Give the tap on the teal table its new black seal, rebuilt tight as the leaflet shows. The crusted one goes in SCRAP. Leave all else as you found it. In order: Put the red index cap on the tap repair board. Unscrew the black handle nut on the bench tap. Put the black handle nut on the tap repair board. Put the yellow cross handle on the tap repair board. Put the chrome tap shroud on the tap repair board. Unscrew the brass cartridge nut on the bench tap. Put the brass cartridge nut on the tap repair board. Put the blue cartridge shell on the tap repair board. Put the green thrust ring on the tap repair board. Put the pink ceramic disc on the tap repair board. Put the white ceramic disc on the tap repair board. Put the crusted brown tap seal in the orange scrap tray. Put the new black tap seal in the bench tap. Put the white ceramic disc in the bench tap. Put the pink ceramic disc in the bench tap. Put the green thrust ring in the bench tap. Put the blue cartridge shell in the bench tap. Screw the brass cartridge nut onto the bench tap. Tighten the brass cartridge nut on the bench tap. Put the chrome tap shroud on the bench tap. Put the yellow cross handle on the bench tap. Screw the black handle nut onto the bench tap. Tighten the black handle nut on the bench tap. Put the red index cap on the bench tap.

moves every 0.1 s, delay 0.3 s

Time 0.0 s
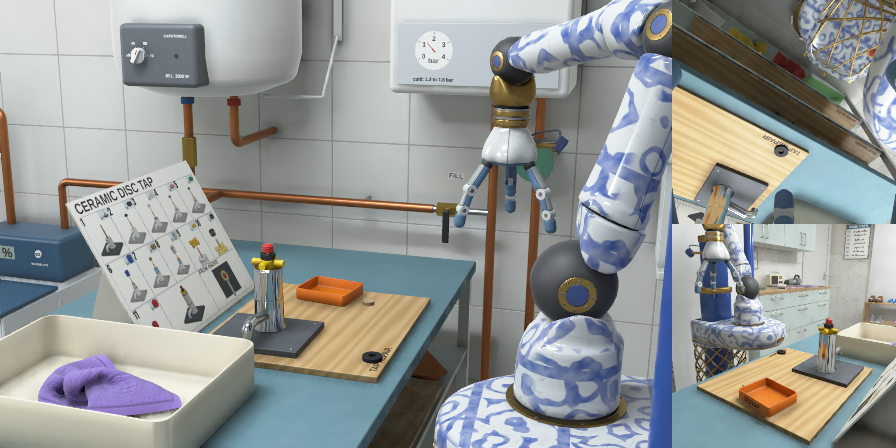C513 R570578601500600500475500403142t500418647i571541647m429541647e609503530

hold
R492500501500502500500t500506500i495497500m505497500
R480500503500505500500t500512500i490494500m510494500
R467500506500506500500t500511500i490494500m510494500
R458500508500507500500t500509499i491495499m509495499
R453500509500507500500t500506500i491495500m509495500
R451500508500507500500t500505500i490495500m510495500
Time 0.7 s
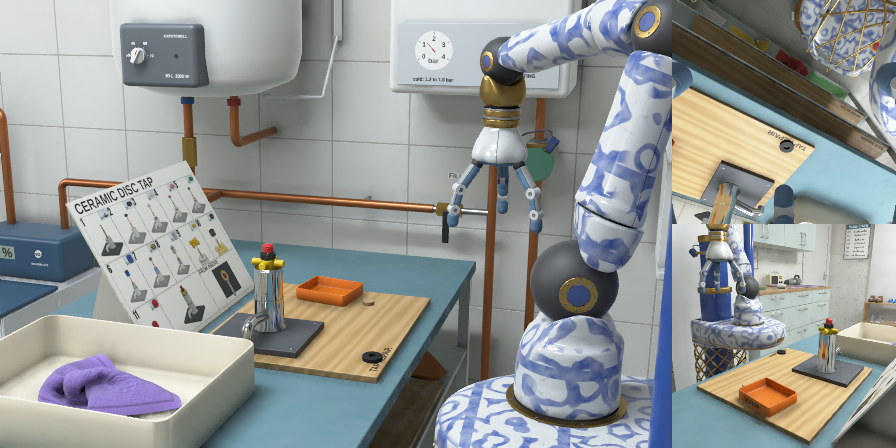C513 R564578601500600500470500405129t500427647i563536647m437536647e605502531

R451500508500507501500t500506500i490494500m510494500
R451501509500507501500t500507500i490494500m510494500
R451501509500507501500t500508500i490494500m510494500
R451501509501507501500t500508500i490494500m510494500
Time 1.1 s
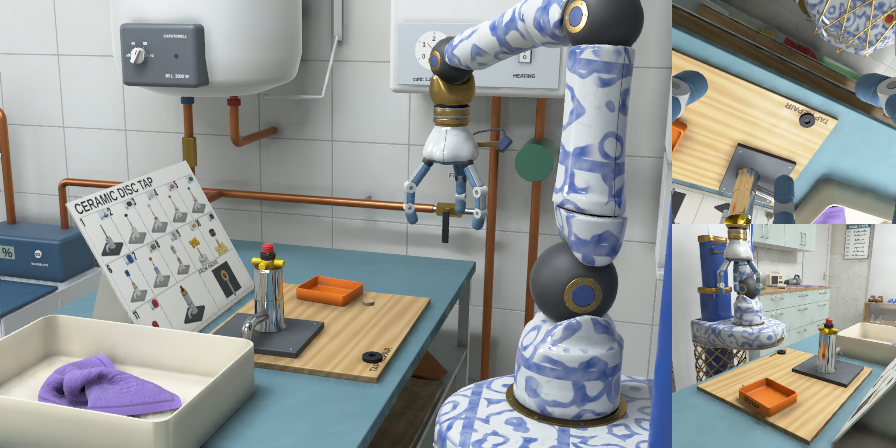C513 R544578605501600500461500408106t500436647i552530647m448530647e585499535

R452502509501507501500t500508500i490494500m510494500
R452503509500507501500t500508500i490494500m510494500
R451503509500507501500t500508500i490495500m509495500
R451504509500507501500t500511500i495497500m505497500
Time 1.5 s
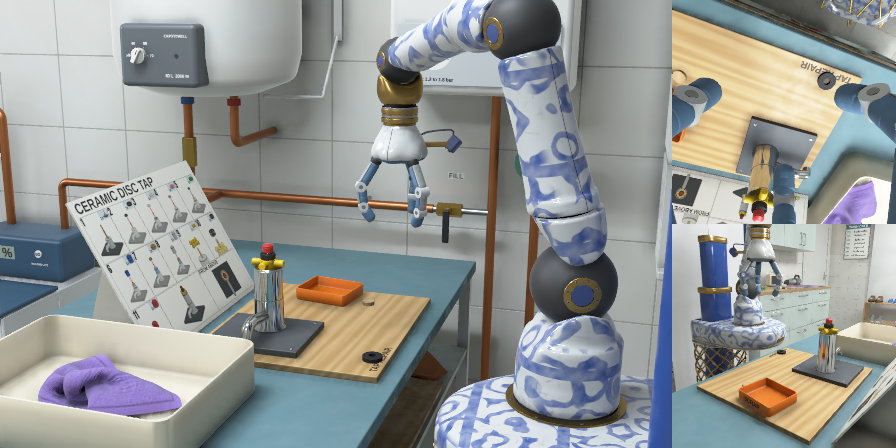C513 R523578608501600500452500412081t500446647i540523647m460523647e560501535

R451505509500507501500t500512500i496498500m504498500e461522511
R451505509500507501500t500512500e463524512
R451506509501507501500t500509497i486492495m515492495e467525514
R452506509501507501500t500502500i499500500m501500500e471527517
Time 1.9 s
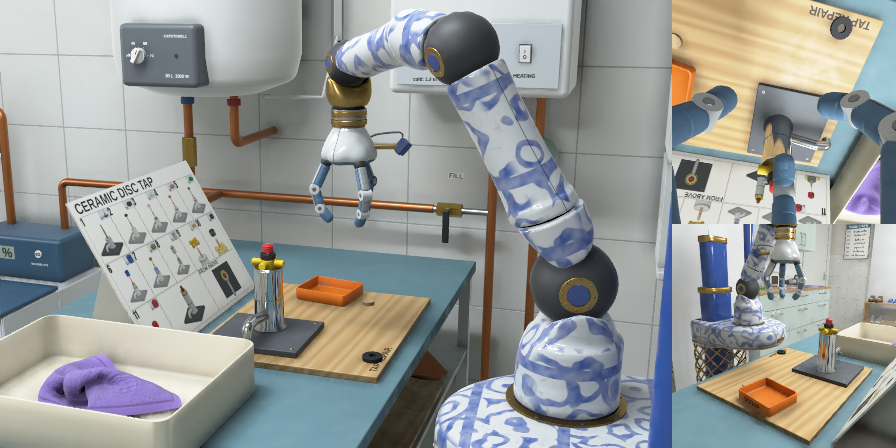C513 R503580611501600500443500418059t500457647i530517647m470517647e541508539

R454507508500507501500t500501501i503501501e474527518
R459506508500507501500e478527519
R468505507500507501500
R477503505500507501500i501501500
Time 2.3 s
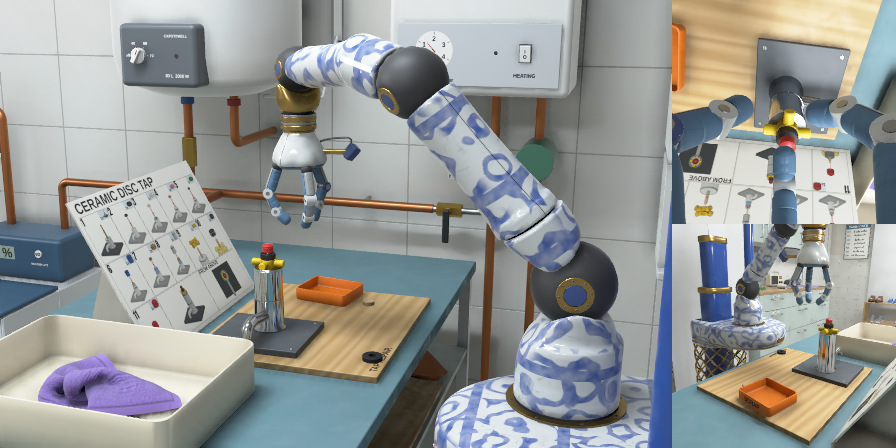C513 R482582615501600500435501424043t500467646i524514645m476514646e526519545

R487501503500505501500m499500500
hold
R499500500500501501500
hold
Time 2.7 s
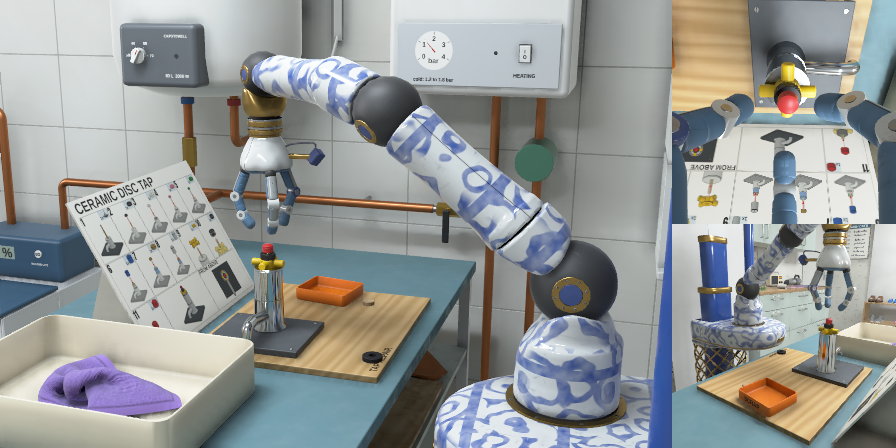C513 R470584617501600500428501431049t500467647i528516647m472517647e518529552

Rt500502500i499499500m501499500
R502505499t500506500i495497500m505497500
R504514498t500506500
R503519497t500506500i495497500m505497500
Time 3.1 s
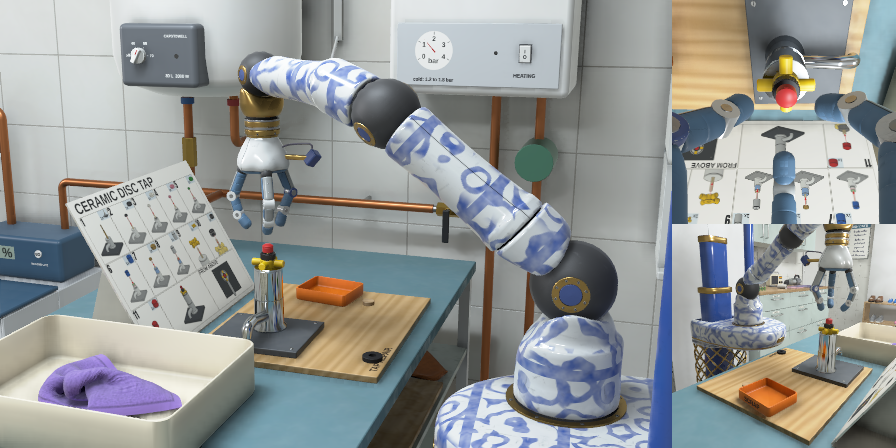C513 R469584617500600500427500432049t500468647i528517647m472516647e518530553

R501520498t500506500i495497500m505497500
R500516500t500506500i495497500m505497500
R500512500t500506500i495497500m505497500
R500506500t500506500i495497500m505497500
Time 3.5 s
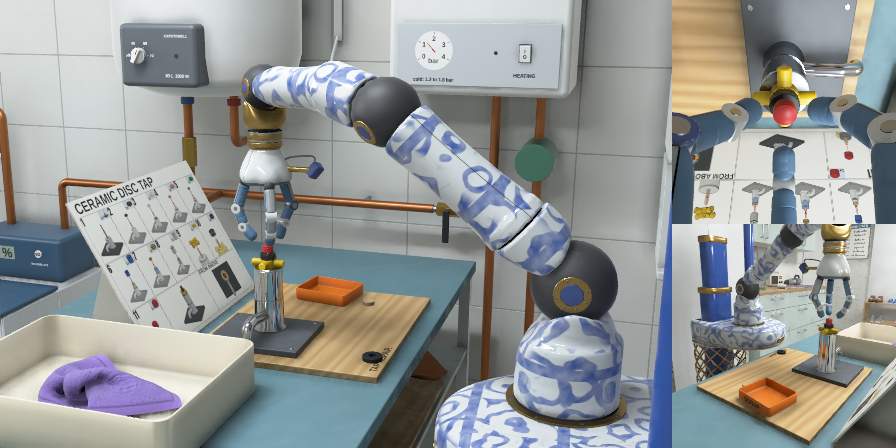C513 R470589616500600500427500432038t500474647i524514647m476514647e518529551

R500502499t500506500i495497500m505497500
Rt500506500i495497500m505497500
R500500500t500506500i495497500m505497500
Rt500501499i495497499m505497499
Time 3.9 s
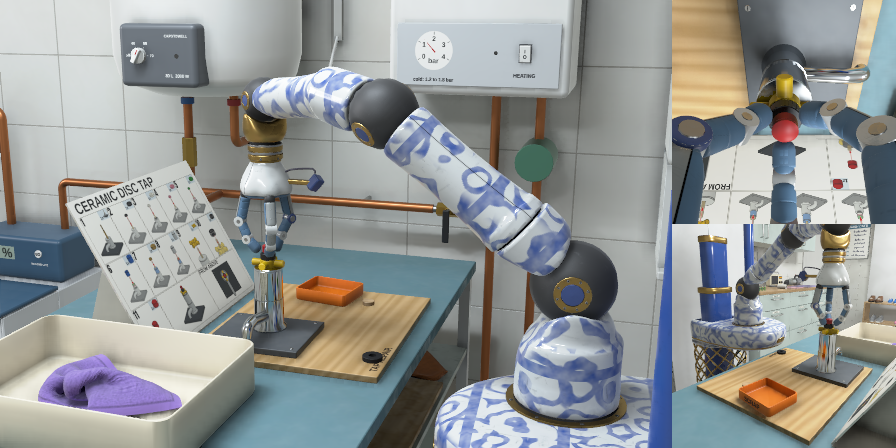C513 R470594616500600500427500432024t500482647i518510647m482510647e517530550

Rt500504498i497498498m503498498
Rt500512494i487492493m513493493
Rt500520489i478488485m521488485
Rt500523486i473485480m526485481
hold
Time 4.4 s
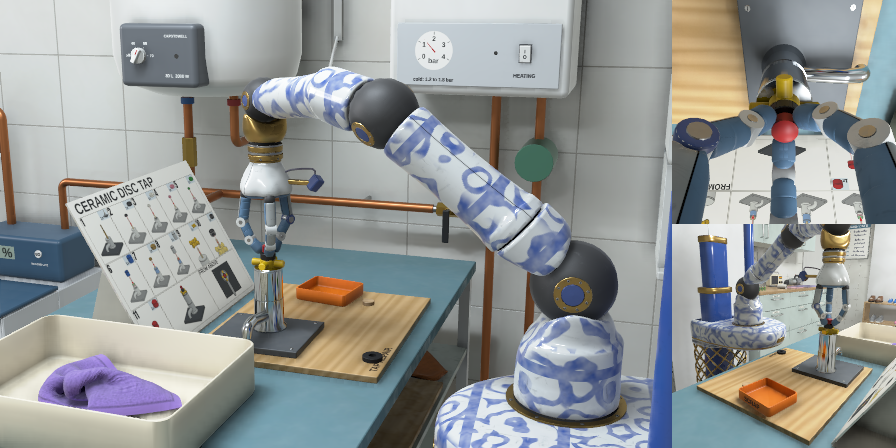C513 R470595616500600500427500432014t500486647i514508647m487507647e517530550

Rt500522487
Ri474485481m525486482
hold
R500494500
R500486500
R506479493
R515481483e510481479
R523488473e515474468
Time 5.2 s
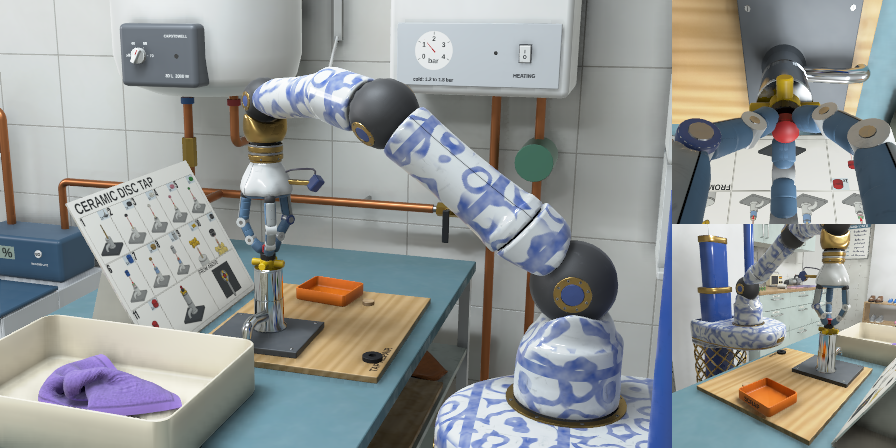C513 R470595616500600499427500432012t500487647i513508647m487507646e517530550

R531498466t500521488i474483481m525488483e523469463
R535506462e529469463
R536508461500500499500e533471466
R534514462e533476472
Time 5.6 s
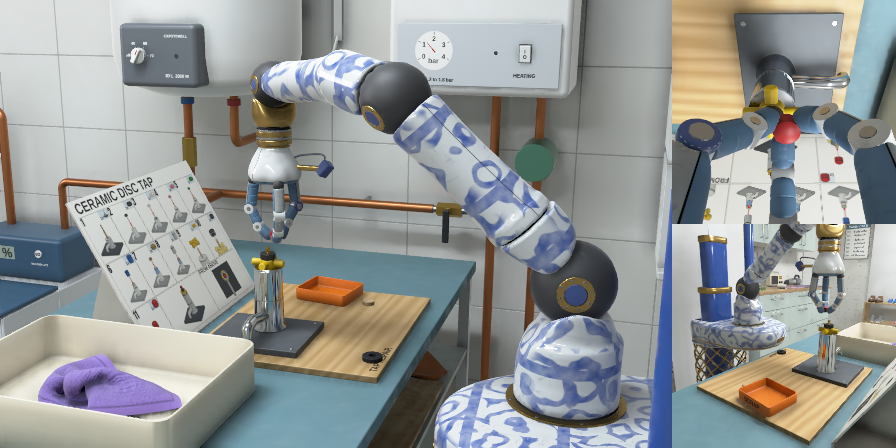C513 R475587610500600500427500432011t500488646i513508646m488506646e522522543

R532522465
R526533472
R519542479
R512547487
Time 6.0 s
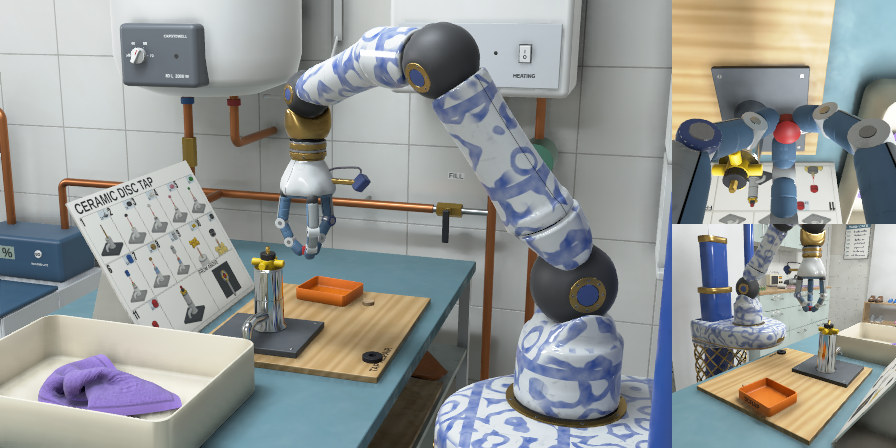C513 R490591594499600500427500432011t500488646i513508647m488507646e536510529

R507550493e479511501
R503548498e474515503
R501542499
R501532500
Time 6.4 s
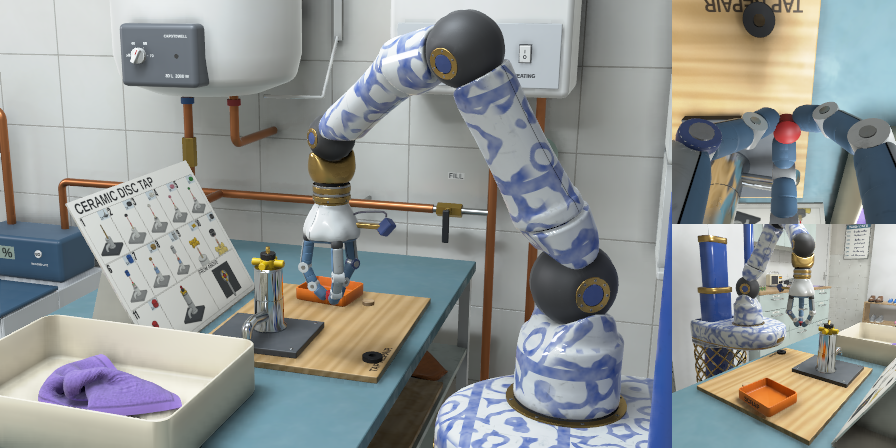C513 R498605585500600500427500432011t500488646i513508647m488507646e540508526

R500523500
R500515500
R500510500t500519489i475484481m523489484
R500506500t500510496i487492493m512494494
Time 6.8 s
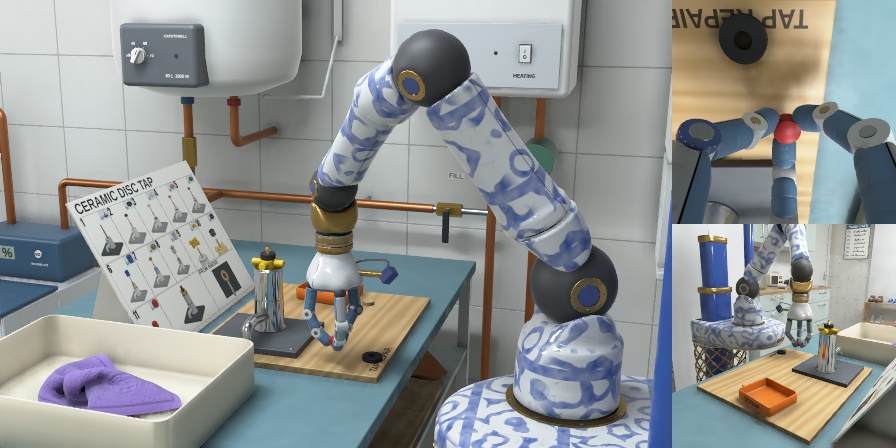C513 R499626584501600500427500432011t500488646i513508647m489507646e530514528

Rt500499500i499500500m500499500
Ri500501500m499500500
Rt500499500i501501500m499500500
Rt500499499i501501499m499501499
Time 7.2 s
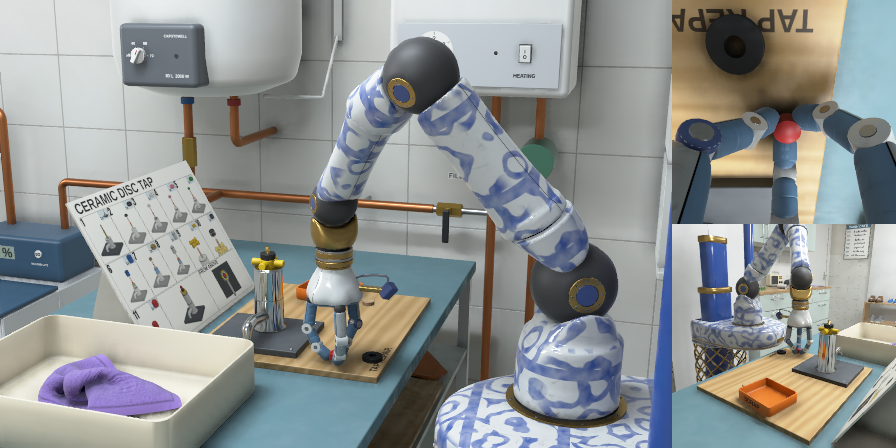C513 R499631584500600500427500432012t500488646i514507647m489507646e527516530

Rt500497499i502501499m498501499
Rt500492499i505503499m493504499
Rt500493500m494503501
Ri502502500m496502501
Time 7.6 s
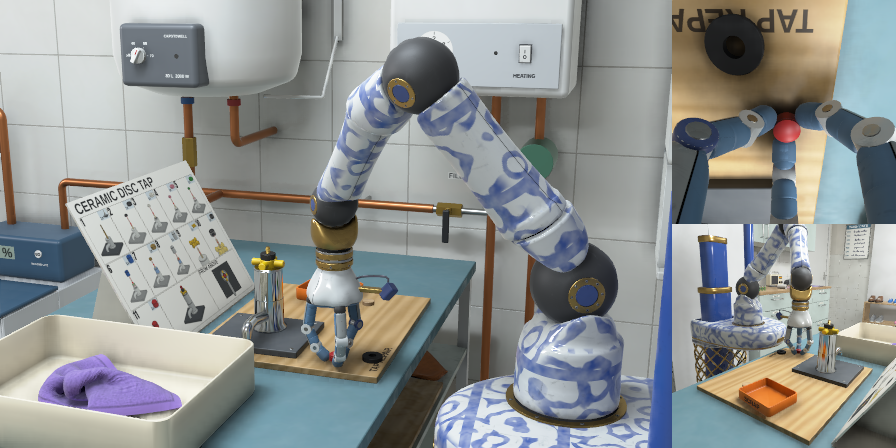C513 R499631584500600500427500432017t500485647i516509647m486508646e527515530

hold
R500496500
R500490500
R500484500
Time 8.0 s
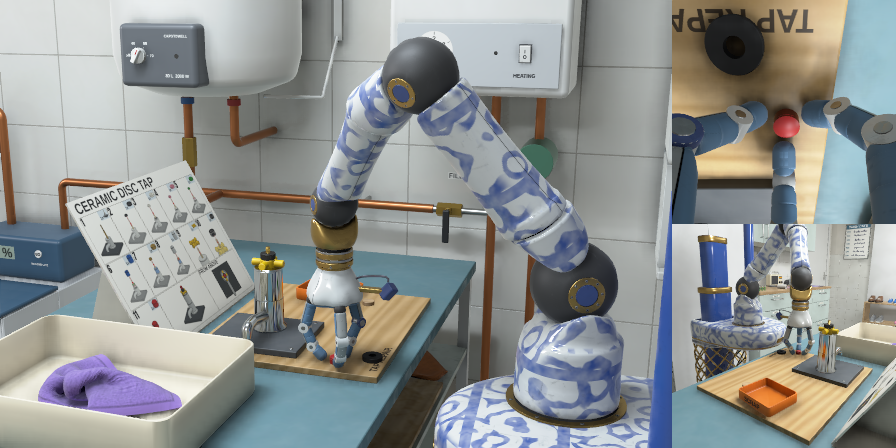C513 R499631584500600500427500432028t500478646i520511646m481511646e527515530

R500478500
R500482500e508494494
R500491500e502498495
hold
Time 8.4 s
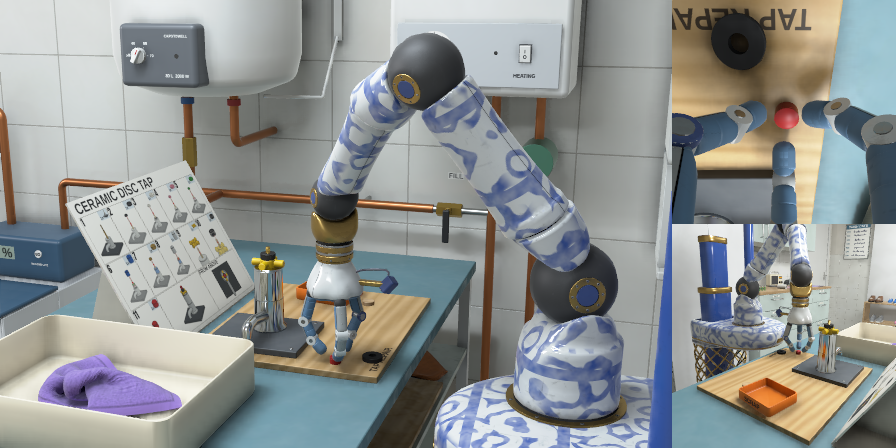C513 R499628584500600500427500432029t500477646i520512646m481511646e530514529

R500500500
hold
Rt500496502i503501502m497502502
Rt500481505i516509505m483510505
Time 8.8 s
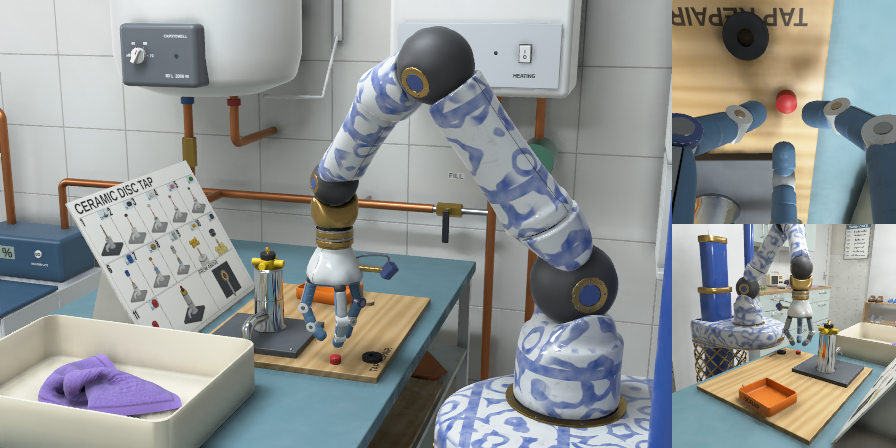C513 R499623584500600500427500432029t500477646i520512646m481511646e532512527

Rt500461505i534519505m465520505
Rt500452499i544525499m456525499
Rt500461495i536520495m465520495
Rt500478494
Rt500491497
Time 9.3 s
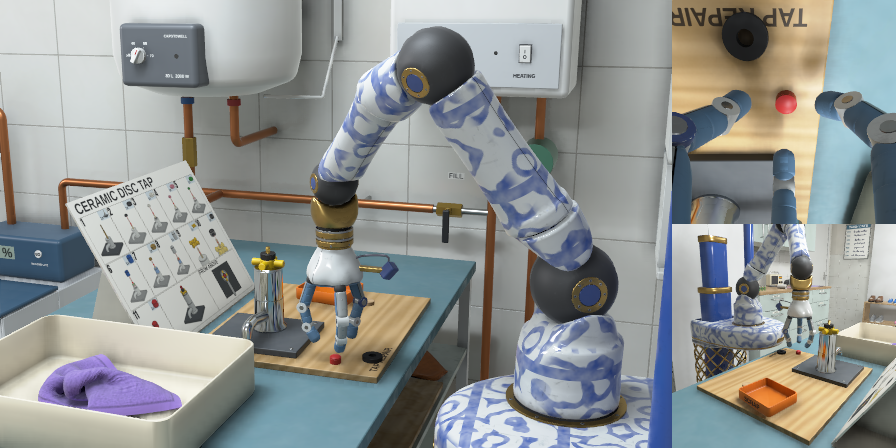C513 R499623584500600500427500432067t500457652i535521652m464521652e532512527

hold
hold
R500498500500504500500t500502501
R500490500500522500500t500512501i495498500m505498500
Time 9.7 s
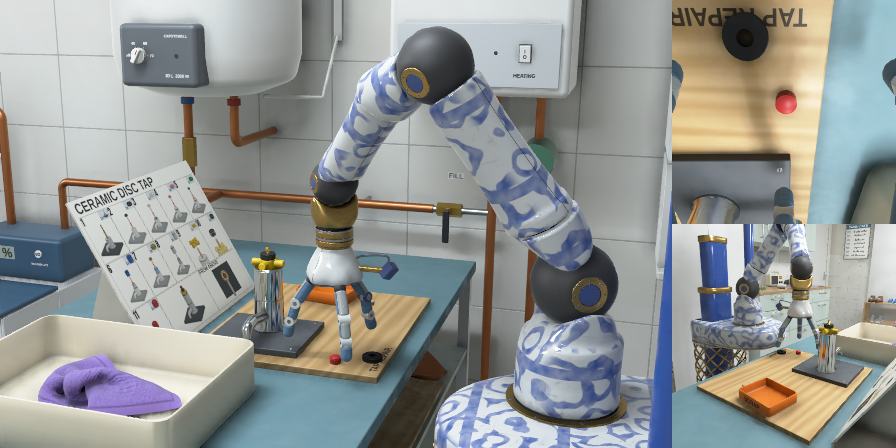C513 R499623584500600500427500432142t500418646i570540647m430540647e532512527

R500481500500542500500t500513500i490495500m509495500
R500475500500552500500t500510499i490495499m509495499e498502481
R499474501500554500500t500506499i491495499m508495499e495505479
R498473502500554499500t500505500i491495500m509495500e493507481
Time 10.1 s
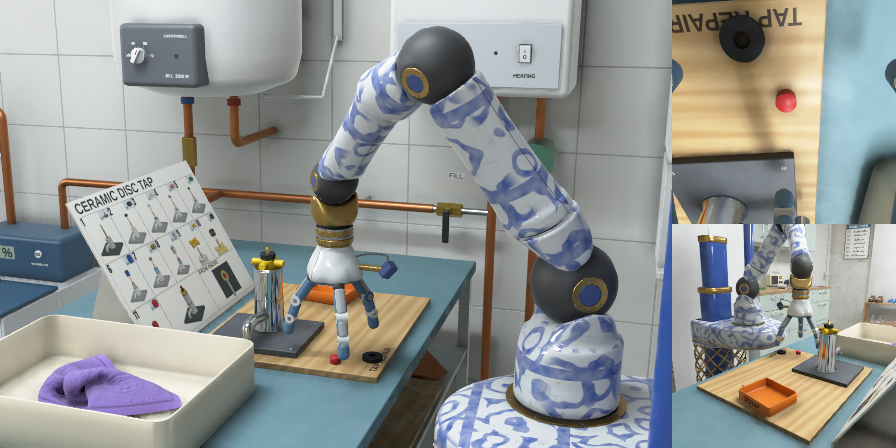C513 R499622584500600500423500436142t500419647i571540647m430540647e532512526

R497473503500554499500t500505500i490494500m510494500e491509483
R496474505500554500500t500506500i490494500m510494500e487512486
R494475507500554500500t500507500i490494500m510494500e483515489
R491477511500554500500t500507500i490494500m510494500e479518495
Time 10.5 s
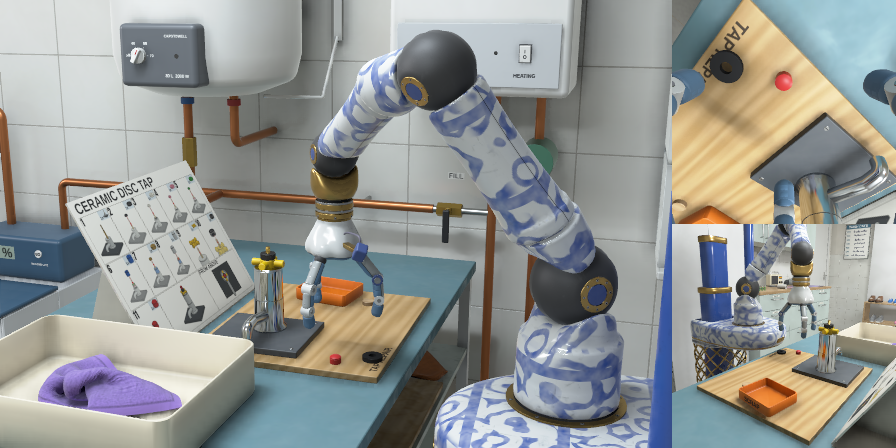C513 R499612584500600500400500506118t500433647i558534647m442534647e531513518

R489479513500554500500t500508500i490494498m510494499e477520500
R487482516500554500500t500508500i490494494m510494495e475522506
R485485517500554500500t500508500i490494491m510494491e475524511
R483489519500554500500t500508500i489493488m511494487e476524516
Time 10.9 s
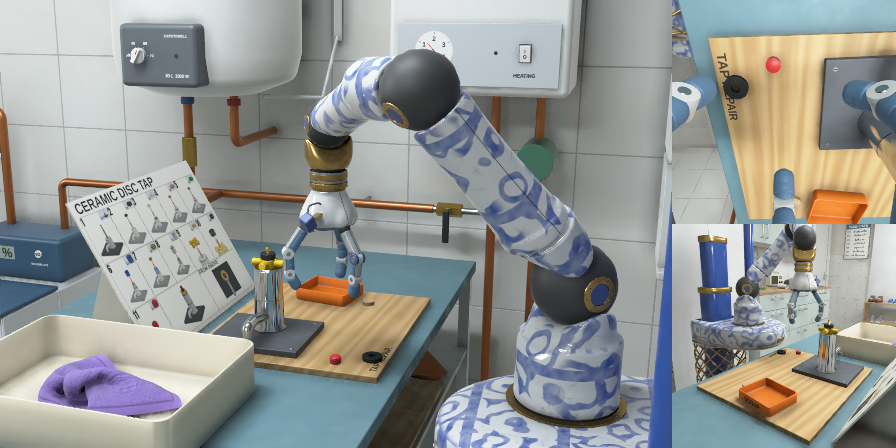C513 R496599587500600500442500582091t500442647i544526647m455526647e525519513

R483492520500554500500t500511495i490494492m510494491e477524519
R482495521500554501500t500512491i492496495m508496495e479524521
R482498522500554501500t500511488i498499498m503498498e482524523
R482499522500554500500t500512490i498499499m503499499e485523525
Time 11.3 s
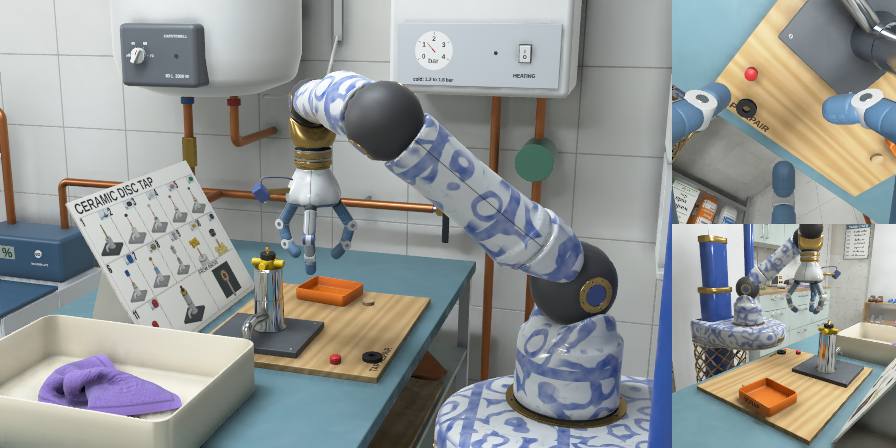C513 R491593593500600500508500600066t500451647i532518639m467519640e514529516

R482500521500553500500t500509495e488521526
R482500521501554501500t500503501i497498499m503498499e491519526
R482500522501554501500i491495496m508495496e494517527
R483501521500554501500t500496501i500500501m500500501
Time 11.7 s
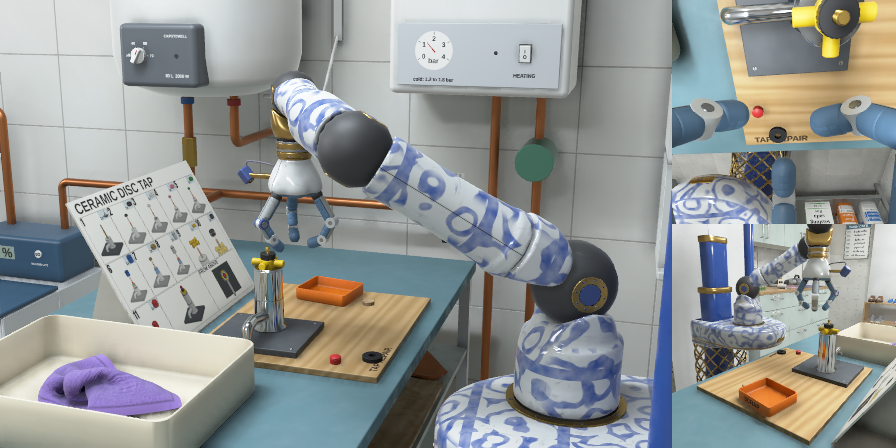C513 R482591602501600500583499556042t500468634i524514632m476514632e506539526

R483501520500554501500t500501498e501506528
R486500516500554501500t500504497m496502502
R490500512501551501500t500504498
R495500506501532501500
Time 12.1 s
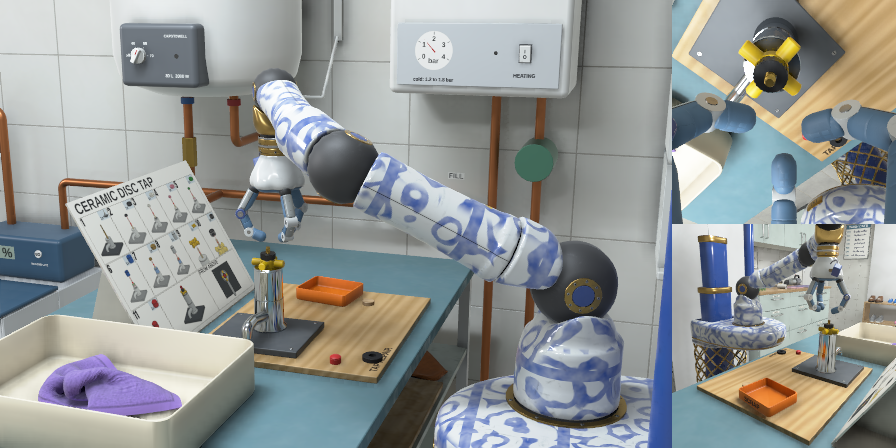C513 R475591610501600500600499490032t500471635i519511630m481511630e503546538

R499500502500512501500t500501500
hold
R500500501500500500500
hold
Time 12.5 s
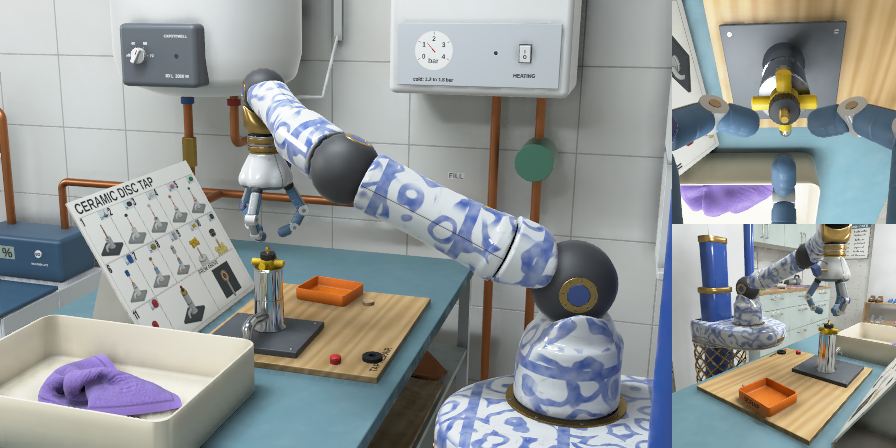C513 R470591616500600500565500424036t500474632i522513633m478513633e504548545

hold
R501508499
R500517498
R500519499
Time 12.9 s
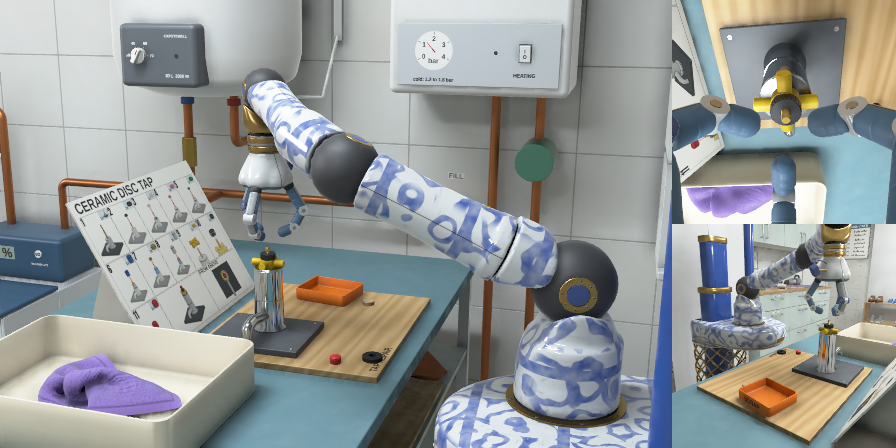C513 R470591616500600500563500423036t500474632i523513633m478513633e504548545

R500516500t500503500i497498500m502499500
R500512500t500505500i495497500m504498500
R500508499m504498500
R500504500t500503500i495497500m504498500
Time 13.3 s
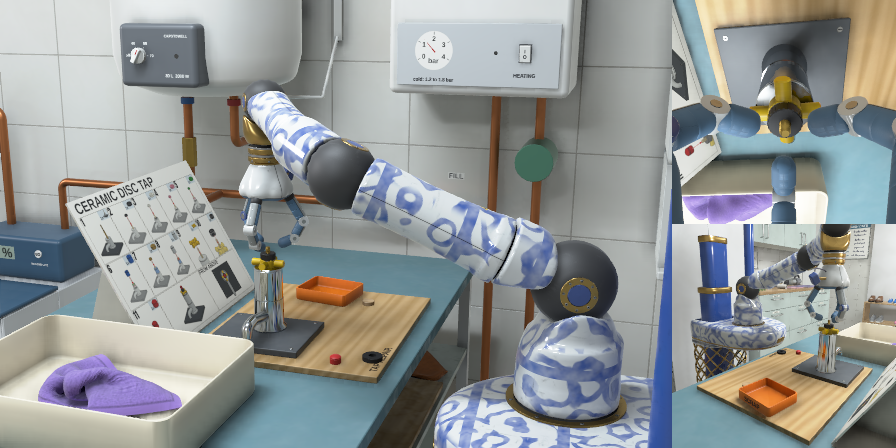C513 R470596616500600500563500423036t500474632i523513633m478513633e503550543

Rt500503500i495497500m504498500
Rt500503500i495497500m504497500
Rt500504500i500500499m502499500
R500500500t500501500m500500499
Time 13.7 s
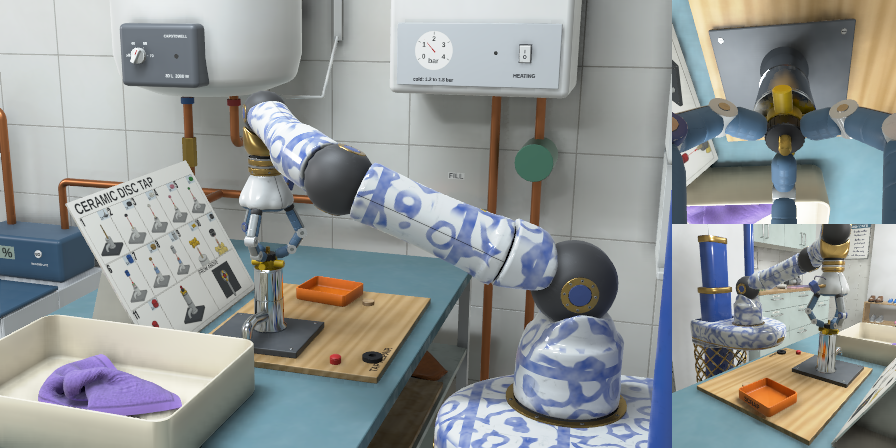C513 R470600616500600500564500423026t500479632i518510633m481511633e502551543

Rt500503498i492495495m507497496
Rt500506495i487492492m512493492
Rt500507495i486492492m512493492
R500499500500496500500e499503500
R500499500500477500500e500501500
R500499500500456500500i488493492m512495493
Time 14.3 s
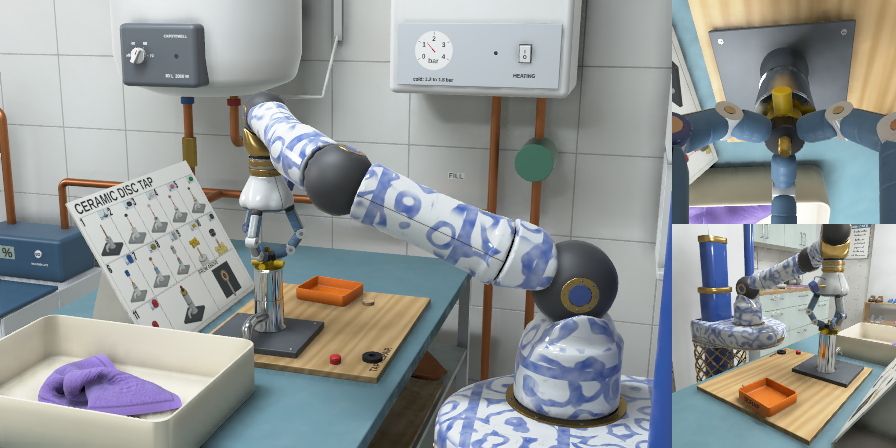C513 R470600616500600500564500423020t500482632i515509633m484509632e502551542

R500499500500445500500t500507495i487492491m513495492
R500499500500443500500t500508494i486492490m514494491e503493500
R500499500500443500500t500510494i484491489m516493490
R500499500500444500500t500510493i484490488m516493489e503493501
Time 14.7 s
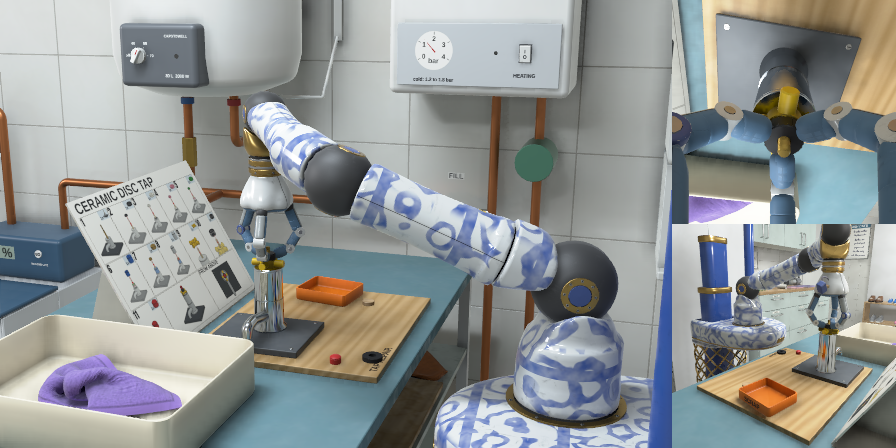C513 R470600616500600500585500447020t500482632i515509633m484508632e502551542

R500499500500444500500
R500499500500443500500e503492502
R500499500499443501500
R500500500499443500500
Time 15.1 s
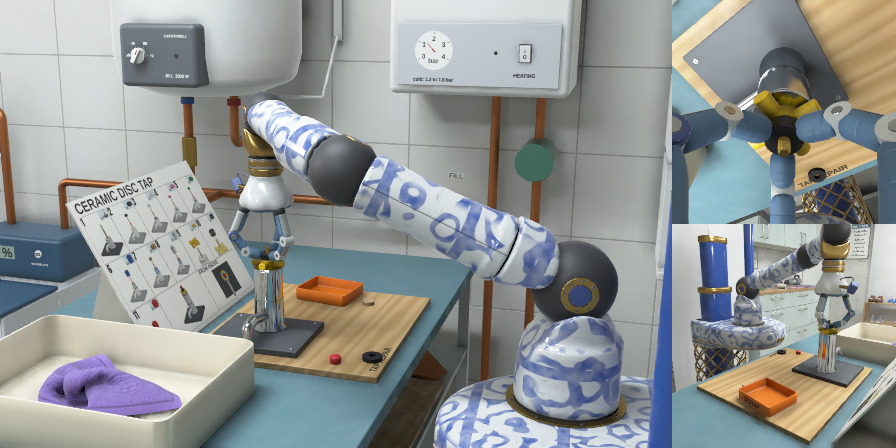C513 R470600616501600500596499527020t500482632i515509633m484508632e504548542

R500500500500444500500e504493502
R499499500500444500500
R499500500500443500500
R500500500499443500500e505493502
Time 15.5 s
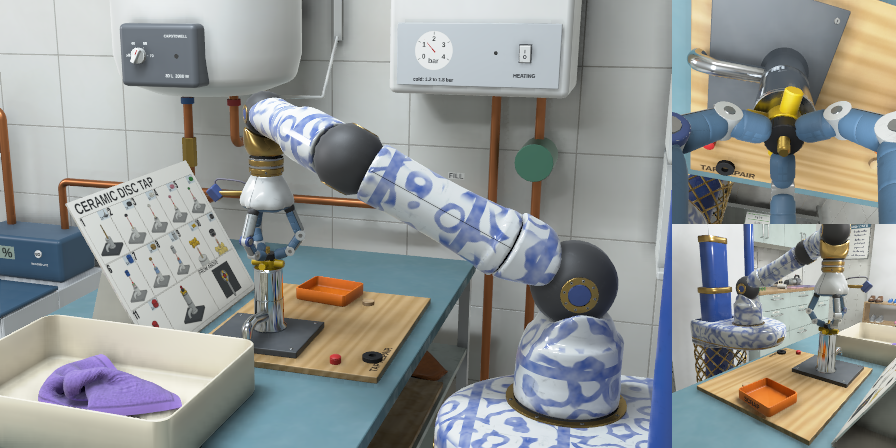C513 R470600616500600500544500590020t500482632i515508633m484508632e506544543

R500500500499443500500
R500500500500444500500
R500500500500444500500e506492503
R500500499500443500500
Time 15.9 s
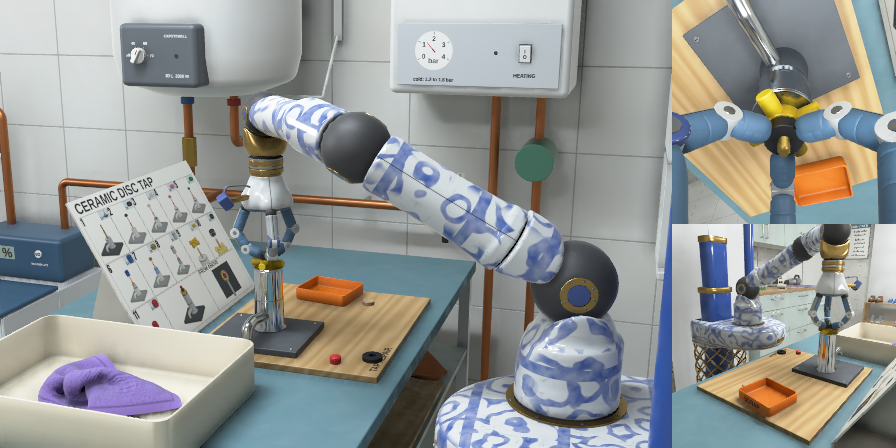C513 R470600616500600500464500593020t500482632i515508633m484508632e508540544

R500500499500443500500
R500500499500444500500e506493504
R500500500500444500500
R500500500500443500500
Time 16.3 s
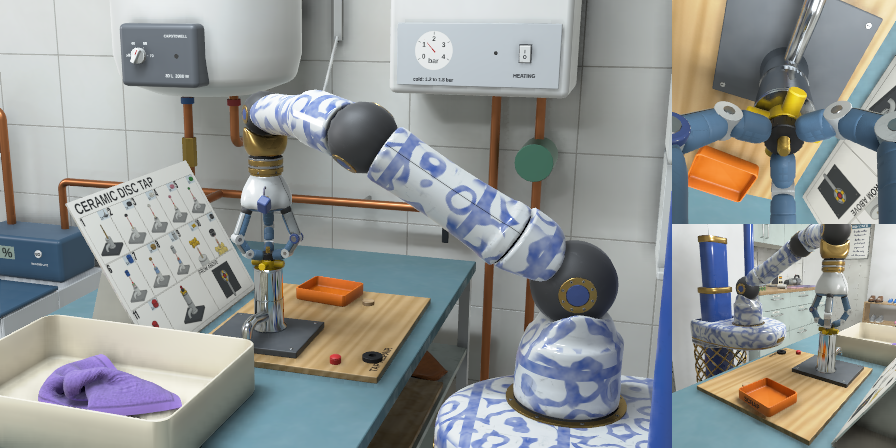C513 R470600616500600500407500536020t500482632i515508633m484508632e510537545

R500500499500443500500e506493505
R500500499500443500500
R500500499500444500500
R500500500500444500500i484491488m517494489e506494506
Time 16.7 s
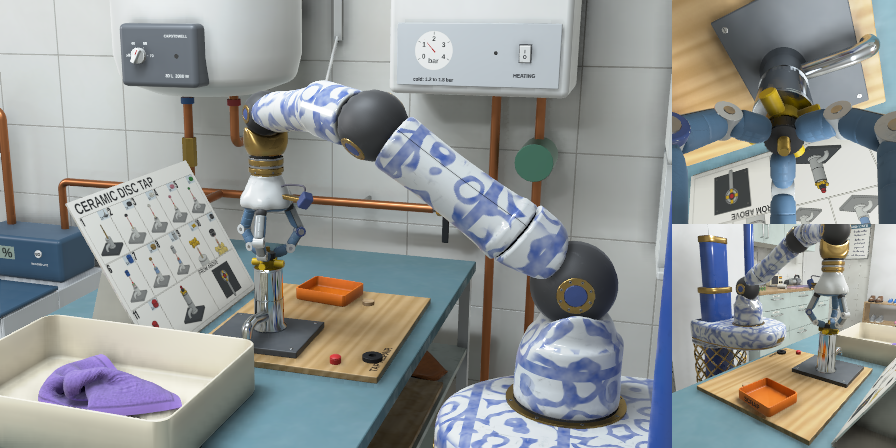C513 R470600616500600500411500455020t500482632i515508633m484508632e514533547

R500500500500444500500
R500500499500445500500
R500500499500456500500
R500500499500468500500
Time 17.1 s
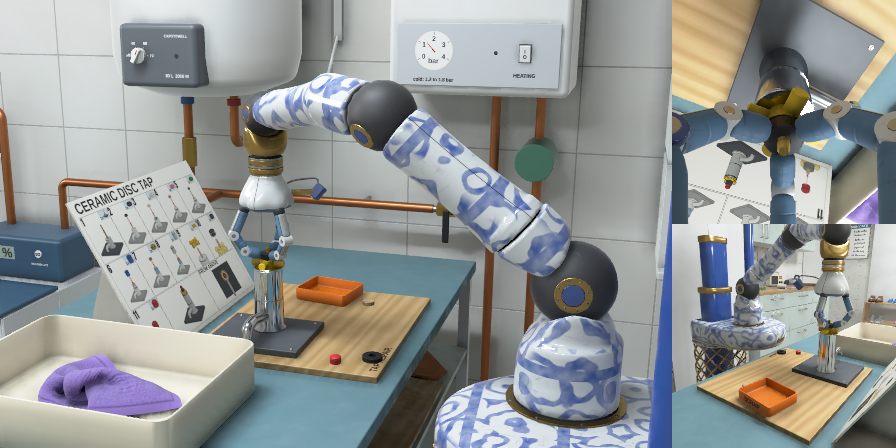C513 R470600616500600500473500404020t500482632i515508633m484508632e517530550

R500501500499475500500e509495509
R501502499499476500500e521489521
R500502499499476500500e533487533
R500502499500476500500e537492539
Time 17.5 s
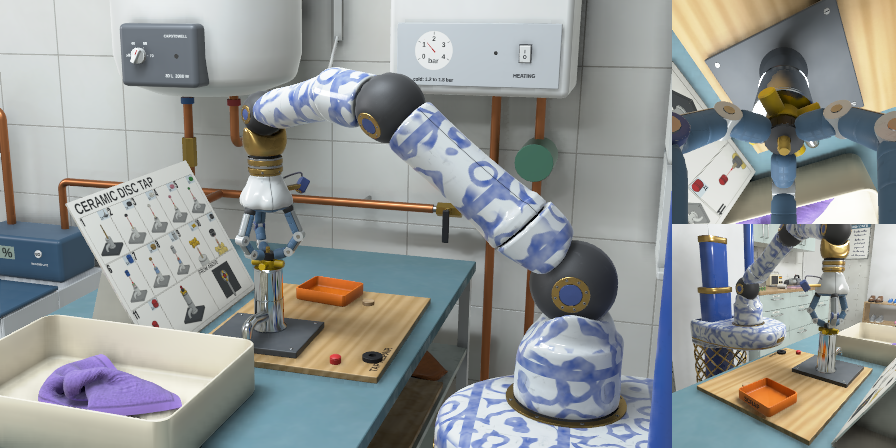C513 R470600616500600500537500407019t500482632i516508633m485508632e520528552

R499501498500476500500i483493489m515494490e536499542
R499501498499476501500e534507544
R499501498499476501500t500510494i484494490m514494491e532516545
R499499499499482501500t500504497i492497496m506497496e523517535
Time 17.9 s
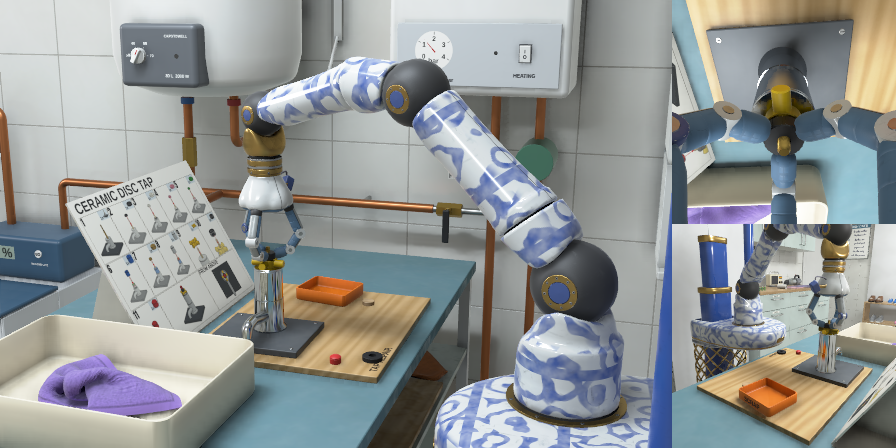C513 R470600616501600500567499426020t500481631i516507632m485508632e531524564

R499499499499492501500t500499500i500499500m500499500
Rt500498500i501500500m499500500
R499500499t500497500i501500499m499501499
Rt500497500i500500499m498501500
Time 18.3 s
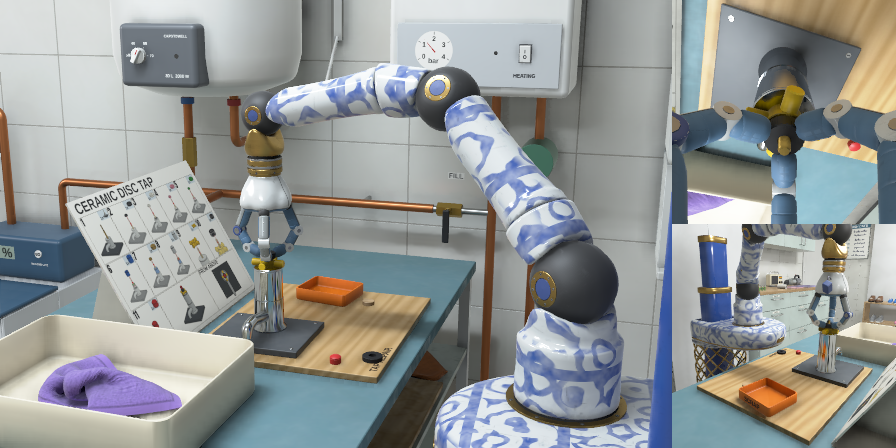C513 R470600616501600500587499451020t500482631i516508633m485509632e543529581

R500501500500500500500t500497500i501501499m497502500
R500500500t500499500
R500500500500501500500
R500500500500517500500
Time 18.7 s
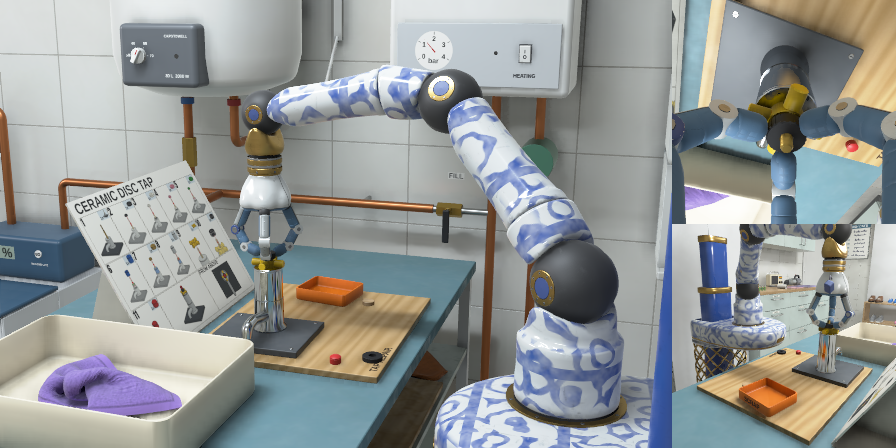C513 R470600616500600500588500453025t500479631i519509633m484509632e543529582

R500500500500539500500
R500500500500553500500e497497494
R500500500500556500500i501501500m499500500
R501500500500556500500
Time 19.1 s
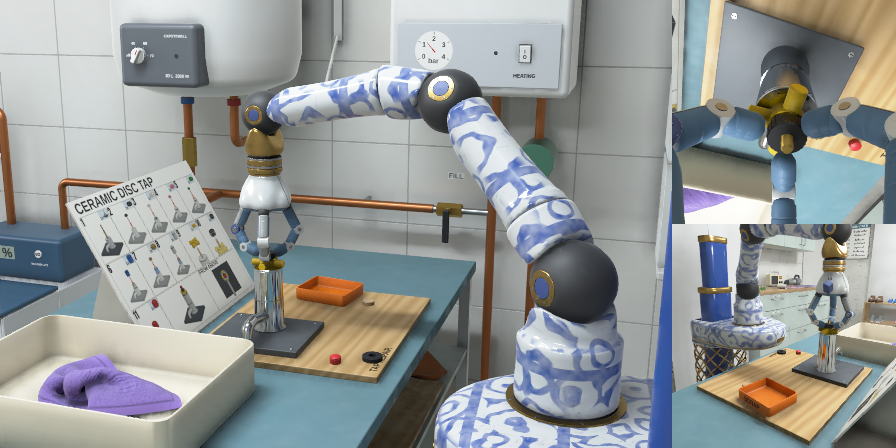C513 R470600616500600500583500445028t500477631i520510633m481511632e543529581

R501499500500557499500m499501500
R500500500500557499500t500499501i500501500
R500500500500556500500
R501500500500556500500
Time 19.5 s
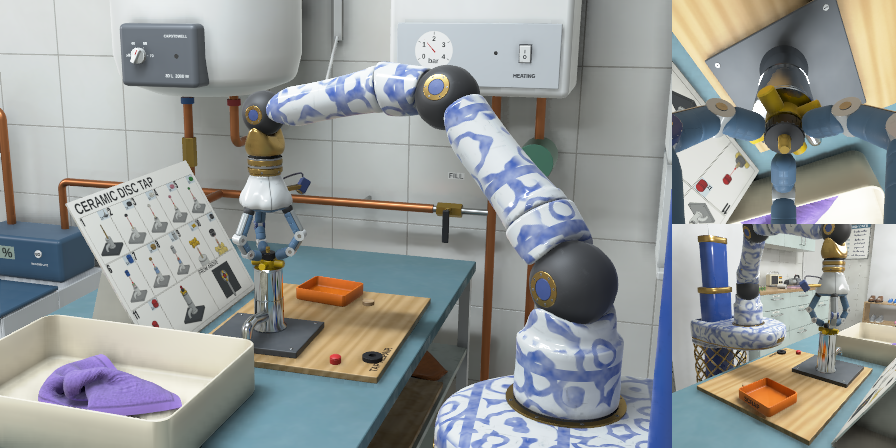C513 R470600616500600500519500402029t500477631i520511633m481511632e542527578

R501500500500557500500
R500500500500557499500
R500499500500556499500
R500500500500556500500
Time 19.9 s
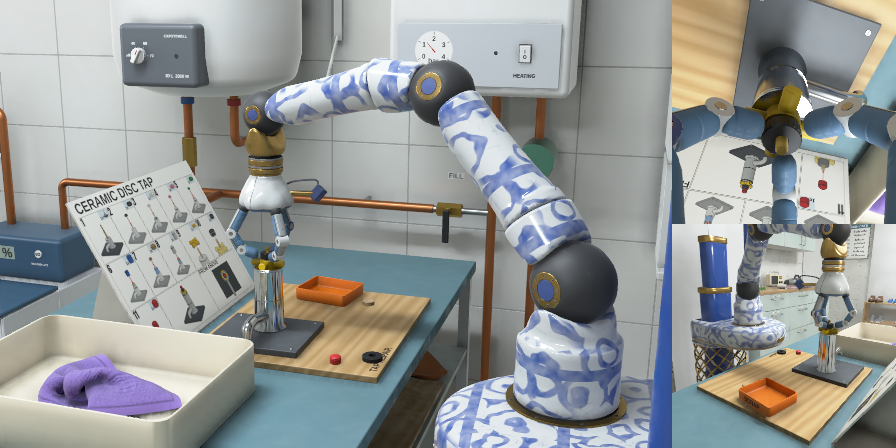C513 R470600616500600500440500420030t500477632i520511633m480512632e539525574

R500500500501557500500
R500500500500557500500
R500500500500556500500e495499495
R500499500500556500500
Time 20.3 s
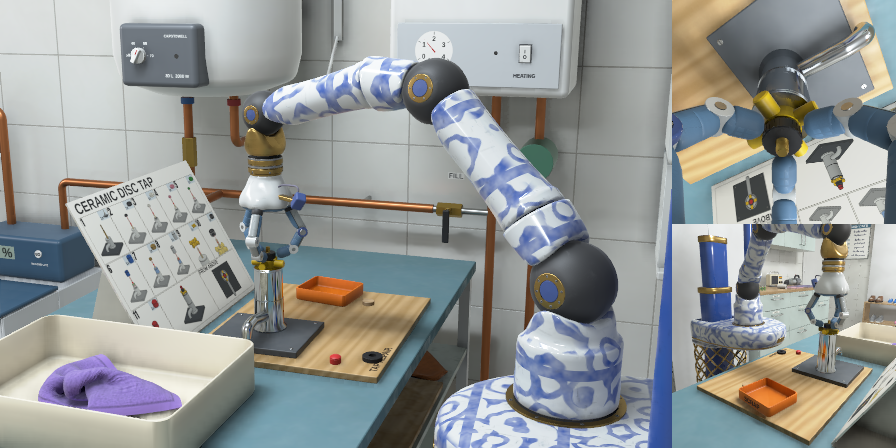C513 R470600616500600500400500490030t500477632i520511633m480512632e536524571

R500499500500557499500
R500500500500557499500
R500500501501556500500
R500500500501556500500
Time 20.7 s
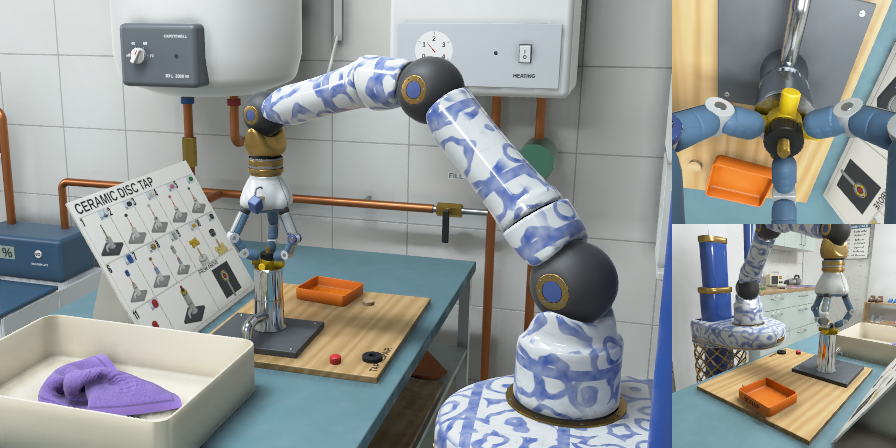C513 R470600616500600500426500567030t500477632i520511633m480512632e534524568

R500500500500556500500
R500500500500557500500
R500500500500557500500
R500500500501556500500
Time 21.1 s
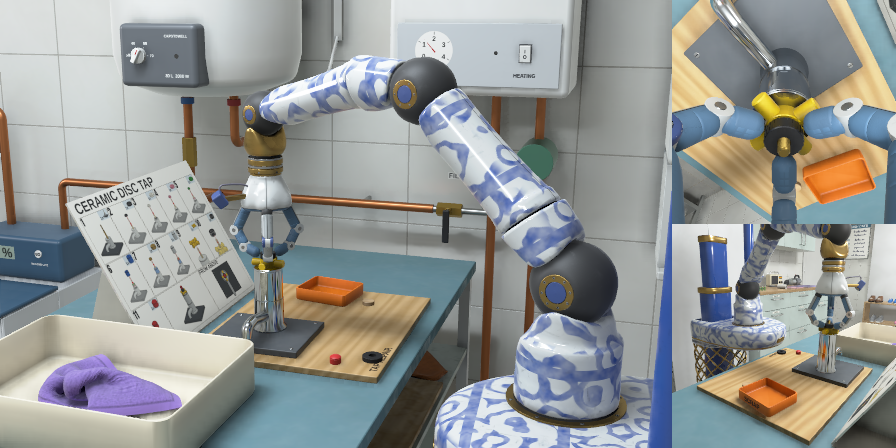C513 R470600616500600500500500600030t500477632i520511633m480512632e531524564

R500500500501556500500
R500500500500557500500
R500500500500557500500
R500500500500556499500e495502495
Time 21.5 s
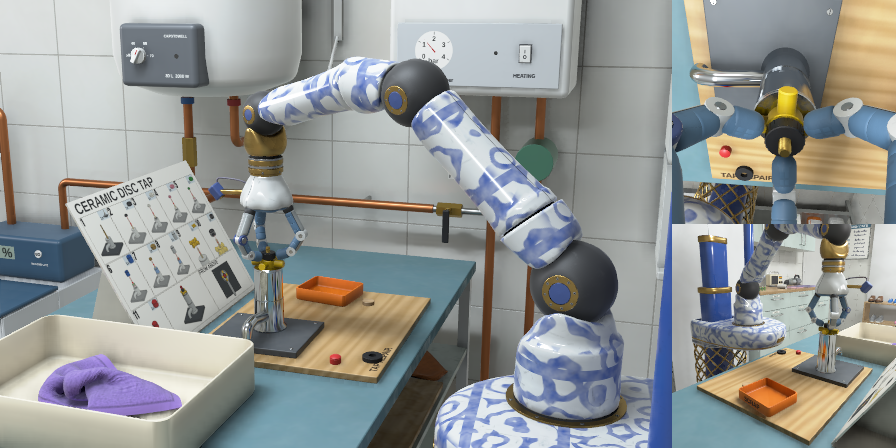C513 R470600616500600500574500567030t500477632i520511633m480512632e528524561

R501499499500556499500t500501500i499500500
R501499500500547500500t500505500i495498500m504498500
R500500500500535500500
R500500500500527500500t500504500i496497500m504498500
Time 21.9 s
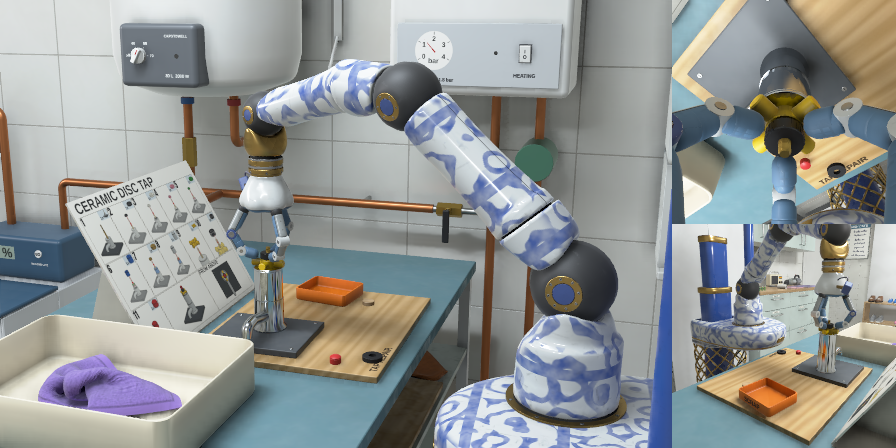C513 R470600616500600500600500490030t500477632i520511633m480512632e525525558

R501501500500525499500t500498500i496497500m504498500e487508489
R501501500500522499500t500499500i499499499m500499500e476515480
R499499500501513500500t500505497i494497496m506496496
Rt500510495i488494491m511493492e492505493
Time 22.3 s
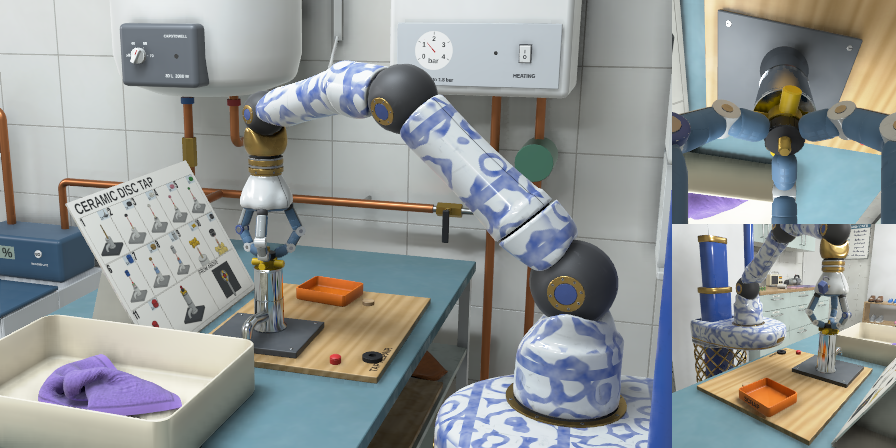C513 R470600616500600500578500438023t500481633i517510633m483510632e524526556

Rt500512493i483492488m515491489
Rt500510494
hold
R500499500500493500500
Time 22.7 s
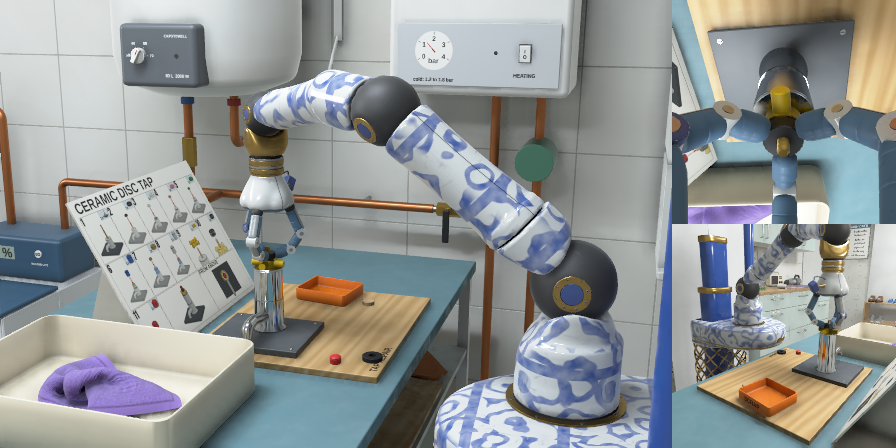C513 R470600616500600500563500423020t500482632i516508632m485509632e517529550

R500499500500472500500
R500499499500453500500
R500499499500445500500
R500499499499443500500
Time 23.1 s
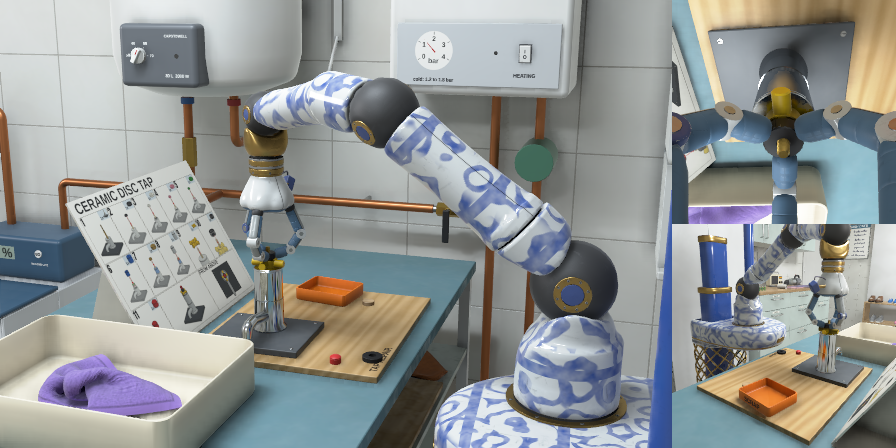C513 R470600616500600500565500424020t500482632i515508632m485510632e517530550

R500499499499443500500
R500499499500443500500
R500499499500443500500
R500499499499443500500
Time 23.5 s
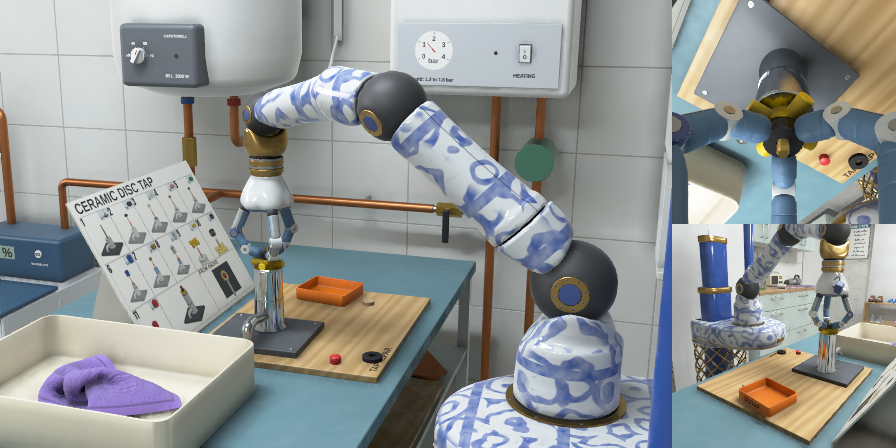C513 R470600616500600500600500490020t500482632i515508632m484509632e520527553

R501499499499443500500
R501499499500443500500
R501499499500444500500
R501499499499444500500
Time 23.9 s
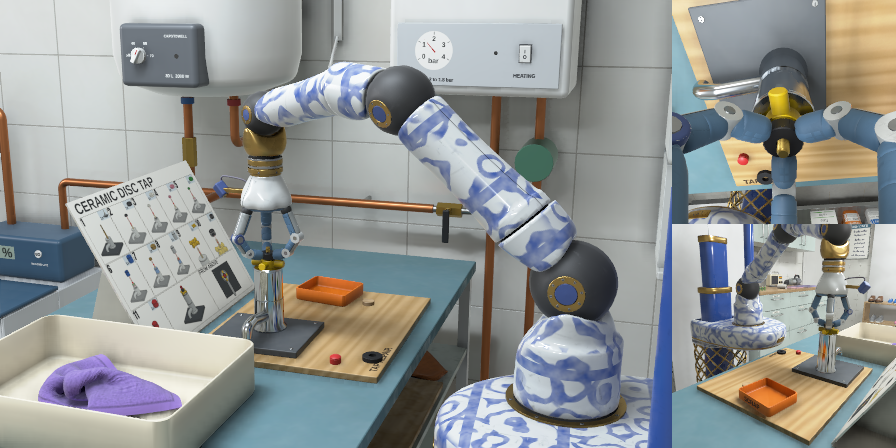C513 R470600616500600500574500567020t500482632i515508632m484509632e523526556

R501499499499444500500
R501499499499443500500
R501499500500443500500i486491489m516493489
R501499500500444501500
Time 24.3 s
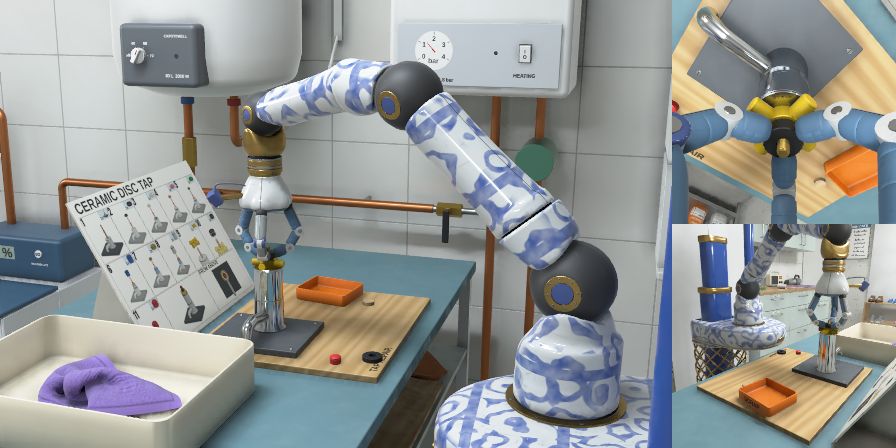C513 R470600616500600500511499599020t500482632i515508632m484509632e527525559

R501499500499444501500
R500499500499443500500
R500499500500443500500
R500499500500444500500
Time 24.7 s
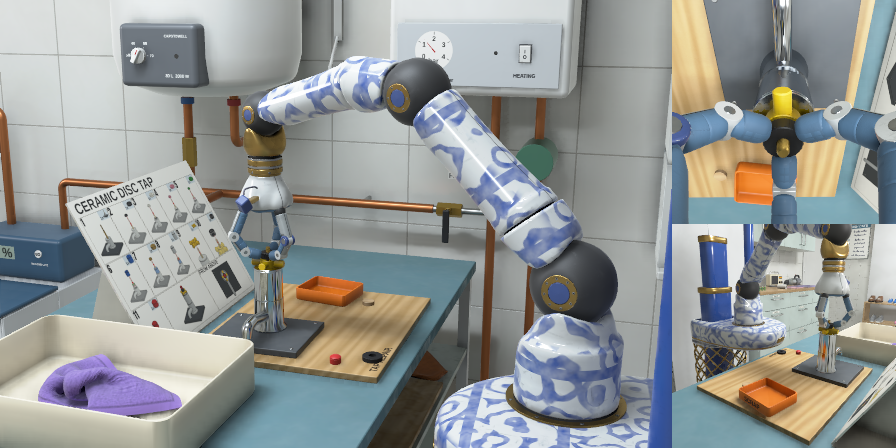C513 R470600616500600501433500575019t500482632i515508632m484509632e530524562

R500499500500444500500
R500499500500443500500
R500499500500443500500
R500499500499444500500
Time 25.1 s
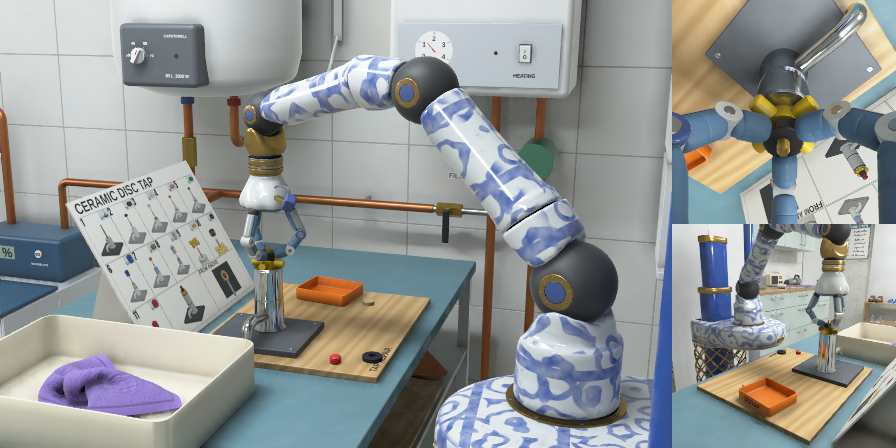C513 R470600616500600500400500491020t500482632i515508632m485509632e533524566

R499499500499444500500
R499499500500443501500
R499499499500443501500
R499499499500444500500
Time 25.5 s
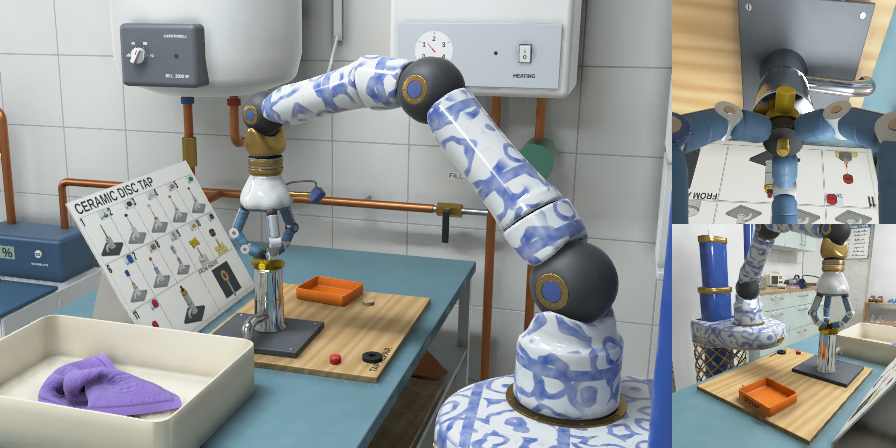C513 R470600616500600500440500420020t500482632i516508632m485509632e535524569

R499499499500444500500
R499499499499447500500
R499499499499458500500t500510493i484493488
R499499499500469501500
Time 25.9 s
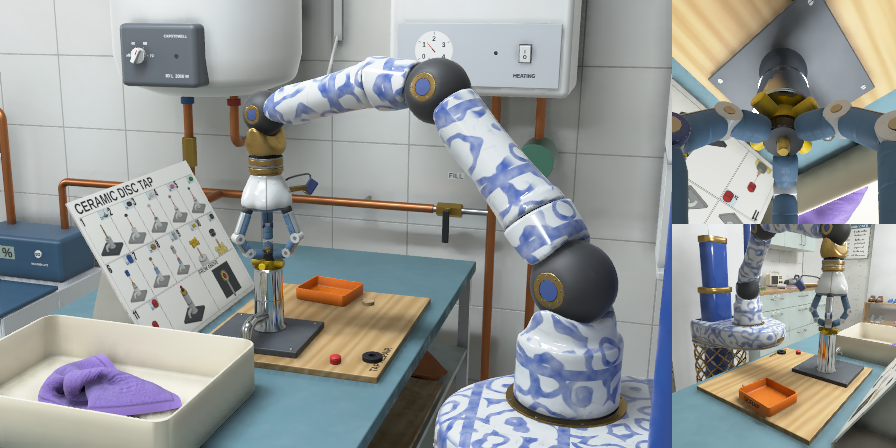C513 R470600616500600500518500402020t500482632i516508632m485510632e538525572

R499500499500474501500
R499500498500475500500t500509494i485493490m514493490e511510520
R499499498500482500500t500504497i493497496m507497496e515514525
R499499499t500499500i499500500m499500500
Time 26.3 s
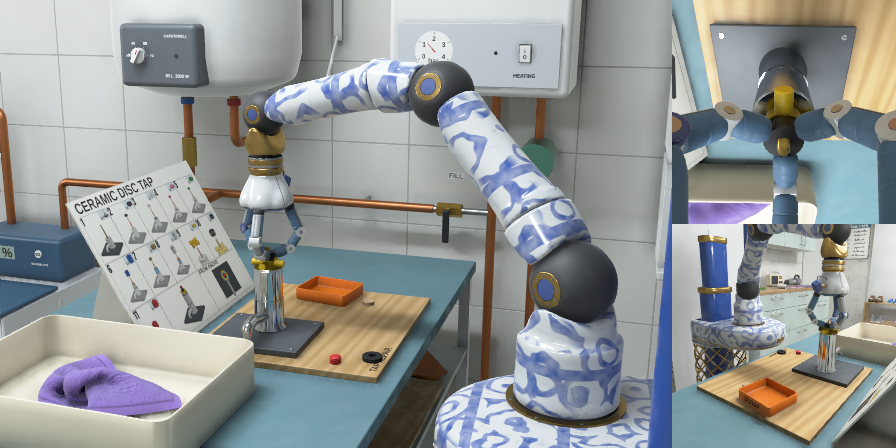C513 R470600616500600500573500432020t500482632i516508632m485510632e540526575

R499499499500498500500i501500500
Rt500498500i501501500m498501500
Rt500498500i501501499
R500500499t500496500i502501499m497502500
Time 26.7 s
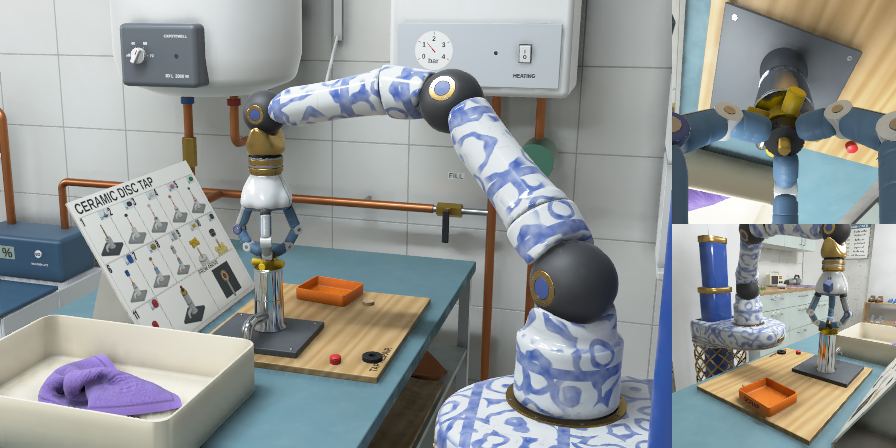C513 R470600616500600501588500452021t500482632i516508633m485510632e544529582

Rt500497500i502501499
R500500499500504500500i502501499m498501500
R500500500500523500500i501500500
R500500500500544500500i501501500
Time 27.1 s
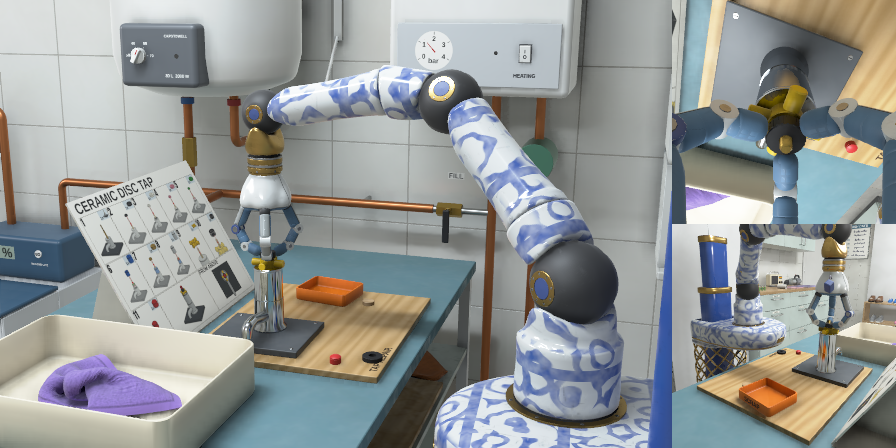C513 R470600616500600500588500453026t500479632i519510633m483511632e544529582

R501500500500555500500i500501500e497496494
R501500500500557500500m499500500
R500500501500557500500
R500500500500557500500
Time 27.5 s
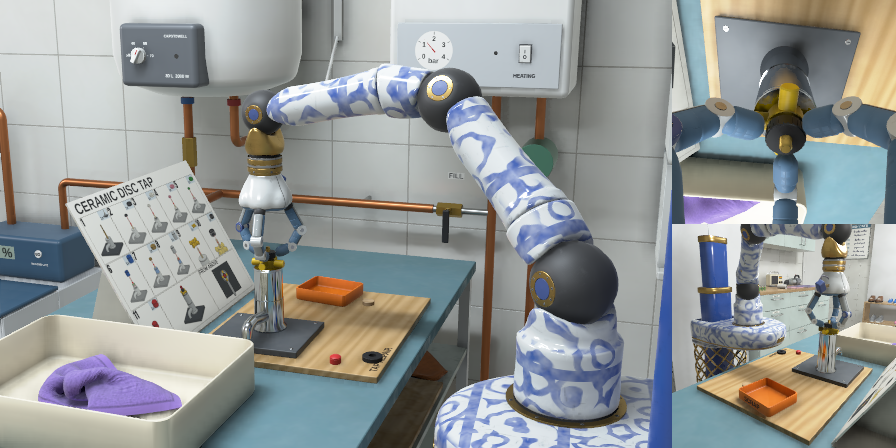C513 R470600616500600500568500427030t500477632i521510632m481512632e543528580

R500499500500556499500
R500499500500556499500
R500500500500556500500m500499500
R501500500500557500500
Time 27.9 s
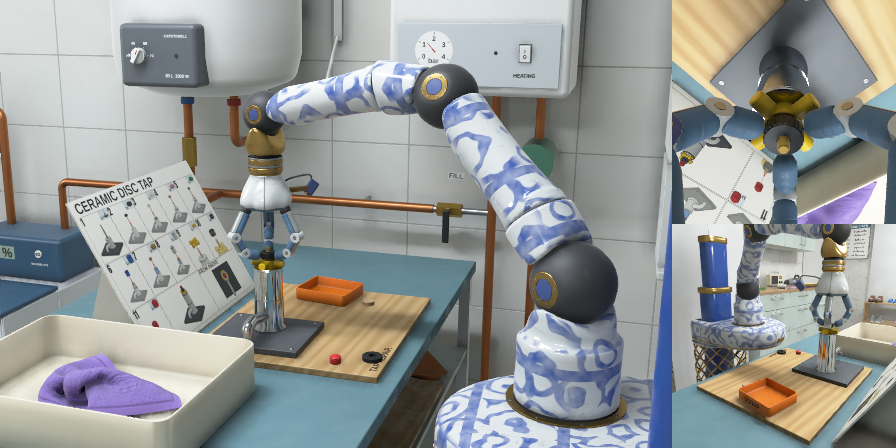C513 R470600616500600500491500400031t500477632i521511632m480512632e541527577

R501500500500557500500
R500500500500556499500
R500500500500556499500
R500500500500557500500
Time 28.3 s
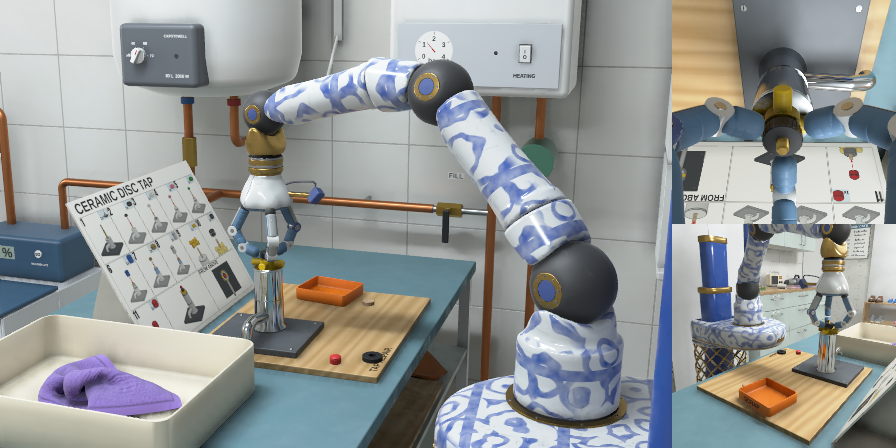C513 R470600616500600500421500439031t500477632i521511632m480512632e538525573

R500499500501557500500
R500499500501556500500e495498495
R500500500500556500500
R501500501500557500500
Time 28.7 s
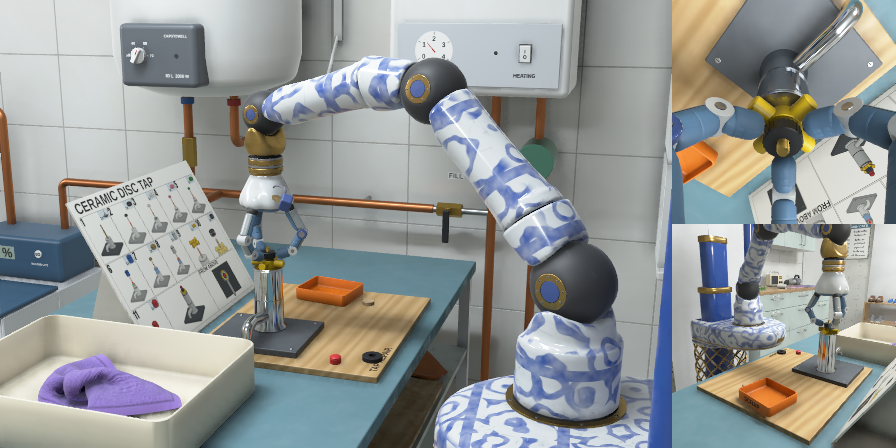C513 R470600616500600500402500518031t500477632i521511632m480511632e536524570

R500500500500557500500
R500499499500556500500
R500499500500556500500
R500500500500556499500
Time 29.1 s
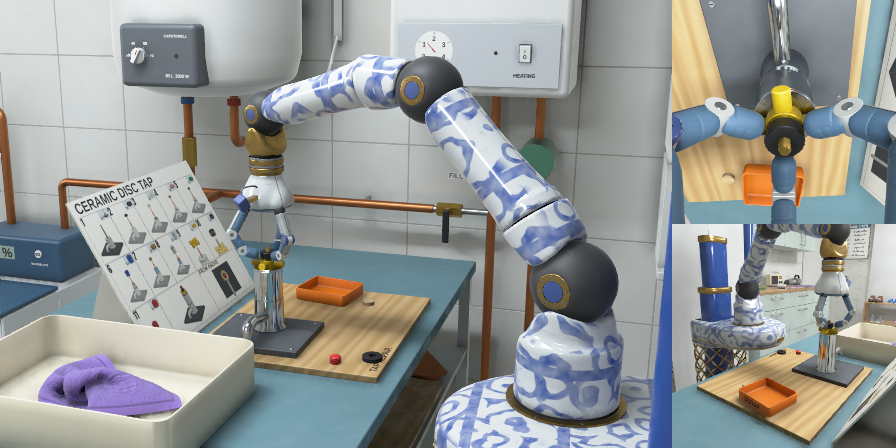C513 R470600616500600500447500585031t500477632i521511632m480511632e534524567

R500500500500557499500
R500500500501557500500
R500500500501556500500
R500500500500556500500
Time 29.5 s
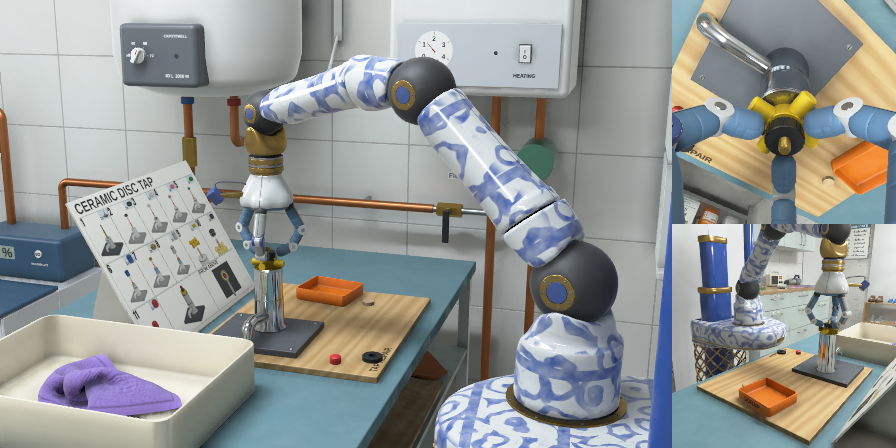C513 R470600616500600500527500596031t500477632i521511632m480511632e531524563

R500500500500557500500
R500500500500557500500
R500500500500556499500
R500500500500554499500t500502500i498499500m502499500
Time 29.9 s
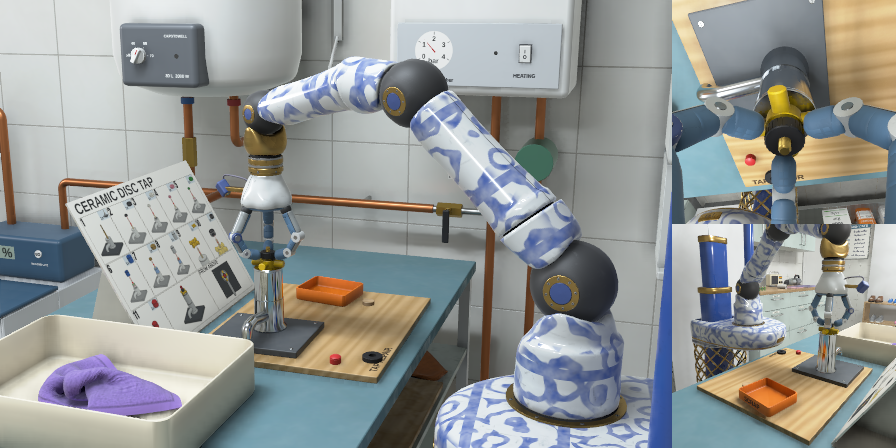C513 R470600616500600500589500545031t500477632i521511632m480511632e528524560

R500499500501544500500t500505500i496498500m504498500
R500499500501532500500i496498500
R501500500500526499500i496498500m504498500
R501502500499525499500t500498500i496498500m502499500e484510487
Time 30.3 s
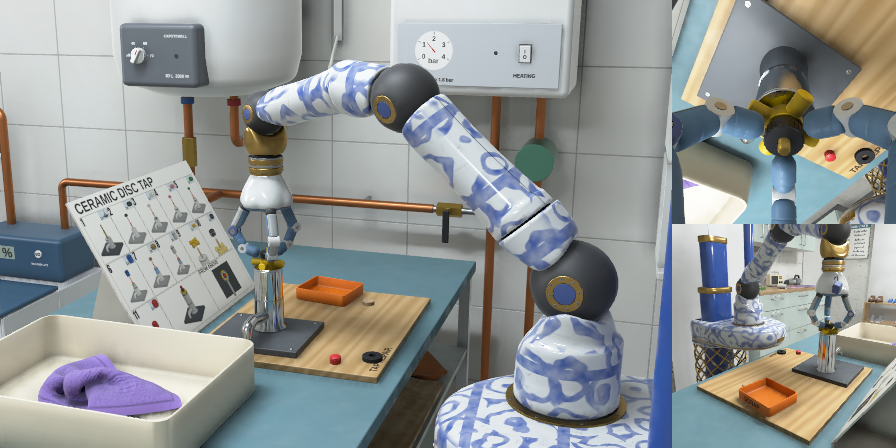C513 R470600616500600499594500465030t500477632i520511632m480511632e524525557

R501500500500519500500t500502498i495497497m505497497e478514481
R499499500501509500500t500508496i490495493m510493493
Rt500512493i486492488m514490489
Ri486493489
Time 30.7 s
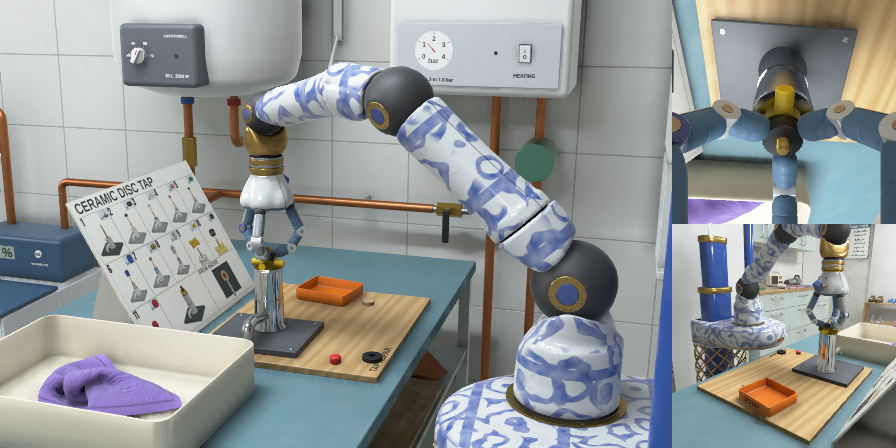C513 R470600616500600499570499428022t500480632i516509633m484510633e521527554

hold
R500499501500487500500t500510494
R500499500500465500500i487492490
R500499500500450500500
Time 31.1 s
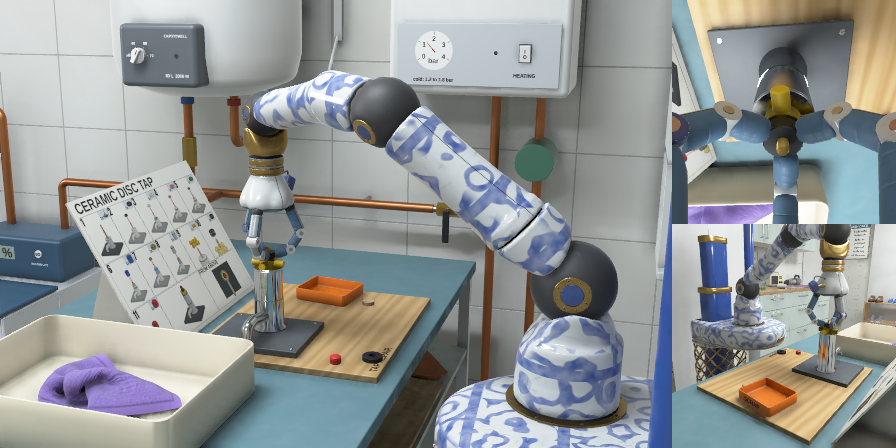C513 R470600616500600500564500423020t500482632i515509632m485510632e518530550

R500498500500444500500
R500498500500443500500
R500498500500443501500
R500498500499443501500
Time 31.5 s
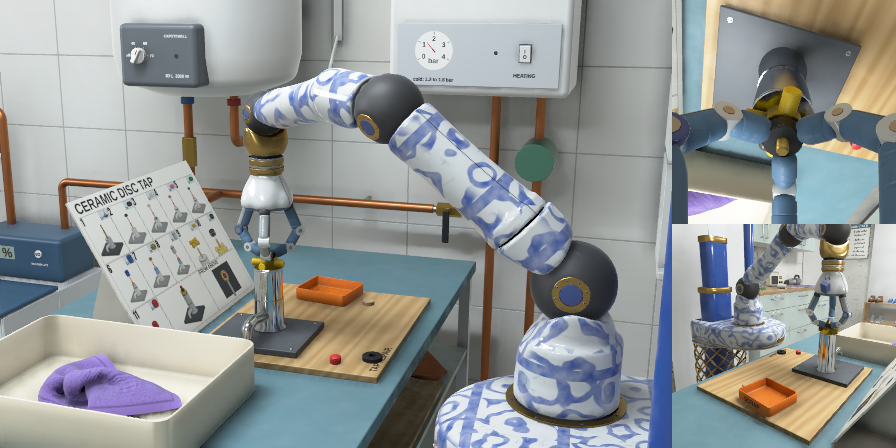C513 R470600616500600500590500456020t500482632i514509632m485509632e519528552

R500498499499443500500
R500498499500444500500
R500498499500444501500
R500498499500443501500i488490490
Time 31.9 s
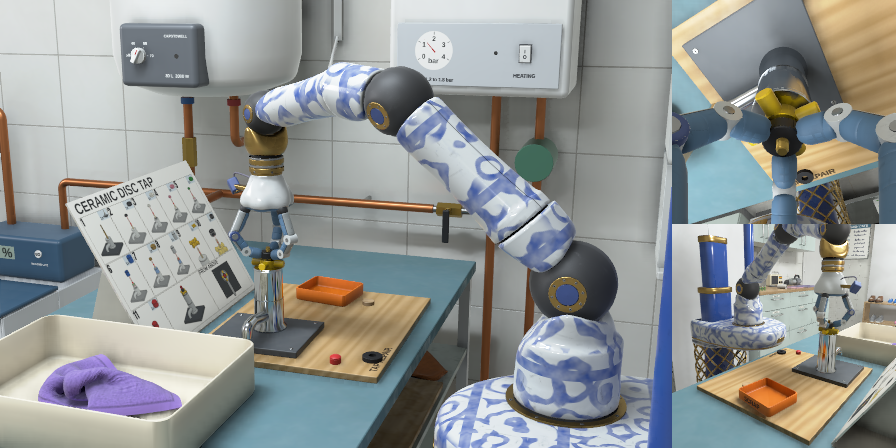C513 R470600616500600500593500538020t500482632i514509632m485509632e523526555

R500498499500443500500
R500497499500443500500
R500497499499444500500
R501497499499444500500
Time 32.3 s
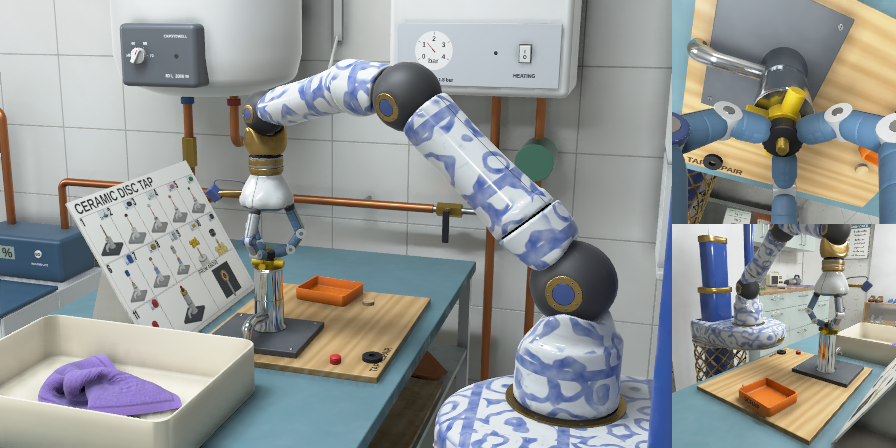C513 R470600616500600500534500594020t500482632i515509632m485509632e526525558

R501497499499443500500
R501497499500443501500
R501497499500444501500
R501497499500444500500
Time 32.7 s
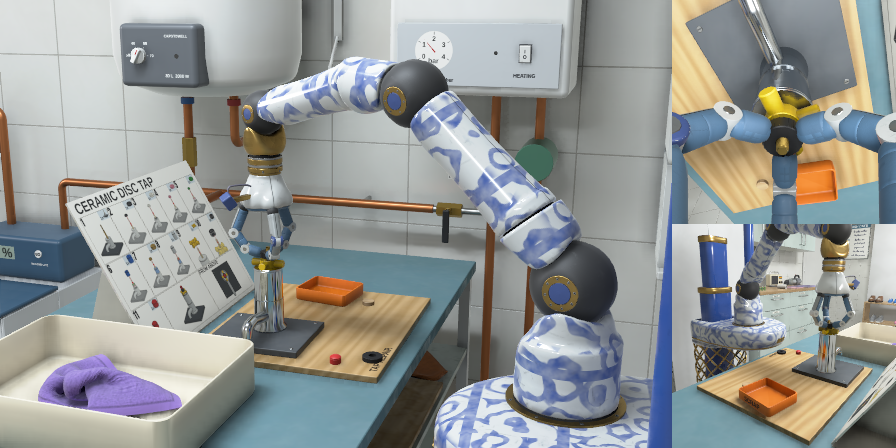C513 R470600616500600500454500589020t500482632i515509632m485509632e529524561

R501497499499443500500
R501497499499443500500
R501497500500444500500
R501496500500444500500
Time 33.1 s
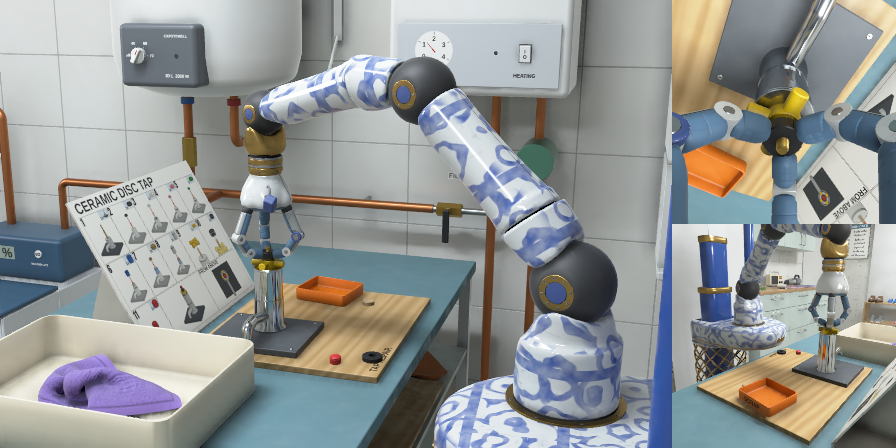C513 R470600616500600500406500535020t500482632i515509632m485509632e532523564

R501496500500443500500
R501496500499443501500
R500496500499443501500
R500496500500443500500t500510493i489490490m513490489
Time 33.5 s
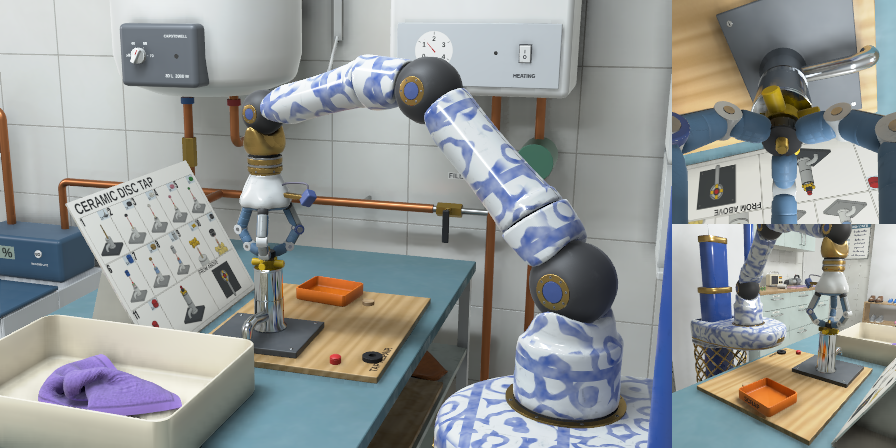C513 R470600616500600500411500455020t500482632i515509632m485509632e534524568

R500496500500444500500
R500496500500444500500
R500496500500444501500
R500498500500450501500
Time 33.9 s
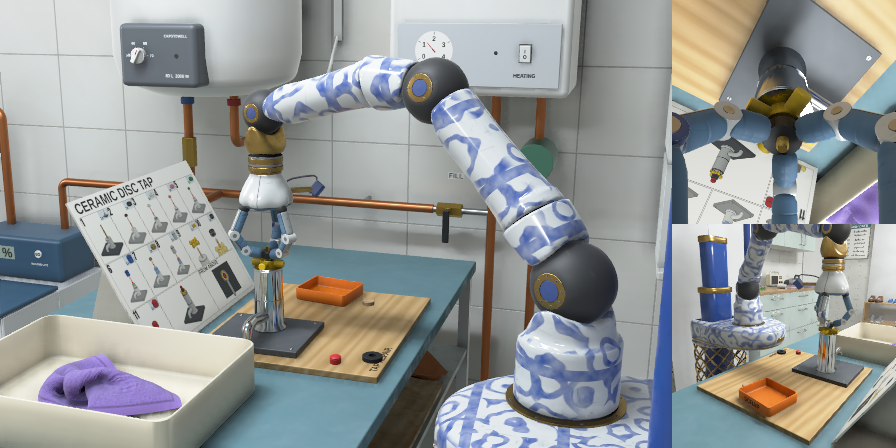C513 R470599616500600500484500401019t500482632i515508632m485509632e537524571

R500501500500463500500
R500500500500472500500
R499501499499475500500e505505510
R499501499499476500500e513514525
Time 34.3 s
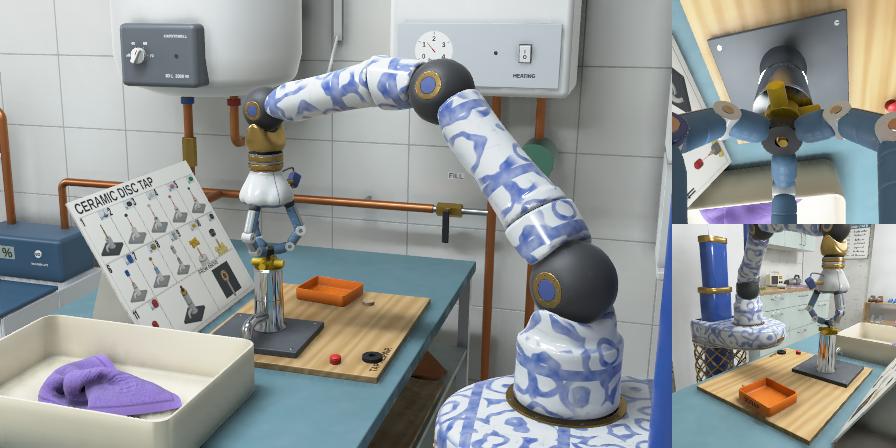C513 R470598616500600500553500415020t500481632i515508632m485509632e539525574

R499500500500485500500e513514524
hold
R499499499
R499499500500500500500
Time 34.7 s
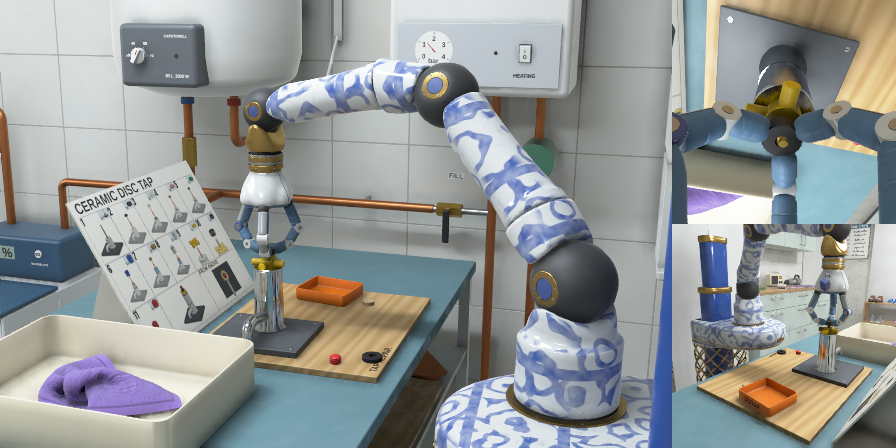C513 R470599616500600500586500449020t500481632i515508632m485509631e542528580

hold
R499499499500503500500
R499492500500520500500
R499484501500539500500
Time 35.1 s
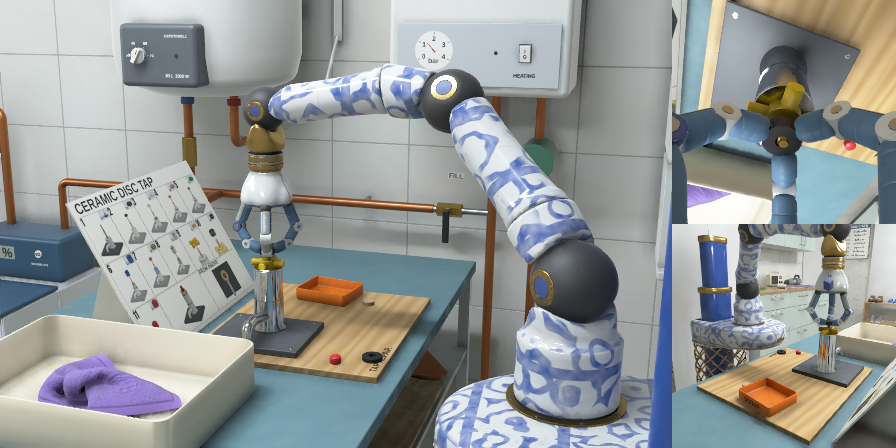C513 R470598616500600500588500453020t500481632i515508632m485509632e544529582

R501481512500550500500
R502485526500552500500
R504495539500552500500
R504506546500552500500
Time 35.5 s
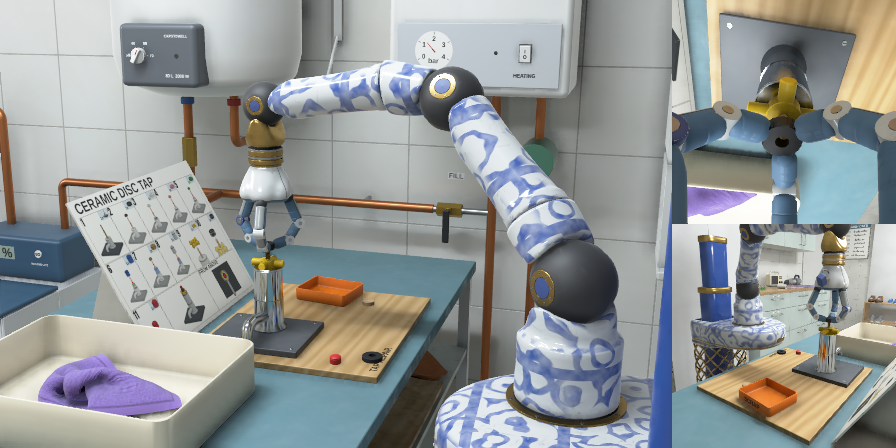C513 R470595616500600500572500431020t500481632i515508632m485509632e543528581

R505519547501552500500m512490491
R504529541502551501500
R503539531502551501500
R502546521500549501500
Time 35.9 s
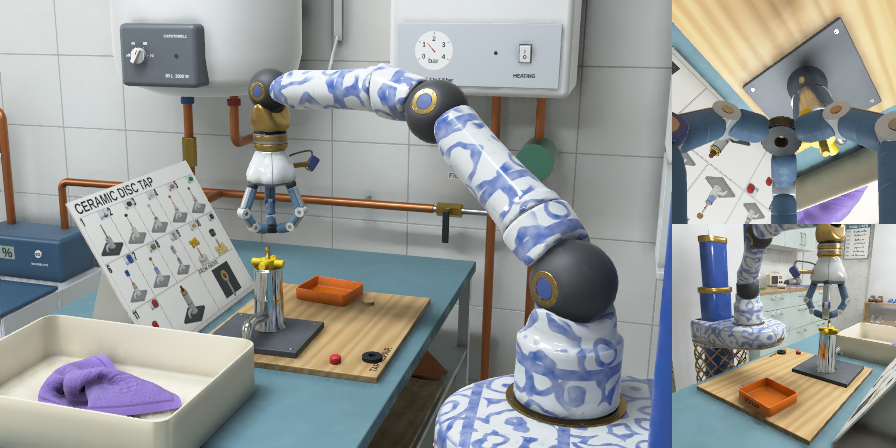C513 R471592631500600500504500400020t500481632i515507632m485509632e537535583

R501551511499533500500
R501551505499513499500
R500545502
R500539501e502512507
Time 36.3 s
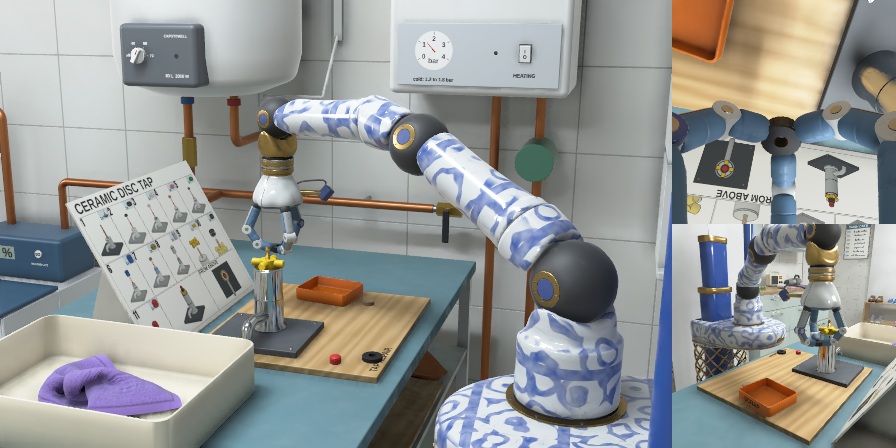C513 R473608645499600501435500424020t500481632i515507632m485508632e533548588

R500529500
R500520499t500512492i489491491
R500513499
R500509500t500510494i491492493m510492493
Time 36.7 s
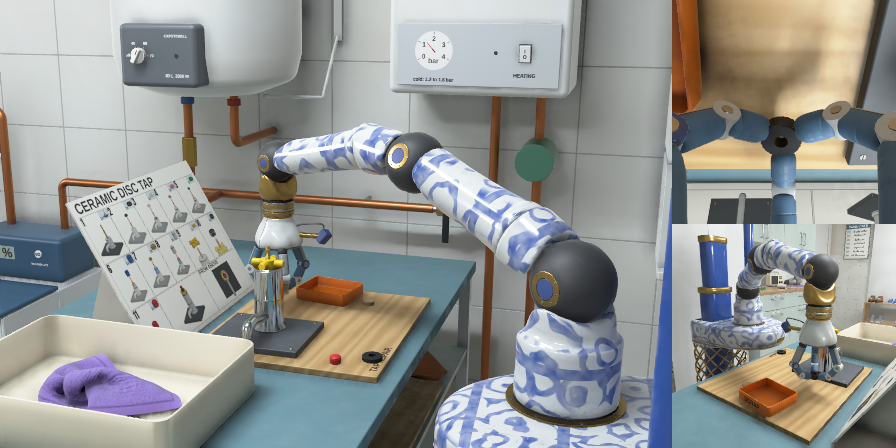C513 R473628646500600500427500432020t500481632i515507632m485508632e532555591

R500505500500499500500t500504498i496497498m504497498
Rt500499500i501500500m499500500
R500499500500499500500i501501500
Rt500498500i502501500m498501500
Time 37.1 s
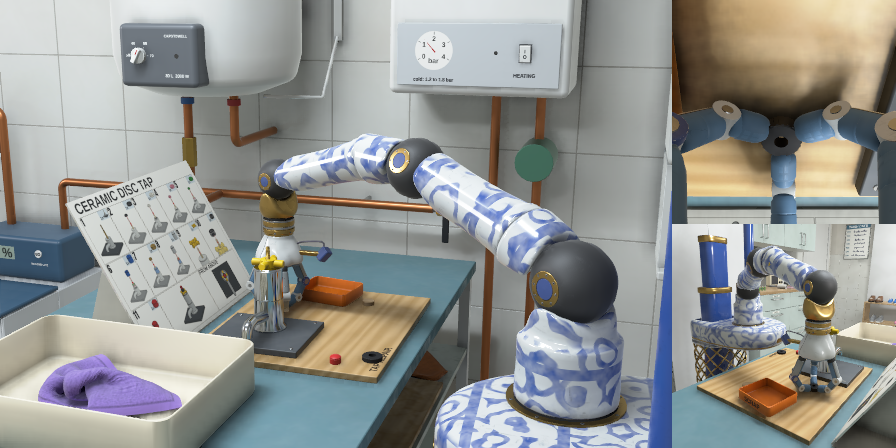C513 R473634646500600500427500432020t500481632i515508632m485508632e532557592

Rt500498500i502501500m498501500
Rt500496500i504502500m496502500
hold
R500497500t500499500i503502500
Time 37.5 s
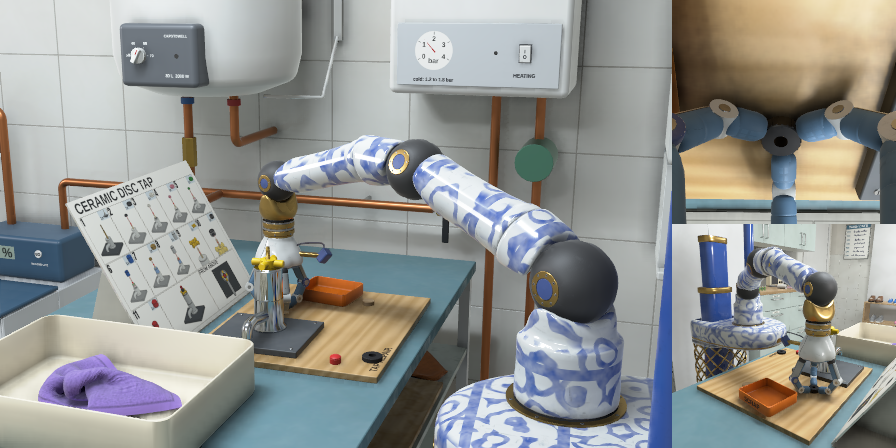C513 R473635646500600500428500431023t500479632i516508632m484509632e532557592

R500489500i502502500
R500478500m499501500
R500466500
R500459500
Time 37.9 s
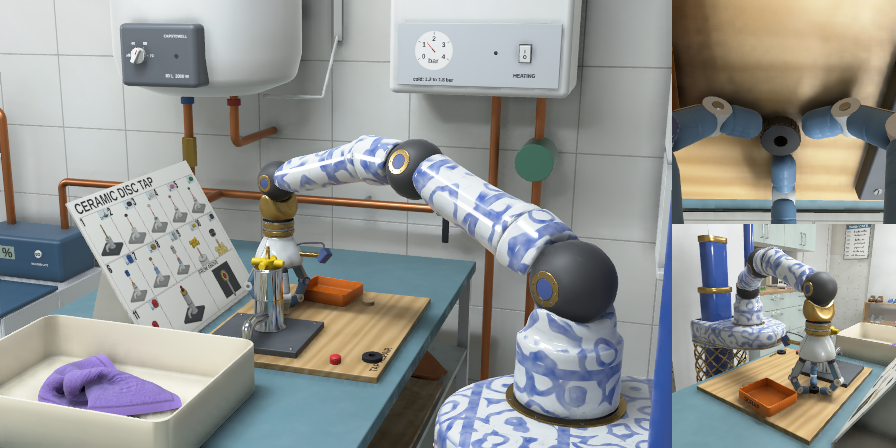C513 R473634646500600500428500431031t500475632i520510632m480511632e532557592

R500453498501500501500
R500451495501499501500t500496500i503502500m497502500
R499450491501497501500t500491501i508505502m492505502
R497453486501495500500t500491503i508505504m491505504
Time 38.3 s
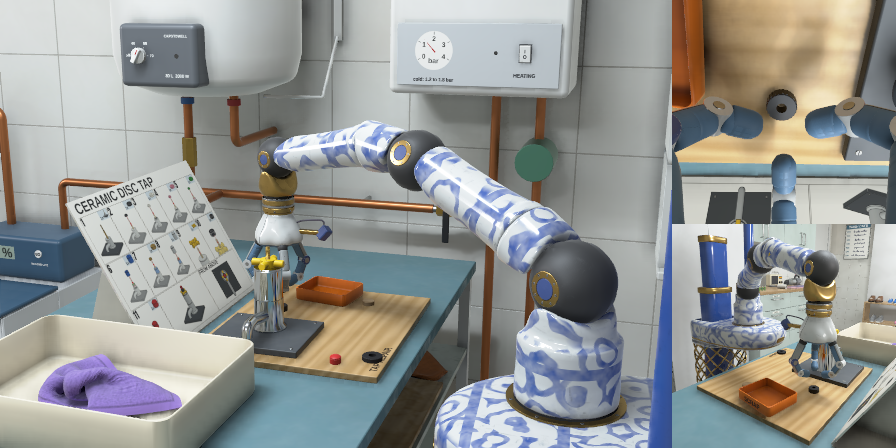C513 R473621646500600500428500431032t500476632i521512632m479512632e532553591

R496458477499493499500
R495466468498493498500i503502502
R494480461498493498500
R494492459499493499500
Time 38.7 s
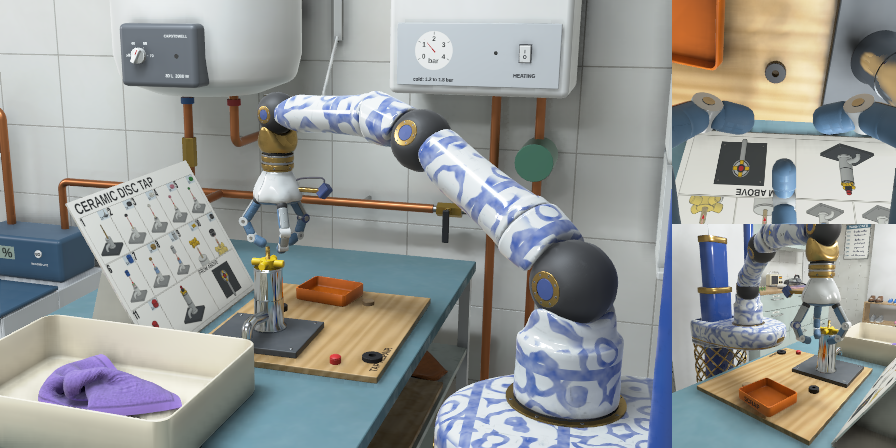C513 R472601642498600502431500428047t500468634i527516634m473516634e533544586

R496498465499494500500
R497499474499494500500
R498499482499493500500
R498500489500494500500
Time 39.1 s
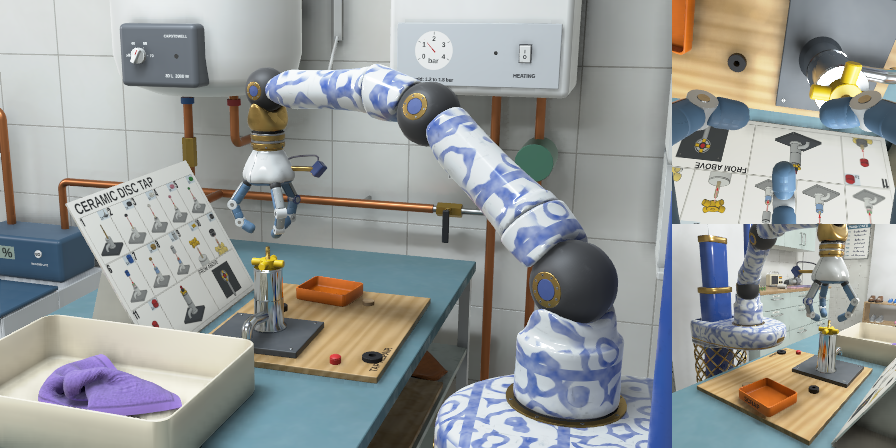C513 R470591627500600501439501421053t500466635i530517636m470517636e536532579

R499500495
hold
hold
hold
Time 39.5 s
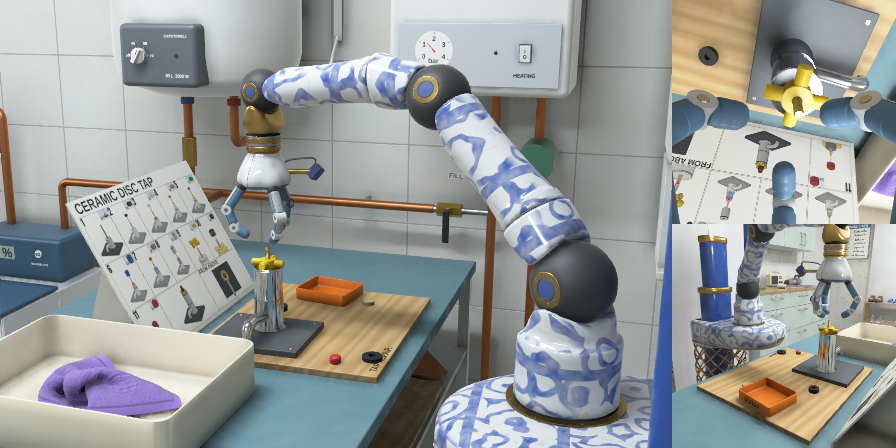C513 R469591619500600501446500416053t500466635i530517636m470517636e538527576

R500510500
R500521500e501505507
R500524501
R500521501
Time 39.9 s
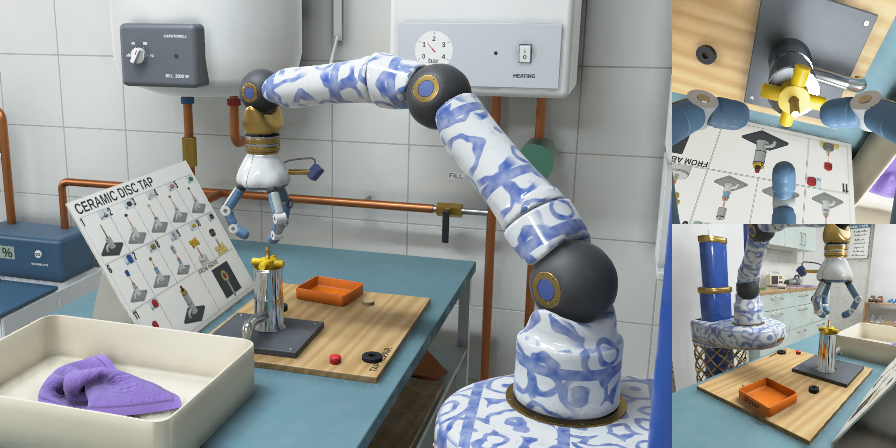C513 R469591618500600500447500415053t500466635i530517636m470517636e538527576

R500515500
R500510500t500502499i498499497m502499497
R500507500t500506497i496498496m504498496
R500505500i496498497m504498497
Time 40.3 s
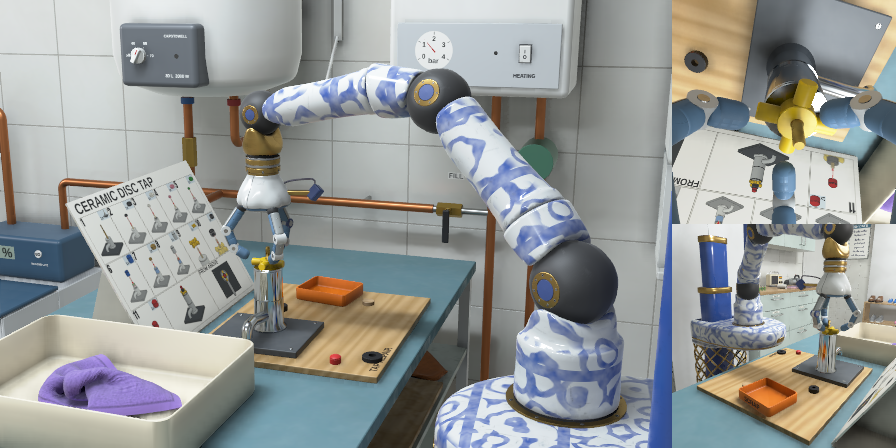C513 R469601618500600500447500416053t500466635i530517636m470517636e539529578

R500503500t500502499i496498499m504498499
Rt500495502i501500500m505497500
hold
Rt500499500i497498498m503498498
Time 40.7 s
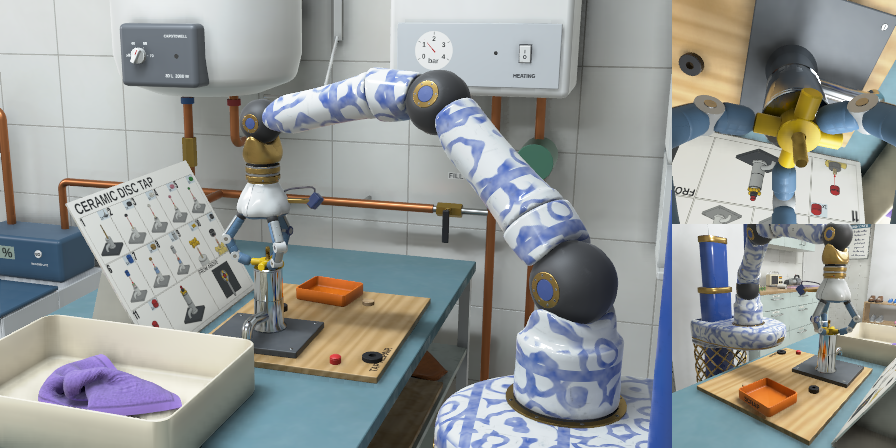C513 R469604618500600500446500416045t500471633i527516633m473515633e539529578

Rt500506498i491495496m506497496
Rt500509496i487493494m510495494
Rt500508497
R500494500
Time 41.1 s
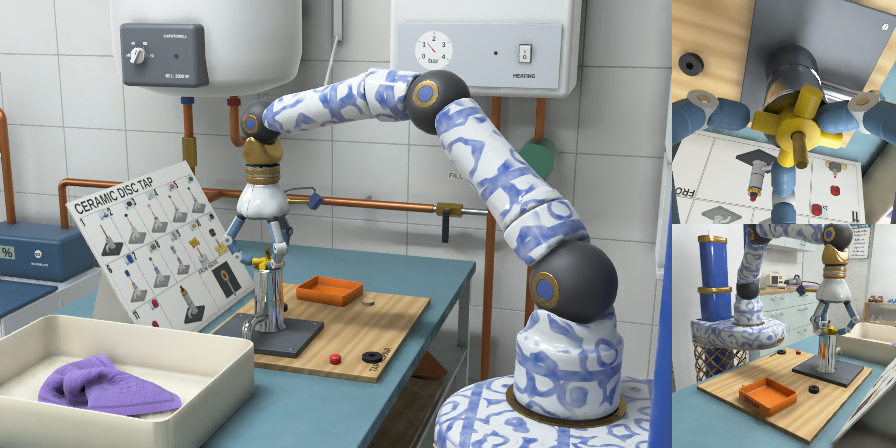C513 R469604618500600500446500416046t500467634i528516633m476513633e539529578

R500476500t500506498
R505464503500499500500
R519469511
R533484520t500505498i489492494
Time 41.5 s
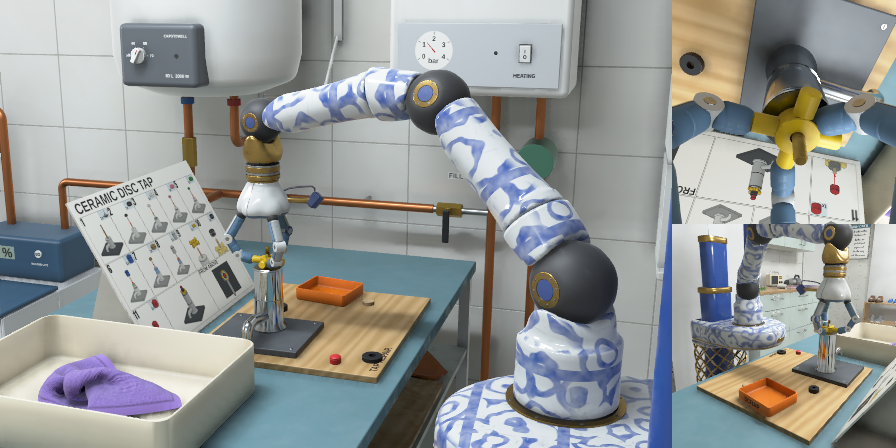C513 R469602618500600500446500416041t500470633i526515632m477512631e539529578

R541497525499500500500
R543508525
R541519524
R536529521i489494495
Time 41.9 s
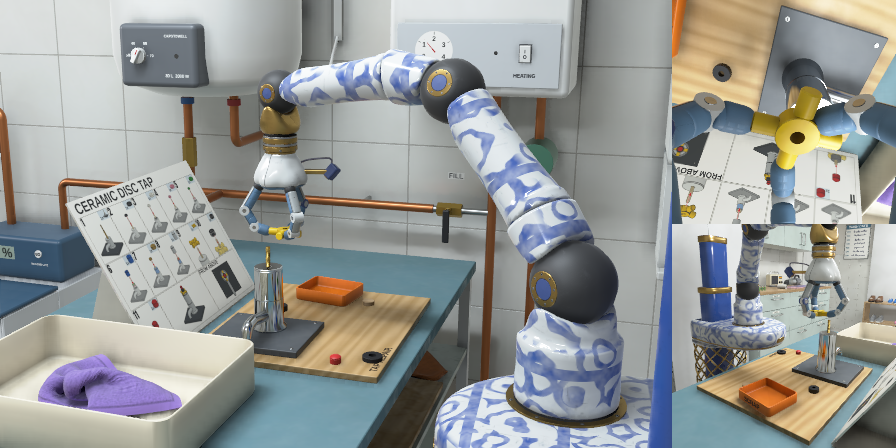C513 R476592623500600501447500415041t500471633i526515632m477512631e544525577

R527539516
R518546511
R510550505
R504550502
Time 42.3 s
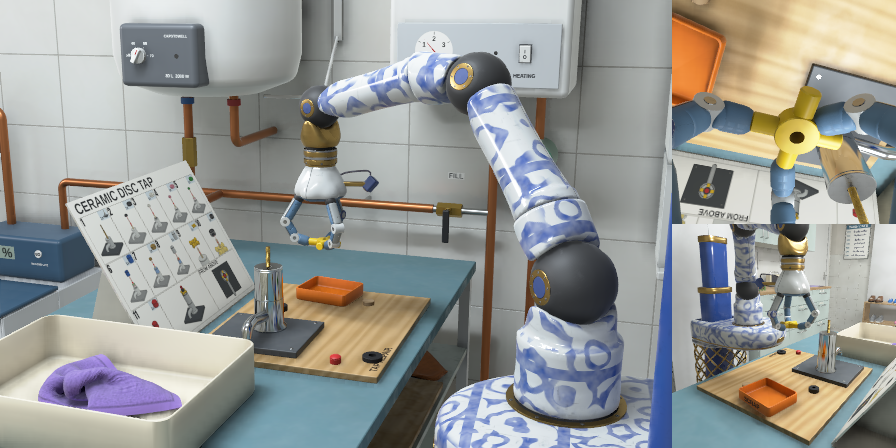C513 R494601634500600500447500415041t500470633i526514632m477512631e553523581

R502545500
R501537500
R500527499
R500519499
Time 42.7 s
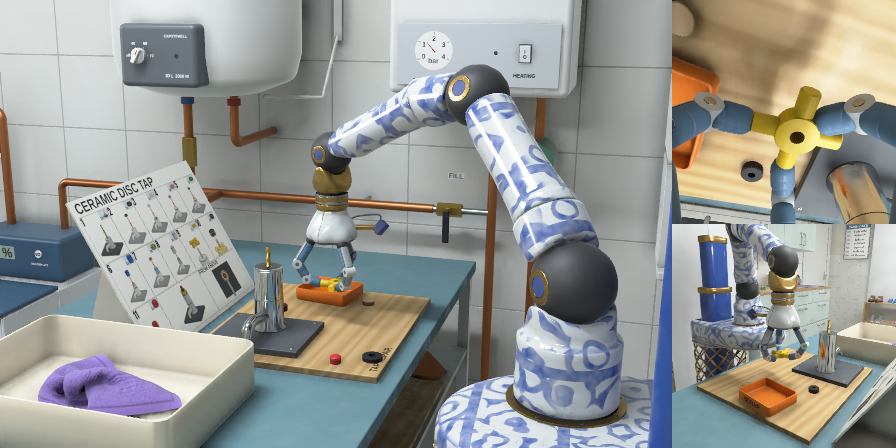C513 R498622636500600499447500415041t500470633i526515632m477512631e554528586

R500512500
R500508500t500504498i492496496m506498497
R500503500500499500500t500501500i498499500m502499500
Rt500499500i501500500m499500500
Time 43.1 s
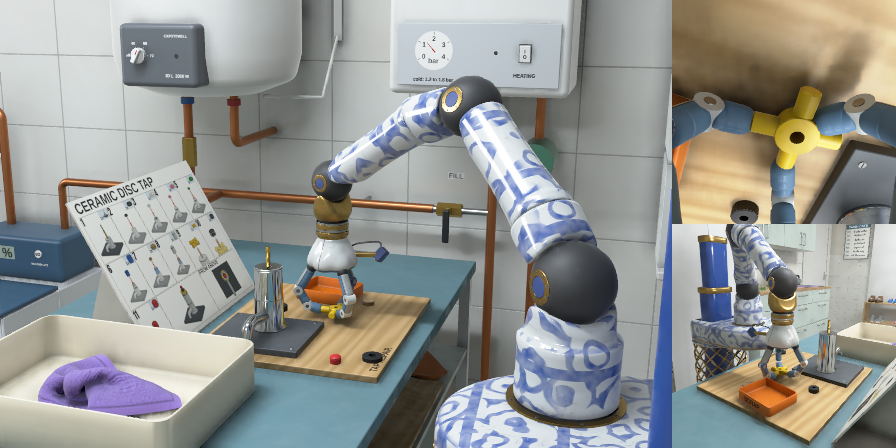C513 R498634636500600500447500415041t500470633i526515632m477512631e552532589

R500499500500499500500t500498500i501501500m499501500
Rt500498500i501501501m499501500
Rt500498500i502501502m498501499
Rt500497502i503502504m497502501
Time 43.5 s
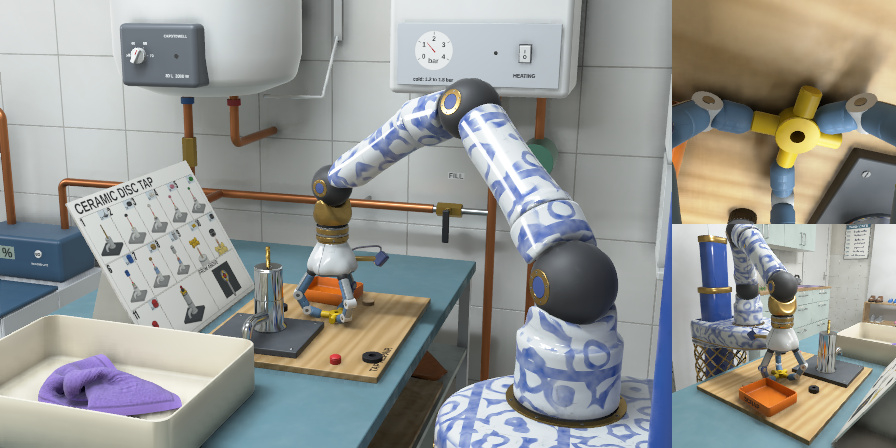C513 R498635636500600500448500415044t500469634i527515633m476513632e552533590

Ri502501503
R500493500t500498501i501501502
R500484500
R500471500i500500499m499501502
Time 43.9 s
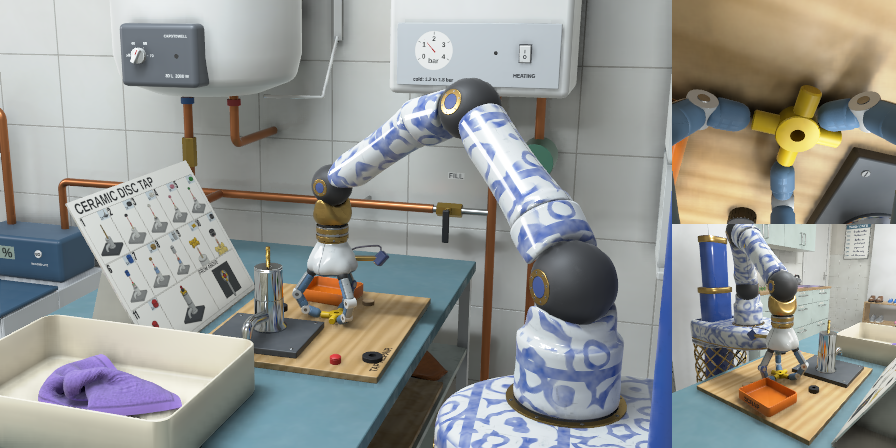C513 R498635636500600500448500414049t500466635i529516635m473514632e552533590

R500461500t500501500m498502502
R498453499e508485490
R496448498
R493448495500502500500t500497504i504503505m495503506
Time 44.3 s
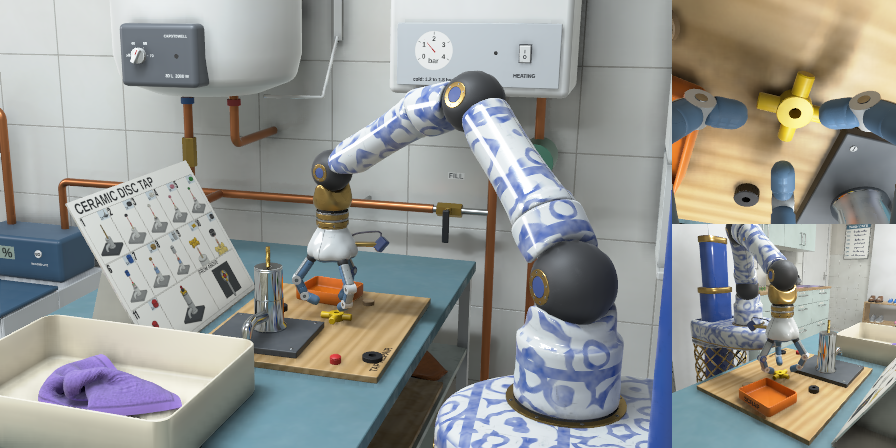C513 R498626636500600500448500414051t500465635i529517636m472515634e553530588

R487450491500505500500t500496505i504503506
R478456485500507499500
R469465479499507499500
R463478475499507500500
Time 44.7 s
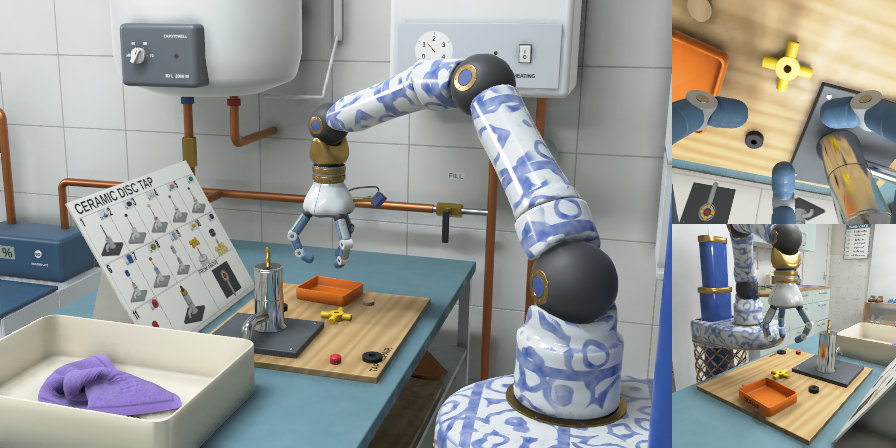C513 R496604635500600501447500415057t500464638i532518638m468518638e555524583

R460490473500507500500
R464497475500508500500
R471500479500508500500t500499500
R480500485500507500500
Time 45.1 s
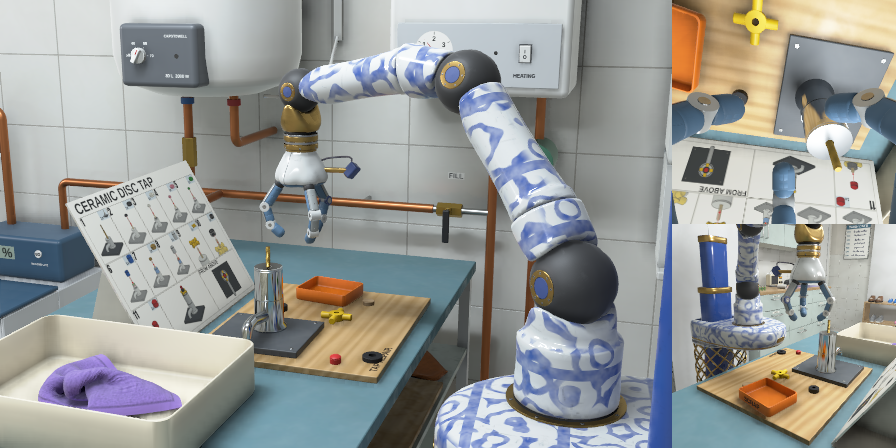C513 R482591625500600500438500422061t500462640i534520641m466519641e549522577

R486500490500507500500
R492500495500505501500
R497500498500503501500
hold
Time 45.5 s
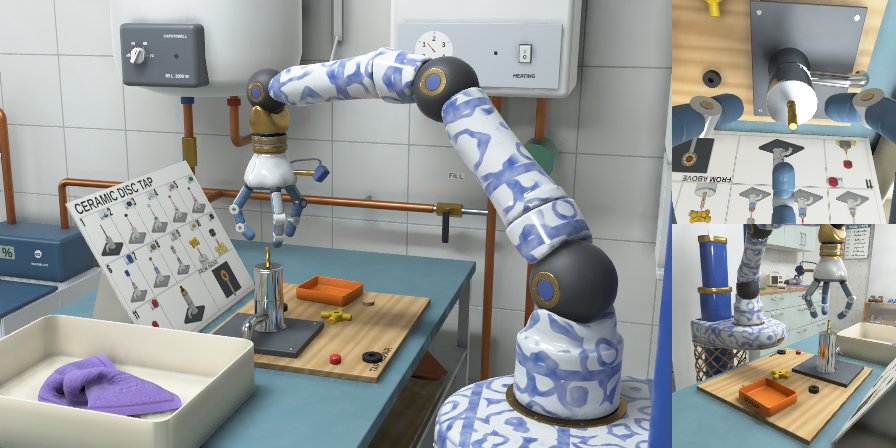C513 R471591617501600500430501429062t500461640i534520641m466519641e541524574

hold
R500501500
R500510500
R500520500
R500529501
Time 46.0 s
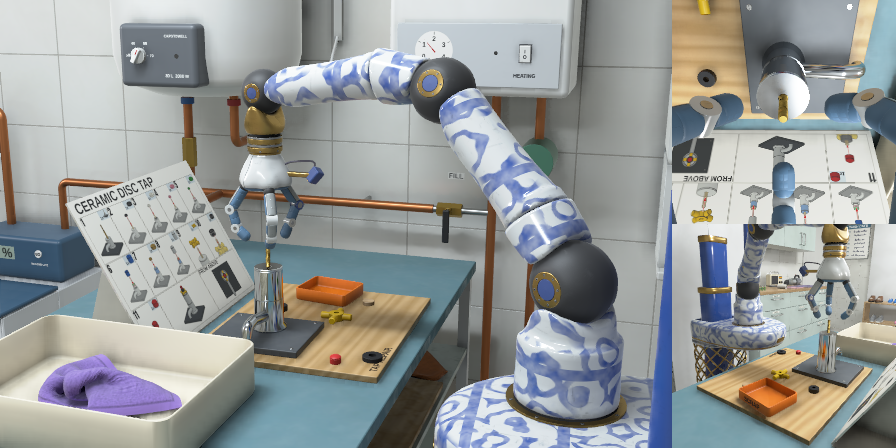C513 R470591616500600500427500432062t500461640i534520641m466519641e540524574

R501532500
R501528500
R500520500t500502499i498498497m503499497
R500514500t500505494i496497494m505498494
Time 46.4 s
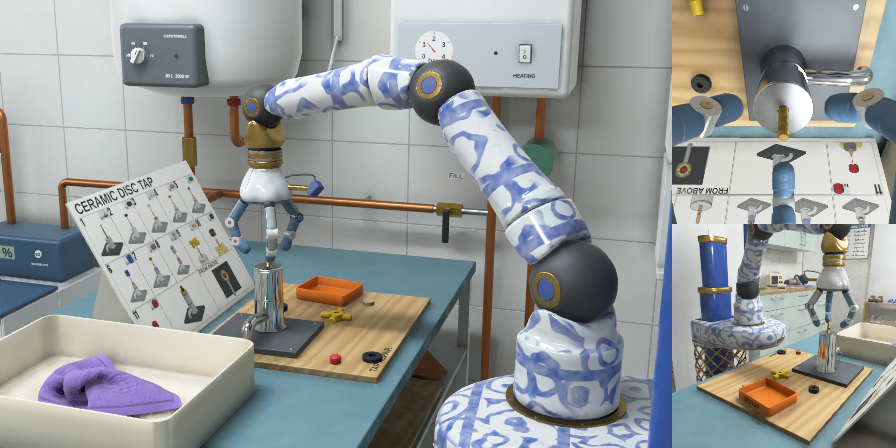C513 R470597616500600500427500432062t500461640i534520641m466519641e539525575

R500509500m505498494
R500504500i496498495m504498495
Rt500501499i496498497m504497498
Rt500501499i496498498m504497499
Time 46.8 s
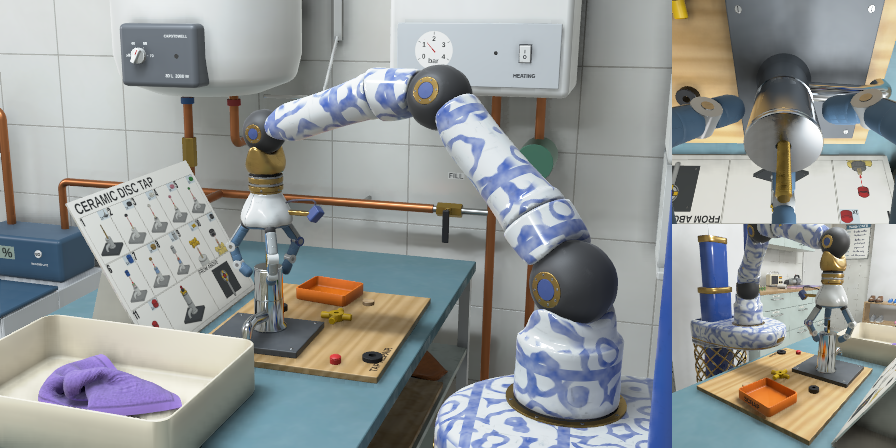C513 R470608616500600500427500432059t500462640i532519639m468519639e539527576

Rt500502498
Rt500503498i501501500m498501500
Rt500501502i498499499m504498498
R500499500t500505501i492495496m511494495
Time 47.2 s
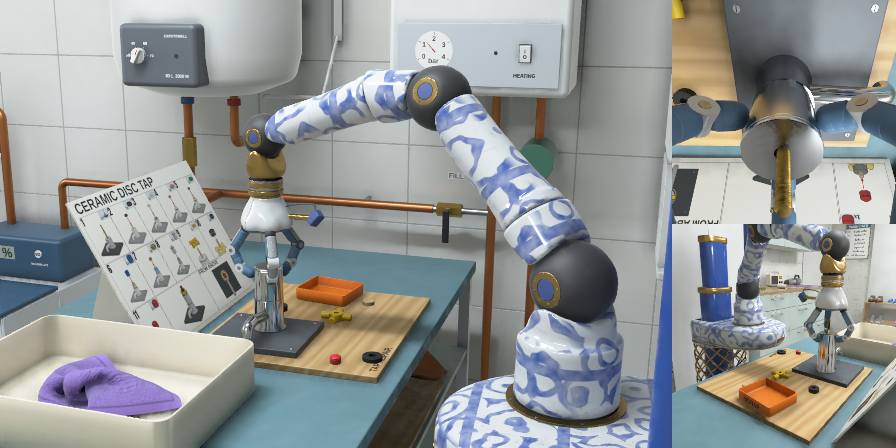C513 R470609616500600500427500432048t500466635i527516633m473516633e539527577

R500492500t500509498i486492492m516491491
R501483500t500510496
R501472500t500510496
R500462501i488493494
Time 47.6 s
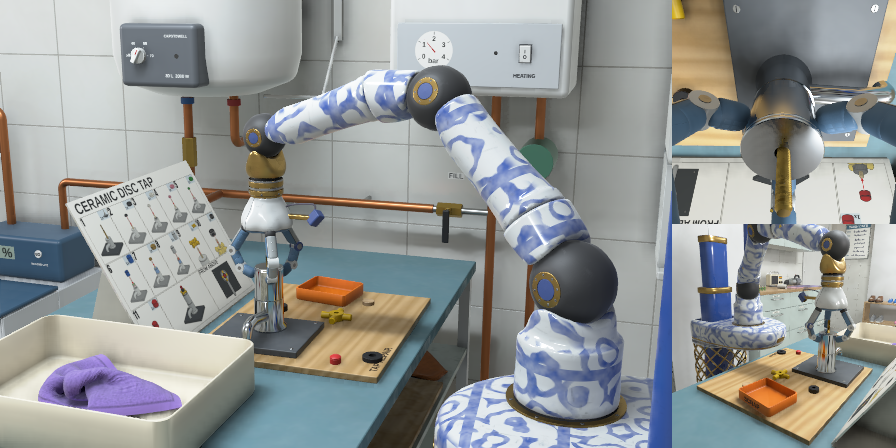C513 R470609616500600500427500432046t500467635i527515633m475515633e539527577

R500454500
R503452499m513492493
R516463493
R531480486
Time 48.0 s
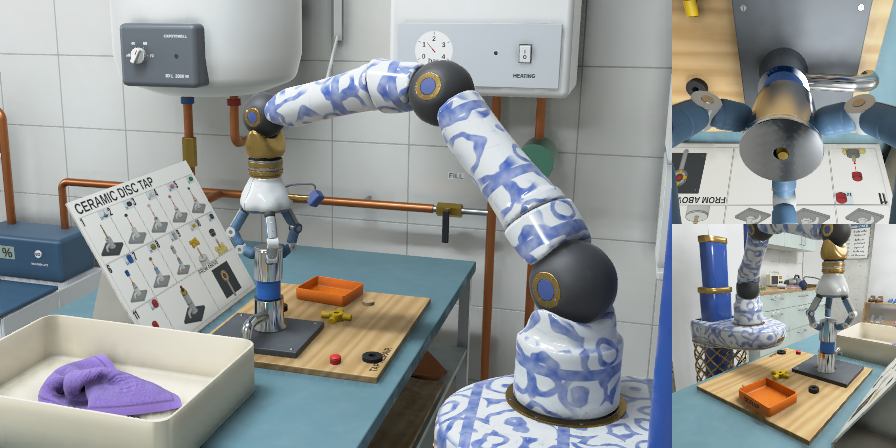C513 R470598616500600501427500432044t500468635i526515632m476514632e539525575

R542495481e537470482
R544507480
R542520482
R536530484
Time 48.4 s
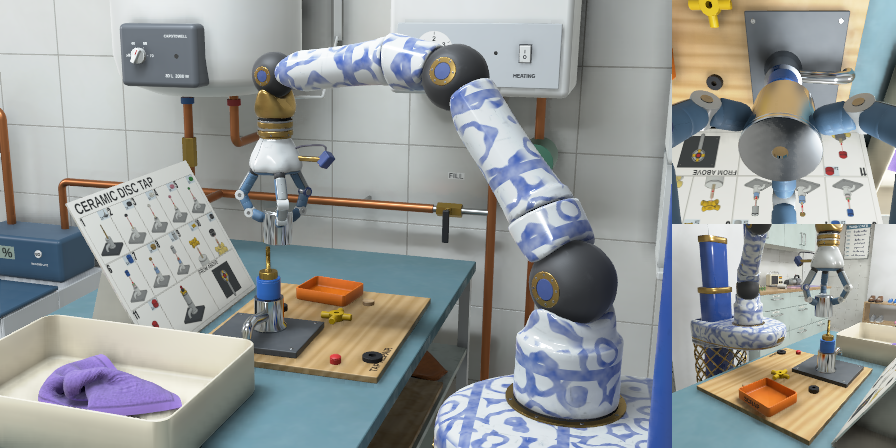C513 R477584613500600501427500432044t500468635i526514632m476514632e546518570

R527540489
R518546493499500499500
R509549496
R504549498t500511495i488494495
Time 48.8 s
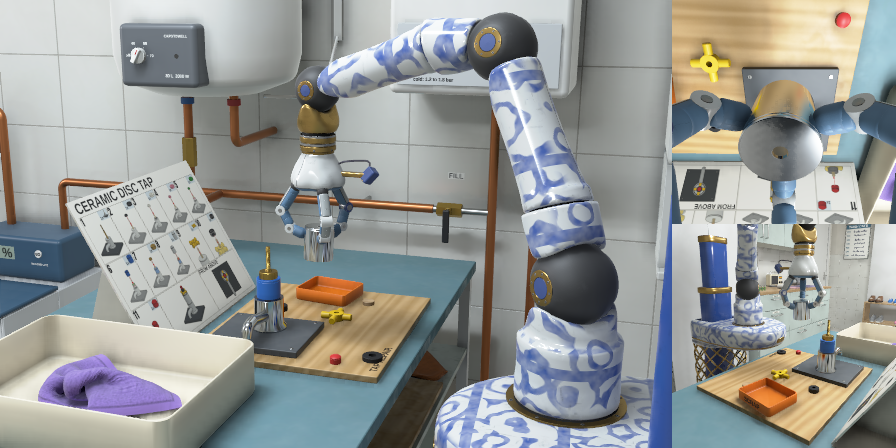C513 R492589607499600501427500432044t500468635i526514632m476514632e559508561

R502544499
R501536499
R500526500
R500519500
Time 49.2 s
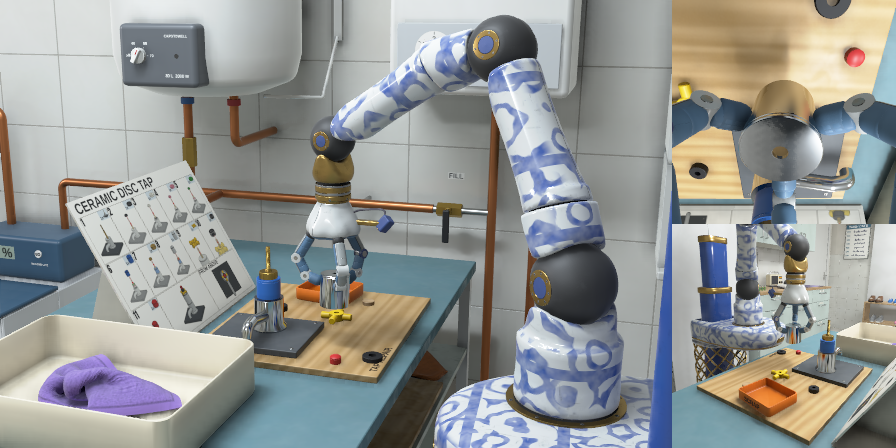C513 R499609604500600500427500432044t500468635i526514632m476514632e558510565

R500512500
R500508499t500508497i490496497m509494496
R500504500500499500500t500503499i497498499m503498499
R500501500t500499501i501500500m500501500
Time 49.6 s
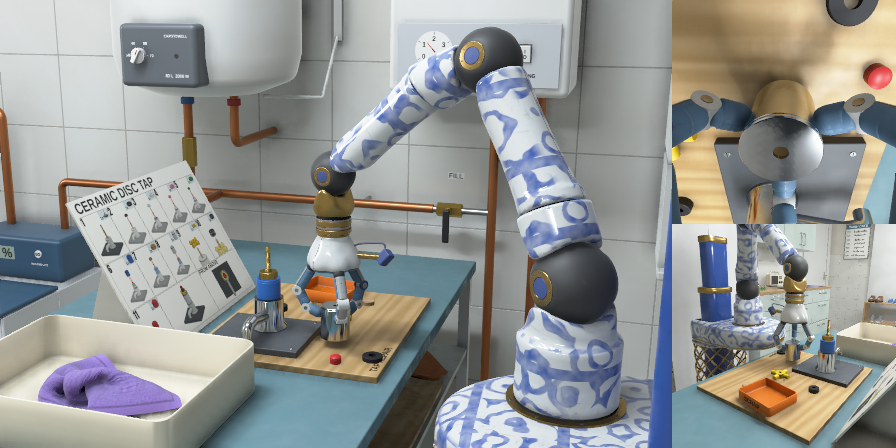C513 R499624604500600500427500432044t500468635i526514632m476514632e555514569

R500500500500499500500m499500500
R500500500t500498503i501500500m499500500
Rt500498503i501501502m498500500
Rt500496505i505503506m495503505
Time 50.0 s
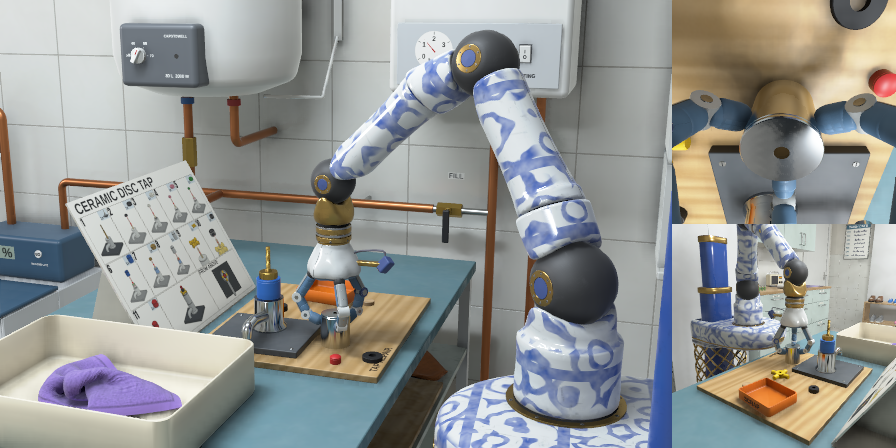C513 R499626604500600500428500431045t500468635i526515633m475515633e554515570

Rt500496503m494504506
R500498500t500500498m496503504
R500490500t500501497
R500482500500505500500t500504496i496498496m503498496
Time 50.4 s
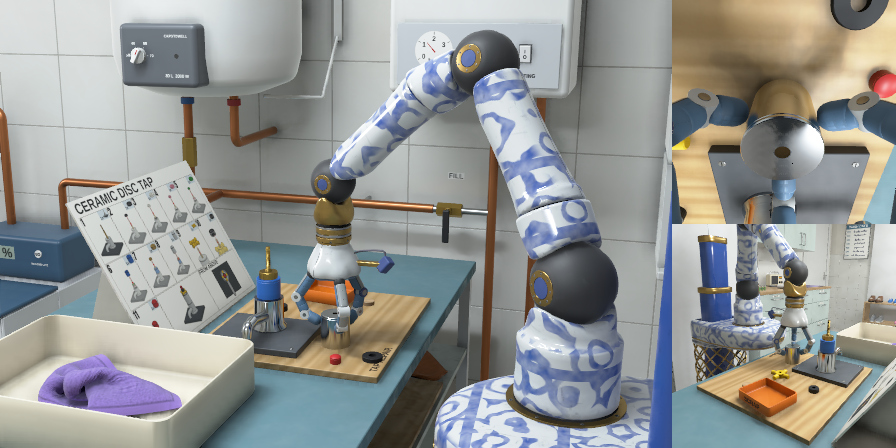C513 R499627604500600500428500431052t500464639i530517635m472516634e554515570

R500479500500524500500t500507494i495498494m504497494
R500479500500543500500t500505495m504497495
R499478500500552500500t500501497i496498497m504498498
R499477501500554500500i497498499
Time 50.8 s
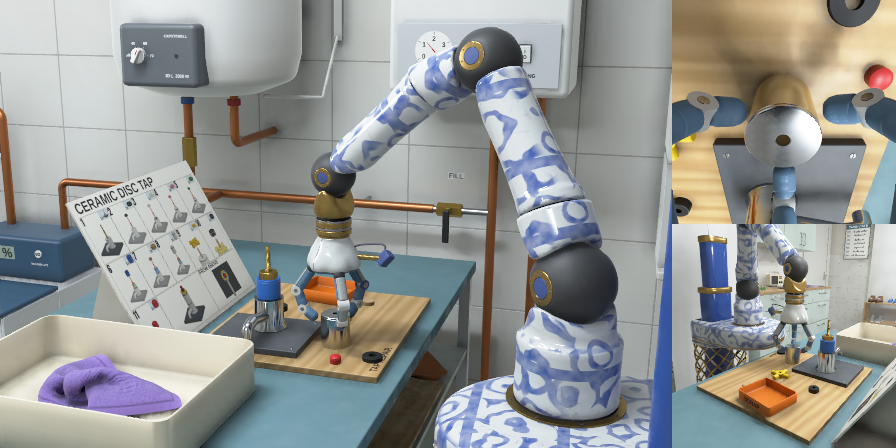C513 R499624604500600500427500431057t500464638i533518639m468519638e555513569

R498478501500554499500t500499500
R498478501500554499500t500502500
R497478502500554500500t500500501i498499499m502498499e499496491
R496479502500554500500t500503500i493496497m507496497e499497493
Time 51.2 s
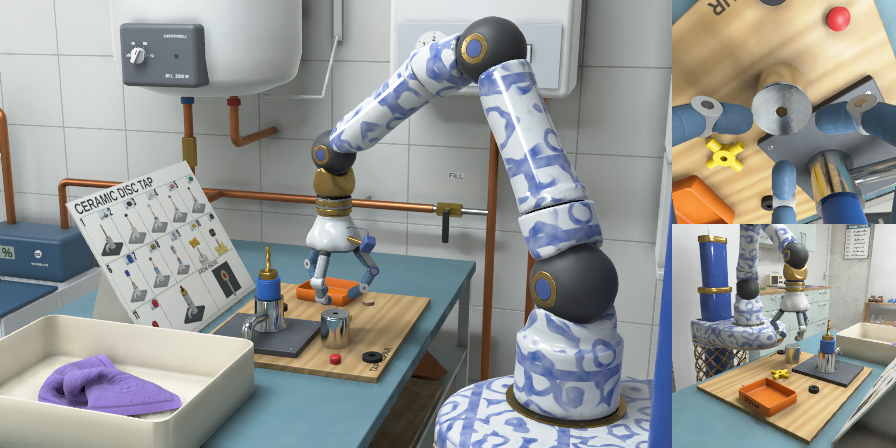C513 R499613604500600500400500496045t500469633i526515633m474515633e555509561

R494479503500554500500t500499500i499499500m501499500
R492480503500554499500t500505497i496497498m504498498
R491481504500554499500t500501500i504502502m496502502
R489483505500554500500
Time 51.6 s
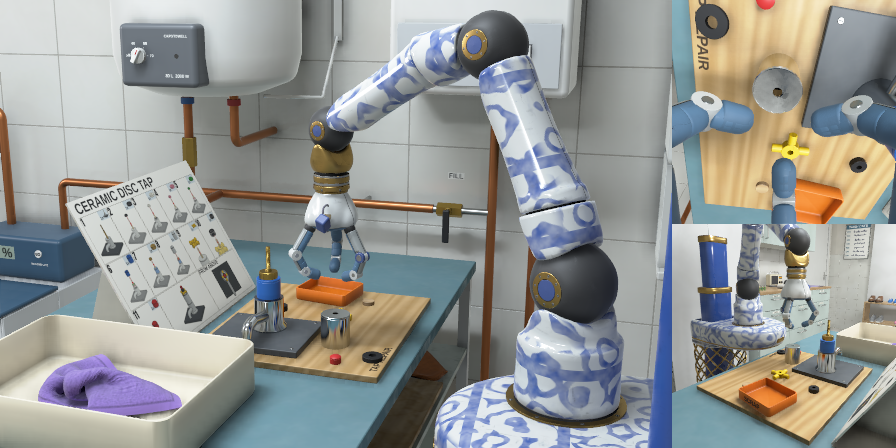C513 R498604605500600500428500569040t500470633i523513632m477513632e554508557

R486484506501554500500
R484487507501554500500
R482491508500554500500
R481494509500554500500
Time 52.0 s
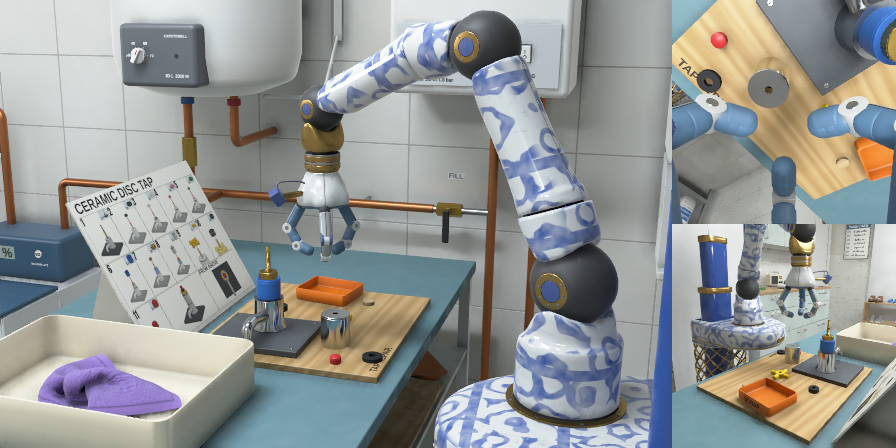C513 R494596606500600500499500600039t500472632i524513632m476513632e551508554

R480497509500554500500
R480499509501554500500
R480500509501554500500e481513506
R480500509500554500500
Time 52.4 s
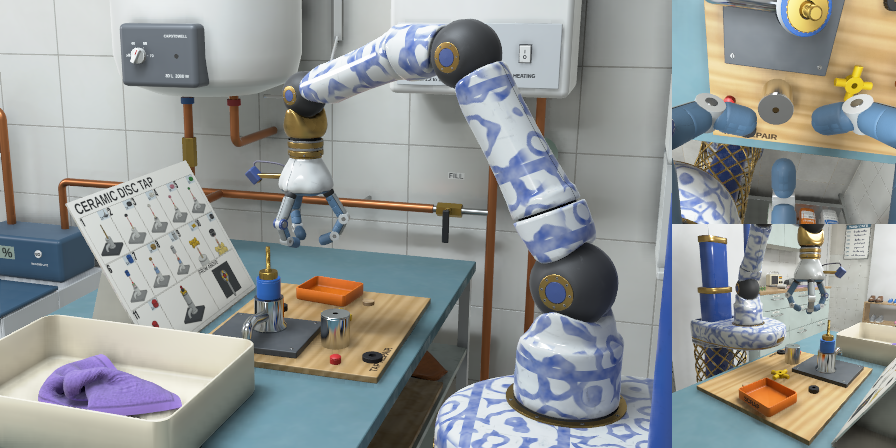C513 R486591609500600500571500571041t500471633i525514633m475514633e544511555

R480500509500554500500
R481500508501551500500
R487500506501540500500
R493500503500529500500
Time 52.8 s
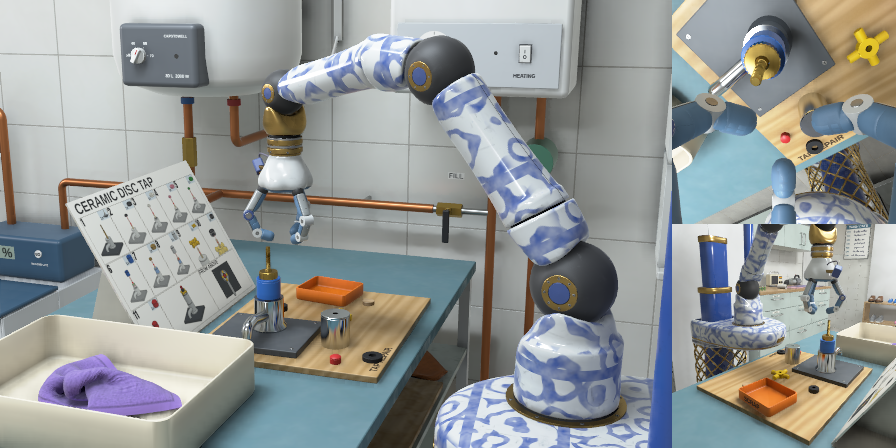C513 R478591613500600500600500509041t500471633i525514633m475514633e535517557

R496501502500524500500e485509492
R496502503500522500500e470517480
R495499502501518500500e466522476
R496497501501510500500e479515485
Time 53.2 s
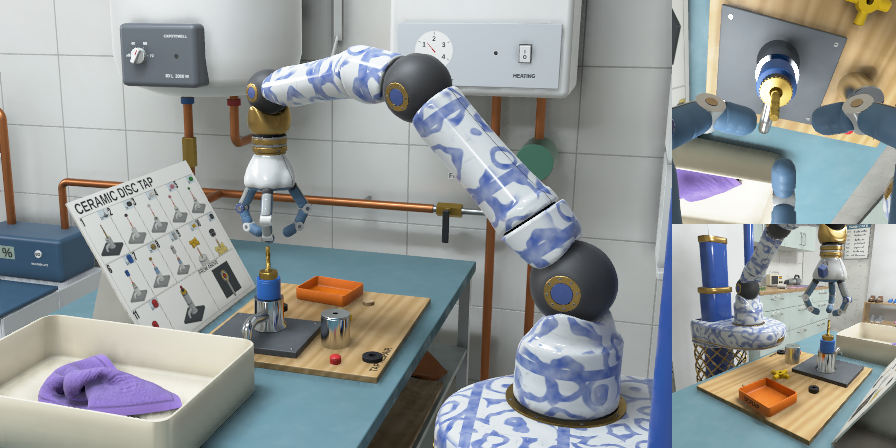C513 R472591616500600500581500442041t500471633i525514633m475514633e529522558

hold
hold
hold
R501510500
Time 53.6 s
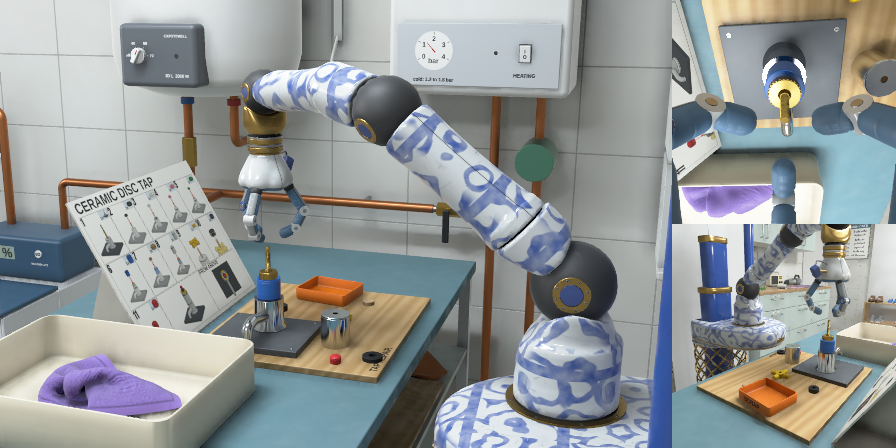C513 R470591616500600500565500424042t500471633i525514633m475514633e518529551

R501520500
R500528500
R500530500
R500527500
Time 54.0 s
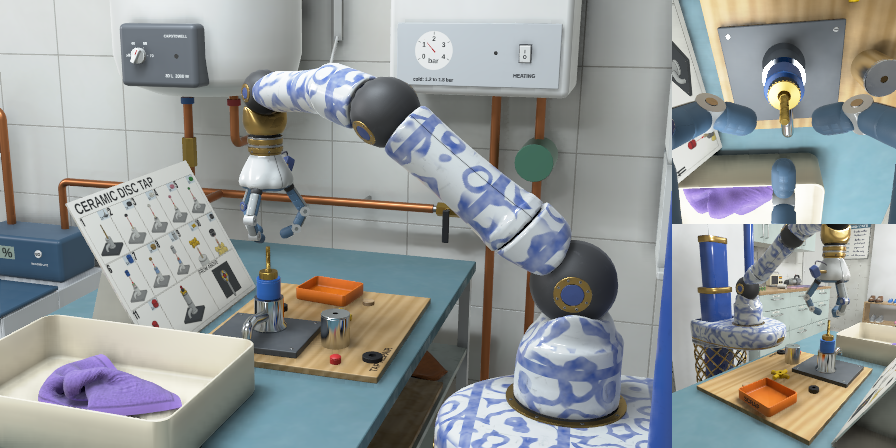C513 R470593616500600500564500423042t500471633i525514633m475514633e517530550

R500520500t500504500i497499500m503499500
R501513500t500506500i495498500m505498500
R501508500i495497500m505497500
R500504500t500504500i495497500m505497500
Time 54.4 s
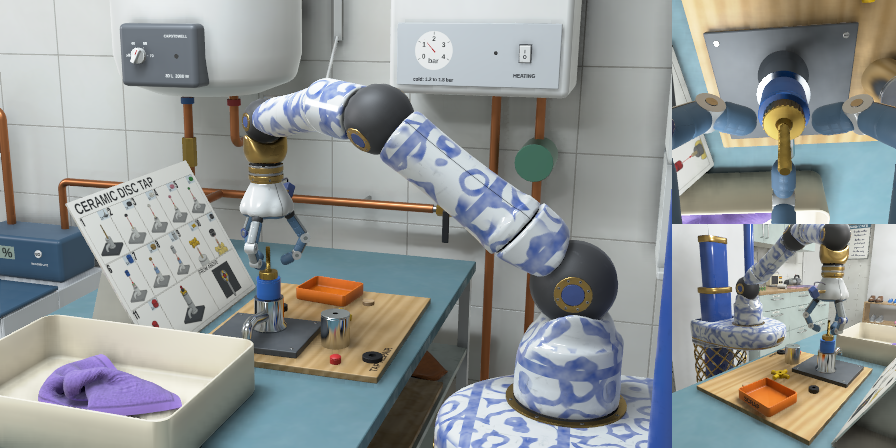C513 R470603616500600500564499423042t500471633i525514633m475514633e515532550

Ri495497500m500499500
Rt500503500i495497500
Rt500499499i499500499m501499499
Rt500503497i494497495m509495495
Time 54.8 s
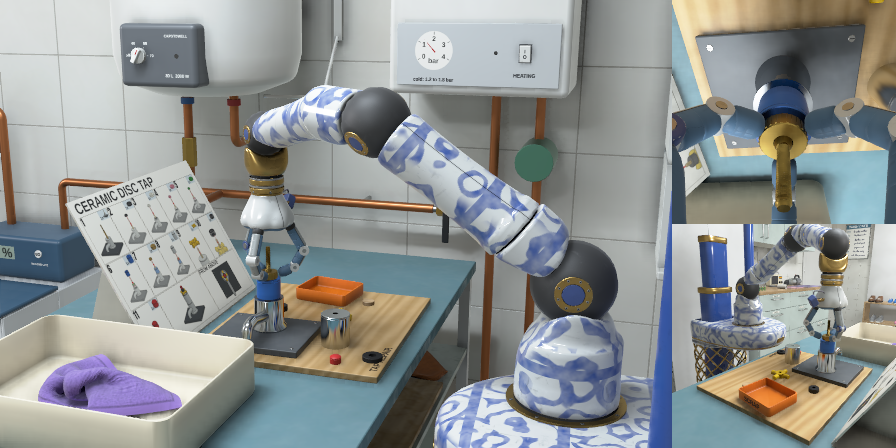C513 R470609616500600500564500423030t500477633i520512633m479512633e514533550

Rt500507495i490494492m514493492
Rt500508495i488493492m514492492
Rt500508496i488493492m514493492
R500499500500496500500i487492492
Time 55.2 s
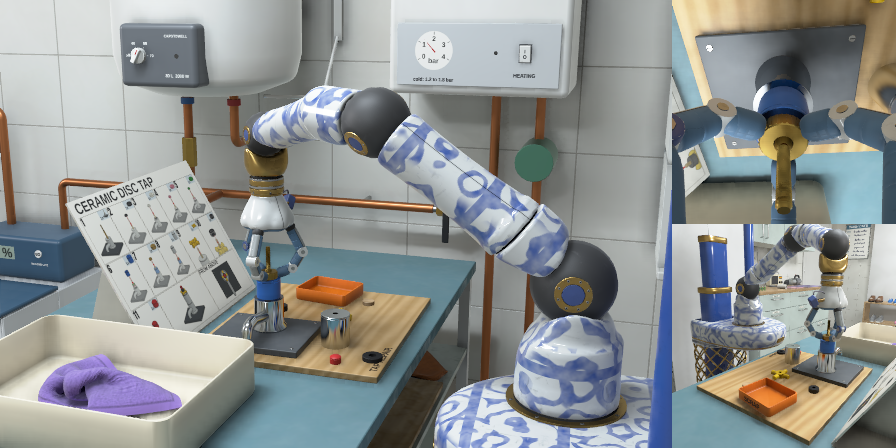C513 R470609616500600500564500423027t500478632i517510632m480511632e514533550

R500499500500477500500t500509495i486491490m515492490
R500499500500456500500t500510494i485491489m516491489
R500499500500446500500t500511493i484490488m517491488
R500499500500444501500
R500499500499443501500
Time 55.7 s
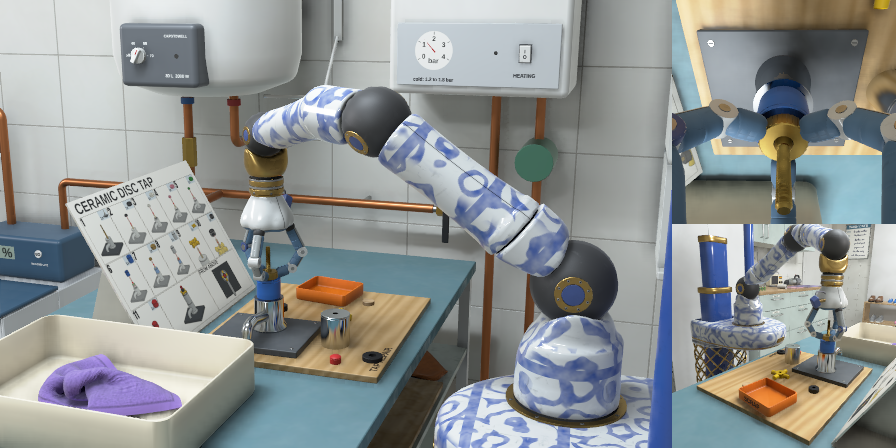C513 R470609616500600500574500433025t500479632i517510632m481510632e515532550

R501499500499443500500
R501499500500443500500
R501499500500443500500
R501499500499444500500
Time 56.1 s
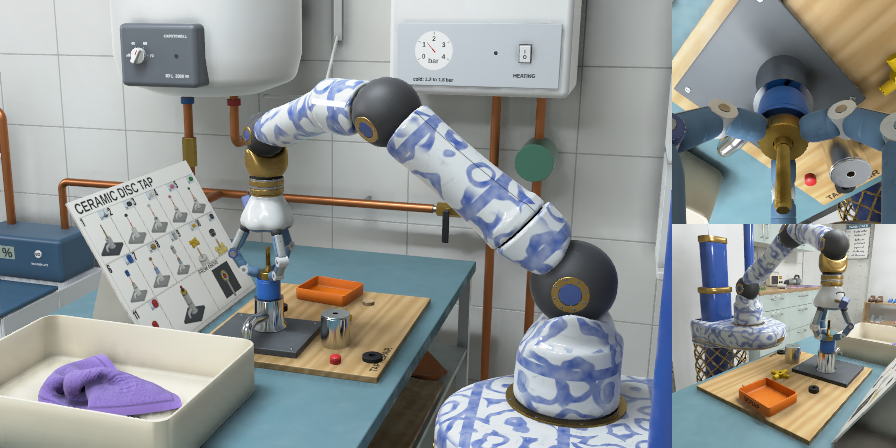C513 R470609616500600500600500497025t500479632i517510632m481510632e519529553

R500499500499444500500
R500499500500443500500
R501499500500443501500
R501499500499444500500
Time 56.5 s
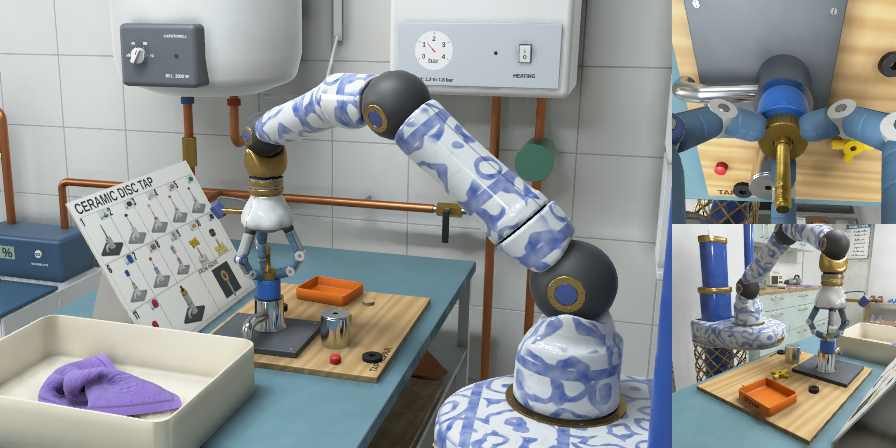C513 R470609616500600500562500579025t500479632i517509632m482510632e522528557

R501499500499444500500
R500499500500444500500
R501499500500444500500
R501499500500443500500
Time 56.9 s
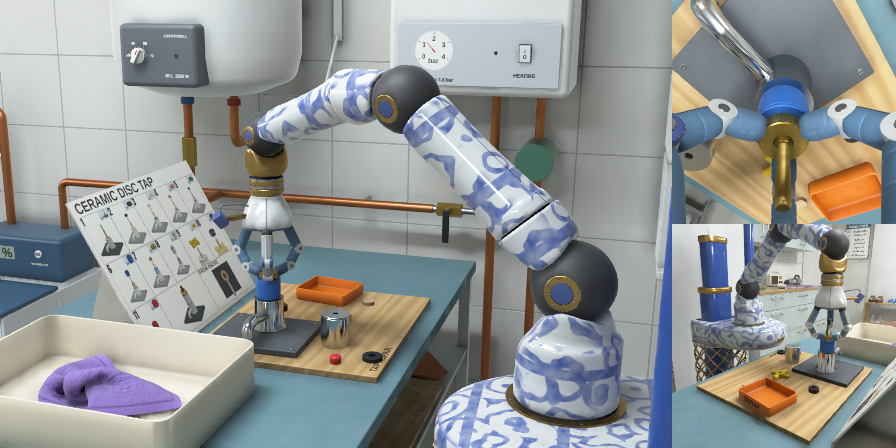C513 R470609616500600500483500599025t500479632i518509632m482510632e526526560

R501499500499443500500
R501499500499444500500
R500499500499444500500
R500499500500443501500
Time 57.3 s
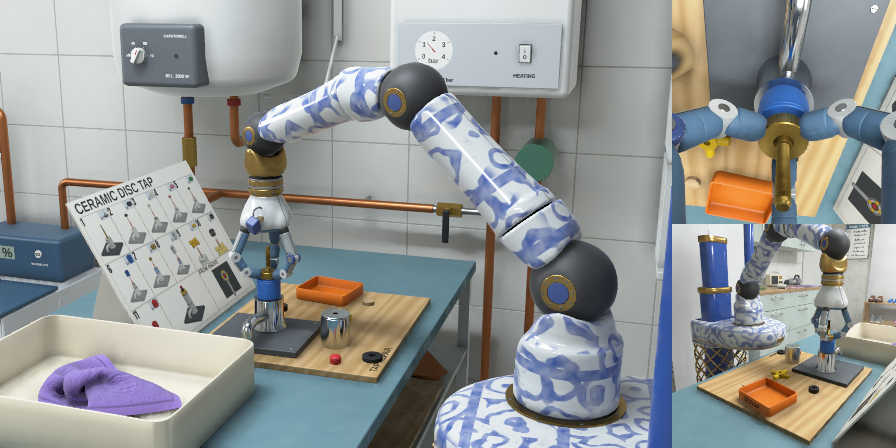C513 R470609616500600500416500554025t500479632i518509632m482511632e529525564

R501499500500443501500
R501499500500444500500
R500499500499444500500
R500499500499443500500
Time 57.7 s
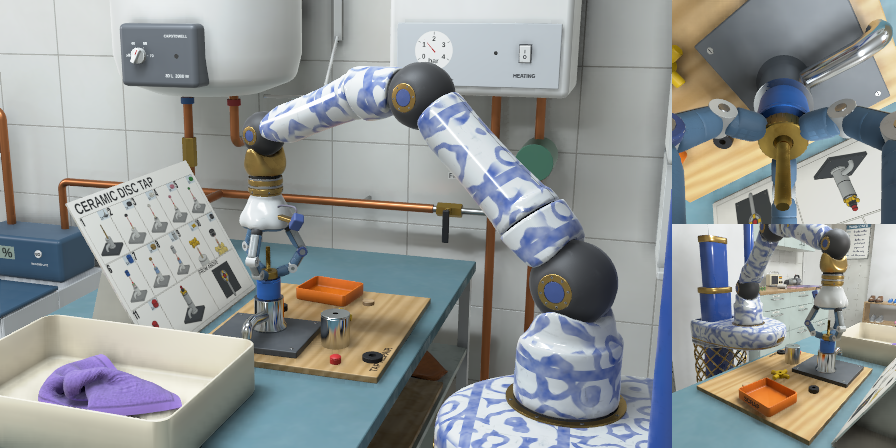C513 R470609616500600500403500474025t500479632i518509632m482511632e532525567

R500499500500443501500
R500499500500444501500
R500499500500444500500
R500499500500444500500
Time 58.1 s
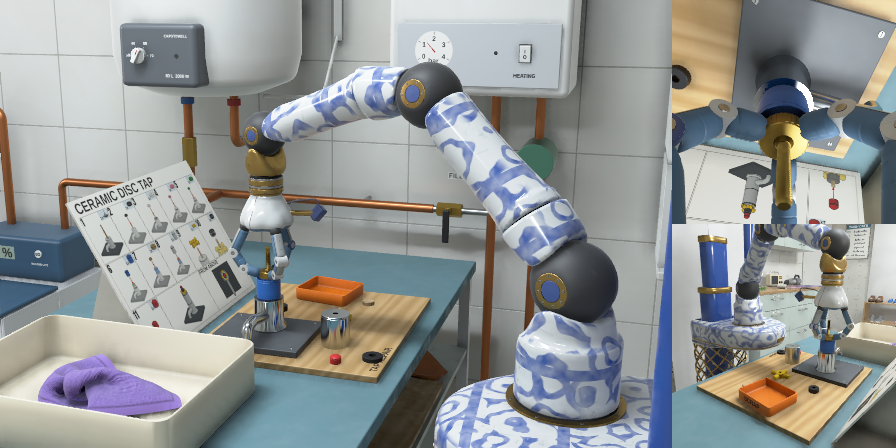C513 R470609616500600500454500411025t500479632i518509632m482511632e535526571

R500499500499445500500i483491488m516490489
R500499500499455500500
R500499500500467501500
R500499500500472501500
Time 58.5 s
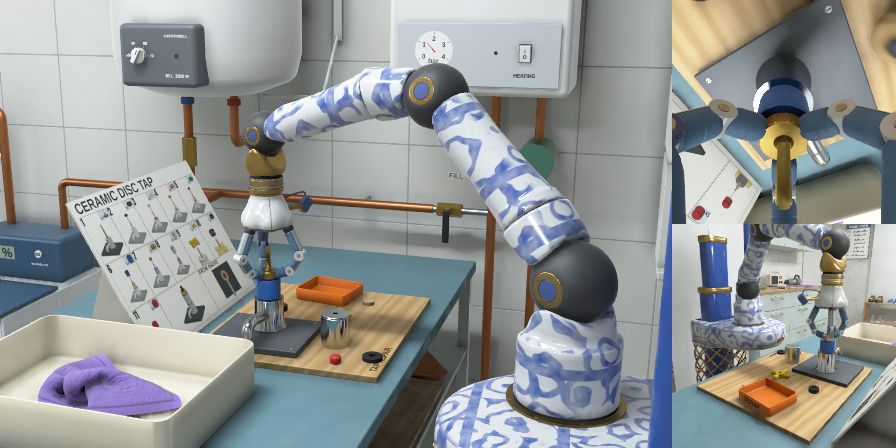C513 R470609616500600501534500406025t500479632i518509632m482511632e538527575

R500500499499474500500t500510495i485492490m514491491e510510517
R499499499500482500500t500504498i493497497m506496497e513512521
R499499500500492500500t500499500i499500500m500500501
Ri501500500m499501500
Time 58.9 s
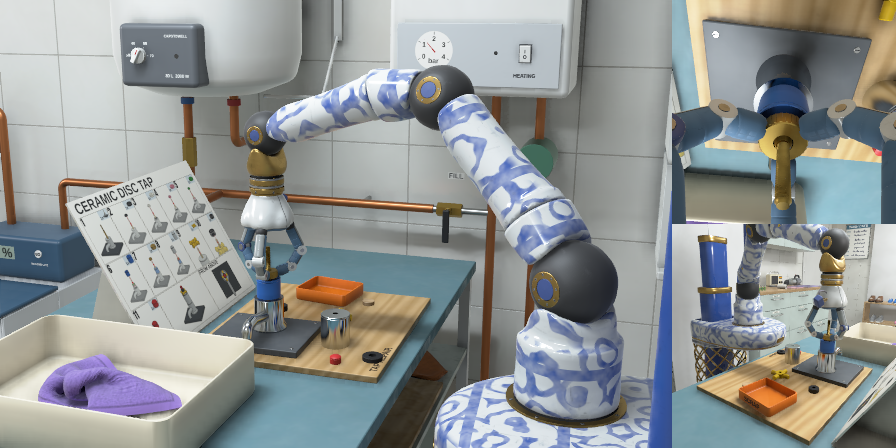C513 R470608616500600500579500439025t500479632i517509632m481510632e540528578

Rt500498499i501500499m499501499
R500500500t500497500i501500499m498501499
Rt500496500i503501499m497502499
hold
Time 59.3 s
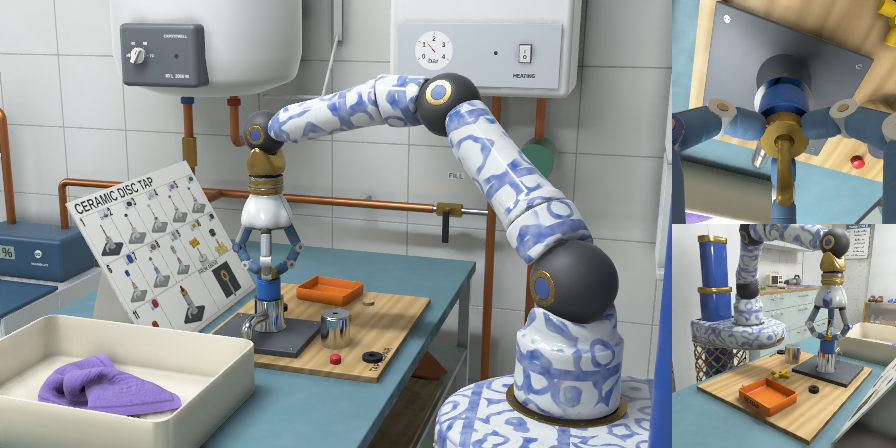C513 R470608616500600500588500453028t500478632i519511633m480511633e543531583

R500500500500505500500t500499500
R500500500500525500500i502501500
R500500500500546500500t500500501m500500501
R501499500500555500500
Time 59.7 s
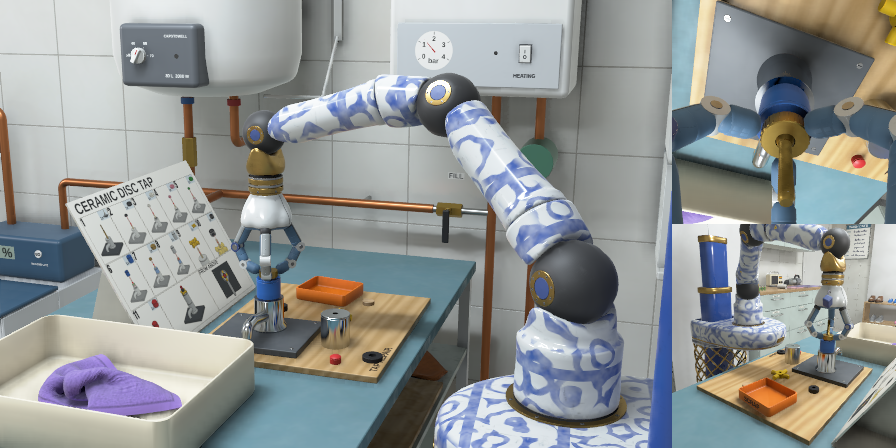C513 R470608616500600500588500453035t500474632i522512632m478513632e543531583

R501499500500556500500i500501500
R500500500500556500500e495497493
R500500500500557499500
R500500500500557499500
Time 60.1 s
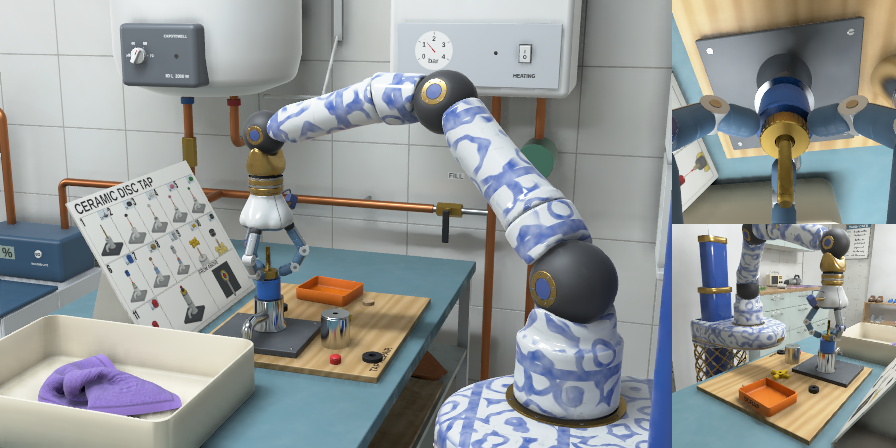C513 R470608616500600500550500413037t500474633i523512632m477513633e541529580

R500500500500557500500
R500500500500556500500
R500499500500556499500
R500499500500557499500
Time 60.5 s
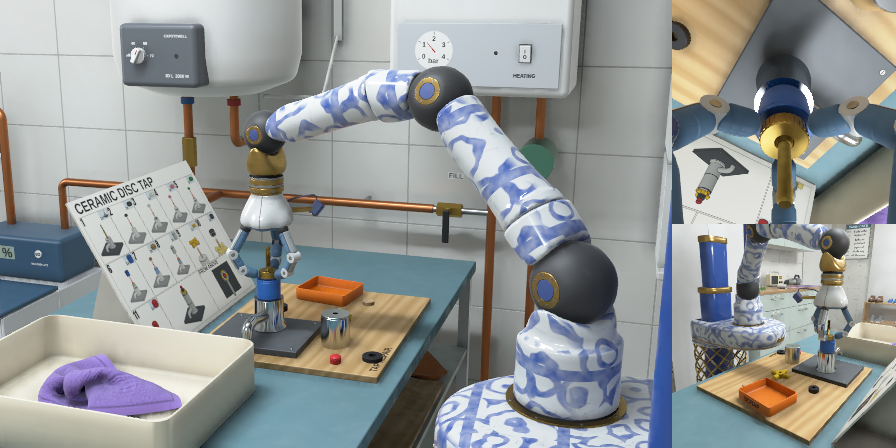C513 R470608616500600500469500405037t500474633i523513632m477513633e539528577

R500500500500557500500
R500500500501556500500
R500500500500556499500
R500500500500557500500
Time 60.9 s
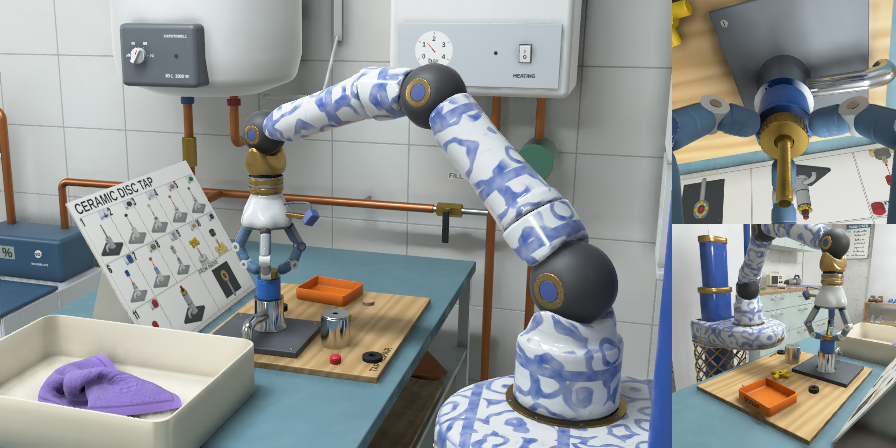C513 R470608616500600500414500449037t500474633i523513632m477513633e536526573

R500500500500557500500
R501499500501556500500
R500500500500556499500
R500500500500556500500
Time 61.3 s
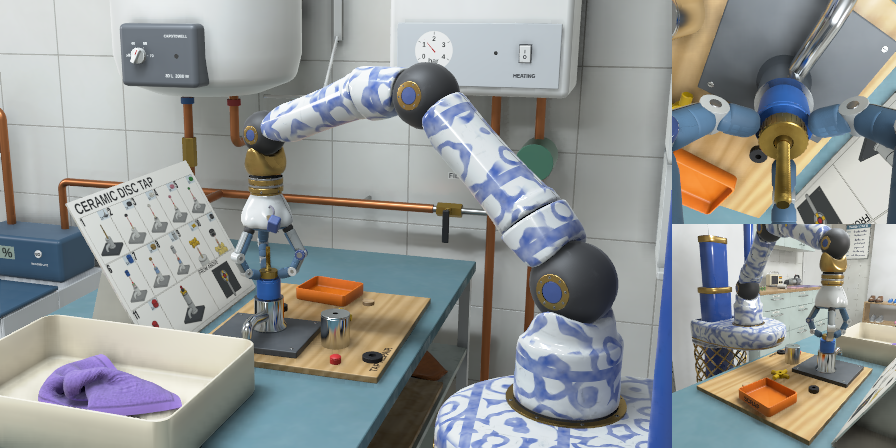C513 R470608616500600500408500540037t500474633i523513632m477513633e533526569

R500500500500556500500e495499494
R501499500501557500500
R501500501501557499500
R500500500500557500500
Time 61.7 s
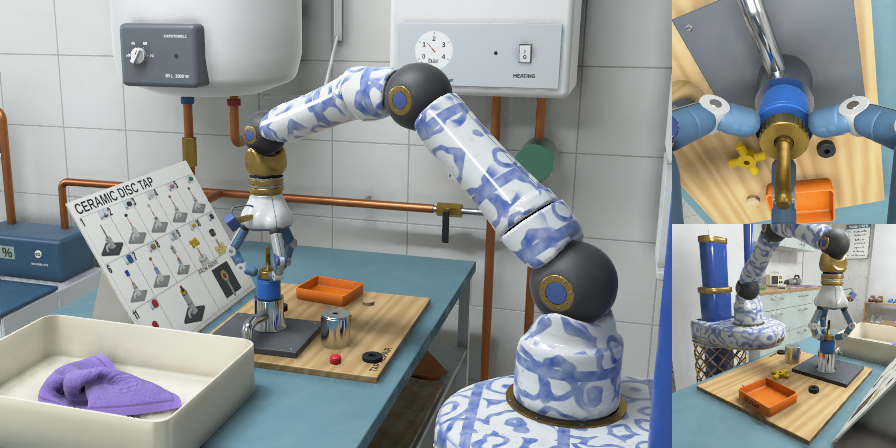C513 R470609616500600500467500595037t500474633i523513632m477513633e530526565

R500500500500556500500
R500500500500556500500
R500500500500556499500
R500500500500557499500
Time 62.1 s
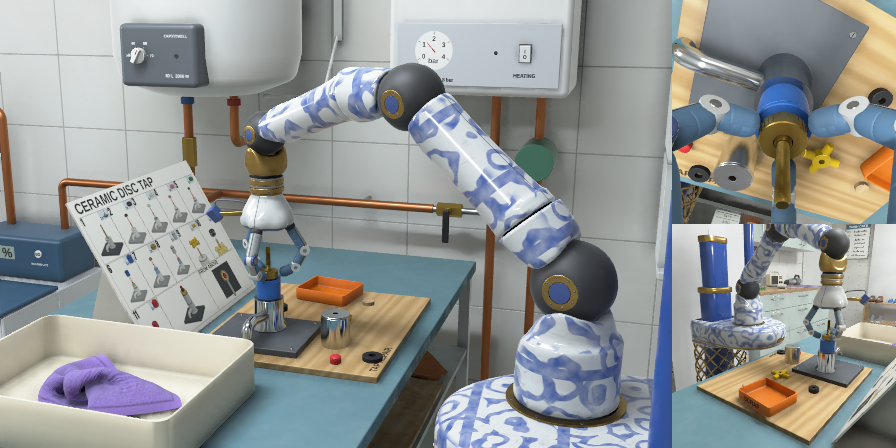C513 R470608616500600500549500587037t500474633i523513632m477513633e527526562

R500500500501557500500
R500499500501556500500
R500499500500553500500t500504500i498499501m503498500
R500500500500544499500t500505500i496498501m505497500
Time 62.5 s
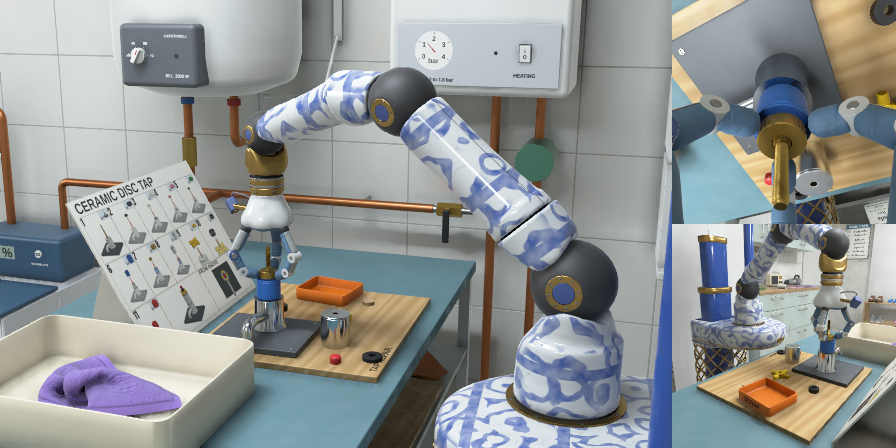C513 R470608616500600499594500533037t500474633i523513632m477513633e523527558

R500500500500535499500i496498500
R500500500500531500500t500501500i495497500m500500499
R501500500500525500500t500498500i495497500e489507489
R500500500500514500500i495497500
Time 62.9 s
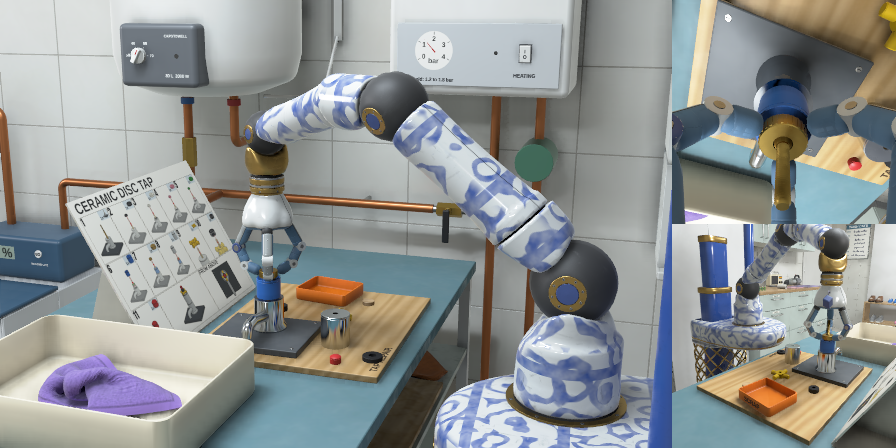C513 R470608616500600500587500450032t500477633i521512633m479512633e520528555

Rt500503498i495498497m507496497
R500500500t500510495i488494491m513492493
Rt500514492i483491486m519489488
R500500500500491500500
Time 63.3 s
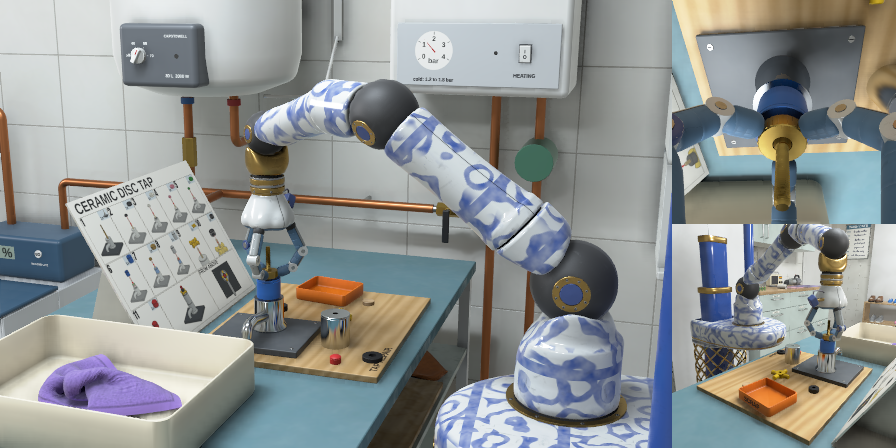C513 R470608616500600500565500424029t500477633i518510633m479512633e517531552

R500500500500469500500
R500500500500451500500
R500500499500445500500
R500500499500444500500
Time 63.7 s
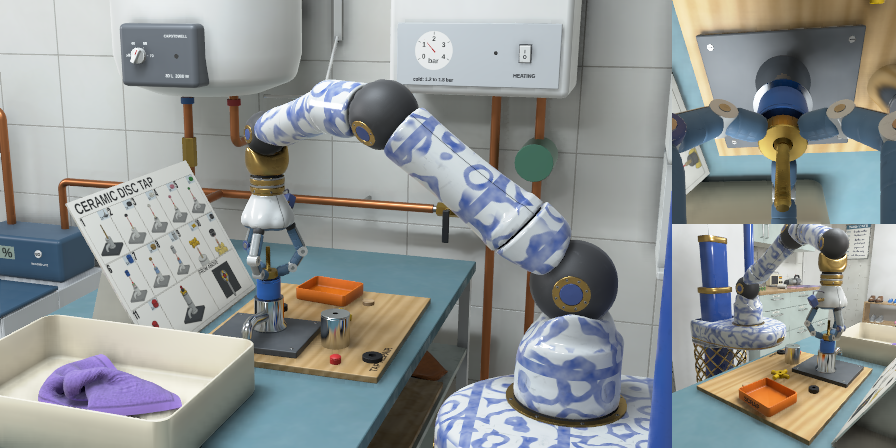C513 R470608616500600500567500426025t500479632i517509633m481511632e517530552

R500500499500443500500
R501500499500443500500
R501500499500443500500
R501500499499444500500
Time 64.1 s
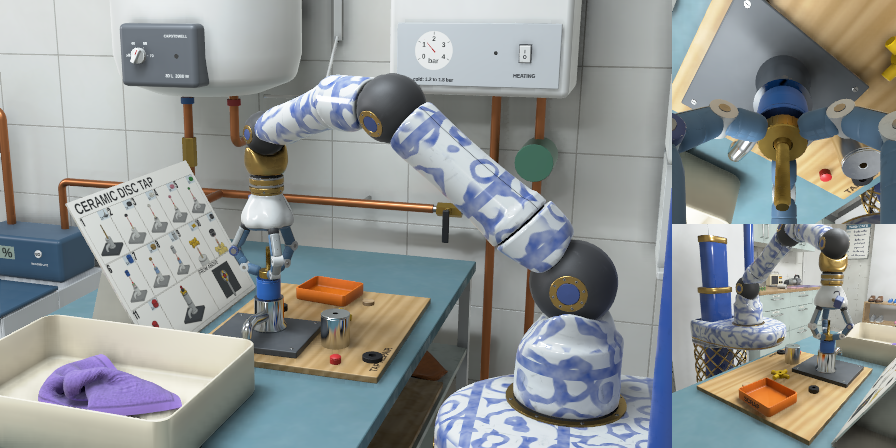C513 R470608616500600500598500482025t500479632i517509633m481511632e520528555

R501500499499444500500
R501500499500443500500
R502500500500443500500
R502500500499444500500
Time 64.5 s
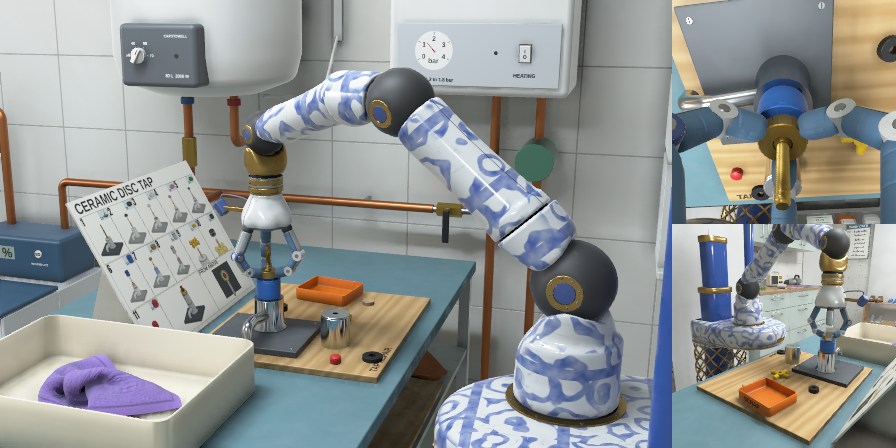C513 R470608616500600500573500569025t500479632i518509633m482511632e524527558

R502500500499444500500
R502500500500443500500
R502500500500443500500
R502500501499444500500
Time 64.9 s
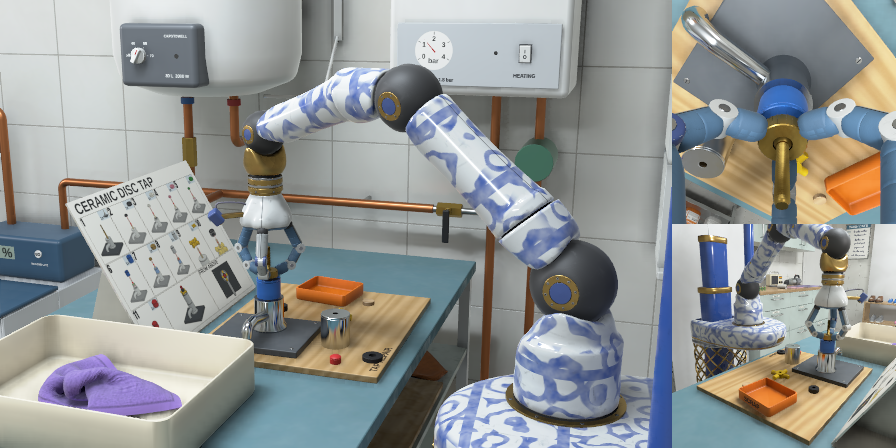C513 R470608616500600500508500600025t500479632i518509633m482511632e527526562

R501500501499444500500
R501500501500444501500
R501500501500443501500
R501500501500443500500
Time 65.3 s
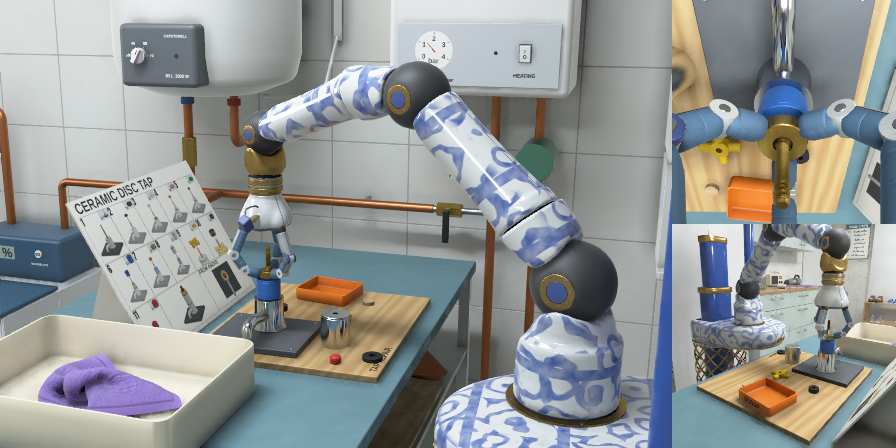C513 R470608616500600500425500566025t500479632i517509633m481511632e530525565

R500500502499443500500
R500500502499444500500
R500500502500444500500
R500500501500444500500i482493487m517490488
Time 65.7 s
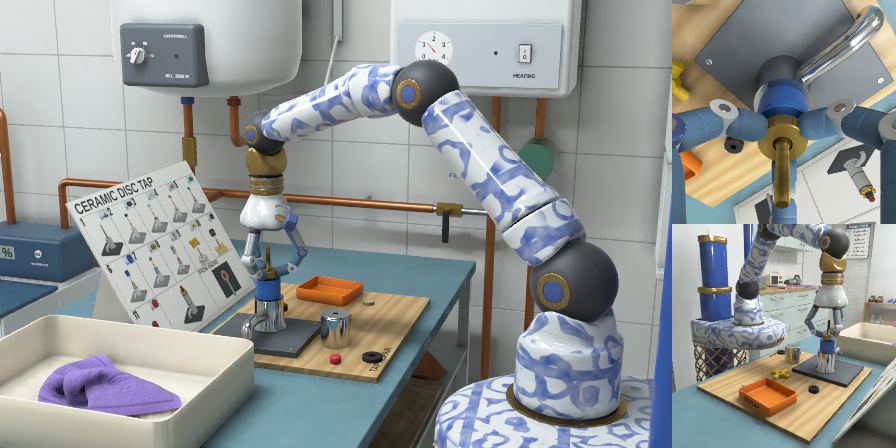C513 R470608616500600500401500488025t500479632i517509633m482511632e533525568

R499500501499443500500
R499500501499443500500
R499500501500444501500
R499500500500444501500
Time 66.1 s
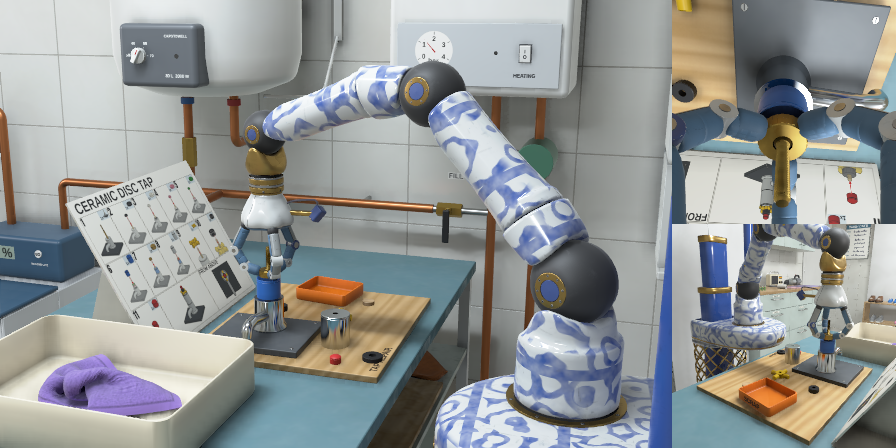C513 R470608616500600500433501425025t500479632i518509633m482511632e536526572

R499499500500443500500
R499499500499446500500
R499500499499455500500
R499500499500463500500
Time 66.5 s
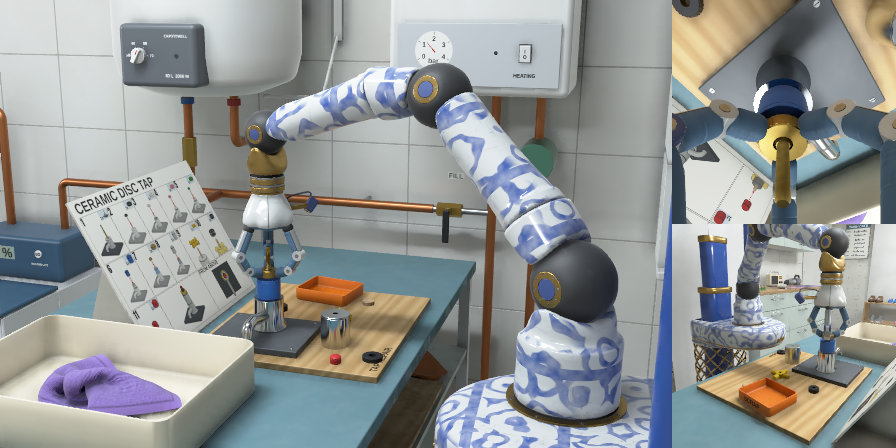C513 R470608616500600500520500402025t500479632i517509633m482511632e539527576

R499500498500468500500t500509495i486494491m514492491e508508513
R499499499500479500500t500503498i495498497m505497497
Rt500499500i500501500m499500500e505506509
R499500499500498500500i501501500
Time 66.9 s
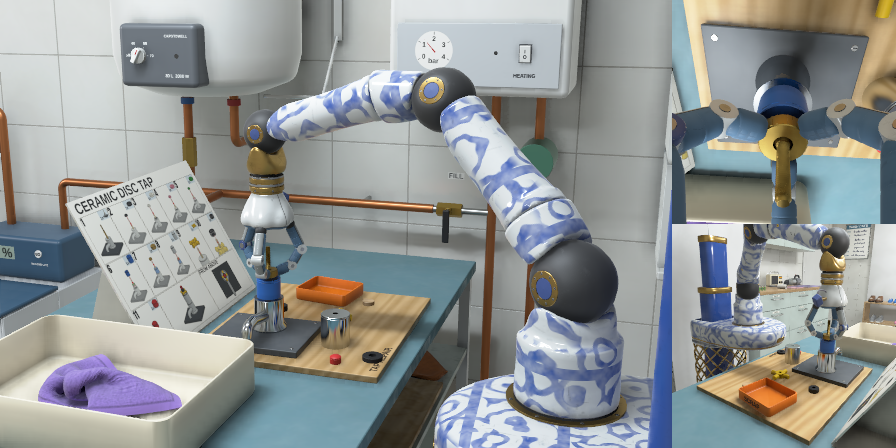C513 R470608617500600500578500437025t500479632i517509633m482511632e541528580

Rt500498500i501501500m498501500
Rt500497500i501501500m498501500
R500500499t500495500i503502499m496502500
Rt500497500m498501500
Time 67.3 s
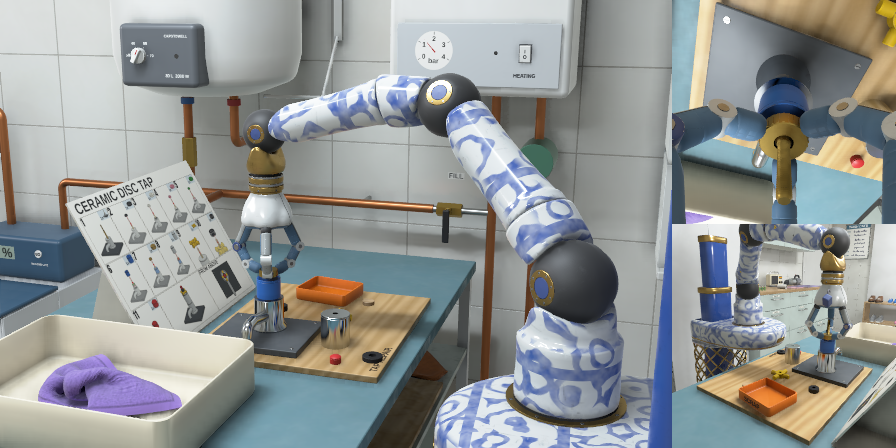C513 R470608616500600500588500453028t500478632i519510633m481512632e543531584

R500499500500509500500i502502499
R500500500500530500500i502502500
R500500500500548500500
R500500500500556500500t500500501i500501500
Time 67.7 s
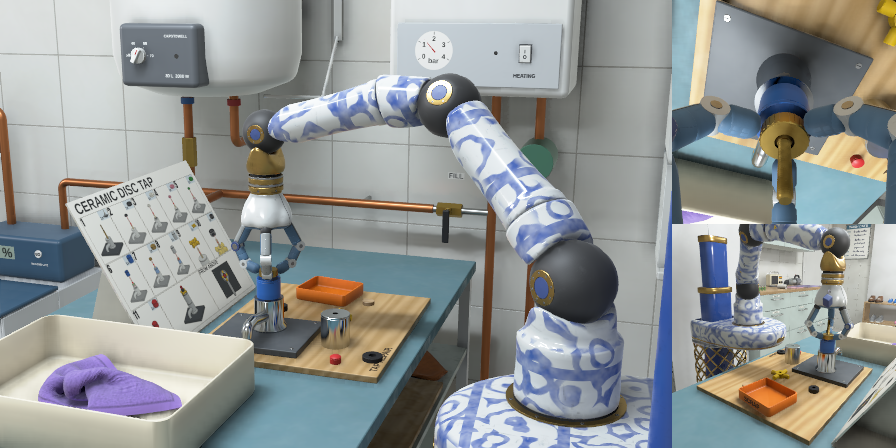C513 R470608616500600500588500453035t500474632i522511633m478513632e543531583

R500499500500557500500
R500500500500556500500m499500500
R500500500500556499500
R500499500500557499500
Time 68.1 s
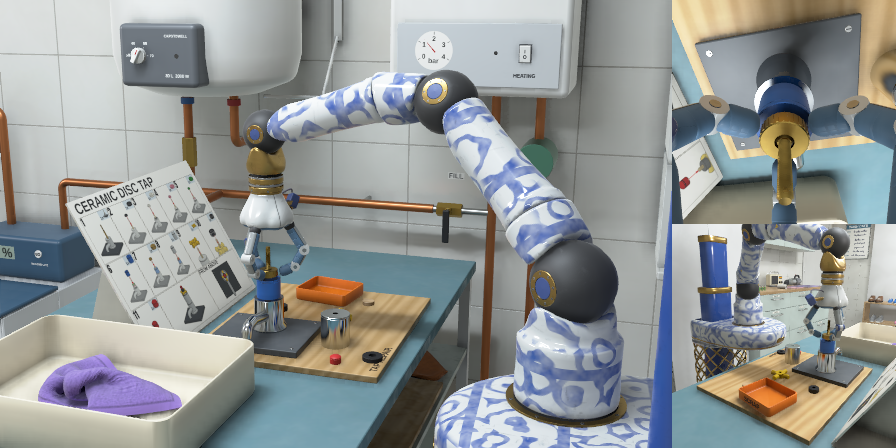C513 R470608616500600500546500411037t500474632i523513633m478513632e541529581

R500500500500557500500
R501500500501557500500
R501499500500556499500
R500499500500556499500
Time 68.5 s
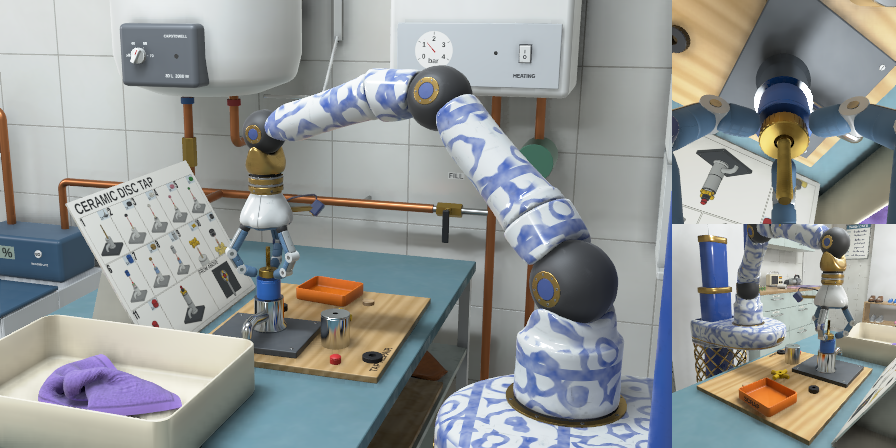C513 R470608616500600500466500406037t500474633i523514633m477513632e539527576

R500500500500556500500
R500500500500557500500
R501500500500557500500
R500500500500556499500
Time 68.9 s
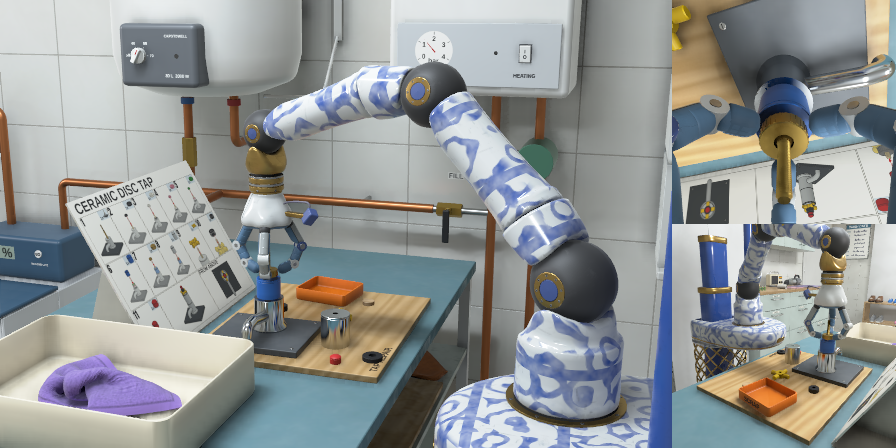C513 R470608616500600500407500462037t500474633i523514633m477513632e536526572

R500500500500556499500e495500494
R500500500501556500500
R500500500501557500500
R500499500500557500500
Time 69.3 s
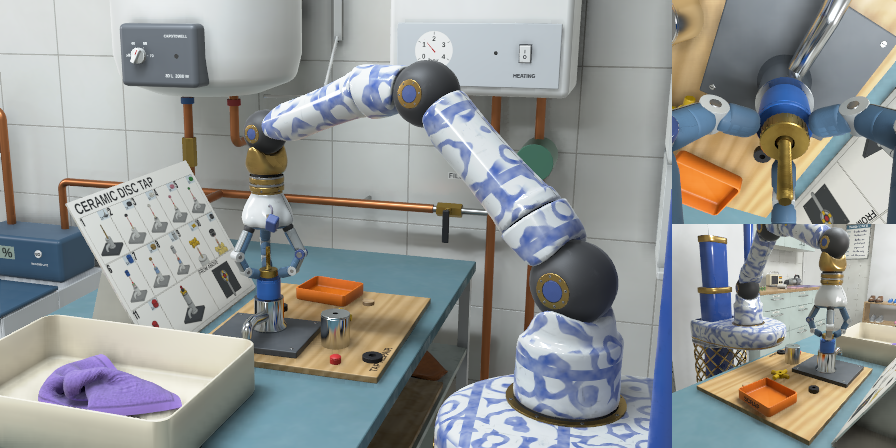C513 R470608616500600500410500543037t500474633i523514633m477513632e533525568

R500500500500556500500
R500500500500556500500
R500500500500557500500
R500500501500557499500
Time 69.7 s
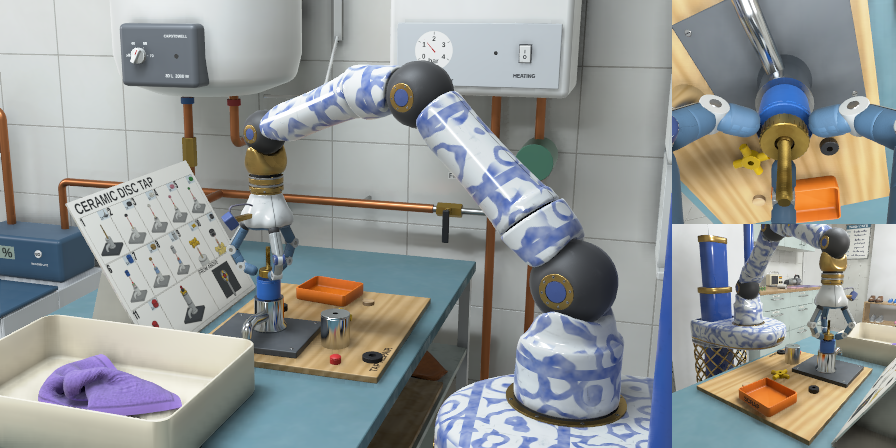C513 R470608616500600500472500596037t500474633i523514633m477513632e530525565

R500499500501556499500
R500500499501556500500
R500500500501556500500
R500500500500557500500
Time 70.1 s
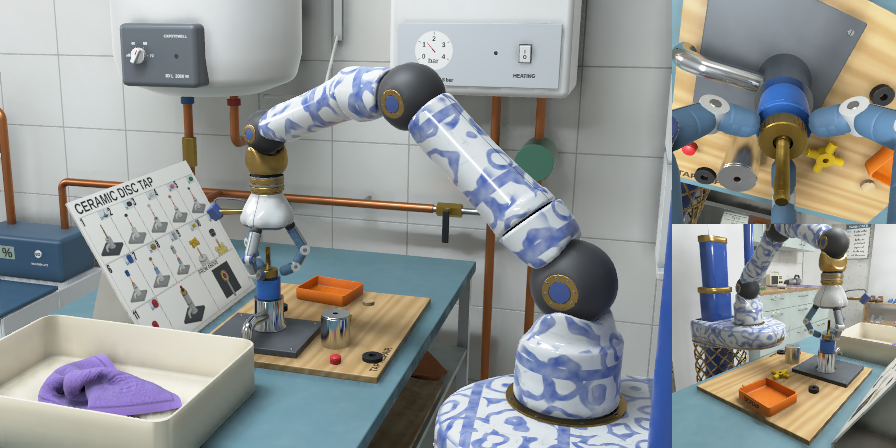C513 R470608616500600500543500590037t500474633i523514633m477513632e527526562

R500500500500557500500
R501499500500556500500
R501500500500552499500t500505500i496498500m504498500
R500500500500542499500i496497500
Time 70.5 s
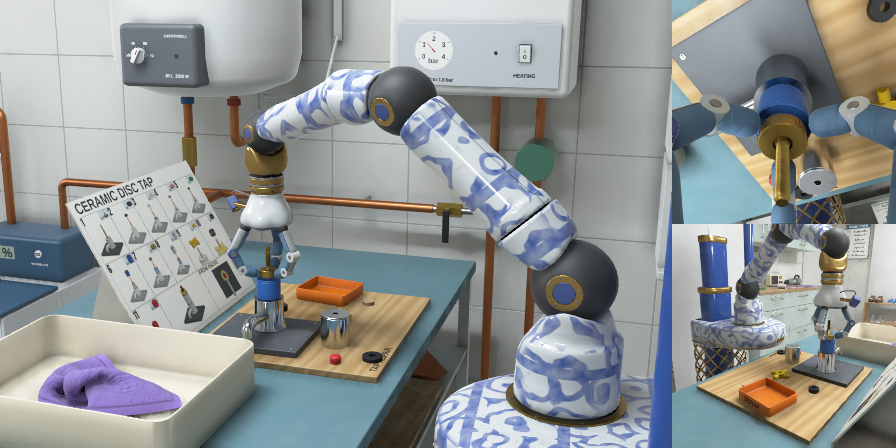C513 R470608616500600500598500519037t500474633i523514633m477513632e524527558

R500500500500532500500t500504500i496497500m504498500
R500500500500528500500t500503500i496497500m504498500
R500500500500524500500t500498500i495498500m500500501e488509489
R500500500501513500500t500499500i499500500m500499500
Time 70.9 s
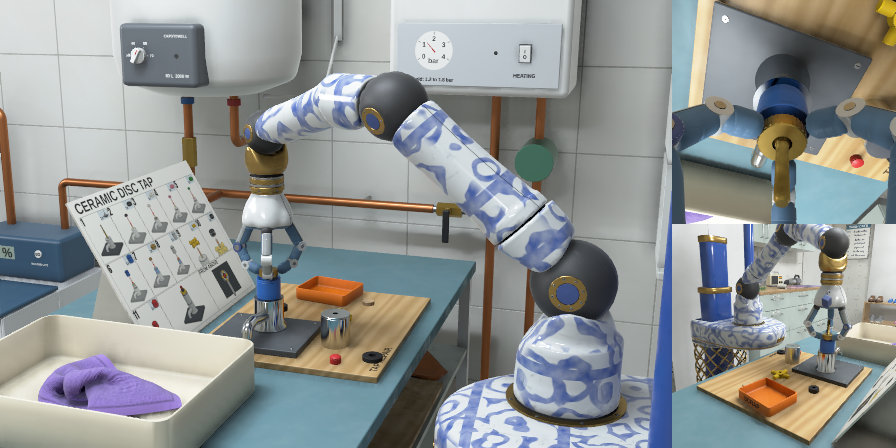C513 R470608616500600500585500448031t500477633i520512633m479512632e520528555

Rt500504497i495497496m506495496
Rt500510494i488493491m513491491
Rt500510494i486492490m515491490
R500499501500491500500m513491491
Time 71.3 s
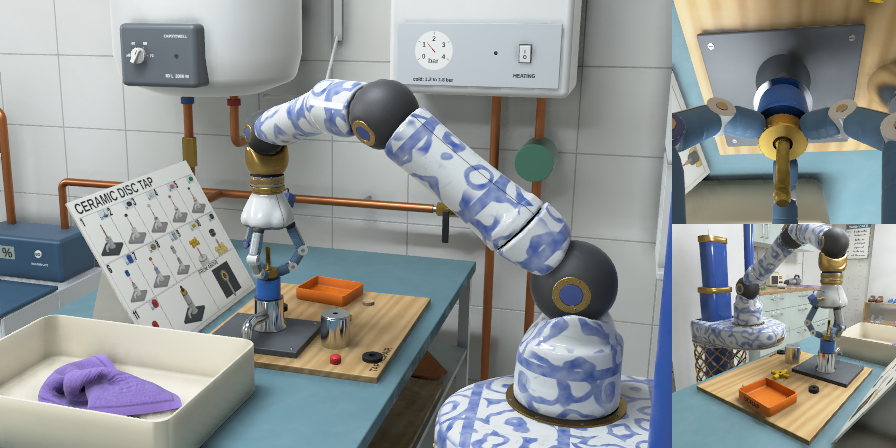C513 R470608616500600500564500423029t500477633i518510633m480512633e517530551

R500499501499470500500i488493492
R500498500500452500500
R500498500500444500500t500510495i487491491m515491490
R500498500500443500500t500511494i485490489m517491488
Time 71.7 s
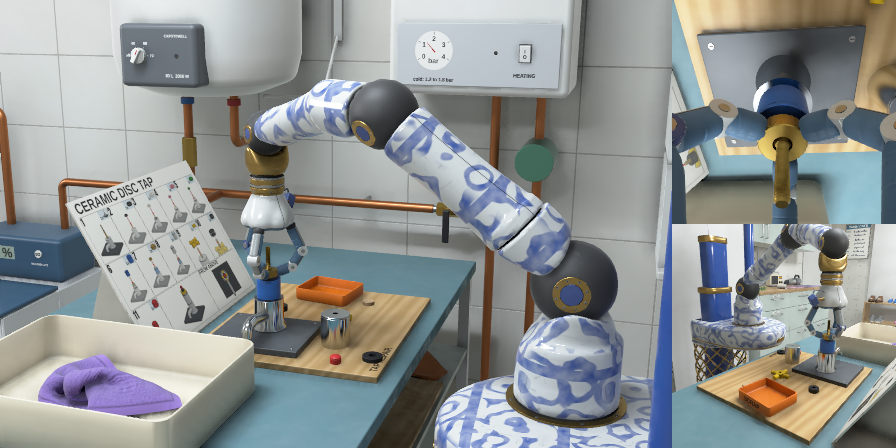C513 R470608616500600500568500426025t500479632i517510632m481511632e517530551

R500498500500444500500t500512493i484490488m518491488
R500498500500443500500
R500498499499443500500
R500498499499443500500
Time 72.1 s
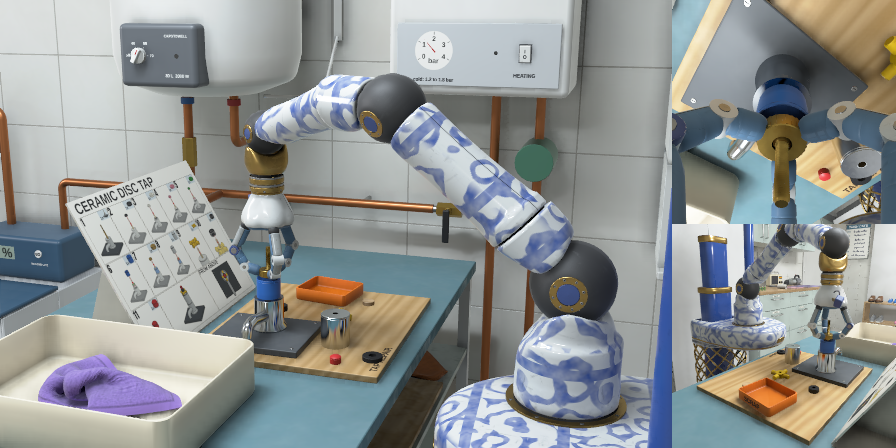C513 R470608616500600500600500493025t500479632i516510632m481511632e520528555

R500498499500443501500
R501498500500444501500
R501498500499444500500
R501498500499444500500
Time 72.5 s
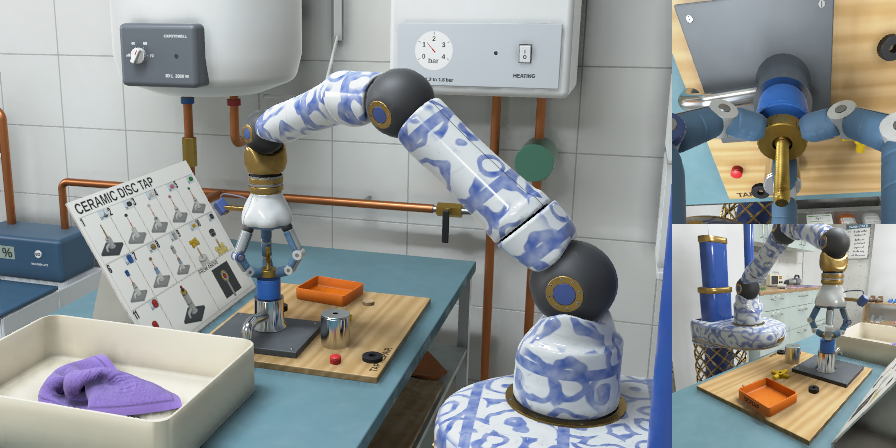C513 R470608616500600500579500561025t500479632i517510632m482511633e524527558

R501498499500443500500
R501497499500443500500
R501497500499443500500
R501497500499444501500
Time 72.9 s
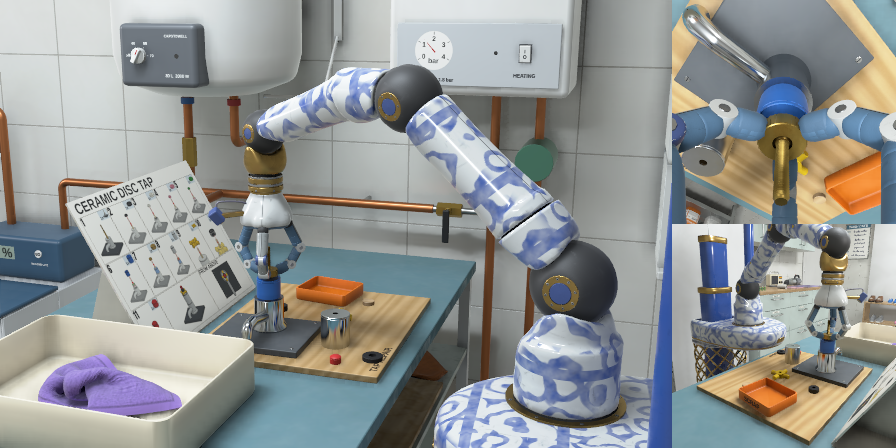C513 R470608616500600500498500600025t500479632i517510632m482511633e527526562

R501497500500444501500
R501497500500443500500
R501497500500443500500
R501497500499444500500
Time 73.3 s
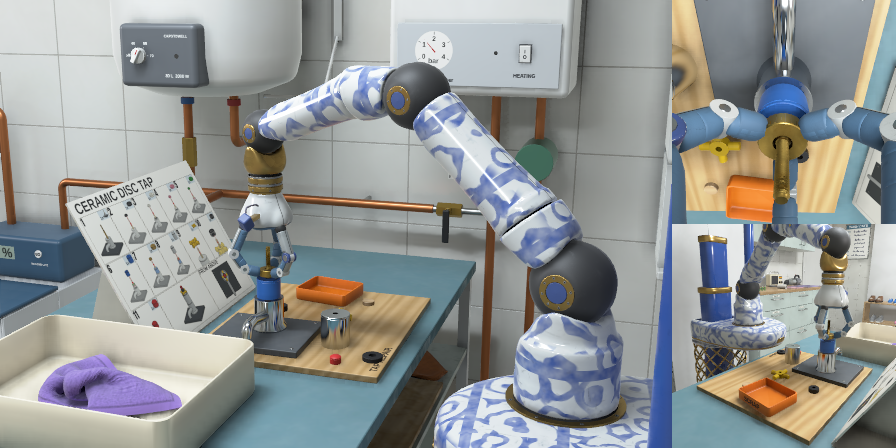C513 R470608616500600500424500565025t500479632i517510632m482511633e530525565

R501497501499444500500
R500497501500443500500
R500497501500443501500
R500496500500443501500
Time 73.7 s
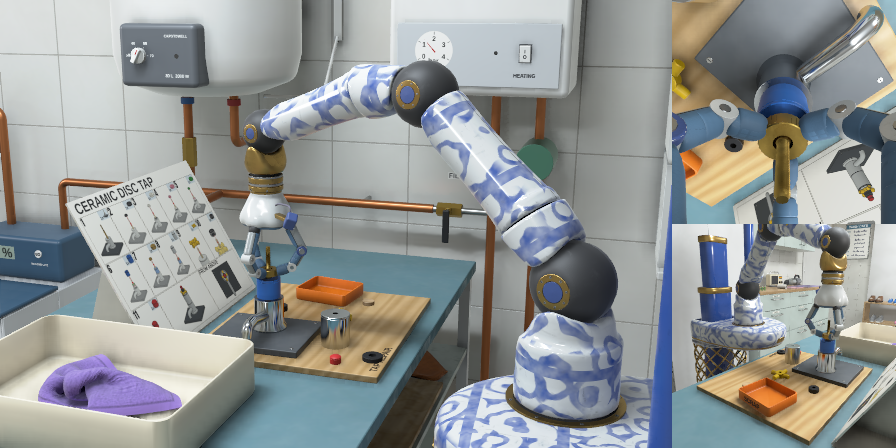C513 R470608616500600500401500488025t500479632i517510633m482511633e533525568

R500496500500444500500
R500496500500444500500
R500496500499443500500
R500496500499443500500
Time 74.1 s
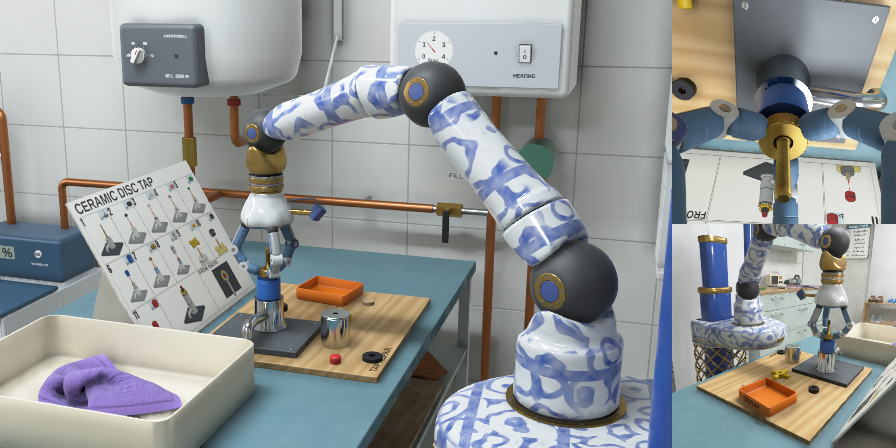C513 R470608616500600500442500418025t500479632i517510633m483512633e536526572

R499496500500443501500
R500498500500448501500
R500500500500460500500
R500500499500470500500
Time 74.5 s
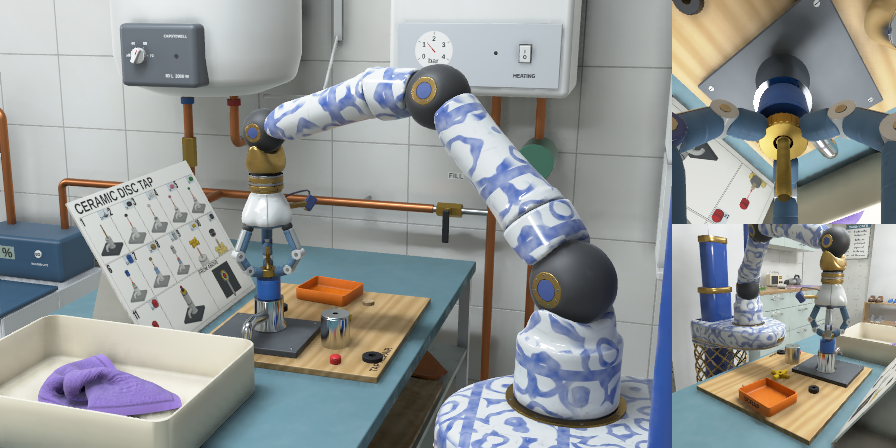C513 R470607616501600500511500401025t500479632i517510633m482512633e539527576

R500500499500473500500
R500500499499475500500e509510516
R500500500499485500500
Re505506509
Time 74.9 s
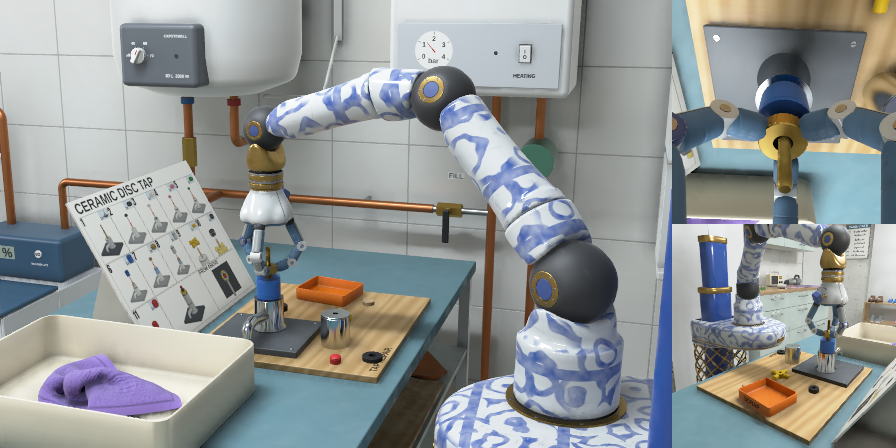C513 R470606616500600500575500434025t500479632i517510633m482512633e541528579

R499499499t500510493i485491489m515491488
R500499500500500500500t500507495i488493492m512492491
R500498500
R500492500
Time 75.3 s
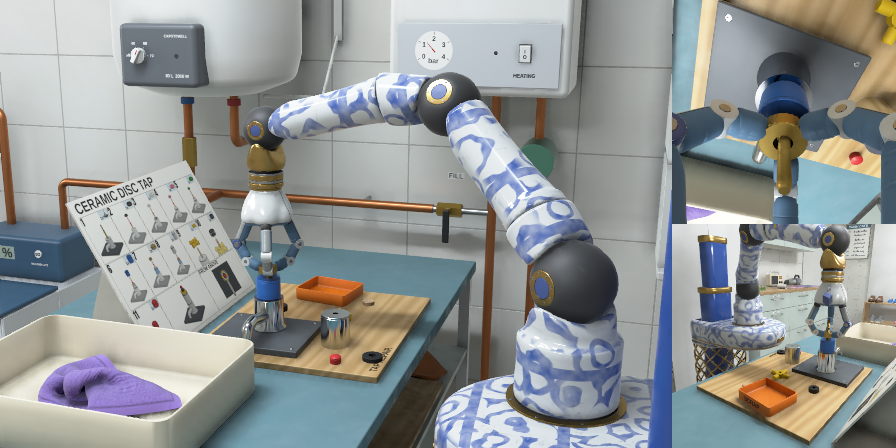C513 R470607616500600500588500453025t500479632i517510633m482512633e543531583

R500484500500503500500i488494492
R500472500500518500500
R503465499500534500500
R518469497500541500500t500509495m513493491e514479487
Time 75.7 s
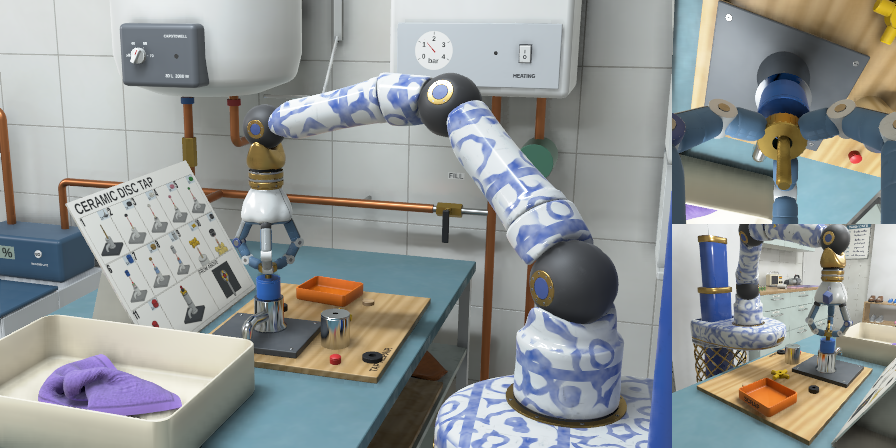C513 R470605616500600500588500453025t500479632i517509632m482511633e544531583

R536480495500542499500t500510494i486493490m514492489e529471484
R549492493500543499500t500512494i484492489m516491488e536467479
R554501491500543499500t500512493i483491488m517490487
R556505491499543500500
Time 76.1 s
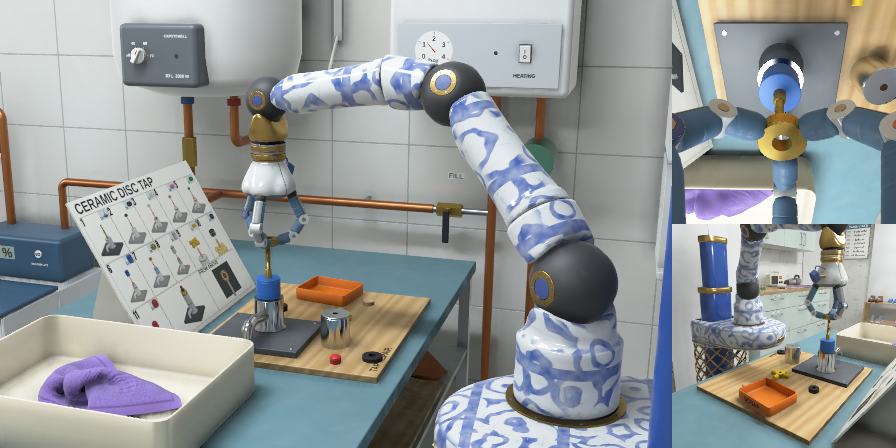C513 R471594616499600500568500427025t500478632i517509632m482511632e546525579

R555507492499543500500
R553513492499543499500
R550521492499543499500
R541532494500543499500
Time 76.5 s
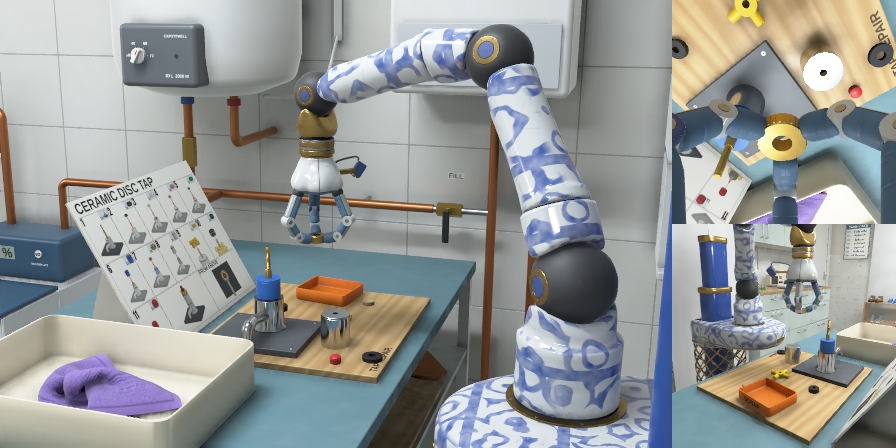C513 R492592613500600501512501401025t500479632i517509632m482511632e561511568

R531542495500539499500
R519550497499524499500
R510552498499509499500
R503548499
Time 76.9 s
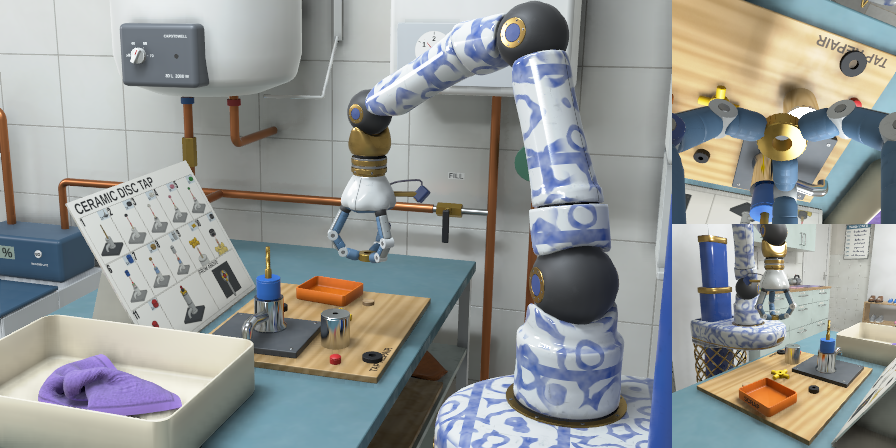C513 R515601610499600500444500417025t500479632i517509632m482511632e568505558

R501542499
R500532499
R500523500
R500514500
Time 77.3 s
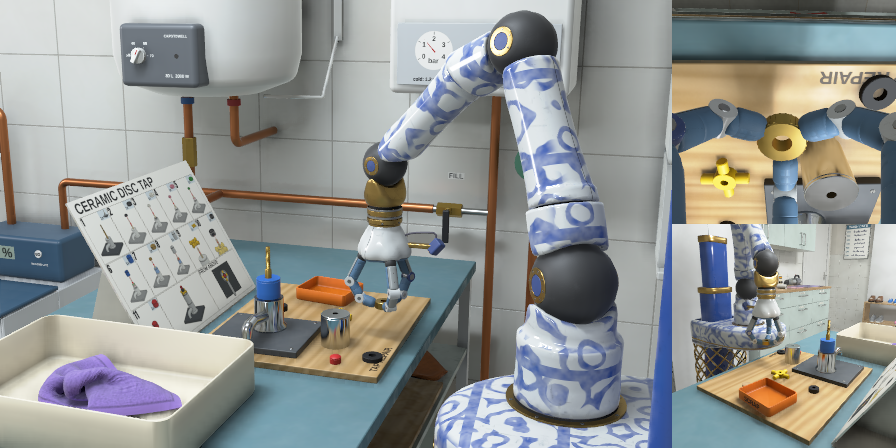C513 R520623609500600499427500432025t500479632i517509632m482511632e565509565

R500509500t500509495i487493492m513492491
R500504500t500503498i495497497m505497497
R500501500501499500500t500499500i501500500m499500500
Ri501501500m499501500
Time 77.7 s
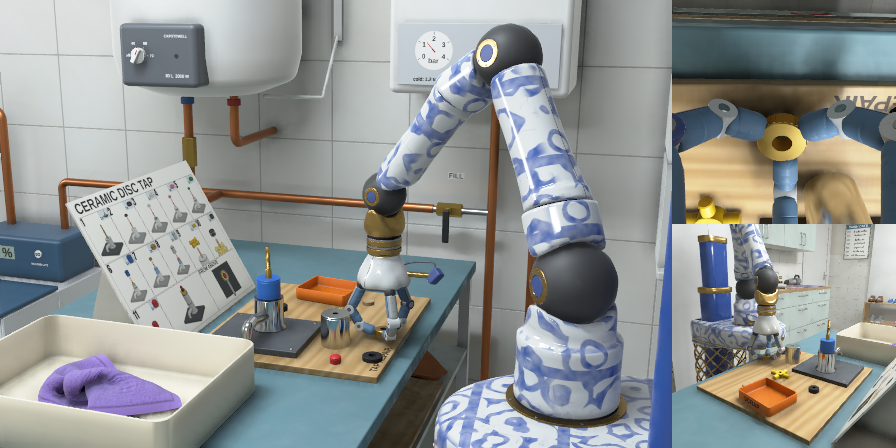C513 R520634609500600499427500431025t500479632i517509632m482511632e562513571

Rt500498500i502501500m499501500
Rt500498500i502501500m498501500
Rt500495500i505503500m496502500
hold
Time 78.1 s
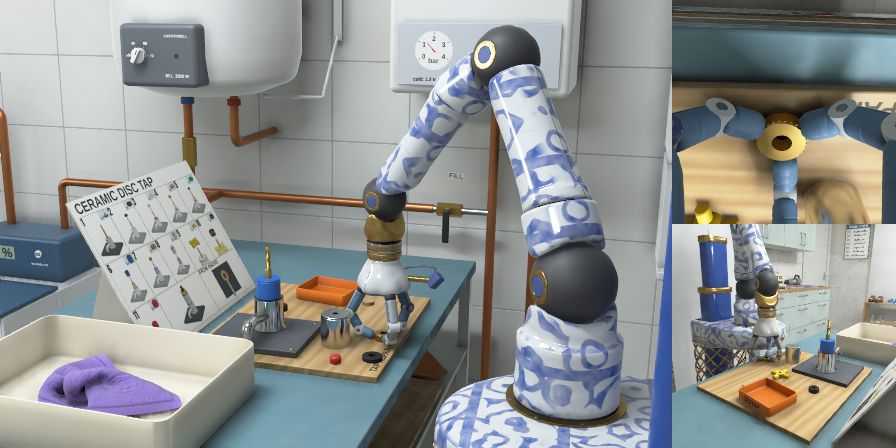C513 R520635609500600500428500431028t500477632i518510633m481512633e562513572

R500496500t500498500m497501500
R500486500
R500474500
R500461500
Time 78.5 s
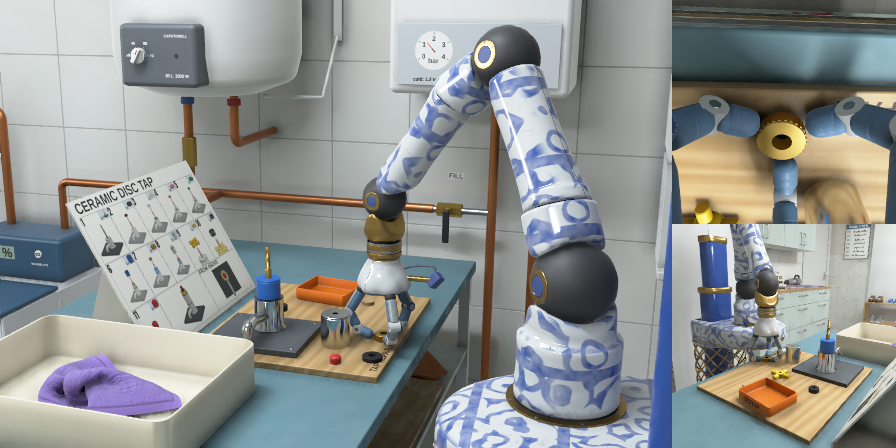C513 R520635609500600500428500431037t500473632i522512633m478514633e562513572

R498453501t500497501i503502500m497501500
R494448501t500493503i506504502m494503502
R489448502t500494502
R480449503
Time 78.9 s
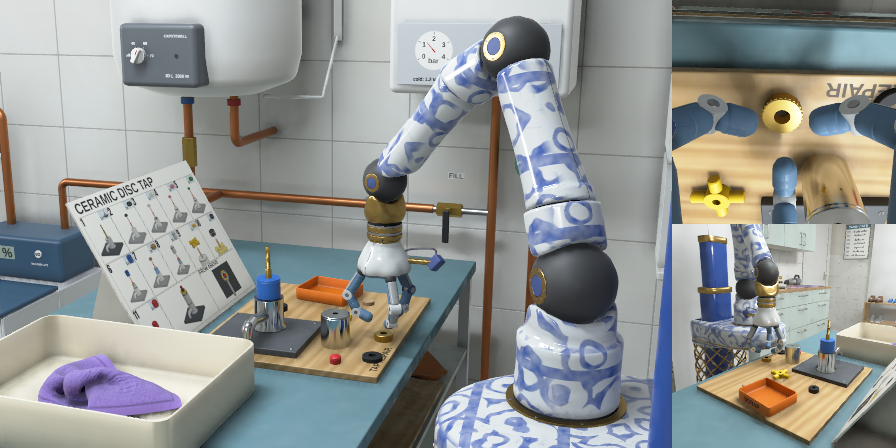C513 R520624609500600501428501431039t500473632i524513633m476514633e565509566

R471455505e496501501
R460465507499500500500
R453477509
R447488508
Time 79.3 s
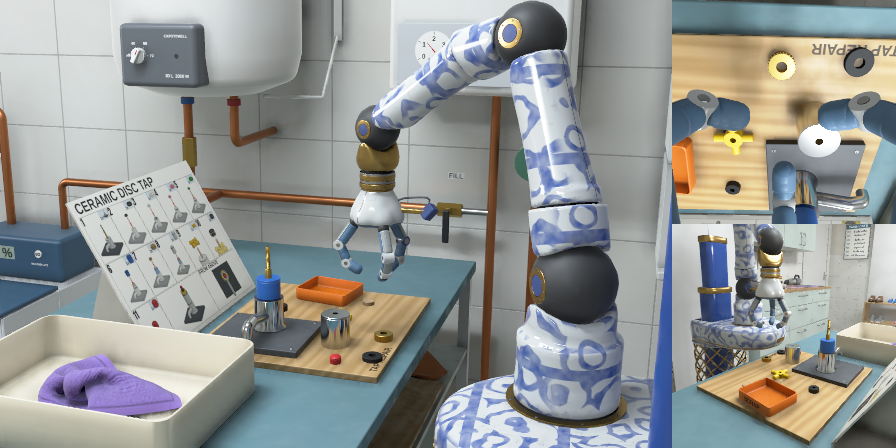C513 R516602610500600501428501431051t500466635i529517635m471517635e567504557

R445496508
R445500509
R449501508
R459501506
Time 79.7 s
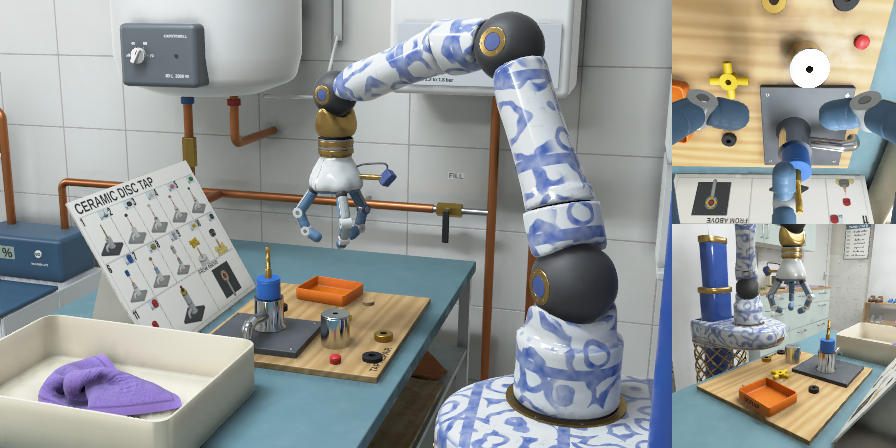C513 R497591612500600500428500431052t500466635i530517635m471517635e559509564

R470501504501501501500
R479501503
R486501502
hold
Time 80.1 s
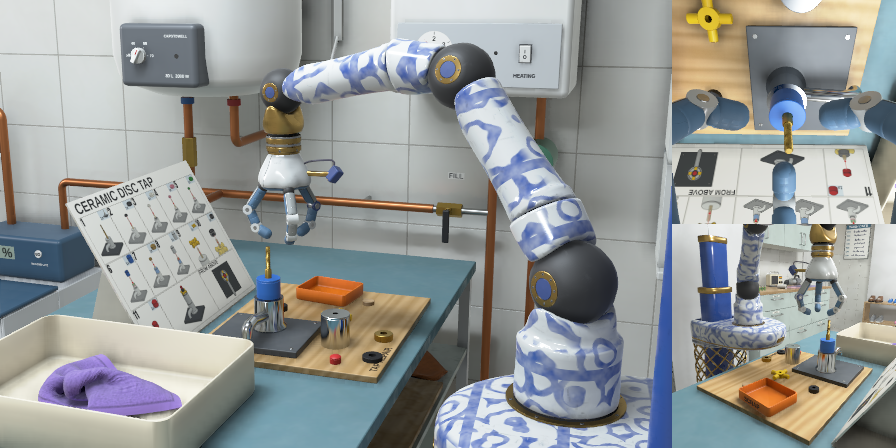C513 R476591615501600499428500431052t500466635i530517635m471517635e545520573

hold
hold
R499511501
R498524501
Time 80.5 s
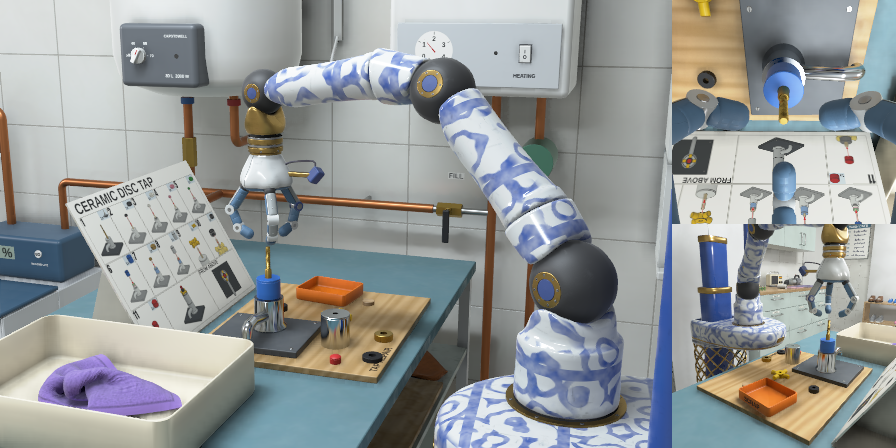C513 R470591616500600500427500432052t500466635i530517635m471517635e540524574

R498535501
R500538500
R501534500
R501526500t500504498i497499498m502499498
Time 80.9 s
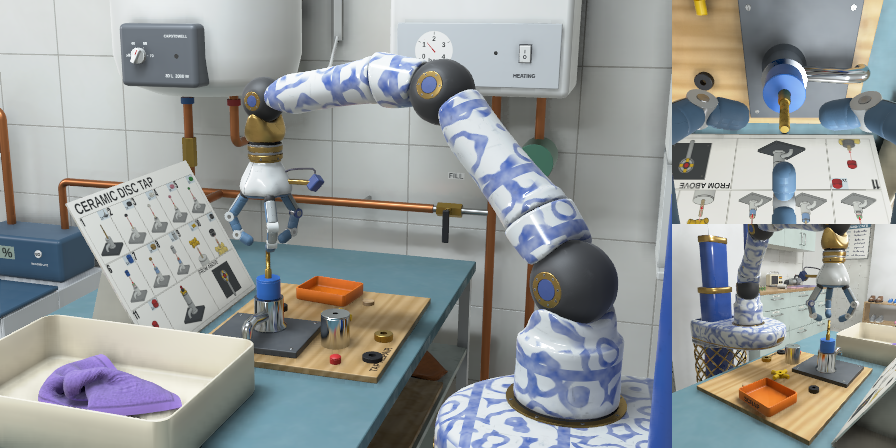C513 R470594616500600500427500432052t500466635i530517635m471517635e539525575

R500518500t500506498i495497498m504497498
R500511500m504497498
R500505500i497498499m504498499
Ri495497500m505497500
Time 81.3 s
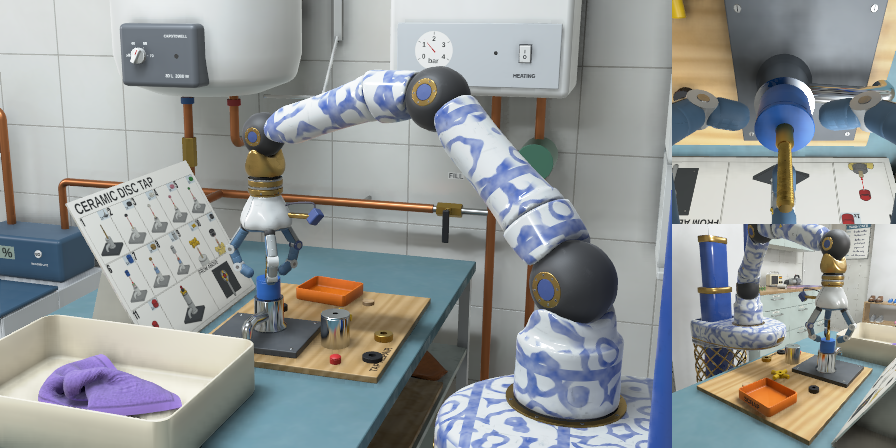C513 R470609616500600500427500432052t500466635i530517635m471517635e538528577

R500500500m505498500
Rt500504500i500500499m505498500
Rt500504499i497498498m503499498
Rt500507497i491495495m508496495
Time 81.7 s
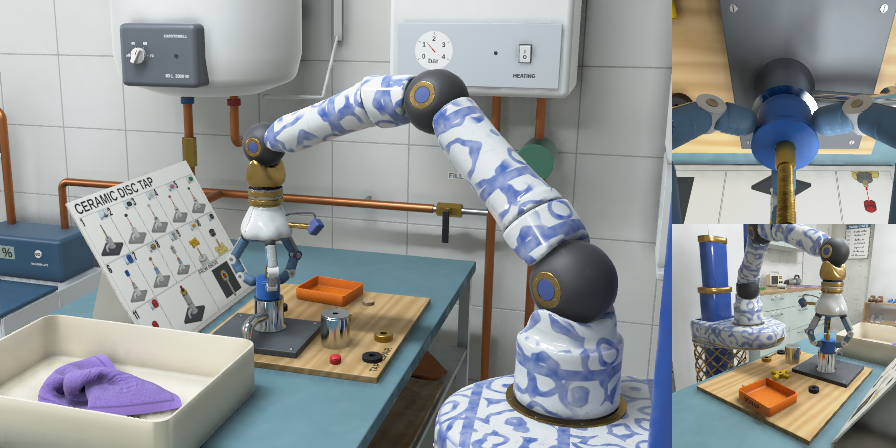C513 R470613617500600500427500432040t500472633i525514633m476514633e538529577

R500499499t500508496i488493494m509494494
R500495499i489494494
R500490500
R500486501
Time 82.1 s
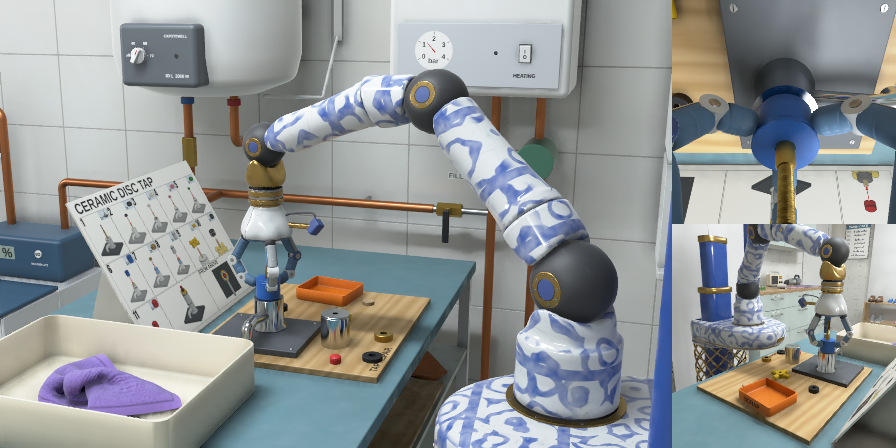C513 R470613617500600500427500432037t500473633i524514633m478513633e538529577

R500483500
R500475500m510495494
R499467500m509495495
R500459500i490495495
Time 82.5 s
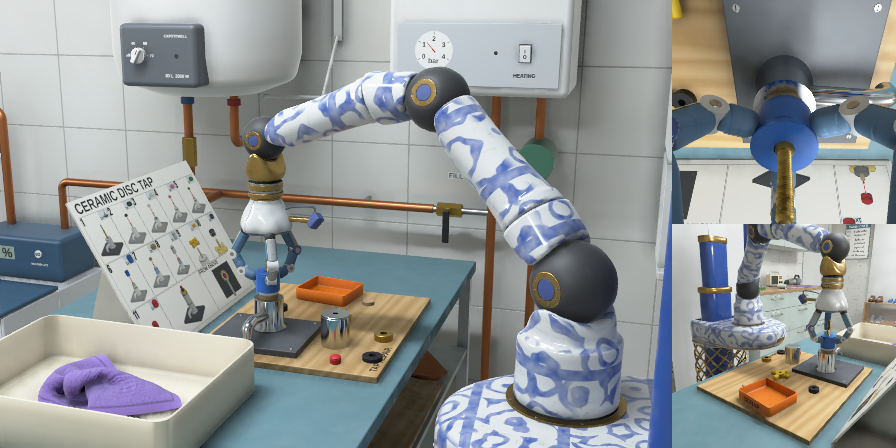C513 R470610616500600500427500432036t500474632i523513632m478513632e538528577

R502458503t500508496i489494494m510494494
R510469517t500509495i488493493m512493493
R518485532t500510494i487492492m513493492
R523505541t500510495e507514521
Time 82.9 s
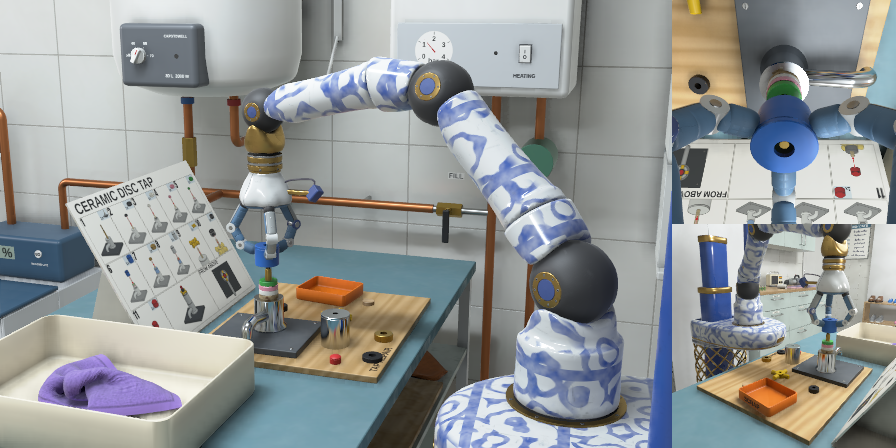C513 R470599616500600500427500432036t500474632i523513632m478513632e539525574

R523521540t500508496i489493494m511494494
R518536531t500507497i490494495m510495495
R513546521
R507552511t500508496i488494494m511494494
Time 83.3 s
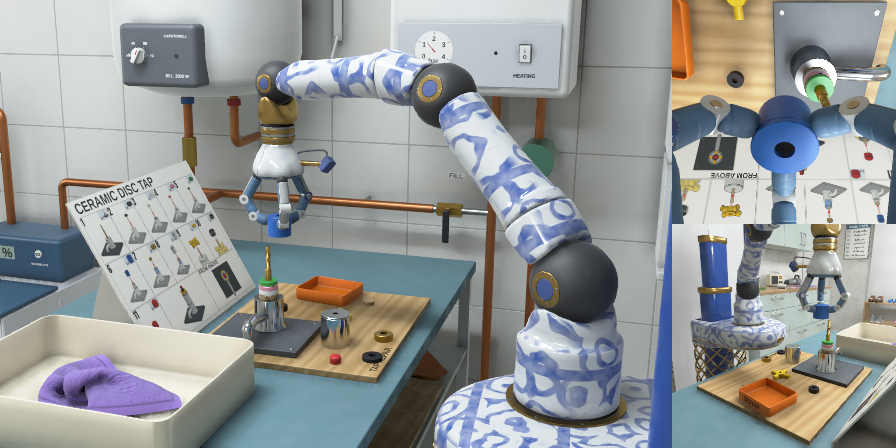C513 R475588625500600500427500432036t500474632i523513632m478513632e541528579

R504553505t500510495i487493493m512493493
R501549501i486492493m513493493
R500543500
R500533500
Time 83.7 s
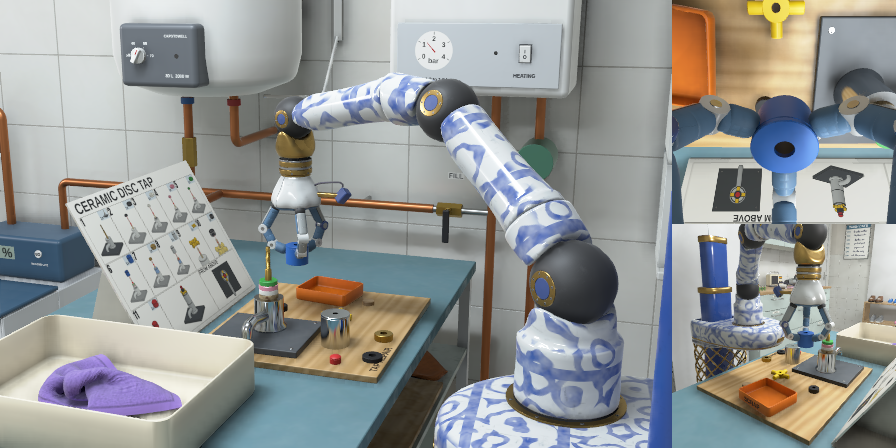C513 R482605637500600500427500432036t500474632i523513632m478513632e543534585

R500523500
R500515499
R500509499t500506497i491495496m508495496
R500504500t500502499i497498499m503498499
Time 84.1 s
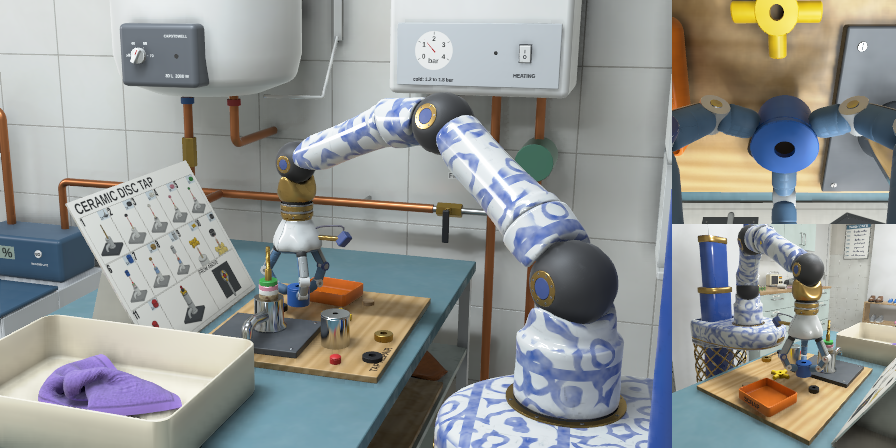C513 R482626638500600500427500432036t500474632i523513632m478513632e542539589

R500501500500499500500t500499500i501500500m500501500
Rt500499500m499501500
Rt500498500i501501500
Rt500498500i501501500m498501500
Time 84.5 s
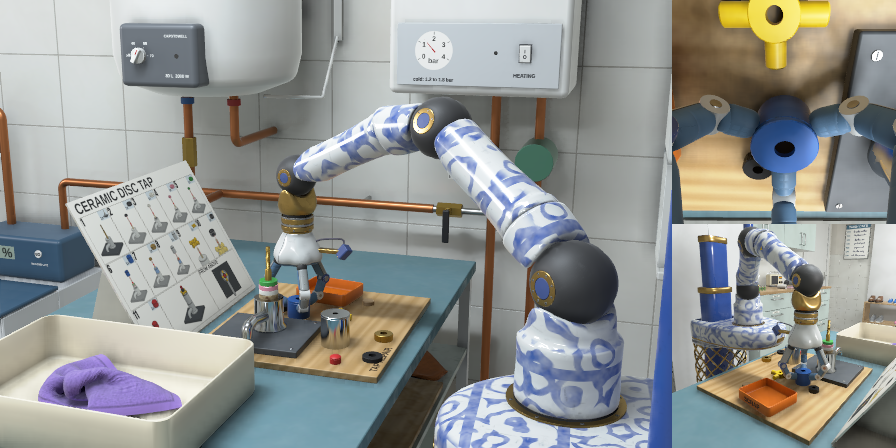C513 R482631638500600500427500432037t500474632i523513633m477513632e541540589

Rt500495501i504503501m496502501
Rm495502501
R500495500m497502501
R500485500i501500500
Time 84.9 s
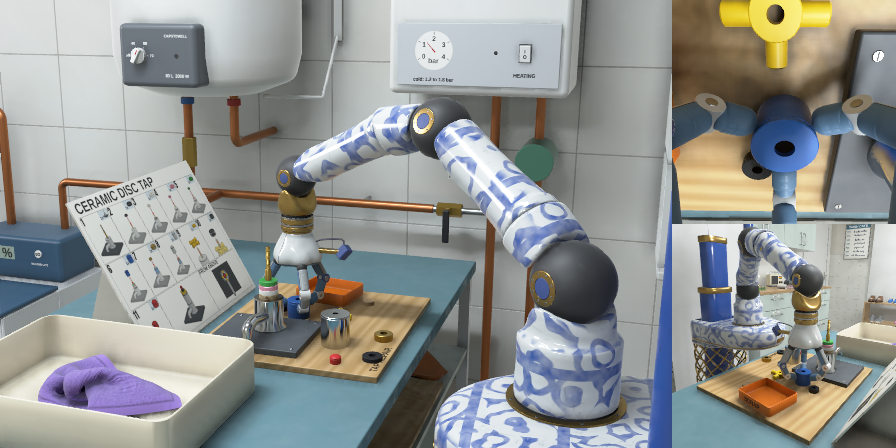C513 R482631638500600500428500431041t500471632i525514633m476514633e541540589

R500472500
R500461500
R500454499t500504499i496498499m503498499
R498448497t500503499
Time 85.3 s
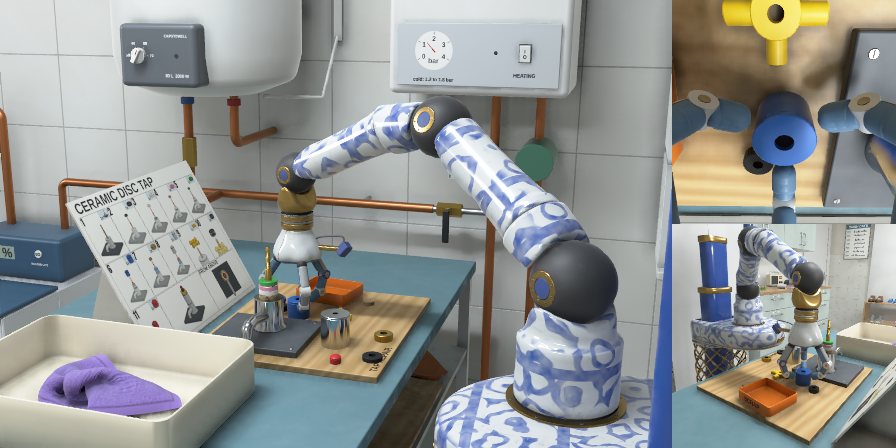C513 R482629638500600500428500431049t500467633i528517634m472516634e541539589

R495447493t500501499i499500499m501499499
R492448488t500499500i497498498m502498498
R488458479t500503498i492495496m507496496
R482474468t500502500i499499500m501500500
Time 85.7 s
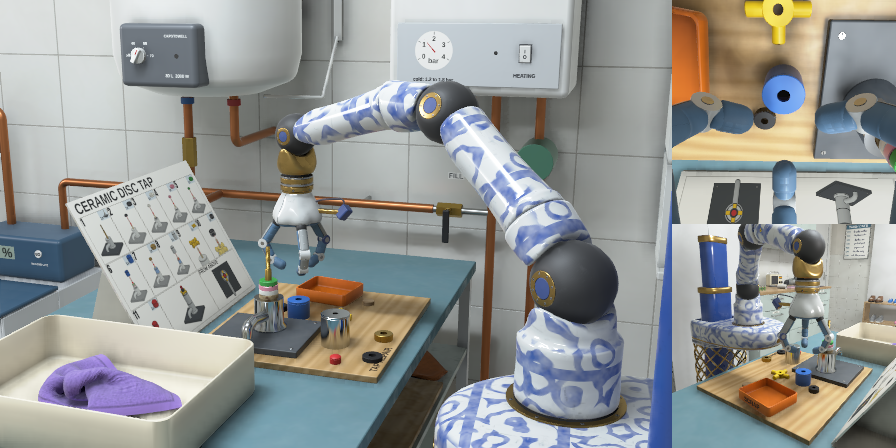C513 R482609638500600501428500431044t500470633i526515633m474515633e543533585

R479489463t500502499i497498499m503498499
R481497468t500500501i504502502m497501502
R486499476499501500500
R491500483e499498497
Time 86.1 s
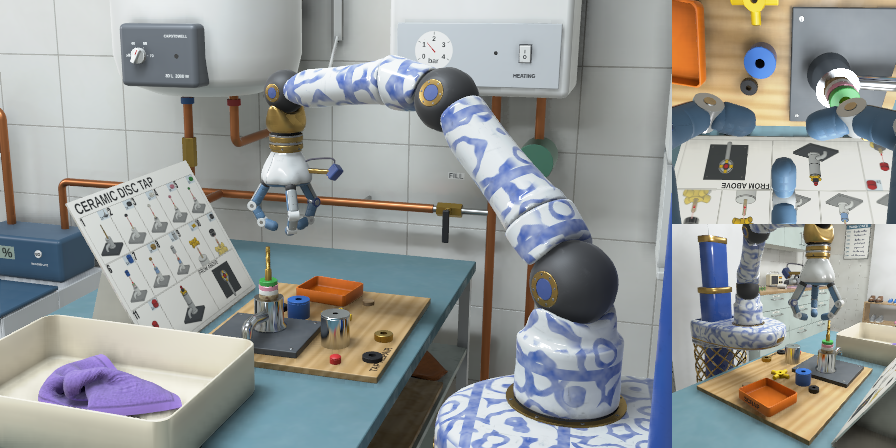C513 R477592629500600500428500431036t500471632i521512631m478513630e541528579

R494500490m499501501
R497500496500500500500
hold
hold
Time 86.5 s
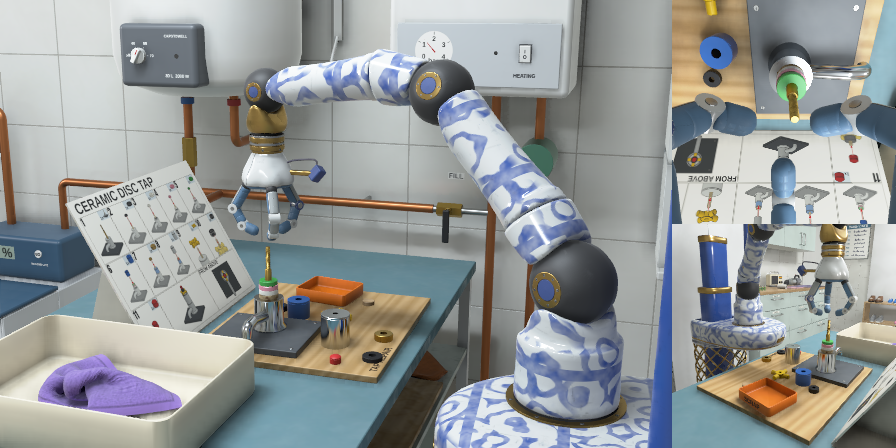C513 R470591617500600500427500432040t500471632i524514632m476514632e539525575

hold
R501511500
R502524499
R502534499
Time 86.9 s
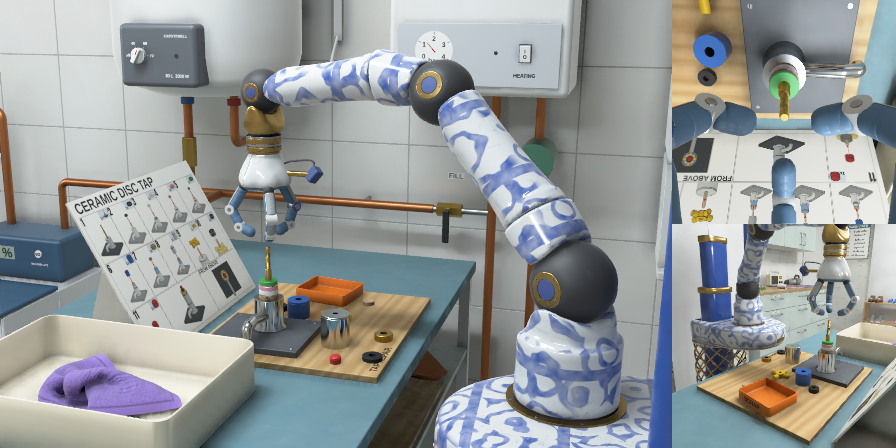C513 R470591616500600500427500432041t500471633i525514632m475514633e539525574

R501536500
R500532500
R500524500t500504500i498499500m503499500
R500517499t500506500i496498500m505498500
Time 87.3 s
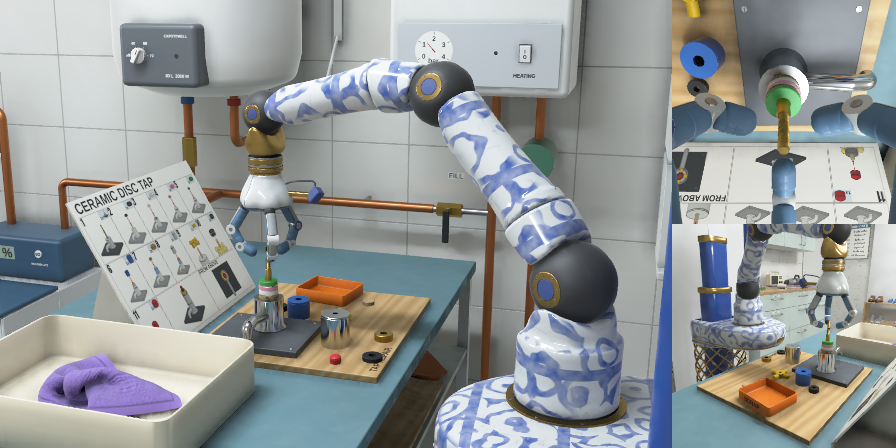C513 R470602616500600500427500432041t500471633i525514632m475514633e539526575

R500511500i496498500m505497500
R500505500t500503500i496498500m504497500
Rt500502500i496498500m504497500
Rt500503500i496498500m505497500
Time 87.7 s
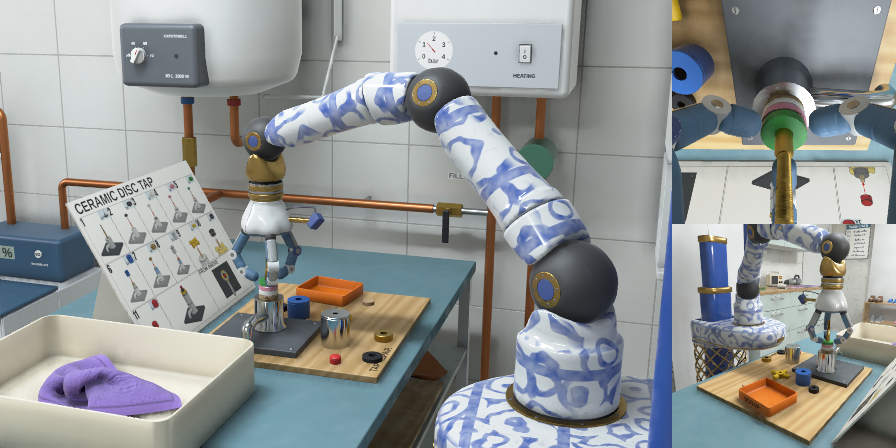C513 R470612616500600500427500432034t500476633i523513632m478513633e538528577

Rt500501500i496498500m500500499
Rt500502498i496497497m505497496
Rt500505496i491495494m510494493
R500499500t500506496i491495494
R500493500
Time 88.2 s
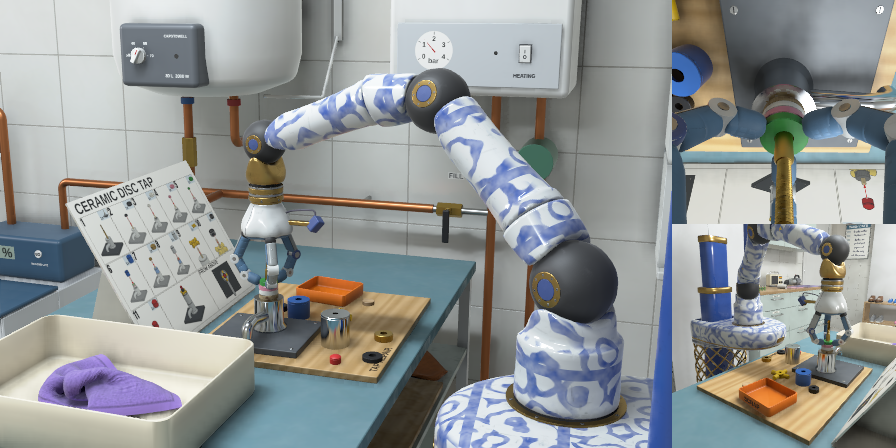C513 R470612616500600500427500432028t500478633i519511633m481511634e538529578

R501487500
R501483500
R500480500t500505497
R500468500
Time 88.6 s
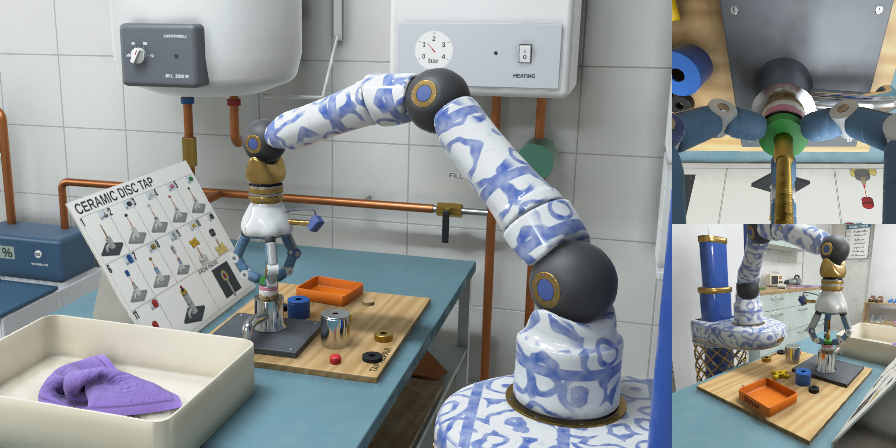C513 R470611616500600500427500432026t500478632i518510632m482510632e538528577

R503459500
R519465499t500506497
R537480498t500507496i490494493m510494494
R550494496t500508496i489493492m512493493
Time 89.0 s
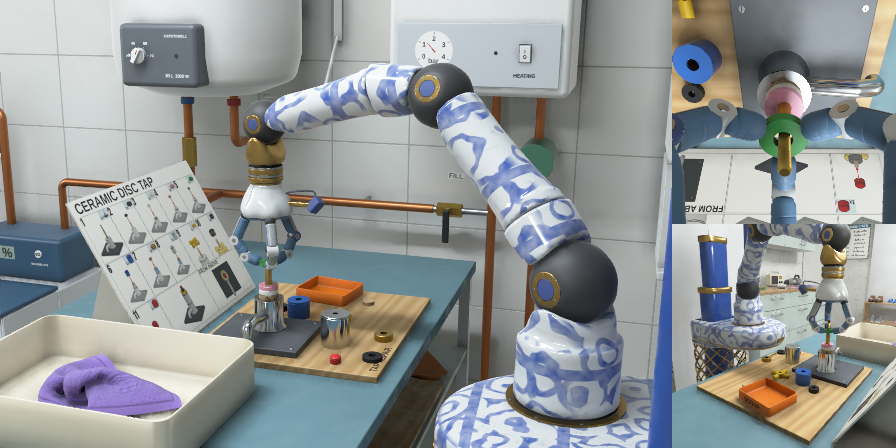C513 R470602616500600500427500432026t500478632i518510632m483510632e539526576

R553504496i488493492
R552514496t500508495
R549522496
R540533497
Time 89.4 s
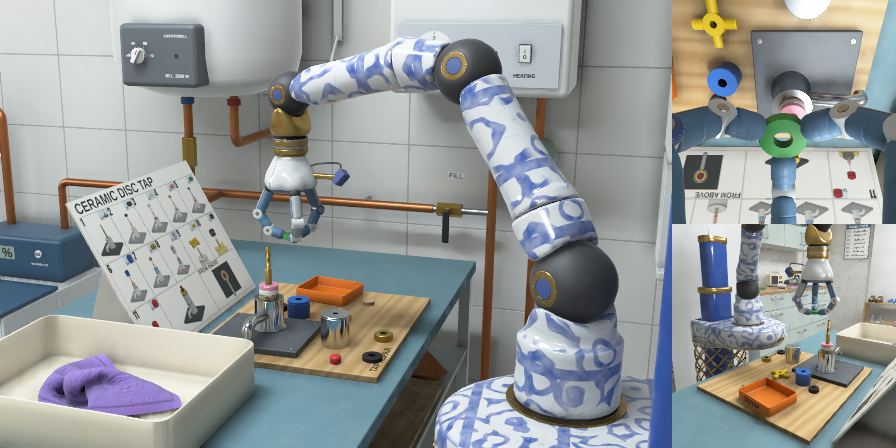C513 R483592616500600500427500432025t500478632i518510632m483509632e550516570

R530543498e511500505
R518550499
R509552499
R503549499
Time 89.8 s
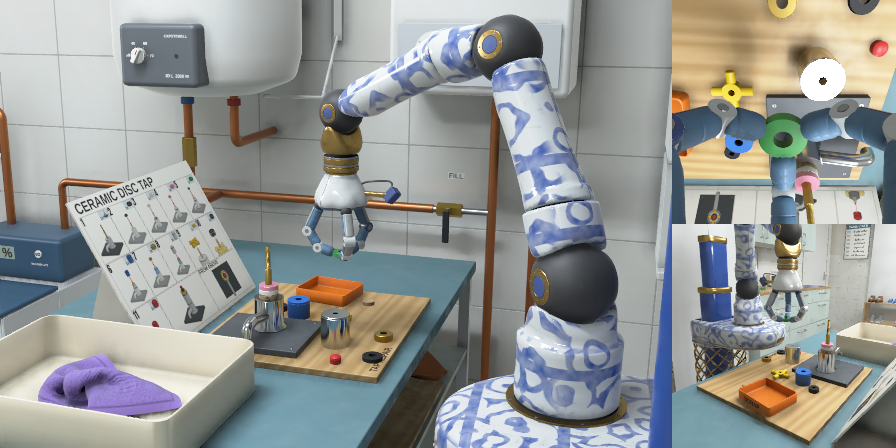C513 R502599614500600500427500431025t500478632i518510632m483509632e561509565

R501543500
R500532500
R500522499
R500514499
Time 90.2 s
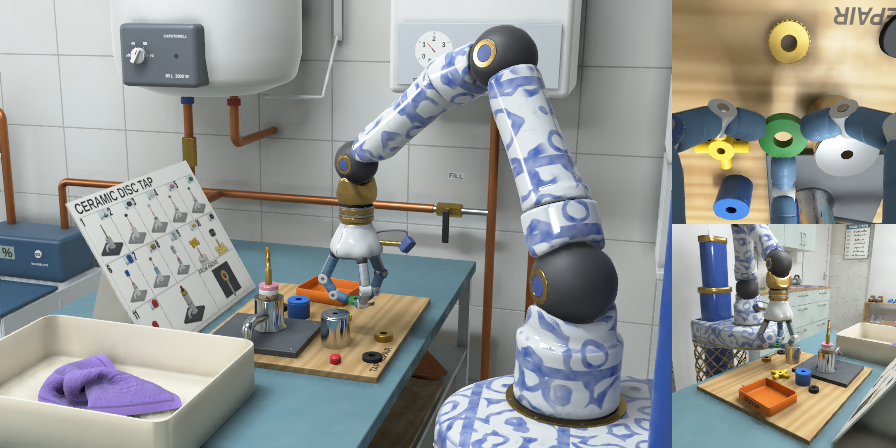C513 R509623614500600500427500432025t500478632i518510632m483509632e560514572

R500509500t500505497i492495495m507496496
R500504500t500502499i497498499m503498499
R500501500500499500500t500499500i500501500m499500500
Rt500499500i501501500m499501500
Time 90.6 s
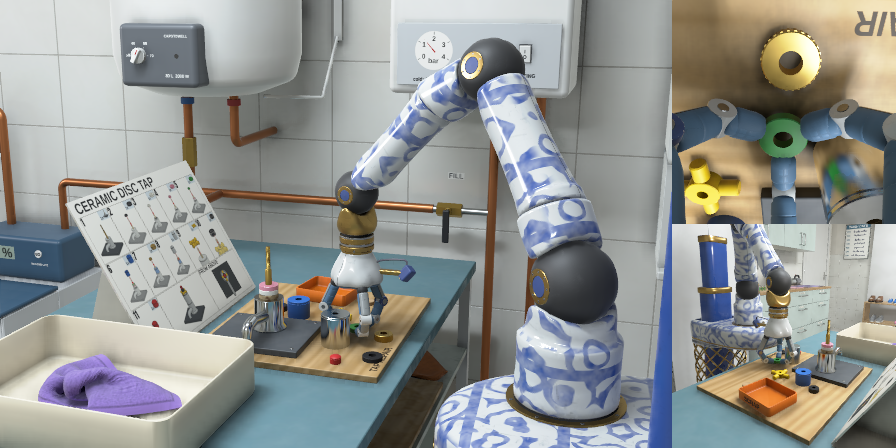C513 R509634614500600500427500431025t500478632i518510632m483509632e557518577

Rt500498500i502501500
Rt500498500i502501500m499501500
Rt500495500i505503500m494503500
hold
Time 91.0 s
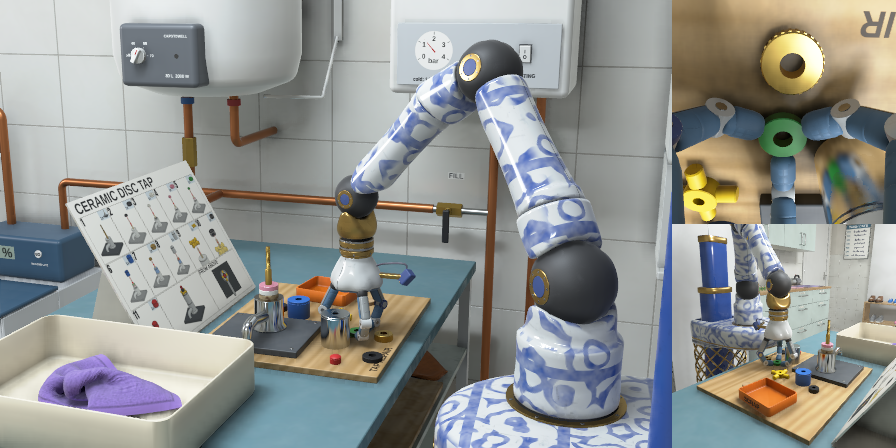C513 R509635614500600500428500431028t500477632i519511632m481510632e557518577

R500496500m496503500
R500486500
R500473500
R500461500
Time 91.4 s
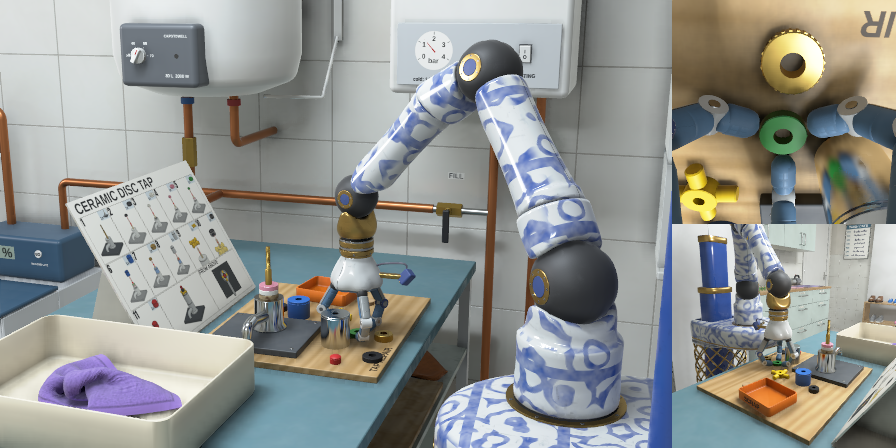C513 R509635614500600500428500431036t500473632i523513632m478512632e557518577

R499453500t500499500i501501500m499501500
R495448501
R489446501
R481448502t500500501m499500500
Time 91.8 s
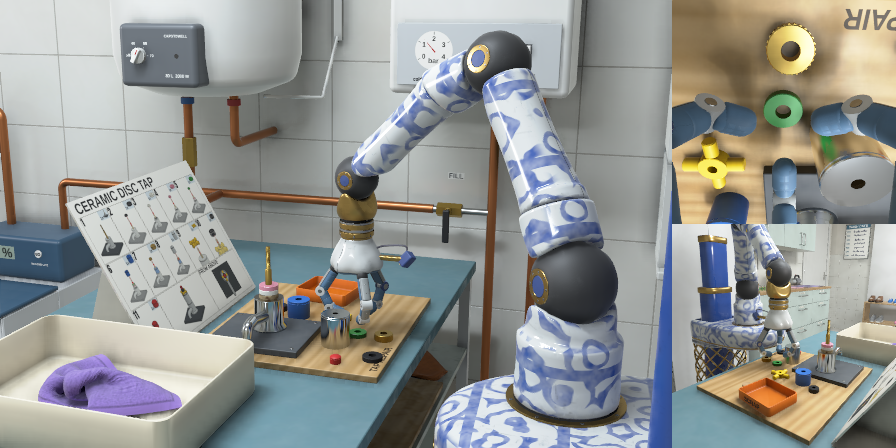C513 R509627614500600500428500431041t500471632i525514632m476514632e560514572

R472455502
R461465503
R452476504
R447488504
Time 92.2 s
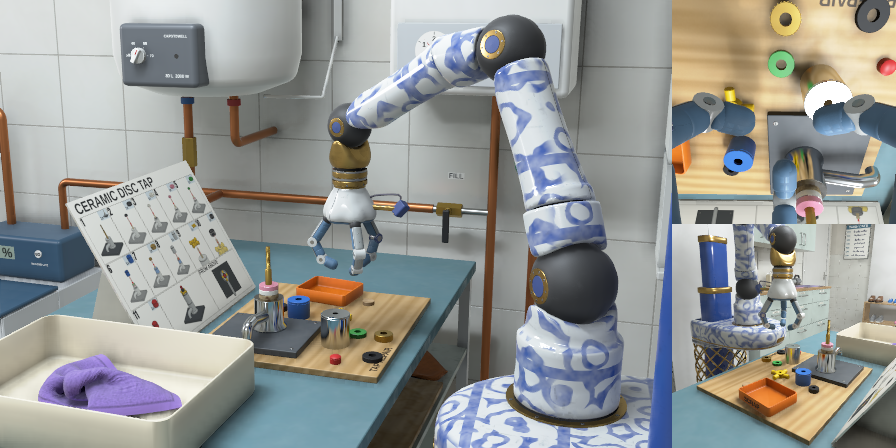C513 R504602614500600500428500431043t500470632i526515632m475515633e562509565

R449497503500501500500
R458500503
R469501502
R479501501
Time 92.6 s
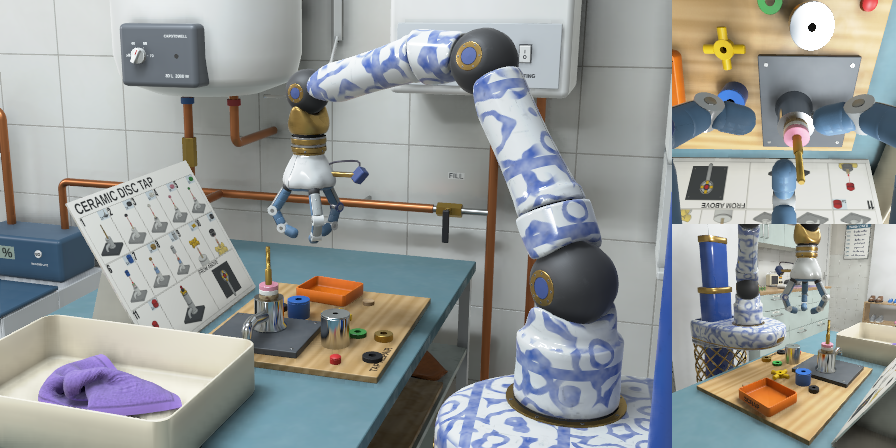C513 R486591615501600500428500431043t500471633i526515632m474515633e551515570

R486501501
hold
hold
hold
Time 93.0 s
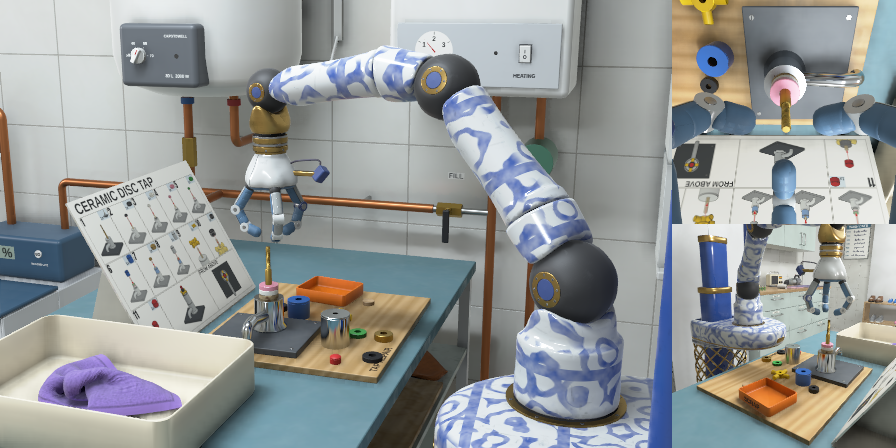C513 R472591616501600500427500432043t500471633i526515632m474515633e540524574

hold
R500512500
R500526500e503504506
R500536501
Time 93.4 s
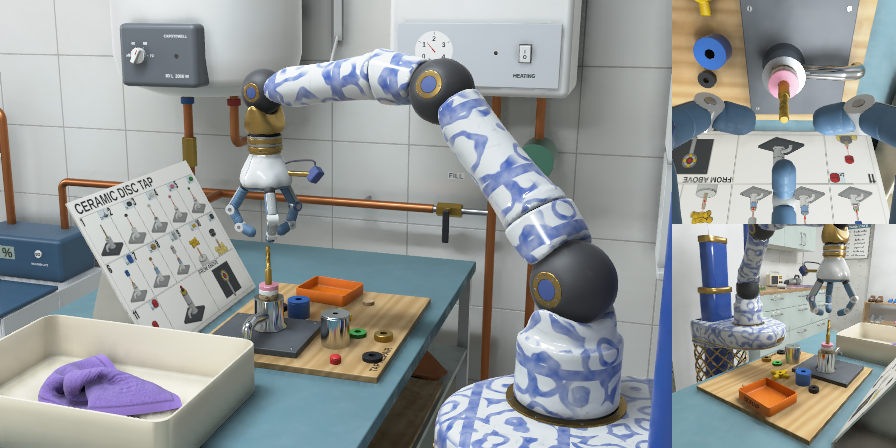C513 R470591616500600500427500432043t500471633i526515632m474515633e539525574

R501539500
R501535500
R501527500t500504500i498499500m502499500
R500519500t500506500i496498500m504498500
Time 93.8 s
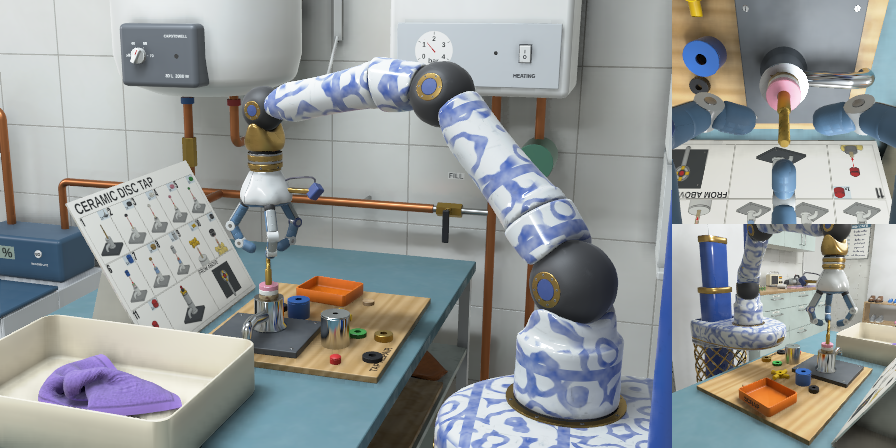C513 R470598616500600500427500432043t500471633i526515632m474515633e539526576

R500512500i496498500
R500505500t500504500i496498500m504498500
Rt500503500i496497500m504497500
Ri496497500m504497500
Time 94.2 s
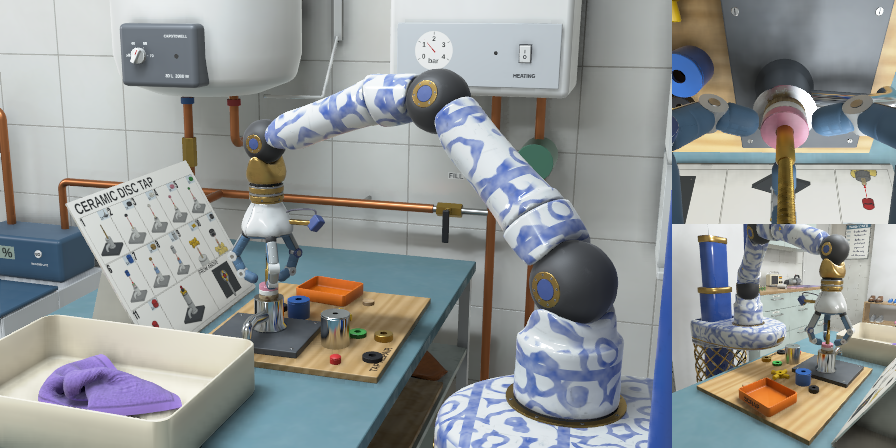C513 R470613616501600500427500432038t500474633i524514632m476514633e538529578

R500500500t500498500i500499500m501500500
Rt500502498i495498497m505497497
Rt500506495i490495493m510495493
R500499500t500510494i487493491m513493491
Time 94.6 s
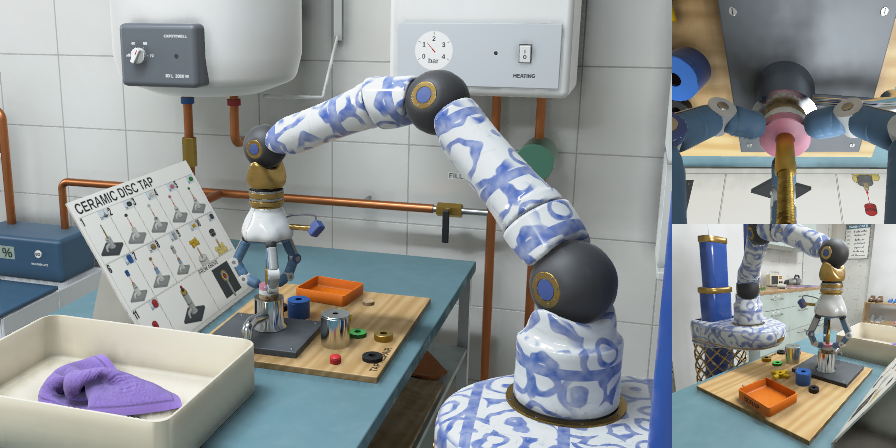C513 R470614616500600500427500432030t500478633i520511633m480512633e538529578

R500494500t500508495
R500488500i488493493m511494494
R500485500
R500484500
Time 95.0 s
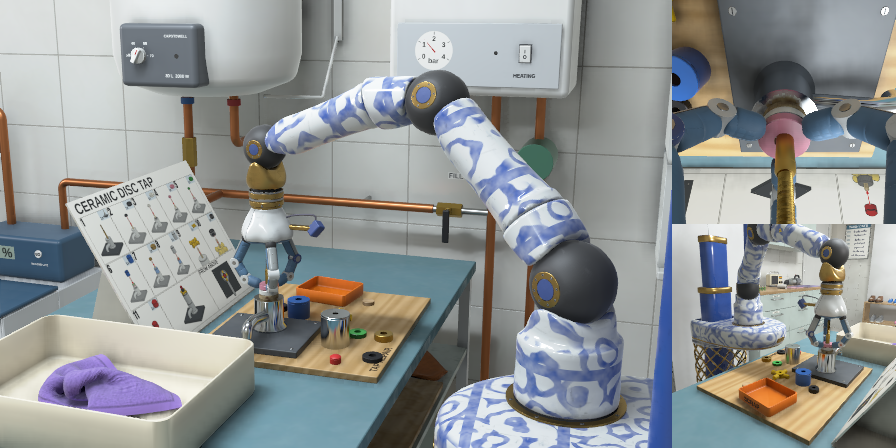C513 R470614616500600500427500432028t500478632i519511631m481511631e538529578

R500484500
R500481500
R500470500
R503461501
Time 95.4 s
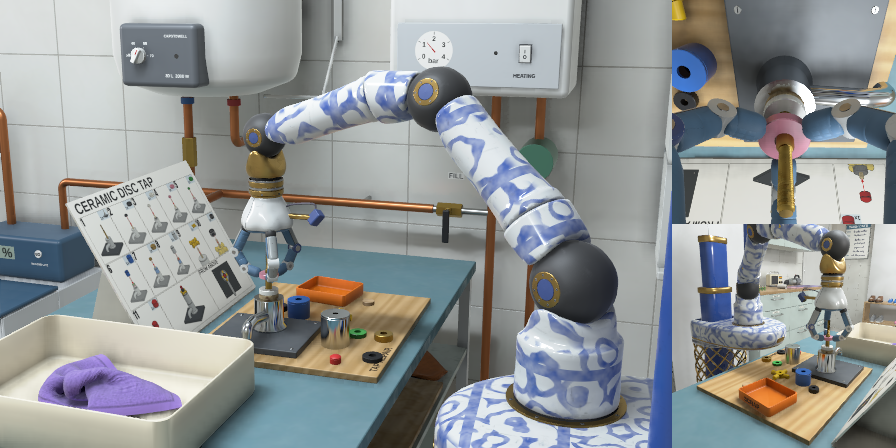C513 R470609616500600500427500432028t500478632i519511632m481511631e539528577

R516466510
R531479520
R541493526
R545502527
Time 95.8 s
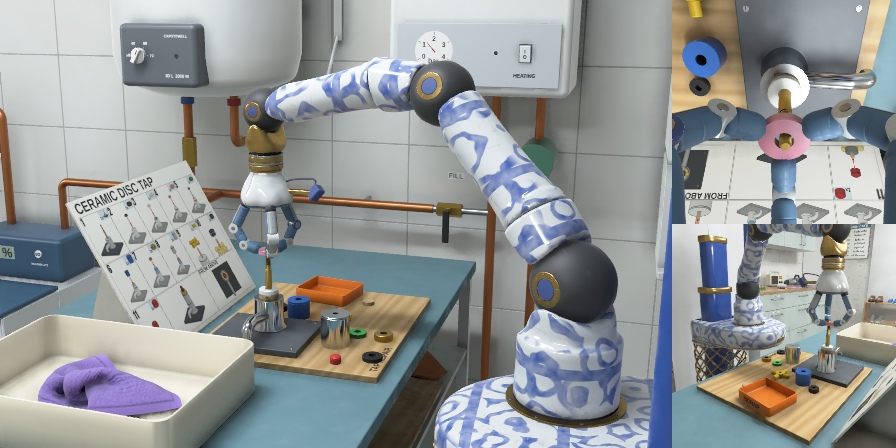C513 R470599616500600500427500432027t500478632i519511632m481511631e540525575

R547506528
R547507528
R544514527
R541522525
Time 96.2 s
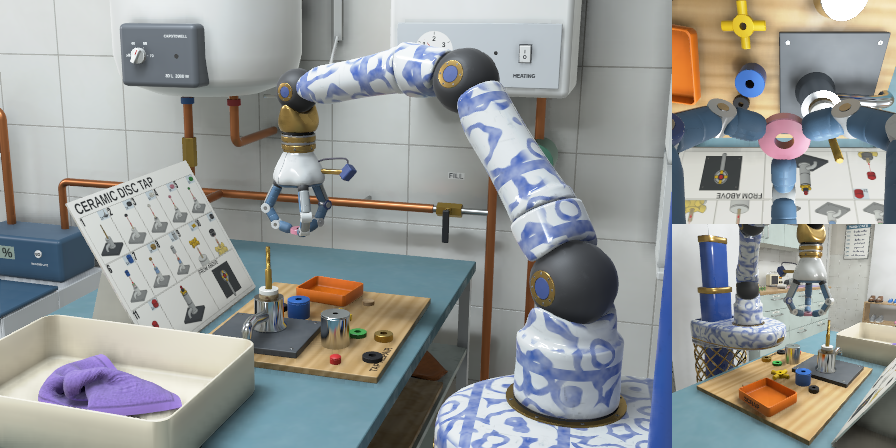C513 R486592626500600500427500432027t500478632i519511632m481511631e549521576

R533533520
R525542515e512509514
R515549509
R508551504
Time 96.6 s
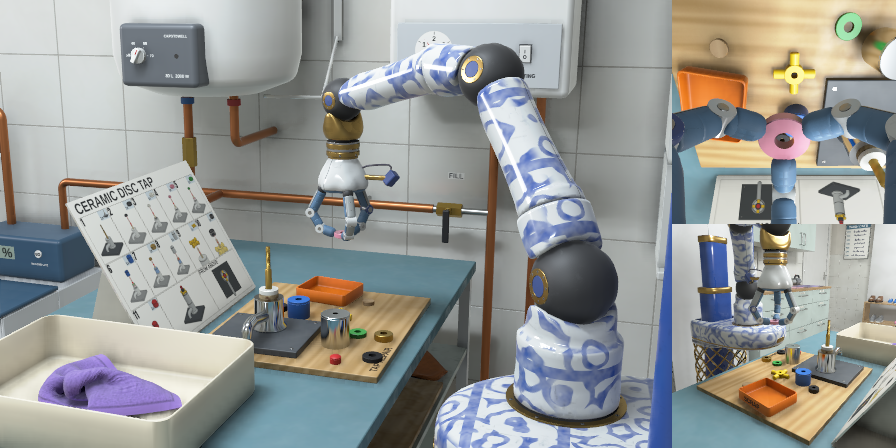C513 R505598638500600500427500431027t500478632i519511632m481511631e559520579

R503548501
R501542500
R500532500
R500522499
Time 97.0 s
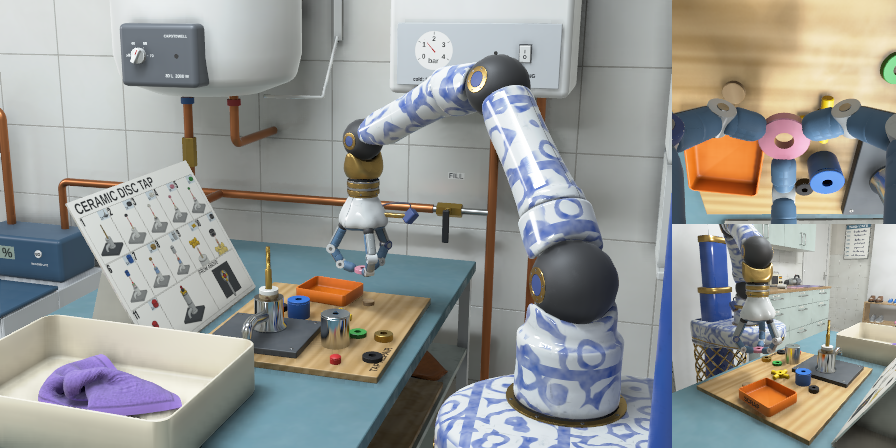C513 R512615643500600499427500431027t500478632i519511632m481511631e561525586

R500514500
R499509499t500506497i491494494m508495495
R499504500t500502499i497498498m503498499
R500501500500499501500t500499500i501500500m499500500
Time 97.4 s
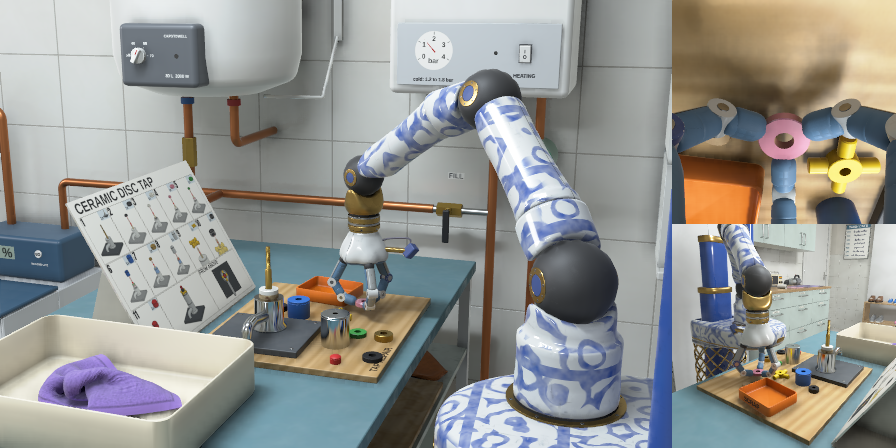C513 R512632643501600500427500432027t500478632i519511632m481511631e559530590

Rt500499500i501501500m499501500
Rt500498500i501501500m499501500
Rt500498500i502501500m498501500
Rt500494500i504503500m496503500
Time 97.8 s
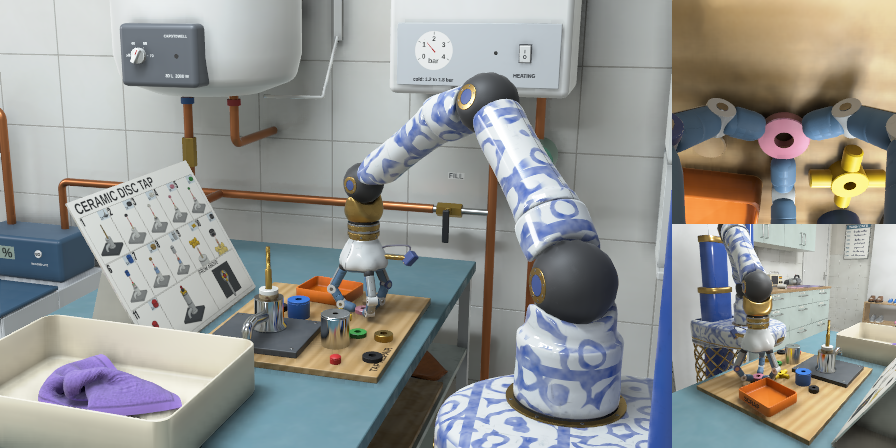C513 R512635643500600500427500431029t500477632i520511632m480511632e559531591

Rm496503500
R500495500
R500486500
R500474500t500500501i501501501
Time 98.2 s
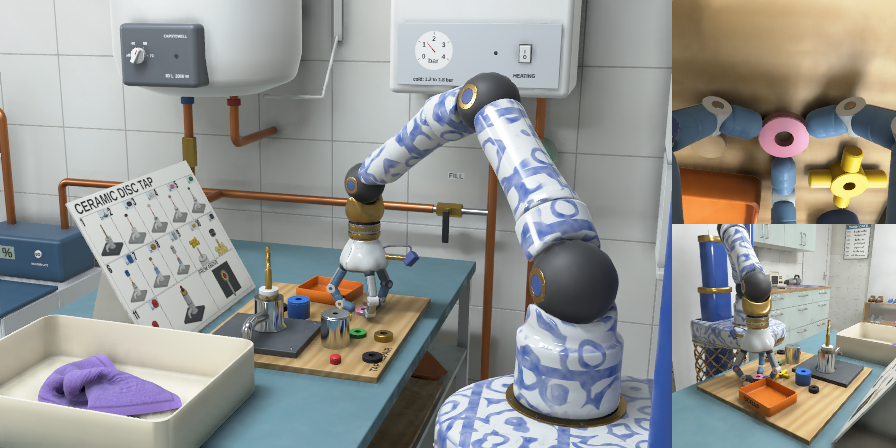C513 R512635643500600500428500431035t500474632i522512632m478512632e559531591

R500462500m499500501
R499452499
R496447497
R491447495500500499500
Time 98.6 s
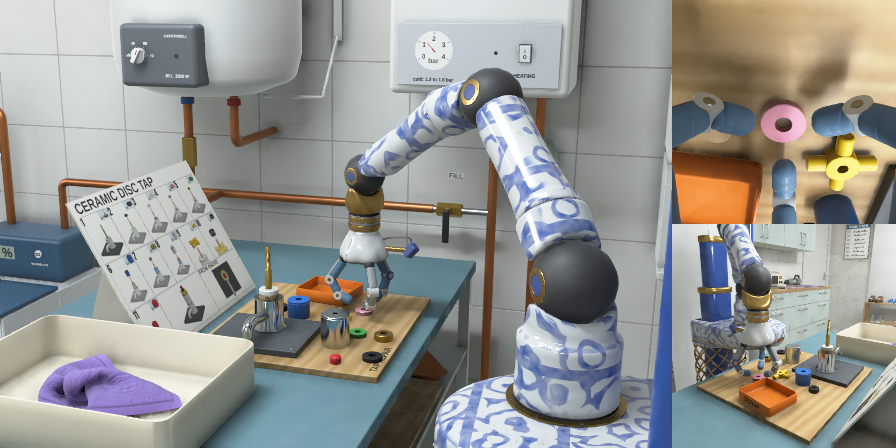C513 R512629643500600500428500431042t500470632i525515632m475515632e560529589

R484450491
R476455486
R467464480
R460475476
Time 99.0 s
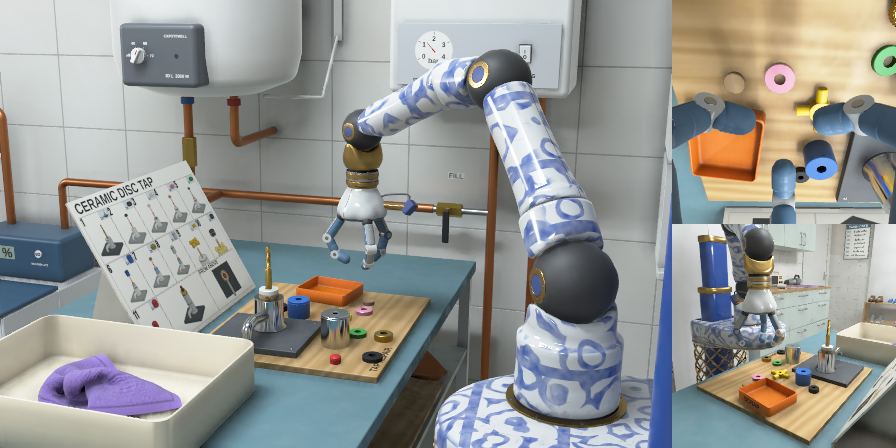C513 R511608642500600501428500431043t500471633i525515633m474515633e561521582

R455486473
R453495472
R454499471
R458500474500501500500
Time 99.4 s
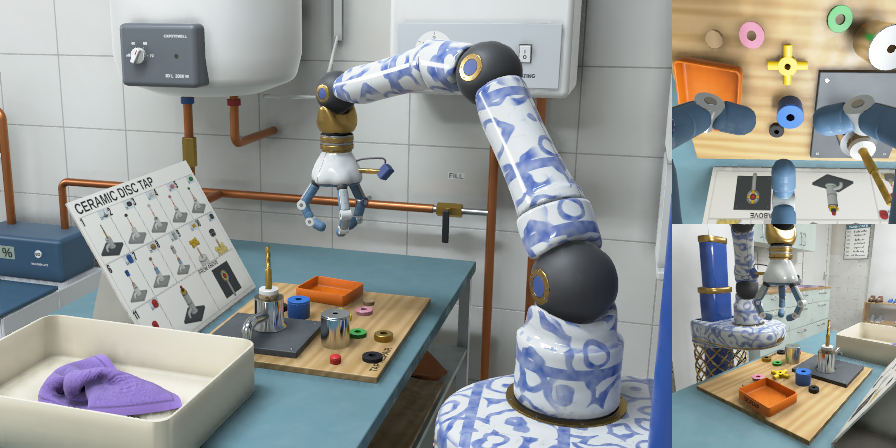C513 R498592634500600500428501431043t500471633i525515633m474515633e556519577

R466500479
R474500485
R483500490
R490500493
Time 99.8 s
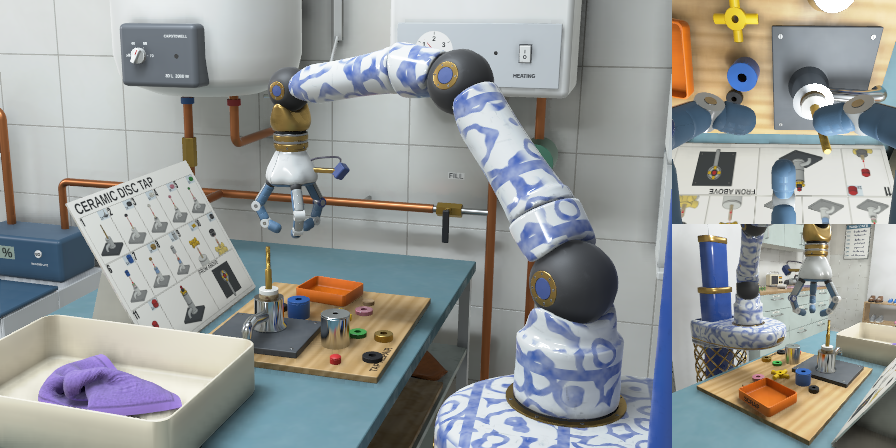C513 R479591622501600500427501431043t500471633i525515633m474515633e545522575

R495500497
hold
R500500500
hold
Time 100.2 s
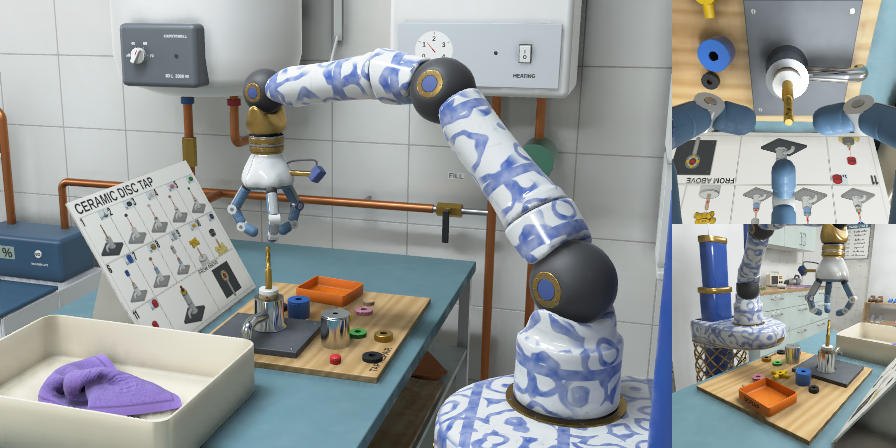C513 R471591617501600500427501432043t500471633i525515633m474515633e539524574

R500504500
R500517500
R501531500e503505507
R500540500
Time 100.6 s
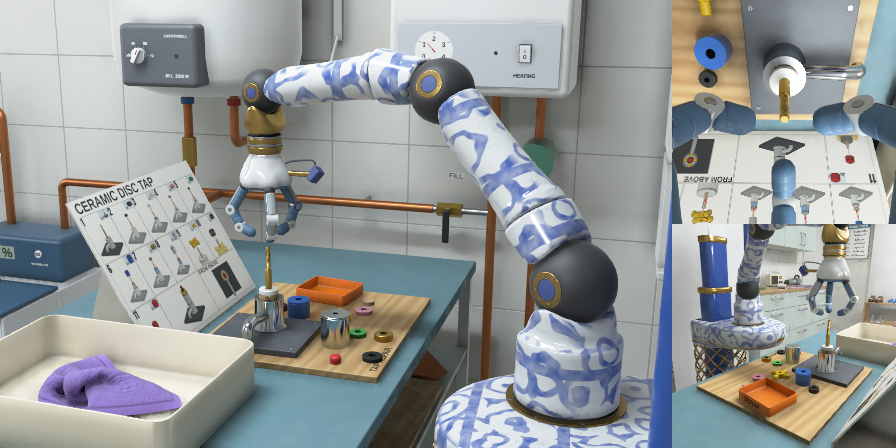C513 R470591616500600500427501432043t500471633i525515633m474515633e539525574

R500541500
R500536500
R501528500t500505500i496497500m504498500
R501519500500500501500t500506500m505498500
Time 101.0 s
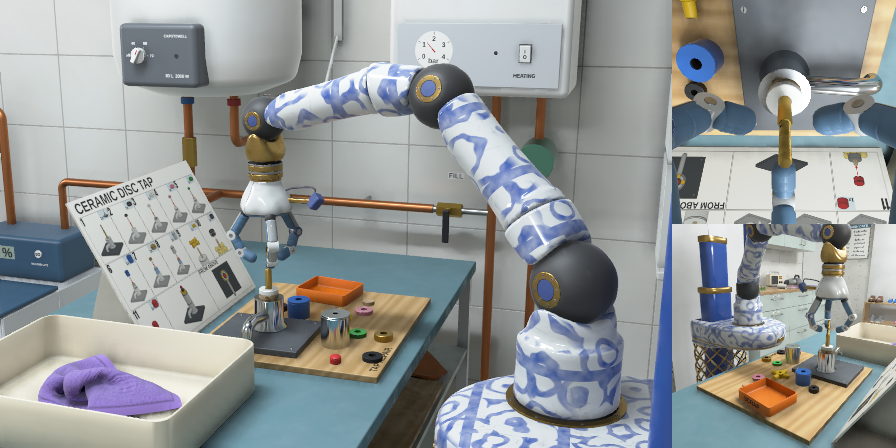C513 R470605616501600500427501432043t500471633i525515633m474515633e539527576

R500511500i495497500m505498500
Rt500503500i495497500m505497500
Rt500503500i495497500m505497500
Ri500500499m500499500
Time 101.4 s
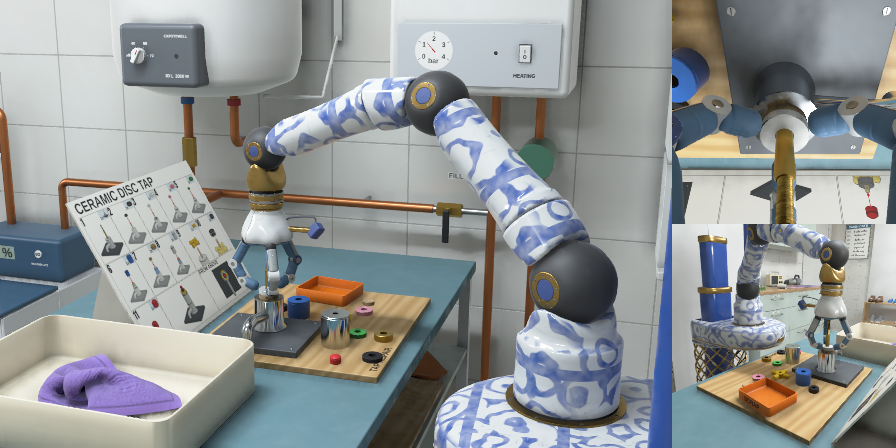C513 R470616616500600500427500432034t500476633i522513633m478513633e538530578

Rt500500499i497499498m503499498
Rt500503497i492496495m508495495
Rt500507495i487492492m513493492
R500497500t500509494i486492491m514492491
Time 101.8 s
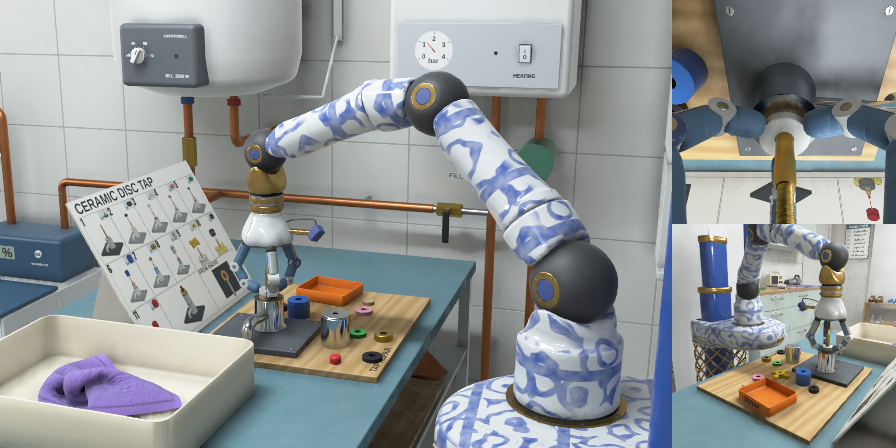C513 R470616616500600500427500432030t500478633i520511634m480511634e538530579

R500491500
R500485500i487493492m513493492
R501483500t500508495
R500482500
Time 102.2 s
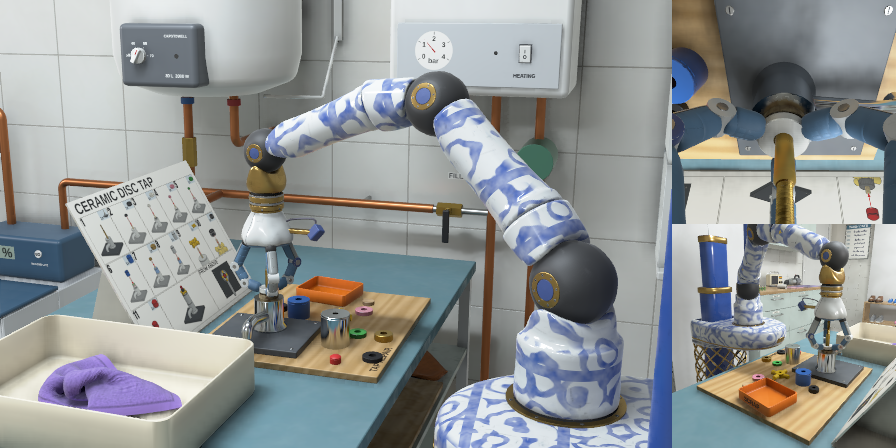C513 R470615616500600500427500432027t500478632i518510632m481510632e538530579

R500481500
R500476500
R500464500
R507459502
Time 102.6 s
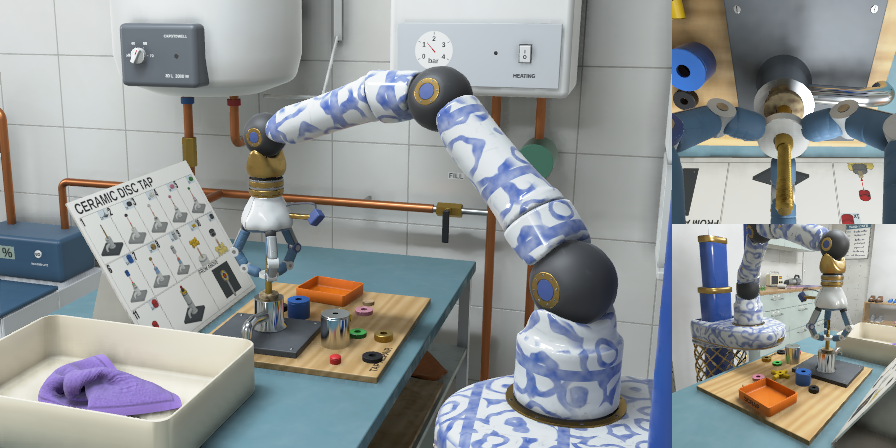C513 R470609616500600500427500432027t500478632i518511632m481510632e539528577

R525468506
R543482511i488492493
R552495513
R554503514
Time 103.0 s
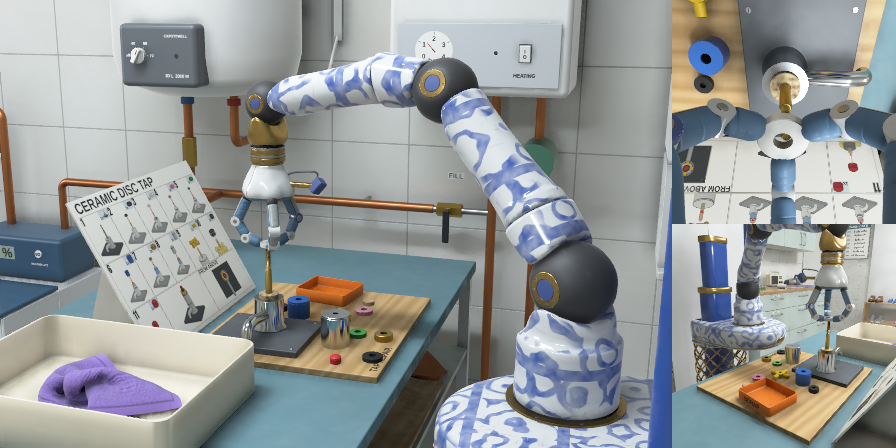C513 R472594617500600500427500432027t500478632i518511632m481510632e541525575

R555506514
R555507513
R554511513
R549520513
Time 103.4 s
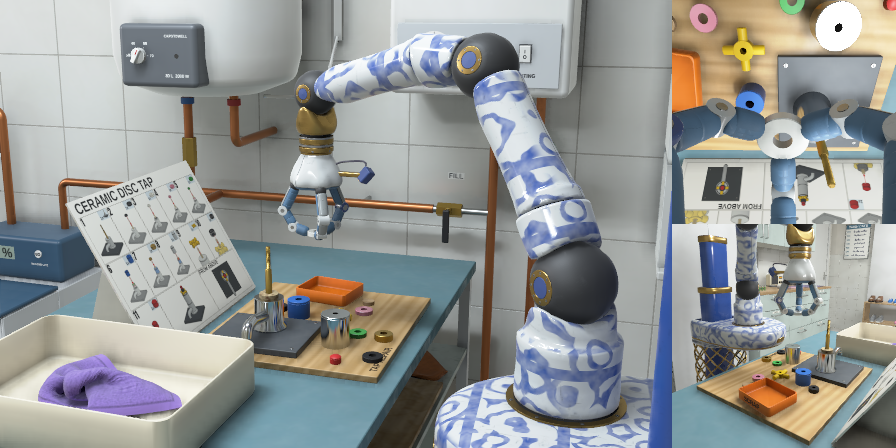C513 R494592623499600500427500432027t500478632i518510632m482510632e554516572

R541532511
R531543507e512505512
R519550504
R510552502
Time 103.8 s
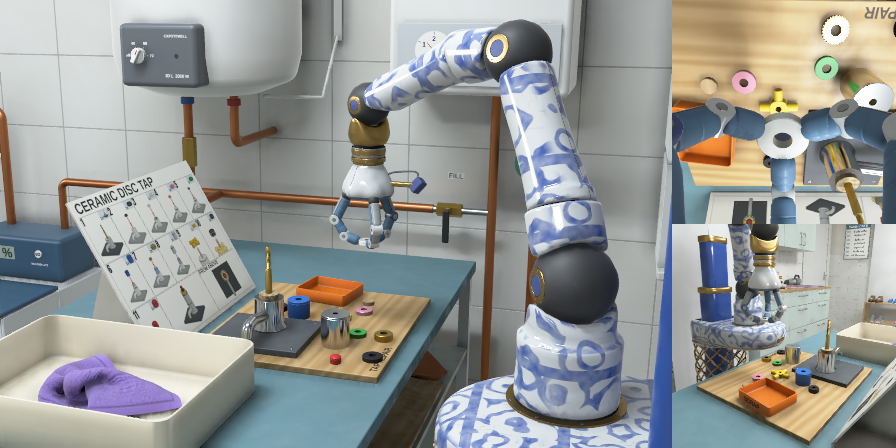C513 R516599629500600500427500432027t500477632i518510632m482510632e565511570

R503550501
R500543500
R500532499
R500521499
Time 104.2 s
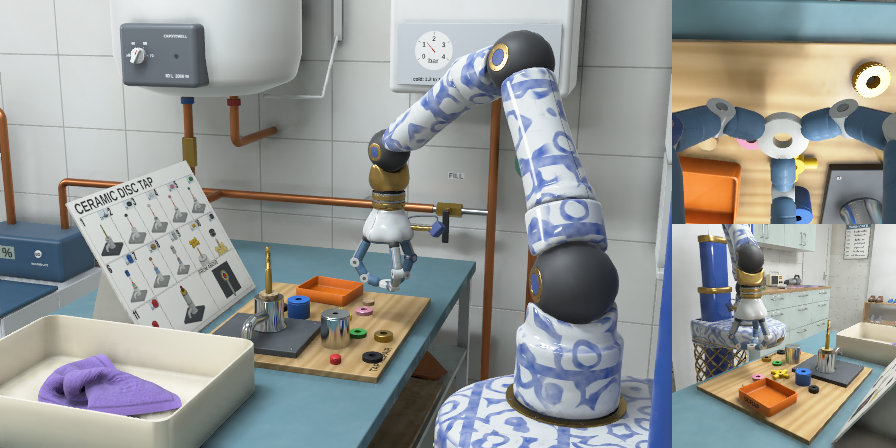C513 R523621630500600499427500432027t500478632i518510632m482510632e568515576

R500513500t500509495i489492493
R500509500t500506497i493495496m508496496
Rt500501499i498499499m502499499
R500500500500499500500t500499500i500501500m499500500
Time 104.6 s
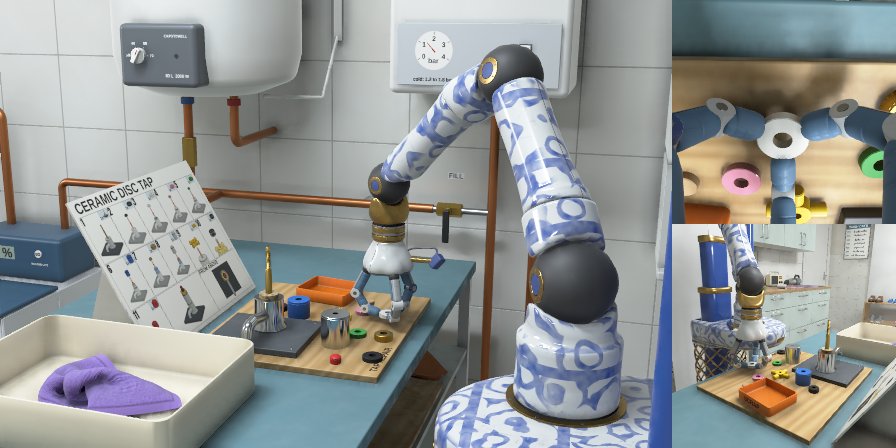C513 R523633630500600500427500431027t500477632i518510632m482510632e565520582

Rt500498500i501501500m499501500
Rt500498500m499501500
Rt500498500i502501500m498501500
Rt500495500i506504500m494504500
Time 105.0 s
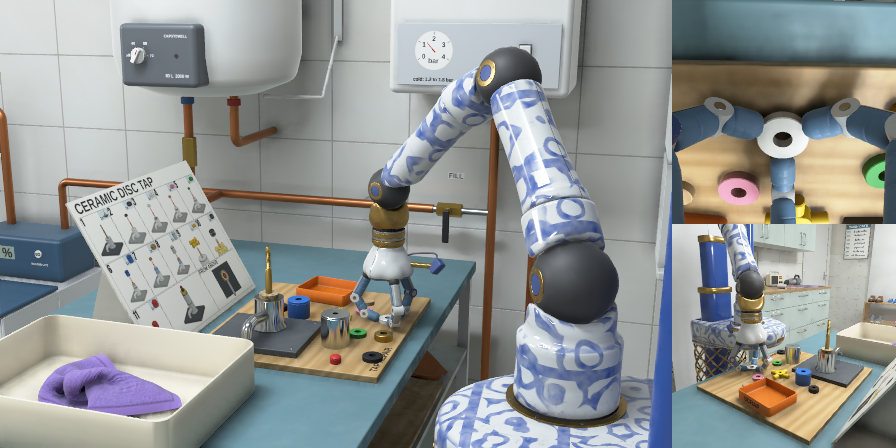C513 R523635630500600500427500431029t500476632i520510632m480510632e565521583

Rt500496500i505503500m495503500
R500495500
R500484500i501501500m499501500
R500470500
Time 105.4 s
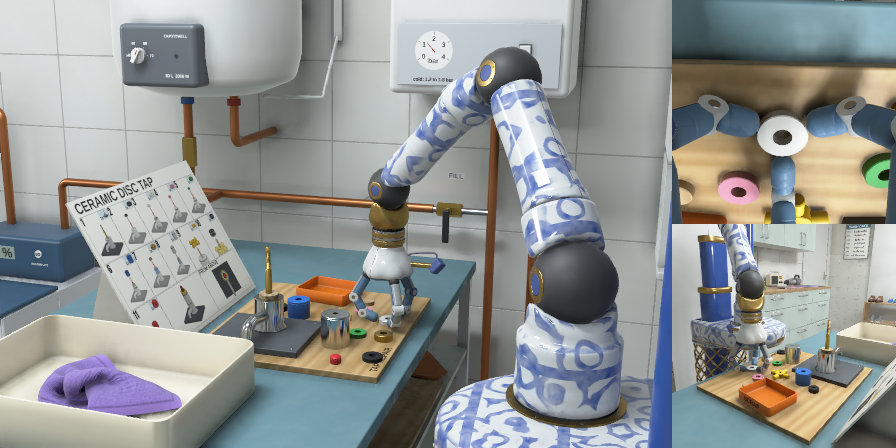C513 R523635630500600500428500431038t500472632i523513633m476513633e565521583

R499458500
R498450500
R494446498
R487446497
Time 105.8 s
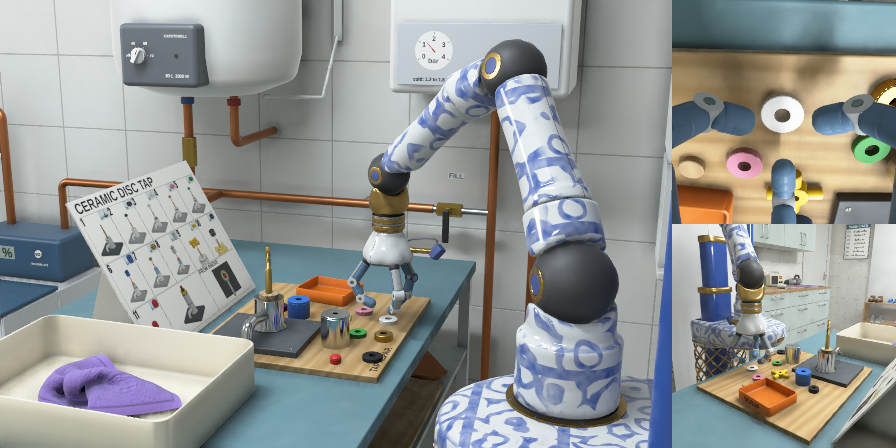C513 R523628630500600500428500431043t500470632i525514633m475514633e566518580

R477449495
R466456492
R457467489
R449480487500501500500
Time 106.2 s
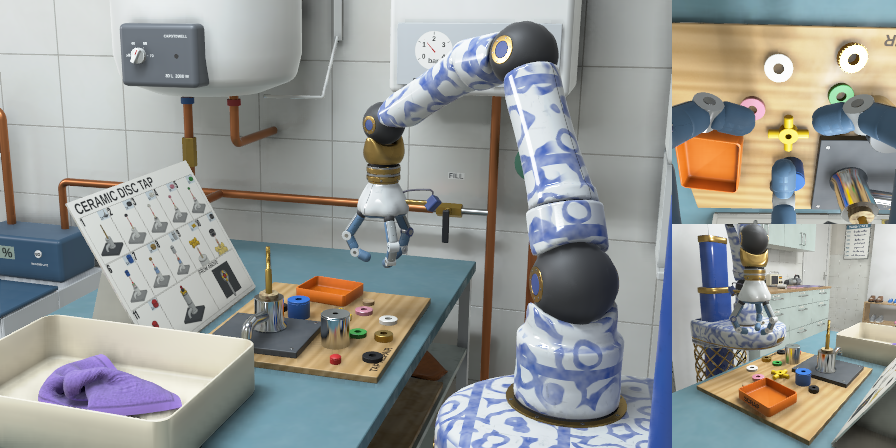C513 R519603629500600500428500431043t500470632i525514633m475514633e568512571

R445491487
R443498486
R444500486
R449501487
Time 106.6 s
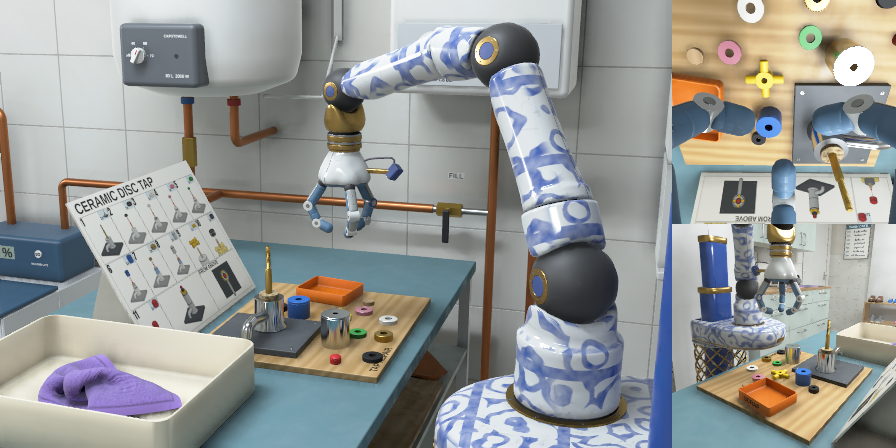C513 R500591624500600500427500432043t500470632i525514633m475514633e561512570

R459501489
R470500492
R480500495
R487500497
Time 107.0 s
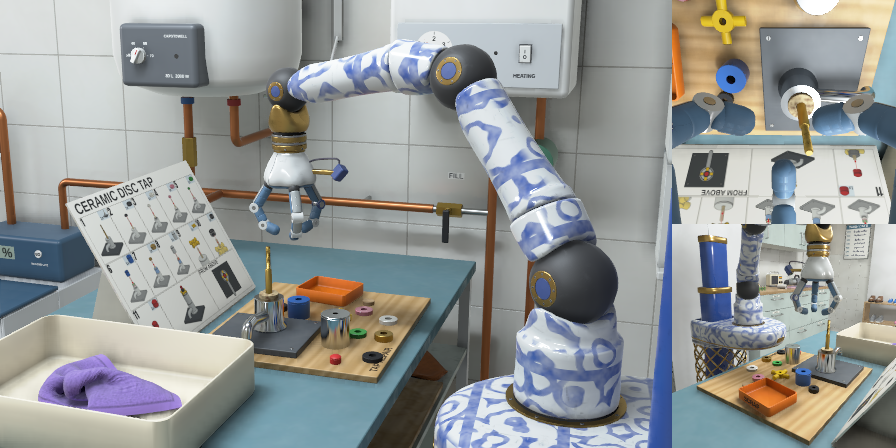C513 R478591618500600500427500432043t500471632i525515633m475514633e547520573

hold
hold
hold
hold
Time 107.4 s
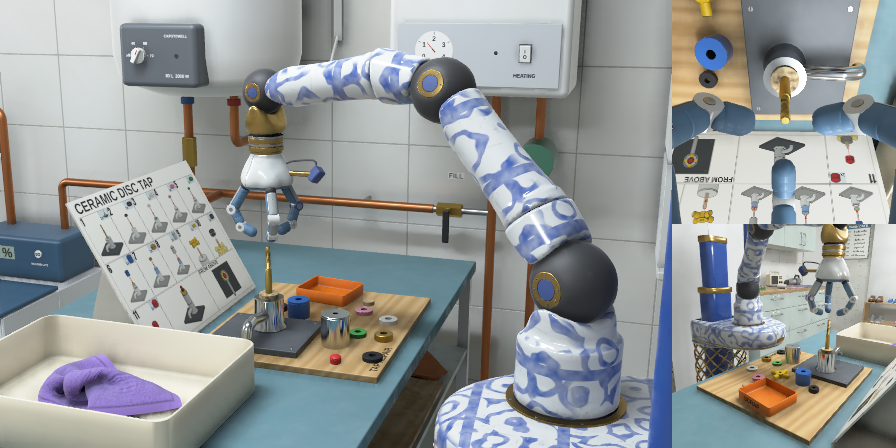C513 R470591616500600500427500432043t500471632i525515633m475514633e540524574

R500510500
R500521500e501504506
R500531500
R501535500
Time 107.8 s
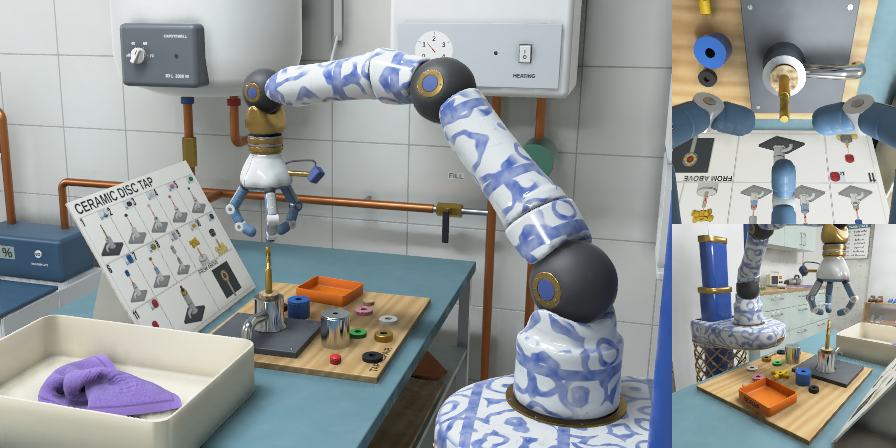C513 R470591616500600500427500432043t500471632i525515633m475514633e540524574

R501536500
R500534500
R500528500
R500521500t500504500i497499500m503499500
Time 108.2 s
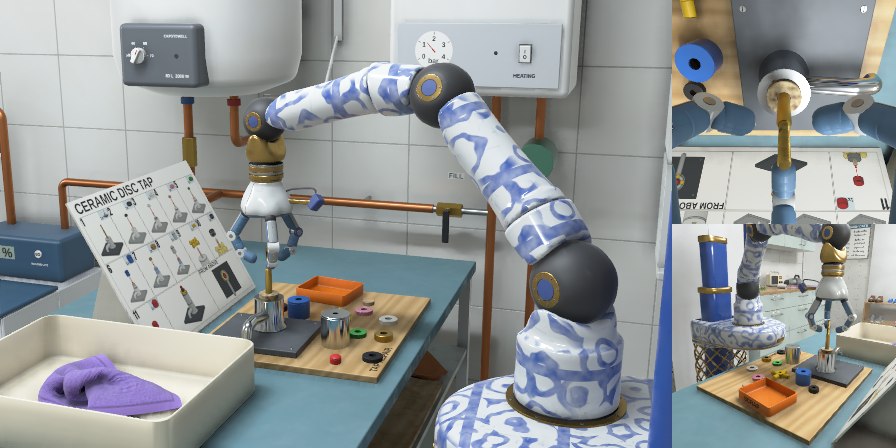C513 R470605616500600500427500432043t500471632i525515633m475514633e540526576

R500513500t500506500i496498500m505498500
R501509500i496497500
R501505500t500503501i496497500m504497500
Rt500502501i496497500m504497500
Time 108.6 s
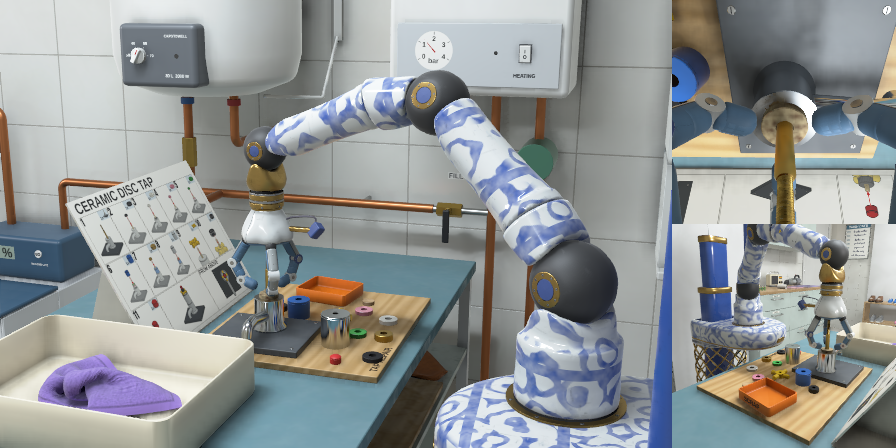C513 R470615616500600500427500432041t500471632i525514633m475514633e538529578

Rt500502500i495498500m504497500
Rt500503500i499500500m500500499
R500500500t500499499i499500499m501499499
Rt500503498i494496496m507496496
Rt500506496i488493493m512493493
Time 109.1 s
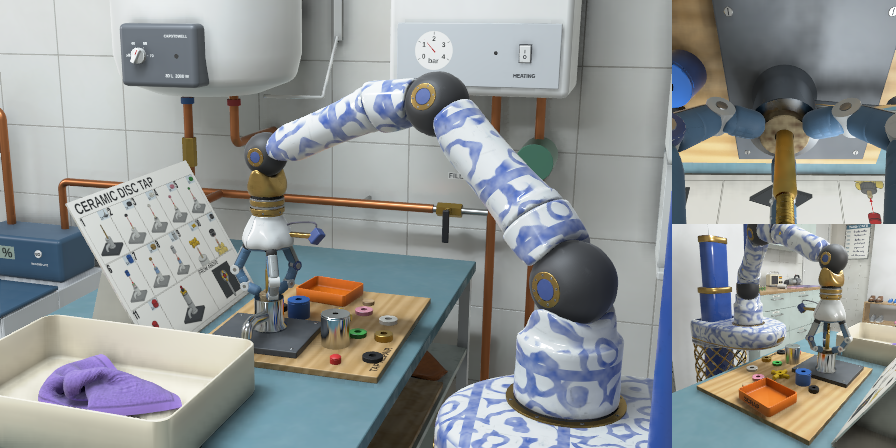C513 R470617616500600500427500432029t500477633i519511633m480511633e538530579

Rt500509495i486492491m514492491
Rt500508495i488494492m512493492
Ri487493492m513493492
R500499500t500508496i488494493m512494493
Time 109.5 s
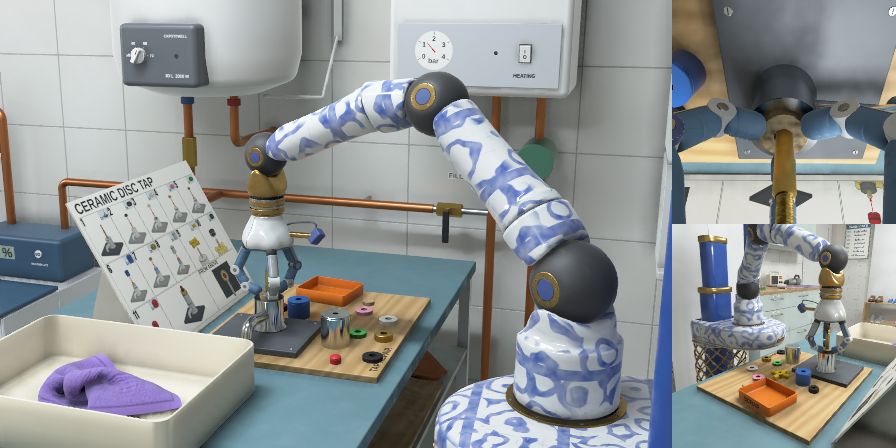C513 R470617616500600500427500432027t500478632i519510632m481510632e538530579

R500494500
R500488500
R500484500
R500484500
R500484500
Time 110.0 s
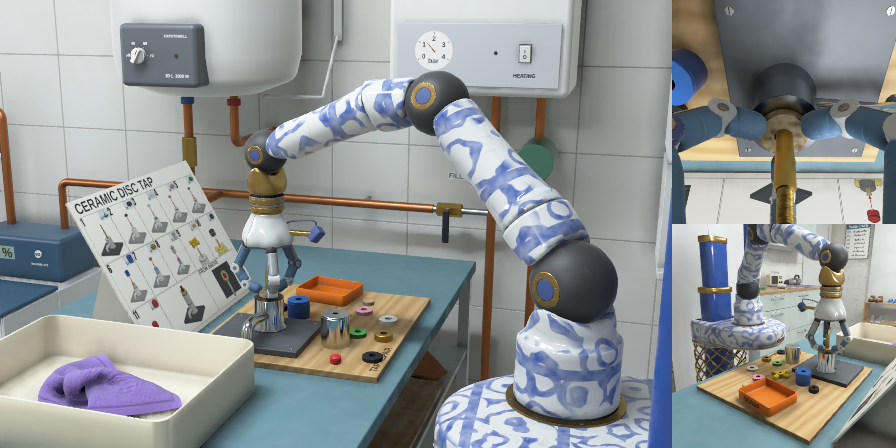C513 R470617616500600500427500432027t500478632i519510633m481510632e538530579

R500483500t500506497i490494494m510495495
R500482500
R500479500
R500467500t500506496i490495494
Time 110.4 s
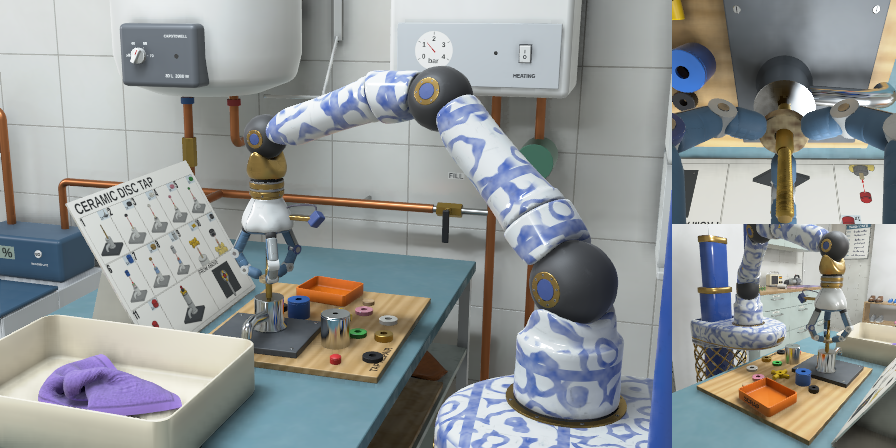C513 R470609616500600500427500432027t500478632i519511633m481510632e539528577

R501458503
R508464515500498499500t500507496i490494494m510494494
R516478530499495499500t500508495i489493492m511493492
R521492540499493500500i488492491m512493491
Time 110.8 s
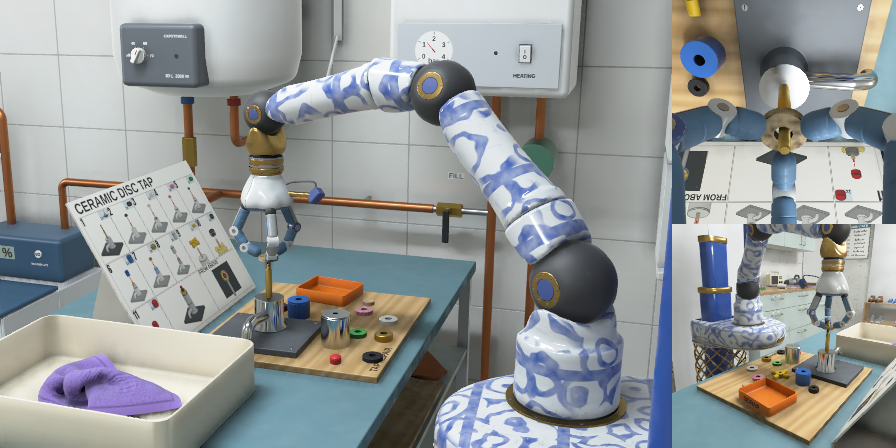C513 R470597616500600500427500432026t500478633i518510633m482510633e540525575

R523501544500493500500t500509494i487492491m513492491
R524505545501493500500
R524506545501493500500
R524507545502494501500
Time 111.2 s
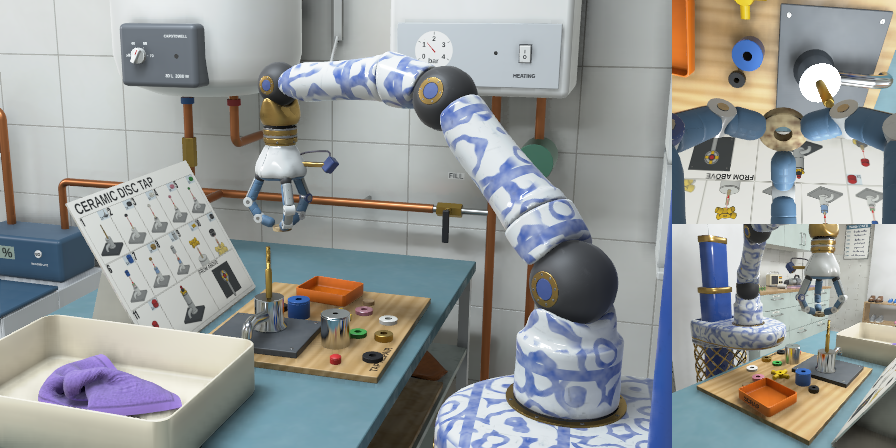C513 R477589629500600499432499426027t500478632i518510632m482510633e541528579

R523509544503494502500
R522514541505493502500
R521522538505493502500
R516530530504494501500
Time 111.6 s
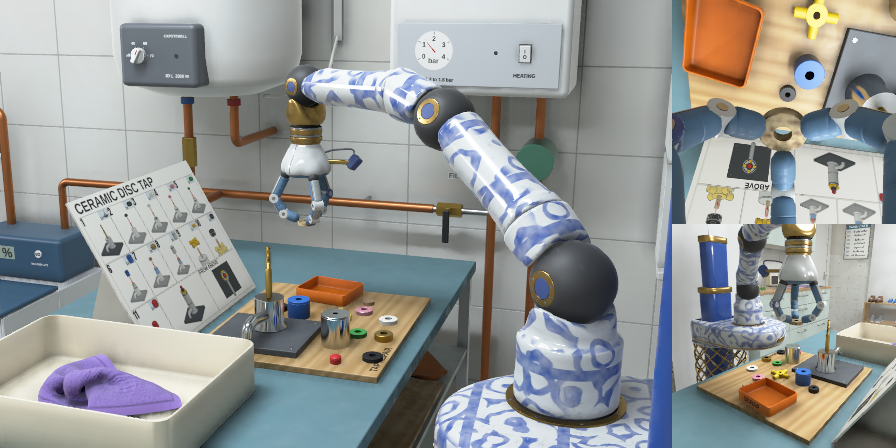C513 R487592649499600501440500420027t500478633i518510632m482510633e542537587

R511536521502494500500
R505532511501494499500
R502525505500494499500
R500513501500496500500
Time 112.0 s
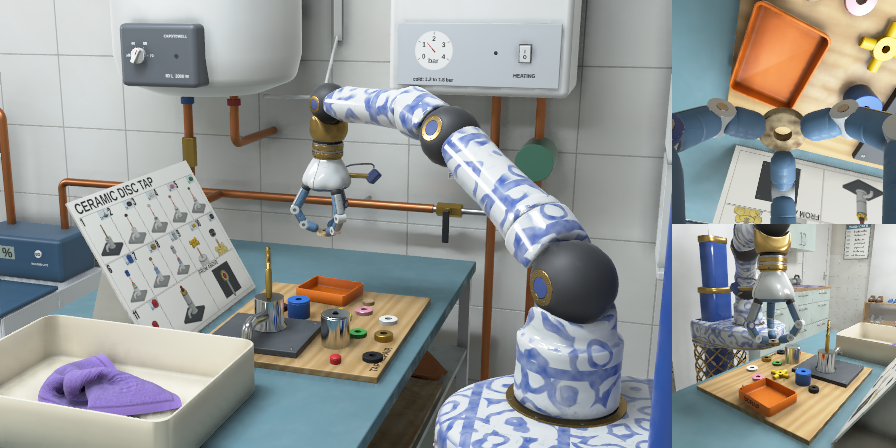C513 R494602663497600506448503415027t500478633i518511632m482510633e545544594

R500505500
R500499500500500500500
R500499500
Ri488491492
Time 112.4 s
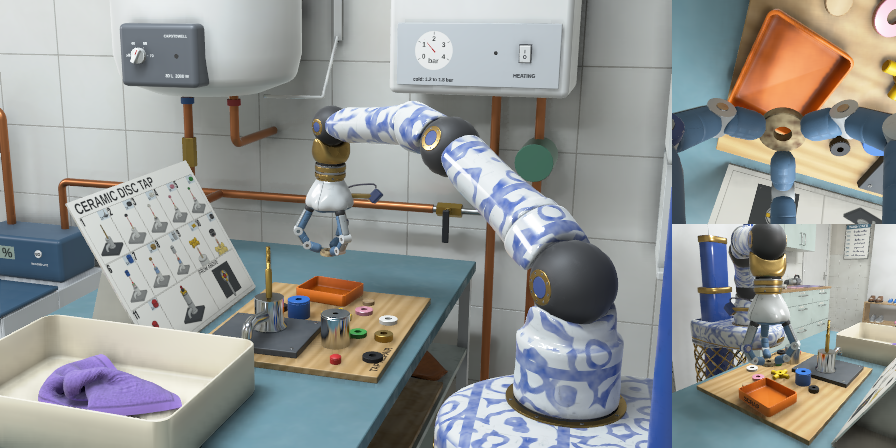C513 R495611665497600505454503411027t500478633i518511632m482510633e546549597

R500502499
R499514498498500499500
R498527497497500498500
R498535497497500498500
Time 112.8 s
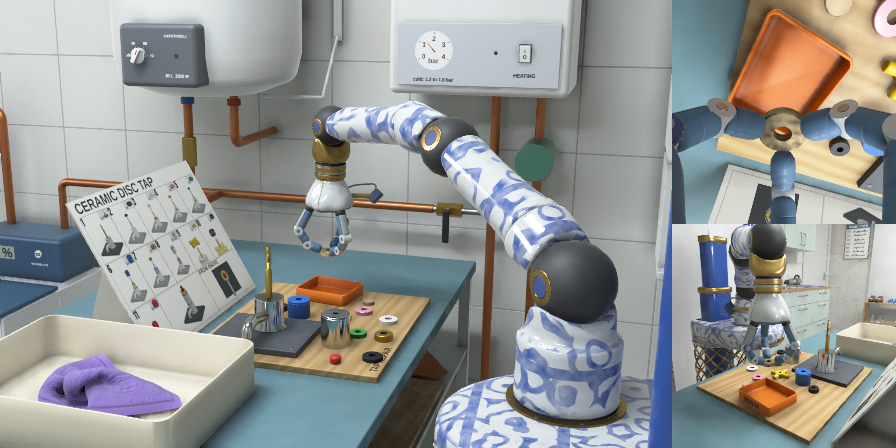C513 R495611665497600505454503411027t500478633i518510632m482510633e546549597

R499535498498500499500
R500528500498500499500
R500518500t500508496i491493494m510494494
R500508500500499500500t500503499i497498498m504498498
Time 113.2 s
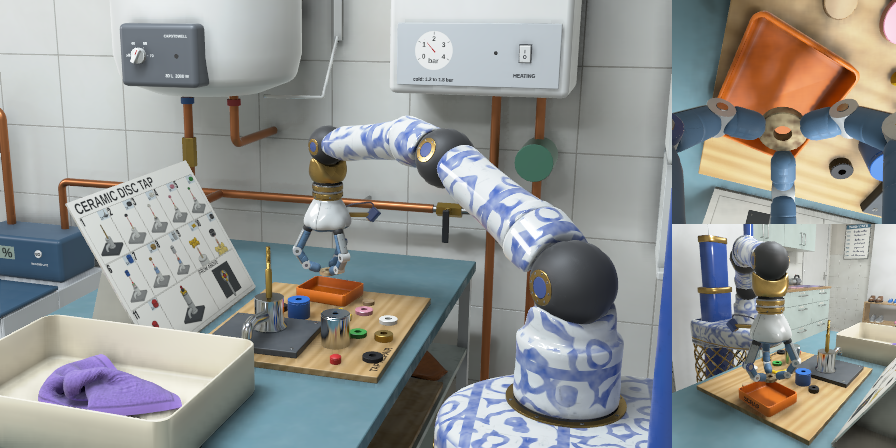C513 R495621664499600502454501411027t500477633i518510633m482510633e544554598

Rt500499500i501500500m499500500
R500500500t500498500i501501500m499501500
Rt500497500i502501500m498501500
Rt500496500i504503500m496503500
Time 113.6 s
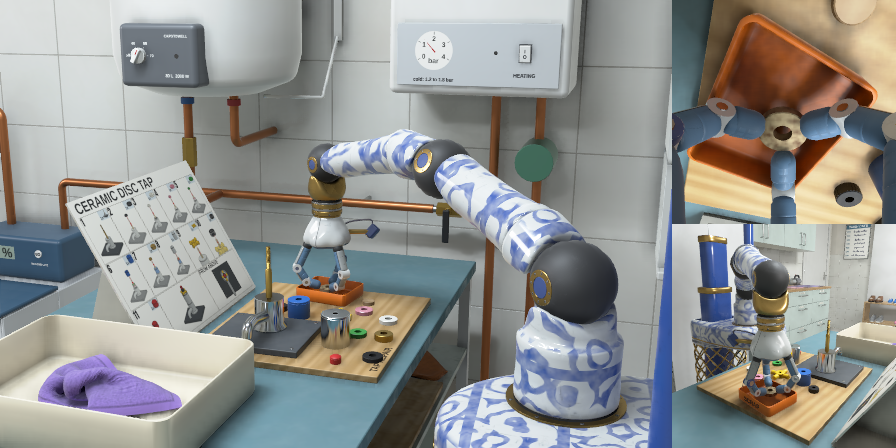C513 R495630664500600500455500411027t500477633i519510633m482510633e543558599

Rt500498500
hold
R500498500
R500489500
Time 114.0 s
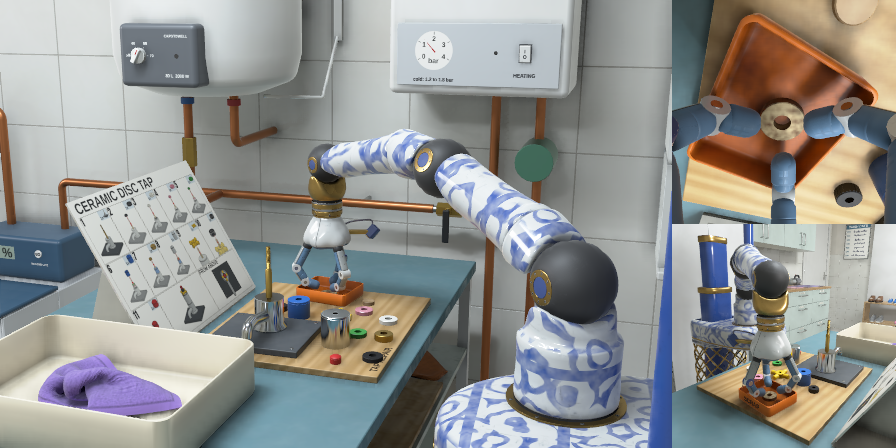C513 R495630664500600500455500411032t500474633i520511633m480511633e543558599

R500478499
R502466493e508480496
R504460484t500499500i501501500m498501500
R508467469500503500500t500497500i503502500m497502500
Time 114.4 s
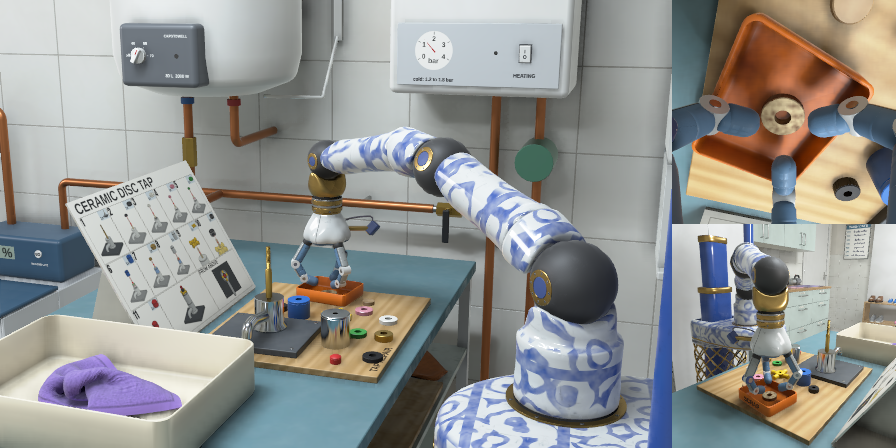C513 R495627664500600500455500411036t500473633i523513633m478513633e543557599

R510479456500506500500
R513489448499508500500
R515496445499508500500
R514500445499508500500
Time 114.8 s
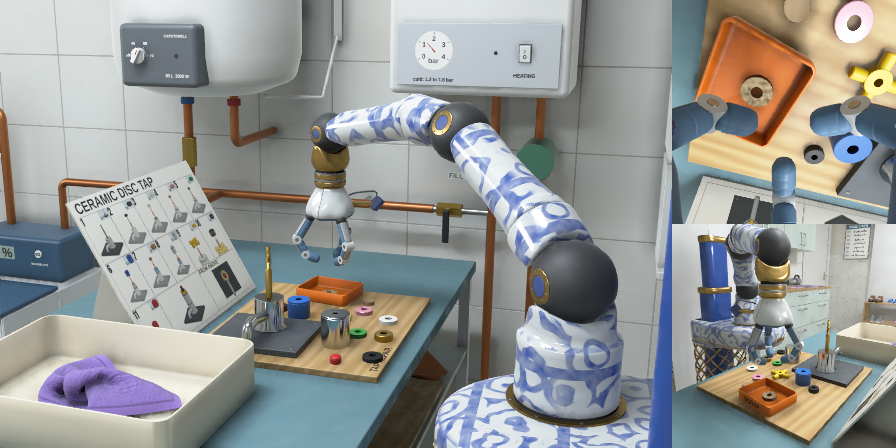C513 R497613655500600501452501412040t500472633i524514633m476514633e549543595

R514500445499508499500
R514500445498508499500
R514499445498508500500
R514499446499509500500
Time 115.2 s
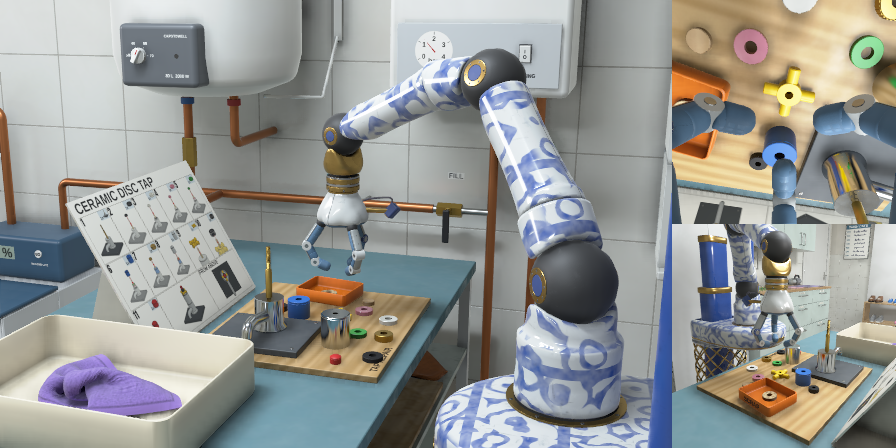C513 R503612632499600501443501418043t500471633i526515633m475515633e559522582

R513500446499509499500
R513503446498508499500
R513508448498507500500
R510519458499505500500
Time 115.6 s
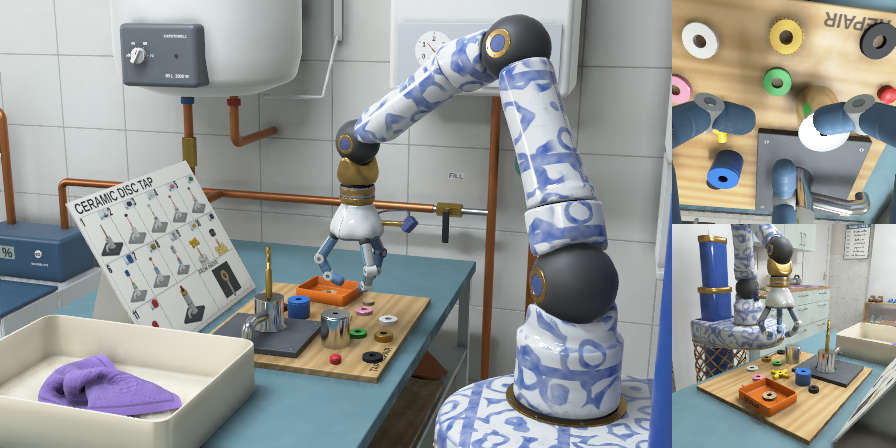C513 R508611612500600501434501425043t500471633i526515633m475515633e564509566

R507528470
R504529484
R502523493
R500512498
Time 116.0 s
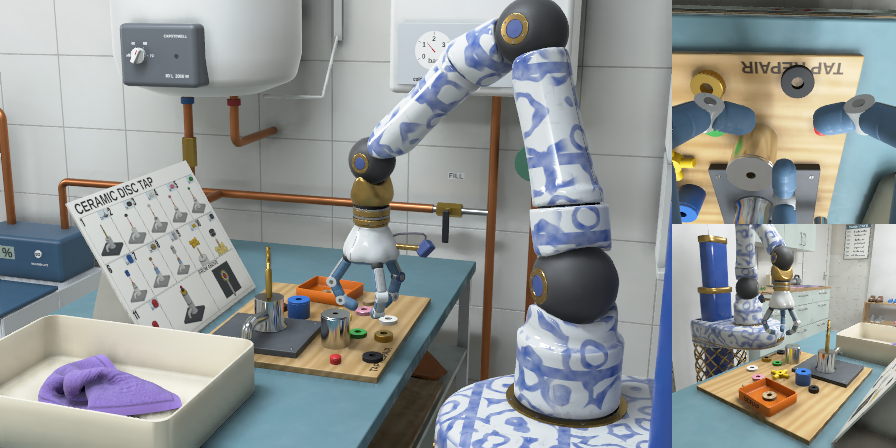C513 R514617590500600501427501432043t500471633i526515633m475515633e566503553

R500504500
hold
hold
R500508501
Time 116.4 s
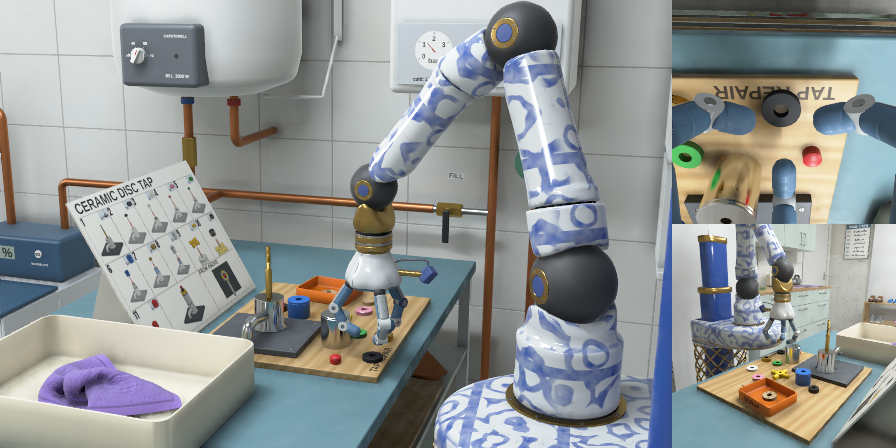C513 R515625587500600500427500432043t500471633i526515633m475515633e564505557

R500516502
R500519502
R500517501t500505500i497498500m503498500
R500513500t500507500i495497500m505497500
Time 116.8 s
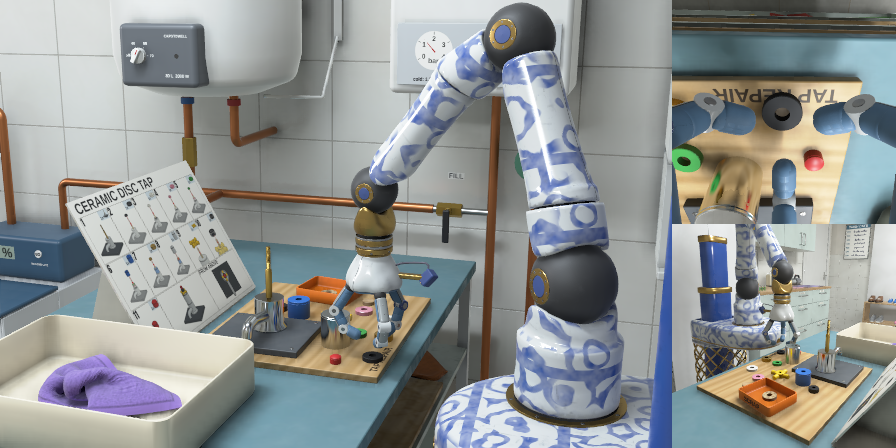C513 R515628587500600500427500432043t500471633i526515633m475515633e563505558

R500509500
Rt500504500i495497500m505497500
Ri495497500m505497500
Rt500502500i495497500m500500499
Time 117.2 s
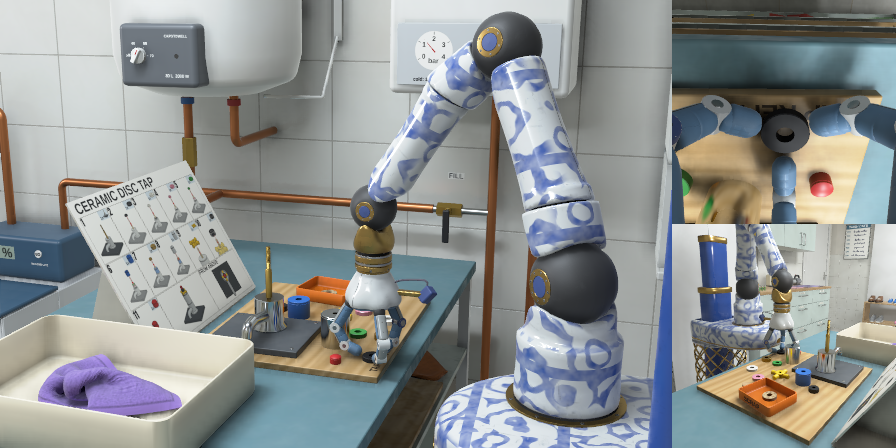C513 R515634587500600500427500432034t500476633i523513633m478513633e560508563

Rt500500498i497498497m504498497
Rt500504496i492496494m509495494
Rt500505496i491495493m511494494
R500499500i491496495m509495495
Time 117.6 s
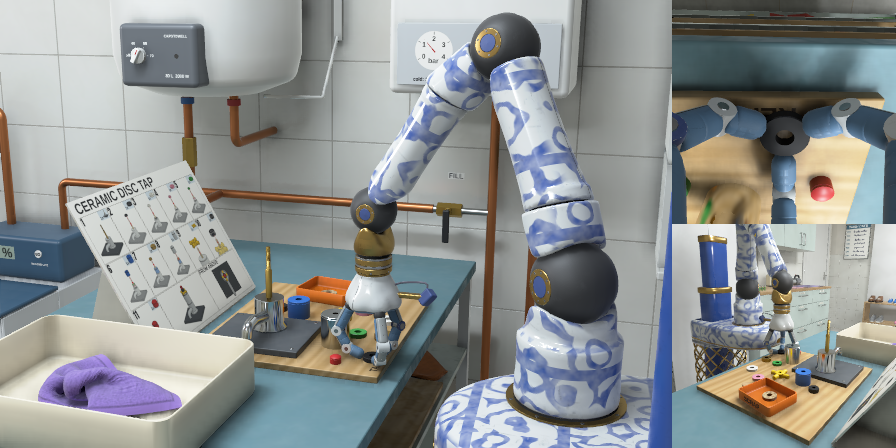C513 R515635587500600500427500432029t500478633i519511634m480512633e560509563

R500490500
R500479500
R500466500
R498457501t500506497i491496495m509495495
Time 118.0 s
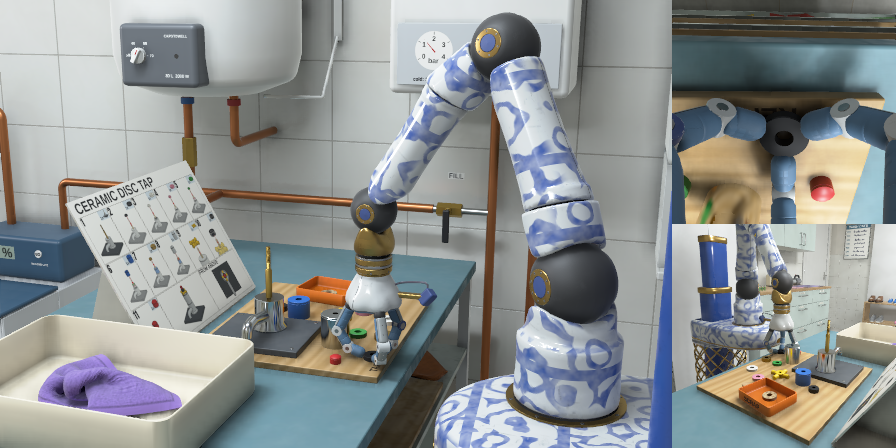C513 R515635587500600500427500432027t500478632i519510632m481510632e560509563

R495450503t500507496i490495494m510494494
R492447506t500508496i489494493m512494493
R484448511i488494493
R476453516t500508495
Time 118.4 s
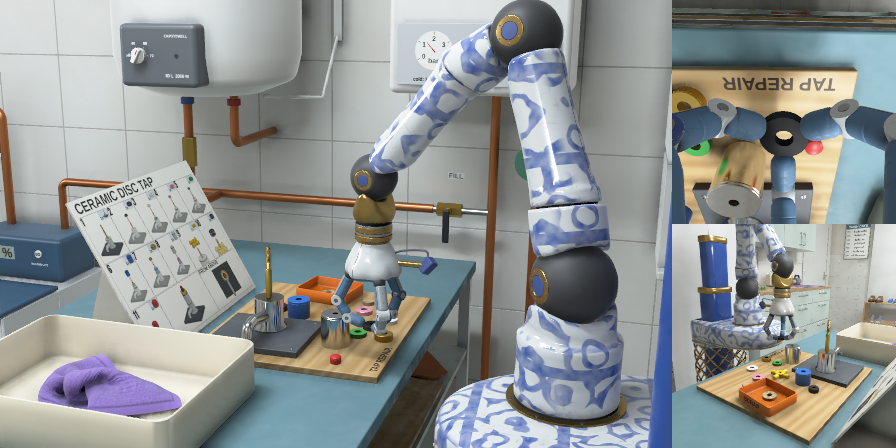C513 R515619588500600501427500432027t500478632i519510632m481510632e565504554

R466464522m512493493e492508522
R459475527
R455487531
R452495532
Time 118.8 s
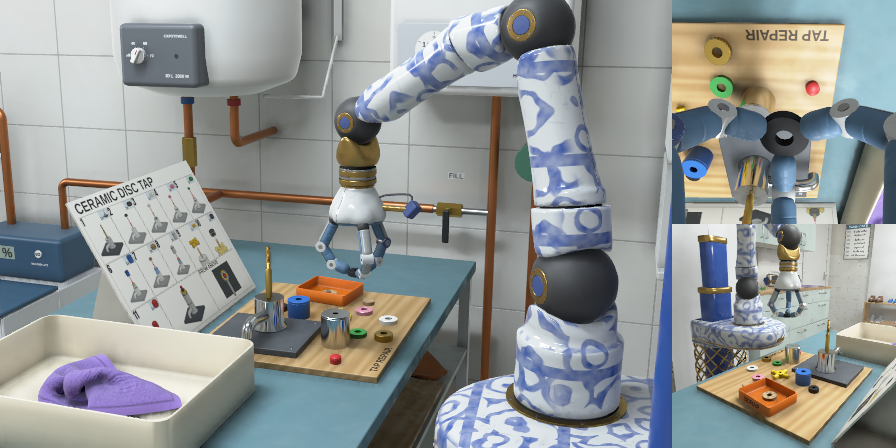C513 R507598593500600500427500432026t500478632i519510632m482510632e567501548

R452499532
R454501531
R461502526
R470502520
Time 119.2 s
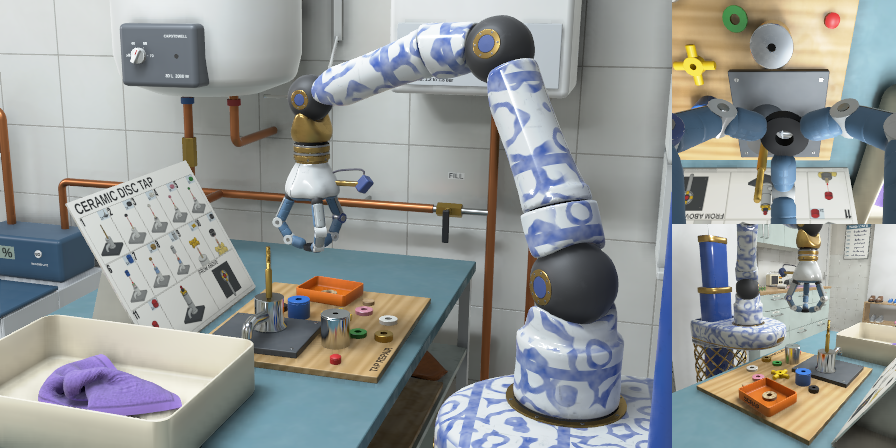C513 R488592605501600499427500432026t500478632i519510632m482510632e558509564

R479501514
R486501509
R493501505
R498500502
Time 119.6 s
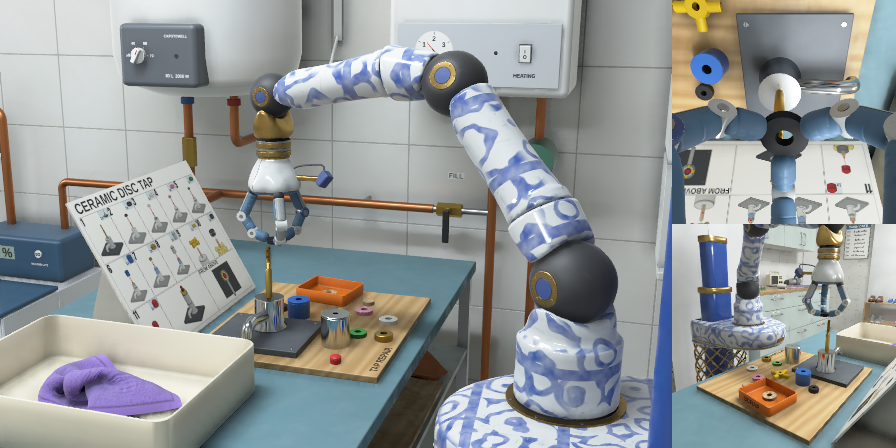C513 R474593614501600499427500432026t500478632i519510632m482510632e544522574

hold
hold
R499508500
R499518500
R499525500
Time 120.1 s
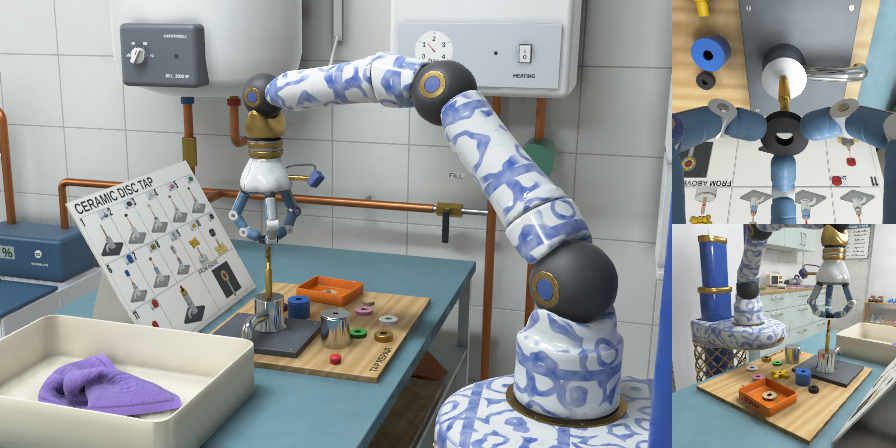C513 R470593616500600500427500432026t500478632i519510632m482510632e540525576

R500528500
R501530500
R501530500
R500527500
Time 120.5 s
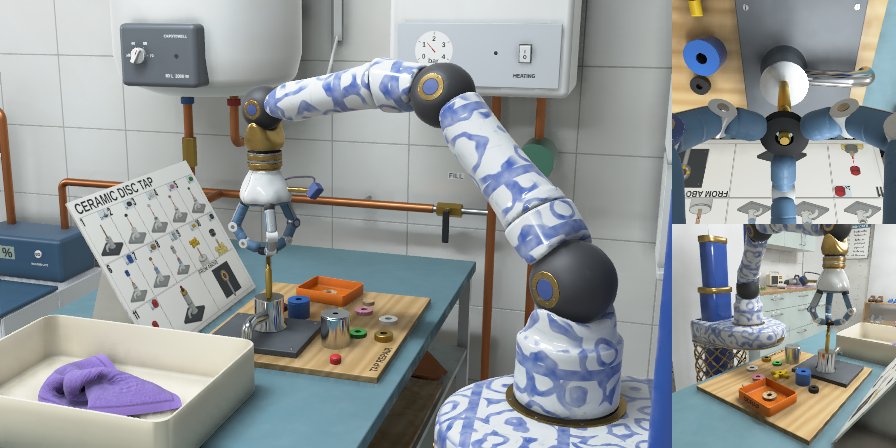C513 R470599616500600500427500432026t500478632i519510632m482510632e540527577

R500523500i488493492m511493492
R500518500
R500512500t500505497i492495496m507496496
R500505500500499500500t500502499i497498499m503499499
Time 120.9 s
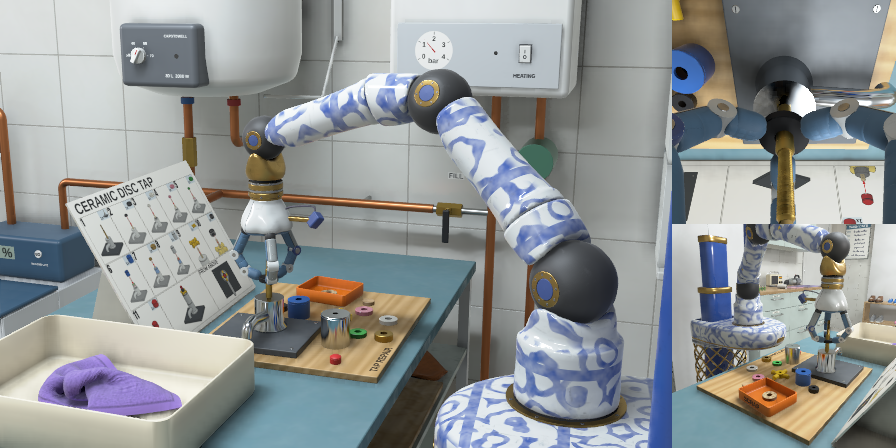C513 R470611616500600500427500432027t500478632i519510632m481510632e539529579

R500501500t500499500i500501500m500501500
R500500500500499500500i501501500m499501500
Rt500498500i501501500m499501500
Rt500498500i502501500m498501500
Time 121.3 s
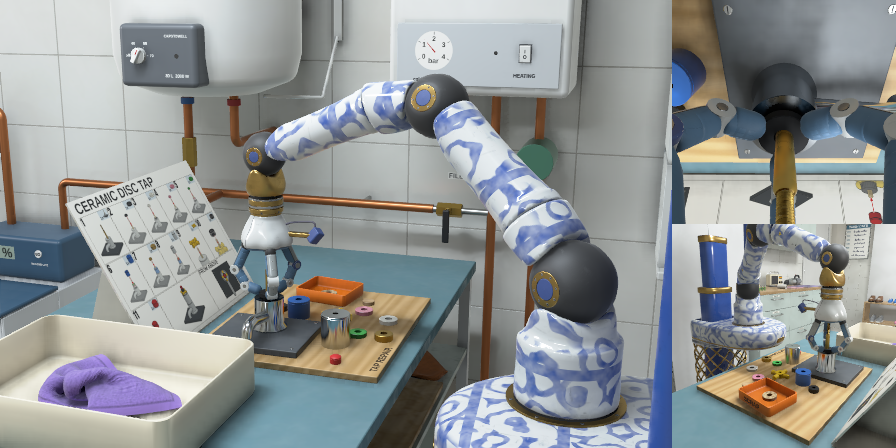C513 R470617617500600500427500431027t500478632i519510632m481510632e538531580

Rt500495500i505503500m495503500
Rt500495500m495503500
R500497500m496503500
R500489500
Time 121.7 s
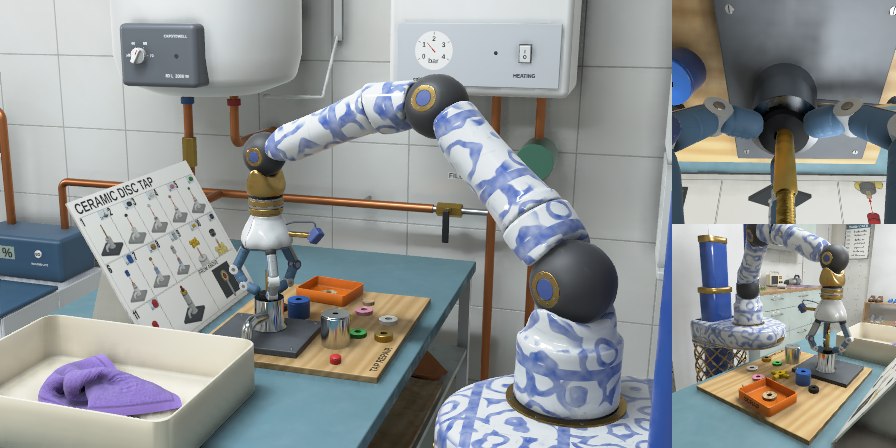C513 R470617617500600500428500431032t500476632i521511633m479511633e538531580

R500478500
R500468500i500501500
R500461500e505492496
R500456500e505493495
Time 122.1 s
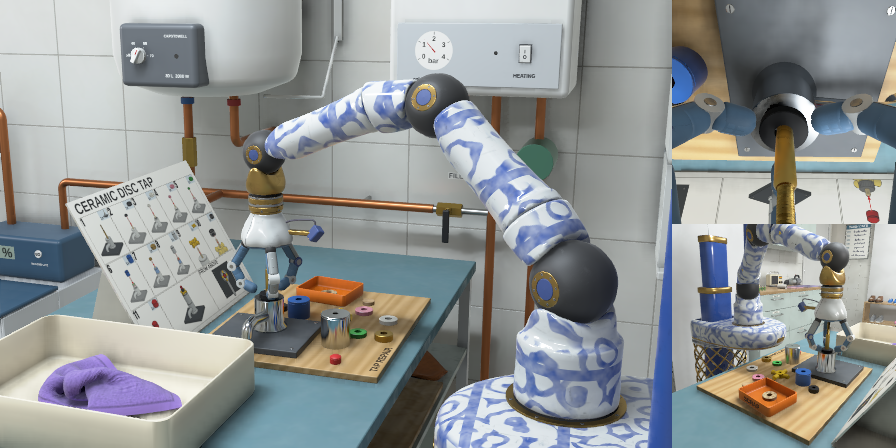C513 R470616617500600500428500431042t500471632i525514633m474514633e539530579

R507458502
R522469506
R537482509
R547495512
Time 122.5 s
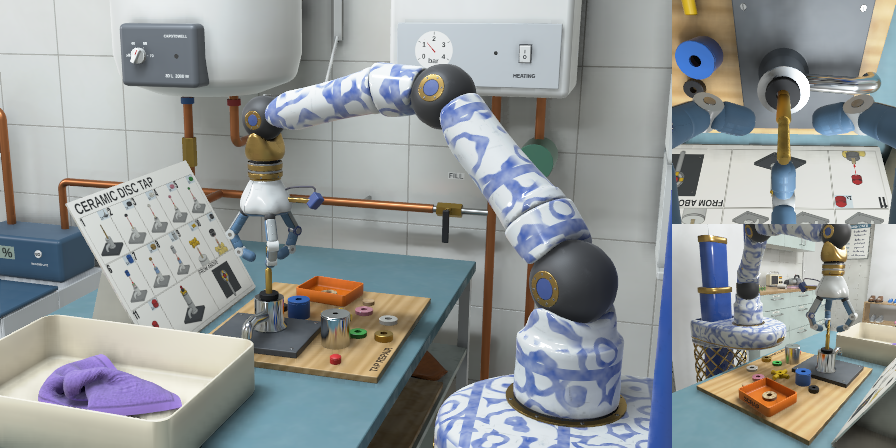C513 R470600616500600500428500431043t500471632i525515633m474515633e541527577

R550502513
R551505513
R551506512
R550507512500501500500
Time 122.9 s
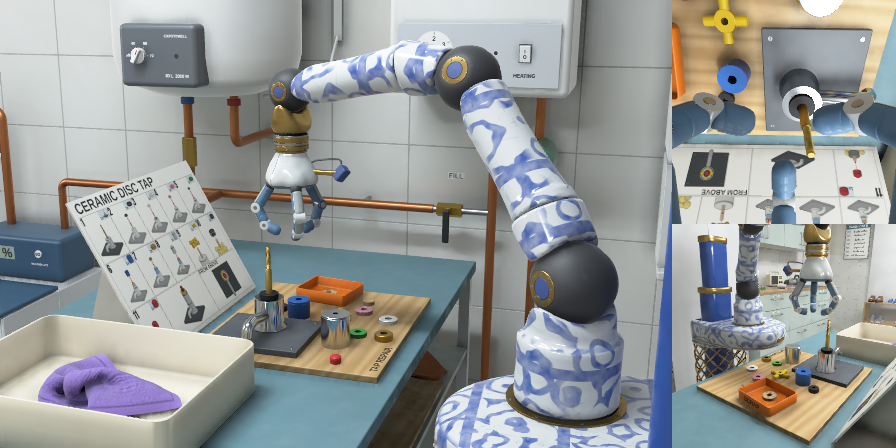C513 R483591620500600500428500431043t500471632i525515633m474515633e551519575

R548512512
R544521511
R537531510
R528540507
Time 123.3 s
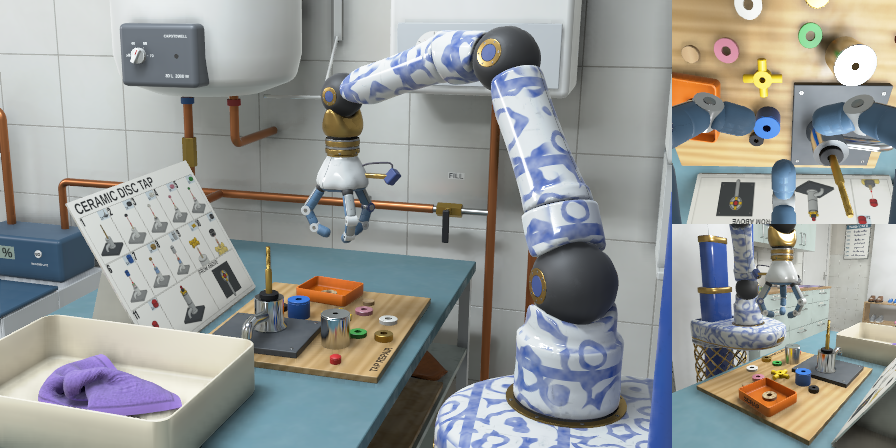C513 R505594626500600500427500431043t500471632i525515633m474515633e563513572

R518545504
R509544502e502512518
R503538501
R501529500
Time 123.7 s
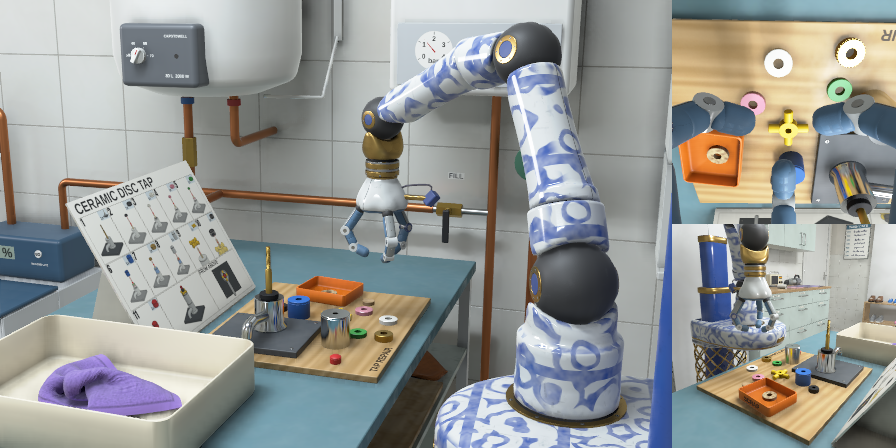C513 R520604630500600500427500431043t500471632i525515633m474515633e569512573

R500519499
R500509499
hold
R500499500
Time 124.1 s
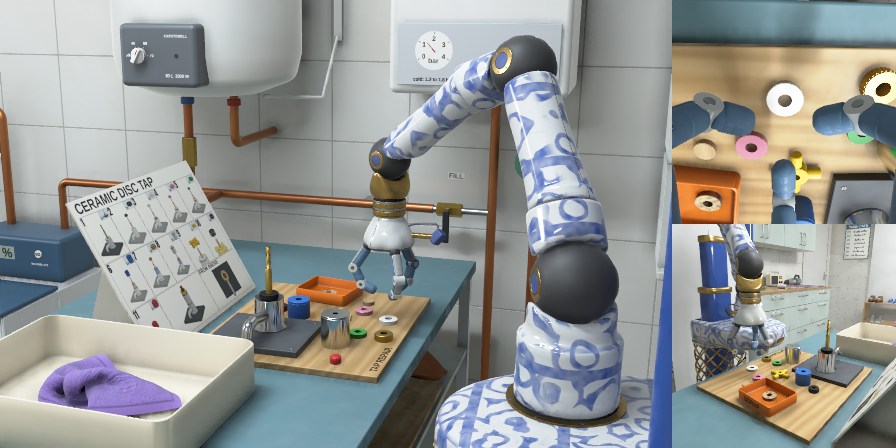C513 R523623631500600500427500431043t500471632i525515633m474515633e569517579

hold
hold
R500509500
R501517500
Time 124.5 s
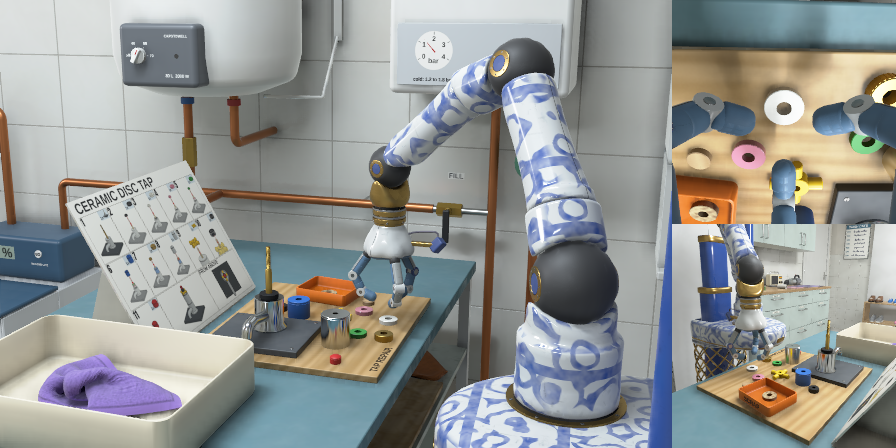C513 R523625631500600500427500431043t500471632i525515633m474515633e569518580

R501520500
R500517500t500503501i497498500m503499500
R500513500t500506501i496497500m504498500
R500508500t500505500i496497500m504498500
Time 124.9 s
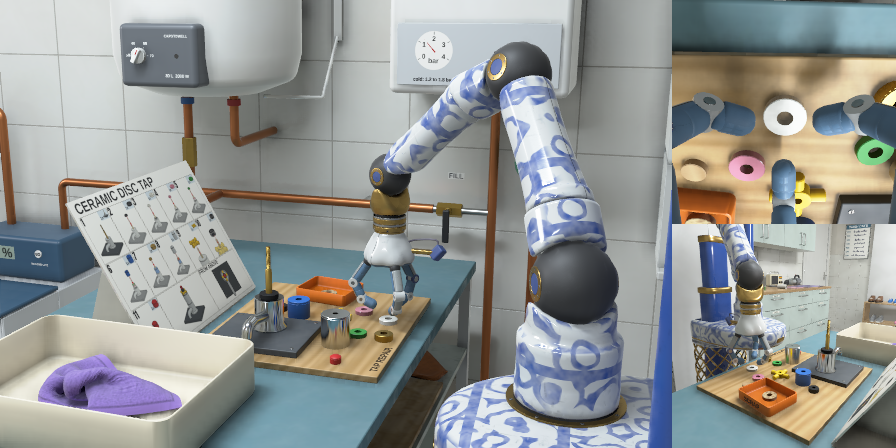C513 R523629631500600500427500431043t500471632i525515633m474515633e568519582

R500503500t500504500i495497500m504497500
R500501500t500503500i495498500m504497500
Ri498499500m504498500
Rt500498500m501500500
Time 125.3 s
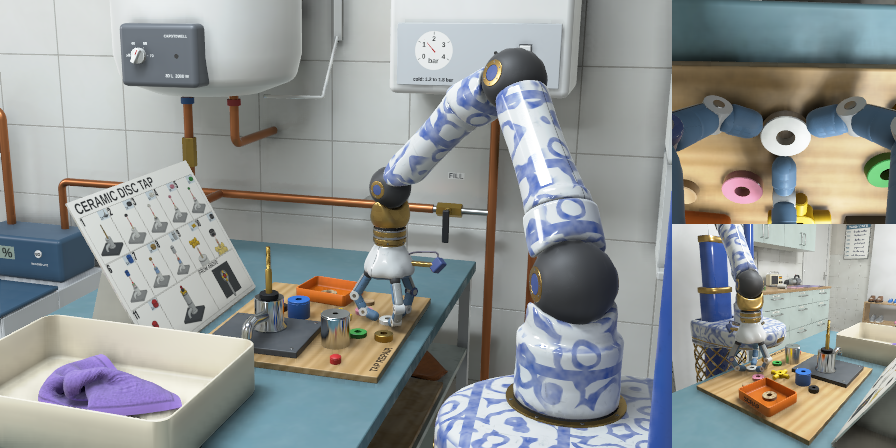C513 R524635631500600500427500431035t500475633i522512633m477513633e567522584

Rt500502498i494497497m506497497
Rt500506496i489494493m510494493
R500498500
R500490500
R500479500m509496495
R499465500
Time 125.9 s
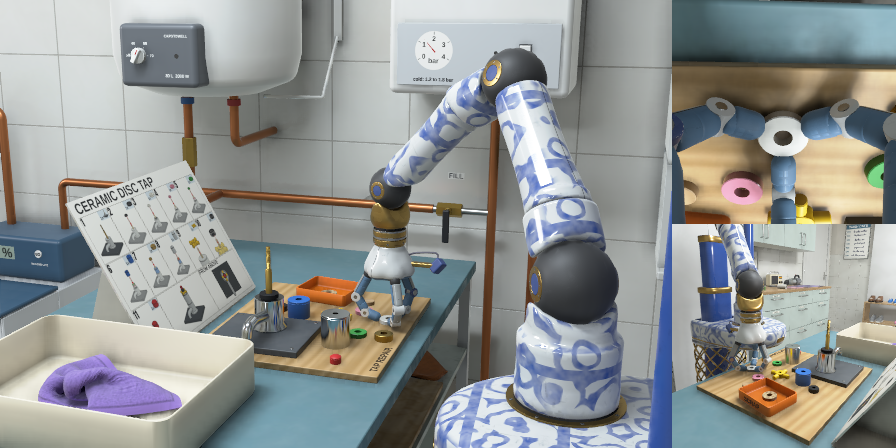C513 R524635631500600500427500431028t500477632i519510633m480511633e567522584

R498455500t500506496m510496495
R495448499t500507496i489494493m511495494
R490446497t500508495i487493492m512494493
R480448495i487493491
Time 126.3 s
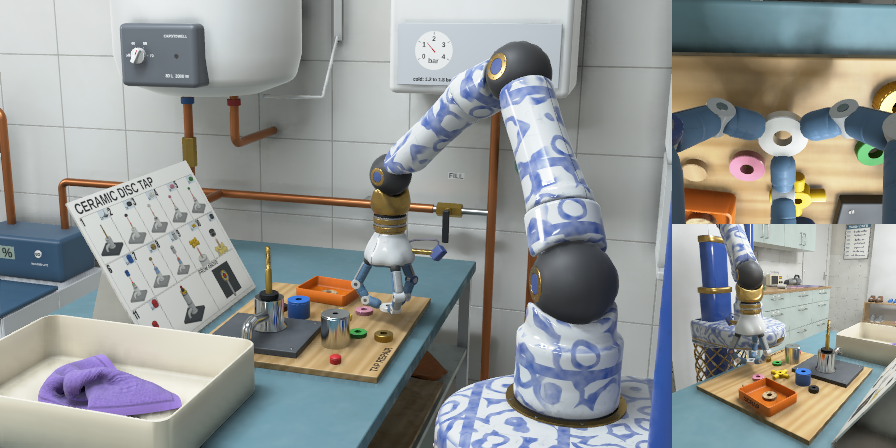C513 R523626631500600501427500431027t500478632i518510632m481510632e569518580

R470454493
R459465490
R451476488
R446488487
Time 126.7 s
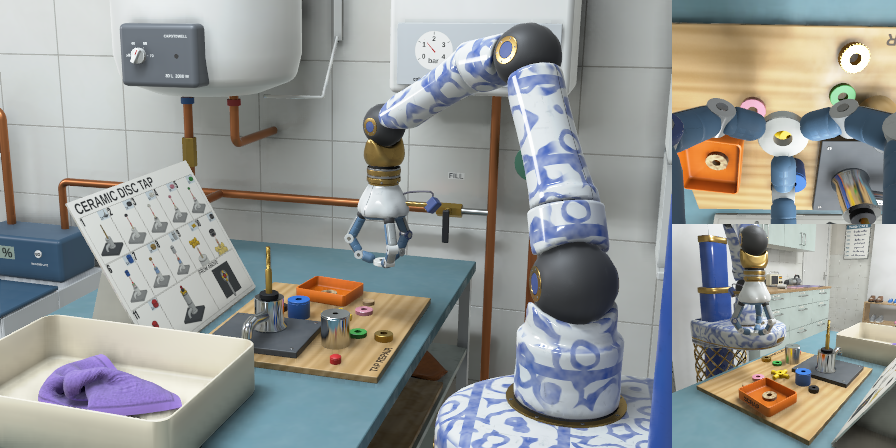C513 R520607630500600501427500431027t500478632i518510632m481510632e569512572

R444496486
R444500486
R446500486
R455500488
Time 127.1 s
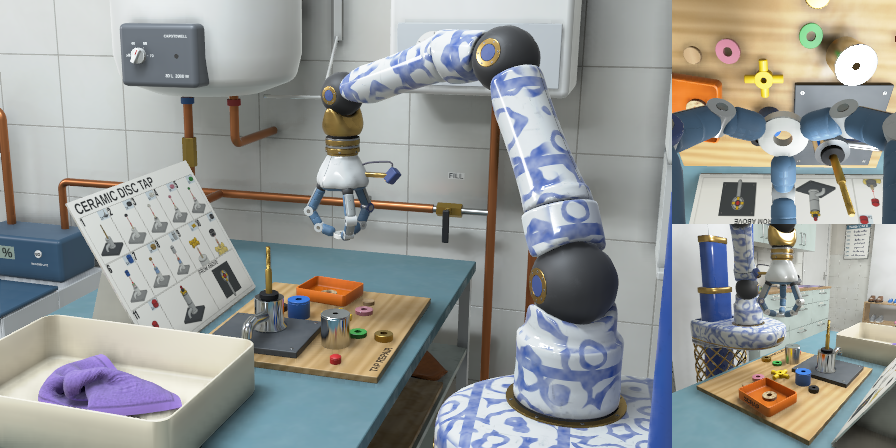C513 R500593625500600500427500431027t500478632i518510632m481510632e560514572

R465500491
R476500494
R484500496500501500500
R493500499
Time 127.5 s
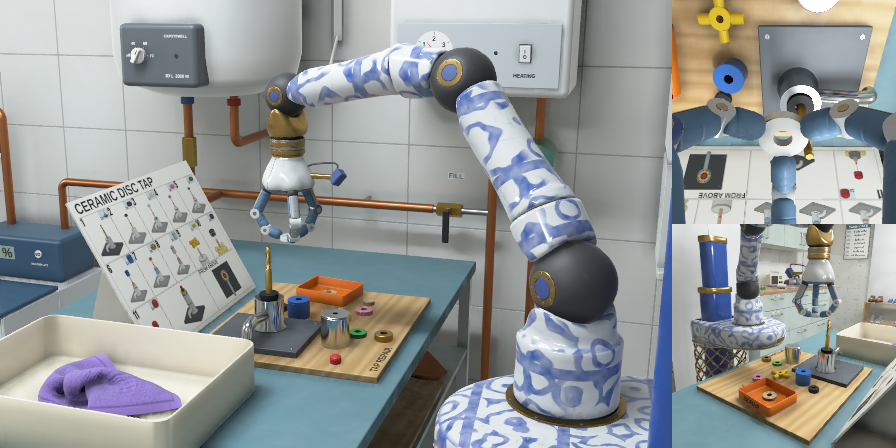C513 R478593618501600500427500431027t500478632i518510632m481510632e546522575

R498500500
R500500500
R500500500500500501500
hold
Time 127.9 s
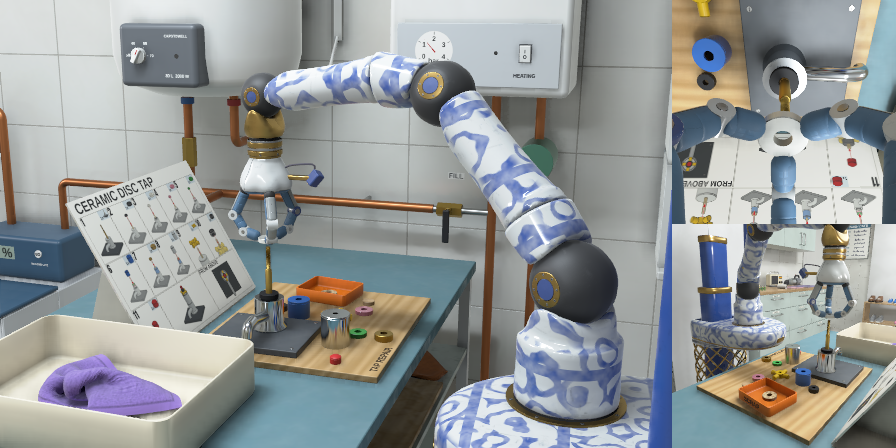C513 R470593617501600500427500432027t500478632i518510632m481510632e540526576

hold
R500507499e502502504
R500516498
R500523499
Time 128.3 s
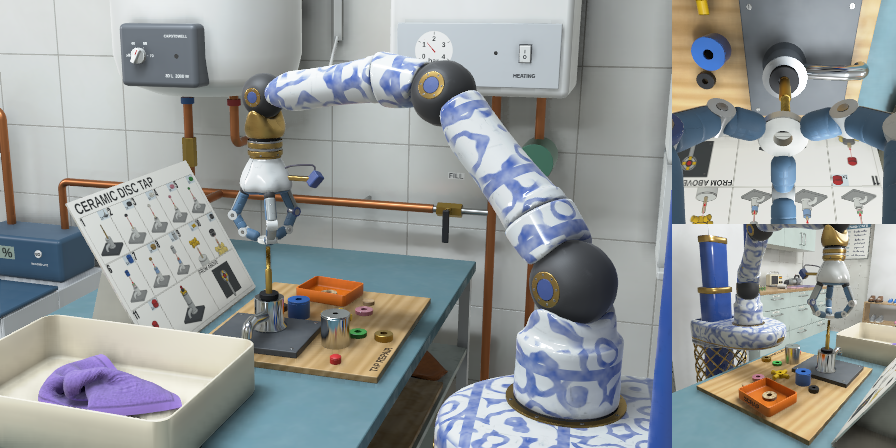C513 R470593617500600500427500432027t500478632i518510632m481510632e540526576

R500526499
R501528500
R501528500
R500526500
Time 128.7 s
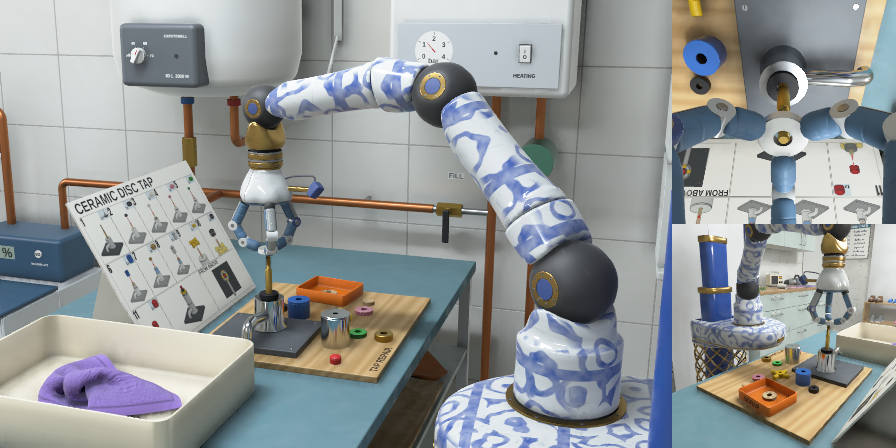C513 R470599616500600500427500432027t500478632i518510632m481510632e541527577

R500522500
R500516500
R500510500t500506496i490494493m509496495
R500505500500499500500t500502499i496498498m503498499
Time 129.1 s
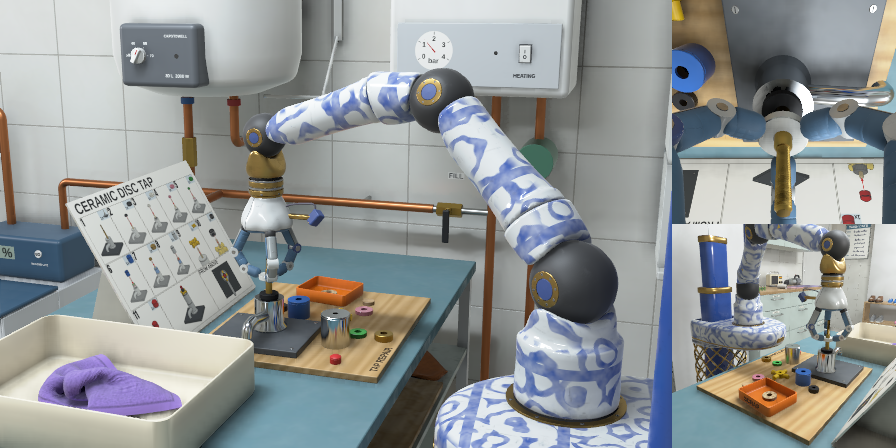C513 R470611616500600500427500432027t500478632i518510632m481510632e540529579

Rt500499500i501500500m499500500
R500500500500499500500t500499500i501501500m499501500
Rt500498500i502501500m499501500
Rt500497500i502501500m498501500
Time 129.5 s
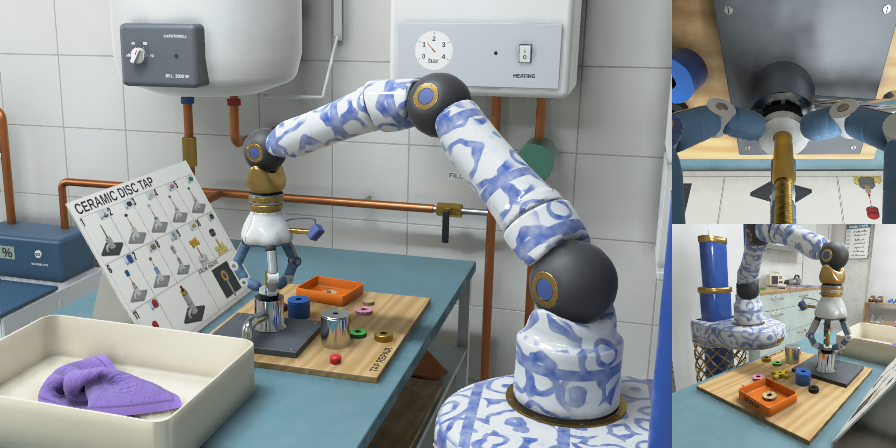C513 R470616616500600500427500432027t500478632i518510632m481510632e539530580

Rt500494501i506504500m495503500
Rt500495500m495503500
R500497500t500497500m497502500
R500490500
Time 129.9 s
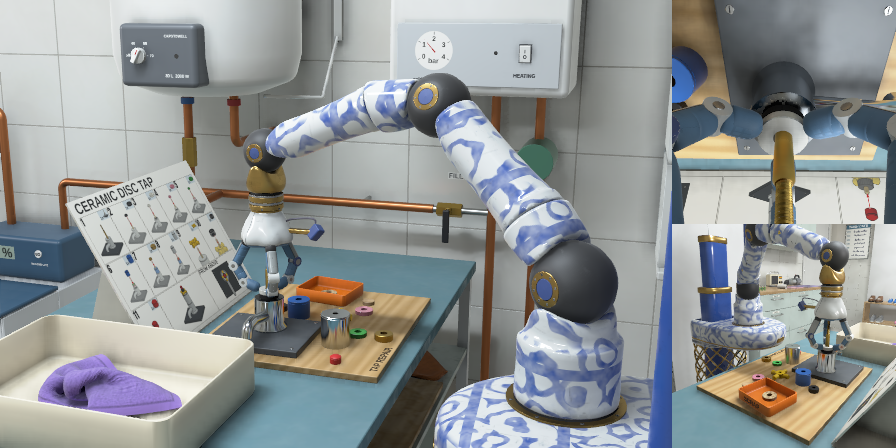C513 R470616616500600500428500431032t500475632i521511632m479511632e539530580

R500481500
R500472500
R500465500
R500459500
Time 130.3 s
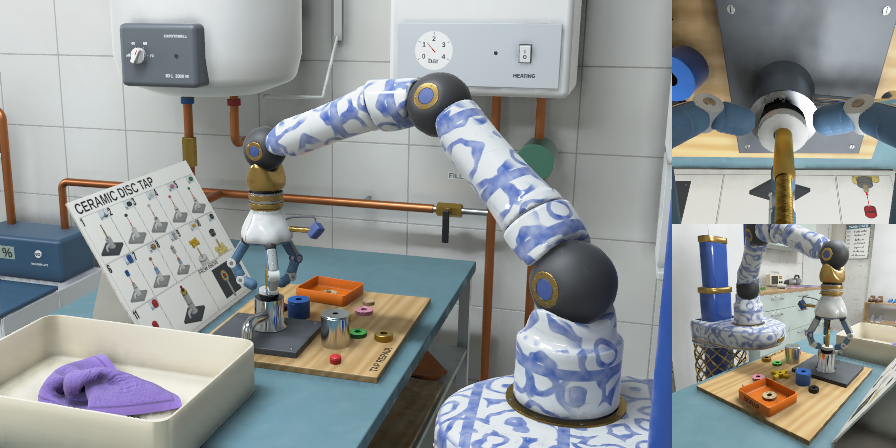C513 R470614616500600500428500431043t500470632i526515632m475514632e539530580

R505459503
R520469512
R535482522
R544495527
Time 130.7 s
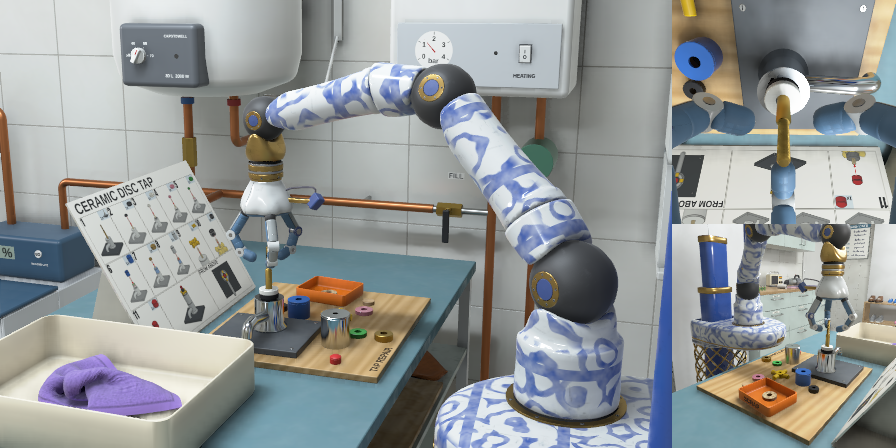C513 R470600616500600500428500431043t500470632i526515632m475514632e540526577

R547503529
R548507529
R547510529e527497508
R545517527
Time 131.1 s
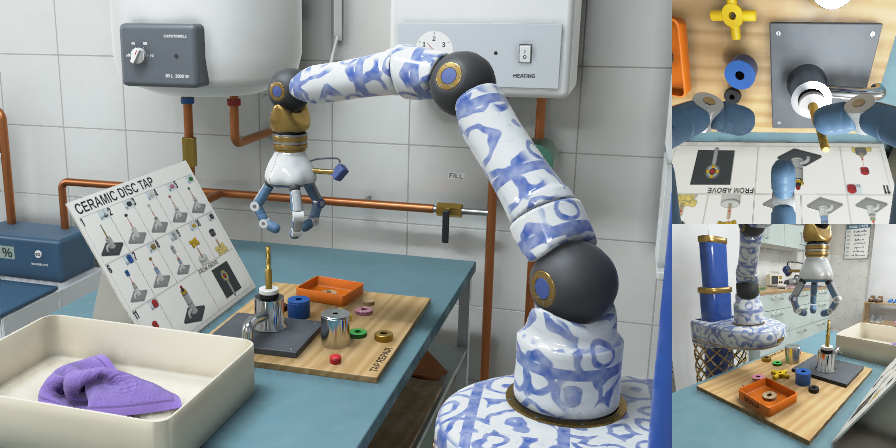C513 R480591623500600500428500431043t500470632i526515632m475514632e549522577

R541527525
R531538519500501500500
R521546513
R512548507
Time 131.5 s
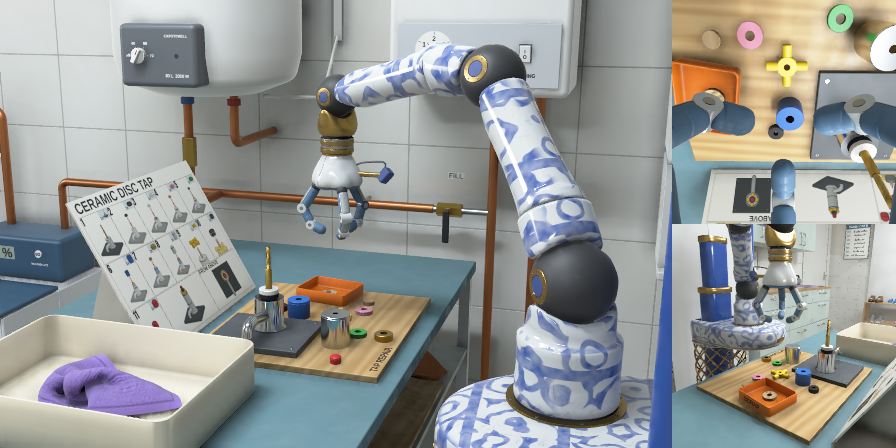C513 R500595635500600500428500431043t500470632i526515632m475514632e560520580

R505544502
R501534500
R500523499
R500510500
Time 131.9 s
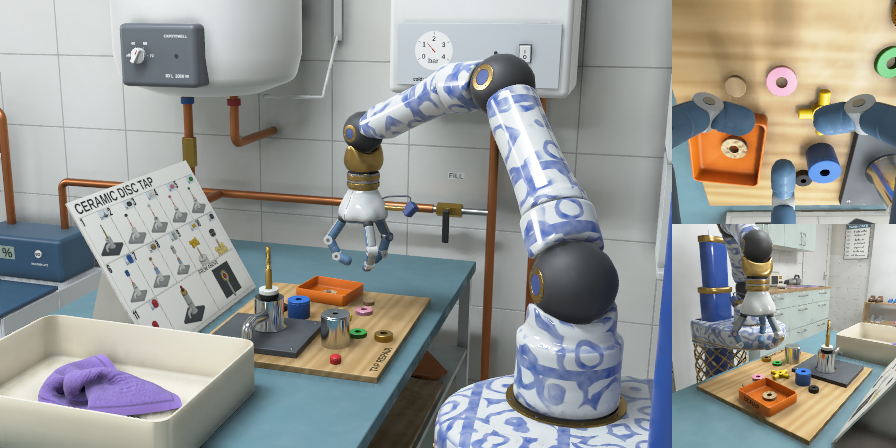C513 R512614643500600499427499432043t500470632i526515632m475514632e563524586

hold
R500500500
hold
R500503500
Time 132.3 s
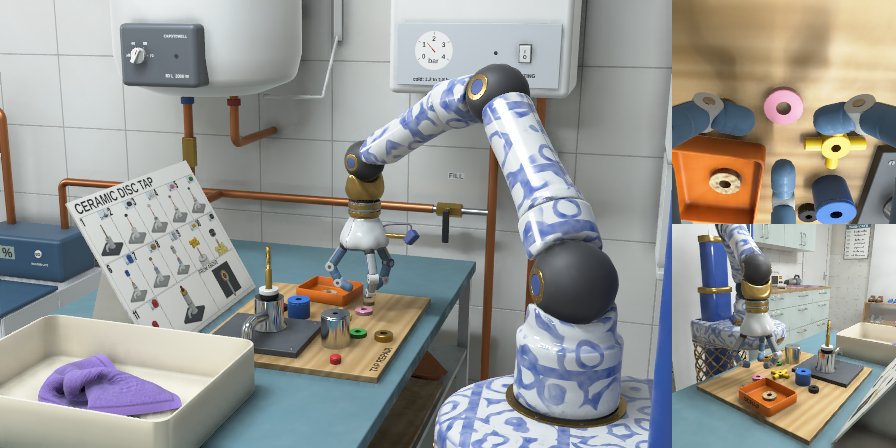C513 R512625643500600499427500432043t500470632i526515632m475514632e562528589

R501510500
R501517500
R500519500
R500516500t500505500i497498500m503499500
R500512500t500506500i496498500m504498500
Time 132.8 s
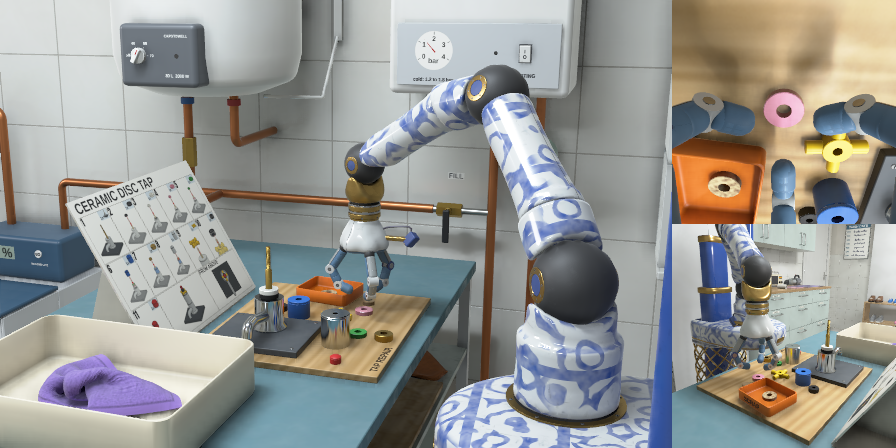C513 R513627643500600500427500432043t500470632i526515632m475514632e562528589

R500508500i496498500
Rt500503500i496498500m504498500
Rt500502500i496498500m504498500
Rt500502500i496498500m504498500
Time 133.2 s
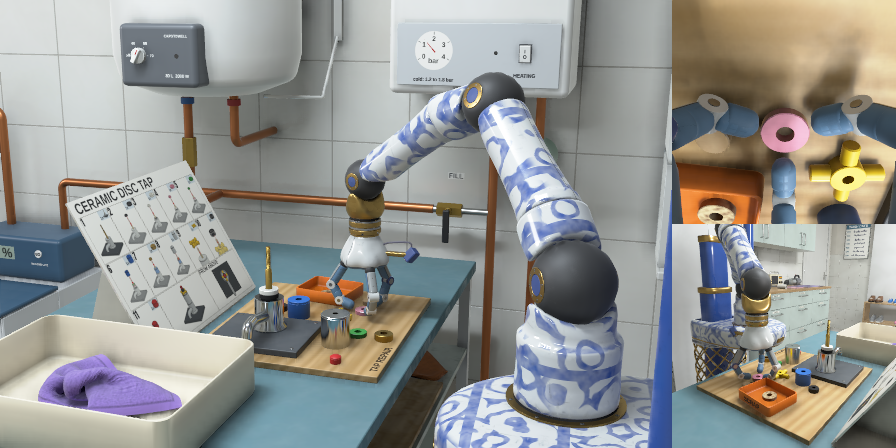C513 R513634643500600500427500432037t500474632i524514633m477513632e561531591

Rt500503500i500499500m500500501
Rt500499500i499499499m501500499
Rt500503498i493496496m507496496
R500498500t500506496i488493493m512493493
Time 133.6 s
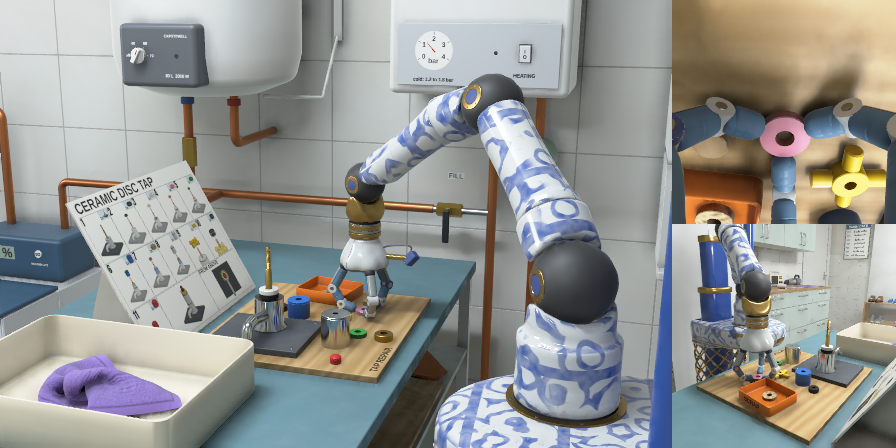C513 R513635643500600500427500432030t500477632i520512633m480511633e561532592

R500489500t500509495i486493492m513492492
R500478500m512494492
R499465500
R498456499
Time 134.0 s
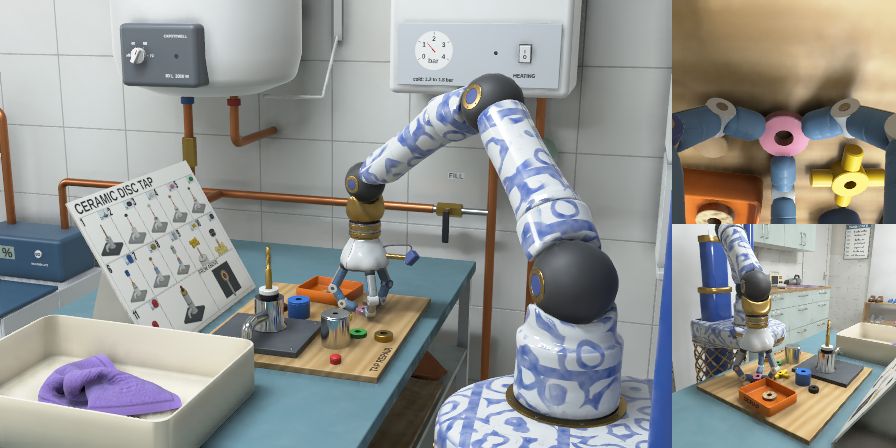C513 R513635643500600500427500432027t500478632i519510632m481510632e561531592

R496449498
R492448495e502486487
R484449491e498489488
R477455486
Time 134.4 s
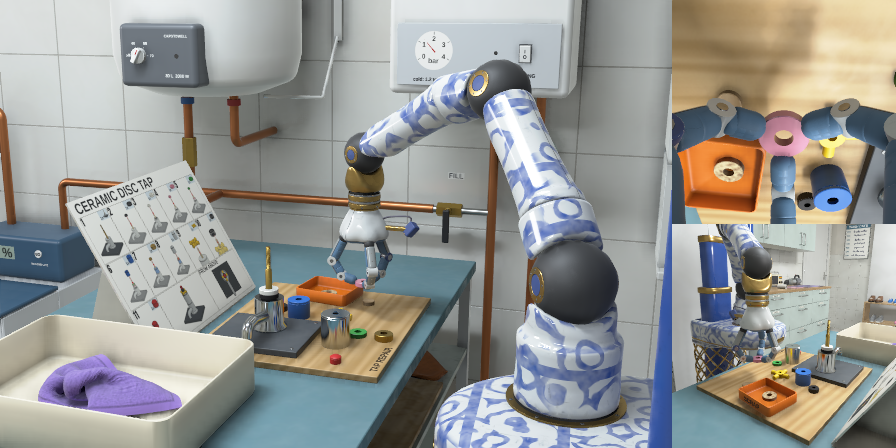C513 R512621643500600500427500432027t500478632i519510632m481510632e562526587

R467464480
R460474476
R455486473
R454495472
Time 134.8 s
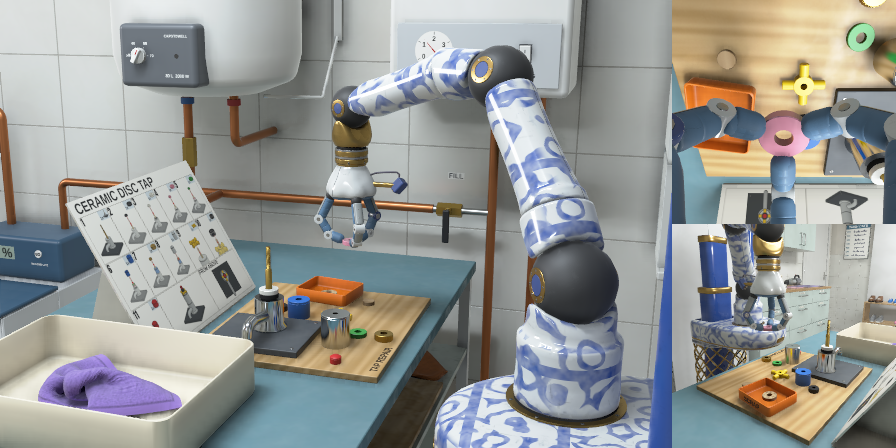C513 R505598638500600500427500432027t500478632i519510632m482510632e562520581

R454499472
R457500474500500500500
R465500478
R474500484
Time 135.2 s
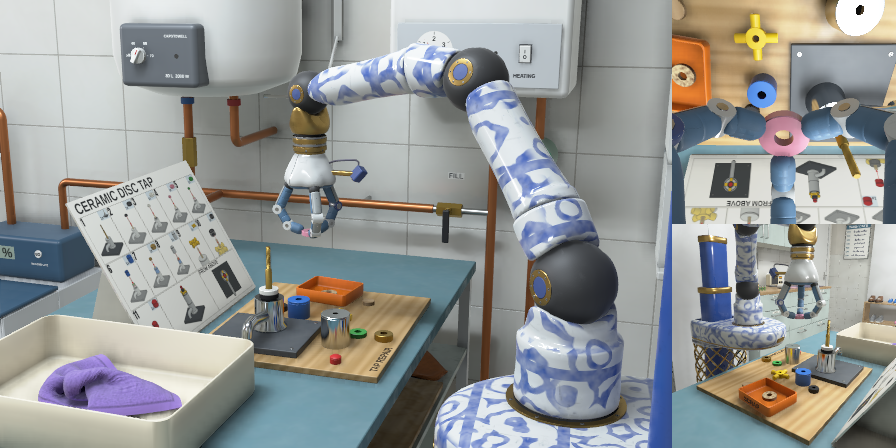C513 R486593626500600500427500432027t500478632i519510632m482510632e552521578

R483500489
R489500494
R495500497
hold
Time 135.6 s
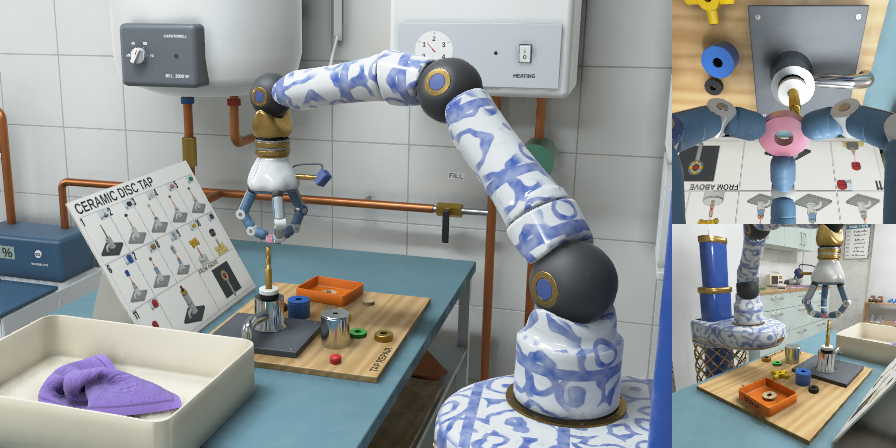C513 R472593618500600500427500432027t500478632i519510632m482510632e542525576

hold
R500507500
R500515499
R500521499
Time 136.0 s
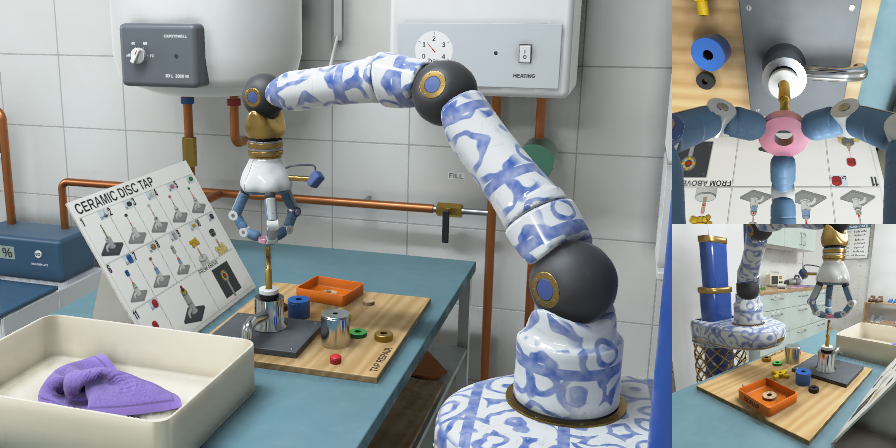C513 R470593616500600500427500432027t500478632i519510632m482510632e540526576

R500524500
R500526500
R500526500
R500523500
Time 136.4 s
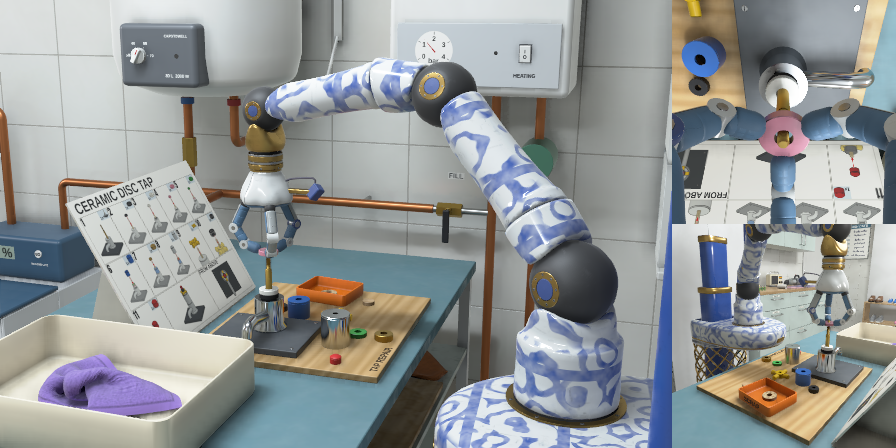C513 R470600616500600500427500432027t500478632i519510632m482510632e540526576

R500520500
R500514500t500509494i488493492m512494493
R500509500t500507495i490495494m509496495
R500505500500499500500t500502499i497498499m503498499
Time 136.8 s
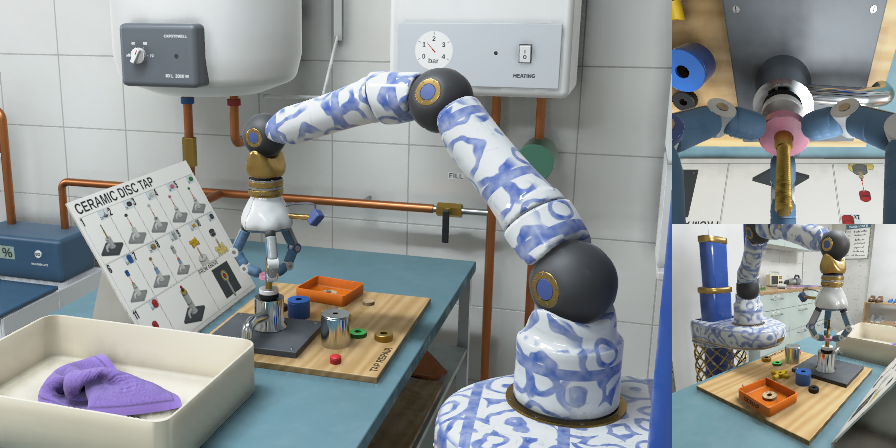C513 R470609616500600500427500432027t500478632i519510632m482510632e540528578

Rt500499500i501500500m499500500
R500500500500499500500t500498500i501501500
Rt500498500i501501499m499501499
Rt500497500i502501500m498501500
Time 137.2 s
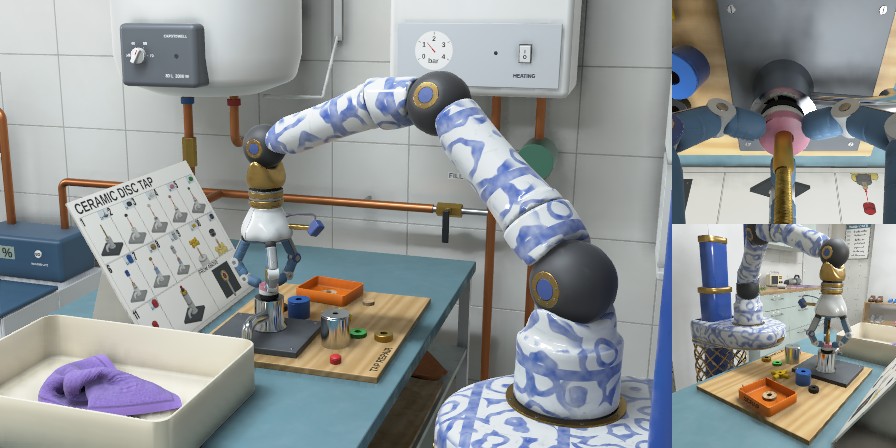C513 R470614616500600500427500431028t500478632i519511632m481510632e539530579

Rt500495500i505503500m495503500
Rm495504500
R501497500m496503500
R501490500t500499501m498502501
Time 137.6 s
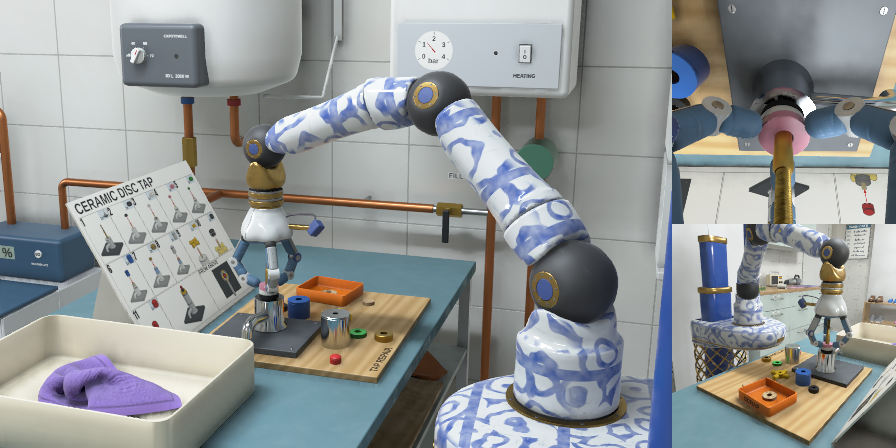C513 R470614616500600500428500431033t500474632i522512632m479511632e539530579

R500482500
R499474500
R500467500
R500462500e504494496
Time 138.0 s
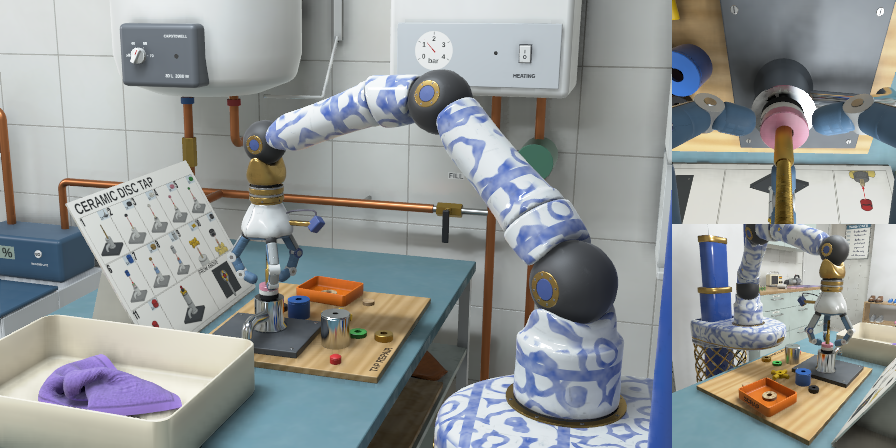C513 R470612616500600500428500431042t500471632i525514632m475514632e539529579

R507463499t500501500i499500500m501500500e509490496
R526473498e522480492
R543485497
R553498497
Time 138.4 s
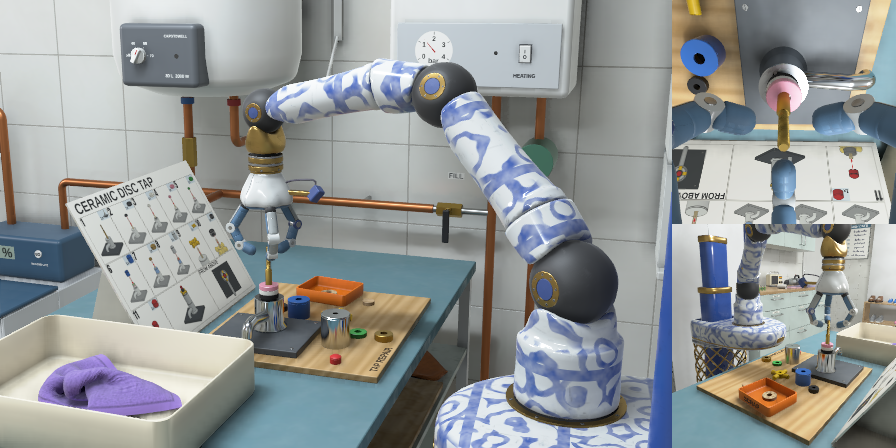C513 R470597616500600500428500431043t500471633i526514632m474515633e541526577

R555509496500501500500
R554519496
R547528497
R536540498
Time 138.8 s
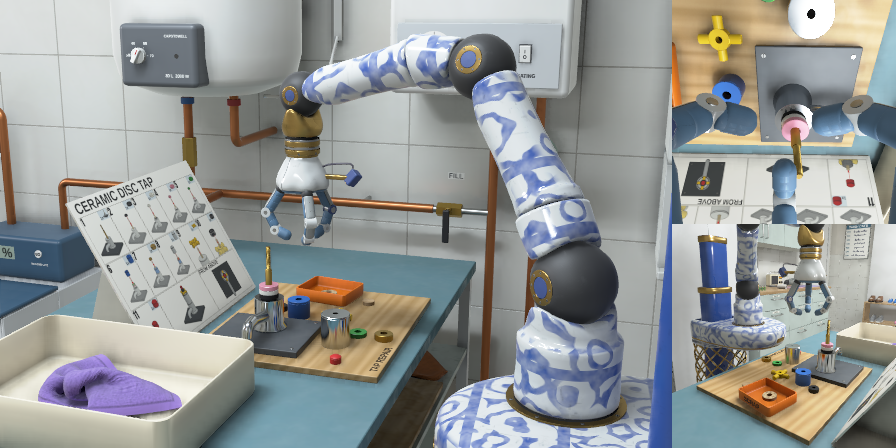C513 R488593615500600500428500431041t500472633i525514632m475515633e553516572

R525547498
R514549499
R506544499
R501534500
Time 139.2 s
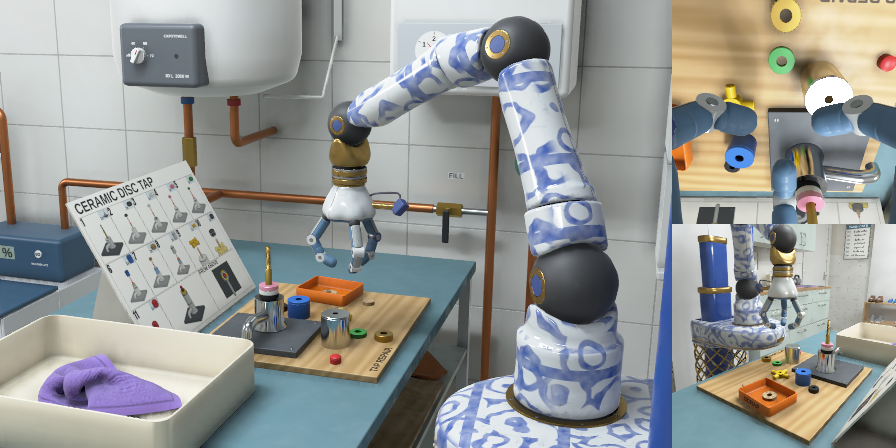C513 R506607614499600500427500431041t500472633i525514632m475515633e564510567

R500522499
hold
hold
R500500500
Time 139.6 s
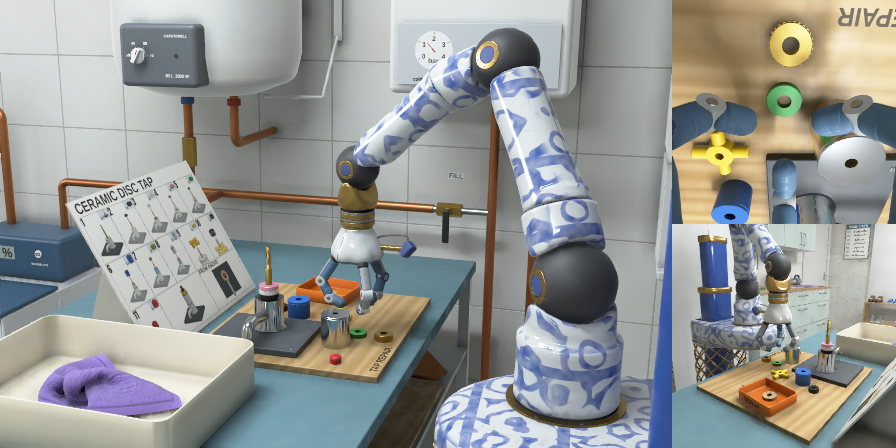C513 R509624614500600500427500431041t500472633i525514632m475515633e562514573

R500500500
R500503500
R501511500
R501519500e498508511
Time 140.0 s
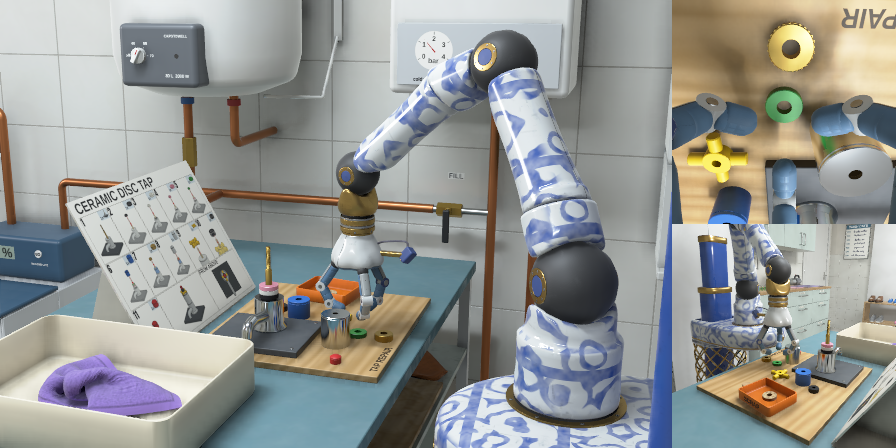C513 R509625614500600500427500431041t500472633i525514632m475515633e561515574

R501519500
R500516500t500505500i496498500m504497500
R500512499500501500500
R500507499t500504500i496498500m504497500
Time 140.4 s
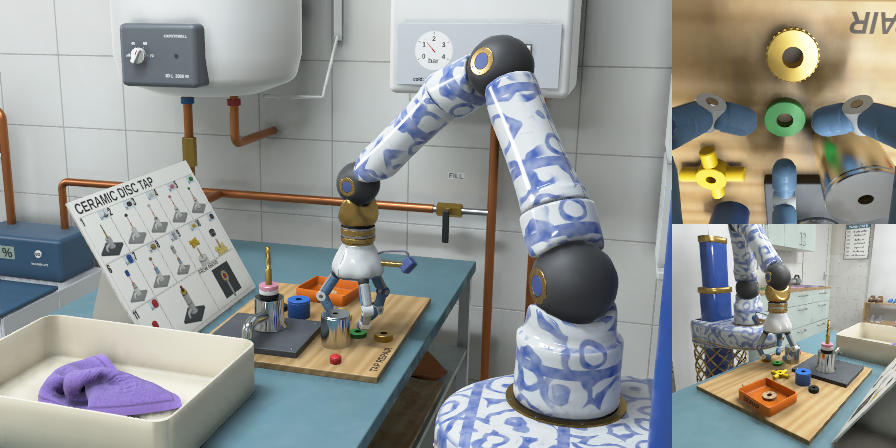C513 R509631614500600500427500431041t500472633i525514632m475515633e561517576

R500503500500500500500t500503500i496498500m504497500
Rt500503500i496498500m504498500
Rt500503500i496498500m505498500
Rt500499499i499499499m502499499
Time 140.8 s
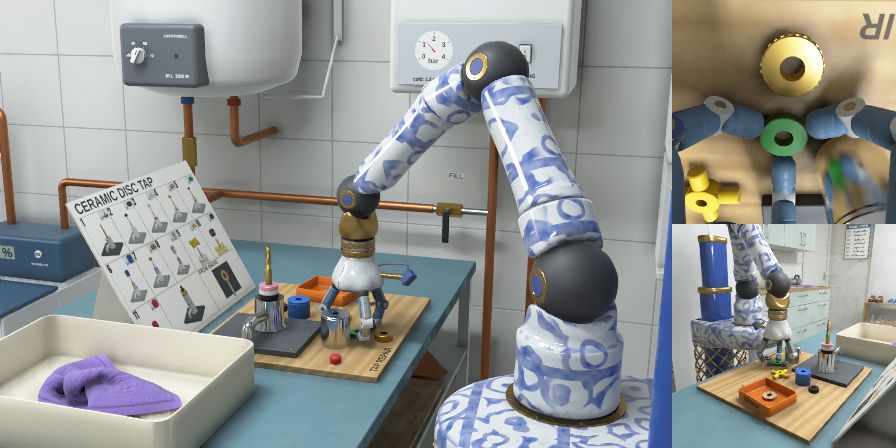C513 R509635614500600500427500432032t500477633i521512632m479512633e559519579

Rt500503497i494496496m506496496
Rt500507495i489494493m511494492
R500496500t500509495i487493492m513493491
R500487500
R500476500m512494493
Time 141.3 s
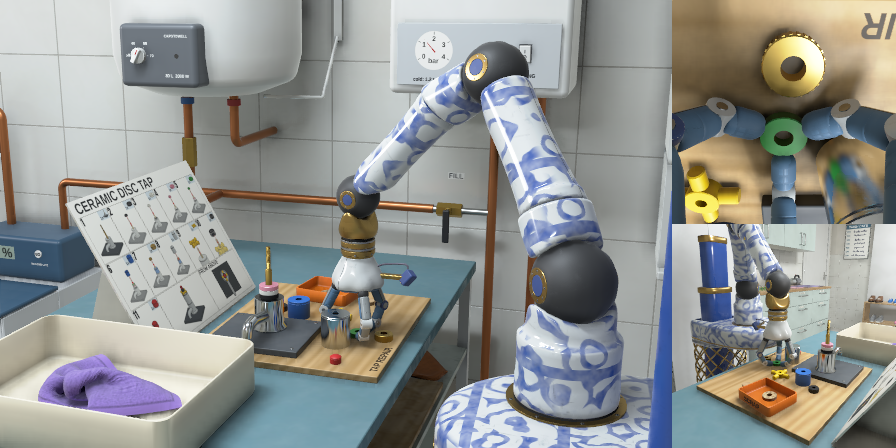C513 R509635614500600500427500432027t500478632i519511632m482510633e559519579

R500465500
R498455501
R495449501
R489447501
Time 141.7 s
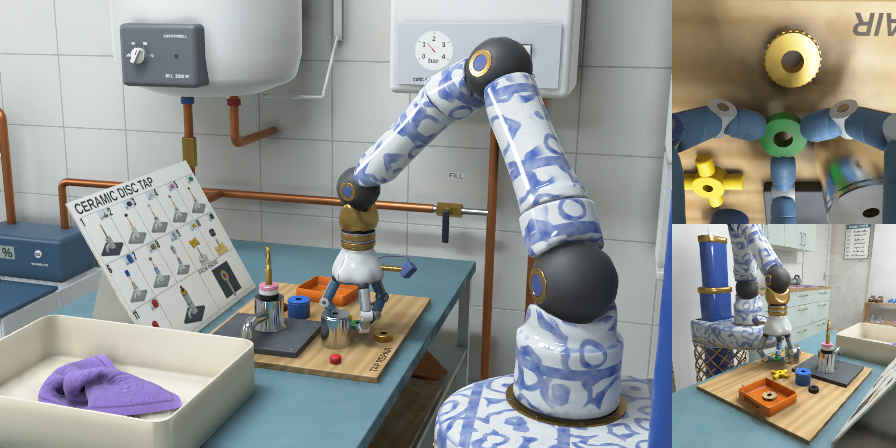C513 R509630614500600500427500432025t500478632i518510632m483509631e561517577

R480449501
R470455502
R460466503
R452478504
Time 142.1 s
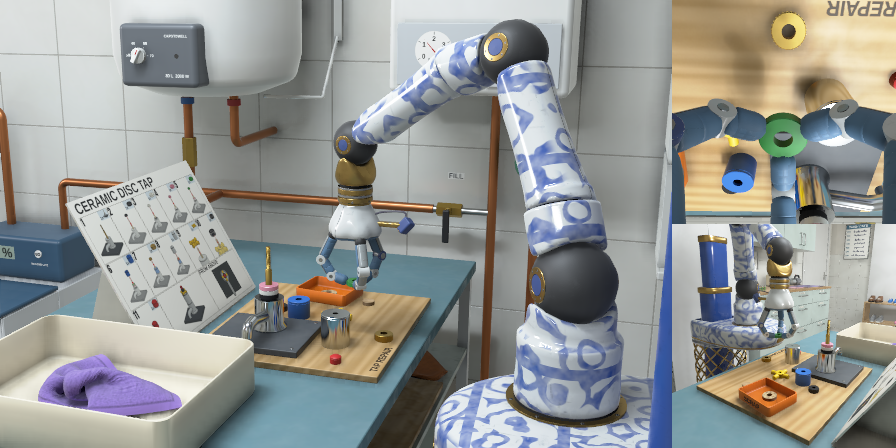C513 R507609614500600500427500432025t500478632i518510632m483509631e564510568

R447489504
R449497504
R458500503
R469501502
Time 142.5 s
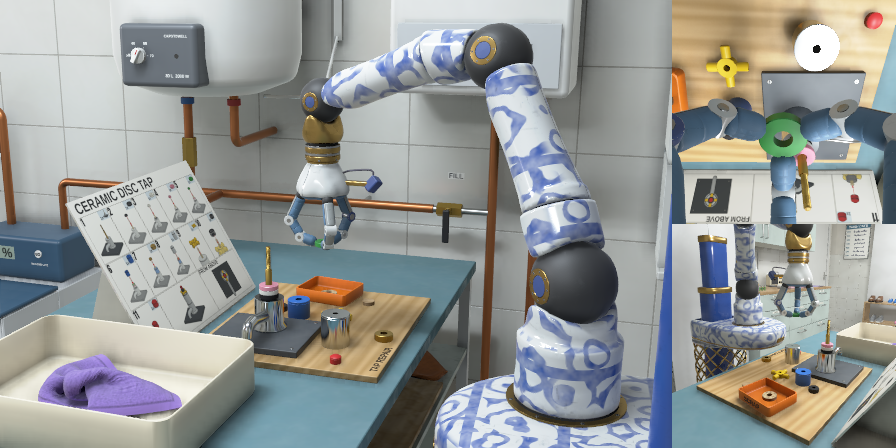C513 R494595615500600500427500432025t500478632i518510632m483509631e557513570

R479501501
R487501501
hold
hold
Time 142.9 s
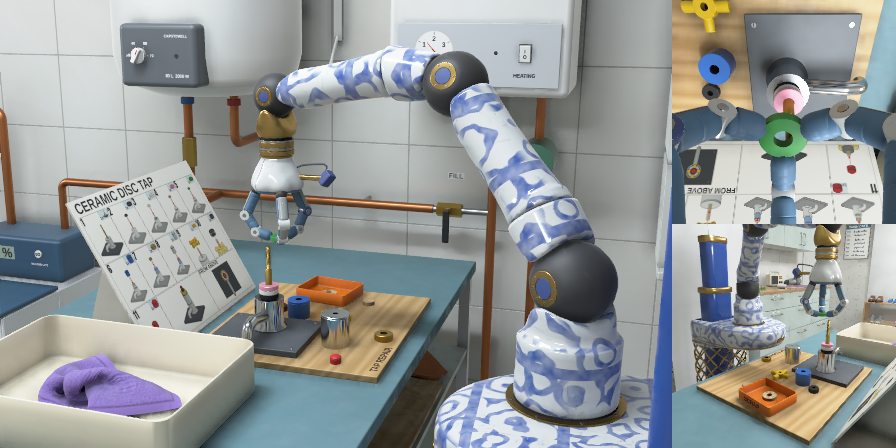C513 R474593616500600499427500432025t500478632i518510632m483509631e543523575

R500500500i488493492m511494494
hold
R499503500
R499511500
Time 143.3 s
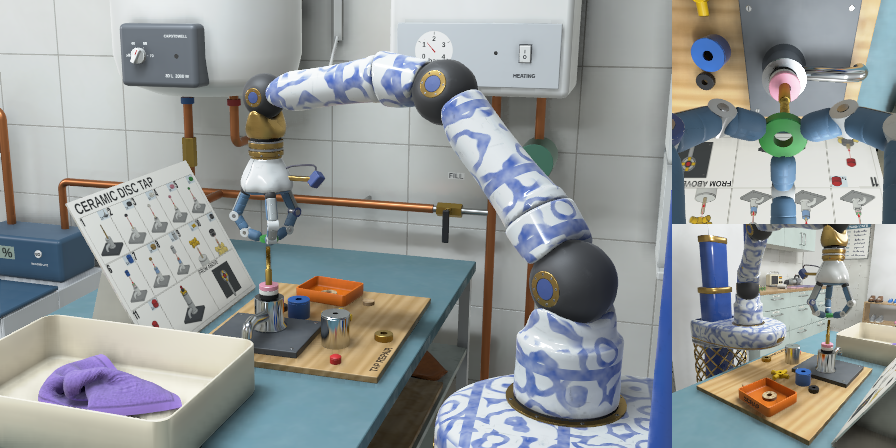C513 R470593616500600500427500432025t500478632i518510632m483509631e541525576

R499520499
R500527499e501506507
R500529500
R500528501
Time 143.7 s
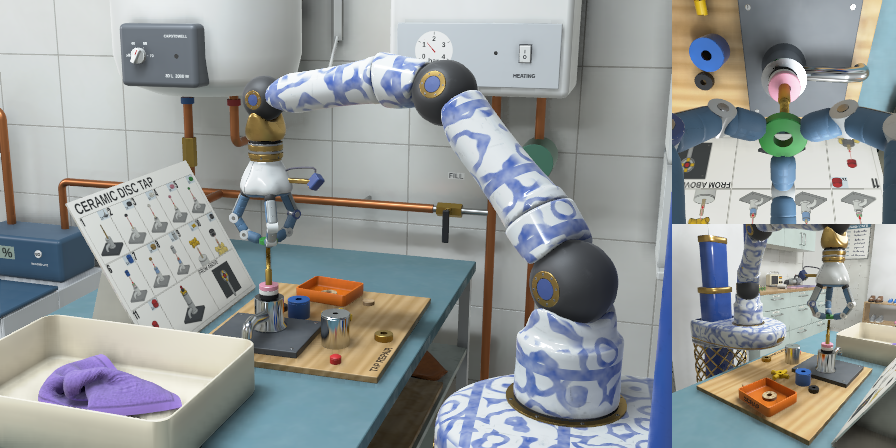C513 R470595616500600500427500432025t500478632i518510632m483509632e540526576

R500523500
R500517499
R501510500t500505497i493495495m507496496
R500505500t500501499i499499499m501499499
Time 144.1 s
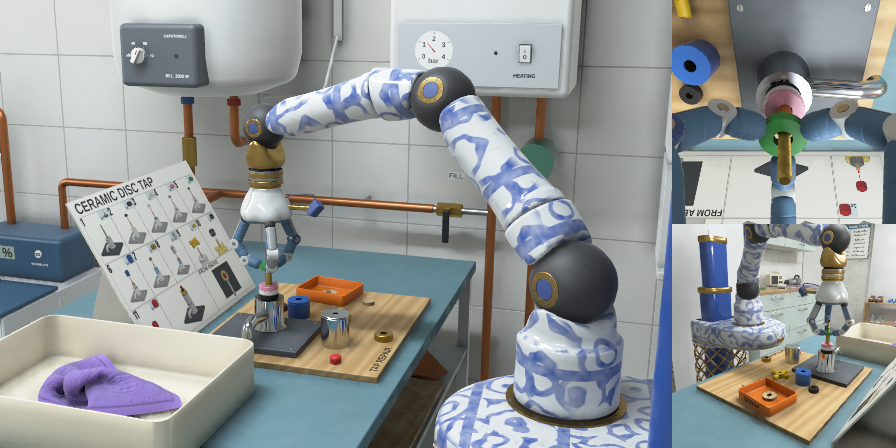C513 R470605616500600500427500432025t500478632i518510632m483509632e540528579

R500501500500499500500t500499500i501500500m499500500
Rt500498500i501501500m499501500
Rt500498500i501501500m499501500
Rt500497500i502502500m498501500
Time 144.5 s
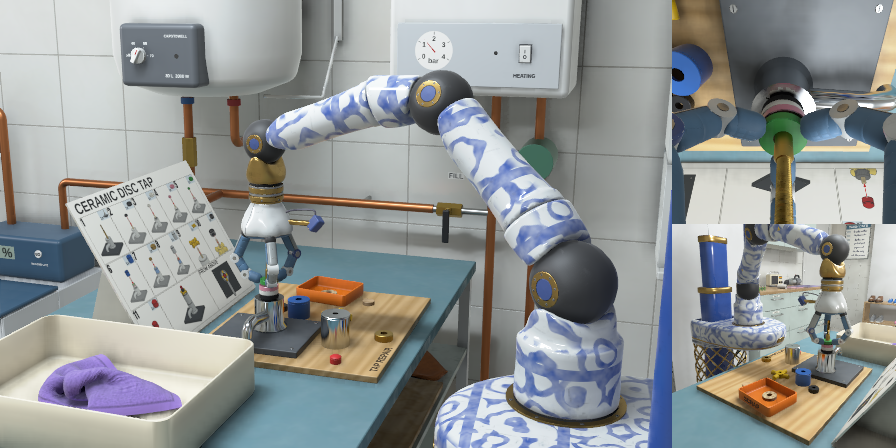C513 R470612616500600500427500432026t500478632i518510632m482509632e540529580

Rt500495500i505503500m495504500
Rt500496500
R501498501t500499500i502501500m497502500
R504493507t500495502i505503502m494503502
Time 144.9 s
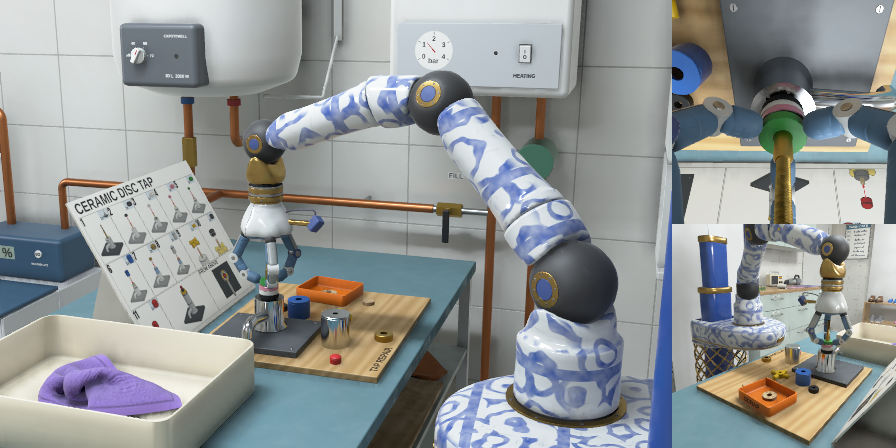C513 R470612616500600500428500431030t500476632i520511632m481510632e540530580

R508489514t500494503i505503503m494503503
R514491525
R519496534t500498501m498502501
R521504538
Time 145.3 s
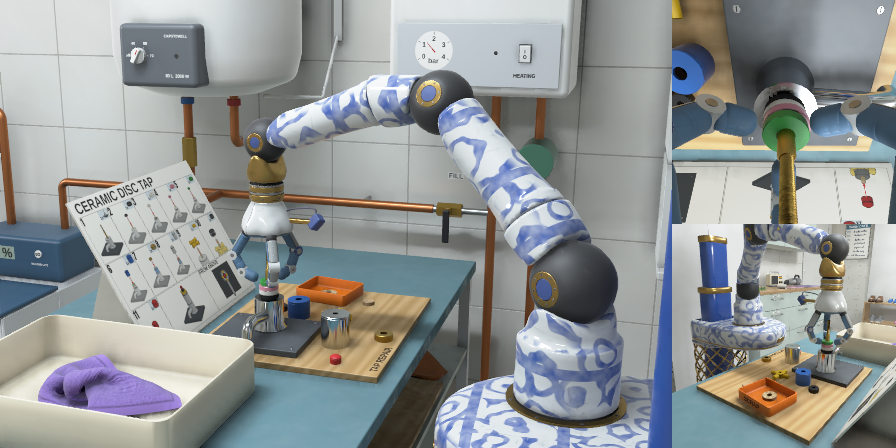C513 R470611617500600500428500431040t500472632i524514632m476514632e540529580

R520510535500501500500
R514517525
R508520514
R504518506
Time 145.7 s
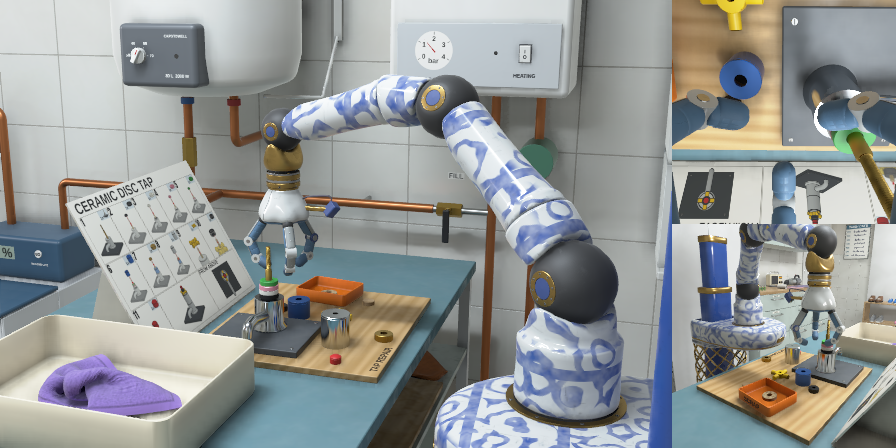C513 R478609630500600500428500431051t500466635i529516635m471517635e543532584

R502514502
hold
R500502500
hold
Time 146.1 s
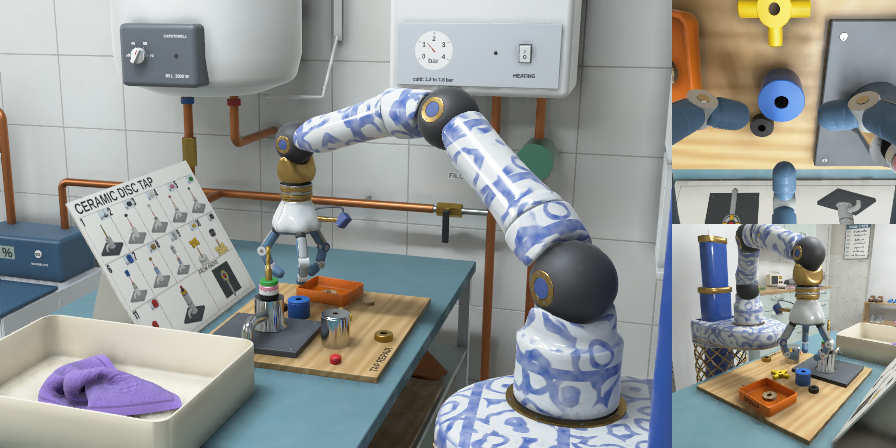C513 R482616638500600499427500432051t500466635i529516635m471517635e544537588

hold
R500511500
R500521500
R500524500
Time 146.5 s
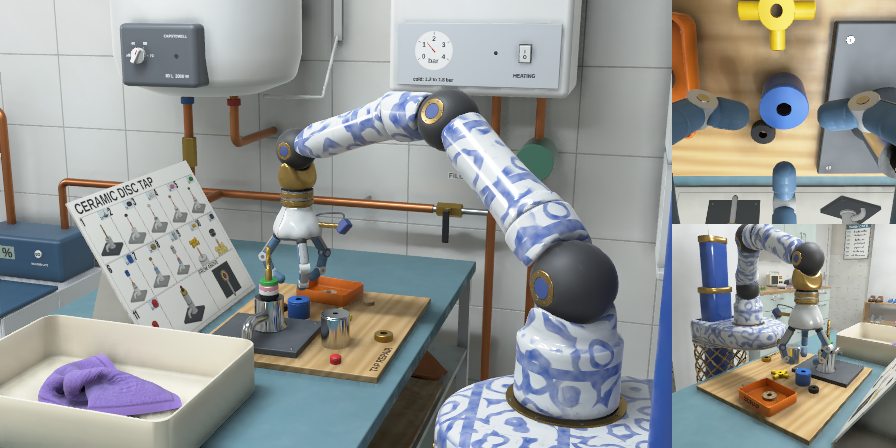C513 R482619638500600500427500432051t500466635i529516635m471517635e544537589

R500521500t500504498i498499498m502498498
R501516500t500506498i496498498m504497498
R500511500t500505498
R500505500t500502499m503498499
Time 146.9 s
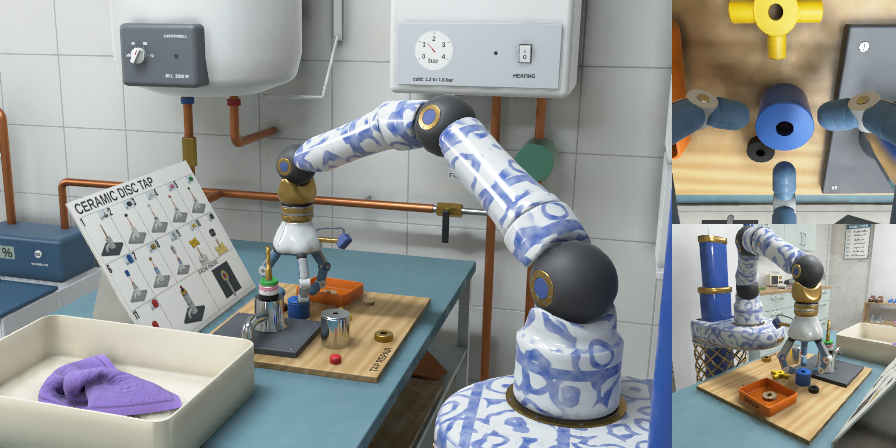C513 R482627638500600500427500432051t500466635i529516635m471517635e543540590

Ri495497499m505497499
hold
Rt500503500i498499500m505498500
Rt500504499i497499499m503499499
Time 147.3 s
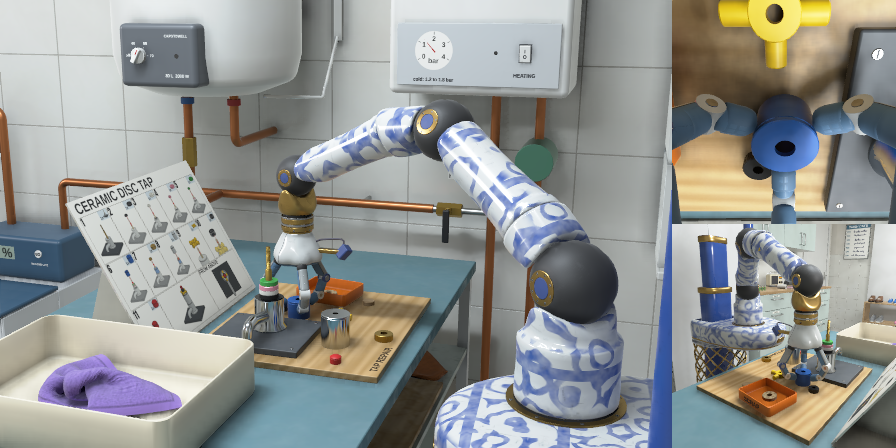C513 R482631638500600500427500432041t500472633i525514633m475514633e542541591

Rt500507497i492496495m508496495
R500499499t500510495i486492491m513493491
R500490500t500510495i485492491m514492491
R500479500
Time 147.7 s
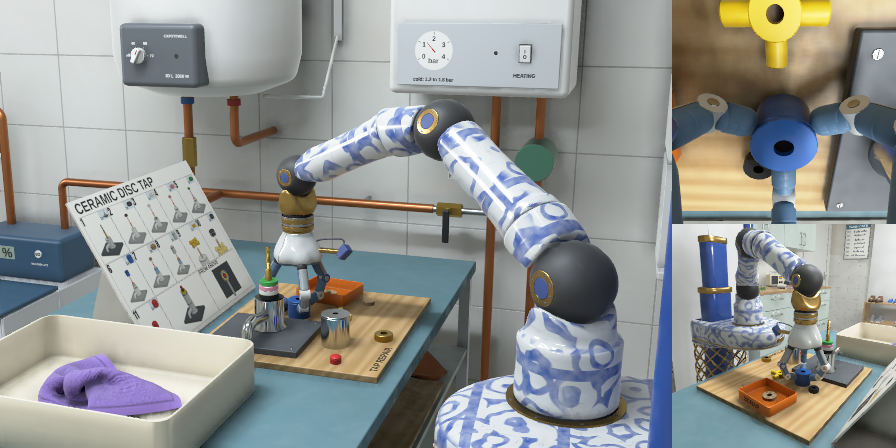C513 R482631638500600500427500432038t500472633i524513633m477513633e543541591

R500466500m513493493
R500456500i486493493
R499448498
R498444496
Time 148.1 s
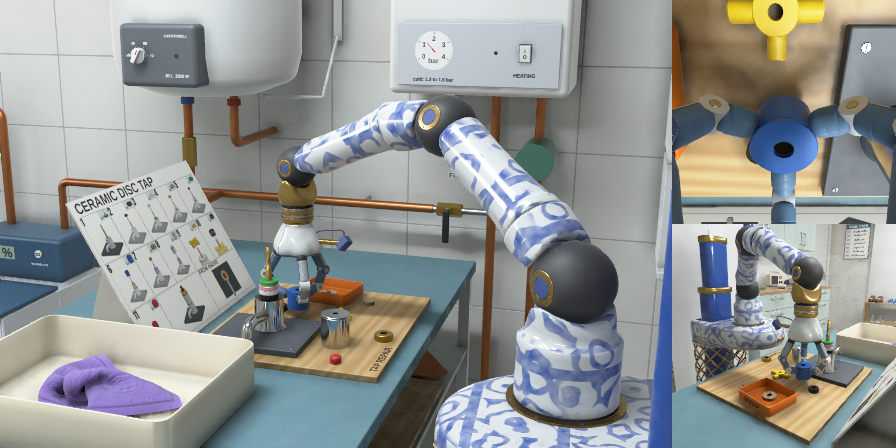C513 R482626638500600500427500432036t500474632i523513632m478512632e543540590

R495444492
R491448486
R485463473e495489487
R479478463e495488485
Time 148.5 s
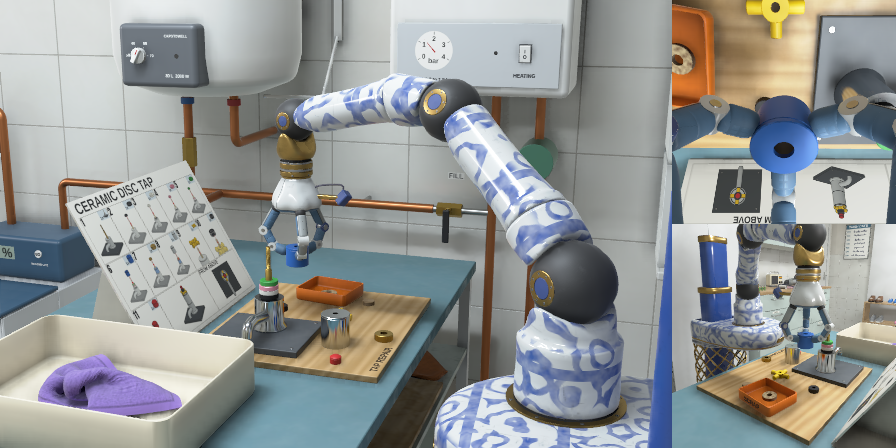C513 R481602637500600500427500432036t500474632i523513632m478512632e544533586

R480491464e494490486
R483497470e495493489
R488500479
R492500486500500500500
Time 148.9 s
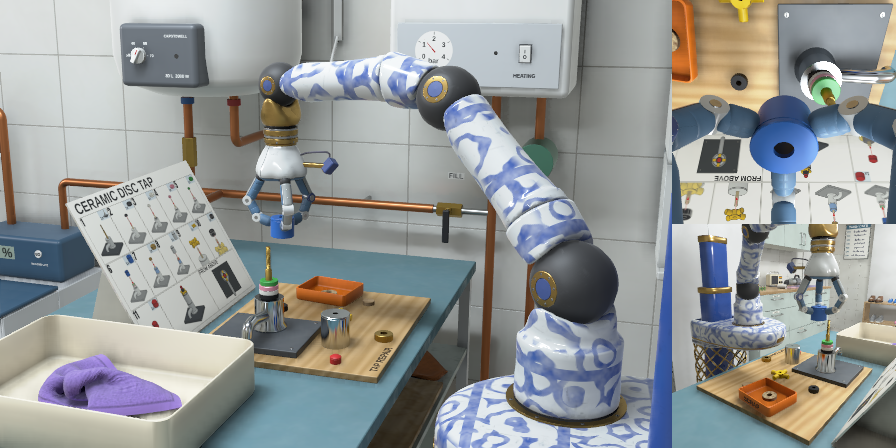C513 R476589627500600500427500432036t500474632i523513632m478512632e542528580

R497500493
hold
R500500500
hold
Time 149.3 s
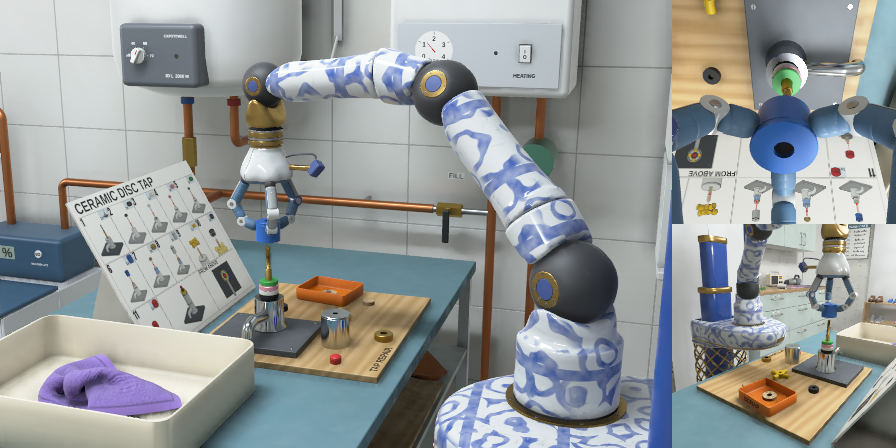C513 R470588617500600500427500432036t500474632i523513632m478512632e541525576

R500501500
R500509500
R500518500
R500525500
R500528499
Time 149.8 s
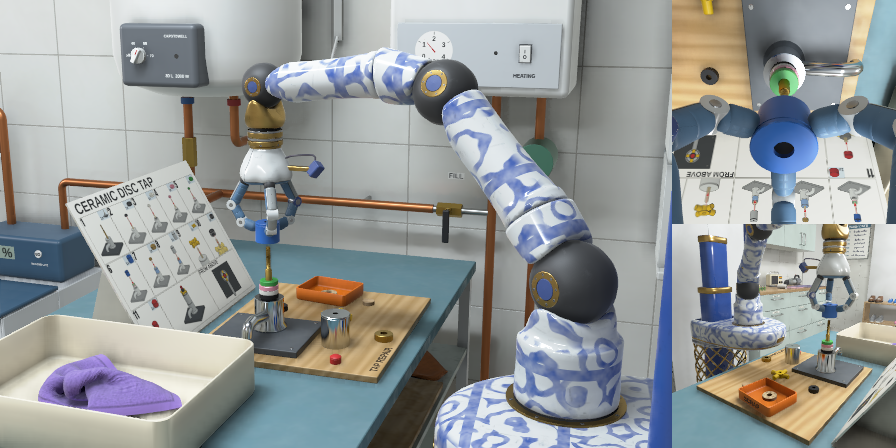C513 R470589616500600500427500432036t500474632i523513632m478512632e541525576

R501530499
R501529500
R500527500
R500525500
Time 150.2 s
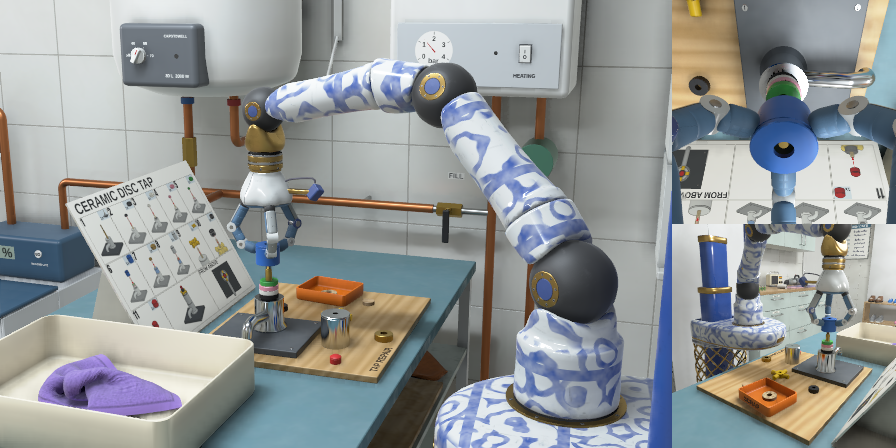C513 R470600616500600500427500432036t500474632i523513632m478512632e541526577

R500519500
R501512500t500507496i489495495m510495495
R500505500t500503499i496498499m504498499
R500501500500499500500t500499500i501500500m499500500
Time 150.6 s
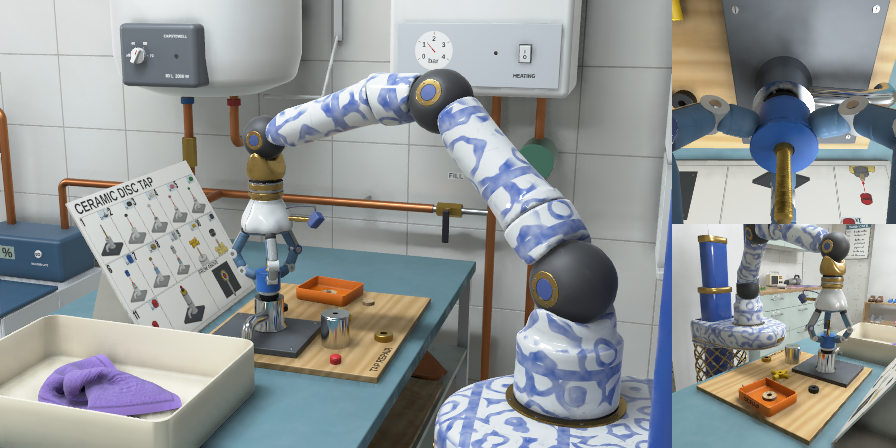C513 R470612616500600500427500432036t500474632i523513632m478512632e540529579

Rt500498500i501500500m499500500
Rt500498500i501501500m499501500
Rt500498500i502501500m499501500
Rt500495502i504502501m496503501
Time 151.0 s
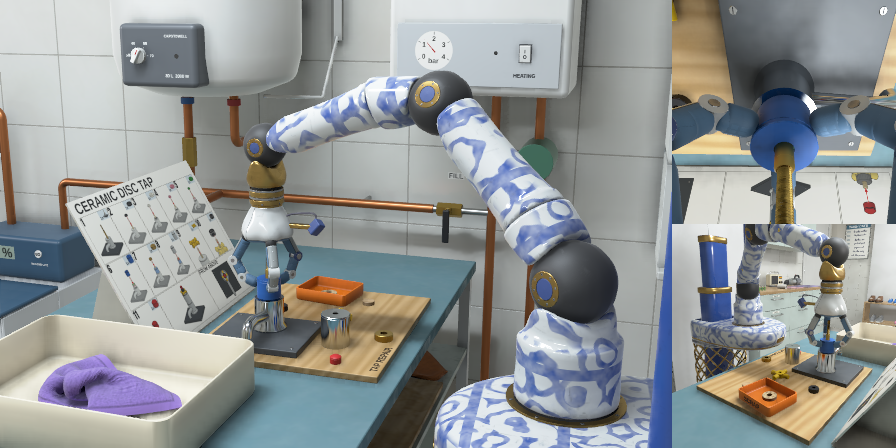C513 R470614616500600500427500431039t500473632i524514633m476513632e540530579

Rt500496501i504502501m496503501
R500498500
R500491500t500499500
R500483500
R500475500
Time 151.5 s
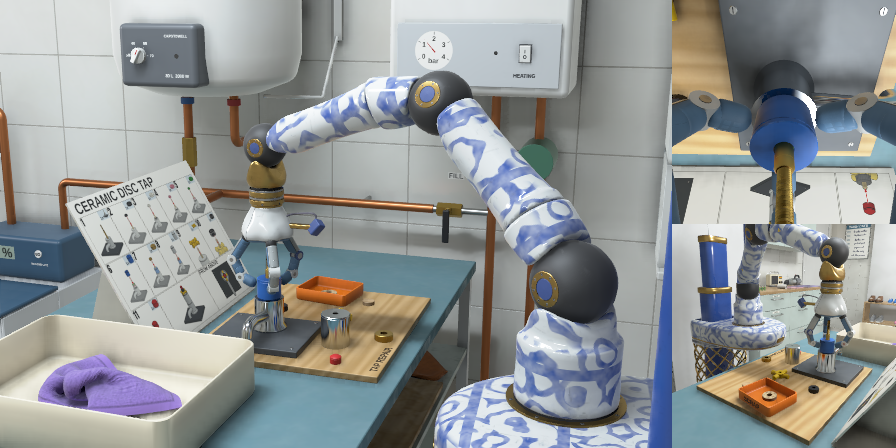C513 R470614616500600500428500431047t500468633i527515633m473515633e540530580

R500469500
R500463500
R506463499500496500500t500504499i496498499m503498499
R523471497500484500500t500503499
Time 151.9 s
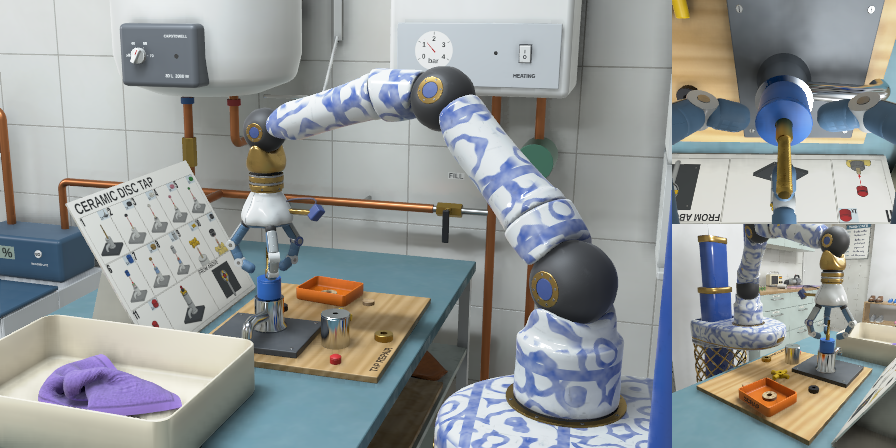C513 R470605616500600500427500431050t500467633i529516634m472516633e540528578

R540483494500473500500t500500499i500500499m500500499
R550494492499469500500t500499500i498499499m502499499
R554502491499468499500t500503499i493496497m507496497e544476488
R556506492499468499500t500502500i499500500m501499500
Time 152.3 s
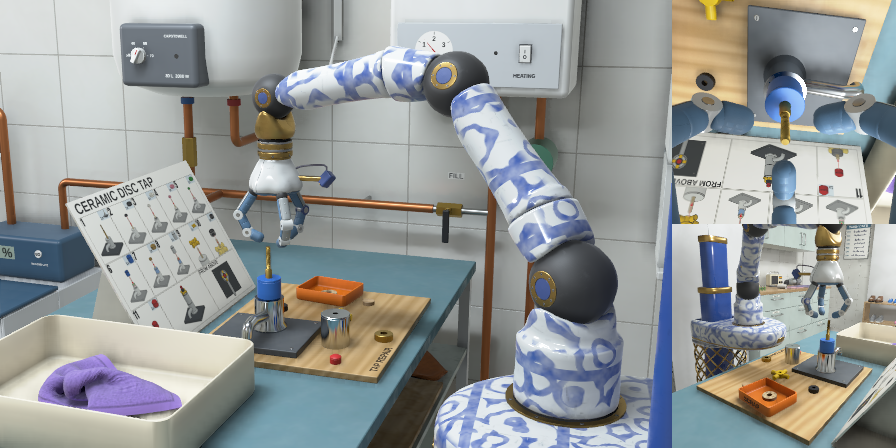C513 R476592616500600501439500421044t500470633i526515633m474515633e545522575

R555509492499468499500t500502499i497498499m503498499
R552516492499468500500t500500501i503502502m497502502
R547526493500468500500i502501501m498501501
R537537494500468499500
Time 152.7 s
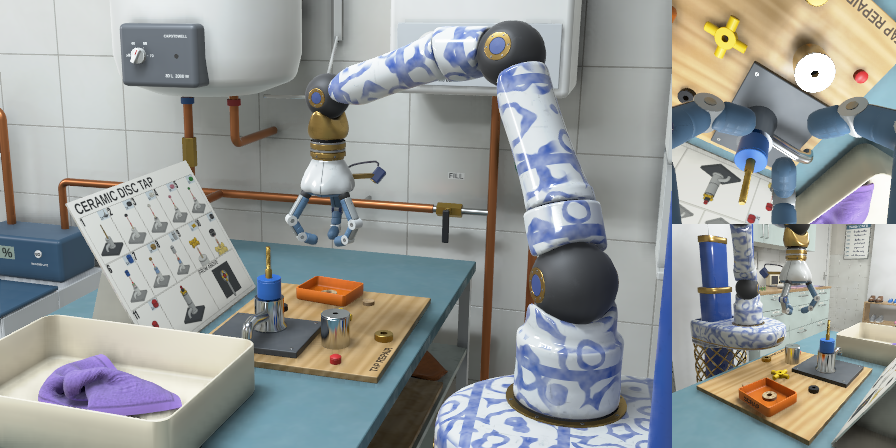C513 R499593612500600500481500402039t500471632i523513632m477513631e563511569

R526545495499472499500
R515547498499484500500
R507543499500495500500
R502533499
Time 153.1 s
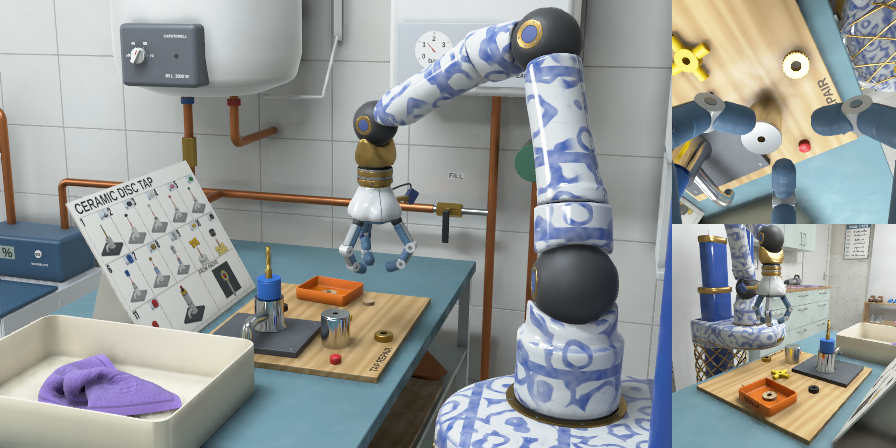C513 R517606610500600500528500404041t500471633i525514633m475514632e574507564

R500522499
R500510500
R500503500
hold
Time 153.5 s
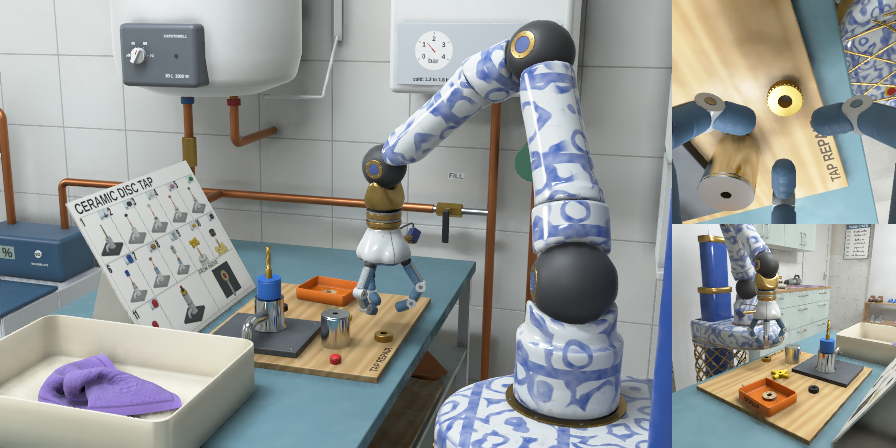C513 R520623609500600499536499407042t500471633i525514633m475514632e574511572

hold
R501509500
R502518500
R501521501
R500518500t500504500i498499500m502499500
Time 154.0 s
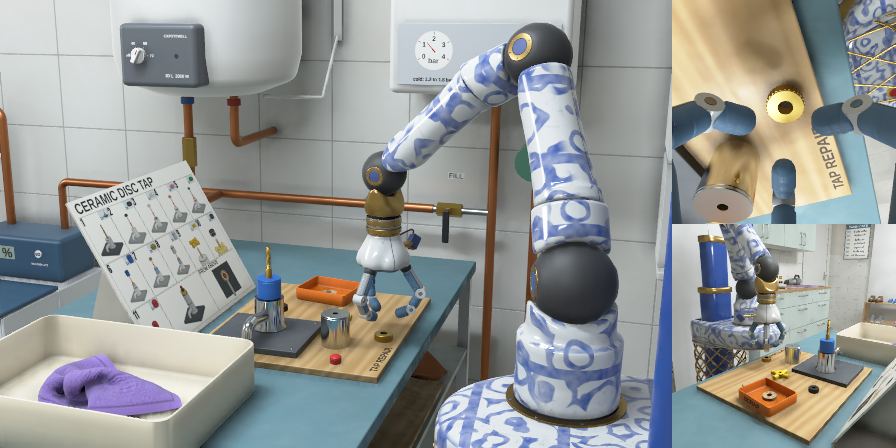C513 R520624609500600500536500407042t500471633i525514633m475514632e573512573

R500514500t500506500i496498500m504498500
R500509500i496498500
R500504500t500504500i496498500m504498500
Rt500503500i496497500m504498500
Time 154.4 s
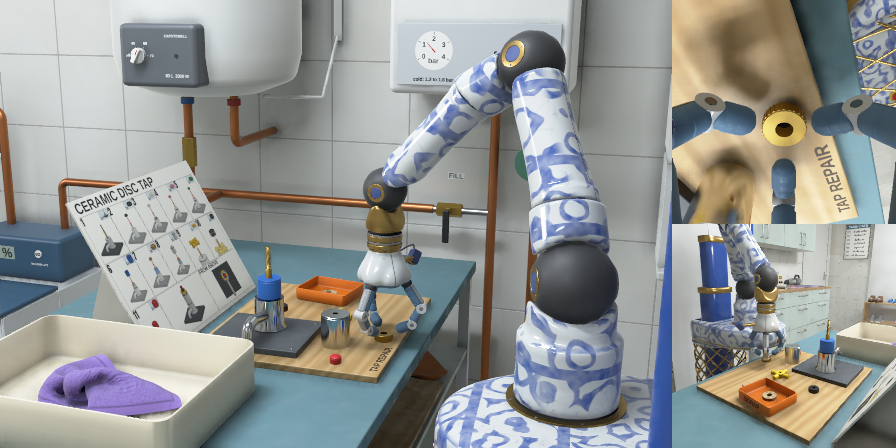C513 R520632610500600500536500407041t500472633i525514633m475514632e572515577

Ri496497500m504498500
Rt500498499i499500500m504498500
Rt500501498i497498498m502499499
Rt500507495i490494493m509495494
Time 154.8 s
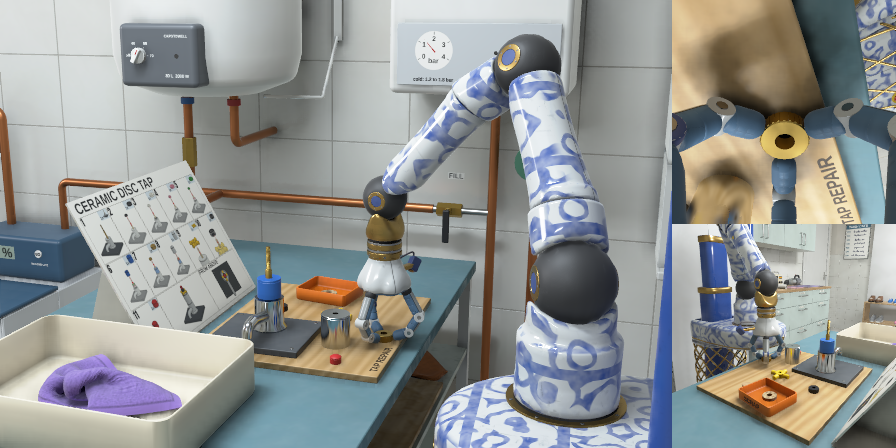C513 R520635610500600500536500407031t500477633i520512633m479512632e571516579

R500499500t500508496i489494493m510494493
R500491500t500508496i488494493m511494493
R500480500i488494493m511494493
R500467500
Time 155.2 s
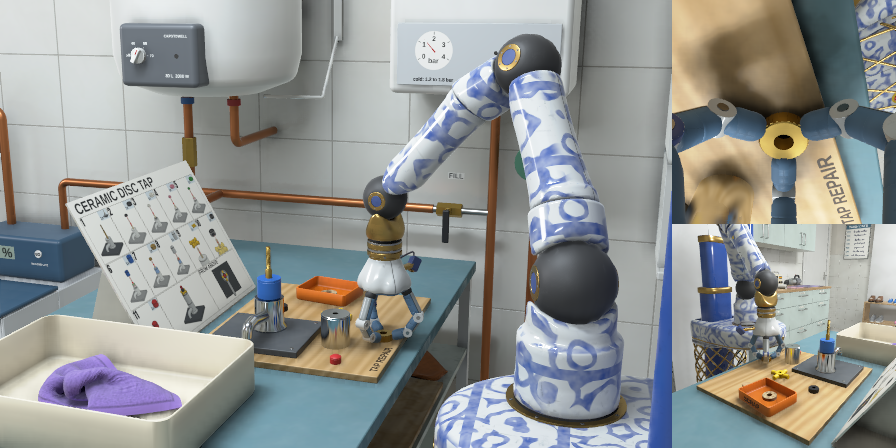C513 R520635610500600500536500407026t500479631i518510632m482510632e571516579

R499457500t500508496i487493492m512493493
R496450501t500510495i485492491m514492491e509486478
R491448502500499500500t500511494i484491489m516492490
R483449503499493500500t500512493i483491488m516491489
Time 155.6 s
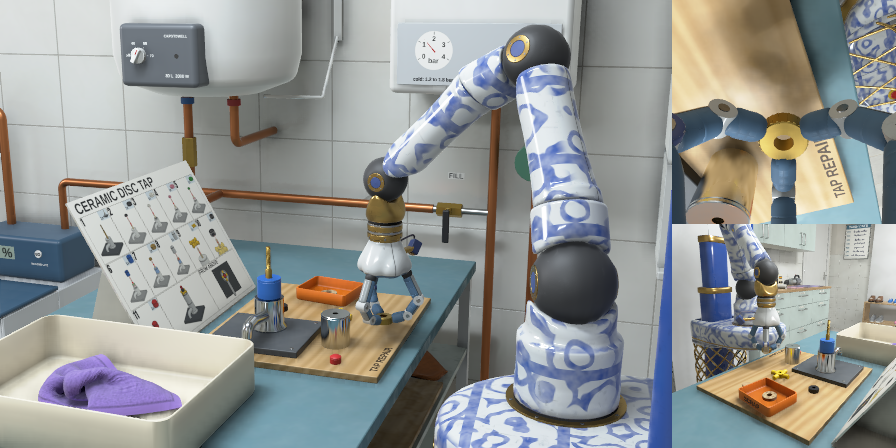C513 R520627610500600500536500407025t500479632i518510632m482510632e573513574

R474453504499487500500
R464462506499485499500
R455472507500484499500
R448484508500484500500
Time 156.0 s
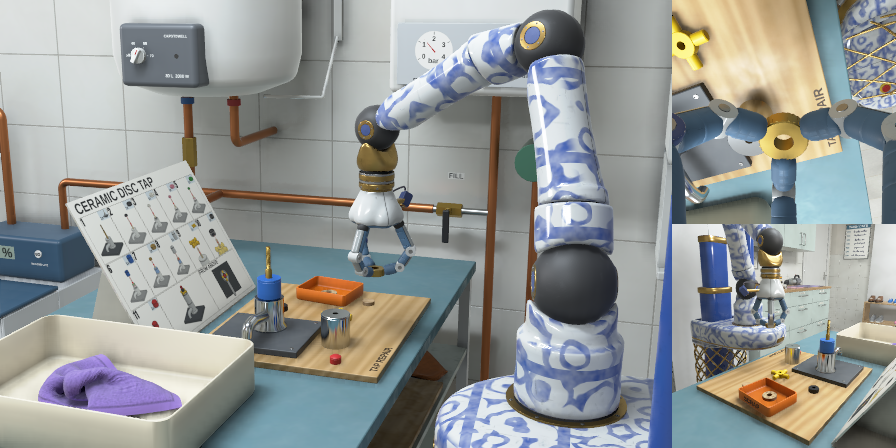C513 R517605610500600501540501408025t500479632i518510632m482510632e575508566

R445493509500484501500
R445498508500484500500
R447500507500484500500
R456501506500484501500
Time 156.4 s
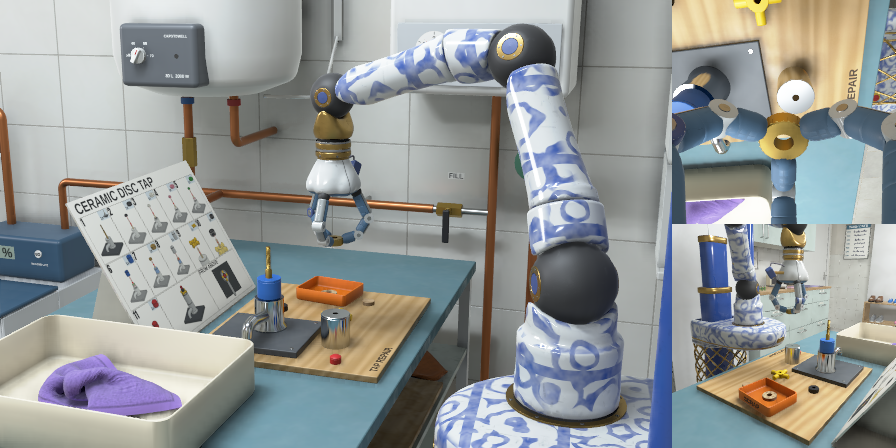C513 R496592613500600500562500421025t500479632i518510632m482510632e567513573

R466501506501484501500
R476501504501484501500
R484501502501485501500
R493501501500490501500
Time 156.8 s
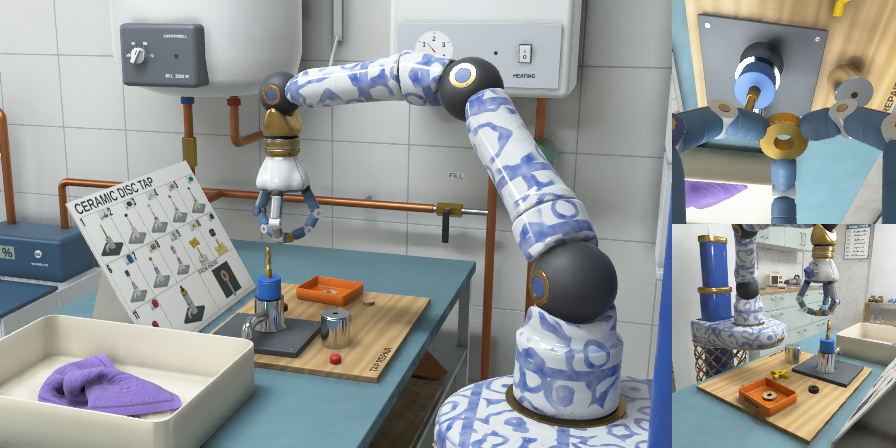C513 R478592615501600499576499435025t500479632i518510632m482510632e551525582

hold
hold
R500499500
R500500500
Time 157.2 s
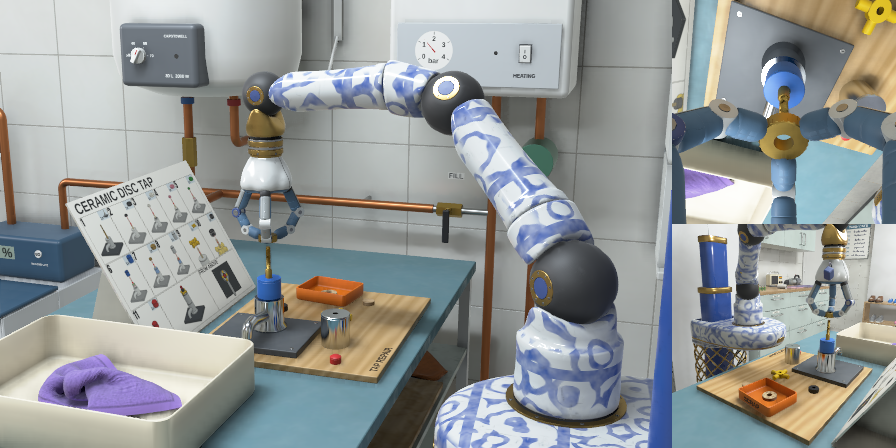C513 R470592616500600499588500453025t500479632i518510632m482510632e545530583

R500507501
R500515501
R500521501
R500524500
R500523500
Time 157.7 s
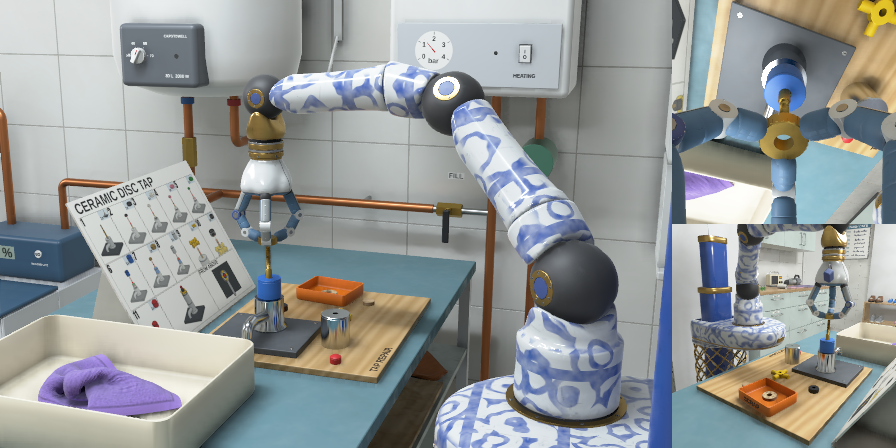C513 R470593617500600500588500452025t500479632i518510632m482510632e545530584

R500519500i482492488m516492490
R501514500
R501509500
R500505500
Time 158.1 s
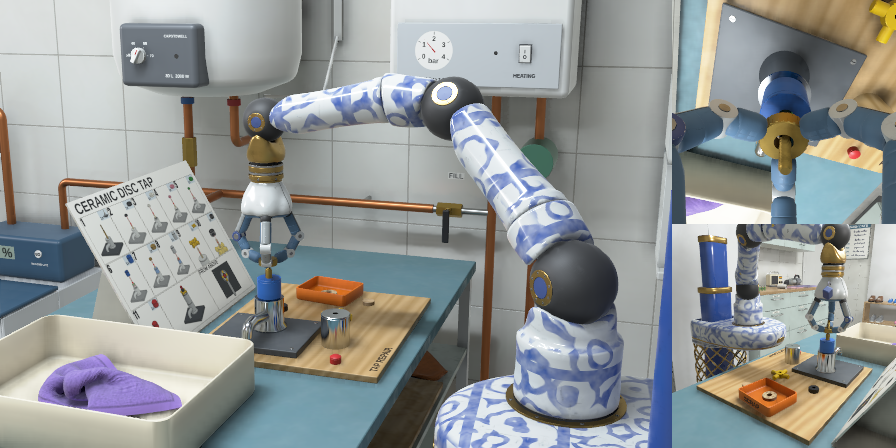C513 R470604617500600500588500452025t500479632i518510632m482510632e545532585

Rm517491489
hold
hold
R500501500500523500500e499499499
R500501500500546500500
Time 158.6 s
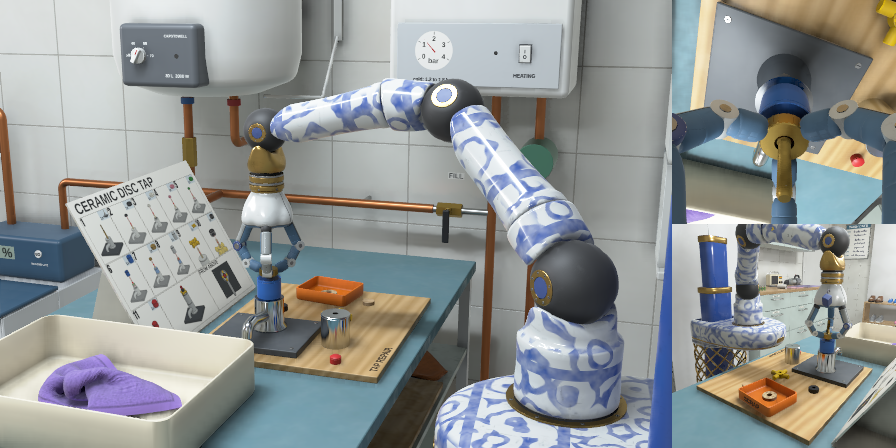C513 R470607617500600500588500452025t500480632i518510632m482511632e545533586

R500501500500556500500
R500501500500557499500
R499501500500558499500
R499501500500558500500
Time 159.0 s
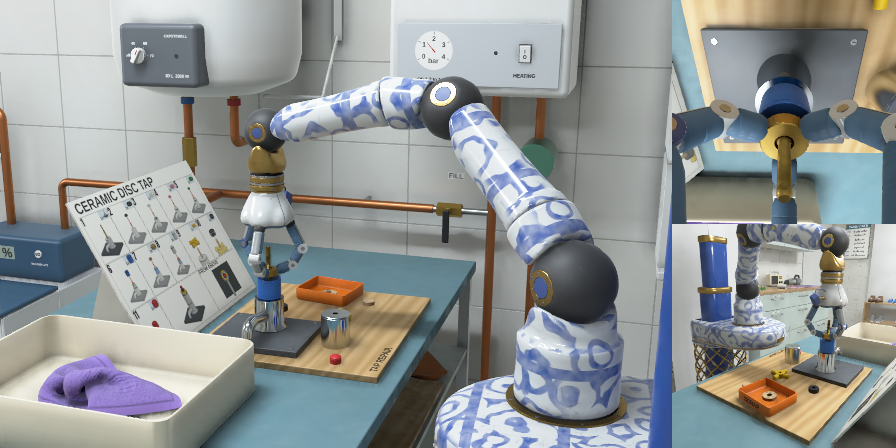C513 R470607617500600500561500421025t500480632i518510632m482511632e544532585

R499501500500557500500
R499501500500557500500
R499501500500557499500e494497493
R499501500500557499500
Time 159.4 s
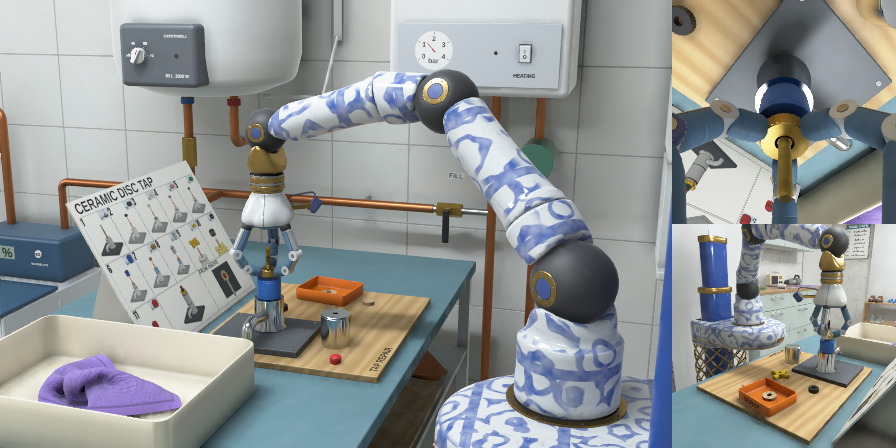C513 R470608616500600500482500402025t500480632i518510632m482511632e542529581

R499501501500557500500
R499501501501557500500
R499501501500557500500
R499501501500557500500
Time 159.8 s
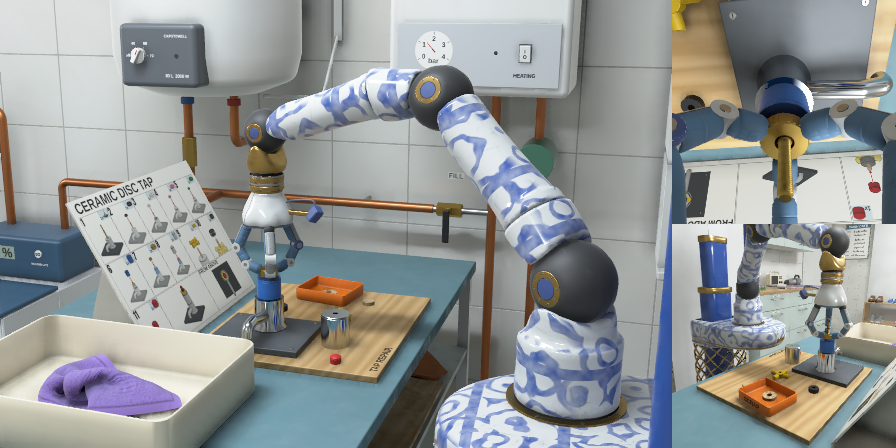C513 R470608616500600500415500447025t500480632i518510632m483511632e539527577

R499501501500558499500i481493488
R499501501500558499500
R500501501500557500500
R500501501501557500500
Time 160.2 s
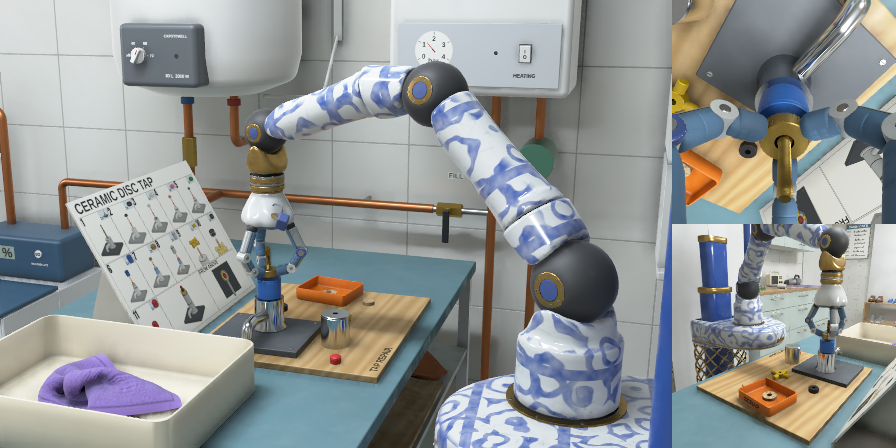C513 R470608616500600500401500517025t500479632i518510632m483511632e537526573

R500501502500557499500e494501494
R500501502500557499500
R500501501500557500500
R500501501501557500500
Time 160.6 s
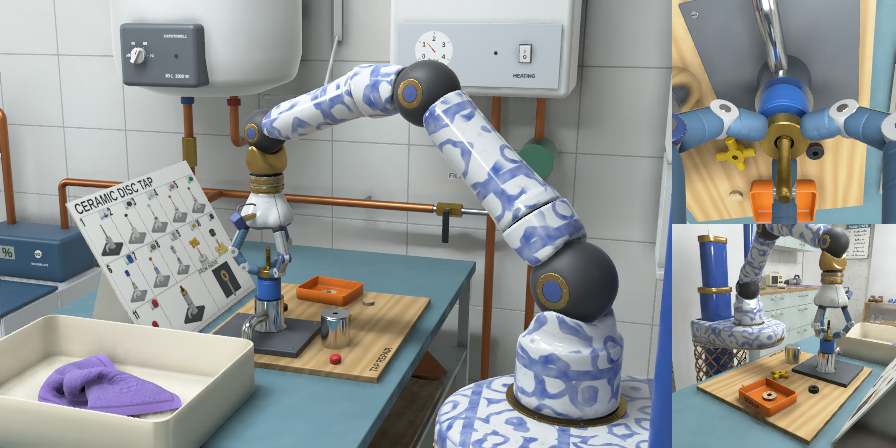C513 R470608616500600500455500589025t500479632i518510632m482511632e533525569

R501501501500557499500
R501501501500557499500
R501501501500557500500
R501501501501557500500
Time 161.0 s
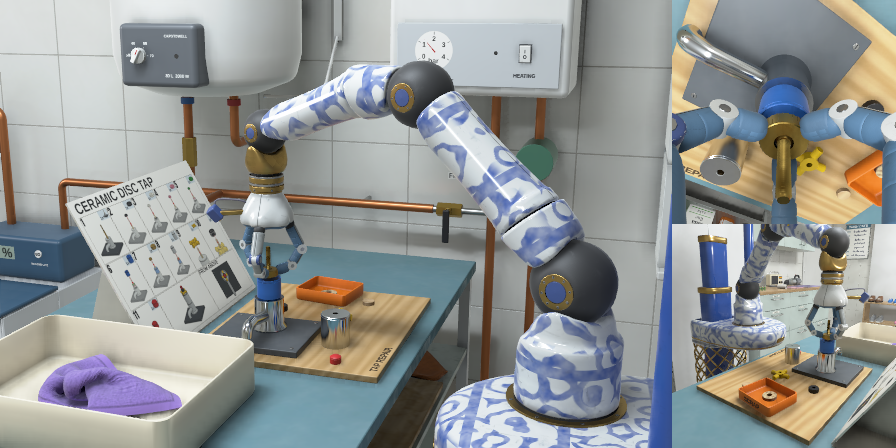C513 R470608616500600500526500597025t500479632i518510632m482510632e531525566

R501501501500557499500
R501501501500557499500
R501501501500557499500e494503494
R501501501500555499500
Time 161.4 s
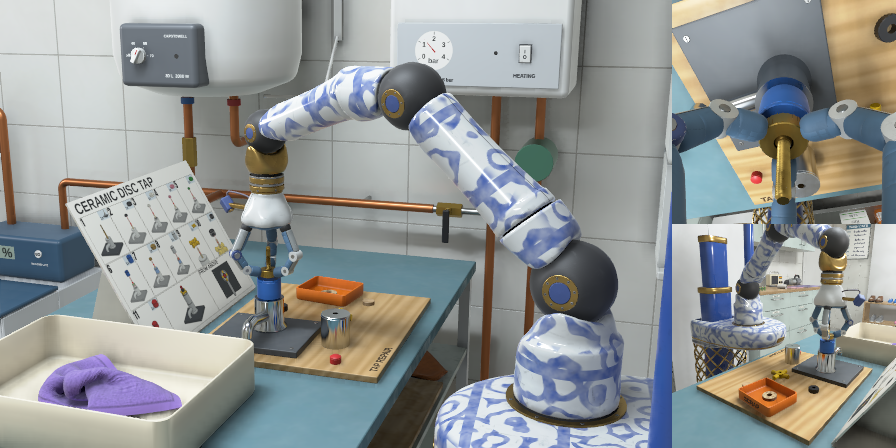C513 R470608616499600500593500536025t500479632i518510632m482510632e528525562

R501501501500545500500
R500501501500535500500
R501501500500529499500e492504493
R501502501500527499500t500510494i484494490m515492490e479512481
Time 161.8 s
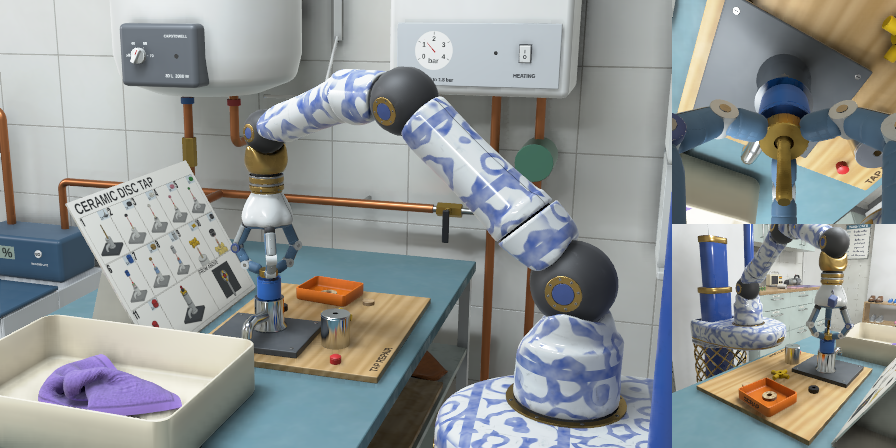C513 R470608616500600500591500459025t500479632i517510632m482511632e525527559

R501501501500519500500t500504498i493497497m507497497e477513479
R500501501501508500500t500499500i501500500m501500500
Rm499500500
Rt500498500i502501500m499500500
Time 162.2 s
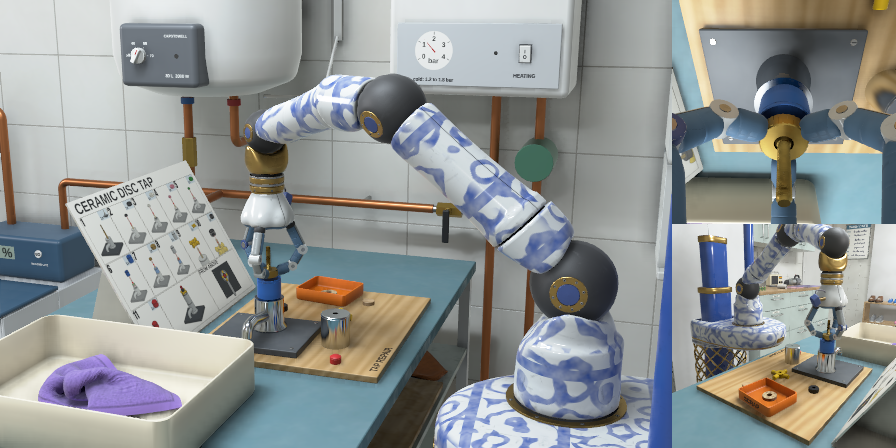C513 R470608616500600500567500425025t500480632i517511632m482511632e520529555

R500501500t500497500i502501500m499501500
Rt500496500i504502500m498501500
Rm498501499
R500499500500495500500i502501500m498501499
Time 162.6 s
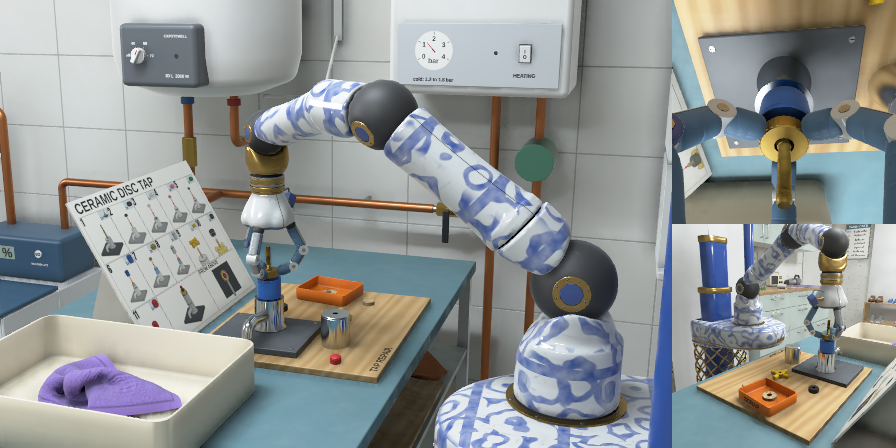C513 R470608617500600500564500423029t500478632i519511632m479512633e517531552

R500499500500475500500i501501500
R500500499500455500500
R500500500499445500500t500499501i501500500
R499499500499443500500
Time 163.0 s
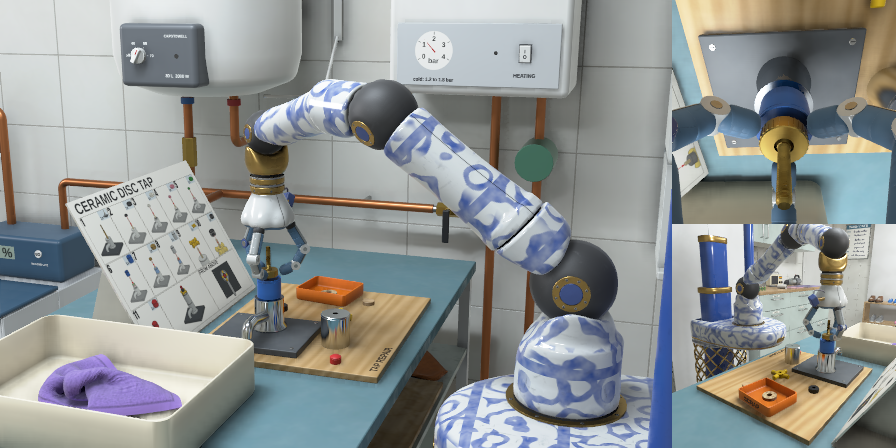C513 R470608617500600500566500425035t500474632i522513633m478513632e517530552

R500500500500443500500
R500500499500444501500
R500499499500444501500
R500499500500443500500
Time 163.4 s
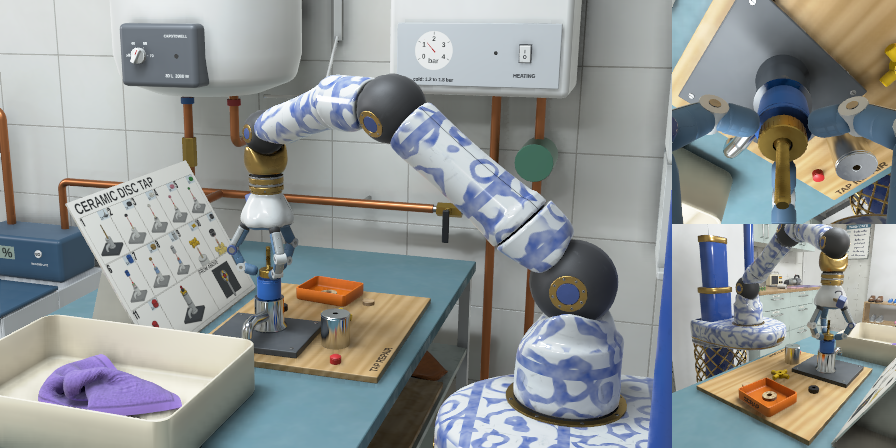C513 R470608616501600500600499499037t500473633i523513633m477513632e520529555

R500500500500443500500
R500500500499444500500
R500499500499444500500
R500500500499444500500
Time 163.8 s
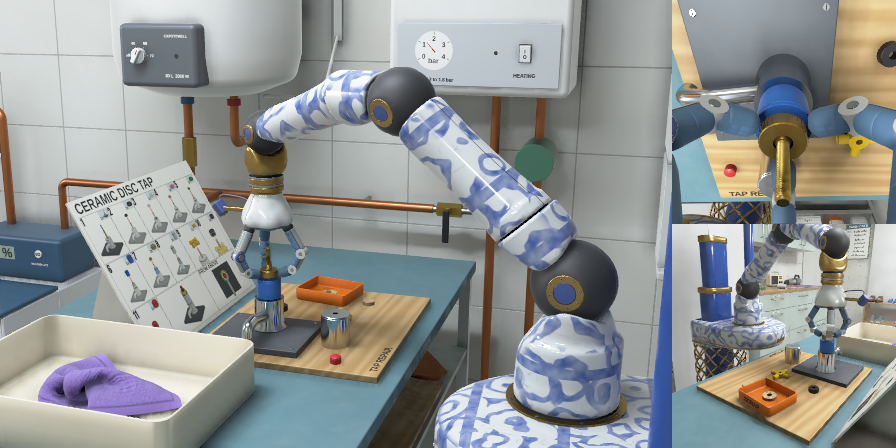C513 R470608616500600500568499574037t500473633i523513633m477513632e523527558

R500500500500443500500
R500500500500443501500
R500499500499443501500
R501499501499444500500
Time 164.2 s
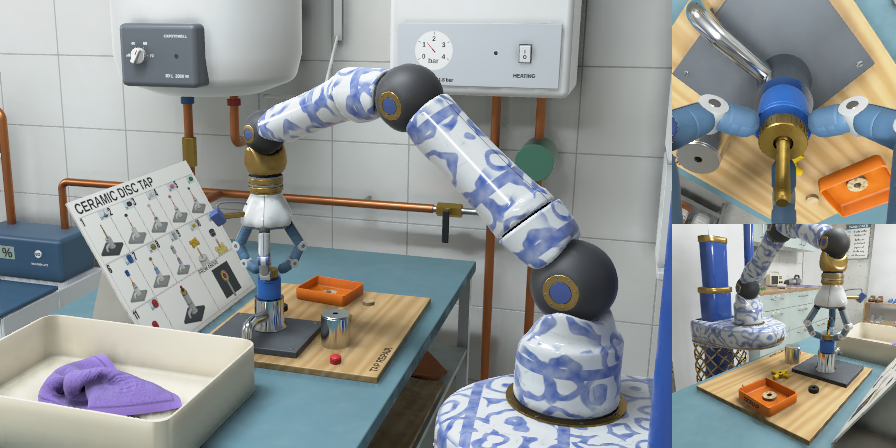C513 R470608616500600500492500600037t500473633i523513633m477513632e527526561

R500500500500444500500
R500500499500444500500
R500499500500444500500
R500500500500443500500
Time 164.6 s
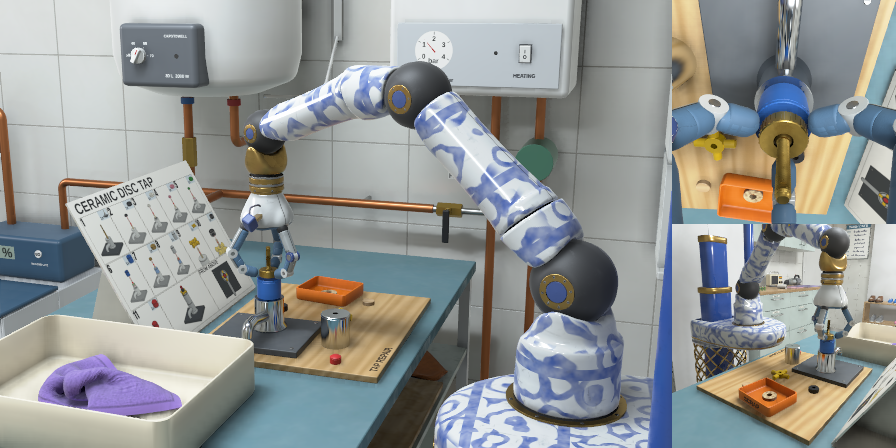C513 R470608616500600500421500561037t500473633i523513633m477513632e530525565

R500500500500443500500
R500500500499444500500
R500500500499444500500
R500500500500443500500
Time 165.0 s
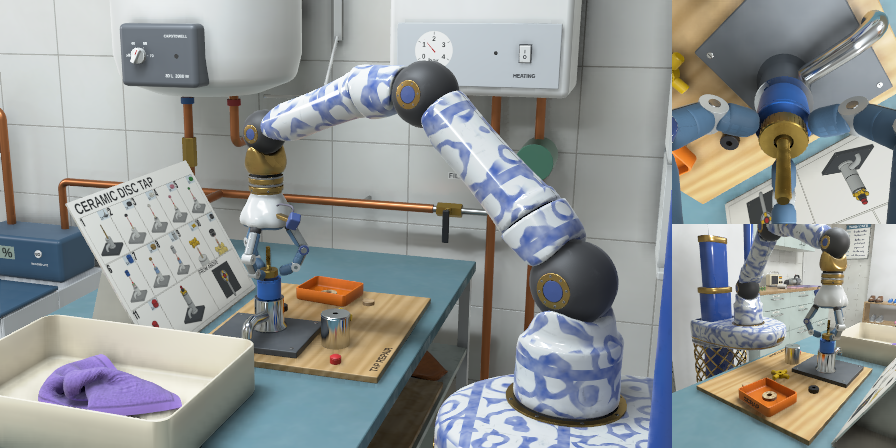C513 R470608616500600500402500482037t500473633i523513633m477513632e533525568

R500499499500443501500
R500500500499444500500
R500500500500444500500
R499500500500443501500
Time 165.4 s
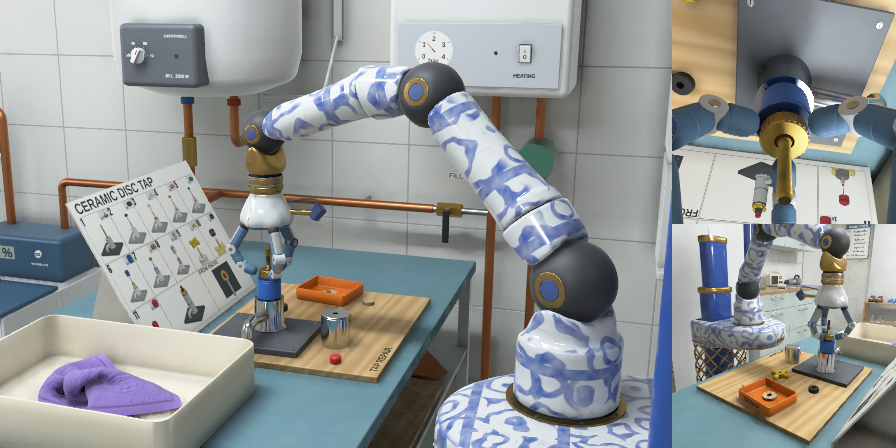C513 R470608616500600500439500421037t500473633i523513633m477513632e535526572

R500499500500443501500
R500500500500446500500t500504500i497498500m502499500
R500500499500456500500t500505500i496498500m504498500
R500500500500467500500t500505500i496498500
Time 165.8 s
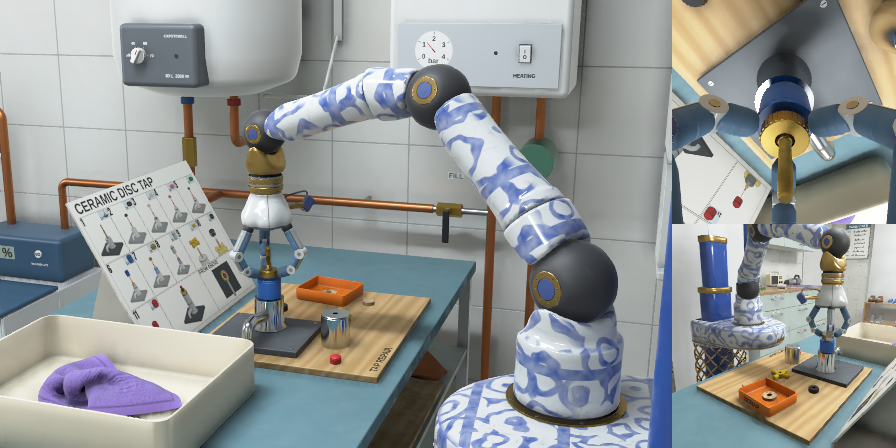C513 R470608616500600500528500404037t500473633i523513633m477513632e538527576

R501500500500472500500t500503500i499500500m504498501
R500500499499475500500t500498500i501500500m504498501e509509514
R500499500499484500500m502499500
Rt500504497i492495495m506496495e505506508
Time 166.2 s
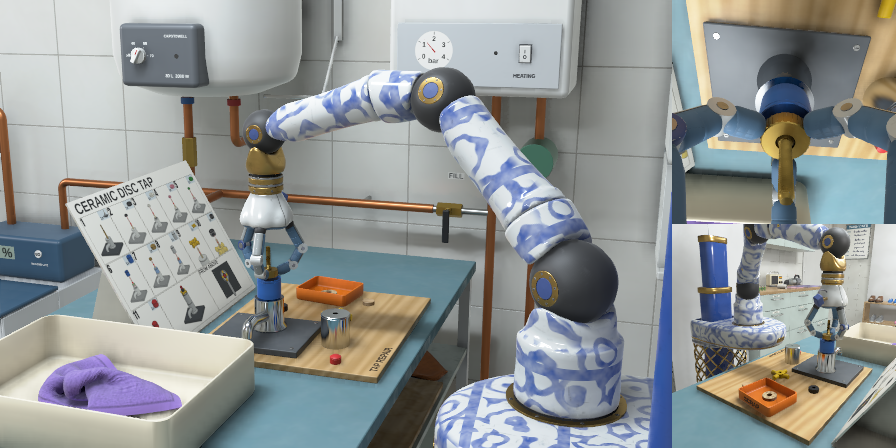C513 R470608616500600500577500437029t500478633i520511633m480512632e540528579

Rt500510494i485492491m513493490
Rt500513492i481489487m517490486
R500499500500506500500t500511494i483490488m517491488
R500499500500526500500m517492488
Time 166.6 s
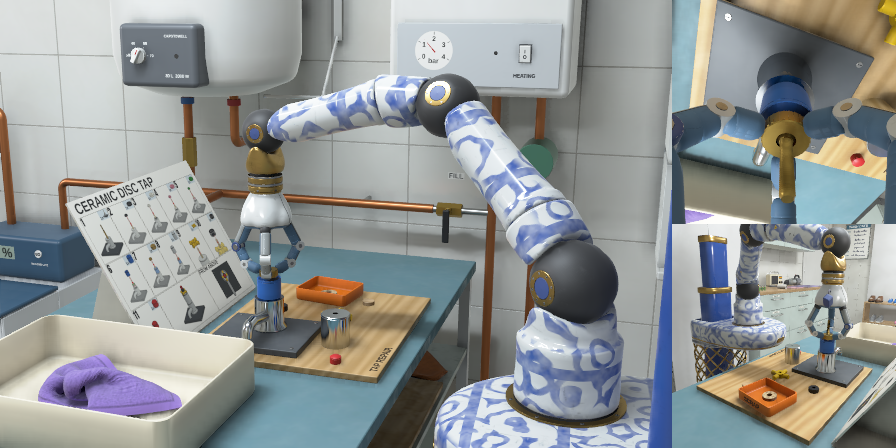C513 R470608616500600500588499453029t500477632i520511632m481510633e543531583

R500499500500546500500t500509496i485492491m514493491
R500499500500555500500t500509495i484491490m515493490
R500500500500556500500t500510494i482490488m516491488
R500500500500556499500
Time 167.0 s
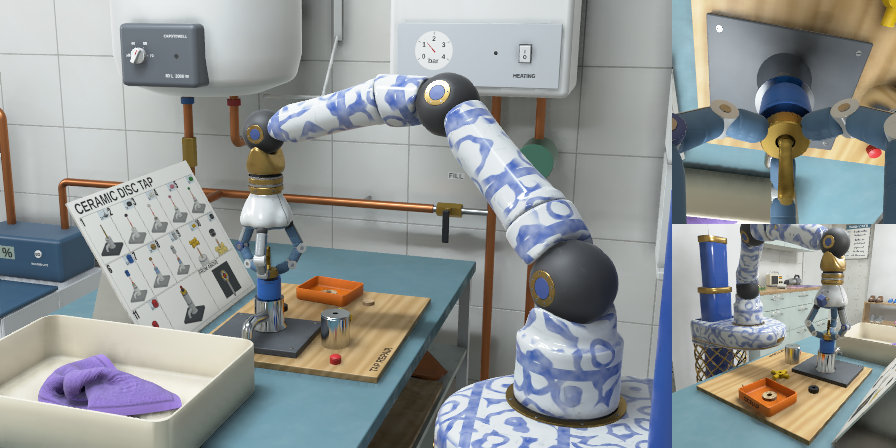C513 R470608616500600500574500432026t500480631i519510632m482510632e543531583

R500500500500557499500i482491488
R500500500500557500500t500511494
R500500500500556500500
R500500500500556500500
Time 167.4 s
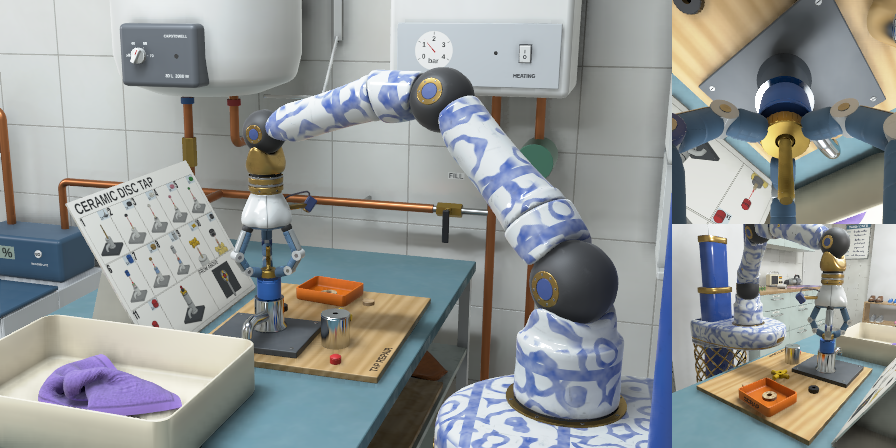C513 R470608616500600500511500401025t500480631i519510632m482510632e540528579

R500500499500557500500
R500500499500557500500
R500500499500556499500
R500500500500556499500
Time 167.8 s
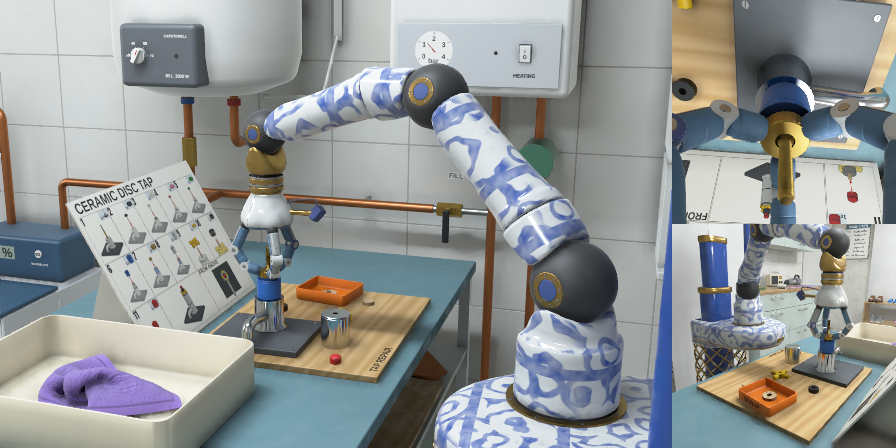C513 R470608617500600500426500433025t500480631i519510632m482510632e537527574

R500500500500557500500m517493489
R500500500501557500500
R499500500501556500500e495499494
R499500500500556500500
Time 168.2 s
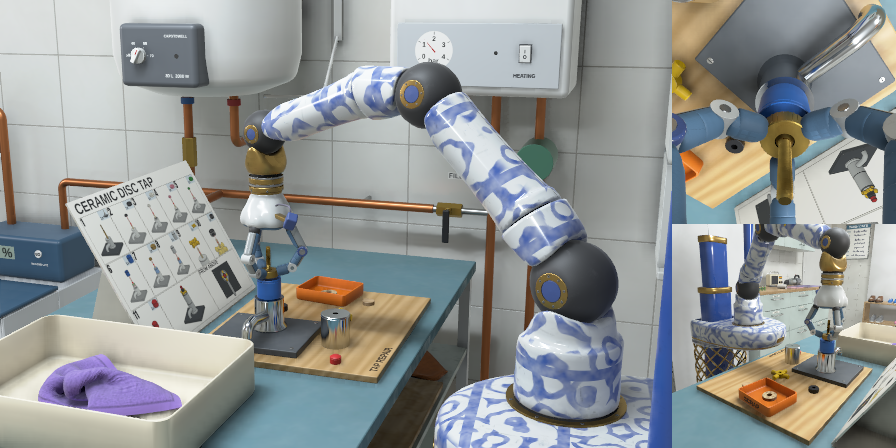C513 R470608616500600500400500509025t500480631i519510632m482509632e534526571

R499500500500556500500
R499500500501557499500
R499500500501557499500
R499500500501556500500
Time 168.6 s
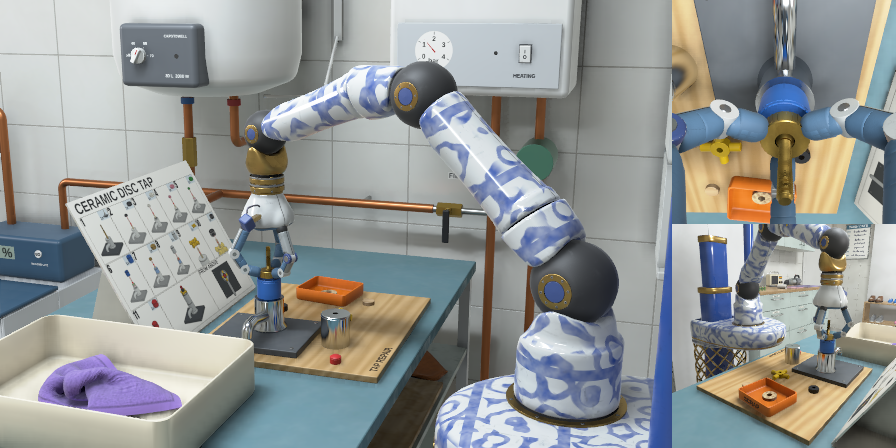C513 R470608616500600500432500573025t500480631i519510632m482509632e532525567

R499500501501556500500
R499500501500557500500
R499500501500557500500
R499500501501556499500
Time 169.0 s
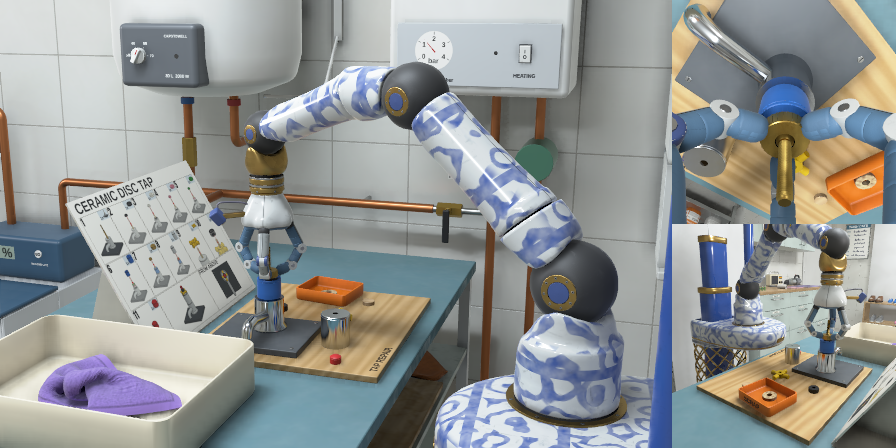C513 R470608616500600500518500598025t500480631i519510632m482509632e529525564

R500500501501556499500
R500500501500556499500
R500500501500557499500
R500500501500557499500
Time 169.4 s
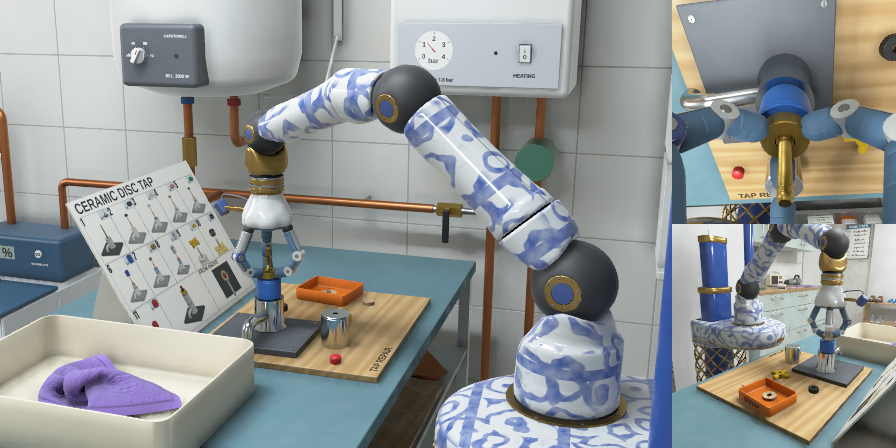C513 R470608616500600500585500553025t500480631i518511632m482510632e525526560

R501500501501554500500
R501500501500546500500
R501500501500538499500
R501501501500534499500t500510494i484492489m516493490e491507493
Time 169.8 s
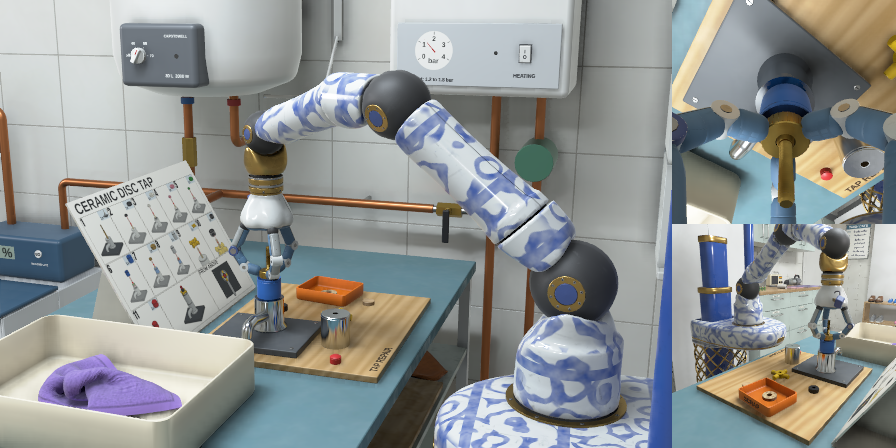C513 R470608616500600500596500473025t500480631i519511632m482510632e522528556

R501500501500524500500t500504498i492496496m508497496e488509490
R501500501500511500500t500499500i500499500m500500501
Ri501500500m499500500
Rt500498500i501501500m499501500
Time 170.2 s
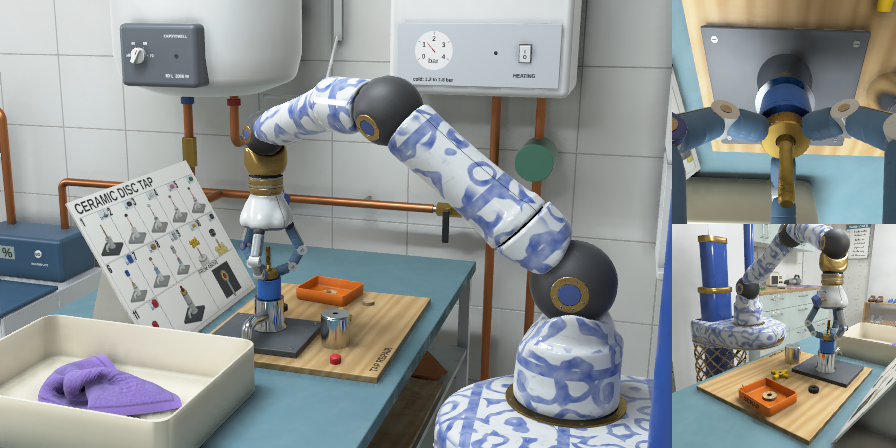C513 R470608616500600500567500426025t500480631i519511632m482510632e519529553

Rt500498500i502501500m499501499
Rt500496500i503502500m498502499
Rm498502499
R500500500500495500500
R500500500500475500500
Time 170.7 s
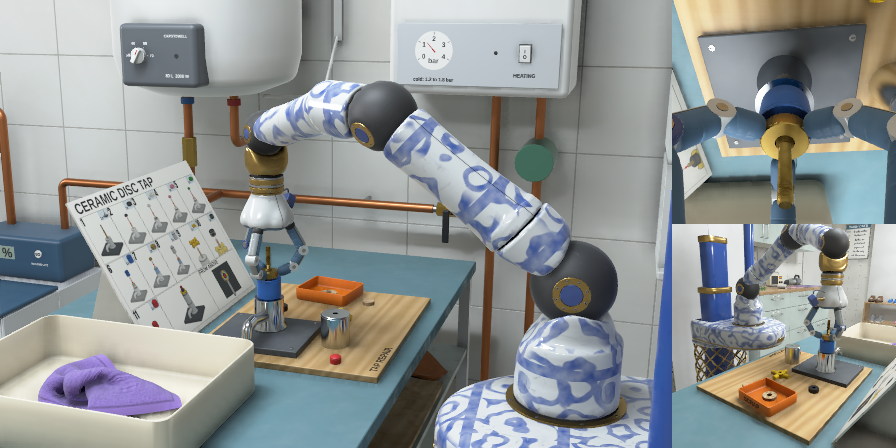C513 R470608616500600500564500423031t500477632i521512633m479511633e517531551

R500500500500454500500
R500499500499445500500t500499501
R500499499499444500500
R500500500500444500500
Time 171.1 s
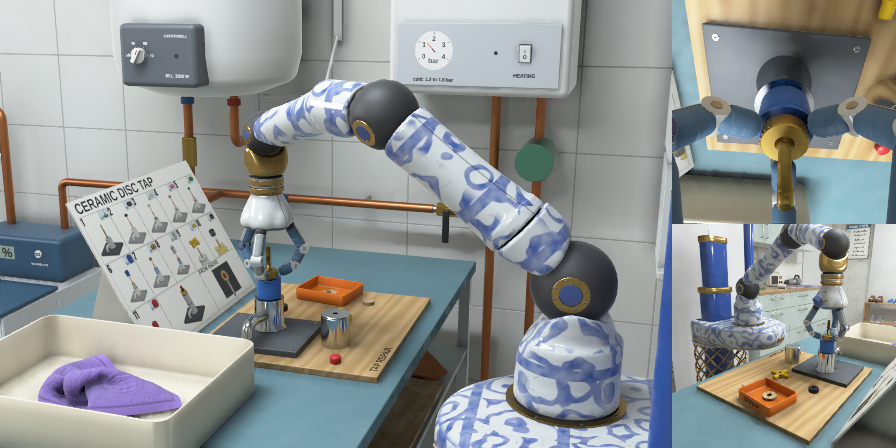C513 R470608616500600500575500433036t500475632i523513633m477513632e517531552

R500500500500443501500
R500499500500443501500
R501499500500443500500
R500500500500444500500
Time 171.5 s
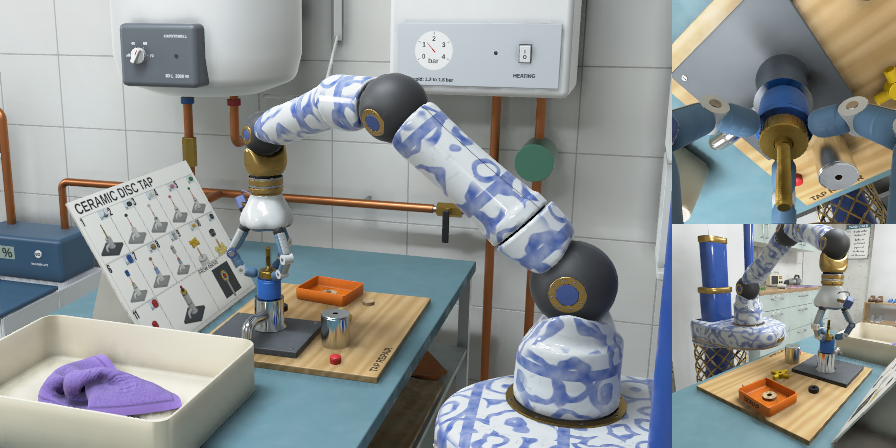C513 R470608616501600500600499509036t500474633i523513633m477513632e521529555

R500500500499444500500
R500500500499444500500
R500499500499443500500
R500499500500443500500
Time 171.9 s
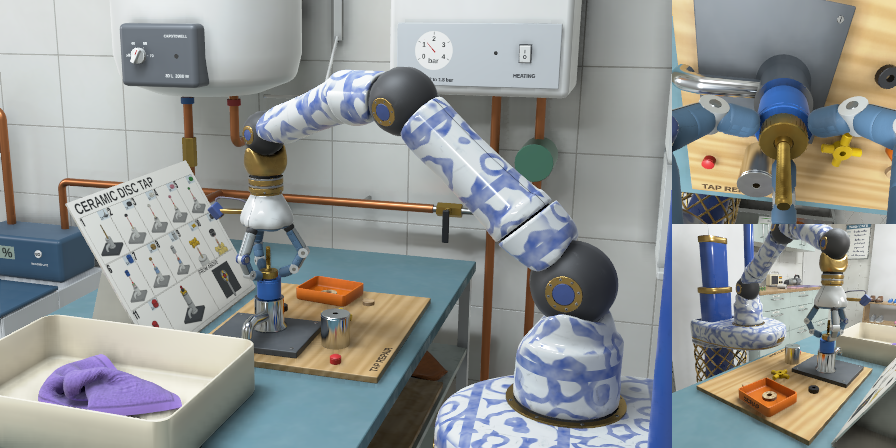C513 R470608616500600501560499580037t500474633i523513633m477513632e524527559

R500500500500443501500
R500500499499444500500
R500500500499444500500
R500500500500443500500
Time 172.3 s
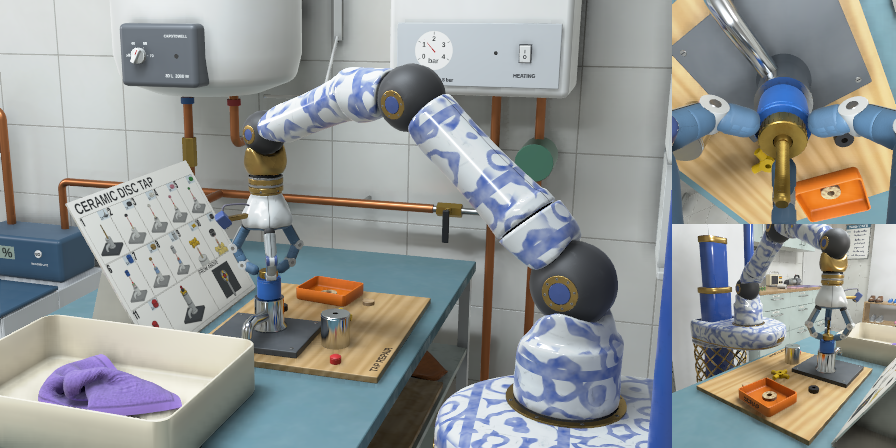C513 R470608616500600500471500596037t500474633i523513633m477513632e527526562

R500499500500443501500
R500499500500444500500
R500500500500444500500
R500500500499444500500
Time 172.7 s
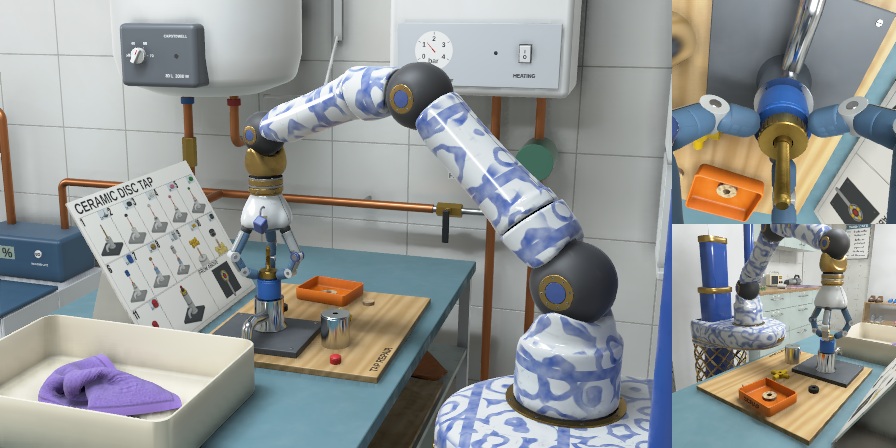C513 R470608616500600500410500543037t500474633i523513633m477513632e530525566

R500500500499443500500
R500500500500443500500
R500500500500444500500
R500500500500444500500
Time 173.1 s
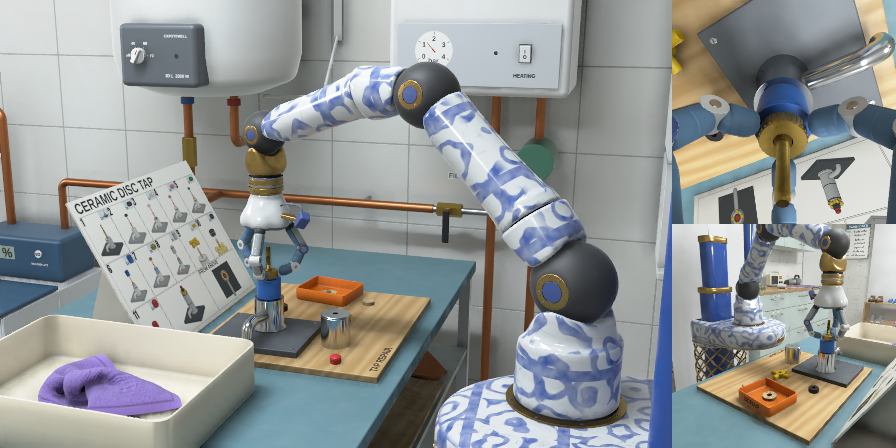C513 R470608616500600500404500472037t500474633i523513633m477513632e533526569

R500500500499444500500
R500500499499443501500
R500499499500443501500
R500499500500444501500
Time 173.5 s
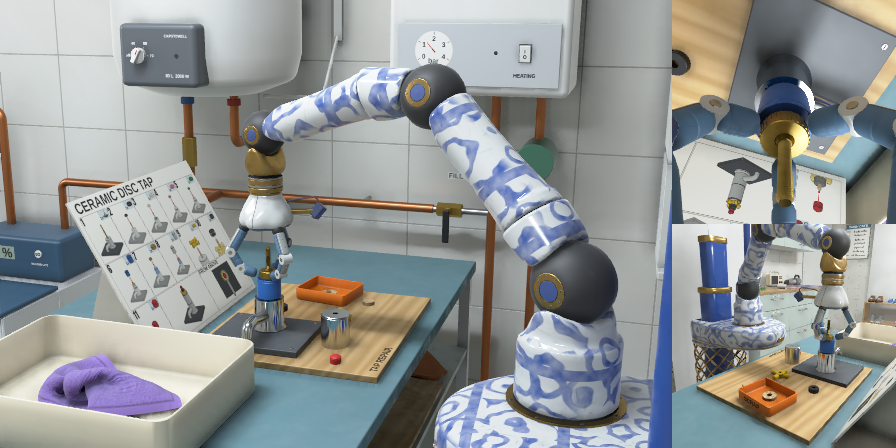C513 R470608616500600500466500406037t500474633i523513633m477513632e536527573

R500500500500447500500t500504500i497498500m502499501
R500500500500456500500t500505500i496497500m504498501
R500500499500465500500t500505500i496497500m504498500
R500500500500470500500t500503500i498499500m505497500
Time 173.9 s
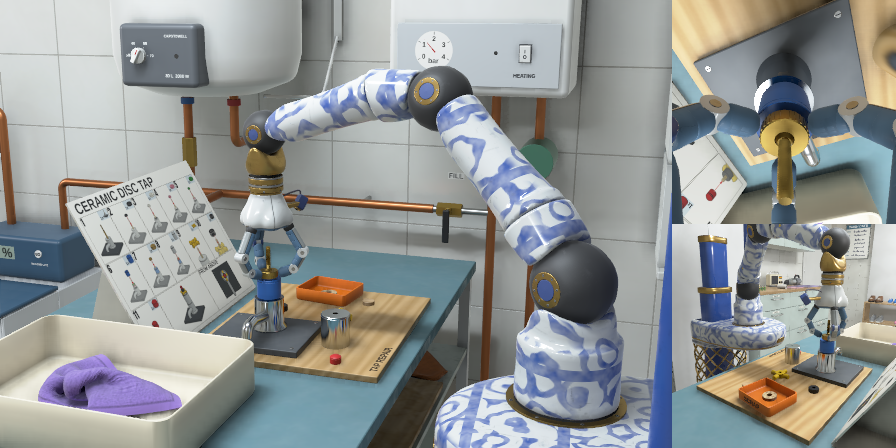C513 R470608616500600500537500407037t500474633i523513633m477513632e539528577

R500500500500475500500t500498500i500500499m505497500e509508515
R500500500500486500500t500499499i499499499m501499499
R500500501t500505497i491494495m506496496
R499500500500499500500t500511494i485490490m514493490
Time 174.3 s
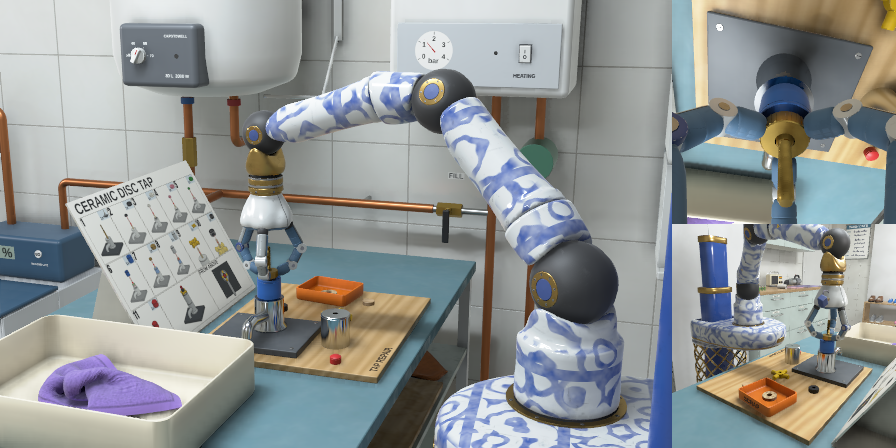C513 R470608616501600500584500446028t500479633i520512633m482511633e541529580

Rt500509495i486491491m513493491
Rt500509495i485490490m514492490
R500499500500507500500t500511494i483489488m516491488
R500499500500527500500t500511493
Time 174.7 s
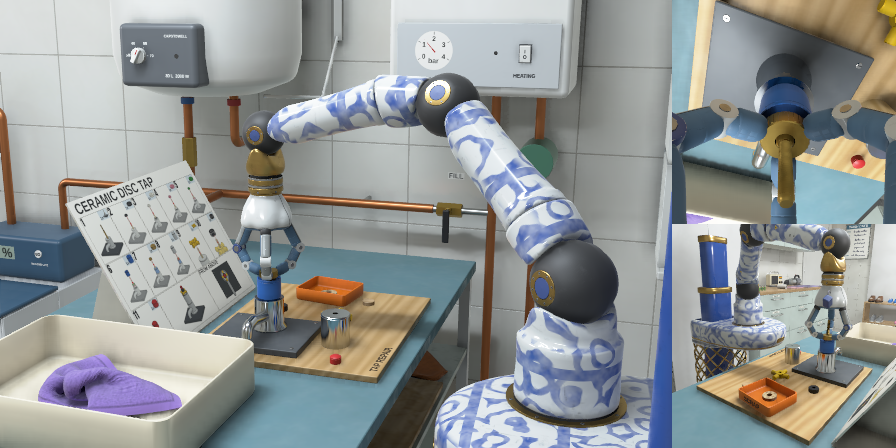C513 R470608616501600500588500453026t500479632i518512632m483510632e543531583

R500499500500545500500
R500499500500553500500t500510494
R500499500500554500500t500511493
R500499500500554500500i482490487
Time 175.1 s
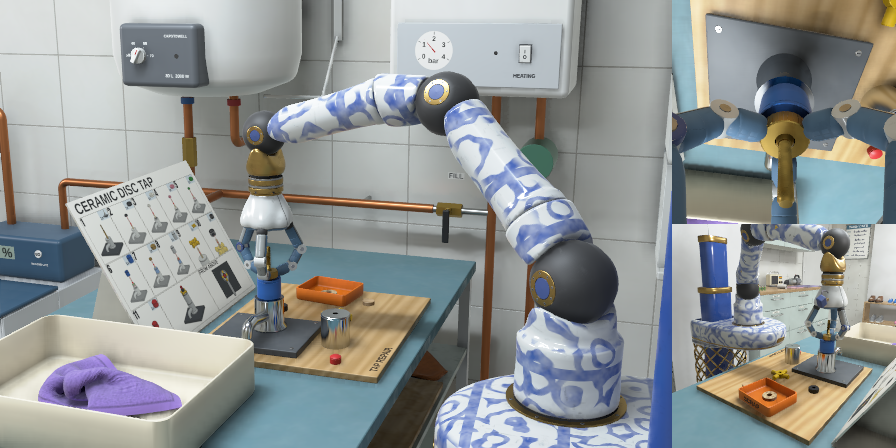C513 R470608616500600500573500432025t500479632i519511632m483510632e542530582

R500499500500554499500
R500499500500554499500
R500499500500554500500
R500499500500554500500e496498494
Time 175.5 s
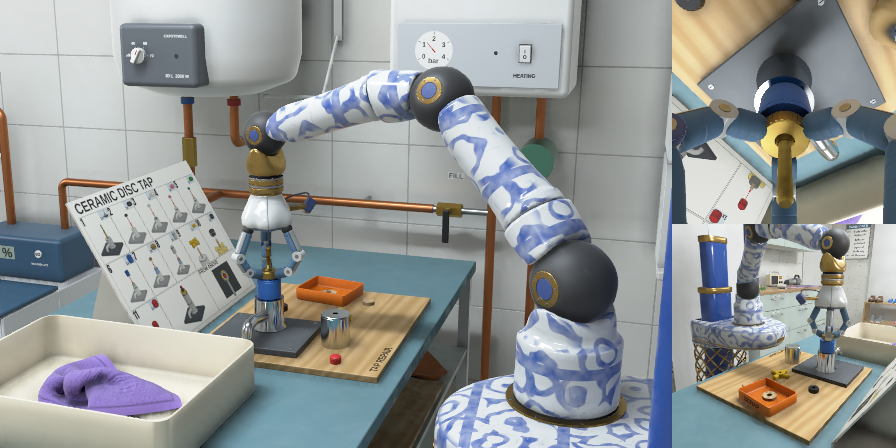C513 R470608616500600500503500400025t500479632i519511632m483510632e540528578

R500499499500554500500
R500499499500554500500
R500499499500553500500
R500499499500553499500
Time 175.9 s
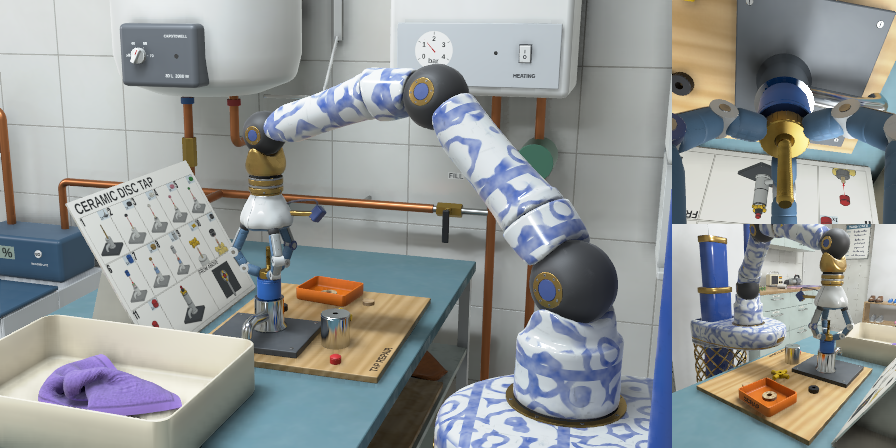C513 R470608616500600500431500428025t500479632i519511632m483510632e537527575

R500499499500554499500
R500499499500554500500
R500499499500554500500
R500499499500554500500
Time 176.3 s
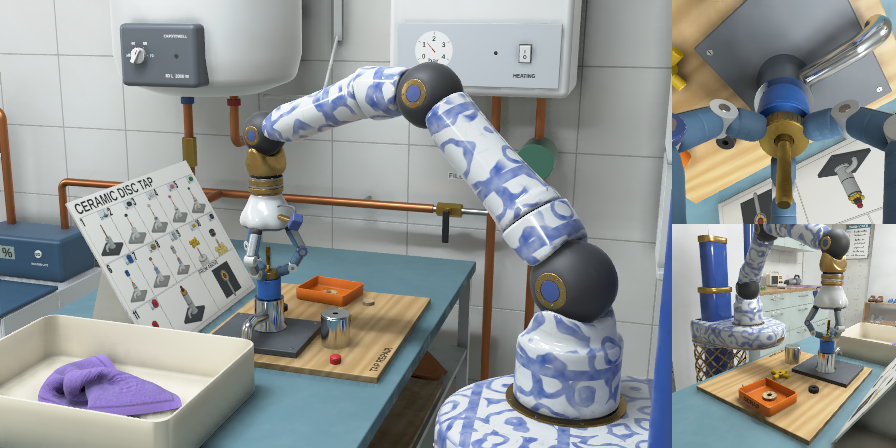C513 R470609616501600500400501498025t500479632i518511632m483509632e535526571

R500499499501553500500
R500499499501553500500
R499499499500554500500
R499499499500554500500
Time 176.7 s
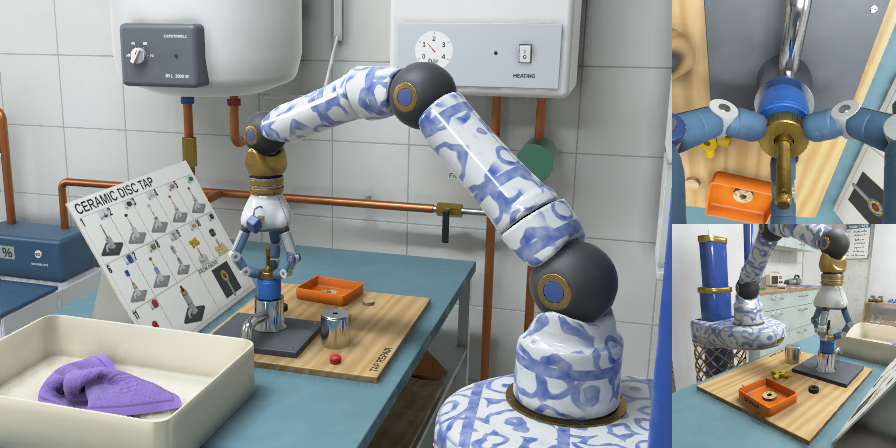C513 R470609616500600500429500570025t500479632i518511632m483509632e532526568

R499499500501554499500
R499499500501554499500
R499499500501554500500
R499499500501553500500
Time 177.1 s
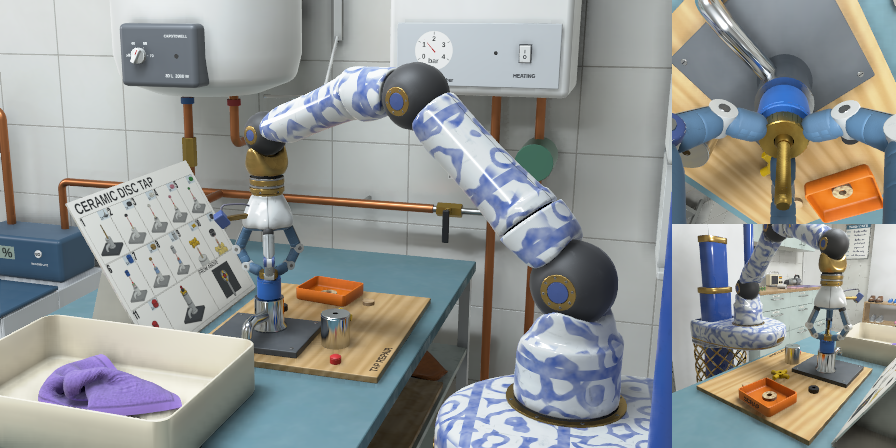C513 R470609616500600499490500599025t500479632i518512632m483509632e529525564

R499499500500550500500
R499499500500540500500
R499499500500531500500
R499499500501527499500
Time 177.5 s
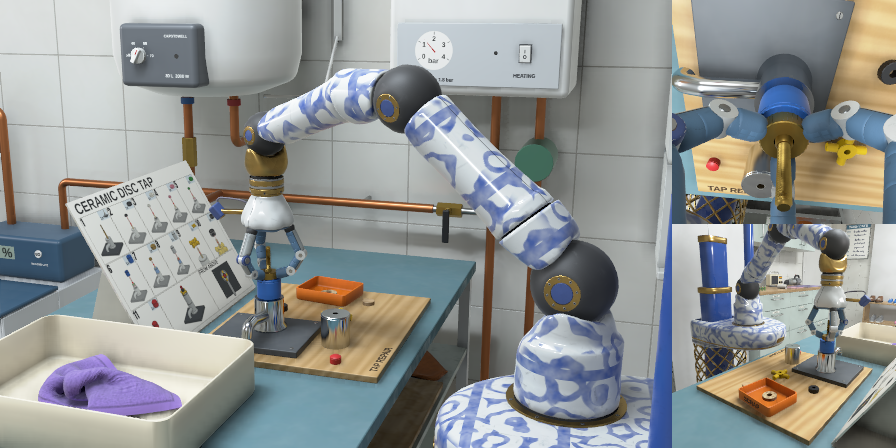C513 R470609616500600500563500577025t500479632i518512632m482509632e526526560

R499499501501526499500
R500499501500526500500e499501499
R500499501500526500500
R500499501500525500500
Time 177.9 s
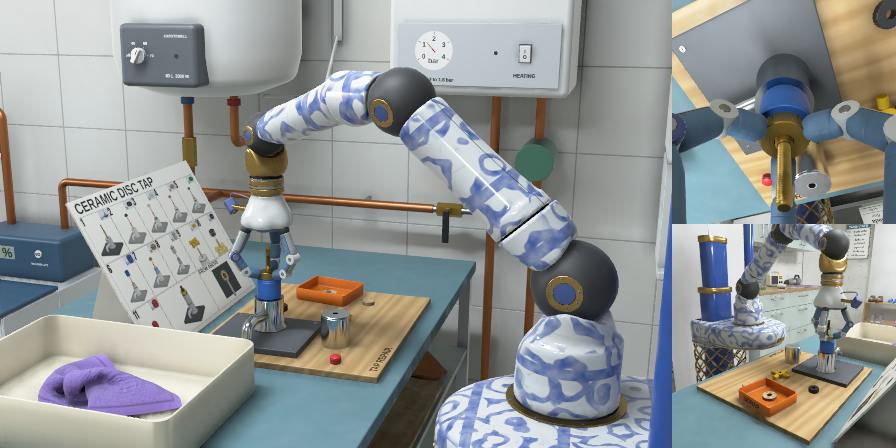C513 R470609616500600500595500532025t500479632i518512632m483510632e524527558

R499499501500525500500
R500499501501526500500
R500499501501526499500
R500499501500526499500
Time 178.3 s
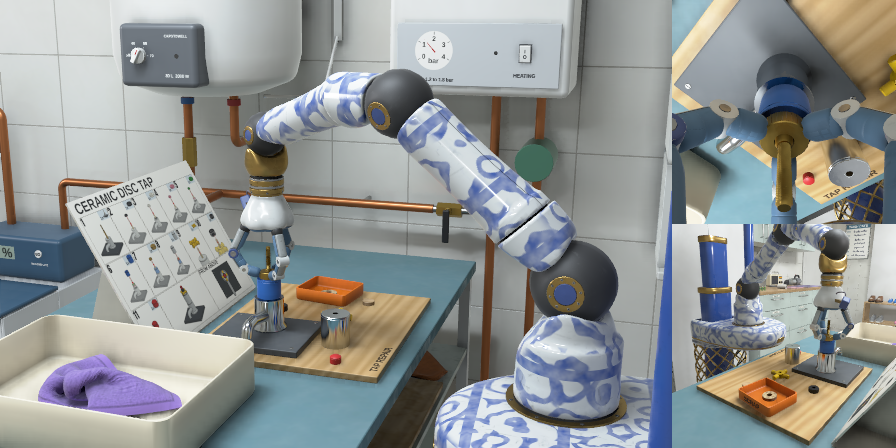C513 R470609616500600500600500494025t500479632i518511632m483510632e523527557

R500499501500526500500i481492488m515488488
R500499501500526500500
R500500501500524500500
R500500502500518500500i480494488
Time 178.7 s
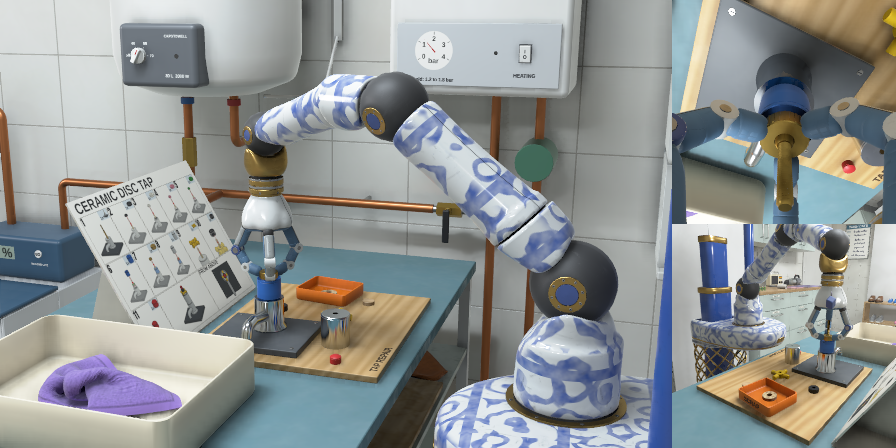C513 R470609616500600500590500457025t500480632i519510632m484512632e521528555

R501500501500512499500m514486487
R500500500500499500500
Ri480495487m513484487
hold
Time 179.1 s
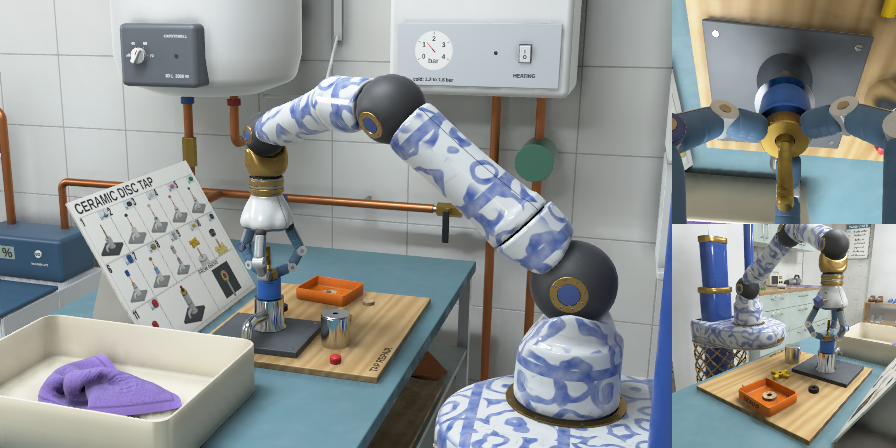C513 R470609616500600500575500434025t500480632i520509632m484513632e520529554

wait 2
Rt500510494i483495490m513487489
R500498500t500504497i492498496m505494496
R500491500t500499500i500500501m500500501
R500482500500497499500i501500500m499500500
R499476500500477500500t500499500i501500499m499501499
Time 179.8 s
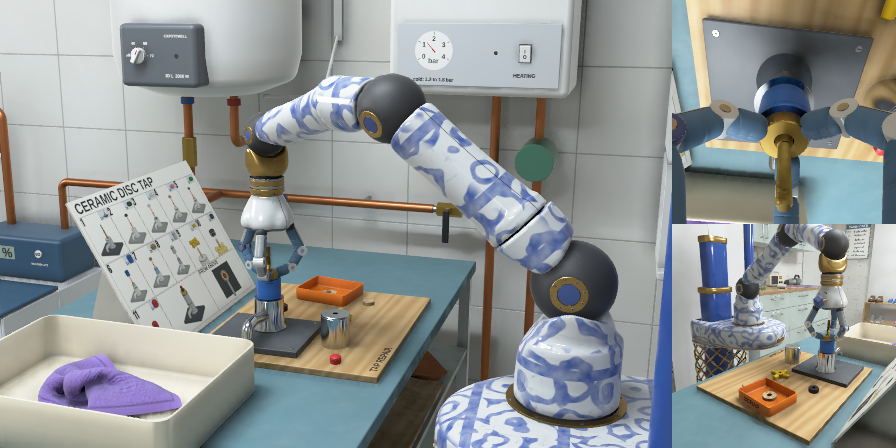C513 R470609616499600500576500435025t500480632i519510632m484512633e520529554

R500477500500456500500t500496501i504502500m495502500
R500477501500445500500t500490501i508505500m490504500
R501477500500443500500t500488505i512508506m487506506
R506480497500443500500t500487508i512507508m487506508
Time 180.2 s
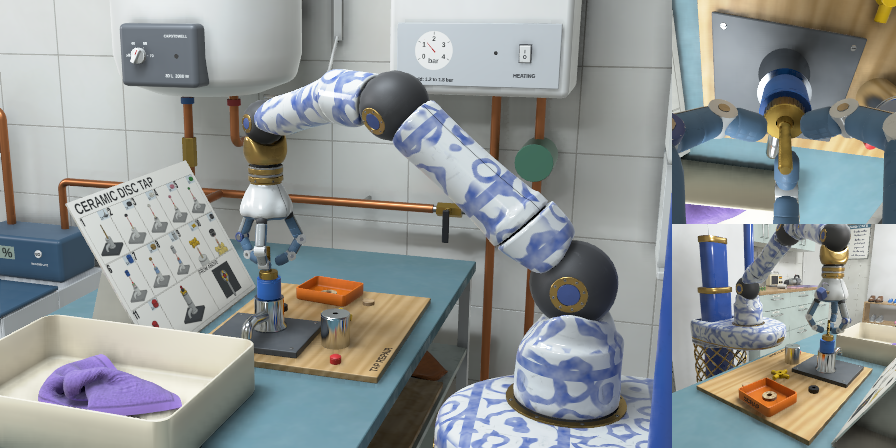C513 R470604616500600500579500439026t500479631i519510633m483512633e521527554

R512484495500444500500i508505507
R518491492499443500500t500495504
R521498491499443500500
R522502490499443500500
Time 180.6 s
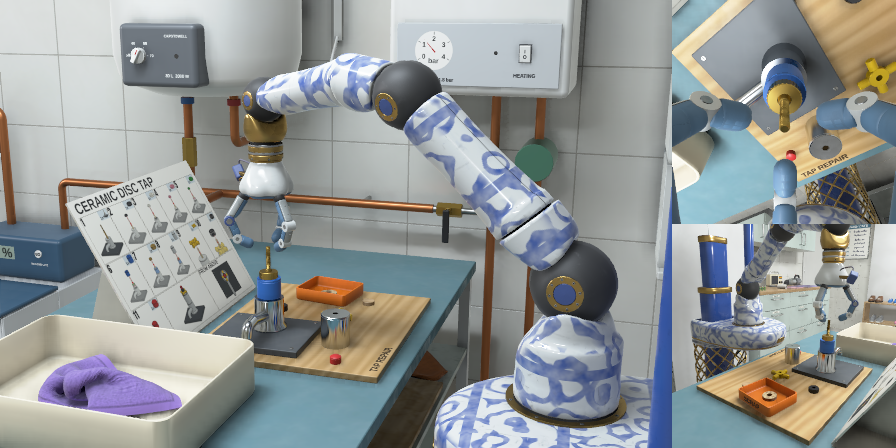C513 R471593616500600500597500524053t500466637i530517638m470518638e526523556

R522503490500444500500
R522504491500444500500
R522505490499443500500
R522507491499443499500
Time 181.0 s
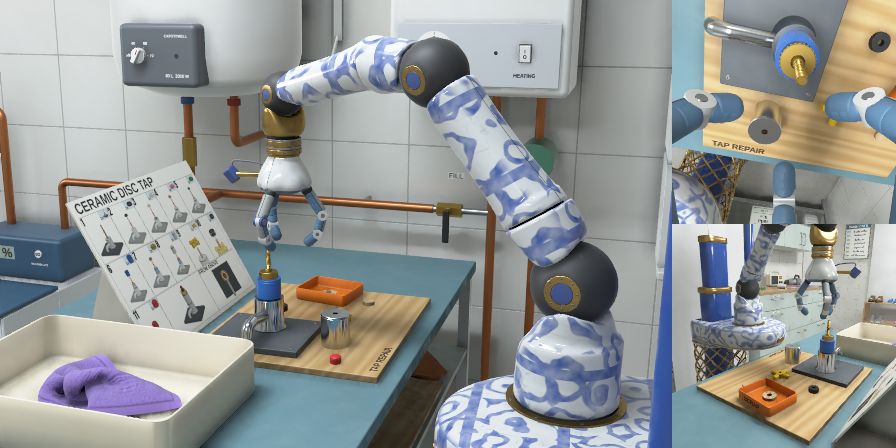C513 R479592612500600500547500588062t500461641i534520641m466520641e536516555

R521509491499443500500
R519512492499443500500
R517514493500443500500
R514518494500444500500
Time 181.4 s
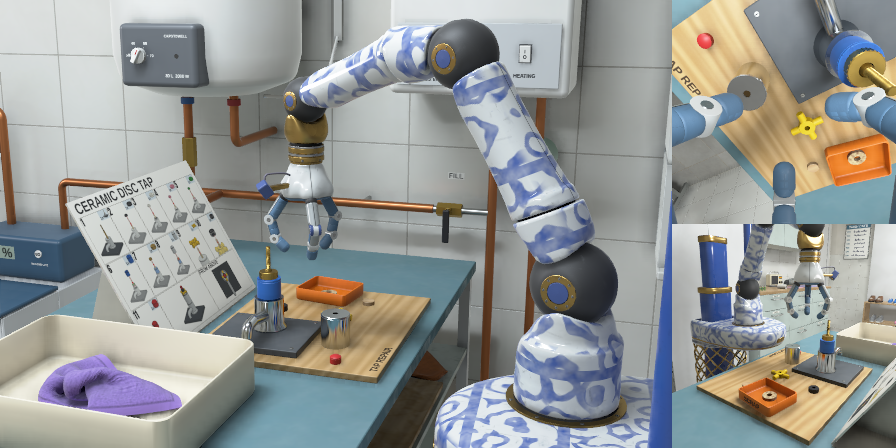C513 R489594608500600500466500594062t500461641i534520641m466520641e545510553

R512520495500444500500
R509522496500443500500
R507522497500443500500
R504522498500444500500
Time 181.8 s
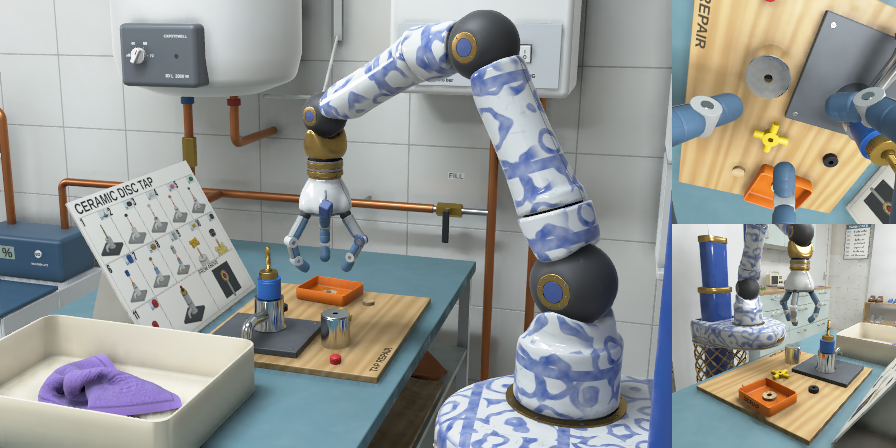C513 R496600605500600500407500538062t500461641i534520641m466520641e551507553

R502520499500447500500
R501512499500466500500
hold
hold
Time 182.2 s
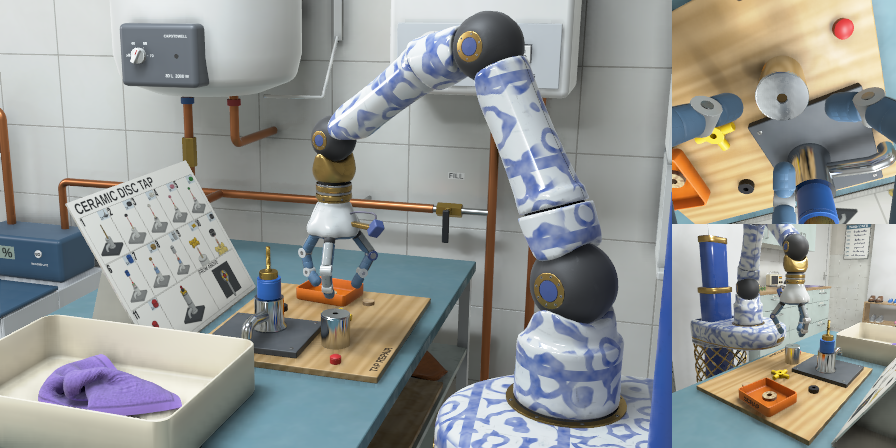C513 R499610604500600500410500457062t500461641i534520641m466520641e553508557

hold
R500512501
R500523501
R500527501
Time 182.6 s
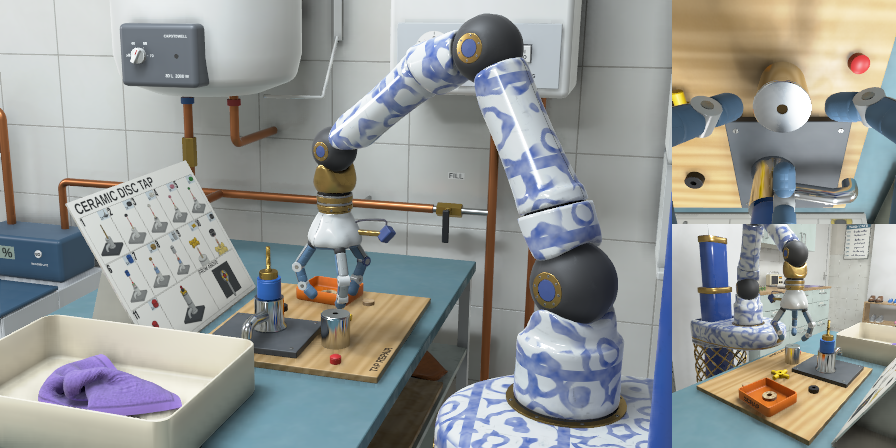C513 R499613604500600500427500432062t500461641i534520641m466520641e553509559

R501523500500500500500t500502498i497499497m502498497
R501518500t500505494i495497494m504497494
R500512500m504497494
Ri496498495m504498495
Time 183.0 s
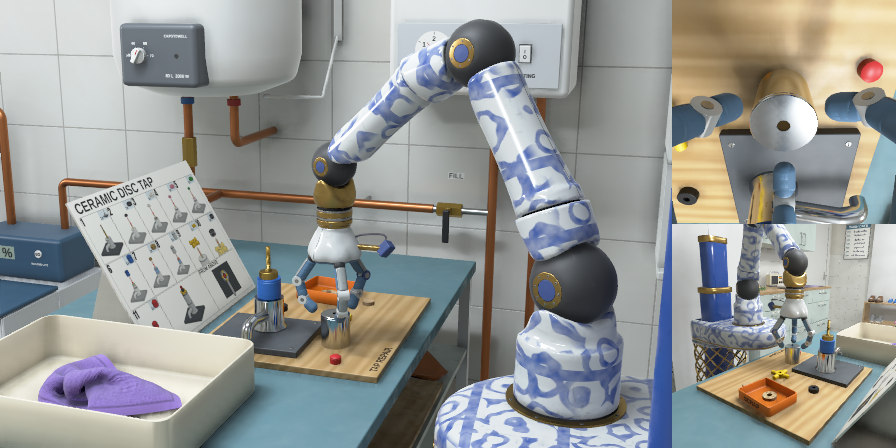C513 R499621604500600500427500432062t500461641i534520641m466520641e550511562

R500501500t500501499i496498497m504498497
Rt500501499m504498499
Rt500502498i497498499m504498499
Rt500503498i501501500m499501500
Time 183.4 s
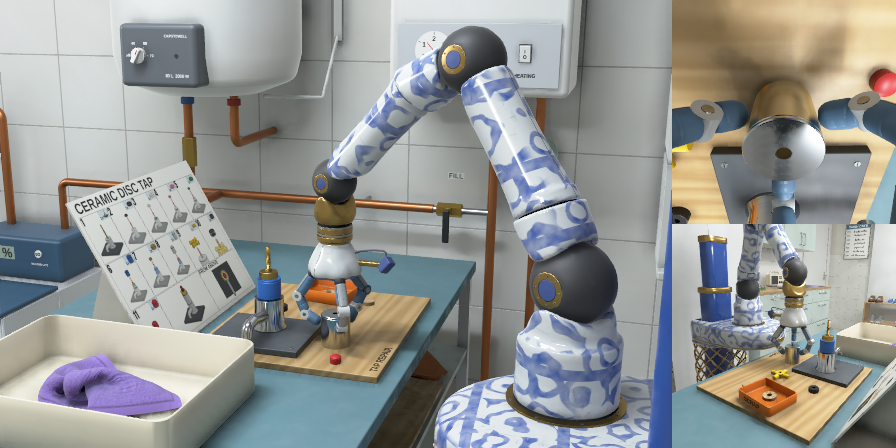C513 R499626604500600500427500432051t500466635i529516635m471516634e549513564

Rt500502499i501501500m501500499
R500498500t500503501i495498498m507496497
R500491500t500506499i489493494m513492493
R500482500t500510497i485491492m515491492
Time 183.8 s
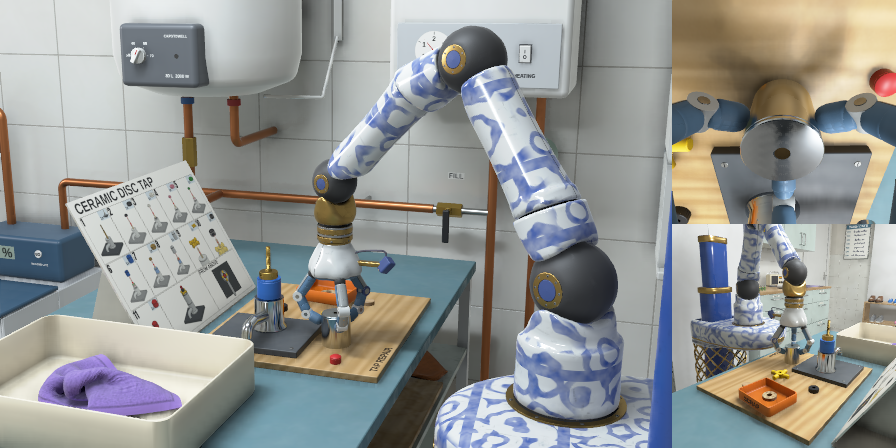C513 R499626604500600500427500432047t500467633i527515633m473515633e549513564

R500470500
R499461500i487494494
R498454501
R495450502
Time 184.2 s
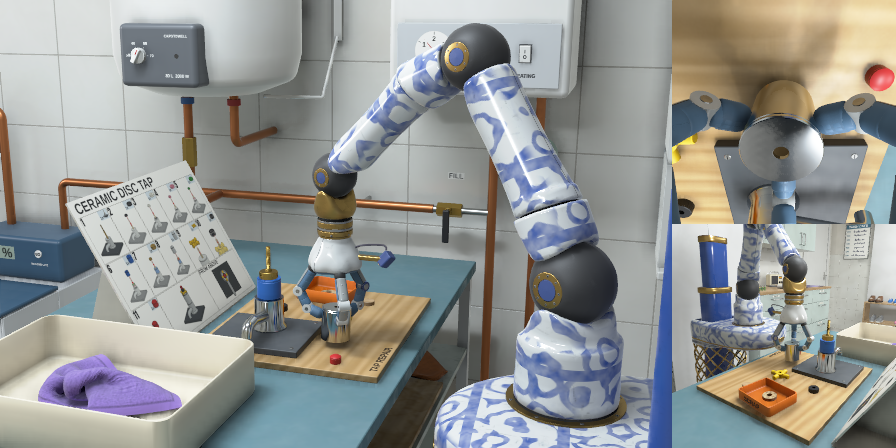C513 R499623604500600500427500432044t500468635i526514632m475514632e550512562

R491449504t500510495
R485451507
R475459512
R465468515
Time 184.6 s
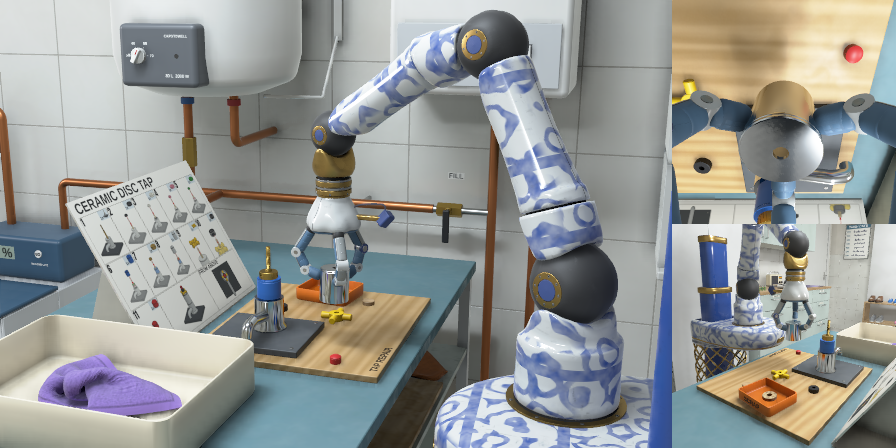C513 R498604604500600500426500432044t500468635i526514632m475514632e555507556

R459482518
R457494519
R463500516
R472502512
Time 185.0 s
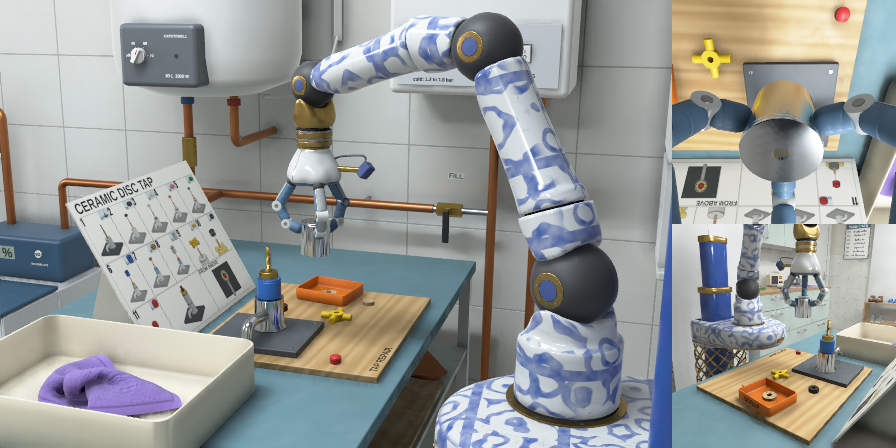C513 R491587608500600500427500432044t500468634i526514632m475514632e551509558

R481501508
R487501506m513493494
R493500503
hold
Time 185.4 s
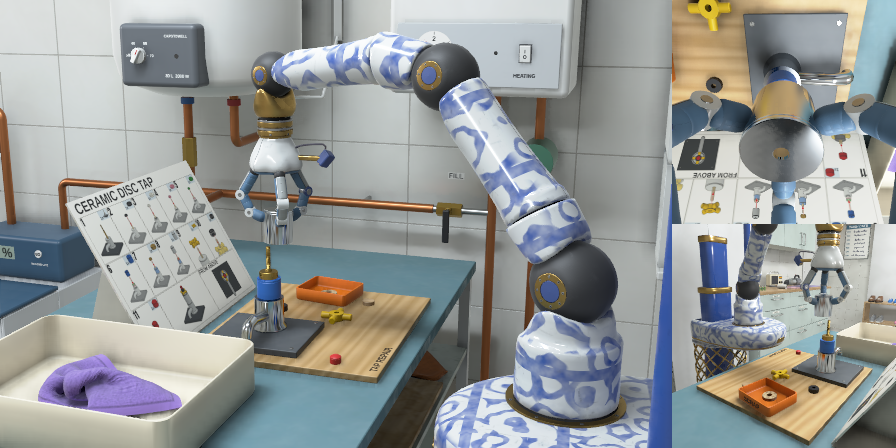C513 R473584615500600500427500432044t500468634i526515632m475514632e539520567

hold
R500500500
R500501500
R500509499
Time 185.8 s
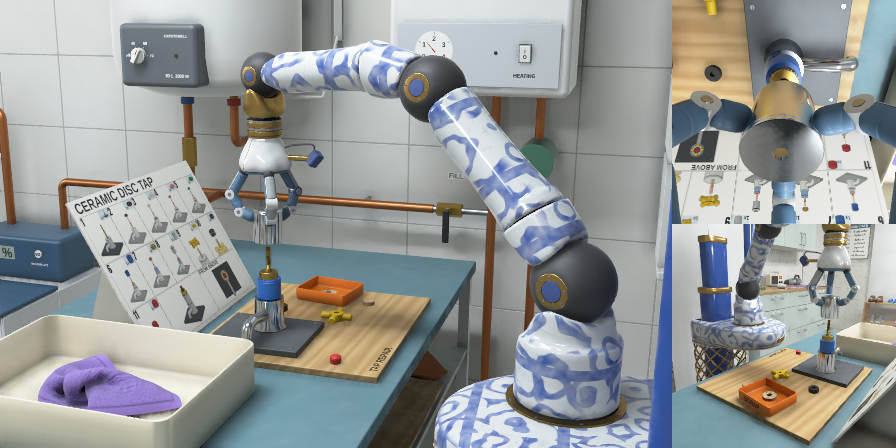C513 R470584616500600500427500432044t500468634i526515632m475514632e535523568

R500517499
R500525499
R500529499
R500530500
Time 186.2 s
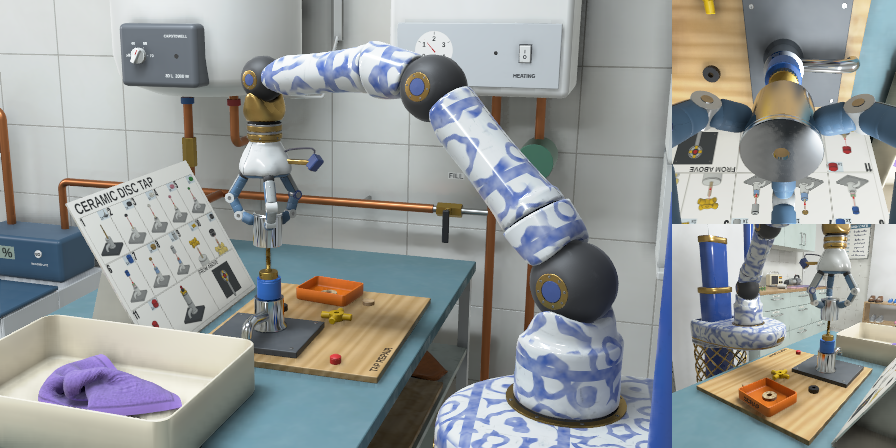C513 R470587616500600500427500432044t500468634i526515632m475514632e536523568

R500530500
R500528500
R500525500
R500518500
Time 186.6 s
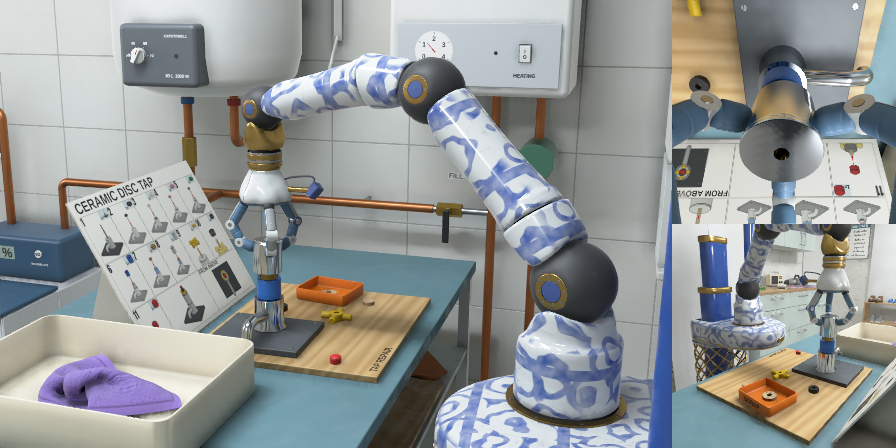C513 R470599616500600500427500432044t500468634i526515632m475514632e535524569

R501512500t500508496i491495497m510495496
R501506500500499500500t500503499i497498499m504498499
Rt500499501i500500499m499500500
R500500500500499500500i501500500m499500500
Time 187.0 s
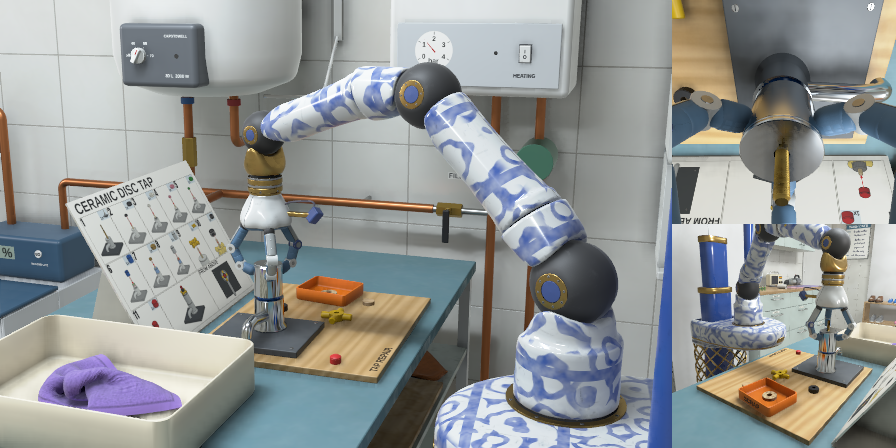C513 R470609616500600500427500432044t500469634i526515632m475514632e534526570

Rt500498503i501501500m499500500
Rt500498503i501501502m498501501
Rt500496505i505503506m495503505
Rt500497503m494503506
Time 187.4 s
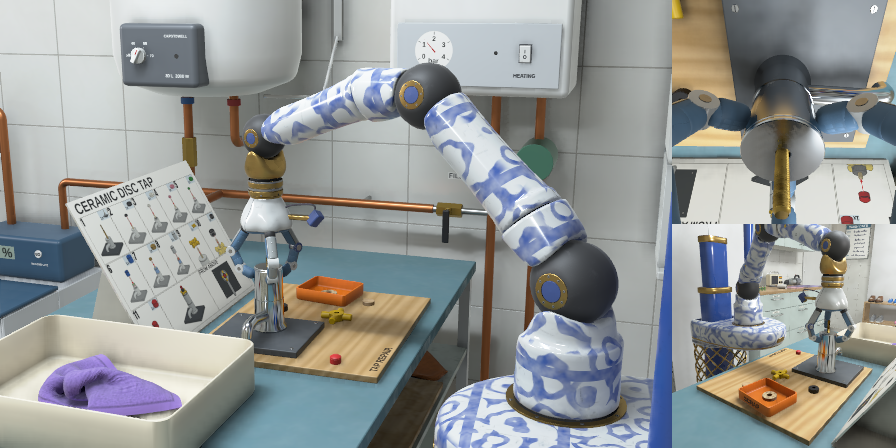C513 R470610616500600500427500431047t500467635i527516633m474515633e534526571

R500496500t500500499m496502504
R500486500t500501498
R500474500
R500462500
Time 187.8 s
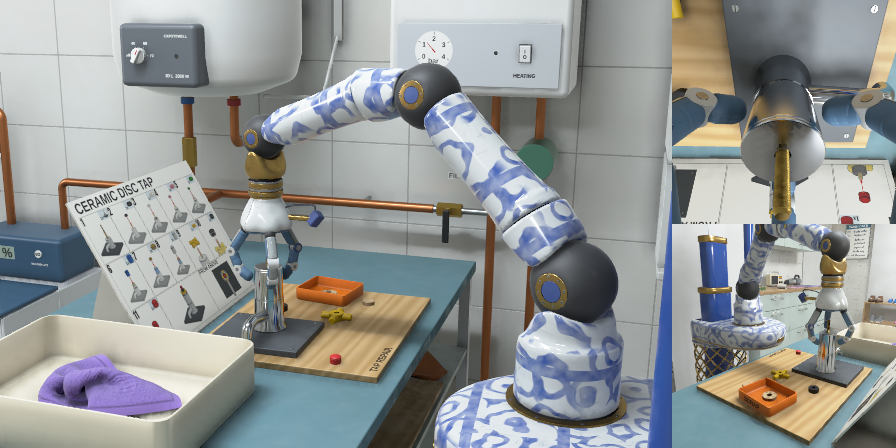C513 R470610616500600500428500431057t500463640i532518638m469518637e534526571

R505461504500498500500t500501499i499499500m502499500
R519471513500495500500t500505497i494496498m506497498
R533485523500493500500t500501500i498499500m502499500
R541498528499492500500t500503500i493496498m506497498
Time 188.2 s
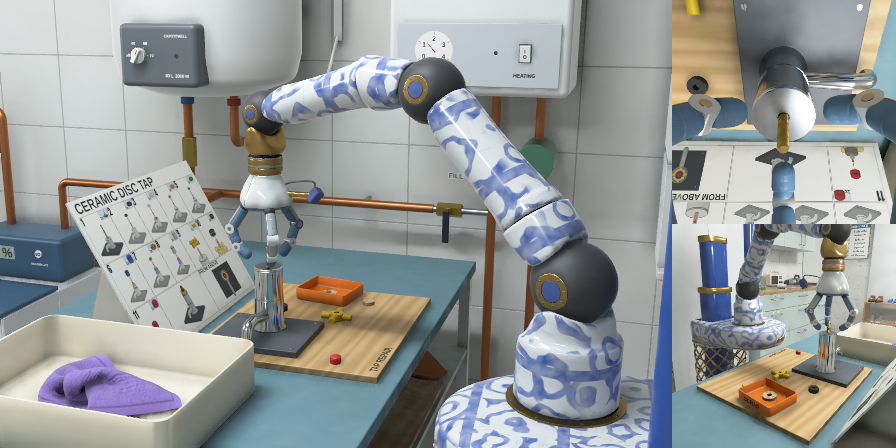C513 R470600616500600500427500431058t500465638i533519639m468518638e535524569

R542510529499491499500t500507498i489494495m511494495
R540521528500491499500t500511495i486492493m514492493
R534530524501491500500t500495500i506503500m494503500
R526539517500492500500
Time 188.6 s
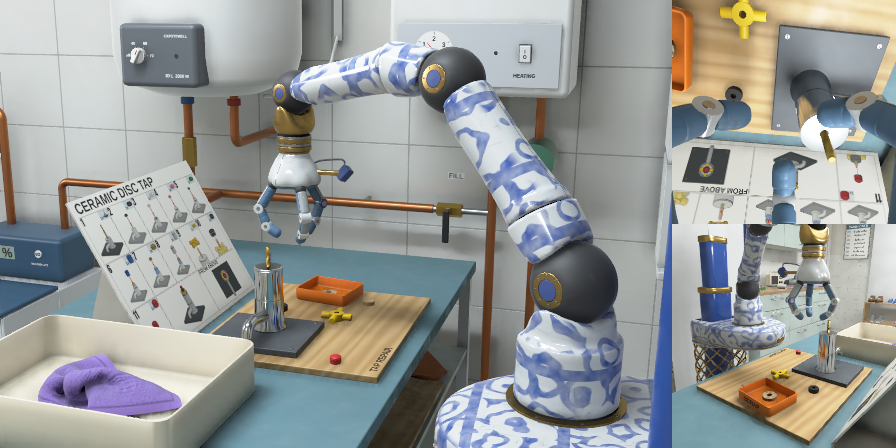C513 R484593626500600500435499424047t500468637i527516637m473516637e542521571

R517545511500493500500m489506503
R509546506t500498500
R504540503
R501530500
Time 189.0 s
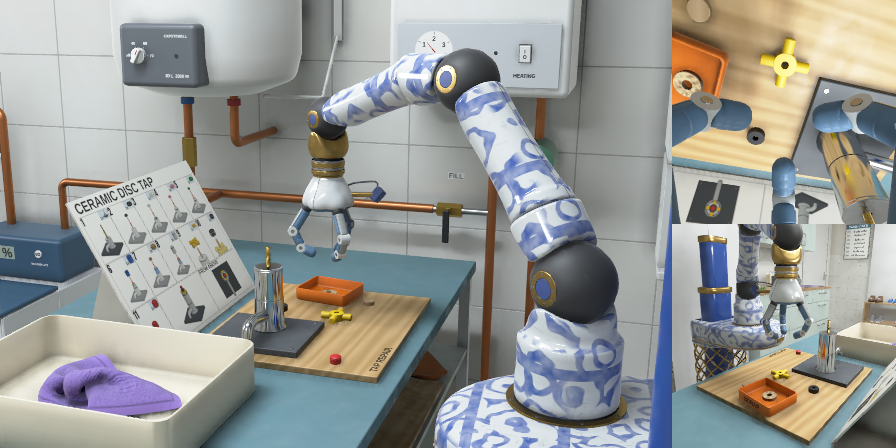C513 R497607635500600499446499416049t500466636i528516636m472516635e548521576

R500519500
R500508499
R500502500
hold
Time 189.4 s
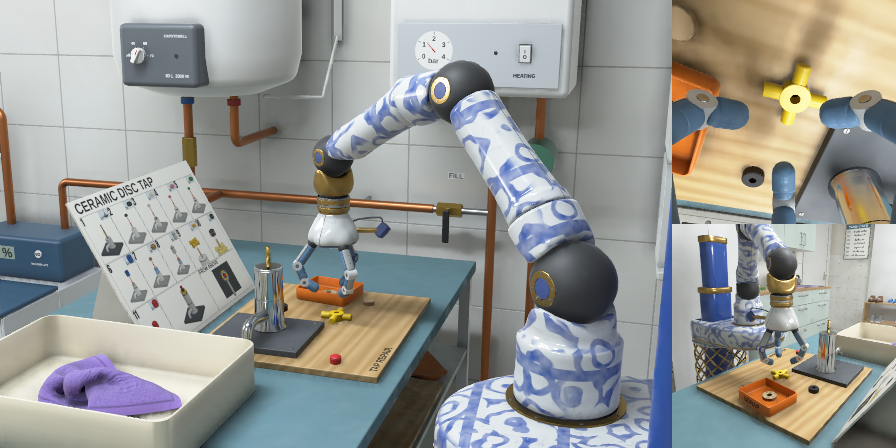C513 R498622637500600500447500415053t500466635i530517636m470517636e547526581

hold
R500509500
R500518500
R499520500
R500517499
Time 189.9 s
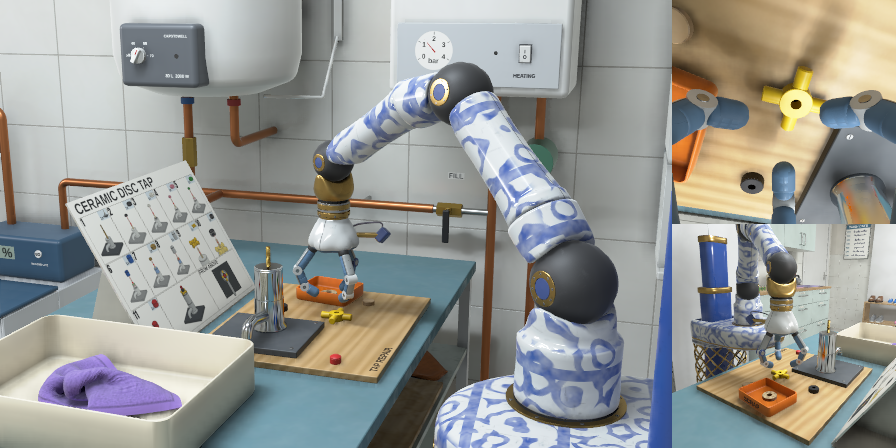C513 R498624637500600500447500415053t500466635i530517636m470517636e547527581

R500513499
R500509500t500502499i498499497m503499497
R500507500t500506497i496498497m504498497
R500505500i496498497m504498497
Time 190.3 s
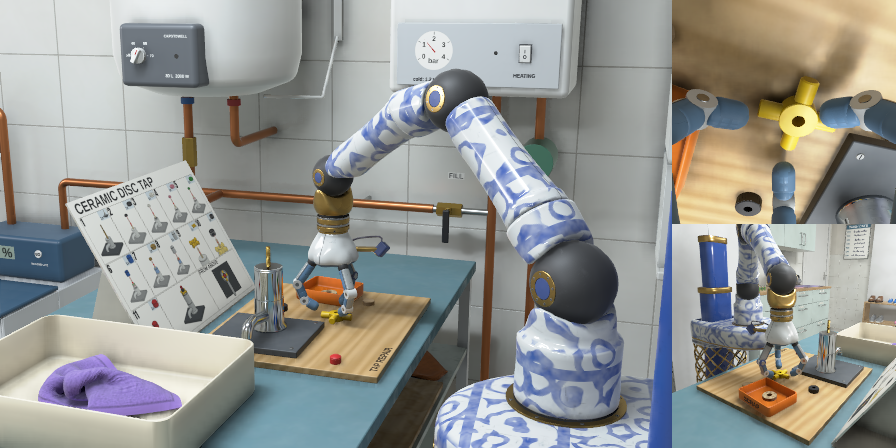C513 R498631637500600500447500415053t500466635i530517636m470517636e546530583

R500503500i496498499m504498499
Rt500496502i501500500m505497500
Rt500496502i499499500m501500500
Rt500501500i495497497m504498497
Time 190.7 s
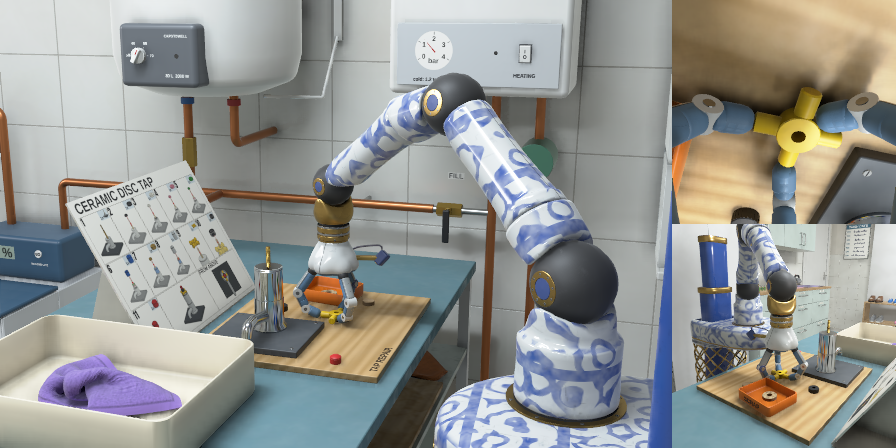C513 R498635637500600500447500415047t500470633i528516634m473516633e545531584

Rt500505498i490495495m508496495
Rt500508497i487493493m510494494
R500498500i489494495
R500491500m509496496
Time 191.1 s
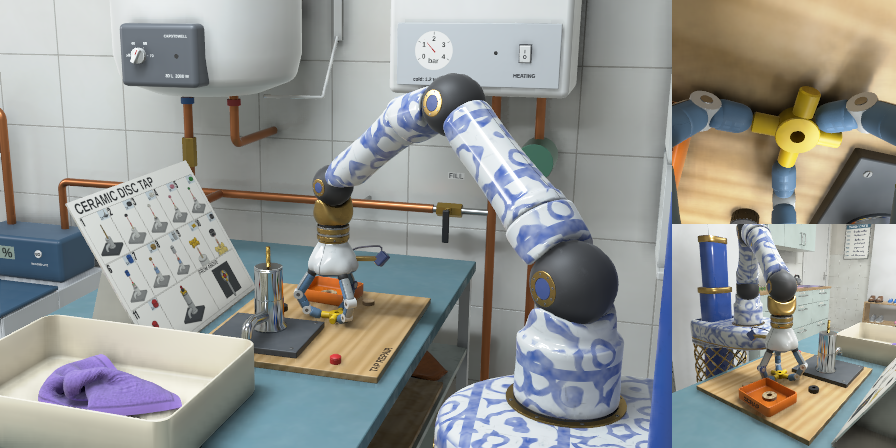C513 R498635636500600500447500415045t500468634i528515633m475514633e545531584

R500481500
R500469500
R499460500
R498453499
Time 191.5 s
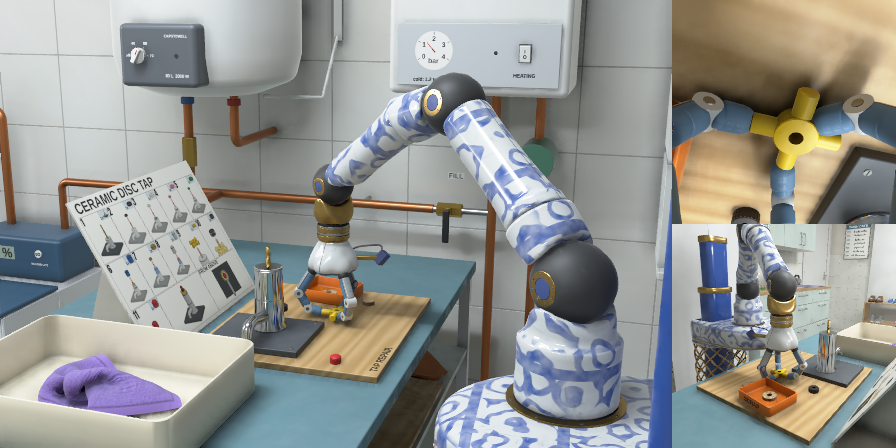C513 R498634637500600500447500415041t500470633i525514632m476513631e545530584

R495449497
R489448493
R482451490
R473460485
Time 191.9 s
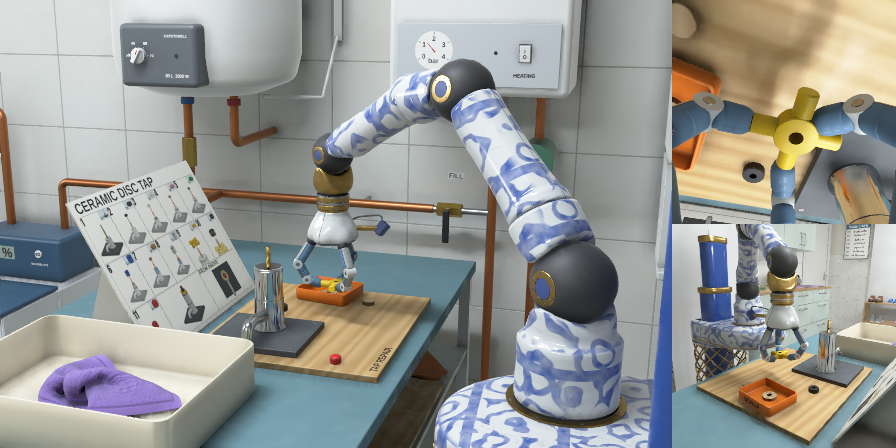C513 R498618637500600500447500415041t500470633i525514632m476513631e548524580

R465470480
R460483476
R459494475
R465499479
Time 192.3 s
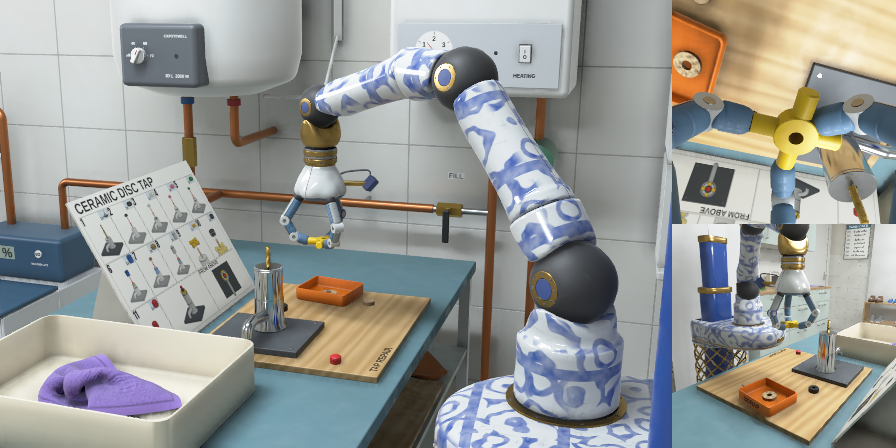C513 R491597632500600500447500415041t500470633i525514632m476513631e547521574

R473500484
R482500489500501500500
R488500493
R494500497
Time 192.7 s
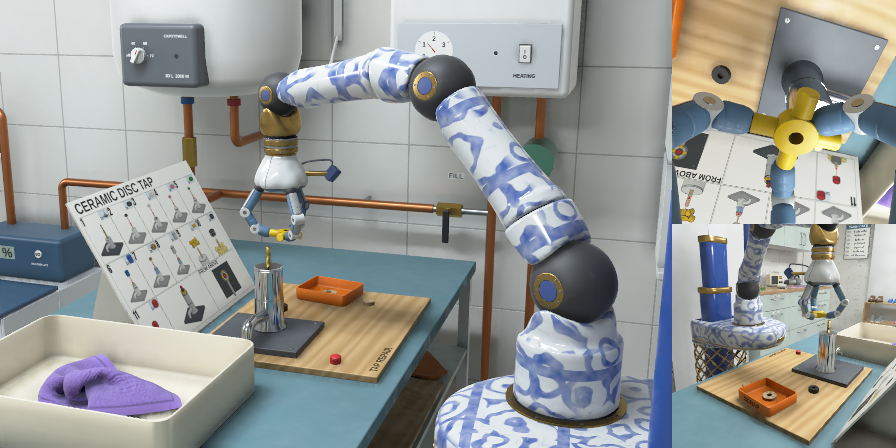C513 R475593622500600500447500415041t500470633i525514632m476513631e538524572

hold
hold
Rm509497497
R500501500
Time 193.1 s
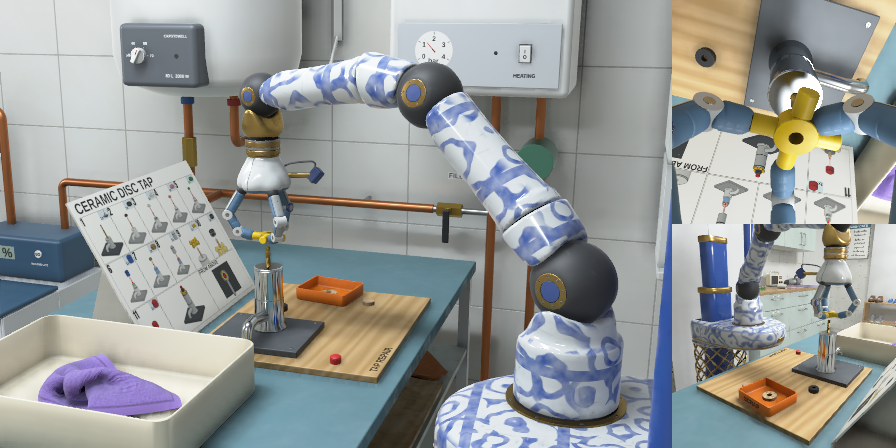C513 R469593619500600500446500416041t500470633i525514632m476513631e535526571

R500508499
R500516499
R500521499500501500500
R500521499
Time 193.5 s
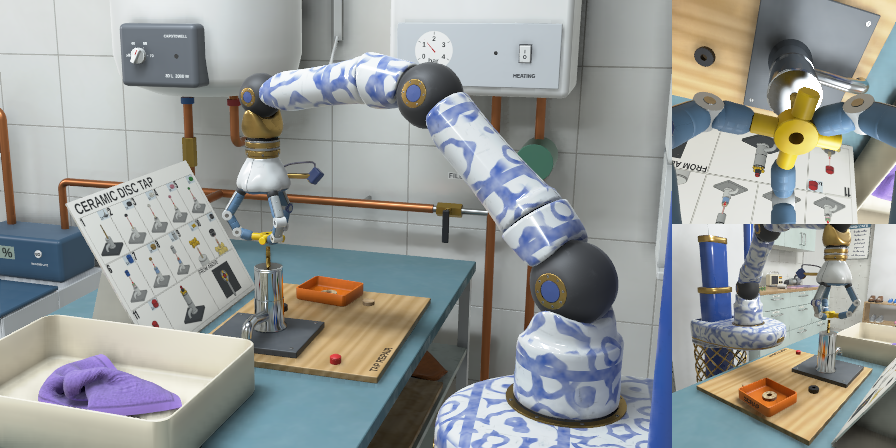C513 R469593619500600500447500415041t500470633i525514632m476513631e535526571

R500517499
R500511500t500505498i492495497m507498497
R501505500500499500500t500502499i497498499m503499499
Rt500499500i500501500m499500500
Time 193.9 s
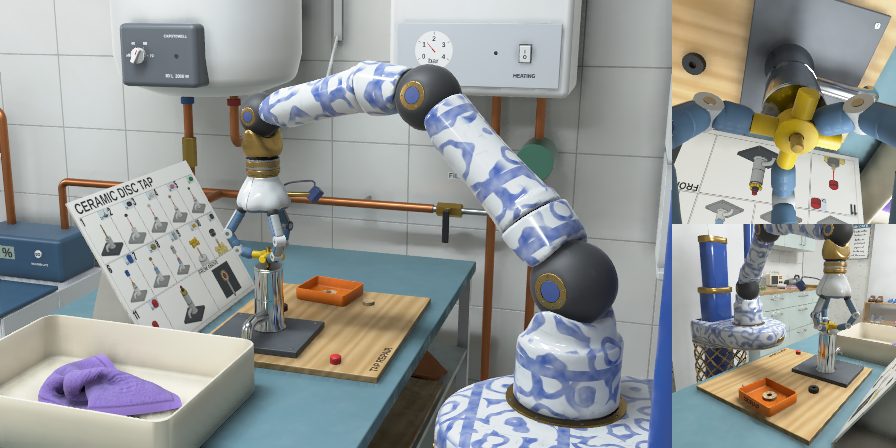C513 R469602618500600500446500416041t500470633i525514632m476513632e534527572

R500499500500499500500t500498500i501501500m499500500
Rt500498500i501501500m499501500
Rt500498500i502501501m498501500
Rt500497502i503501504m497502502
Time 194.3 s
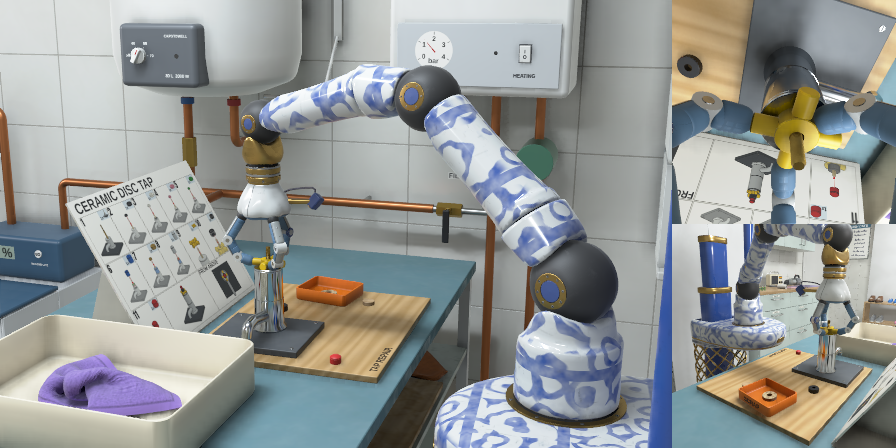C513 R469604618501600500447500415044t500469633i527515633m475514632e534527572

Ri502501503
R500490500500494500500t500506499i496498499m504498500
R500473500500483501500i497498498m504499499
R502466509500474501500i497499498m503499499
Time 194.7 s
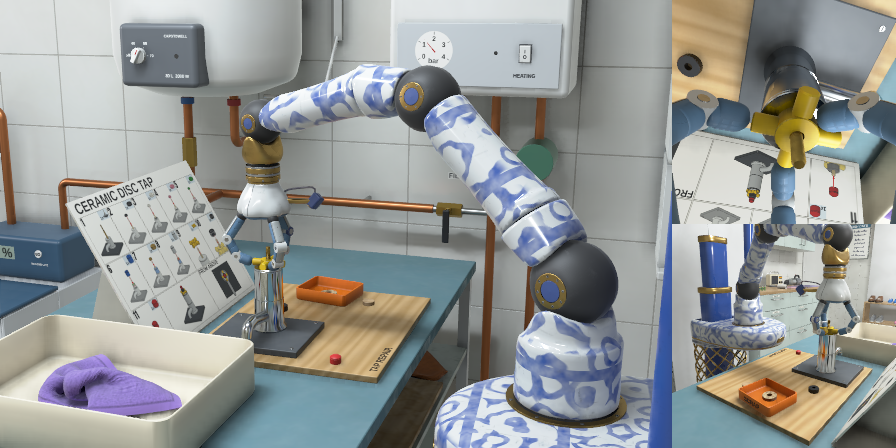C513 R469604618501600500447500415049t500466635i528516634m473515633e534527572

R504474525500472500500t500503499i497498499m502499500
R505491539500472499500
R507504546500472500500
R507517544501472501500
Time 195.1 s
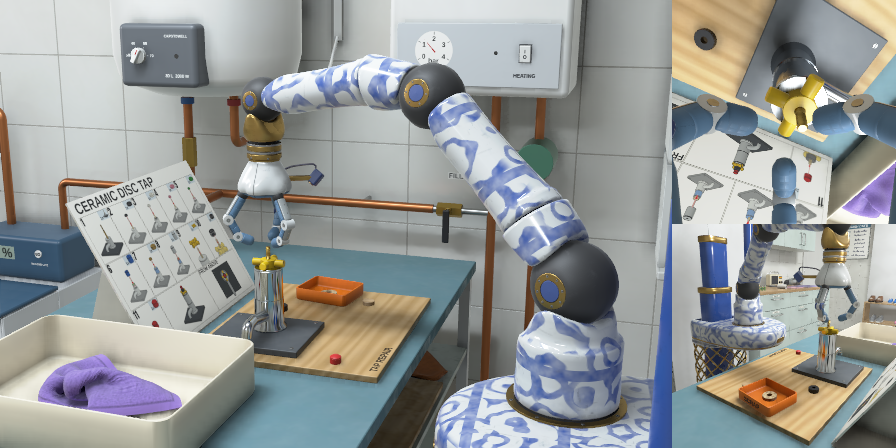C513 R469595619500600500466500406041t500472633i526514633m476514633e535526572

R507529538502472502500i499500500
R505539529502472501500
R503545520501472500500
R501546512500478499500
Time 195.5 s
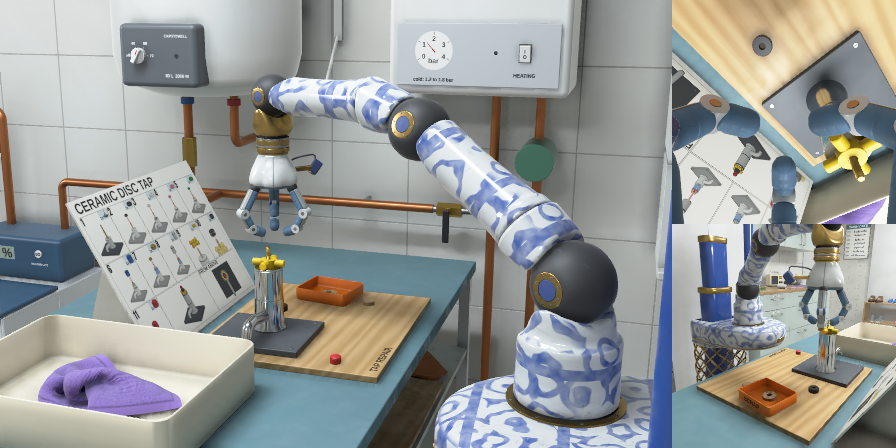C513 R472596639499600500512500401037t500474633i523513633m477513633e532540583

R501543506499489499500
R500535503
R500526501
R500515500
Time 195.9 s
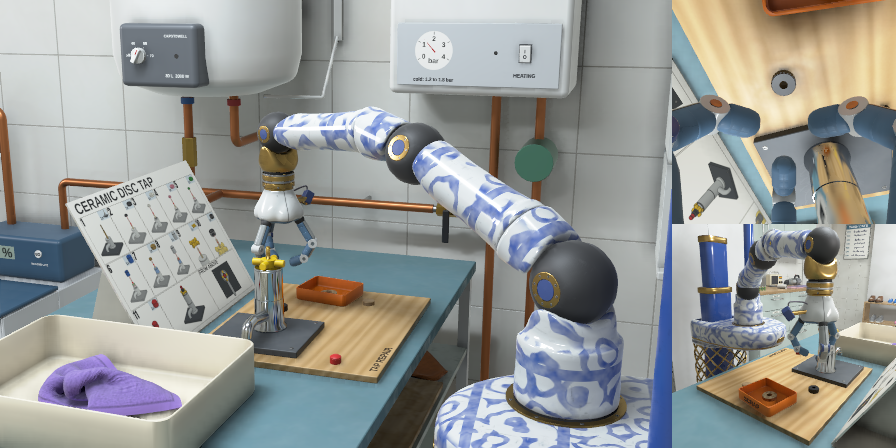C513 R473615646500600500546500411036t500474633i523513632m477513633e532550589

R500506500
R500501500
hold
hold
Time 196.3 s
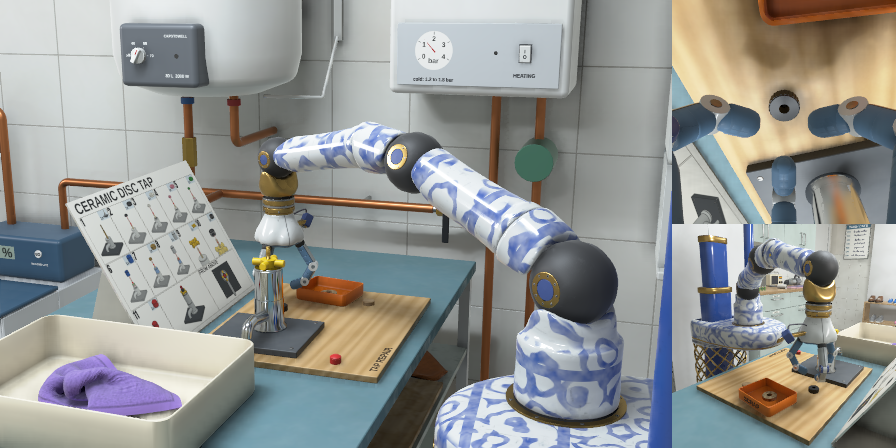C513 R473624646500600500546500411036t500474633i523513632m477513633e531554590

R500509500
R500518500
R500521500
R500517500t500502500i498499500m503498500
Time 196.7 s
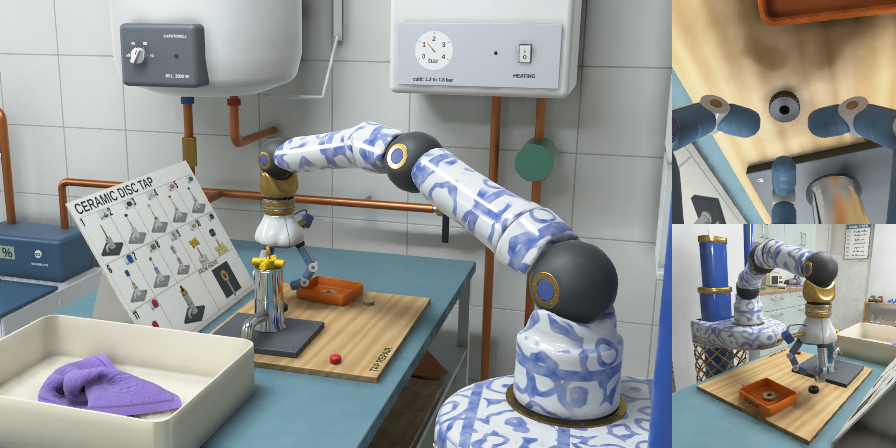C513 R473625647500600500546500411036t500474633i523513632m477513633e531554590

R500513500t500505500i496498500m505497500
R500509500i496498500
R500504500t500504500i496498500m505497500
Rt500503500i496497500m505497500
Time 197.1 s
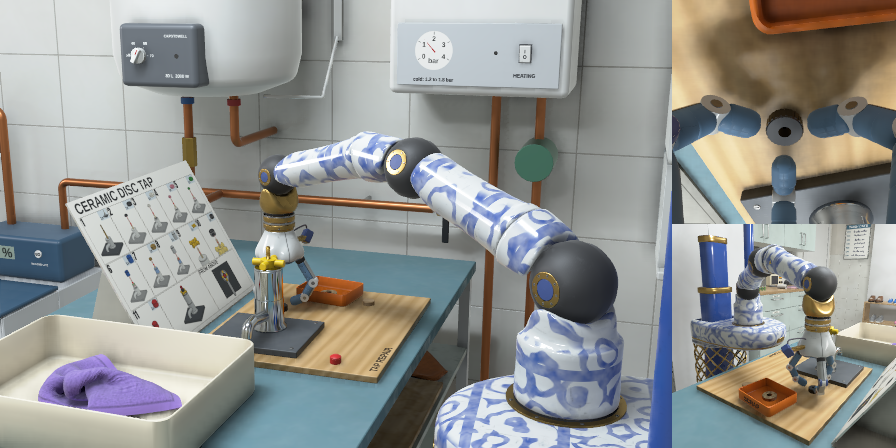C513 R473633647500600500546500411034t500475633i522513632m479512633e531556591

R500500500t500503500i496497500m505497500
Rt500503500i496497500m502499500
Rt500501498i497498497m504498497
Rt500505495i491495493m510495492
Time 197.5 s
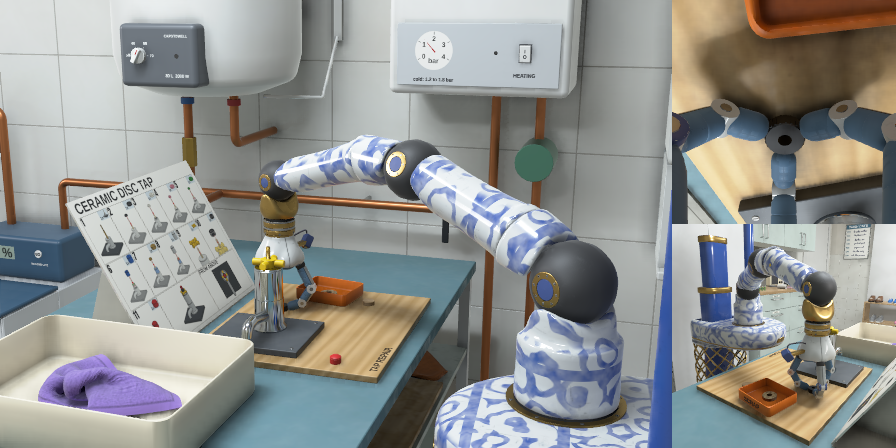C513 R473635647500600500546500411023t500480633i517510633m484509633e531557592

R500499500t500510493i485492489m515492488
R500490500i485492489m515492489
R500480500i485492490
R500468500
R500459499t500510494
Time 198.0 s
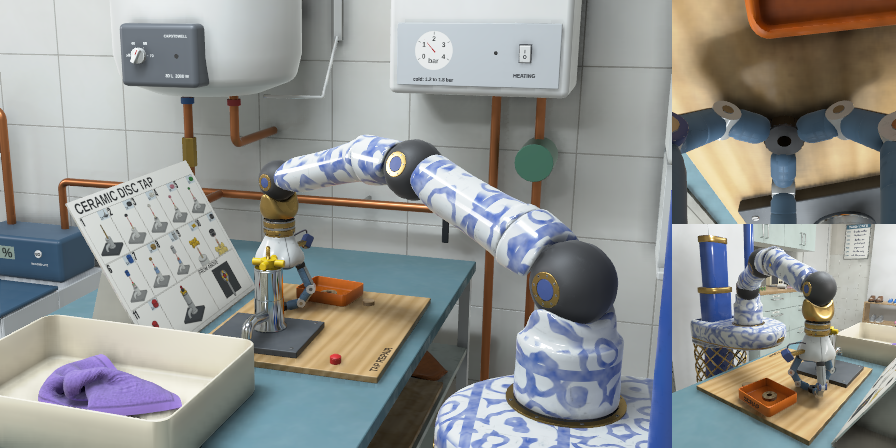C513 R473635647500600500546500411020t500481631i516509632m485508632e531557592

R500450498501500501500
R500447497502499502500
R500446494503493502500
R499448488502487501500
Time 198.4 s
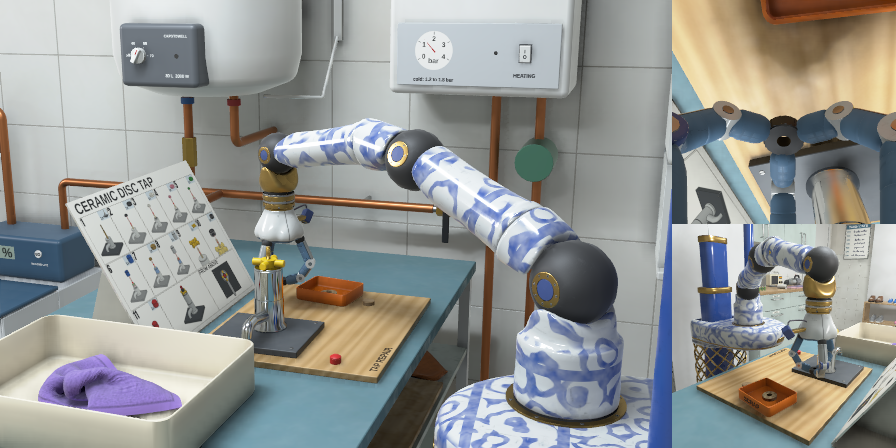C513 R473619646499600500546500411020t500481631i516509632m485508632e532553590

R498452478500484499500
R497460469498484497500
R495475459497484497500
R495489453497484498500
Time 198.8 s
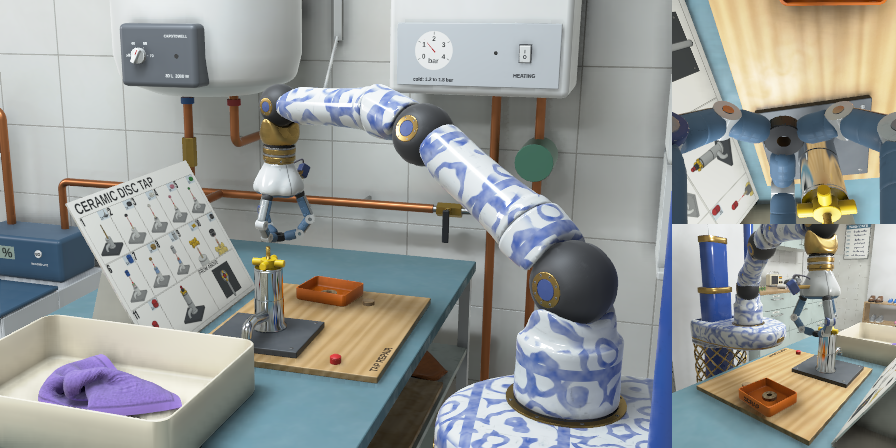C513 R472597643497600504557505418020t500481631i516509632m485508632e534542586

R497497458498484498500e515476488
R497500467499484499500e516487499
R497501477499483500500e516499511
R498499485499485500500e515507517
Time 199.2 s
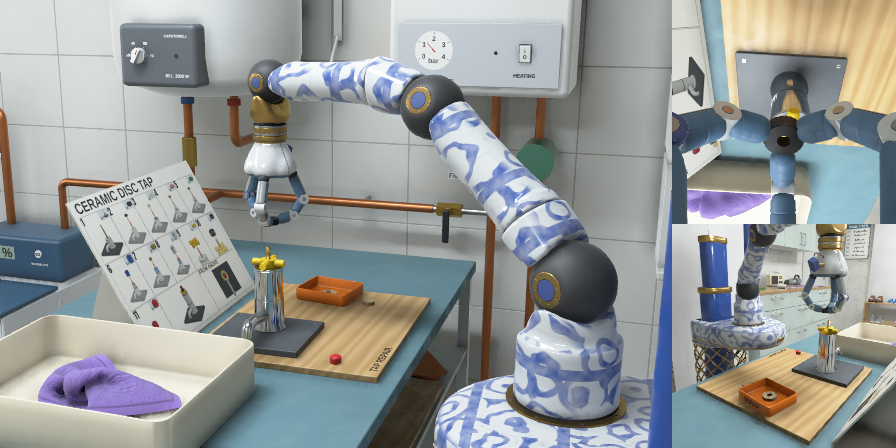C513 R471588625500600501575501433020t500481631i516509632m485508632e537531579

R499499493499491500500e509508513
Re503504506
hold
hold
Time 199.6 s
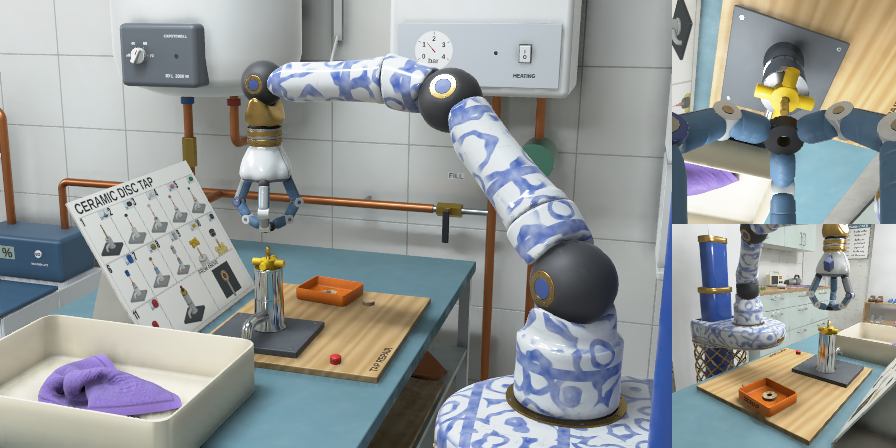C513 R470588616500600500587500451020t500481631i516509632m485508632e543529581

R501507500
R502514500
R501516500
R500515499
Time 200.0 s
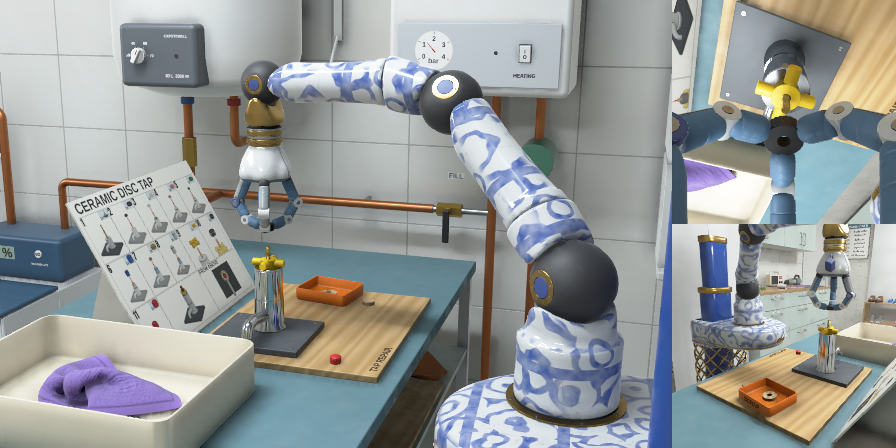C513 R470588616500600500588500452020t500481631i516509632m485508632e544530583

R500512499
R501508500
hold
hold
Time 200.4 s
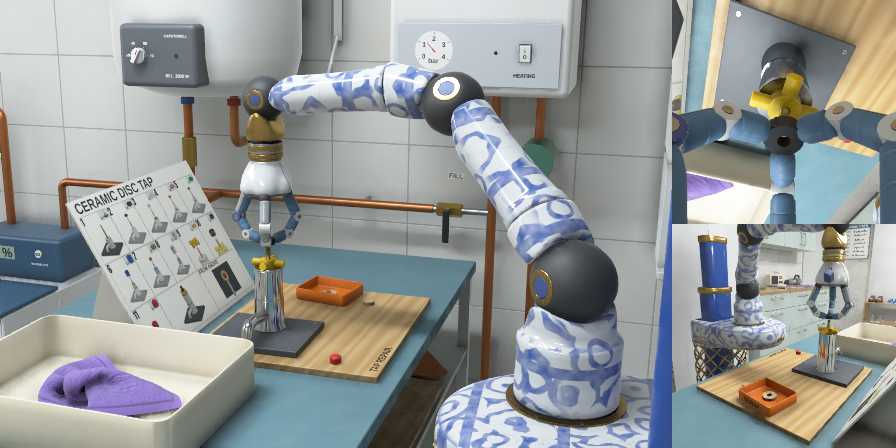C513 R470594616500600500588500452020t500481631i516509632m485508632e545530584

R500500500
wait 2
R500504500
R500508500
R500509500
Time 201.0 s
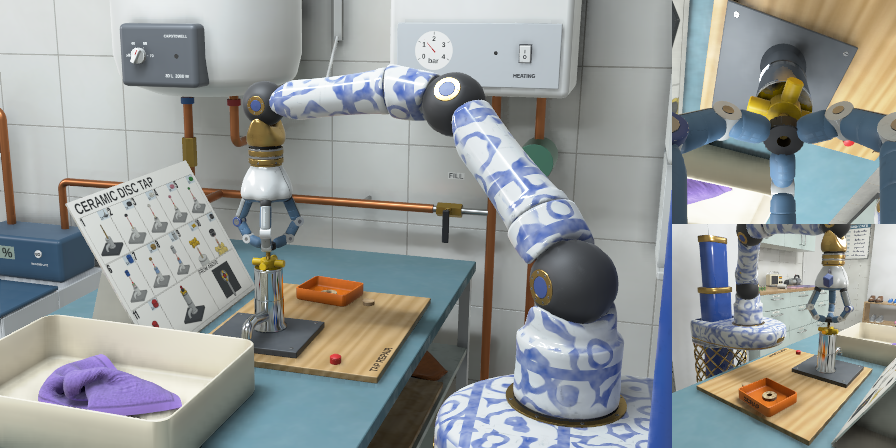C513 R470596616500600500588500452020t500481631i516509632m485508632e545531584

R500507500
hold
hold
R500501500500523500500
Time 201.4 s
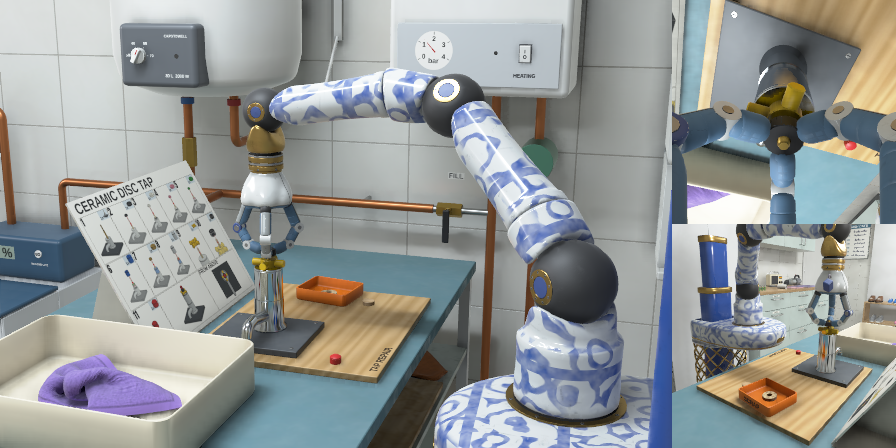C513 R470599616500600500588499452020t500481631i516509632m485508632e545531585

R500501500501546500500
R500501500501556500500
R501501500500557500500
R501501500500557499500
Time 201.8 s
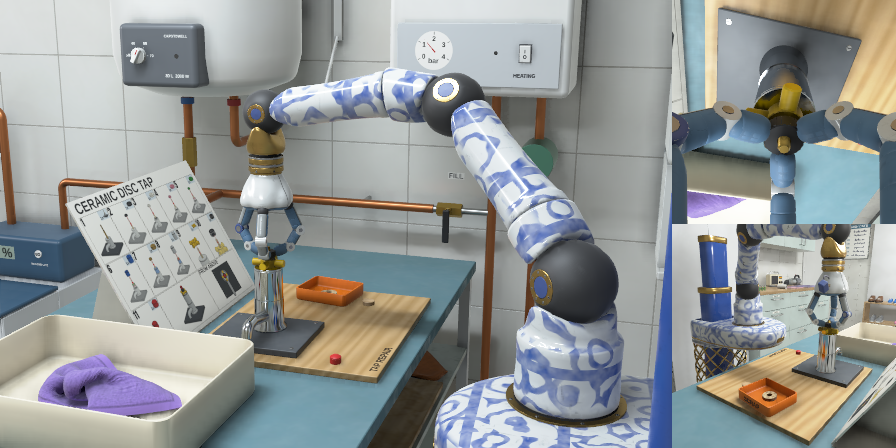C513 R470600616500600500575500434020t500481631i516509632m485508632e545531584

R501501500500557499500i486491490m516493489e495498494
R501501500500556500500
R501501500500557500500
R501501500500557499500
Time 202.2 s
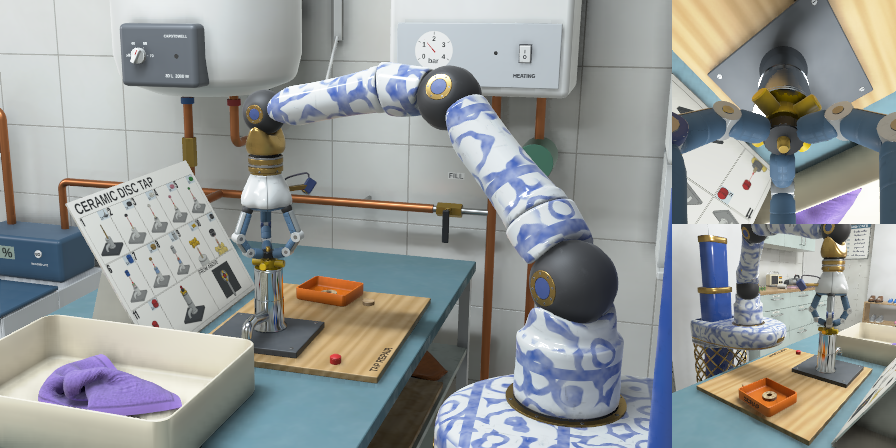C513 R470600616500600500503500400020t500481631i516509632m485507632e543528580

R501501500500557499500
R501501499500557500500
R501501499500556500500
R501501499500556499500
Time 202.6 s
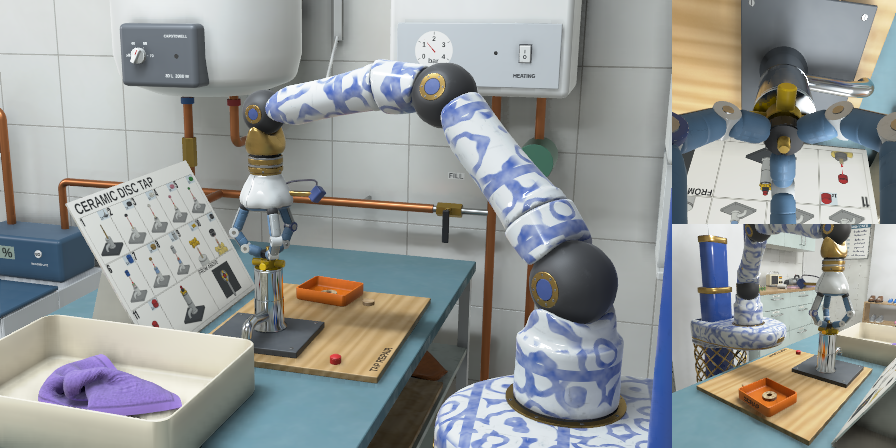C513 R470600616500600500435500424020t500481631i516509632m485508632e541526577

R501501499500557499500
R501501499500557500500
R501501499500557500500
R501501499500557500500
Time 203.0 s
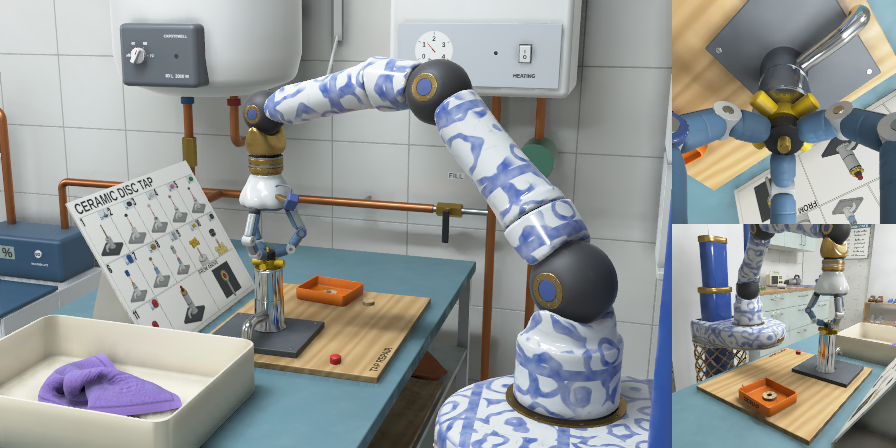C513 R470600617500600500400500506020t500481631i516509632m485508632e538525573

R500501499500557499500e495500495
R500501499500556499500
R500501499500556500500
R500501499500557500500
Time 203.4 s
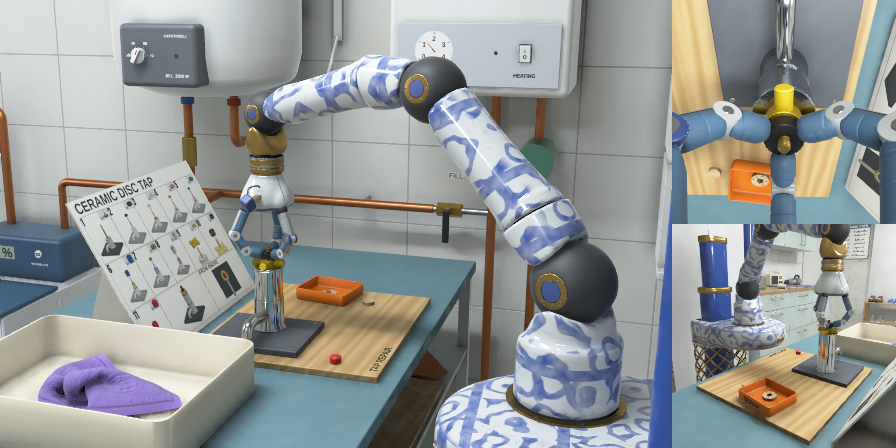C513 R470600617500600500438499578020t500481631i516509632m485508632e536524569

R500501499500557500500
R499501499500556500500
R499501500500556500500
R499501500500557499500
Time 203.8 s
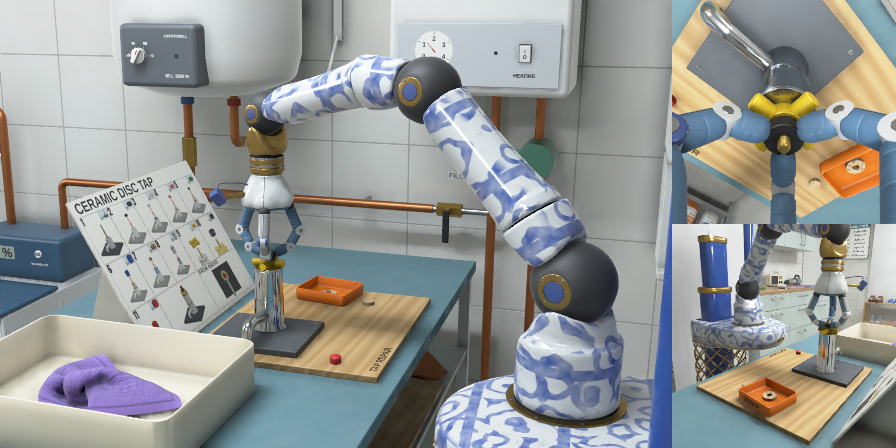C513 R470600616500600500516500599020t500481631i516509632m485508632e533524567

R500501500500557499500
R500501500501556500500
R500501501501556500500
R500501501500557500500
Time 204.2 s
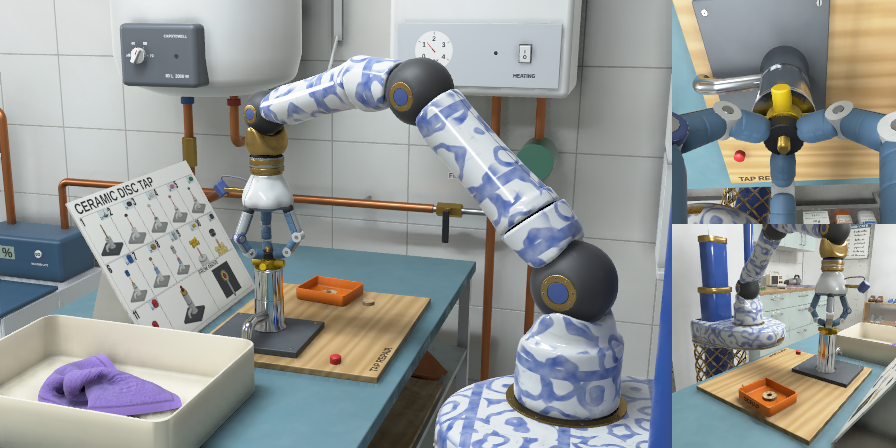C513 R470600616500600500584500554020t500481631i516509632m485508632e530524563

R500501501500555499500
R500501501500543499500
R500501501500531500500
R501501501500526500500
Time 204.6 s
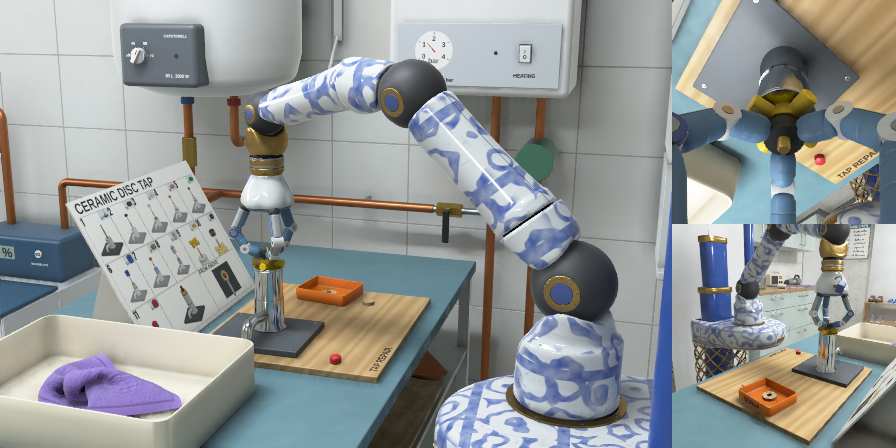C513 R470600616500600500599500485020t500481631i516509632m485508632e527524559

R502503502500525499500e481510484
R501501502500520499500t500506497i492495495m509496495e472517476
R501501501501511499500t500501500i499500500m502500500
R501501502t500499500i501501500m499500500e493506493
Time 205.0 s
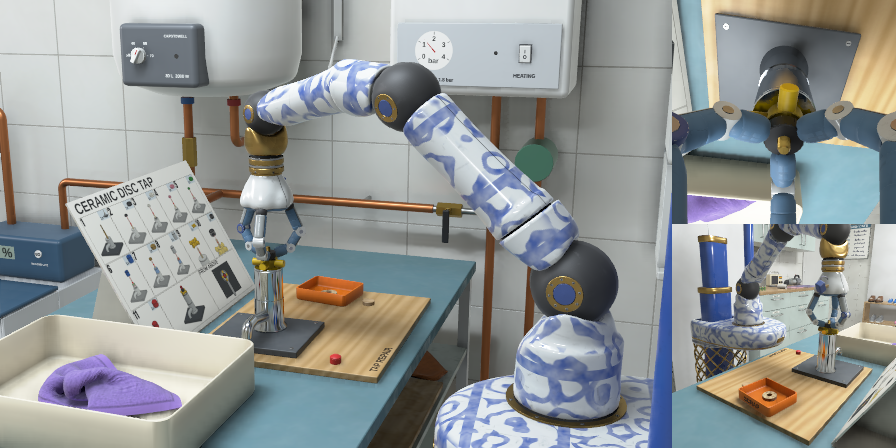C513 R470600616500600500577500437020t500481631i516509632m485508632e525525557

Rt500498500i501501500m499501500e497503498
R501501501500500500500t500498500i502501500m499501500
Rt500497500i503501500m499501500
Rm499501499
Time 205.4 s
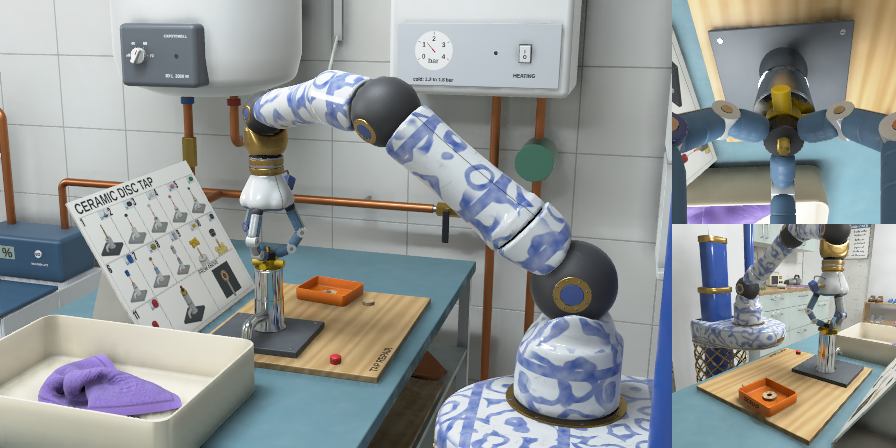C513 R470600616500600500564500423022t500480632i516510632m483509633e518529551

R500500500500498500500t500499500m499501499
R500500500500481500500
R500500500500459500500
R500499500500446500500
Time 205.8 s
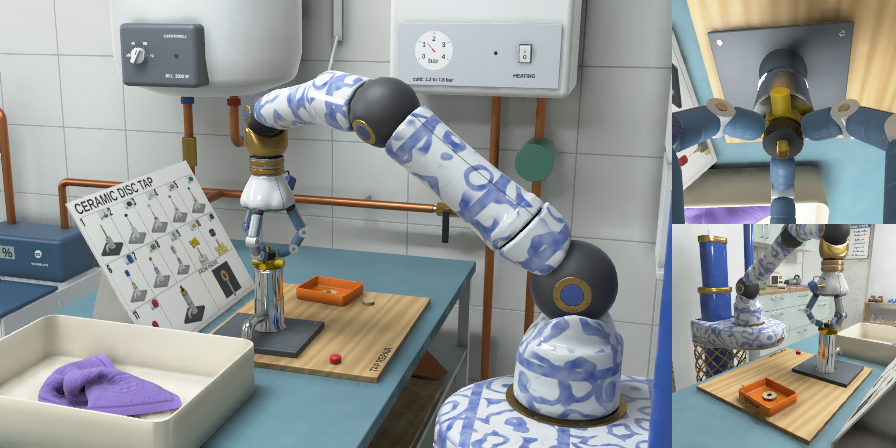C513 R470600616500600500564500423028t500477632i519511632m481510632e518530551

R500499500500443500500
R500500500500443500500i501501500m499501500
R500500499499444500500t500499501m499501501
R500500499499444500500
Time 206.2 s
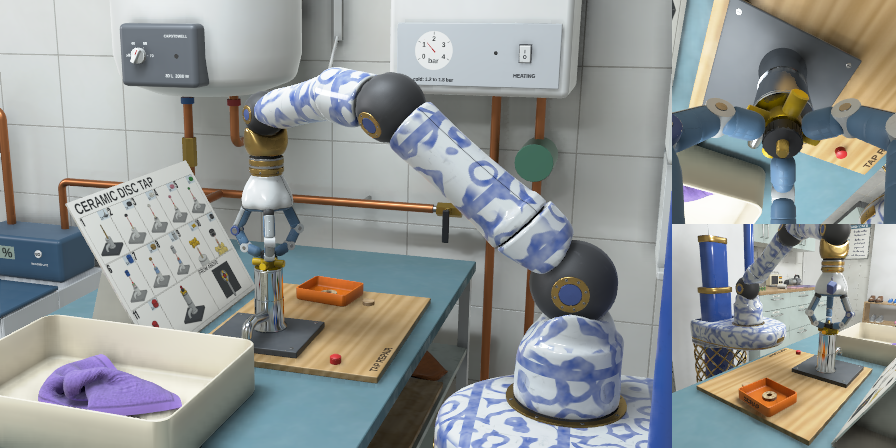C513 R470600616500600500596500472028t500477632i519511632m481510632e520528552

R500499500500443501500
R500499500500443501500i500500501
R500500500499444500500
R500500500499444500500
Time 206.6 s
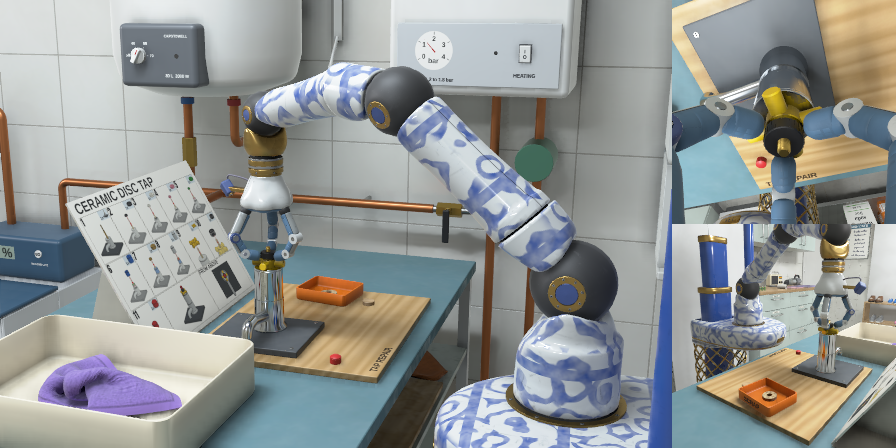C513 R470600616501600500585500552030t500477633i520511632m480511633e523526555

R500500500500443500500
R500499500500443501500
R500499500499444500500
R501500500499444500500
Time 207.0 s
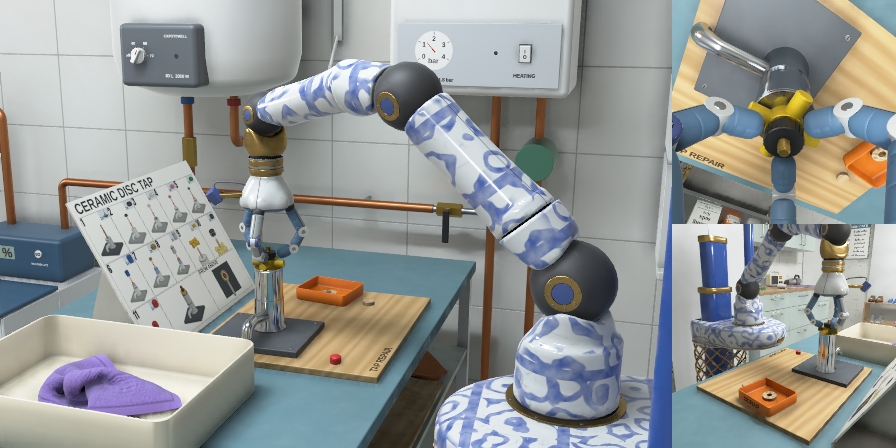C513 R470600616500600500518500598031t500476633i520512633m480511633e526525559

R500500500500444500500
R500500500500443501500
R500500500499443500500
R500499500499444500500
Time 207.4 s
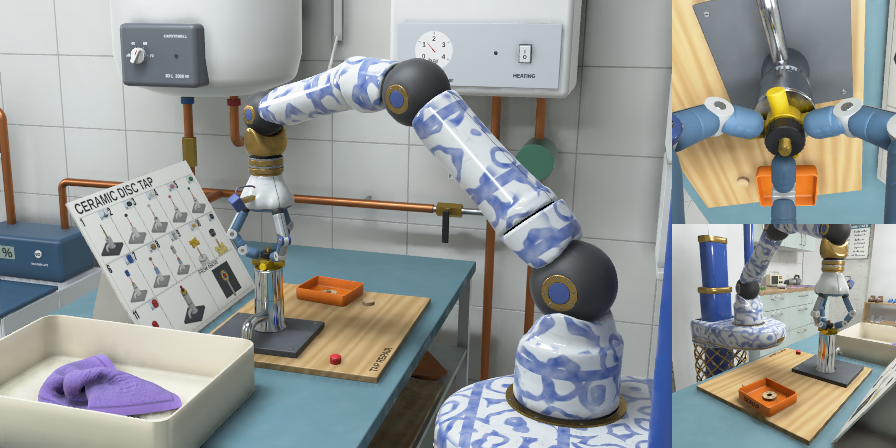C513 R470600616500600500448500586031t500476633i520511633m480511633e529524562

R500499500500444500500
R500499500500443501500
R500500500500443500500
R500500500500444500500
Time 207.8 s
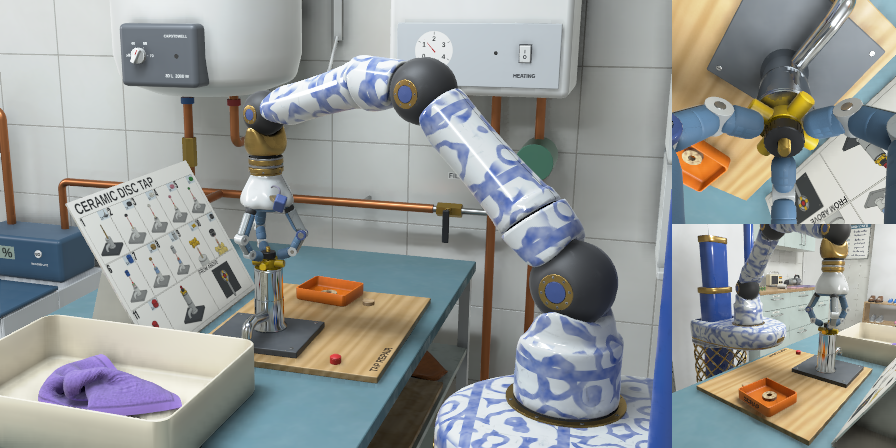C513 R470600616500600500400500509031t500476633i520511633m480511633e532524565

R500500499500444500500
R500500499499444500500
R500500500499443500500
R500500501500443501500
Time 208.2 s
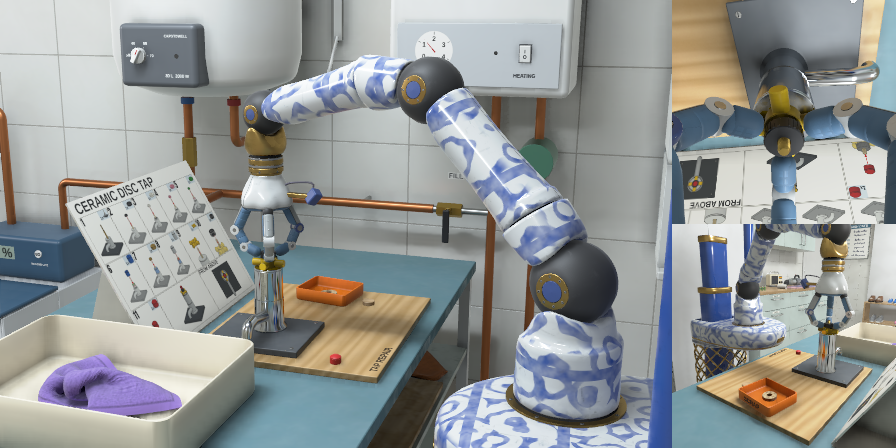C513 R470600616500600500426500432031t500476633i520511633m480511633e535524568

R500499500500444501500
R500499500500444500500
R500500500500444500500t500502500i498499500m502499500
R500500500500454500500t500505500i495497500m505498500
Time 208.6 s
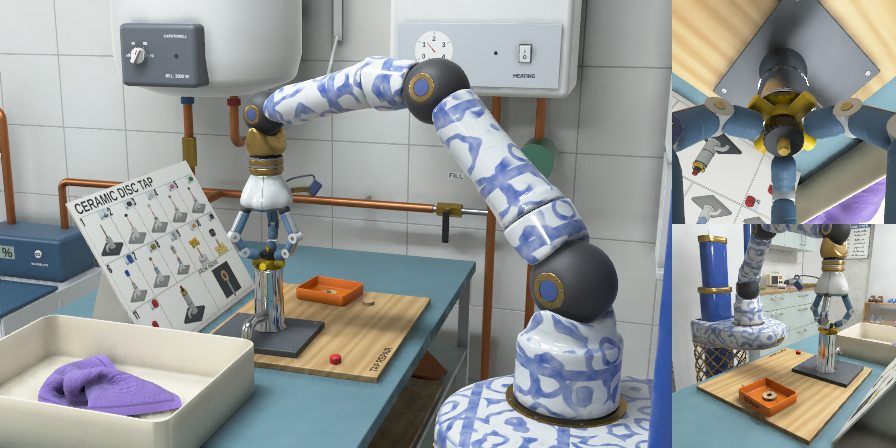C513 R470600616500600500491500400031t500476633i520511633m480511633e537525572

R500500500500466500500t500505500m505498500
R500500500500473500500t500504500i495497500m505497500
R500501499499475500500t500500499i498499499m502499499e510508515
R500500499499479500500t500504497i492495495m508496495e516515526
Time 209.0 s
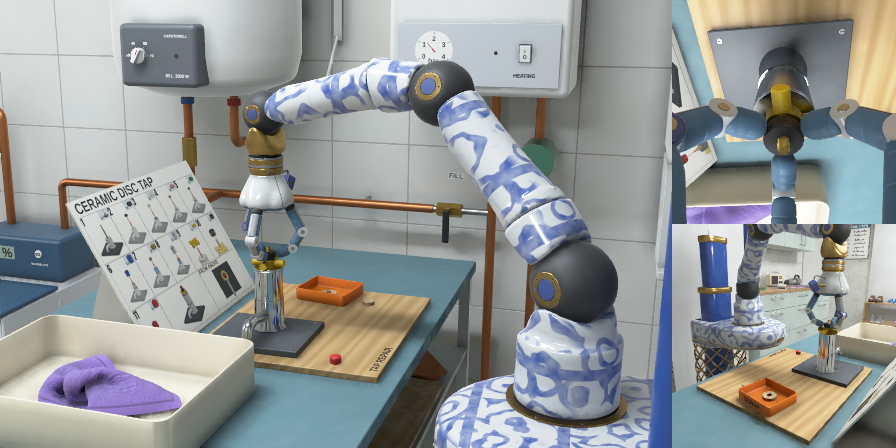C513 R470600616501600500567500426024t500479633i518510633m483510633e539526575

R500499501500489501500t500509494i487492489m513494490
Rt500511493i485490487m515492488
hold
Ri486489488m515492489
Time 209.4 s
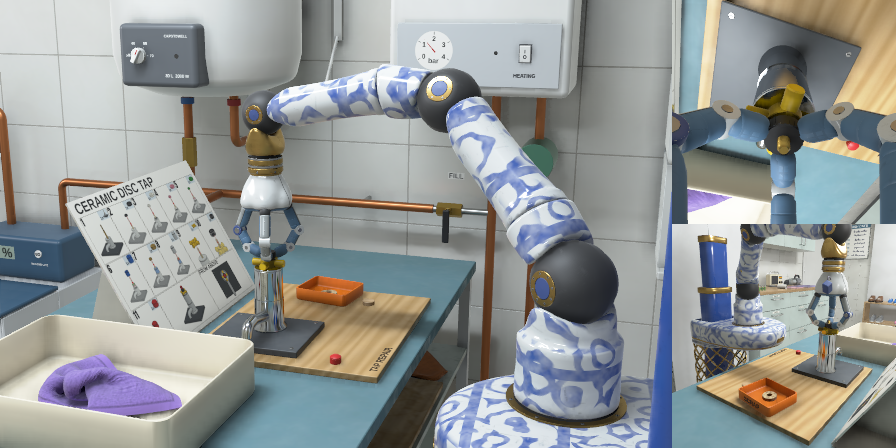C513 R470600616501600500587499450021t500481632i516510633m485508633e543529581

R499498500500509500500
R499498500500530500500
R500499500500549500500
R500499500500557500500e496496494
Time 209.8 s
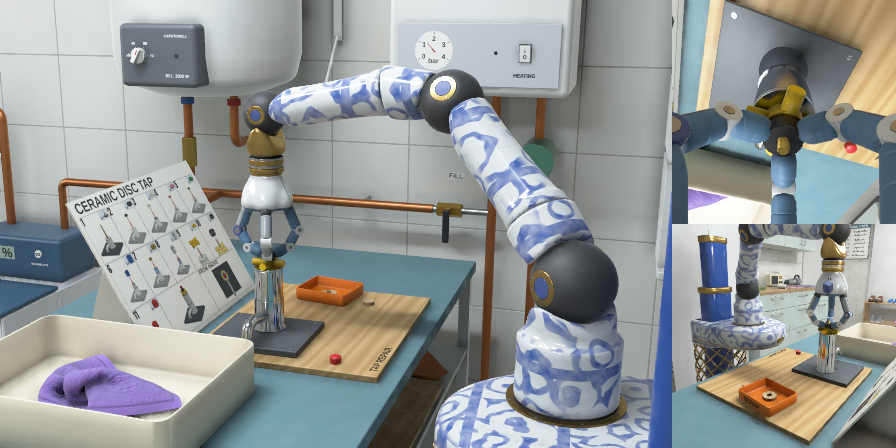C513 R470600616500600500588500453020t500482632i515510632m485508632e544529582

R500499500500558500500
R500499501500557500500
R501499500500556500500
R501499500500557500500
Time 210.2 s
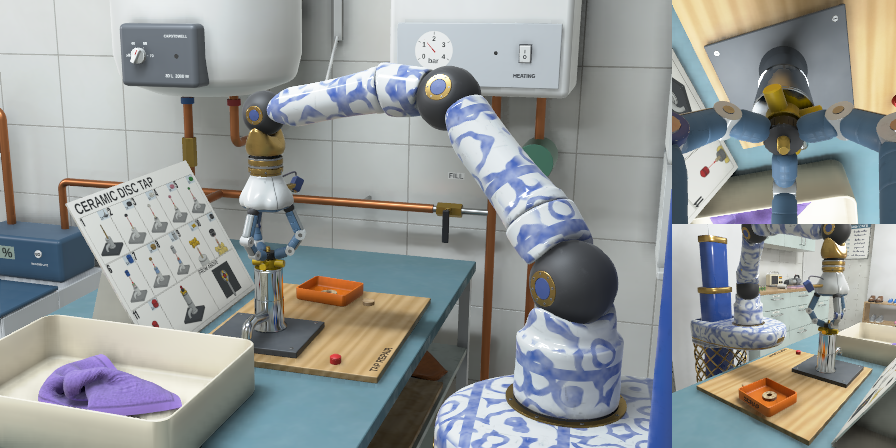C513 R470600616500600500537500407020t500481632i516509632m486509632e543528580

R501499500500557500500
R501499500500557499500
R501499500500556499500
R502499499500556500500
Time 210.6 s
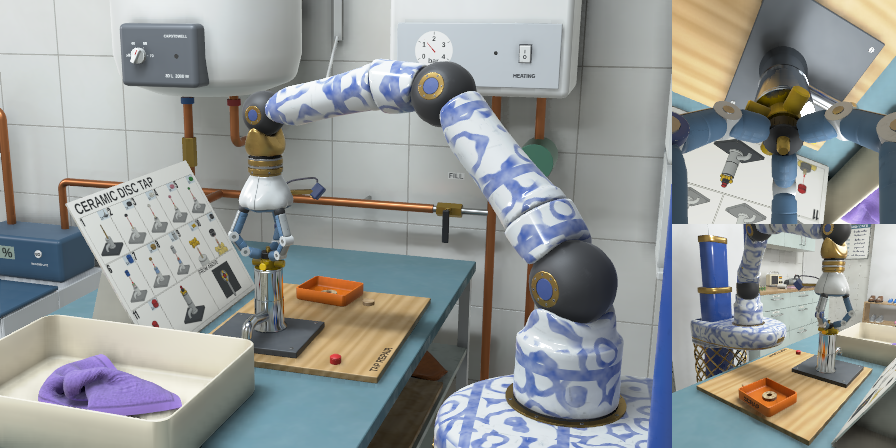C513 R470600616500600500456500410020t500481632i515509632m486509632e540526576

R502499499500557500500
R501499499500557500500
R501499499500557500500
R501499499500556500500
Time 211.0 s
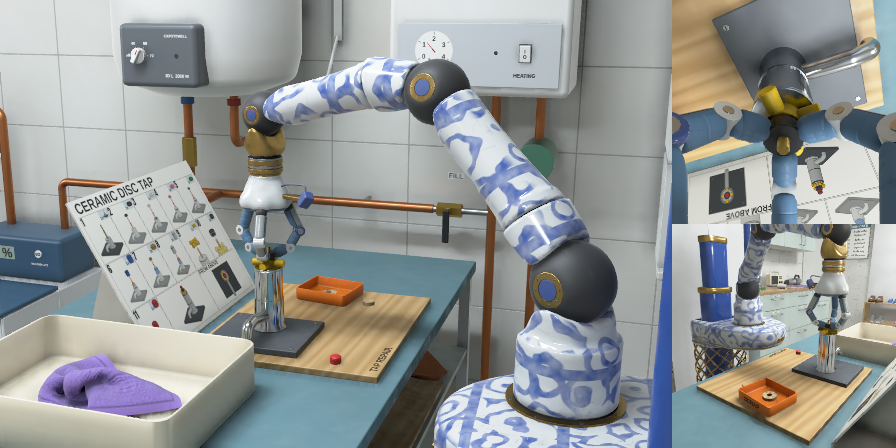C513 R470600616500600500404500472020t500481632i515509632m486509632e538525573

R501499498500556499500
R501499498501557499500e496499493
R500499498501557500500i485489488m513492490
R500499498500556500500
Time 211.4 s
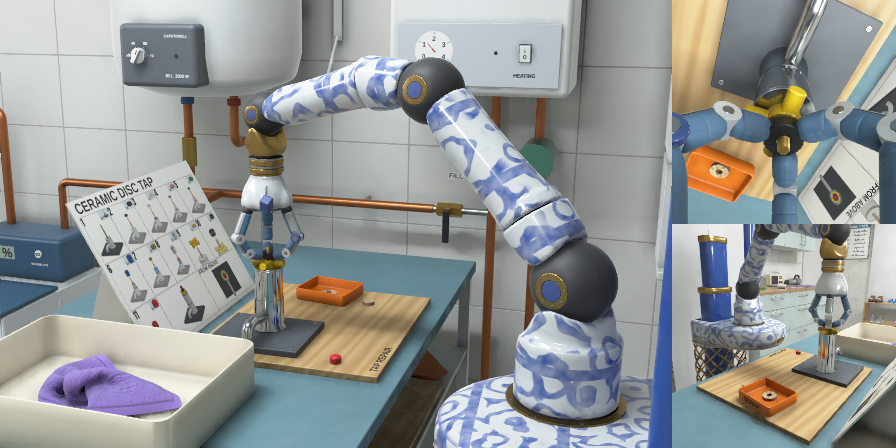C513 R470600617500600500415500552020t500481632i516509632m486509632e535524569

R500499498500556500500
R500499499500556499500
R499499499500557499500
R499499499501557500500
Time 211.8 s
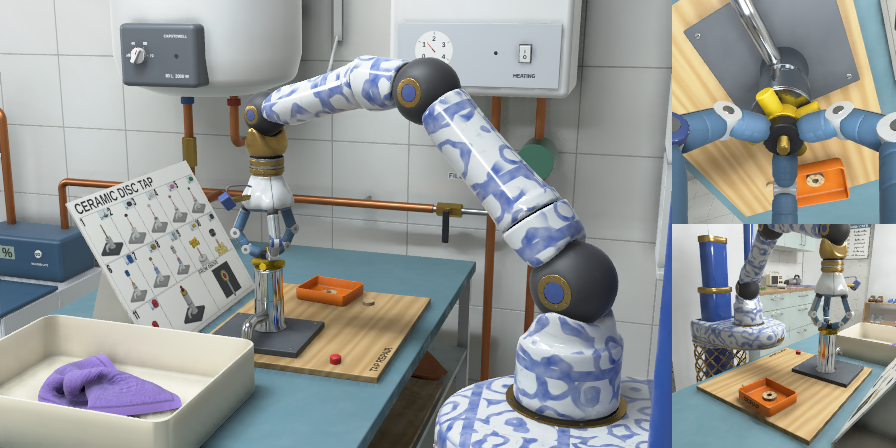C513 R470600617500600500471500596020t500481632i516509632m486509632e533524566

R499499499501556500500
R499499499500556500500
R499499500500557499500
R499499500500557499500
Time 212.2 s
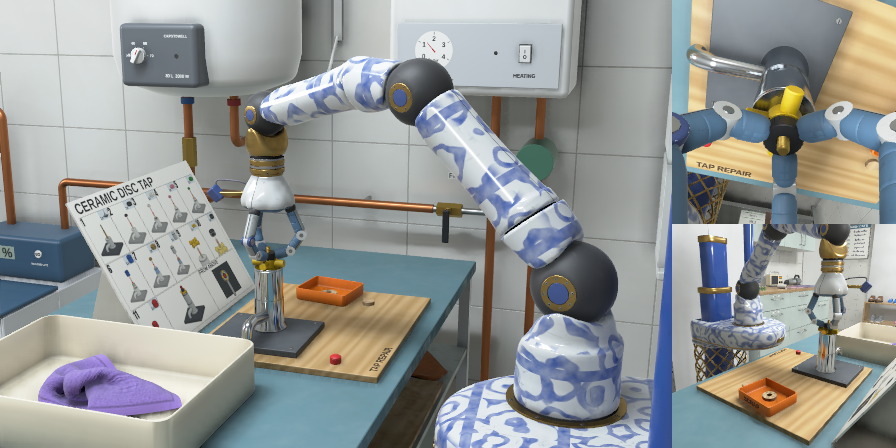C513 R470600616500600500560500580020t500481632i516509632m486509632e530524563

R499499500501557499500
R499499501501556500500i486488488m513491490
R500499501500552500500
R500499501500540500500
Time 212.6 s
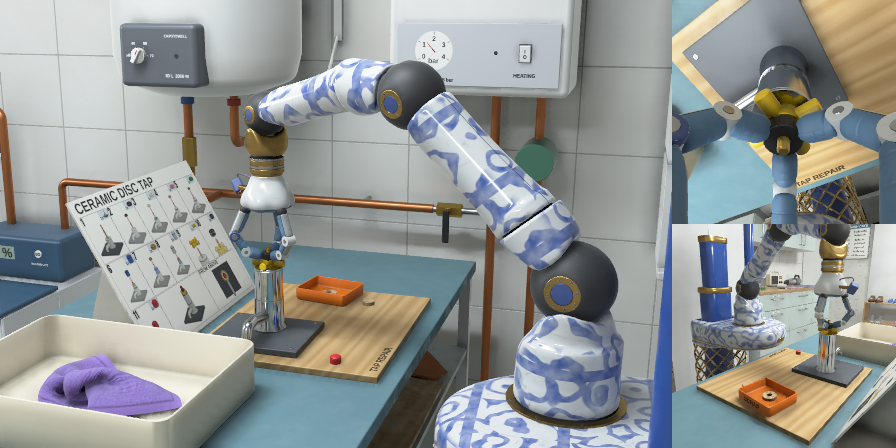C513 R470600616500600499598500520020t500481632i516509632m486509632e527525559

R500499501500530499500
R500499501500526499500
R501500502500524499500t500509495i487490490m511493492e482511486
R501499502500517500500t500504498i494495496m505497497e478513482
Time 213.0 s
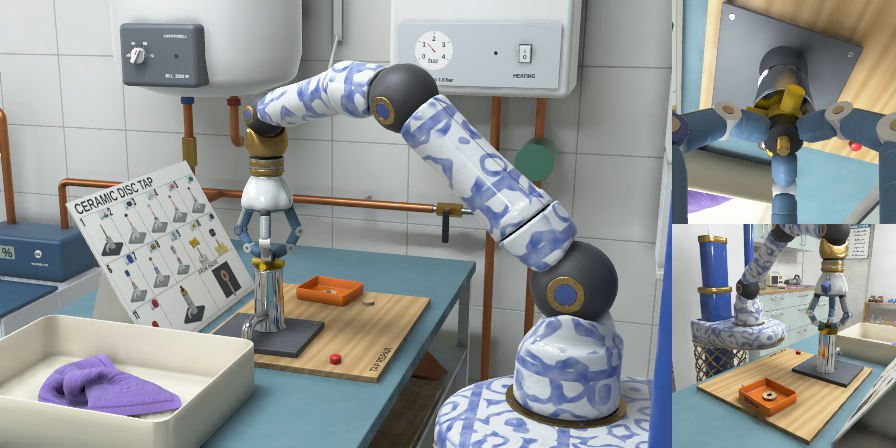C513 R470600616500600500584500445020t500481632i516509632m486509632e524525556

Rt500499500i501500500m501500500
R501499502500502500500m499501500
Rt500498500i502501500m499501500
Rt500497500i502501500m499501499
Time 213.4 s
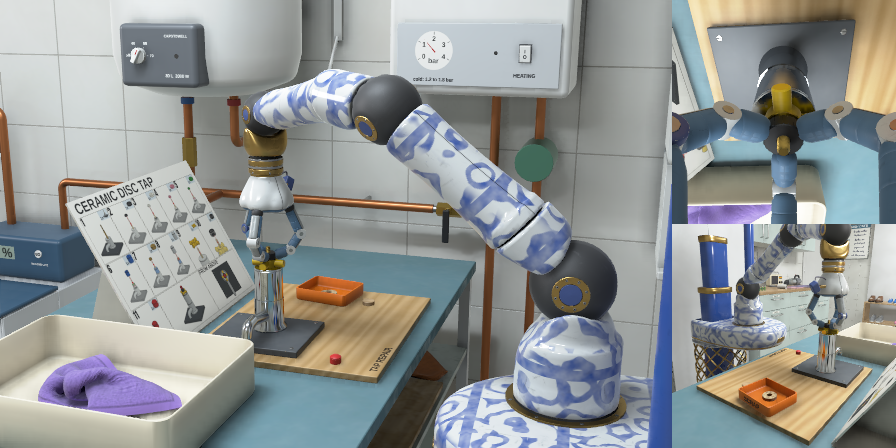C513 R470600616500600500565500424020t500481632i516509633m486509632e518529551

Rt500496500i503502500m498501499
Rt500498500
R500500500500494500500m499500499
R500500500500474500500
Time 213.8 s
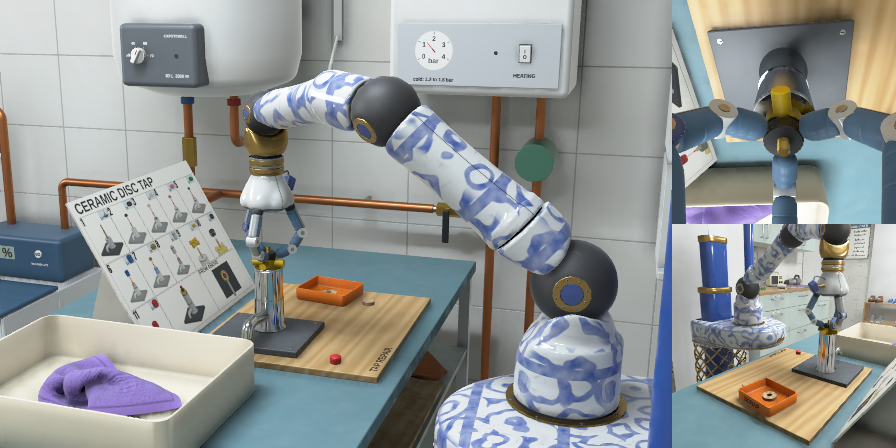C513 R470600616500600500564500423025t500479632i517510633m483511633e518529551

R500500500500455500500
R500499500500445500500m499501500
R500499500500443501500
R500499499499444501500
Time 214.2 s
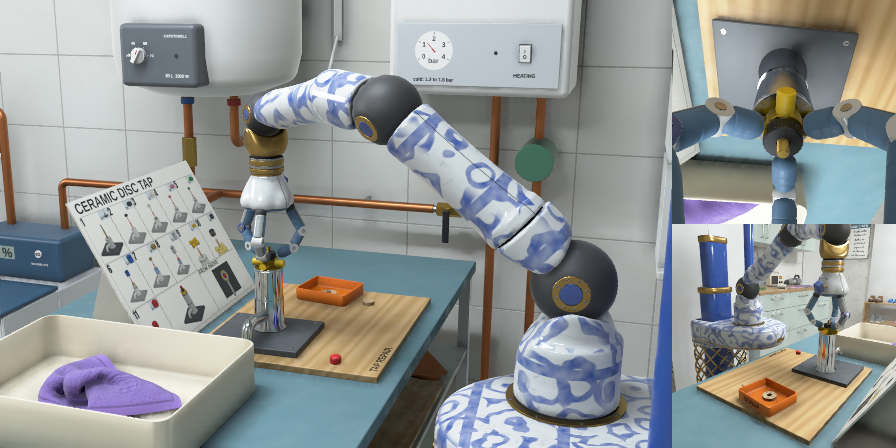C513 R470600616500600500581500441029t500477632i520512633m481511632e518529552

R500500499499444500500
R500500500500443500500i501500500
R500500500500443501500
R500500500500444501500
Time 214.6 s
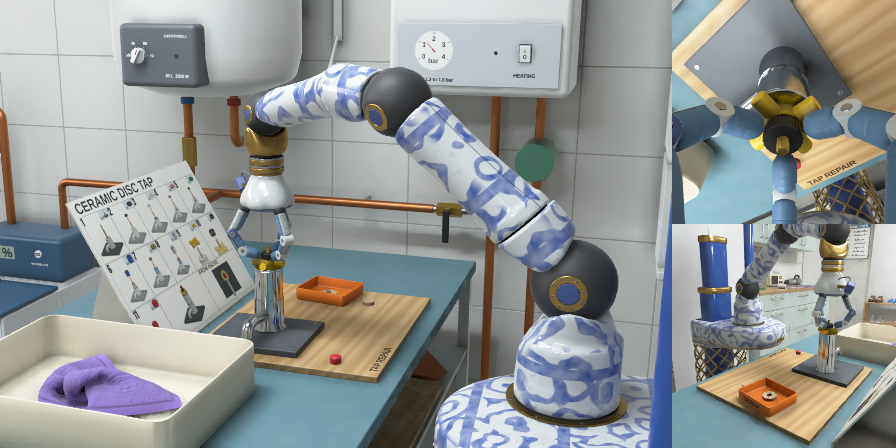C513 R470600616500600500600500509030t500477632i520512633m480512632e522527554

R500500500500444500500
R500499500500443500500
R500499500499443500500
R500500500499444500500
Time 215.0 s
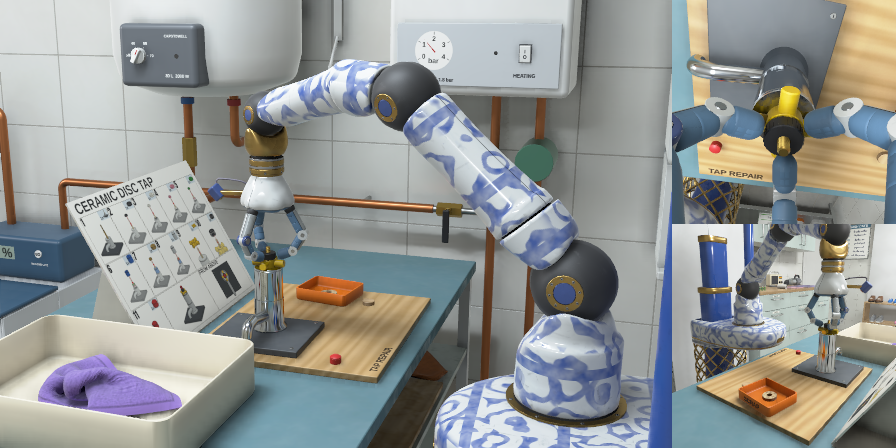C513 R470600616500600500551500586031t500477632i521512633m480512632e525525557

R500500500499444500500
R500500500500444500500
R500500500500444500500
R500500500500443500500
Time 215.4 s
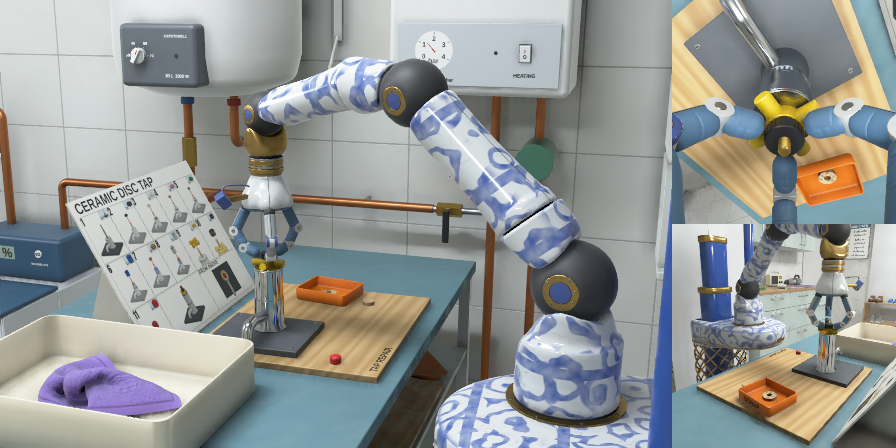C513 R470600616500600500471500596031t500477632i521512633m480512632e528524561

R500499500499443500500
R500499500499444500500
R500500500499444500500
R500500500500443501500
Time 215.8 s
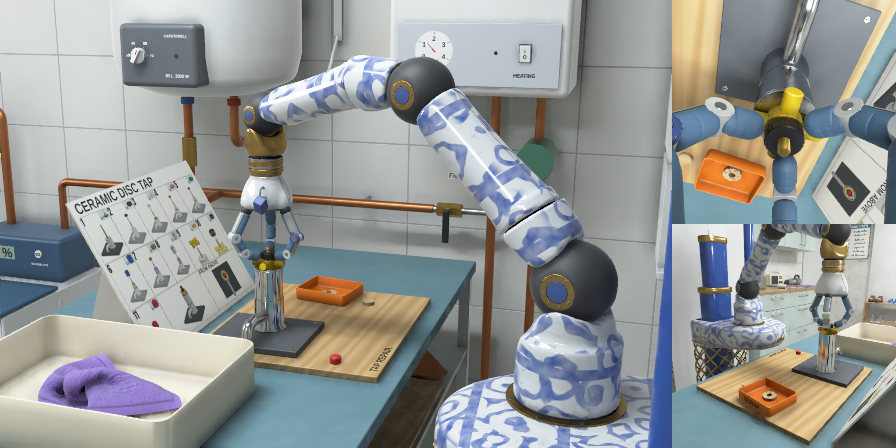C513 R470600616500600500415500552031t500477632i521512633m480512632e531524564

R500500500500443501500
R500500499500444500500
R500500500500444500500
R500500500500443500500
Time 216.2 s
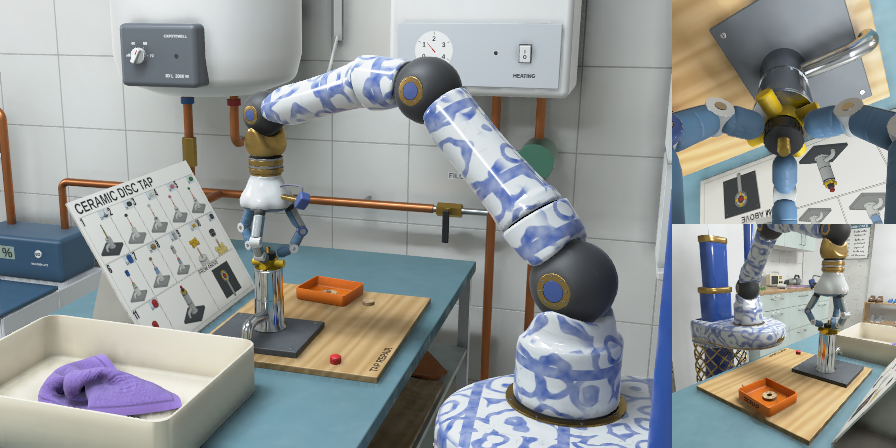C513 R470600616500600500408500461031t500477632i521512633m480512632e534524567

R501500500500443500500
R500500500499444500500
R500499500499444500500
R500499500500444500500
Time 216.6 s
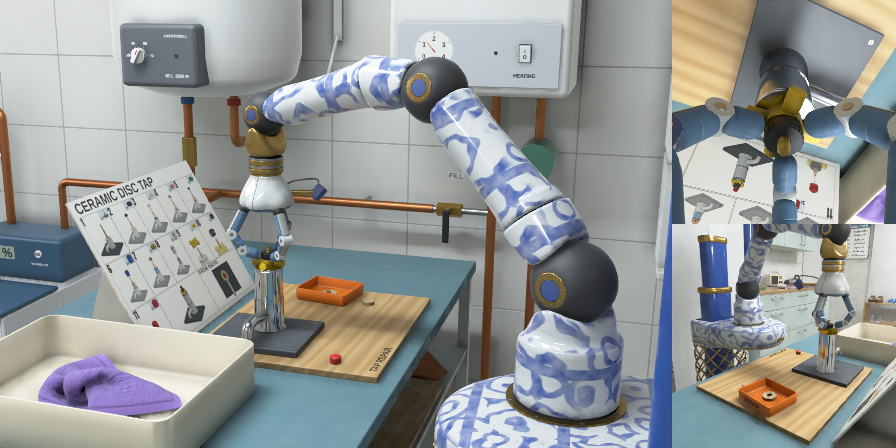C513 R470600616500600500467500406031t500477632i521512633m480512632e536524570

R500499499500447501500t500503500i497498499m502498500
R500500499500457501500t500505500i495497499m503497500
R500500500500468500500m503497501
R500501500500474500500t500503500i496498500m504498500
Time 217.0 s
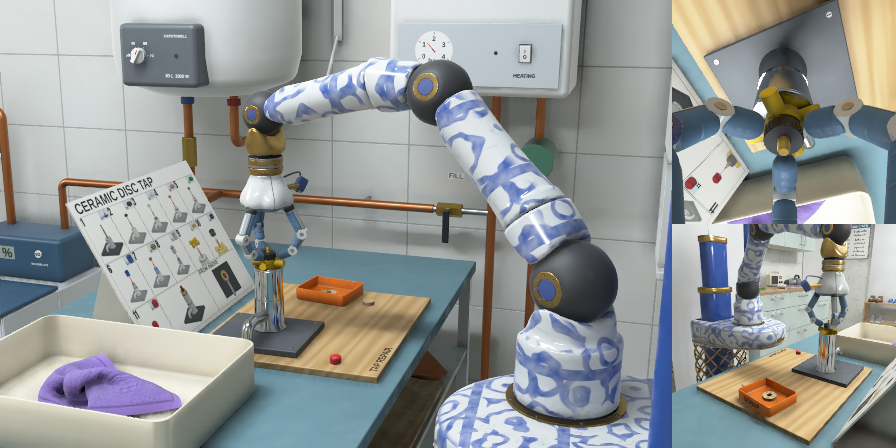C513 R470600616500600500546500411031t500477632i521512633m480512632e538525574

R500502499499475500500t500498500i501500500m504498500e511512519
R500500500500482500500t500499500i500499500m501500500e515515525
R500499501500492501500t500504497i493496496m506497496
Rt500510495i487492492m512494492
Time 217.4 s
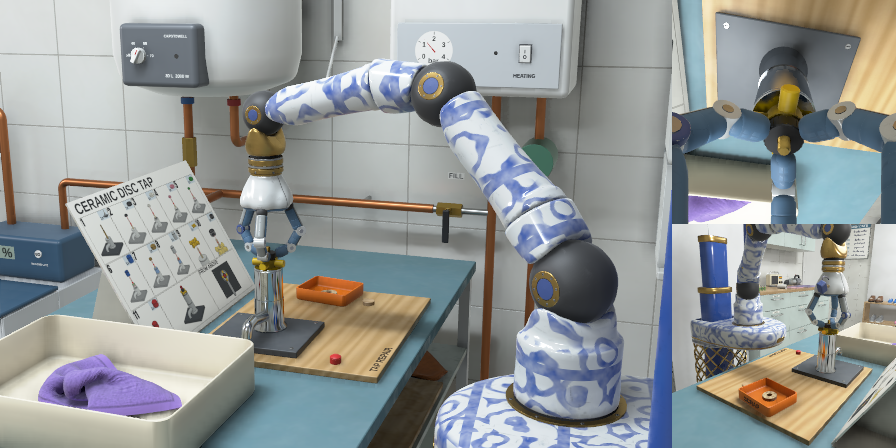C513 R470600616500600500582500443022t500481633i516510633m484509633e540526576

Rt500508496i488493492m511494492
Rt500509495i487492491m512493491
R500499500500514500500t500507496i488492492m510494492
R500499500500535499500t500509495i487491490m512493491
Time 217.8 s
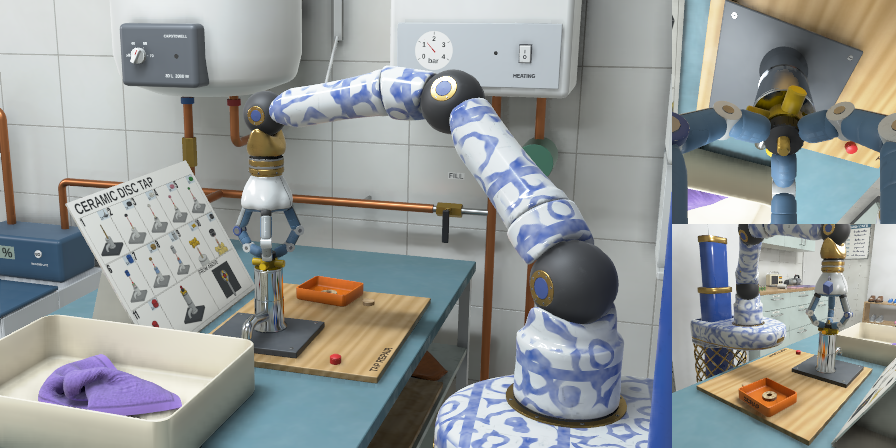C513 R470600616500600500588500453020t500481632i516510632m486508632e544530583

R499499500500549499500t500510494i485491489m513492490
R500499500500554500500m514491489
R500499500500554500500
R500499500500554499500
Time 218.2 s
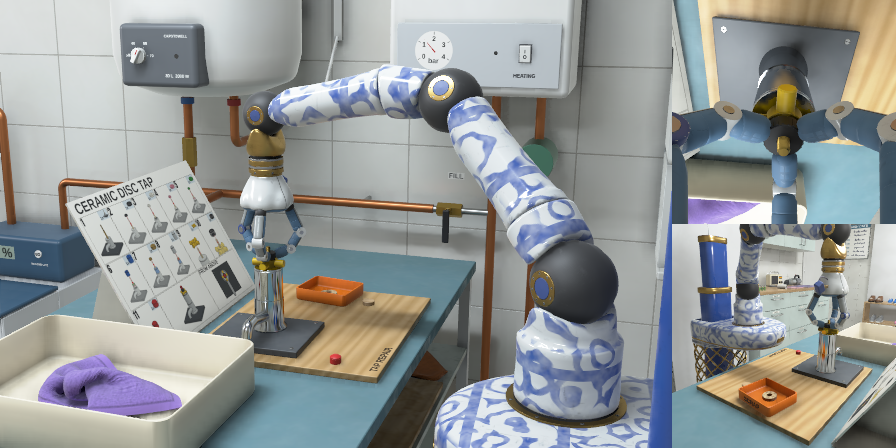C513 R470600616500600500568500427020t500482632i516509632m486509632e543529582

R500499500500554499500e496498494
R501499500501554500500
R501499500500554500500
R501499500500554500500
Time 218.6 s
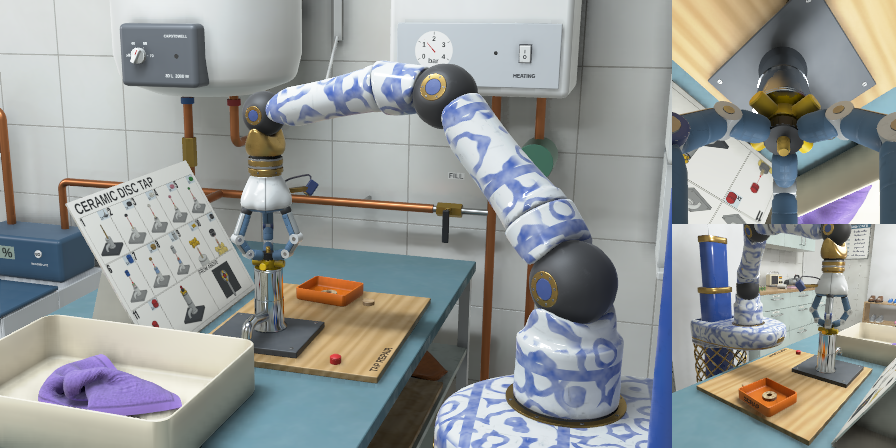C513 R470600616500600500495500400020t500481632i516509632m486509632e541527578

R501499500500553499500
R501499499500553499500
R501499499500554500500
R501499499500554500500
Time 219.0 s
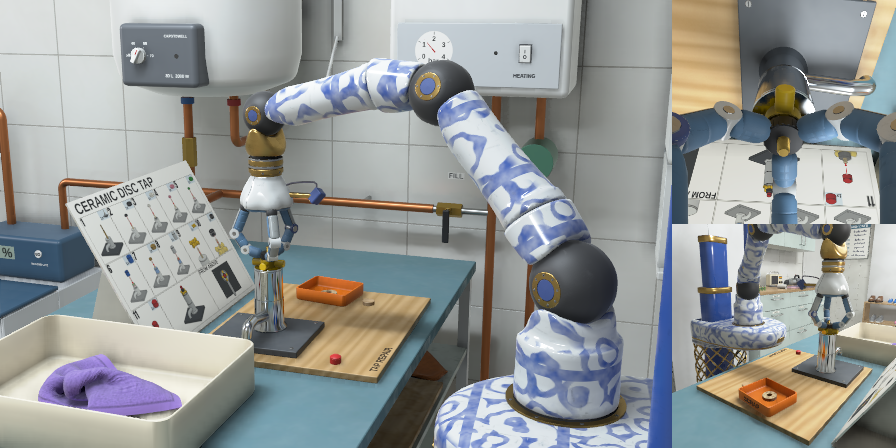C513 R470600616500600500426500433020t500482632i516509632m486509632e539525575

R501499499500554500500
R501499499500554500500
R501499499500554500500
R501499499500553499500
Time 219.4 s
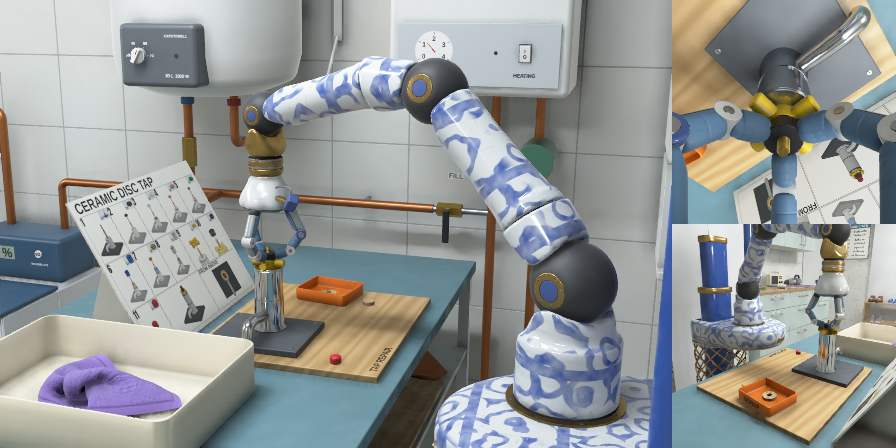C513 R470600616500600500400500506020t500482632i515509632m485509632e537524571

R501499499500553499500
R500499499500554500500
R500499499500554500500
R500499499500554500500
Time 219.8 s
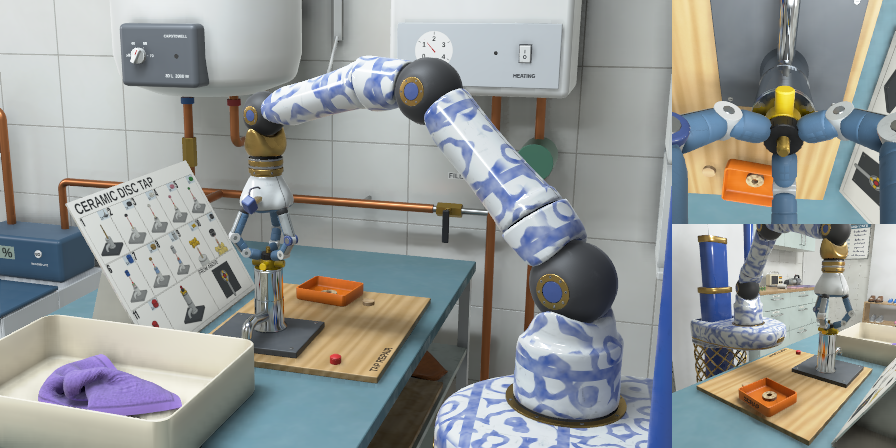C513 R470600616501600500434500575020t500482632i516509632m486509632e534524568

R500499499501554500500e496499494
R500499499501554500500
R500499499500553500500
R499499499500553499500
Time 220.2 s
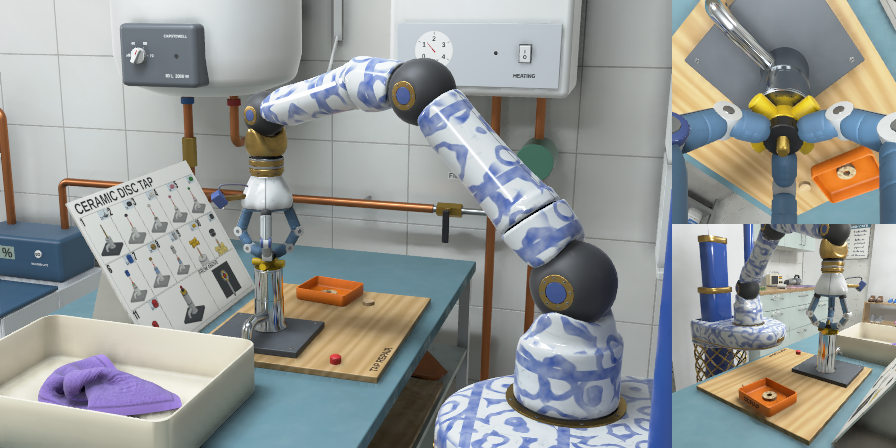C513 R470600616500600500507500600020t500482632i516509632m486509632e531524565

R499499500500547499500
R499499500501536500500
R500499500501528500500
R500499500500526500500
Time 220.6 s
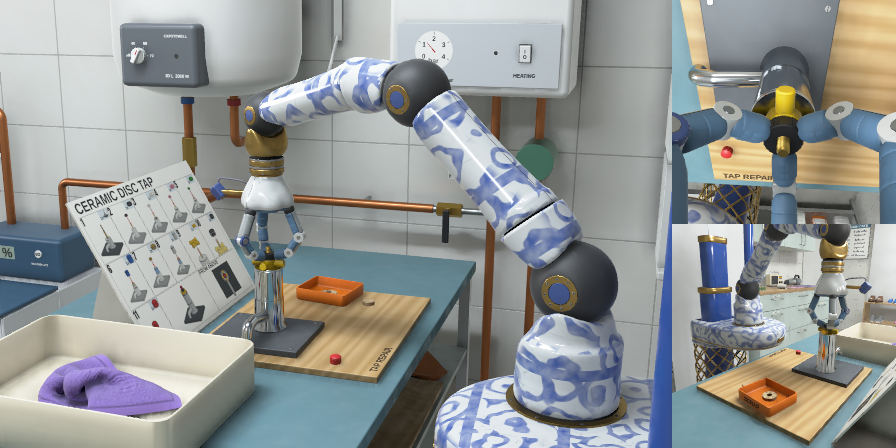C513 R470600616500600500575500566020t500482632i516510632m486509632e529524562

R499499500500526500500t500511493i484492489m513491490
R499499500500526500500t500509494i486493490m512491491
R500499500500526500500t500511493i484492488m513490489
R500499500500525500500
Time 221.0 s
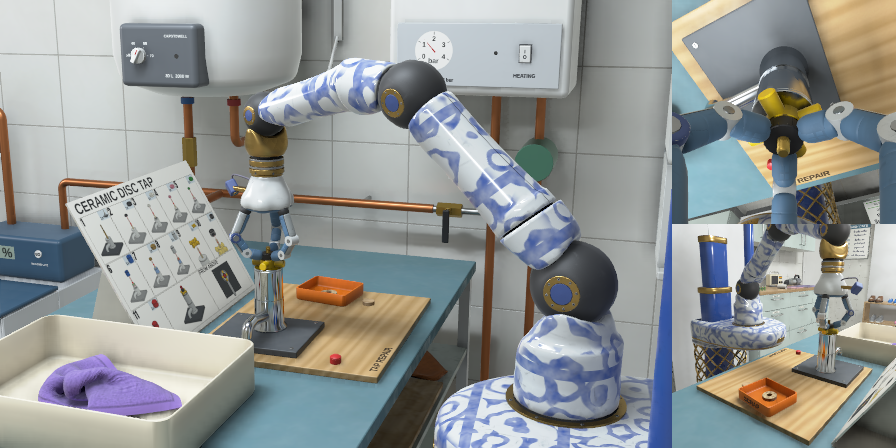C513 R470600616500600500596500528020t500482632i516509632m486509632e527524560

R500499500501525499500
R500499500501526499500t500507495i489494492m509493493
R500499500500526500500
R500499501500526500500m510493493
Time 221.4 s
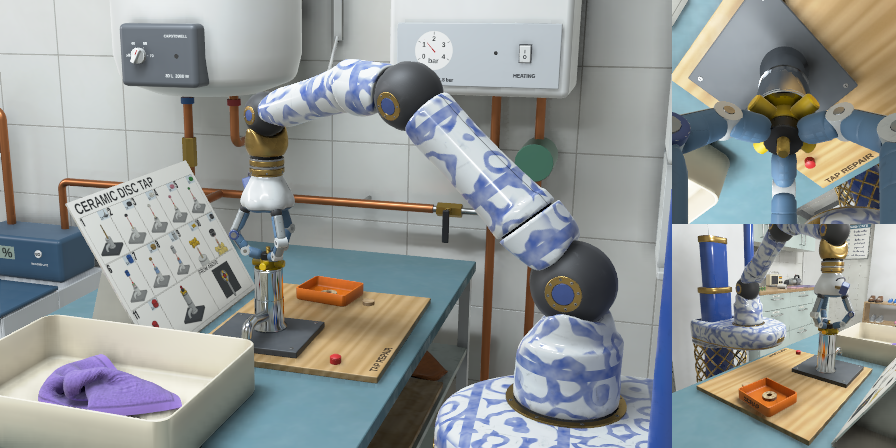C513 R470600616500600500600500491020t500482632i515510632m485509632e526525558

R500499501500526500500m509493493
R500499501500526500500t500508495i488493491m511492492
R500500501500526499500t500509494i486492490m512491490
R501501501500525499500t500510493i484492488m513490489e480512484
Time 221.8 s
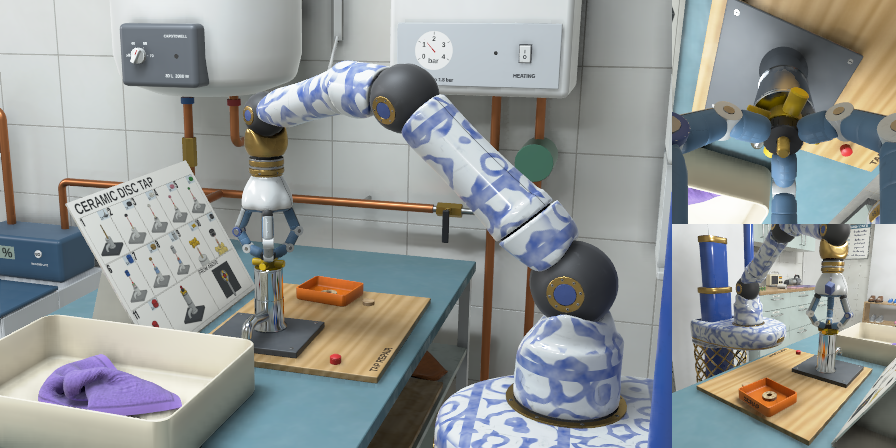C513 R470600616500600500591500458020t500482632i515510632m485509632e524525557

R501499501500519500500e474517478
R500499501501510500500i484493489
hold
R501500500500499500500
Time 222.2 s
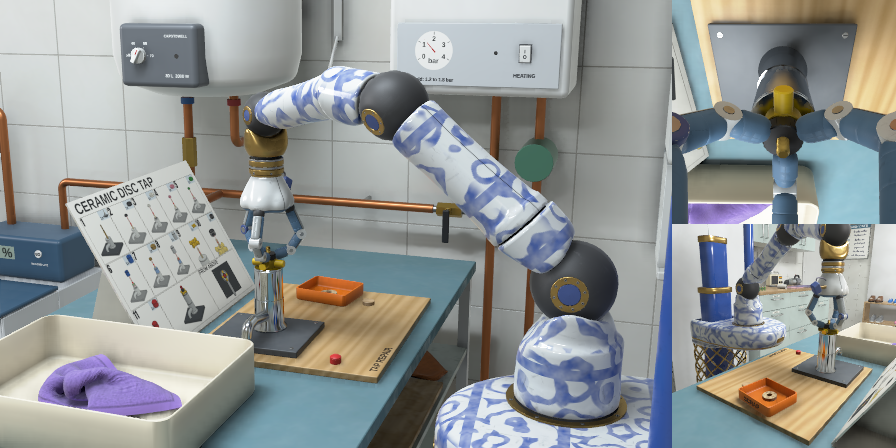C513 R470601616500600499566499425020t500482631i516509632m486509632e521528553

hold
hold
hold
hold
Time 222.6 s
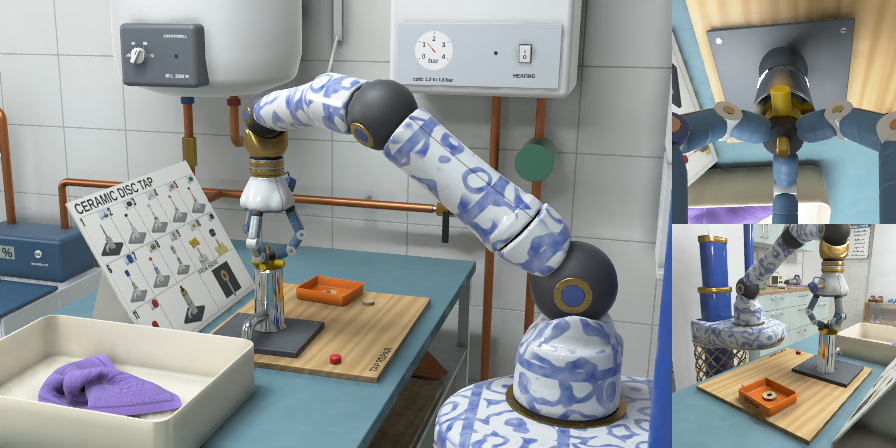C513 R470601616500600500563500422020t500482631i516508632m486509632e517530550

Rt500508495i487495491m510491492
R500497500500497500500t500503498i495498497m504496497
R500487500500479500500t500499500i500500501m500501500
R501476500500458500500t500499500i501500500m499501500
R505474496500448501500t500498500i502500499m498502500
R509482491500446500500t500494501i505503500m494503501
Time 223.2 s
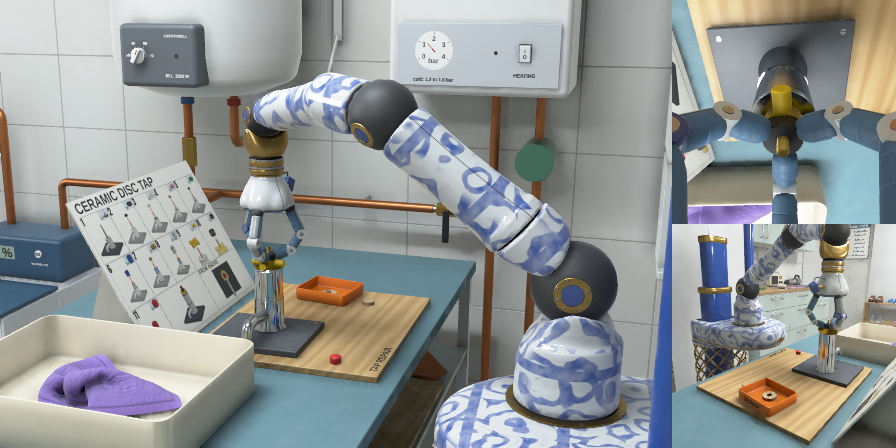C513 R470600616500600499565500424020t500481631i516509632m486509632e517530550

R512490485500446500500t500495501i505503500m494502500
R515496482500446500500
R516500482500446500500
R516502481499446500500
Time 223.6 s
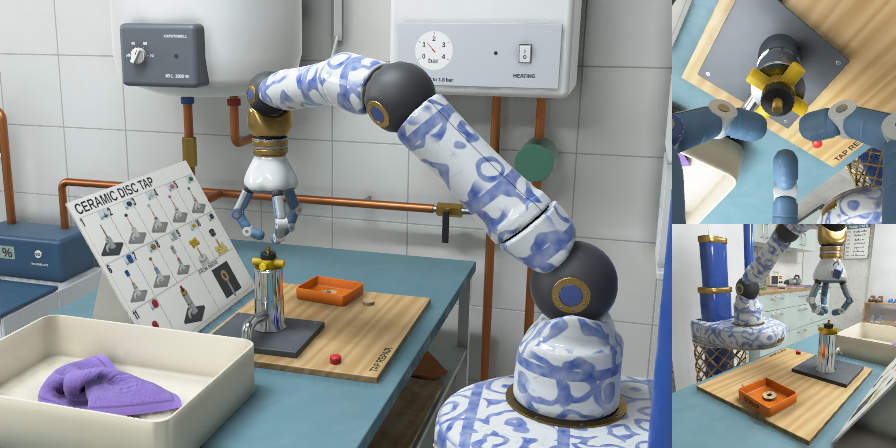C513 R473591613500600500600500492027t500477632i519510632m482511633e523524550

R516503481499446500500
R516503482500446500500
R516502482500446500500
R516503482499446500500
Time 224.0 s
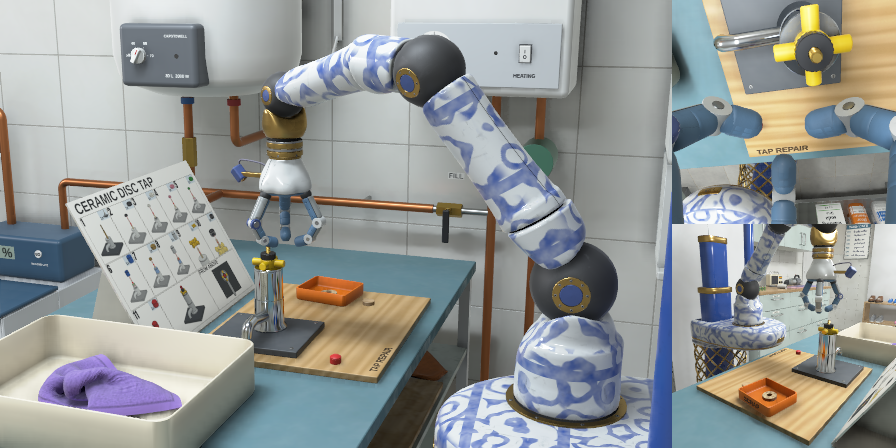C513 R479592605500600500575500566033t500475632i521512632m479512632e532515546

R516504482499446499500
R516505482500447499500
R515507482500446500500
R514509483499446500500
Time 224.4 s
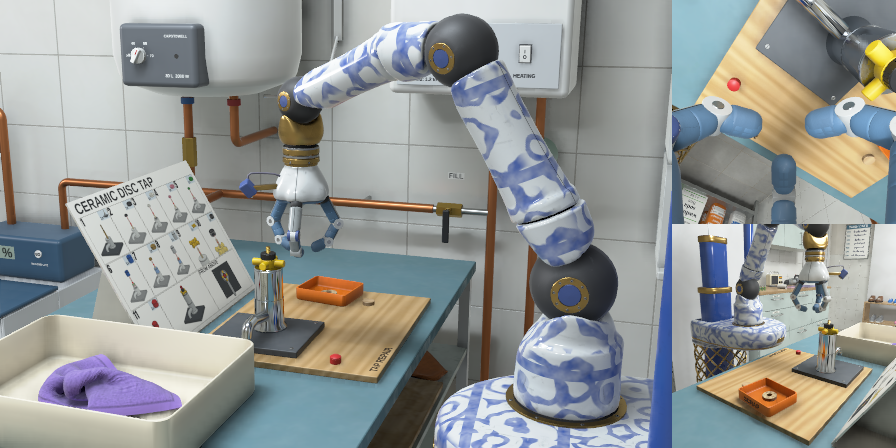C513 R486593598499600500505500600033t500475632i521512632m479512632e542509544

R513512485499446500500
R512514485499446500500
R511517487499446500500
R509519490500447499500
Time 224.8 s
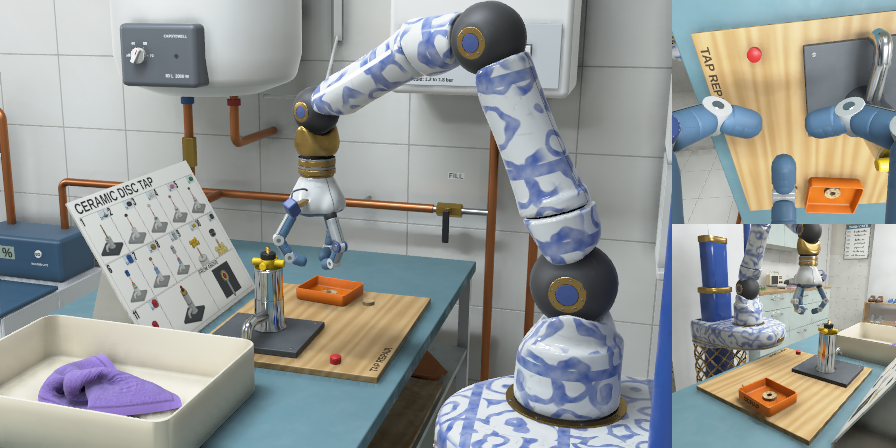C513 R492596591500600501440499580033t500475632i521512632m479512632e550505542

R507521492500446500500
R506522493500446500500
R505523495500446500500
R503523496500450500500
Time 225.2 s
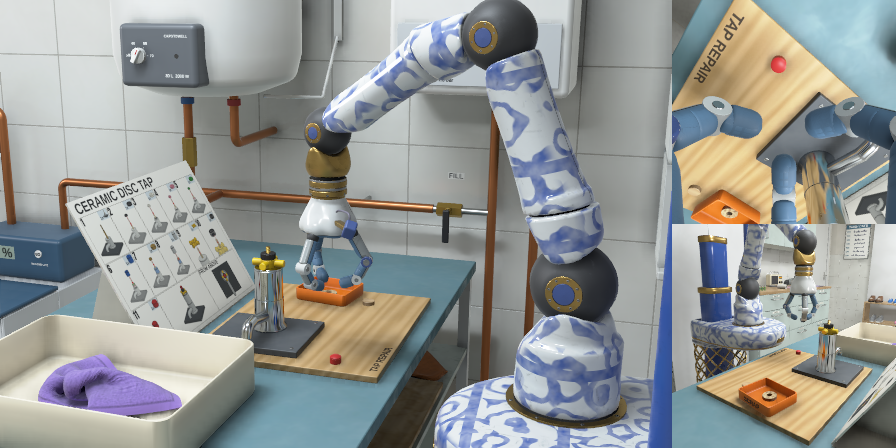C513 R497603586500600500401500514033t500475632i521512632m479512632e554503541

R502523498499468500500
R501524499500488500500
R500522500
R501519499
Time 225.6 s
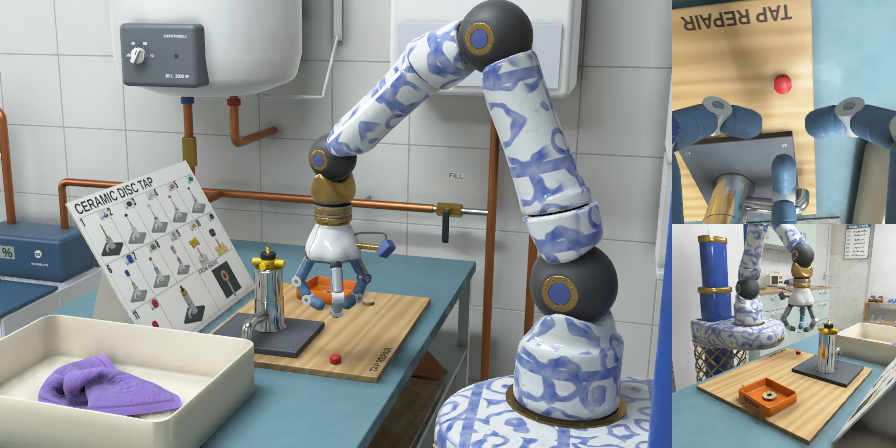C513 R499614584500600500424500435033t500475632i521512632m479512632e553504544

R501511500
R500504500
hold
hold
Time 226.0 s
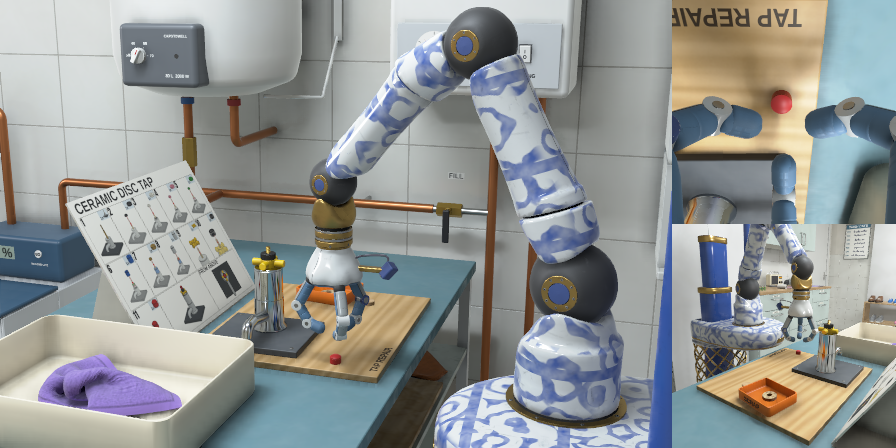C513 R499623583500600500427500432033t500475632i521512632m479512632e549506547

R501509501
R501519502
R501522502
R500519500t500504500i498499500m502499500
R500514499t500506500i496498500m504498500
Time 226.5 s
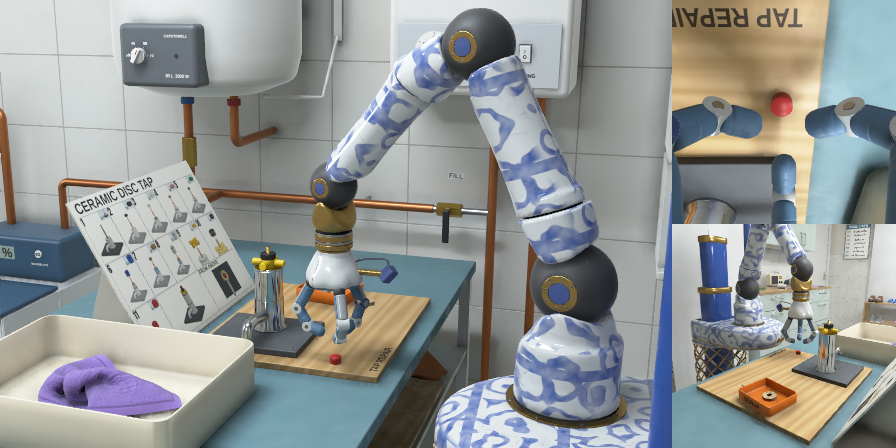C513 R499625584500600500427500432033t500475632i521512632m479512632e548507548

R500509500
R500504500t500504500i496498500m504498500
R500501500t500503500i496498500m504498500
Rt500503500i496498500m504498500
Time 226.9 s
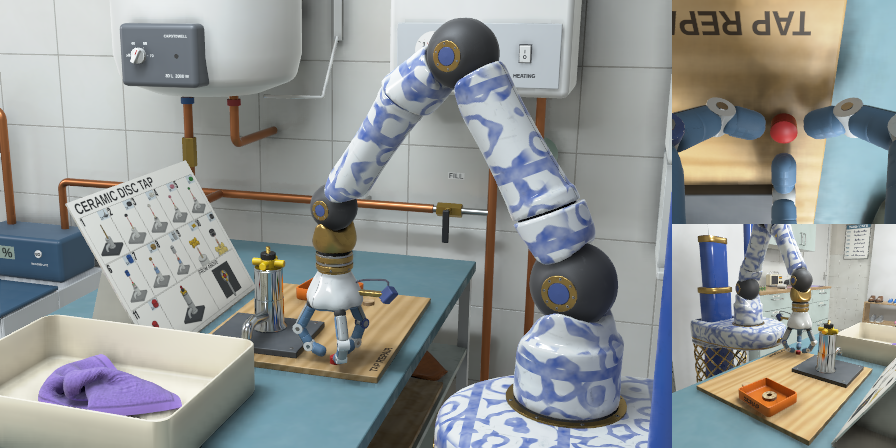C513 R499633584500600500426500432030t500477633i520511632m480512632e543510551

Rt500503500i496498500m504498500
R500500500t500504500i496498500m504497500
Rt500501499i498499499m502499499
R500499500t500504497i493496495m507496495
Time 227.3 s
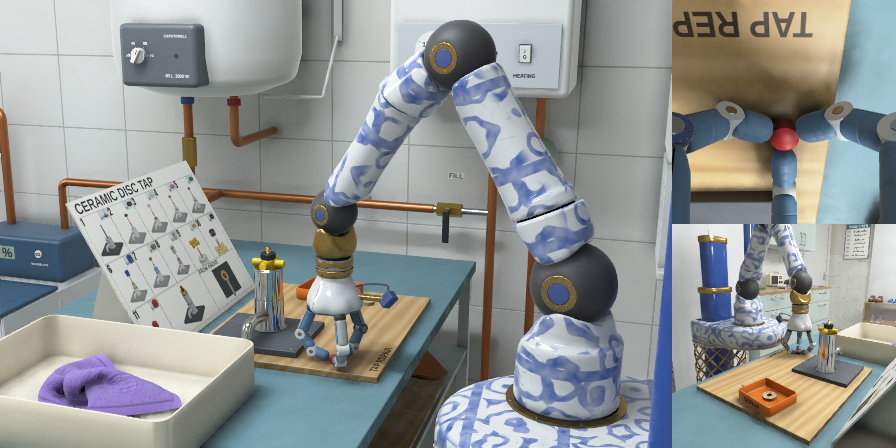C513 R499634584500600500426500432018t500483633i515509632m485509632e543511552

R500491500t500508494i488493491m512493491
R500481500t500509494i487493490m512493490
R500469500i488493491
R500459501t500508495
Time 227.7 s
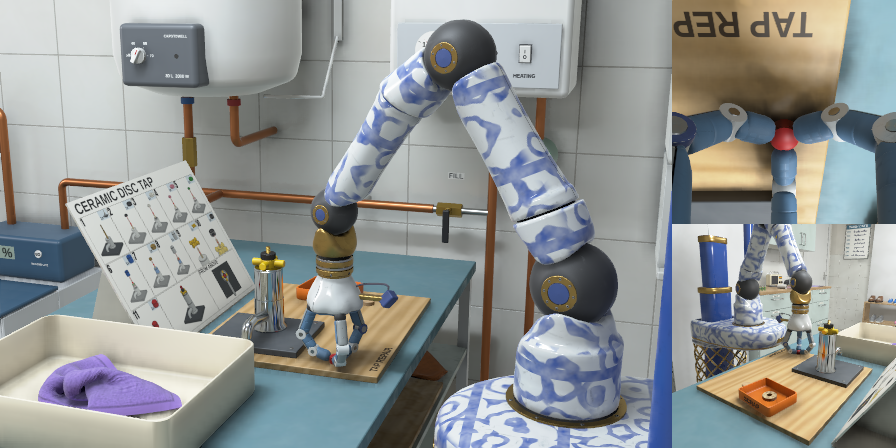C513 R499634584500600500426500432015t500485632i514508633m487508633e543511552

R499452501m512494491
R497448503
R493447507
R489450513
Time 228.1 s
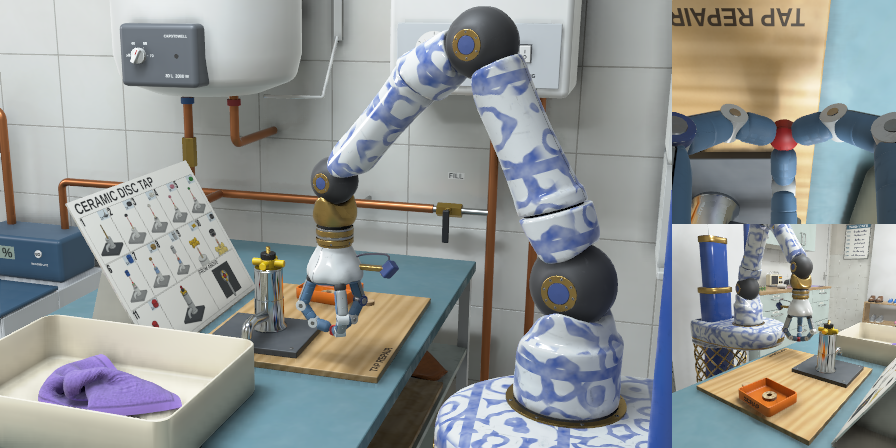C513 R499619584500600501426500432013t500485632i513507632m487507632e549506547

R482456521
R476463527
R470474534
R466485539
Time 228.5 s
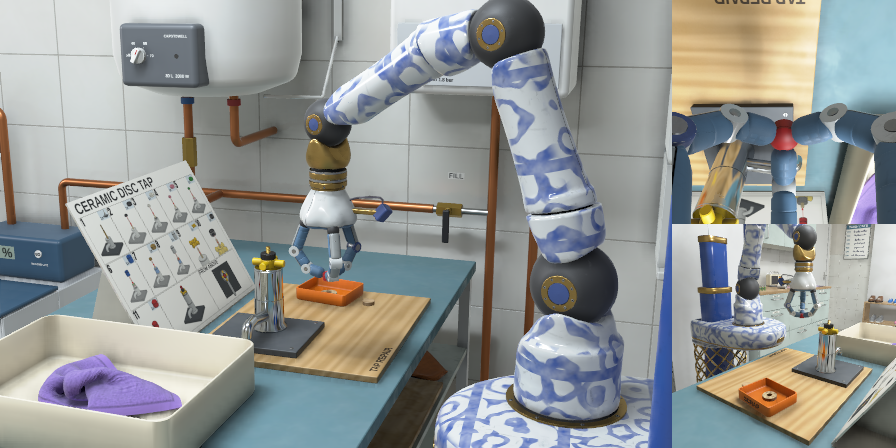C513 R496598588500600501426500432013t500485632i513507632m487507632e556503543

R465494541
R466499539
R472501532500500501500
R479502525
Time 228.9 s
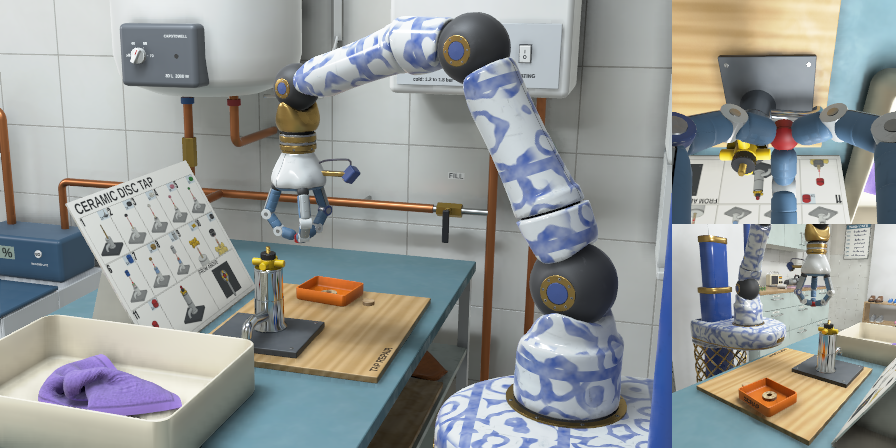C513 R483587602501600500427500432013t500485632i513507632m487507632e547508551

R485501517
R490501511
R495501506
hold
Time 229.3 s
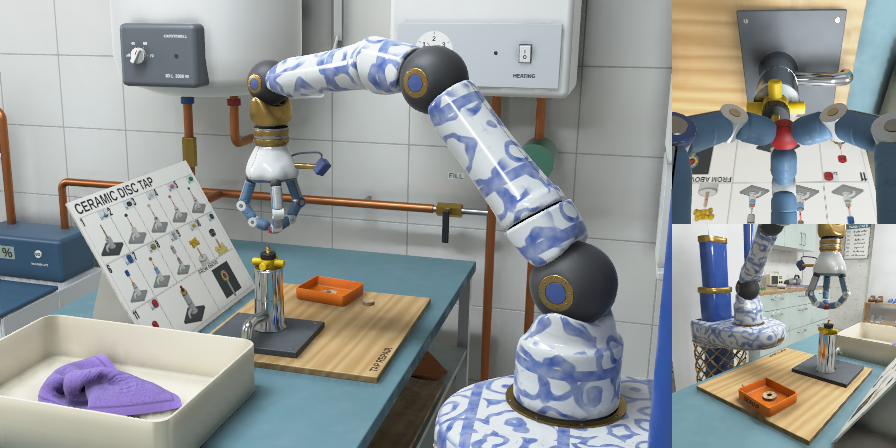C513 R472587614500600499427500432013t500485632i513507632m487507632e535520562

hold
hold
R499507500
R499513500
R500516499
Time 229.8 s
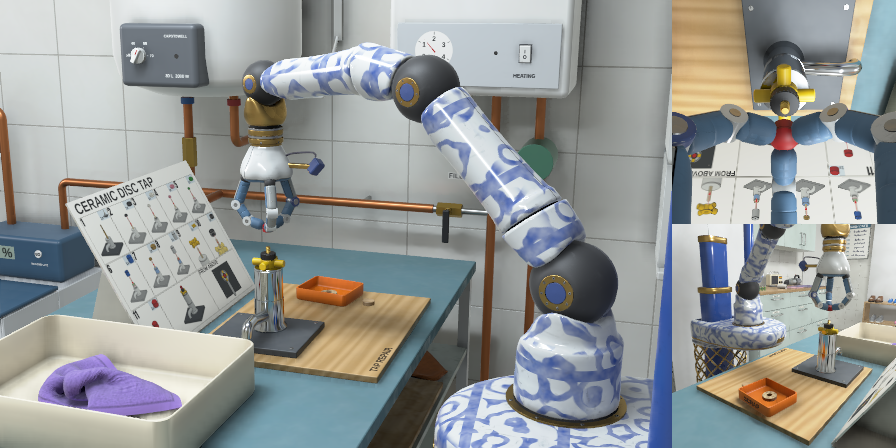C513 R470588616500600500427500432013t500485632i513507632m487507632e532523564

R500514499
R500511500
R500508500
hold
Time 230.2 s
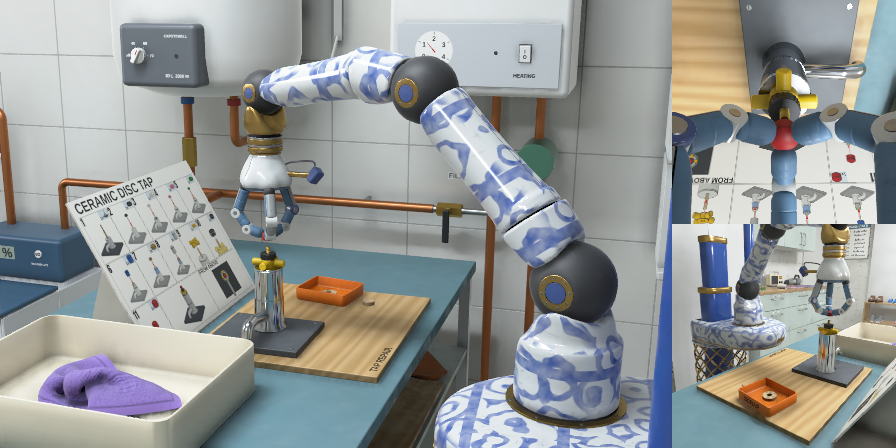C513 R470592616500600500427500432013t500485632i513507632m487507632e532523564

hold
hold
hold
R500503500
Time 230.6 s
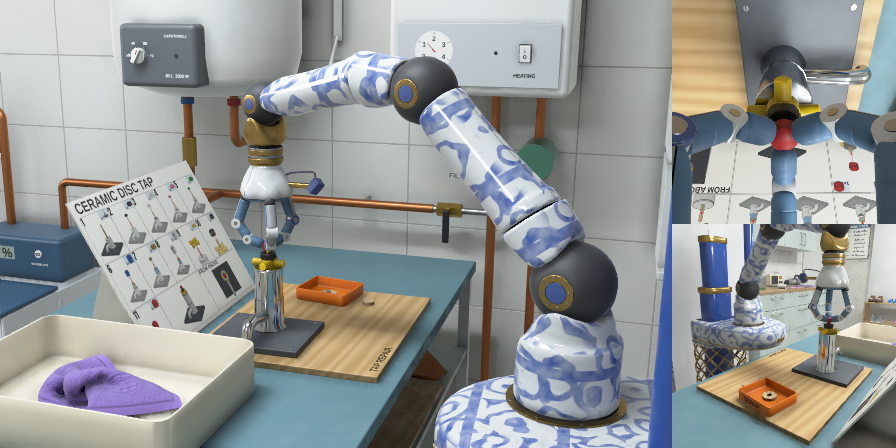C513 R470596616500600500427500432013t500485632i513507632m488507632e532523564

R500506500
R500506500
R500506500
R500506500
hold
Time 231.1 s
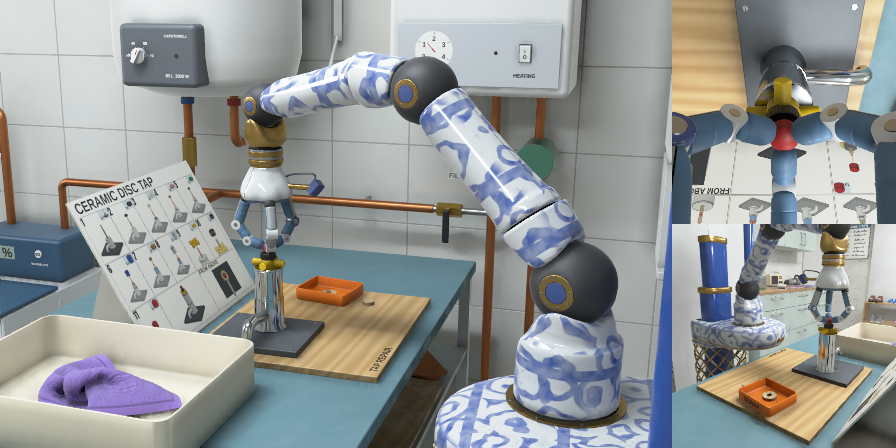C513 R470596616500600500427500432013t500485632i513507631m488507631e532523564

hold
R500500500500500500500
hold
hold
hold
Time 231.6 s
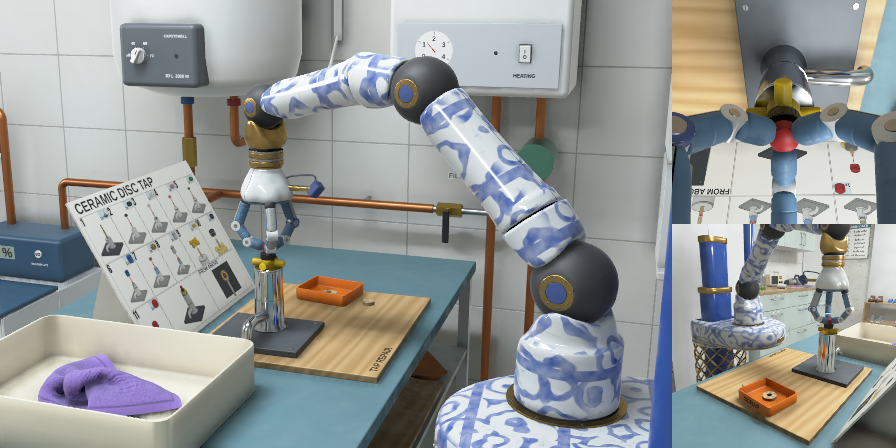C513 R470597616500600500427500432013t500485631i513507631m488507631e532523565

Rt500505497i493496496m507496496
Rt500501499i498499499m501499499
Rt500499500i501500500m499500500
Rt500498500i501501500m499501500
Rt500498500i501501500m499501500
Rt500497500i502501500m498501500
Rt500495500i504503500m495503500
Ri504503501m495503501
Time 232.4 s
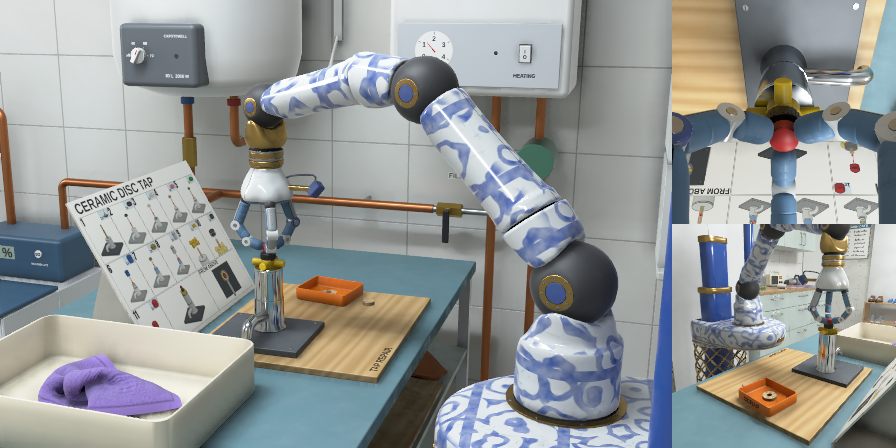C513 R470597616500600500427500432017t500483632i515508632m486508632e532523564

Rt500497501
hold
R500497500t500496500i504502500m496502500
R500491500t500495500i505503500m495503500
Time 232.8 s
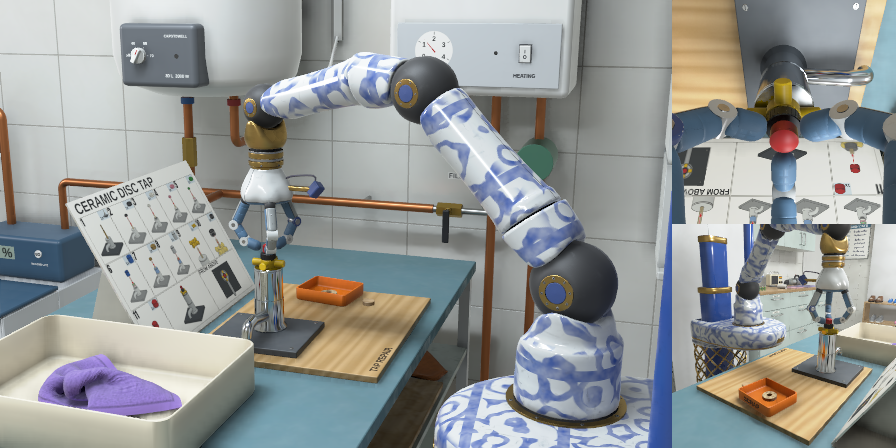C513 R470597616500600500427500432026t500479632i518510632m482510632e532523564

R501482500
R503471499
R508463498
R518461495
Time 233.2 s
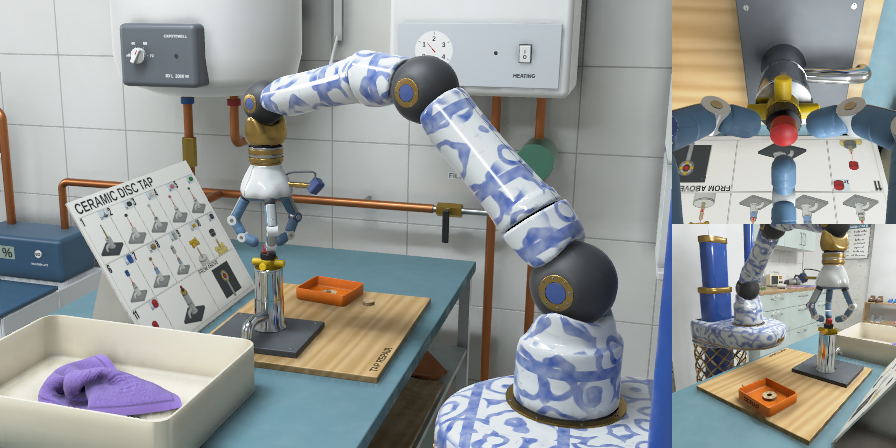C513 R470595616500600500427500432036t500474632i522513632m477513632e532523564

R528465492
R534471489499499499500
R532478490
R526484492
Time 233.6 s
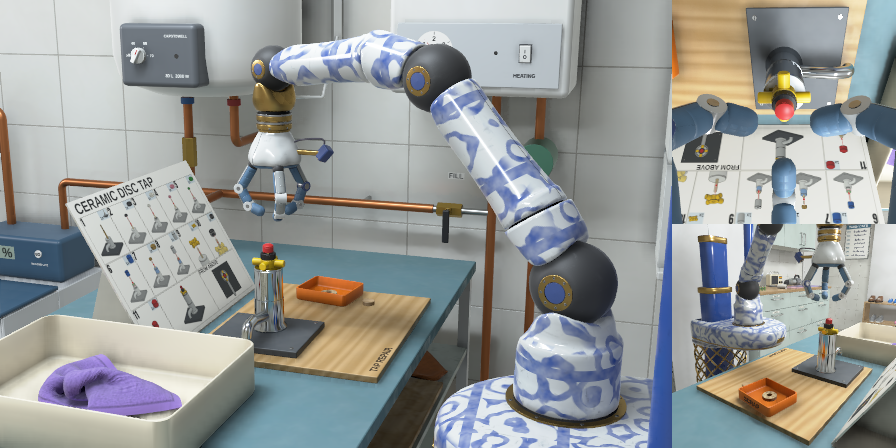C513 R474581615499600500427500432039t500472633i524514633m476514632e536519562

R518490494
R509495497
hold
hold
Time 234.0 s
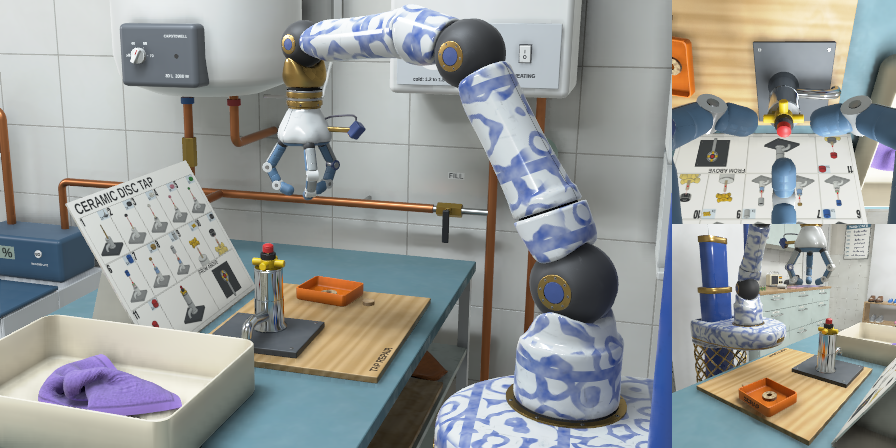C513 R488571611499600500427500432039t500472633i524514633m476514632e546510556

hold
hold
hold
hold
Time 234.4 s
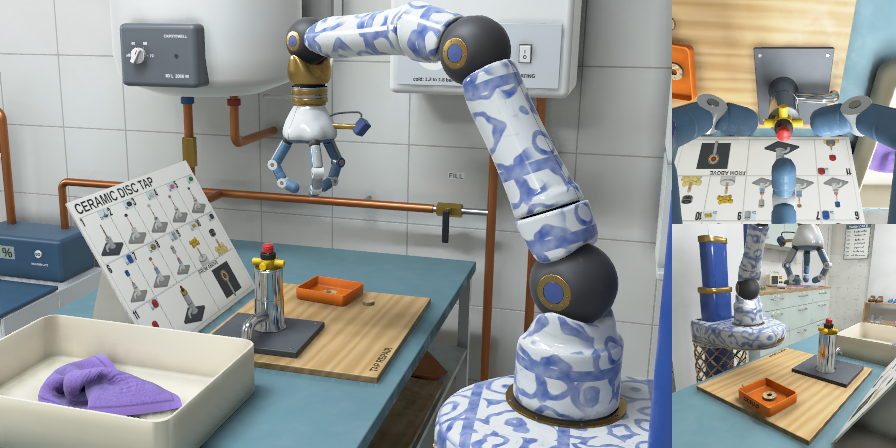C513 R489570611500600500427500432039t500472633i524514633m476514632e548509555

hold
hold
hold
hold
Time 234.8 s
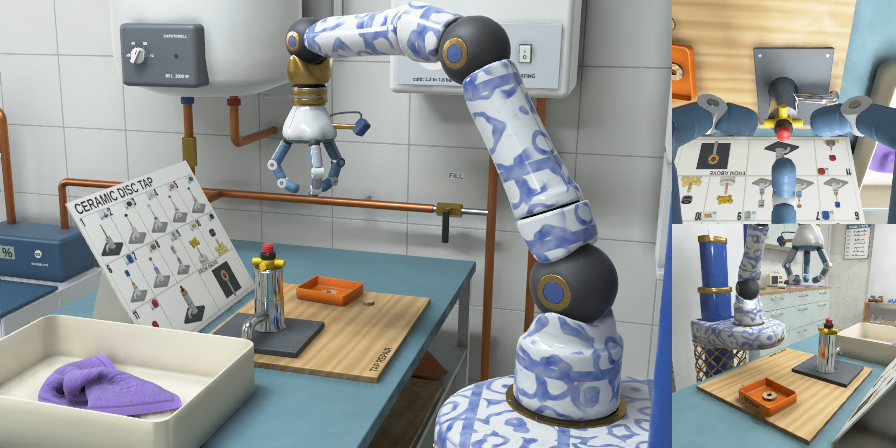C513 R489570611500600499427500432039t500472633i524514633m476514632e548509555

hold
hold
hold
hold
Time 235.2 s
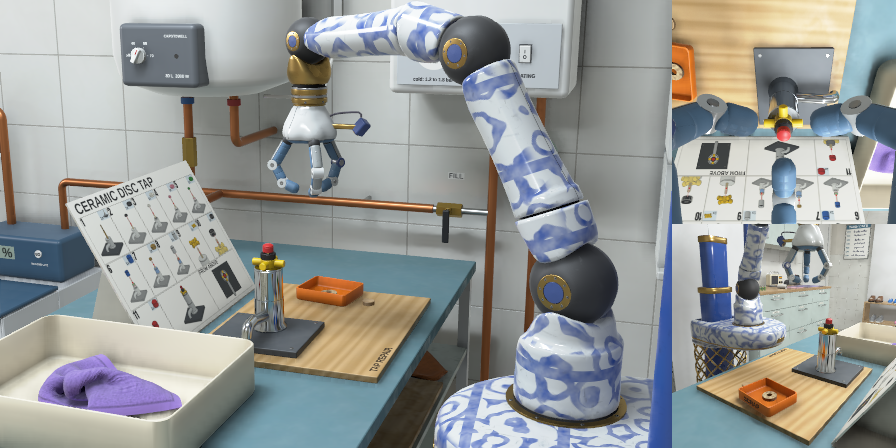C513 R489570611500600499427500432039t500472633i524514633m476514632e548509555

done
